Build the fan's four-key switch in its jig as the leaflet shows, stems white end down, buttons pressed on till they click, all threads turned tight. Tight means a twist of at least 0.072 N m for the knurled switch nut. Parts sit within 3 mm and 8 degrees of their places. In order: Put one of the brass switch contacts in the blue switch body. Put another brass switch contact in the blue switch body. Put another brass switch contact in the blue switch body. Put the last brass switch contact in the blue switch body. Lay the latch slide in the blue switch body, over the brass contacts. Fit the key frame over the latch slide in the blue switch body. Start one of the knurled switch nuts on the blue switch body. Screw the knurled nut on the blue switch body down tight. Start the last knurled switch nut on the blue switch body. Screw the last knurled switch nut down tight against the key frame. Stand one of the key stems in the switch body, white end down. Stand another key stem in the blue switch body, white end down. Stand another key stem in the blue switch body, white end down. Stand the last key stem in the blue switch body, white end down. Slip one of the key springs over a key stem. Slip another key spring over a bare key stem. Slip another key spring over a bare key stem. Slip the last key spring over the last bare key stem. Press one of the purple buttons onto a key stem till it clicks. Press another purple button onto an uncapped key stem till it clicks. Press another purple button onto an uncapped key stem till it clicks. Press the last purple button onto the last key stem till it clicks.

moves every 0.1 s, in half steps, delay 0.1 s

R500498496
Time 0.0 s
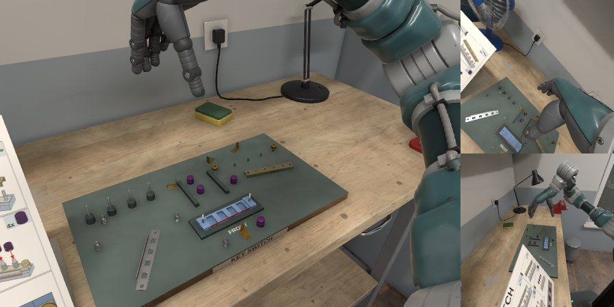C534 R483536354500600500426500567096t515488623i521606624m504606625r487607622l472604602e570529352

B499497498
B497489492
B493479485
R507500501 B489469477
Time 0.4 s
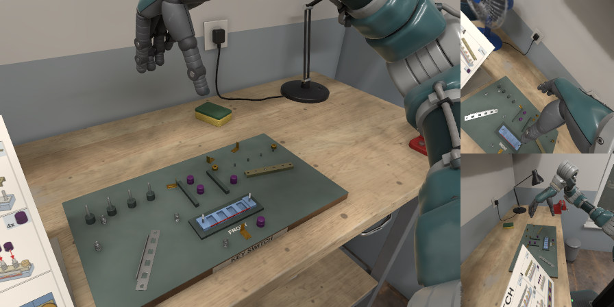C534 R486536356501600500427501568096t515488623i521606624m504606625r487607622l472604602e573529353

B486461472
B484456468
B484455467
B484457468
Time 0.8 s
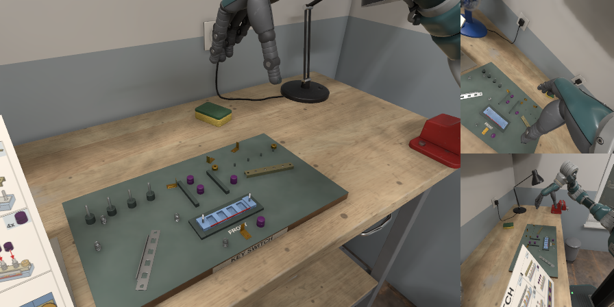C534 R517536369500600500434500575096t515488623i521606624m504606625r487607622l472604602e604530358

B486461471
B488468476
B492476482
B496487490
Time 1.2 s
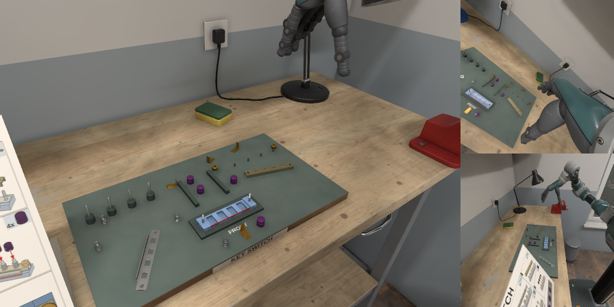C534 R539536377500600500439500579096t515488623i521606624m504606625r487607622l472604602e622529359

hold
hold
hold
hold
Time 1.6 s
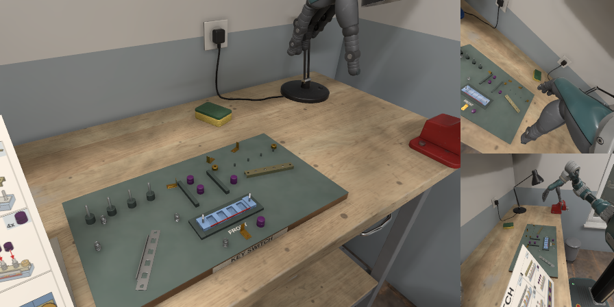C534 R540536377501600500440501580096t515488623i521606624m504606625r487607622l472604602e627529360

hold
hold
hold
hold
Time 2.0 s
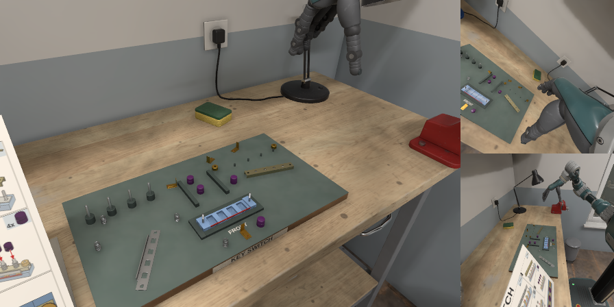C534 R542536378500600500440500580096t515488623i521606624m504606625r487607622l472604602e627530359

hold
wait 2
Ri499500500m500495500r500499500
Ri497500500m500471496r500482501l500495503
Ri495500500m501446477r501452490l503467506
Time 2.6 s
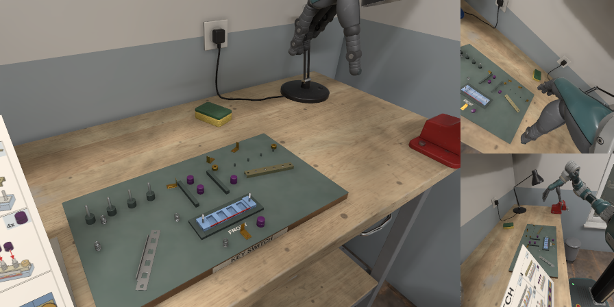C534 R542536378500600500440501580096t515488623i521606624m504603625r487606622l472604602e627529359

Ri495500500m502446460r502437461l507440489
Rm502467455r502455449l507442460
Rm501489470r502481459l502469454
Rr501497482l501494468
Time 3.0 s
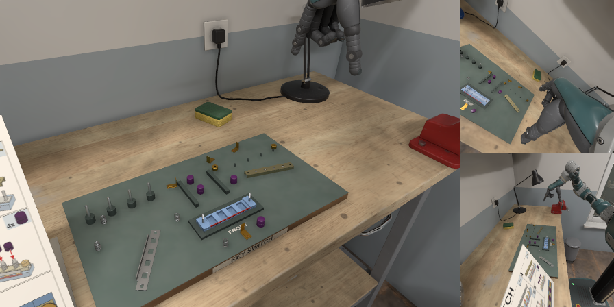C534 R542536378500600500440500580072t515488623i515605624m506544578r490541574l478538572e627529359

Rr500499496l501500491
Rr500500495l501500496
hold
Rl500500498
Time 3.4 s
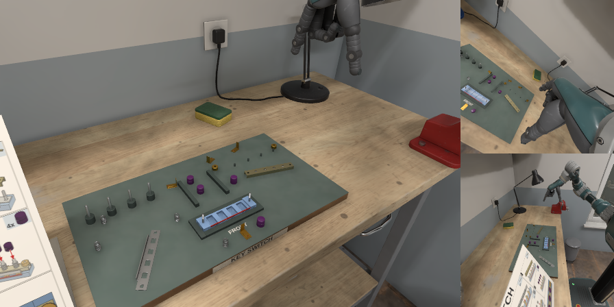C534 R542536378500600500440500580072t515488623i515605624m506544575r490540568l479539561e627529359

Rl500500499
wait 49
R486494512500508500500t500503501i500492502
R470490532500518500500t500508502i500486502
R454492550500528500500t500511501i500484501
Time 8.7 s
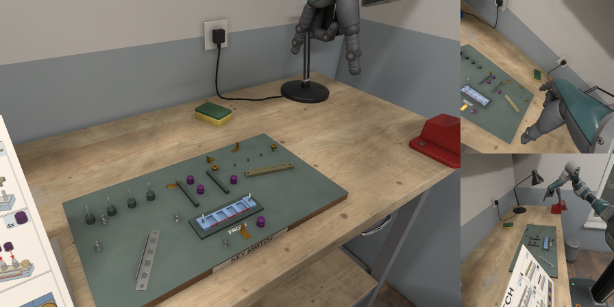C534 R541536379500600500441500581071t515488623i515604624m506544575r490540566l479539559e626529360

R446494561500534500500t500512501i500488500
R441496568502538499500t500510500i500490500
R438498574502540499500t500510500i500488500
R436506575502542499500t500510500i500488500
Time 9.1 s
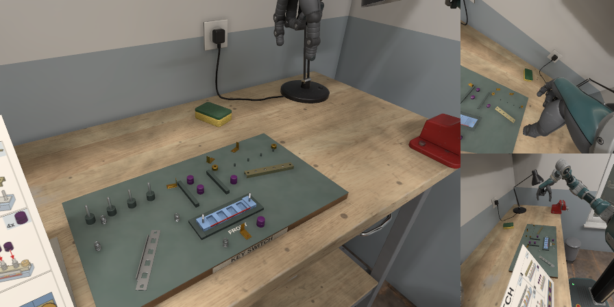C534 R530535391500600499461501592048t515502625i515586625m506544575r490540566l479539559e613524364

R438514572503544501500t500510500i500489500
R444532564503544501500t500509500i500488500
R452550555503544501500t500509500i500488500
R466580539503546501500t500509500i500489500
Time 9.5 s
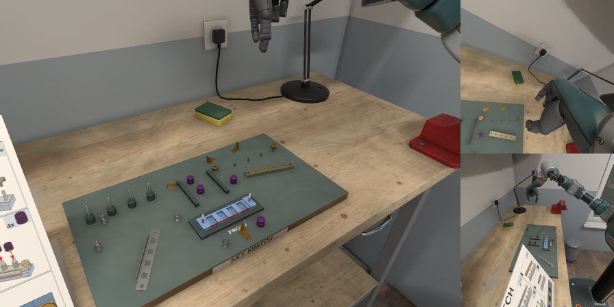C534 R517538407501600499491501600030t515513625i515572626m506544575r490540566l479539559e594521365

R480604522504548500500t500510500i500494500
R489620513506550499500t500512500i500496500
R492624506508552498500t500506499
R492626502508552498500t501510497i502488496m500500498r500500499l500500499
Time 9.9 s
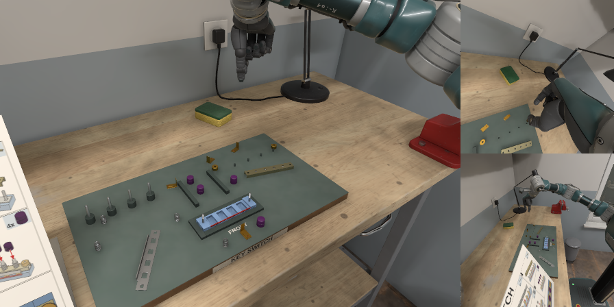C534 R512559414501600501526498597013t515525625i516562626m506544575r490540566l479539559e585528367

R493620499508550498500t500502500i500500499m501500500r500501500l501500500e456546503
R496608497507544496500t499503500e453528498
R498590496505538497500i499506502m500500501r500500501l500500501e455528497
R499568498504528498500t500507498i501494498m500500499r500500499l500501500e462530497
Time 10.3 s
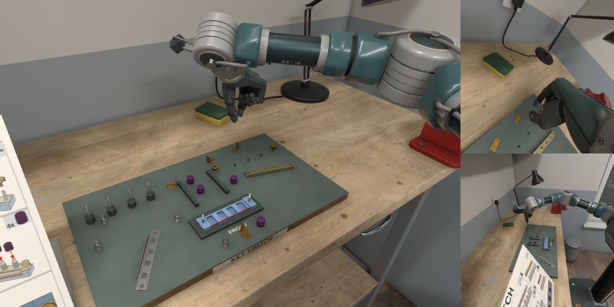C534 R511584414504600506557492582005t515531624i516558624m507544574r490540566l479539559e575537368

R499550498504520498500t502518494i503480493m500500497r500500497l500500498
R501526497502512499500t500500501i499502501m499500500r499500500l501500500
R500508496t500503499i500499500m499500500r500500499l500500499
Rt499494502i498510503m500500502r500500502l500500501
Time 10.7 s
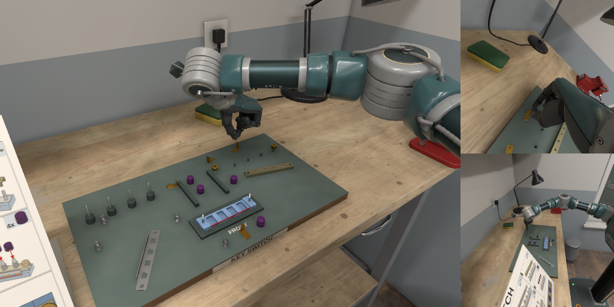C534 R511595415507599508570490571000t515538623i517553624m506544573r490540565l479539559e570542368

hold
hold
hold
R500498496i500501500
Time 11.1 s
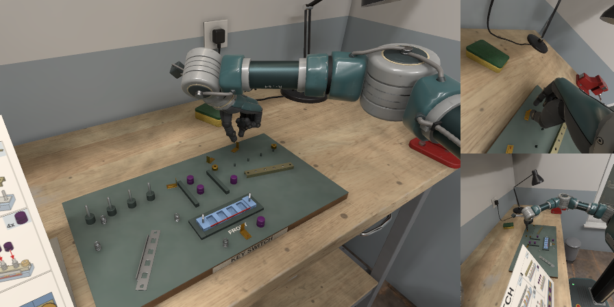C534 R511595414507600507570490571004t515533624i515560626m506544575r490540566l479539559e570542368

hold
R500496496
hold
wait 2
R500512496502500499500
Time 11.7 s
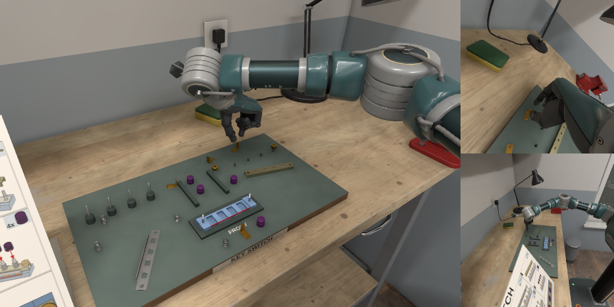C534 R511595414507600507570490571004t515533624i516561625m506544575r490540566l479539559e570542368

R500522496
R500526496
R499518498
R499510498
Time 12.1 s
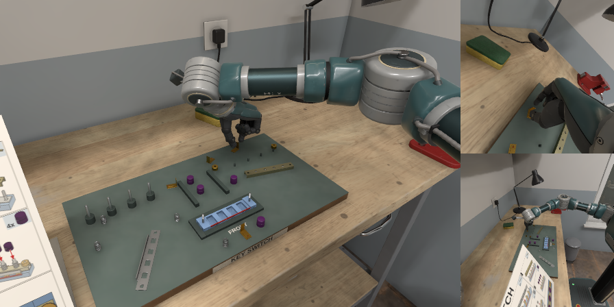C534 R511600414507599508570489571004t515533624i516561625m506544575r490540566l479539559e570544368

hold
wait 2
Rt500504500i500495500
hold
Rt500504500i500495500
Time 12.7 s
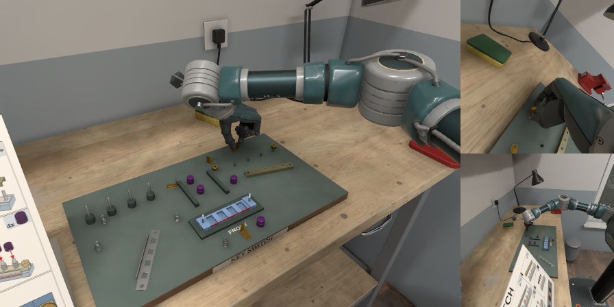C534 R511600414507599508570489571002t515535624i516559626m506544575r490540566l479539559e569544368

Rt501504500i501494500
Rt500504500
Rt500504500i501495499
Rt500504500
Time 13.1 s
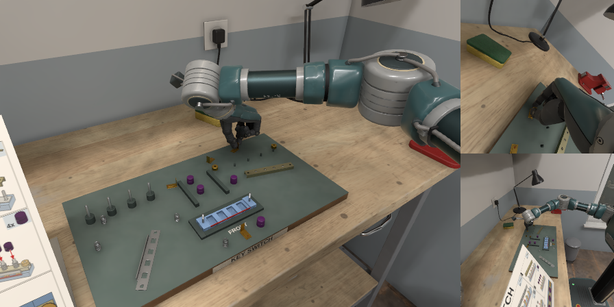C534 R511600414507599508570489571000t515539624i516553626m506544575r490540566l479539559e569544368

Rt501503499i501495498m500500499
Rt501507497i501491497m500500497r500500497l500500498
Rt501508497i502489497l501500497
Rm500500497r500500497
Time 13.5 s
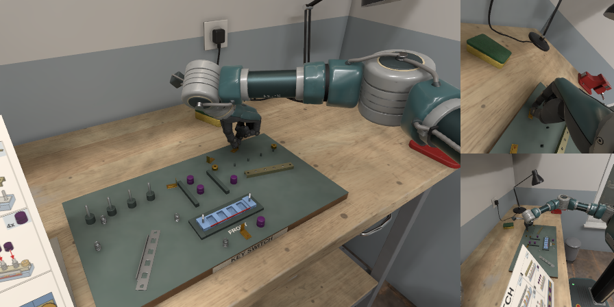C534 R511600414507599508570489571000t515540624i517552626m506544573r490540565l479539558e569544368

R500486491500494500500m500500497r500500497l501501497
R497466481498482501500i501493497m500500497r500500497
R492458459495468503500i500494498m500500497l500500498
R484468427493454504500m500500497r500500497l500500498
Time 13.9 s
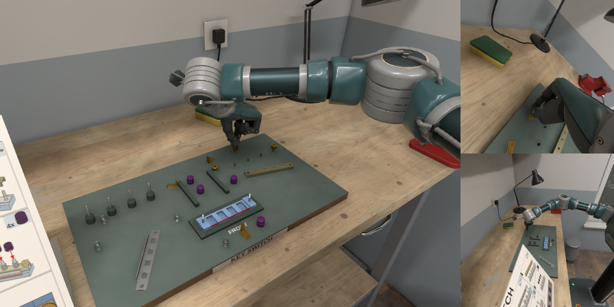C534 R511596412506600508563491577000t515539625i518549625m506544569r490540561l479540555e574541368

R477484401491442505500
R472494388488436504500m500500497r500501497l500501498
R471498382489434506500
R472498381491434509500t502510497m500500497l500501498
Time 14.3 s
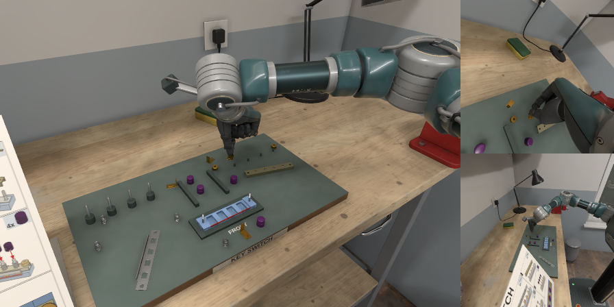C534 R506593391501600502527498596000t515539625i517550625m506544566r490541558l479540553e582539369

R473500383491436514500m500501498r500501498
R474500389491438516500
R476502400488442516500
R478500412488450516500t502509497r499502499l500501500
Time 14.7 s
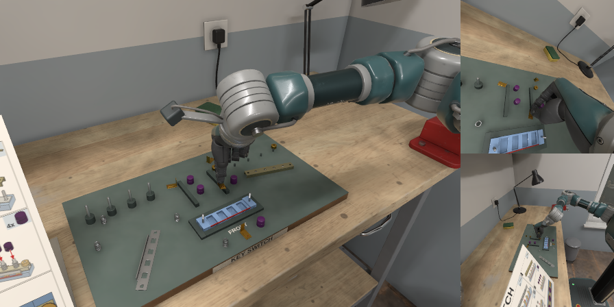C534 R501593370493600496486503599000t515539624i517551625m506545563r490542556l478541551e588540370

R483506434490462510500
R489516458492476506500
R495520478496488505500
hold
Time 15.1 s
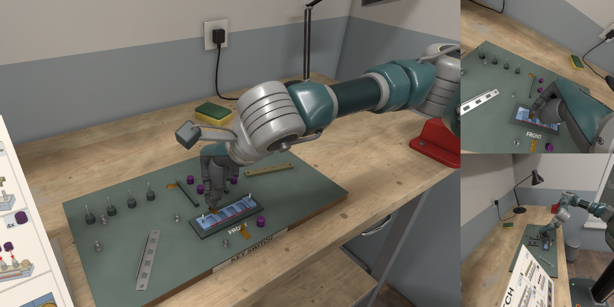C534 R497595356488598486458508591000t515539624i517551625m506545563r490543556l478542551e591542370

hold
hold
R495504498499508494500
R493508499501512488500
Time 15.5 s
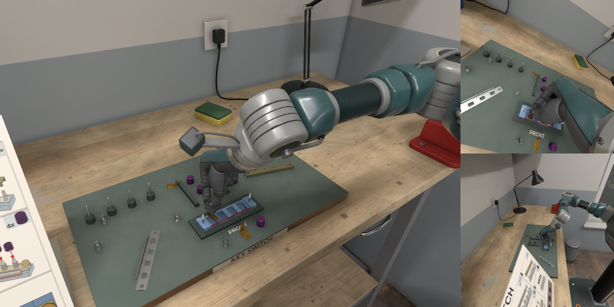C534 R497596355487598485457508590000t515539624i517551625m506545563r490543556l478542551e591543370

R493510499502510490500
R496510497
R500506500
R501502502502500499500
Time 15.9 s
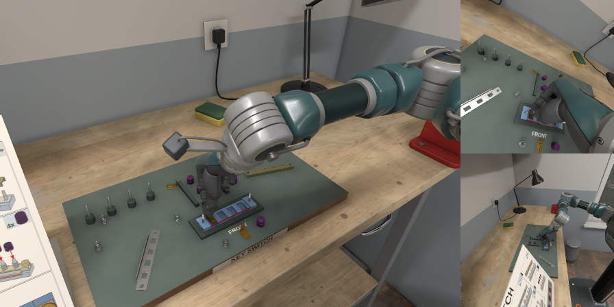C534 R496598355492599486463510592000t515539624i517551625m506545563r490543556l478542551e586543370

R499500498512498496500
R497500490523498492500
R494502485531498490500
R496502484533498489500
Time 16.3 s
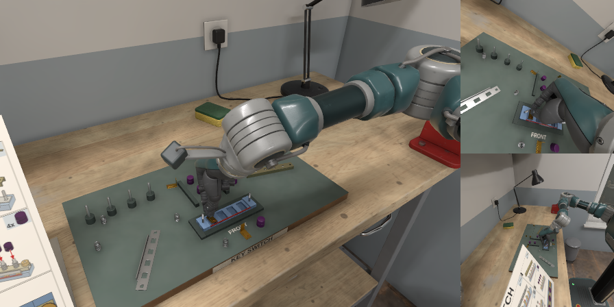C534 R496599356496600496462502593000t515539624i517551625m506545563r490543556l478542551e581541370

R499502489521498493500
hold
R501500497502500499500
hold
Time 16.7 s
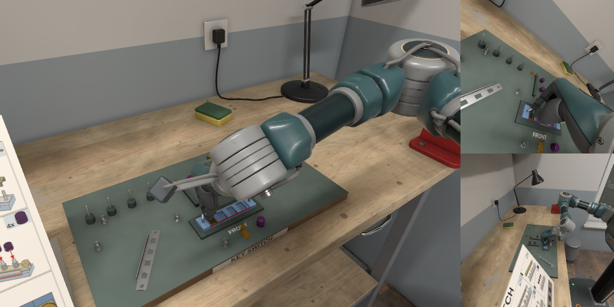C534 R496599355499600509461491592000t515539624i517551625m506545563r490543556l478542551e577540369

hold
R499498498500498500500t502507497i501495498
R499498498500496500500t500502499i500498499
Rt500499500i500501500
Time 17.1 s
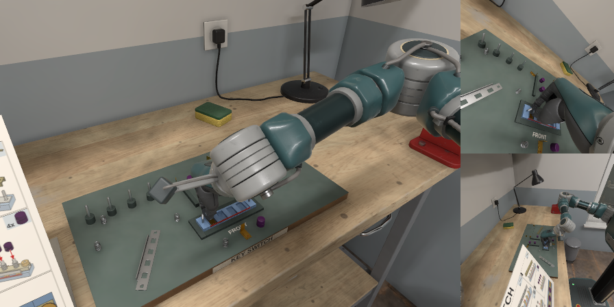C534 R496599355500600509461491592000t515539624i517551625m506545563r490543556l478542551e577540369

hold
Rt500499500i499504501
Rt500499500i499505501
R501496497t501496500i499510501m500500502r500499501l500499501
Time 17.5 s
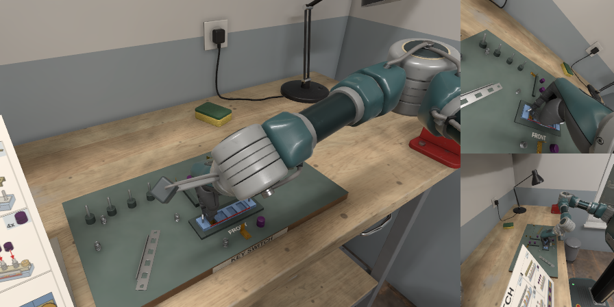C534 R496599355499600509460491591000t515536625i517550625m506545563r490543556l478542551e577540369

R503492496t501493499i498517500m500499505r500499502l500500503
R513480491t500495499i498515500m500500506r500498506l500499504
R528472485499498503500t499499500i499505499m500500506r500499504l501498506
R550476475500494504500t500502500m500500502r500499507l501499503
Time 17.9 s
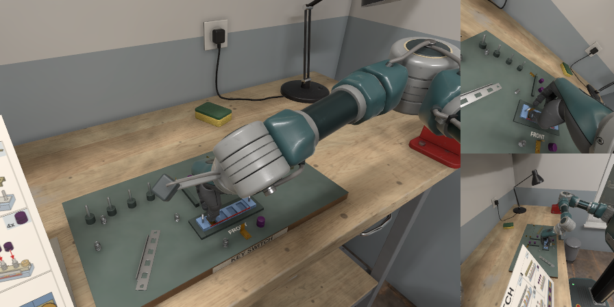C534 R497596354499600509460491591009t515530624i515564626m507544569r490541560l478541554e580538369

R564490468498494505500m500500502r500499505
R561500470497494504500m500500502r500499503l500500502
R544506476499496503500r500500502
R522504486m500500502r500500501
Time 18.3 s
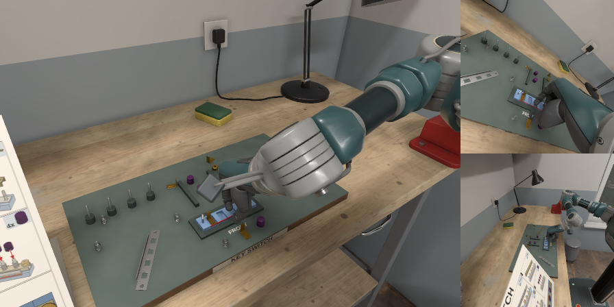C534 R508594349495600508456491590005t515533624i515562626m507544571r490540565l478540557e589539370

hold
Rm500500502l501499501
hold
R501502497500498500500m500499501
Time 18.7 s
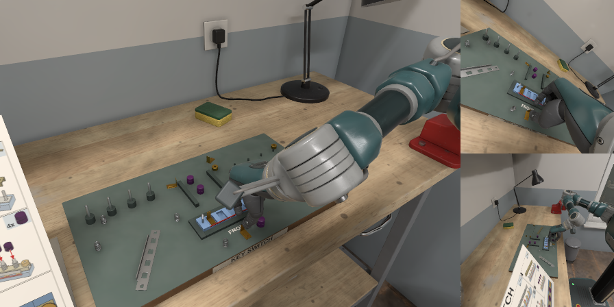C534 R511595348495600508456491589005t515533624i515561626m507544574r490540566l478539559e591539370

R501512497
R501522497500498500500
R501524497
R501520497
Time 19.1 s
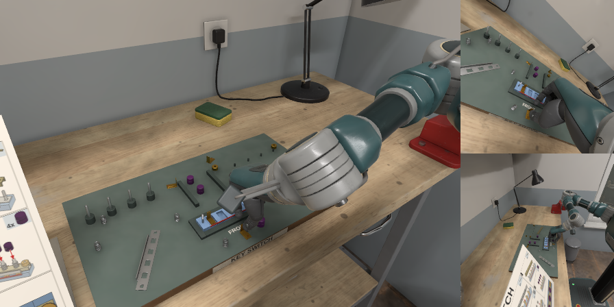C534 R511598348494600508455491589005t515533624i515561626m507543574r490540566l479539559e592541370

R501512497e503502501
hold
hold
hold
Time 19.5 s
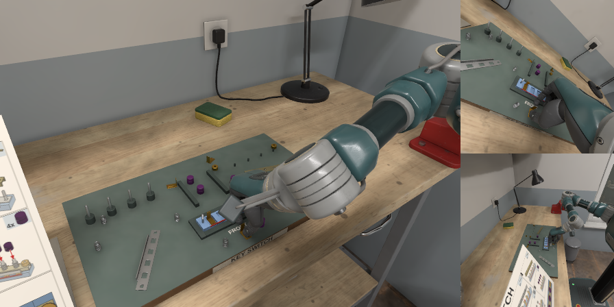C534 R512600348494600508455491589005t515533624i515561626m507543574r490540566l479539559e592541370

Rt500502500i501496499
Rt500504500i501494499
Ri501494500
Rt499504500
Rt499504500i500496500
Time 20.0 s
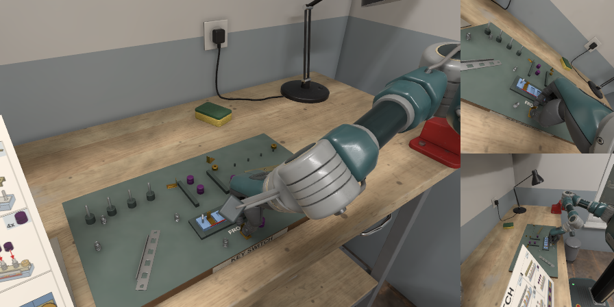C534 R512600348494600508455491589000t515536624i516556626m507543574r490540566l479539559e592541370

Rt500504500i501495499
Rt500504500
Rt500501500i500499500
Rt500504499i500496499m500500499r500500499
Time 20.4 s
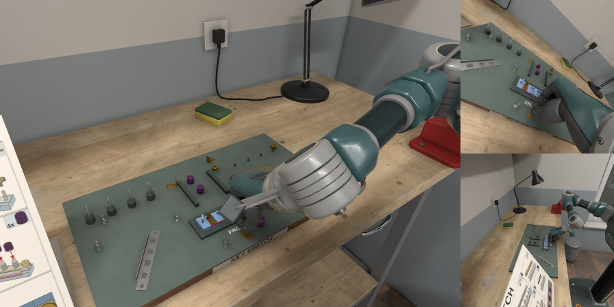C534 R512600348494600508455491589000t515539625i517553626m507543574r490540566l479539559e592541370

Rt501508497i501492497m500500497r500500497l500500497
Rl501500497
R497496499498500501500t501509497i501491497m500500497r500500497
R491474505492500502500m500500497r500500497l501501497
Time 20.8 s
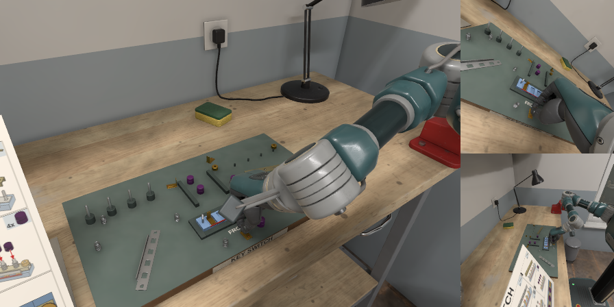C534 R511600348494600508455491589000t515540624i517552625m507543571r490540563l479539557e592541370

R483456516484502504500m500500497
R465462537474504507500m500500497r500500497
R453482552469504510500m500500497r500501497l500500498
R458506545475502509500
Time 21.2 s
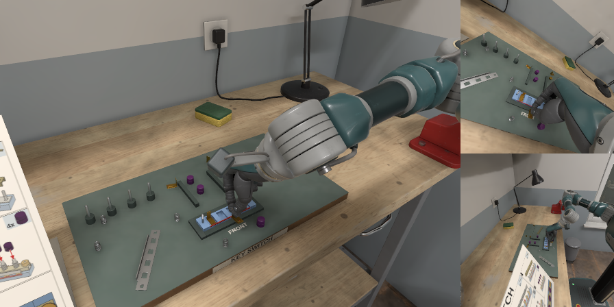C534 R506594353491599494456502590000t515540624i517551625m507543568r490540560l479540554e595540370

R474518528488500507500m500500497r500501497l500500498
R489516508495500503500
hold
Rm500501498r500501499l500501499
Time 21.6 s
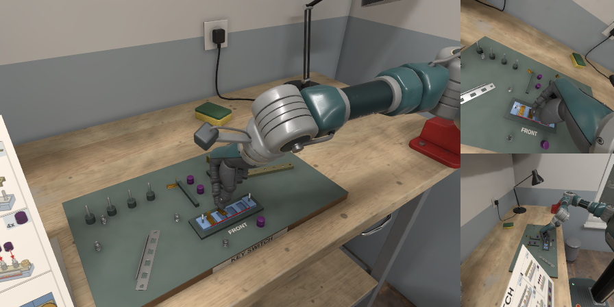C534 R501596358488598484457509590000t515540624i517551625m507543565r490541557l479540552e597543370

hold
hold
R499504498502506499500m500501499r499501499l500501499
R497508499503510496500
R496510497
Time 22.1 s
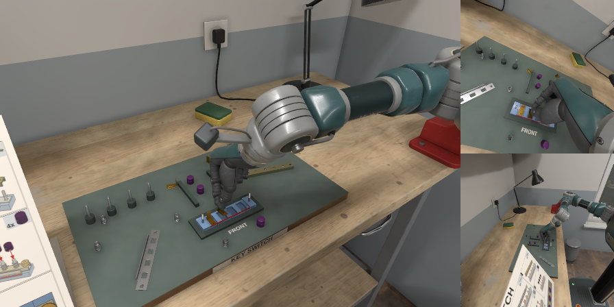C534 R501597358487598485458509590000t515540624i517551625m507545563r490542556l478541551e596543370

R499510498
R501506502
R501502502502500499500
R498500496512498496500
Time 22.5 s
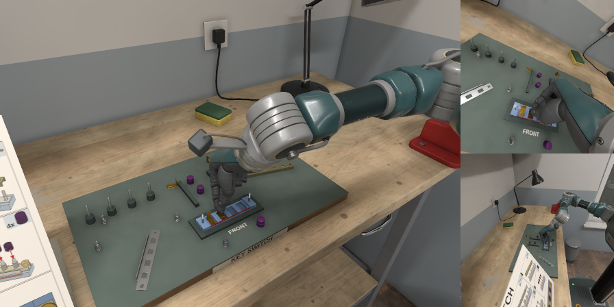C534 R501599359488598486461509592000t515540624i517551625m507545562r490542556l478542551e595544370

R497500490523498492500
R494502485531498490500
R496502484533498489500
R498500488523500492500
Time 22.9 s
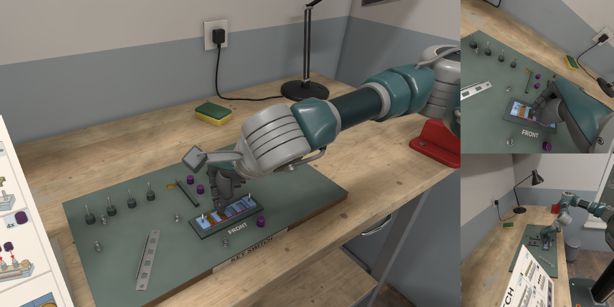C534 R501599358493600499460498592000t515540624i517551625m507545562r490542556l478542551e589542370

hold
hold
hold
R499500498t501504499i501496499
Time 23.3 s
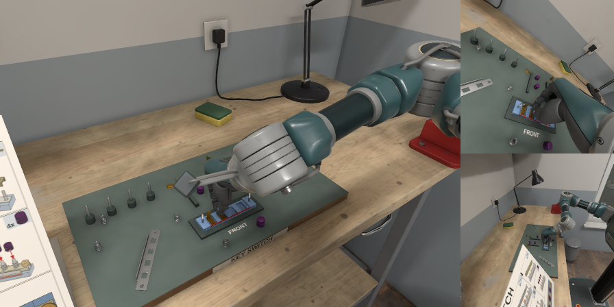C534 R501599357496599509460490591000t515540624i517552625m507545562r490542556l478542551e585541370

R499500498500502500500t499500500i500499500
Rt500499500i500501500
R500498496500502500500t500498500i500502500
Ri500503500
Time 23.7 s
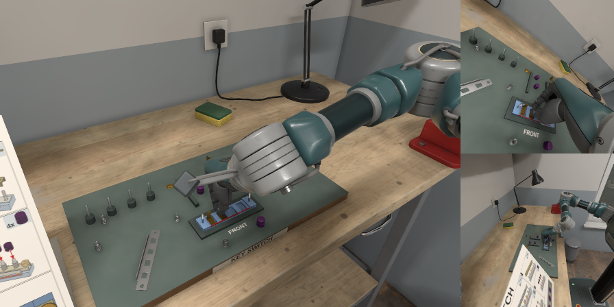C534 R501599358496599509461490591000t514539624i516552626m507545562r490542556l478542551e584541370

Rt500498499i499506500
R499496498t500494500i498512500m500499504r500500503l500499503
R500492500500502500500t501494500i498514499m500498507r500499504
R497474511497512499500t501497500i499508498m500499508r500498507l501498506
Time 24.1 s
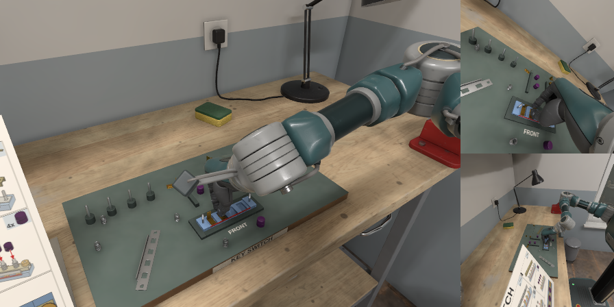C534 R501599357496600509461490592000t514536624i516555626m507545563r490542556l478542551e584541370

R494460526495526498500i500502499m500500506l501499504
R487466561490548498500t500501500i500498501m499500505r500500504l500500503e474480494
R483484595487570498500m499500502r500500502l500500502
R480496615493582499500m500500502r500500502
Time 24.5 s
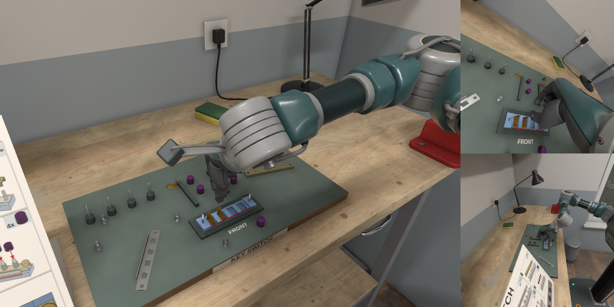C534 R499593367499600505486495599005t515533624i515562625m506544573r490541563l478540557e579538369

R479500613500582500500r500500502e432494487
R483502600508576498500r500500502l501500501e426484481
R485500585512566498500m500500501e421478475
R488508563512552496500e430494476
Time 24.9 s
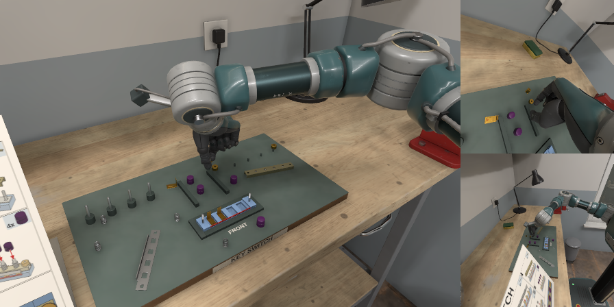C534 R496593388501600503536496593004t515533624i515561626m507544574r490541565l478540558e568536367

R491514543510538497500l500499501e442510481
R497514520507520496500
R498504505
hold
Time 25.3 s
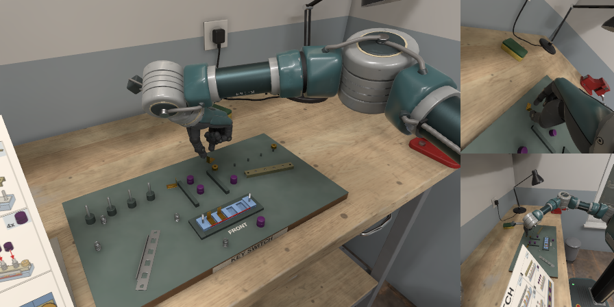C534 R494595398506599509561490579004t515533624i515561626m507544574r490540566l478539559e557536363

R501498497501500502500
hold
hold
R498512496
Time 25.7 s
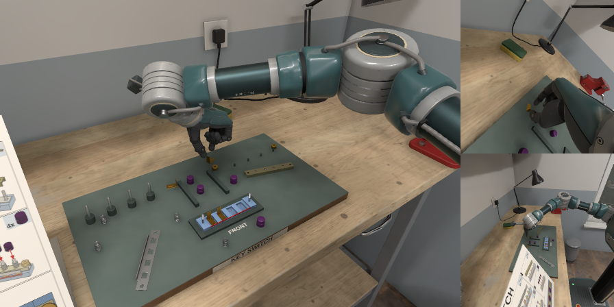C534 R494595399505599509561489578004t515533624i515561626m507544574r490540566l478539560e557536363

R500522496499500498500
R501526497
R501520497
hold
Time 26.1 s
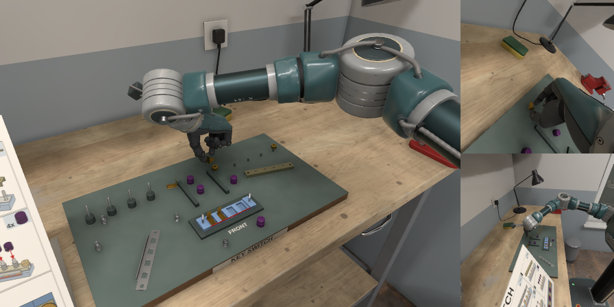C534 R494600399506599509561489578004t515533624i515561626m507544574r490540566l478539560e557539363

hold
hold
R499500498t500505500i501494500
hold
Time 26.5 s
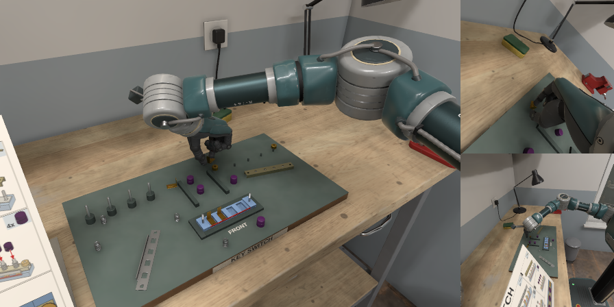C534 R494600398506599509561489578004t515533624i515561626m507544574r490540566l478539560e557539363

Ri501493500
R501498497t500505500i501494499
Rt500504500
Rt500504500
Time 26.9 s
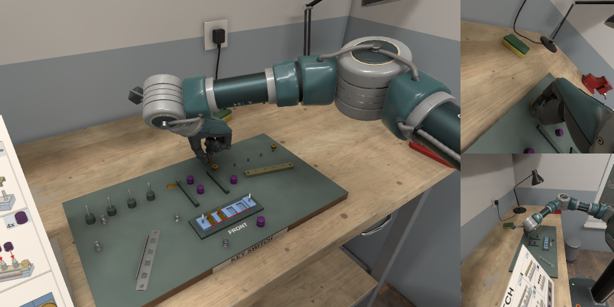C534 R494601399506599509561489579000t515539625i517553626m507544574r490540566l478539560e556539363

Rt500502499i500497499
Rt501506498i501492498m500500498r500500498l501500498
Rt501508497i501490497m500500497r500500497
Rm500500497l501501497
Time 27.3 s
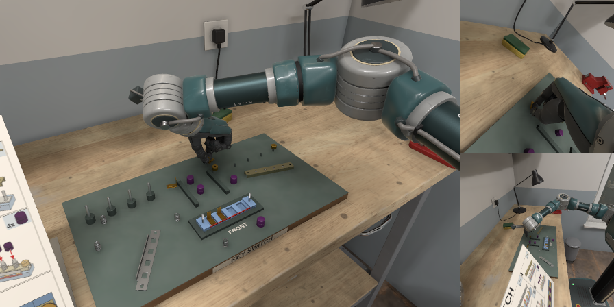C534 R494600399506599509561489578000t515540624i517552626m507544573r490540565l479539559e557539363

Rt501509497i502490497m500500497r500500497
Rm500500497r500500497l501500497
Rm500500497l500500498
Ri501493497m500500497r500500497l500500498
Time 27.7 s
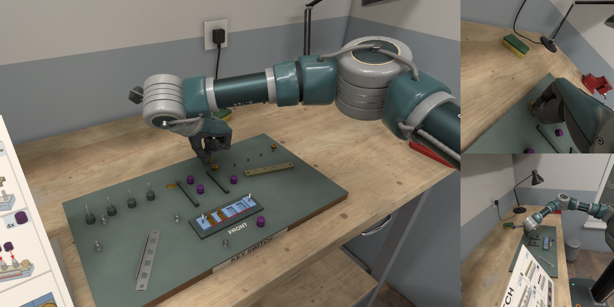C534 R494600399506599509561489578000t515539625i518550625m507544569r490540561l479539555e557539363

Rm500500497l500500498
hold
Rm500500497r500501497l500501498
hold
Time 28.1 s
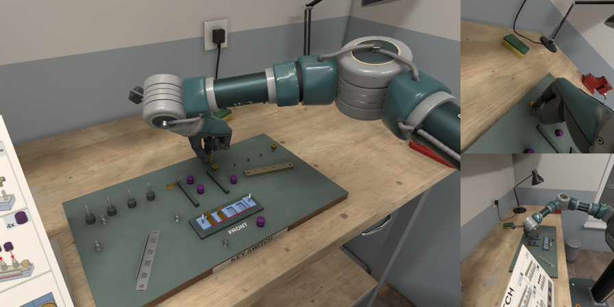C534 R494600399506599509561489578000t515538625i517549625m507544566r490540559l479540553e557539363

hold
R502482495498516501500i500495498m500501498r500501499l500501499e485482490
R503464489497534504500e469464480
R506456474497556504500e459470474
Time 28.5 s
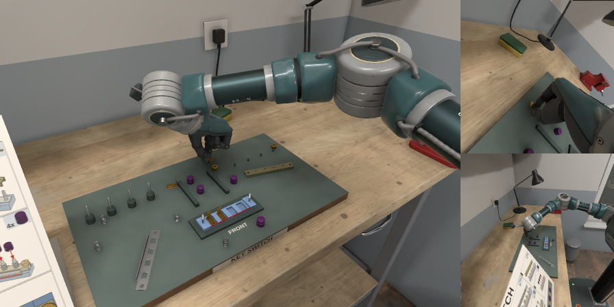C534 R495597398506600507570491571000t515538625i517549625m507545563r490542557l478541552e554535361

R511466458496574505500t502511496r500501499e458480473
R516480446495582507500e467482477
R521488441496584509500e484488488
R522496439498584508500e494490494
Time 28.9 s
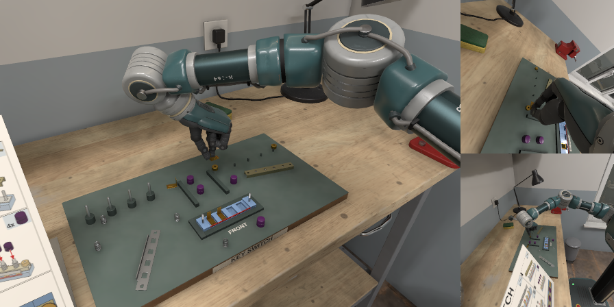C534 R497593390503600503595496531000t515538624i517549625m507545563r490542556l478541551e549531357

R522498439498584505500e501488497
R521500437493584504500e514496506
R522500436488584507500e536506521
R523500438485584510500e557506531
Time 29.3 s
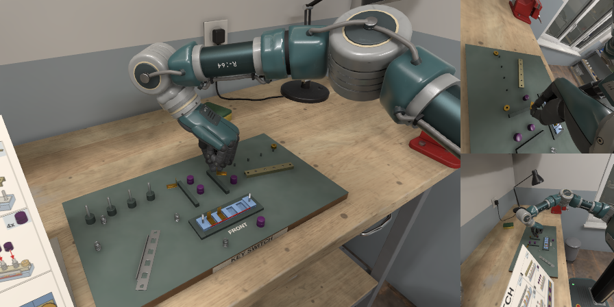C534 R501592375498600499593501464000t515538624i517549625m507545563r490542556l478541551e553529358

R524500439484584513500e578504535
R522500440485582515500e591502535
R522502443489574513500
R513510457492552511500
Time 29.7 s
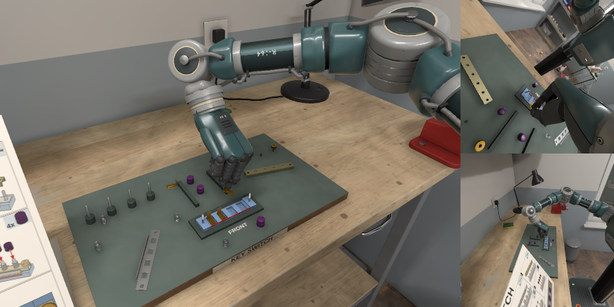C534 R506593364487599495558504419000t515538624i517549625m507545563r490542556l478541551e571528365

R506518474495530507500e544522515
R501516488497514504500
hold
Rt503512497i501496499
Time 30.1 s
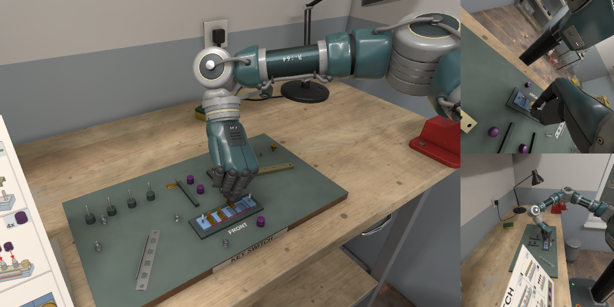C534 R506596361483598495546504411000t515538624i517549625m507545563r490542556l478541551e576530367

hold
hold
Ri501493498
R501500497
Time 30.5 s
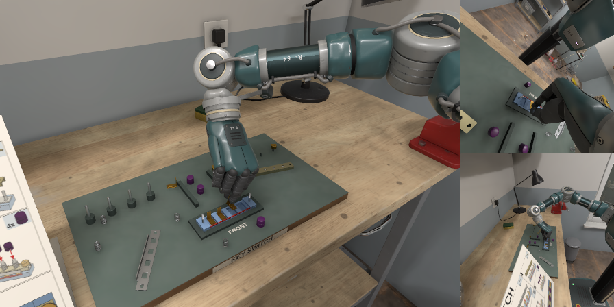C534 R506596361483598495546503411000t515540624i517551626m507545563r490542556l478541551e576530367

R502500499
hold
R501500497
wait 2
R496504493510512493500
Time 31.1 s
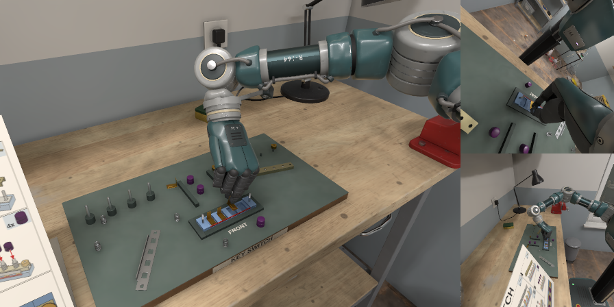C534 R507596361483598495546503411000t515541624i517552626m507545563r490542556l478541551e577530367

R494508492519520485500
R495510491516516487500
R499510494
R503506496
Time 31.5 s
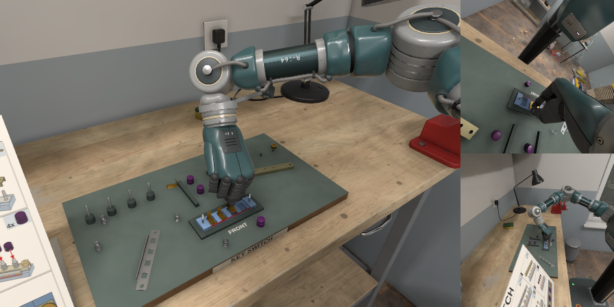C534 R506598360490599505538509408000t515541624i517552626m507545563r490542556l478541551e575528366

R504502495500500500500
R500502496499502489500
R494504497498502476500
R486506499496502468500
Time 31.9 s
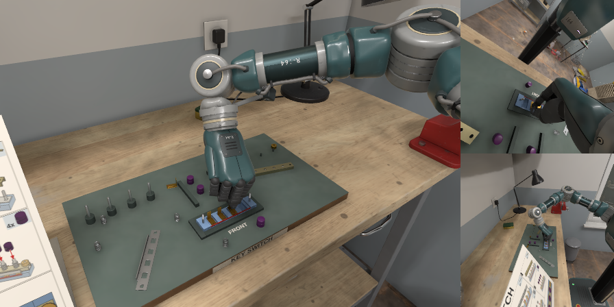C534 R507598360493600505537507407000t515541624i517552626m507545563r490542556l478541551e574529366

R486508499495502466500
R491504500498500479500
R498500496500500491500
R503498496
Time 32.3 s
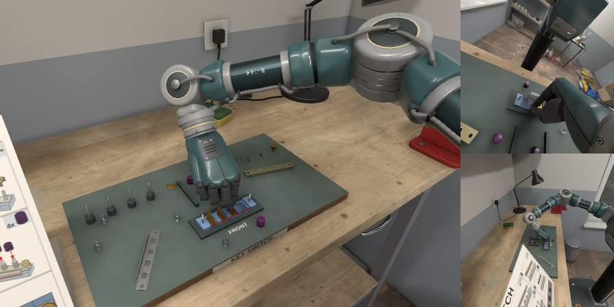C534 R505600361514599502537497407000t516541624i517552626m507545563r490542556l478541551e561532363

hold
hold
R499500498500498500500t501507498i501493498
R499500498500496500500t500502499i500498499
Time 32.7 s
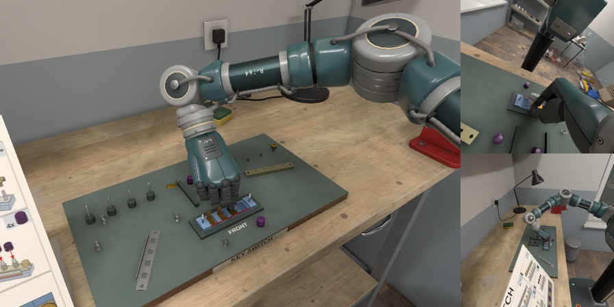C534 R506600361514599502537497407000t516541624i517552626m507545563r490542556l478541551e561532363

Rt500499500i500501500
Rt500499500i500502500
Rt501499500i500504501
R500498496t500499500i499505501
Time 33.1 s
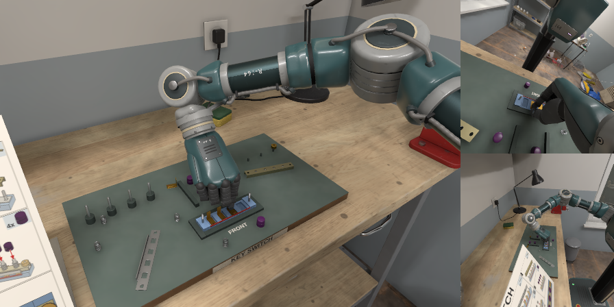C534 R505600361514599503538497408000t515538625i517551625m507545563r490542556l478541551e560532363

R500496496t501496499i499511500m500500502r500499501l500499501
R499490498501498502500t500493499i497517500m500499506r500499504l500499504
R497476499501488502500t500495500i499509499l500499503
R494464501499476503500t499498500i499502499m500497505r500499507l501499506
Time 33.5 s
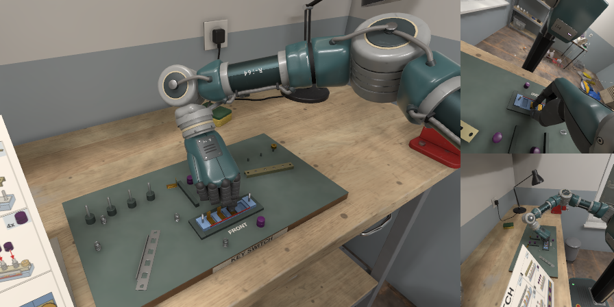C534 R505599361514599503539497408002t516534624i516559626m507544565r490542558l478541552e561531363

R480468509498452505500t500501500i500497500m500498504
R467480520497430511500m500499504r500499505l501499504
R459490524494418510500e435502467
R458494527491414509500i500499500e438502465
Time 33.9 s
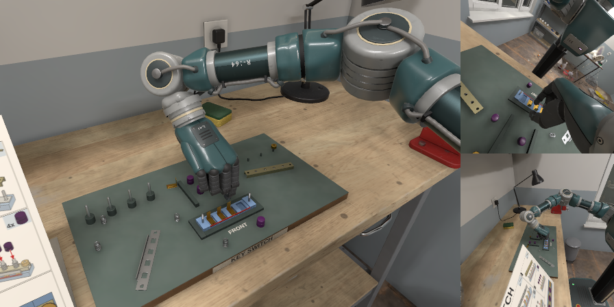C534 R501593363508600505566498425004t515533624i515562626m507542571r490540565l479539558e554530360

R456498528493412508500m500501501e439496462
R456500528495412503500m500501501e441494457
R453500527499412489500e421492438
R451500526503412476500m499501501e413504426
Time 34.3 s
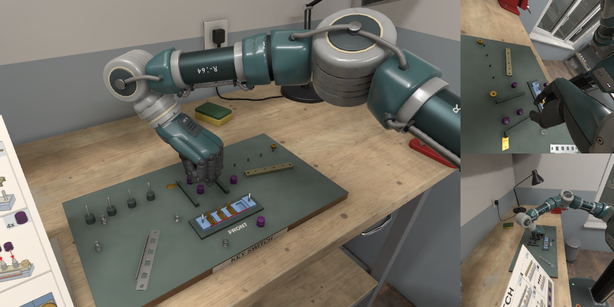C534 R491592370502600500599498485004t515533624i516561626m507543573r490540566l479539559e538528348

R448498526510412472500e427516439
R451504524514414472500e457530466
R460510519516422475500e481530490
R469516514516432480500e496526505
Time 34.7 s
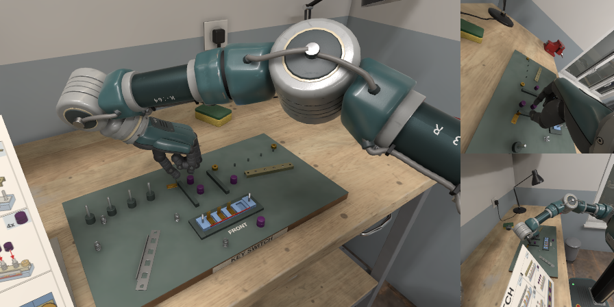C534 R481592376518597513587478544005t515533624i516561626m506544574r490540566l479539559e528532340

R481510508512458489500e504514507
R494506501
hold
hold
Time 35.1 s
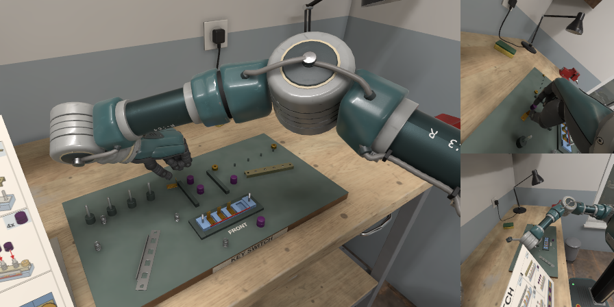C534 R478594378521595524572469562005t515533624i516561626m506544574r490540566l479539559e529534341

R503512496
R504522498502500499500e497524504
R502524499e496532505
R502520499e496528505
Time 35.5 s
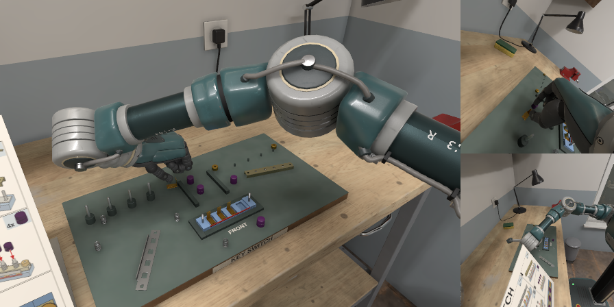C534 R478597378521595524572468562005t515533624i516561626m506544574r490540566l479539559e529535342

R501510497
hold
hold
hold
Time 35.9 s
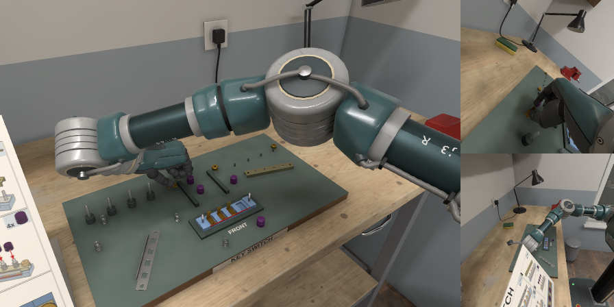C534 R478599378521595524572468562005t515533624i516561626m506544574r490540566l479539559e529538343

hold
Rt500502500i500497500
Rt500504500i501494500
Rt500504500e498510501
Rt500504500i501494500
Rt500504500i501494500
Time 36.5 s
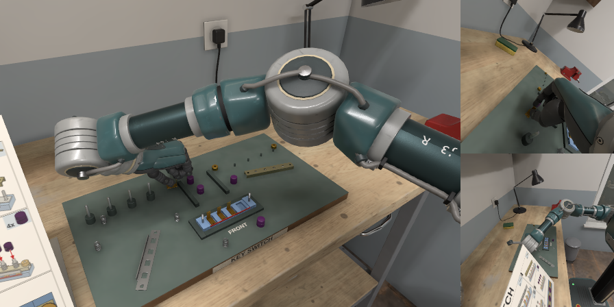C534 R478599378521595524572468562000t515536624i516556626m506544574r490540566l479539559e529539343

Rt499504500
Rt499504500i500497499
Rt500502499i500496499
Rt501507498i501493498m500500499r500500499l500500499
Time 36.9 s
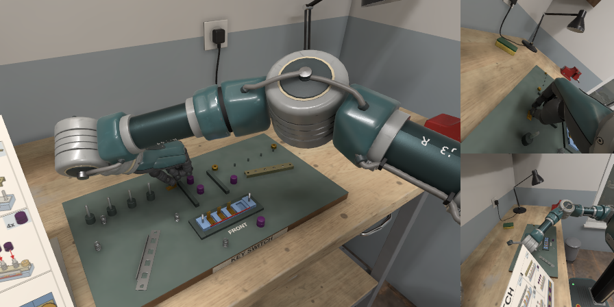C534 R478599379521595524572468562000t515538625i517552626m506544574r490540566l479539559e529539343

Rt501510496i501491497m501500497r500500497l500500497
Rl501500497
Rm500500497r500500497
Rm500500497r500500497l501501498
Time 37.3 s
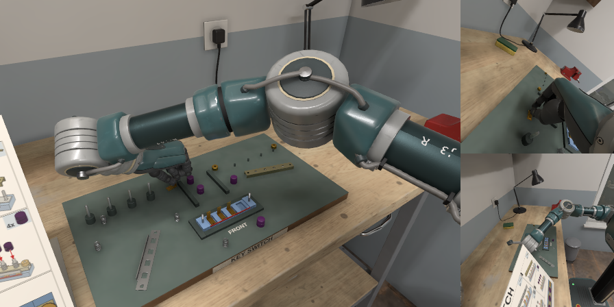C534 R478599379521595524572468562000t515539624i517551625m506544572r490540563l479539557e529539343

Rm500500497l500500498
Rm500500497r500500497l500500498
R504496498498498501500m500500497r500500497l500500498
R509480495494486506500e530484527
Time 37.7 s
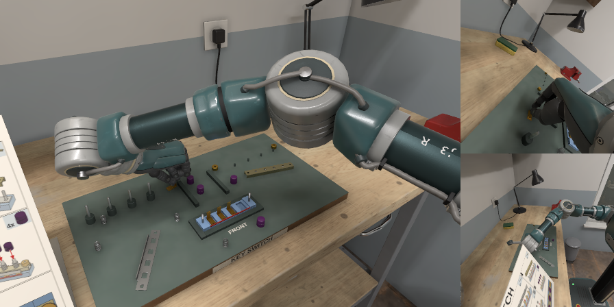C534 R478599378521595524572468562000t515539624i517551625m506544568r490540560l479539554e529539343

R517464493487470509500m500500497r500501498l500501498
R536464490480454513500
R552474483474444514500
R564484475471438513500t502509497m500501498r499501499l500501499e633450562
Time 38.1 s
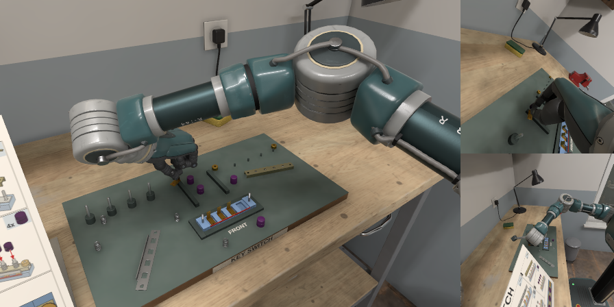C534 R483594377509598517556481581000t515539624i517550625m506544565r491541558l479540552e548529356

R568492470471430509500e639464552
R572498468477424508500
R573500468482422514500r500501499l500501499
R573498468486426521500
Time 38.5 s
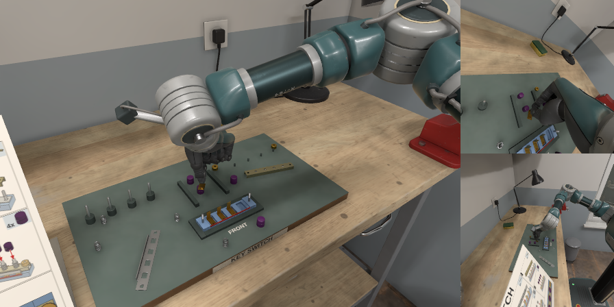C534 R495593372499600502515499599000t515539624i517550625m506545563r490541557l478541551e570524364

R573500468486428521500
R558506473489440517500
R534516484492462511500
R513520491495482503500
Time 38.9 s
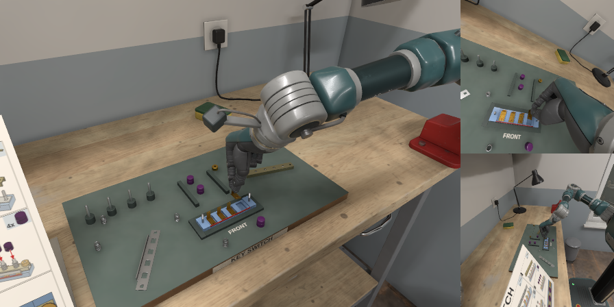C534 R510593365487598488462507592000t515539624i517550625m506545563r490542556l478542551e607531367

hold
hold
hold
hold
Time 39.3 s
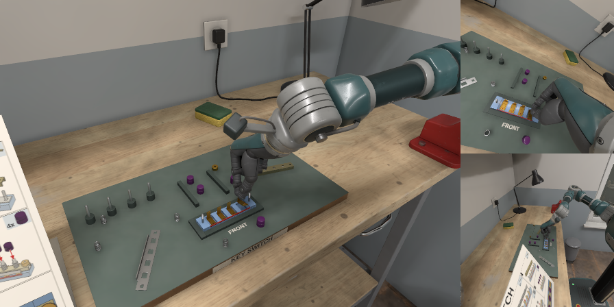C534 R511596364487598485457508590000t515539624i517550625m506545563r490542556l478542551e608532367

hold
R499504498506502503500
R496508497514504504500
R498510496511504503500
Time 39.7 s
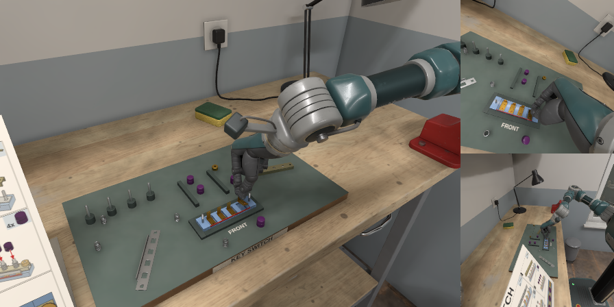C534 R511596365486598488458505591000t515539624i517550625m506545563r490542556l478542551e607533367

R498508496
R500506500
R501504502502500499500e499496498
R499502498513498495500
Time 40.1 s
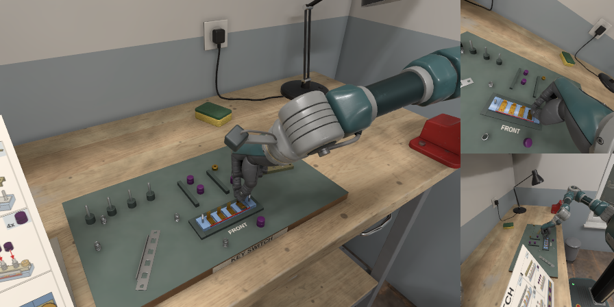C534 R510598365485598492459501591000t515539624i517550625m506545563r490542556l478542551e607533367

R497500490523498492500
R493500483531498490500
R495502482533498489500
R498502488521498493500
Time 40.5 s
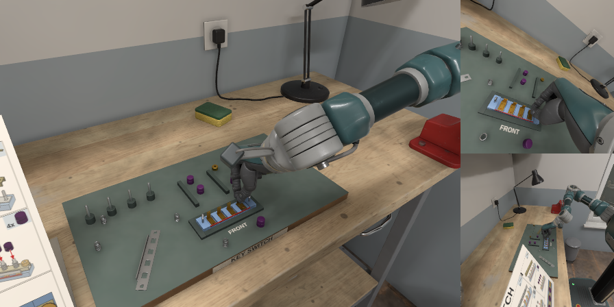C534 R510598364489599505458491590000t515539624i517550625m506545563r490542556l478542551e601531368

R499500494508500498500
hold
hold
hold
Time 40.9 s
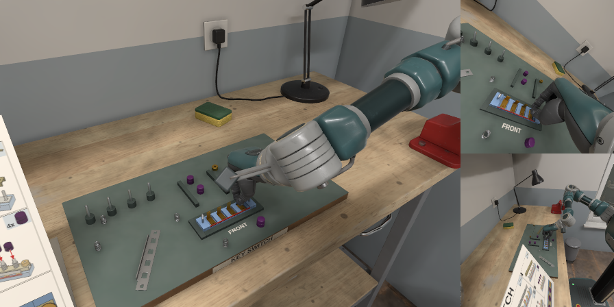C534 R510598364492599515457483589000t515539624i517550625m506545563r490542556l478542551e596530368

hold
hold
R498498496
hold
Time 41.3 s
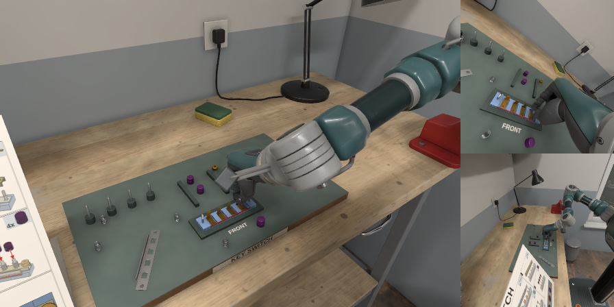C534 R510598363492599515457483589000t515539624i517550625m506545563r490542556l478542551e596530368

hold
hold
R501498497500498500500t501505499i501496499
R501498497500496500500t501500500i500501500
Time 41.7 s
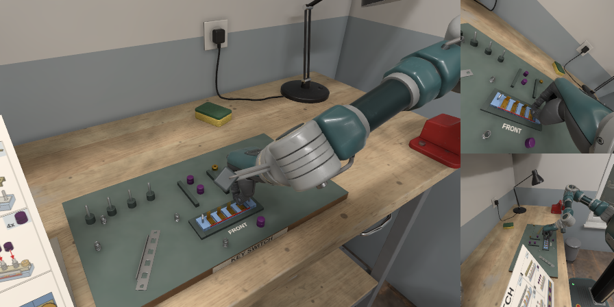C534 R510598363492599515457483589000t515539624i517550625m506545563r490542556l478542551e596530368

Rt500499500
Rt500499500i499502501
Rt500499500i499503501
Rt500498500i499504501
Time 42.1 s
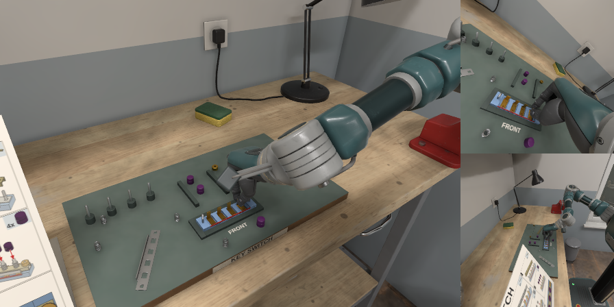C534 R510598363492599514456483588000t515536625i517550625m506545563r490542556l478542551e597530368

R498496496t500493500i499510500m500499504r500500503l500498503
R499492498t500495500m500498507r500499504l500499503
R499484498t500498500i499507499m500498508r500497505l501498506
R501476497t500501500m500498504r500499506l501499503
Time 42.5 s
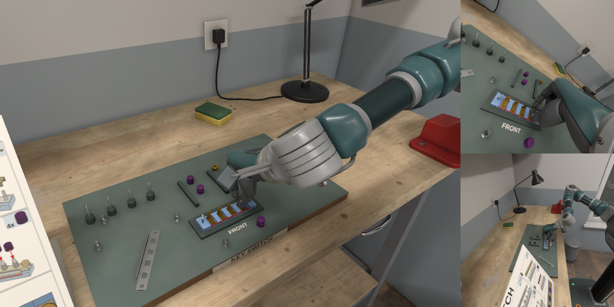C534 R510598363492599514456483588004t515532625i516558626m506544566r490542558l478541553e597530368

R500466496m500500502
R500464496m500500502r500501503l500500502
R501476497m500501503r500500502l500500503
Rr500500502l500500502
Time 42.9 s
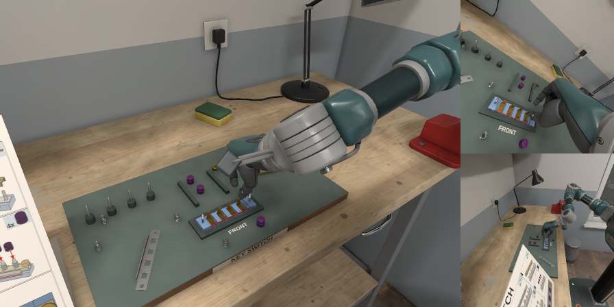C534 R510591363492599514456483588004t515533625i515561625m506542572r490541564l479540557e599526367

R499498498l500500502
hold
hold
Rt500495501i499506502
Rt500482502i499521502
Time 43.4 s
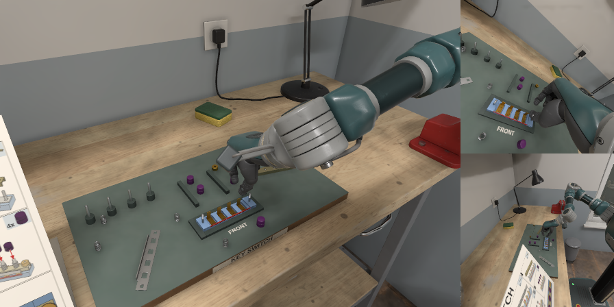C534 R510591363492599514456483588005t515533625i515561625m506543574r490541566l478540559e599526367

Rt500467501i499535500
Rt500462498i500537497
Rt500471496i501525496
hold
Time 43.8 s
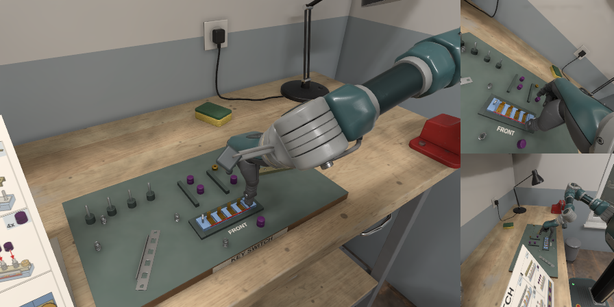C534 R510591363492599514456483588059t515498626i514599625m506543574r490541566l478540559e599526367

hold
hold
R492496493500496500500t500507501i500498501
R484494486499490498500t500513502i500492502
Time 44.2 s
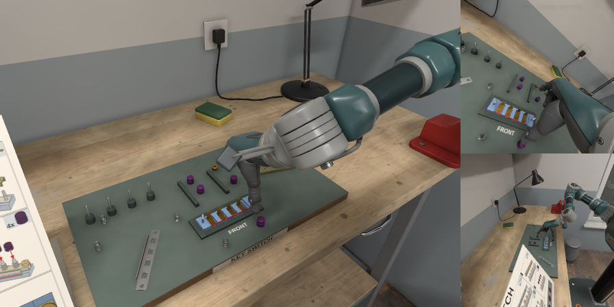C534 R510591363492599514456483588072t515488623i515606624m506543574r490541566l478540559e599526367

R480494484499488498500t501515500i500489501
R480494484499488498500t500513495i500488501
R479494482499488498500t500511489i500489494
R476494481499486498500t501512484i500488488
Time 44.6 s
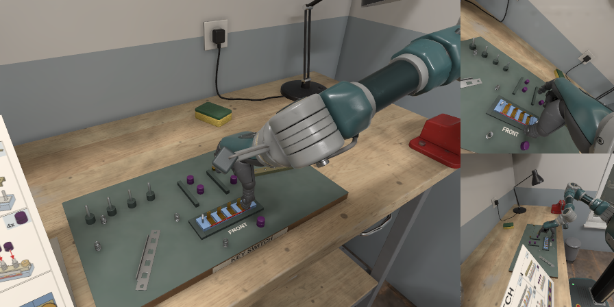C534 R506590361492599513449485585050t515504623i515594625m506543574r490541566l478540559e597526367

R472496477497482499500t501509487i501488483e488492499
R468500474497480499500t501511492i501490488
R467500472497480499500t501510497i501490494
R465500473496480497500t501511499i501490498
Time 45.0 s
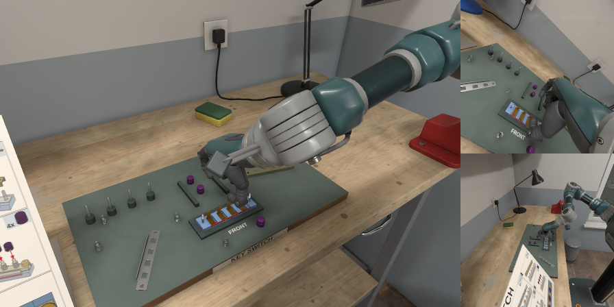C534 R501589357492599511439486578029t516517608i516578609m506543574r490541566l478540559e593524366

R463498472496478497500t501509499i501489499
R463498472498478496500i501489500
R463500470499478498500i500495500
R462500468499476498500t500504500i500496500
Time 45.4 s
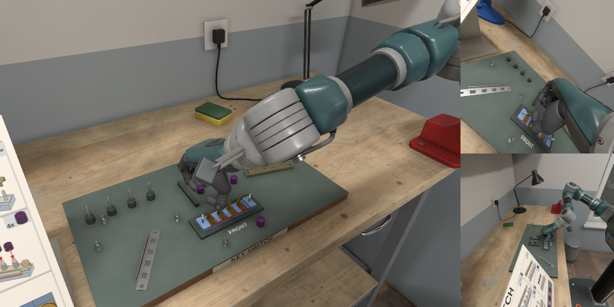C534 R493589351493599507428490568010t517529606i517565608m506543574r490541566l478540559e588524366

R461500469496476497500t500499499i501495498r500500499
R458500468496474497500t499497500i500498500r500499500
R438502456497464495500t500501500e451496492
R421508442496452493500t501506498i501495498m500500499r500500499l501500499e433500488
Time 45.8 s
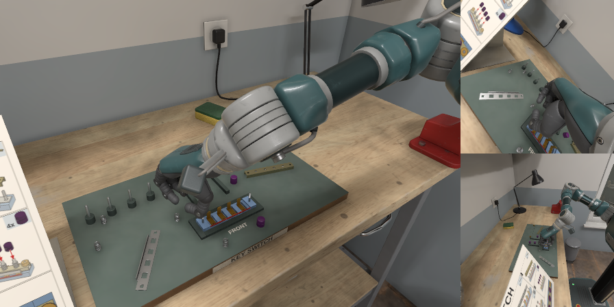C534 R484589344494600504415493552008t517529606i518560607m506543574r490540566l478540559e578524365

R428530446496450493500t500501500i500501500m500500501r500501500l501499500
R450552461497456495500t500501499i500498499
R474556482500466496500t499499501i499503501r500500501
R491548491500476496500t500501501
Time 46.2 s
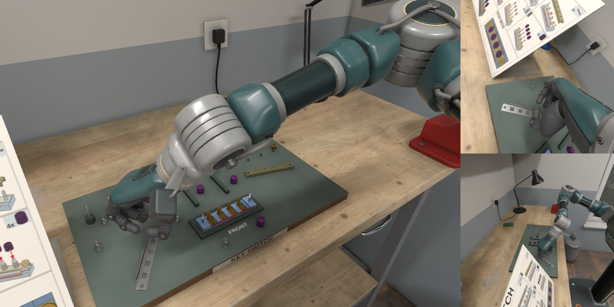C534 R470597335499600500402499521004t517532605i518559607m507543574r490541566l479539559e567529364

R500528496499486498500
hold
hold
hold
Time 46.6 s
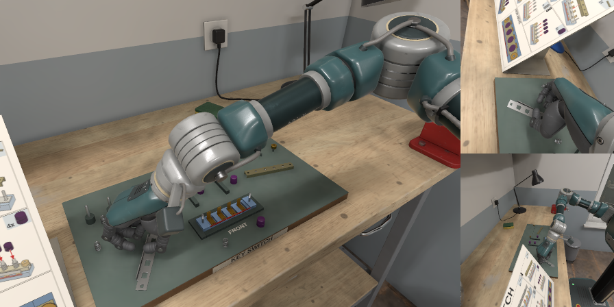C534 R470602334500600500401500512004t517533606i518561607m507543575r490540566l479539559e567531365

R497510499
R497520499
R499524498
R501518497
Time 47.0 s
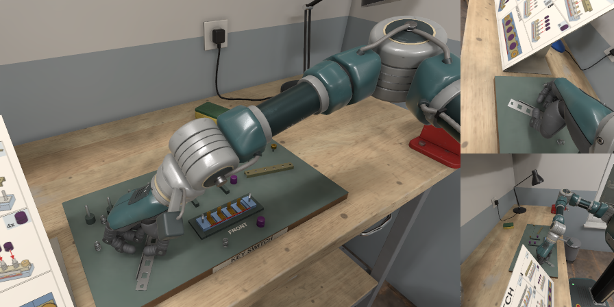C534 R470605335500600500401500512004t517533606i518561607m507543575r490540566l479539559e567532365

R501510497
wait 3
Rt500502500i500498500
Rt500504500i500496500
hold
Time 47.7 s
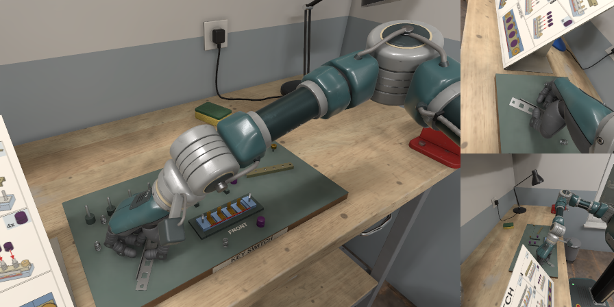C534 R470606335500600500401500512003t518534606i518560607m507543575r490540566l479539559e566534365

Ri501495500
Rt500502501i501495501
Rt500496500i501495500
Rt500497501i499500500
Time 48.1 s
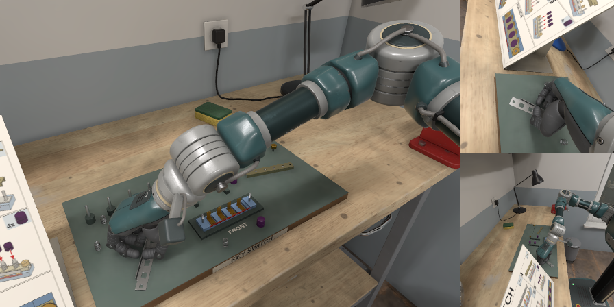C534 R470606335500600500401500512000t518537606i519554608m507543575r490540566l479539559e566534365

Rt500501499i500498498m500500499r500500499l500501499
Rt501505498i501496497m500500497r500500497l500500498
Rt501506498l501500497
Rm500500497r500500497l501500497
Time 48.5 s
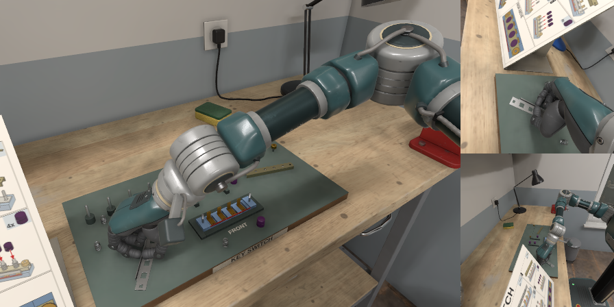C534 R470606335500600500401500512000t518538605i520551606m507543573r490540564l479539558e566534365

Ri500497499m500500497r500500497
Rm500500497l500500497
R498498496500504500500t500504499i500496499m500500497r500500497
R499488498500520500500i501496498m500500497l500500498
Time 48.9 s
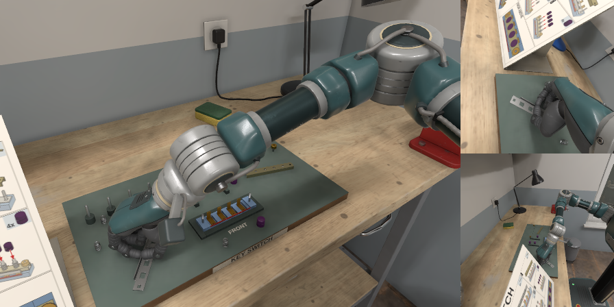C534 R470606335500600500401500513000t518538605i519551607m507543569r491540561l479539555e566534365

R501474497500542500500t500505498m500500497r500500497l500501498
R504464498500566500500i501495497m500500497
R507464501500584500500
R514466504502592499500m500501497r499501498l500501499
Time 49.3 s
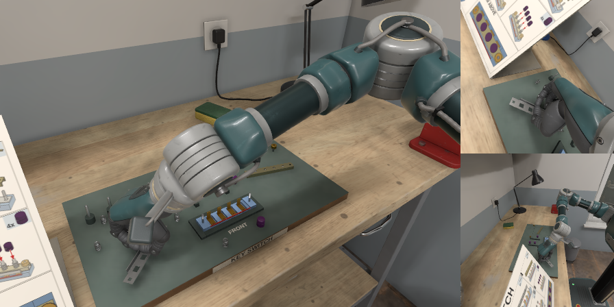C534 R470601335500600499411500546000t518539606i519551607m507543566r491540558l479540552e564531364

R519470506502594499500
R524476510502596499500
R528484514500596500500
R531490515499596498500m500501499r500502499l500501499
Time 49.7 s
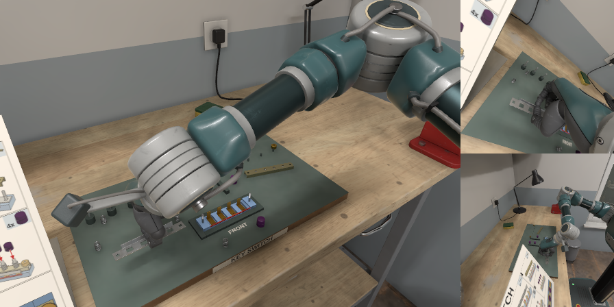C534 R475595338498600500469500595000t517539606i519551607m507544563r490541557l478541552e552525357

R534494516501596497500
R534498513501596497500e462496475
R534502513501594497500e466480471
R535500515499596498500e472470469
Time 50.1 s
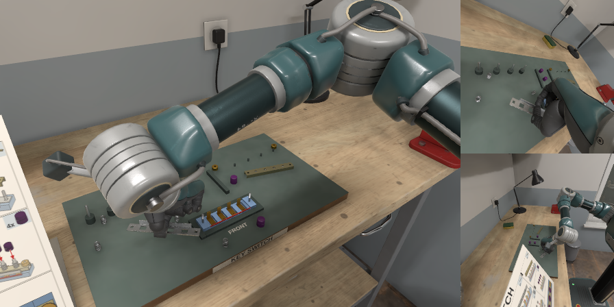C534 R482594342499600501536500593000t517539606i519551607m507545562r490543556l478542551e545523352

R535500515499596498500e479482477
R534500516499596498500e486486482
R534500516499594498500
R534498516501594497500
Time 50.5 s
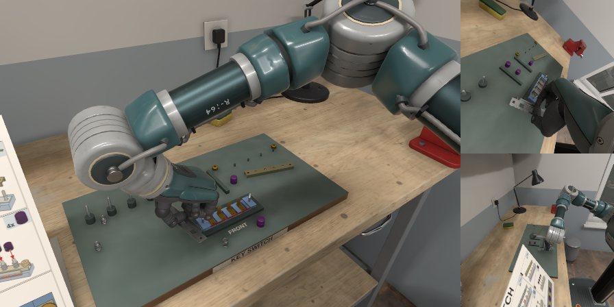C534 R489594345499600501587500549000t517539606i519551607m507545562r490543556l478542551e542520349

R534500516501594497500
R534500516499594498500
R534500516499594498500
R534500516499594498500e541514530
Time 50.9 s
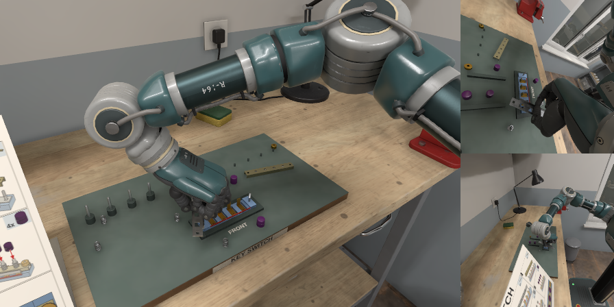C534 R496594349501600501600499491000t517539606i519551607m507545562r490543556l478542551e545524352

R534500516499594498500e553506531
R534498516500594500500
R533502514500588500500
R524508510499566498500
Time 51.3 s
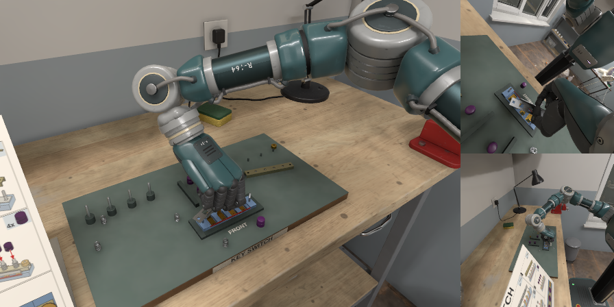C534 R503595353502600500571498430000t517539606i519551607m507545562r490543556l478542551e556525359

R514514504499544498500e538522520
R504510500500522500500e520516512
hold
hold
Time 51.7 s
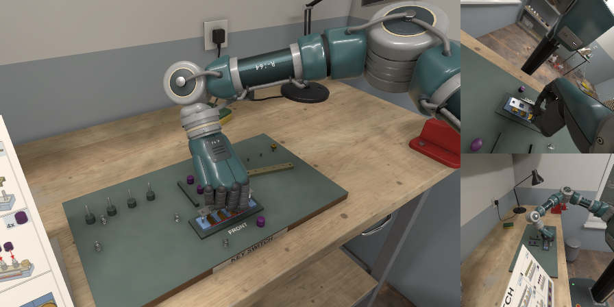C534 R506597354502600499549498413000t517539606i519551607m507545562r490543556l478542551e565527363

R500500496
R501500497500500500500
R499498498494506497500
R500496500489512492500
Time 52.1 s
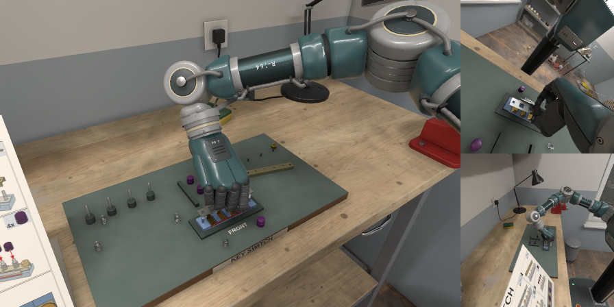C534 R506597354502600498549497413000t517539606i519551607m507545562r490543556l478542551e565528363

hold
hold
R500498496500500500500
hold
hold
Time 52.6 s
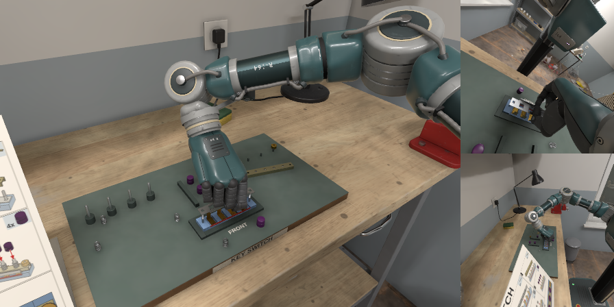C534 R506597354506600493544492411000t517539606i519551607m507545562r490543556l478542551e565529364

R499504498499500498500
R498506496497502499500
R500506496
R501504497
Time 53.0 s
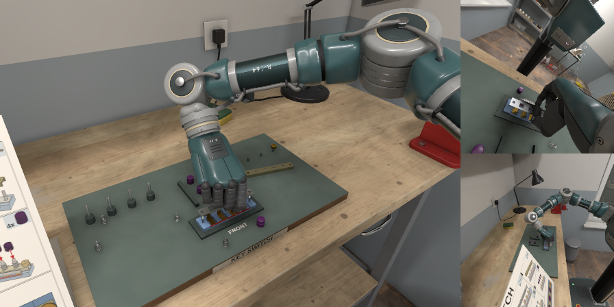C534 R506597354506600492544490411000t517539606i519551607m507545562r490543556l478542551e564530364

R501504497500498500500
R500504496
R498502496502500499500
R499502498502504499500
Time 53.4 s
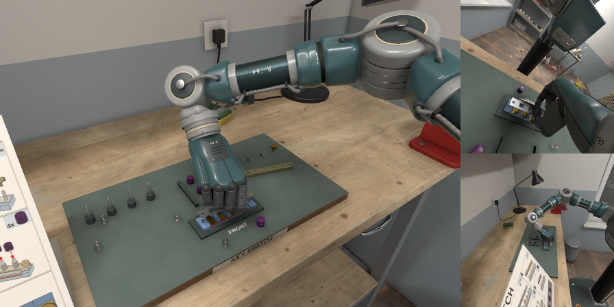C534 R506598354506600492544490411000t517539606i519551607m507545562r490543556l478542551e564531364

R499502498500502500500
R501502497
R501506497500498500500
R501508497
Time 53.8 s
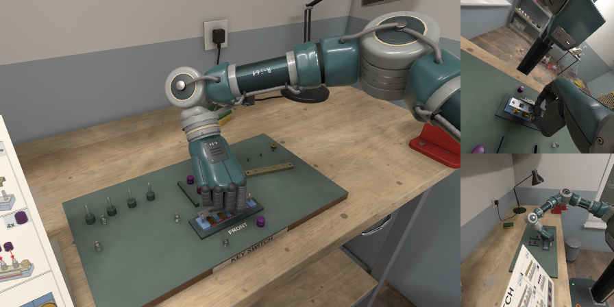C534 R506599354506600492543490410000t517539606i519551607m507545562r490543556l478542551e564531364

R500506496
hold
hold
hold
R499508498500502500500t501502499i501497498
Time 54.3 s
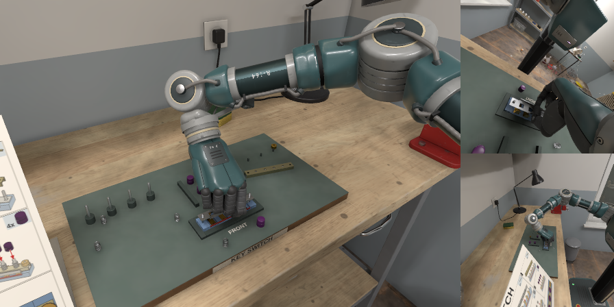C534 R506600354506600492544490411000t517539606i519551607m507545562r490543556l478542551e564532364

R499514498500504500500t501500500i500499500
R501514497t500499500i500501500
R501514497t500497501i500502500
Ri500503500
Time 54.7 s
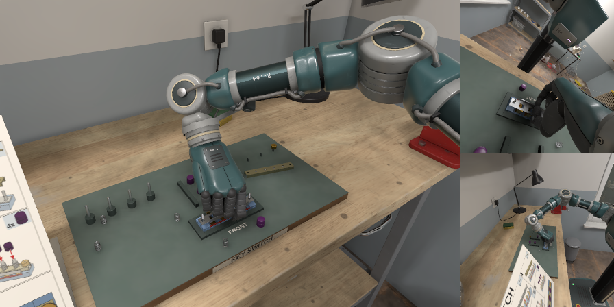C534 R506603354506599492542490410000t518538606i519552607m507545562r490543556l478542551e564533364

Rt500496500i499504500m500500501
Rt500491501i498511500m500499505r500500503l500498504
Rt499490500i498512500m500498507r500499504l500499503
R501496497t500493500i499510500m500498507r500498507l501498506
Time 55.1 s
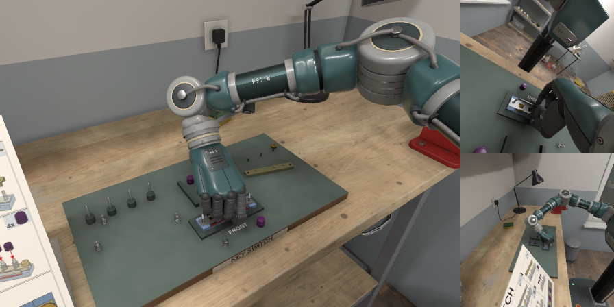C534 R506603354506599492542490410008t517530606i518562608m507544567r490542558l478540553e564533364

R502490499m499500506r500499504
R505474504500502500500t500499501m499500505r500500504l500500503
R509462513503504501500r500500502l500500502
R526468540503506501500m500500502r500500502l500500502
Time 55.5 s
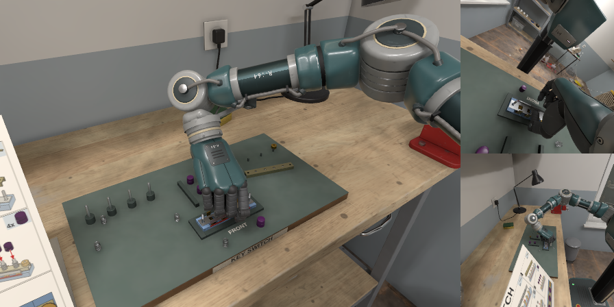C534 R506600355506600492541490409013t517527606i517567608m506543573r490541563l478540557e565532365

R542482566503508501500r500500502l501499502
R554494584503510501500r500500502
R557498590503510501500r500499501e536504508
R556500588503510501500
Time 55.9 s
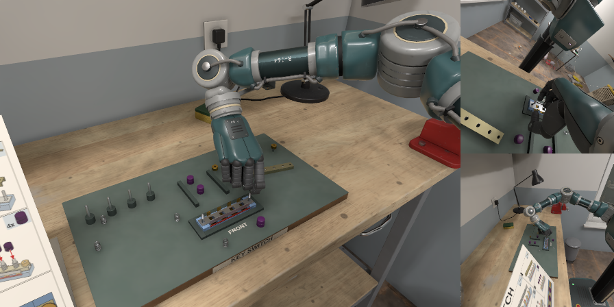C534 R516596370504600493536492407014t517527607i517567608m506543574r490541566l479539559e572531366

R552500581505510502500
R546508569504510500500
R537516557503508501500
R524526537503504501500
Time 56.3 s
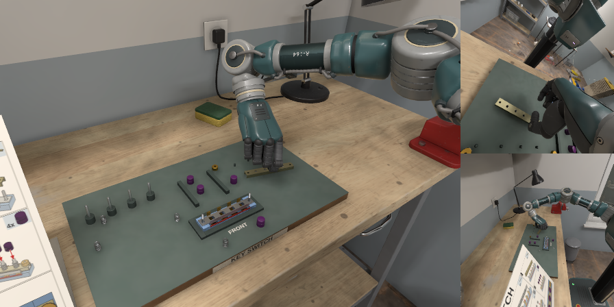C534 R526597387503600495529494404014t517527607i517567608m506543574r490540566l479539559e578533368

R512528518503504501500
R505520504502502499500
hold
hold
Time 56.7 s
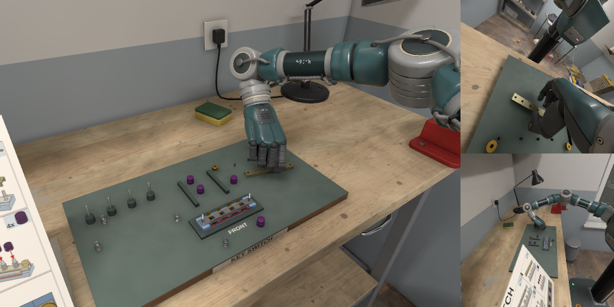C534 R529602391503600496527495404014t517527607i517567608m506543574r490540566l479539559e579536369

hold
R500508496502500499500
R499518494
R499522494
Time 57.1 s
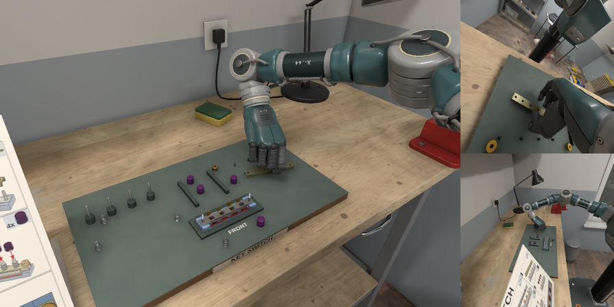C534 R529604391503600497527496404014t517527607i517567608m506543574r490540566l479539559e579537369

R500516496
R500508496
hold
hold
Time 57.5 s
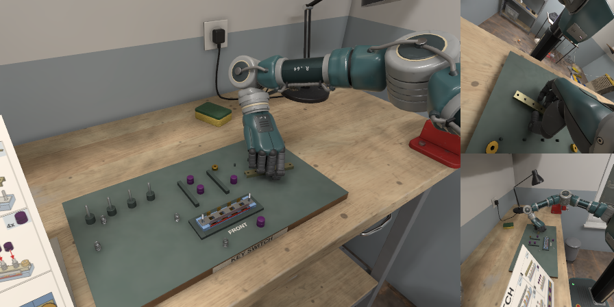C534 R529606391503600497527496404014t517527607i517567608m506543574r490540566l479539559e578538369

R501500497t500505500i500495500
hold
hold
R499500498i501495500
Ri501495500
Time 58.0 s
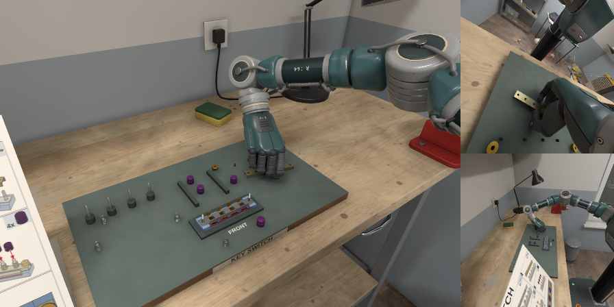C534 R529606391503600497527496404008t517530607i518563608m506543574r490540566l479539559e578538369

Rt501502500i501495500
Rt500498500i500499500
R501500497t500501499i500498498m500500499r500500499l500500499
Rt500504498i500496497m500500497r500500497l500500498
R501500497t501505498i501495497l501500497
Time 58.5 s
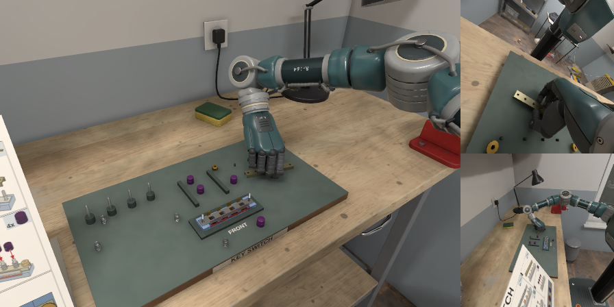C534 R529607391503600496527496404006t517531606i518560608m506543574r490540566l479539559e578538369

R500500496t501506498i501494498m500500497r500500497
R500502496m500500497r500500497l501501497
Rm500500497
Rm500500497r500500497l500500498
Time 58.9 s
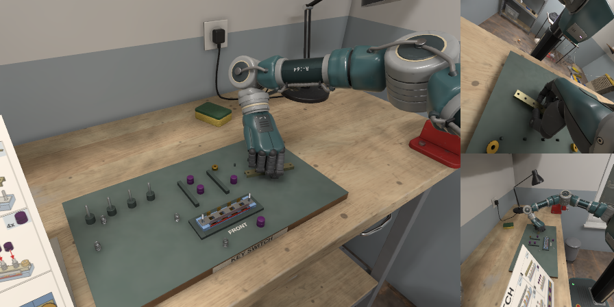C534 R529607391503600497527496404004t518532606i518559608m506544569r490540561l479539555e578538369

R501500497m500500497r500500497l500500498
hold
Rm500500497r500501498l500501498
R500502496
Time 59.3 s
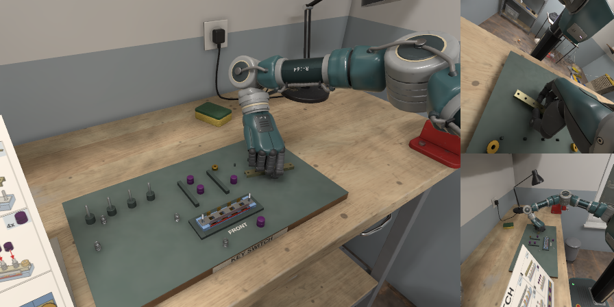C534 R529607391503600496527496404004t518533606i518560608m506544566r490540558l479540553e578538369

hold
Rm500501498r499501499l500501499
R501500497
hold
Ri501493497r500501499l500501499
R500502496
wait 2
R500486496503478501500
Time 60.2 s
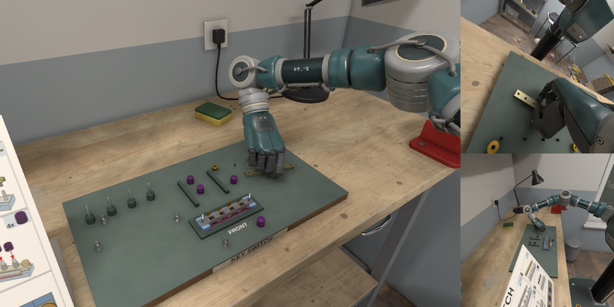C534 R529607391503600496527496404004t518533606i518559608m506545563r490542556l478542551e578538369

R499470494503456501500
R493458488503432501500
R491460482503414501500
R485464476503406501500
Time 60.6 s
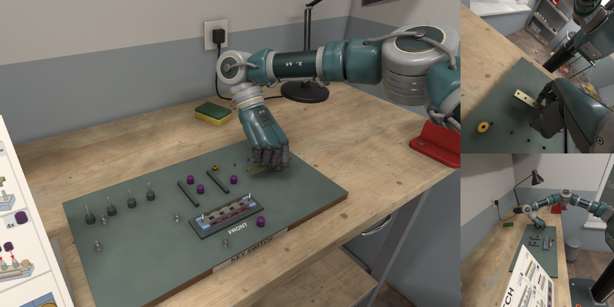C534 R528600390503600499566498425004t518533606i518559608m506545563r490542556l478542551e574533367

R481472469503404501500e475462486
R478482464501404502500e484462486
R475488461500404500500
R475494461500406500500
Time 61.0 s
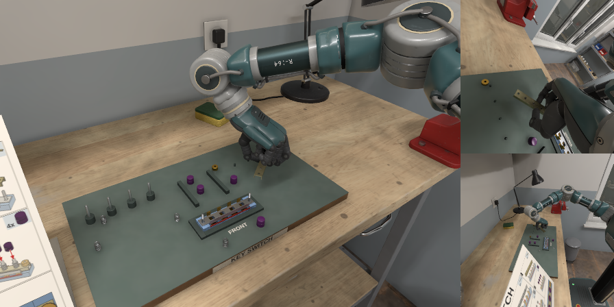C534 R523596383502600501599499486004t518533606i518559608m506545563r490542556l478542551e571525364

R474498460501406502500
R474500460499406503500
R474498460500404500500e510474493
R475498461500404500500e514474492
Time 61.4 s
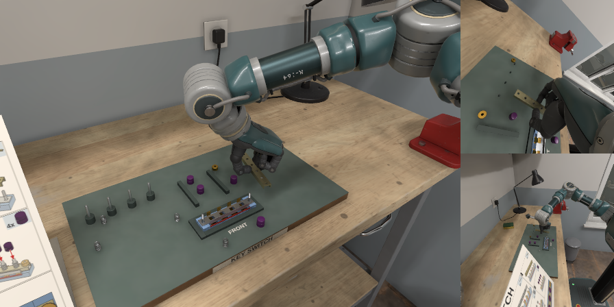C534 R518595376500600501589500545004t518533606i518559608m506545563r490542556l478542551e572522363

R474498460500406500500e522478495
R477500460500406500500e529486498
R477500460502406499500t499504498i501493496r500501499
R474498460500404500500
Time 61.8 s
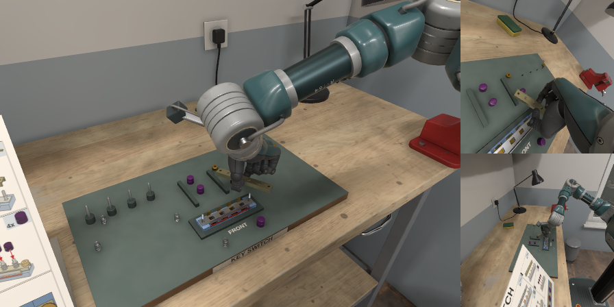C534 R513595368500600501540499592004t518533606i518559608m506545563r490542556l478542551e576517362

R474498460500406500500
R477500460500406500500e556504506
R477502462501412502500e556506506
R482508471501432502500
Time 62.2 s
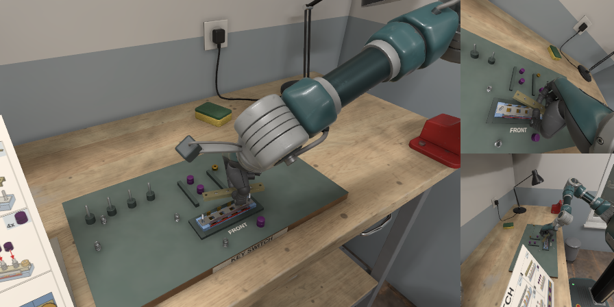C534 R507596360500600501465499594004t517533606i518559608m506545563r490543555l478542551e588516363

R488514482500456500500
R495512491498478501500
R498504496
hold
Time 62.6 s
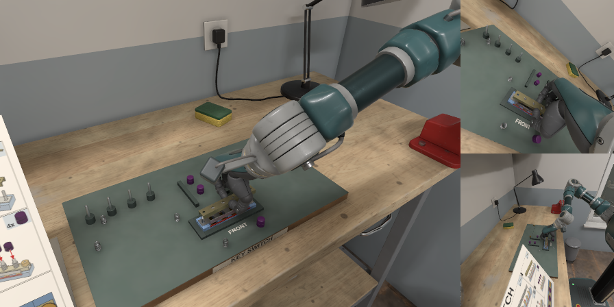C534 R505598357499600501446499584004t517533606i518559608m506545563r490543555l478542551e591518364

hold
R497498499502506504500
R497498499505510504500
hold
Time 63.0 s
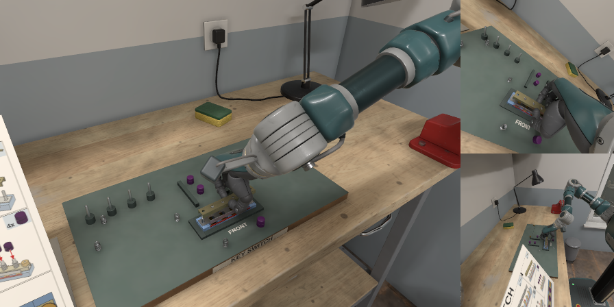C534 R505597358497600502449497586004t517533606i518559608m506545563r490543555l478542551e591519364

hold
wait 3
R499500498
R500504500
R499506498
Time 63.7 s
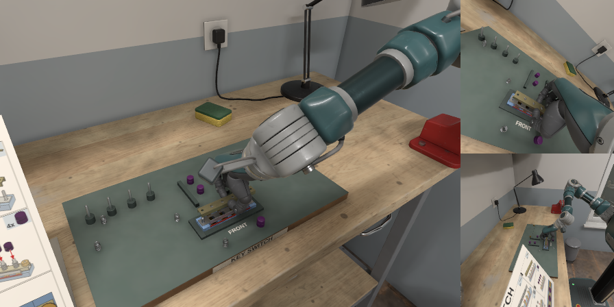C534 R505598358497600503450496587004t517533606i518559608m506545563r490543555l478542551e590519365

R501508497
R501506497
R501504497
R499502498501498502500
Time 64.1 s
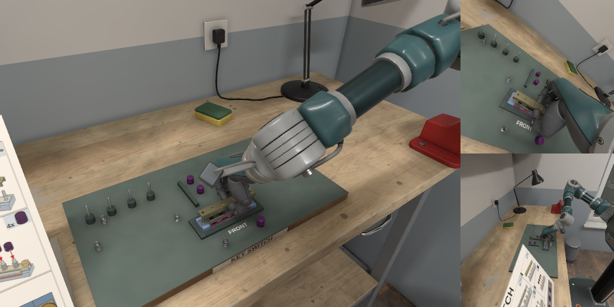C534 R505599358497600502450496587004t517533606i518559608m506545563r490543555l478542551e590520365

R498502496
R500502496500500500500
R500502496500504500500
R501502497500502500500
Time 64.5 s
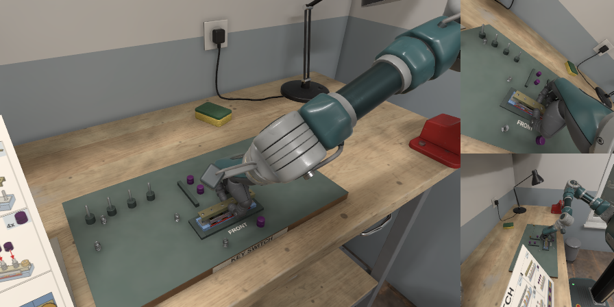C534 R505600358496600502450496586004t517533606i518559608m506545563r490543555l478542551e590520365

R499502498
R499504498500498500500
hold
hold
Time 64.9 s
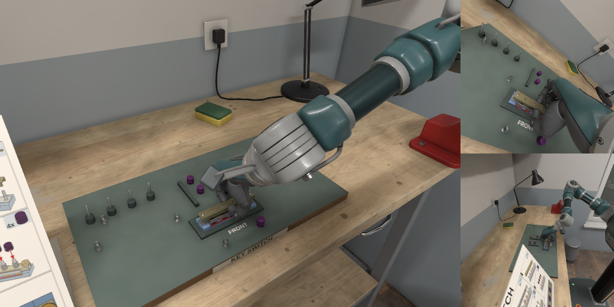C534 R505601358496600502450496586004t517533606i518559608m506545563r490543555l478542551e590521365

hold
R501504497500498500500t500502499i501496498
R501506497500496500500t501500500i500499500
Rt500499500i500501500
Rt500498500i500502500
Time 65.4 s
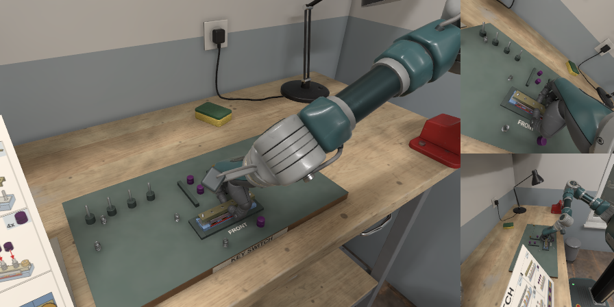C534 R505601358496600502448496586005t517533606i518560609m506545563r490543555l478542551e591521365

R498498496t500497501i500502500
R498492496t500496501i500503499
R499478498t499494500i499506499m500499504r500499504l500499503
R501464497t499496500m500498507
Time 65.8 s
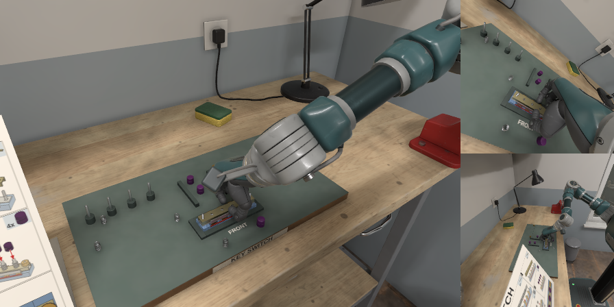C534 R505601358496600502448496586009t517530607i518562609m506545563r490543555l478542551e590521365

R500452496t500499500i499503500m500498508r500498507l501498506
R500450496m500500506r500499503l500499503e514472488
R499464498m500501505
Rr500500502l500500502
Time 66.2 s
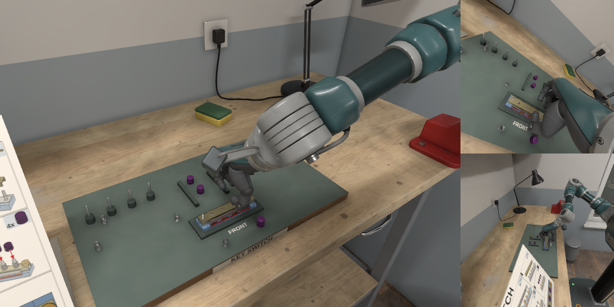C534 R505592358496600502448496586013t517527607i517567608m506542571r490541562l478540556e593517363

hold
hold
Rr500500502l501500502
Rr500500502
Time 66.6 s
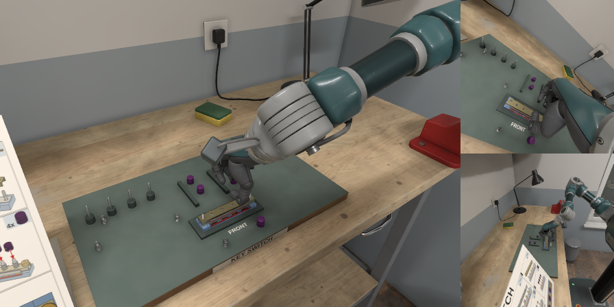C534 R505591358496600502448496586013t517527607i517567608m506543574r490541564l478540558e594515363

Rt500500501i500501502m500500501
Rt501494508i499508510m499501510
Rt502480517i501522517m499512533
Rt501470516i505533514m499541548
Rt498469508i506528506m500555540r500499501l500499500
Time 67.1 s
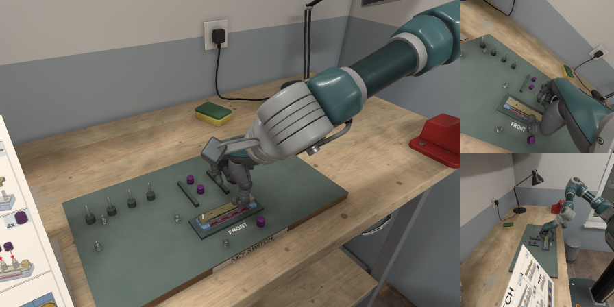C534 R505591358496600502448496586035t519515620i517583623m505547596r490541565l479540559e594515363

Ri504513500m501546518
Rt497490498i503505499m501527502
Rt498495499m501513499
hold
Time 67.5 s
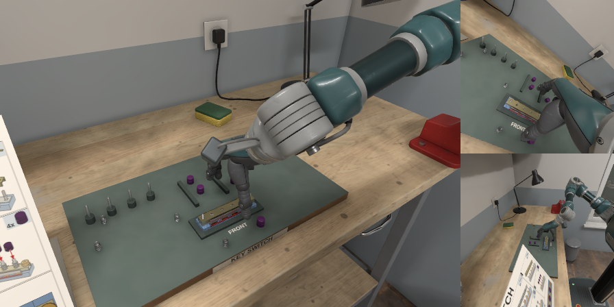C534 R505591358496600502448496586096t516490623i523604625m506601625r490540566l479539559e594515363

hold
hold
R499492503t500504501i500497500m500495500
R498486508t500509501i500491500m500490500
R497484511t500514501i500490500m500487500
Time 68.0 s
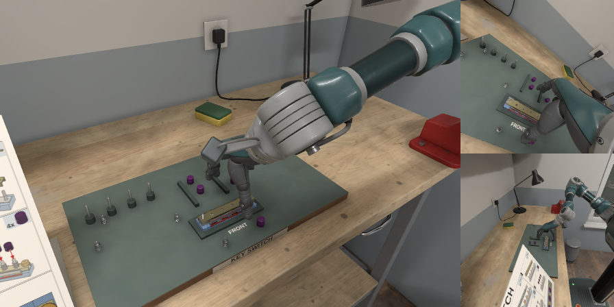C534 R505590358496600502448496586096t515488623i523603625m506605625r490540566l479539559e594515363

R495486512t500514500i500493499m500488500
R495488516t500513500i501492499m500488500
R495490521499500498500t500513500i500489500m500488500
R493494529t500515500i500488500m500488500
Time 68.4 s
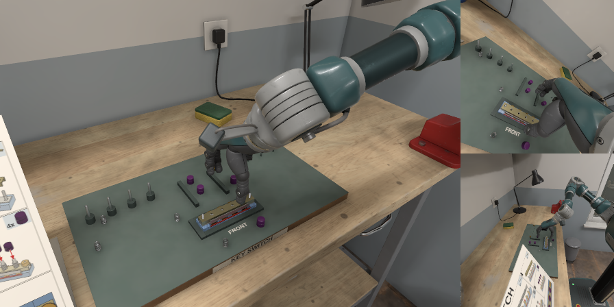C534 R504587362496600502448496586071t515505624i523591625m506590625r490540566l479539559e595515363

R492496536t500513500i500488500m500488500
R492498540500498500500t500510500i500488500m500488500
R492498540t500509500i500488500m500488500
R491500539499500498500t500508500i500488500m500489500
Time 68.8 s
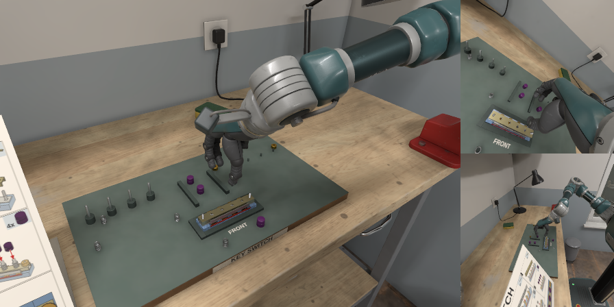C534 R503587369497600501448497585040t515520624i524576625m506575625r490540566l479539559e596516363

R490500541501500497500t500508500i500495500m500495500
R488500554t500502500i500495500m500496500e495506503
R486504567500498500500i500499500m501500500e493510504
R486520567499498498500t501507498i500494499m500495499r500500499
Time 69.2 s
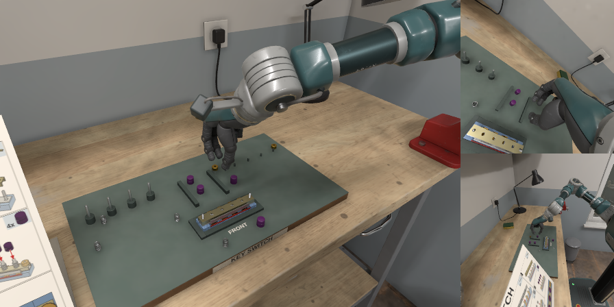C534 R501587381499600501447498585022t515528624i524565626m506565625r490540566l479539559e595518364

R487538557499498498500t500501500i500499500m500499500
R491548534t500507499i500496499m499496499
R496544514500500500500t499498501i500502500m500502500
R498524501
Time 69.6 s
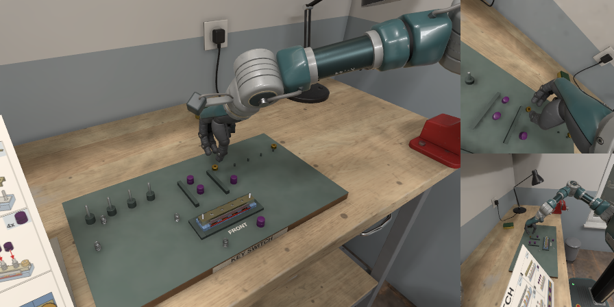C534 R498595392500600500446500584014t515532624i524562625m506562625r490540566l479539559e592523366

R499506498t500497501r500500501
hold
hold
R501510497500498500500
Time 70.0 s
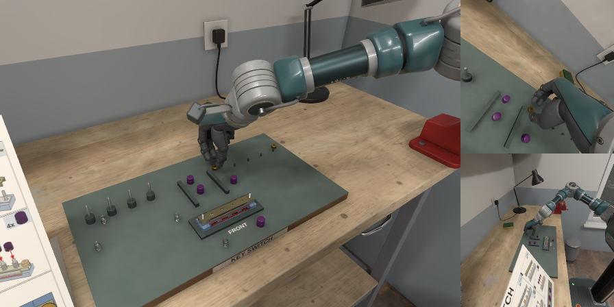C534 R498597392500600500446500584019t515530625i524564625m506564625r490540566l479539559e592524366

R501518497
R501522497
R501516497
R500508496
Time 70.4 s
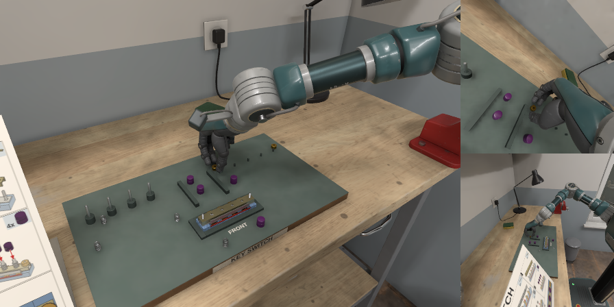C534 R498601392500600500446500584019t515530625i524564625m506564625r490540566l479539559e592526367

hold
hold
Rt500506500i500496501m500496501
R498500496
Rt500506500i500495500m500495500
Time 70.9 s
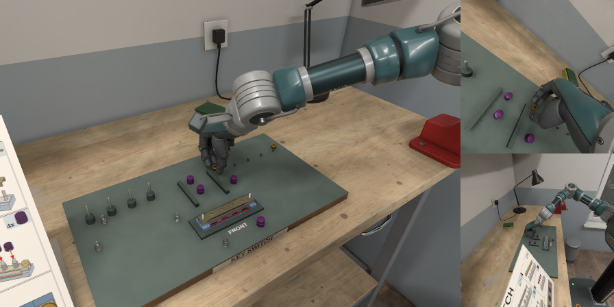C534 R498602392500600500445500584013t515533625i524561626m506561626r490540566l479539559e591526367

Rt500505500i500493500m500494500
Rt500505500i500493500m500494500
Rt500500499i500494500m500500499
Rt500504498i499497498m500498498r500500499
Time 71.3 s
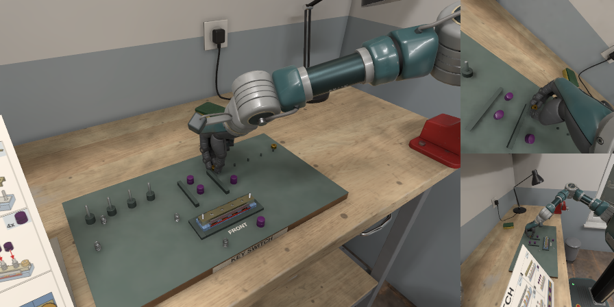C534 R498601392500600500445500584006t515536625i524556627m506558626r490540566l479539559e591526367

Rt501509497i499497498m500496498r500500498l500501499
Rt501508498i499499499m500497499r500500497l501500497
R499500498r500500497
Ri499497499r500500497l501500498
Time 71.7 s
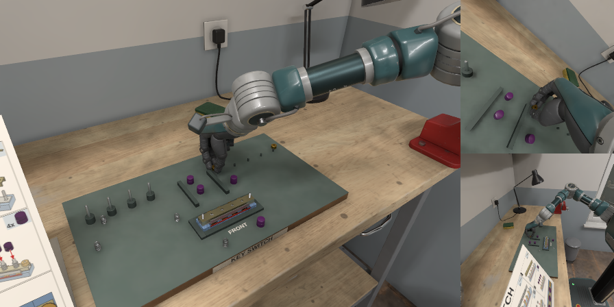C534 R498602392500600500445500584006t515536624i524556626m507558625r490540564l479539557e591526367

R499502498m500497499r500500497l500501498
hold
hold
Rt501507498m499496499r500501499l500501499
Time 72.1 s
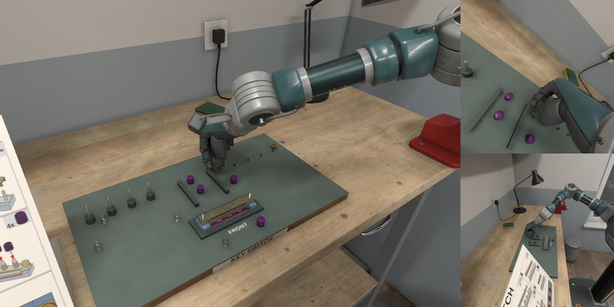C534 R498602392500600500445500584006t515536624i524556626m507558625r490540561l479540555e591526367

R501500497t501508498r500501498l500501498
Ri499496499
Rm500496498r500501498
hold
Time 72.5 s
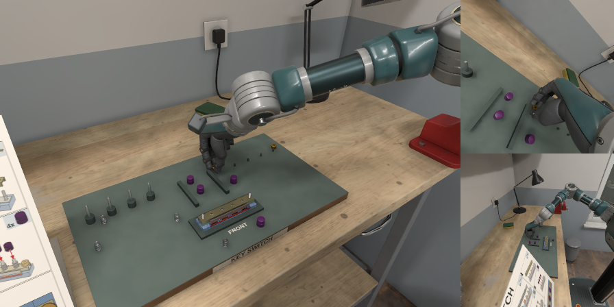C534 R498602392500600500445500584005t515537625i524556626m506557626r490541559l479541553e591526367

Rr499501499
Rr499501499l500500499
hold
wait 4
R499476494502490499500
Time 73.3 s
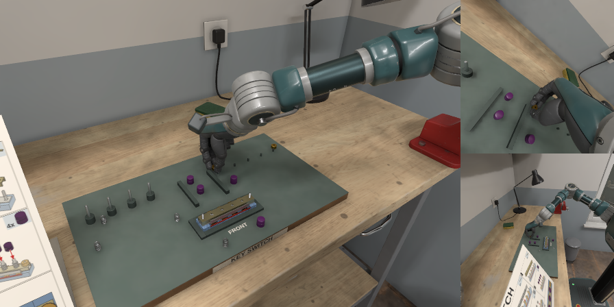C534 R498602392500600500445500584005t515536625i524556626m506557625r490542558l478541552e591526367

R500454487502478499500
R494442460500462500500
R493450431500450500500
R490468405500440500500
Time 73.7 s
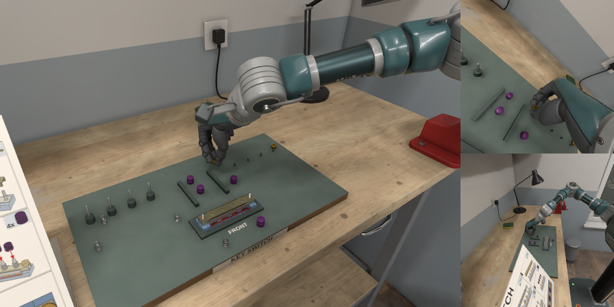C534 R498593387501600500430500572005t515536625i524556626m506557625r490542558l478541552e597523366

R489488390500436500500e517498498
R489498390500438500500e506500499
R488500397498442501500e503502501
R489500408497450499500
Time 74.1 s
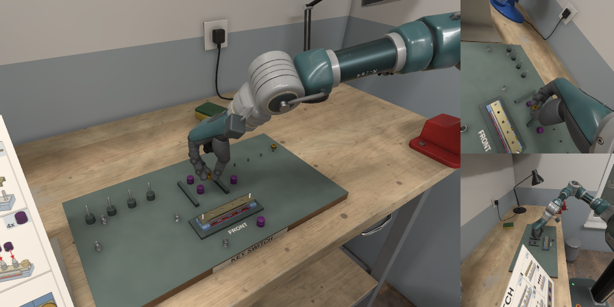C534 R496591366500600501406500534005t515536625i524556626m506557625r490542558l478541552e599523365

R491502421499456498500
R494506442500468500500
R497512461498480501500
R499510480498490501500
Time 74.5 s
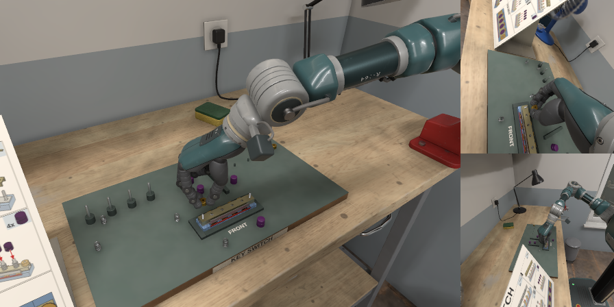C534 R494591352501600501400500507005t515536625i524556626m506557625r490542558l478541552e597524366

hold
hold
hold
R501502497494500501500
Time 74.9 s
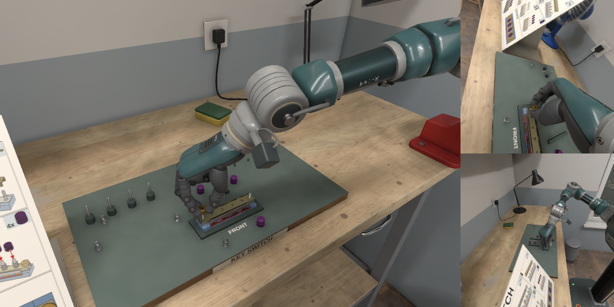C534 R494592350500600500400500504005t515536625i524556626m506557625r490542558l478541552e597524366

R504504498489500501500
R504504498
R501504497
R498506496
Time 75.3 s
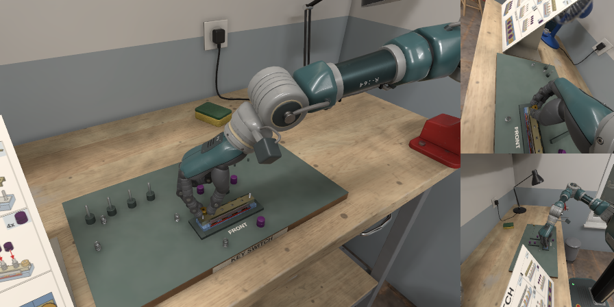C534 R495593350500600495400500504005t515536625i524556626m506557625r490542558l478541552e598526367

R498508496
R500510496
R501510497
R501506497
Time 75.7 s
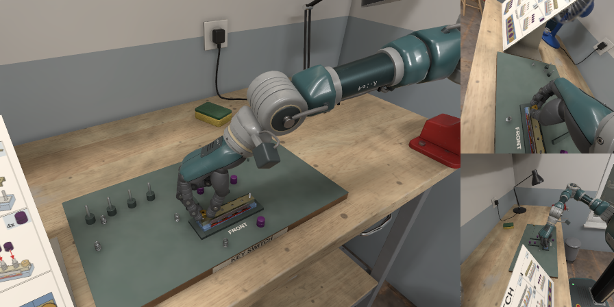C534 R495595350500600495400500504005t515536625i523556626m506557625r490542558l478541552e597527367

hold
hold
hold
hold
R500500496504516500500
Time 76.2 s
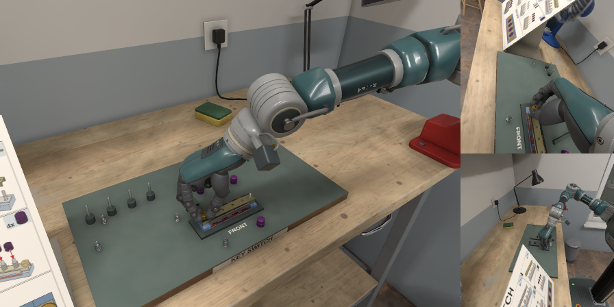C534 R495596350500600495400500504005t515537625i524556626m506557625r490542558l478541552e597527367

R499500494508534498500t500508498m500497499
R499500494507550496500
R500500496504562498500
R500500496502582499500
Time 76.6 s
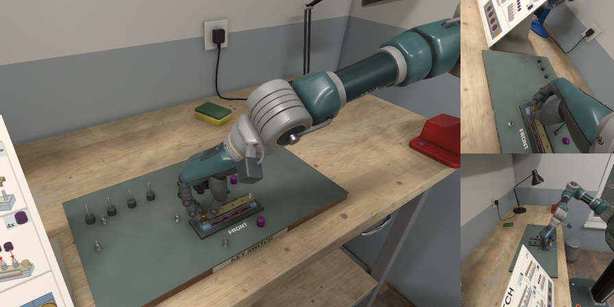C534 R495596350500600499405501530005t514537625i524556626m506558626r490542558l478541552e595524366

R498500496500600500500
R496500497500608500500
R498500496502608499500
R498500496501610497500
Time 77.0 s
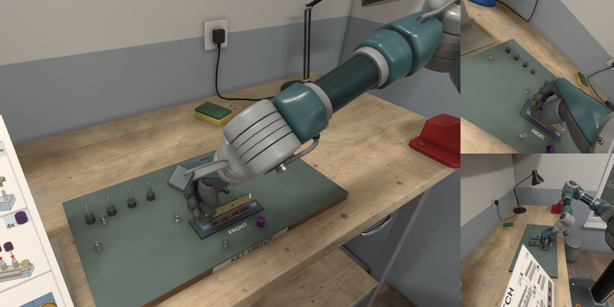C534 R494595350499600499447500585005t514537625i524556626m506558626r490542558l478541552e581520364

R498500496501604497500t502506498
R498500496499580498500
R501500497500554500500
R501500497500540500500
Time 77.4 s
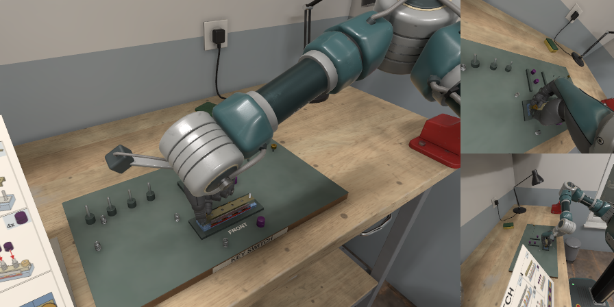C534 R494595350499600500510500600005t514537625i524556626m506558626r490542558l478541552e562519359

R500500496501536497500l501500501
R498500496501534497500t501505498i500497498m500498499r500500501
R499500498500540500500r500500502l501499502
R499500498500564500500
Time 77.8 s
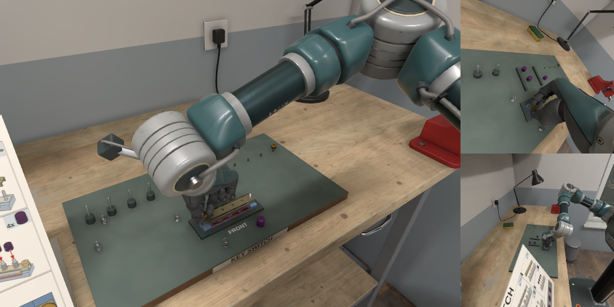C534 R494595350500600501535499594005t515536624i524556625m506558626r490542558l479541553e556520357

R499500498500590500500i499497499m500497499e452508478
R499500498500604500500e450498470
R499498498502608499500t502506499e458498473
R499500498500608500500t502507499
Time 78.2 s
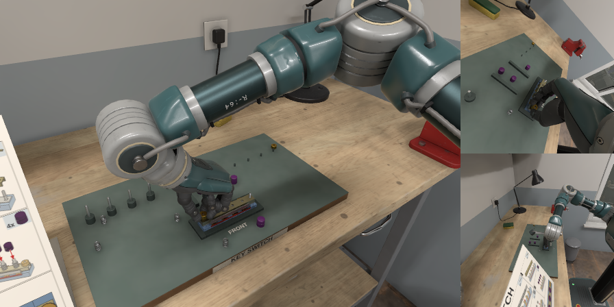C534 R494596350500600501585500553006t515536624i524556625m506558626r490542560l479540554e548521353

R500500500500608500500t502508498i499496499m500496498r500500499l500501499
R503500501500608500500
R504500498500608500500
R504500498500608500500r500500499e525516521
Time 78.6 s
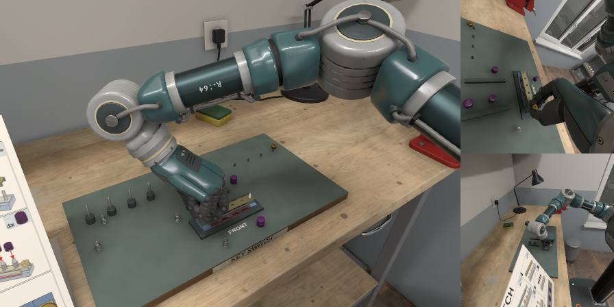C534 R494596351501600501597499477005t515537625i524556626m507558625r490542559l478541553e545526353

R504500498500606500500
R502498499502606499500
R504500498500608500500
R504500498501608502500
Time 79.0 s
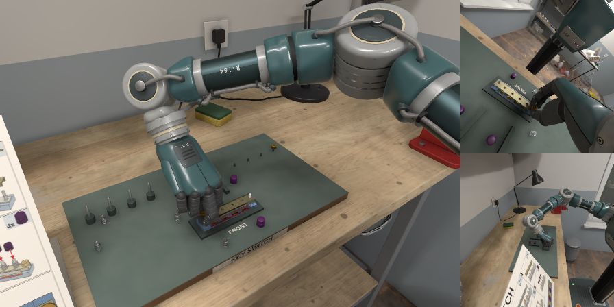C534 R494596351502600501544500410005t515536625i524555625m507557625r490542558l478541553e556528360

R503500496501604502500
R503498496500580500500
R503498496500552500500
R500500496501524502500
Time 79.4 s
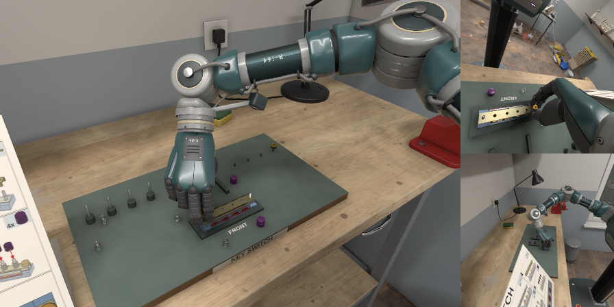C534 R495596351502600500487500401005t515537624i524555625m507558625r490542558l478541553e570526364

R500500496501508502500
hold
hold
R501498497501496502500t502506498i499497499m500497499
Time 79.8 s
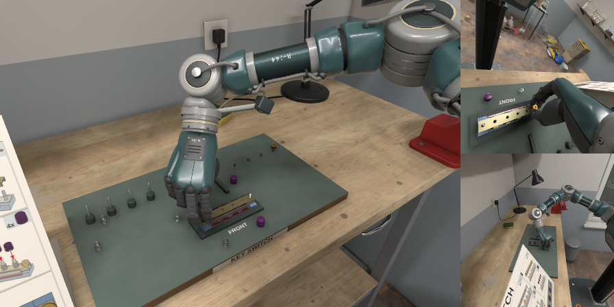C534 R495596351502600500483500401005t515537624i524555626m507558625r490542558l478541553e571526364

R501496497500490500500t501502500i500499500m500499500
R500498496500478500500t500499500i500501500m500501500
R500500496500462500500t500499500i500501500m500501500
R498500496502432499500t500498500i500502500m500502500
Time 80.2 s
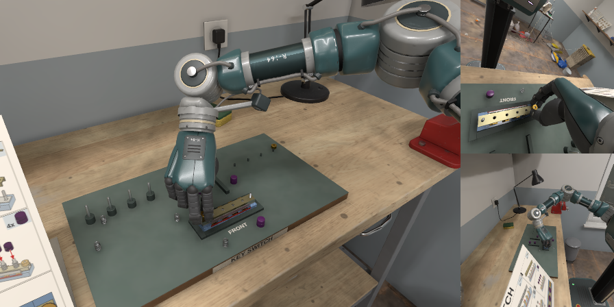C534 R495596350501600500499500400008t515535625i524557626m507559626r490542558l478541553e568527364

R498498496502402499500t500498500i500503500m500503500
R498500496500388500500t500497500i500503500m500503500
R498500496500384500500t500497500m500502500
R499500498500384500500e435496464
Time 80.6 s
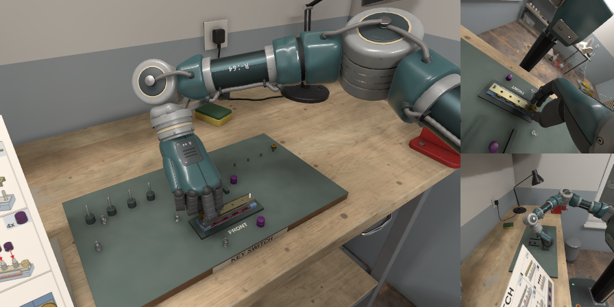C534 R494596351501600500560500420013t515532625i524560626m507562626r490542558l478541553e555529360

R501498497502384499500t500500499i500502500m500499500r500500502l500500502
R500498496502384499500t500501500l500500503
R498498496502384499500t500501500i500501500r500497504l500498505
R498500496502384499500r500498504l501498503e498472488
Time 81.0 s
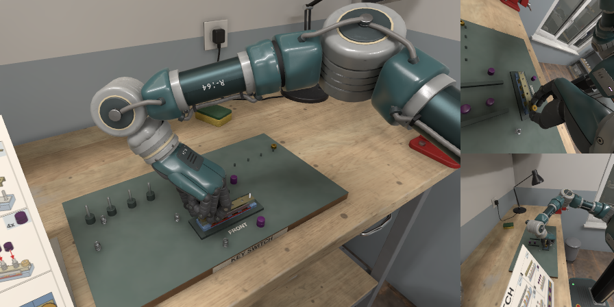C534 R494595350500600501600500501015t515532625i524562626m507561626r490541561l478540556e545526353

R501500497500384500500l501499503
R501498497500384500500r500500502
R500498496500386500500r500500502e539468509
R500498496500386500500l500500501
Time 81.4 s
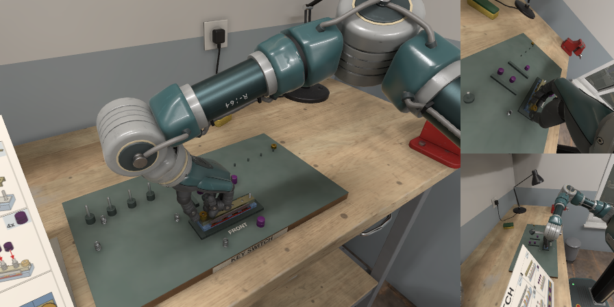C534 R494595350500600500573500568014t515532625i524562626m507561626r490540564l479539559e548521353

R500498496500386500500
R501498497501386502500r500501501e578482526
R501500497501386502500
R501500497500384500500
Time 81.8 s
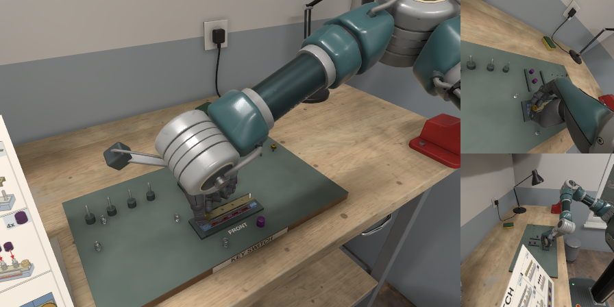C534 R494595350500600500499500600014t515532625i524562626m507561626r490540566l479539560e561516357

R500500496500384500500e608514533
R501500497498388501500
R501498497498394501500
R502498499499416503500
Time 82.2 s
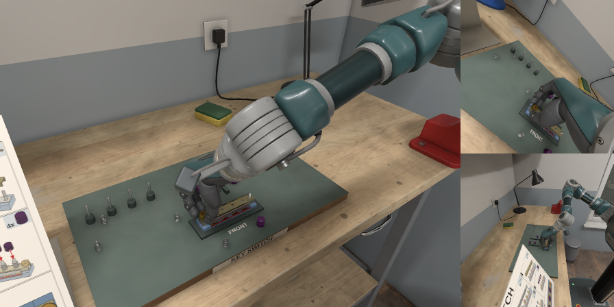C534 R494595350501600500426501567014t515532625i524562626m507561626r490540566l479539560e582518364

R500498500499444503500e546512505
R499500498498474501500
R497500499498492501500
R499500498
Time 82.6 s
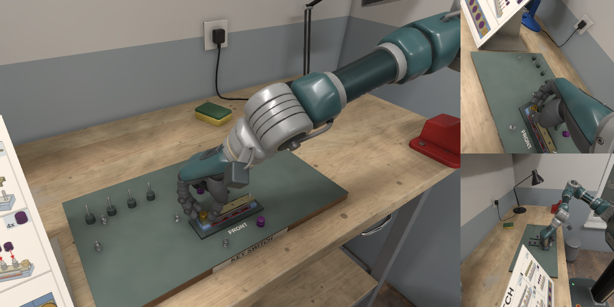C534 R494595350500600500407500537014t515532625i524562626m507561626r490540566l479539560e592521365

hold
hold
hold
R499500498502504499500t500506500i500494500m500494500
R501500497502508499500
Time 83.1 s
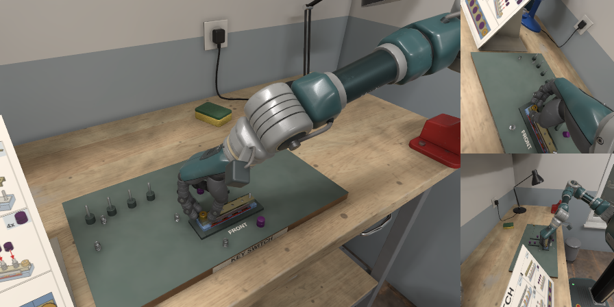C534 R494595350500600499407500537014t515532625i524561626m507561626r490540566l479539560e592521365

R500498496502514499500t500506500i500493500m500494500
R500498496500518500500t500501499i499493499m499499499
R500500496500526500500t500506498i499496499m499495498
R500502496500538500500t501510497i499497498m499494497r500500497l500500497
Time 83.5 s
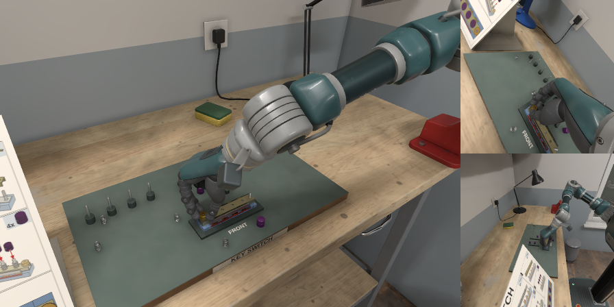C534 R494595350500600500412500547007t515534625i524555626m506558626r490540566l479539560e590520365

R500500496502564499500t501508498i499499499m500495498
R498500496500588500500i499498499r500500497e421478483
R496500497500600500500i499496499m500495498r500500497l501501498
R496500497502604499500t502507498l501501498
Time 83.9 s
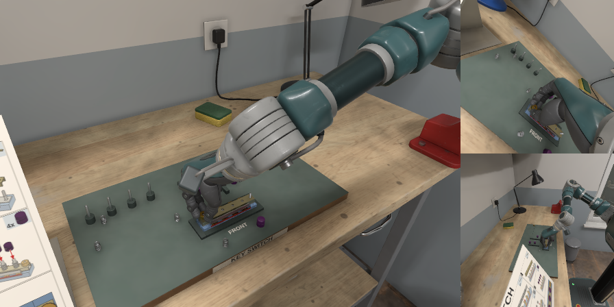C534 R494595350500600500438500579005t514537625i524556626m506557626r490540563l478539557e581518363

R498500496502604499500r500500497l501501498
R498500496502604499500t502508498r500501498l500500498
R499498498499604498500r500501498e419508471
R499500498499604498500l500500498
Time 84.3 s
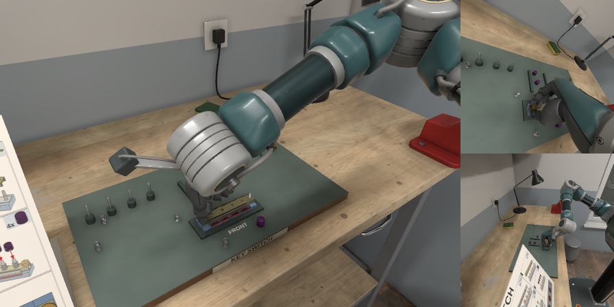C534 R494595350499600501508499600005t514536625i524555626m506557626r490541560l479540554e561517358

R499500498500604500500
R499500498502604499500
R499500498499602498500e457524484
R499500498500602500500e465510482
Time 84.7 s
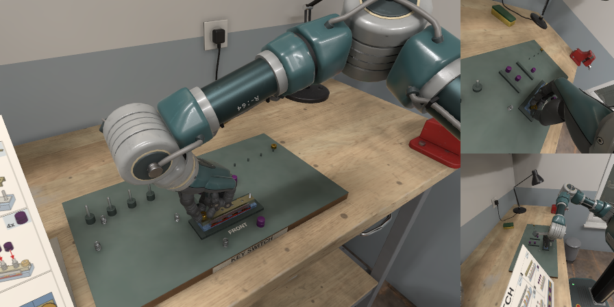C534 R494595350500600501574499567005t514537625i524555626m506557626r490541559l479540553e549521354

R499500498500602500500
R500500500500602500500
R502500499500602500500e501524511
R502500499500602500500
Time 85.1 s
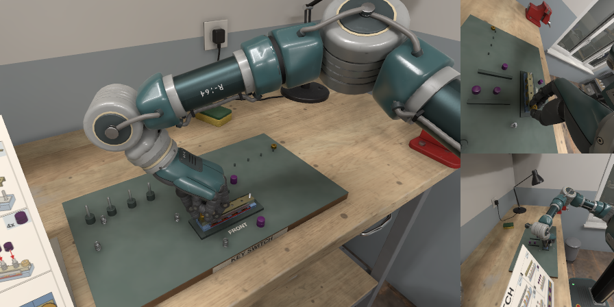C534 R494595350501600501599499489005t514537625i524555626m506557626r490541559l479540553e545525353

R502500499501604502500
R502500499501604502500t503508498i498496498r500501499
R504500498500602500500
R504500498500602500500
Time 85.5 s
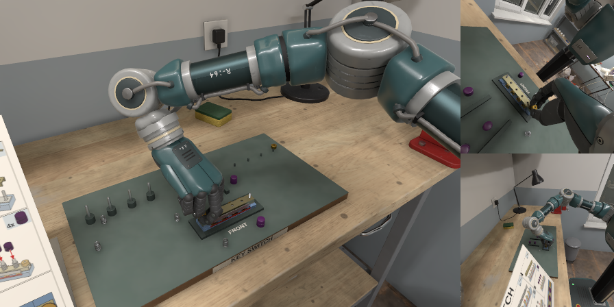C534 R494596351501600501572500431005t514537625i524555626m506557626r490542559l479540553e550527357

R504500498500602500500
R503498496501598502500
R501498497501578502500
R501498497501552502500
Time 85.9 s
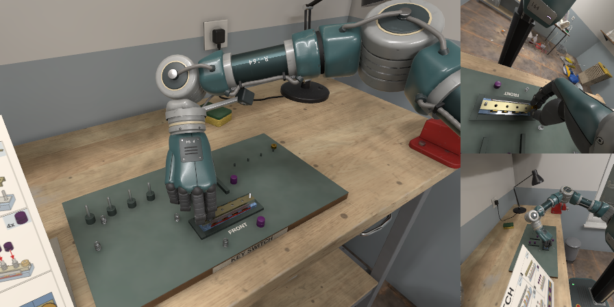C534 R494596351502600501507501400005t514536625i523555625m506557626r490542558l479540553e565526363

R501500497500524500500
R501500497500508500500
hold
hold
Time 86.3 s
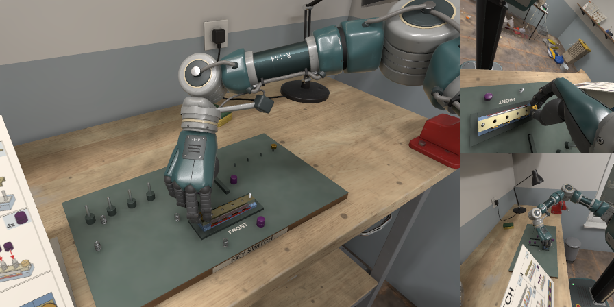C534 R495596351502600500483501401005t514536625i524556625m506557626r490542558l479540553e571525364

Rt503506498i500497499m500496498l500500501
Rr500500501
hold
Rr500499502l500500501
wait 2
R503500496500496500500t501503499i499498499m500498499
R503500496500490500500t500500501i500500501m500499500r500501499
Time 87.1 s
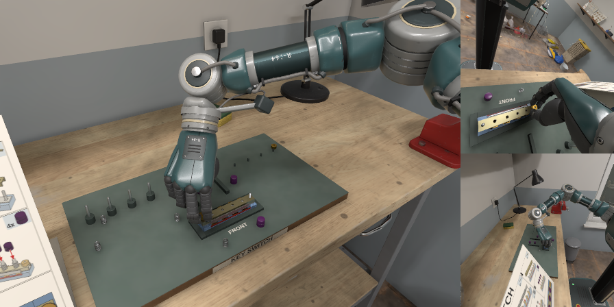C534 R495596351502600500483501401005t515536625i524556626m506557626r490541560l478540554e571525364

R501500497500478500500t500499500i500501500m500501500
R501500497502462499500t500499500i500502500m500502500
R501500497502432499500t500498499i500503499m500502499
R498500496500402500500t500497500i500504500m500503500
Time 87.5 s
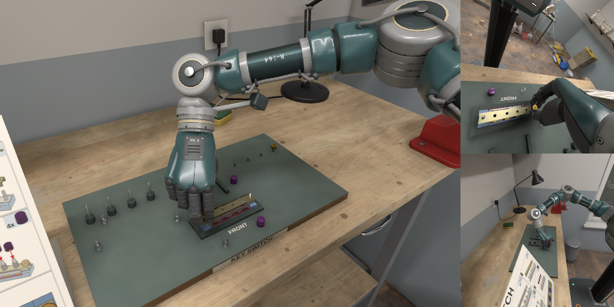C534 R495596351501600501505501400008t515535625i524557626m506559626r490542559l478540554e564527363

R498500496500388500500t500496500m500503500e412512468
R498500496500386500500t500498500i500503500m500503500
R498498496502384499500m500501500r500498503l500500502
R498498496502384499500r500498504l500500503
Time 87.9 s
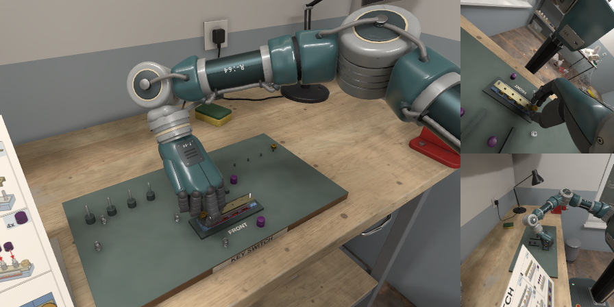C534 R495596351500600501568500426015t515531625i524561626m506563626r490542559l478540554e552529358

R498498496502384499500t500501500m500499499r500499504e464480471
R498498496502384499500m500499499r500500504
R500498496502384499500r500500502l500500502
R500500496502384499500r500500502
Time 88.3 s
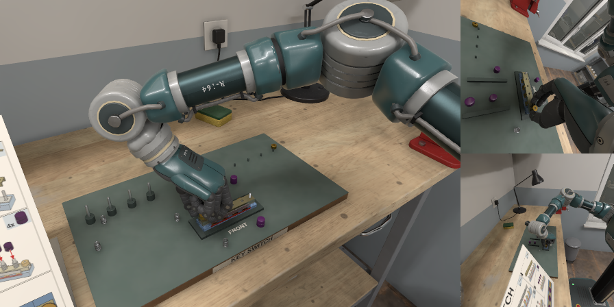C534 R494595351500600501600500501015t515532625i524562625m506562625r490541564l478540557e545525353

R500500496500384500500e523468501
R500498496500386500500l501499501
R500498496500386500500l501499501
R500498496500386500500
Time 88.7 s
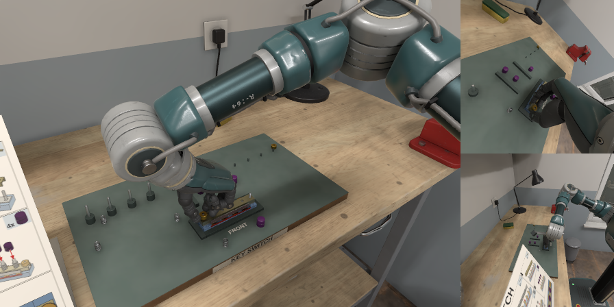C534 R494595350500600501558500582014t515532625i524562625m506562625r490541566l478540559e553517354

R501498497500384500500e573480522
R501500497500384500500
R501500497500386500500
R501500497500386500500
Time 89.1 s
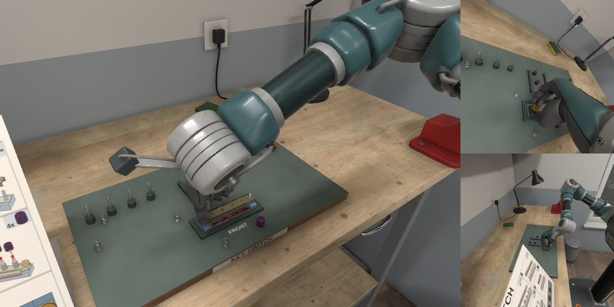C534 R494595350500600500488500599014t515532625i524562625m506562625r490540566l479539559e566515359

R501498497500388500500e607520527
R501498497498392501500
R501498497499416503500
R500500500499446503500
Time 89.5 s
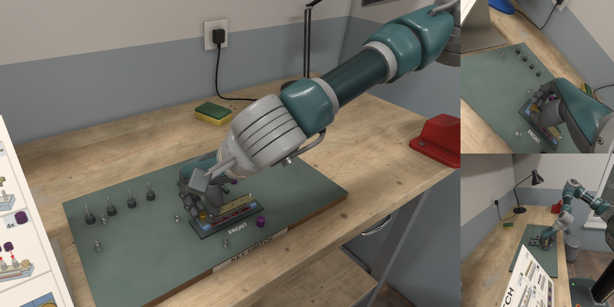C534 R494595350501600500420501559014t515532625i524562625m506562625r490540566l479539559e587518364

R497500499498474501500
hold
hold
R502498499501500502500
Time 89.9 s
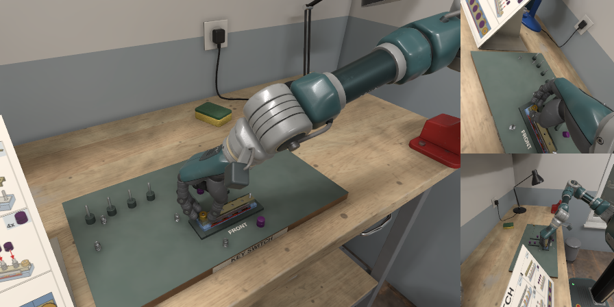C534 R494595350501600500407500537014t515532625i524562625m506562625r490540566l479539559e592521365

hold
R501500497500500500500
R498500496
hold
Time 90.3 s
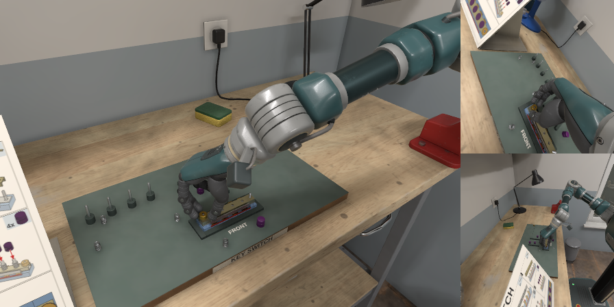C534 R495595350500600500407500537014t515532625i524562625m506562625r490540566l479539559e593521365

hold
hold
R501500497500504500500t500506500i499495500m500495500e496496497
R500500496500508500500e496492497
R500498496500514500500t500506500i500495500m500495500
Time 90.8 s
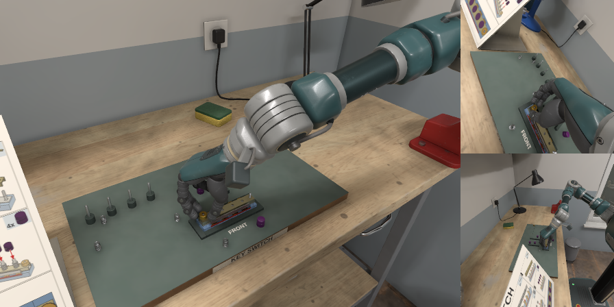C534 R494595350500600500408500539010t515535625i524560626m506560625r490540566l479539559e592520365

R500498496500518500500t500501500i500496500m500500499
R500500496500526500500t501506498i500498499m500497499
R500500496500538500500t501509497i499497498m500496498r500500497l500500497
R498500496499564498500t501507498i499498499m500496499
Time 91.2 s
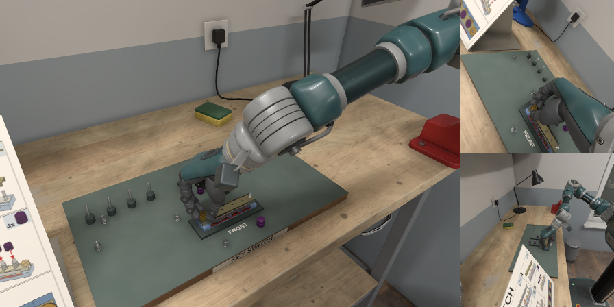C534 R494595350500600500413500550008t514536625i524557626m506559625r490540566l479539559e590519365

R498500496499588498500i499497499
R496500497502600499500t502506498i499496499m499496498r499500497l500500498e403476475
R496500497502604499500t502507498m499495498l500501498
R498498496502604499500r500500497
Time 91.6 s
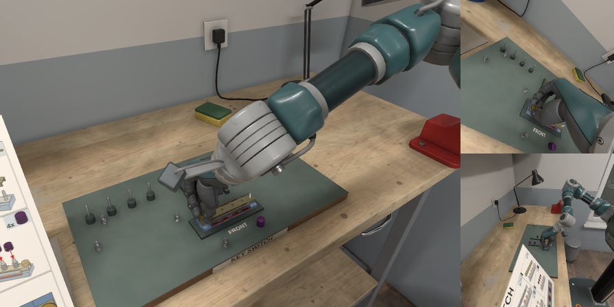C534 R494595350499600499462500593005t514537624i524557625m506558625r490540562l479539556e570515360

R499500498501604497500r500501498l501501498
R499500498501604497500r500501498l500501498
R499500498501604497500m500497499
R499500498502604499500
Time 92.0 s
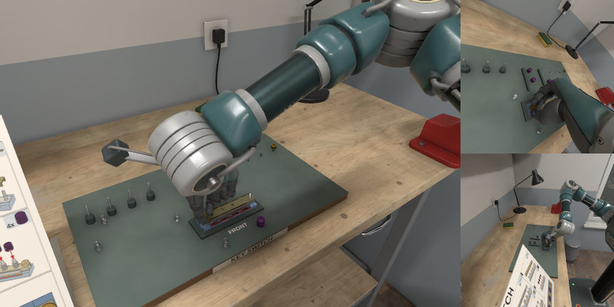C534 R494595350499600500536500593005t514537624i524557625m506557625r490541559l478541553e554517355

R499500498500604500500e450524484
R500500500500602500500
R500500500500602500500
R502500499500602500500
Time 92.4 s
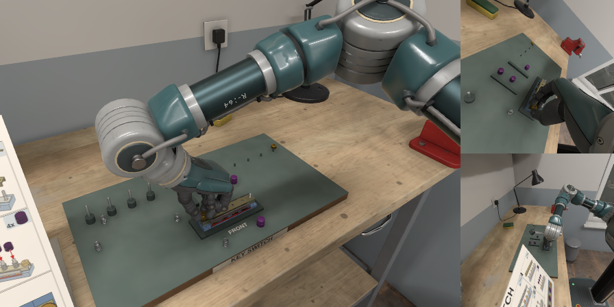C534 R494595350500600501590500544005t514537625i524557625m506557625r490541559l478541553e546523352

R502500499500602500500
R502500499500602500500
R502500499500602500500e512518514
R502500499500602500500
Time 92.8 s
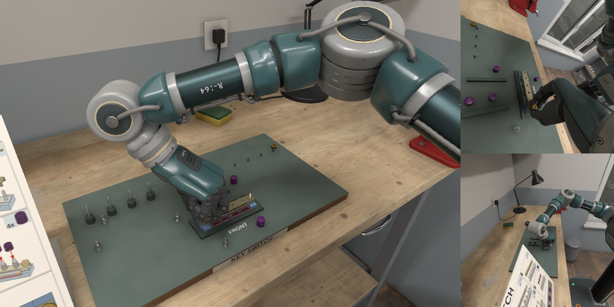C534 R494596350501600501596500471005t514537625i524557625m506557625r490541559l478541553e546528355

R502500499500604500500
R504500498500604500500
R504500498500602500500
R504500498501602502500
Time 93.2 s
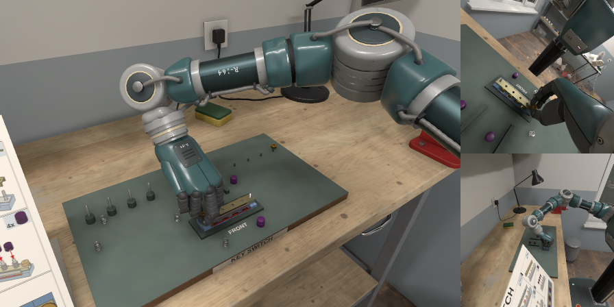C534 R494596351501600501558500419005t514537625i524557625m506557625r490541559l478541553e553529359

R503500496501598502500e579486525
R503500496500578500500
R503500496500552500500
R501500497501524502500t503508498r500501499
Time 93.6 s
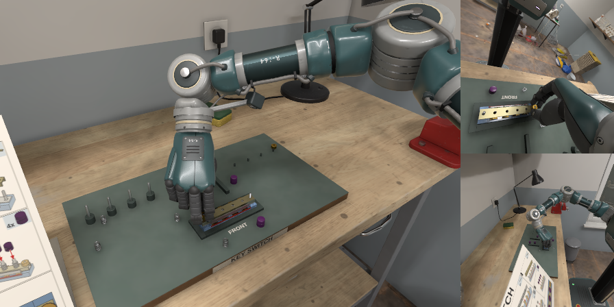C534 R495596351502600500495500400005t514537624i524557625m506558625r490541559l478541553e568527364

R501500497501508502500
hold
hold
R500500496502494499500t502505499i499497499m500497499
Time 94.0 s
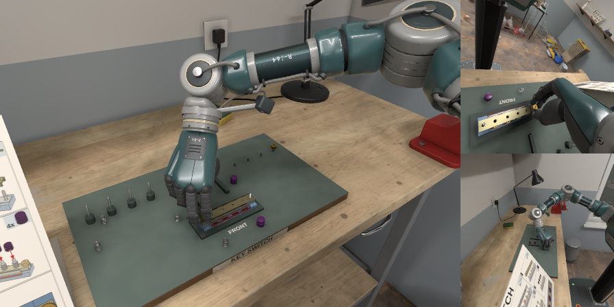C534 R495596351501600500483500401005t514537625i524557625m506558625r490542558l478541553e572526365

R500500496502488499500t501502500i500499500m500499500
R500500496500478500500t500499500i500501500m500501500
R500500496500464500500t500499500i500502500m500502500
R500500496500432500500t500499500i500502500m500503500
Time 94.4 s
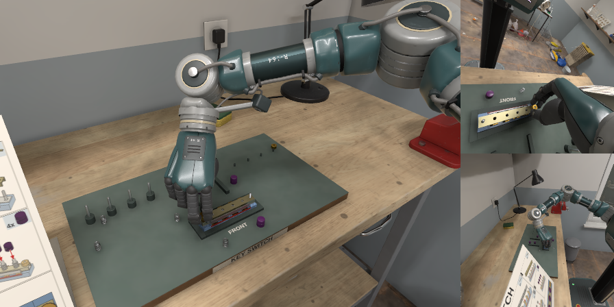C534 R495596351502600500491500400007t514536625i524557626m506558626r490542558l478541553e569527364

R498500496500402500500t500498500i500503500m500503500
R498500496500388500500t500497499m500503500e410510467
R498500496502384499500m500501500
R498498496502384499500
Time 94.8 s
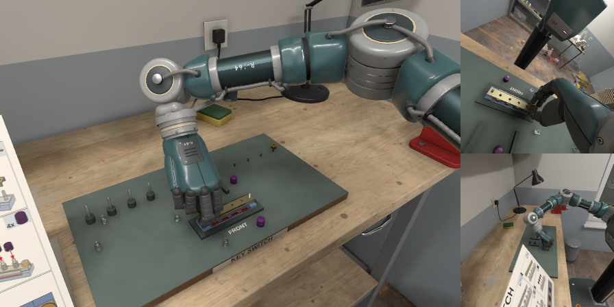C534 R494596351501600500560500420013t514533625i524561625m506562625r490542558l478541553e552529358

R498498496500384500500t501499500r500498503l501499502
R498498496500384500500r500499505l501498503e468482474
R501498497502384499500t501500500l500499502
R500498496502384499500r500500504l500500502
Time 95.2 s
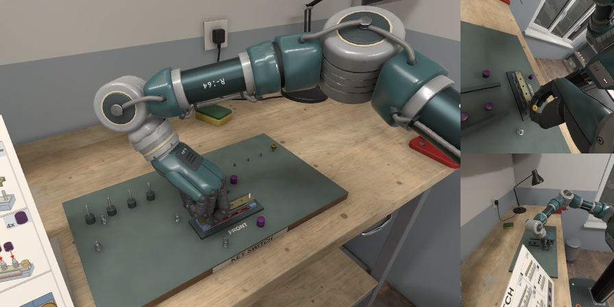C534 R494596350500600500598500480015t514532624i524561625m506562625r490541561l479540555e546527354

R498500496500384500500r500500502l500500502e511468494
R499498498501384502500r500500502
R501498497501386502500r500500502l500500502
R500498496500386500500l500500502
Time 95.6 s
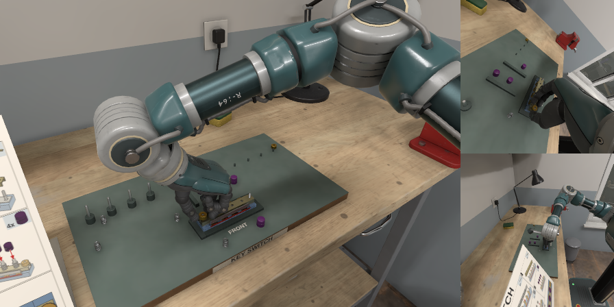C534 R494596350500600500580500560014t515532624i524561625m506562625r490541564l478540557e548521353

R500500496500386500500
R500500496500384500500e577480525
R503498496500384500500
R503498496501386502500
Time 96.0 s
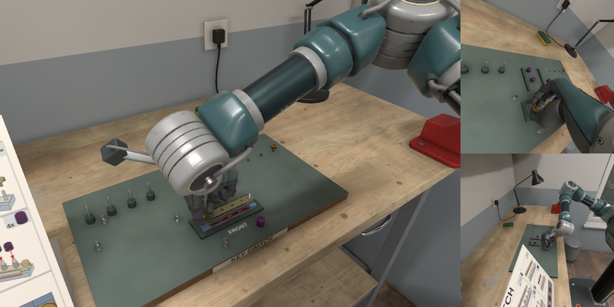C534 R494596350500600500498500600014t515532624i524561625m506562625r490541566l478540559e566515359

R501500497501386502500
R501500497500388500500e607520527
R501500497498392501500
R499498498499416503500
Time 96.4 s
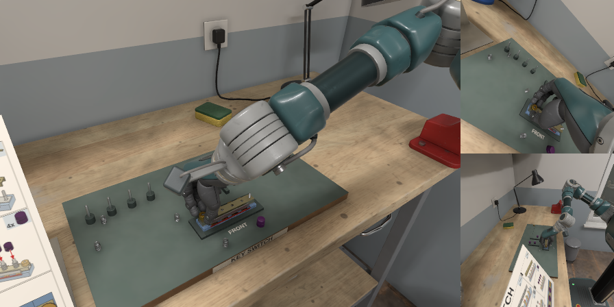C534 R494596350501600500433501574014t515532624i524561625m506562625r490541566l478540559e582518364

R498498501499446503500
R498500501498474501500
R499500498
hold
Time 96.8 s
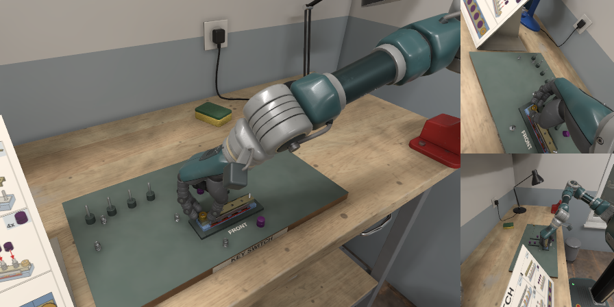C534 R494595350500600500407500537014t515532624i524561625m506562625r490541566l478540559e592521365

hold
R501500497500504500500t500504500i500495500m500495500
R501500497500508500500
R501500497500514500500t500504500i500494500m500495500e494492497
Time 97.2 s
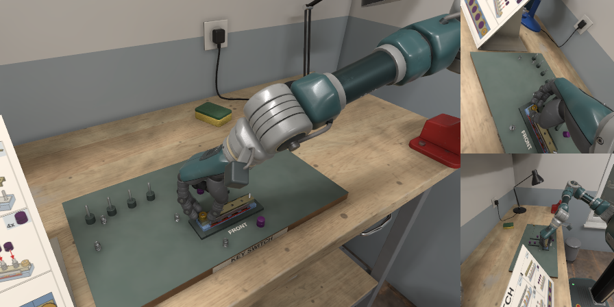C534 R494595350500600499408500538013t515533624i524560626m506561626r490541566l478540559e592521366

R501500497500518500500t500504500i500497500m500499500
R500498496500526500500t501503499i499498499m500498499
R500500496500538500500t501506498i499497499m500496498r500500497l501500498
R500500496502564499500i499497498
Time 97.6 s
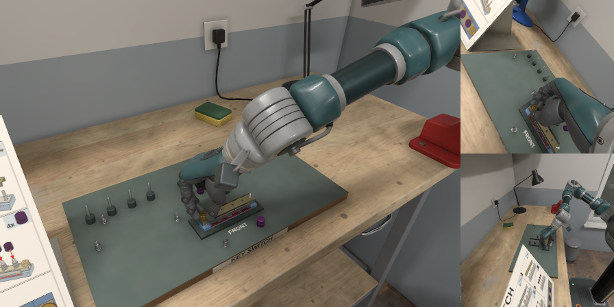C534 R494595350500600499413500550007t515535625i524557626m506559626r490541566l478540559e590520365

R498500496502588499500t501507498i499495499m500494498r500500497l501500497
R498500496502600499500r500500497e405478479
R498500496500604500500r500500497l500500498
R498500496499604498500r500500497l500500498
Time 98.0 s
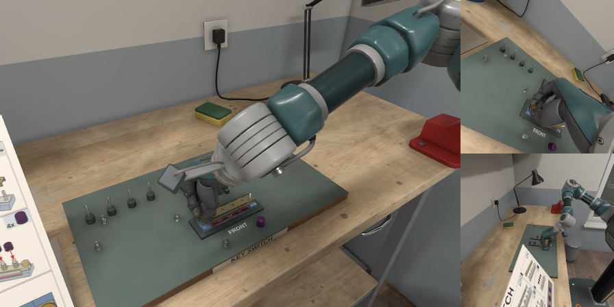C534 R494595350499600500454500589006t515536624i524556626m506557626r490541563l479540556e576517362

R498500496499604498500
R498500496501604497500r500501498l500501498
R499500498501604497500e429514472
R499500498499604498500
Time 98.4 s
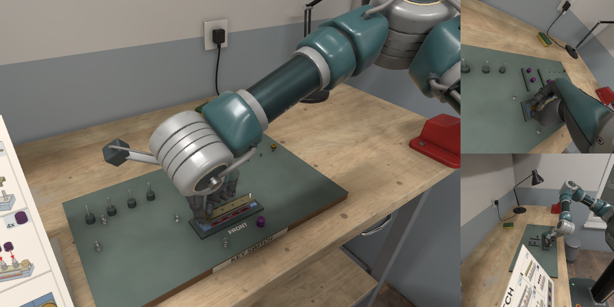C534 R494595350499600500527500596006t515536624i524556626m506557626r490541560l479540554e558517357

R499500498500604500500
R499500498500602500500
R499500498500602500500
R500500500500602500500
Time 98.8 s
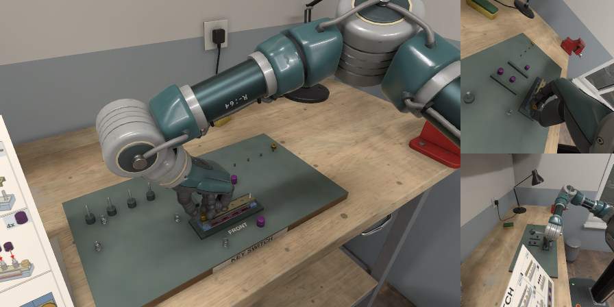C534 R494595350500600501585500552006t515536624i524556626m506557626r490541559l478541553e547522353

R500500500500602500500
R502500499500602500500e501524511
R502500499500604500500
R502500499500604500500
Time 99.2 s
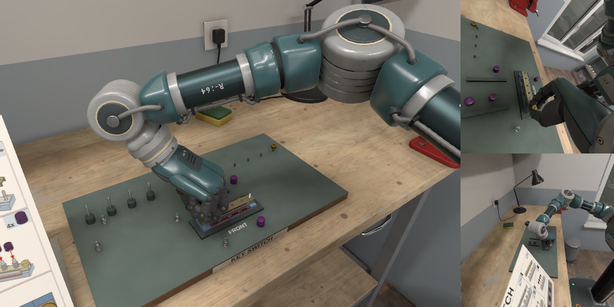C534 R494596350500600501598500480006t515535624i524555626m506557626r490541559l478541553e546528354

R502500499500602500500
R502500499500602500500
R504500498500602500500e565494529
R504500498501604502500
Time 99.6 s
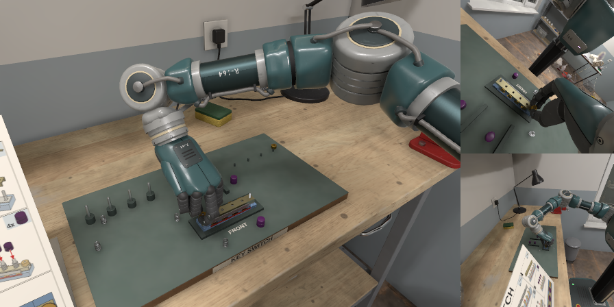C534 R494596351501600501558500419006t515536624i524555626m506557626r490541559l478541553e554531360

R504500498501600502500
R504500498500576500500
R501500497500550500500
R501500497501526502500
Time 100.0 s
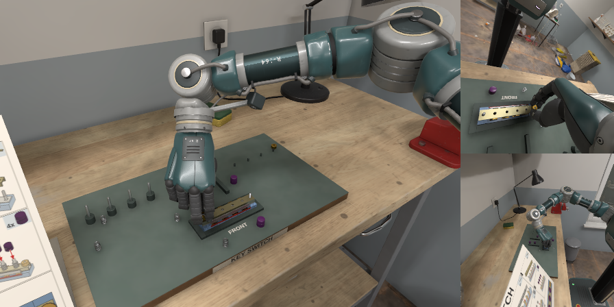C534 R495596351502600500495500400005t515536624i524555626m506557626r490541559l478541553e569528365

R501500497
hold
hold
R501500497500494500500t501503499i500499499m500498499
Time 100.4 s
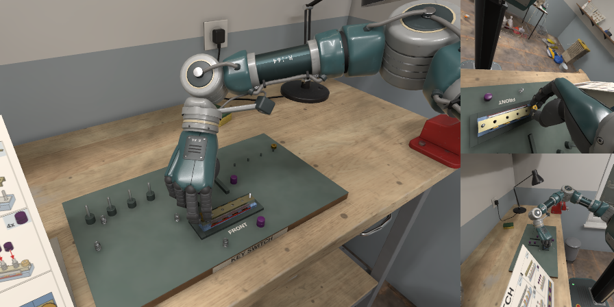C534 R495596351501600500483500401005t515536624i524555626m506557626r490541559l478541553e572527365

R501500497502490499500t500501500i500499500m500500501
R500500496502478499500t500499500i500501500m500501500
R500500496500462500500t500498500i500502500m500502500
R498500496500432500500t500498500i500503500m500502499
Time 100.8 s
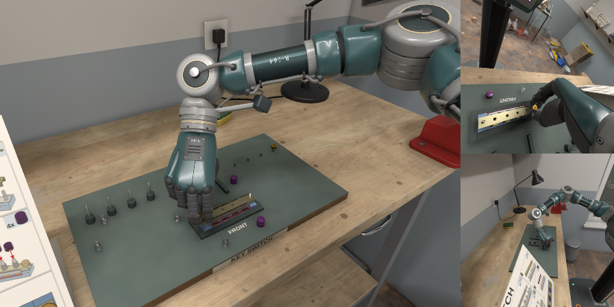C534 R495596351501600501491501400007t515535624i524556626m506558627r490541559l478541553e570528365

R499500498500404500500t500497500i500503500m500503500
R498500496502388499500t500498500i500503500m500503500e414508467
R498500496502384499500t500499500m500503500
R498498496502384499500i500503500m500501499r500499503l500499502
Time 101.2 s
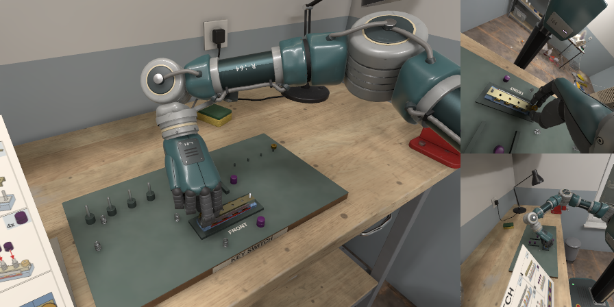C534 R495596351501600501551500414013t515532624i524559626m506561626r490541559l478541553e556530361

R500498496500384500500r500499505l501498503e452488469
R500498496500384500500l501498503
R500498496502384499500m500499500r500500504l501499503
R498500496502384499500l500500502
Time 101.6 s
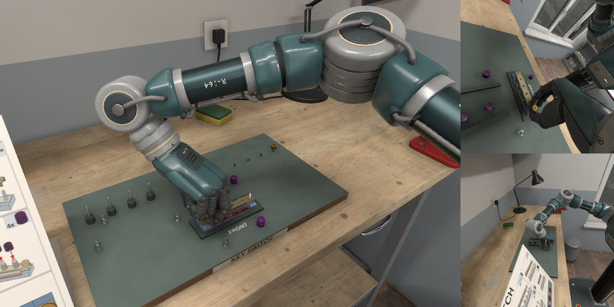C534 R494596350500600500600500490015t515532624i524562626m506562625r490540563l479539556e546527354

R498498496502384499500r500500502l500500502e511468494
R500498496501384502500
R500498496501384502500l500500501
R501500497500386500500l500500501
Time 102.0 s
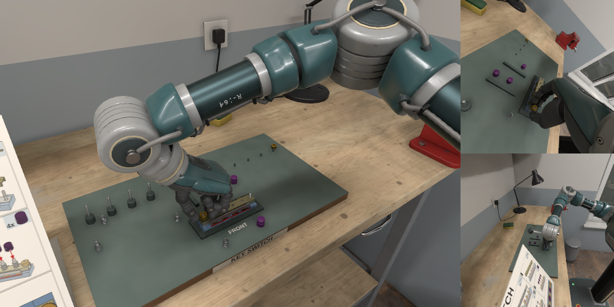C534 R494596350499600500580500560015t515532624i524562626m506561625r490540565l479539558e548522354

R501500497502386499500e562474519
R501498497500386500500
R500498496500386500500
R500498496500384500500e601502532
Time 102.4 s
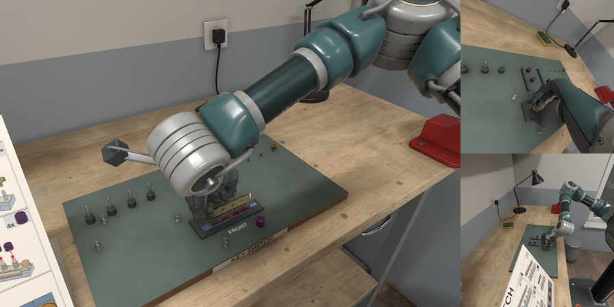C534 R494596350500600500509500600015t515532624i524562626m506561625r490540566l479538559e561517358

R501500497501384502500
R503500496501388502500
R504500498498394501500e601524519
R500498500498416501500
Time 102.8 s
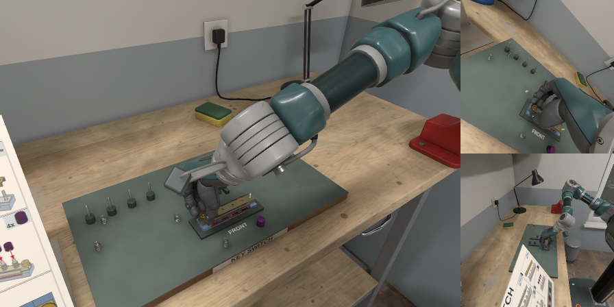C534 R494596350500600500432500574015t515532624i524562626m506561625r490540566l479538559e582519364

R497498499499446503500
R497500499499474503500
hold
hold
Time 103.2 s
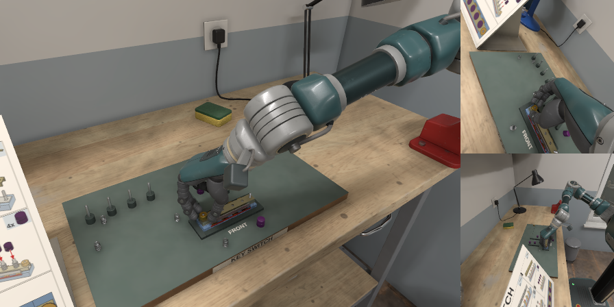C534 R494596350500600500407500538015t515532624i524562626m506561625r490540566l479538559e592522366

R501500497500500500500
hold
hold
R500500496499504498500t500502500i500496500m500498500
R500500496499508498500t500505500i500493500m500495500
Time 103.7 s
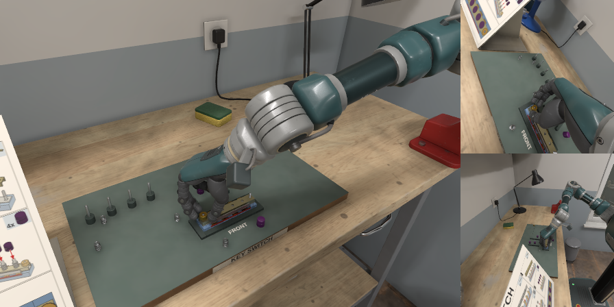C534 R494596350500600500407500537015t515532624i524562626m506561625r490540566l479538559e593522366

R498500496499514498500m500495500
R500498496500520500500t500505500i500493500m500499500
R500500496502528499500t501502499i499497499m500498499
R500500496502538499500t501506498i499496498m500496498r500500499l500501499
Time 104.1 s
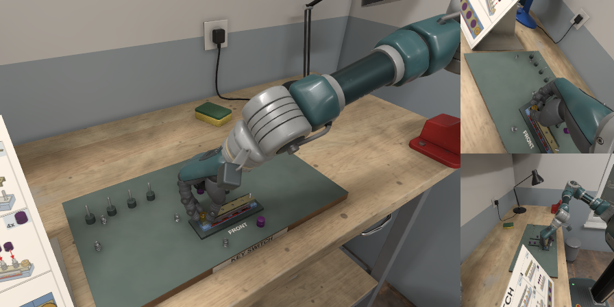C534 R494596350500600499412500548007t514535625i525555627m506559626r490540566l479538559e590521365

R498500496500562500500m500495498r500500497l501501498e447482490
R499500498500588500500m500495498l501500497
R498500496502600499500m500495498r500500497l500500497
R498500496502604499500r500500497
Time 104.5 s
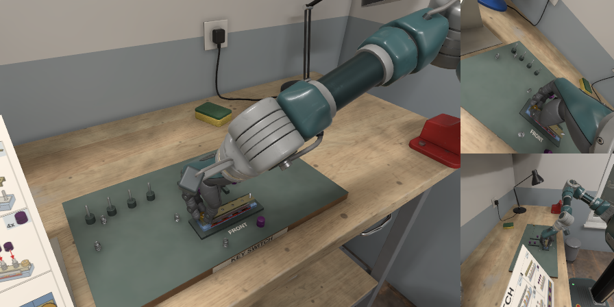C534 R494596350500600499438501579005t515536624i524555626m506558626r491540563l479539557e580518364

R499500498501604497500t501506498l500501498e404492470
R499498498499604498500i499496499r499501498
R498498496502604499500r499501498l500501498
R499500498502602499500
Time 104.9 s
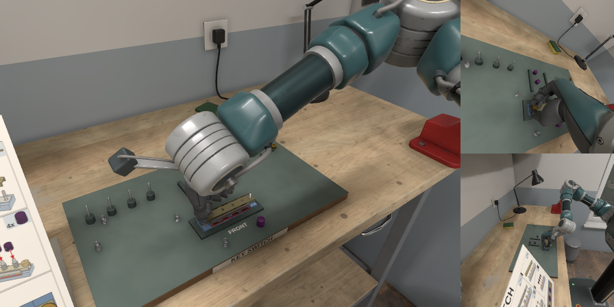C534 R494596350500600500518501598005t514536624i524554626m506558625r490541560l479540554e557517356

R499500498502602499500t502507498i499497499r500501498
R499500498500602500500
R499500498500602500500e458522486
R499500498499602498500e465506480
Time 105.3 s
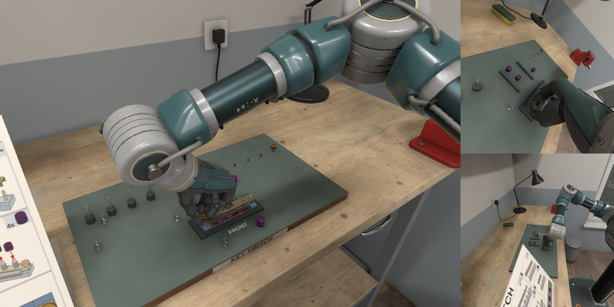C534 R494596350500600501574500567005t514536624i524554626m506558626r490542558l478540553e549521354

R499500498502604499500
R499500498502604499500
R502500499500602500500
R502500499500602500500e516520517
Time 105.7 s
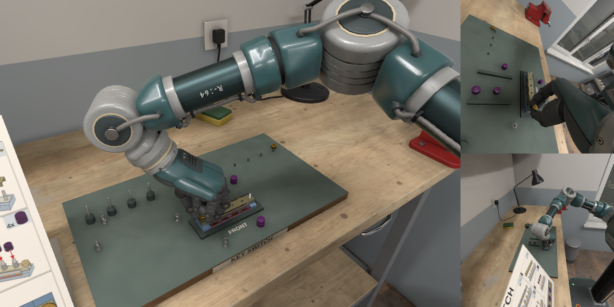C534 R494596350501600501600499498005t514536624i524555626m506558626r490542558l478540553e544524352

R502500499500602500500
R502500499500602500500
R503500496501602502500
R503500496501602502500
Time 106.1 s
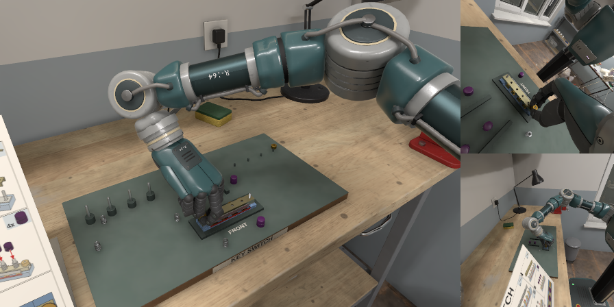C534 R494596351502600501566499425005t514536624i524555626m506558626r490542558l478540553e553528358

R503498496500602500500
R501498497500598500500
R501498497500578500500
R501498497500552500500
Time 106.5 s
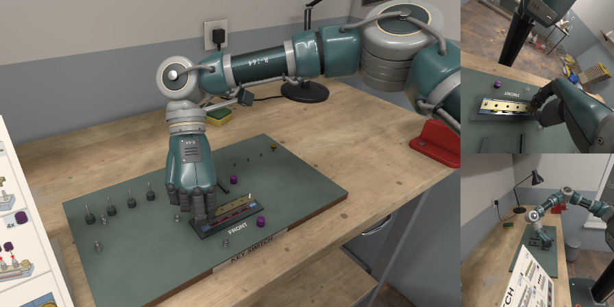C534 R494596351502600500500500400005t515536624i524554626m506558625r490542558l478540553e568526364

R500500496500526500500
hold
hold
R501498497501494502500t502505499i499498499
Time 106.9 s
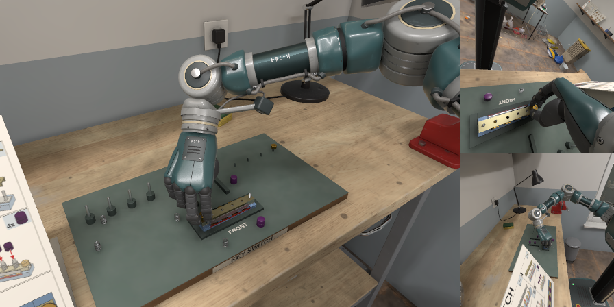C534 R495596351502600500483500401005t515536624i524554626m506558625r490542558l478540553e571525364

R501498497501490502500t501502500i500499500m500499500
R500500496500478500500t500499500i500501500m500501500
R500500496500462500500t500499500i500501500m500502500
R498500496502432499500t500498500i500502500m500502500
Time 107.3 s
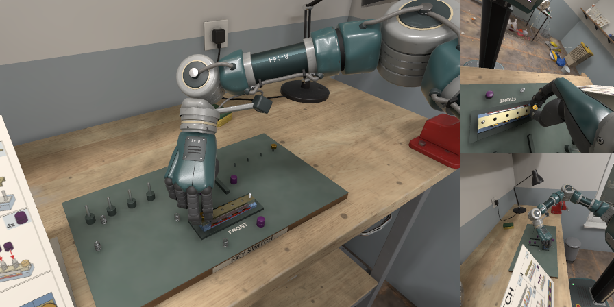C534 R495596351501600500491500400007t515535624i524555626m506558626r490542558l478540553e569526364

R498500496502402499500t500498500i500503500m500503500
R498500496500388500500
R498500496500384500500e422506465
R501498497500384500500i500503500r500499502l500500501
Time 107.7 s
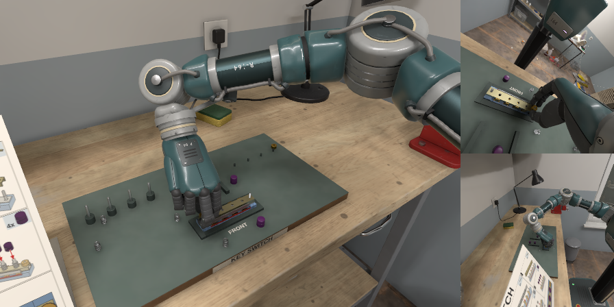C534 R494596351501600500559500419012t515533624i524558626m506562626r490542558l478540553e552529358

R501498497502384499500i500503500r500500503l501498503
R501500497502384499500r500500504e465482473
R498498496502384499500r500500503l501499503
R498498496502384499500
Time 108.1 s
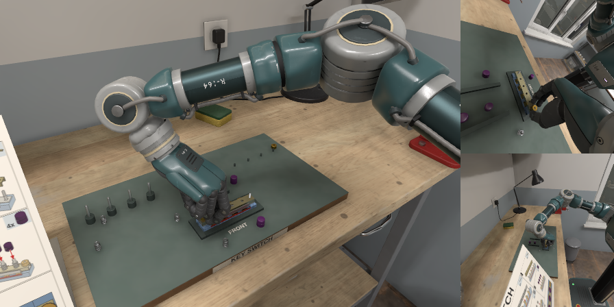C534 R494596350500600500598500480014t515532624i524561626m506562626r490541561l479539556e546527354

R498498496502384499500r500500502l500500502
R501498497500384500500r500500502e523466501
R500498496500384500500r500500502l500500502
R500500496500384500500
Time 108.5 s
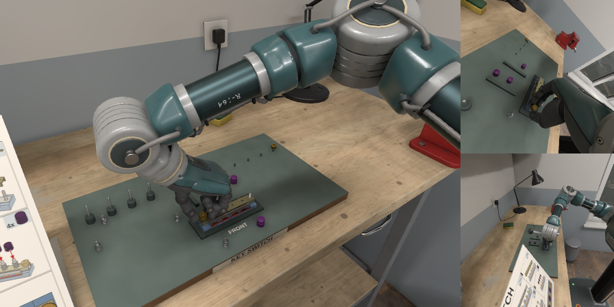C534 R494596350500600500580500560014t515532624i524561626m506562626r490541564l479539558e548521353

R500500496500386500500r500499501
R501498497500386500500r500499501e578482526
R501498497500386500500
R503498496498386501500
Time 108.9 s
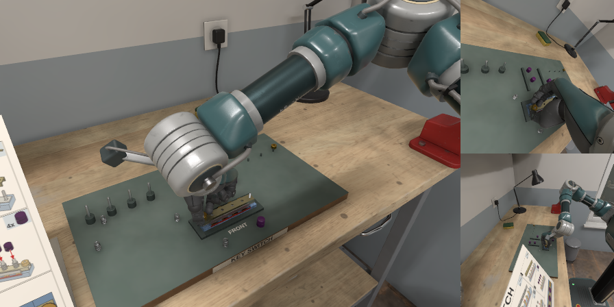C534 R494596350500600500509500600014t515532624i524561626m506562626r490540565l479539559e561516357

R503500496498386501500e610514532
R501500497499386503500
R501500497499392503500
R502500499499418503500e572518511
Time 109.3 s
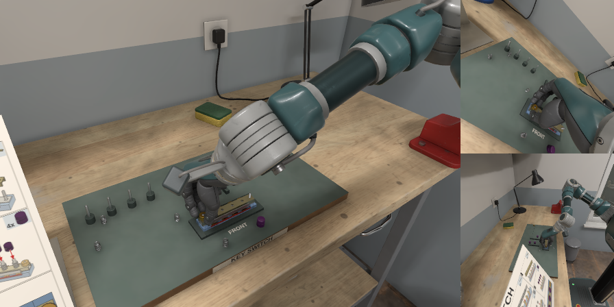C534 R494596349501600500432501574014t515532624i524561626m506562626r490540566l479539559e582518363

R498498501499446503500m500499500
R497498499498472501500
R499500498
R499500498500500500500
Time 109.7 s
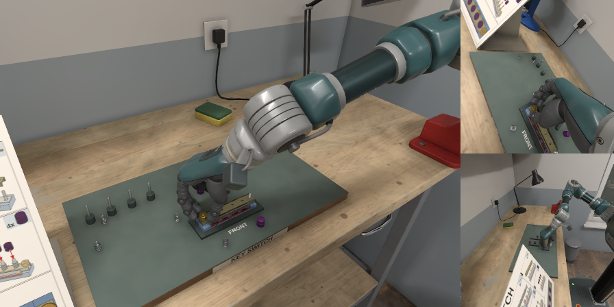C534 R494596350500600500407500537014t515532624i524561626m506561626r490540566l479539559e592520365

hold
hold
R502500499500504500500t500502500i499496500m500497500
R504500498500508500500t500505500i499493500m500494500
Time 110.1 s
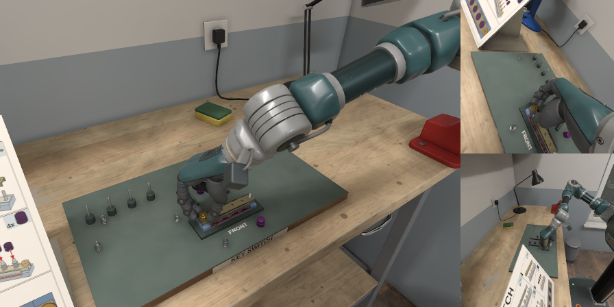C534 R494596350500600500407500537014t515532624i524561626m506561626r490540566l479539559e592520365

R503500496500514500500
R500498496500518500500t500505500i500498499m500499499
R500500496500526500500t501503498i500496498m500497498
R500500496500538500500t501508497i499495498m499495497r500500498l500501499
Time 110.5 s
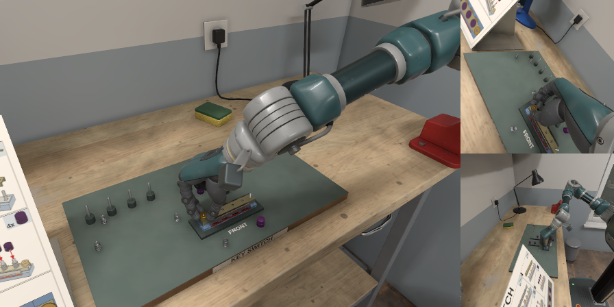C534 R494596350500600499412500547008t514535625i524557626m507558626r490540566l479539559e590520365

R498500496502564499500t502511496i499493498m499492497r500500497l501500497
R498500496502588499500
R498500496502602499500i498493498m500495498r500500497l501501497e404478477
R498500496500604500500r500500497l501500497
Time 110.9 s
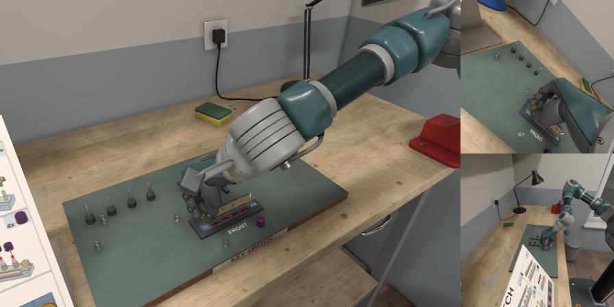C534 R494596350500600499446500584004t514537624i524556626m506556625r490540563l479539557e575517362

R498498496500604500500
R498498496501604497500t503510497r500500497l500500498
R499500498501604497500
R497500499499604498500e429516474
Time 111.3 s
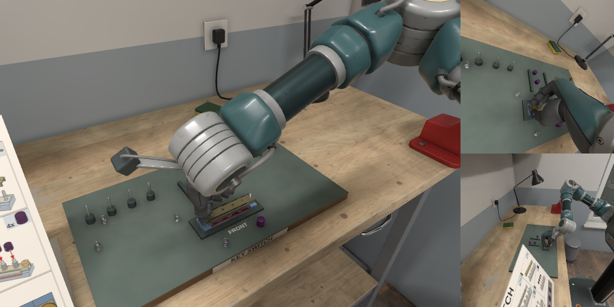C534 R494596350499600500518500598004t514536624i524556626m506556625r490540560l479539554e557517356

R499500498499604498500r500501498l500501498
R499498498501602497500
R499500498502602499500
R499500498500602500500r499501499l500501499
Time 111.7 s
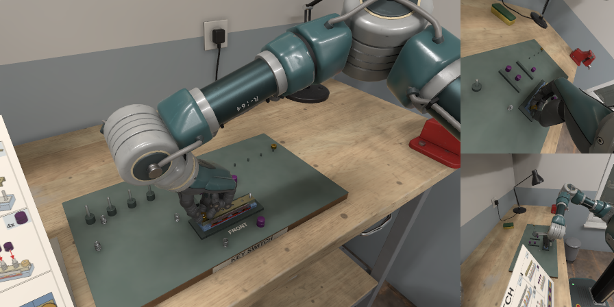C534 R494596350500600501574500567004t514536624i524555626m506556625r490541558l479540552e549520353

R500500500500602500500
R500500500500602500500
R502500499500604500500t504511497r500501499e503522510
R502500499500604500500
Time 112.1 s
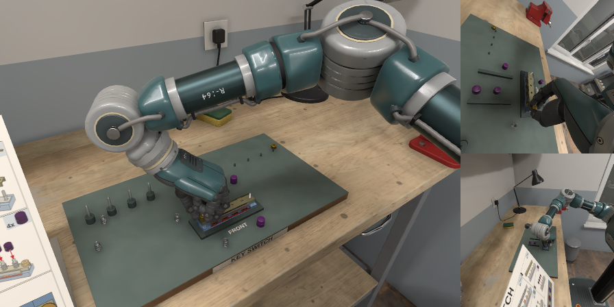C534 R494596351500600501600500499004t514536624i524555626m506556625r490542557l478541551e545527353

R502498499500602500500
R502498499500602500500
R504500498500602500500
R504500498500602500500
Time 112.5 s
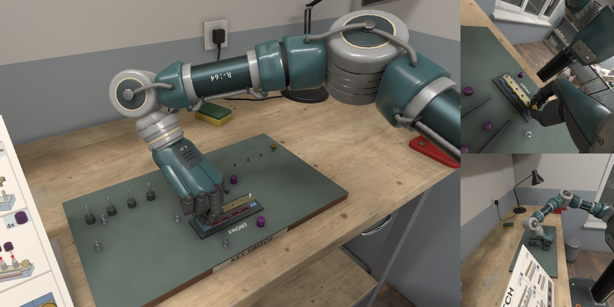C534 R494596351501600501572500431004t514537624i524556626m506556625r490542556l478541551e550530358

R504498498503602501500e577488529
R504498498503600501500
R503498496500578500500
R501500497498550501500
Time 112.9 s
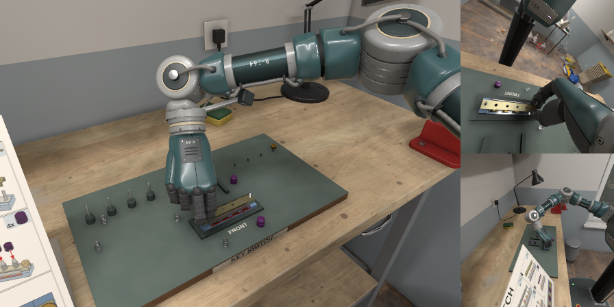C534 R495596351502600501499501400004t514537624i524555626m506557625r490542556l478541551e568528364

R501502497501524502500
hold
hold
R504498498502496512500t502508497i499495498m500496498r500501500
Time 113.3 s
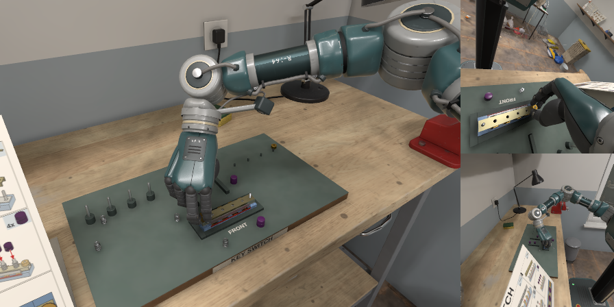C534 R495596351501600500483500401004t515537624i524555626m506557625r490542556l478541551e572527365

R505500497503490523500t501503499i500498499m500499499r500501500
R504500498503478519500t500499500i500501500m500501500r500499500
R501500497502464508500i500501500m500501500r500499500
R498500496501432502500t500498500i499502500m500501500
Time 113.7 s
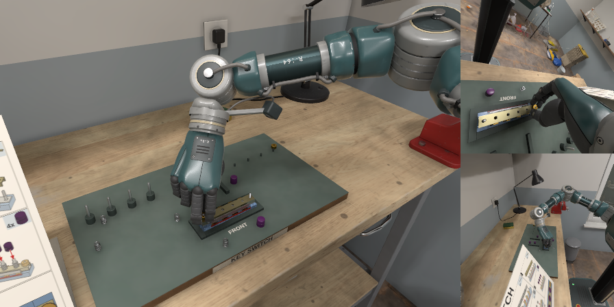C534 R495596351490600501491500400006t514536624i524556626m506558626r490543556l478541551e576528366

R498500496500404500500t500497500i499502500m500502500e410514480
R496500497499390498500t500495500i500506500m500504499r500500501l500499501
R496500497502386499500i500505500r500498503l501498503
R498500496502386499500t500498500m500502500r500499506l500498505
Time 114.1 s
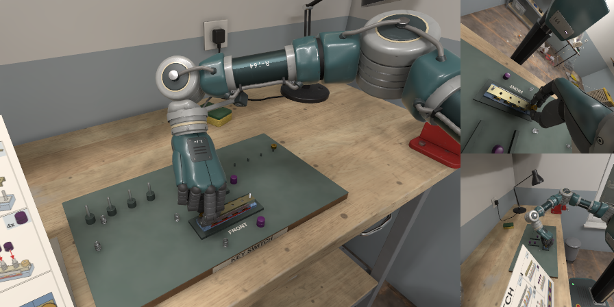C534 R495596351491599495550500413012t514533624i523559626m506561626r490542556l478541551e561531363

R498498496502386499500
R496498497502386499500i500500499r500500503e446488468
R496498497502386499500r500500502l501500502e459466465
R497500499502388499500i501497499r500500502e474454469
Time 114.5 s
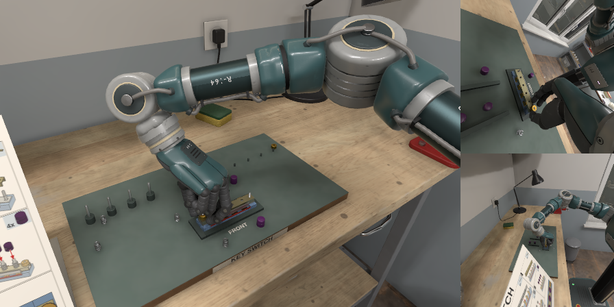C534 R494596350497599489597500478018t514531624i523565626m506563626r490541562l478539556e548530356

R496502502503388501500r500500502l501500502
R493506504503386501500i501495500r500500502l500500502
R491510505501384502500r500500502e521472500
R490514503499384503500i502497500e535470506
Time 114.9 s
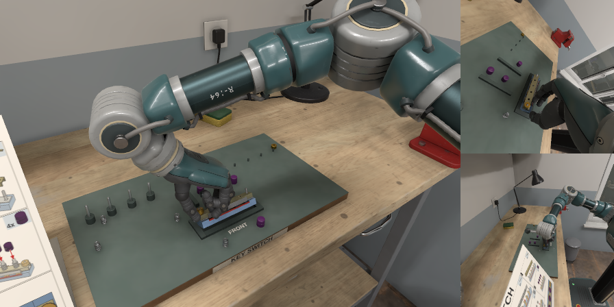C534 R495594350507599491584499555017t514531624i522563625m506563626r490540564l479539558e546522352

R496504497501386502500i501500500l500500501e550468514
R502500490501386502500
R503498489499386503500i500502500e577492534
R502498492499386503500
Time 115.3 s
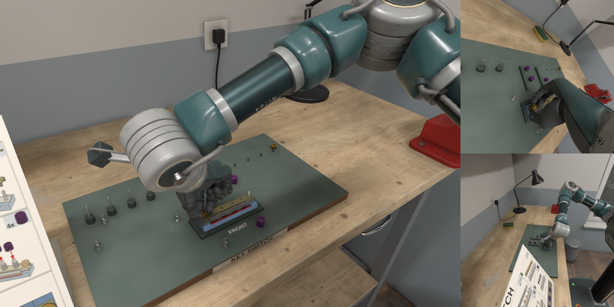C534 R493596350512599499516500599016t514531624i524561625m506562625r490540566l478539559e555516355

R502498495499388503500
R502500495500388500500
R503500494500388500500
R504500495499392503500e604522521
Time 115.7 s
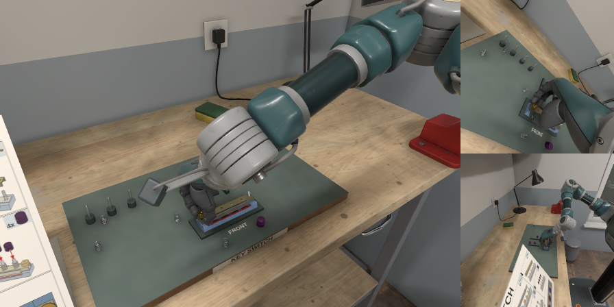C534 R494596350510599507439501579017t514531624i524563625m506562625r490540566l478539560e574517362

R503498496499398503500
R501498497499418503500
R499500498498442501500
R499502498498468501500t500501500
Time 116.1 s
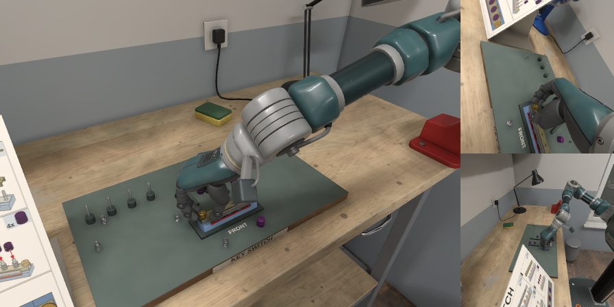C534 R495596350503599512402501520017t515531624i524563625m506563626r490540566l478539560e591521365

Rm501499499
hold
Rm500498499
Rt499502500m500497499
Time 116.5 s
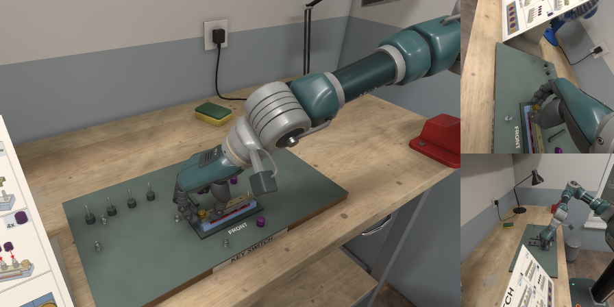C534 R494596350501599511400501506018t516530625i524563625m507564626r490540566l478539560e594522366

Rt499503500
Rt498501499i500501500m500499499
Rt498498499i500504500m500502499
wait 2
Rt499498500m500501500
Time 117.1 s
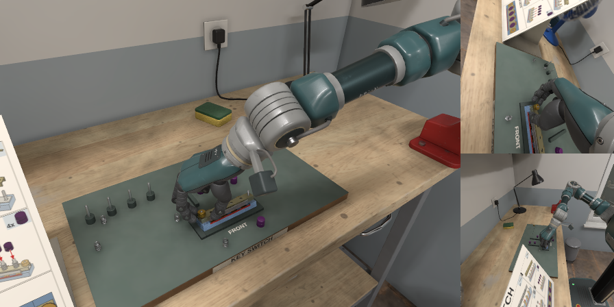C534 R494596350501599511400501506023t514528624i524567625m507566625r490540566l478539560e594522366

Rt500499500
Rm500501501
hold
R500498496
R500496496
R498494496
R499492498
R499490498
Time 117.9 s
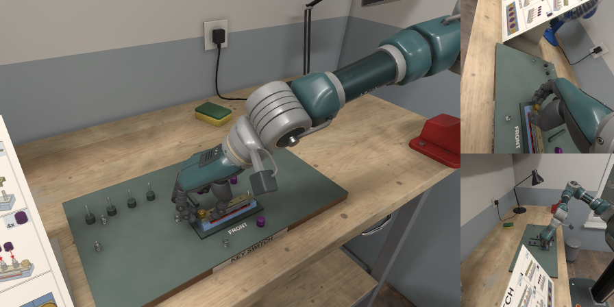C534 R494596350501599511400500506024t514527624i524567625m507567625r490540566l478539560e594522366

R501486497
R501482497
R500478496
R499476498e506486494
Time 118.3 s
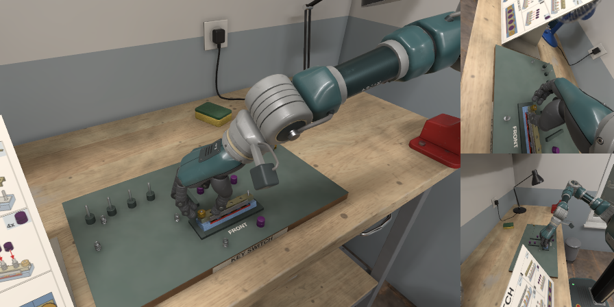C534 R494593350501599511400500506024t514527624i524567625m507567625r490540566l478539560e595520365

R499484498e504488495
hold
R500498496
hold
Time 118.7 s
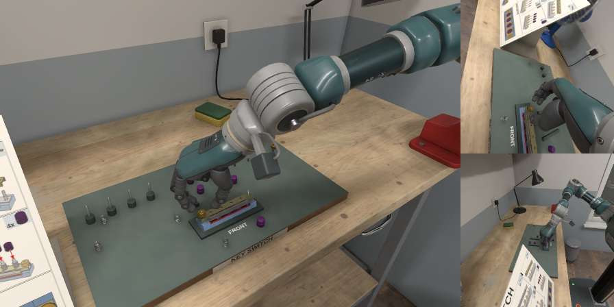C534 R494590350501599511400500506024t514527624i524567625m507567625r490540566l478539560e595519364

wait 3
Rt500494502i499508502m499495497
Rt500481503i497521503m498482482
Rt501469501i496530501m499479466
Rt501467497i493530496m501484458
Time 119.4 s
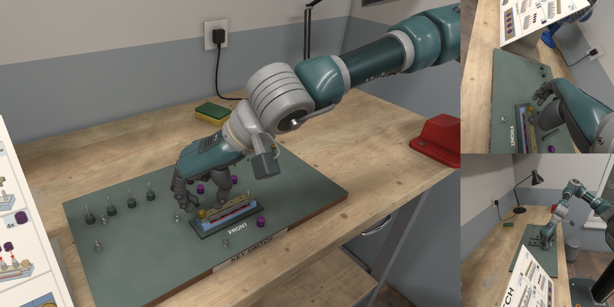C534 R494590350501599511400500506032t514521626i523575627m505560620r490540566l478539560e595519364

Rm501494468
Ri495509497
Rm500500493
hold
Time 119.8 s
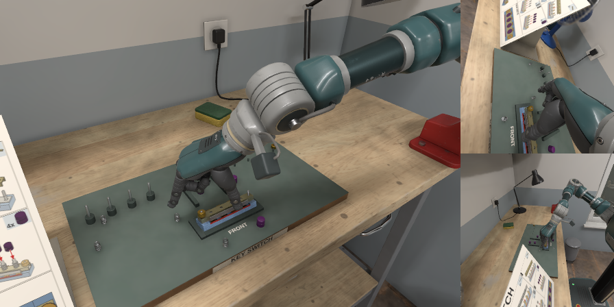C534 R494590350501599511400500506069t515489623i516602625m506544576r490540566l478539560e595519364

Ri500502499
hold
hold
hold
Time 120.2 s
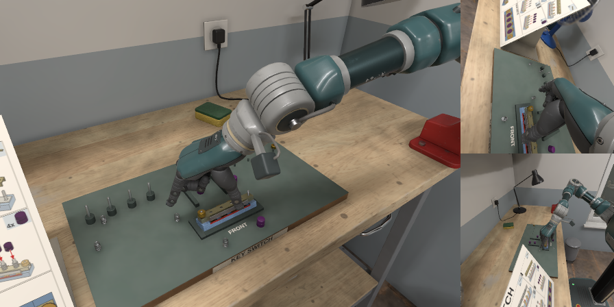C534 R494590350501599511400500506070t515488623i515602625m506544574r490540566l478539560e595519364

hold
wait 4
R501492497498506501500t500504501i500499500
R502486499498514501500t500510501i500496500
R504484500498522501500i500497500
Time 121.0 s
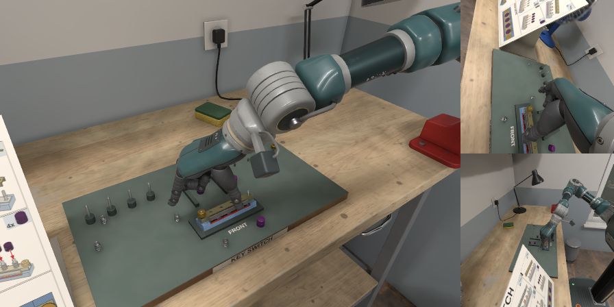C534 R495589350501599510400500509067t515490623i515599626m506544574r490540566l478539560e595518364

R506488499498528501500t500507501i500500499
R508490498498536501500t500506500i500503498
R511494499496544500500t500506500i500504498
R512498498496548500500i500508498
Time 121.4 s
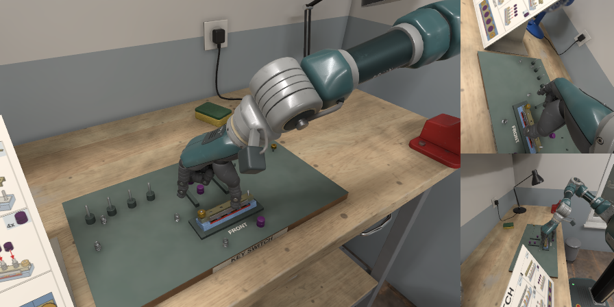C534 R496586350502600508405500531053t515500624i515593627m506544574r490540566l478539560e595516363

R513498500496550502500t500505500i500509498
R512498501496550502500t500506500e483482493
R513498500496552502500e477482492
R513500500497552504500t500505500e477484492
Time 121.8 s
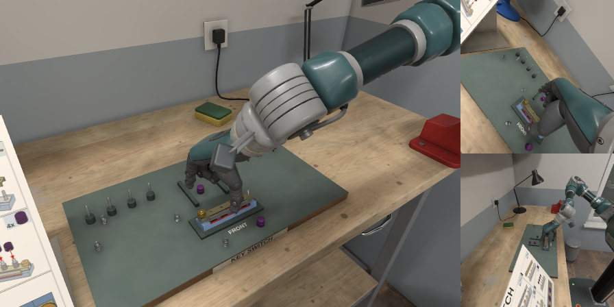C534 R499586351503600503422500563051t515507624i515601625m506544574r490540566l478539560e592513362

R513500500497552504500t500504500
R514498501497550504500t500504500
R513498500497552504500t500504500
R515500499499558503500
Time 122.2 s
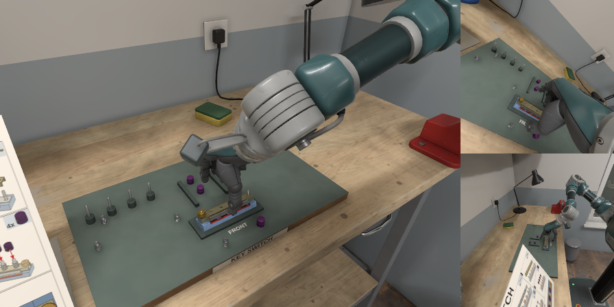C534 R502586351500600500455500589046t515512624i515602625m506544574r490540566l478539560e586510360

R518502499500566500500t500503500
R521502500500574500500e449484484
R521504500500582500500t500502500e446488484
R521508500499586498500t500502500e442496486
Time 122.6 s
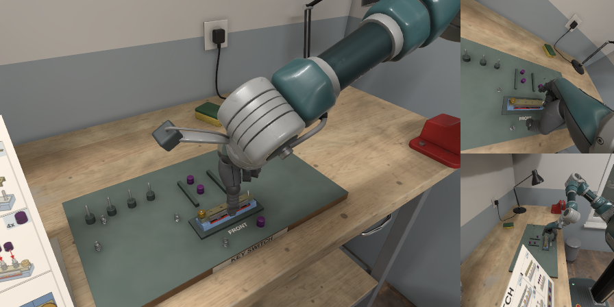C534 R506586352499600500499500600043t515515624i515602625m506544574r490540566l478539560e579508358

R519512501499586498500
R516516500499586498500
R512520498500584500500t500502500
R508518498500576500500t500501500i500495501
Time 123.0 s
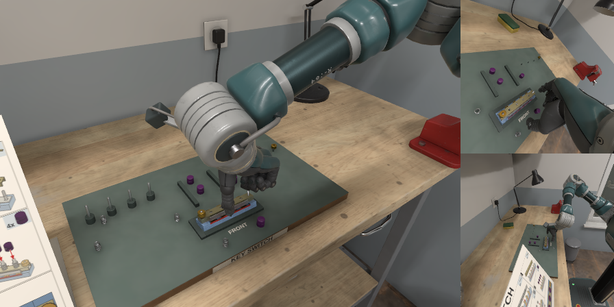C534 R510590352499600500564501577042t515516624i515602625m506544574r490540566l478539560e566509356

R504516498499564498500t501514498i500481504m500500498r500500498l501500498
R501510497499540498500t500501500i500496500m500499500r500500501l501500500
Rt499500500i500499499m500500501r500500501
Rt499498501i500506498m500500501l500500501
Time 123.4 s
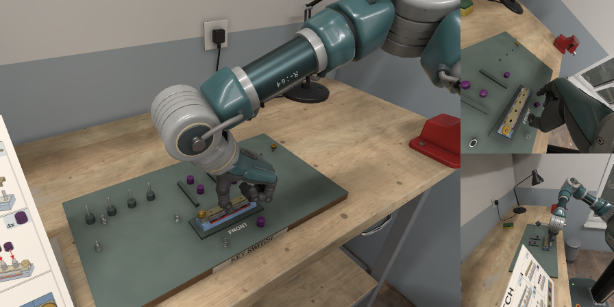C534 R510592353500600500584500554032t515521624i515593626m506543574r490540566l479539559e562512356

Rt499500500i500500499
Rt500501500i500497499
Rt501502500
Rt500502500i499495500
Ri500493500
hold
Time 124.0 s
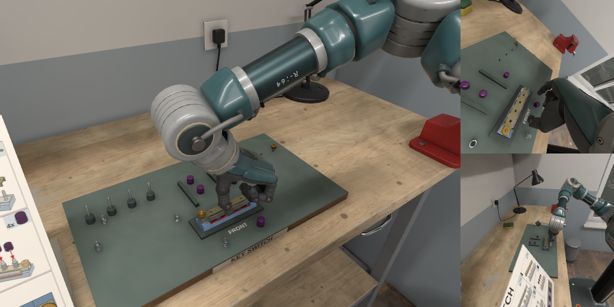C534 R511592353500600500584500554029t515523624i515590625m506544574r490540566l479539560e562512356

Rt500501500i500495500
Rt500502500i500494500
hold
Rt500502500i500495500
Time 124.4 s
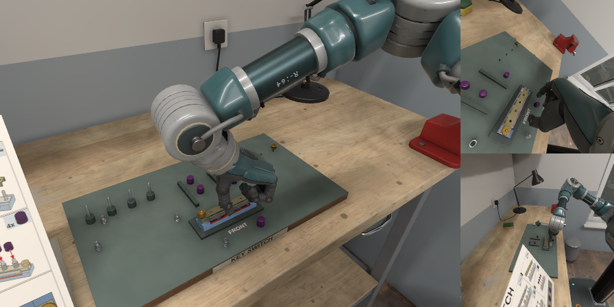C534 R511592353500600500584500554024t515524624i515582625m506544574r490540566l479539560e562512356

Rt500503500i500495500
Ri500495500
R501502497t500503500i500495500
R501518497502500499500t500503500i500495500
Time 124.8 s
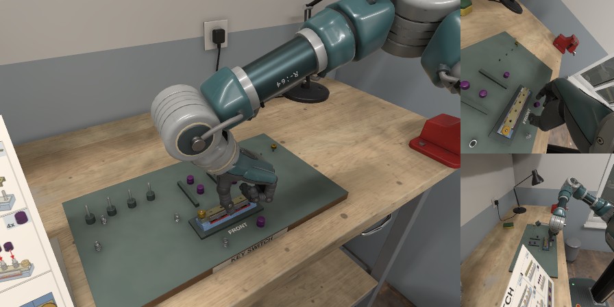C534 R511592353500600500584500554019t515526624i515576625m506544574r490540566l479539560e562512356

R501532497t500503500i500496500
R498534496t500503500i500496500
R498526496t500503500i500496500e489510501
R497514499t500503500i500496500
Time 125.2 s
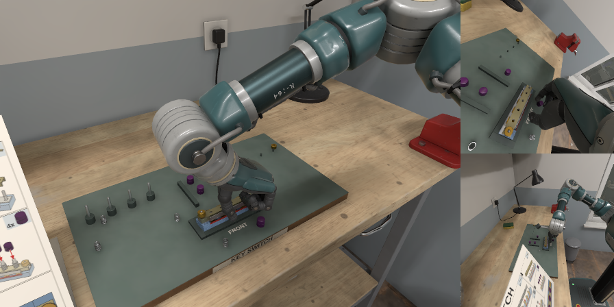C534 R511598353500600501584500554012t515530624i515571625m506544574r490540566l479539560e560515357

R496504502t500503500i500496500
R497500504t500504500i500496500
R499500503i500496500
R498498501t500504500i500495500
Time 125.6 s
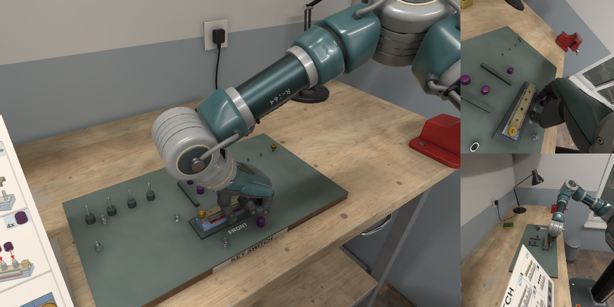C534 R510600353500600501584500554007t515533624i516567625m506544574r490540566l479539560e559516357

R496498500t500504500i500495500
R496498500t500504500i500495500
R498500501t500504500i500495500
R498500501t499504500i500495500
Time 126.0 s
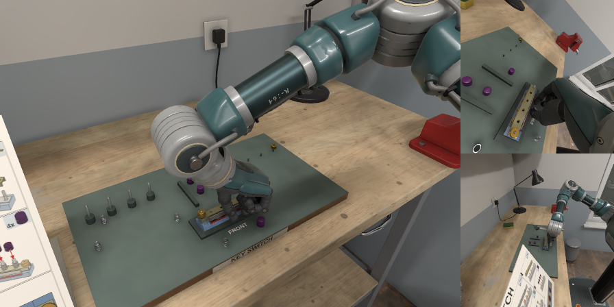C534 R510599354500600501584500554000t515538624i516561626m506544574r490540566l479539560e559516357

Rt500504500i501495500
Ri501495500
R499498498i501494500
Rt500501500i500494500
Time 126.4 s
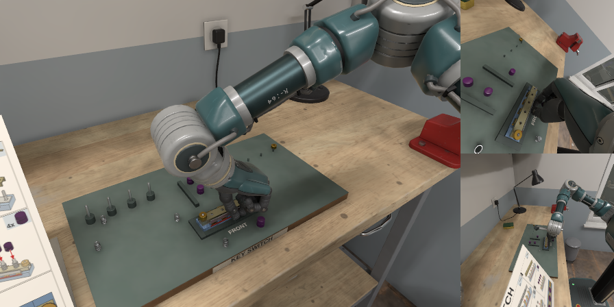C534 R509600355500600501584500554000t515542624i516556626m506544574r490540566l479539560e559516357

Rt502517494i503483493m500500499r500500498l500500499
R502498495t504532484i506469483m500500497r500500497l500500497
R502494492t506542475i509462474l501500497
R502482492t506540476i507463475m500500497r500500497
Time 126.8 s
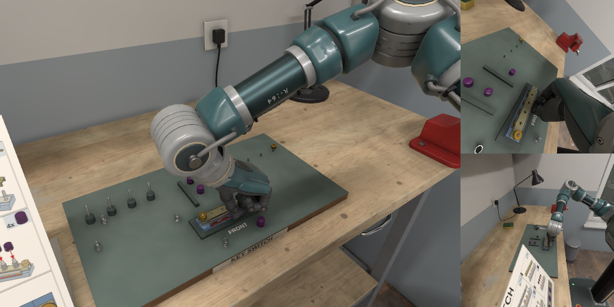C534 R510599354500600501584500554000t514544624i517552625m506544572r490540564l479539558e559516357

R502470495i508463475m500500497r500500497l501501497
R501460497t508530483i506470482m500500497
R499460498t508516492i503487493m500500497r500500497l500500498
R499474498t507504499i501503502m500500497r500500497l500500498
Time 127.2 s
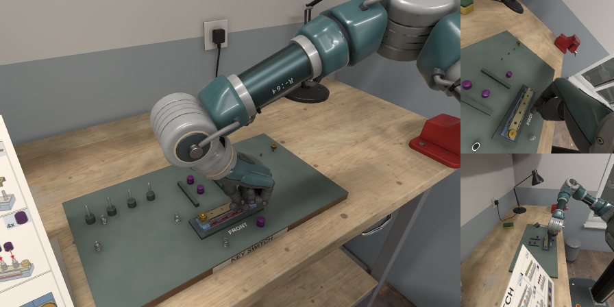C534 R510594354500600501584500554000t509555619i520536618m506545569r490540561l479540555e561513356

Rt506496503i500510504l500500498
Rt505492505i500512504m500500497r500501497l500501498
Rt503493504m500500497r499501498
Rt502494503i500507503m500499498r499501500l500501500
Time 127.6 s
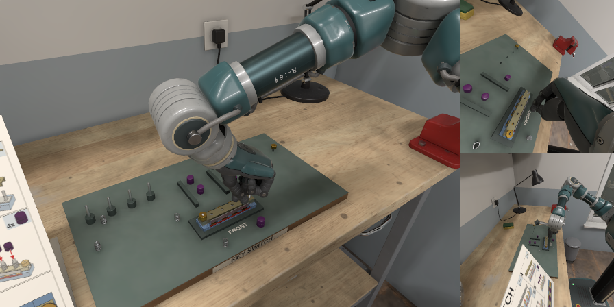C534 R510591354500600501584500554000t509552621i520543621m506546567r491541558l479540552e562512356

Rt501488504i500515505m500497503
Rt500474506i502531508m500497522r500500502
Rt500459504i504545506m499522550l500500502
Rt502451499i506544501m500550554r500499506l501498503
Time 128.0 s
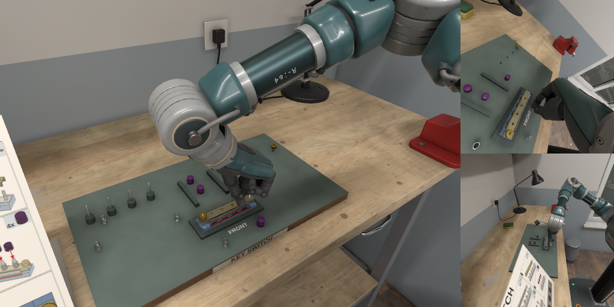C534 R510591354500600501584500554000t509541625i520557626m506543572r490541558l479541553e562512356

Rt504464497i504533496m501560535l500499505
Rt505474495i502520495m502542510
Rm501521500r500500502l500500503
Ri499503499r500500502
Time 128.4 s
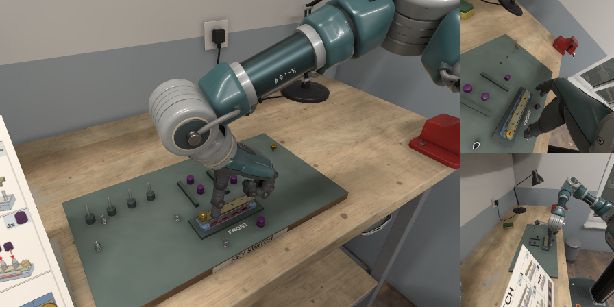C534 R510591354500600501584500554096t513492624i525605624m506601626r490540564l478540558e562512356

hold
Rl500500501
Rt501500501
hold
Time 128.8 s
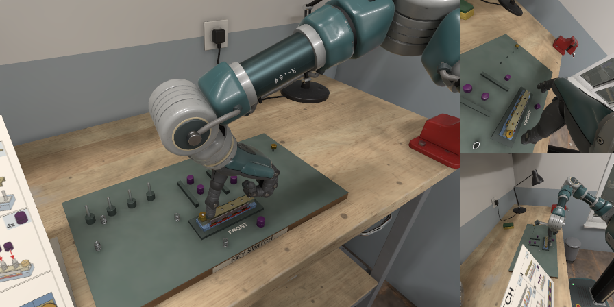C534 R510591354500600501584500554096t514487622i524607624m507606626r490540566l478539559e562512356

hold
Ri499499500
R498498496500496500500t500509502i499496501m500497500
R495494496500478500500t500514501i500491501m500491499
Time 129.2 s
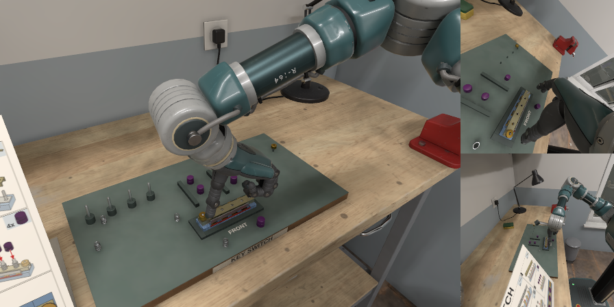C534 R510591354500600501583500555096t515489623i524605624m507606626r490540566l478539559e562512356

R490492494502458499500t500516501i500487501m500488500
R487492493502442499500t500512500i500487500m500488500e513486495
R486496494500434500500t500511500i500488500m500487500e520486499
R486496494500430500500t500513500i500488500m500488500
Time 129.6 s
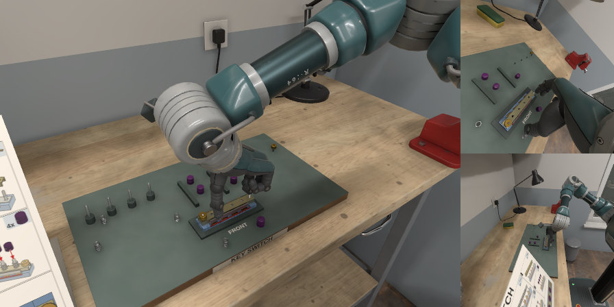C534 R507590353500600501557499582069t515507624i524589625m506591625r490540566l478539559e564509355

R483496493501428502500t500513500i500487500m500488500
R483498493501426502500t500511500i500488500m500488500
R483498493500426500500t500509500i500488500m500488500
R483498493500428500500t500509500i500488500m500488500e547502511
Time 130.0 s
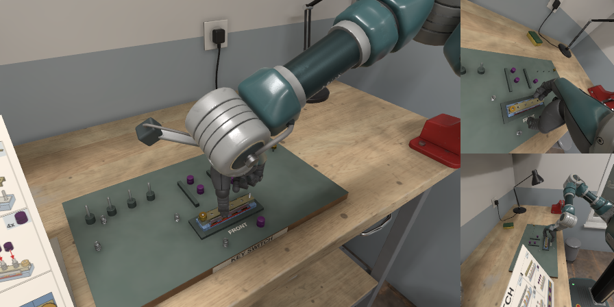C534 R504589352500600500507500600039t515521624i524574625m506576625r490540566l478539559e572509357

R482500492500426500500t500509500i500488500m500488500e553506515
R480500493500418500500t500508500i500495500m500493500e561514517
R480500493500410500500t500504500i500496500m500495500e568522520
R480500493500408500500t500500499m500499500e570528521
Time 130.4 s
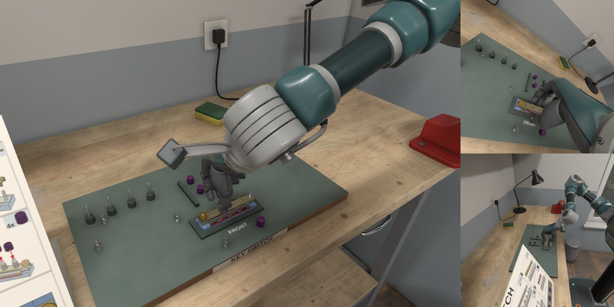C534 R500589352500600500458500591020t515529625i524564625m506565625r490540566l478539559e580510359

R480502493498408501500t501509497i499493498m500494498r500500499l501500499e565534520
R478504493498408501500t501500500i500499500m500499500r500500501l501500500e556534515
R479504495499410503500t501510498i499496499m500495498r500500499l501500499e543532513
R484508495499418503500t502516495i499493498m499493497r500500497l500500497
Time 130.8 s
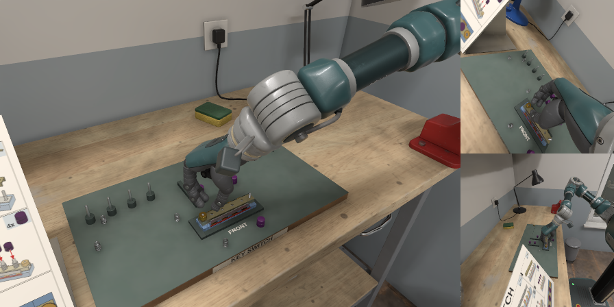C534 R496590350501600500410501544013t516533623i523560625m507562625r490540566l479539559e593515363

R488510495498432501500t502521492i499490496m499490496r500500497l500500497
R494506497498460501500t499492502i501505501m500504502r500500501l500500501
R496502497r500500502l500500502
hold
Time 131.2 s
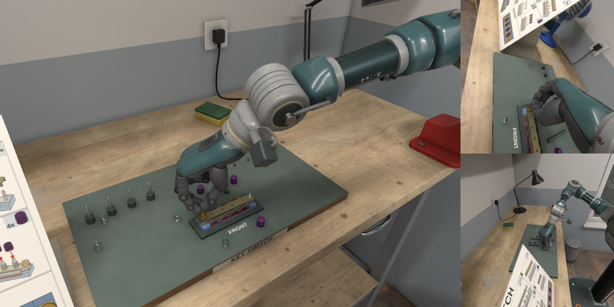C534 R494592350500600500400500506001t516542621i523558624m506558623r490540564l479539558e596521365

Rr500500501l500500501
Rt500498501
hold
R501506497
R501516497
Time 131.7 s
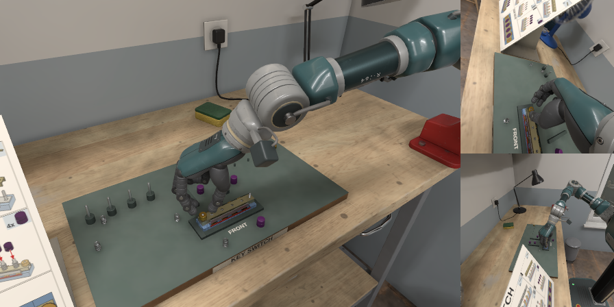C534 R494592350500600500400500506017t515531625i524562625m506563625r490540566l478539559e596521365

R501520497
R501518497
R501512497
hold
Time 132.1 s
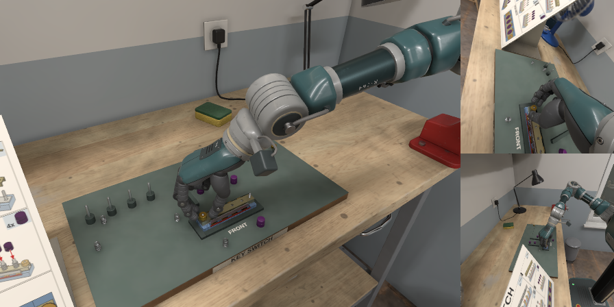C534 R494596350500600500400500506016t515531625i524562625m506563625r490540566l478539559e596523366

R498500496502500499500
hold
Rt500502500
R500500496507500501500t500506500i500496500m500495500
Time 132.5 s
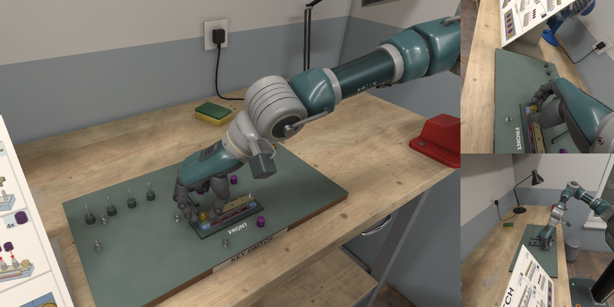C534 R494596350501600500400501506016t515531625i524562625m506563625r490540566l478539559e595523366

R501502493520498499500
R500502491521498498500t500506500i500495500m500495500e485480492
Rt500501500i500495500m500495500e493486495
Ri500495500m500500499
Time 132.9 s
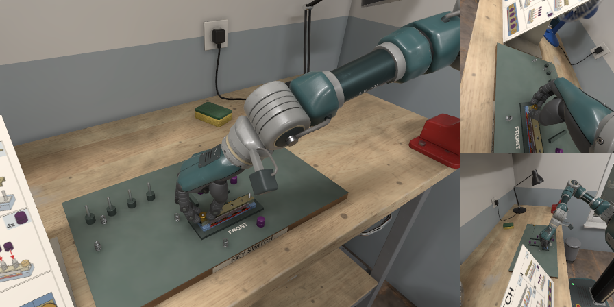C534 R494596350501599511400501505007t515535625i524557625m506558626r490540566l478539559e593520365

Ri500495500m500501499
R501500497500502500500t500507498i499498499m500497499
R501500497500506500500t501514496i498496498m500492498r500500498l500500498
R501500497500516500500t501515496r500500497l501500497
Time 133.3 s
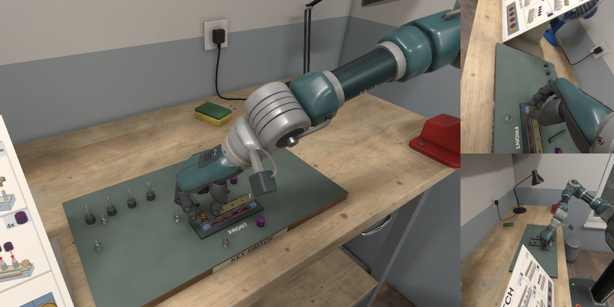C534 R494596350501599511400500506006t515536625i524556626m506558625r490540566l478539559e593520365

R498500496500528500500t501515495i499494498m499493497
R498500496500538500500t502515494i499493497m499492496r500500497l501501497
R498500496502546499500t502515495r500500497
R498500496503548501500l500500498
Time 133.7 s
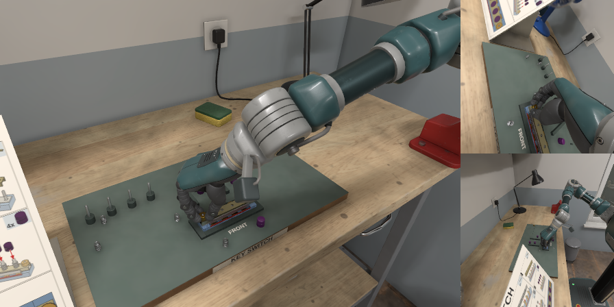C534 R494596350503599510404500528004t515538624i524556625m506557626r490540562l479540556e590519365

R498498496501548502500r500500497l500500498
R498498496500548500500t503517494i498493498m500491496l500500498
R498500496500548500500t502515495i498494498m500492496r500501497l500501498
R496500497502548499500l500501498e450486488
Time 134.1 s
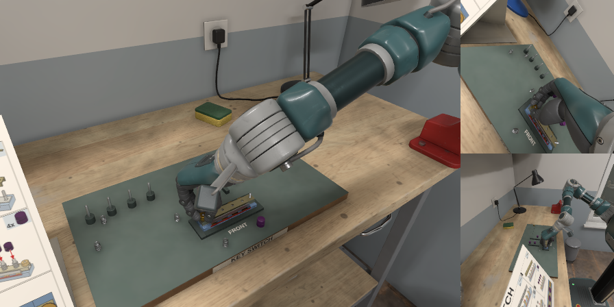C534 R494596350507599509422500563004t515537625i524556625m507557625r490540559l479540553e581517363

R498498496502548499500r500501498
R498498496500536500500t503517494i499493497m499491496r500501499l500501499
R498500496500516500500t503515495m499491496
R501500497i499494498r500501499
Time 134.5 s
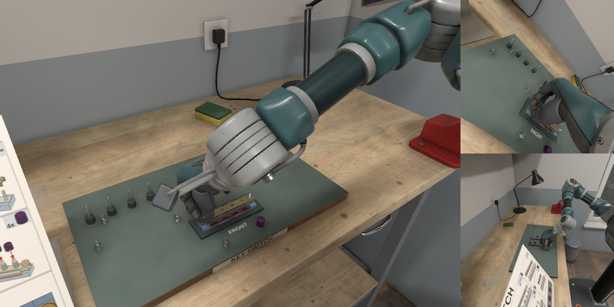C534 R494596350508599507440499580004t514537625i524555625m506557626r490541557l478541551e574515361

Rr499501499
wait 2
Rt503510497i499496498m500494497r500501500
Rt501503499i500499499m500498499r501500500
Rt500499500i500501500m500501500
Rt500499500i500501500m500501500
Rt500498500i500502500m500502500
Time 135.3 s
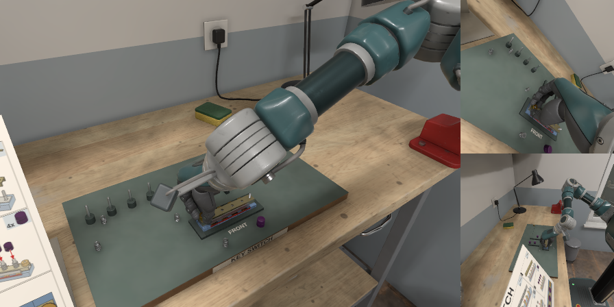C534 R494596349509599507440499580007t514536625i525556625m506559626r491542556l478542551e573515361

Rt500498500i500503500m500502500r499500500
Rt500495500i500506500m500505500r499499502l500499501
Ri499505500r500497503l501498503
Rt501497499i499503500m500501499r500499506l501498506
Rl500500504
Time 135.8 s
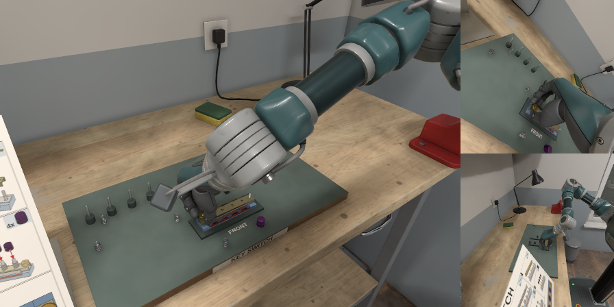C534 R494596349509599507440500580017t514531625i524562625m507564626r490540559l478540553e573515361

Rt501500500m500499500r500499503l500500502
Rr500500502l500500502
Rr500500502
Rr500500502
Rr500500502l500500502
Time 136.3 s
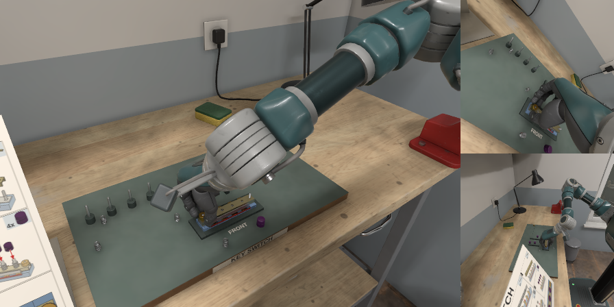C534 R494596349509599507440500580017t515531625i524563625m507563626r490540564l478540558e573515361

Rr500500502
hold
R499498498500496500500
R501498497500480500500
R501498497500460500500l501499500
R502498499500442500500
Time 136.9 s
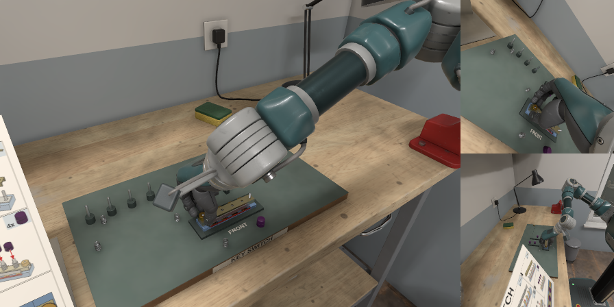C534 R494596349508599508435500576017t515531625i524563625m507563626r490540566l478540559e575516361

R502500499500430500500e567514514
R502500499500424500500
R501496497500426500500
R501498497500440500500
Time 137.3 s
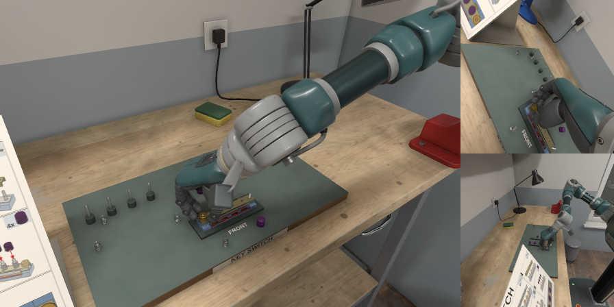C534 R494596350505599511407500538017t515531625i524563625m507563626r490540566l479539559e587518364

R499500498498458501500
R498502496498478501500
hold
hold
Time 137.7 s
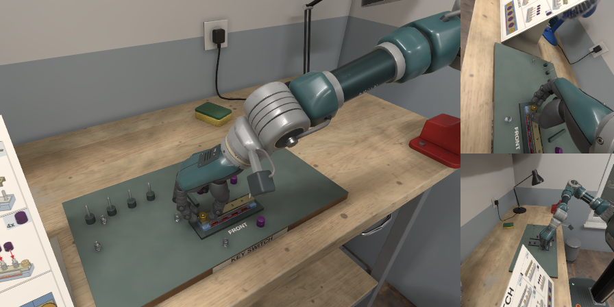C534 R494596350501599511400500506017t515531625i524563625m507563626r490540566l479539559e593521365

Rt500501500m500499500
R501498497t500506500i500496501m500494500
hold
Rt500505500i500495500m500494500
R501500497t500501500i500493500m500494500
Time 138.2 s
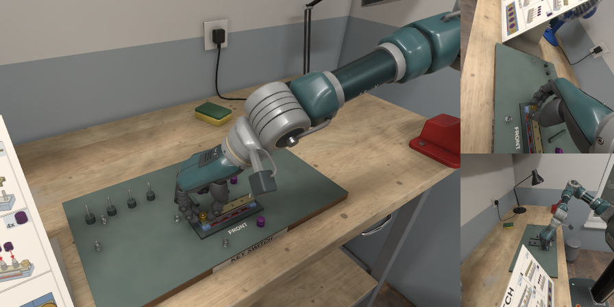C534 R494596350501599511400500506009t515535625i524560626m507558626r490540566l479539559e593521365

Ri500493499m500499499
Rt500503499i500498499m500497499
R501500497502502499500t501511497i499497498m499495497r500500499l500500499
R501500497502508499500t502517494i498495497m499492496r500500497l500500497e496492497
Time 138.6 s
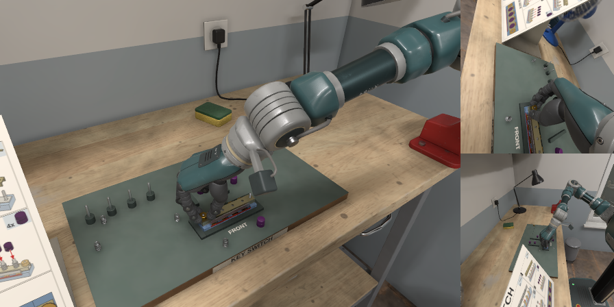C534 R494596350501599511400500506007t515534625i524555626m507557626r490540566l479539559e593521365

R500498496500520500500i498493497m499492496l501500497
R500498496500532500500r500500497
R498498496501542502500m500492496r500500497l501501497
R498500496501546502500
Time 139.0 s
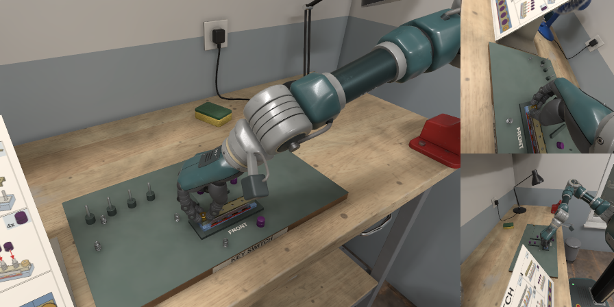C534 R495596350502599511402500519004t515537624i524556625m506556626r490540563l479539557e591519365

R497500495500548500500r500500497
R498498496500548500500r500500497l500500498
R498498496502548499500t502515495m499491496l500500498
R498498496502548499500t503517494i498492497m499490495r500501497e453484489
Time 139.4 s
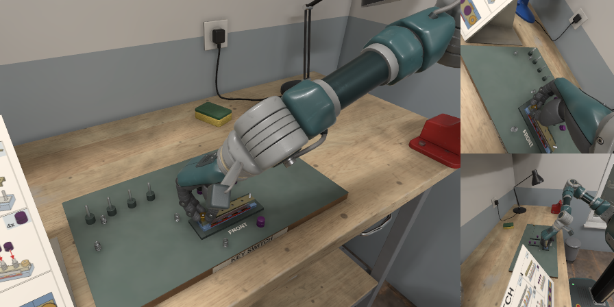C534 R494596350505599509414500551004t514537624i524556625m507557626r490540560l479540554e584518364

R498500496500548500500t503519493i498491497m499489495l500501499
R498498496500546500500t503520493m499488495l500501499
R498500496500530500500t503517494i498492497m499490495r499501499
Rt504514496i499494498m499490496l500501499
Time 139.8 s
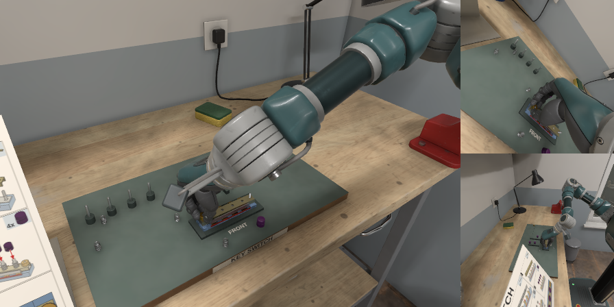C534 R494596350508599507436499577004t513537624i524555625m506557626r491541557l479540552e575515361

Rt505514495r499501499
R501498497t505516494m500489495r500502499
Rt505519493i498492497
Rt505520492i497491496m499488494
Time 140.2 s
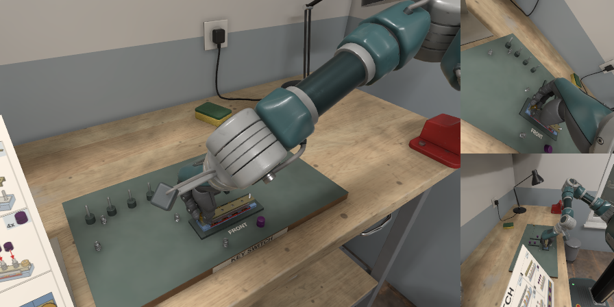C534 R494596350508599507440499580004t514537624i524555625m507557626r490542556l478541551e574515361

Rt503515495i498493498m499491496
Rt501505498i499498499m500497498
Rt500499500i501500500m501501500r500499500
Rt500499500i500501500m500501500
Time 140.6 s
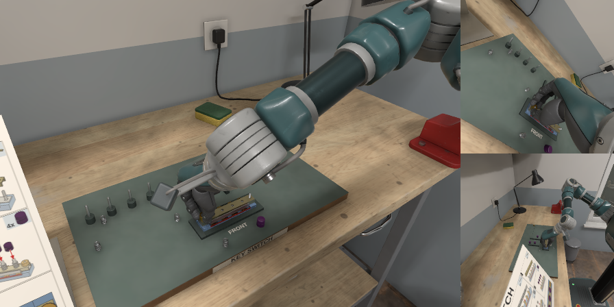C534 R494596350508599507440499580004t514537624i524555626m506557626r490543556l478541551e574515361

Rt500498500i500502500m500502500
Rt500498500i500503500m500502500
Rt501495500i500506500m500506500r500500501l500499501
Rt501497500m500505499r500498503l501498503
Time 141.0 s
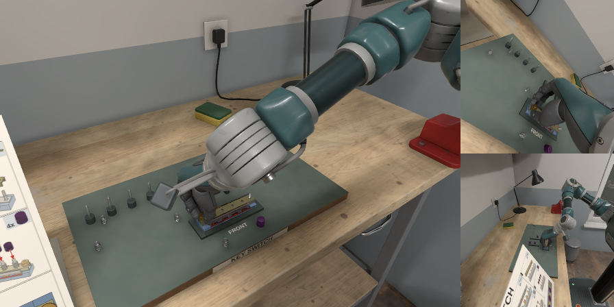C534 R494596349508599507440499580009t514534624i524558626m507560626r490542556l478541551e574515361

Ri499503500m500502499r500499506l500498505
hold
Rr500500503
Rr500500502l501500502
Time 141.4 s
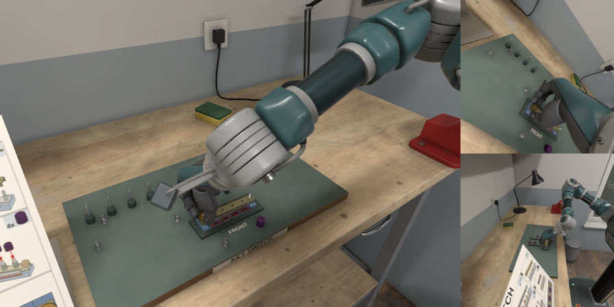C534 R494596349508599507440499580016t515532624i524563626m507563625r490541561l478539555e574515361

Rr500500502l501500502
Rr500500502
Rr500500502l500500502
Rr500500502l500500502
hold
R501500497499496498500
R501500497501480497500
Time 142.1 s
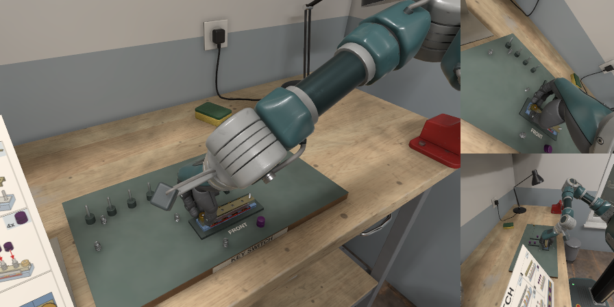C534 R494596349508599507440499580016t515531624i524563626m507563625r490541566l479539560e574515361

R501498497500462500500
R502498499500444500500
R502498499500430500500e564514513
R501500497500424500500
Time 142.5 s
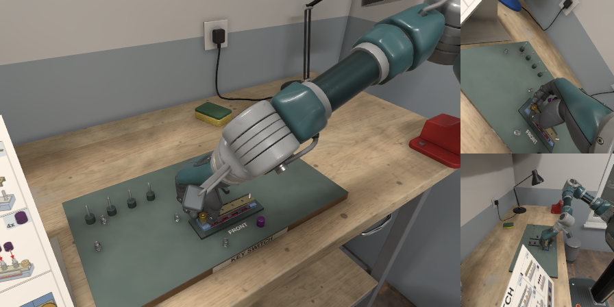C534 R494596350507599510414501552016t515531624i524563626m507563625r490541566l479539560e584517364

R500498496500426500500
R501500497498438501500
R499500498498454501500
R499500498500476500500e513502500
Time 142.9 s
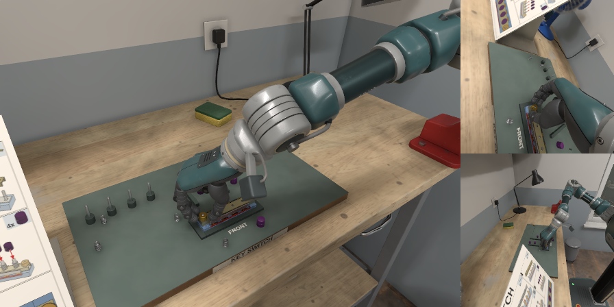C534 R494596350502599511401501513016t515531624i524563626m507563625r490541566l479539560e591520365

R499500498500492500500
hold
hold
R501500497t500503500i500497500m500497500
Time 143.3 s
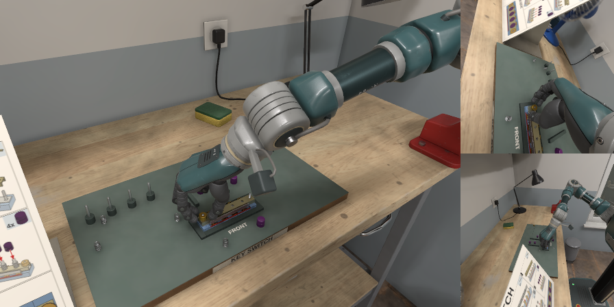C534 R494596350501599511400501506016t515531624i524563626m507563625r490541566l479539560e593520365

R502500495501500502500t500505500i500494500m500495500
Rm500495500
R501500497t500505500i500494500m500495500
Rt500503500i500495500m500499500
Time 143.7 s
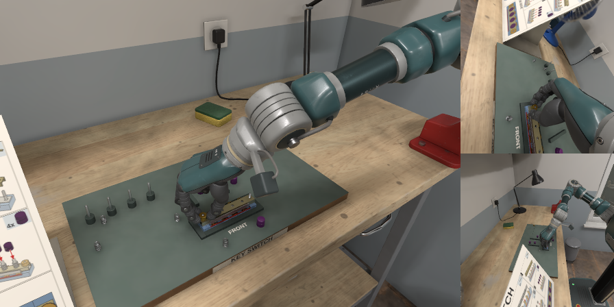C534 R494596350501599511400500506008t515535625i524558626m507559626r490541566l479539560e593520365

R501500497t501507497i499496498m499496498l500500499
R501500497500504500500t502515494i498493496m499493496r500500497l500500497
R501500497500510500500t502517493i498493496m499492496l501500497
R500500496500520500500t502513496i499494498m500494497
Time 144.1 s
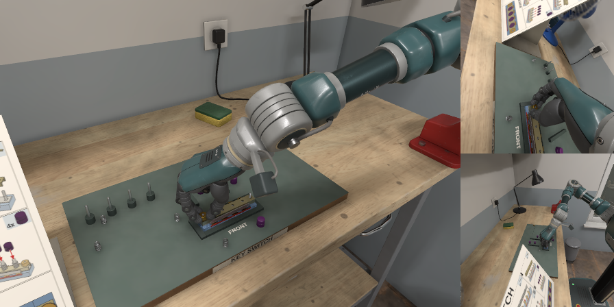C534 R495596350501599511400500508004t515537624i524556625m506558625r490541564l478539558e593520365

R498498496500532500500t502512496r500500497l501501498
R498498496500542500500l501500498
R497498495500546500500m499493497r500500497l500500498
R497498495502548499500t504513496r500500497l500500498
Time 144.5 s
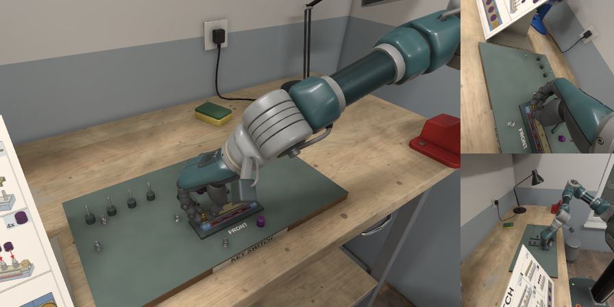C534 R494596350504599510407500536004t513538624i524555625m507559625r490540561l479539555e589519364

R498498496502548499500t504514495i498494498m499491496l500500498e457484491
R498498496500548500500t505516494i498494497m500490495r500501497l500501498
R499498498500544500500t505513496i498495498m500491496l500501498
R499500498500530500500t503511496i499497499
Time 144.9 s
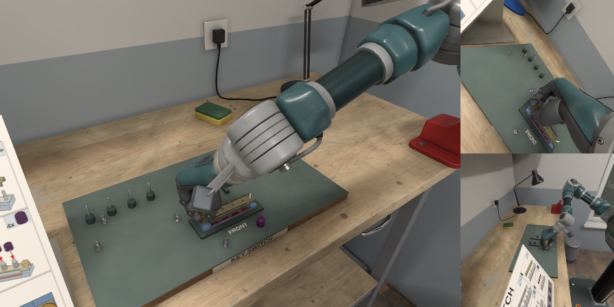C534 R494596349506599508421500562003t514538624i523553624m506559625r491541558l479540553e582517363

Rr499501499l500501499
hold
Rt503513495i499496498m499490495r499501499l500501499
Rt503515495i499495498m499489495r500501499
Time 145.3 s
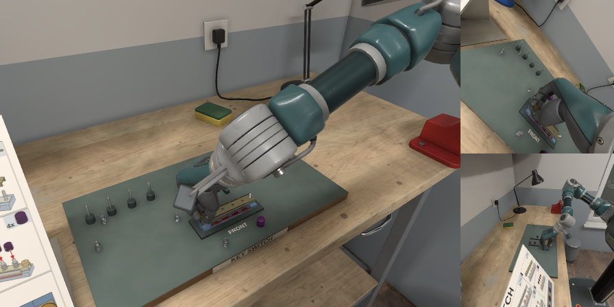C534 R494596349507599508427500569003t515538624i524554625m506559625r490542557l478541551e579516362

Rt503516494i498494498m500488495
Rt502512495i499496498m500491496
R501500497502496499500t501504499i499499500m500497499
R501500497502490499500t500499500i500501500m499500500
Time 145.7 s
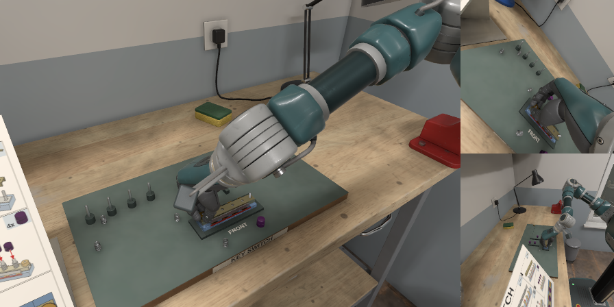C534 R494596349507599508427500568003t515539623i524554625m506559625r490543556l478542551e579516362

R501498497500480500500t500498500i500501500m500501500
R500498500500464500500t500498500i500502500m500502500
R500498500500438500500t500498500i500502500m500502500
R502498499500416500500t500497500i500503500m500503500e561504504
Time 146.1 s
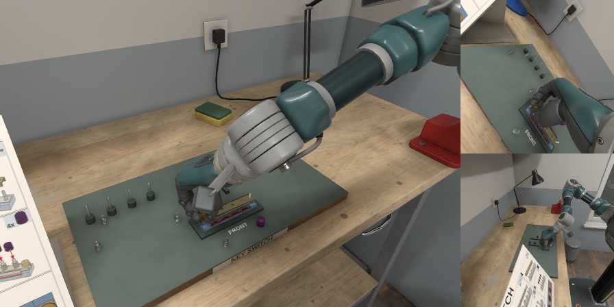C534 R494596349505599510411500546008t515536624i524556625m505562626r490543556l478542551e585518364

R502498499500424500500t500498500
R499498498501446502500m500500499
R498500496498472501500i499500499e514502501
R499500498498490501500t500499500i500502500r500498502l500499501
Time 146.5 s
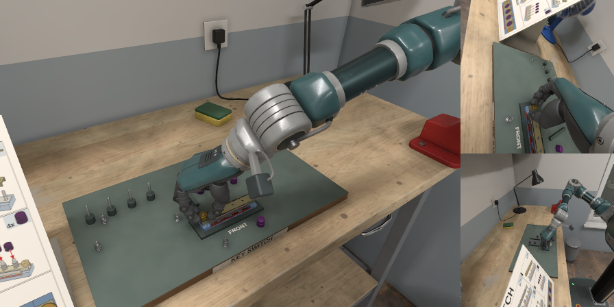C534 R494596350501599512400500508012t515534624i524558625m505563625r490543556l478542551e592518364

Rt500498500i500503500m501499500r500497504l500499503
R500500496i500503501r500498506l500499503
Rt500499501l501499506
Rr500500503
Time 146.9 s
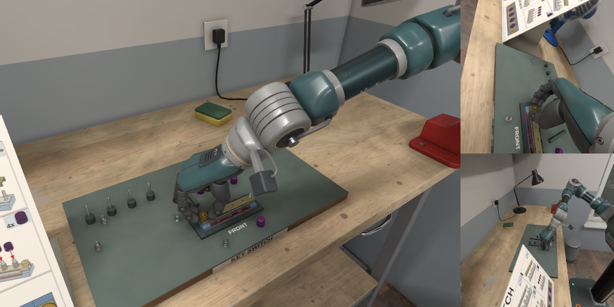C534 R494596350501599511400500506014t514532624i524562625m506562625r490540561l478540554e592518364

Ri500498500m500498500r500500505l501499505
Rt501505500i500495500m500495500
hold
Rt500505500i500495500m500495500
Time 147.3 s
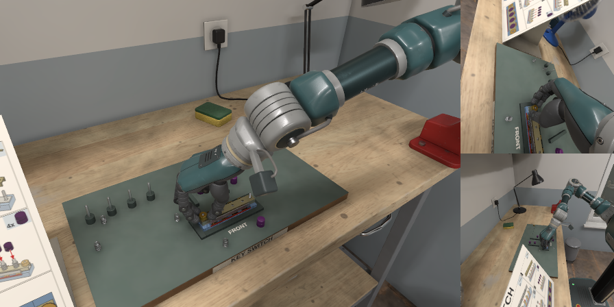C534 R494596350501599511400500506009t515535625i524558625m506559625r490540566l479539559e592518364

R501498497t500500499i500495500m500501500
Ri500495500m500501500
R501500497t500504499i500499499m500497499
R501500497502504499500t501512497i499496498m500494498r500501498l500500499
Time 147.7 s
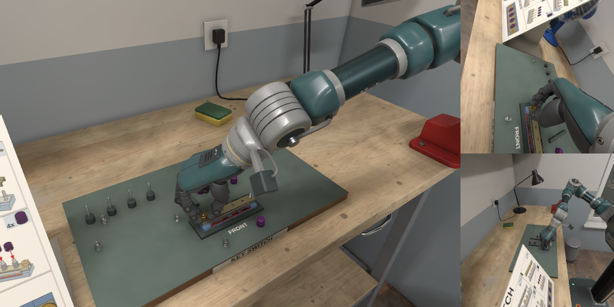C534 R494596350501599511400500506008t515534624i524555626m506559626r490540566l479539559e593518364

R501500497502508499500m500494498r500500497l500500497
R500500496500520500500t501512497i498494498m499494498l501500497
R498500496500532500500t501513496i498493497m499493497r500500497
R498500496500540500500t502514495m499492496r500500497l501501498
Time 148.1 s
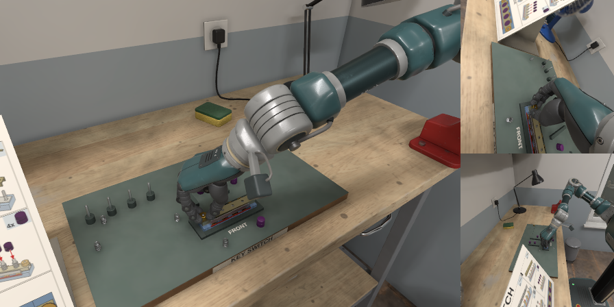C534 R494596350502599511402500519004t514537624i524555625m506558626r490540563l479539557e591517364

R498500496500544500500l500500498
R498498496500548500500r500500497l500500498
R498498496502548499500t505513496l500500498
R498498496502548499500
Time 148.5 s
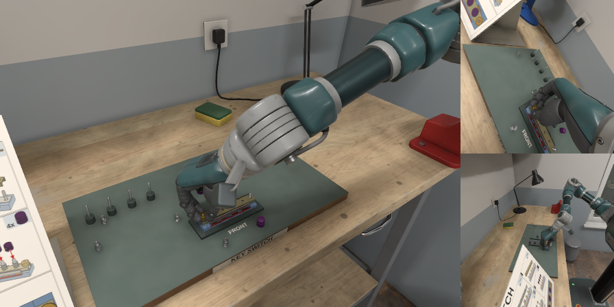C534 R494596349506599509414500550004t513537624i524554625m506559626r490540560l479540554e584516363

R498498496500546500500m500490496r500501497l500501498e458486489
R499500498500532500500
Ri499497499l500501498
hold
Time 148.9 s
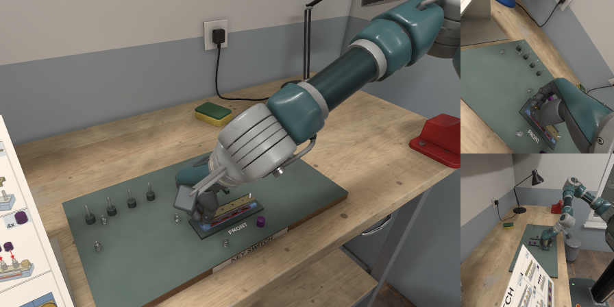C534 R494596349507599508427500568003t515538624i523552624m506559626r490541557l479541552e578514361

Rt502515495m499488495r499501499l500501499
Rt502516494i499495498m499487494
Rt502518493i498494498m499486493r499502499
Rt501514495i499495498m500489495
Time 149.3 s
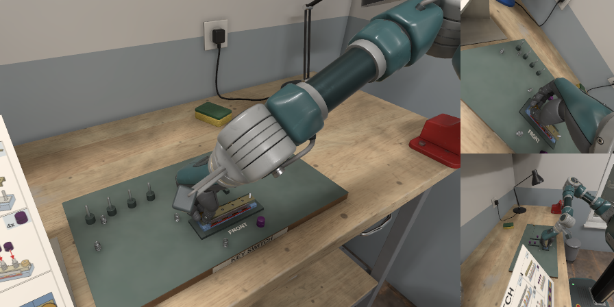C534 R494596349508599508427500568002t516539624i524553624m505558626r490542556l478542551e578514361

R501498497500496500500t500505498i499498499m500496498r501500500
R501498497500492500500t500499500i500501500m500501500r500499500
R501498497500480500500t500498500m500502500
R500498500502466499500t500498500i500502500m500502500
R500498500500442500500t500498500i500502500m500503500
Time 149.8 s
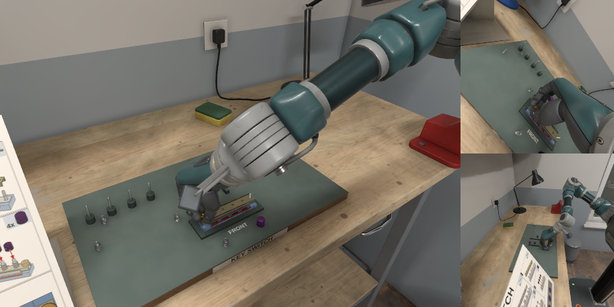C534 R494596349507599509420500561006t516537624i524555625m505560626r490541556l478542551e582515362

R502498499500420500500t500496500i500504500m500504500e562518510
R502500499500422500500i500504500
R501498497501442502500i500504500m500501500
R498500496499468503500
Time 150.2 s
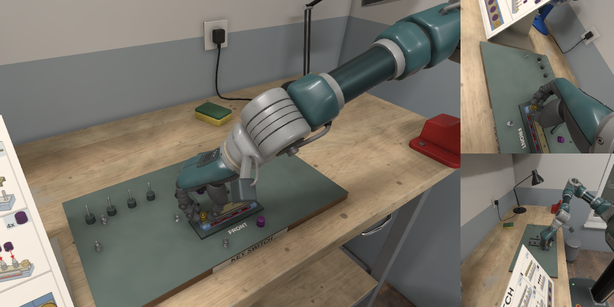C534 R495596350503599511402501520013t516533624i524558625m505564626r490541556l478542551e590517364

Rm501499500r500499503l501498502
R500500496500496500500t500499500i500501500l500499503e502498499
Rm501499499r500499507l500498506e499494498
R500498496500500500500t499499500i500501500l500499505
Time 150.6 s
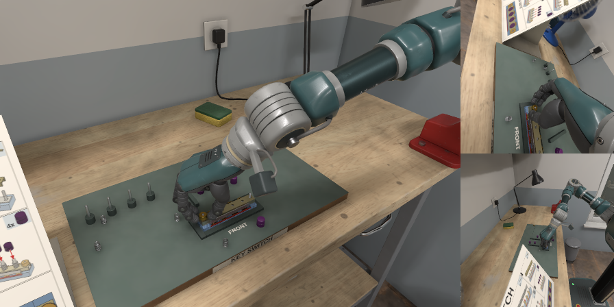C534 R494596350501599511400500506015t516532624i524561625m506564626r490540558l478540553e593518364

R499500498l500500503
Rm500499500r500500504l501500503
Rt500504500i500497500m500495500
R501500497
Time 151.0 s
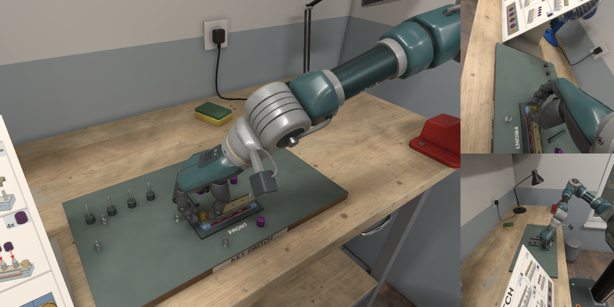C534 R494596350501599511400500505015t515532624i524562625m506562625r490540565l478540558e592518364

R501502497m500495500
Rt500504500i500496500m500495500
Rt500499500m500500499
Ri500496500m500501499
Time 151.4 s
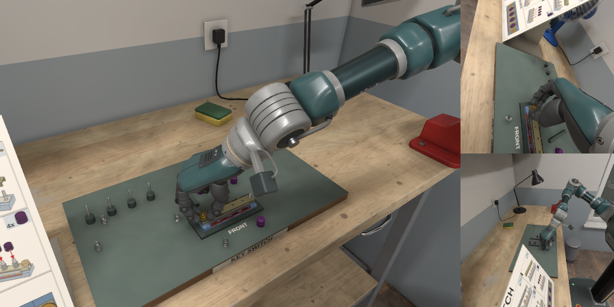C534 R494596350501599511400500506008t515535624i524558625m506558626r490540566l479539559e592518364

R501500497500504500500
R501500497500508500500t500508498i499499499m500495499r500500499
R500500496500518500500t501515496i498495498m499491498r500500497l500500497
R500500496500528500500t501513496i498496498m499492498
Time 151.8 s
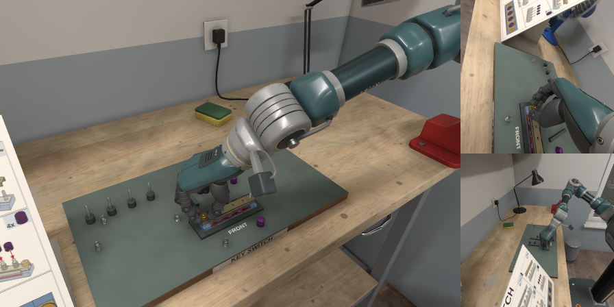C534 R494596350501599511400500508008t515535624i524556625m506558625r490540566l479539559e592518364

R498500496500538500500t502513496i498494498m499493497r500500497l501500497
R498500496500546500500t502513495m500492496r500500497l501501498
R498498496500548500500t503514495l501501498
R498498496502548499500i499494498r500500497l500500498e459486490
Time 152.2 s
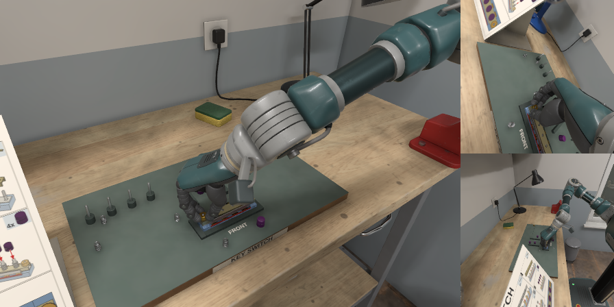C534 R494596350504599510407500538004t513537624i523556625m506557625r490540562l479540556e587517364

R498500496502548499500t504516494i499493497m500490495r500500497l500500498
R498500496500548500500t505518493m499489494l500500498
R499498498500534500500t506519493i499493497m499487494r500501497l500501498
R499498498500516500500t507519493l500501498
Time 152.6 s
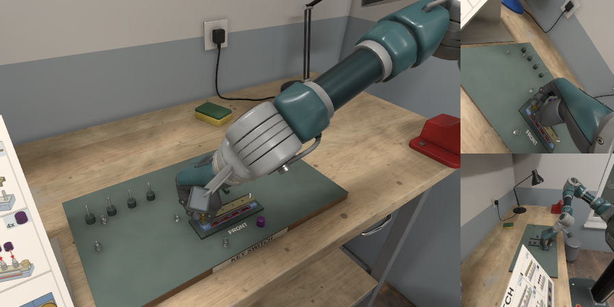C534 R494596350507599508425500566004t511537623i523554624m506558625r490540559l479540553e578515362

Rt508519493
Rr500501499l500501499
hold
hold
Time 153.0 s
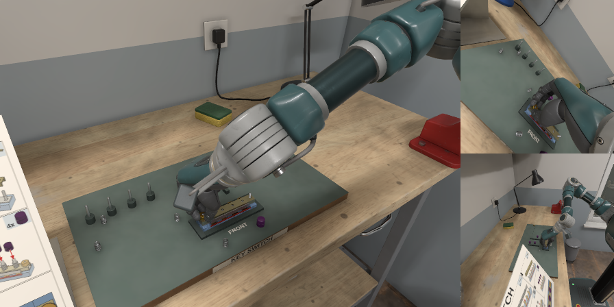C534 R494596350507599508427500569003t512537624i524554624m506557625r490541557l478542551e578514361

Rt508519493m499488494r500501499
Rt507518493i498495498m499489494
R500500496502498499500t503508498i499498499m500495498
R500498496502494499500t499500500i500499500m501500500r500499501
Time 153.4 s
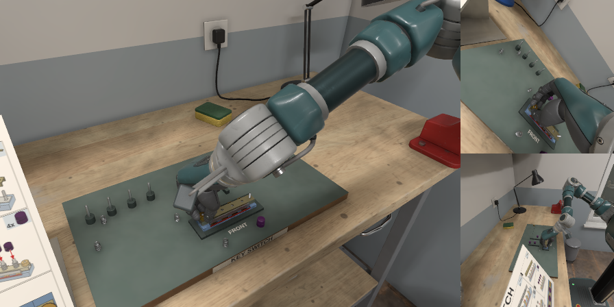C534 R494596350507599508427500569003t513537624i524554624m506557625r490542556l478542551e578514361

R499498498500482500500t499499500i500501500m501501500
R499498498500470500500t500498500m500502500
R501498497499448498500t501498500i500503500m500502500e546510509
R501498497499424498500t501497500i500503500m500503500
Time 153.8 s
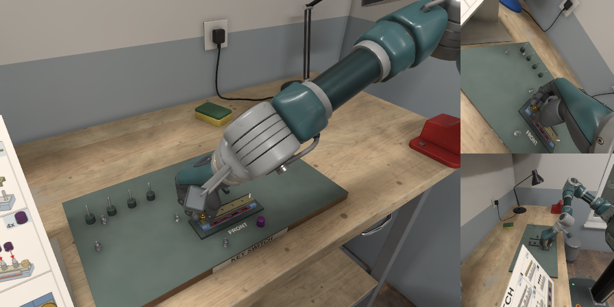C534 R494596350506599509417500555008t512535624i524556624m506559626r490541557l478542551e583516363

R502498499500420500500i500503500m500503500e558512507
R502500499499438503500r500500501l500500501
R499500498499462503500t501499500i500502501r500499502l501498503
Ri500502501r500499506l500499502
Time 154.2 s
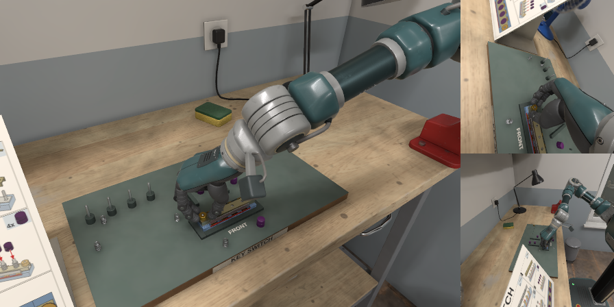C534 R494596350502599511401500513013t513532624i524559624m506562626r490541557l478542551e591517364

Rt502499500i499502500r500500504l500498505
Ri499502500r500500503
Rr500500502l500500503
Rl501500502
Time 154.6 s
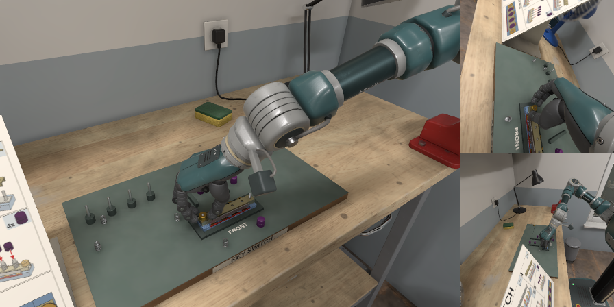C534 R494596350501599511400500506016t515531624i524562625m506562626r491540563l478540557e592518364

Rr500500502l501499502
Rt500504500i500496500m500494499r500500503l501499502
R503500496
R503500496502500499500t500504500i500495500m500494500
R503498496t500504500i500495500m499500500
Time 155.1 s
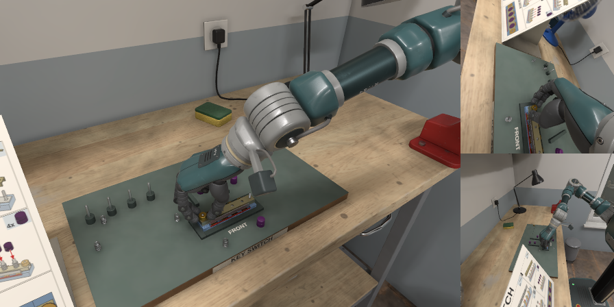C534 R494596350501599511400500506010t515534624i524560625m506559625r491540566l479539559e593518364

Rt500499500i500495500
Rt500504499i500498499m500497498
Rt501511496i499495497m500492497r499500498l500501498
R501500497500504500500r500500497l501500497
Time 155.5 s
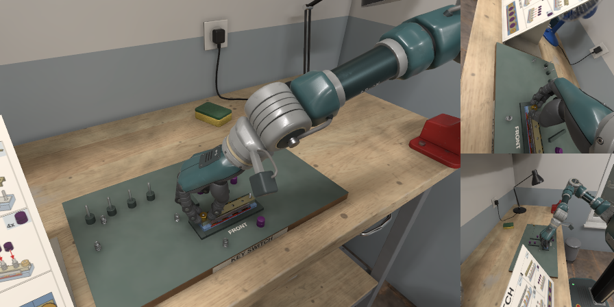C534 R494596350501599511400500506008t515534624i524557626m506559625r491540566l479539559e593518364

R500500496500514500500t501513496i498494498
R500500496500528500500t501513496r500500497l501500497
R498500496500538500500i498493498m500493497r500500497
R498498496500544500500l500500498
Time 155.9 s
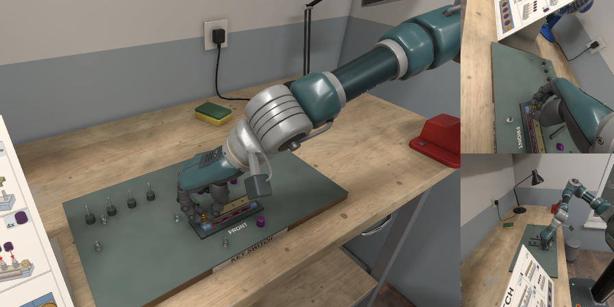C534 R495596350502599511401500516005t515537624i524557625m506557625r491540563l480539556e591517364

R498498496500548500500r500500497l500500498e465486494
R498500496502548499500
R498500496502548499500t503512496r500501497l500501498
R498500496500548500500
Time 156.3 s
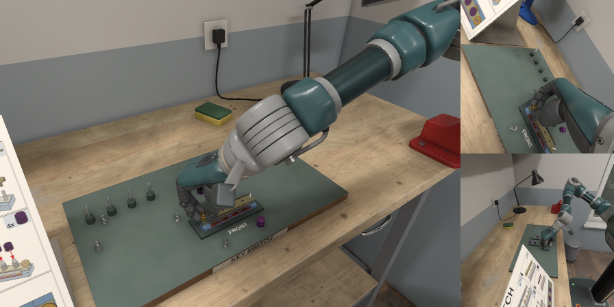C534 R494596350505599510412500548004t513537624i523556625m506557625r491540559l479539554e584515363

R499498498500538500500
Rt506512496i499496498m499491496r499501499l500501499
R501498497502506499500t507514495i499495498m499489495r499501499
Rt508517494m499488494l500501499
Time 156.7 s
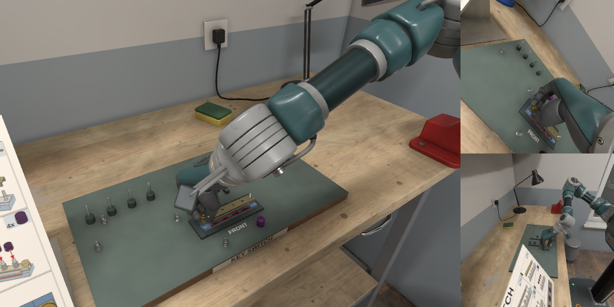C534 R494596350507599508427500568004t512537623i523555624m506558625r490541557l479541552e578514361

Rt508518493i499493498m499487494r500501499l500501499
hold
Ri498493497r500501499
R500500496500498500500t503509497i498497498m500494497
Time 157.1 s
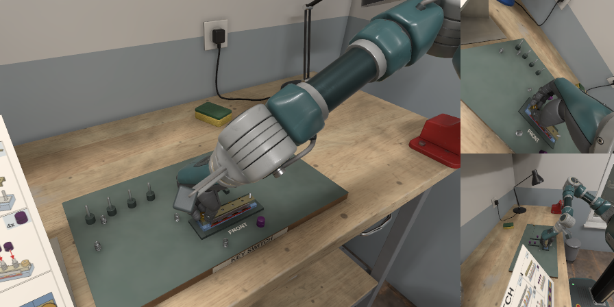C534 R494596350508599509427500569003t513538623i524555625m506557625r490542556l478542551e578514361

R498498496500494500500t499499500i499499499m501502500r500499500
R498498496500484500500t499498500i499499499m501505501r500499501
R498498496500472500500t499497500i499500500m501504501
R501498497500452500500t500498500i500501500m500504501
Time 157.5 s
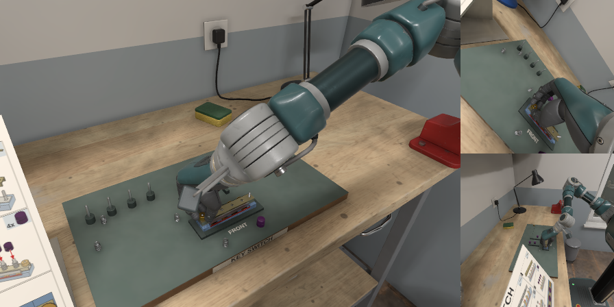C534 R494596350507599509424500565005t513537623i524557625m506557625r490541556l478542551e579514362

R502498499500428500500t500498500i500502500m500503500e559512509
R502498499500420500500t500498500i500503500m500503500
R502498499500434500500i500502500
R501500497500458500500
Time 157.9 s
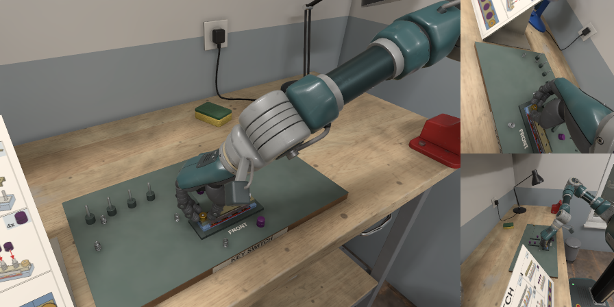C534 R494596350503599511403500525011t512534623i524559625m506561625r490541557l478542551e589516363

R498500496500480500500t501499500i500501500r500500502l501498502
Rt502499501i500501500l500499502
Ri500502500r500499505l500498505
R501500497t502499501
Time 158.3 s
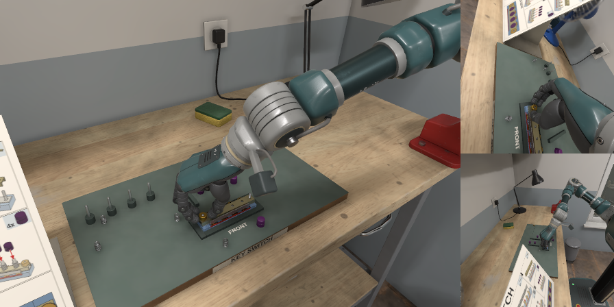C534 R494596350501599512400501505014t513532624i524561625m506562626r490541559l478541553e592517364

hold
Rr500500502l500500502
Rt500505500i500497501m500495500r500500504l501500504
R501500497498502501500t500506500
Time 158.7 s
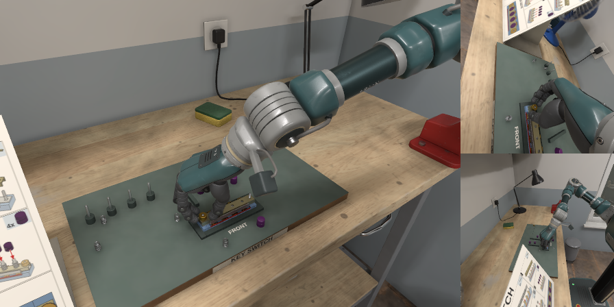C534 R494596350501599511400501505016t515532625i524562625m506562626r490540563l478539557e592517364

Ri500495500m500494500
Rt500501500i500493500
Ri499493499m500499499
Rt501508498i499497499m500496498l500500499
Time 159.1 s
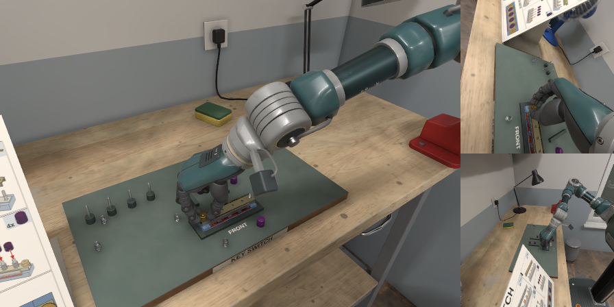C534 R494596350501599510400500506008t515534625i525556626m506558626r490540566l479539560e593518364

Rt502517494i498496497m499492496r500500497l500500497
R501500497500504500500t502519493i498495497
R500500496500512500500t502517494i498493497m499491496r500500497
R498500496500524500500t502515495m500491496r500500497l501501498
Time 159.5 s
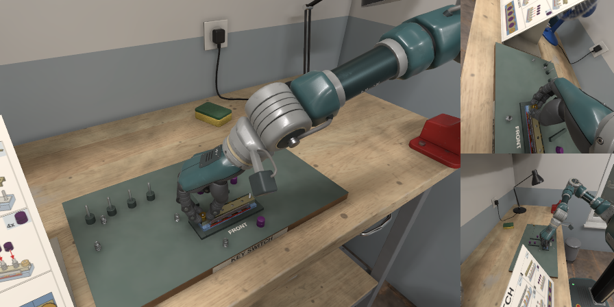C534 R495596350501599510400500510004t515538624i524557625m505558626r490540563l479539557e592518364

R498500496500536500500r500500497l501501498
R498498496502544499500l501501498
R498498496502548499500r500500497l500500498
R498500496501548502500t502516494i498492497m500491496l500500498e464486492
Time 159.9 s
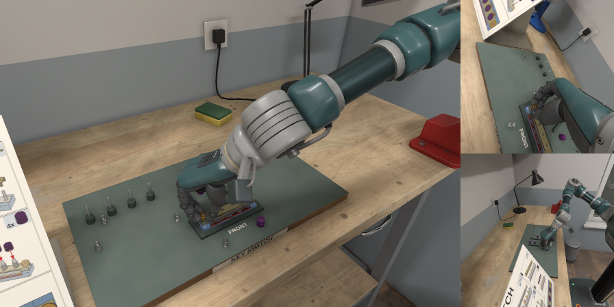C534 R494596350504599510406500534004t515538624i524557625m506557626r490540560l479540555e589517364

R498500496500548500500t502515495i499493498r500501497l500500498
R498498496502548499500t503515495l500500498
R498498496502540499500t504515495l500501498
R499500498500522500500
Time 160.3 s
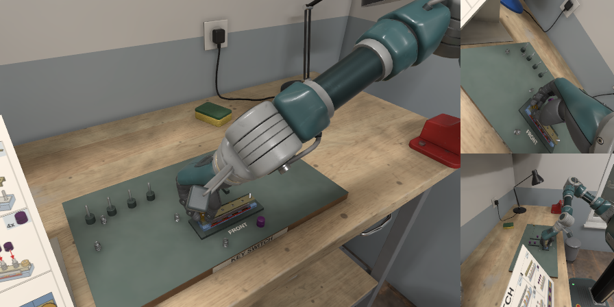C534 R494596349506599509423499564003t512538624i524554625m506558626r491541557l479540552e580514362

R501500497500508500500t507516494i498496498r499501499
Rt507517494m499490495l500501499
Rt508519493i498495498m499488495r499501499
Rt508520492i498493497m499487494r500502499
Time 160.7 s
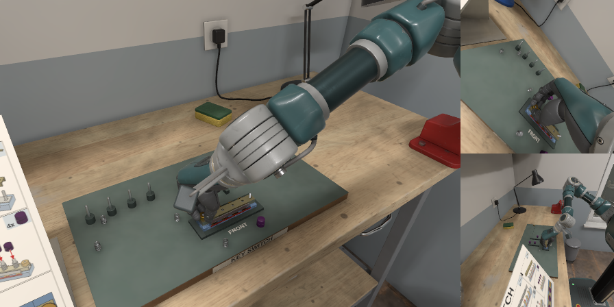C534 R494596349507599508427499569003t512538624i523555625m506558626r490542556l478542551e578514361

Rt508521492i498492497
Rt505513495i499495498m500492496r500501500
R499498498500498500500t501502500i500499500m500499500r500499500
Rt500499500i500501500m500501500
R501498497500498500500t500499500i500502500m500502500r500499500
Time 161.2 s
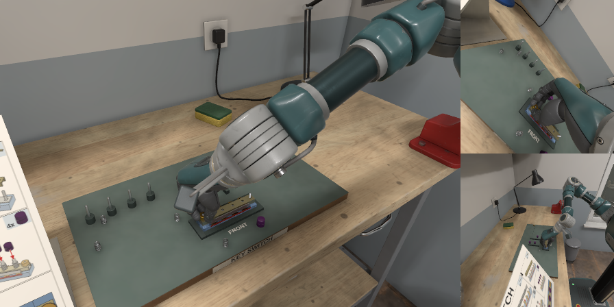C534 R494596350507599508426499568005t512537624i524555625m506559626r490542556l478542551e578514361

Rt500498500i500503500m500502500
R501496497t500498500i500503500m500502500
R499486498t501494500i500506500m500504500r500499502l500499501
R498470496t502495500i499506500m500503499r500499506l501498505
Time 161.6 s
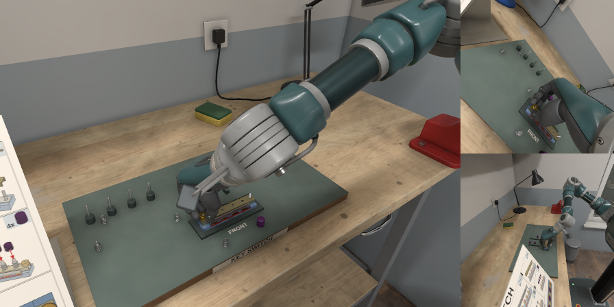C534 R494596350507599508426500567010t512535624i524559625m506561626r490542556l478542551e579514361

R498466496r500499506l500498504
R500478496t502499500i500501500l501498506
Rr500500502
Rr500500502l501499504
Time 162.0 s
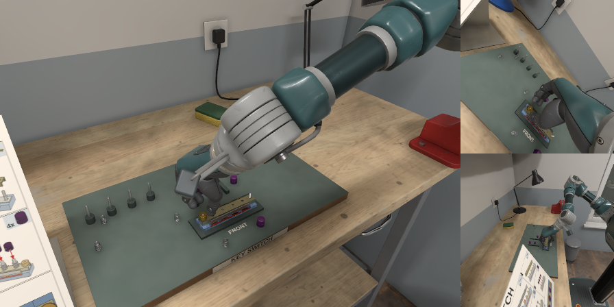C534 R494591350507599508426499567018t514531624i523564625m506564625r490541562l478540555e580511360

Rr500500502l500500502
Rr500500502
R499498498500502500500t500499500r500500502
R510494515498516501500
R523490538496536502500
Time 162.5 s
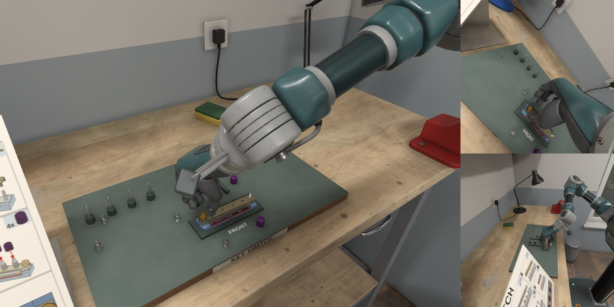C534 R494591350507599508427500568018t514531624i524564625m506564625r490541565l479539559e580511360

R541490564496560505500
R552494584497576506500e523500501
R559498593498586508500e522502502
R561498597498590510500e516508505
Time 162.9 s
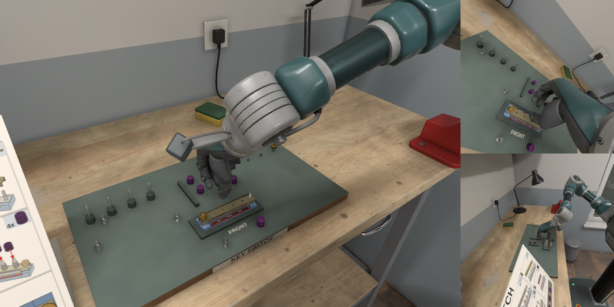C534 R502589362506600502457500591019t514530624i524564625m506564625r490541566l479539559e585511361

R561500597501592506500e508512507
R562500598502592504500e501514506
R561500597501592502500e492514506
R561498597503592501500
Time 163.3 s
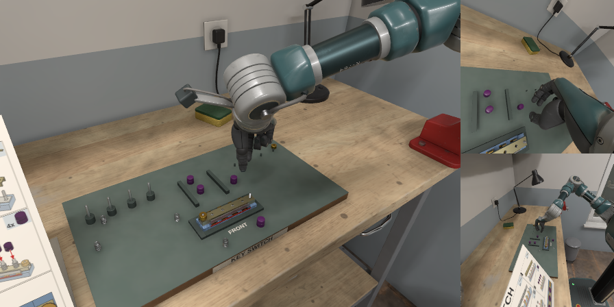C534 R514589383500600500521500598019t514530624i524563625m506564625r490541566l479539559e587513362

R560498595502590499500
R560502595502588499500
R553510585502580499500
R543522568502572499500
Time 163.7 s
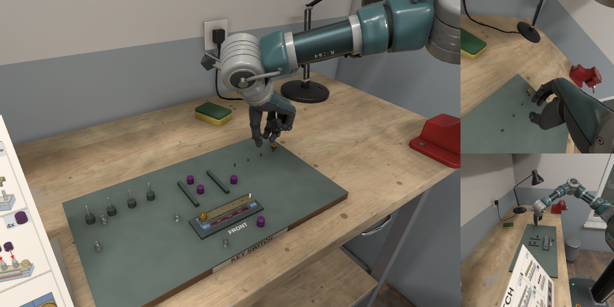C534 R529590406500600501581500558019t514530624i524563625m506564625r490541566l479539559e582519364

R528532544502558499500
R516536521502542499500
R505526504502524499500
hold
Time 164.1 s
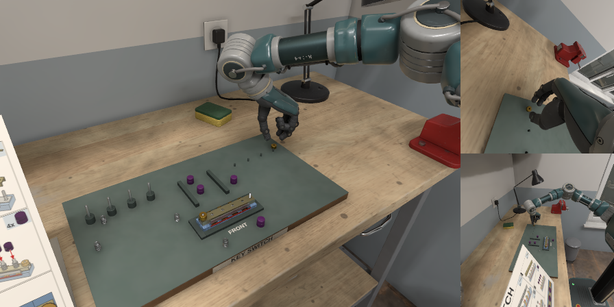C534 R534596415501600501597499526019t514530624i524563625m506564625r490541566l479539559e577525366

hold
R501498497
hold
R499508498
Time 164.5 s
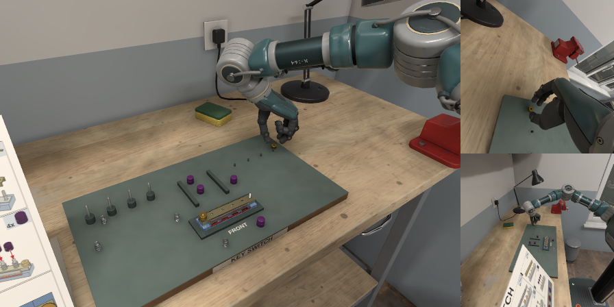C534 R534597415501600502598499522019t514530624i524563625m506564625r490541566l479539559e577527366

R499516498498500501500
R499520498
R499516498
R501510497
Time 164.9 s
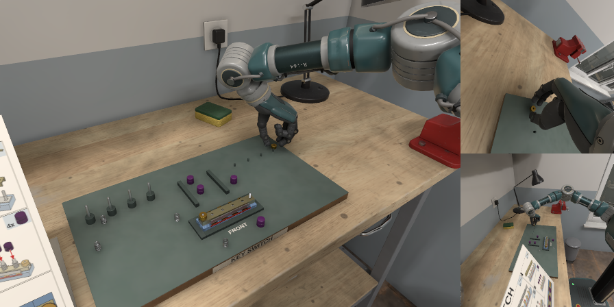C534 R534600415501600501598499522019t514530624i524563625m506564625r490541566l479539559e576529367

hold
hold
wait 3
R498496496
hold
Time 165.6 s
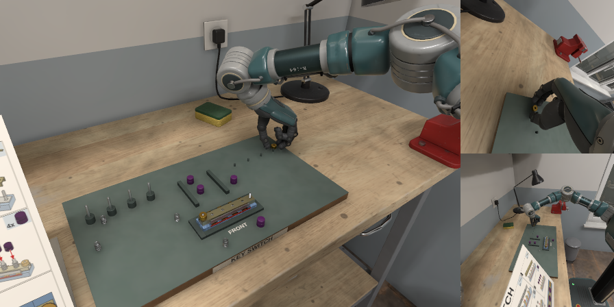C534 R534601415501600501598499522019t514530624i524563625m506564625r490541566l479539559e576529367

hold
hold
Rt501504500i500497500m500496500
Rt501505500i500496500m500495500
Ri500496500
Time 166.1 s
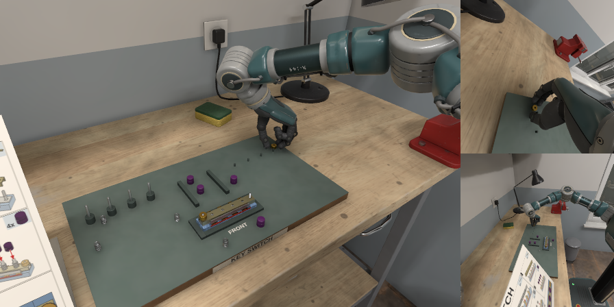C534 R534601415501600501598499522016t515531624i524562625m506562625r490541566l479539559e576529367

Rt500504500i500496500m500495500
Rt500504500i500496500m500495500
Rt500499500i500496500m501500500
R499500498t500499500i500495500m500501499
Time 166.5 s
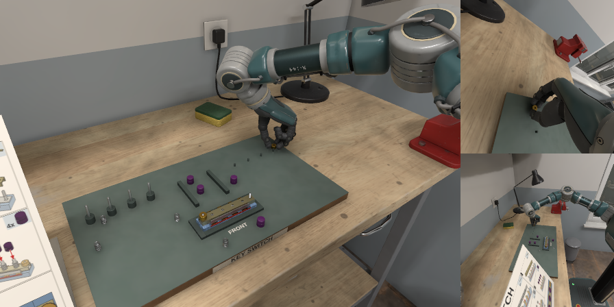C534 R534601415501600501598499522008t515535625i524557625m506558626r490541566l479539559e576529367

R499502498i500495500
hold
R500500496t500506498i499499499m500497499
Rr500500498l500500498
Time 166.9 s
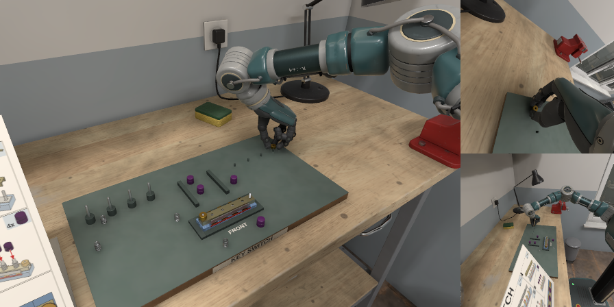C534 R534601415501600501598499522007t515533625i524553625m506559625r490541566l479539559e576529367

R501500497r500500497
R501500497t500504499m500497499l501500497
Ri500498499m500496499r500500497l501501498
Rl501501498
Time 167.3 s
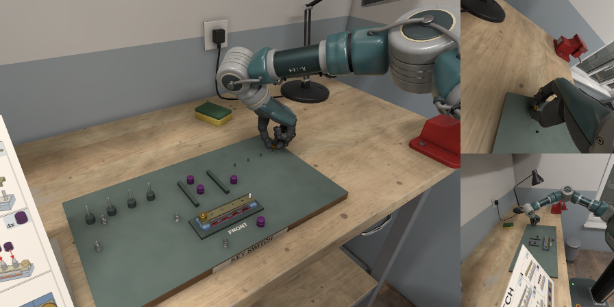C534 R534602415501600501598499522006t515536624i523554625m506559625r490540563l479539557e576529367

R501502497t500504499r500501498l500501498
Rr500501498
R499500498t500505499
Rt499506499l500500499
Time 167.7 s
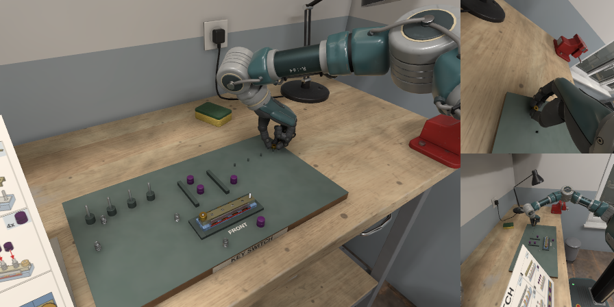C534 R534602415501600501598499522005t516535624i524553624m507558625r490541560l479540554e576529367

Rt500507498m499496498r499501498
R500500496l500501498
hold
Rm500495498
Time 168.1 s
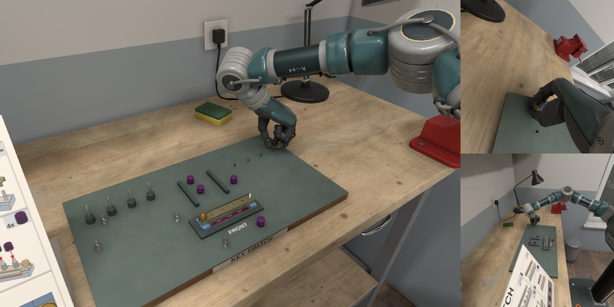C534 R534602415501600501598499522004t516536624i524553624m506558625r490542558l478541553e576529367

R500492496502492499500
R499474494502474499500
R495454487500452500500
R491446471500428500500
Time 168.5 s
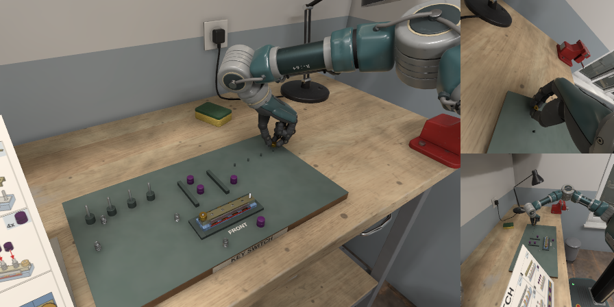C534 R534599415501600501594499534004t516536624i524553624m506558625r490542558l478541552e578527366

R484454454500414500500t499506498r500500499
R480472441499408498500e574480494
R478488433500406500500e576500498
R476496429500406500500
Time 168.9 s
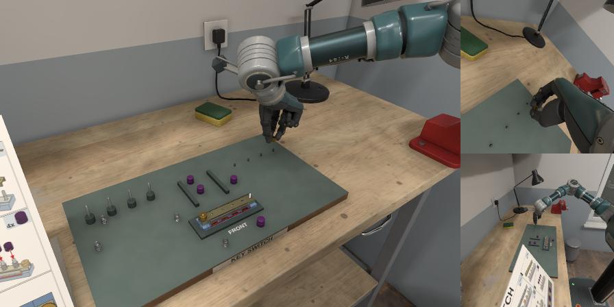C534 R530591403501600500549499587004t516536624i524553624m506558625r490542557l478541552e595520365

R476498429500406500500
R474498430500406500500
R476500429498408501500
R476500429498408501500
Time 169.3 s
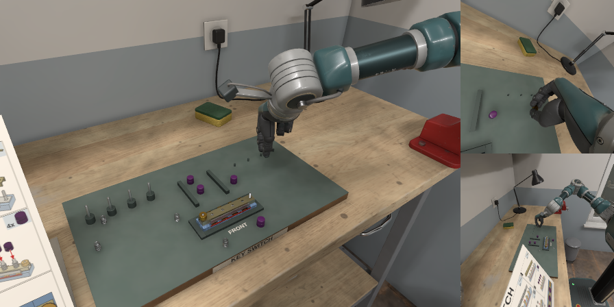C534 R524591389501600501483500599004t516536624i524553624m506558625r490542557l478541552e609521363

R476500429498406501500t498505499i500500501e558518489
R476500429498406501500e551516489
R476500429498406501500e538516491
R477500431498408501500t499506498i499499499
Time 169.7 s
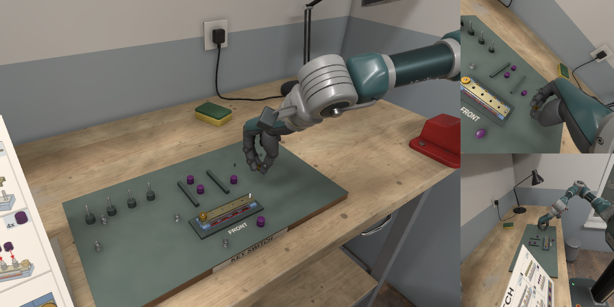C534 R519591374501600500425501566005t515536624i524553625m506558625r490542557l478541552e619524361

R477502440498416501500
R482508453498436501500
R488512470498460501500
R495506487498482501500
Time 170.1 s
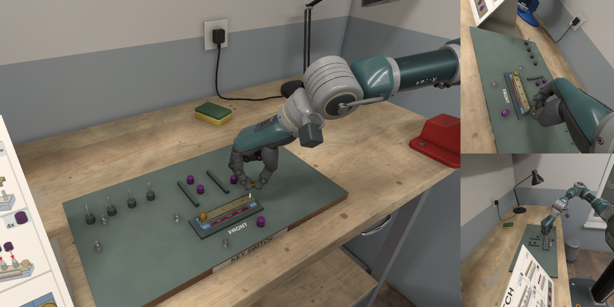C534 R516592364501600501403501523005t515536624i523553624m506558625r490542557l478541552e620527362

R500502496
R501500497498500501500
R498500496
hold
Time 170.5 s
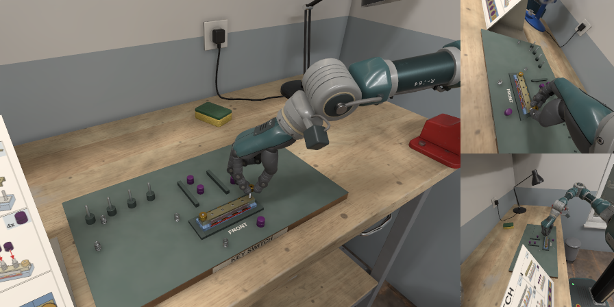C534 R516593364500600500402500521005t515536624i523553624m506558625r490542557l478541552e620528362

R498500496503500501500
R501502493508500502500
R500504491510502506500
R500504491
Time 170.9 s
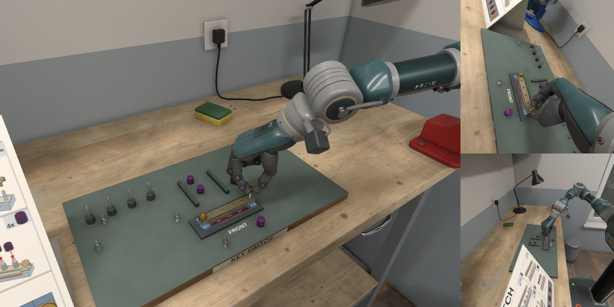C534 R516593364499600503402498521005t515536624i523553624m506558625r490542557l478541552e620528362

R499506494503500501500
R499508498m500494497e496498500
R499510498
R501508497
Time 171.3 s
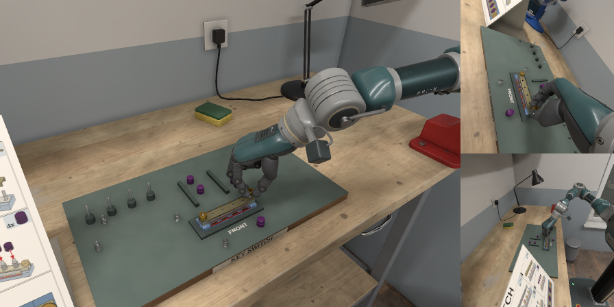C534 R515595363498600505402497521005t515536624i523553624m506558625r490542557l478541552e620528362

R500506496
hold
hold
hold
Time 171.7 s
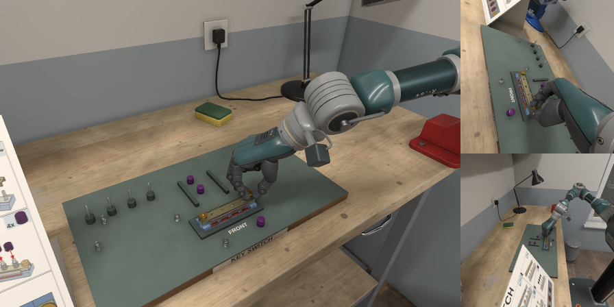C534 R515596363498600505402497521005t515536624i523553624m507558625r490542557l478541552e620528362

R500500500494516497500
R500500504488532495500i501500500m499495498
R501500502491550496500t499505499i501501501
R502500499496564497500r500500501
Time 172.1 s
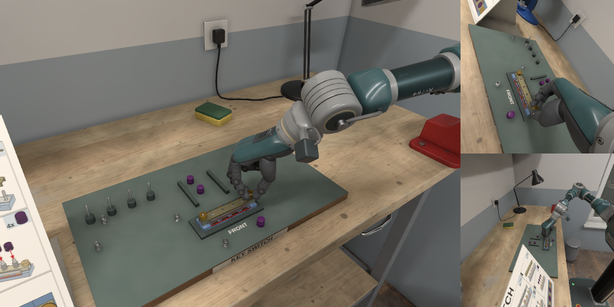C534 R515596364500600500407500536005t515536624i523553624m506558625r490542557l478541552e619528363

R501500497500580500500l500500501e459498513
R499500498500594500500i499499499m500495498
R498500496500604500500t499504499
R498500496502606499500
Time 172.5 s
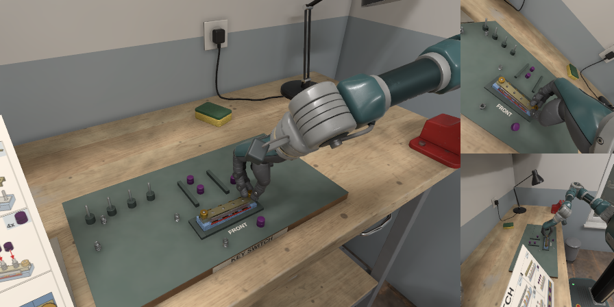C534 R515596364500600499444501583005t515536624i524554625m506558625r490542558l478541553e610526365

R498500496502604499500t499505498
R499500498501604497500e392474494
R500500500501604497500
R499500498502604499500e412492488
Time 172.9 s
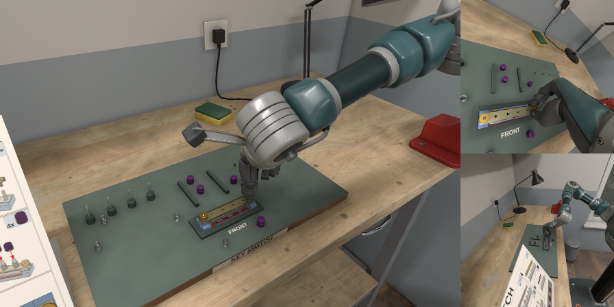C534 R515596364500600500516500599005t515536624i523554625m506558625r490542558l478541553e588521365

R501500497502604499500e421488483
R501500497499604498500e428478475
R499500498500604500500
R499500498500598500500
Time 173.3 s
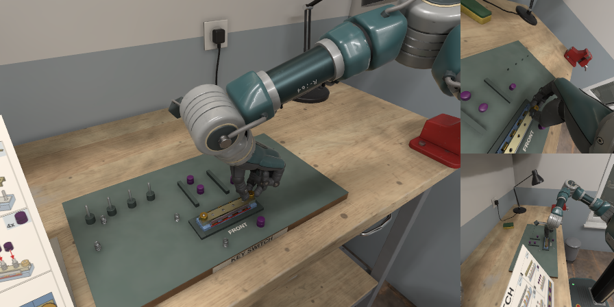C534 R515596364500600500579500561005t515536624i523553625m506558625r490542558l478541553e571518362

R499500498500576500500
R499500498500550500500e484508500
R500500496500536500500
R500500496500534500500
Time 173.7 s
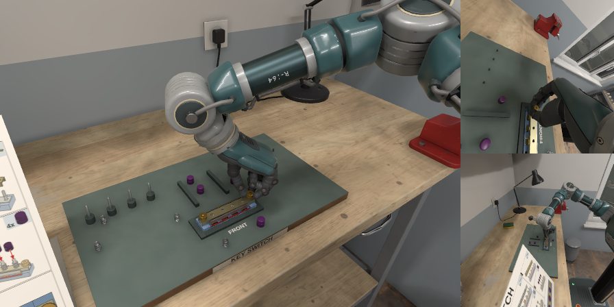C534 R515596365500600501599499515005t515536624i523554625m506558625r490542558l478541553e565520361

R498500496500534500500
R499500498500538500500
R499500498500562500500
R501500497500586500500
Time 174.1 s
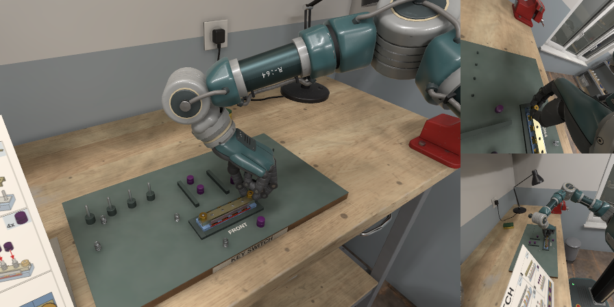C534 R515596365501600501599499487005t515536624i523554625m506559625r490542558l478541553e565522361

R501500497500600500500
R501500497500604500500e532510513
R499500498500604500500e547514516
R500498496502602499500
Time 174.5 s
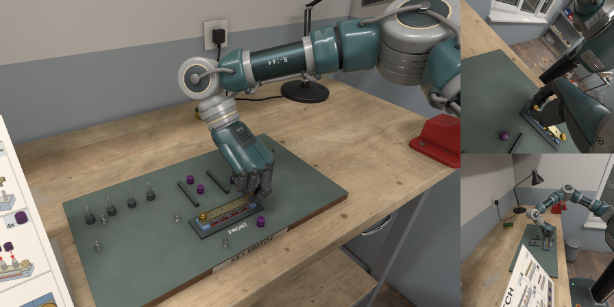C534 R516596365502600501558500419005t515536624i523554625m506559625r490542558l478541553e572525365

R500500496500602500500
R500498496501600502500
R501498497501578502500
R501498497500550500500
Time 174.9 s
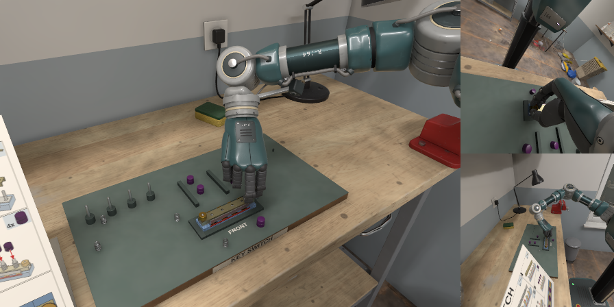C534 R516596365502600500499500400005t515536624i523554625m506558625r490542558l478541553e584526367

R498500496500524500500
hold
hold
R499498498500496500500t500504499m500496498
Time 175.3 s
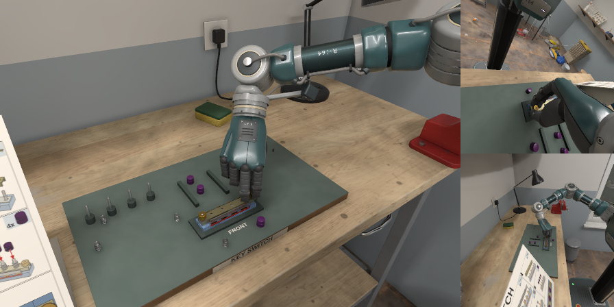C534 R516596365502600500483500401005t515536624i523554625m506558625r490542558l478541553e590526367

R498496496500490500500t500501500m500499500
R500496496500478500500t500499500i500501500m500501500
R500498496500462500500t500499500i500502500m500502500
R498500496502430499500t500498500i500503500m500502500
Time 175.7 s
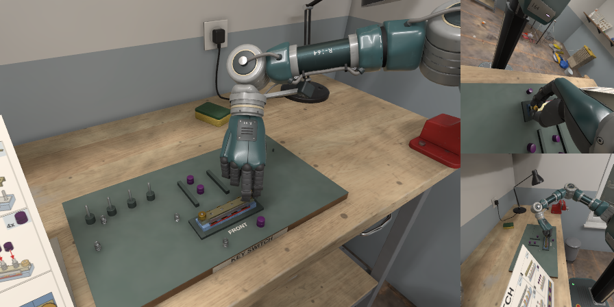C534 R516596364502600500494500400007t515534624i523554625m506559625r490542558l478541553e588526367

R498500496502402499500m500502500e418502492
R498500496500386500500
R499498498500382500500i500501500m500501500
R499498498500382500500m500499500e443490483
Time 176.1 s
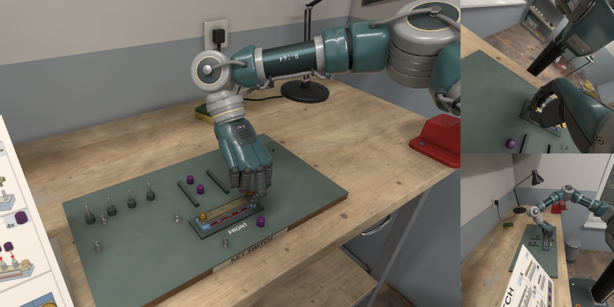C534 R515596364500600501568500427012t515533624i523557625m506561625r490542558l478541553e571527365

R501498497502382499500m500499500
R500498496502382499500i500499500e468466479
R500498496502382499500t500501500e481456478
R501498497501384497500
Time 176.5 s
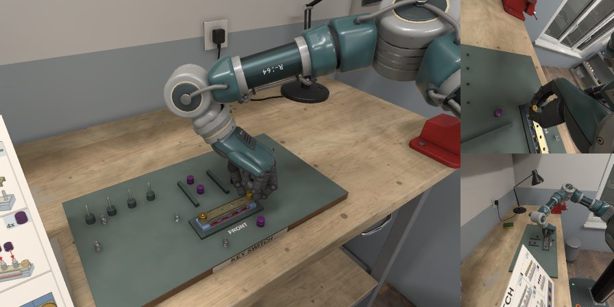C534 R515595364500600500600500492011t515532624i523558625m506560625r490542558l478541553e566523362

R499498498502384499500
R499500498500384500500e536476499
R500498496500384500500
R502498495500384500500
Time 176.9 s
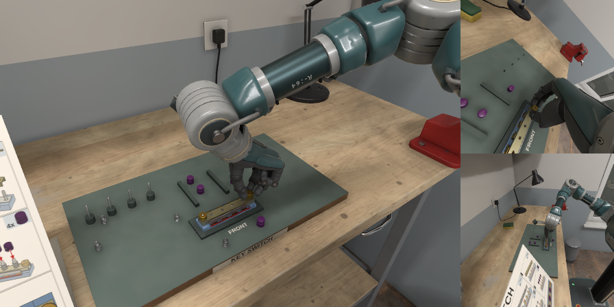C534 R515595364500600500564500576010t515533624i523557625m506560625r490542558l478541553e572515360

R500498496500384500500
R501500497500384500500
R500500496501384502500
R500498496499384503500
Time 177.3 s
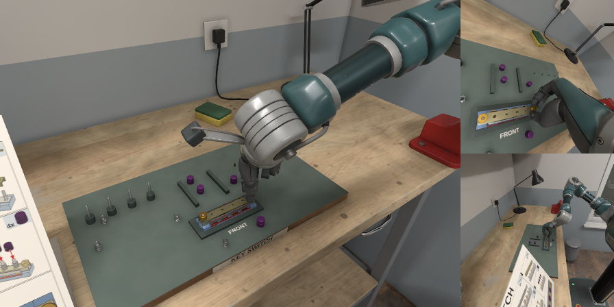C534 R515595364501600500485500599010t515533624i523557625m506560625r490542558l478541553e592516363

R503498496498386501500e623536500
R504500498500396500500i500501500
R501500497499404503500r500500501l500500501
R499500498499420503500
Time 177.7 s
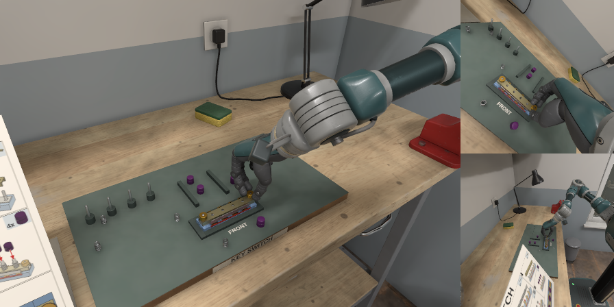C534 R516595363501600500426501567011t515533624i523558625m506560625r490542558l478541553e609521363

R500498500499440503500
R500500500498462501500i500502500m500501500r500499501l500499501
Rt500499500r500499502
Ri500502500r500500502l500500502
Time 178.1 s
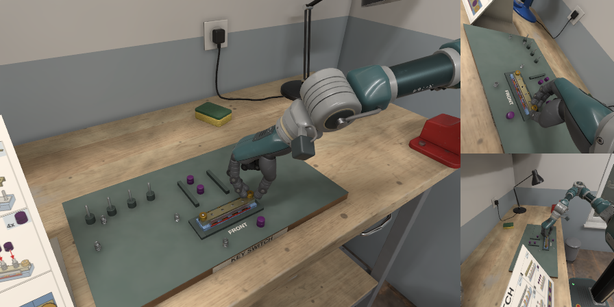C534 R516595364501600500406501534012t515533624i523559625m506561625r490541560l478540555e618526362

Ri500502500r500500502l501500502
R500498496500500500500r500500502
Rr500500502l500500502
Rr500500502l500500502
R499500498500502500500t500505500i500497501m500496500r500499503l501499503
R499500498501506502500
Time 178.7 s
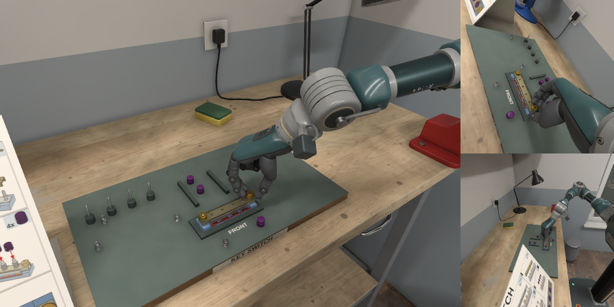C534 R516595364501600499406501534013t515533624i523561625m506560625r490541564l478540558e618526362

R501498497501510502500t500505500i500496500m500495500r500499502l501499501
R503498496500514500500t500500499i500494500m501500500
R500500496500522500500t500499500i500494500
R500500496500530500500t500504499i500499499m500498499
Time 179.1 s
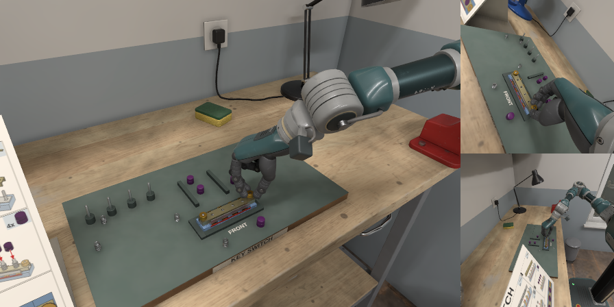C534 R516595364500600499409500542008t515535625i524557626m507559626r490540566l479539559e618526362

R500500496500548500500t501508498i499499498m499496498r500500498l500500498e477504508
R498500496502574499500i500501499m499496499r500500497
R496500497500596500500t501506499i499498499l500500497
R496498497500604500500r500500497
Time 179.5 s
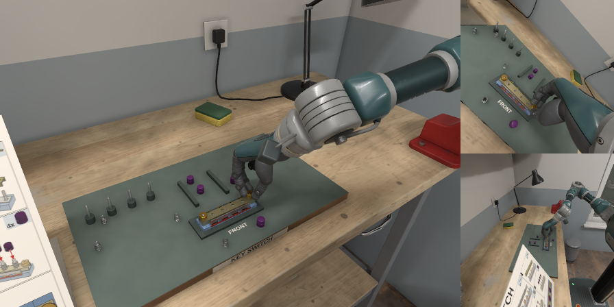C534 R516595364500600500434500575006t515537624i524558625m506558625r490540564l479539558e613525364

R496498497500604500500t501506499i499496499r500500497l501501498
R496500497501604497500m500496498l501501498
R498500496501604497500t501507498r500501498l500501498e392480492
R499500498499606498500r500501498l500500498
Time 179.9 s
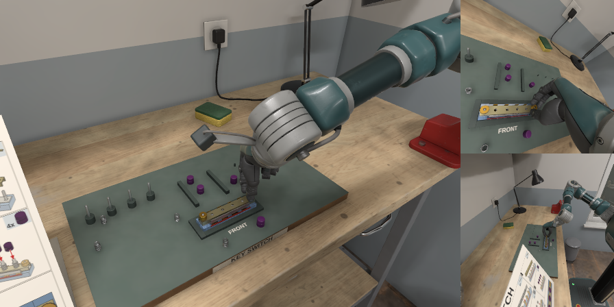C534 R515595364499600500504500600005t515537625i524557625m506558625r490540561l479540555e592521365

R499498498500606500500l500501498e416496488
R499500498499604498500e424498486
R499500498499604498500r500501499e432486480
R499500498499606498500e445488482
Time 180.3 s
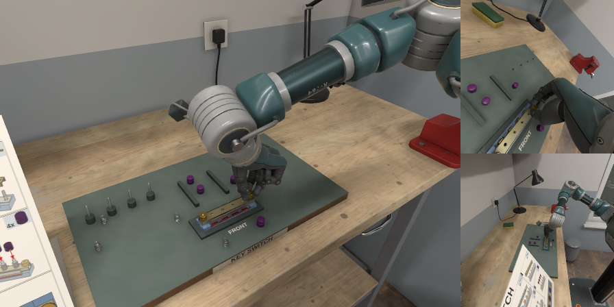C534 R515595364499600501578500563005t515537625i524557625m506557625r490541559l479541553e570518361

R499498498500604500500
R500500500500604500500
R503500501500604500500
R502500499500604500500e499520507
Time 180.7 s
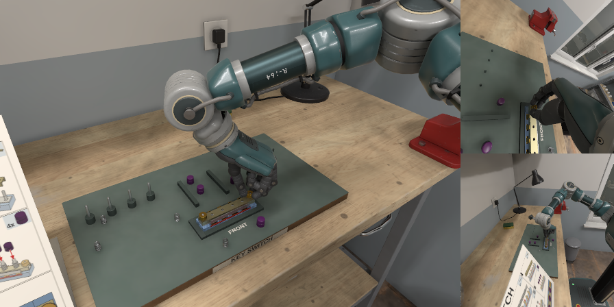C534 R515595364500600501600500492005t515537625i524557625m506558625r490542559l479541553e565521361

R502500499500602500500
R502498499500602500500
R502500499498604501500
R502500499501604502500
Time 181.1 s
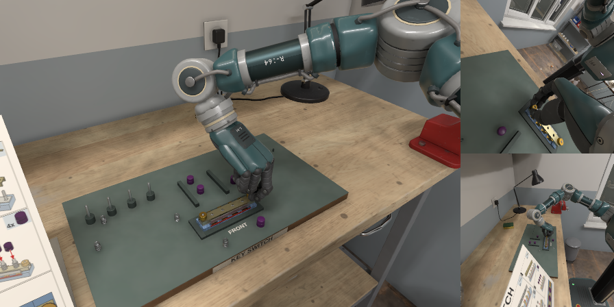C534 R515595365501600501568500426005t515537625i524557625m506558625r490542559l479541553e570524364

R504500498501604502500
R503500496500604500500
R503500496498592501500
R501498497501568502500
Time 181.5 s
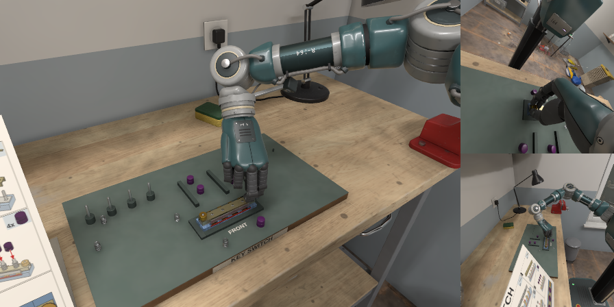C534 R516596365502600500509500400005t515537625i524557625m506558625r490542559l479541553e581525366

R500498496501540502500
R500500496501516502500
hold
hold
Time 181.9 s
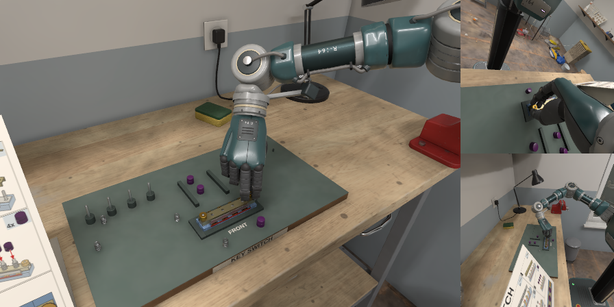C534 R516596365501600500483500401005t515537625i524557625m506558625r490542559l479541553e589524367

R501498497500500500500
hold
R500500496500498500500t501504499i500498499m500498499
R500500496500494500500t500501500i500499500m500499500
R498500496500486500500t500499500i500501500m500501500
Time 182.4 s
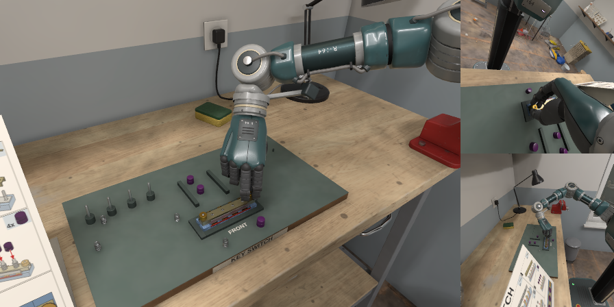C534 R516596365501600500484500401006t515537625i524557625m506558625r490542559l479541553e590525367

R498500496502474499500t500499500i500502500m500502500
R500500496502452499500t500498500i500503500m500503500
R500500496500418500500t500497500i500503500m500503500
R498500496500394500500t500497500i500503500m500503500e420504491
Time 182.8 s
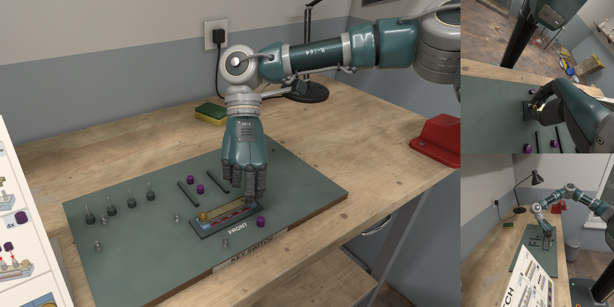C534 R516596364501600501511500401010t515534625i524559625m506560625r490542559l479541553e585525367

R496498497502384499500m500501500
R498498496502384499500r500500502l500499501
R501498497502384499500t500500499m500499500r500500503l500500503e450488484
R501498497502382499500r500500504l500498505
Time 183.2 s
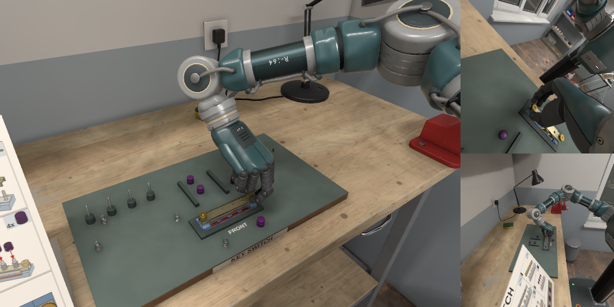C534 R516596364500600501580500441015t515532625i524561625m506562625r490542559l478541553e570525364

R499496498502382499500r500500503
R498498496502384499500e497478490
R498500496502384499500r500500502l500500502
R500500496502384499500
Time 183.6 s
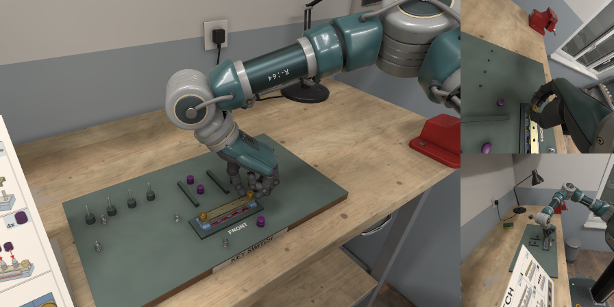C534 R515595364500600501595500532014t515532624i524561625m506561625r490541563l478539558e567520361

R500498496500384500500r500500502e541476501
R500498496500384500500r500499501l501500501
R500498496502384499500r500499501
R501500497500384500500e589496509
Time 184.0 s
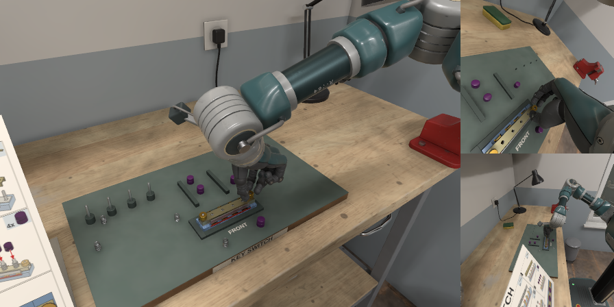C534 R515595364499600500549500587014t515532624i524561625m506561625r490541565l479539560e575516362

R501498497500384500500
R500498496501384502500
R500500496501384502500e624530502
R501500497500390500500
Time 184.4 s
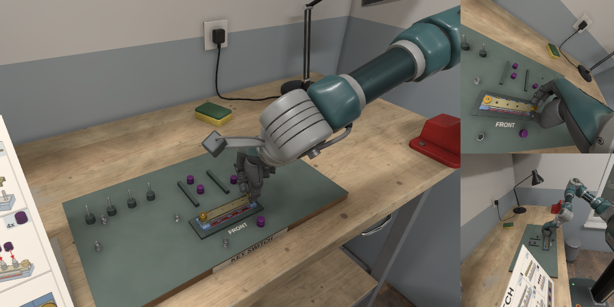C534 R515595364500600500457500590014t515532624i524561625m506561625r490541566l479539560e601519364

R501498497500400500500
R499498498499408503500e578530490
R500498500499428503500
R500498500499448503500e538532498
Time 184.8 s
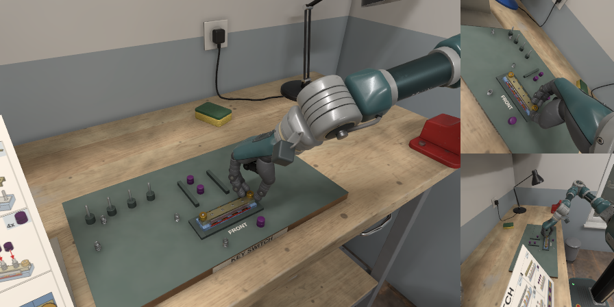C534 R516595363500600500411500545014t515532624i524561625m506561625r490541566l479539560e617524362

R500500500498472501500
R500500500
hold
hold
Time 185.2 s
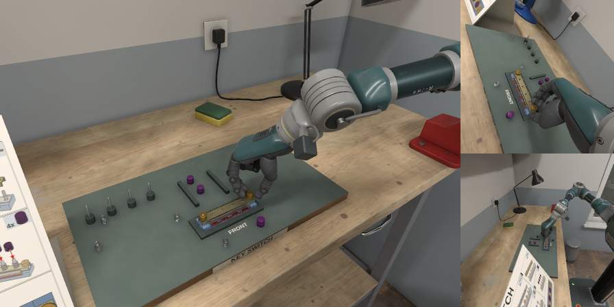C534 R516595364500600500406500534014t515532624i524561625m506561625r490541566l479539560e619527362

R501498497500504500500t500501500i500498500m500498500
R501498497500508500500t500504500i500495500m500495500
R501500497500514500500i500495500m500495500
R500500496500518500500t500504500i500495500m500495500
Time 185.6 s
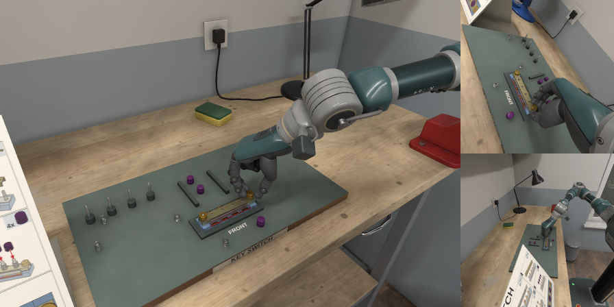C534 R516595364500600499408500539008t515535624i524558626m506558626r490541566l479539560e619527362

R500500496500526500500t501500500i500499500m500499499
R500500496500538500500t501504499i499498499m500497498r500500499l500500499
R500500496500564500500t501506498i499498499m500496498r500500497l500500497e464506513
R498500496500588500500t501507498i499496499
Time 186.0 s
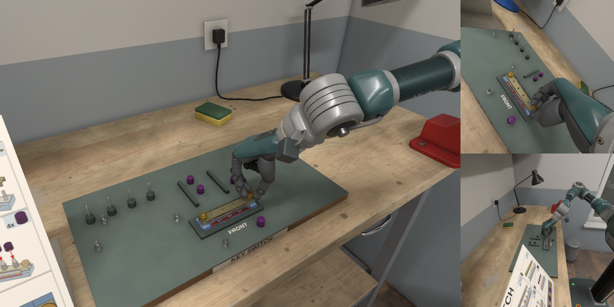C534 R516595364500600499419500558007t515535624i524557626m506558625r490541565l479539559e617526363

R498500496500602500500r500500497
R496500497501604497500t501505499r500500497l501500498
R496500497501606497500l501501498
R498500496501606497500r500500497l500500498e389476496
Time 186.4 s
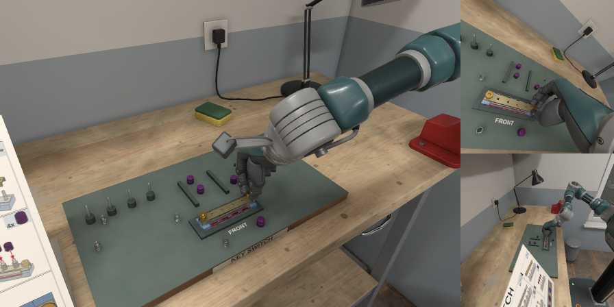C534 R515595364499600500477500597005t514536624i524556626m506557625r490540561l479539556e600524366

R499500498499604498500i499498499r500501498l500500498e399478489
R499500498499604498500
R499500498499604498500e419490484
R499500498499606498500r499501499l500501499e426478476
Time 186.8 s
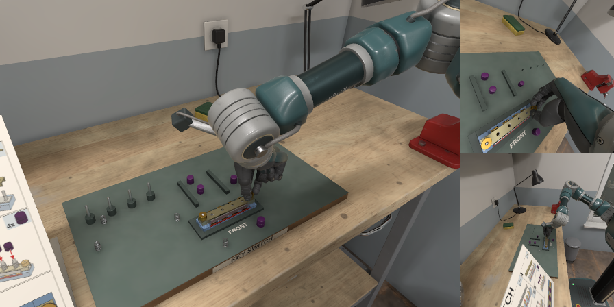C534 R515595364499600500550500587005t514536624i523556625m506557625r491541559l479540554e579520364

R499500498502606499500
R499500498500604500500e458512493
R500500500498604501500
R500500500500604500500
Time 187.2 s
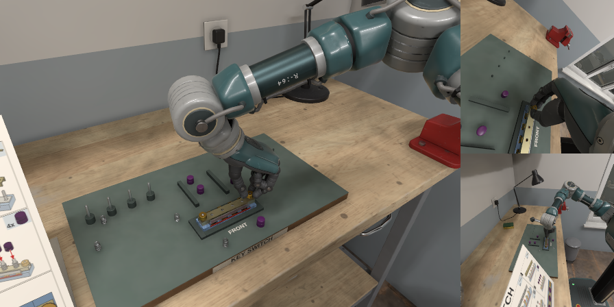C534 R515595364499600501596500528006t514536624i523556625m506557626r490542558l478541553e567519361

R499500498499604498500
R501500497500604500500
R502500499500604500500e522514511
R502500499500602500500
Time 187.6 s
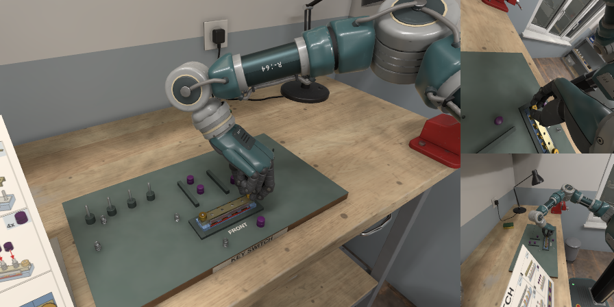C534 R515596365501600501584500446006t514536624i523556625m506557626r490542558l478541553e568524363

R502500499500602500500
R504500498501604502500
R504500498501604502500
R504500498499600503500
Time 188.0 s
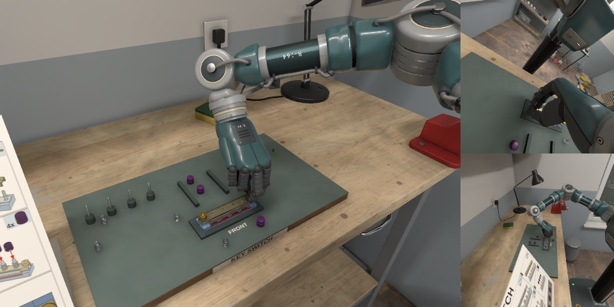C534 R516596365501600501525501403006t514536624i523556625m506557626r490542558l478541553e580526366

R501500497498578501500
R501500497500550500500
R501500497500524500500
R501500497501508502500
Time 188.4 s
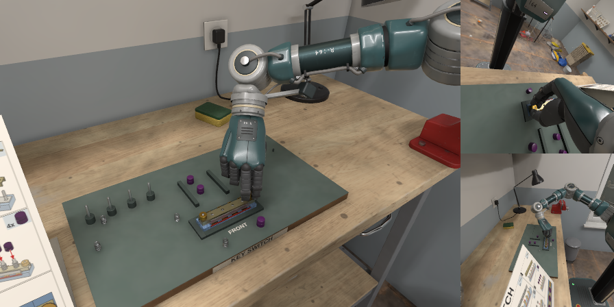C534 R516596365502600500484500401005t514536624i523556625m506557626r490542558l478541553e589526367

hold
hold
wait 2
R501500497500496500500t501503499i500499500m500498499
R501500497502490499500t500499500i500499500m500499500
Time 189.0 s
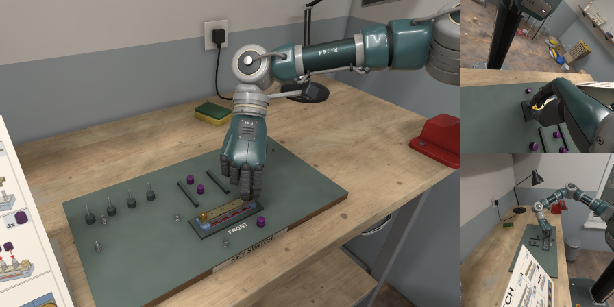C534 R516596365501600500484500401005t514536624i523556625m506557626r490542558l478541553e590526367

R500500496502478499500i500501500m500501500
R500500496500464500500t500498500i500502500m500502500
R501500497500432500500t500498500i500503500m500503500
R499500498502402499500t500497500i500503500m500503500
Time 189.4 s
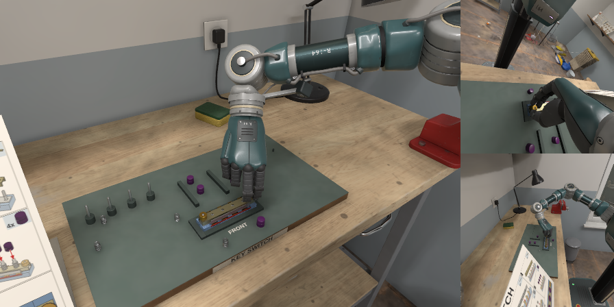C534 R516596365501600500504500400009t514534624i524558626m506559626r490542558l478541553e583527367

R496500497502386499500t500499500
R495498496502384499500i500502500m500501500r500500501l500500501e428494484
R500498496502384499500t501500500r500498503l500500503
R500496496502382499500r500497504e457482482
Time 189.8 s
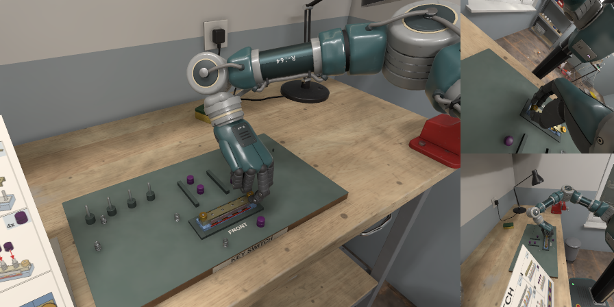C534 R516596365500600501568501427013t514533624i524560626m506561626r490542558l478541553e572527365

R498498496502382499500r500498504l500500503e467462477
R498498496502384499500m500500499r500500502e481456478
R500498496501384497500r500500502l500500502
R500500496501384497500r500500502
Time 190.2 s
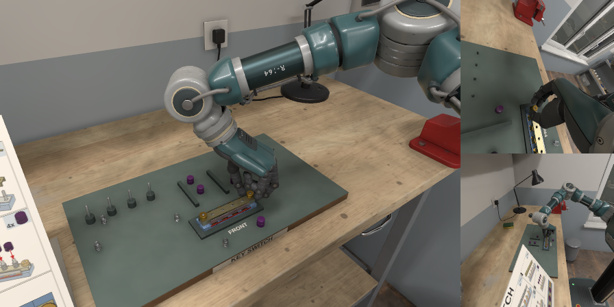C534 R515595365499600501600501502014t515533624i524561626m506561626r490539563l478540557e566520361

R501498497500384500500e536474499
R500498496501384502500r500501502
R500498496500384500500l501499501
R500500496502384499500
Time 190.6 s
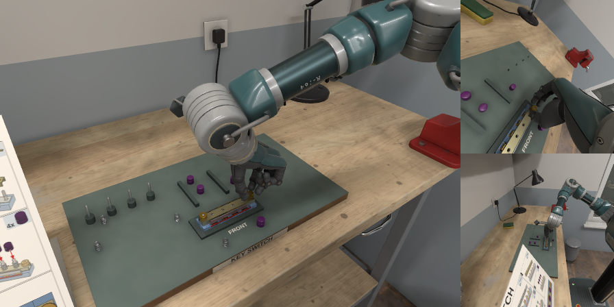C534 R515595364499600500556500583014t515533624i524561626m506561625r490540565l478540558e577514361

R500498496503384501500
R500498496501384502500
R501498497500384500500
R501500497500386500500
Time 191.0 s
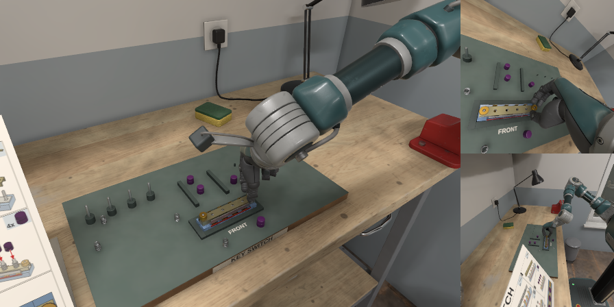C534 R515595364500600500485500599014t515533624i524561626m506561625r490540566l479540559e593516363

R501500497500396500500e605536493
R501498497499404503500
R499498498499418503500
R498498501499440503500
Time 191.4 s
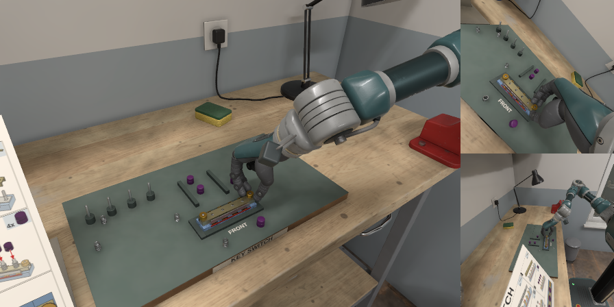C534 R516596363501600500420501561014t515533624i524561626m506562625r490540566l479540559e614523363

R498500501498464501500
R499500498498484501500
hold
R501498497
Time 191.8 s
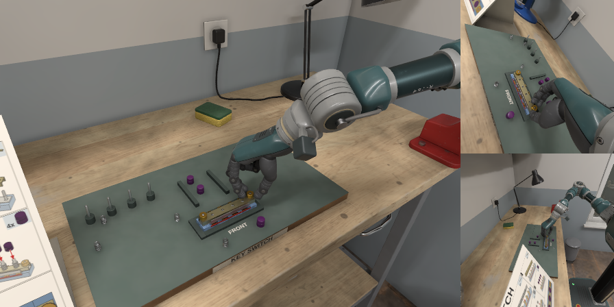C534 R516596364500600499406500533014t515533624i524561626m506562625r490540566l479540559e618526362

hold
R499498498500502500500t500504500i500494500m500496500
R499498498502506499500
R501498497502510499500t500504500i500494499m500496500
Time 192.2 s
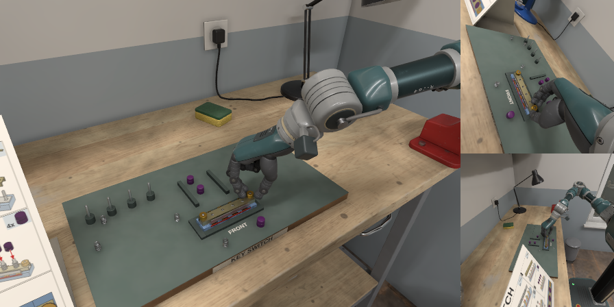C534 R516596364500600499406500534013t515533624i524560626m506561625r490540566l479540559e619526362

R503498496500514500500t500499500i500495499m500495500
R503500496500522500500t500504499i499497499m500498499
R501500497500530500500t501507498i499496499m500498498r500500497l500500498
R500500496500548500500i499497499e475506509
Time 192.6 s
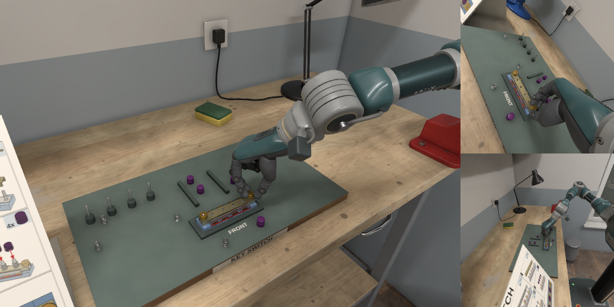C534 R516595364500600500410500544007t515534624i524555626m506558626r490540566l479540559e618525362

R498500496502576499500m500497499r500500497l501500497
R498500496500596500500t501504499r500500497
R496500497500602500500i499495499l500501498
R497500499500604500500t501505498m499496498r500501498l500501498
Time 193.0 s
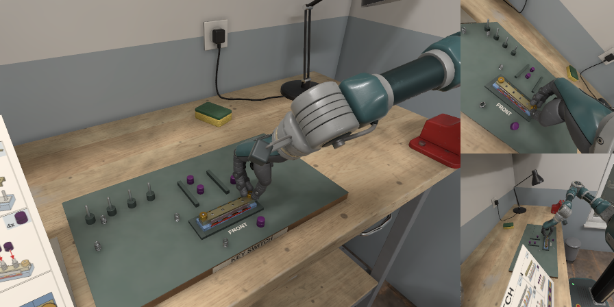C534 R516595364499600500450500586006t515536624i524556626m507558625r490540562l479540556e603522365

R499500498502606499500t501506498r500501498
R499500498499606498500t501507498r500501498l500500498e392480492
R499500498499604498500m500498499r500501498
R499500498500604500500l500500499
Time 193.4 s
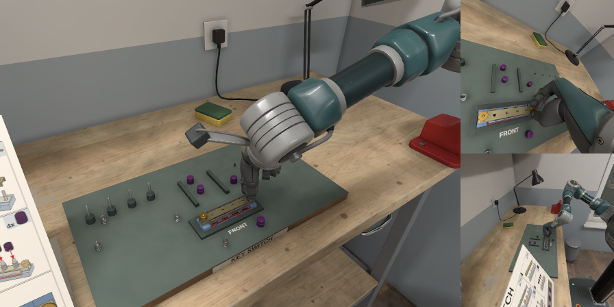C534 R515595364499600500513500599005t515535624i524554626m506557624r490541560l479541554e586519365

R499500498500604500500e427500487
R499500498499604498500e431484478
R499500498499604498500e443486478
R500500500500604500500
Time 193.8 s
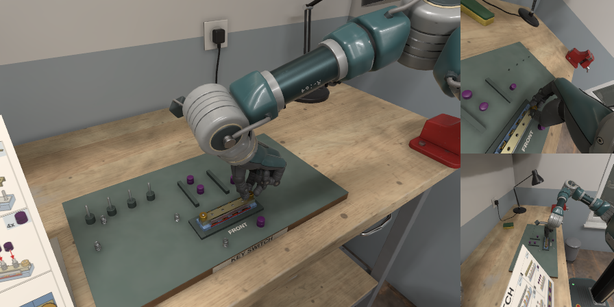C534 R515595364499600501578500563005t515536624i524554626m506558625r490542559l478541553e570518361

R502500499500604500500
R502500499500604500500
R502500499500602500500e500520509
R502500499500602500500
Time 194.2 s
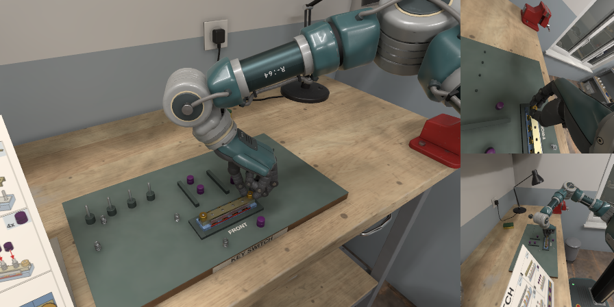C534 R515595365500600501599500483005t515536624i524554626m506558625r490542559l478541553e565521361

R501500497500604500500
R502502499500604500500
R502500499501604502500
R502500499501604502500
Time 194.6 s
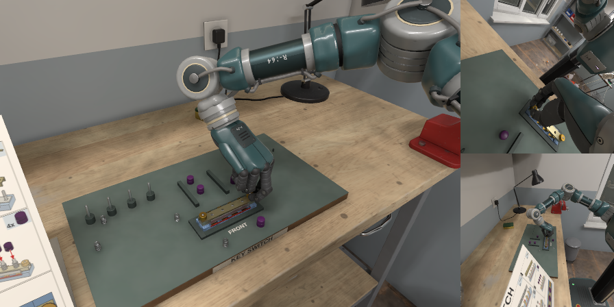C534 R516596365501600501567500426005t515536624i524554626m506559625r490542559l478541553e570524364

R503500496501604502500m500495499
R501500497500592500500
R501500497500566500500
R501502497501538502500
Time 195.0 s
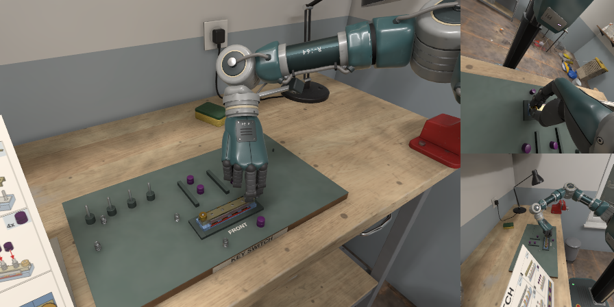C534 R516596365502600501501501400004t515537624i524554626m506559626r490542559l478541553e585525366

R501502497501516502500
R501500497
hold
hold
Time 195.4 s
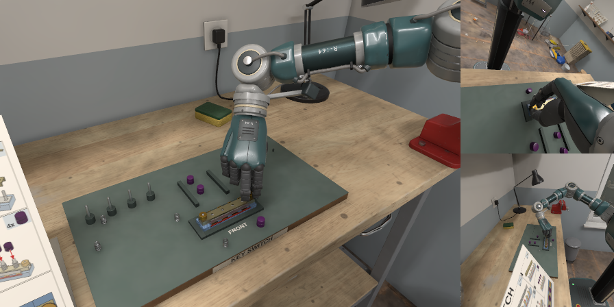C534 R516596365501600500484500401004t515537624i524554626m506559626r490542559l478541553e590524367

R499500498502496499500t501503499i499499499m500498499
R499500498502490499500t500501500i500499500m500499500
R500500496500480500500t500499500i500501500m500501500
R500500496500464500500t500498500i500501500m500502500
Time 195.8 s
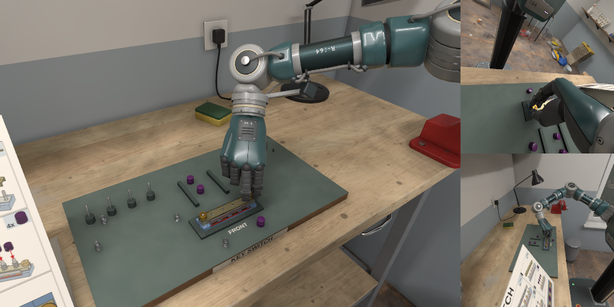C534 R516596365502600501489501401006t515536624i524554626m506559626r490542559l478541553e589524366

R499502498500430500500t500498500i500502500m500502500
R498500496500400500500t500497500i500503500m500503500e421504492
R497500495502386499500t500497500i500503500
R497498495502384499500t500498500i500504500r500500501l500500501
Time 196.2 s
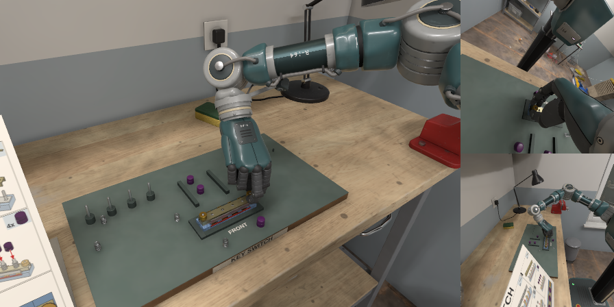C534 R516596365501600501552501414012t515533624i524557626m506563626r490542559l478541553e574525365

R498498496501384497500t501500500i500505500m500499500r500500503l500499503
R501498497501384497500t500501500m500499499r500500504l500499504e457484482
R500498496502382499500t500500501l501499504
R498496496502382499500t500499500r500500502l501499503
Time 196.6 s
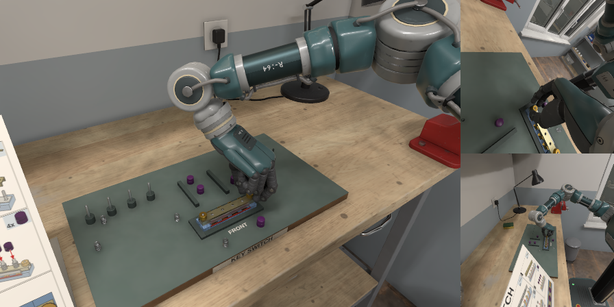C534 R516596365500600501598500481014t515533624i524562626m506562625r490542562l478540557e566522362

R498498496502384499500r500500502l500500502e505476493
R498498496502384499500i500499500l500500502
R500500496499384498500r500500502
R500498496499384498500r500499501e552480504
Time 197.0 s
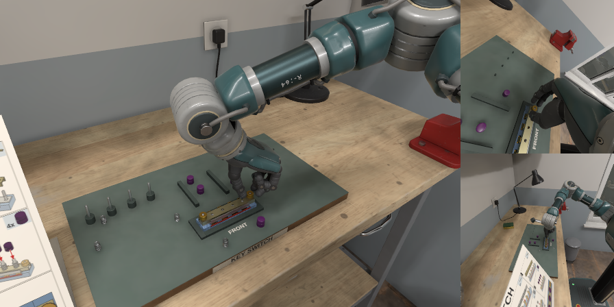C534 R515595365499600501585500553015t515532624i524562626m506562625r490541564l478539559e568519361

R501498497500384500500t500501500r500499501
R500498496500384500500r500499501
R500500496500384500500e598500509
R500500496501384502500
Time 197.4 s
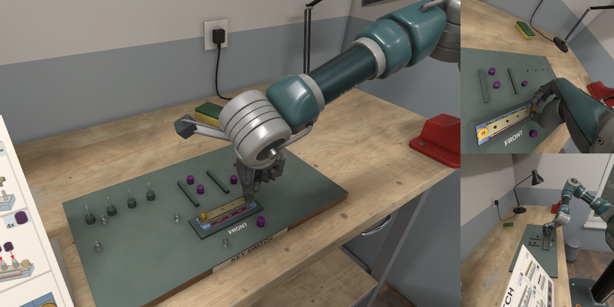C534 R515595364500600500517500599014t515532624i524561626m506562625r490540566l478539560e582516363

R502498495501384502500
R503498496500386500500e621530497
R502500499500396500500
R499498498499406503500
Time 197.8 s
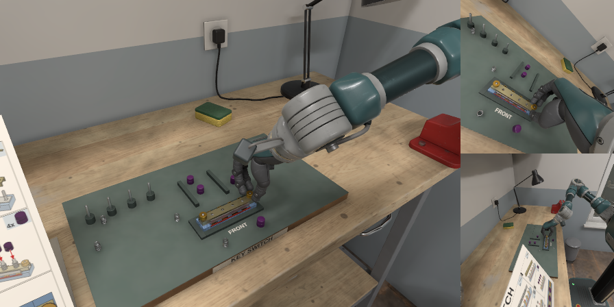C534 R516595364501600500439501579014t515533624i524561626m506562625r490540566l478539560e605519363

R499498498499420503500
R500498500499440503500e541530496
R500500500498462501500
hold
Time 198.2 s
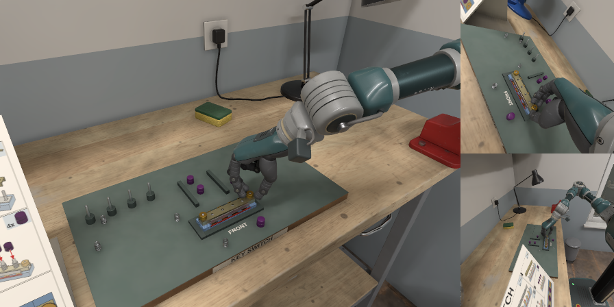C534 R516595364500600500407500538014t515533624i524561626m506562625r490540566l478539560e618525362

R499500498500496500500
hold
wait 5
R501500497500504500500t500504500i500494499m500496500
R500500496500508500500
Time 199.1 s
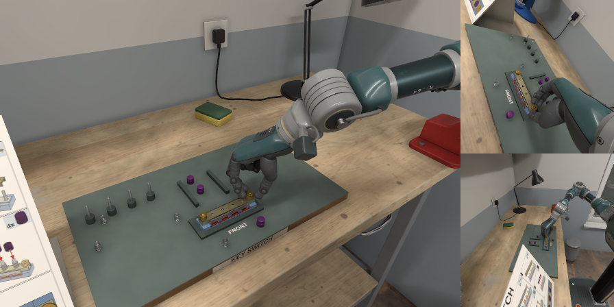C534 R516596364500600500406500534014t515533624i524561626m506562625r490540566l478539560e619526362

R500500496500514500500t500504500i500494500m500496500
R500500496500518500500t500504500i499500500m500495500
R500500496500526500500t500499500m500495500
R500500496500538500500t500504499i499497499m500499499l500500499e485506506
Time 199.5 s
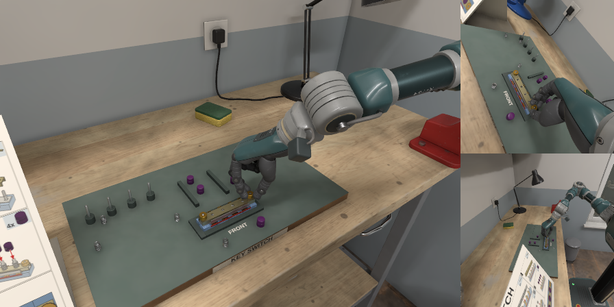C534 R516596364500600500409500542007t515536625i524556626m506558625r490540566l478539560e618526362

R500500496500564500500m500499498r500500497l500500497e466510513
R498500496500588500500t501506498l501500497
R496500497500602500500i499496499m500497499r500500497
R496500497502604499500r500500497l501501498
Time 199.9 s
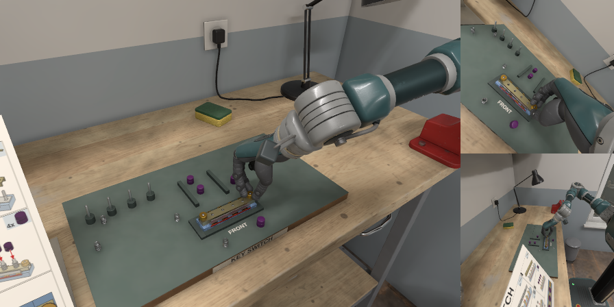C534 R516596364499600499436500577006t515536624i524557626m506558625r490540564l478539557e610526365

R497500499502604499500r500500497l500500498
R499500498499606498500l500500498e392472494
R499500498499606498500r500501498l500500498
R499498498499604498500
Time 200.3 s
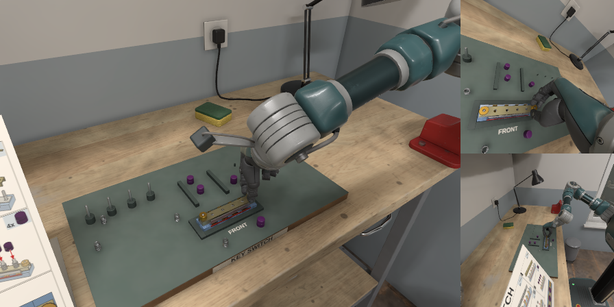C534 R515596364499600500515500599006t515536624i524556626m507557625r490540560l479539555e583520365

R499500498499604498500e421490483
R499500498499604498500r499501498l500501499e425474474
R499498498502604499500
R499500498500604500500
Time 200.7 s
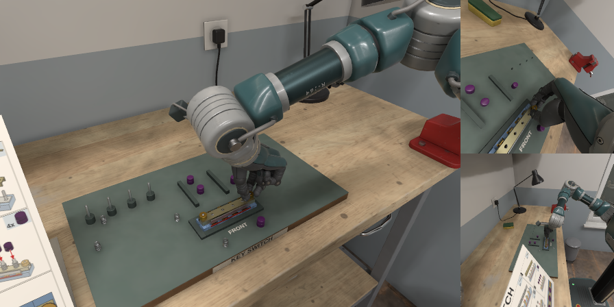C534 R515596364500600500573500569006t515535624i524556626m507557625r490541559l479540554e571518362

R500500500500604500500e473522501
R500500500500604500500
R500500500500604500500
R502500499500604500500
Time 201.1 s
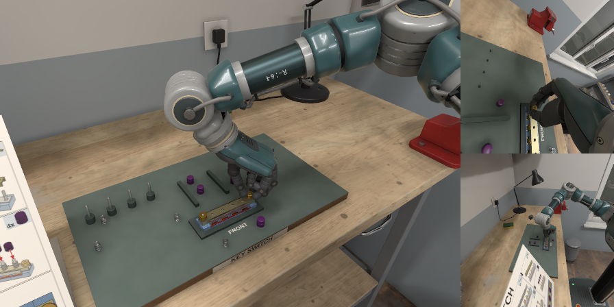C534 R515596364500600501600500500006t515536624i524556626m507557625r490542558l478541553e565521361

R502500499500604500500
R502500499500604500500e534512513
R502500499501604502500e550514516
R502500499501602502500
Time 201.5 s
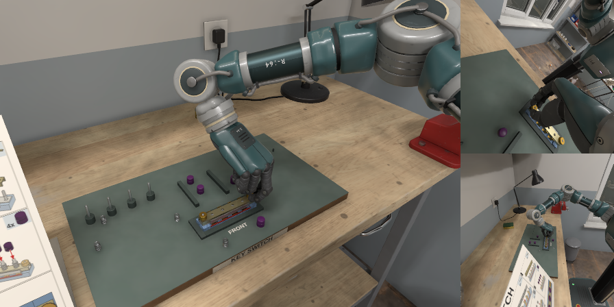C534 R516596365501600501572499431006t514536624i524555626m507557625r490542558l478541553e569525364

R504500498501602502500
R504500498501600502500
R503500496501578502500t503506499
R501500497500552500500
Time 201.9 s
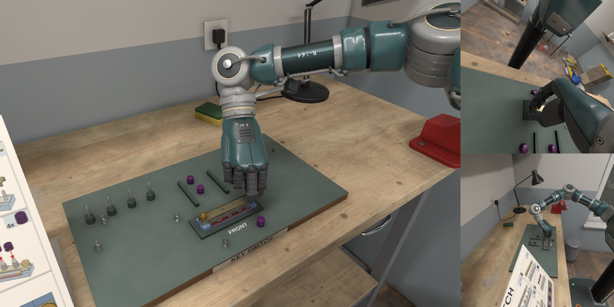C534 R516596365502600501507501400006t514536624i524555626m507558625r490542558l478541553e584527367

R501500497500526500500
hold
Rm499497498
hold
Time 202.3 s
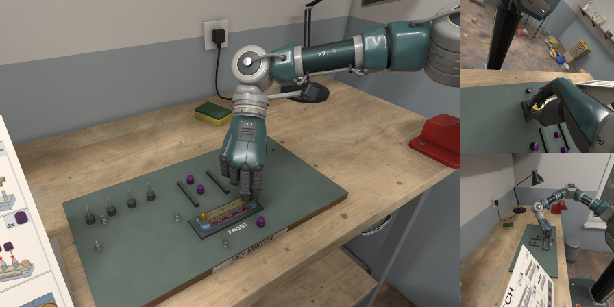C534 R516596365502600500483500402006t515536624i524556626m507558625r490542558l478541553e590527367

Rt501504499i500498499
R501500497501496502500t500501500i500499500m501499500
R500500496501490502500t500499500i500501500m501501501
R500500496500478500500t500498500i500502500m501502501
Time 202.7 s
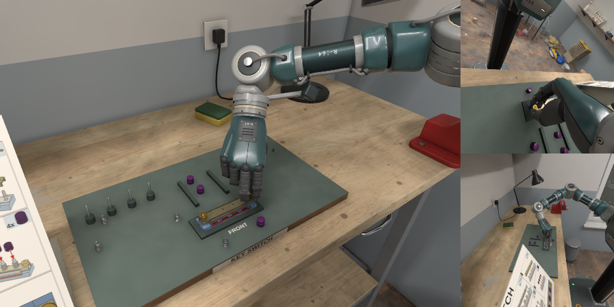C534 R516596365501600500484500401006t515536624i524556626m506558625r490542558l478541553e590527367

R500500496502462499500t500498500i500502500m500502500
R498500496502430499500t501498500i500503500m500503500e439502496
R498500496502402499500t500497500i500503500m500503500
R496498497500388500500t500499500m500502500
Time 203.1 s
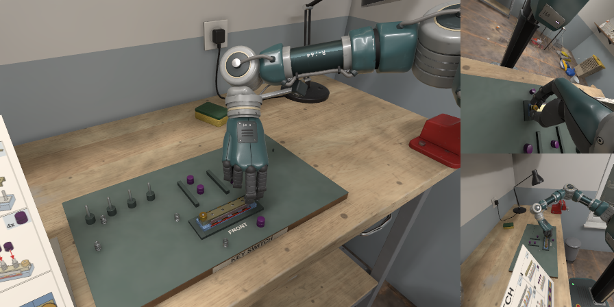C534 R516596365501600501523501403012t515533625i524559626m507561626r490542558l478541553e579527366

R498498496500384500500i500503500m500500499r500499504l500499502e429496486
R501498497502382499500i500502500l501498503
R498498496502382499500i500501500m500499500l501498503
R498498496502384499500r500500502l501499503e465466478
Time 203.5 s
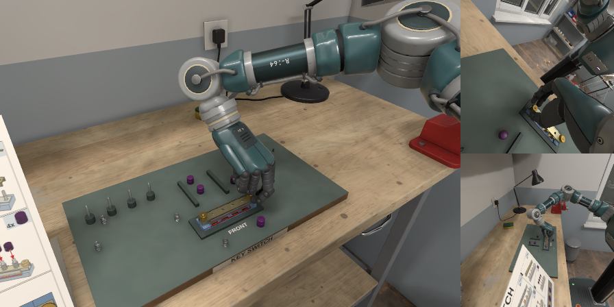C534 R516596365500600501582501443014t515532625i524561626m507562625r490541561l478540555e569526364

R498500496502384499500r500500502e481452476
R500498496502382499500r500500502l500500502
R500498496502382499500r500500502l500500502
R499498498502384499500r500500502e536476499
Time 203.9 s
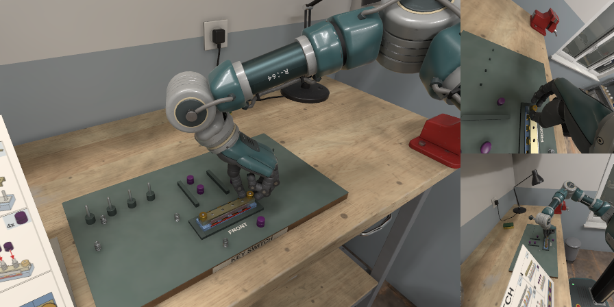C534 R515596364500600501597500523014t515532625i524562626m507561625r490541563l479539558e566519361

R500498496502384499500r500500502
R500498496500384500500
R500498496500384500500
R501500497500386500500
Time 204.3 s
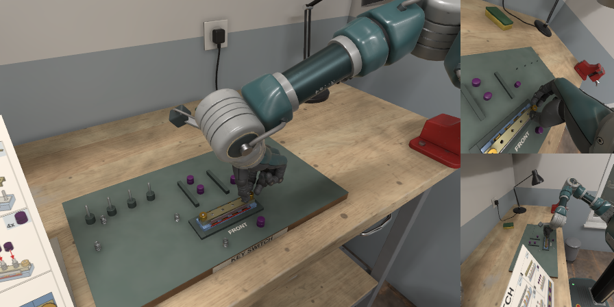C534 R515596364500600500547500588014t515532625i524562626m507561625r490541566l479539559e577515361

R500500496500386500500
R500500496500384500500
R501498497501386502500e622534498
R501498497499394503500
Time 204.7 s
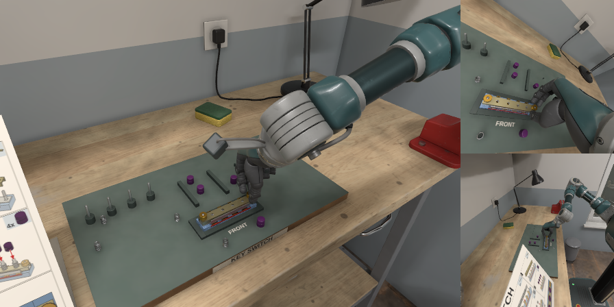C534 R515596364501600500465501594014t515532625i524562626m507561625r490541566l479539559e598518364

R501498497499404503500
R500500500499420503500
R500498500499440503500
R500498500498462501500
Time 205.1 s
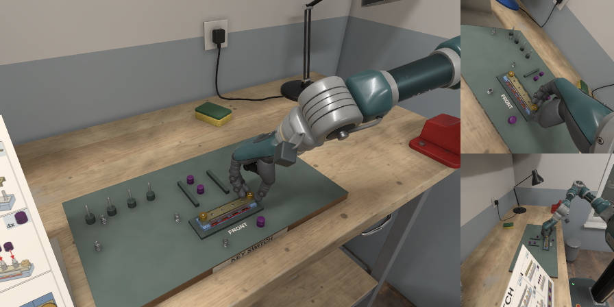C534 R516596364500600500410500545014t515532625i524562626m507561626r490541566l479539559e618525362

hold
R499500498500496500500
hold
hold
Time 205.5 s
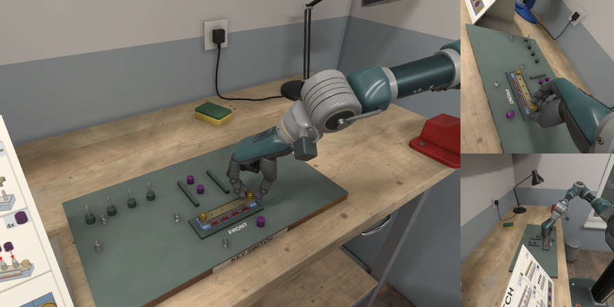C534 R516596364500600500406500534014t515532625i524562626m507561626r490541566l479539559e618526362

R499498498500504500500t500506500i500494500m500494500
R501498497500510500500e504512503
R500500496500514500500t500506500i500494500m500494500e503518505
R500500496500518500500t501503499i499498499m500498499
R500500496500526500500t501507498i499496499m499496498r500500499
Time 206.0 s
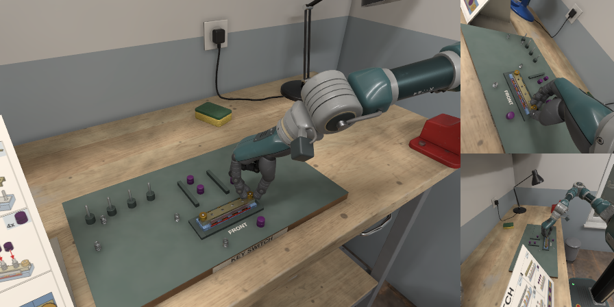C534 R516596364500600499409500541007t514535625i524557626m507558627r490541566l479539559e618527363

R500500496500538500500t502511496i499495498m499494497r500500497l501501498e485504506
R500500496500564500500t502513495i499493497m499493496e466510513
R498500496500588500500t501509497i499495498m500494497r500500497l501501497
R496500497500602500500r500500497
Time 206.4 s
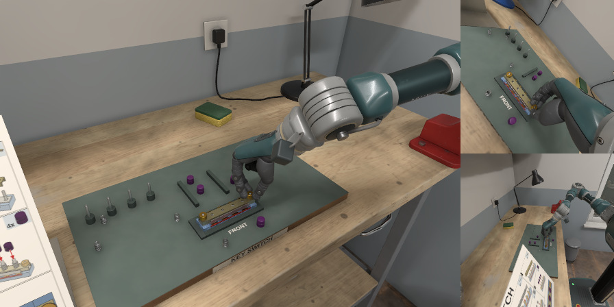C534 R516596364500600499423500564005t515537624i525557626m506557626r490541564l479539558e615528364

R496498497502604499500t502509497i498495498l500500498
R496498497501606497500t503511497i498494498r500500497l500500498
R496498497499606498500m500494498l500500498e388472494
R496498497499604498500r500501497l500501498
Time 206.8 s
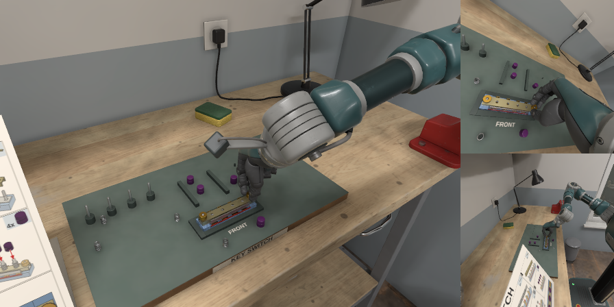C534 R515596364499600500487500599004t514537624i524556625m506557625r490541561l479540555e594525367

R499498498501604497500t503512496l500501498e409486487
R499500498501604497500m499494497r500501497l500501498e417482481
R499500498500606500500e429478477
R499500498500606500500e440482478
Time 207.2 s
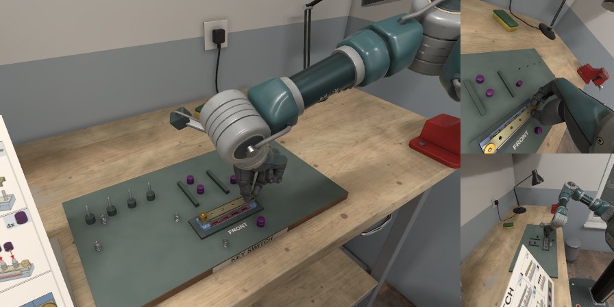C534 R515596364499600501558500581004t514537624i524556625m507557626r490541558l478541552e575520364

R500498500499604498500r500501499l500501499e452492483
R500498500499604498500
R500498500500604500500
R502500499500604500500e498522508
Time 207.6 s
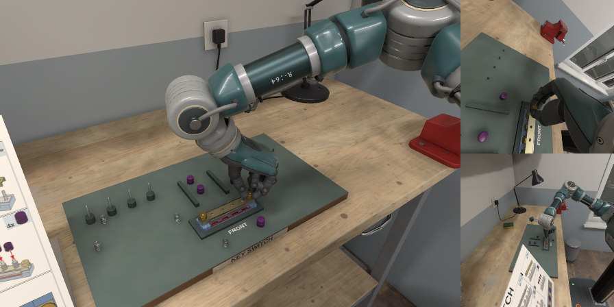C534 R515596364500600501598499519004t514537624i524556625m506556625r490542556l478542551e565519360

R502500499500604500500
R502500499501604502500
R502498499501604502500
R502498499499604503500
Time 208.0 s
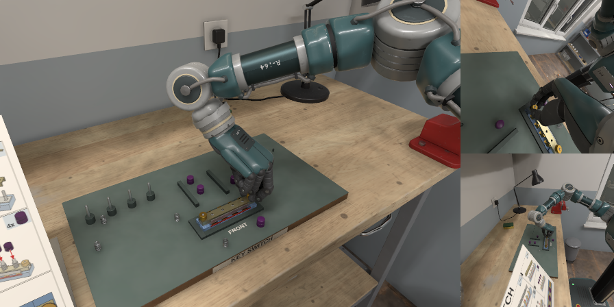C534 R515596365501600502579500439004t514537624i524556625m506557625r490542556l478542551e569524363

R504500498499604503500
R504500498500604500500
R504498498500600500500
R501498497501578502500t505511496r499501500
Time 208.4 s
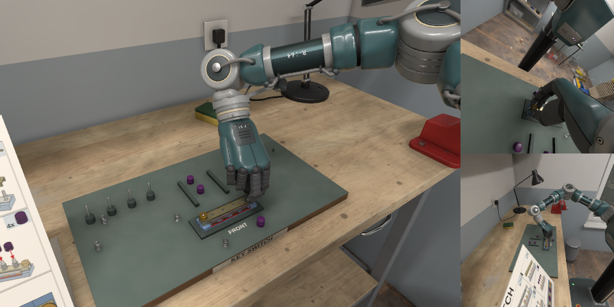C534 R516596365502600501525500403004t513537624i524556625m506557625r490542556l478542551e579525366

R501498497499552503500
R501500497501526502500
R501500497501508502500
Rt503509498
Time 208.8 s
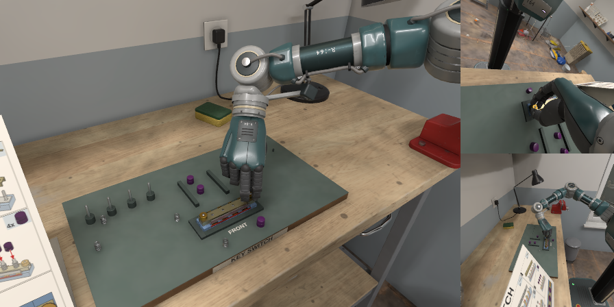C534 R516596365502600500484500401004t515538624i524556625m506557625r489543556l478542551e589525367

Rt502507498i499496498m500496498
Rt502506499i499497499m500497499
R499498498500496500500t501502500i500499500m500499500
R499498498500490500500t500500499i500501500m500501500
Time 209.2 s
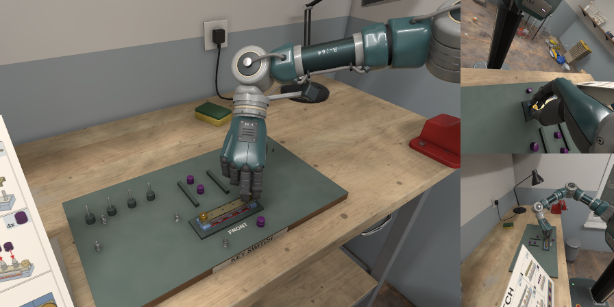C534 R516596365501600500484500401005t515537624i524556625m506557625r489543556l478542551e590525367

R498500496500478500500t500499500i500501500
R500500496501464502500t500498499i500502499m500502499
R500500496501440506500t500498500i500502500m500502500e459504499
R503500496499420512500t500496500i500504500m500504500
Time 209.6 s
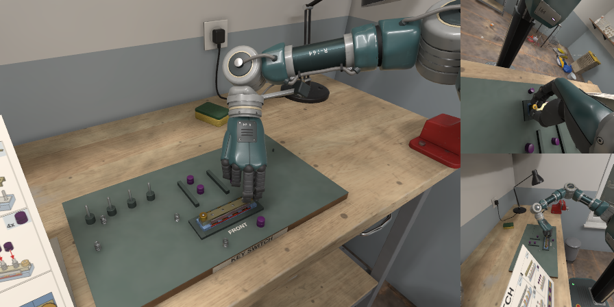C534 R516596365500600500504500400009t515535624i524558625m506559625r489543556l478542551e586525367

R501498497496410514500t500497500i500503500m500504500
R500500500495406512500i500503500m500502500r500499501l500500501
R498500501497406506500r500498503l500498504e447500490
R498500496498406501500r500499503l500499503
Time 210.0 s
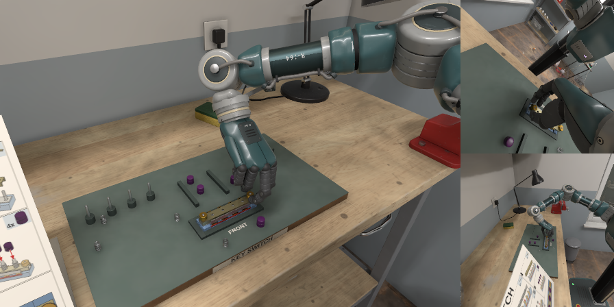C534 R516596365492600494564501423016t515532624i524562625m506563625r490542557l478542551e577527366

R498498496500406500500r500499506l501498505
R496498497500410500500l501500503
R498500496502430499500r500500504l500501503
R498502496502452499500r500500502l500500502
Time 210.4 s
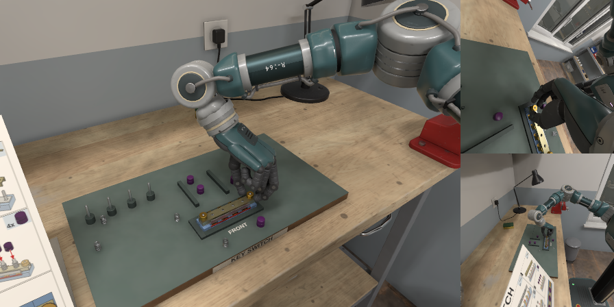C534 R516596365498599490599500483016t515532624i524563625m506562625r490541563l478540557e567525363

R499502498502476499500r500500502
R499500498
Rl501500501
R500498496500500500500r500499501l501500501
hold
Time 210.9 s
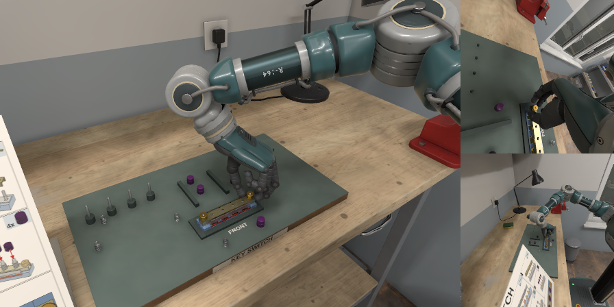C534 R516596365500599490600500494016t515532624i524563625m506562625r490541565l478540559e566525363

Rl500499501
R499500498t500501500i499497500m500497500
Rt500504500i499495500m500495500
Ri500495500m500495500l501500500
Ri500495500m500495500
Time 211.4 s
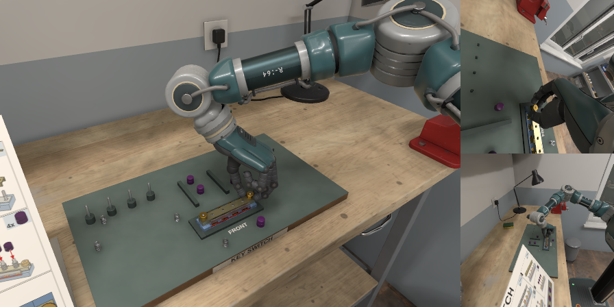C534 R515596365500599490600500494009t515534624i524559626m506559626r490540566l478539560e566525363

R498498496t500503501i500495500m500499500
Rt500499500i500494500
Rt500503499i500498499m500497499
R499500498502502499500t501510496i499495497m500493497r500500498l500500498
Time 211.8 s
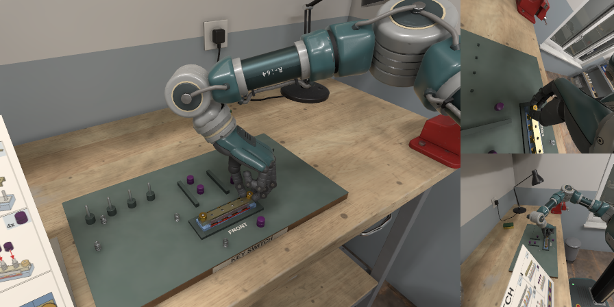C534 R515596365500599490600500494007t515534625i524556626m506558626r490540566l479539560e566525363

R499500498502508499500t501512496r500500497
R501500497500522500500t501513496i498495498m500494497l501500497
R501498497500534500500i498494498m500494497r500500497e504504503
R502498499500542500500m500493497r500500497l501501497
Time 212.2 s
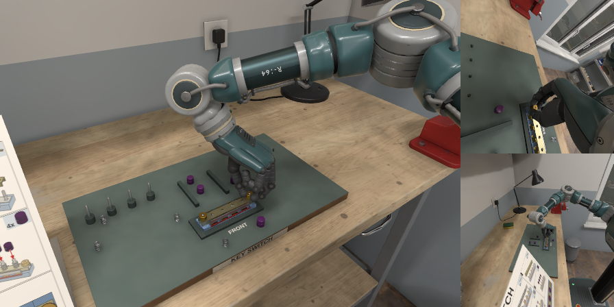C534 R515597365499600490599499483004t515536624i524555625m506556625r490540563l479539557e566526363

R501498497500546500500t502512496
R501500497500546500500t503512496r500500497l500500498
R501498497500548500500i499495498r500501497l500500498
R501498497500548500500
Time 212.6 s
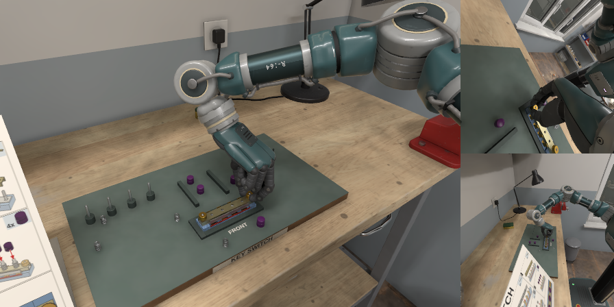C534 R516597365496600492586499448004t513536624i524554625m507557626r490540559l479540554e570527365

R502498499501548502500t504513495m499492496r500501498l500501498e523500506
R501500497501548502500
R501498497500544500500t505515495m499491496r500501498l500501498
R501498497500528500500t505516494i498493497m499490495
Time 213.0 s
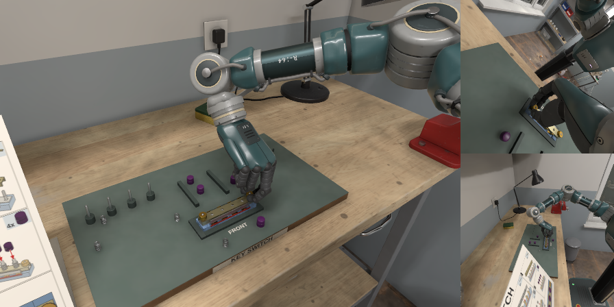C534 R516597365493600494563500423004t513537623i524554625m506557626r490541557l478541552e575527366

Rt505518493m499489494r500501499l500501499
Rr500502499
Rm500489495
Rt505517494
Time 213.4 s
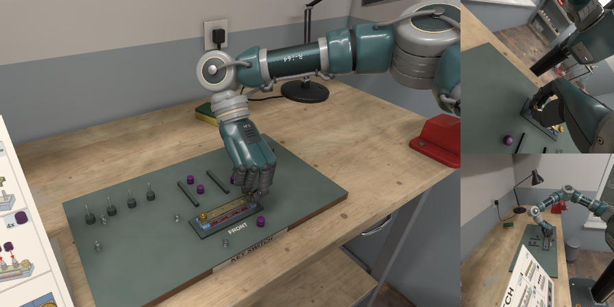C534 R516597365493600494560500420003t514537623i524554625m506557625r490543556l478542551e576527366

hold
Rt504513496i499494498m499492496
Rt501505499i499498500m499497499
R499500498t499500500i500501500m500501500
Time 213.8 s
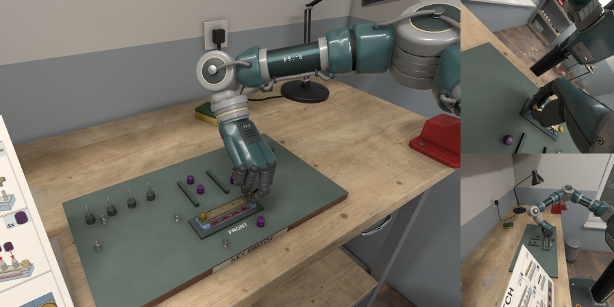C534 R516597365493600494560500420004t514537624i524555625m506557625r490543556l478542551e576527366

Rt500499500i500501500
Rt500498499i500502499m500502499
Rt500498500i500502500m500502500
Rt500497500i500503500m500503500
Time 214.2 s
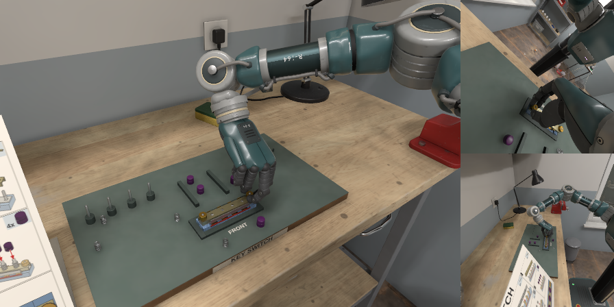C534 R516597365492600494560500420008t513535623i524557625m506559625r490543556l478542551e576527366

Rt500499500i500503500
Ri500502500m500502500
Rt501500500i500502500r500498502l500499502
Rt501499501r500499504l500499503
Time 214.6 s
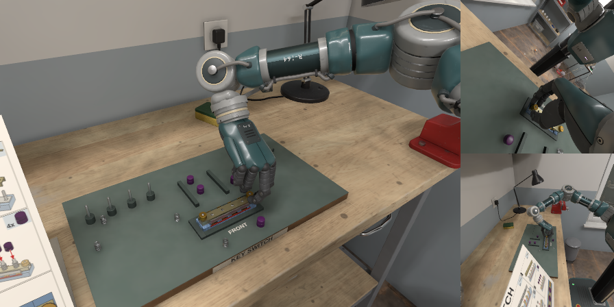C534 R516597365492600494560500420012t513533623i524560625m506562626r490543556l478542551e576527366

Rt501498501i500502500r500498507l501498506
Rl500499504
Rt501499500r500500504l500500503
Rr500500502l500500502
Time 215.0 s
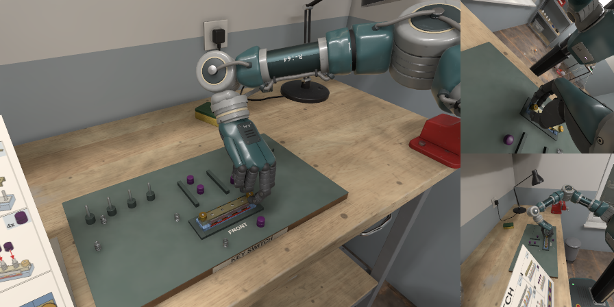C534 R516597365492600494560500420015t514532624i524562625m506562625r490541563l478540556e576527366

Rr500500502
hold
R500498496500498500500r500500502l501500501
R500498496500482500500r500499501
R500498496498462501500r500499501
R498500496500442500500l500499501
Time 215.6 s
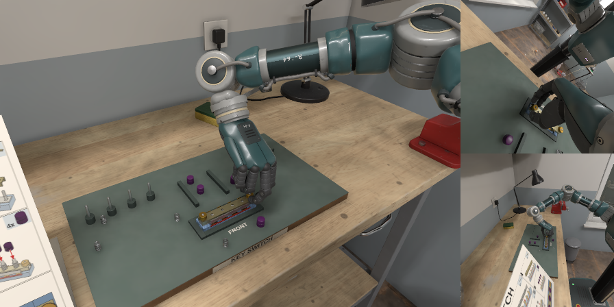C534 R516596365492600494564500423016t515531624i524562625m506562625r490541565l479540559e575527366

R498498496500430500500
R499496494500424500500e467488488
R500496496500426500500
R500498496502438499500
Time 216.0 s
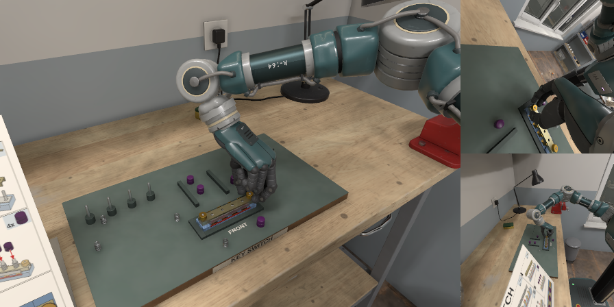C534 R516596365496599490592500460016t515531624i524562625m506562625r490540566l479539559e569526364

R499500498502456499500
R499500498502476499500
hold
hold
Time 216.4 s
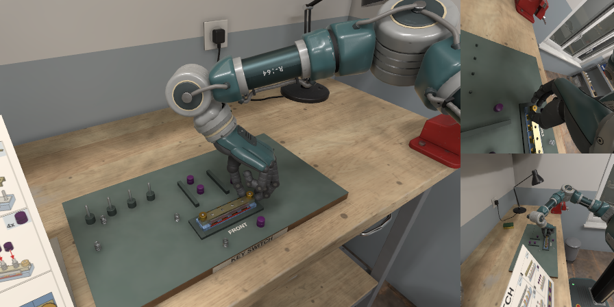C534 R516596365500599490600499493016t515531624i524562625m506562625r490540566l479539559e566525363

hold
R499500498t500505500i499496500m500495500
hold
R498500496i500496500m500494500
R498500496t500499500i500496500m500494500
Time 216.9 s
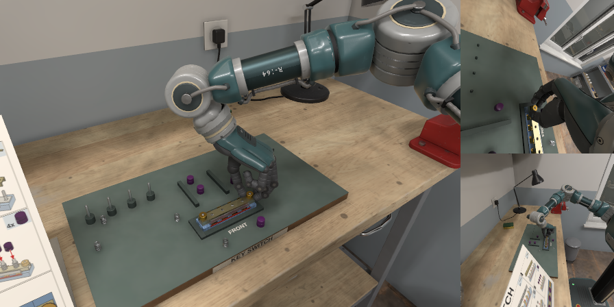C534 R515596365500599490600499494009t515535624i523559625m506558626r490540566l479539559e566525363

Ri500496501m500499500
Ri500495500m500500499
R499500498500504500500t500504499i500499499m500497498
R499500498500510500500t501511497i499496498m500493497r500501498l500501498
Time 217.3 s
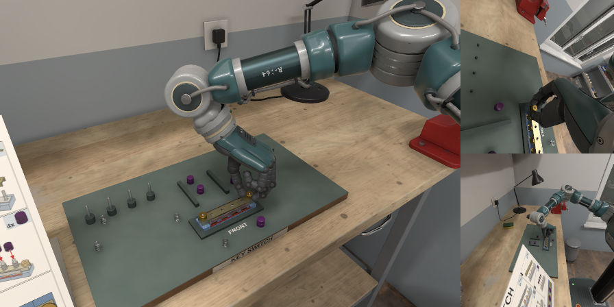C534 R515596365500599490600499493008t515533624i524555626m506557626r490540566l479539559e566525363

R499498498500520500500t501512496m500492497r500500497l501500497
R501498497500532500500t501513496i498495498m499492497l501501497
R501498497501542502500t502513496i498494498r500500497l501501497
R501500497501546502500m499491496r500500497
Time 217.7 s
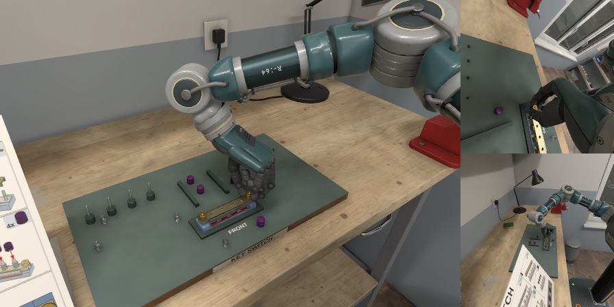C534 R515596365498599490597499476005t514536624i523555625m506556626r490540563l479539557e568526364

R501498497500548500500i499495498l500500498
R501498497500548500500r500500497l500500498e514502504
R501498497500548500500l500500498
R501498497500544500500r500501497l500501498
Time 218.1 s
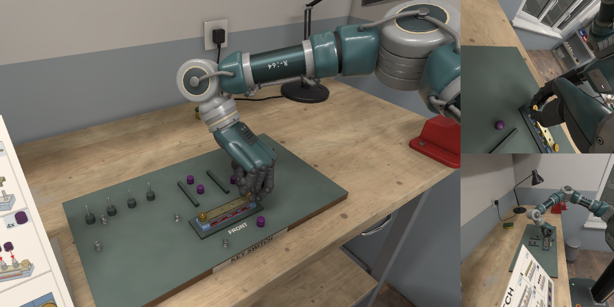C534 R516596365495600492583500444005t513536624i523555625m506556626r491540560l479540554e571527365

R500500500500528500500t504515495i499495498m499490495l500501498
R499500498t505517494i499494498m499489495r499501498
Rt505519493i499494497m499487494l500501499
Rr499501499l500501499
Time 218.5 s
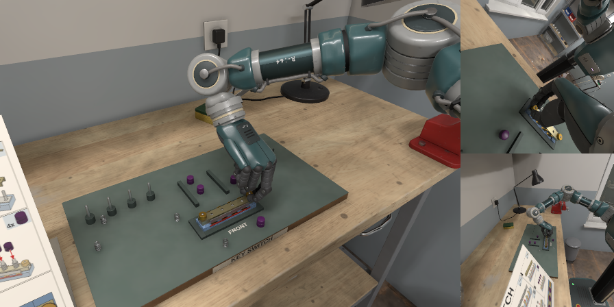C534 R516596365494600493573500431005t513536624i524554625m506556626r490541557l479541552e573527365

Ri498493497
Rm499487494r500502499
Rt504518493m500490495
R501498497500502500500
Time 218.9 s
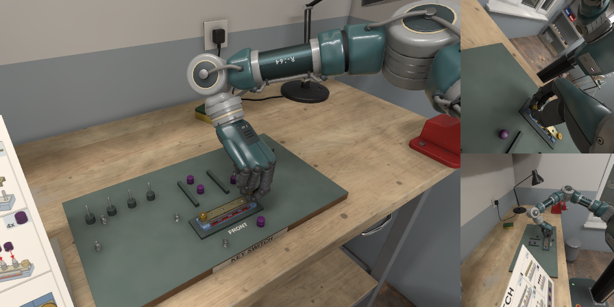C534 R515597365493600493573500432002t513537623i524555625m505554625r490542556l478542551e573527365

Rt503512496i498495498m500495497r500499502l500499501
Rt503502499i499502499m500503499r500499504l501498505
Rt502495501i499506500m500508500r500497507l501497506
Rt502493501i500506500m501508500r500498507l501498507
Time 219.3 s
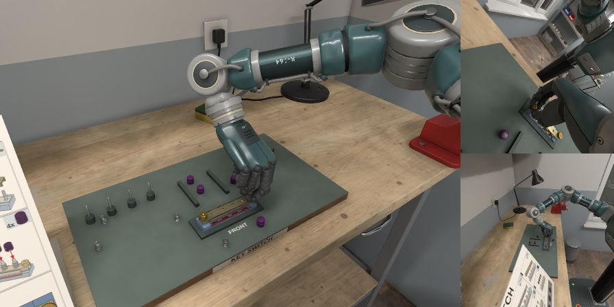C534 R515597365493600493572500431003t513537623i524557625m506555625r490542558l478541552e573527365

Rt501493501i499505500m501507500r500499505l500499504
Rt501496501i500502501r500500502
Rt500499500m500500501r500500502l500500501
Rt500501500m500499500
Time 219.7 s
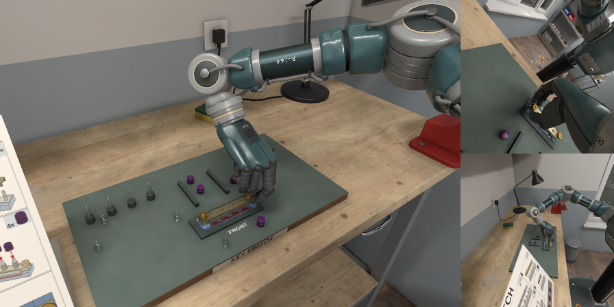C534 R516596365493600493572500431018t515530624i524563626m507564625r490540565l478539559e573527365

Ri500499500
Rm500499500
R501500497
hold
R501500497500496500500
R498498496500480500500
R498498496501458502500
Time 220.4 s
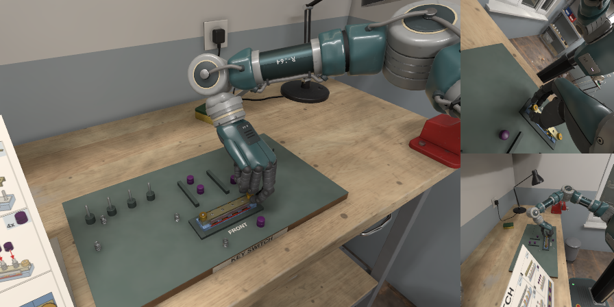C534 R516597365494599492574500433016t515531624i524563626m507562625r490540566l479539559e573527366

R498498496501430502500
R498498496502412499500e467490488
R497498495502422499500
R500498496502448499500e484478488
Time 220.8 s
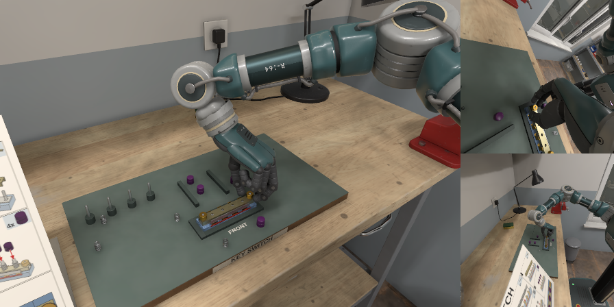C534 R515596364498599490599500483016t515531624i524563626m507562625r490540566l479539559e567526363

R503500496500476500500e487478489
R501498497500492500500
R499500498
hold
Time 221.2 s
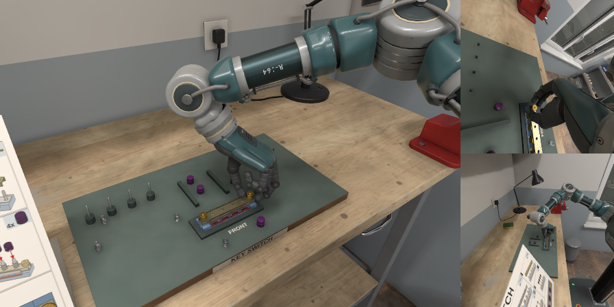C534 R516596364499599489600500495016t515531624i524563626m507562625r490540566l479539559e566522362

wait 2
Rt500505500i500494500m500495500
R498498496502502499500
Rt500505500i500493500m500494500
Rt500500499i500493500m500494500
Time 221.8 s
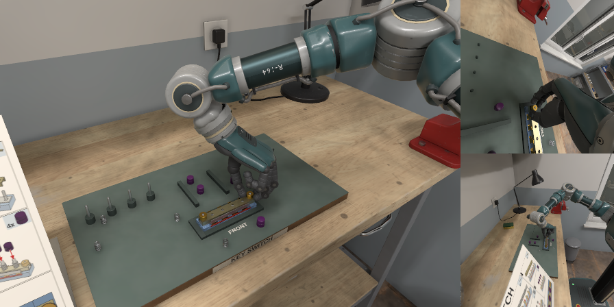C534 R515596365500599490600500494010t515534625i524558626m507559626r490540566l479539559e566522362

Rt500505499i499496499m500497499
Rt501513496i498494497m499495497r500501498l500501498
R499500498500502500500t502521493i498493496m499493495r500500497l501500497
R499498498500508500500t502521492i498492496m499492495l501501497
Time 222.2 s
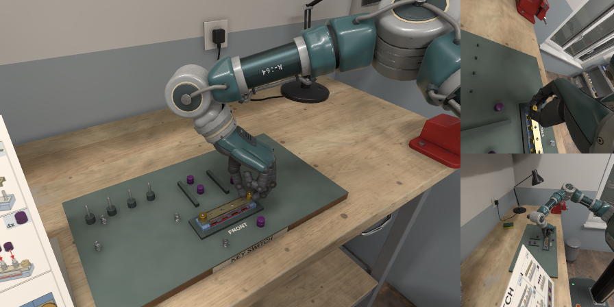C534 R515596365500600490600500494007t515534625i524555626m507557626r490540566l478539559e565522362

R501498497500522500500t501517494r500500497l501501497
R501498497500534500500t501513496i498493498m500493497r500500497e503500501
R501498497500542500500l500500498
R501498497500546500500r500500497l500500498
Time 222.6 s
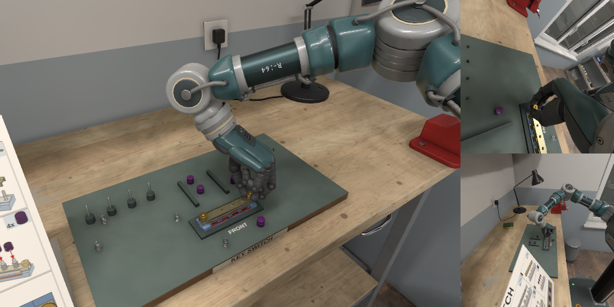C534 R515596365498599490598500479004t515537624i524555625m506557625r490540562l479540555e566523362

R501500497500546500500t503514495l500500498
R502500499500548500500
R501498497500548500500t505515494i499493497m499492496r500501497l500501498
R501498497500544500500m499491496
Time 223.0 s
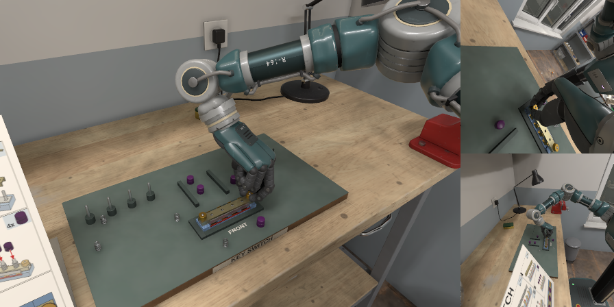C534 R515596365495600492586500448004t513537624i524554626m507557625r490540559l479540553e569524363

R501498497500528500500t506516495
Rt506516495r500501499l500501499
Rm500490496
Rt507517493i497493497m500490495r499502499
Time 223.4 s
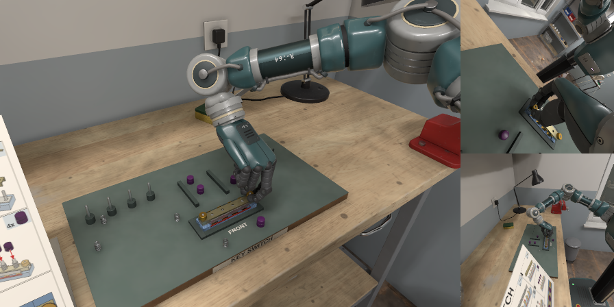C534 R516596365494600493573499431003t513538624i524554625m506557625r490541557l478542551e572525364

Rt507519493i497492497m499489495
Rm499488494
Rt505515495i498493498m499491496
R501500497500498500500t502505499i500497499m500497499
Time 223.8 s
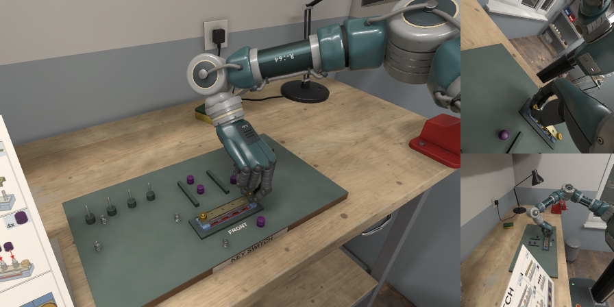C534 R516596365494600493573499432003t514538624i524555625m506557626r490543556l478542551e572525364

R501498497501492502500t500499500i500500499m500501500
R500498496500478500500t500499500i500501500m501502500
R500498496500464500500t500499500i500502500m501502500
R498498496502436499500t501498500i500503500m501503500
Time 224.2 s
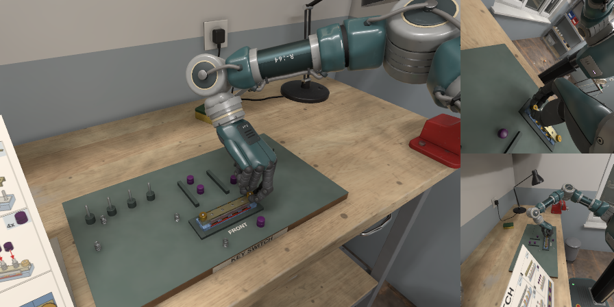C534 R516596365494599492578500437007t513535624i524556625m506559626r490543556l478542551e571524364

R498498496502414499500t501496500i500506500m500504500r500499501l500499501e467486486
R497498495500424500500t501496499r500498504l500500503
R498498496500448500500t501497500r500499503l500499504
R499500498500474500500t501499500m499500500r500499506l501498506
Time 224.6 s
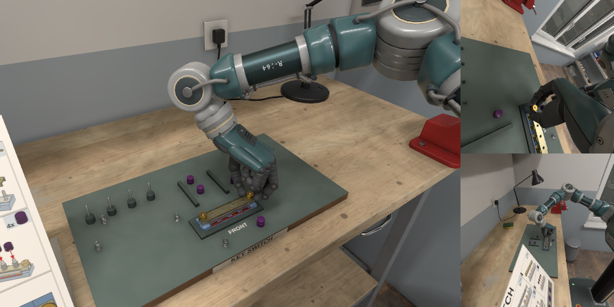C534 R516596364499599490598500483015t514532624i524561625m507563626r490542557l478542552e566522362

R501500497
Rr500500504l500499502
Rr500500502l500500502
Rr500500502
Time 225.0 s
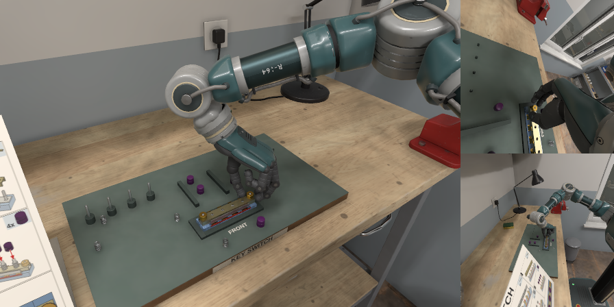C534 R516596365500599490600500494017t515531624i524562626m506563626r490541563l478540557e566522362

hold
Rt500503500i500497500m500496500r500499502l501499501
R499498498t500505500i500494500m500494500
R497500499502500499500m500494499
Rt500505500i500494500m500494499
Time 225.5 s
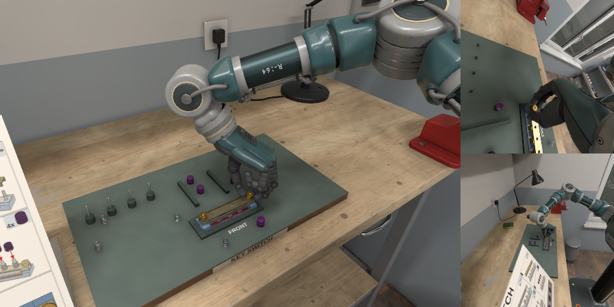C534 R515596365500599490600499494009t515534624i524557626m506558626r490540566l479539560e565522362

R498500496t500499500i500494500m500499500
Ri499494500
Rt501508497i499497498m500496497r500501499
R499500498500504500500t502517495i498495497m500493496r500500497l501500498
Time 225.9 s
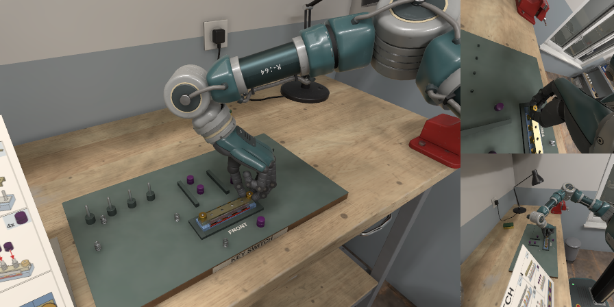C534 R515596365500600490600499494008t515533625i524554627m506557626r490540566l479539560e565522362

R499500498500510500500t502516495i498494496l501500497
R501498497500520500500m500493497r500500497
R501498497500532500500t501513496m499492497r500500497l501500497
R501498497501542502500r500500497
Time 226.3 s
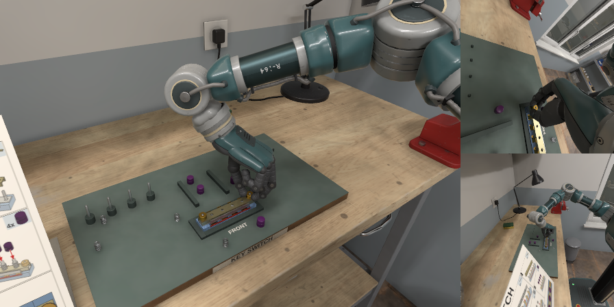C534 R515596365499600490599499484004t515536624i524553625m507558625r490540563l479539557e565523362

R501498497501546502500i499495498m499491496r500500497l500500498
R501500497500548500500r500501497l500500498
R501500497500548500500e514506506
R501500497500548500500r500501497l500501498
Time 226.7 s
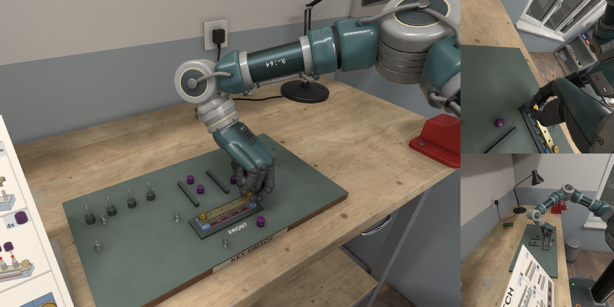C534 R516597365496600492586500448003t513537624i524552624m506558626r490540559l479539554e569524364

R501498497500544500500
R501498497500528500500
Rt505511496i498497499m500490495r500501499l500501499
R498498496500502500500t506513496m500489495
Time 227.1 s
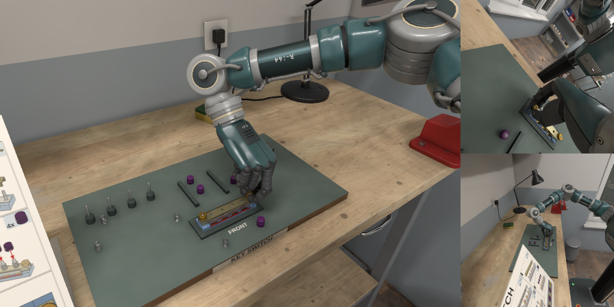C534 R516596365494600493573500432002t512538624i524552624m506558626r490541557l479540552e572525364

Rt506515494i498496498m500488494r500501499l500501499
Rt506518493i498494497m499487494r499501499l500501499
Ri498493497
Rt505513495i499495498m499490495
R500500496501496502500t502504499i500498500m500497499r501500500
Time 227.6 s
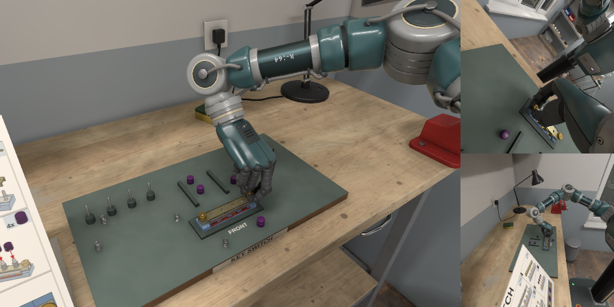C534 R516596365494600493573500431002t512538623i523553624m505558626r490542556l478541551e572525364

R500500496501490502500t500499500i500501500m501500500
R500498496500480500500t500498500i500502500m501501500l500499501
R498498496500464500500t500498500i500503500m501502500
R498498496500436500500t500498500i500503500m500502500e469492489
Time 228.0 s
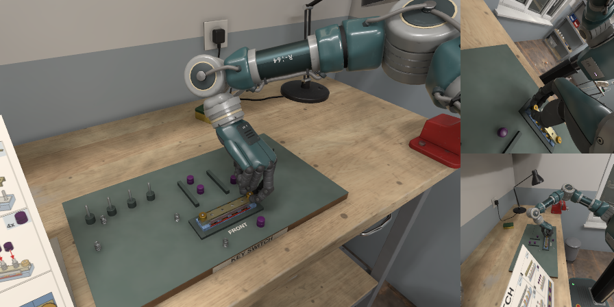C534 R516596365494600492582500443008t512535624i524555625m506560626r491542556l478541551e570525364

R498496496502414499500t500497500i500503500m500504500
R498496496502424499500t500497500i499503500
R500498496502448499500t500498500i499501500
R501500497500474500500t500500499
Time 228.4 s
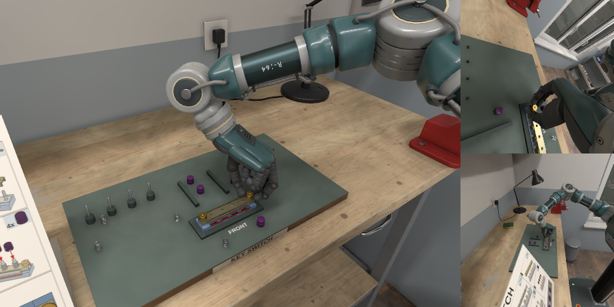C534 R515596365499600490600500490014t512532624i523559625m506563626r491542556l478540552e566522362

Rt501500500i500502500m500499499r500499504l501500502
Rt502500500i500503500r499499503l501500503
Rt502499501r499499507l501499503
Ri500502500l501499505
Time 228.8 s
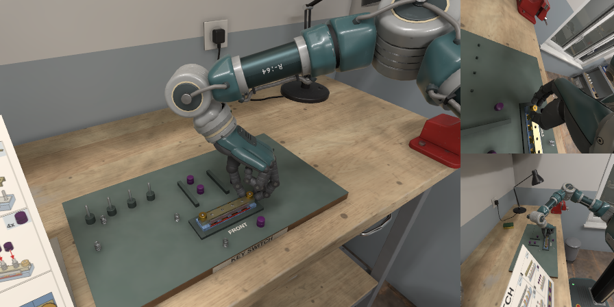C534 R515596365500599490600500494015t514532624i523561625m506563625r490541559l478540554e566522362

Rl500499504
Rt501502500i500499500m500498500r500500504l500500504
R499500498t501505500i500497500m500496500l500500502
R497500499m500496500
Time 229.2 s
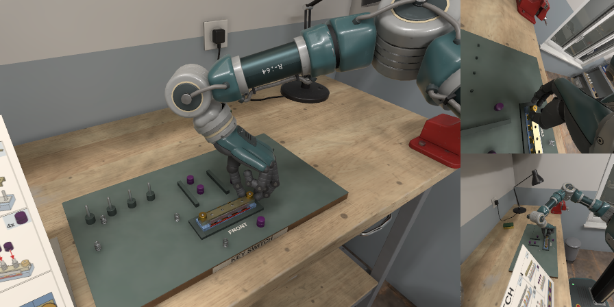C534 R515596365500600490600500494013t515533624i523561625m506561625r490541566l478539559e566522362

Rt500504500i500497500m500496500
R498500496t500499500i500496500m500500501
Rt500498500
Ri500496500
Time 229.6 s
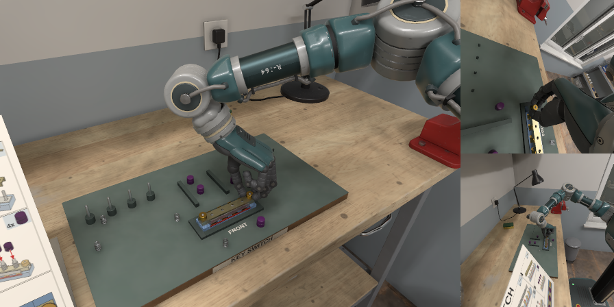C534 R515596365500600490600500494009t515534624i523557625m507559626r490541566l479539559e565522362

R499500498499504498500t500505499i500499500m500497499
R499500498499510498500t501511497i499497498m499494497r500500497l500500498
R501500497502522499500t502517495i499495497m499491496l501500497
R501498497502532499500t501514495r500500497
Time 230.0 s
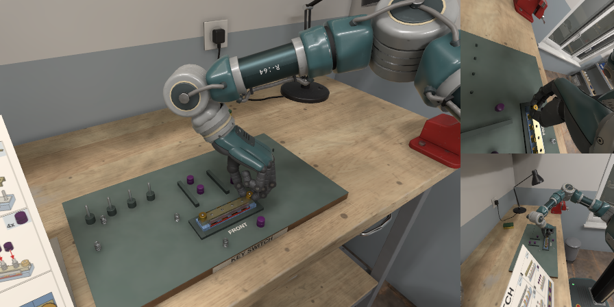C534 R515596365500600490599499486005t515537624i523556624m506558625r490541564l478539558e565523362

R501498497500540500500r500500497l501501497
R501500497500546500500t501512496m500491496r500500497
R501500497501548502500l500500498e514504506
R501498497501548502500i499497499r500500497l500500498
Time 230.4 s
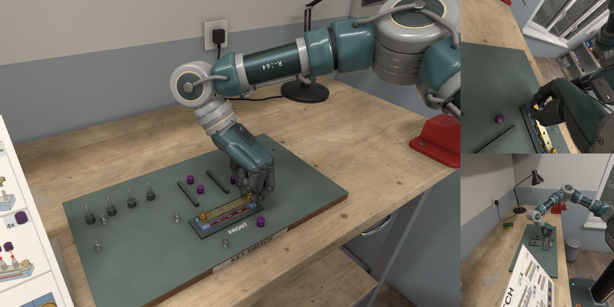C534 R515597365497600491590499456004t515538624i523554624m506559626r490541561l479540555e568524363

R501498497501548502500
R501500497500546500500t502513495m499489495r500501497l500501498
R500500496500528500500
R498500496500510500500t504513495i499497499r500501498l500501498
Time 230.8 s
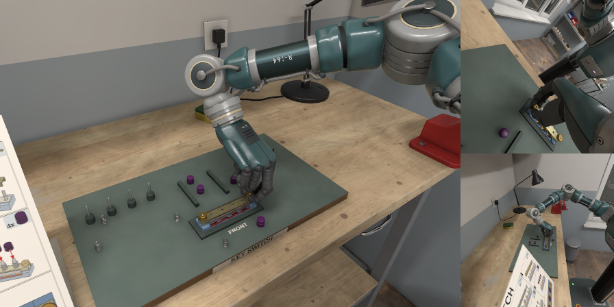C534 R516597365494600493573500432003t512538623i523554624m505559626r490541558l478541552e572525364

Rt505514495i499496499m500488495r500501498
Rt505516494i499495498m500487494l500501499
Rt506517493i498494498m500486493r500501499
Rr499501499
Rt504513496i499496499m500489496r500501500
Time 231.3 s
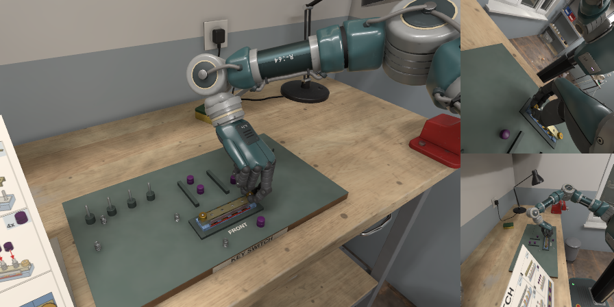C534 R516597365494600493573500431002t513539623i523553624m506559626r490542556l478542551e572525364

R500498496500496500500t501504499i500499500m500496499r500499500
R500498496500490500500t500499500i500501500m500501500r500499500
R498498496500478500500t500499500i500502500
R498498496500464500500t500499500i500502500m500502500
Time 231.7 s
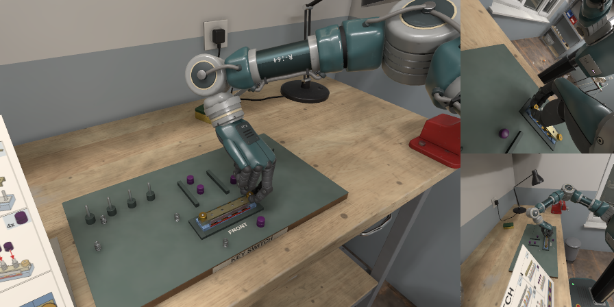C534 R516596365494600492576499435005t513537624i524554624m506560626r490542556l478542551e571525364

R499498494500436500500t500498500i500503500m500502500e474490489
R499498494500414500500m500502500
R497498495500422500500t500498499i500502499m500502499
R499500498500448500500i500502499m500501499
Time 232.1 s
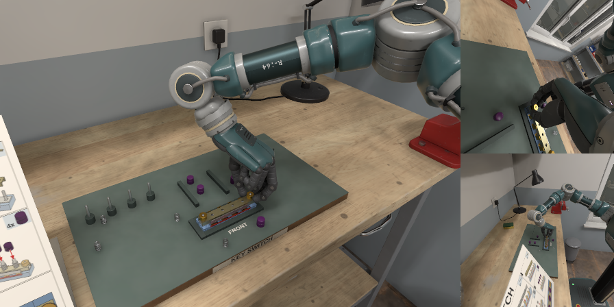C534 R515596365498599490597499477010t513535624i524557624m506563626r490542556l478542551e567523362

R502500499502474499500
hold
Ri500499500
Ri500499501
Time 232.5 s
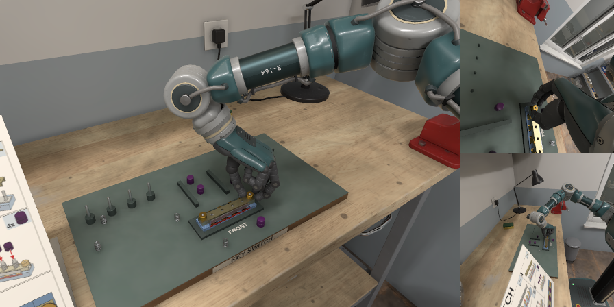C534 R515596365500600490600499494012t513534623i524558623m506563625r490542556l478542551e565523362

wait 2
R498498496t502498501i500502501m501498500r500499510l501497509
R498500496498500501500t502501502i500499501m501495500
R498500496i500498501r500499508
R498500496t501503501i500496501m500495500l500500502
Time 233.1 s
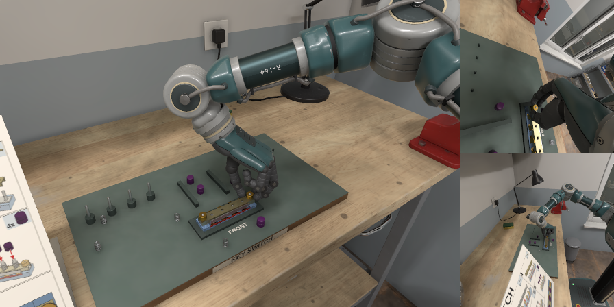C534 R515596365500599489600499494010t514534624i524558625m507560625r490540565l479539559e565523362

Rt501505500i500495500m500495500
Rt501506500i500494500m499500500
R498500496500504500500t501505499i499497499m499497499
R499500498500510500500t501512495i498494497m499494496r500500498l500501498
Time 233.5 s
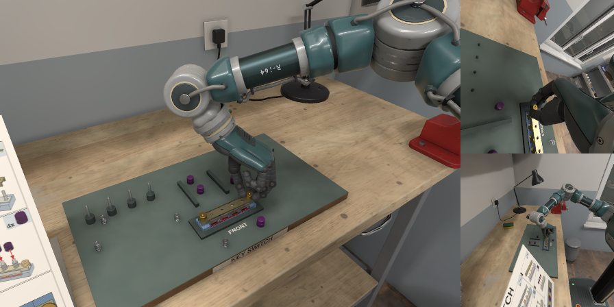C534 R515596365500599489600499494006t515536625i525555626m506559626r490540566l479539560e565523362

R501500497500520500500t502519492i497491495m499489495r500500497l501500497
R501500497500532500500t502515495i498492497m500491496l501500497
R501498497500542500500t502514495r500500497l501501497
R501498497500546500500m500491496r500500497l501500497e509504504
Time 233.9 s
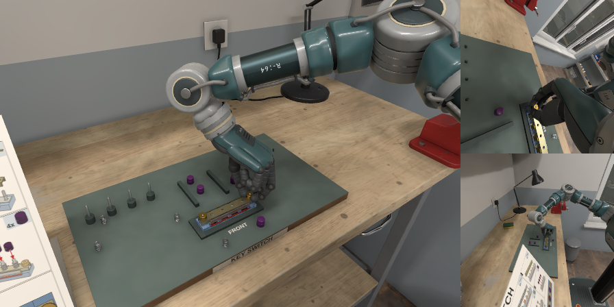C534 R515596365498599490596499472004t514537624i524554625m506559626r490540563l479539556e566524363

R501498497502548499500l500500498
R501498497502548499500r500500497l500500498
R501498497500548500500
R501500497501544502500i498495498m500490495r500501497l500501498
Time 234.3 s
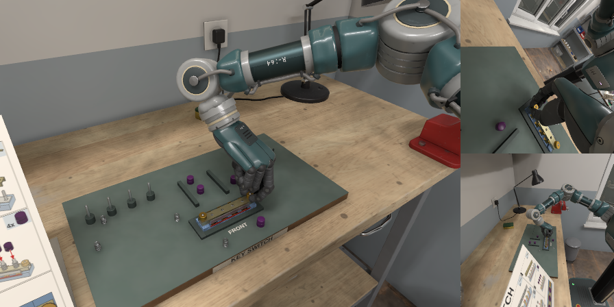C534 R515596365495600492581499441002t513539624i524552625m506559626r490540559l479540554e570525364

R500500496501528502500
hold
Rt505515495m499487495r500501499l500501499
Rt506517494i498495498m499486494
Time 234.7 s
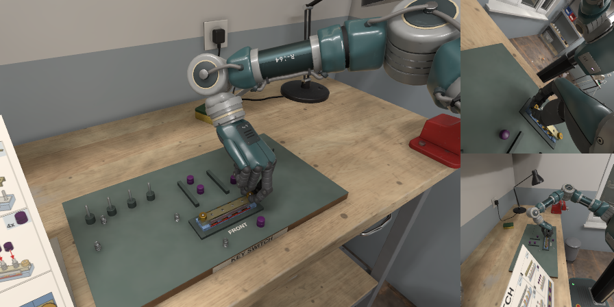C534 R516597365493600493573500431002t512539624i524551625m506559626r490541557l479541552e572525365

Rt506519492i498494497m499485493l500501499
Rt506519493r499501499
R500498496500500500500
Rm499486494r499501499
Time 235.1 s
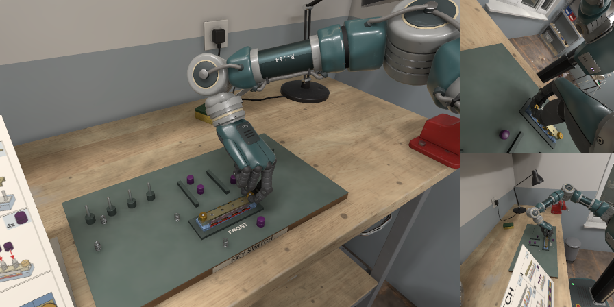C534 R516596365494600493573500431001t512539624i523551624m506559626r490542556l478542551e572525365

R499500498m499485493r500501499
hold
Rt507518493m500484492
hold
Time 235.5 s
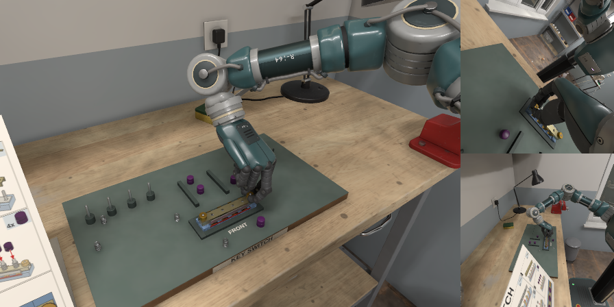C534 R516596365494600493573500431000t512540623i523551624m505559626r490543556l478542551e572525365

hold
Ri498495498m499486493
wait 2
R498498496500498500500t506515494i499496498
R497498495t502506498i500498500m501494498
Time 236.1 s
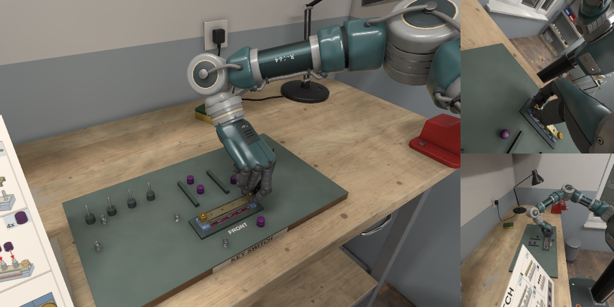C534 R516597365494600493573500432000t513540624i523551624m505559626r490543556l478542551e572525365

R497498495500498500500t500499500i500501500m501500500
Rt500499500m500501500
R497496495t500498500i499501500m500502500
R497490495t500498500i500502500m500502500
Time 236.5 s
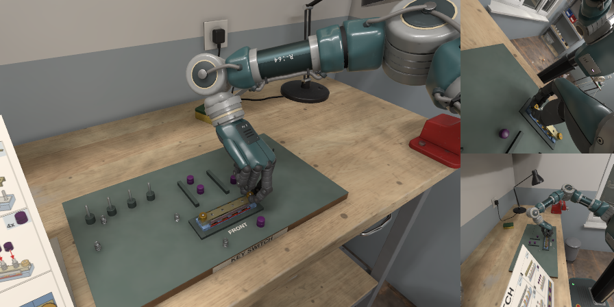C534 R516596365494600492574500433004t513538624i524552625m505561626r490543556l478542551e572525364

R499476494t500495500i500505500m500504500r500500501
R499464494t501494500i501510500m500505499r500499502l500500503
R500472496t502495500i500512500m501504498r500498506l500499504
Rm501501499r500499504l501498506
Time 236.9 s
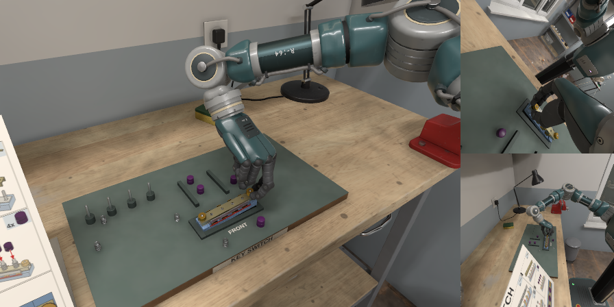C534 R515592365494600492574500433012t513534624i524557624m505565626r490542557l478542552e572523364

Ri500503501m501497500l500499503
Rt501499501i500499501r500498503
Rm500497500r500500502l500500501
Rt500495502i499505502m500495498
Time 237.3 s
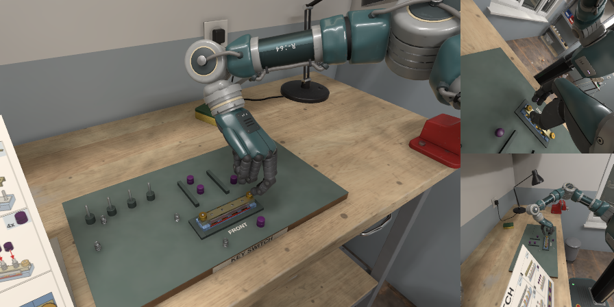C534 R515591365494600492574500433019t514531624i524565625m506565625r490541561l478540556e572523364

Rt500483502i498519503m499485486r500501501
Rt500468501i496532501m499479468r500500502l501500501
Rt500464498i493534497m500486460
Rt500473496i494523495m501495465r500500502l500500501
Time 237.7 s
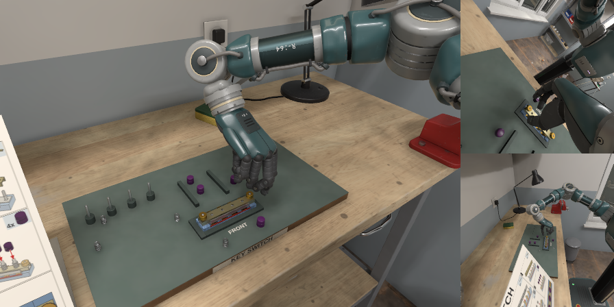C534 R515591365494600492574500433036t515515627i522582629m505549610r490541564l478540558e572523364

Ri495511496
Ri498505498m500500492l500499501
Rm500500497
hold
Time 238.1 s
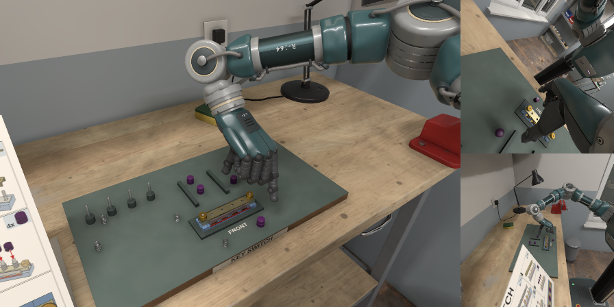C534 R515591365494600492574500433070t515488623i515603625m506544575r490541565l478539559e572523364

hold
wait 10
R487494498502486499500t501510501i500495501
R475492500504472498500t501516501i500489501
R463492499505464497500t500516501i500488500
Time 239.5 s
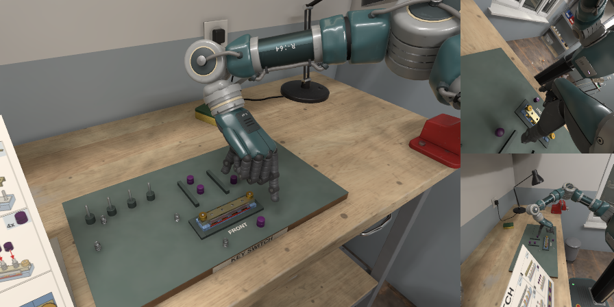C534 R515591365494600493576500435068t515490623i515602625m506544574r490541566l478539559e571523364

R462494500505460497500t500514500i500493499
R459496499505454497500t500514500i500492499
R454498499508450498500t500514500i500489500
R452498499508448498500t500512500i500487500e438496470
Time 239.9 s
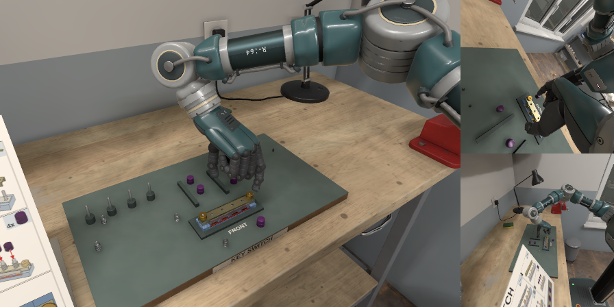C534 R507589366498600494592500460042t515510624i515589625m506544574r490541566l478539559e559523360

R453498500508448498500t500510500i500488500
R453498500509448500500t500508500i500488500
R453500500507448501500t500508500i500488500
R448498501504442500500t500508500i500489500
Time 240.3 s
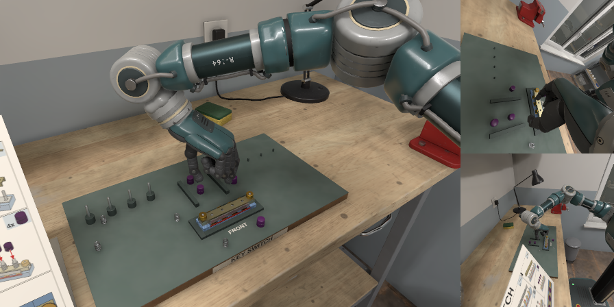C534 R497589367500600499600500497021t515523624i515574625m506544574r490541566l478539559e548522354

R442498502503436501500t501508498i501491498m500500499
R433500502501428502500t500499500i500499500m500499500
R428500502501422502500t499500500i500499500
R427500503503420501500t501513496i502486496m500500499r500500499l501500499e474492473
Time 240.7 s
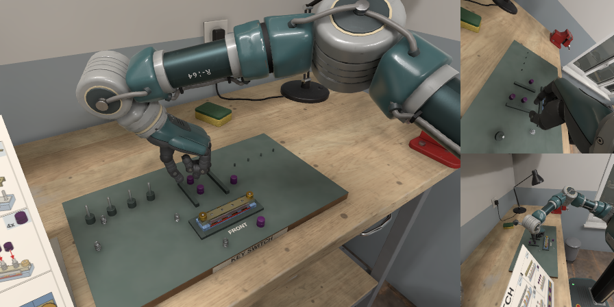C534 R483589368500600500588500548008t515530624i516563625m506543574r490541566l478539559e539522347

R431498503503422501500t500500501i499500500m500501500r500500501l501500500e483498484
R442500502501434502500t501505499i500496499r500499500e494514501
R456504503501450502500t501514495i502488495m500500498r500500498l500500499
R476504502501472502500t500502500i500499500m500499500r500499500l500500501
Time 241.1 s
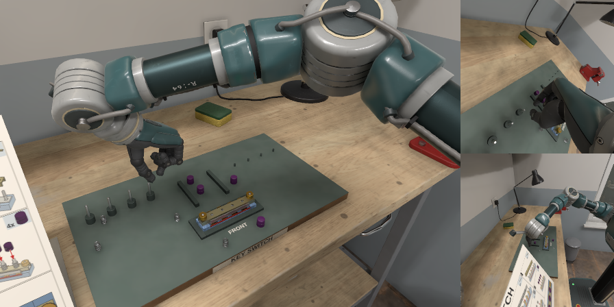C534 R469589369500600501553499585002t516535623i516558624m506544574r490540566l479539559e537523345

Rt499494502i499507502r500500501
Rm500500502l500500501
Ri499506502
R502502499
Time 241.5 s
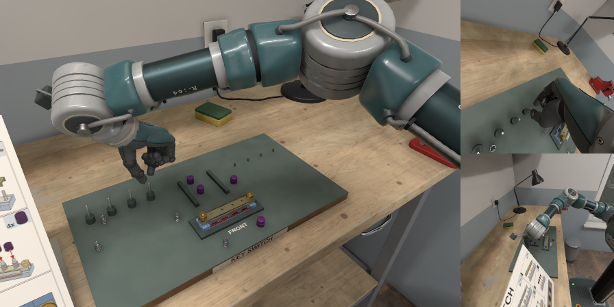C534 R467589369500600501546499589003t515534624i516560625m506543574r490540566l479539560e537523345

R501516497t500499500
R503532496
R503536496
R501528497
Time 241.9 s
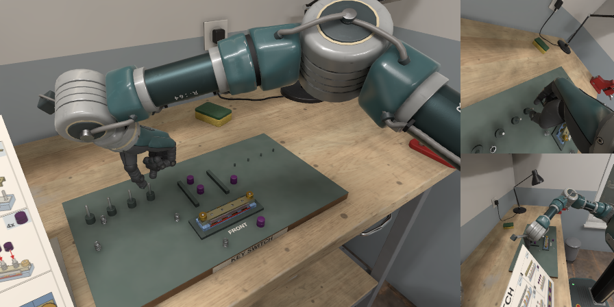C534 R467594369500600501546499589006t515532624i516562626m506544575r490540566l479539560e537525346

R501514497
R501504497
hold
hold
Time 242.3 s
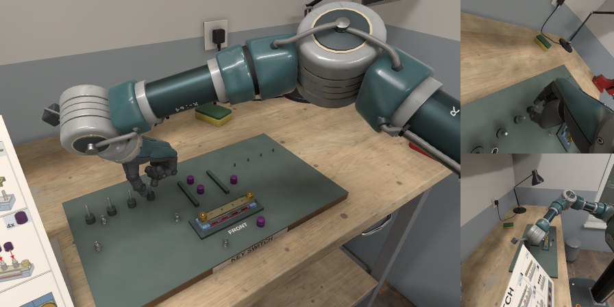C534 R467597369500600501546499589006t515532624i516562626m506544575r490540566l479539560e536526346

Rt500504500i500495500
hold
Rt500504500i500494500
Rt500504500i501494500
Rt500504500i501494500
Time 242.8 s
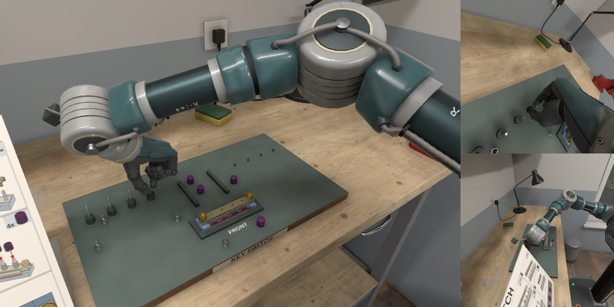C534 R467597369500600501546499589000t515535624i516558626m506544575r490540566l479539560e536526346

Rt500504500i501494499
Rt500501500i500496499
Rt501506498i501493497m500500498r500500498l500500498
Rt501507497i501493497m500500497r500500497l501500497
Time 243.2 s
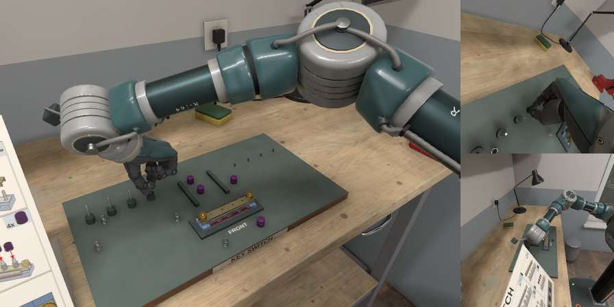C534 R467597369500600501546499589000t515536625i516554626m506544575r490540566l479539560e536526346

Rt501509497i501492497
Rm500500497r500500497l501501497
Rm500500497r500500497
Rm500500497l500500498
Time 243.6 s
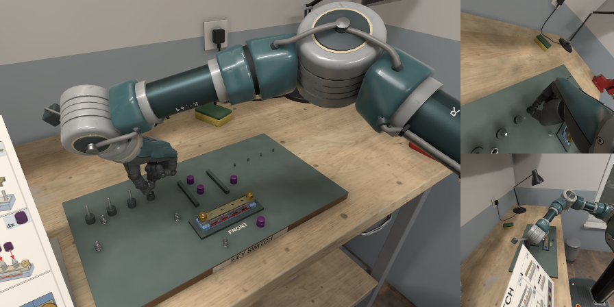C534 R467597369500600501546499589000t515538624i516553626m506544571r490540562l479540556e536526346

R501494497m500500497r500500497l500500498
R499486498
R499476498m500500497r500501498l500501498
R501470497
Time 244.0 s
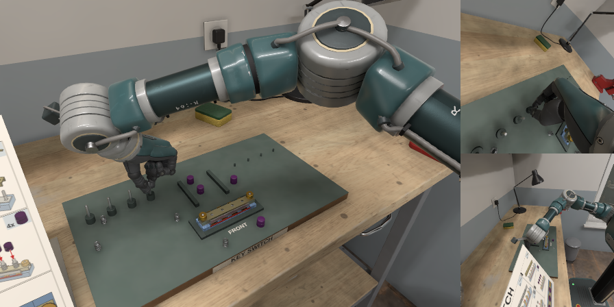C534 R467596369500600501546499589000t515538624i516553626m506544568r490540559l479540554e537526346

R508466494500490500500
R518462488500474500500m500501498r499501499l500501499
R539464479500454500500
R565476465500436500500
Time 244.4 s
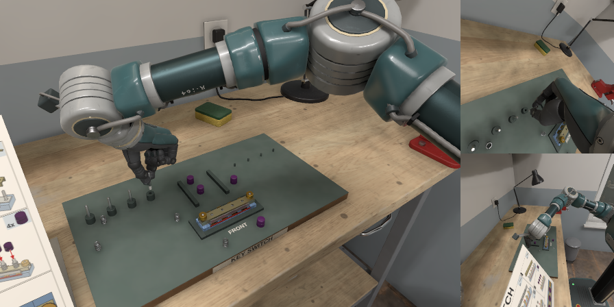C534 R469589368499600501538499592000t515538624i516553626m506544565r490541558l479541553e541521347

R583490456500424500500
R588496453499420498500
R584500453499422498500
R575504458499430498500
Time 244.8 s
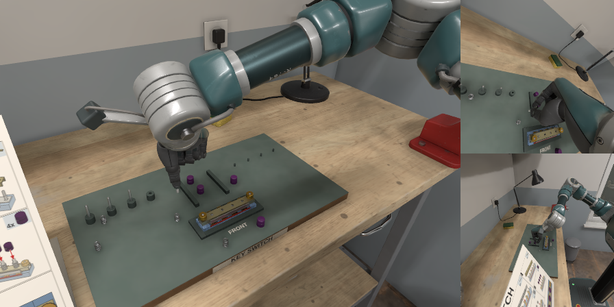C534 R484586360499600501488499599000t515538624i516553626m506545564r490541558l478541552e564512357

R556512465500446500500e590506520
R535522477498464501500
R516522487497478499500
R506512494
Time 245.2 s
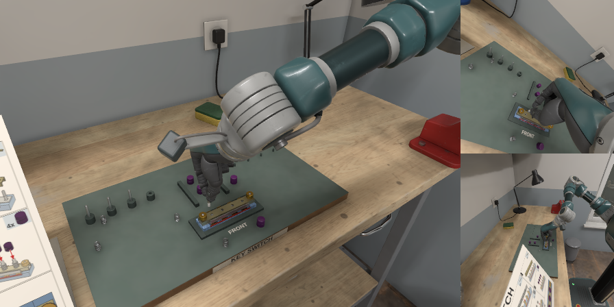C534 R497589353499600500448500585000t515538624i516553626m506545564r490541558l478541552e584514362

hold
hold
hold
R500504496506500503500
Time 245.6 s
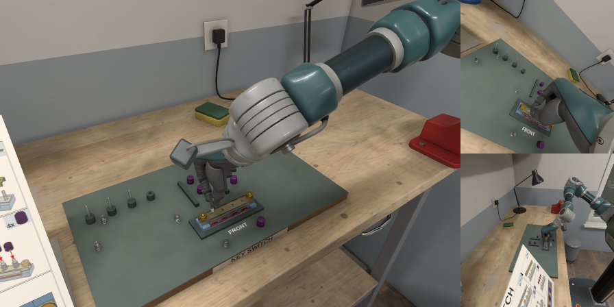C534 R498590353500600499446500584000t515538624i516553626m506545564r490541558l478541552e585514362

R499508494513500507500
R499508494510500506500
R500506496
R501506497
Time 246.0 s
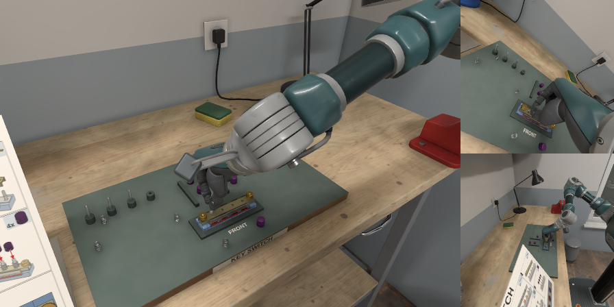C534 R497591353496600505446494584000t515538624i516553626m506545564r490541558l478541552e584515362

R501506497
hold
hold
hold
R500512496500498500500t501504499i501496499
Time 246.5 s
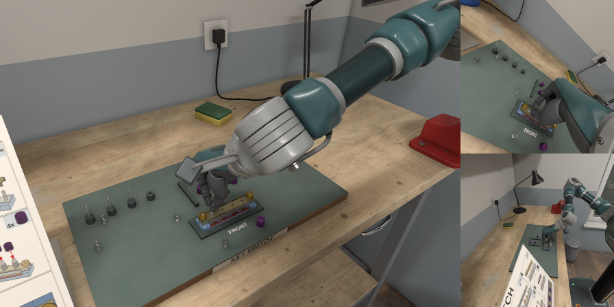C534 R497592353496600505446494584000t515538624i516553626m506545564r490541558l478541552e583515362

R500520496500496500500t500501500i500499500
R499518498t500499500i500501500
R499508498t500498500i500501500
Rt500498500i500502500
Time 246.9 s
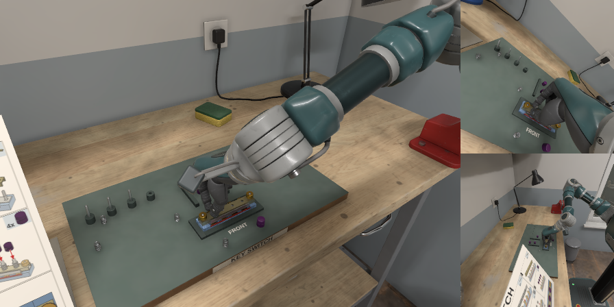C534 R497595353496600505444494583000t515537624i516555626m506545564r490541558l478541552e583517363

Rt500497500i499503500
Rt500494500i499507499m500500502r500500502l500499502
R499498498t500496500m500499507
R499496498t500498500r500499506l501497504
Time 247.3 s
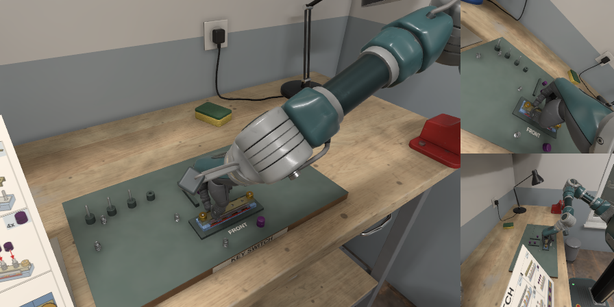C534 R497595353496600505444494583004t515532624i516559625m506545565r490541559l478541553e583517363

R499490498m500501504
R491470500m500500502r500499505l501499503
R477454503500496500500m500500502r500500502
R441460513499492498500m500500502r500500502l500500502
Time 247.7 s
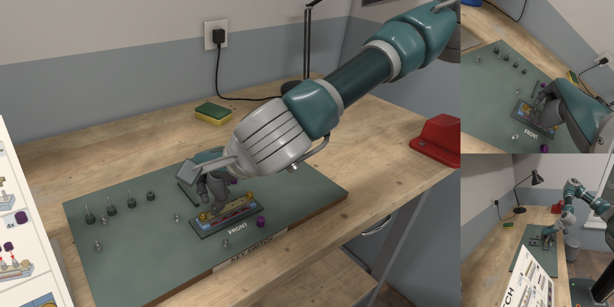C534 R496591353496600505444494583007t515531624i515562625m506544571r490540564l479539557e583516363

R408478522498490496500m500500502e438496490
R388492528495488496500l500500502e422506490
R386496529496488497500
R399500527497488499500m500499501
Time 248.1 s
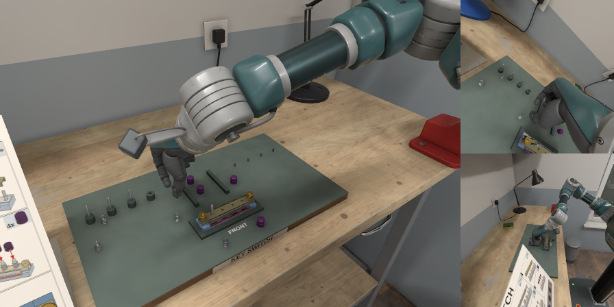C534 R474587359499600502437498578007t515531624i515562625m507544573r490540566l478539559e568516360

R415502523499490498500
R436510516500492500500
R456516510500494500500
R477512503
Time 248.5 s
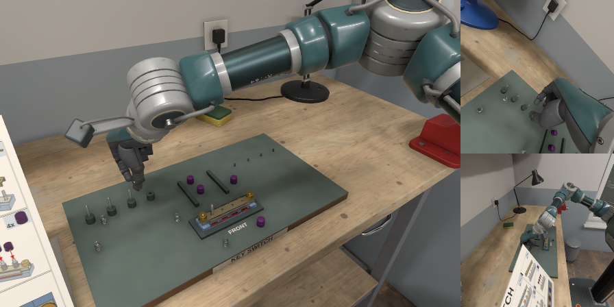C534 R460589363500600501432500574006t515531624i515562625m507543574r490540566l478539559e557521358

hold
hold
hold
R501514497
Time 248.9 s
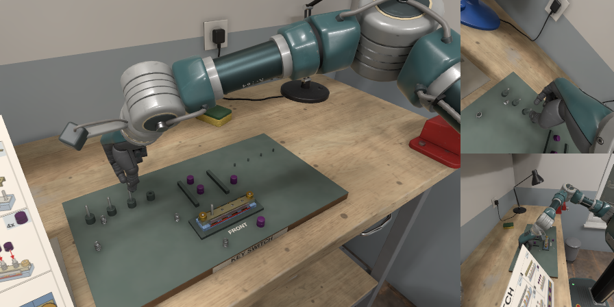C534 R459590364500600501432500574006t515531624i515562625m507543574r490540566l478539559e556521358

R501530497498500501500
R501536497
R499528498
R500514496
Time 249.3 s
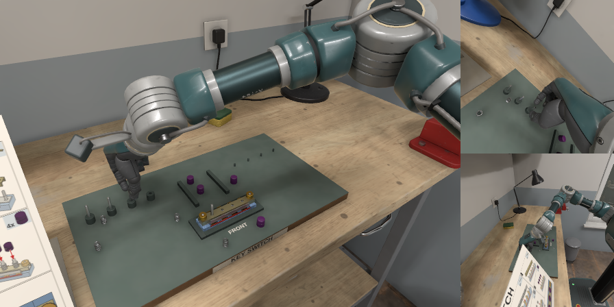C534 R459596364500600500432500573006t515531624i515562625m507543574r490540566l478539559e556524359

R500504496
hold
hold
R499500498t500505500i500496500
hold
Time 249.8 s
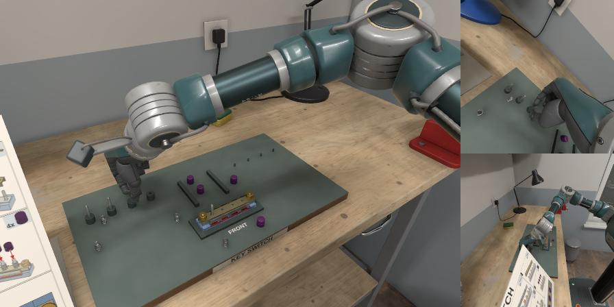C534 R459597364500600500432500574006t515532624i515562625m507543574r490540566l478539559e556525359

hold
Rt500504500i500496500
Rt500504500i500496500
Rt500504500i500496500
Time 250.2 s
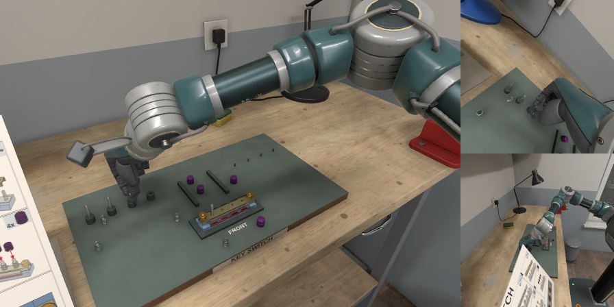C534 R459597364500600500432500574000t515538624i516557625m507543574r490540566l478539559e556525359

Rt500505500i501495500
Rt500503499i500497499
Rt501507497i501493497m500500497r500500497l501501498
hold
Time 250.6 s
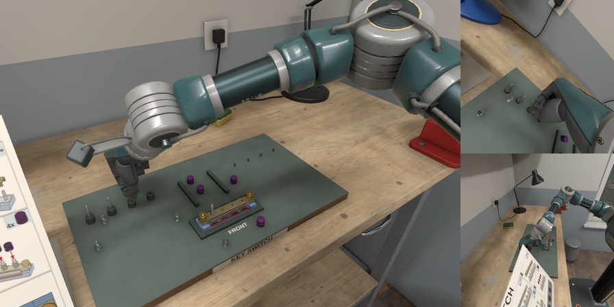C534 R459597364500600500432500574000t515539625i516555626m507543574r490540565l479539559e556525359

Rt501509497i502491497m500500497r500500497l501500497
Rm500500497r500500497l500500498
Ri501492498m500500497l500500498
Rm500500497r500500497l500500498
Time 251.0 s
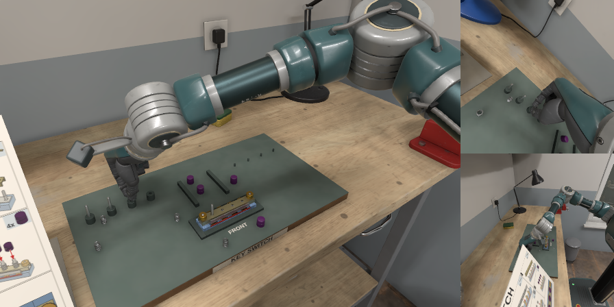C534 R459597364500600500432500574000t515540624i517555625m507543570r490540562l479539556e556525359

Rt501508498m500500497r500500497l501501498
R501494497
R501484497m500500497r500501498l500501498
R501476497
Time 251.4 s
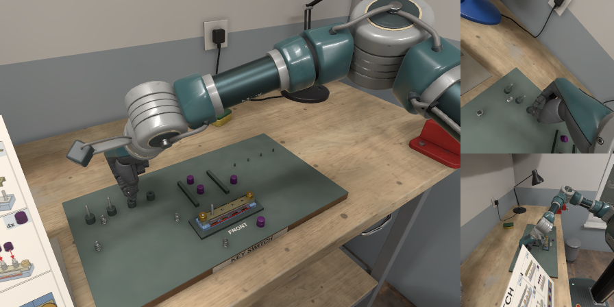C534 R459596364500600500432500573000t515540625i516555626m507543566r490540559l479540554e556524359

R501472497
R512470496500502500500m500501499r500501499l500501499
R532468492500504500500
R560476486500508500500
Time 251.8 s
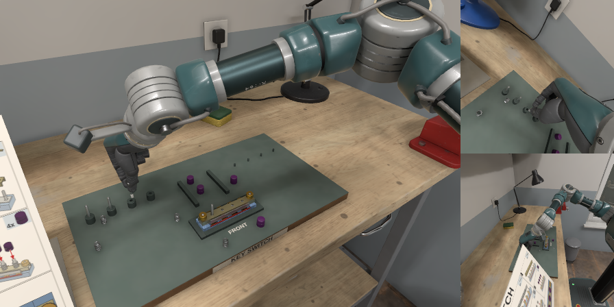C534 R461590363500600500433500574000t515540625i516555626m507544565r490541558l478541552e557522358

R592486480500510500500e569470511
R611496479502512499500
R619500477502514499500
R613502478499514498500
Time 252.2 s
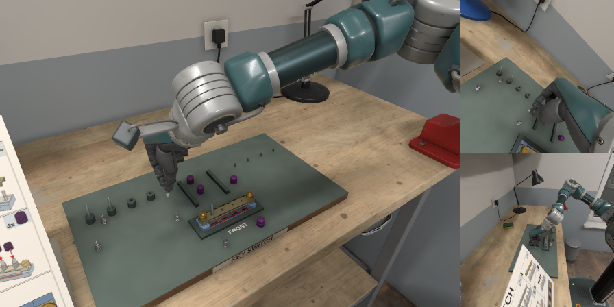C534 R480588360499600501439499579000t515540625i516555626m507544565r490542557l478542552e571516361

R601502480499512498500
R577504483499508498500
R552512488499506498500
R529512491
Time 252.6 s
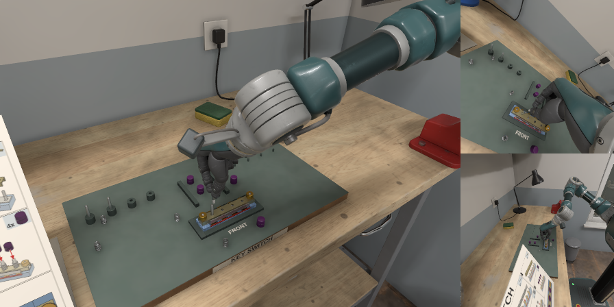C534 R500588357499600500445499583000t515540625i516555626m507544564r490542557l478542552e588515362

R511508494
R503502496
hold
hold
R502502495507500505500
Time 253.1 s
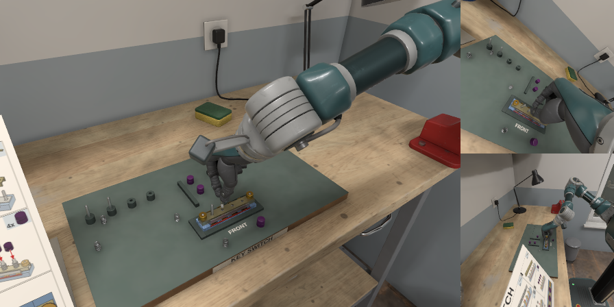C534 R502590356499600500446500584000t515540625i516555626m507544564r490542557l478542552e591515363

R504504491512500510500
R504506491508500507500
R501506497
R499506498
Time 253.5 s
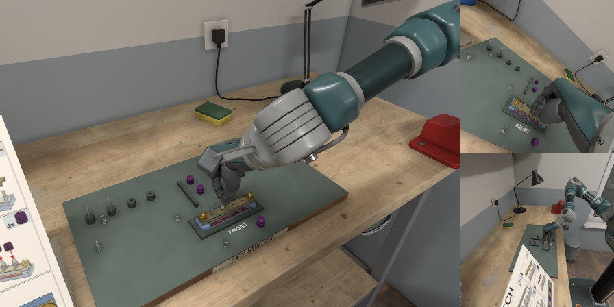C534 R503591355495600505446493584000t515540625i516555626m507544564r490542557l478542552e591516363

R499506498
hold
hold
hold
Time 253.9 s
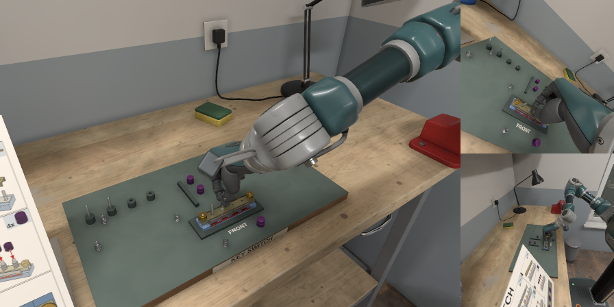C534 R503592356495600505446493584000t515540625i516555626m507544564r490542557l478542552e591517364

R500510496t501504499i501496499e498500501
R500518496500498500500t500500499i500499500
R499516498t500499500i500501500
R499508498t500498500i500502500
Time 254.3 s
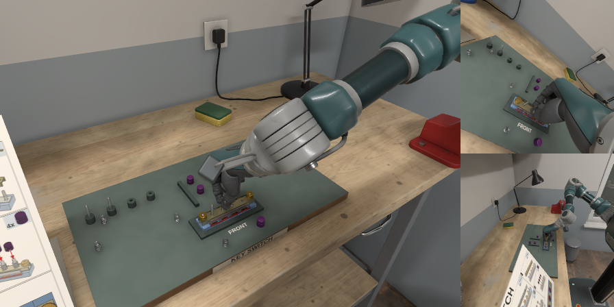C534 R503595355495600505445493583000t515539625i516556626m507544564r490542557l478542552e590517364

Rt500498500
Rt500497500i499503500
R499498498503498501500t500494500i499506500m500499503r500500502l500499501
Rm500498504r500500504l501497503
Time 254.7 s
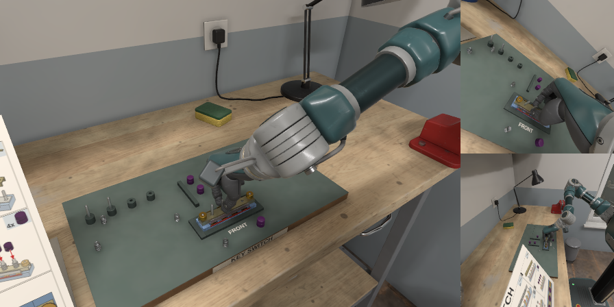C534 R503595356495600505445493583000t515536625i516557626m507544565r490542557l478542552e590518364

R501496497500500500500m500498505r500499503l501498504
R498490496m500498504r500497504l500499502
R490470498500498500500m500500502r500498504l500500502
R477456499499494498500m500500502r500499503l500500502
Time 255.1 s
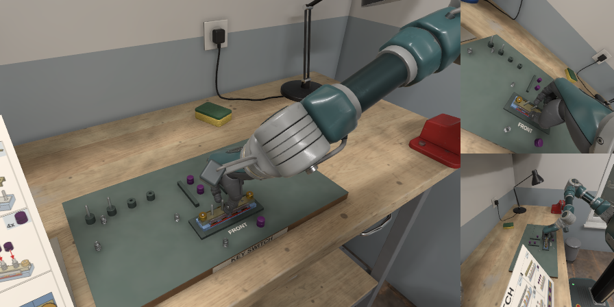C534 R502594356495600505445493583006t515532625i515563626m507542570r490539562l478539555e590517363

R443462499499488498500m500500502
R408478502498482496500r500501501l500500502
R383494506497480495500m499501502r500501501e412500493
R376498505498480496500r500501501l500500502e406508489
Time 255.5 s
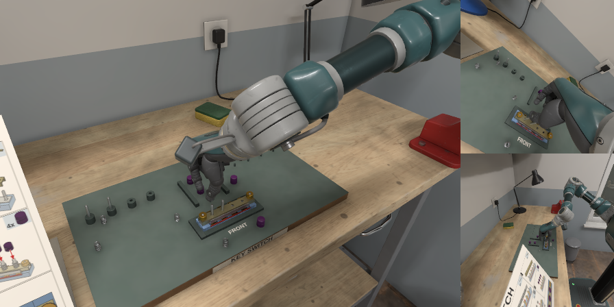C534 R488587357496600503437495577006t515531625i515563626m507542572r490540565l478539558e578515362

R379500503496480497500r500500501e409516487
R388500503497480499500m500501501
R400500504499482498500
R413504503499484498500
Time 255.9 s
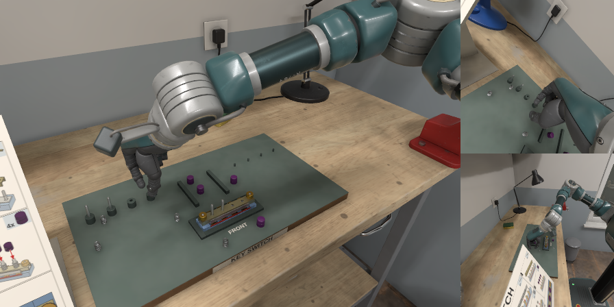C534 R466587358499600501427499569007t515531625i515563626m506543573r490540566l478539559e564517359

R435510501500488500500
R455514501500492500500
R479510500
R495504498500498500500
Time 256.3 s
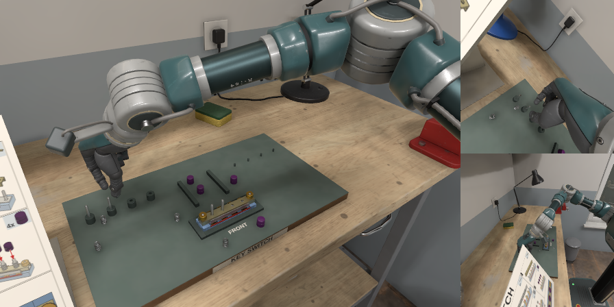C534 R452589359500600500421500562007t515531625i515563626m506543574r490540566l478539559e552522356

R501500497
hold
R499502498
R498516496501500502500
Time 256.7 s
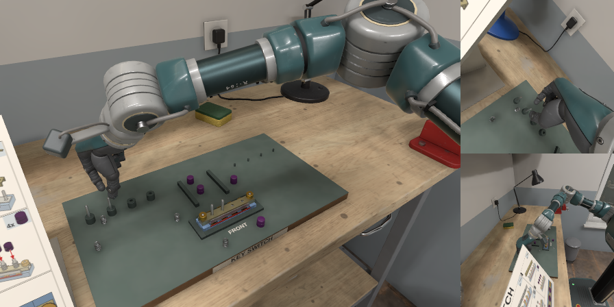C534 R451590359500600500421500561007t515531625i515563626m506543574r490540566l478539559e552523356

R498530496499500503500
R500534496
R501528497
R501514497
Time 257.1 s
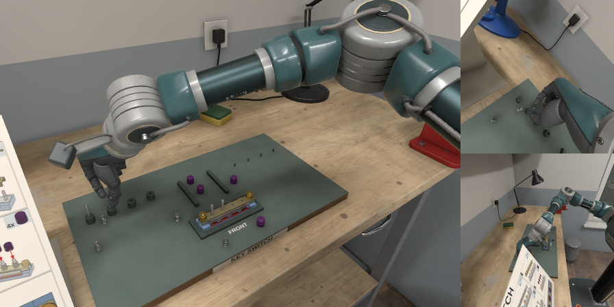C534 R451596359499600499421500561007t515531625i515563626m506543574r490540566l478539559e551526357

hold
R500500496
hold
Rt500504500i500495500
Rt500506500i501493500
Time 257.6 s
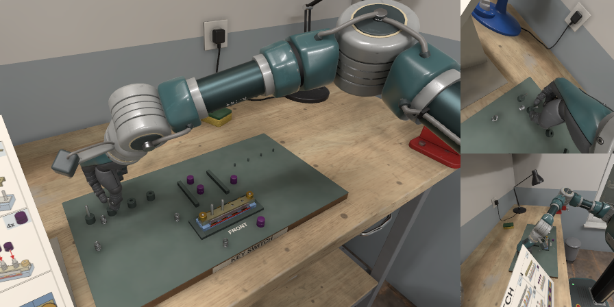C534 R451597358499600500421500561006t515532625i515562626m506543574r490540566l478539559e551526357

Ri501492500
Rt500506499i501492499
Rt500505500i501493499
Rt500502500i500496499
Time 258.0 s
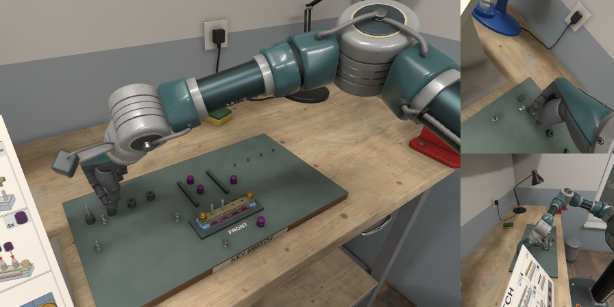C534 R451597358499600500421500561000t515537625i516555626m506543574r490540566l478539559e551526357

Rt501504498i501494498m500500499
Rt501507497i501491497m500500497r500500497l501500497
Rt501510497i501494498
Rt501508498i500497499m500500497r500500497
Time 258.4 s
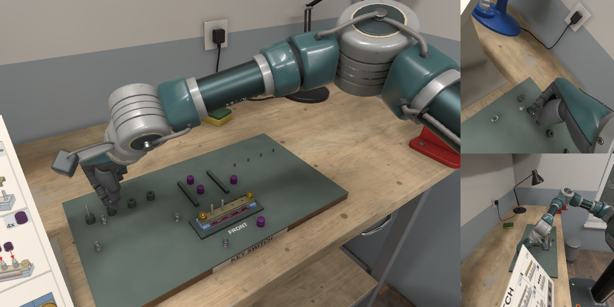C534 R451597359499600500421500561000t515536625i517551625m506544572r490540564l479539558e551526357

Rt501506498i500499499m500500497r500500497l500500498
Rm500500497l500501498
Rt501507498r500501498
hold
hold
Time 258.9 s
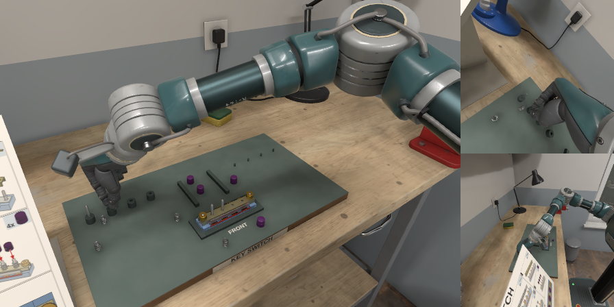C534 R451597358499600500421500561000t514536625i517551625m506543568r491540560l479540555e551526357

hold
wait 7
R500490496t502507498i500499499r499501500
R500480496
R501472497
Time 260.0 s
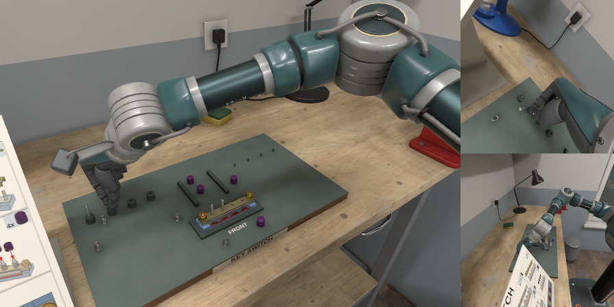C534 R451596358499600500421500561000t515536625i517551625m506543568r490541560l479540555e551526357

R504468498
R510458497500504500500
R521454498500508500500
R552460499500512500500
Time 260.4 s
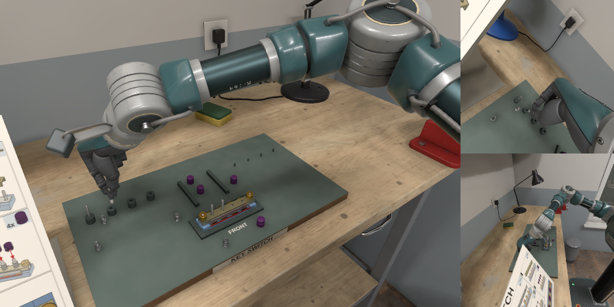C534 R452589358499600499422500562000t515536625i517551625m506543568r490541560l479540555e553523357

R583474499500514500500e566464512
R606488500501518497500
R614496498501520497500
R615500499499520498500t501508498
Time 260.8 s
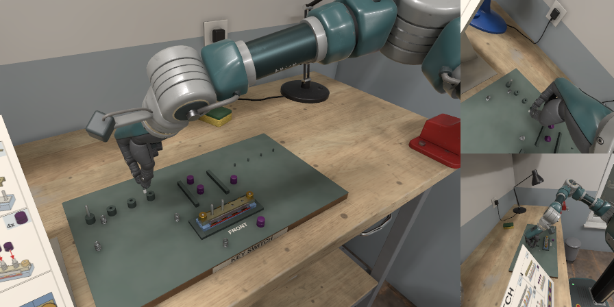C534 R470584359499600500429499571000t515536625i517551625m506543568r490541560l479540555e565516359

R615500499499518498500t501509497i500498499m500500499r500500499
R611500500501518497500l500500499
R603502497501518497500t502510497i501497499m500501498r500501498l500501498
R589508497501516497500m500501498e572498500
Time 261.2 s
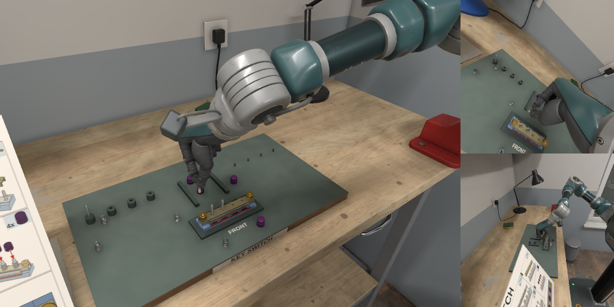C534 R494584359499600500439499580000t515536624i517551625m506544567r490541560l478540554e585513362

R573514497499512498500m500501498r500501498
R544526497499508498500
R515534499t501507498i500498499
R501526497t501506498i500499499m500499501r500500501l501500501
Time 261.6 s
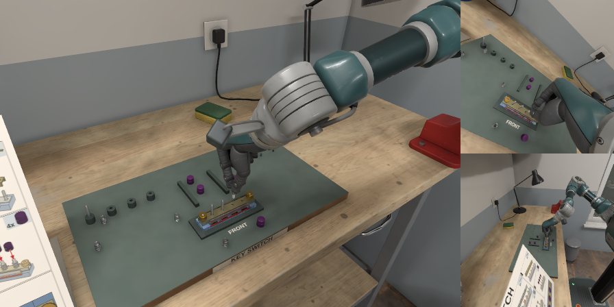C534 R507588359499600500446500584000t516537624i517551626m506545565r490542558l478541553e597514362

Rm500499502l501499501
Rr500499502
Rt501507498l500499501
R499498498
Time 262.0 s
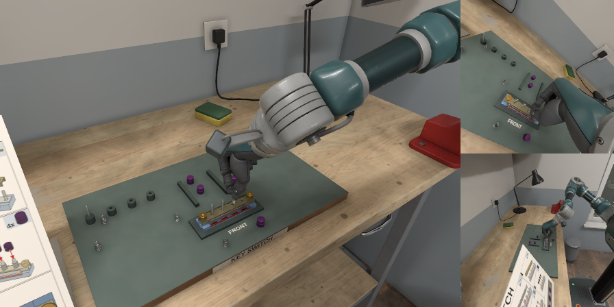C534 R507590359500600500446500584000t515536624i517551625m506544567r490541559l479540554e596516363

R497500499505500504500
R498500496509500509500
hold
hold
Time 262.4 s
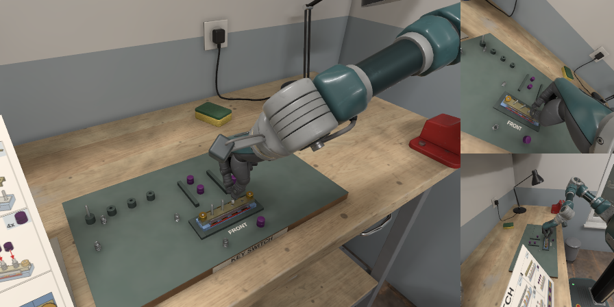C534 R507590359496600503446495584000t515536624i517551625m506544567r490541560l478540554e596516363

hold
R498502496
R498504496503500501500
R498506496
R499506498
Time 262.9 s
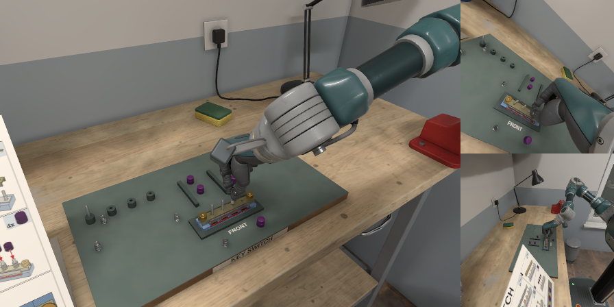C534 R506591359496600504446494584000t515536624i517551625m506544567r490541560l478540554e596516363

R499506498
R499506498
hold
R500500496
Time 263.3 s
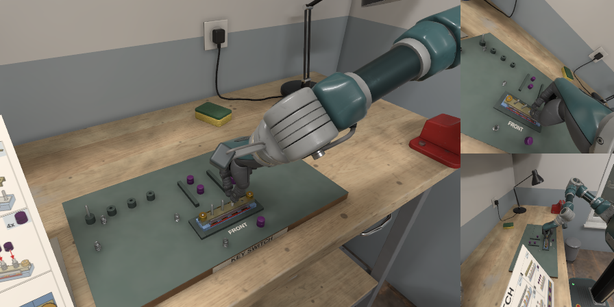C534 R506592359496600504446494584000t515536624i517551625m506544567r490541560l478540554e596517363

hold
hold
hold
R499510498500498500500t501505499m500500501
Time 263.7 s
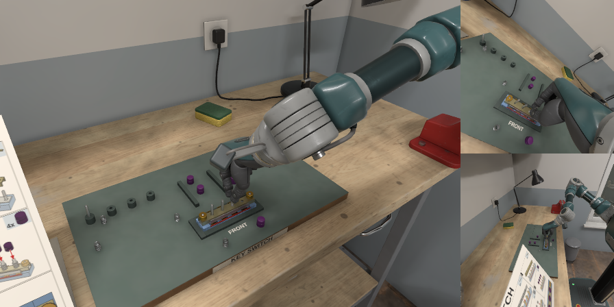C534 R506592359496600504446494584000t515536624i517551625m506544567r490541560l478540554e596517363

R499518498500496500500t500502500i500499500
R501518497t500499500i500501500m500500499
R501508497i500502501m500500499
Rt500498500i500503501
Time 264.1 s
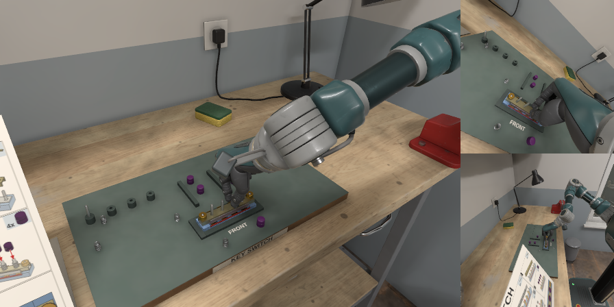C534 R506595359495600504444494583000t515534625i517551626m506544567r490541560l478540554e595519364

Rt500498500
Rt500495500i499506501m500500501r500500501l500500501
Rt500493500i498510500m500500504r500500502l500500502
R499496498t500496499i498509499m500500506r500501503l500500503
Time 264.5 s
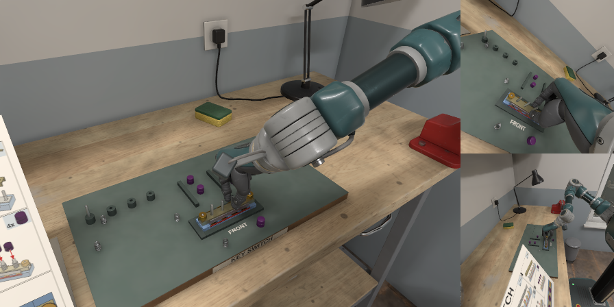C534 R506595359495600504444494583003t515531625i517555627m506544567r490541560l478540555e595519364

R498490496t500500499i499506499r500500503
R491470496500496500500t500503500
R479456495500490500500m500500502r500500502l500500502e502476490
R444460494499480498500r500500502e473476492
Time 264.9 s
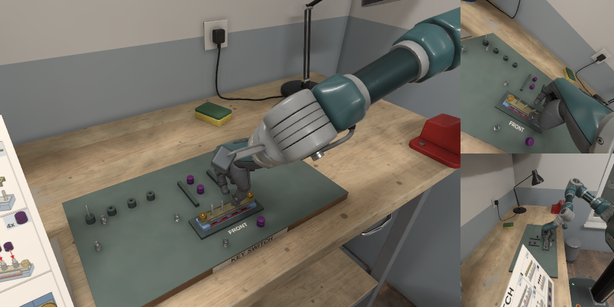C534 R504590359495600504442494581008t515530624i515563626m506544573r490541564l478540558e596516363

R408478488499472498500e437488497
R384492487498466496500r500499501l501499501e417498497
R377498486498464496500r500499501
R377498486499464498500
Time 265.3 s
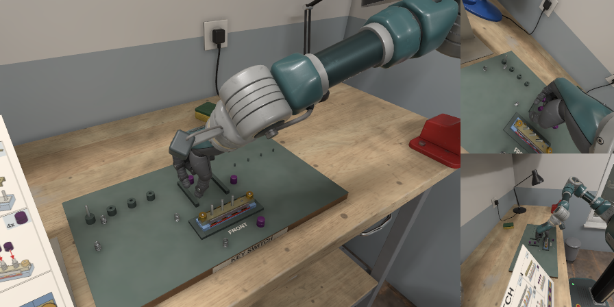C534 R483587357498600502425497566007t515531625i515563626m506544574r490541566l479539560e579515362

R379498486500464500500
R382498486500464500500
R387500488499466498500
R400502488499470498500
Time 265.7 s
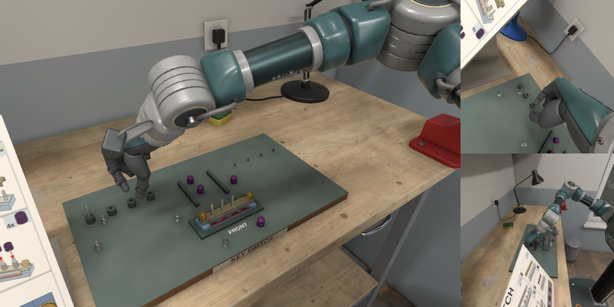C534 R461587355499600501412499547007t515531625i515563626m506544574r490540566l479539560e565518360

R415504489500476500500
R437510493501480502500
R458516493501486502500
R479512495500492500500
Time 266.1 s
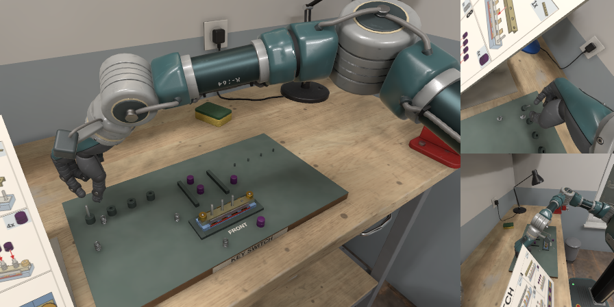C534 R444589353500600501405500531007t515531625i515563626m506544574r490540566l479539560e549527356

hold
hold
hold
R502516499
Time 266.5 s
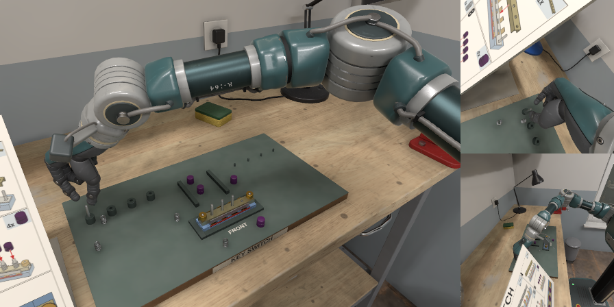C534 R443590353500600500405500530007t515531625i515563626m506544574r490540566l479539560e548528356

R502532499498500501500
R501536497e497518504
R499528498e496510500
R500514496
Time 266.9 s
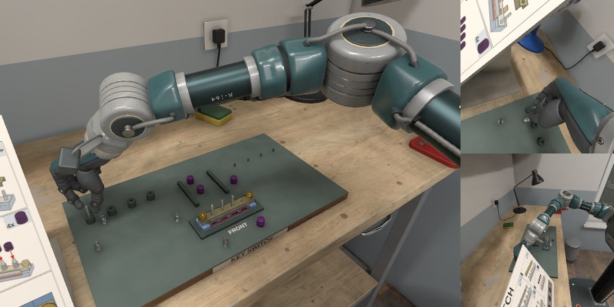C534 R443596354500600499405500530007t515531625i515563626m506544574r490540566l479539560e548530356

hold
hold
hold
Rt500506500i501493500
R499500498
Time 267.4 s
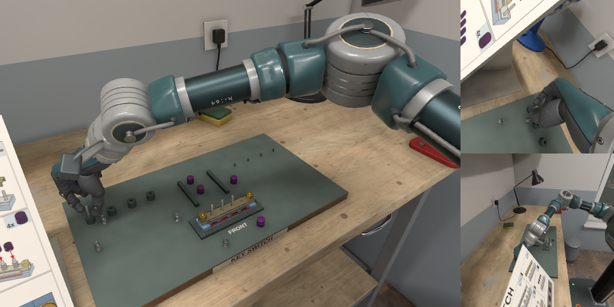C534 R443597353500600499405500530007t515531625i515563626m506544574r490540566l479539560e548530356

Rt500506500i501492500
Rt500506500i501492499
Rt500505500
Rt500502499i500496499
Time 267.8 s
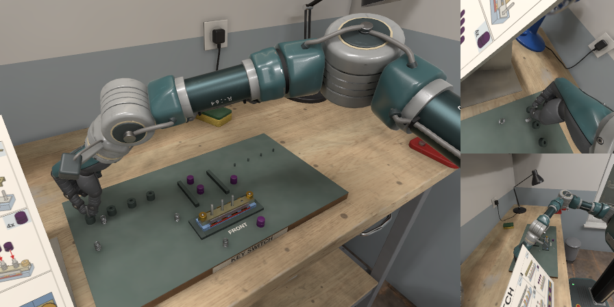C534 R443597354500600499405500530000t515537625i516554626m506544574r490540566l479539560e548530356

Rt501506497i501493497m500500499r500500499l500500499
Rt501508497i501491497m500500497r500500497l501500497
Rt501509497
Rm500500497r500500497
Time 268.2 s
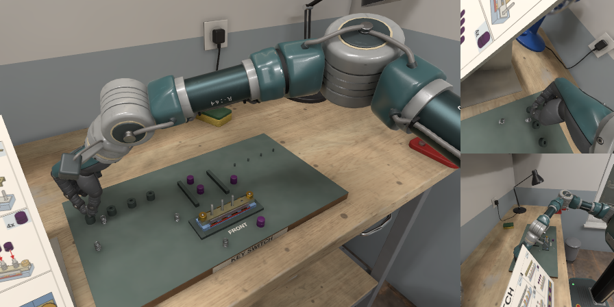C534 R443597354500600499405500530000t515538624i516553626m506544572r490540564l479539557e548531356

Ri502491497m500500497r500500497l500500497
Rm500500497
Rm500500497r500500497
R501494497m500500497r500501497l500501498
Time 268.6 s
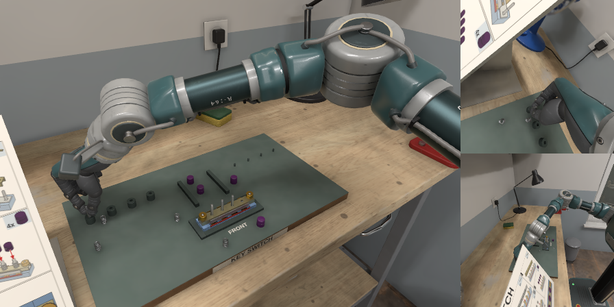C534 R443597354500600499405500530000t515538624i517553626m506544569r490540561l479539555e548530356

R501484497
R500476496m500500497
R500472496
R503462496500504500500m500501498r499501499l500501499
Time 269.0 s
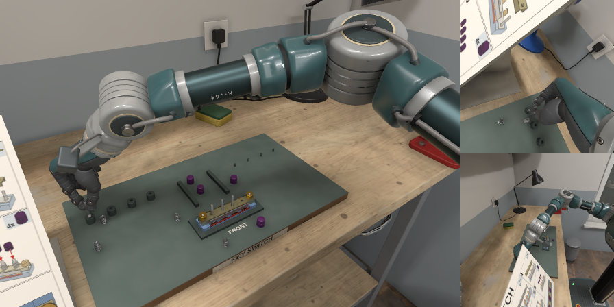C534 R443594353500600500405500530000t515538624i517553626m506544565r490541558l479540553e548529356

R509450500500510500500
R532446501500516500500
R565456506500522500500
R594470511500528500500
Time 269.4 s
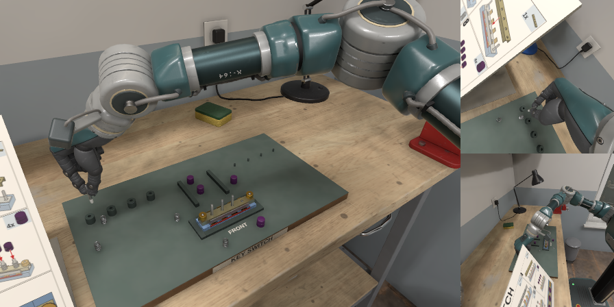C534 R448584354500600499407500538000t515538624i517553626m506545564r490542558l478541552e551524356

R613486512500530500500
R619498511502530499500e592464514
R620502513501530497500e592470510
R619500511499532498500
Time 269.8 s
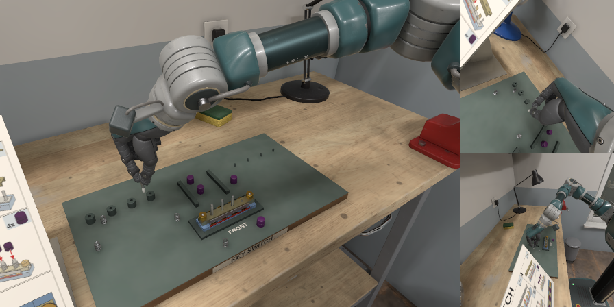C534 R474581358499600500419499559000t515538624i517553626m506545564r490542558l478541552e574513360

R619500511499532498500
R618502512501530497500
R613502512501530497500
R600510510499528498500t502508497
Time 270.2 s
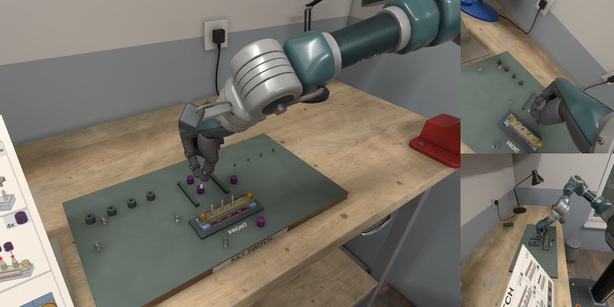C534 R499581361498600500434499575000t515538624i517553626m506545564r490542558l478541552e594512361

R581524507499524498500e560510497
R555536505501518497500
R526540502501512497500
R508534498
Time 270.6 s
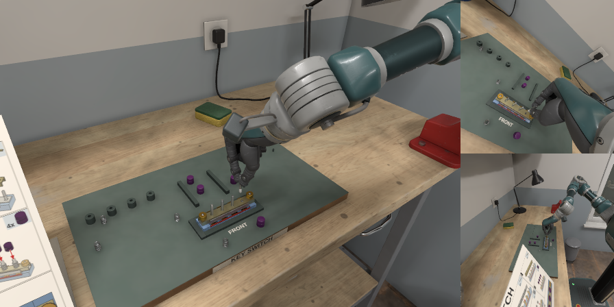C534 R511587362498600500445499583000t515538624i517553626m506545564r490542558l478541552e603513361

hold
hold
hold
hold
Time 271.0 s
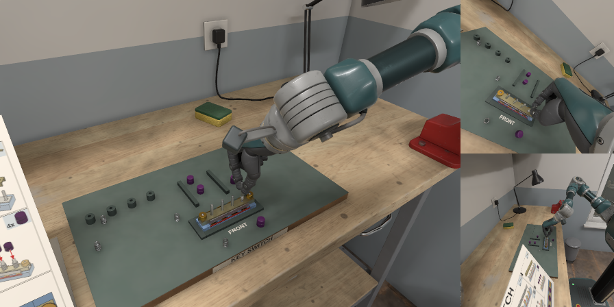C534 R511590362499600500446500584000t515538624i517553626m506545564r490542558l478541552e602515362

R501504497507502505500
R504506495513502511500
R504506495510500510500
R503504496
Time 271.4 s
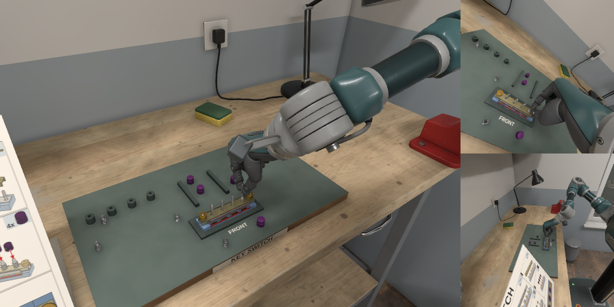C534 R512591362494600505447492584000t515538624i517553626m506545564r490542558l478541552e602516362

R498506496
R498506496
hold
hold
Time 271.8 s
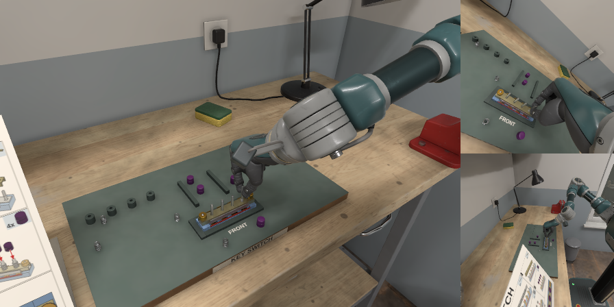C534 R512592362493600506446491584000t515538624i517553626m506545564r490542558l478541552e603517363

hold
R498510496502502499500t501504499i500496499
R498518496502504499500t499500500i500499500
R499516498t500499500i500501500
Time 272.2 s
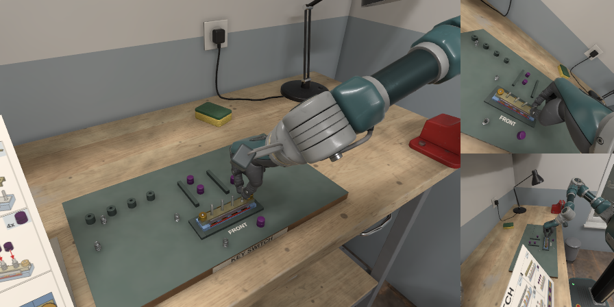C534 R512593362494600507447491584000t515538624i517554626m506545564r490542558l478541552e602518363

R502508499t500498500i500501500
R501502497t500498500i500503500
Rt501498499i500505500
Rt500492500i498515499m500499504r500500502l500499502
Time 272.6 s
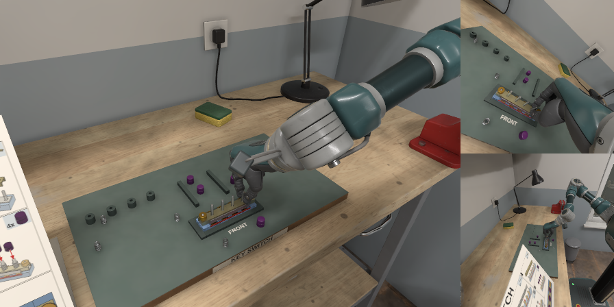C534 R512595362494600507448491585000t515534624i517553626m506545564r490542558l478541552e601519364

Ri498517498m500499507l500499504
R501496497t500495500i498511498m500499507r500499506l500499503
R499490498t500501500i499502500m500500505
R494470497m500500503r500499505l501500502
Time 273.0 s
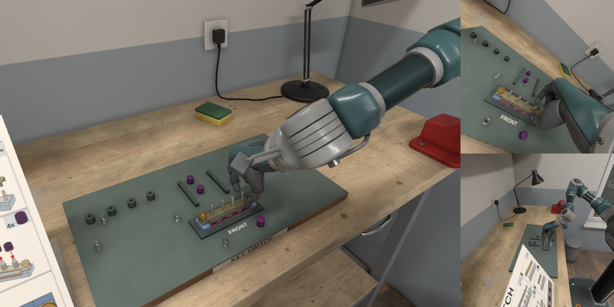C534 R512594362494600507448491585012t515528624i515567625m506543571r490541563l478540556e601518363

R480454493497500499500m500500502r500500502e494472489
R449458484496500497500i500498500m500500502r500500502e454466491
R415474477495498496500l500500502e414470492
R395490474494498494500
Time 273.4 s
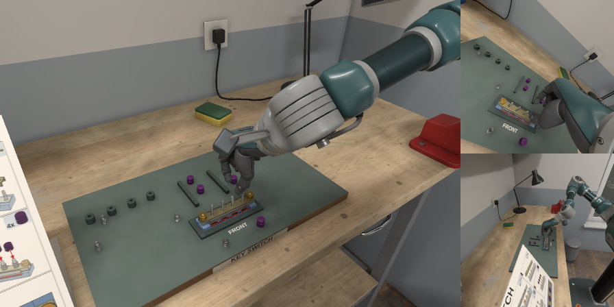C534 R502587360495600504447494585009t515530624i515564626m506543574r490541565l478540558e592512361

R395500474495498496500
R414518476495500496500l501500501
R435534480496500497500
R462544489497498499500
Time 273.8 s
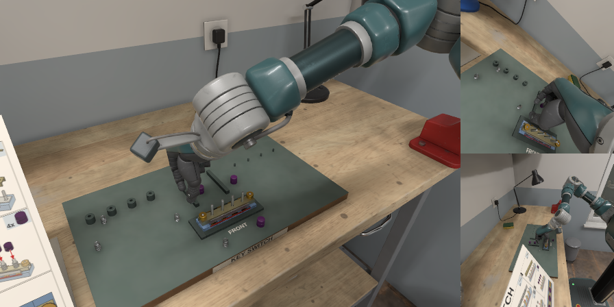C534 R485589355499600501447499585009t515530624i515564626m506543574r490541566l479540559e575512360

R484542495499498498500
R496526497
hold
hold
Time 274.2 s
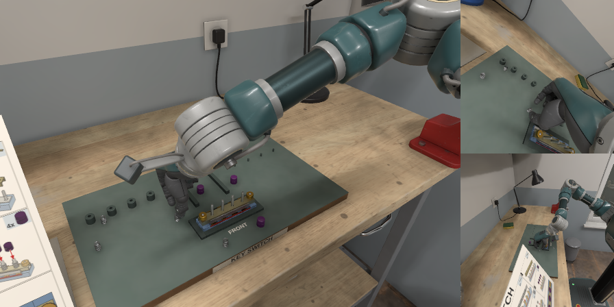C534 R482596355500600500446500584009t515530624i515564626m506543574r490541566l479540559e568516360

hold
hold
R502510495498500501500
R502520495
R503524496
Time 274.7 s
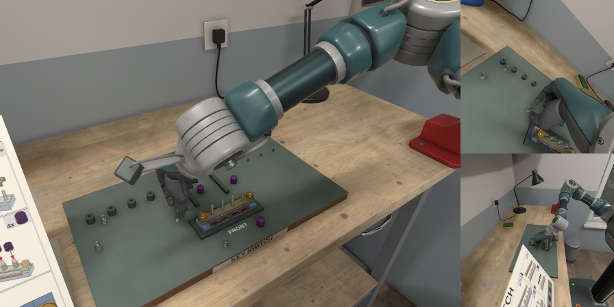C534 R482597354500600500446500584009t515530624i515564626m506543574r490541566l479540559e568517360

R501520497
hold
hold
hold
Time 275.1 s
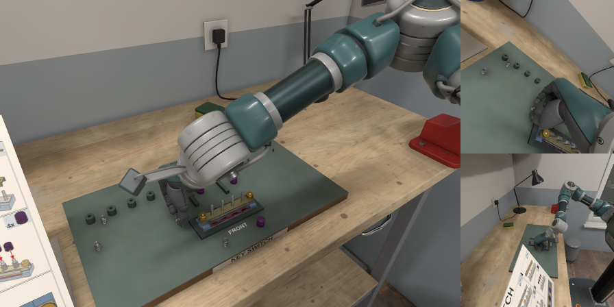C534 R482601354500600499446500584009t515530624i515564626m506543574r490541566l479540559e567519361

Rt500503500i500496500
Rt500505500i501494500
Ri501494500
Rt500504500i501494500
Rt500504500i501494500
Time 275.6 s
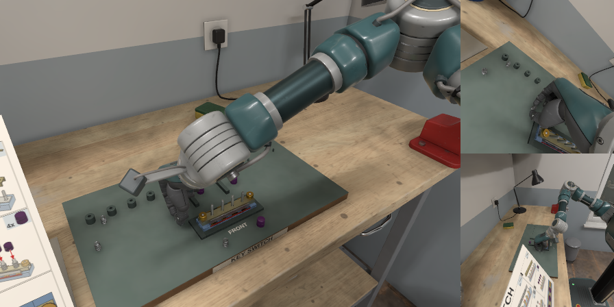C534 R482601354500600499446500584002t515534624i516558626m506543574r490541566l479540559e567519361

Rt500504500i501494500
Rt500503499i500496498
Rt500506498i500493497m500500497r500500497l500500498
hold
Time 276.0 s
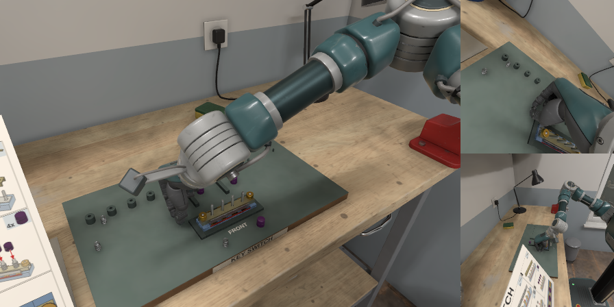C534 R482601354500600499446500584000t515535625i517556627m506543574r490541566l479540559e567519361

Rt500509498i501492498m500500497l500500497
Rm500500497r500500497
Rt501508498m500500497l501501498
hold
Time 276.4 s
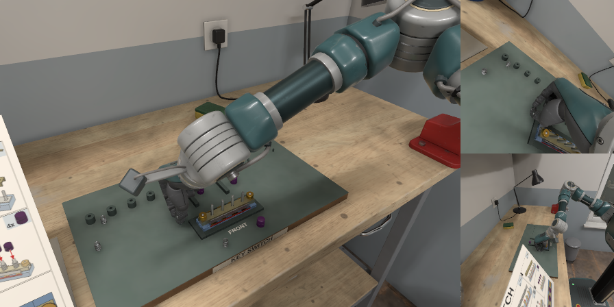C534 R482601354500600499446500584000t515536625i516556626m507544570r490540563l479540556e567519361

R501496497m500500497r500501498l500501498
R501476497
R504450495e516472491
R518430495e534460491
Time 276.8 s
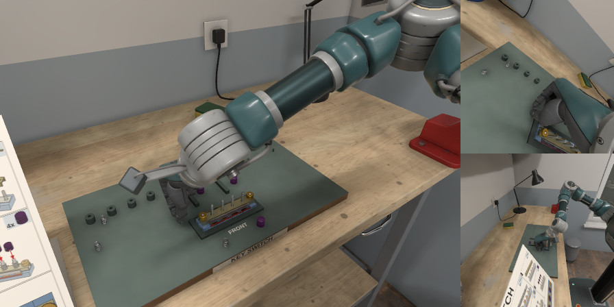C534 R482599354500600499446501584000t515536625i516556626m507544567r490541560l478541554e568518361

R537426494503500501500t500506498r500501499e551460493
R555448493i501493498m500500501e563474498
R565480490r500500501e564490504
R554504491l501499501e547502507
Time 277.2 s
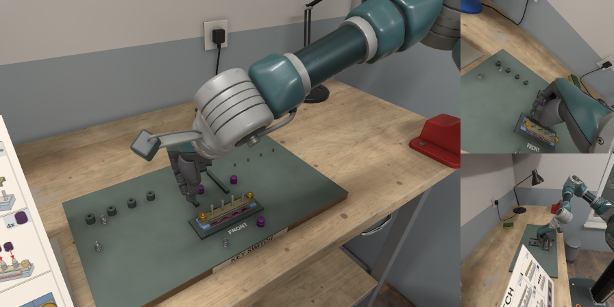C534 R489586354499600501446499584000t515536625i516555626m507544567r490542559l478541554e577510359

R536512495e531504506
R516510496
hold
hold
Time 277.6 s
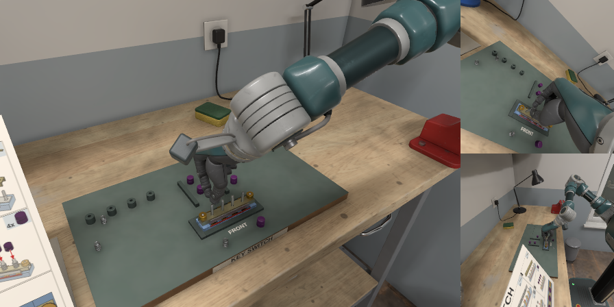C534 R498587353499600500446499584000t515536624i516556626m507544567r490541561l479540555e585511360

R499504498498500505500
R500510500497500511500
R502512499
R501508497500500504500
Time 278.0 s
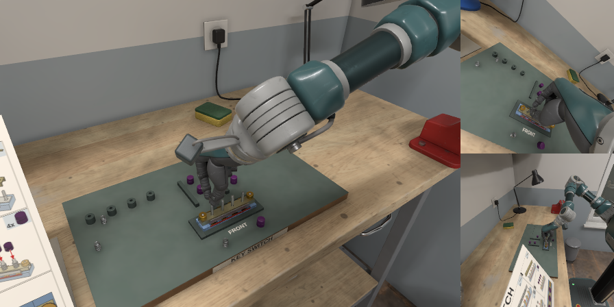C534 R498589353495600499446498584000t515536624i516556626m507544567r490541561l479540555e587513362

R500506496
R500506496500500500500
R499504498
R499502498
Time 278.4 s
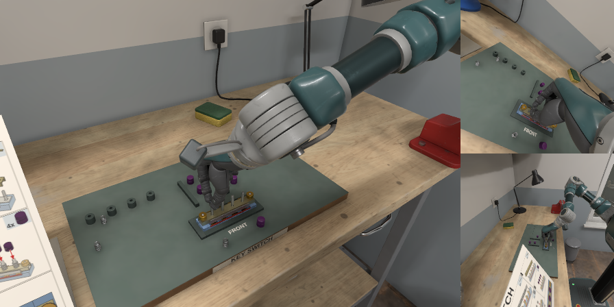C534 R498590353494600499446498584000t515536624i516556626m507544567r490541561l479540555e586513362

hold
hold
R500516496500502500500t500504499i501494498
R500530496t500501500i500498500
R499528498500502500500t500499500i500501500
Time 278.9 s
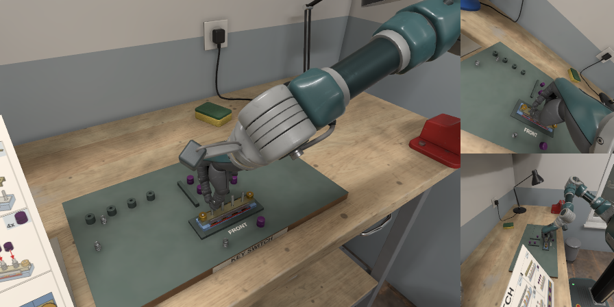C534 R498591353494600499447498585000t515536624i516556626m507544567r490541561l479540555e586514362

R499512498t500499500i500501500
Rt500498500i500502500
Rt500498500i499505500
R498496496t500496499i498513500m500500501r500500501l500500501
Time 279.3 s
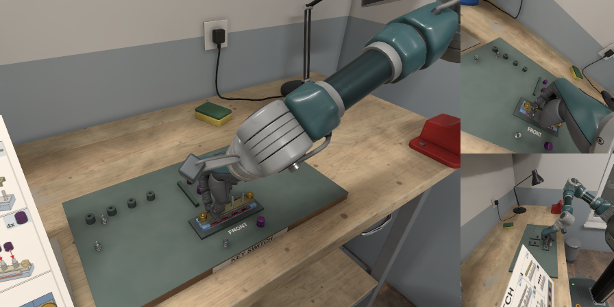C534 R498595353494600498447498585001t515533625i516555626m507544567r490541561l479540555e585516363

R498490496t500493499i498514498m500500504r500500502l500500502
R502472495502502499500t500496500i499509498m500500505r500499503l500499504
R505456488501506497500t500499500i500502499m500500505r500499503l500499503
R517458464500510496500t500502500i500498500m500500502r500499503l500500502
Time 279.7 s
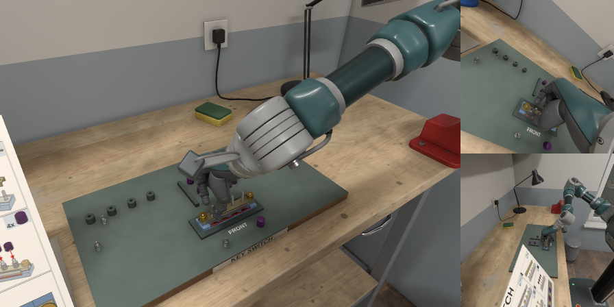C534 R498592353494600499448498586013t515527624i515567625m507544572r490541563l479539558e585513362

R525476441500514496500m500500502l500500501e482466480
R526508438502514495500i500498500
R519534451502514495500r500500501
R512546471500512496500
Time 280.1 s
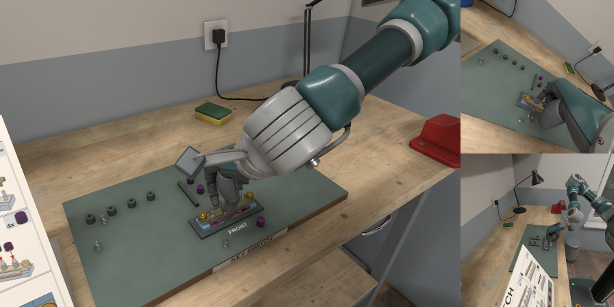C534 R502588343496600500456499590010t515529624i515565625m507543574r490540565l478539559e582508359

R505540488500508496500
R502524495
hold
hold
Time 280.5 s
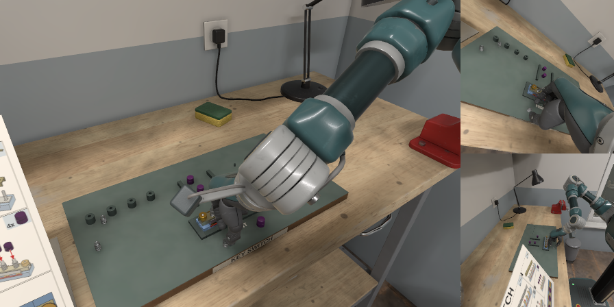C534 R504596340499600500461500592009t515529624i515564625m507543574r490540566l478539559e575511359

hold
R499510498
R499522498
R501526497
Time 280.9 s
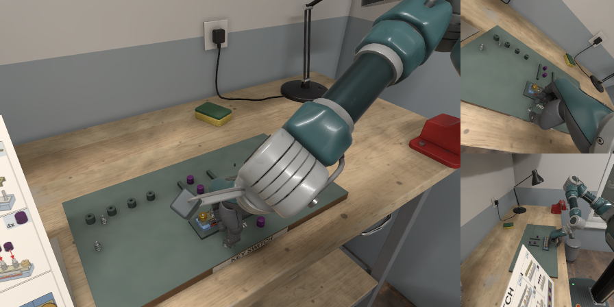C534 R504598340499600500461500592009t515529624i515564625m507543574r490540566l478539559e574512360

R501520497
hold
hold
hold
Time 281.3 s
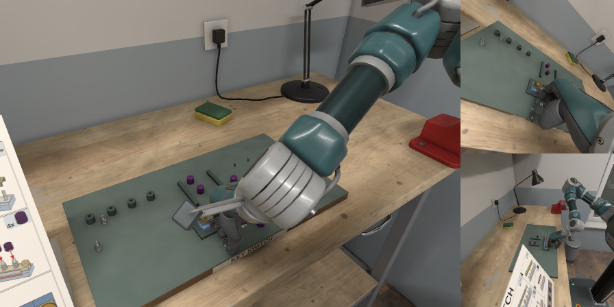C534 R504601340499600500461500592009t515529624i515564625m507543574r490540566l478539559e573514360

hold
R499500498t500502500i500497500
Rt501504500i501495500
Ri501495500
Rt500504500i501494500
Rt500504500i501495500
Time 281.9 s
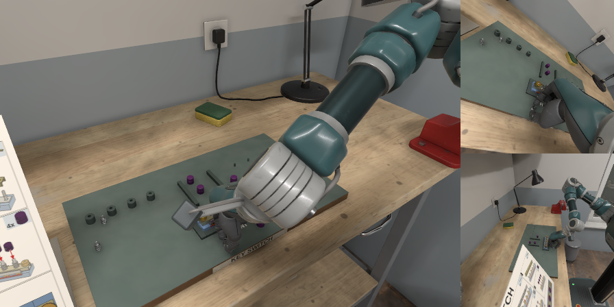C534 R504601340499600500461500592004t515533624i516560626m507543574r490540566l478539559e573514360

Ri500495500
hold
Rt500504499i500495498m500500499r500500499
Rt500505498i501494497m500500497r500500497l501501498
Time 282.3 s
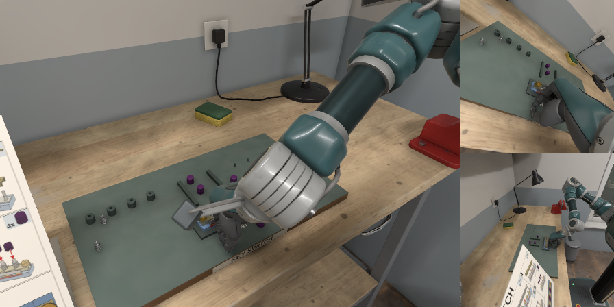C534 R504601340499600500461500592000t515535625i516556626m507543574r490540566l478539559e573514360

Rt500508498i501493498
Rm500500497r500500497l501500497
Rt501507498m500500497r500500497l500500498
Ri501493498m500500497r500500497l500500498
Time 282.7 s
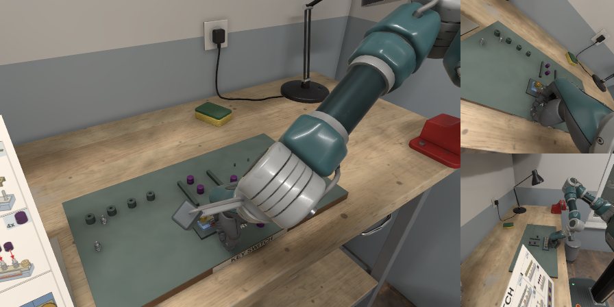C534 R504601340499600500461500592000t514536624i516555626m507544571r490540563l479540557e573514360

R501496497
R499474498500498500500t502506499m500500497r500501498l500501498
R498450501500494500500
R497430515500488500500e553468492
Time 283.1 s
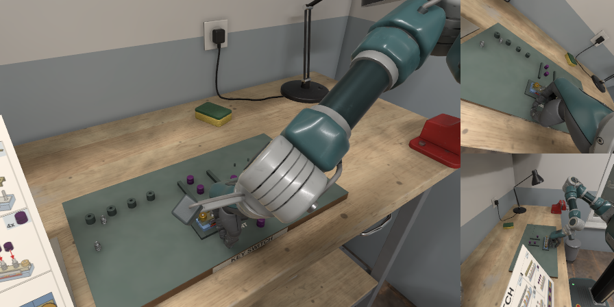C534 R504596340499600500459500591000t514535625i516555626m507544567r490541560l479541554e576511360

R496426534500484500500e567474494
R494448553500484500500e564494502
R494480565500484500500e551514511
R494504556500488500500
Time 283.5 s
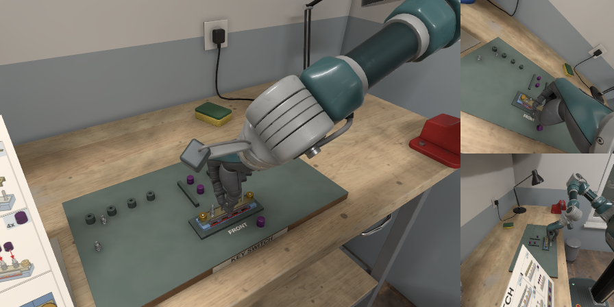C534 R503586349500600500450500587000t514535625i516555626m507544566r490541559l479541554e586508359

R496512534
R498510513502498499500
hold
hold
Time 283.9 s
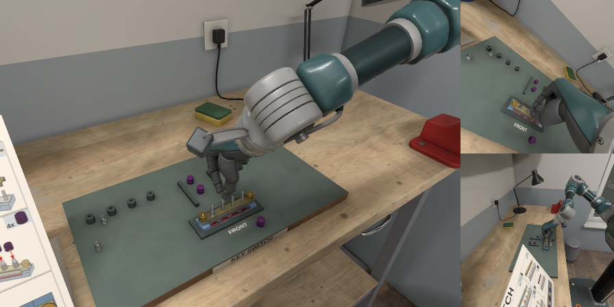C534 R502587356500600500446500584000t514535625i516555626m507544566r490541559l479541554e590511361

R501500497501500502500
hold
hold
R499504498503500505500
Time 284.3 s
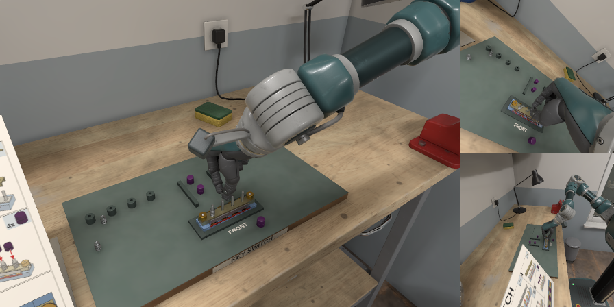C534 R502588356499600500446500584000t514535625i516555626m507544566r490541559l479541554e590512361

R501508497505500509500
R501510497
R500508496
R498508496
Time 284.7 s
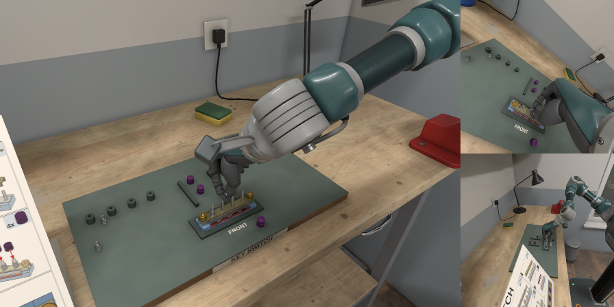C534 R502589356495600502446496584000t514535625i516555626m507544566r490541559l479541554e591513362

R498506496
hold
R501500497
hold
Rt503507498i501494498r499501499
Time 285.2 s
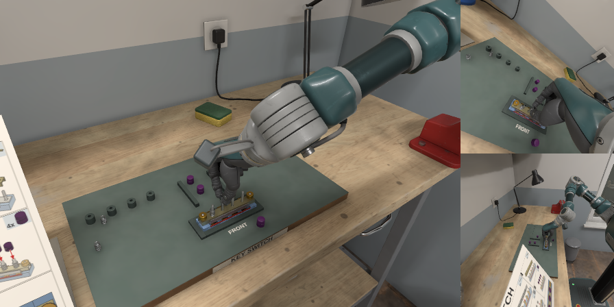C534 R502590356496600502446496584000t514535625i516555626m507544566r490541559l479541554e591514362

R499502498t502505498i501496498
R499516498500498500500t500502500i500499500r500501500
R500530496500496500500t499499500i500501500r501499501
R500526496t499498500
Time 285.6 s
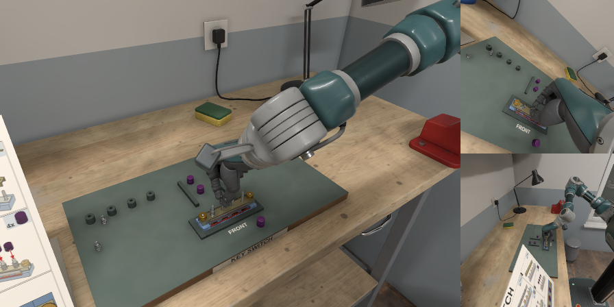C534 R502593356496600502446496584000t515535625i516556626m507544566r490542559l478541554e590514363

R501514497t500498500i500501500
Rt500497500i500502500
Rt500495500i499507500m500500501r500500501l500500501
R498496496i499507500m500500504r499500502
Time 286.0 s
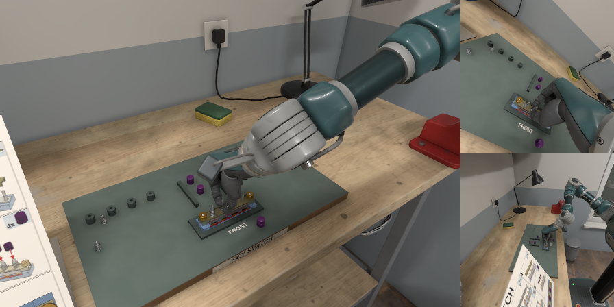C534 R502596356496600502445496583003t514532625i516557626m507544566r491540560l479541554e590516363

R498488496t501498500m500500505r499500504l500500503
R493470495i500503500m499500505r499500504
R485454492i500501499m499499503r500500504
R454458482m500500502l500500502
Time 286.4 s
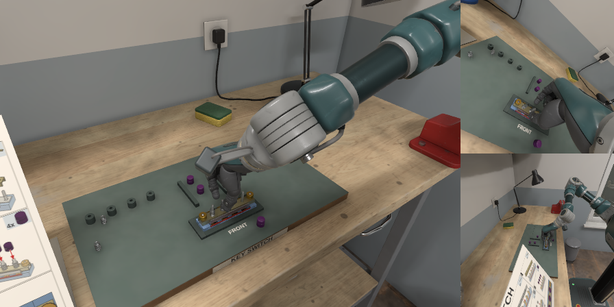C534 R501590356495600502445496583009t515529625i516564626m506543572r490540564l478541557e590514362

R420472470499500498500m500500502e420476482
R398488462498500496500e392484476
R390496459l500499501e385494471
R390500459499502498500
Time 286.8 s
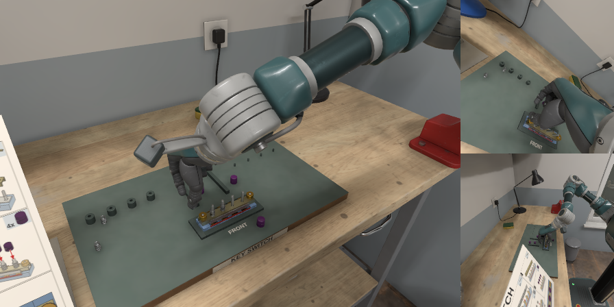C534 R482587349497600501445498583009t515529625i516564625m506543574r490540566l478540558e570510357

R391500458
R397500460499500498500l501499501
R403504463
R420520470500500500500
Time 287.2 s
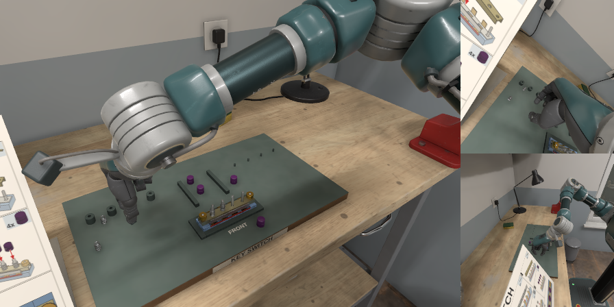C534 R462587342499600500446499584009t515529625i516564625m506543574r490540566l478539559e553512351

R439536476
R466542487500500500500
R487538493
R499522498
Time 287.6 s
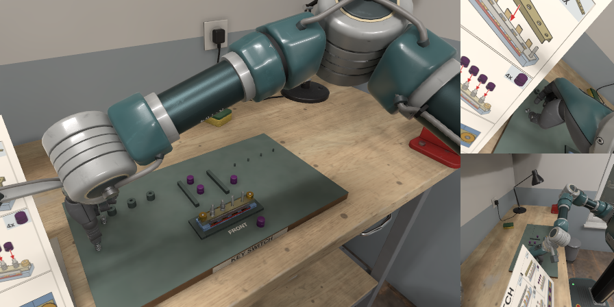C534 R451595338500600500446500584009t515529625i516564625m506543574r490540566l479539560e539519346

R501508497
hold
hold
R502512499502502499500
R504524498
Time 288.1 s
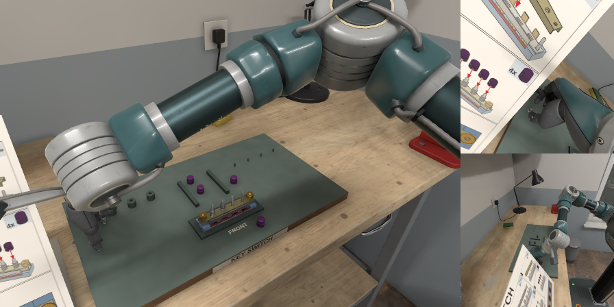C534 R451596338499600500446500584009t515529625i516564625m506543574r490540566l479539560e539520346

R503526496
R501520497
hold
hold
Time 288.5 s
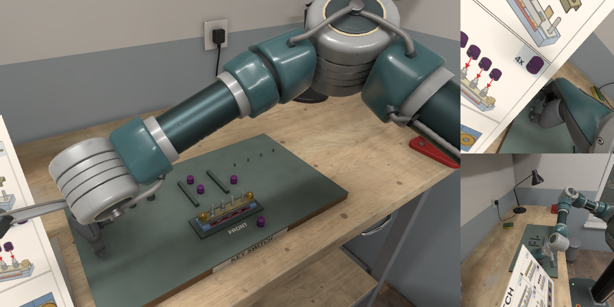C534 R451601338500600501446499584009t515529625i516564625m506543574r490540566l479539560e538522346

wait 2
Rt500504499i500499500
Rt500507499i500496500
Rt500506500
Rt500504500i500496500
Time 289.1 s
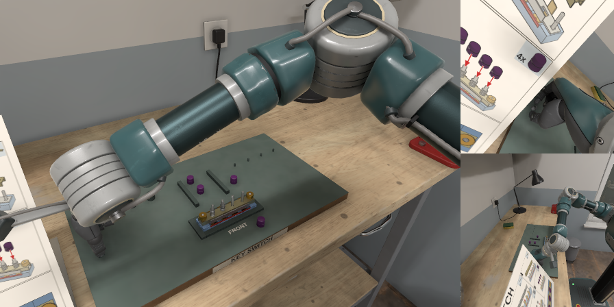C534 R451601338500600501446499584006t515532624i516563625m506543574r490540566l479539560e538522346

Rt500503500i500496500
Rt500504500i501496500
Rt500504500i501496500
Rt500502499i500498499
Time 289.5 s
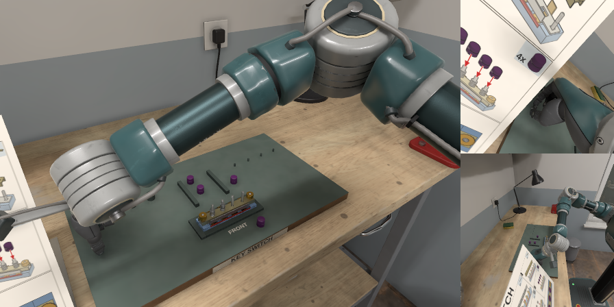C534 R451601338500600501446499584000t515537625i516559626m506543574r490540566l479539560e538522346

Rt500505498i500495498m500500498r500500498l500500498
Rm500500497r500500497
Rt501506498i501494498l501500497
R501500497m500500497r500500497
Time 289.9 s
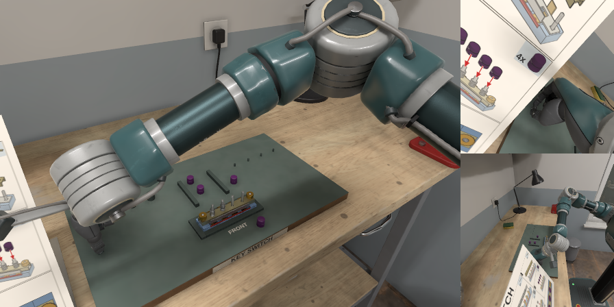C534 R451601338500600501446499584000t515537624i516558625m506544573r490540564l479539558e538522346

Rm500500497r500500497l501500498
Ri501495499m500500497l500500498
Rt501504499i501496499m500500497r500501498l500501498
R501496497
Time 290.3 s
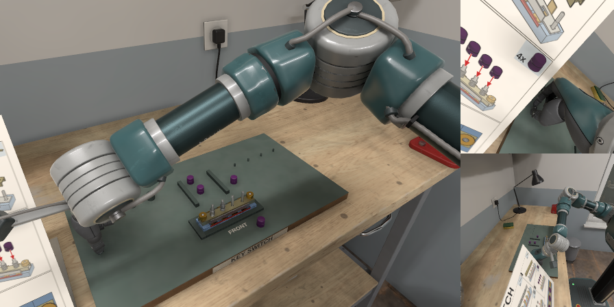C534 R451601338500600501446499584000t515538624i516558625m506544569r490540561l479539555e538522346

R502472499i500496499m500500499
R508444502
R532426508
R560428518
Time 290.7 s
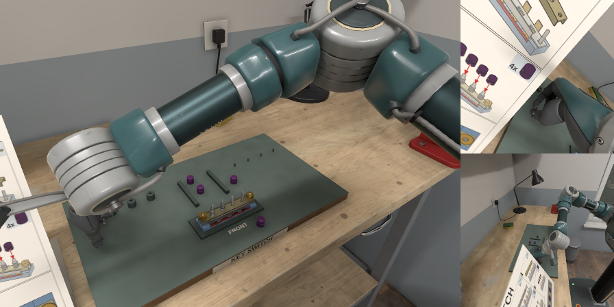C534 R452596338500600501446499584000t515537624i516558625m506544567r490541560l479540554e539519346

R589452531e587458535
R608482540e602472543
R618498543e612486544
R618500543e617494540
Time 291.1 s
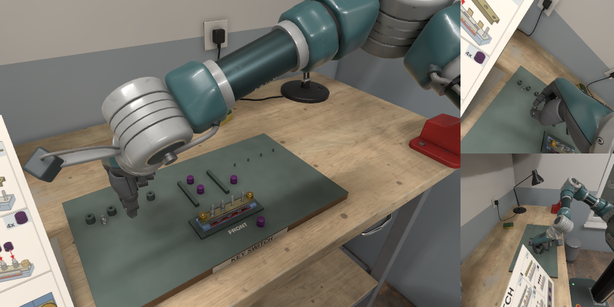C534 R469585345499600501446499584000t515537624i516558625m506544567r490541560l479540554e556511353

R615498541t501505499i501495499e617498532
R608500537i501495498e615504524
R597502532499500498500t501506498i501494498e604510517
R580502527m500500499r500501499e592512510
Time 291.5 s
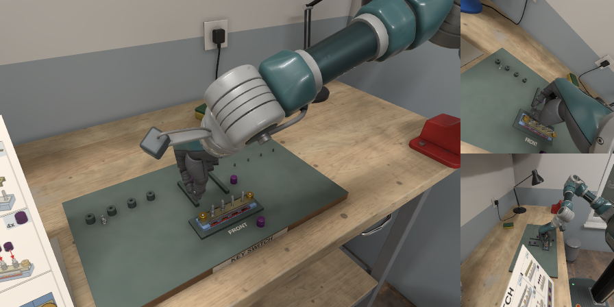C534 R496586355499600500446499584000t515537624i516557625m506544567r490541560l479540554e587511361

R558506519t501505499i500496499
R537512510m500500501
R515510503m500500501r499500501
hold
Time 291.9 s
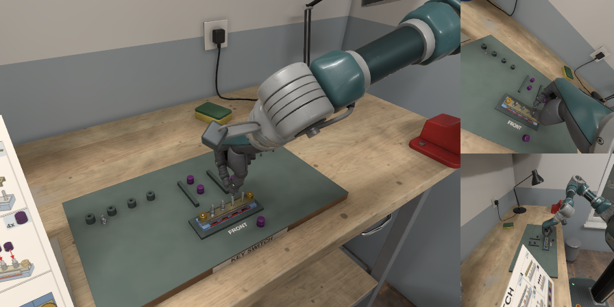C534 R507587359499600500446500584000t515537625i516558625m506544567r490542559l479540554e596513362

hold
R501500497
hold
R503504496495500507500
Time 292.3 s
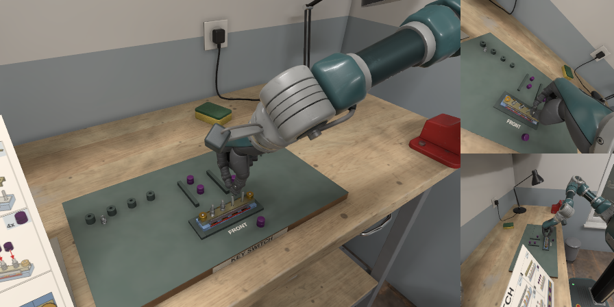C534 R507588359500600500446500584000t515538625i516558626m506544568r490541560l479540554e596513362

R503510496491500514500
R504510498492500511500
R502508499
R498508496
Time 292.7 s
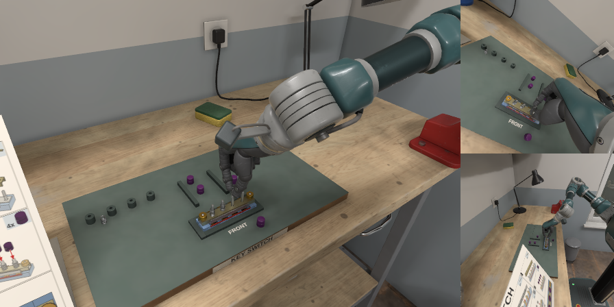C534 R507589359494600495446500584000t515538625i516558626m506544568r490541560l479540554e600516363

R498508496
hold
hold
hold
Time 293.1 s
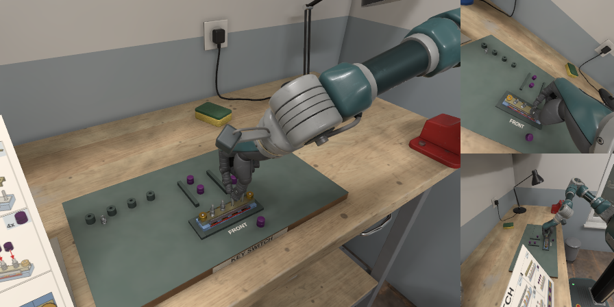C534 R507591359493600495446501584000t515538625i516558626m506544568r490541560l479540554e600517363

hold
R500516496500498500500t501503499i500497499
R500530496500496500500t500501500i500499500
R501526497t500499500i500501500
R499512498t500499500i500501500
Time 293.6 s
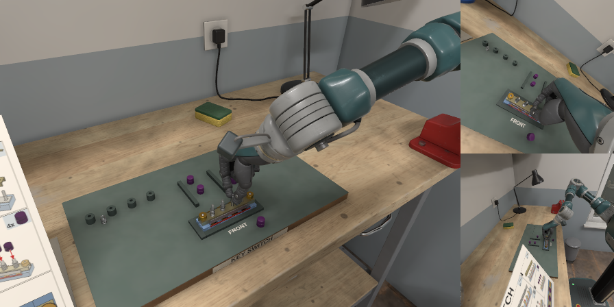C534 R507595359494600495445501583000t515537625i516558626m506544568r490541560l479540554e600520364

Rt500498500i500502500
Rt500497500i499503500
R499496498t500496500i499504500
R499490498i500502500m500500502r500500502l500500502
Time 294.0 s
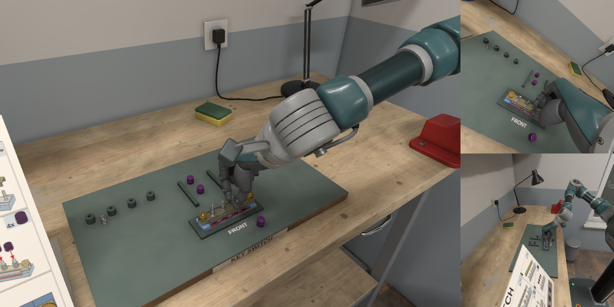C534 R507596359493600495445501583002t515535625i516560626m506544568r490541560l479540554e600520364

R501480497m500499503l500499503
R500468496m500499504r500500503l500499504
R500458496m500499503e510478490
R498456496m500500502r500500502e510478490
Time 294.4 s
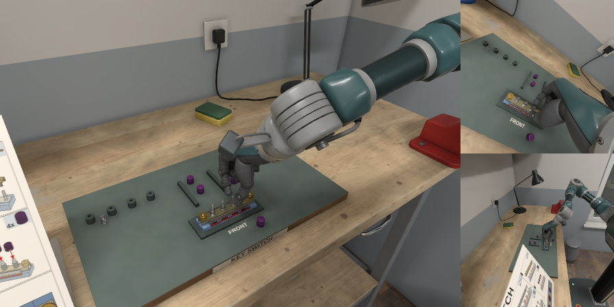C534 R507591359493600495445501583005t515532625i516562626m506543571r490541563l478539558e601517363

R499470498m500500502r500500502l501500501e510486493
Rm500501502
Rr500499501
Rr500499501
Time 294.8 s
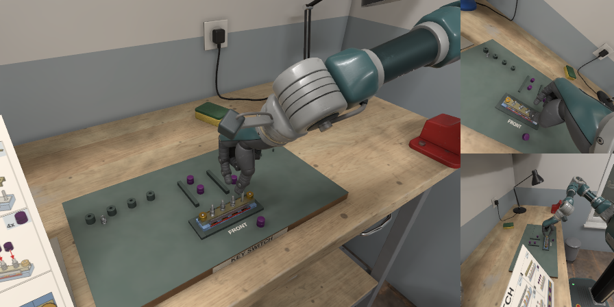C534 R507586359493600495445501583006t515532625i516562626m507543574r490541565l479539559e602515362

B500501501
R500498496 B500505509
B500513524
B500523542
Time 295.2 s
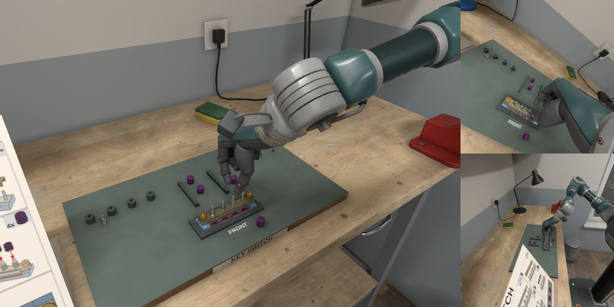C534 R505586357493600494443501582006t515532625i516562626m507544574r490540566l479539559e597515362

B499532557
B498538566
B498540569
B498538567
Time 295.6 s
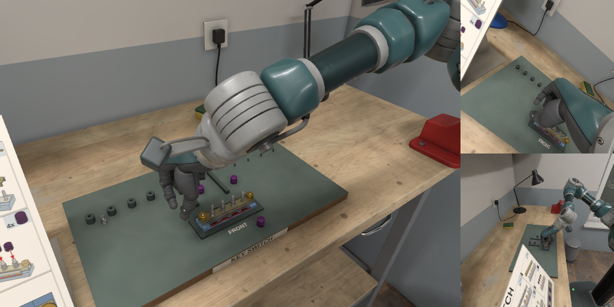C534 R481586340494600494432501574006t515532625i516562626m507544574r490540566l479539559e573515358

R504500500501500502500 B499534561
B499527549
B499518534
B499508516
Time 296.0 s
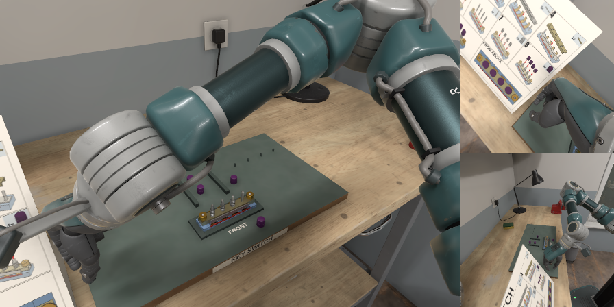C534 R454586311495600493419500559006t515532625i516562626m507544574r490540566l479539559e541515346

hold
hold
hold
hold
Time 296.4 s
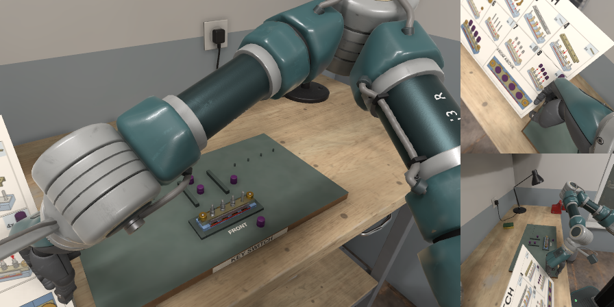C534 R453586309495600493419500558006t515532625i516562626m507544574r490540566l479539559e540515346

hold
hold
hold
hold
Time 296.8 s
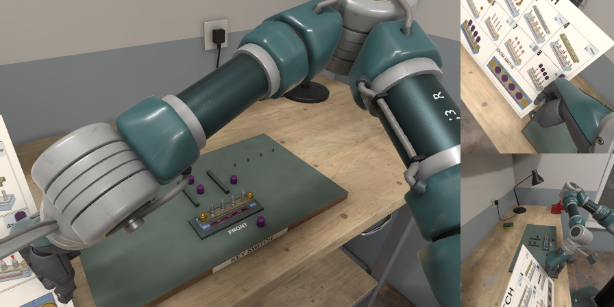C534 R452586309495600493419500558006t515532625i516562626m507544574r490540566l479539559e540515346

R516498509t500498500i499502500
R531496524498504501500
R543494547497510504500
R543496568496514505500
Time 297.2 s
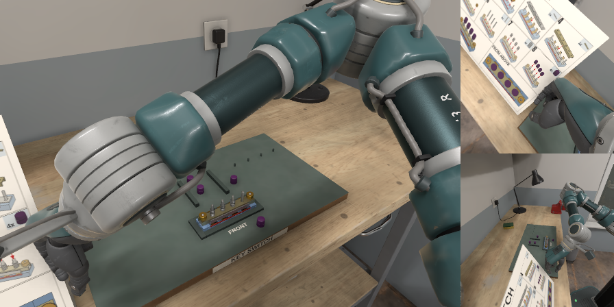C534 R456586312494600492420500560008t515531625i515563626m507544574r490540566l479539559e544516347

R531500588493522508500e582538517
R515504603491528509500e568538513
R494512608491528509500e541536510
R478520603491524509500e516536509
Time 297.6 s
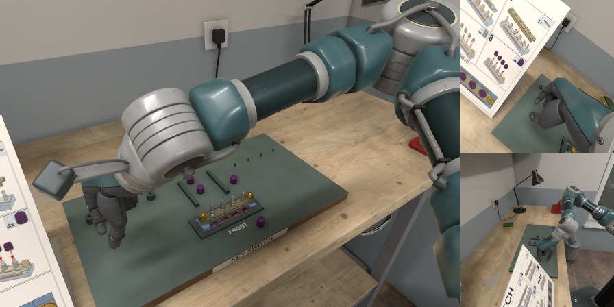C534 R461586332487598488431500572009t515530625i515564626m507544574r490540566l479539559e560524351

R466528589494516506500e492538511
R460532569497510504500
R461532546
R468526524
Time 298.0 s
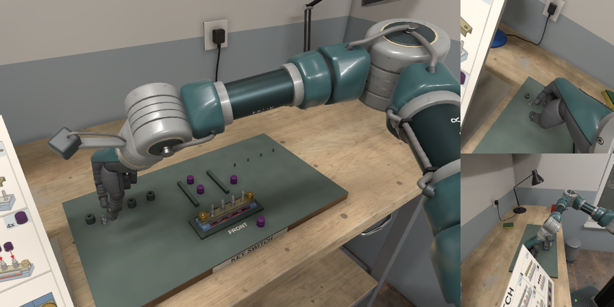C534 R454593350483597485439501579009t515530625i515564626m507544574r490540566l479539559e559530353

R478518510
R486512503
hold
hold
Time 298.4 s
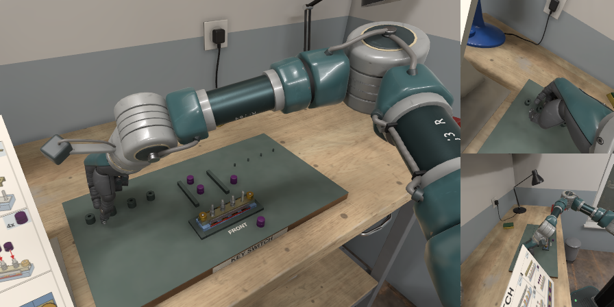C534 R450597353482597486439500579009t515530625i515564626m507544574r490540566l479539559e554532353

R500498496
hold
R500500496
R501510497
R503520496502500499500
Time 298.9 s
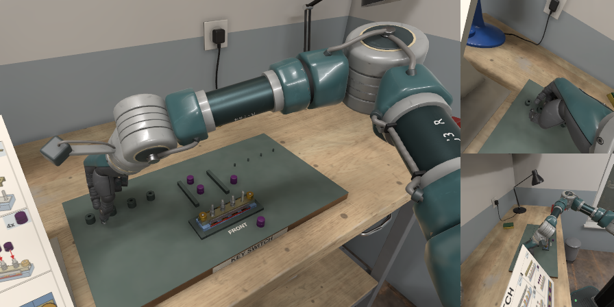C534 R449597353482597486439500579009t515530625i515564626m507544574r490540566l479539559e554532353

R504524498
R501520497
R501510497
hold
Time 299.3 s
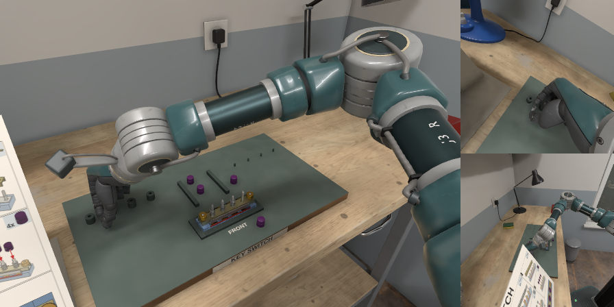C534 R450601353483598487439500579009t515530625i515564626m507544574r490540566l479539559e553533354

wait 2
Rt500505500i500496500
Rt500507500i501494500
Ri501494500
R504500498t500506500i501493500
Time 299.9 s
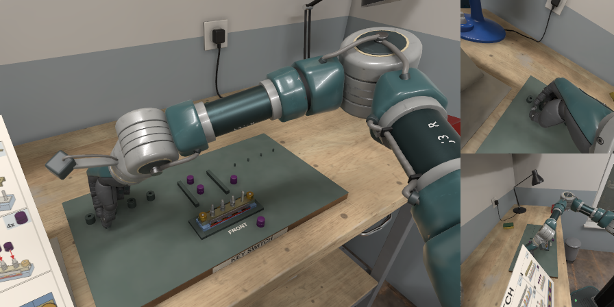C534 R450601353483598487439500579004t515534625i515561626m507544574r490540566l479539559e553533354

Rt500506500i501494500
Rt500503499i500496499
Rt501507497i501493497m500500498r500500498l500500499
Rm500500497r500500497l500500497
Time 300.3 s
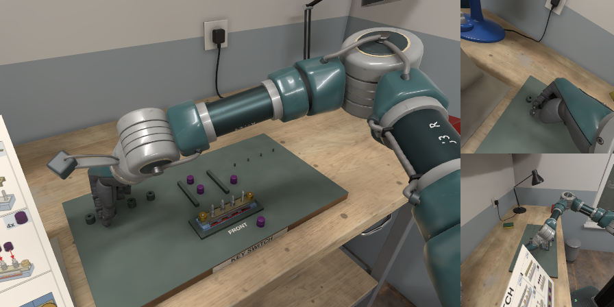C534 R450601353483598487439500579000t515537626i516557627m507544574r490540566l479539559e554534354

Rt501510497i502491497m500500497
Rm500500497r500500497
Ri501491498m500500497r500500497l501501498
hold
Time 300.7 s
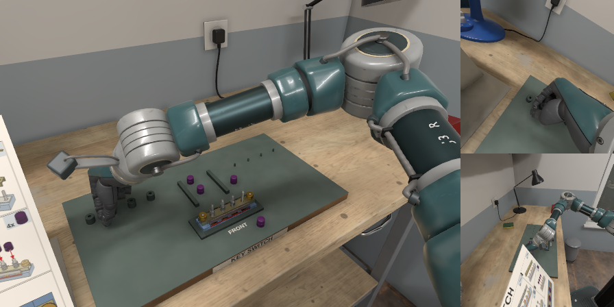C534 R450602353483598487439500579000t515538625i517557626m507544571r490540563l479539556e554534354

Rm500500497r500501498l500501498
hold
hold
hold
hold
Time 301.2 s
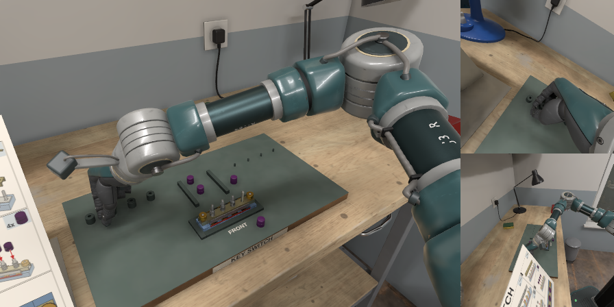C534 R450602353483598487439500579000t515538625i516557627m507544567r490541560l478540554e554534354

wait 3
R503470496
R510440497500502500500
R535422502
R567426507500504500500
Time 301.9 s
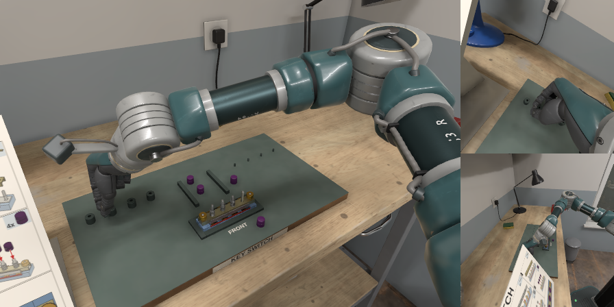C534 R451594353482598487439500580000t515538625i516557627m507544567r490541560l478540554e555532353

R601452511500504500500e609518492
R621482514500504500500e626542485
R629498517500504500500
R629500517499506498500
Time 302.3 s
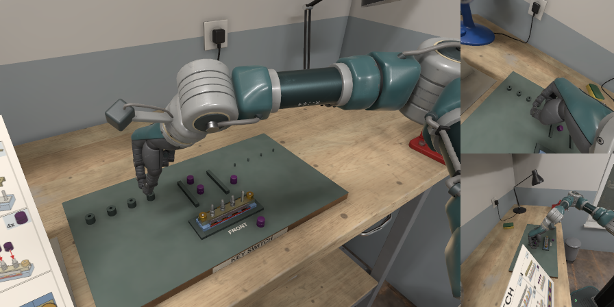C534 R473586356481597487442499581000t515538625i516557627m507544567r490541560l478540554e576536352

R627502513
R622502512499504498500
R609500512
R592502512500504500500
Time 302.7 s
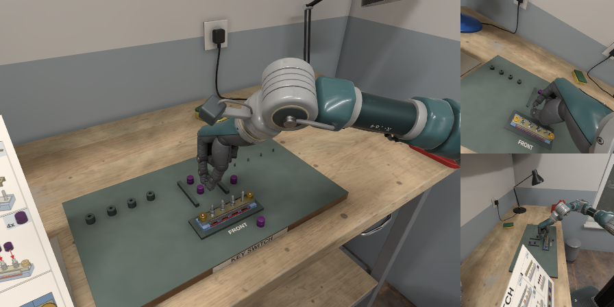C534 R499586360481597487445500583000t515538625i516557627m507544567r490541560l478540554e601555343

R567508507e543560454
R545514503e525542466
R521510500501500497500
hold
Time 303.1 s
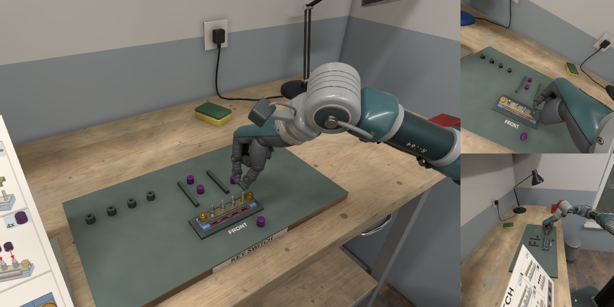C534 R512587361480597487446500584000t515538625i516557627m507544567r490541560l478540554e611568333

hold
hold
hold
R500504500496500497500
R500510500494500497500
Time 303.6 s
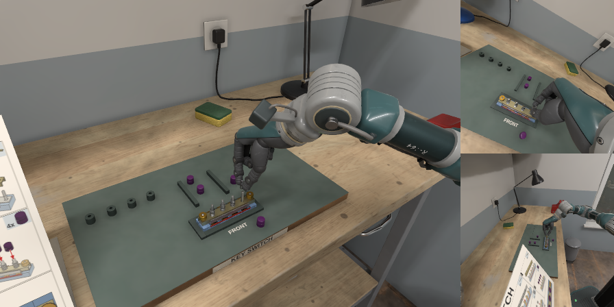C534 R512588362481597488446500584000t515538625i516557627m507544567r490541560l478540554e612568333

R500510500
R501506497
R501506497500500500500t502508498i502490497m500500499r500501499
R501506497
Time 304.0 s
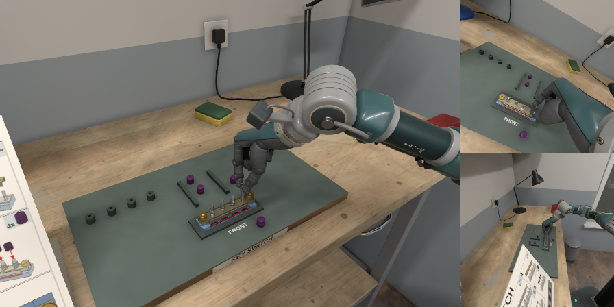C534 R512590362483597485446504584000t515538625i516557627m507544567r490541560l478540554e612567333

R499504498
hold
hold
hold
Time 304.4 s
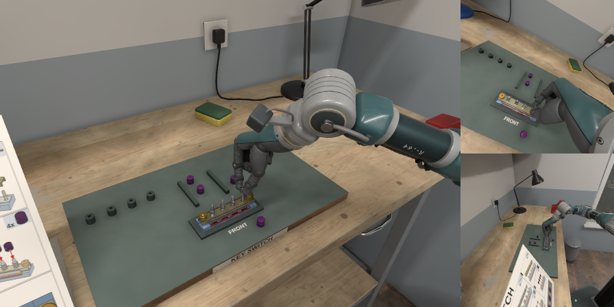C534 R512591362483597485446504584000t515537625i517556626m507544566r490542559l478540554e612567333

R501516497500502500500t500504499i500495499
R501530497t499500500i500499500
R501526497500502500500t500499500i500501500
R499510498t500498500i500502500
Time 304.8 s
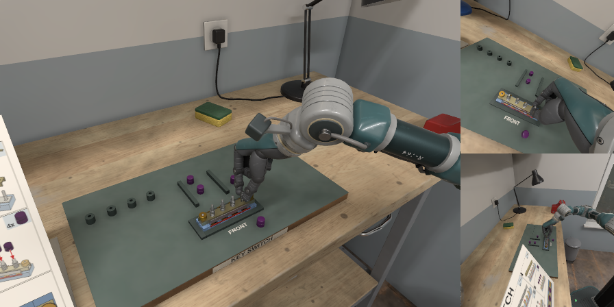C534 R512595362483597485447504585000t515536625i516557627m507544566r490542559l478540554e613568332

R499502498t501498500
Rt501497500i500503500
R501496497t500493499i499507499m500500502r500500502l500500502
R501490497t500492499i499509499m500498504r500499505l501499503
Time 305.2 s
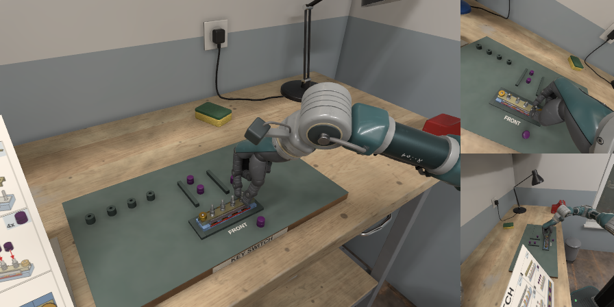C534 R512596362483597485447504585003t515533625i516559627m507544566r490542559l478540554e613568332

R499470503503502496500i499507499m500498504l501498503e488500511
R496452514505506493500t500497500m500499504r500498503l501499503e477486524
R488456545510510488500r500500502l500500502
R482478573512514484500m500500502r500500502
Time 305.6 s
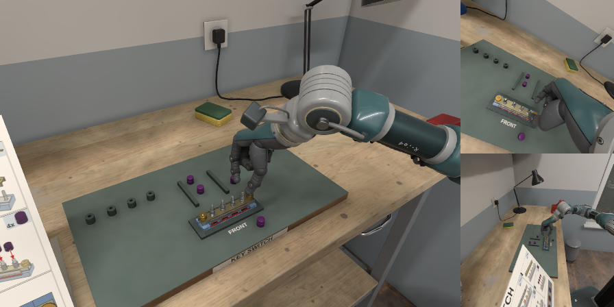C534 R511588367487598489451503587013t515526625i515567626m507542571r490540564l479539558e608564336

R482506580513516482500m500501502r500500502l500500501
R486528567512514484500l500500501
R491540539511510487500
R497542515509508491500m499501501
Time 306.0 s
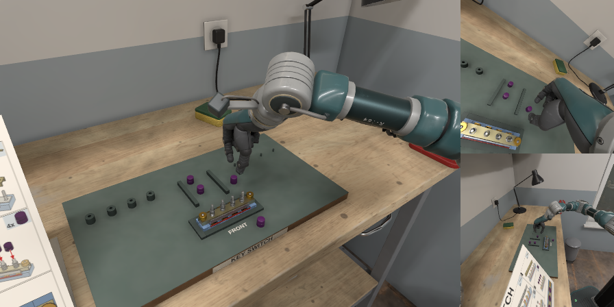C534 R509593381498600497459501591014t515526625i515567626m507543573r490540566l479539559e601555343

R498526501
R501510497502502499500
hold
hold
R500510496502500499500
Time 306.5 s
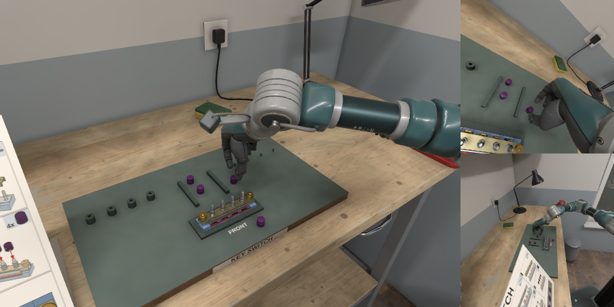C534 R509596382500600500461500592014t515526625i515567626m506543574r490540566l479539559e600554343

R500520496501500497500
R500524496
R500520496
hold
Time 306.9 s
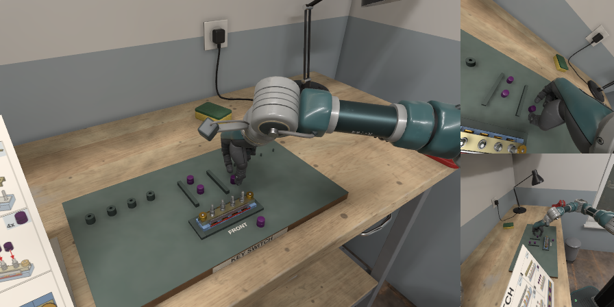C534 R509600381501600500461501592014t515526625i515567626m506543574r490540566l479539559e600554343

R501502497
hold
hold
Rt500504500i500497500
Rt500506500i500494500
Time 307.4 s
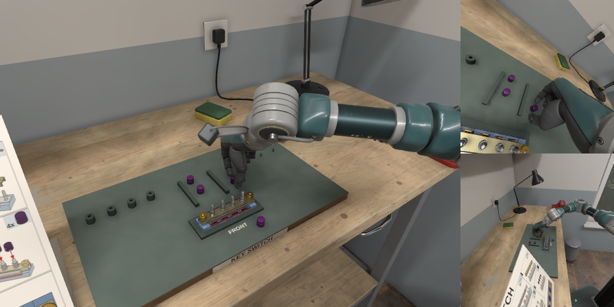C534 R509601381501600500461500592013t515527625i515567626m506543574r490540566l479539559e600554343

hold
Rt500505500i500494500
Rt500505500i501494500
Rt500505500i501494500
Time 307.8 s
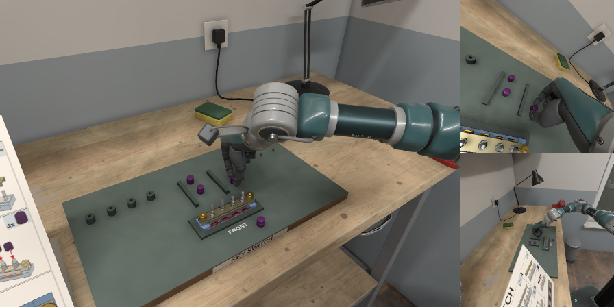C534 R509601381501600500461500592005t515533625i515561626m506544574r490540566l479539559e600554343

Rt500502499i500497499
Rt501506497i501493497m500500499r500500499l500500499
R501500497t501511496i502489496m500500497r500500497l501500497
hold
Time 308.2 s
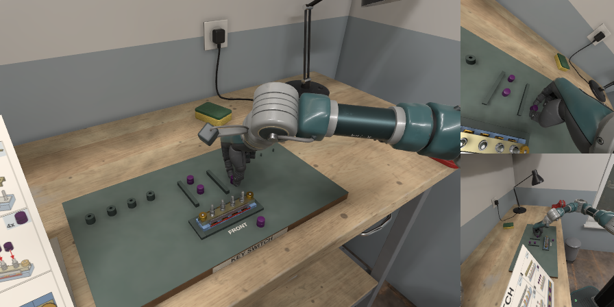C534 R509601381501600500461500592003t515533624i516559625m506544574r490540566l478539559e600554343

Ri501491497m500500497r500500497
Rm500500497r500500497l501501497
Rm500500497
Rm500500497r500500497
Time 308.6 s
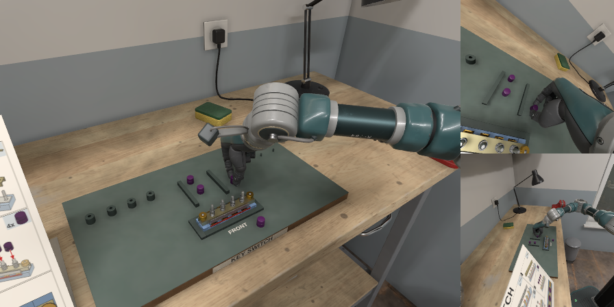C534 R509601381501600500461500592002t515534624i516559625m506544569r490540561l479540555e600554343

Rm500500497r500500497l500500498
R501494497
R500472496500498500500m500500497r500501497l500500498
R497446490500494500500
R491424471501490502500m500500497l500501499
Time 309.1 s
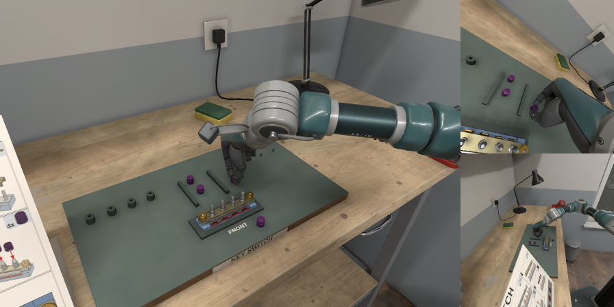C534 R509598381501600500461501592002t515534624i516559625m506544566r491541558l479540552e600554343

R482420449501488502500
R472444422500488500500m500501498r499501499
R464474403500486500500
R466494403500488500500t501510497r499501499l500501499
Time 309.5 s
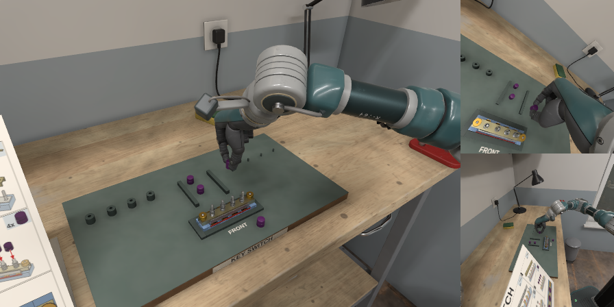C534 R504585369500600500453500588003t515534624i516559625m506545563r490541557l479541552e597550345

R471500416500490500500
R479508439499492498500
R487514459499494498500
R493510479
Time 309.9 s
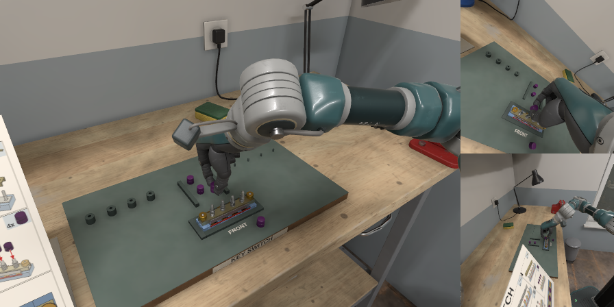C534 R498585354500600500447500585003t515534624i516559625m506545563r490542556l478542551e593547347

hold
hold
hold
R503508496502500504500
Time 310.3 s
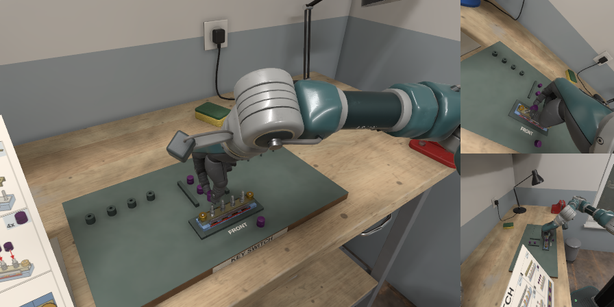C534 R498586352500600500446500584003t515534624i516559625m506545563r490542556l478542551e592547347

R503518494
R503516494502500504500
R503510496
R501508497
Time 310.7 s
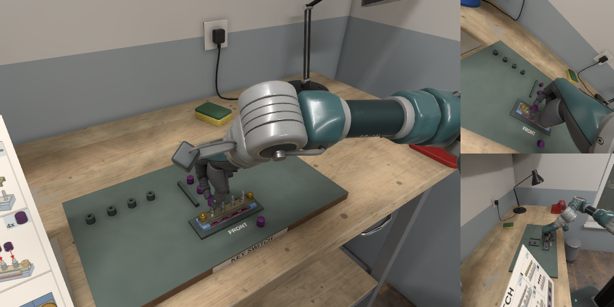C534 R498589352498600501446498584003t515534624i516559625m506545563r490542556l478542551e593548347

R501506497
R501504497
hold
hold
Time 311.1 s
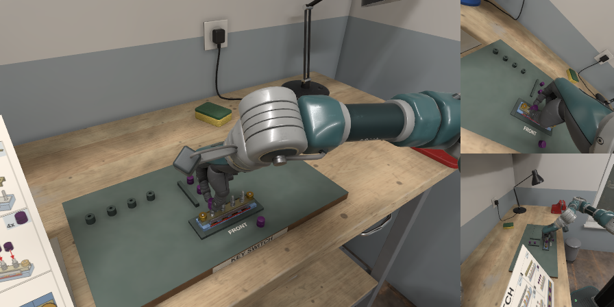C534 R498591352498600501446498584003t515534624i516559625m506545563r490542556l478542551e594549347

hold
R498500496502500499500
R498504496504500498500
R499508498504500498500
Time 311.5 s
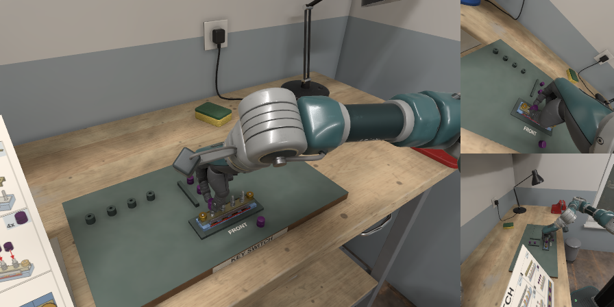C534 R498591352498600502446498584003t515534624i516559625m506545563r490542556l478542551e594549347

R501508497
R501508497
R501508497
R501508497
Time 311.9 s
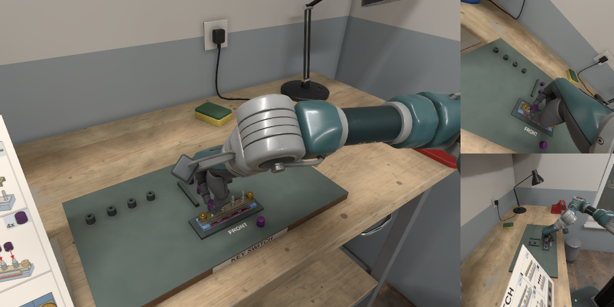C534 R498592352499600503446497584003t515534624i516559625m506545563r490542556l478542551e593548347

hold
hold
R503502496t501507498i501493498r500501500
R503500496500504500500t500502499i500497499
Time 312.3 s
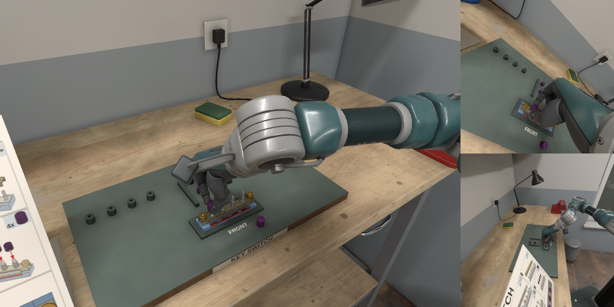C534 R498592352499600503446496584003t515534624i516559625m506545563r490542556l478542551e593548347

R501500497t500499500i500501500r500499500
Rt500499500r500499500
R501496497t500499500i500502500
R502490499t500498500i499502500
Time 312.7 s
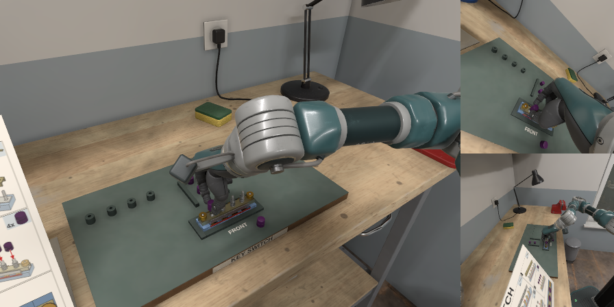C534 R498592352499600503448497585006t515532624i516561626m506545563r490542556l478542551e593548347

R498472508500504500500t500494500i499506500m500500502r500500501l500499501
R492460523499512498500m500501504r500498503
R482468555497522499500t500496500m500499505r500499506l500498505e472470508
R474486582497530499500t500499500m500498507r500499504l501499504e464466513
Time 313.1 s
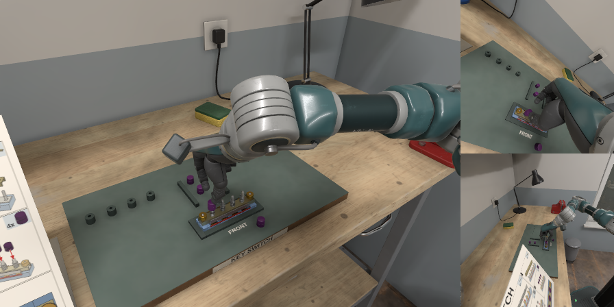C534 R496586358500600502455498589014t515527624i515566626m506545566r490540559l478540552e589545348

R475514584498532501500r500500503l501498504
R479538566498528501500m500501504r500500502l501500504
R489548538498522501500m500500502r500500502
R496546514500516500500m500500502r500500502l500501503
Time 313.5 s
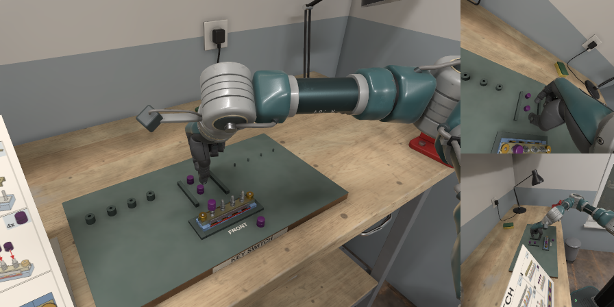C534 R492591372500600500472500596014t515527624i515567626m506544571r490540563l479539557e583541350

R500528500500510500500m500500502r500500502l500500502
Rm500500502r500500502
Rr500500502
R501498497
R499502498
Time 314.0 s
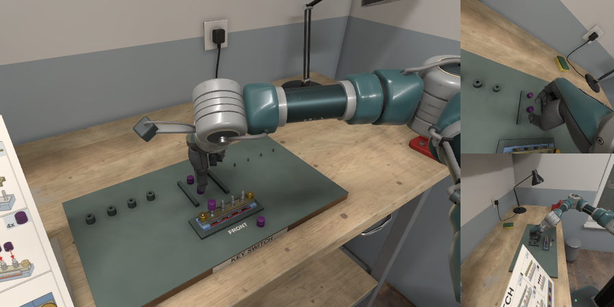C534 R491596373500600500478500598013t515527624i515567626m506543574r490540566l479539560e580541351

R499512498
R500522500
R502524499
R501520497
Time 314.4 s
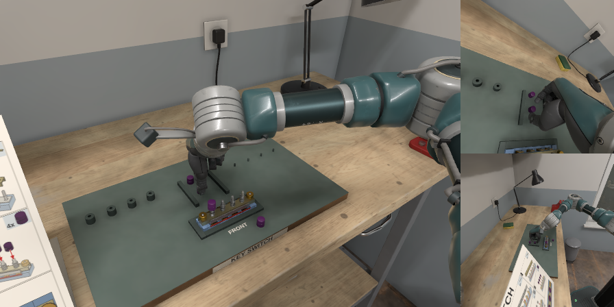C534 R491600374500600500478500598013t515527624i515567626m506543574r490540566l479539560e580542351

hold
R501502497
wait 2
Rt500505500i501494500
hold
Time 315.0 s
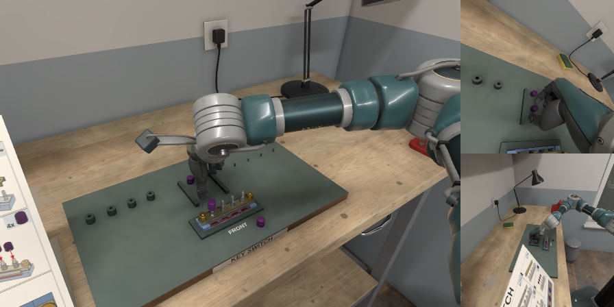C534 R491601374500600500478500598013t515527624i515567626m506543574r490540566l479539560e580542352

R502498495i501494500
Rt500504500i500494500
Rt500504500i500494500
Rt500504500i501494500
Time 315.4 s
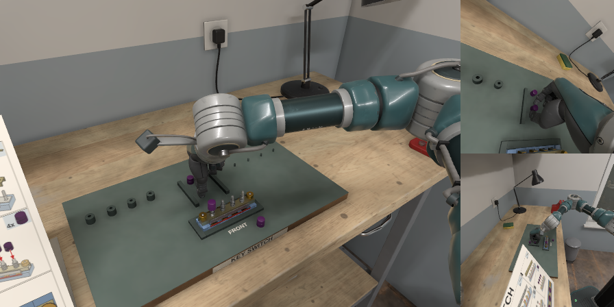C534 R491601373500600500478500598004t515532624i516560626m506544574r490540566l479539560e580542352

R501500497t500503499i501495498
Rt501507498i502492497m500500498r500501498l500500498
Rt501510497i501490496m500500497r500500497l501500497
Rt501510497
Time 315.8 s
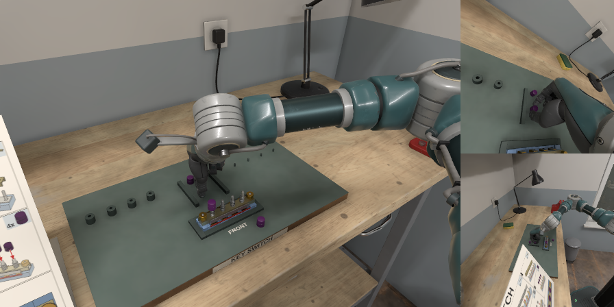C534 R491601373500600500478500598003t515533624i516558626m506544573r490540565l479539559e580542352

Rt501511497i501489497m500500497r500500497l501501497
Rm500500497r500500497
Ri502489496m500500497l500500498
Rm500500497r500500497l500500498
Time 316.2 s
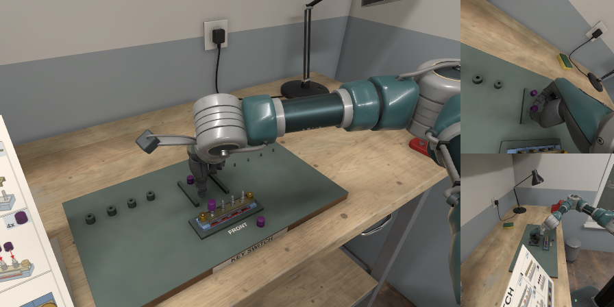C534 R491601373500600500478500598002t515533624i516558626m506544570r490540562l479540556e580542352

hold
Rm500500497r500501497l500501498
hold
Rm500500497r500501498l500501498
hold
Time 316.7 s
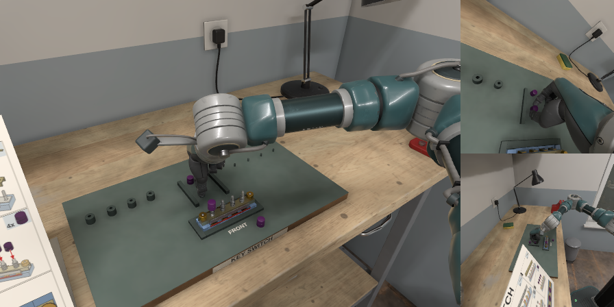C534 R492601373500600500478500598003t515533624i516557626m507544566r490541558l479541553e580542352

hold
Rm500501498r499501499l500501499
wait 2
R503470496503492501500
R504440491503484501500
R516420471500474500500
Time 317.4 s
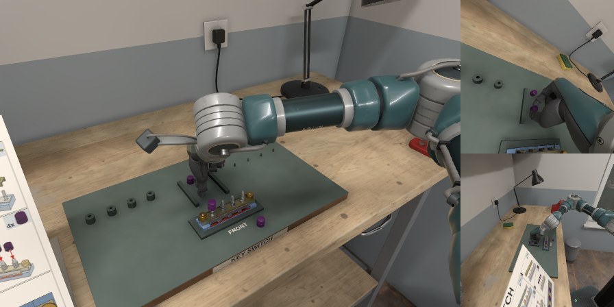C534 R492600373500600500476500597003t515533624i516557626m507545563r490542556l478542551e581542351

R529422448500468500500
R541446433500466500500
R544480426500470500500
R536504440499478498500
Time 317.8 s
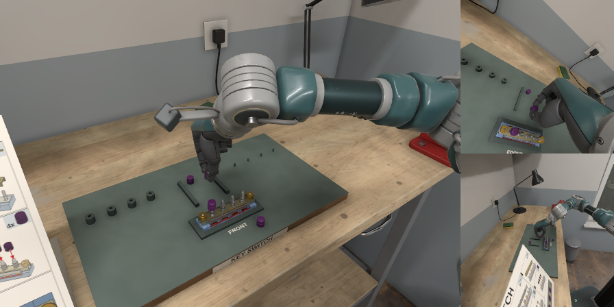C534 R497585364499600501457499590003t515533624i516557626m507545563r490542556l478542551e591546348

R521512459499486498500
R509510479500492500500
hold
hold
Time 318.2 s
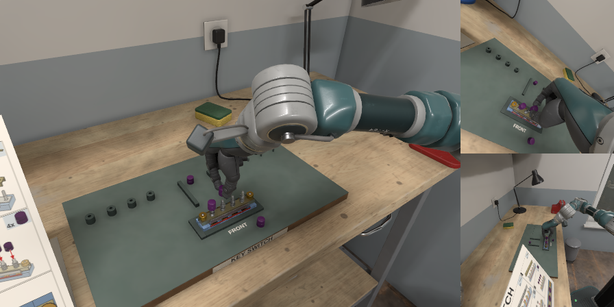C534 R502586356500600501446499584003t515533624i516557626m507545563r490542556l478542551e597551345

R501500497499500498500
hold
R500502496
R501508497497500499500
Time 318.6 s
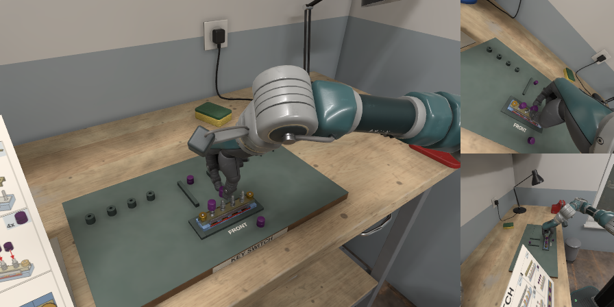C534 R502587356500600500446500584003t515533624i516557626m507545563r490542556l478542551e597551345

R499516498
R499516498
R501510497
R501506497500500500500t502511497i502490497r500501499
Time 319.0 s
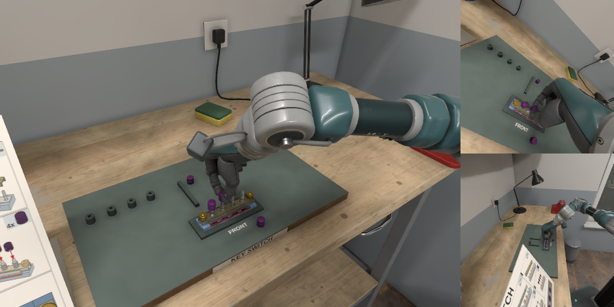C534 R502589356501600499446501584003t515533624i516557626m507545563r490542556l478542551e597551345

R501506497
hold
hold
hold
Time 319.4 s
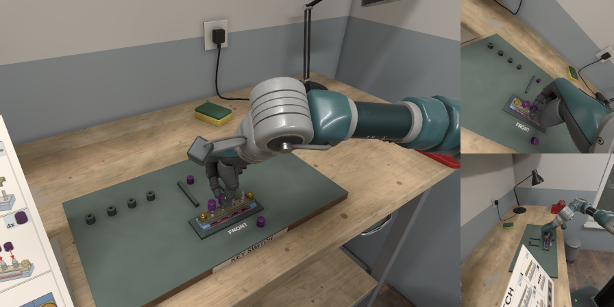C534 R502591356501600499446502584003t516533624i517558626m507545563r490543556l478542551e598551345

R501502497
R501506497502500499500
R501508497
R501508497
R501510497
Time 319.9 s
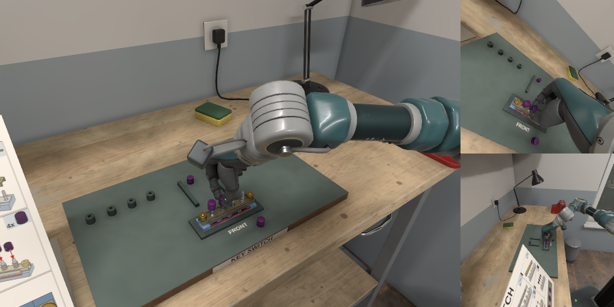C534 R502592356501600499446501584003t516533624i517558626m507545563r490543556l478542551e598551345

R501510497
R501510497
R501508497
hold
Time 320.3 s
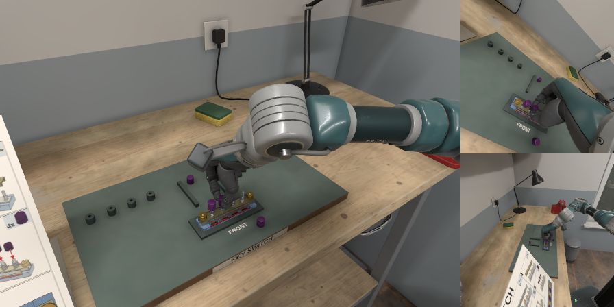C534 R502592356501600500446501584003t516533624i517558626m507545563r490543556l478542551e598552345

hold
R501502497500502500500t501505498i500495498
R501500497500504500500t499500500i500499500
R501498497t500499500i500501500
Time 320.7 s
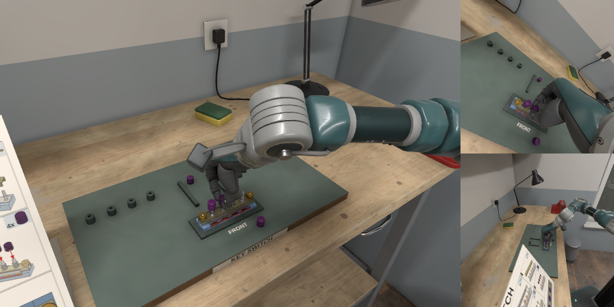C534 R502592356501600499447501585004t515533624i517558626m507545563r490543556l478542551e598551345

Rt500499500i500502500
R500496496t501498500i500502500
R499490498t501497500i500503500
R496474505t500493500i499508500m500499504r500499504l501498502
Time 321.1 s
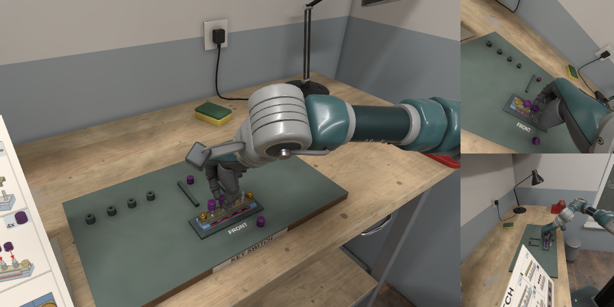C534 R502592356501600499447501585007t516531624i517560626m507545563r490543556l478542551e597551345

R488462516t500496500i499507499r500499503l500499503
R469466544t499498500m500499508r500498507l501498506
R453482568i499501500m500500505r500499504l500500504
R444496582i499500500m500500504l500499502e455462517
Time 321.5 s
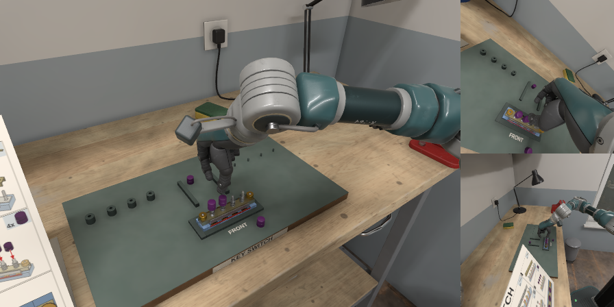C534 R498586362501600499447501585014t515526624i516567625m507544569r490541561l478540555e594549346

R444506582501498502500m500500502r500500502l500500502
R454520567m500500502r500500502
R468540547m500500502r500500502
R485546526m499500502r500500502l501500501
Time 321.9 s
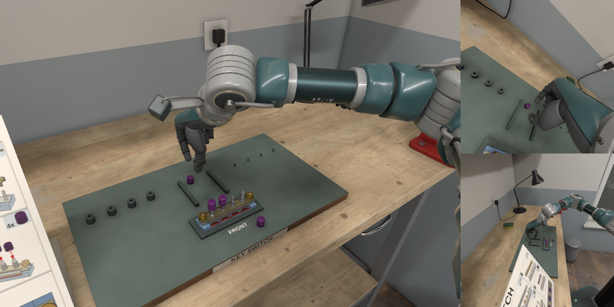C534 R487589378501600499446501584014t515526624i515567625m507544572r490541564l478540558e584542350

R494542510m499500502r500500502
R500526500l500500501
Rm500500501l500499501
hold
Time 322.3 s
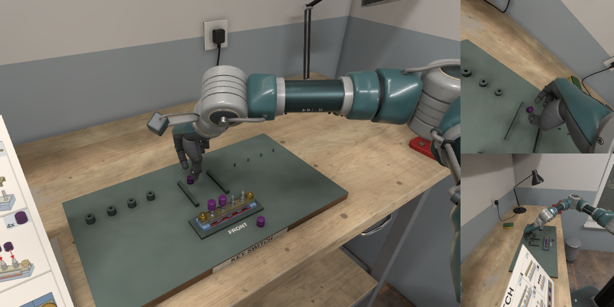C534 R486596381501600500446501584014t515526624i515567625m506543574r490541566l478540559e582542351

hold
R501510497
R501522497503498501500
R501524497
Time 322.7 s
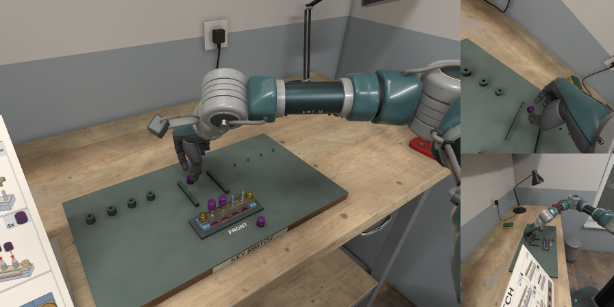C534 R486598381501600500446500584014t515526624i515567625m506543574r490541566l478539559e582542351

R501518497
R500510496
hold
hold
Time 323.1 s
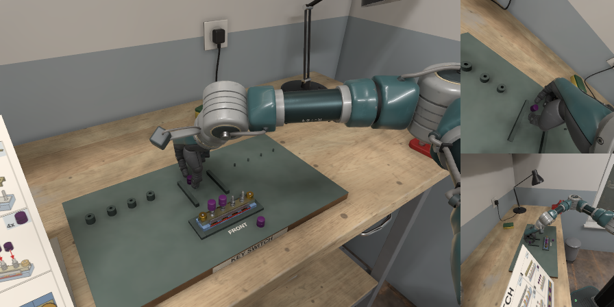C534 R486602381500600501446500584014t515526624i515567625m506543574r490541566l478539559e582543351

hold
hold
hold
R502496499
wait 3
Rt500505500i500495500
hold
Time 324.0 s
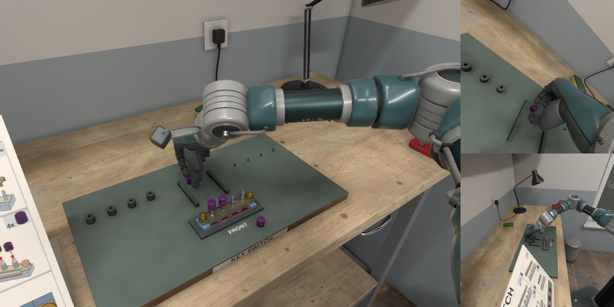C534 R486601381500600501446500584013t515527625i515567625m506543574r490541566l478539559e582543351

Rt500505500i500495500
Rt500505500i501495500
Rt500505500i501495500
Rt500505500i501495500
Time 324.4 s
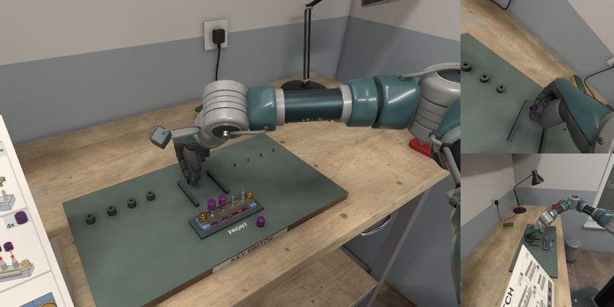C534 R486601381500600501446500584004t515533625i516561626m506543574r490541566l478539559e582543351

Rt500502499i500498499
Rt500506498i500494498m500500499r500500499l501500499
Rt501510496i501490496m500500497r500500497l501500497
hold
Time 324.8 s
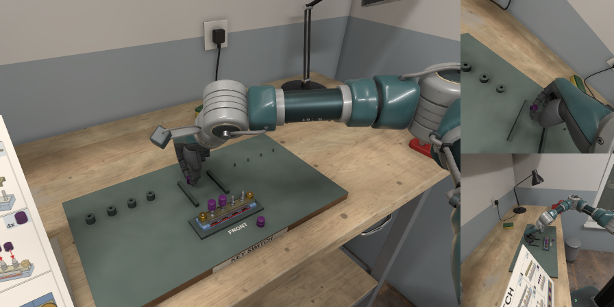C534 R486601381500600501446500584002t515534624i516559625m506544573r490540565l479539558e582543351

Rt501510497i502490497m500500497r500500497
Rm500500497r500500497l501501497
Rm500500497
Rm500500497r500500497
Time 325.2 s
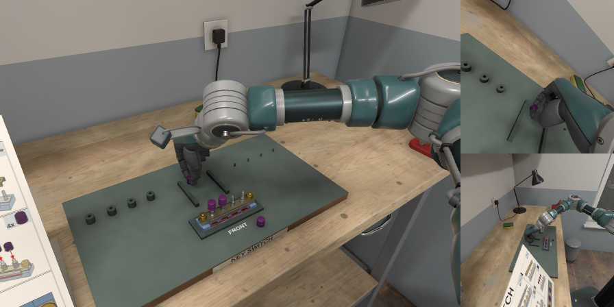C534 R486601381500600501446500584002t515535624i516559625m506544570r490540562l479539555e582543351

Rm500500497r500501497l500500498
R500484496
R502458495m500500497r500501497l500500498
R512432484
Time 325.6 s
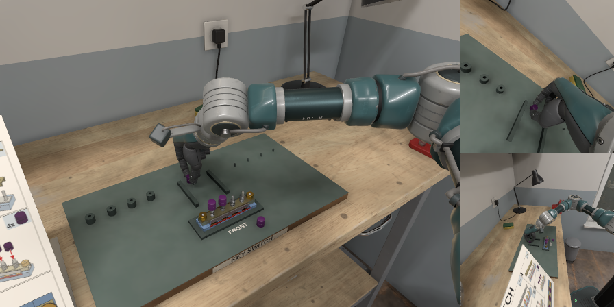C534 R486599381500600501446499584002t515535624i516559625m506544567r490541559l479540553e582543351

R529420469m500500497r500501498l500501499
R547430448497500499500
R564460429
R571488421m500501499r499501499l500501499
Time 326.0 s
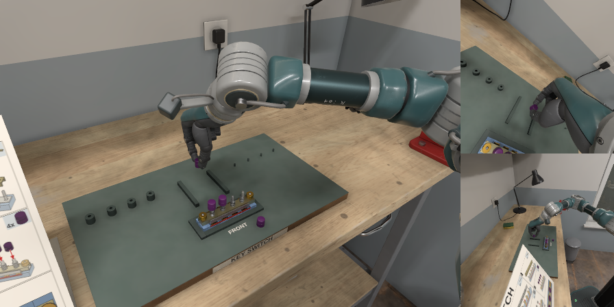C534 R493585373500600500446500584002t515535624i516559625m506544564r490542557l479541552e588544349

R568500427
R553504442
R535512459
R518514474
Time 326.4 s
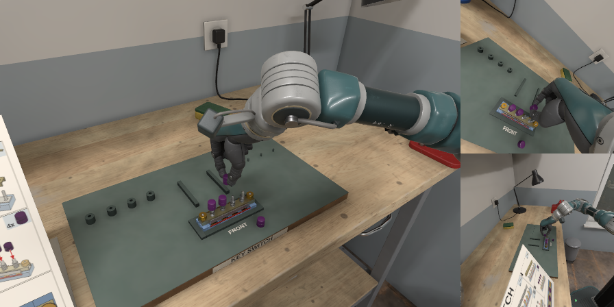C534 R505585360500600500446500584002t515535624i516559625m506545563r490543556l478542551e600552344

R508508489
hold
R501498497
hold
R500504496504500503500e508514494
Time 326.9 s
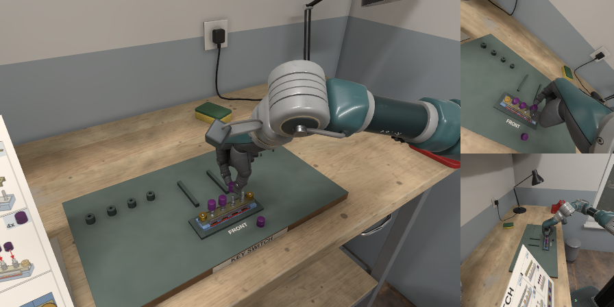C534 R507586358500600499446501584002t515535624i516559625m506545563r490543556l478542551e602554342

R502514495506500506500e512524489
R504518495506500506500
R504514495
R500508496
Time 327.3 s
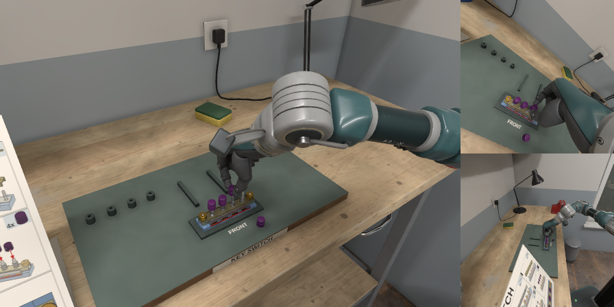C534 R507589358497600502446497584002t515535624i516559625m506545563r490543556l478542551e603557341

R498506496
R501506497
hold
hold
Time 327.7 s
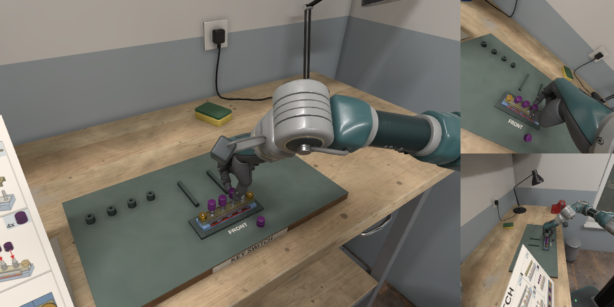C534 R507590358497600502446496584002t515535624i516559625m506545563r490543556l478542551e604558340

hold
R501502497503500505500
R501504497503500510500t502509498
R503506496
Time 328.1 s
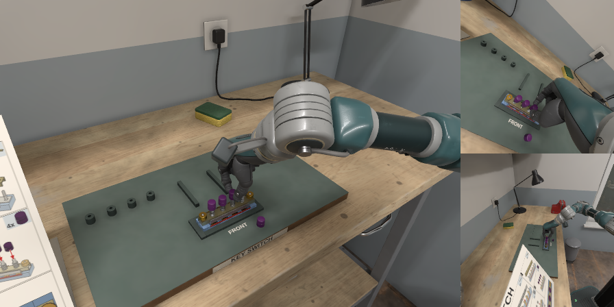C534 R507591358495600503446494584002t515535624i516559625m506545563r490543556l478542551e606559339

R501506497
R499508498
R499510498
hold
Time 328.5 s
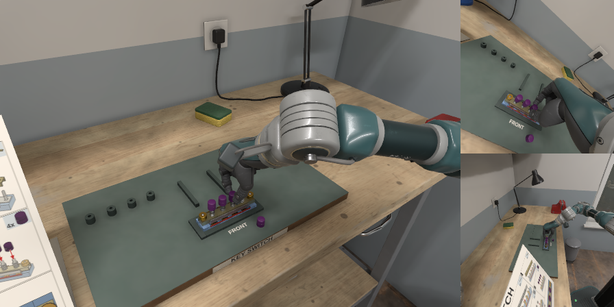C534 R507592358493600504446493584002t516534624i516559625m506545563r490543556l478542551e606560339

hold
hold
hold
R501502497500504500500t500505499i500495499
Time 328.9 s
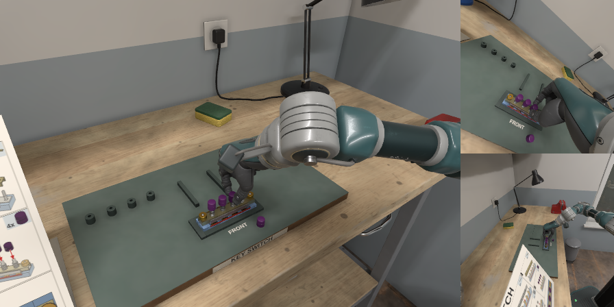C534 R507592358492600504446493584002t516535624i516559625m506545563r490543556l478542551e606560338

R501500497t499500500i500499500
R499500498t500499500i500501500
Rt500498500i500501500
R499498498t501498500i500502500
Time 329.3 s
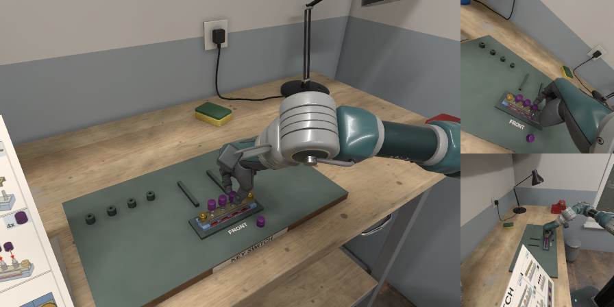C534 R507592358492600504447493585005t515533625i516560626m506545563r490543556l478542551e606560339

R501490497499502498500t501497500i500503500
R503474494499512498500t500494500i499506500m500499504r500500503l500499503
R510462490499524498500t499495500r500499504
R530468479498546496500m500499508r500498507l501498506
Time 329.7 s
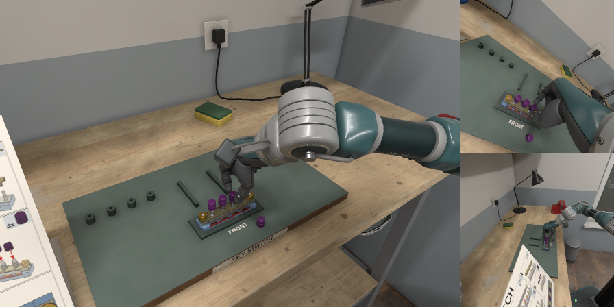C534 R508590358493600503450494587009t516530625i516563626m506545564r490543556l478541551e605559340

R550486471495568496500m500500505
R552516470494580494500m500501504r500501504l500500503
R543538475494580494500m500500502r500500502l500500502
R525548484494568494500m500500502r500500502l500500502
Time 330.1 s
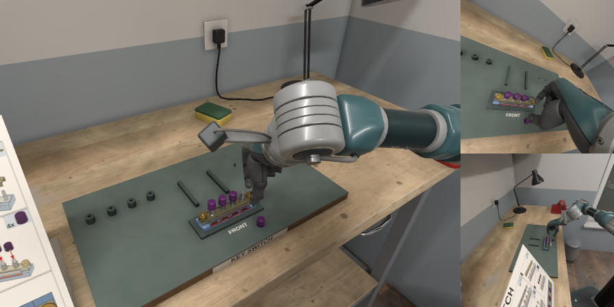C534 R516587353497600503491497600014t515527625i515567626m506544571r490541563l479539557e600553343

R511544492495554496500m500500502
R504528495496532497500m500500502
Rr500499501l501500501
hold
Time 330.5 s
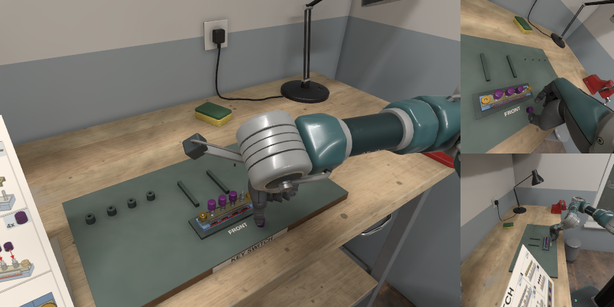C534 R520596352500600500530500595014t515526625i515567626m507544573r490541565l478539559e592548348

Rm500500501
R498500496
R498510496
R501522497
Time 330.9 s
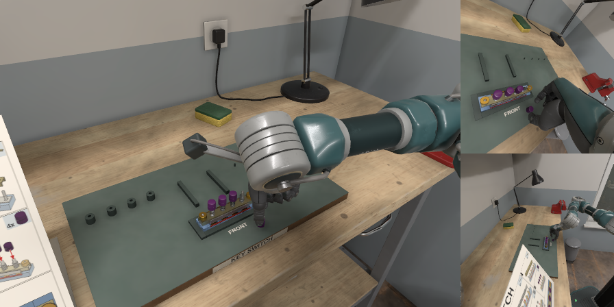C534 R520596351500600500530500595014t515526625i515567626m507543574r490540566l479539560e592548348

R501524497
R501520497
R501510497
R501502497501498502500
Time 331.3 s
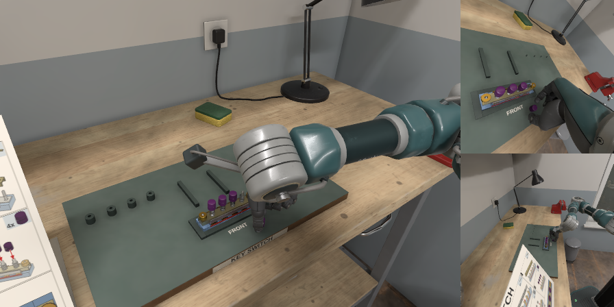C534 R520600351500600500530500595014t515526625i515567626m507543574r490540566l479539560e592549348

hold
hold
Rt500504500i500495500
R499500498t500506500i500493500
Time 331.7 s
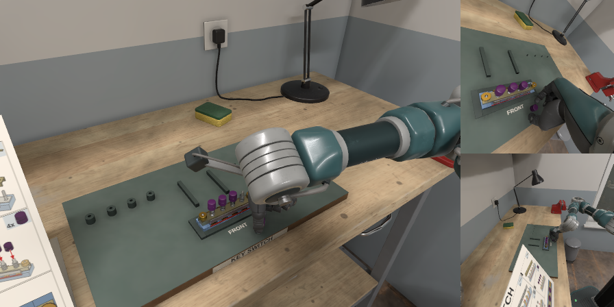C534 R520601351499600500529500596014t515526625i515567626m507543574r490540566l479539560e592549347

Rt500506500i501493500
Rt500506500i501492500
Rt500505500i501493500
Rt500501499i500496499
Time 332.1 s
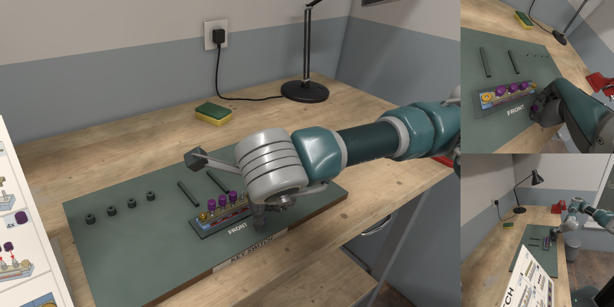C534 R520601352499600500529500596004t515532625i516560626m507543574r490540566l479539560e592549347

Rt500506498i501493497m500500499r500500499l500500499
Rt501510496i502490495m500500497r500500497l500500497
Rt501512496i502490496
Rm500500497r500500497
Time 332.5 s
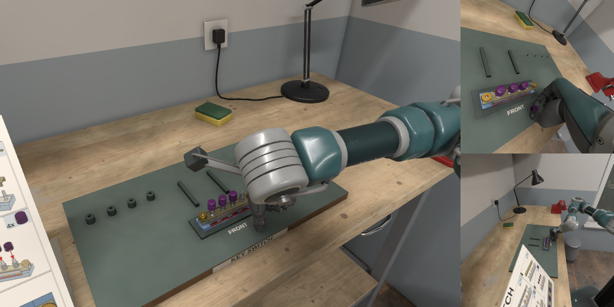C534 R520601352499600500529500596003t515533624i516557625m507544572r490540564l479539558e592549347

Rm500500497r500500497l501501498
Ri501490497m500500497l501501498
Rm500500497r500500497l501501498
R501494497500498500500m500500497r500501497l500500498
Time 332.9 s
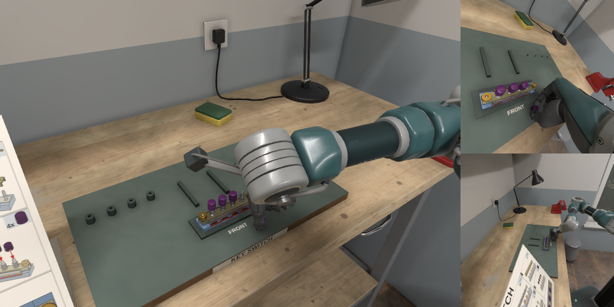C534 R520601352499600500529500596002t515534624i516558626m507544569r490540561l479540555e592549347

R501476497500484500500
R499454498500466500500m500500497r500501497l500500498
R495434503500442500500
R486428512500424500500m500500497r500501498l500501498e554544464
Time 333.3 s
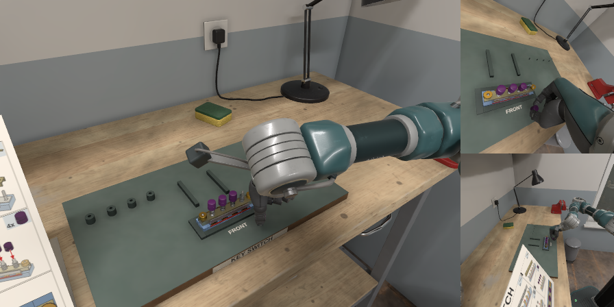C534 R520595352500600500513500599002t515534624i516558626m507544566r490541558l479540553e598552344

R474444528502418499500e543546470
R463466540502420499500
R466492539502438499500m500501499r500501499l500501499
R477510528501460502500
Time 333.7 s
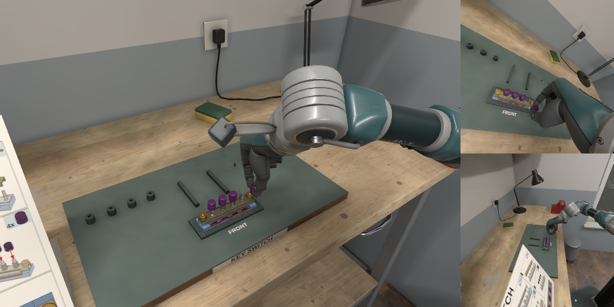C534 R515585357501600500463501593002t515534624i516558626m507544564r490542557l478541551e604557341

R489512513501480502500
hold
hold
hold
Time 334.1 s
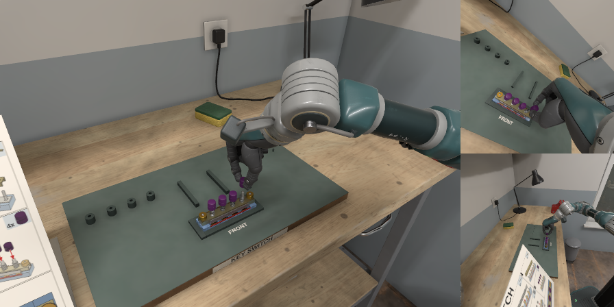C534 R511586361501600500446500584003t515534624i516558626m507545563r490542556l478542551e605559340

hold
hold
hold
R500500496
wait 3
R501508497498500501500
R501516497497500504500
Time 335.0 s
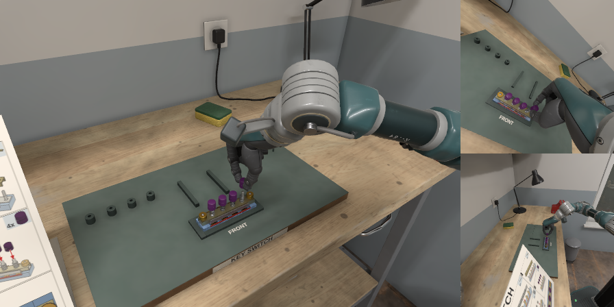C534 R511587361500600500446500584003t515534624i516558626m507545563r490542556l478542551e605559339

R501516497
R501510497
R499508498
R499506498
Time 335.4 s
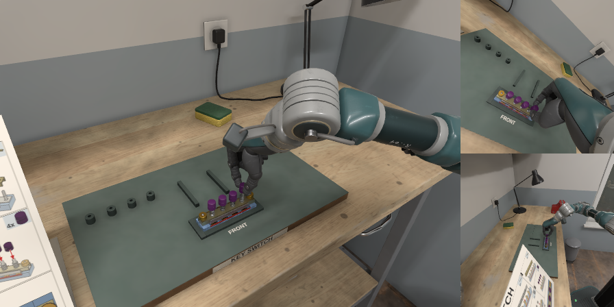C534 R512590361499600499446500584003t515534624i516558626m507545563r490542556l478542551e606560338

R501504497
hold
hold
hold
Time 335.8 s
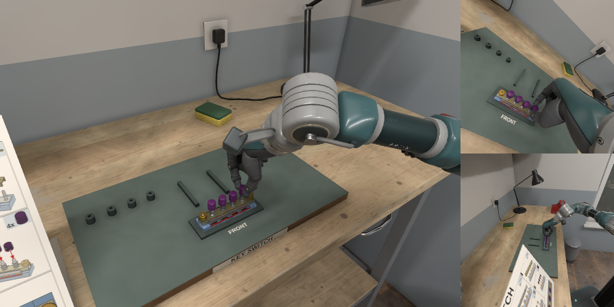C534 R512591361499600499446500584003t515534624i516558626m507545563r490542556l478542551e607560338

hold
R499502498
R499506498503500501500t503510497r499501500
R499508498
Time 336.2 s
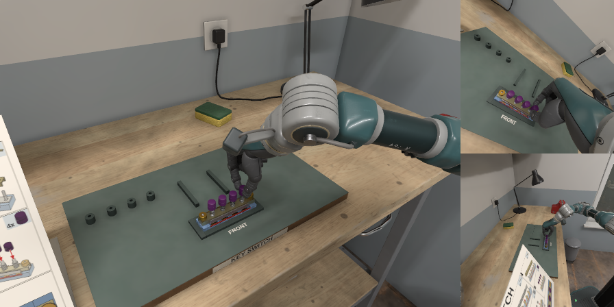C534 R511591361499600499446500584003t515534624i516558626m507545563r490542556l478542551e607560338

R500508496
R501508497
R501510497
Rt501510497i502489496
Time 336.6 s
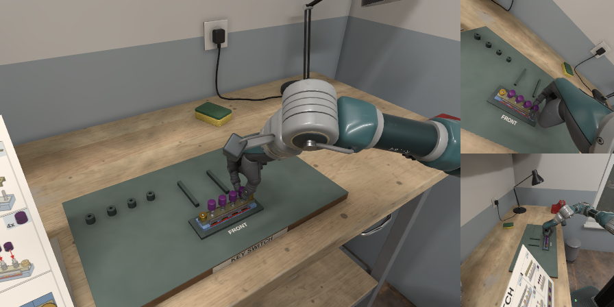C534 R511592361498600500446499584003t516534624i516558626m507545563r489543556l478542551e607560338

hold
hold
hold
R501502497500498500500t500505499i501495499
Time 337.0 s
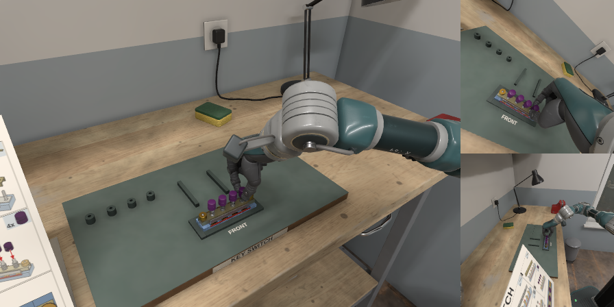C534 R511593361498600500446499584003t516533624i516557625m507545563r489543556l478542551e607561338

R501498497500496500500t500501500i500500501
Rt500499500i500501500
Rt500498500i499501499
R499496498t500498500i499502499
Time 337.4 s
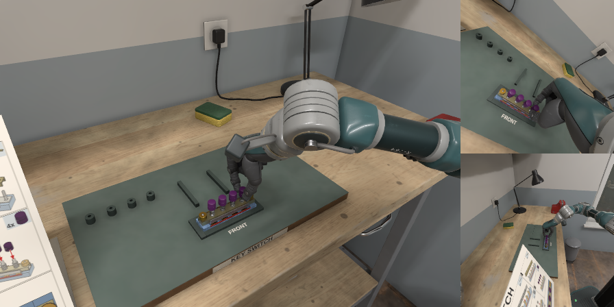C534 R511593361498600500445499583005t516532624i516559626m507545563r489543556l478542551e608561337

R499488498t500497500i499503500
R501468497500500500500t500492500i500510500m500498503r500499504l501498503
R504450498t499494500m500497505l500499503
R519434501499500498500i500507500m499499507r500498507l501498506
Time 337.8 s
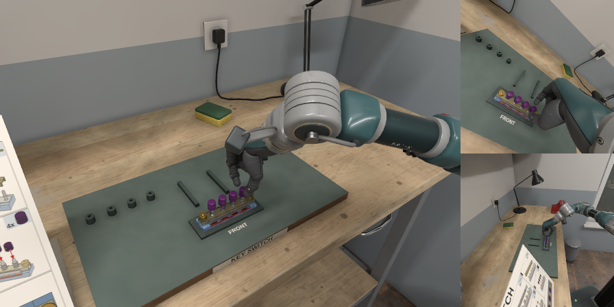C534 R512588361498600500445499583013t516527624i515565625m507544564r490542558l478541552e607560338

R536430503m499500506r500500504l500499503e504516495
R554450507499502498500m500501506r500501503
R565476511m500500502r500500502l500500502
R559494509501502497500m500500502r500500502
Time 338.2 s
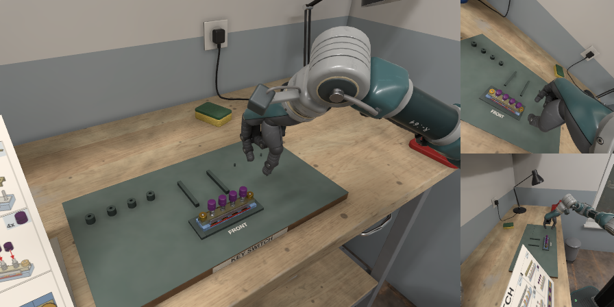C534 R522577364499600499446500584017t515524624i515570626m506543572r490542563l478540556e609565335

R546502505m500501502
R523502501r500499501l501500501
Rl501500501
R499500498r500499501
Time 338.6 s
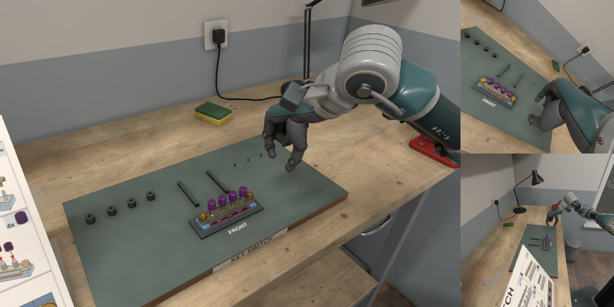C534 R528577365500600500446500584017t515524624i515570626m506544574r490541565l478540558e612569332

hold
Rl500499501
hold
hold
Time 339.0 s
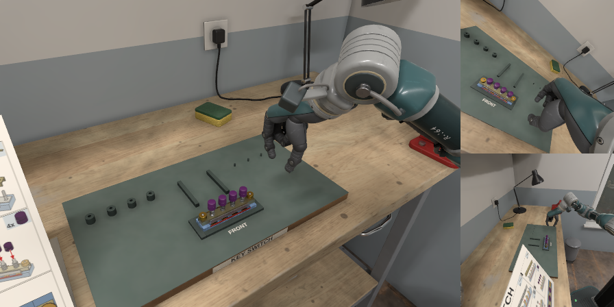C534 R528577365500600500446500584017t515524624i515570626m506544574r490541566l479539559e612569332

hold
hold
hold
R501498497
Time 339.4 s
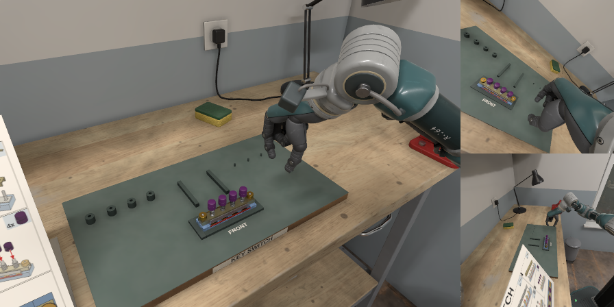C534 R528577365500600500446500584017t515524624i515570626m506544574r490540566l478539560e612569332

done
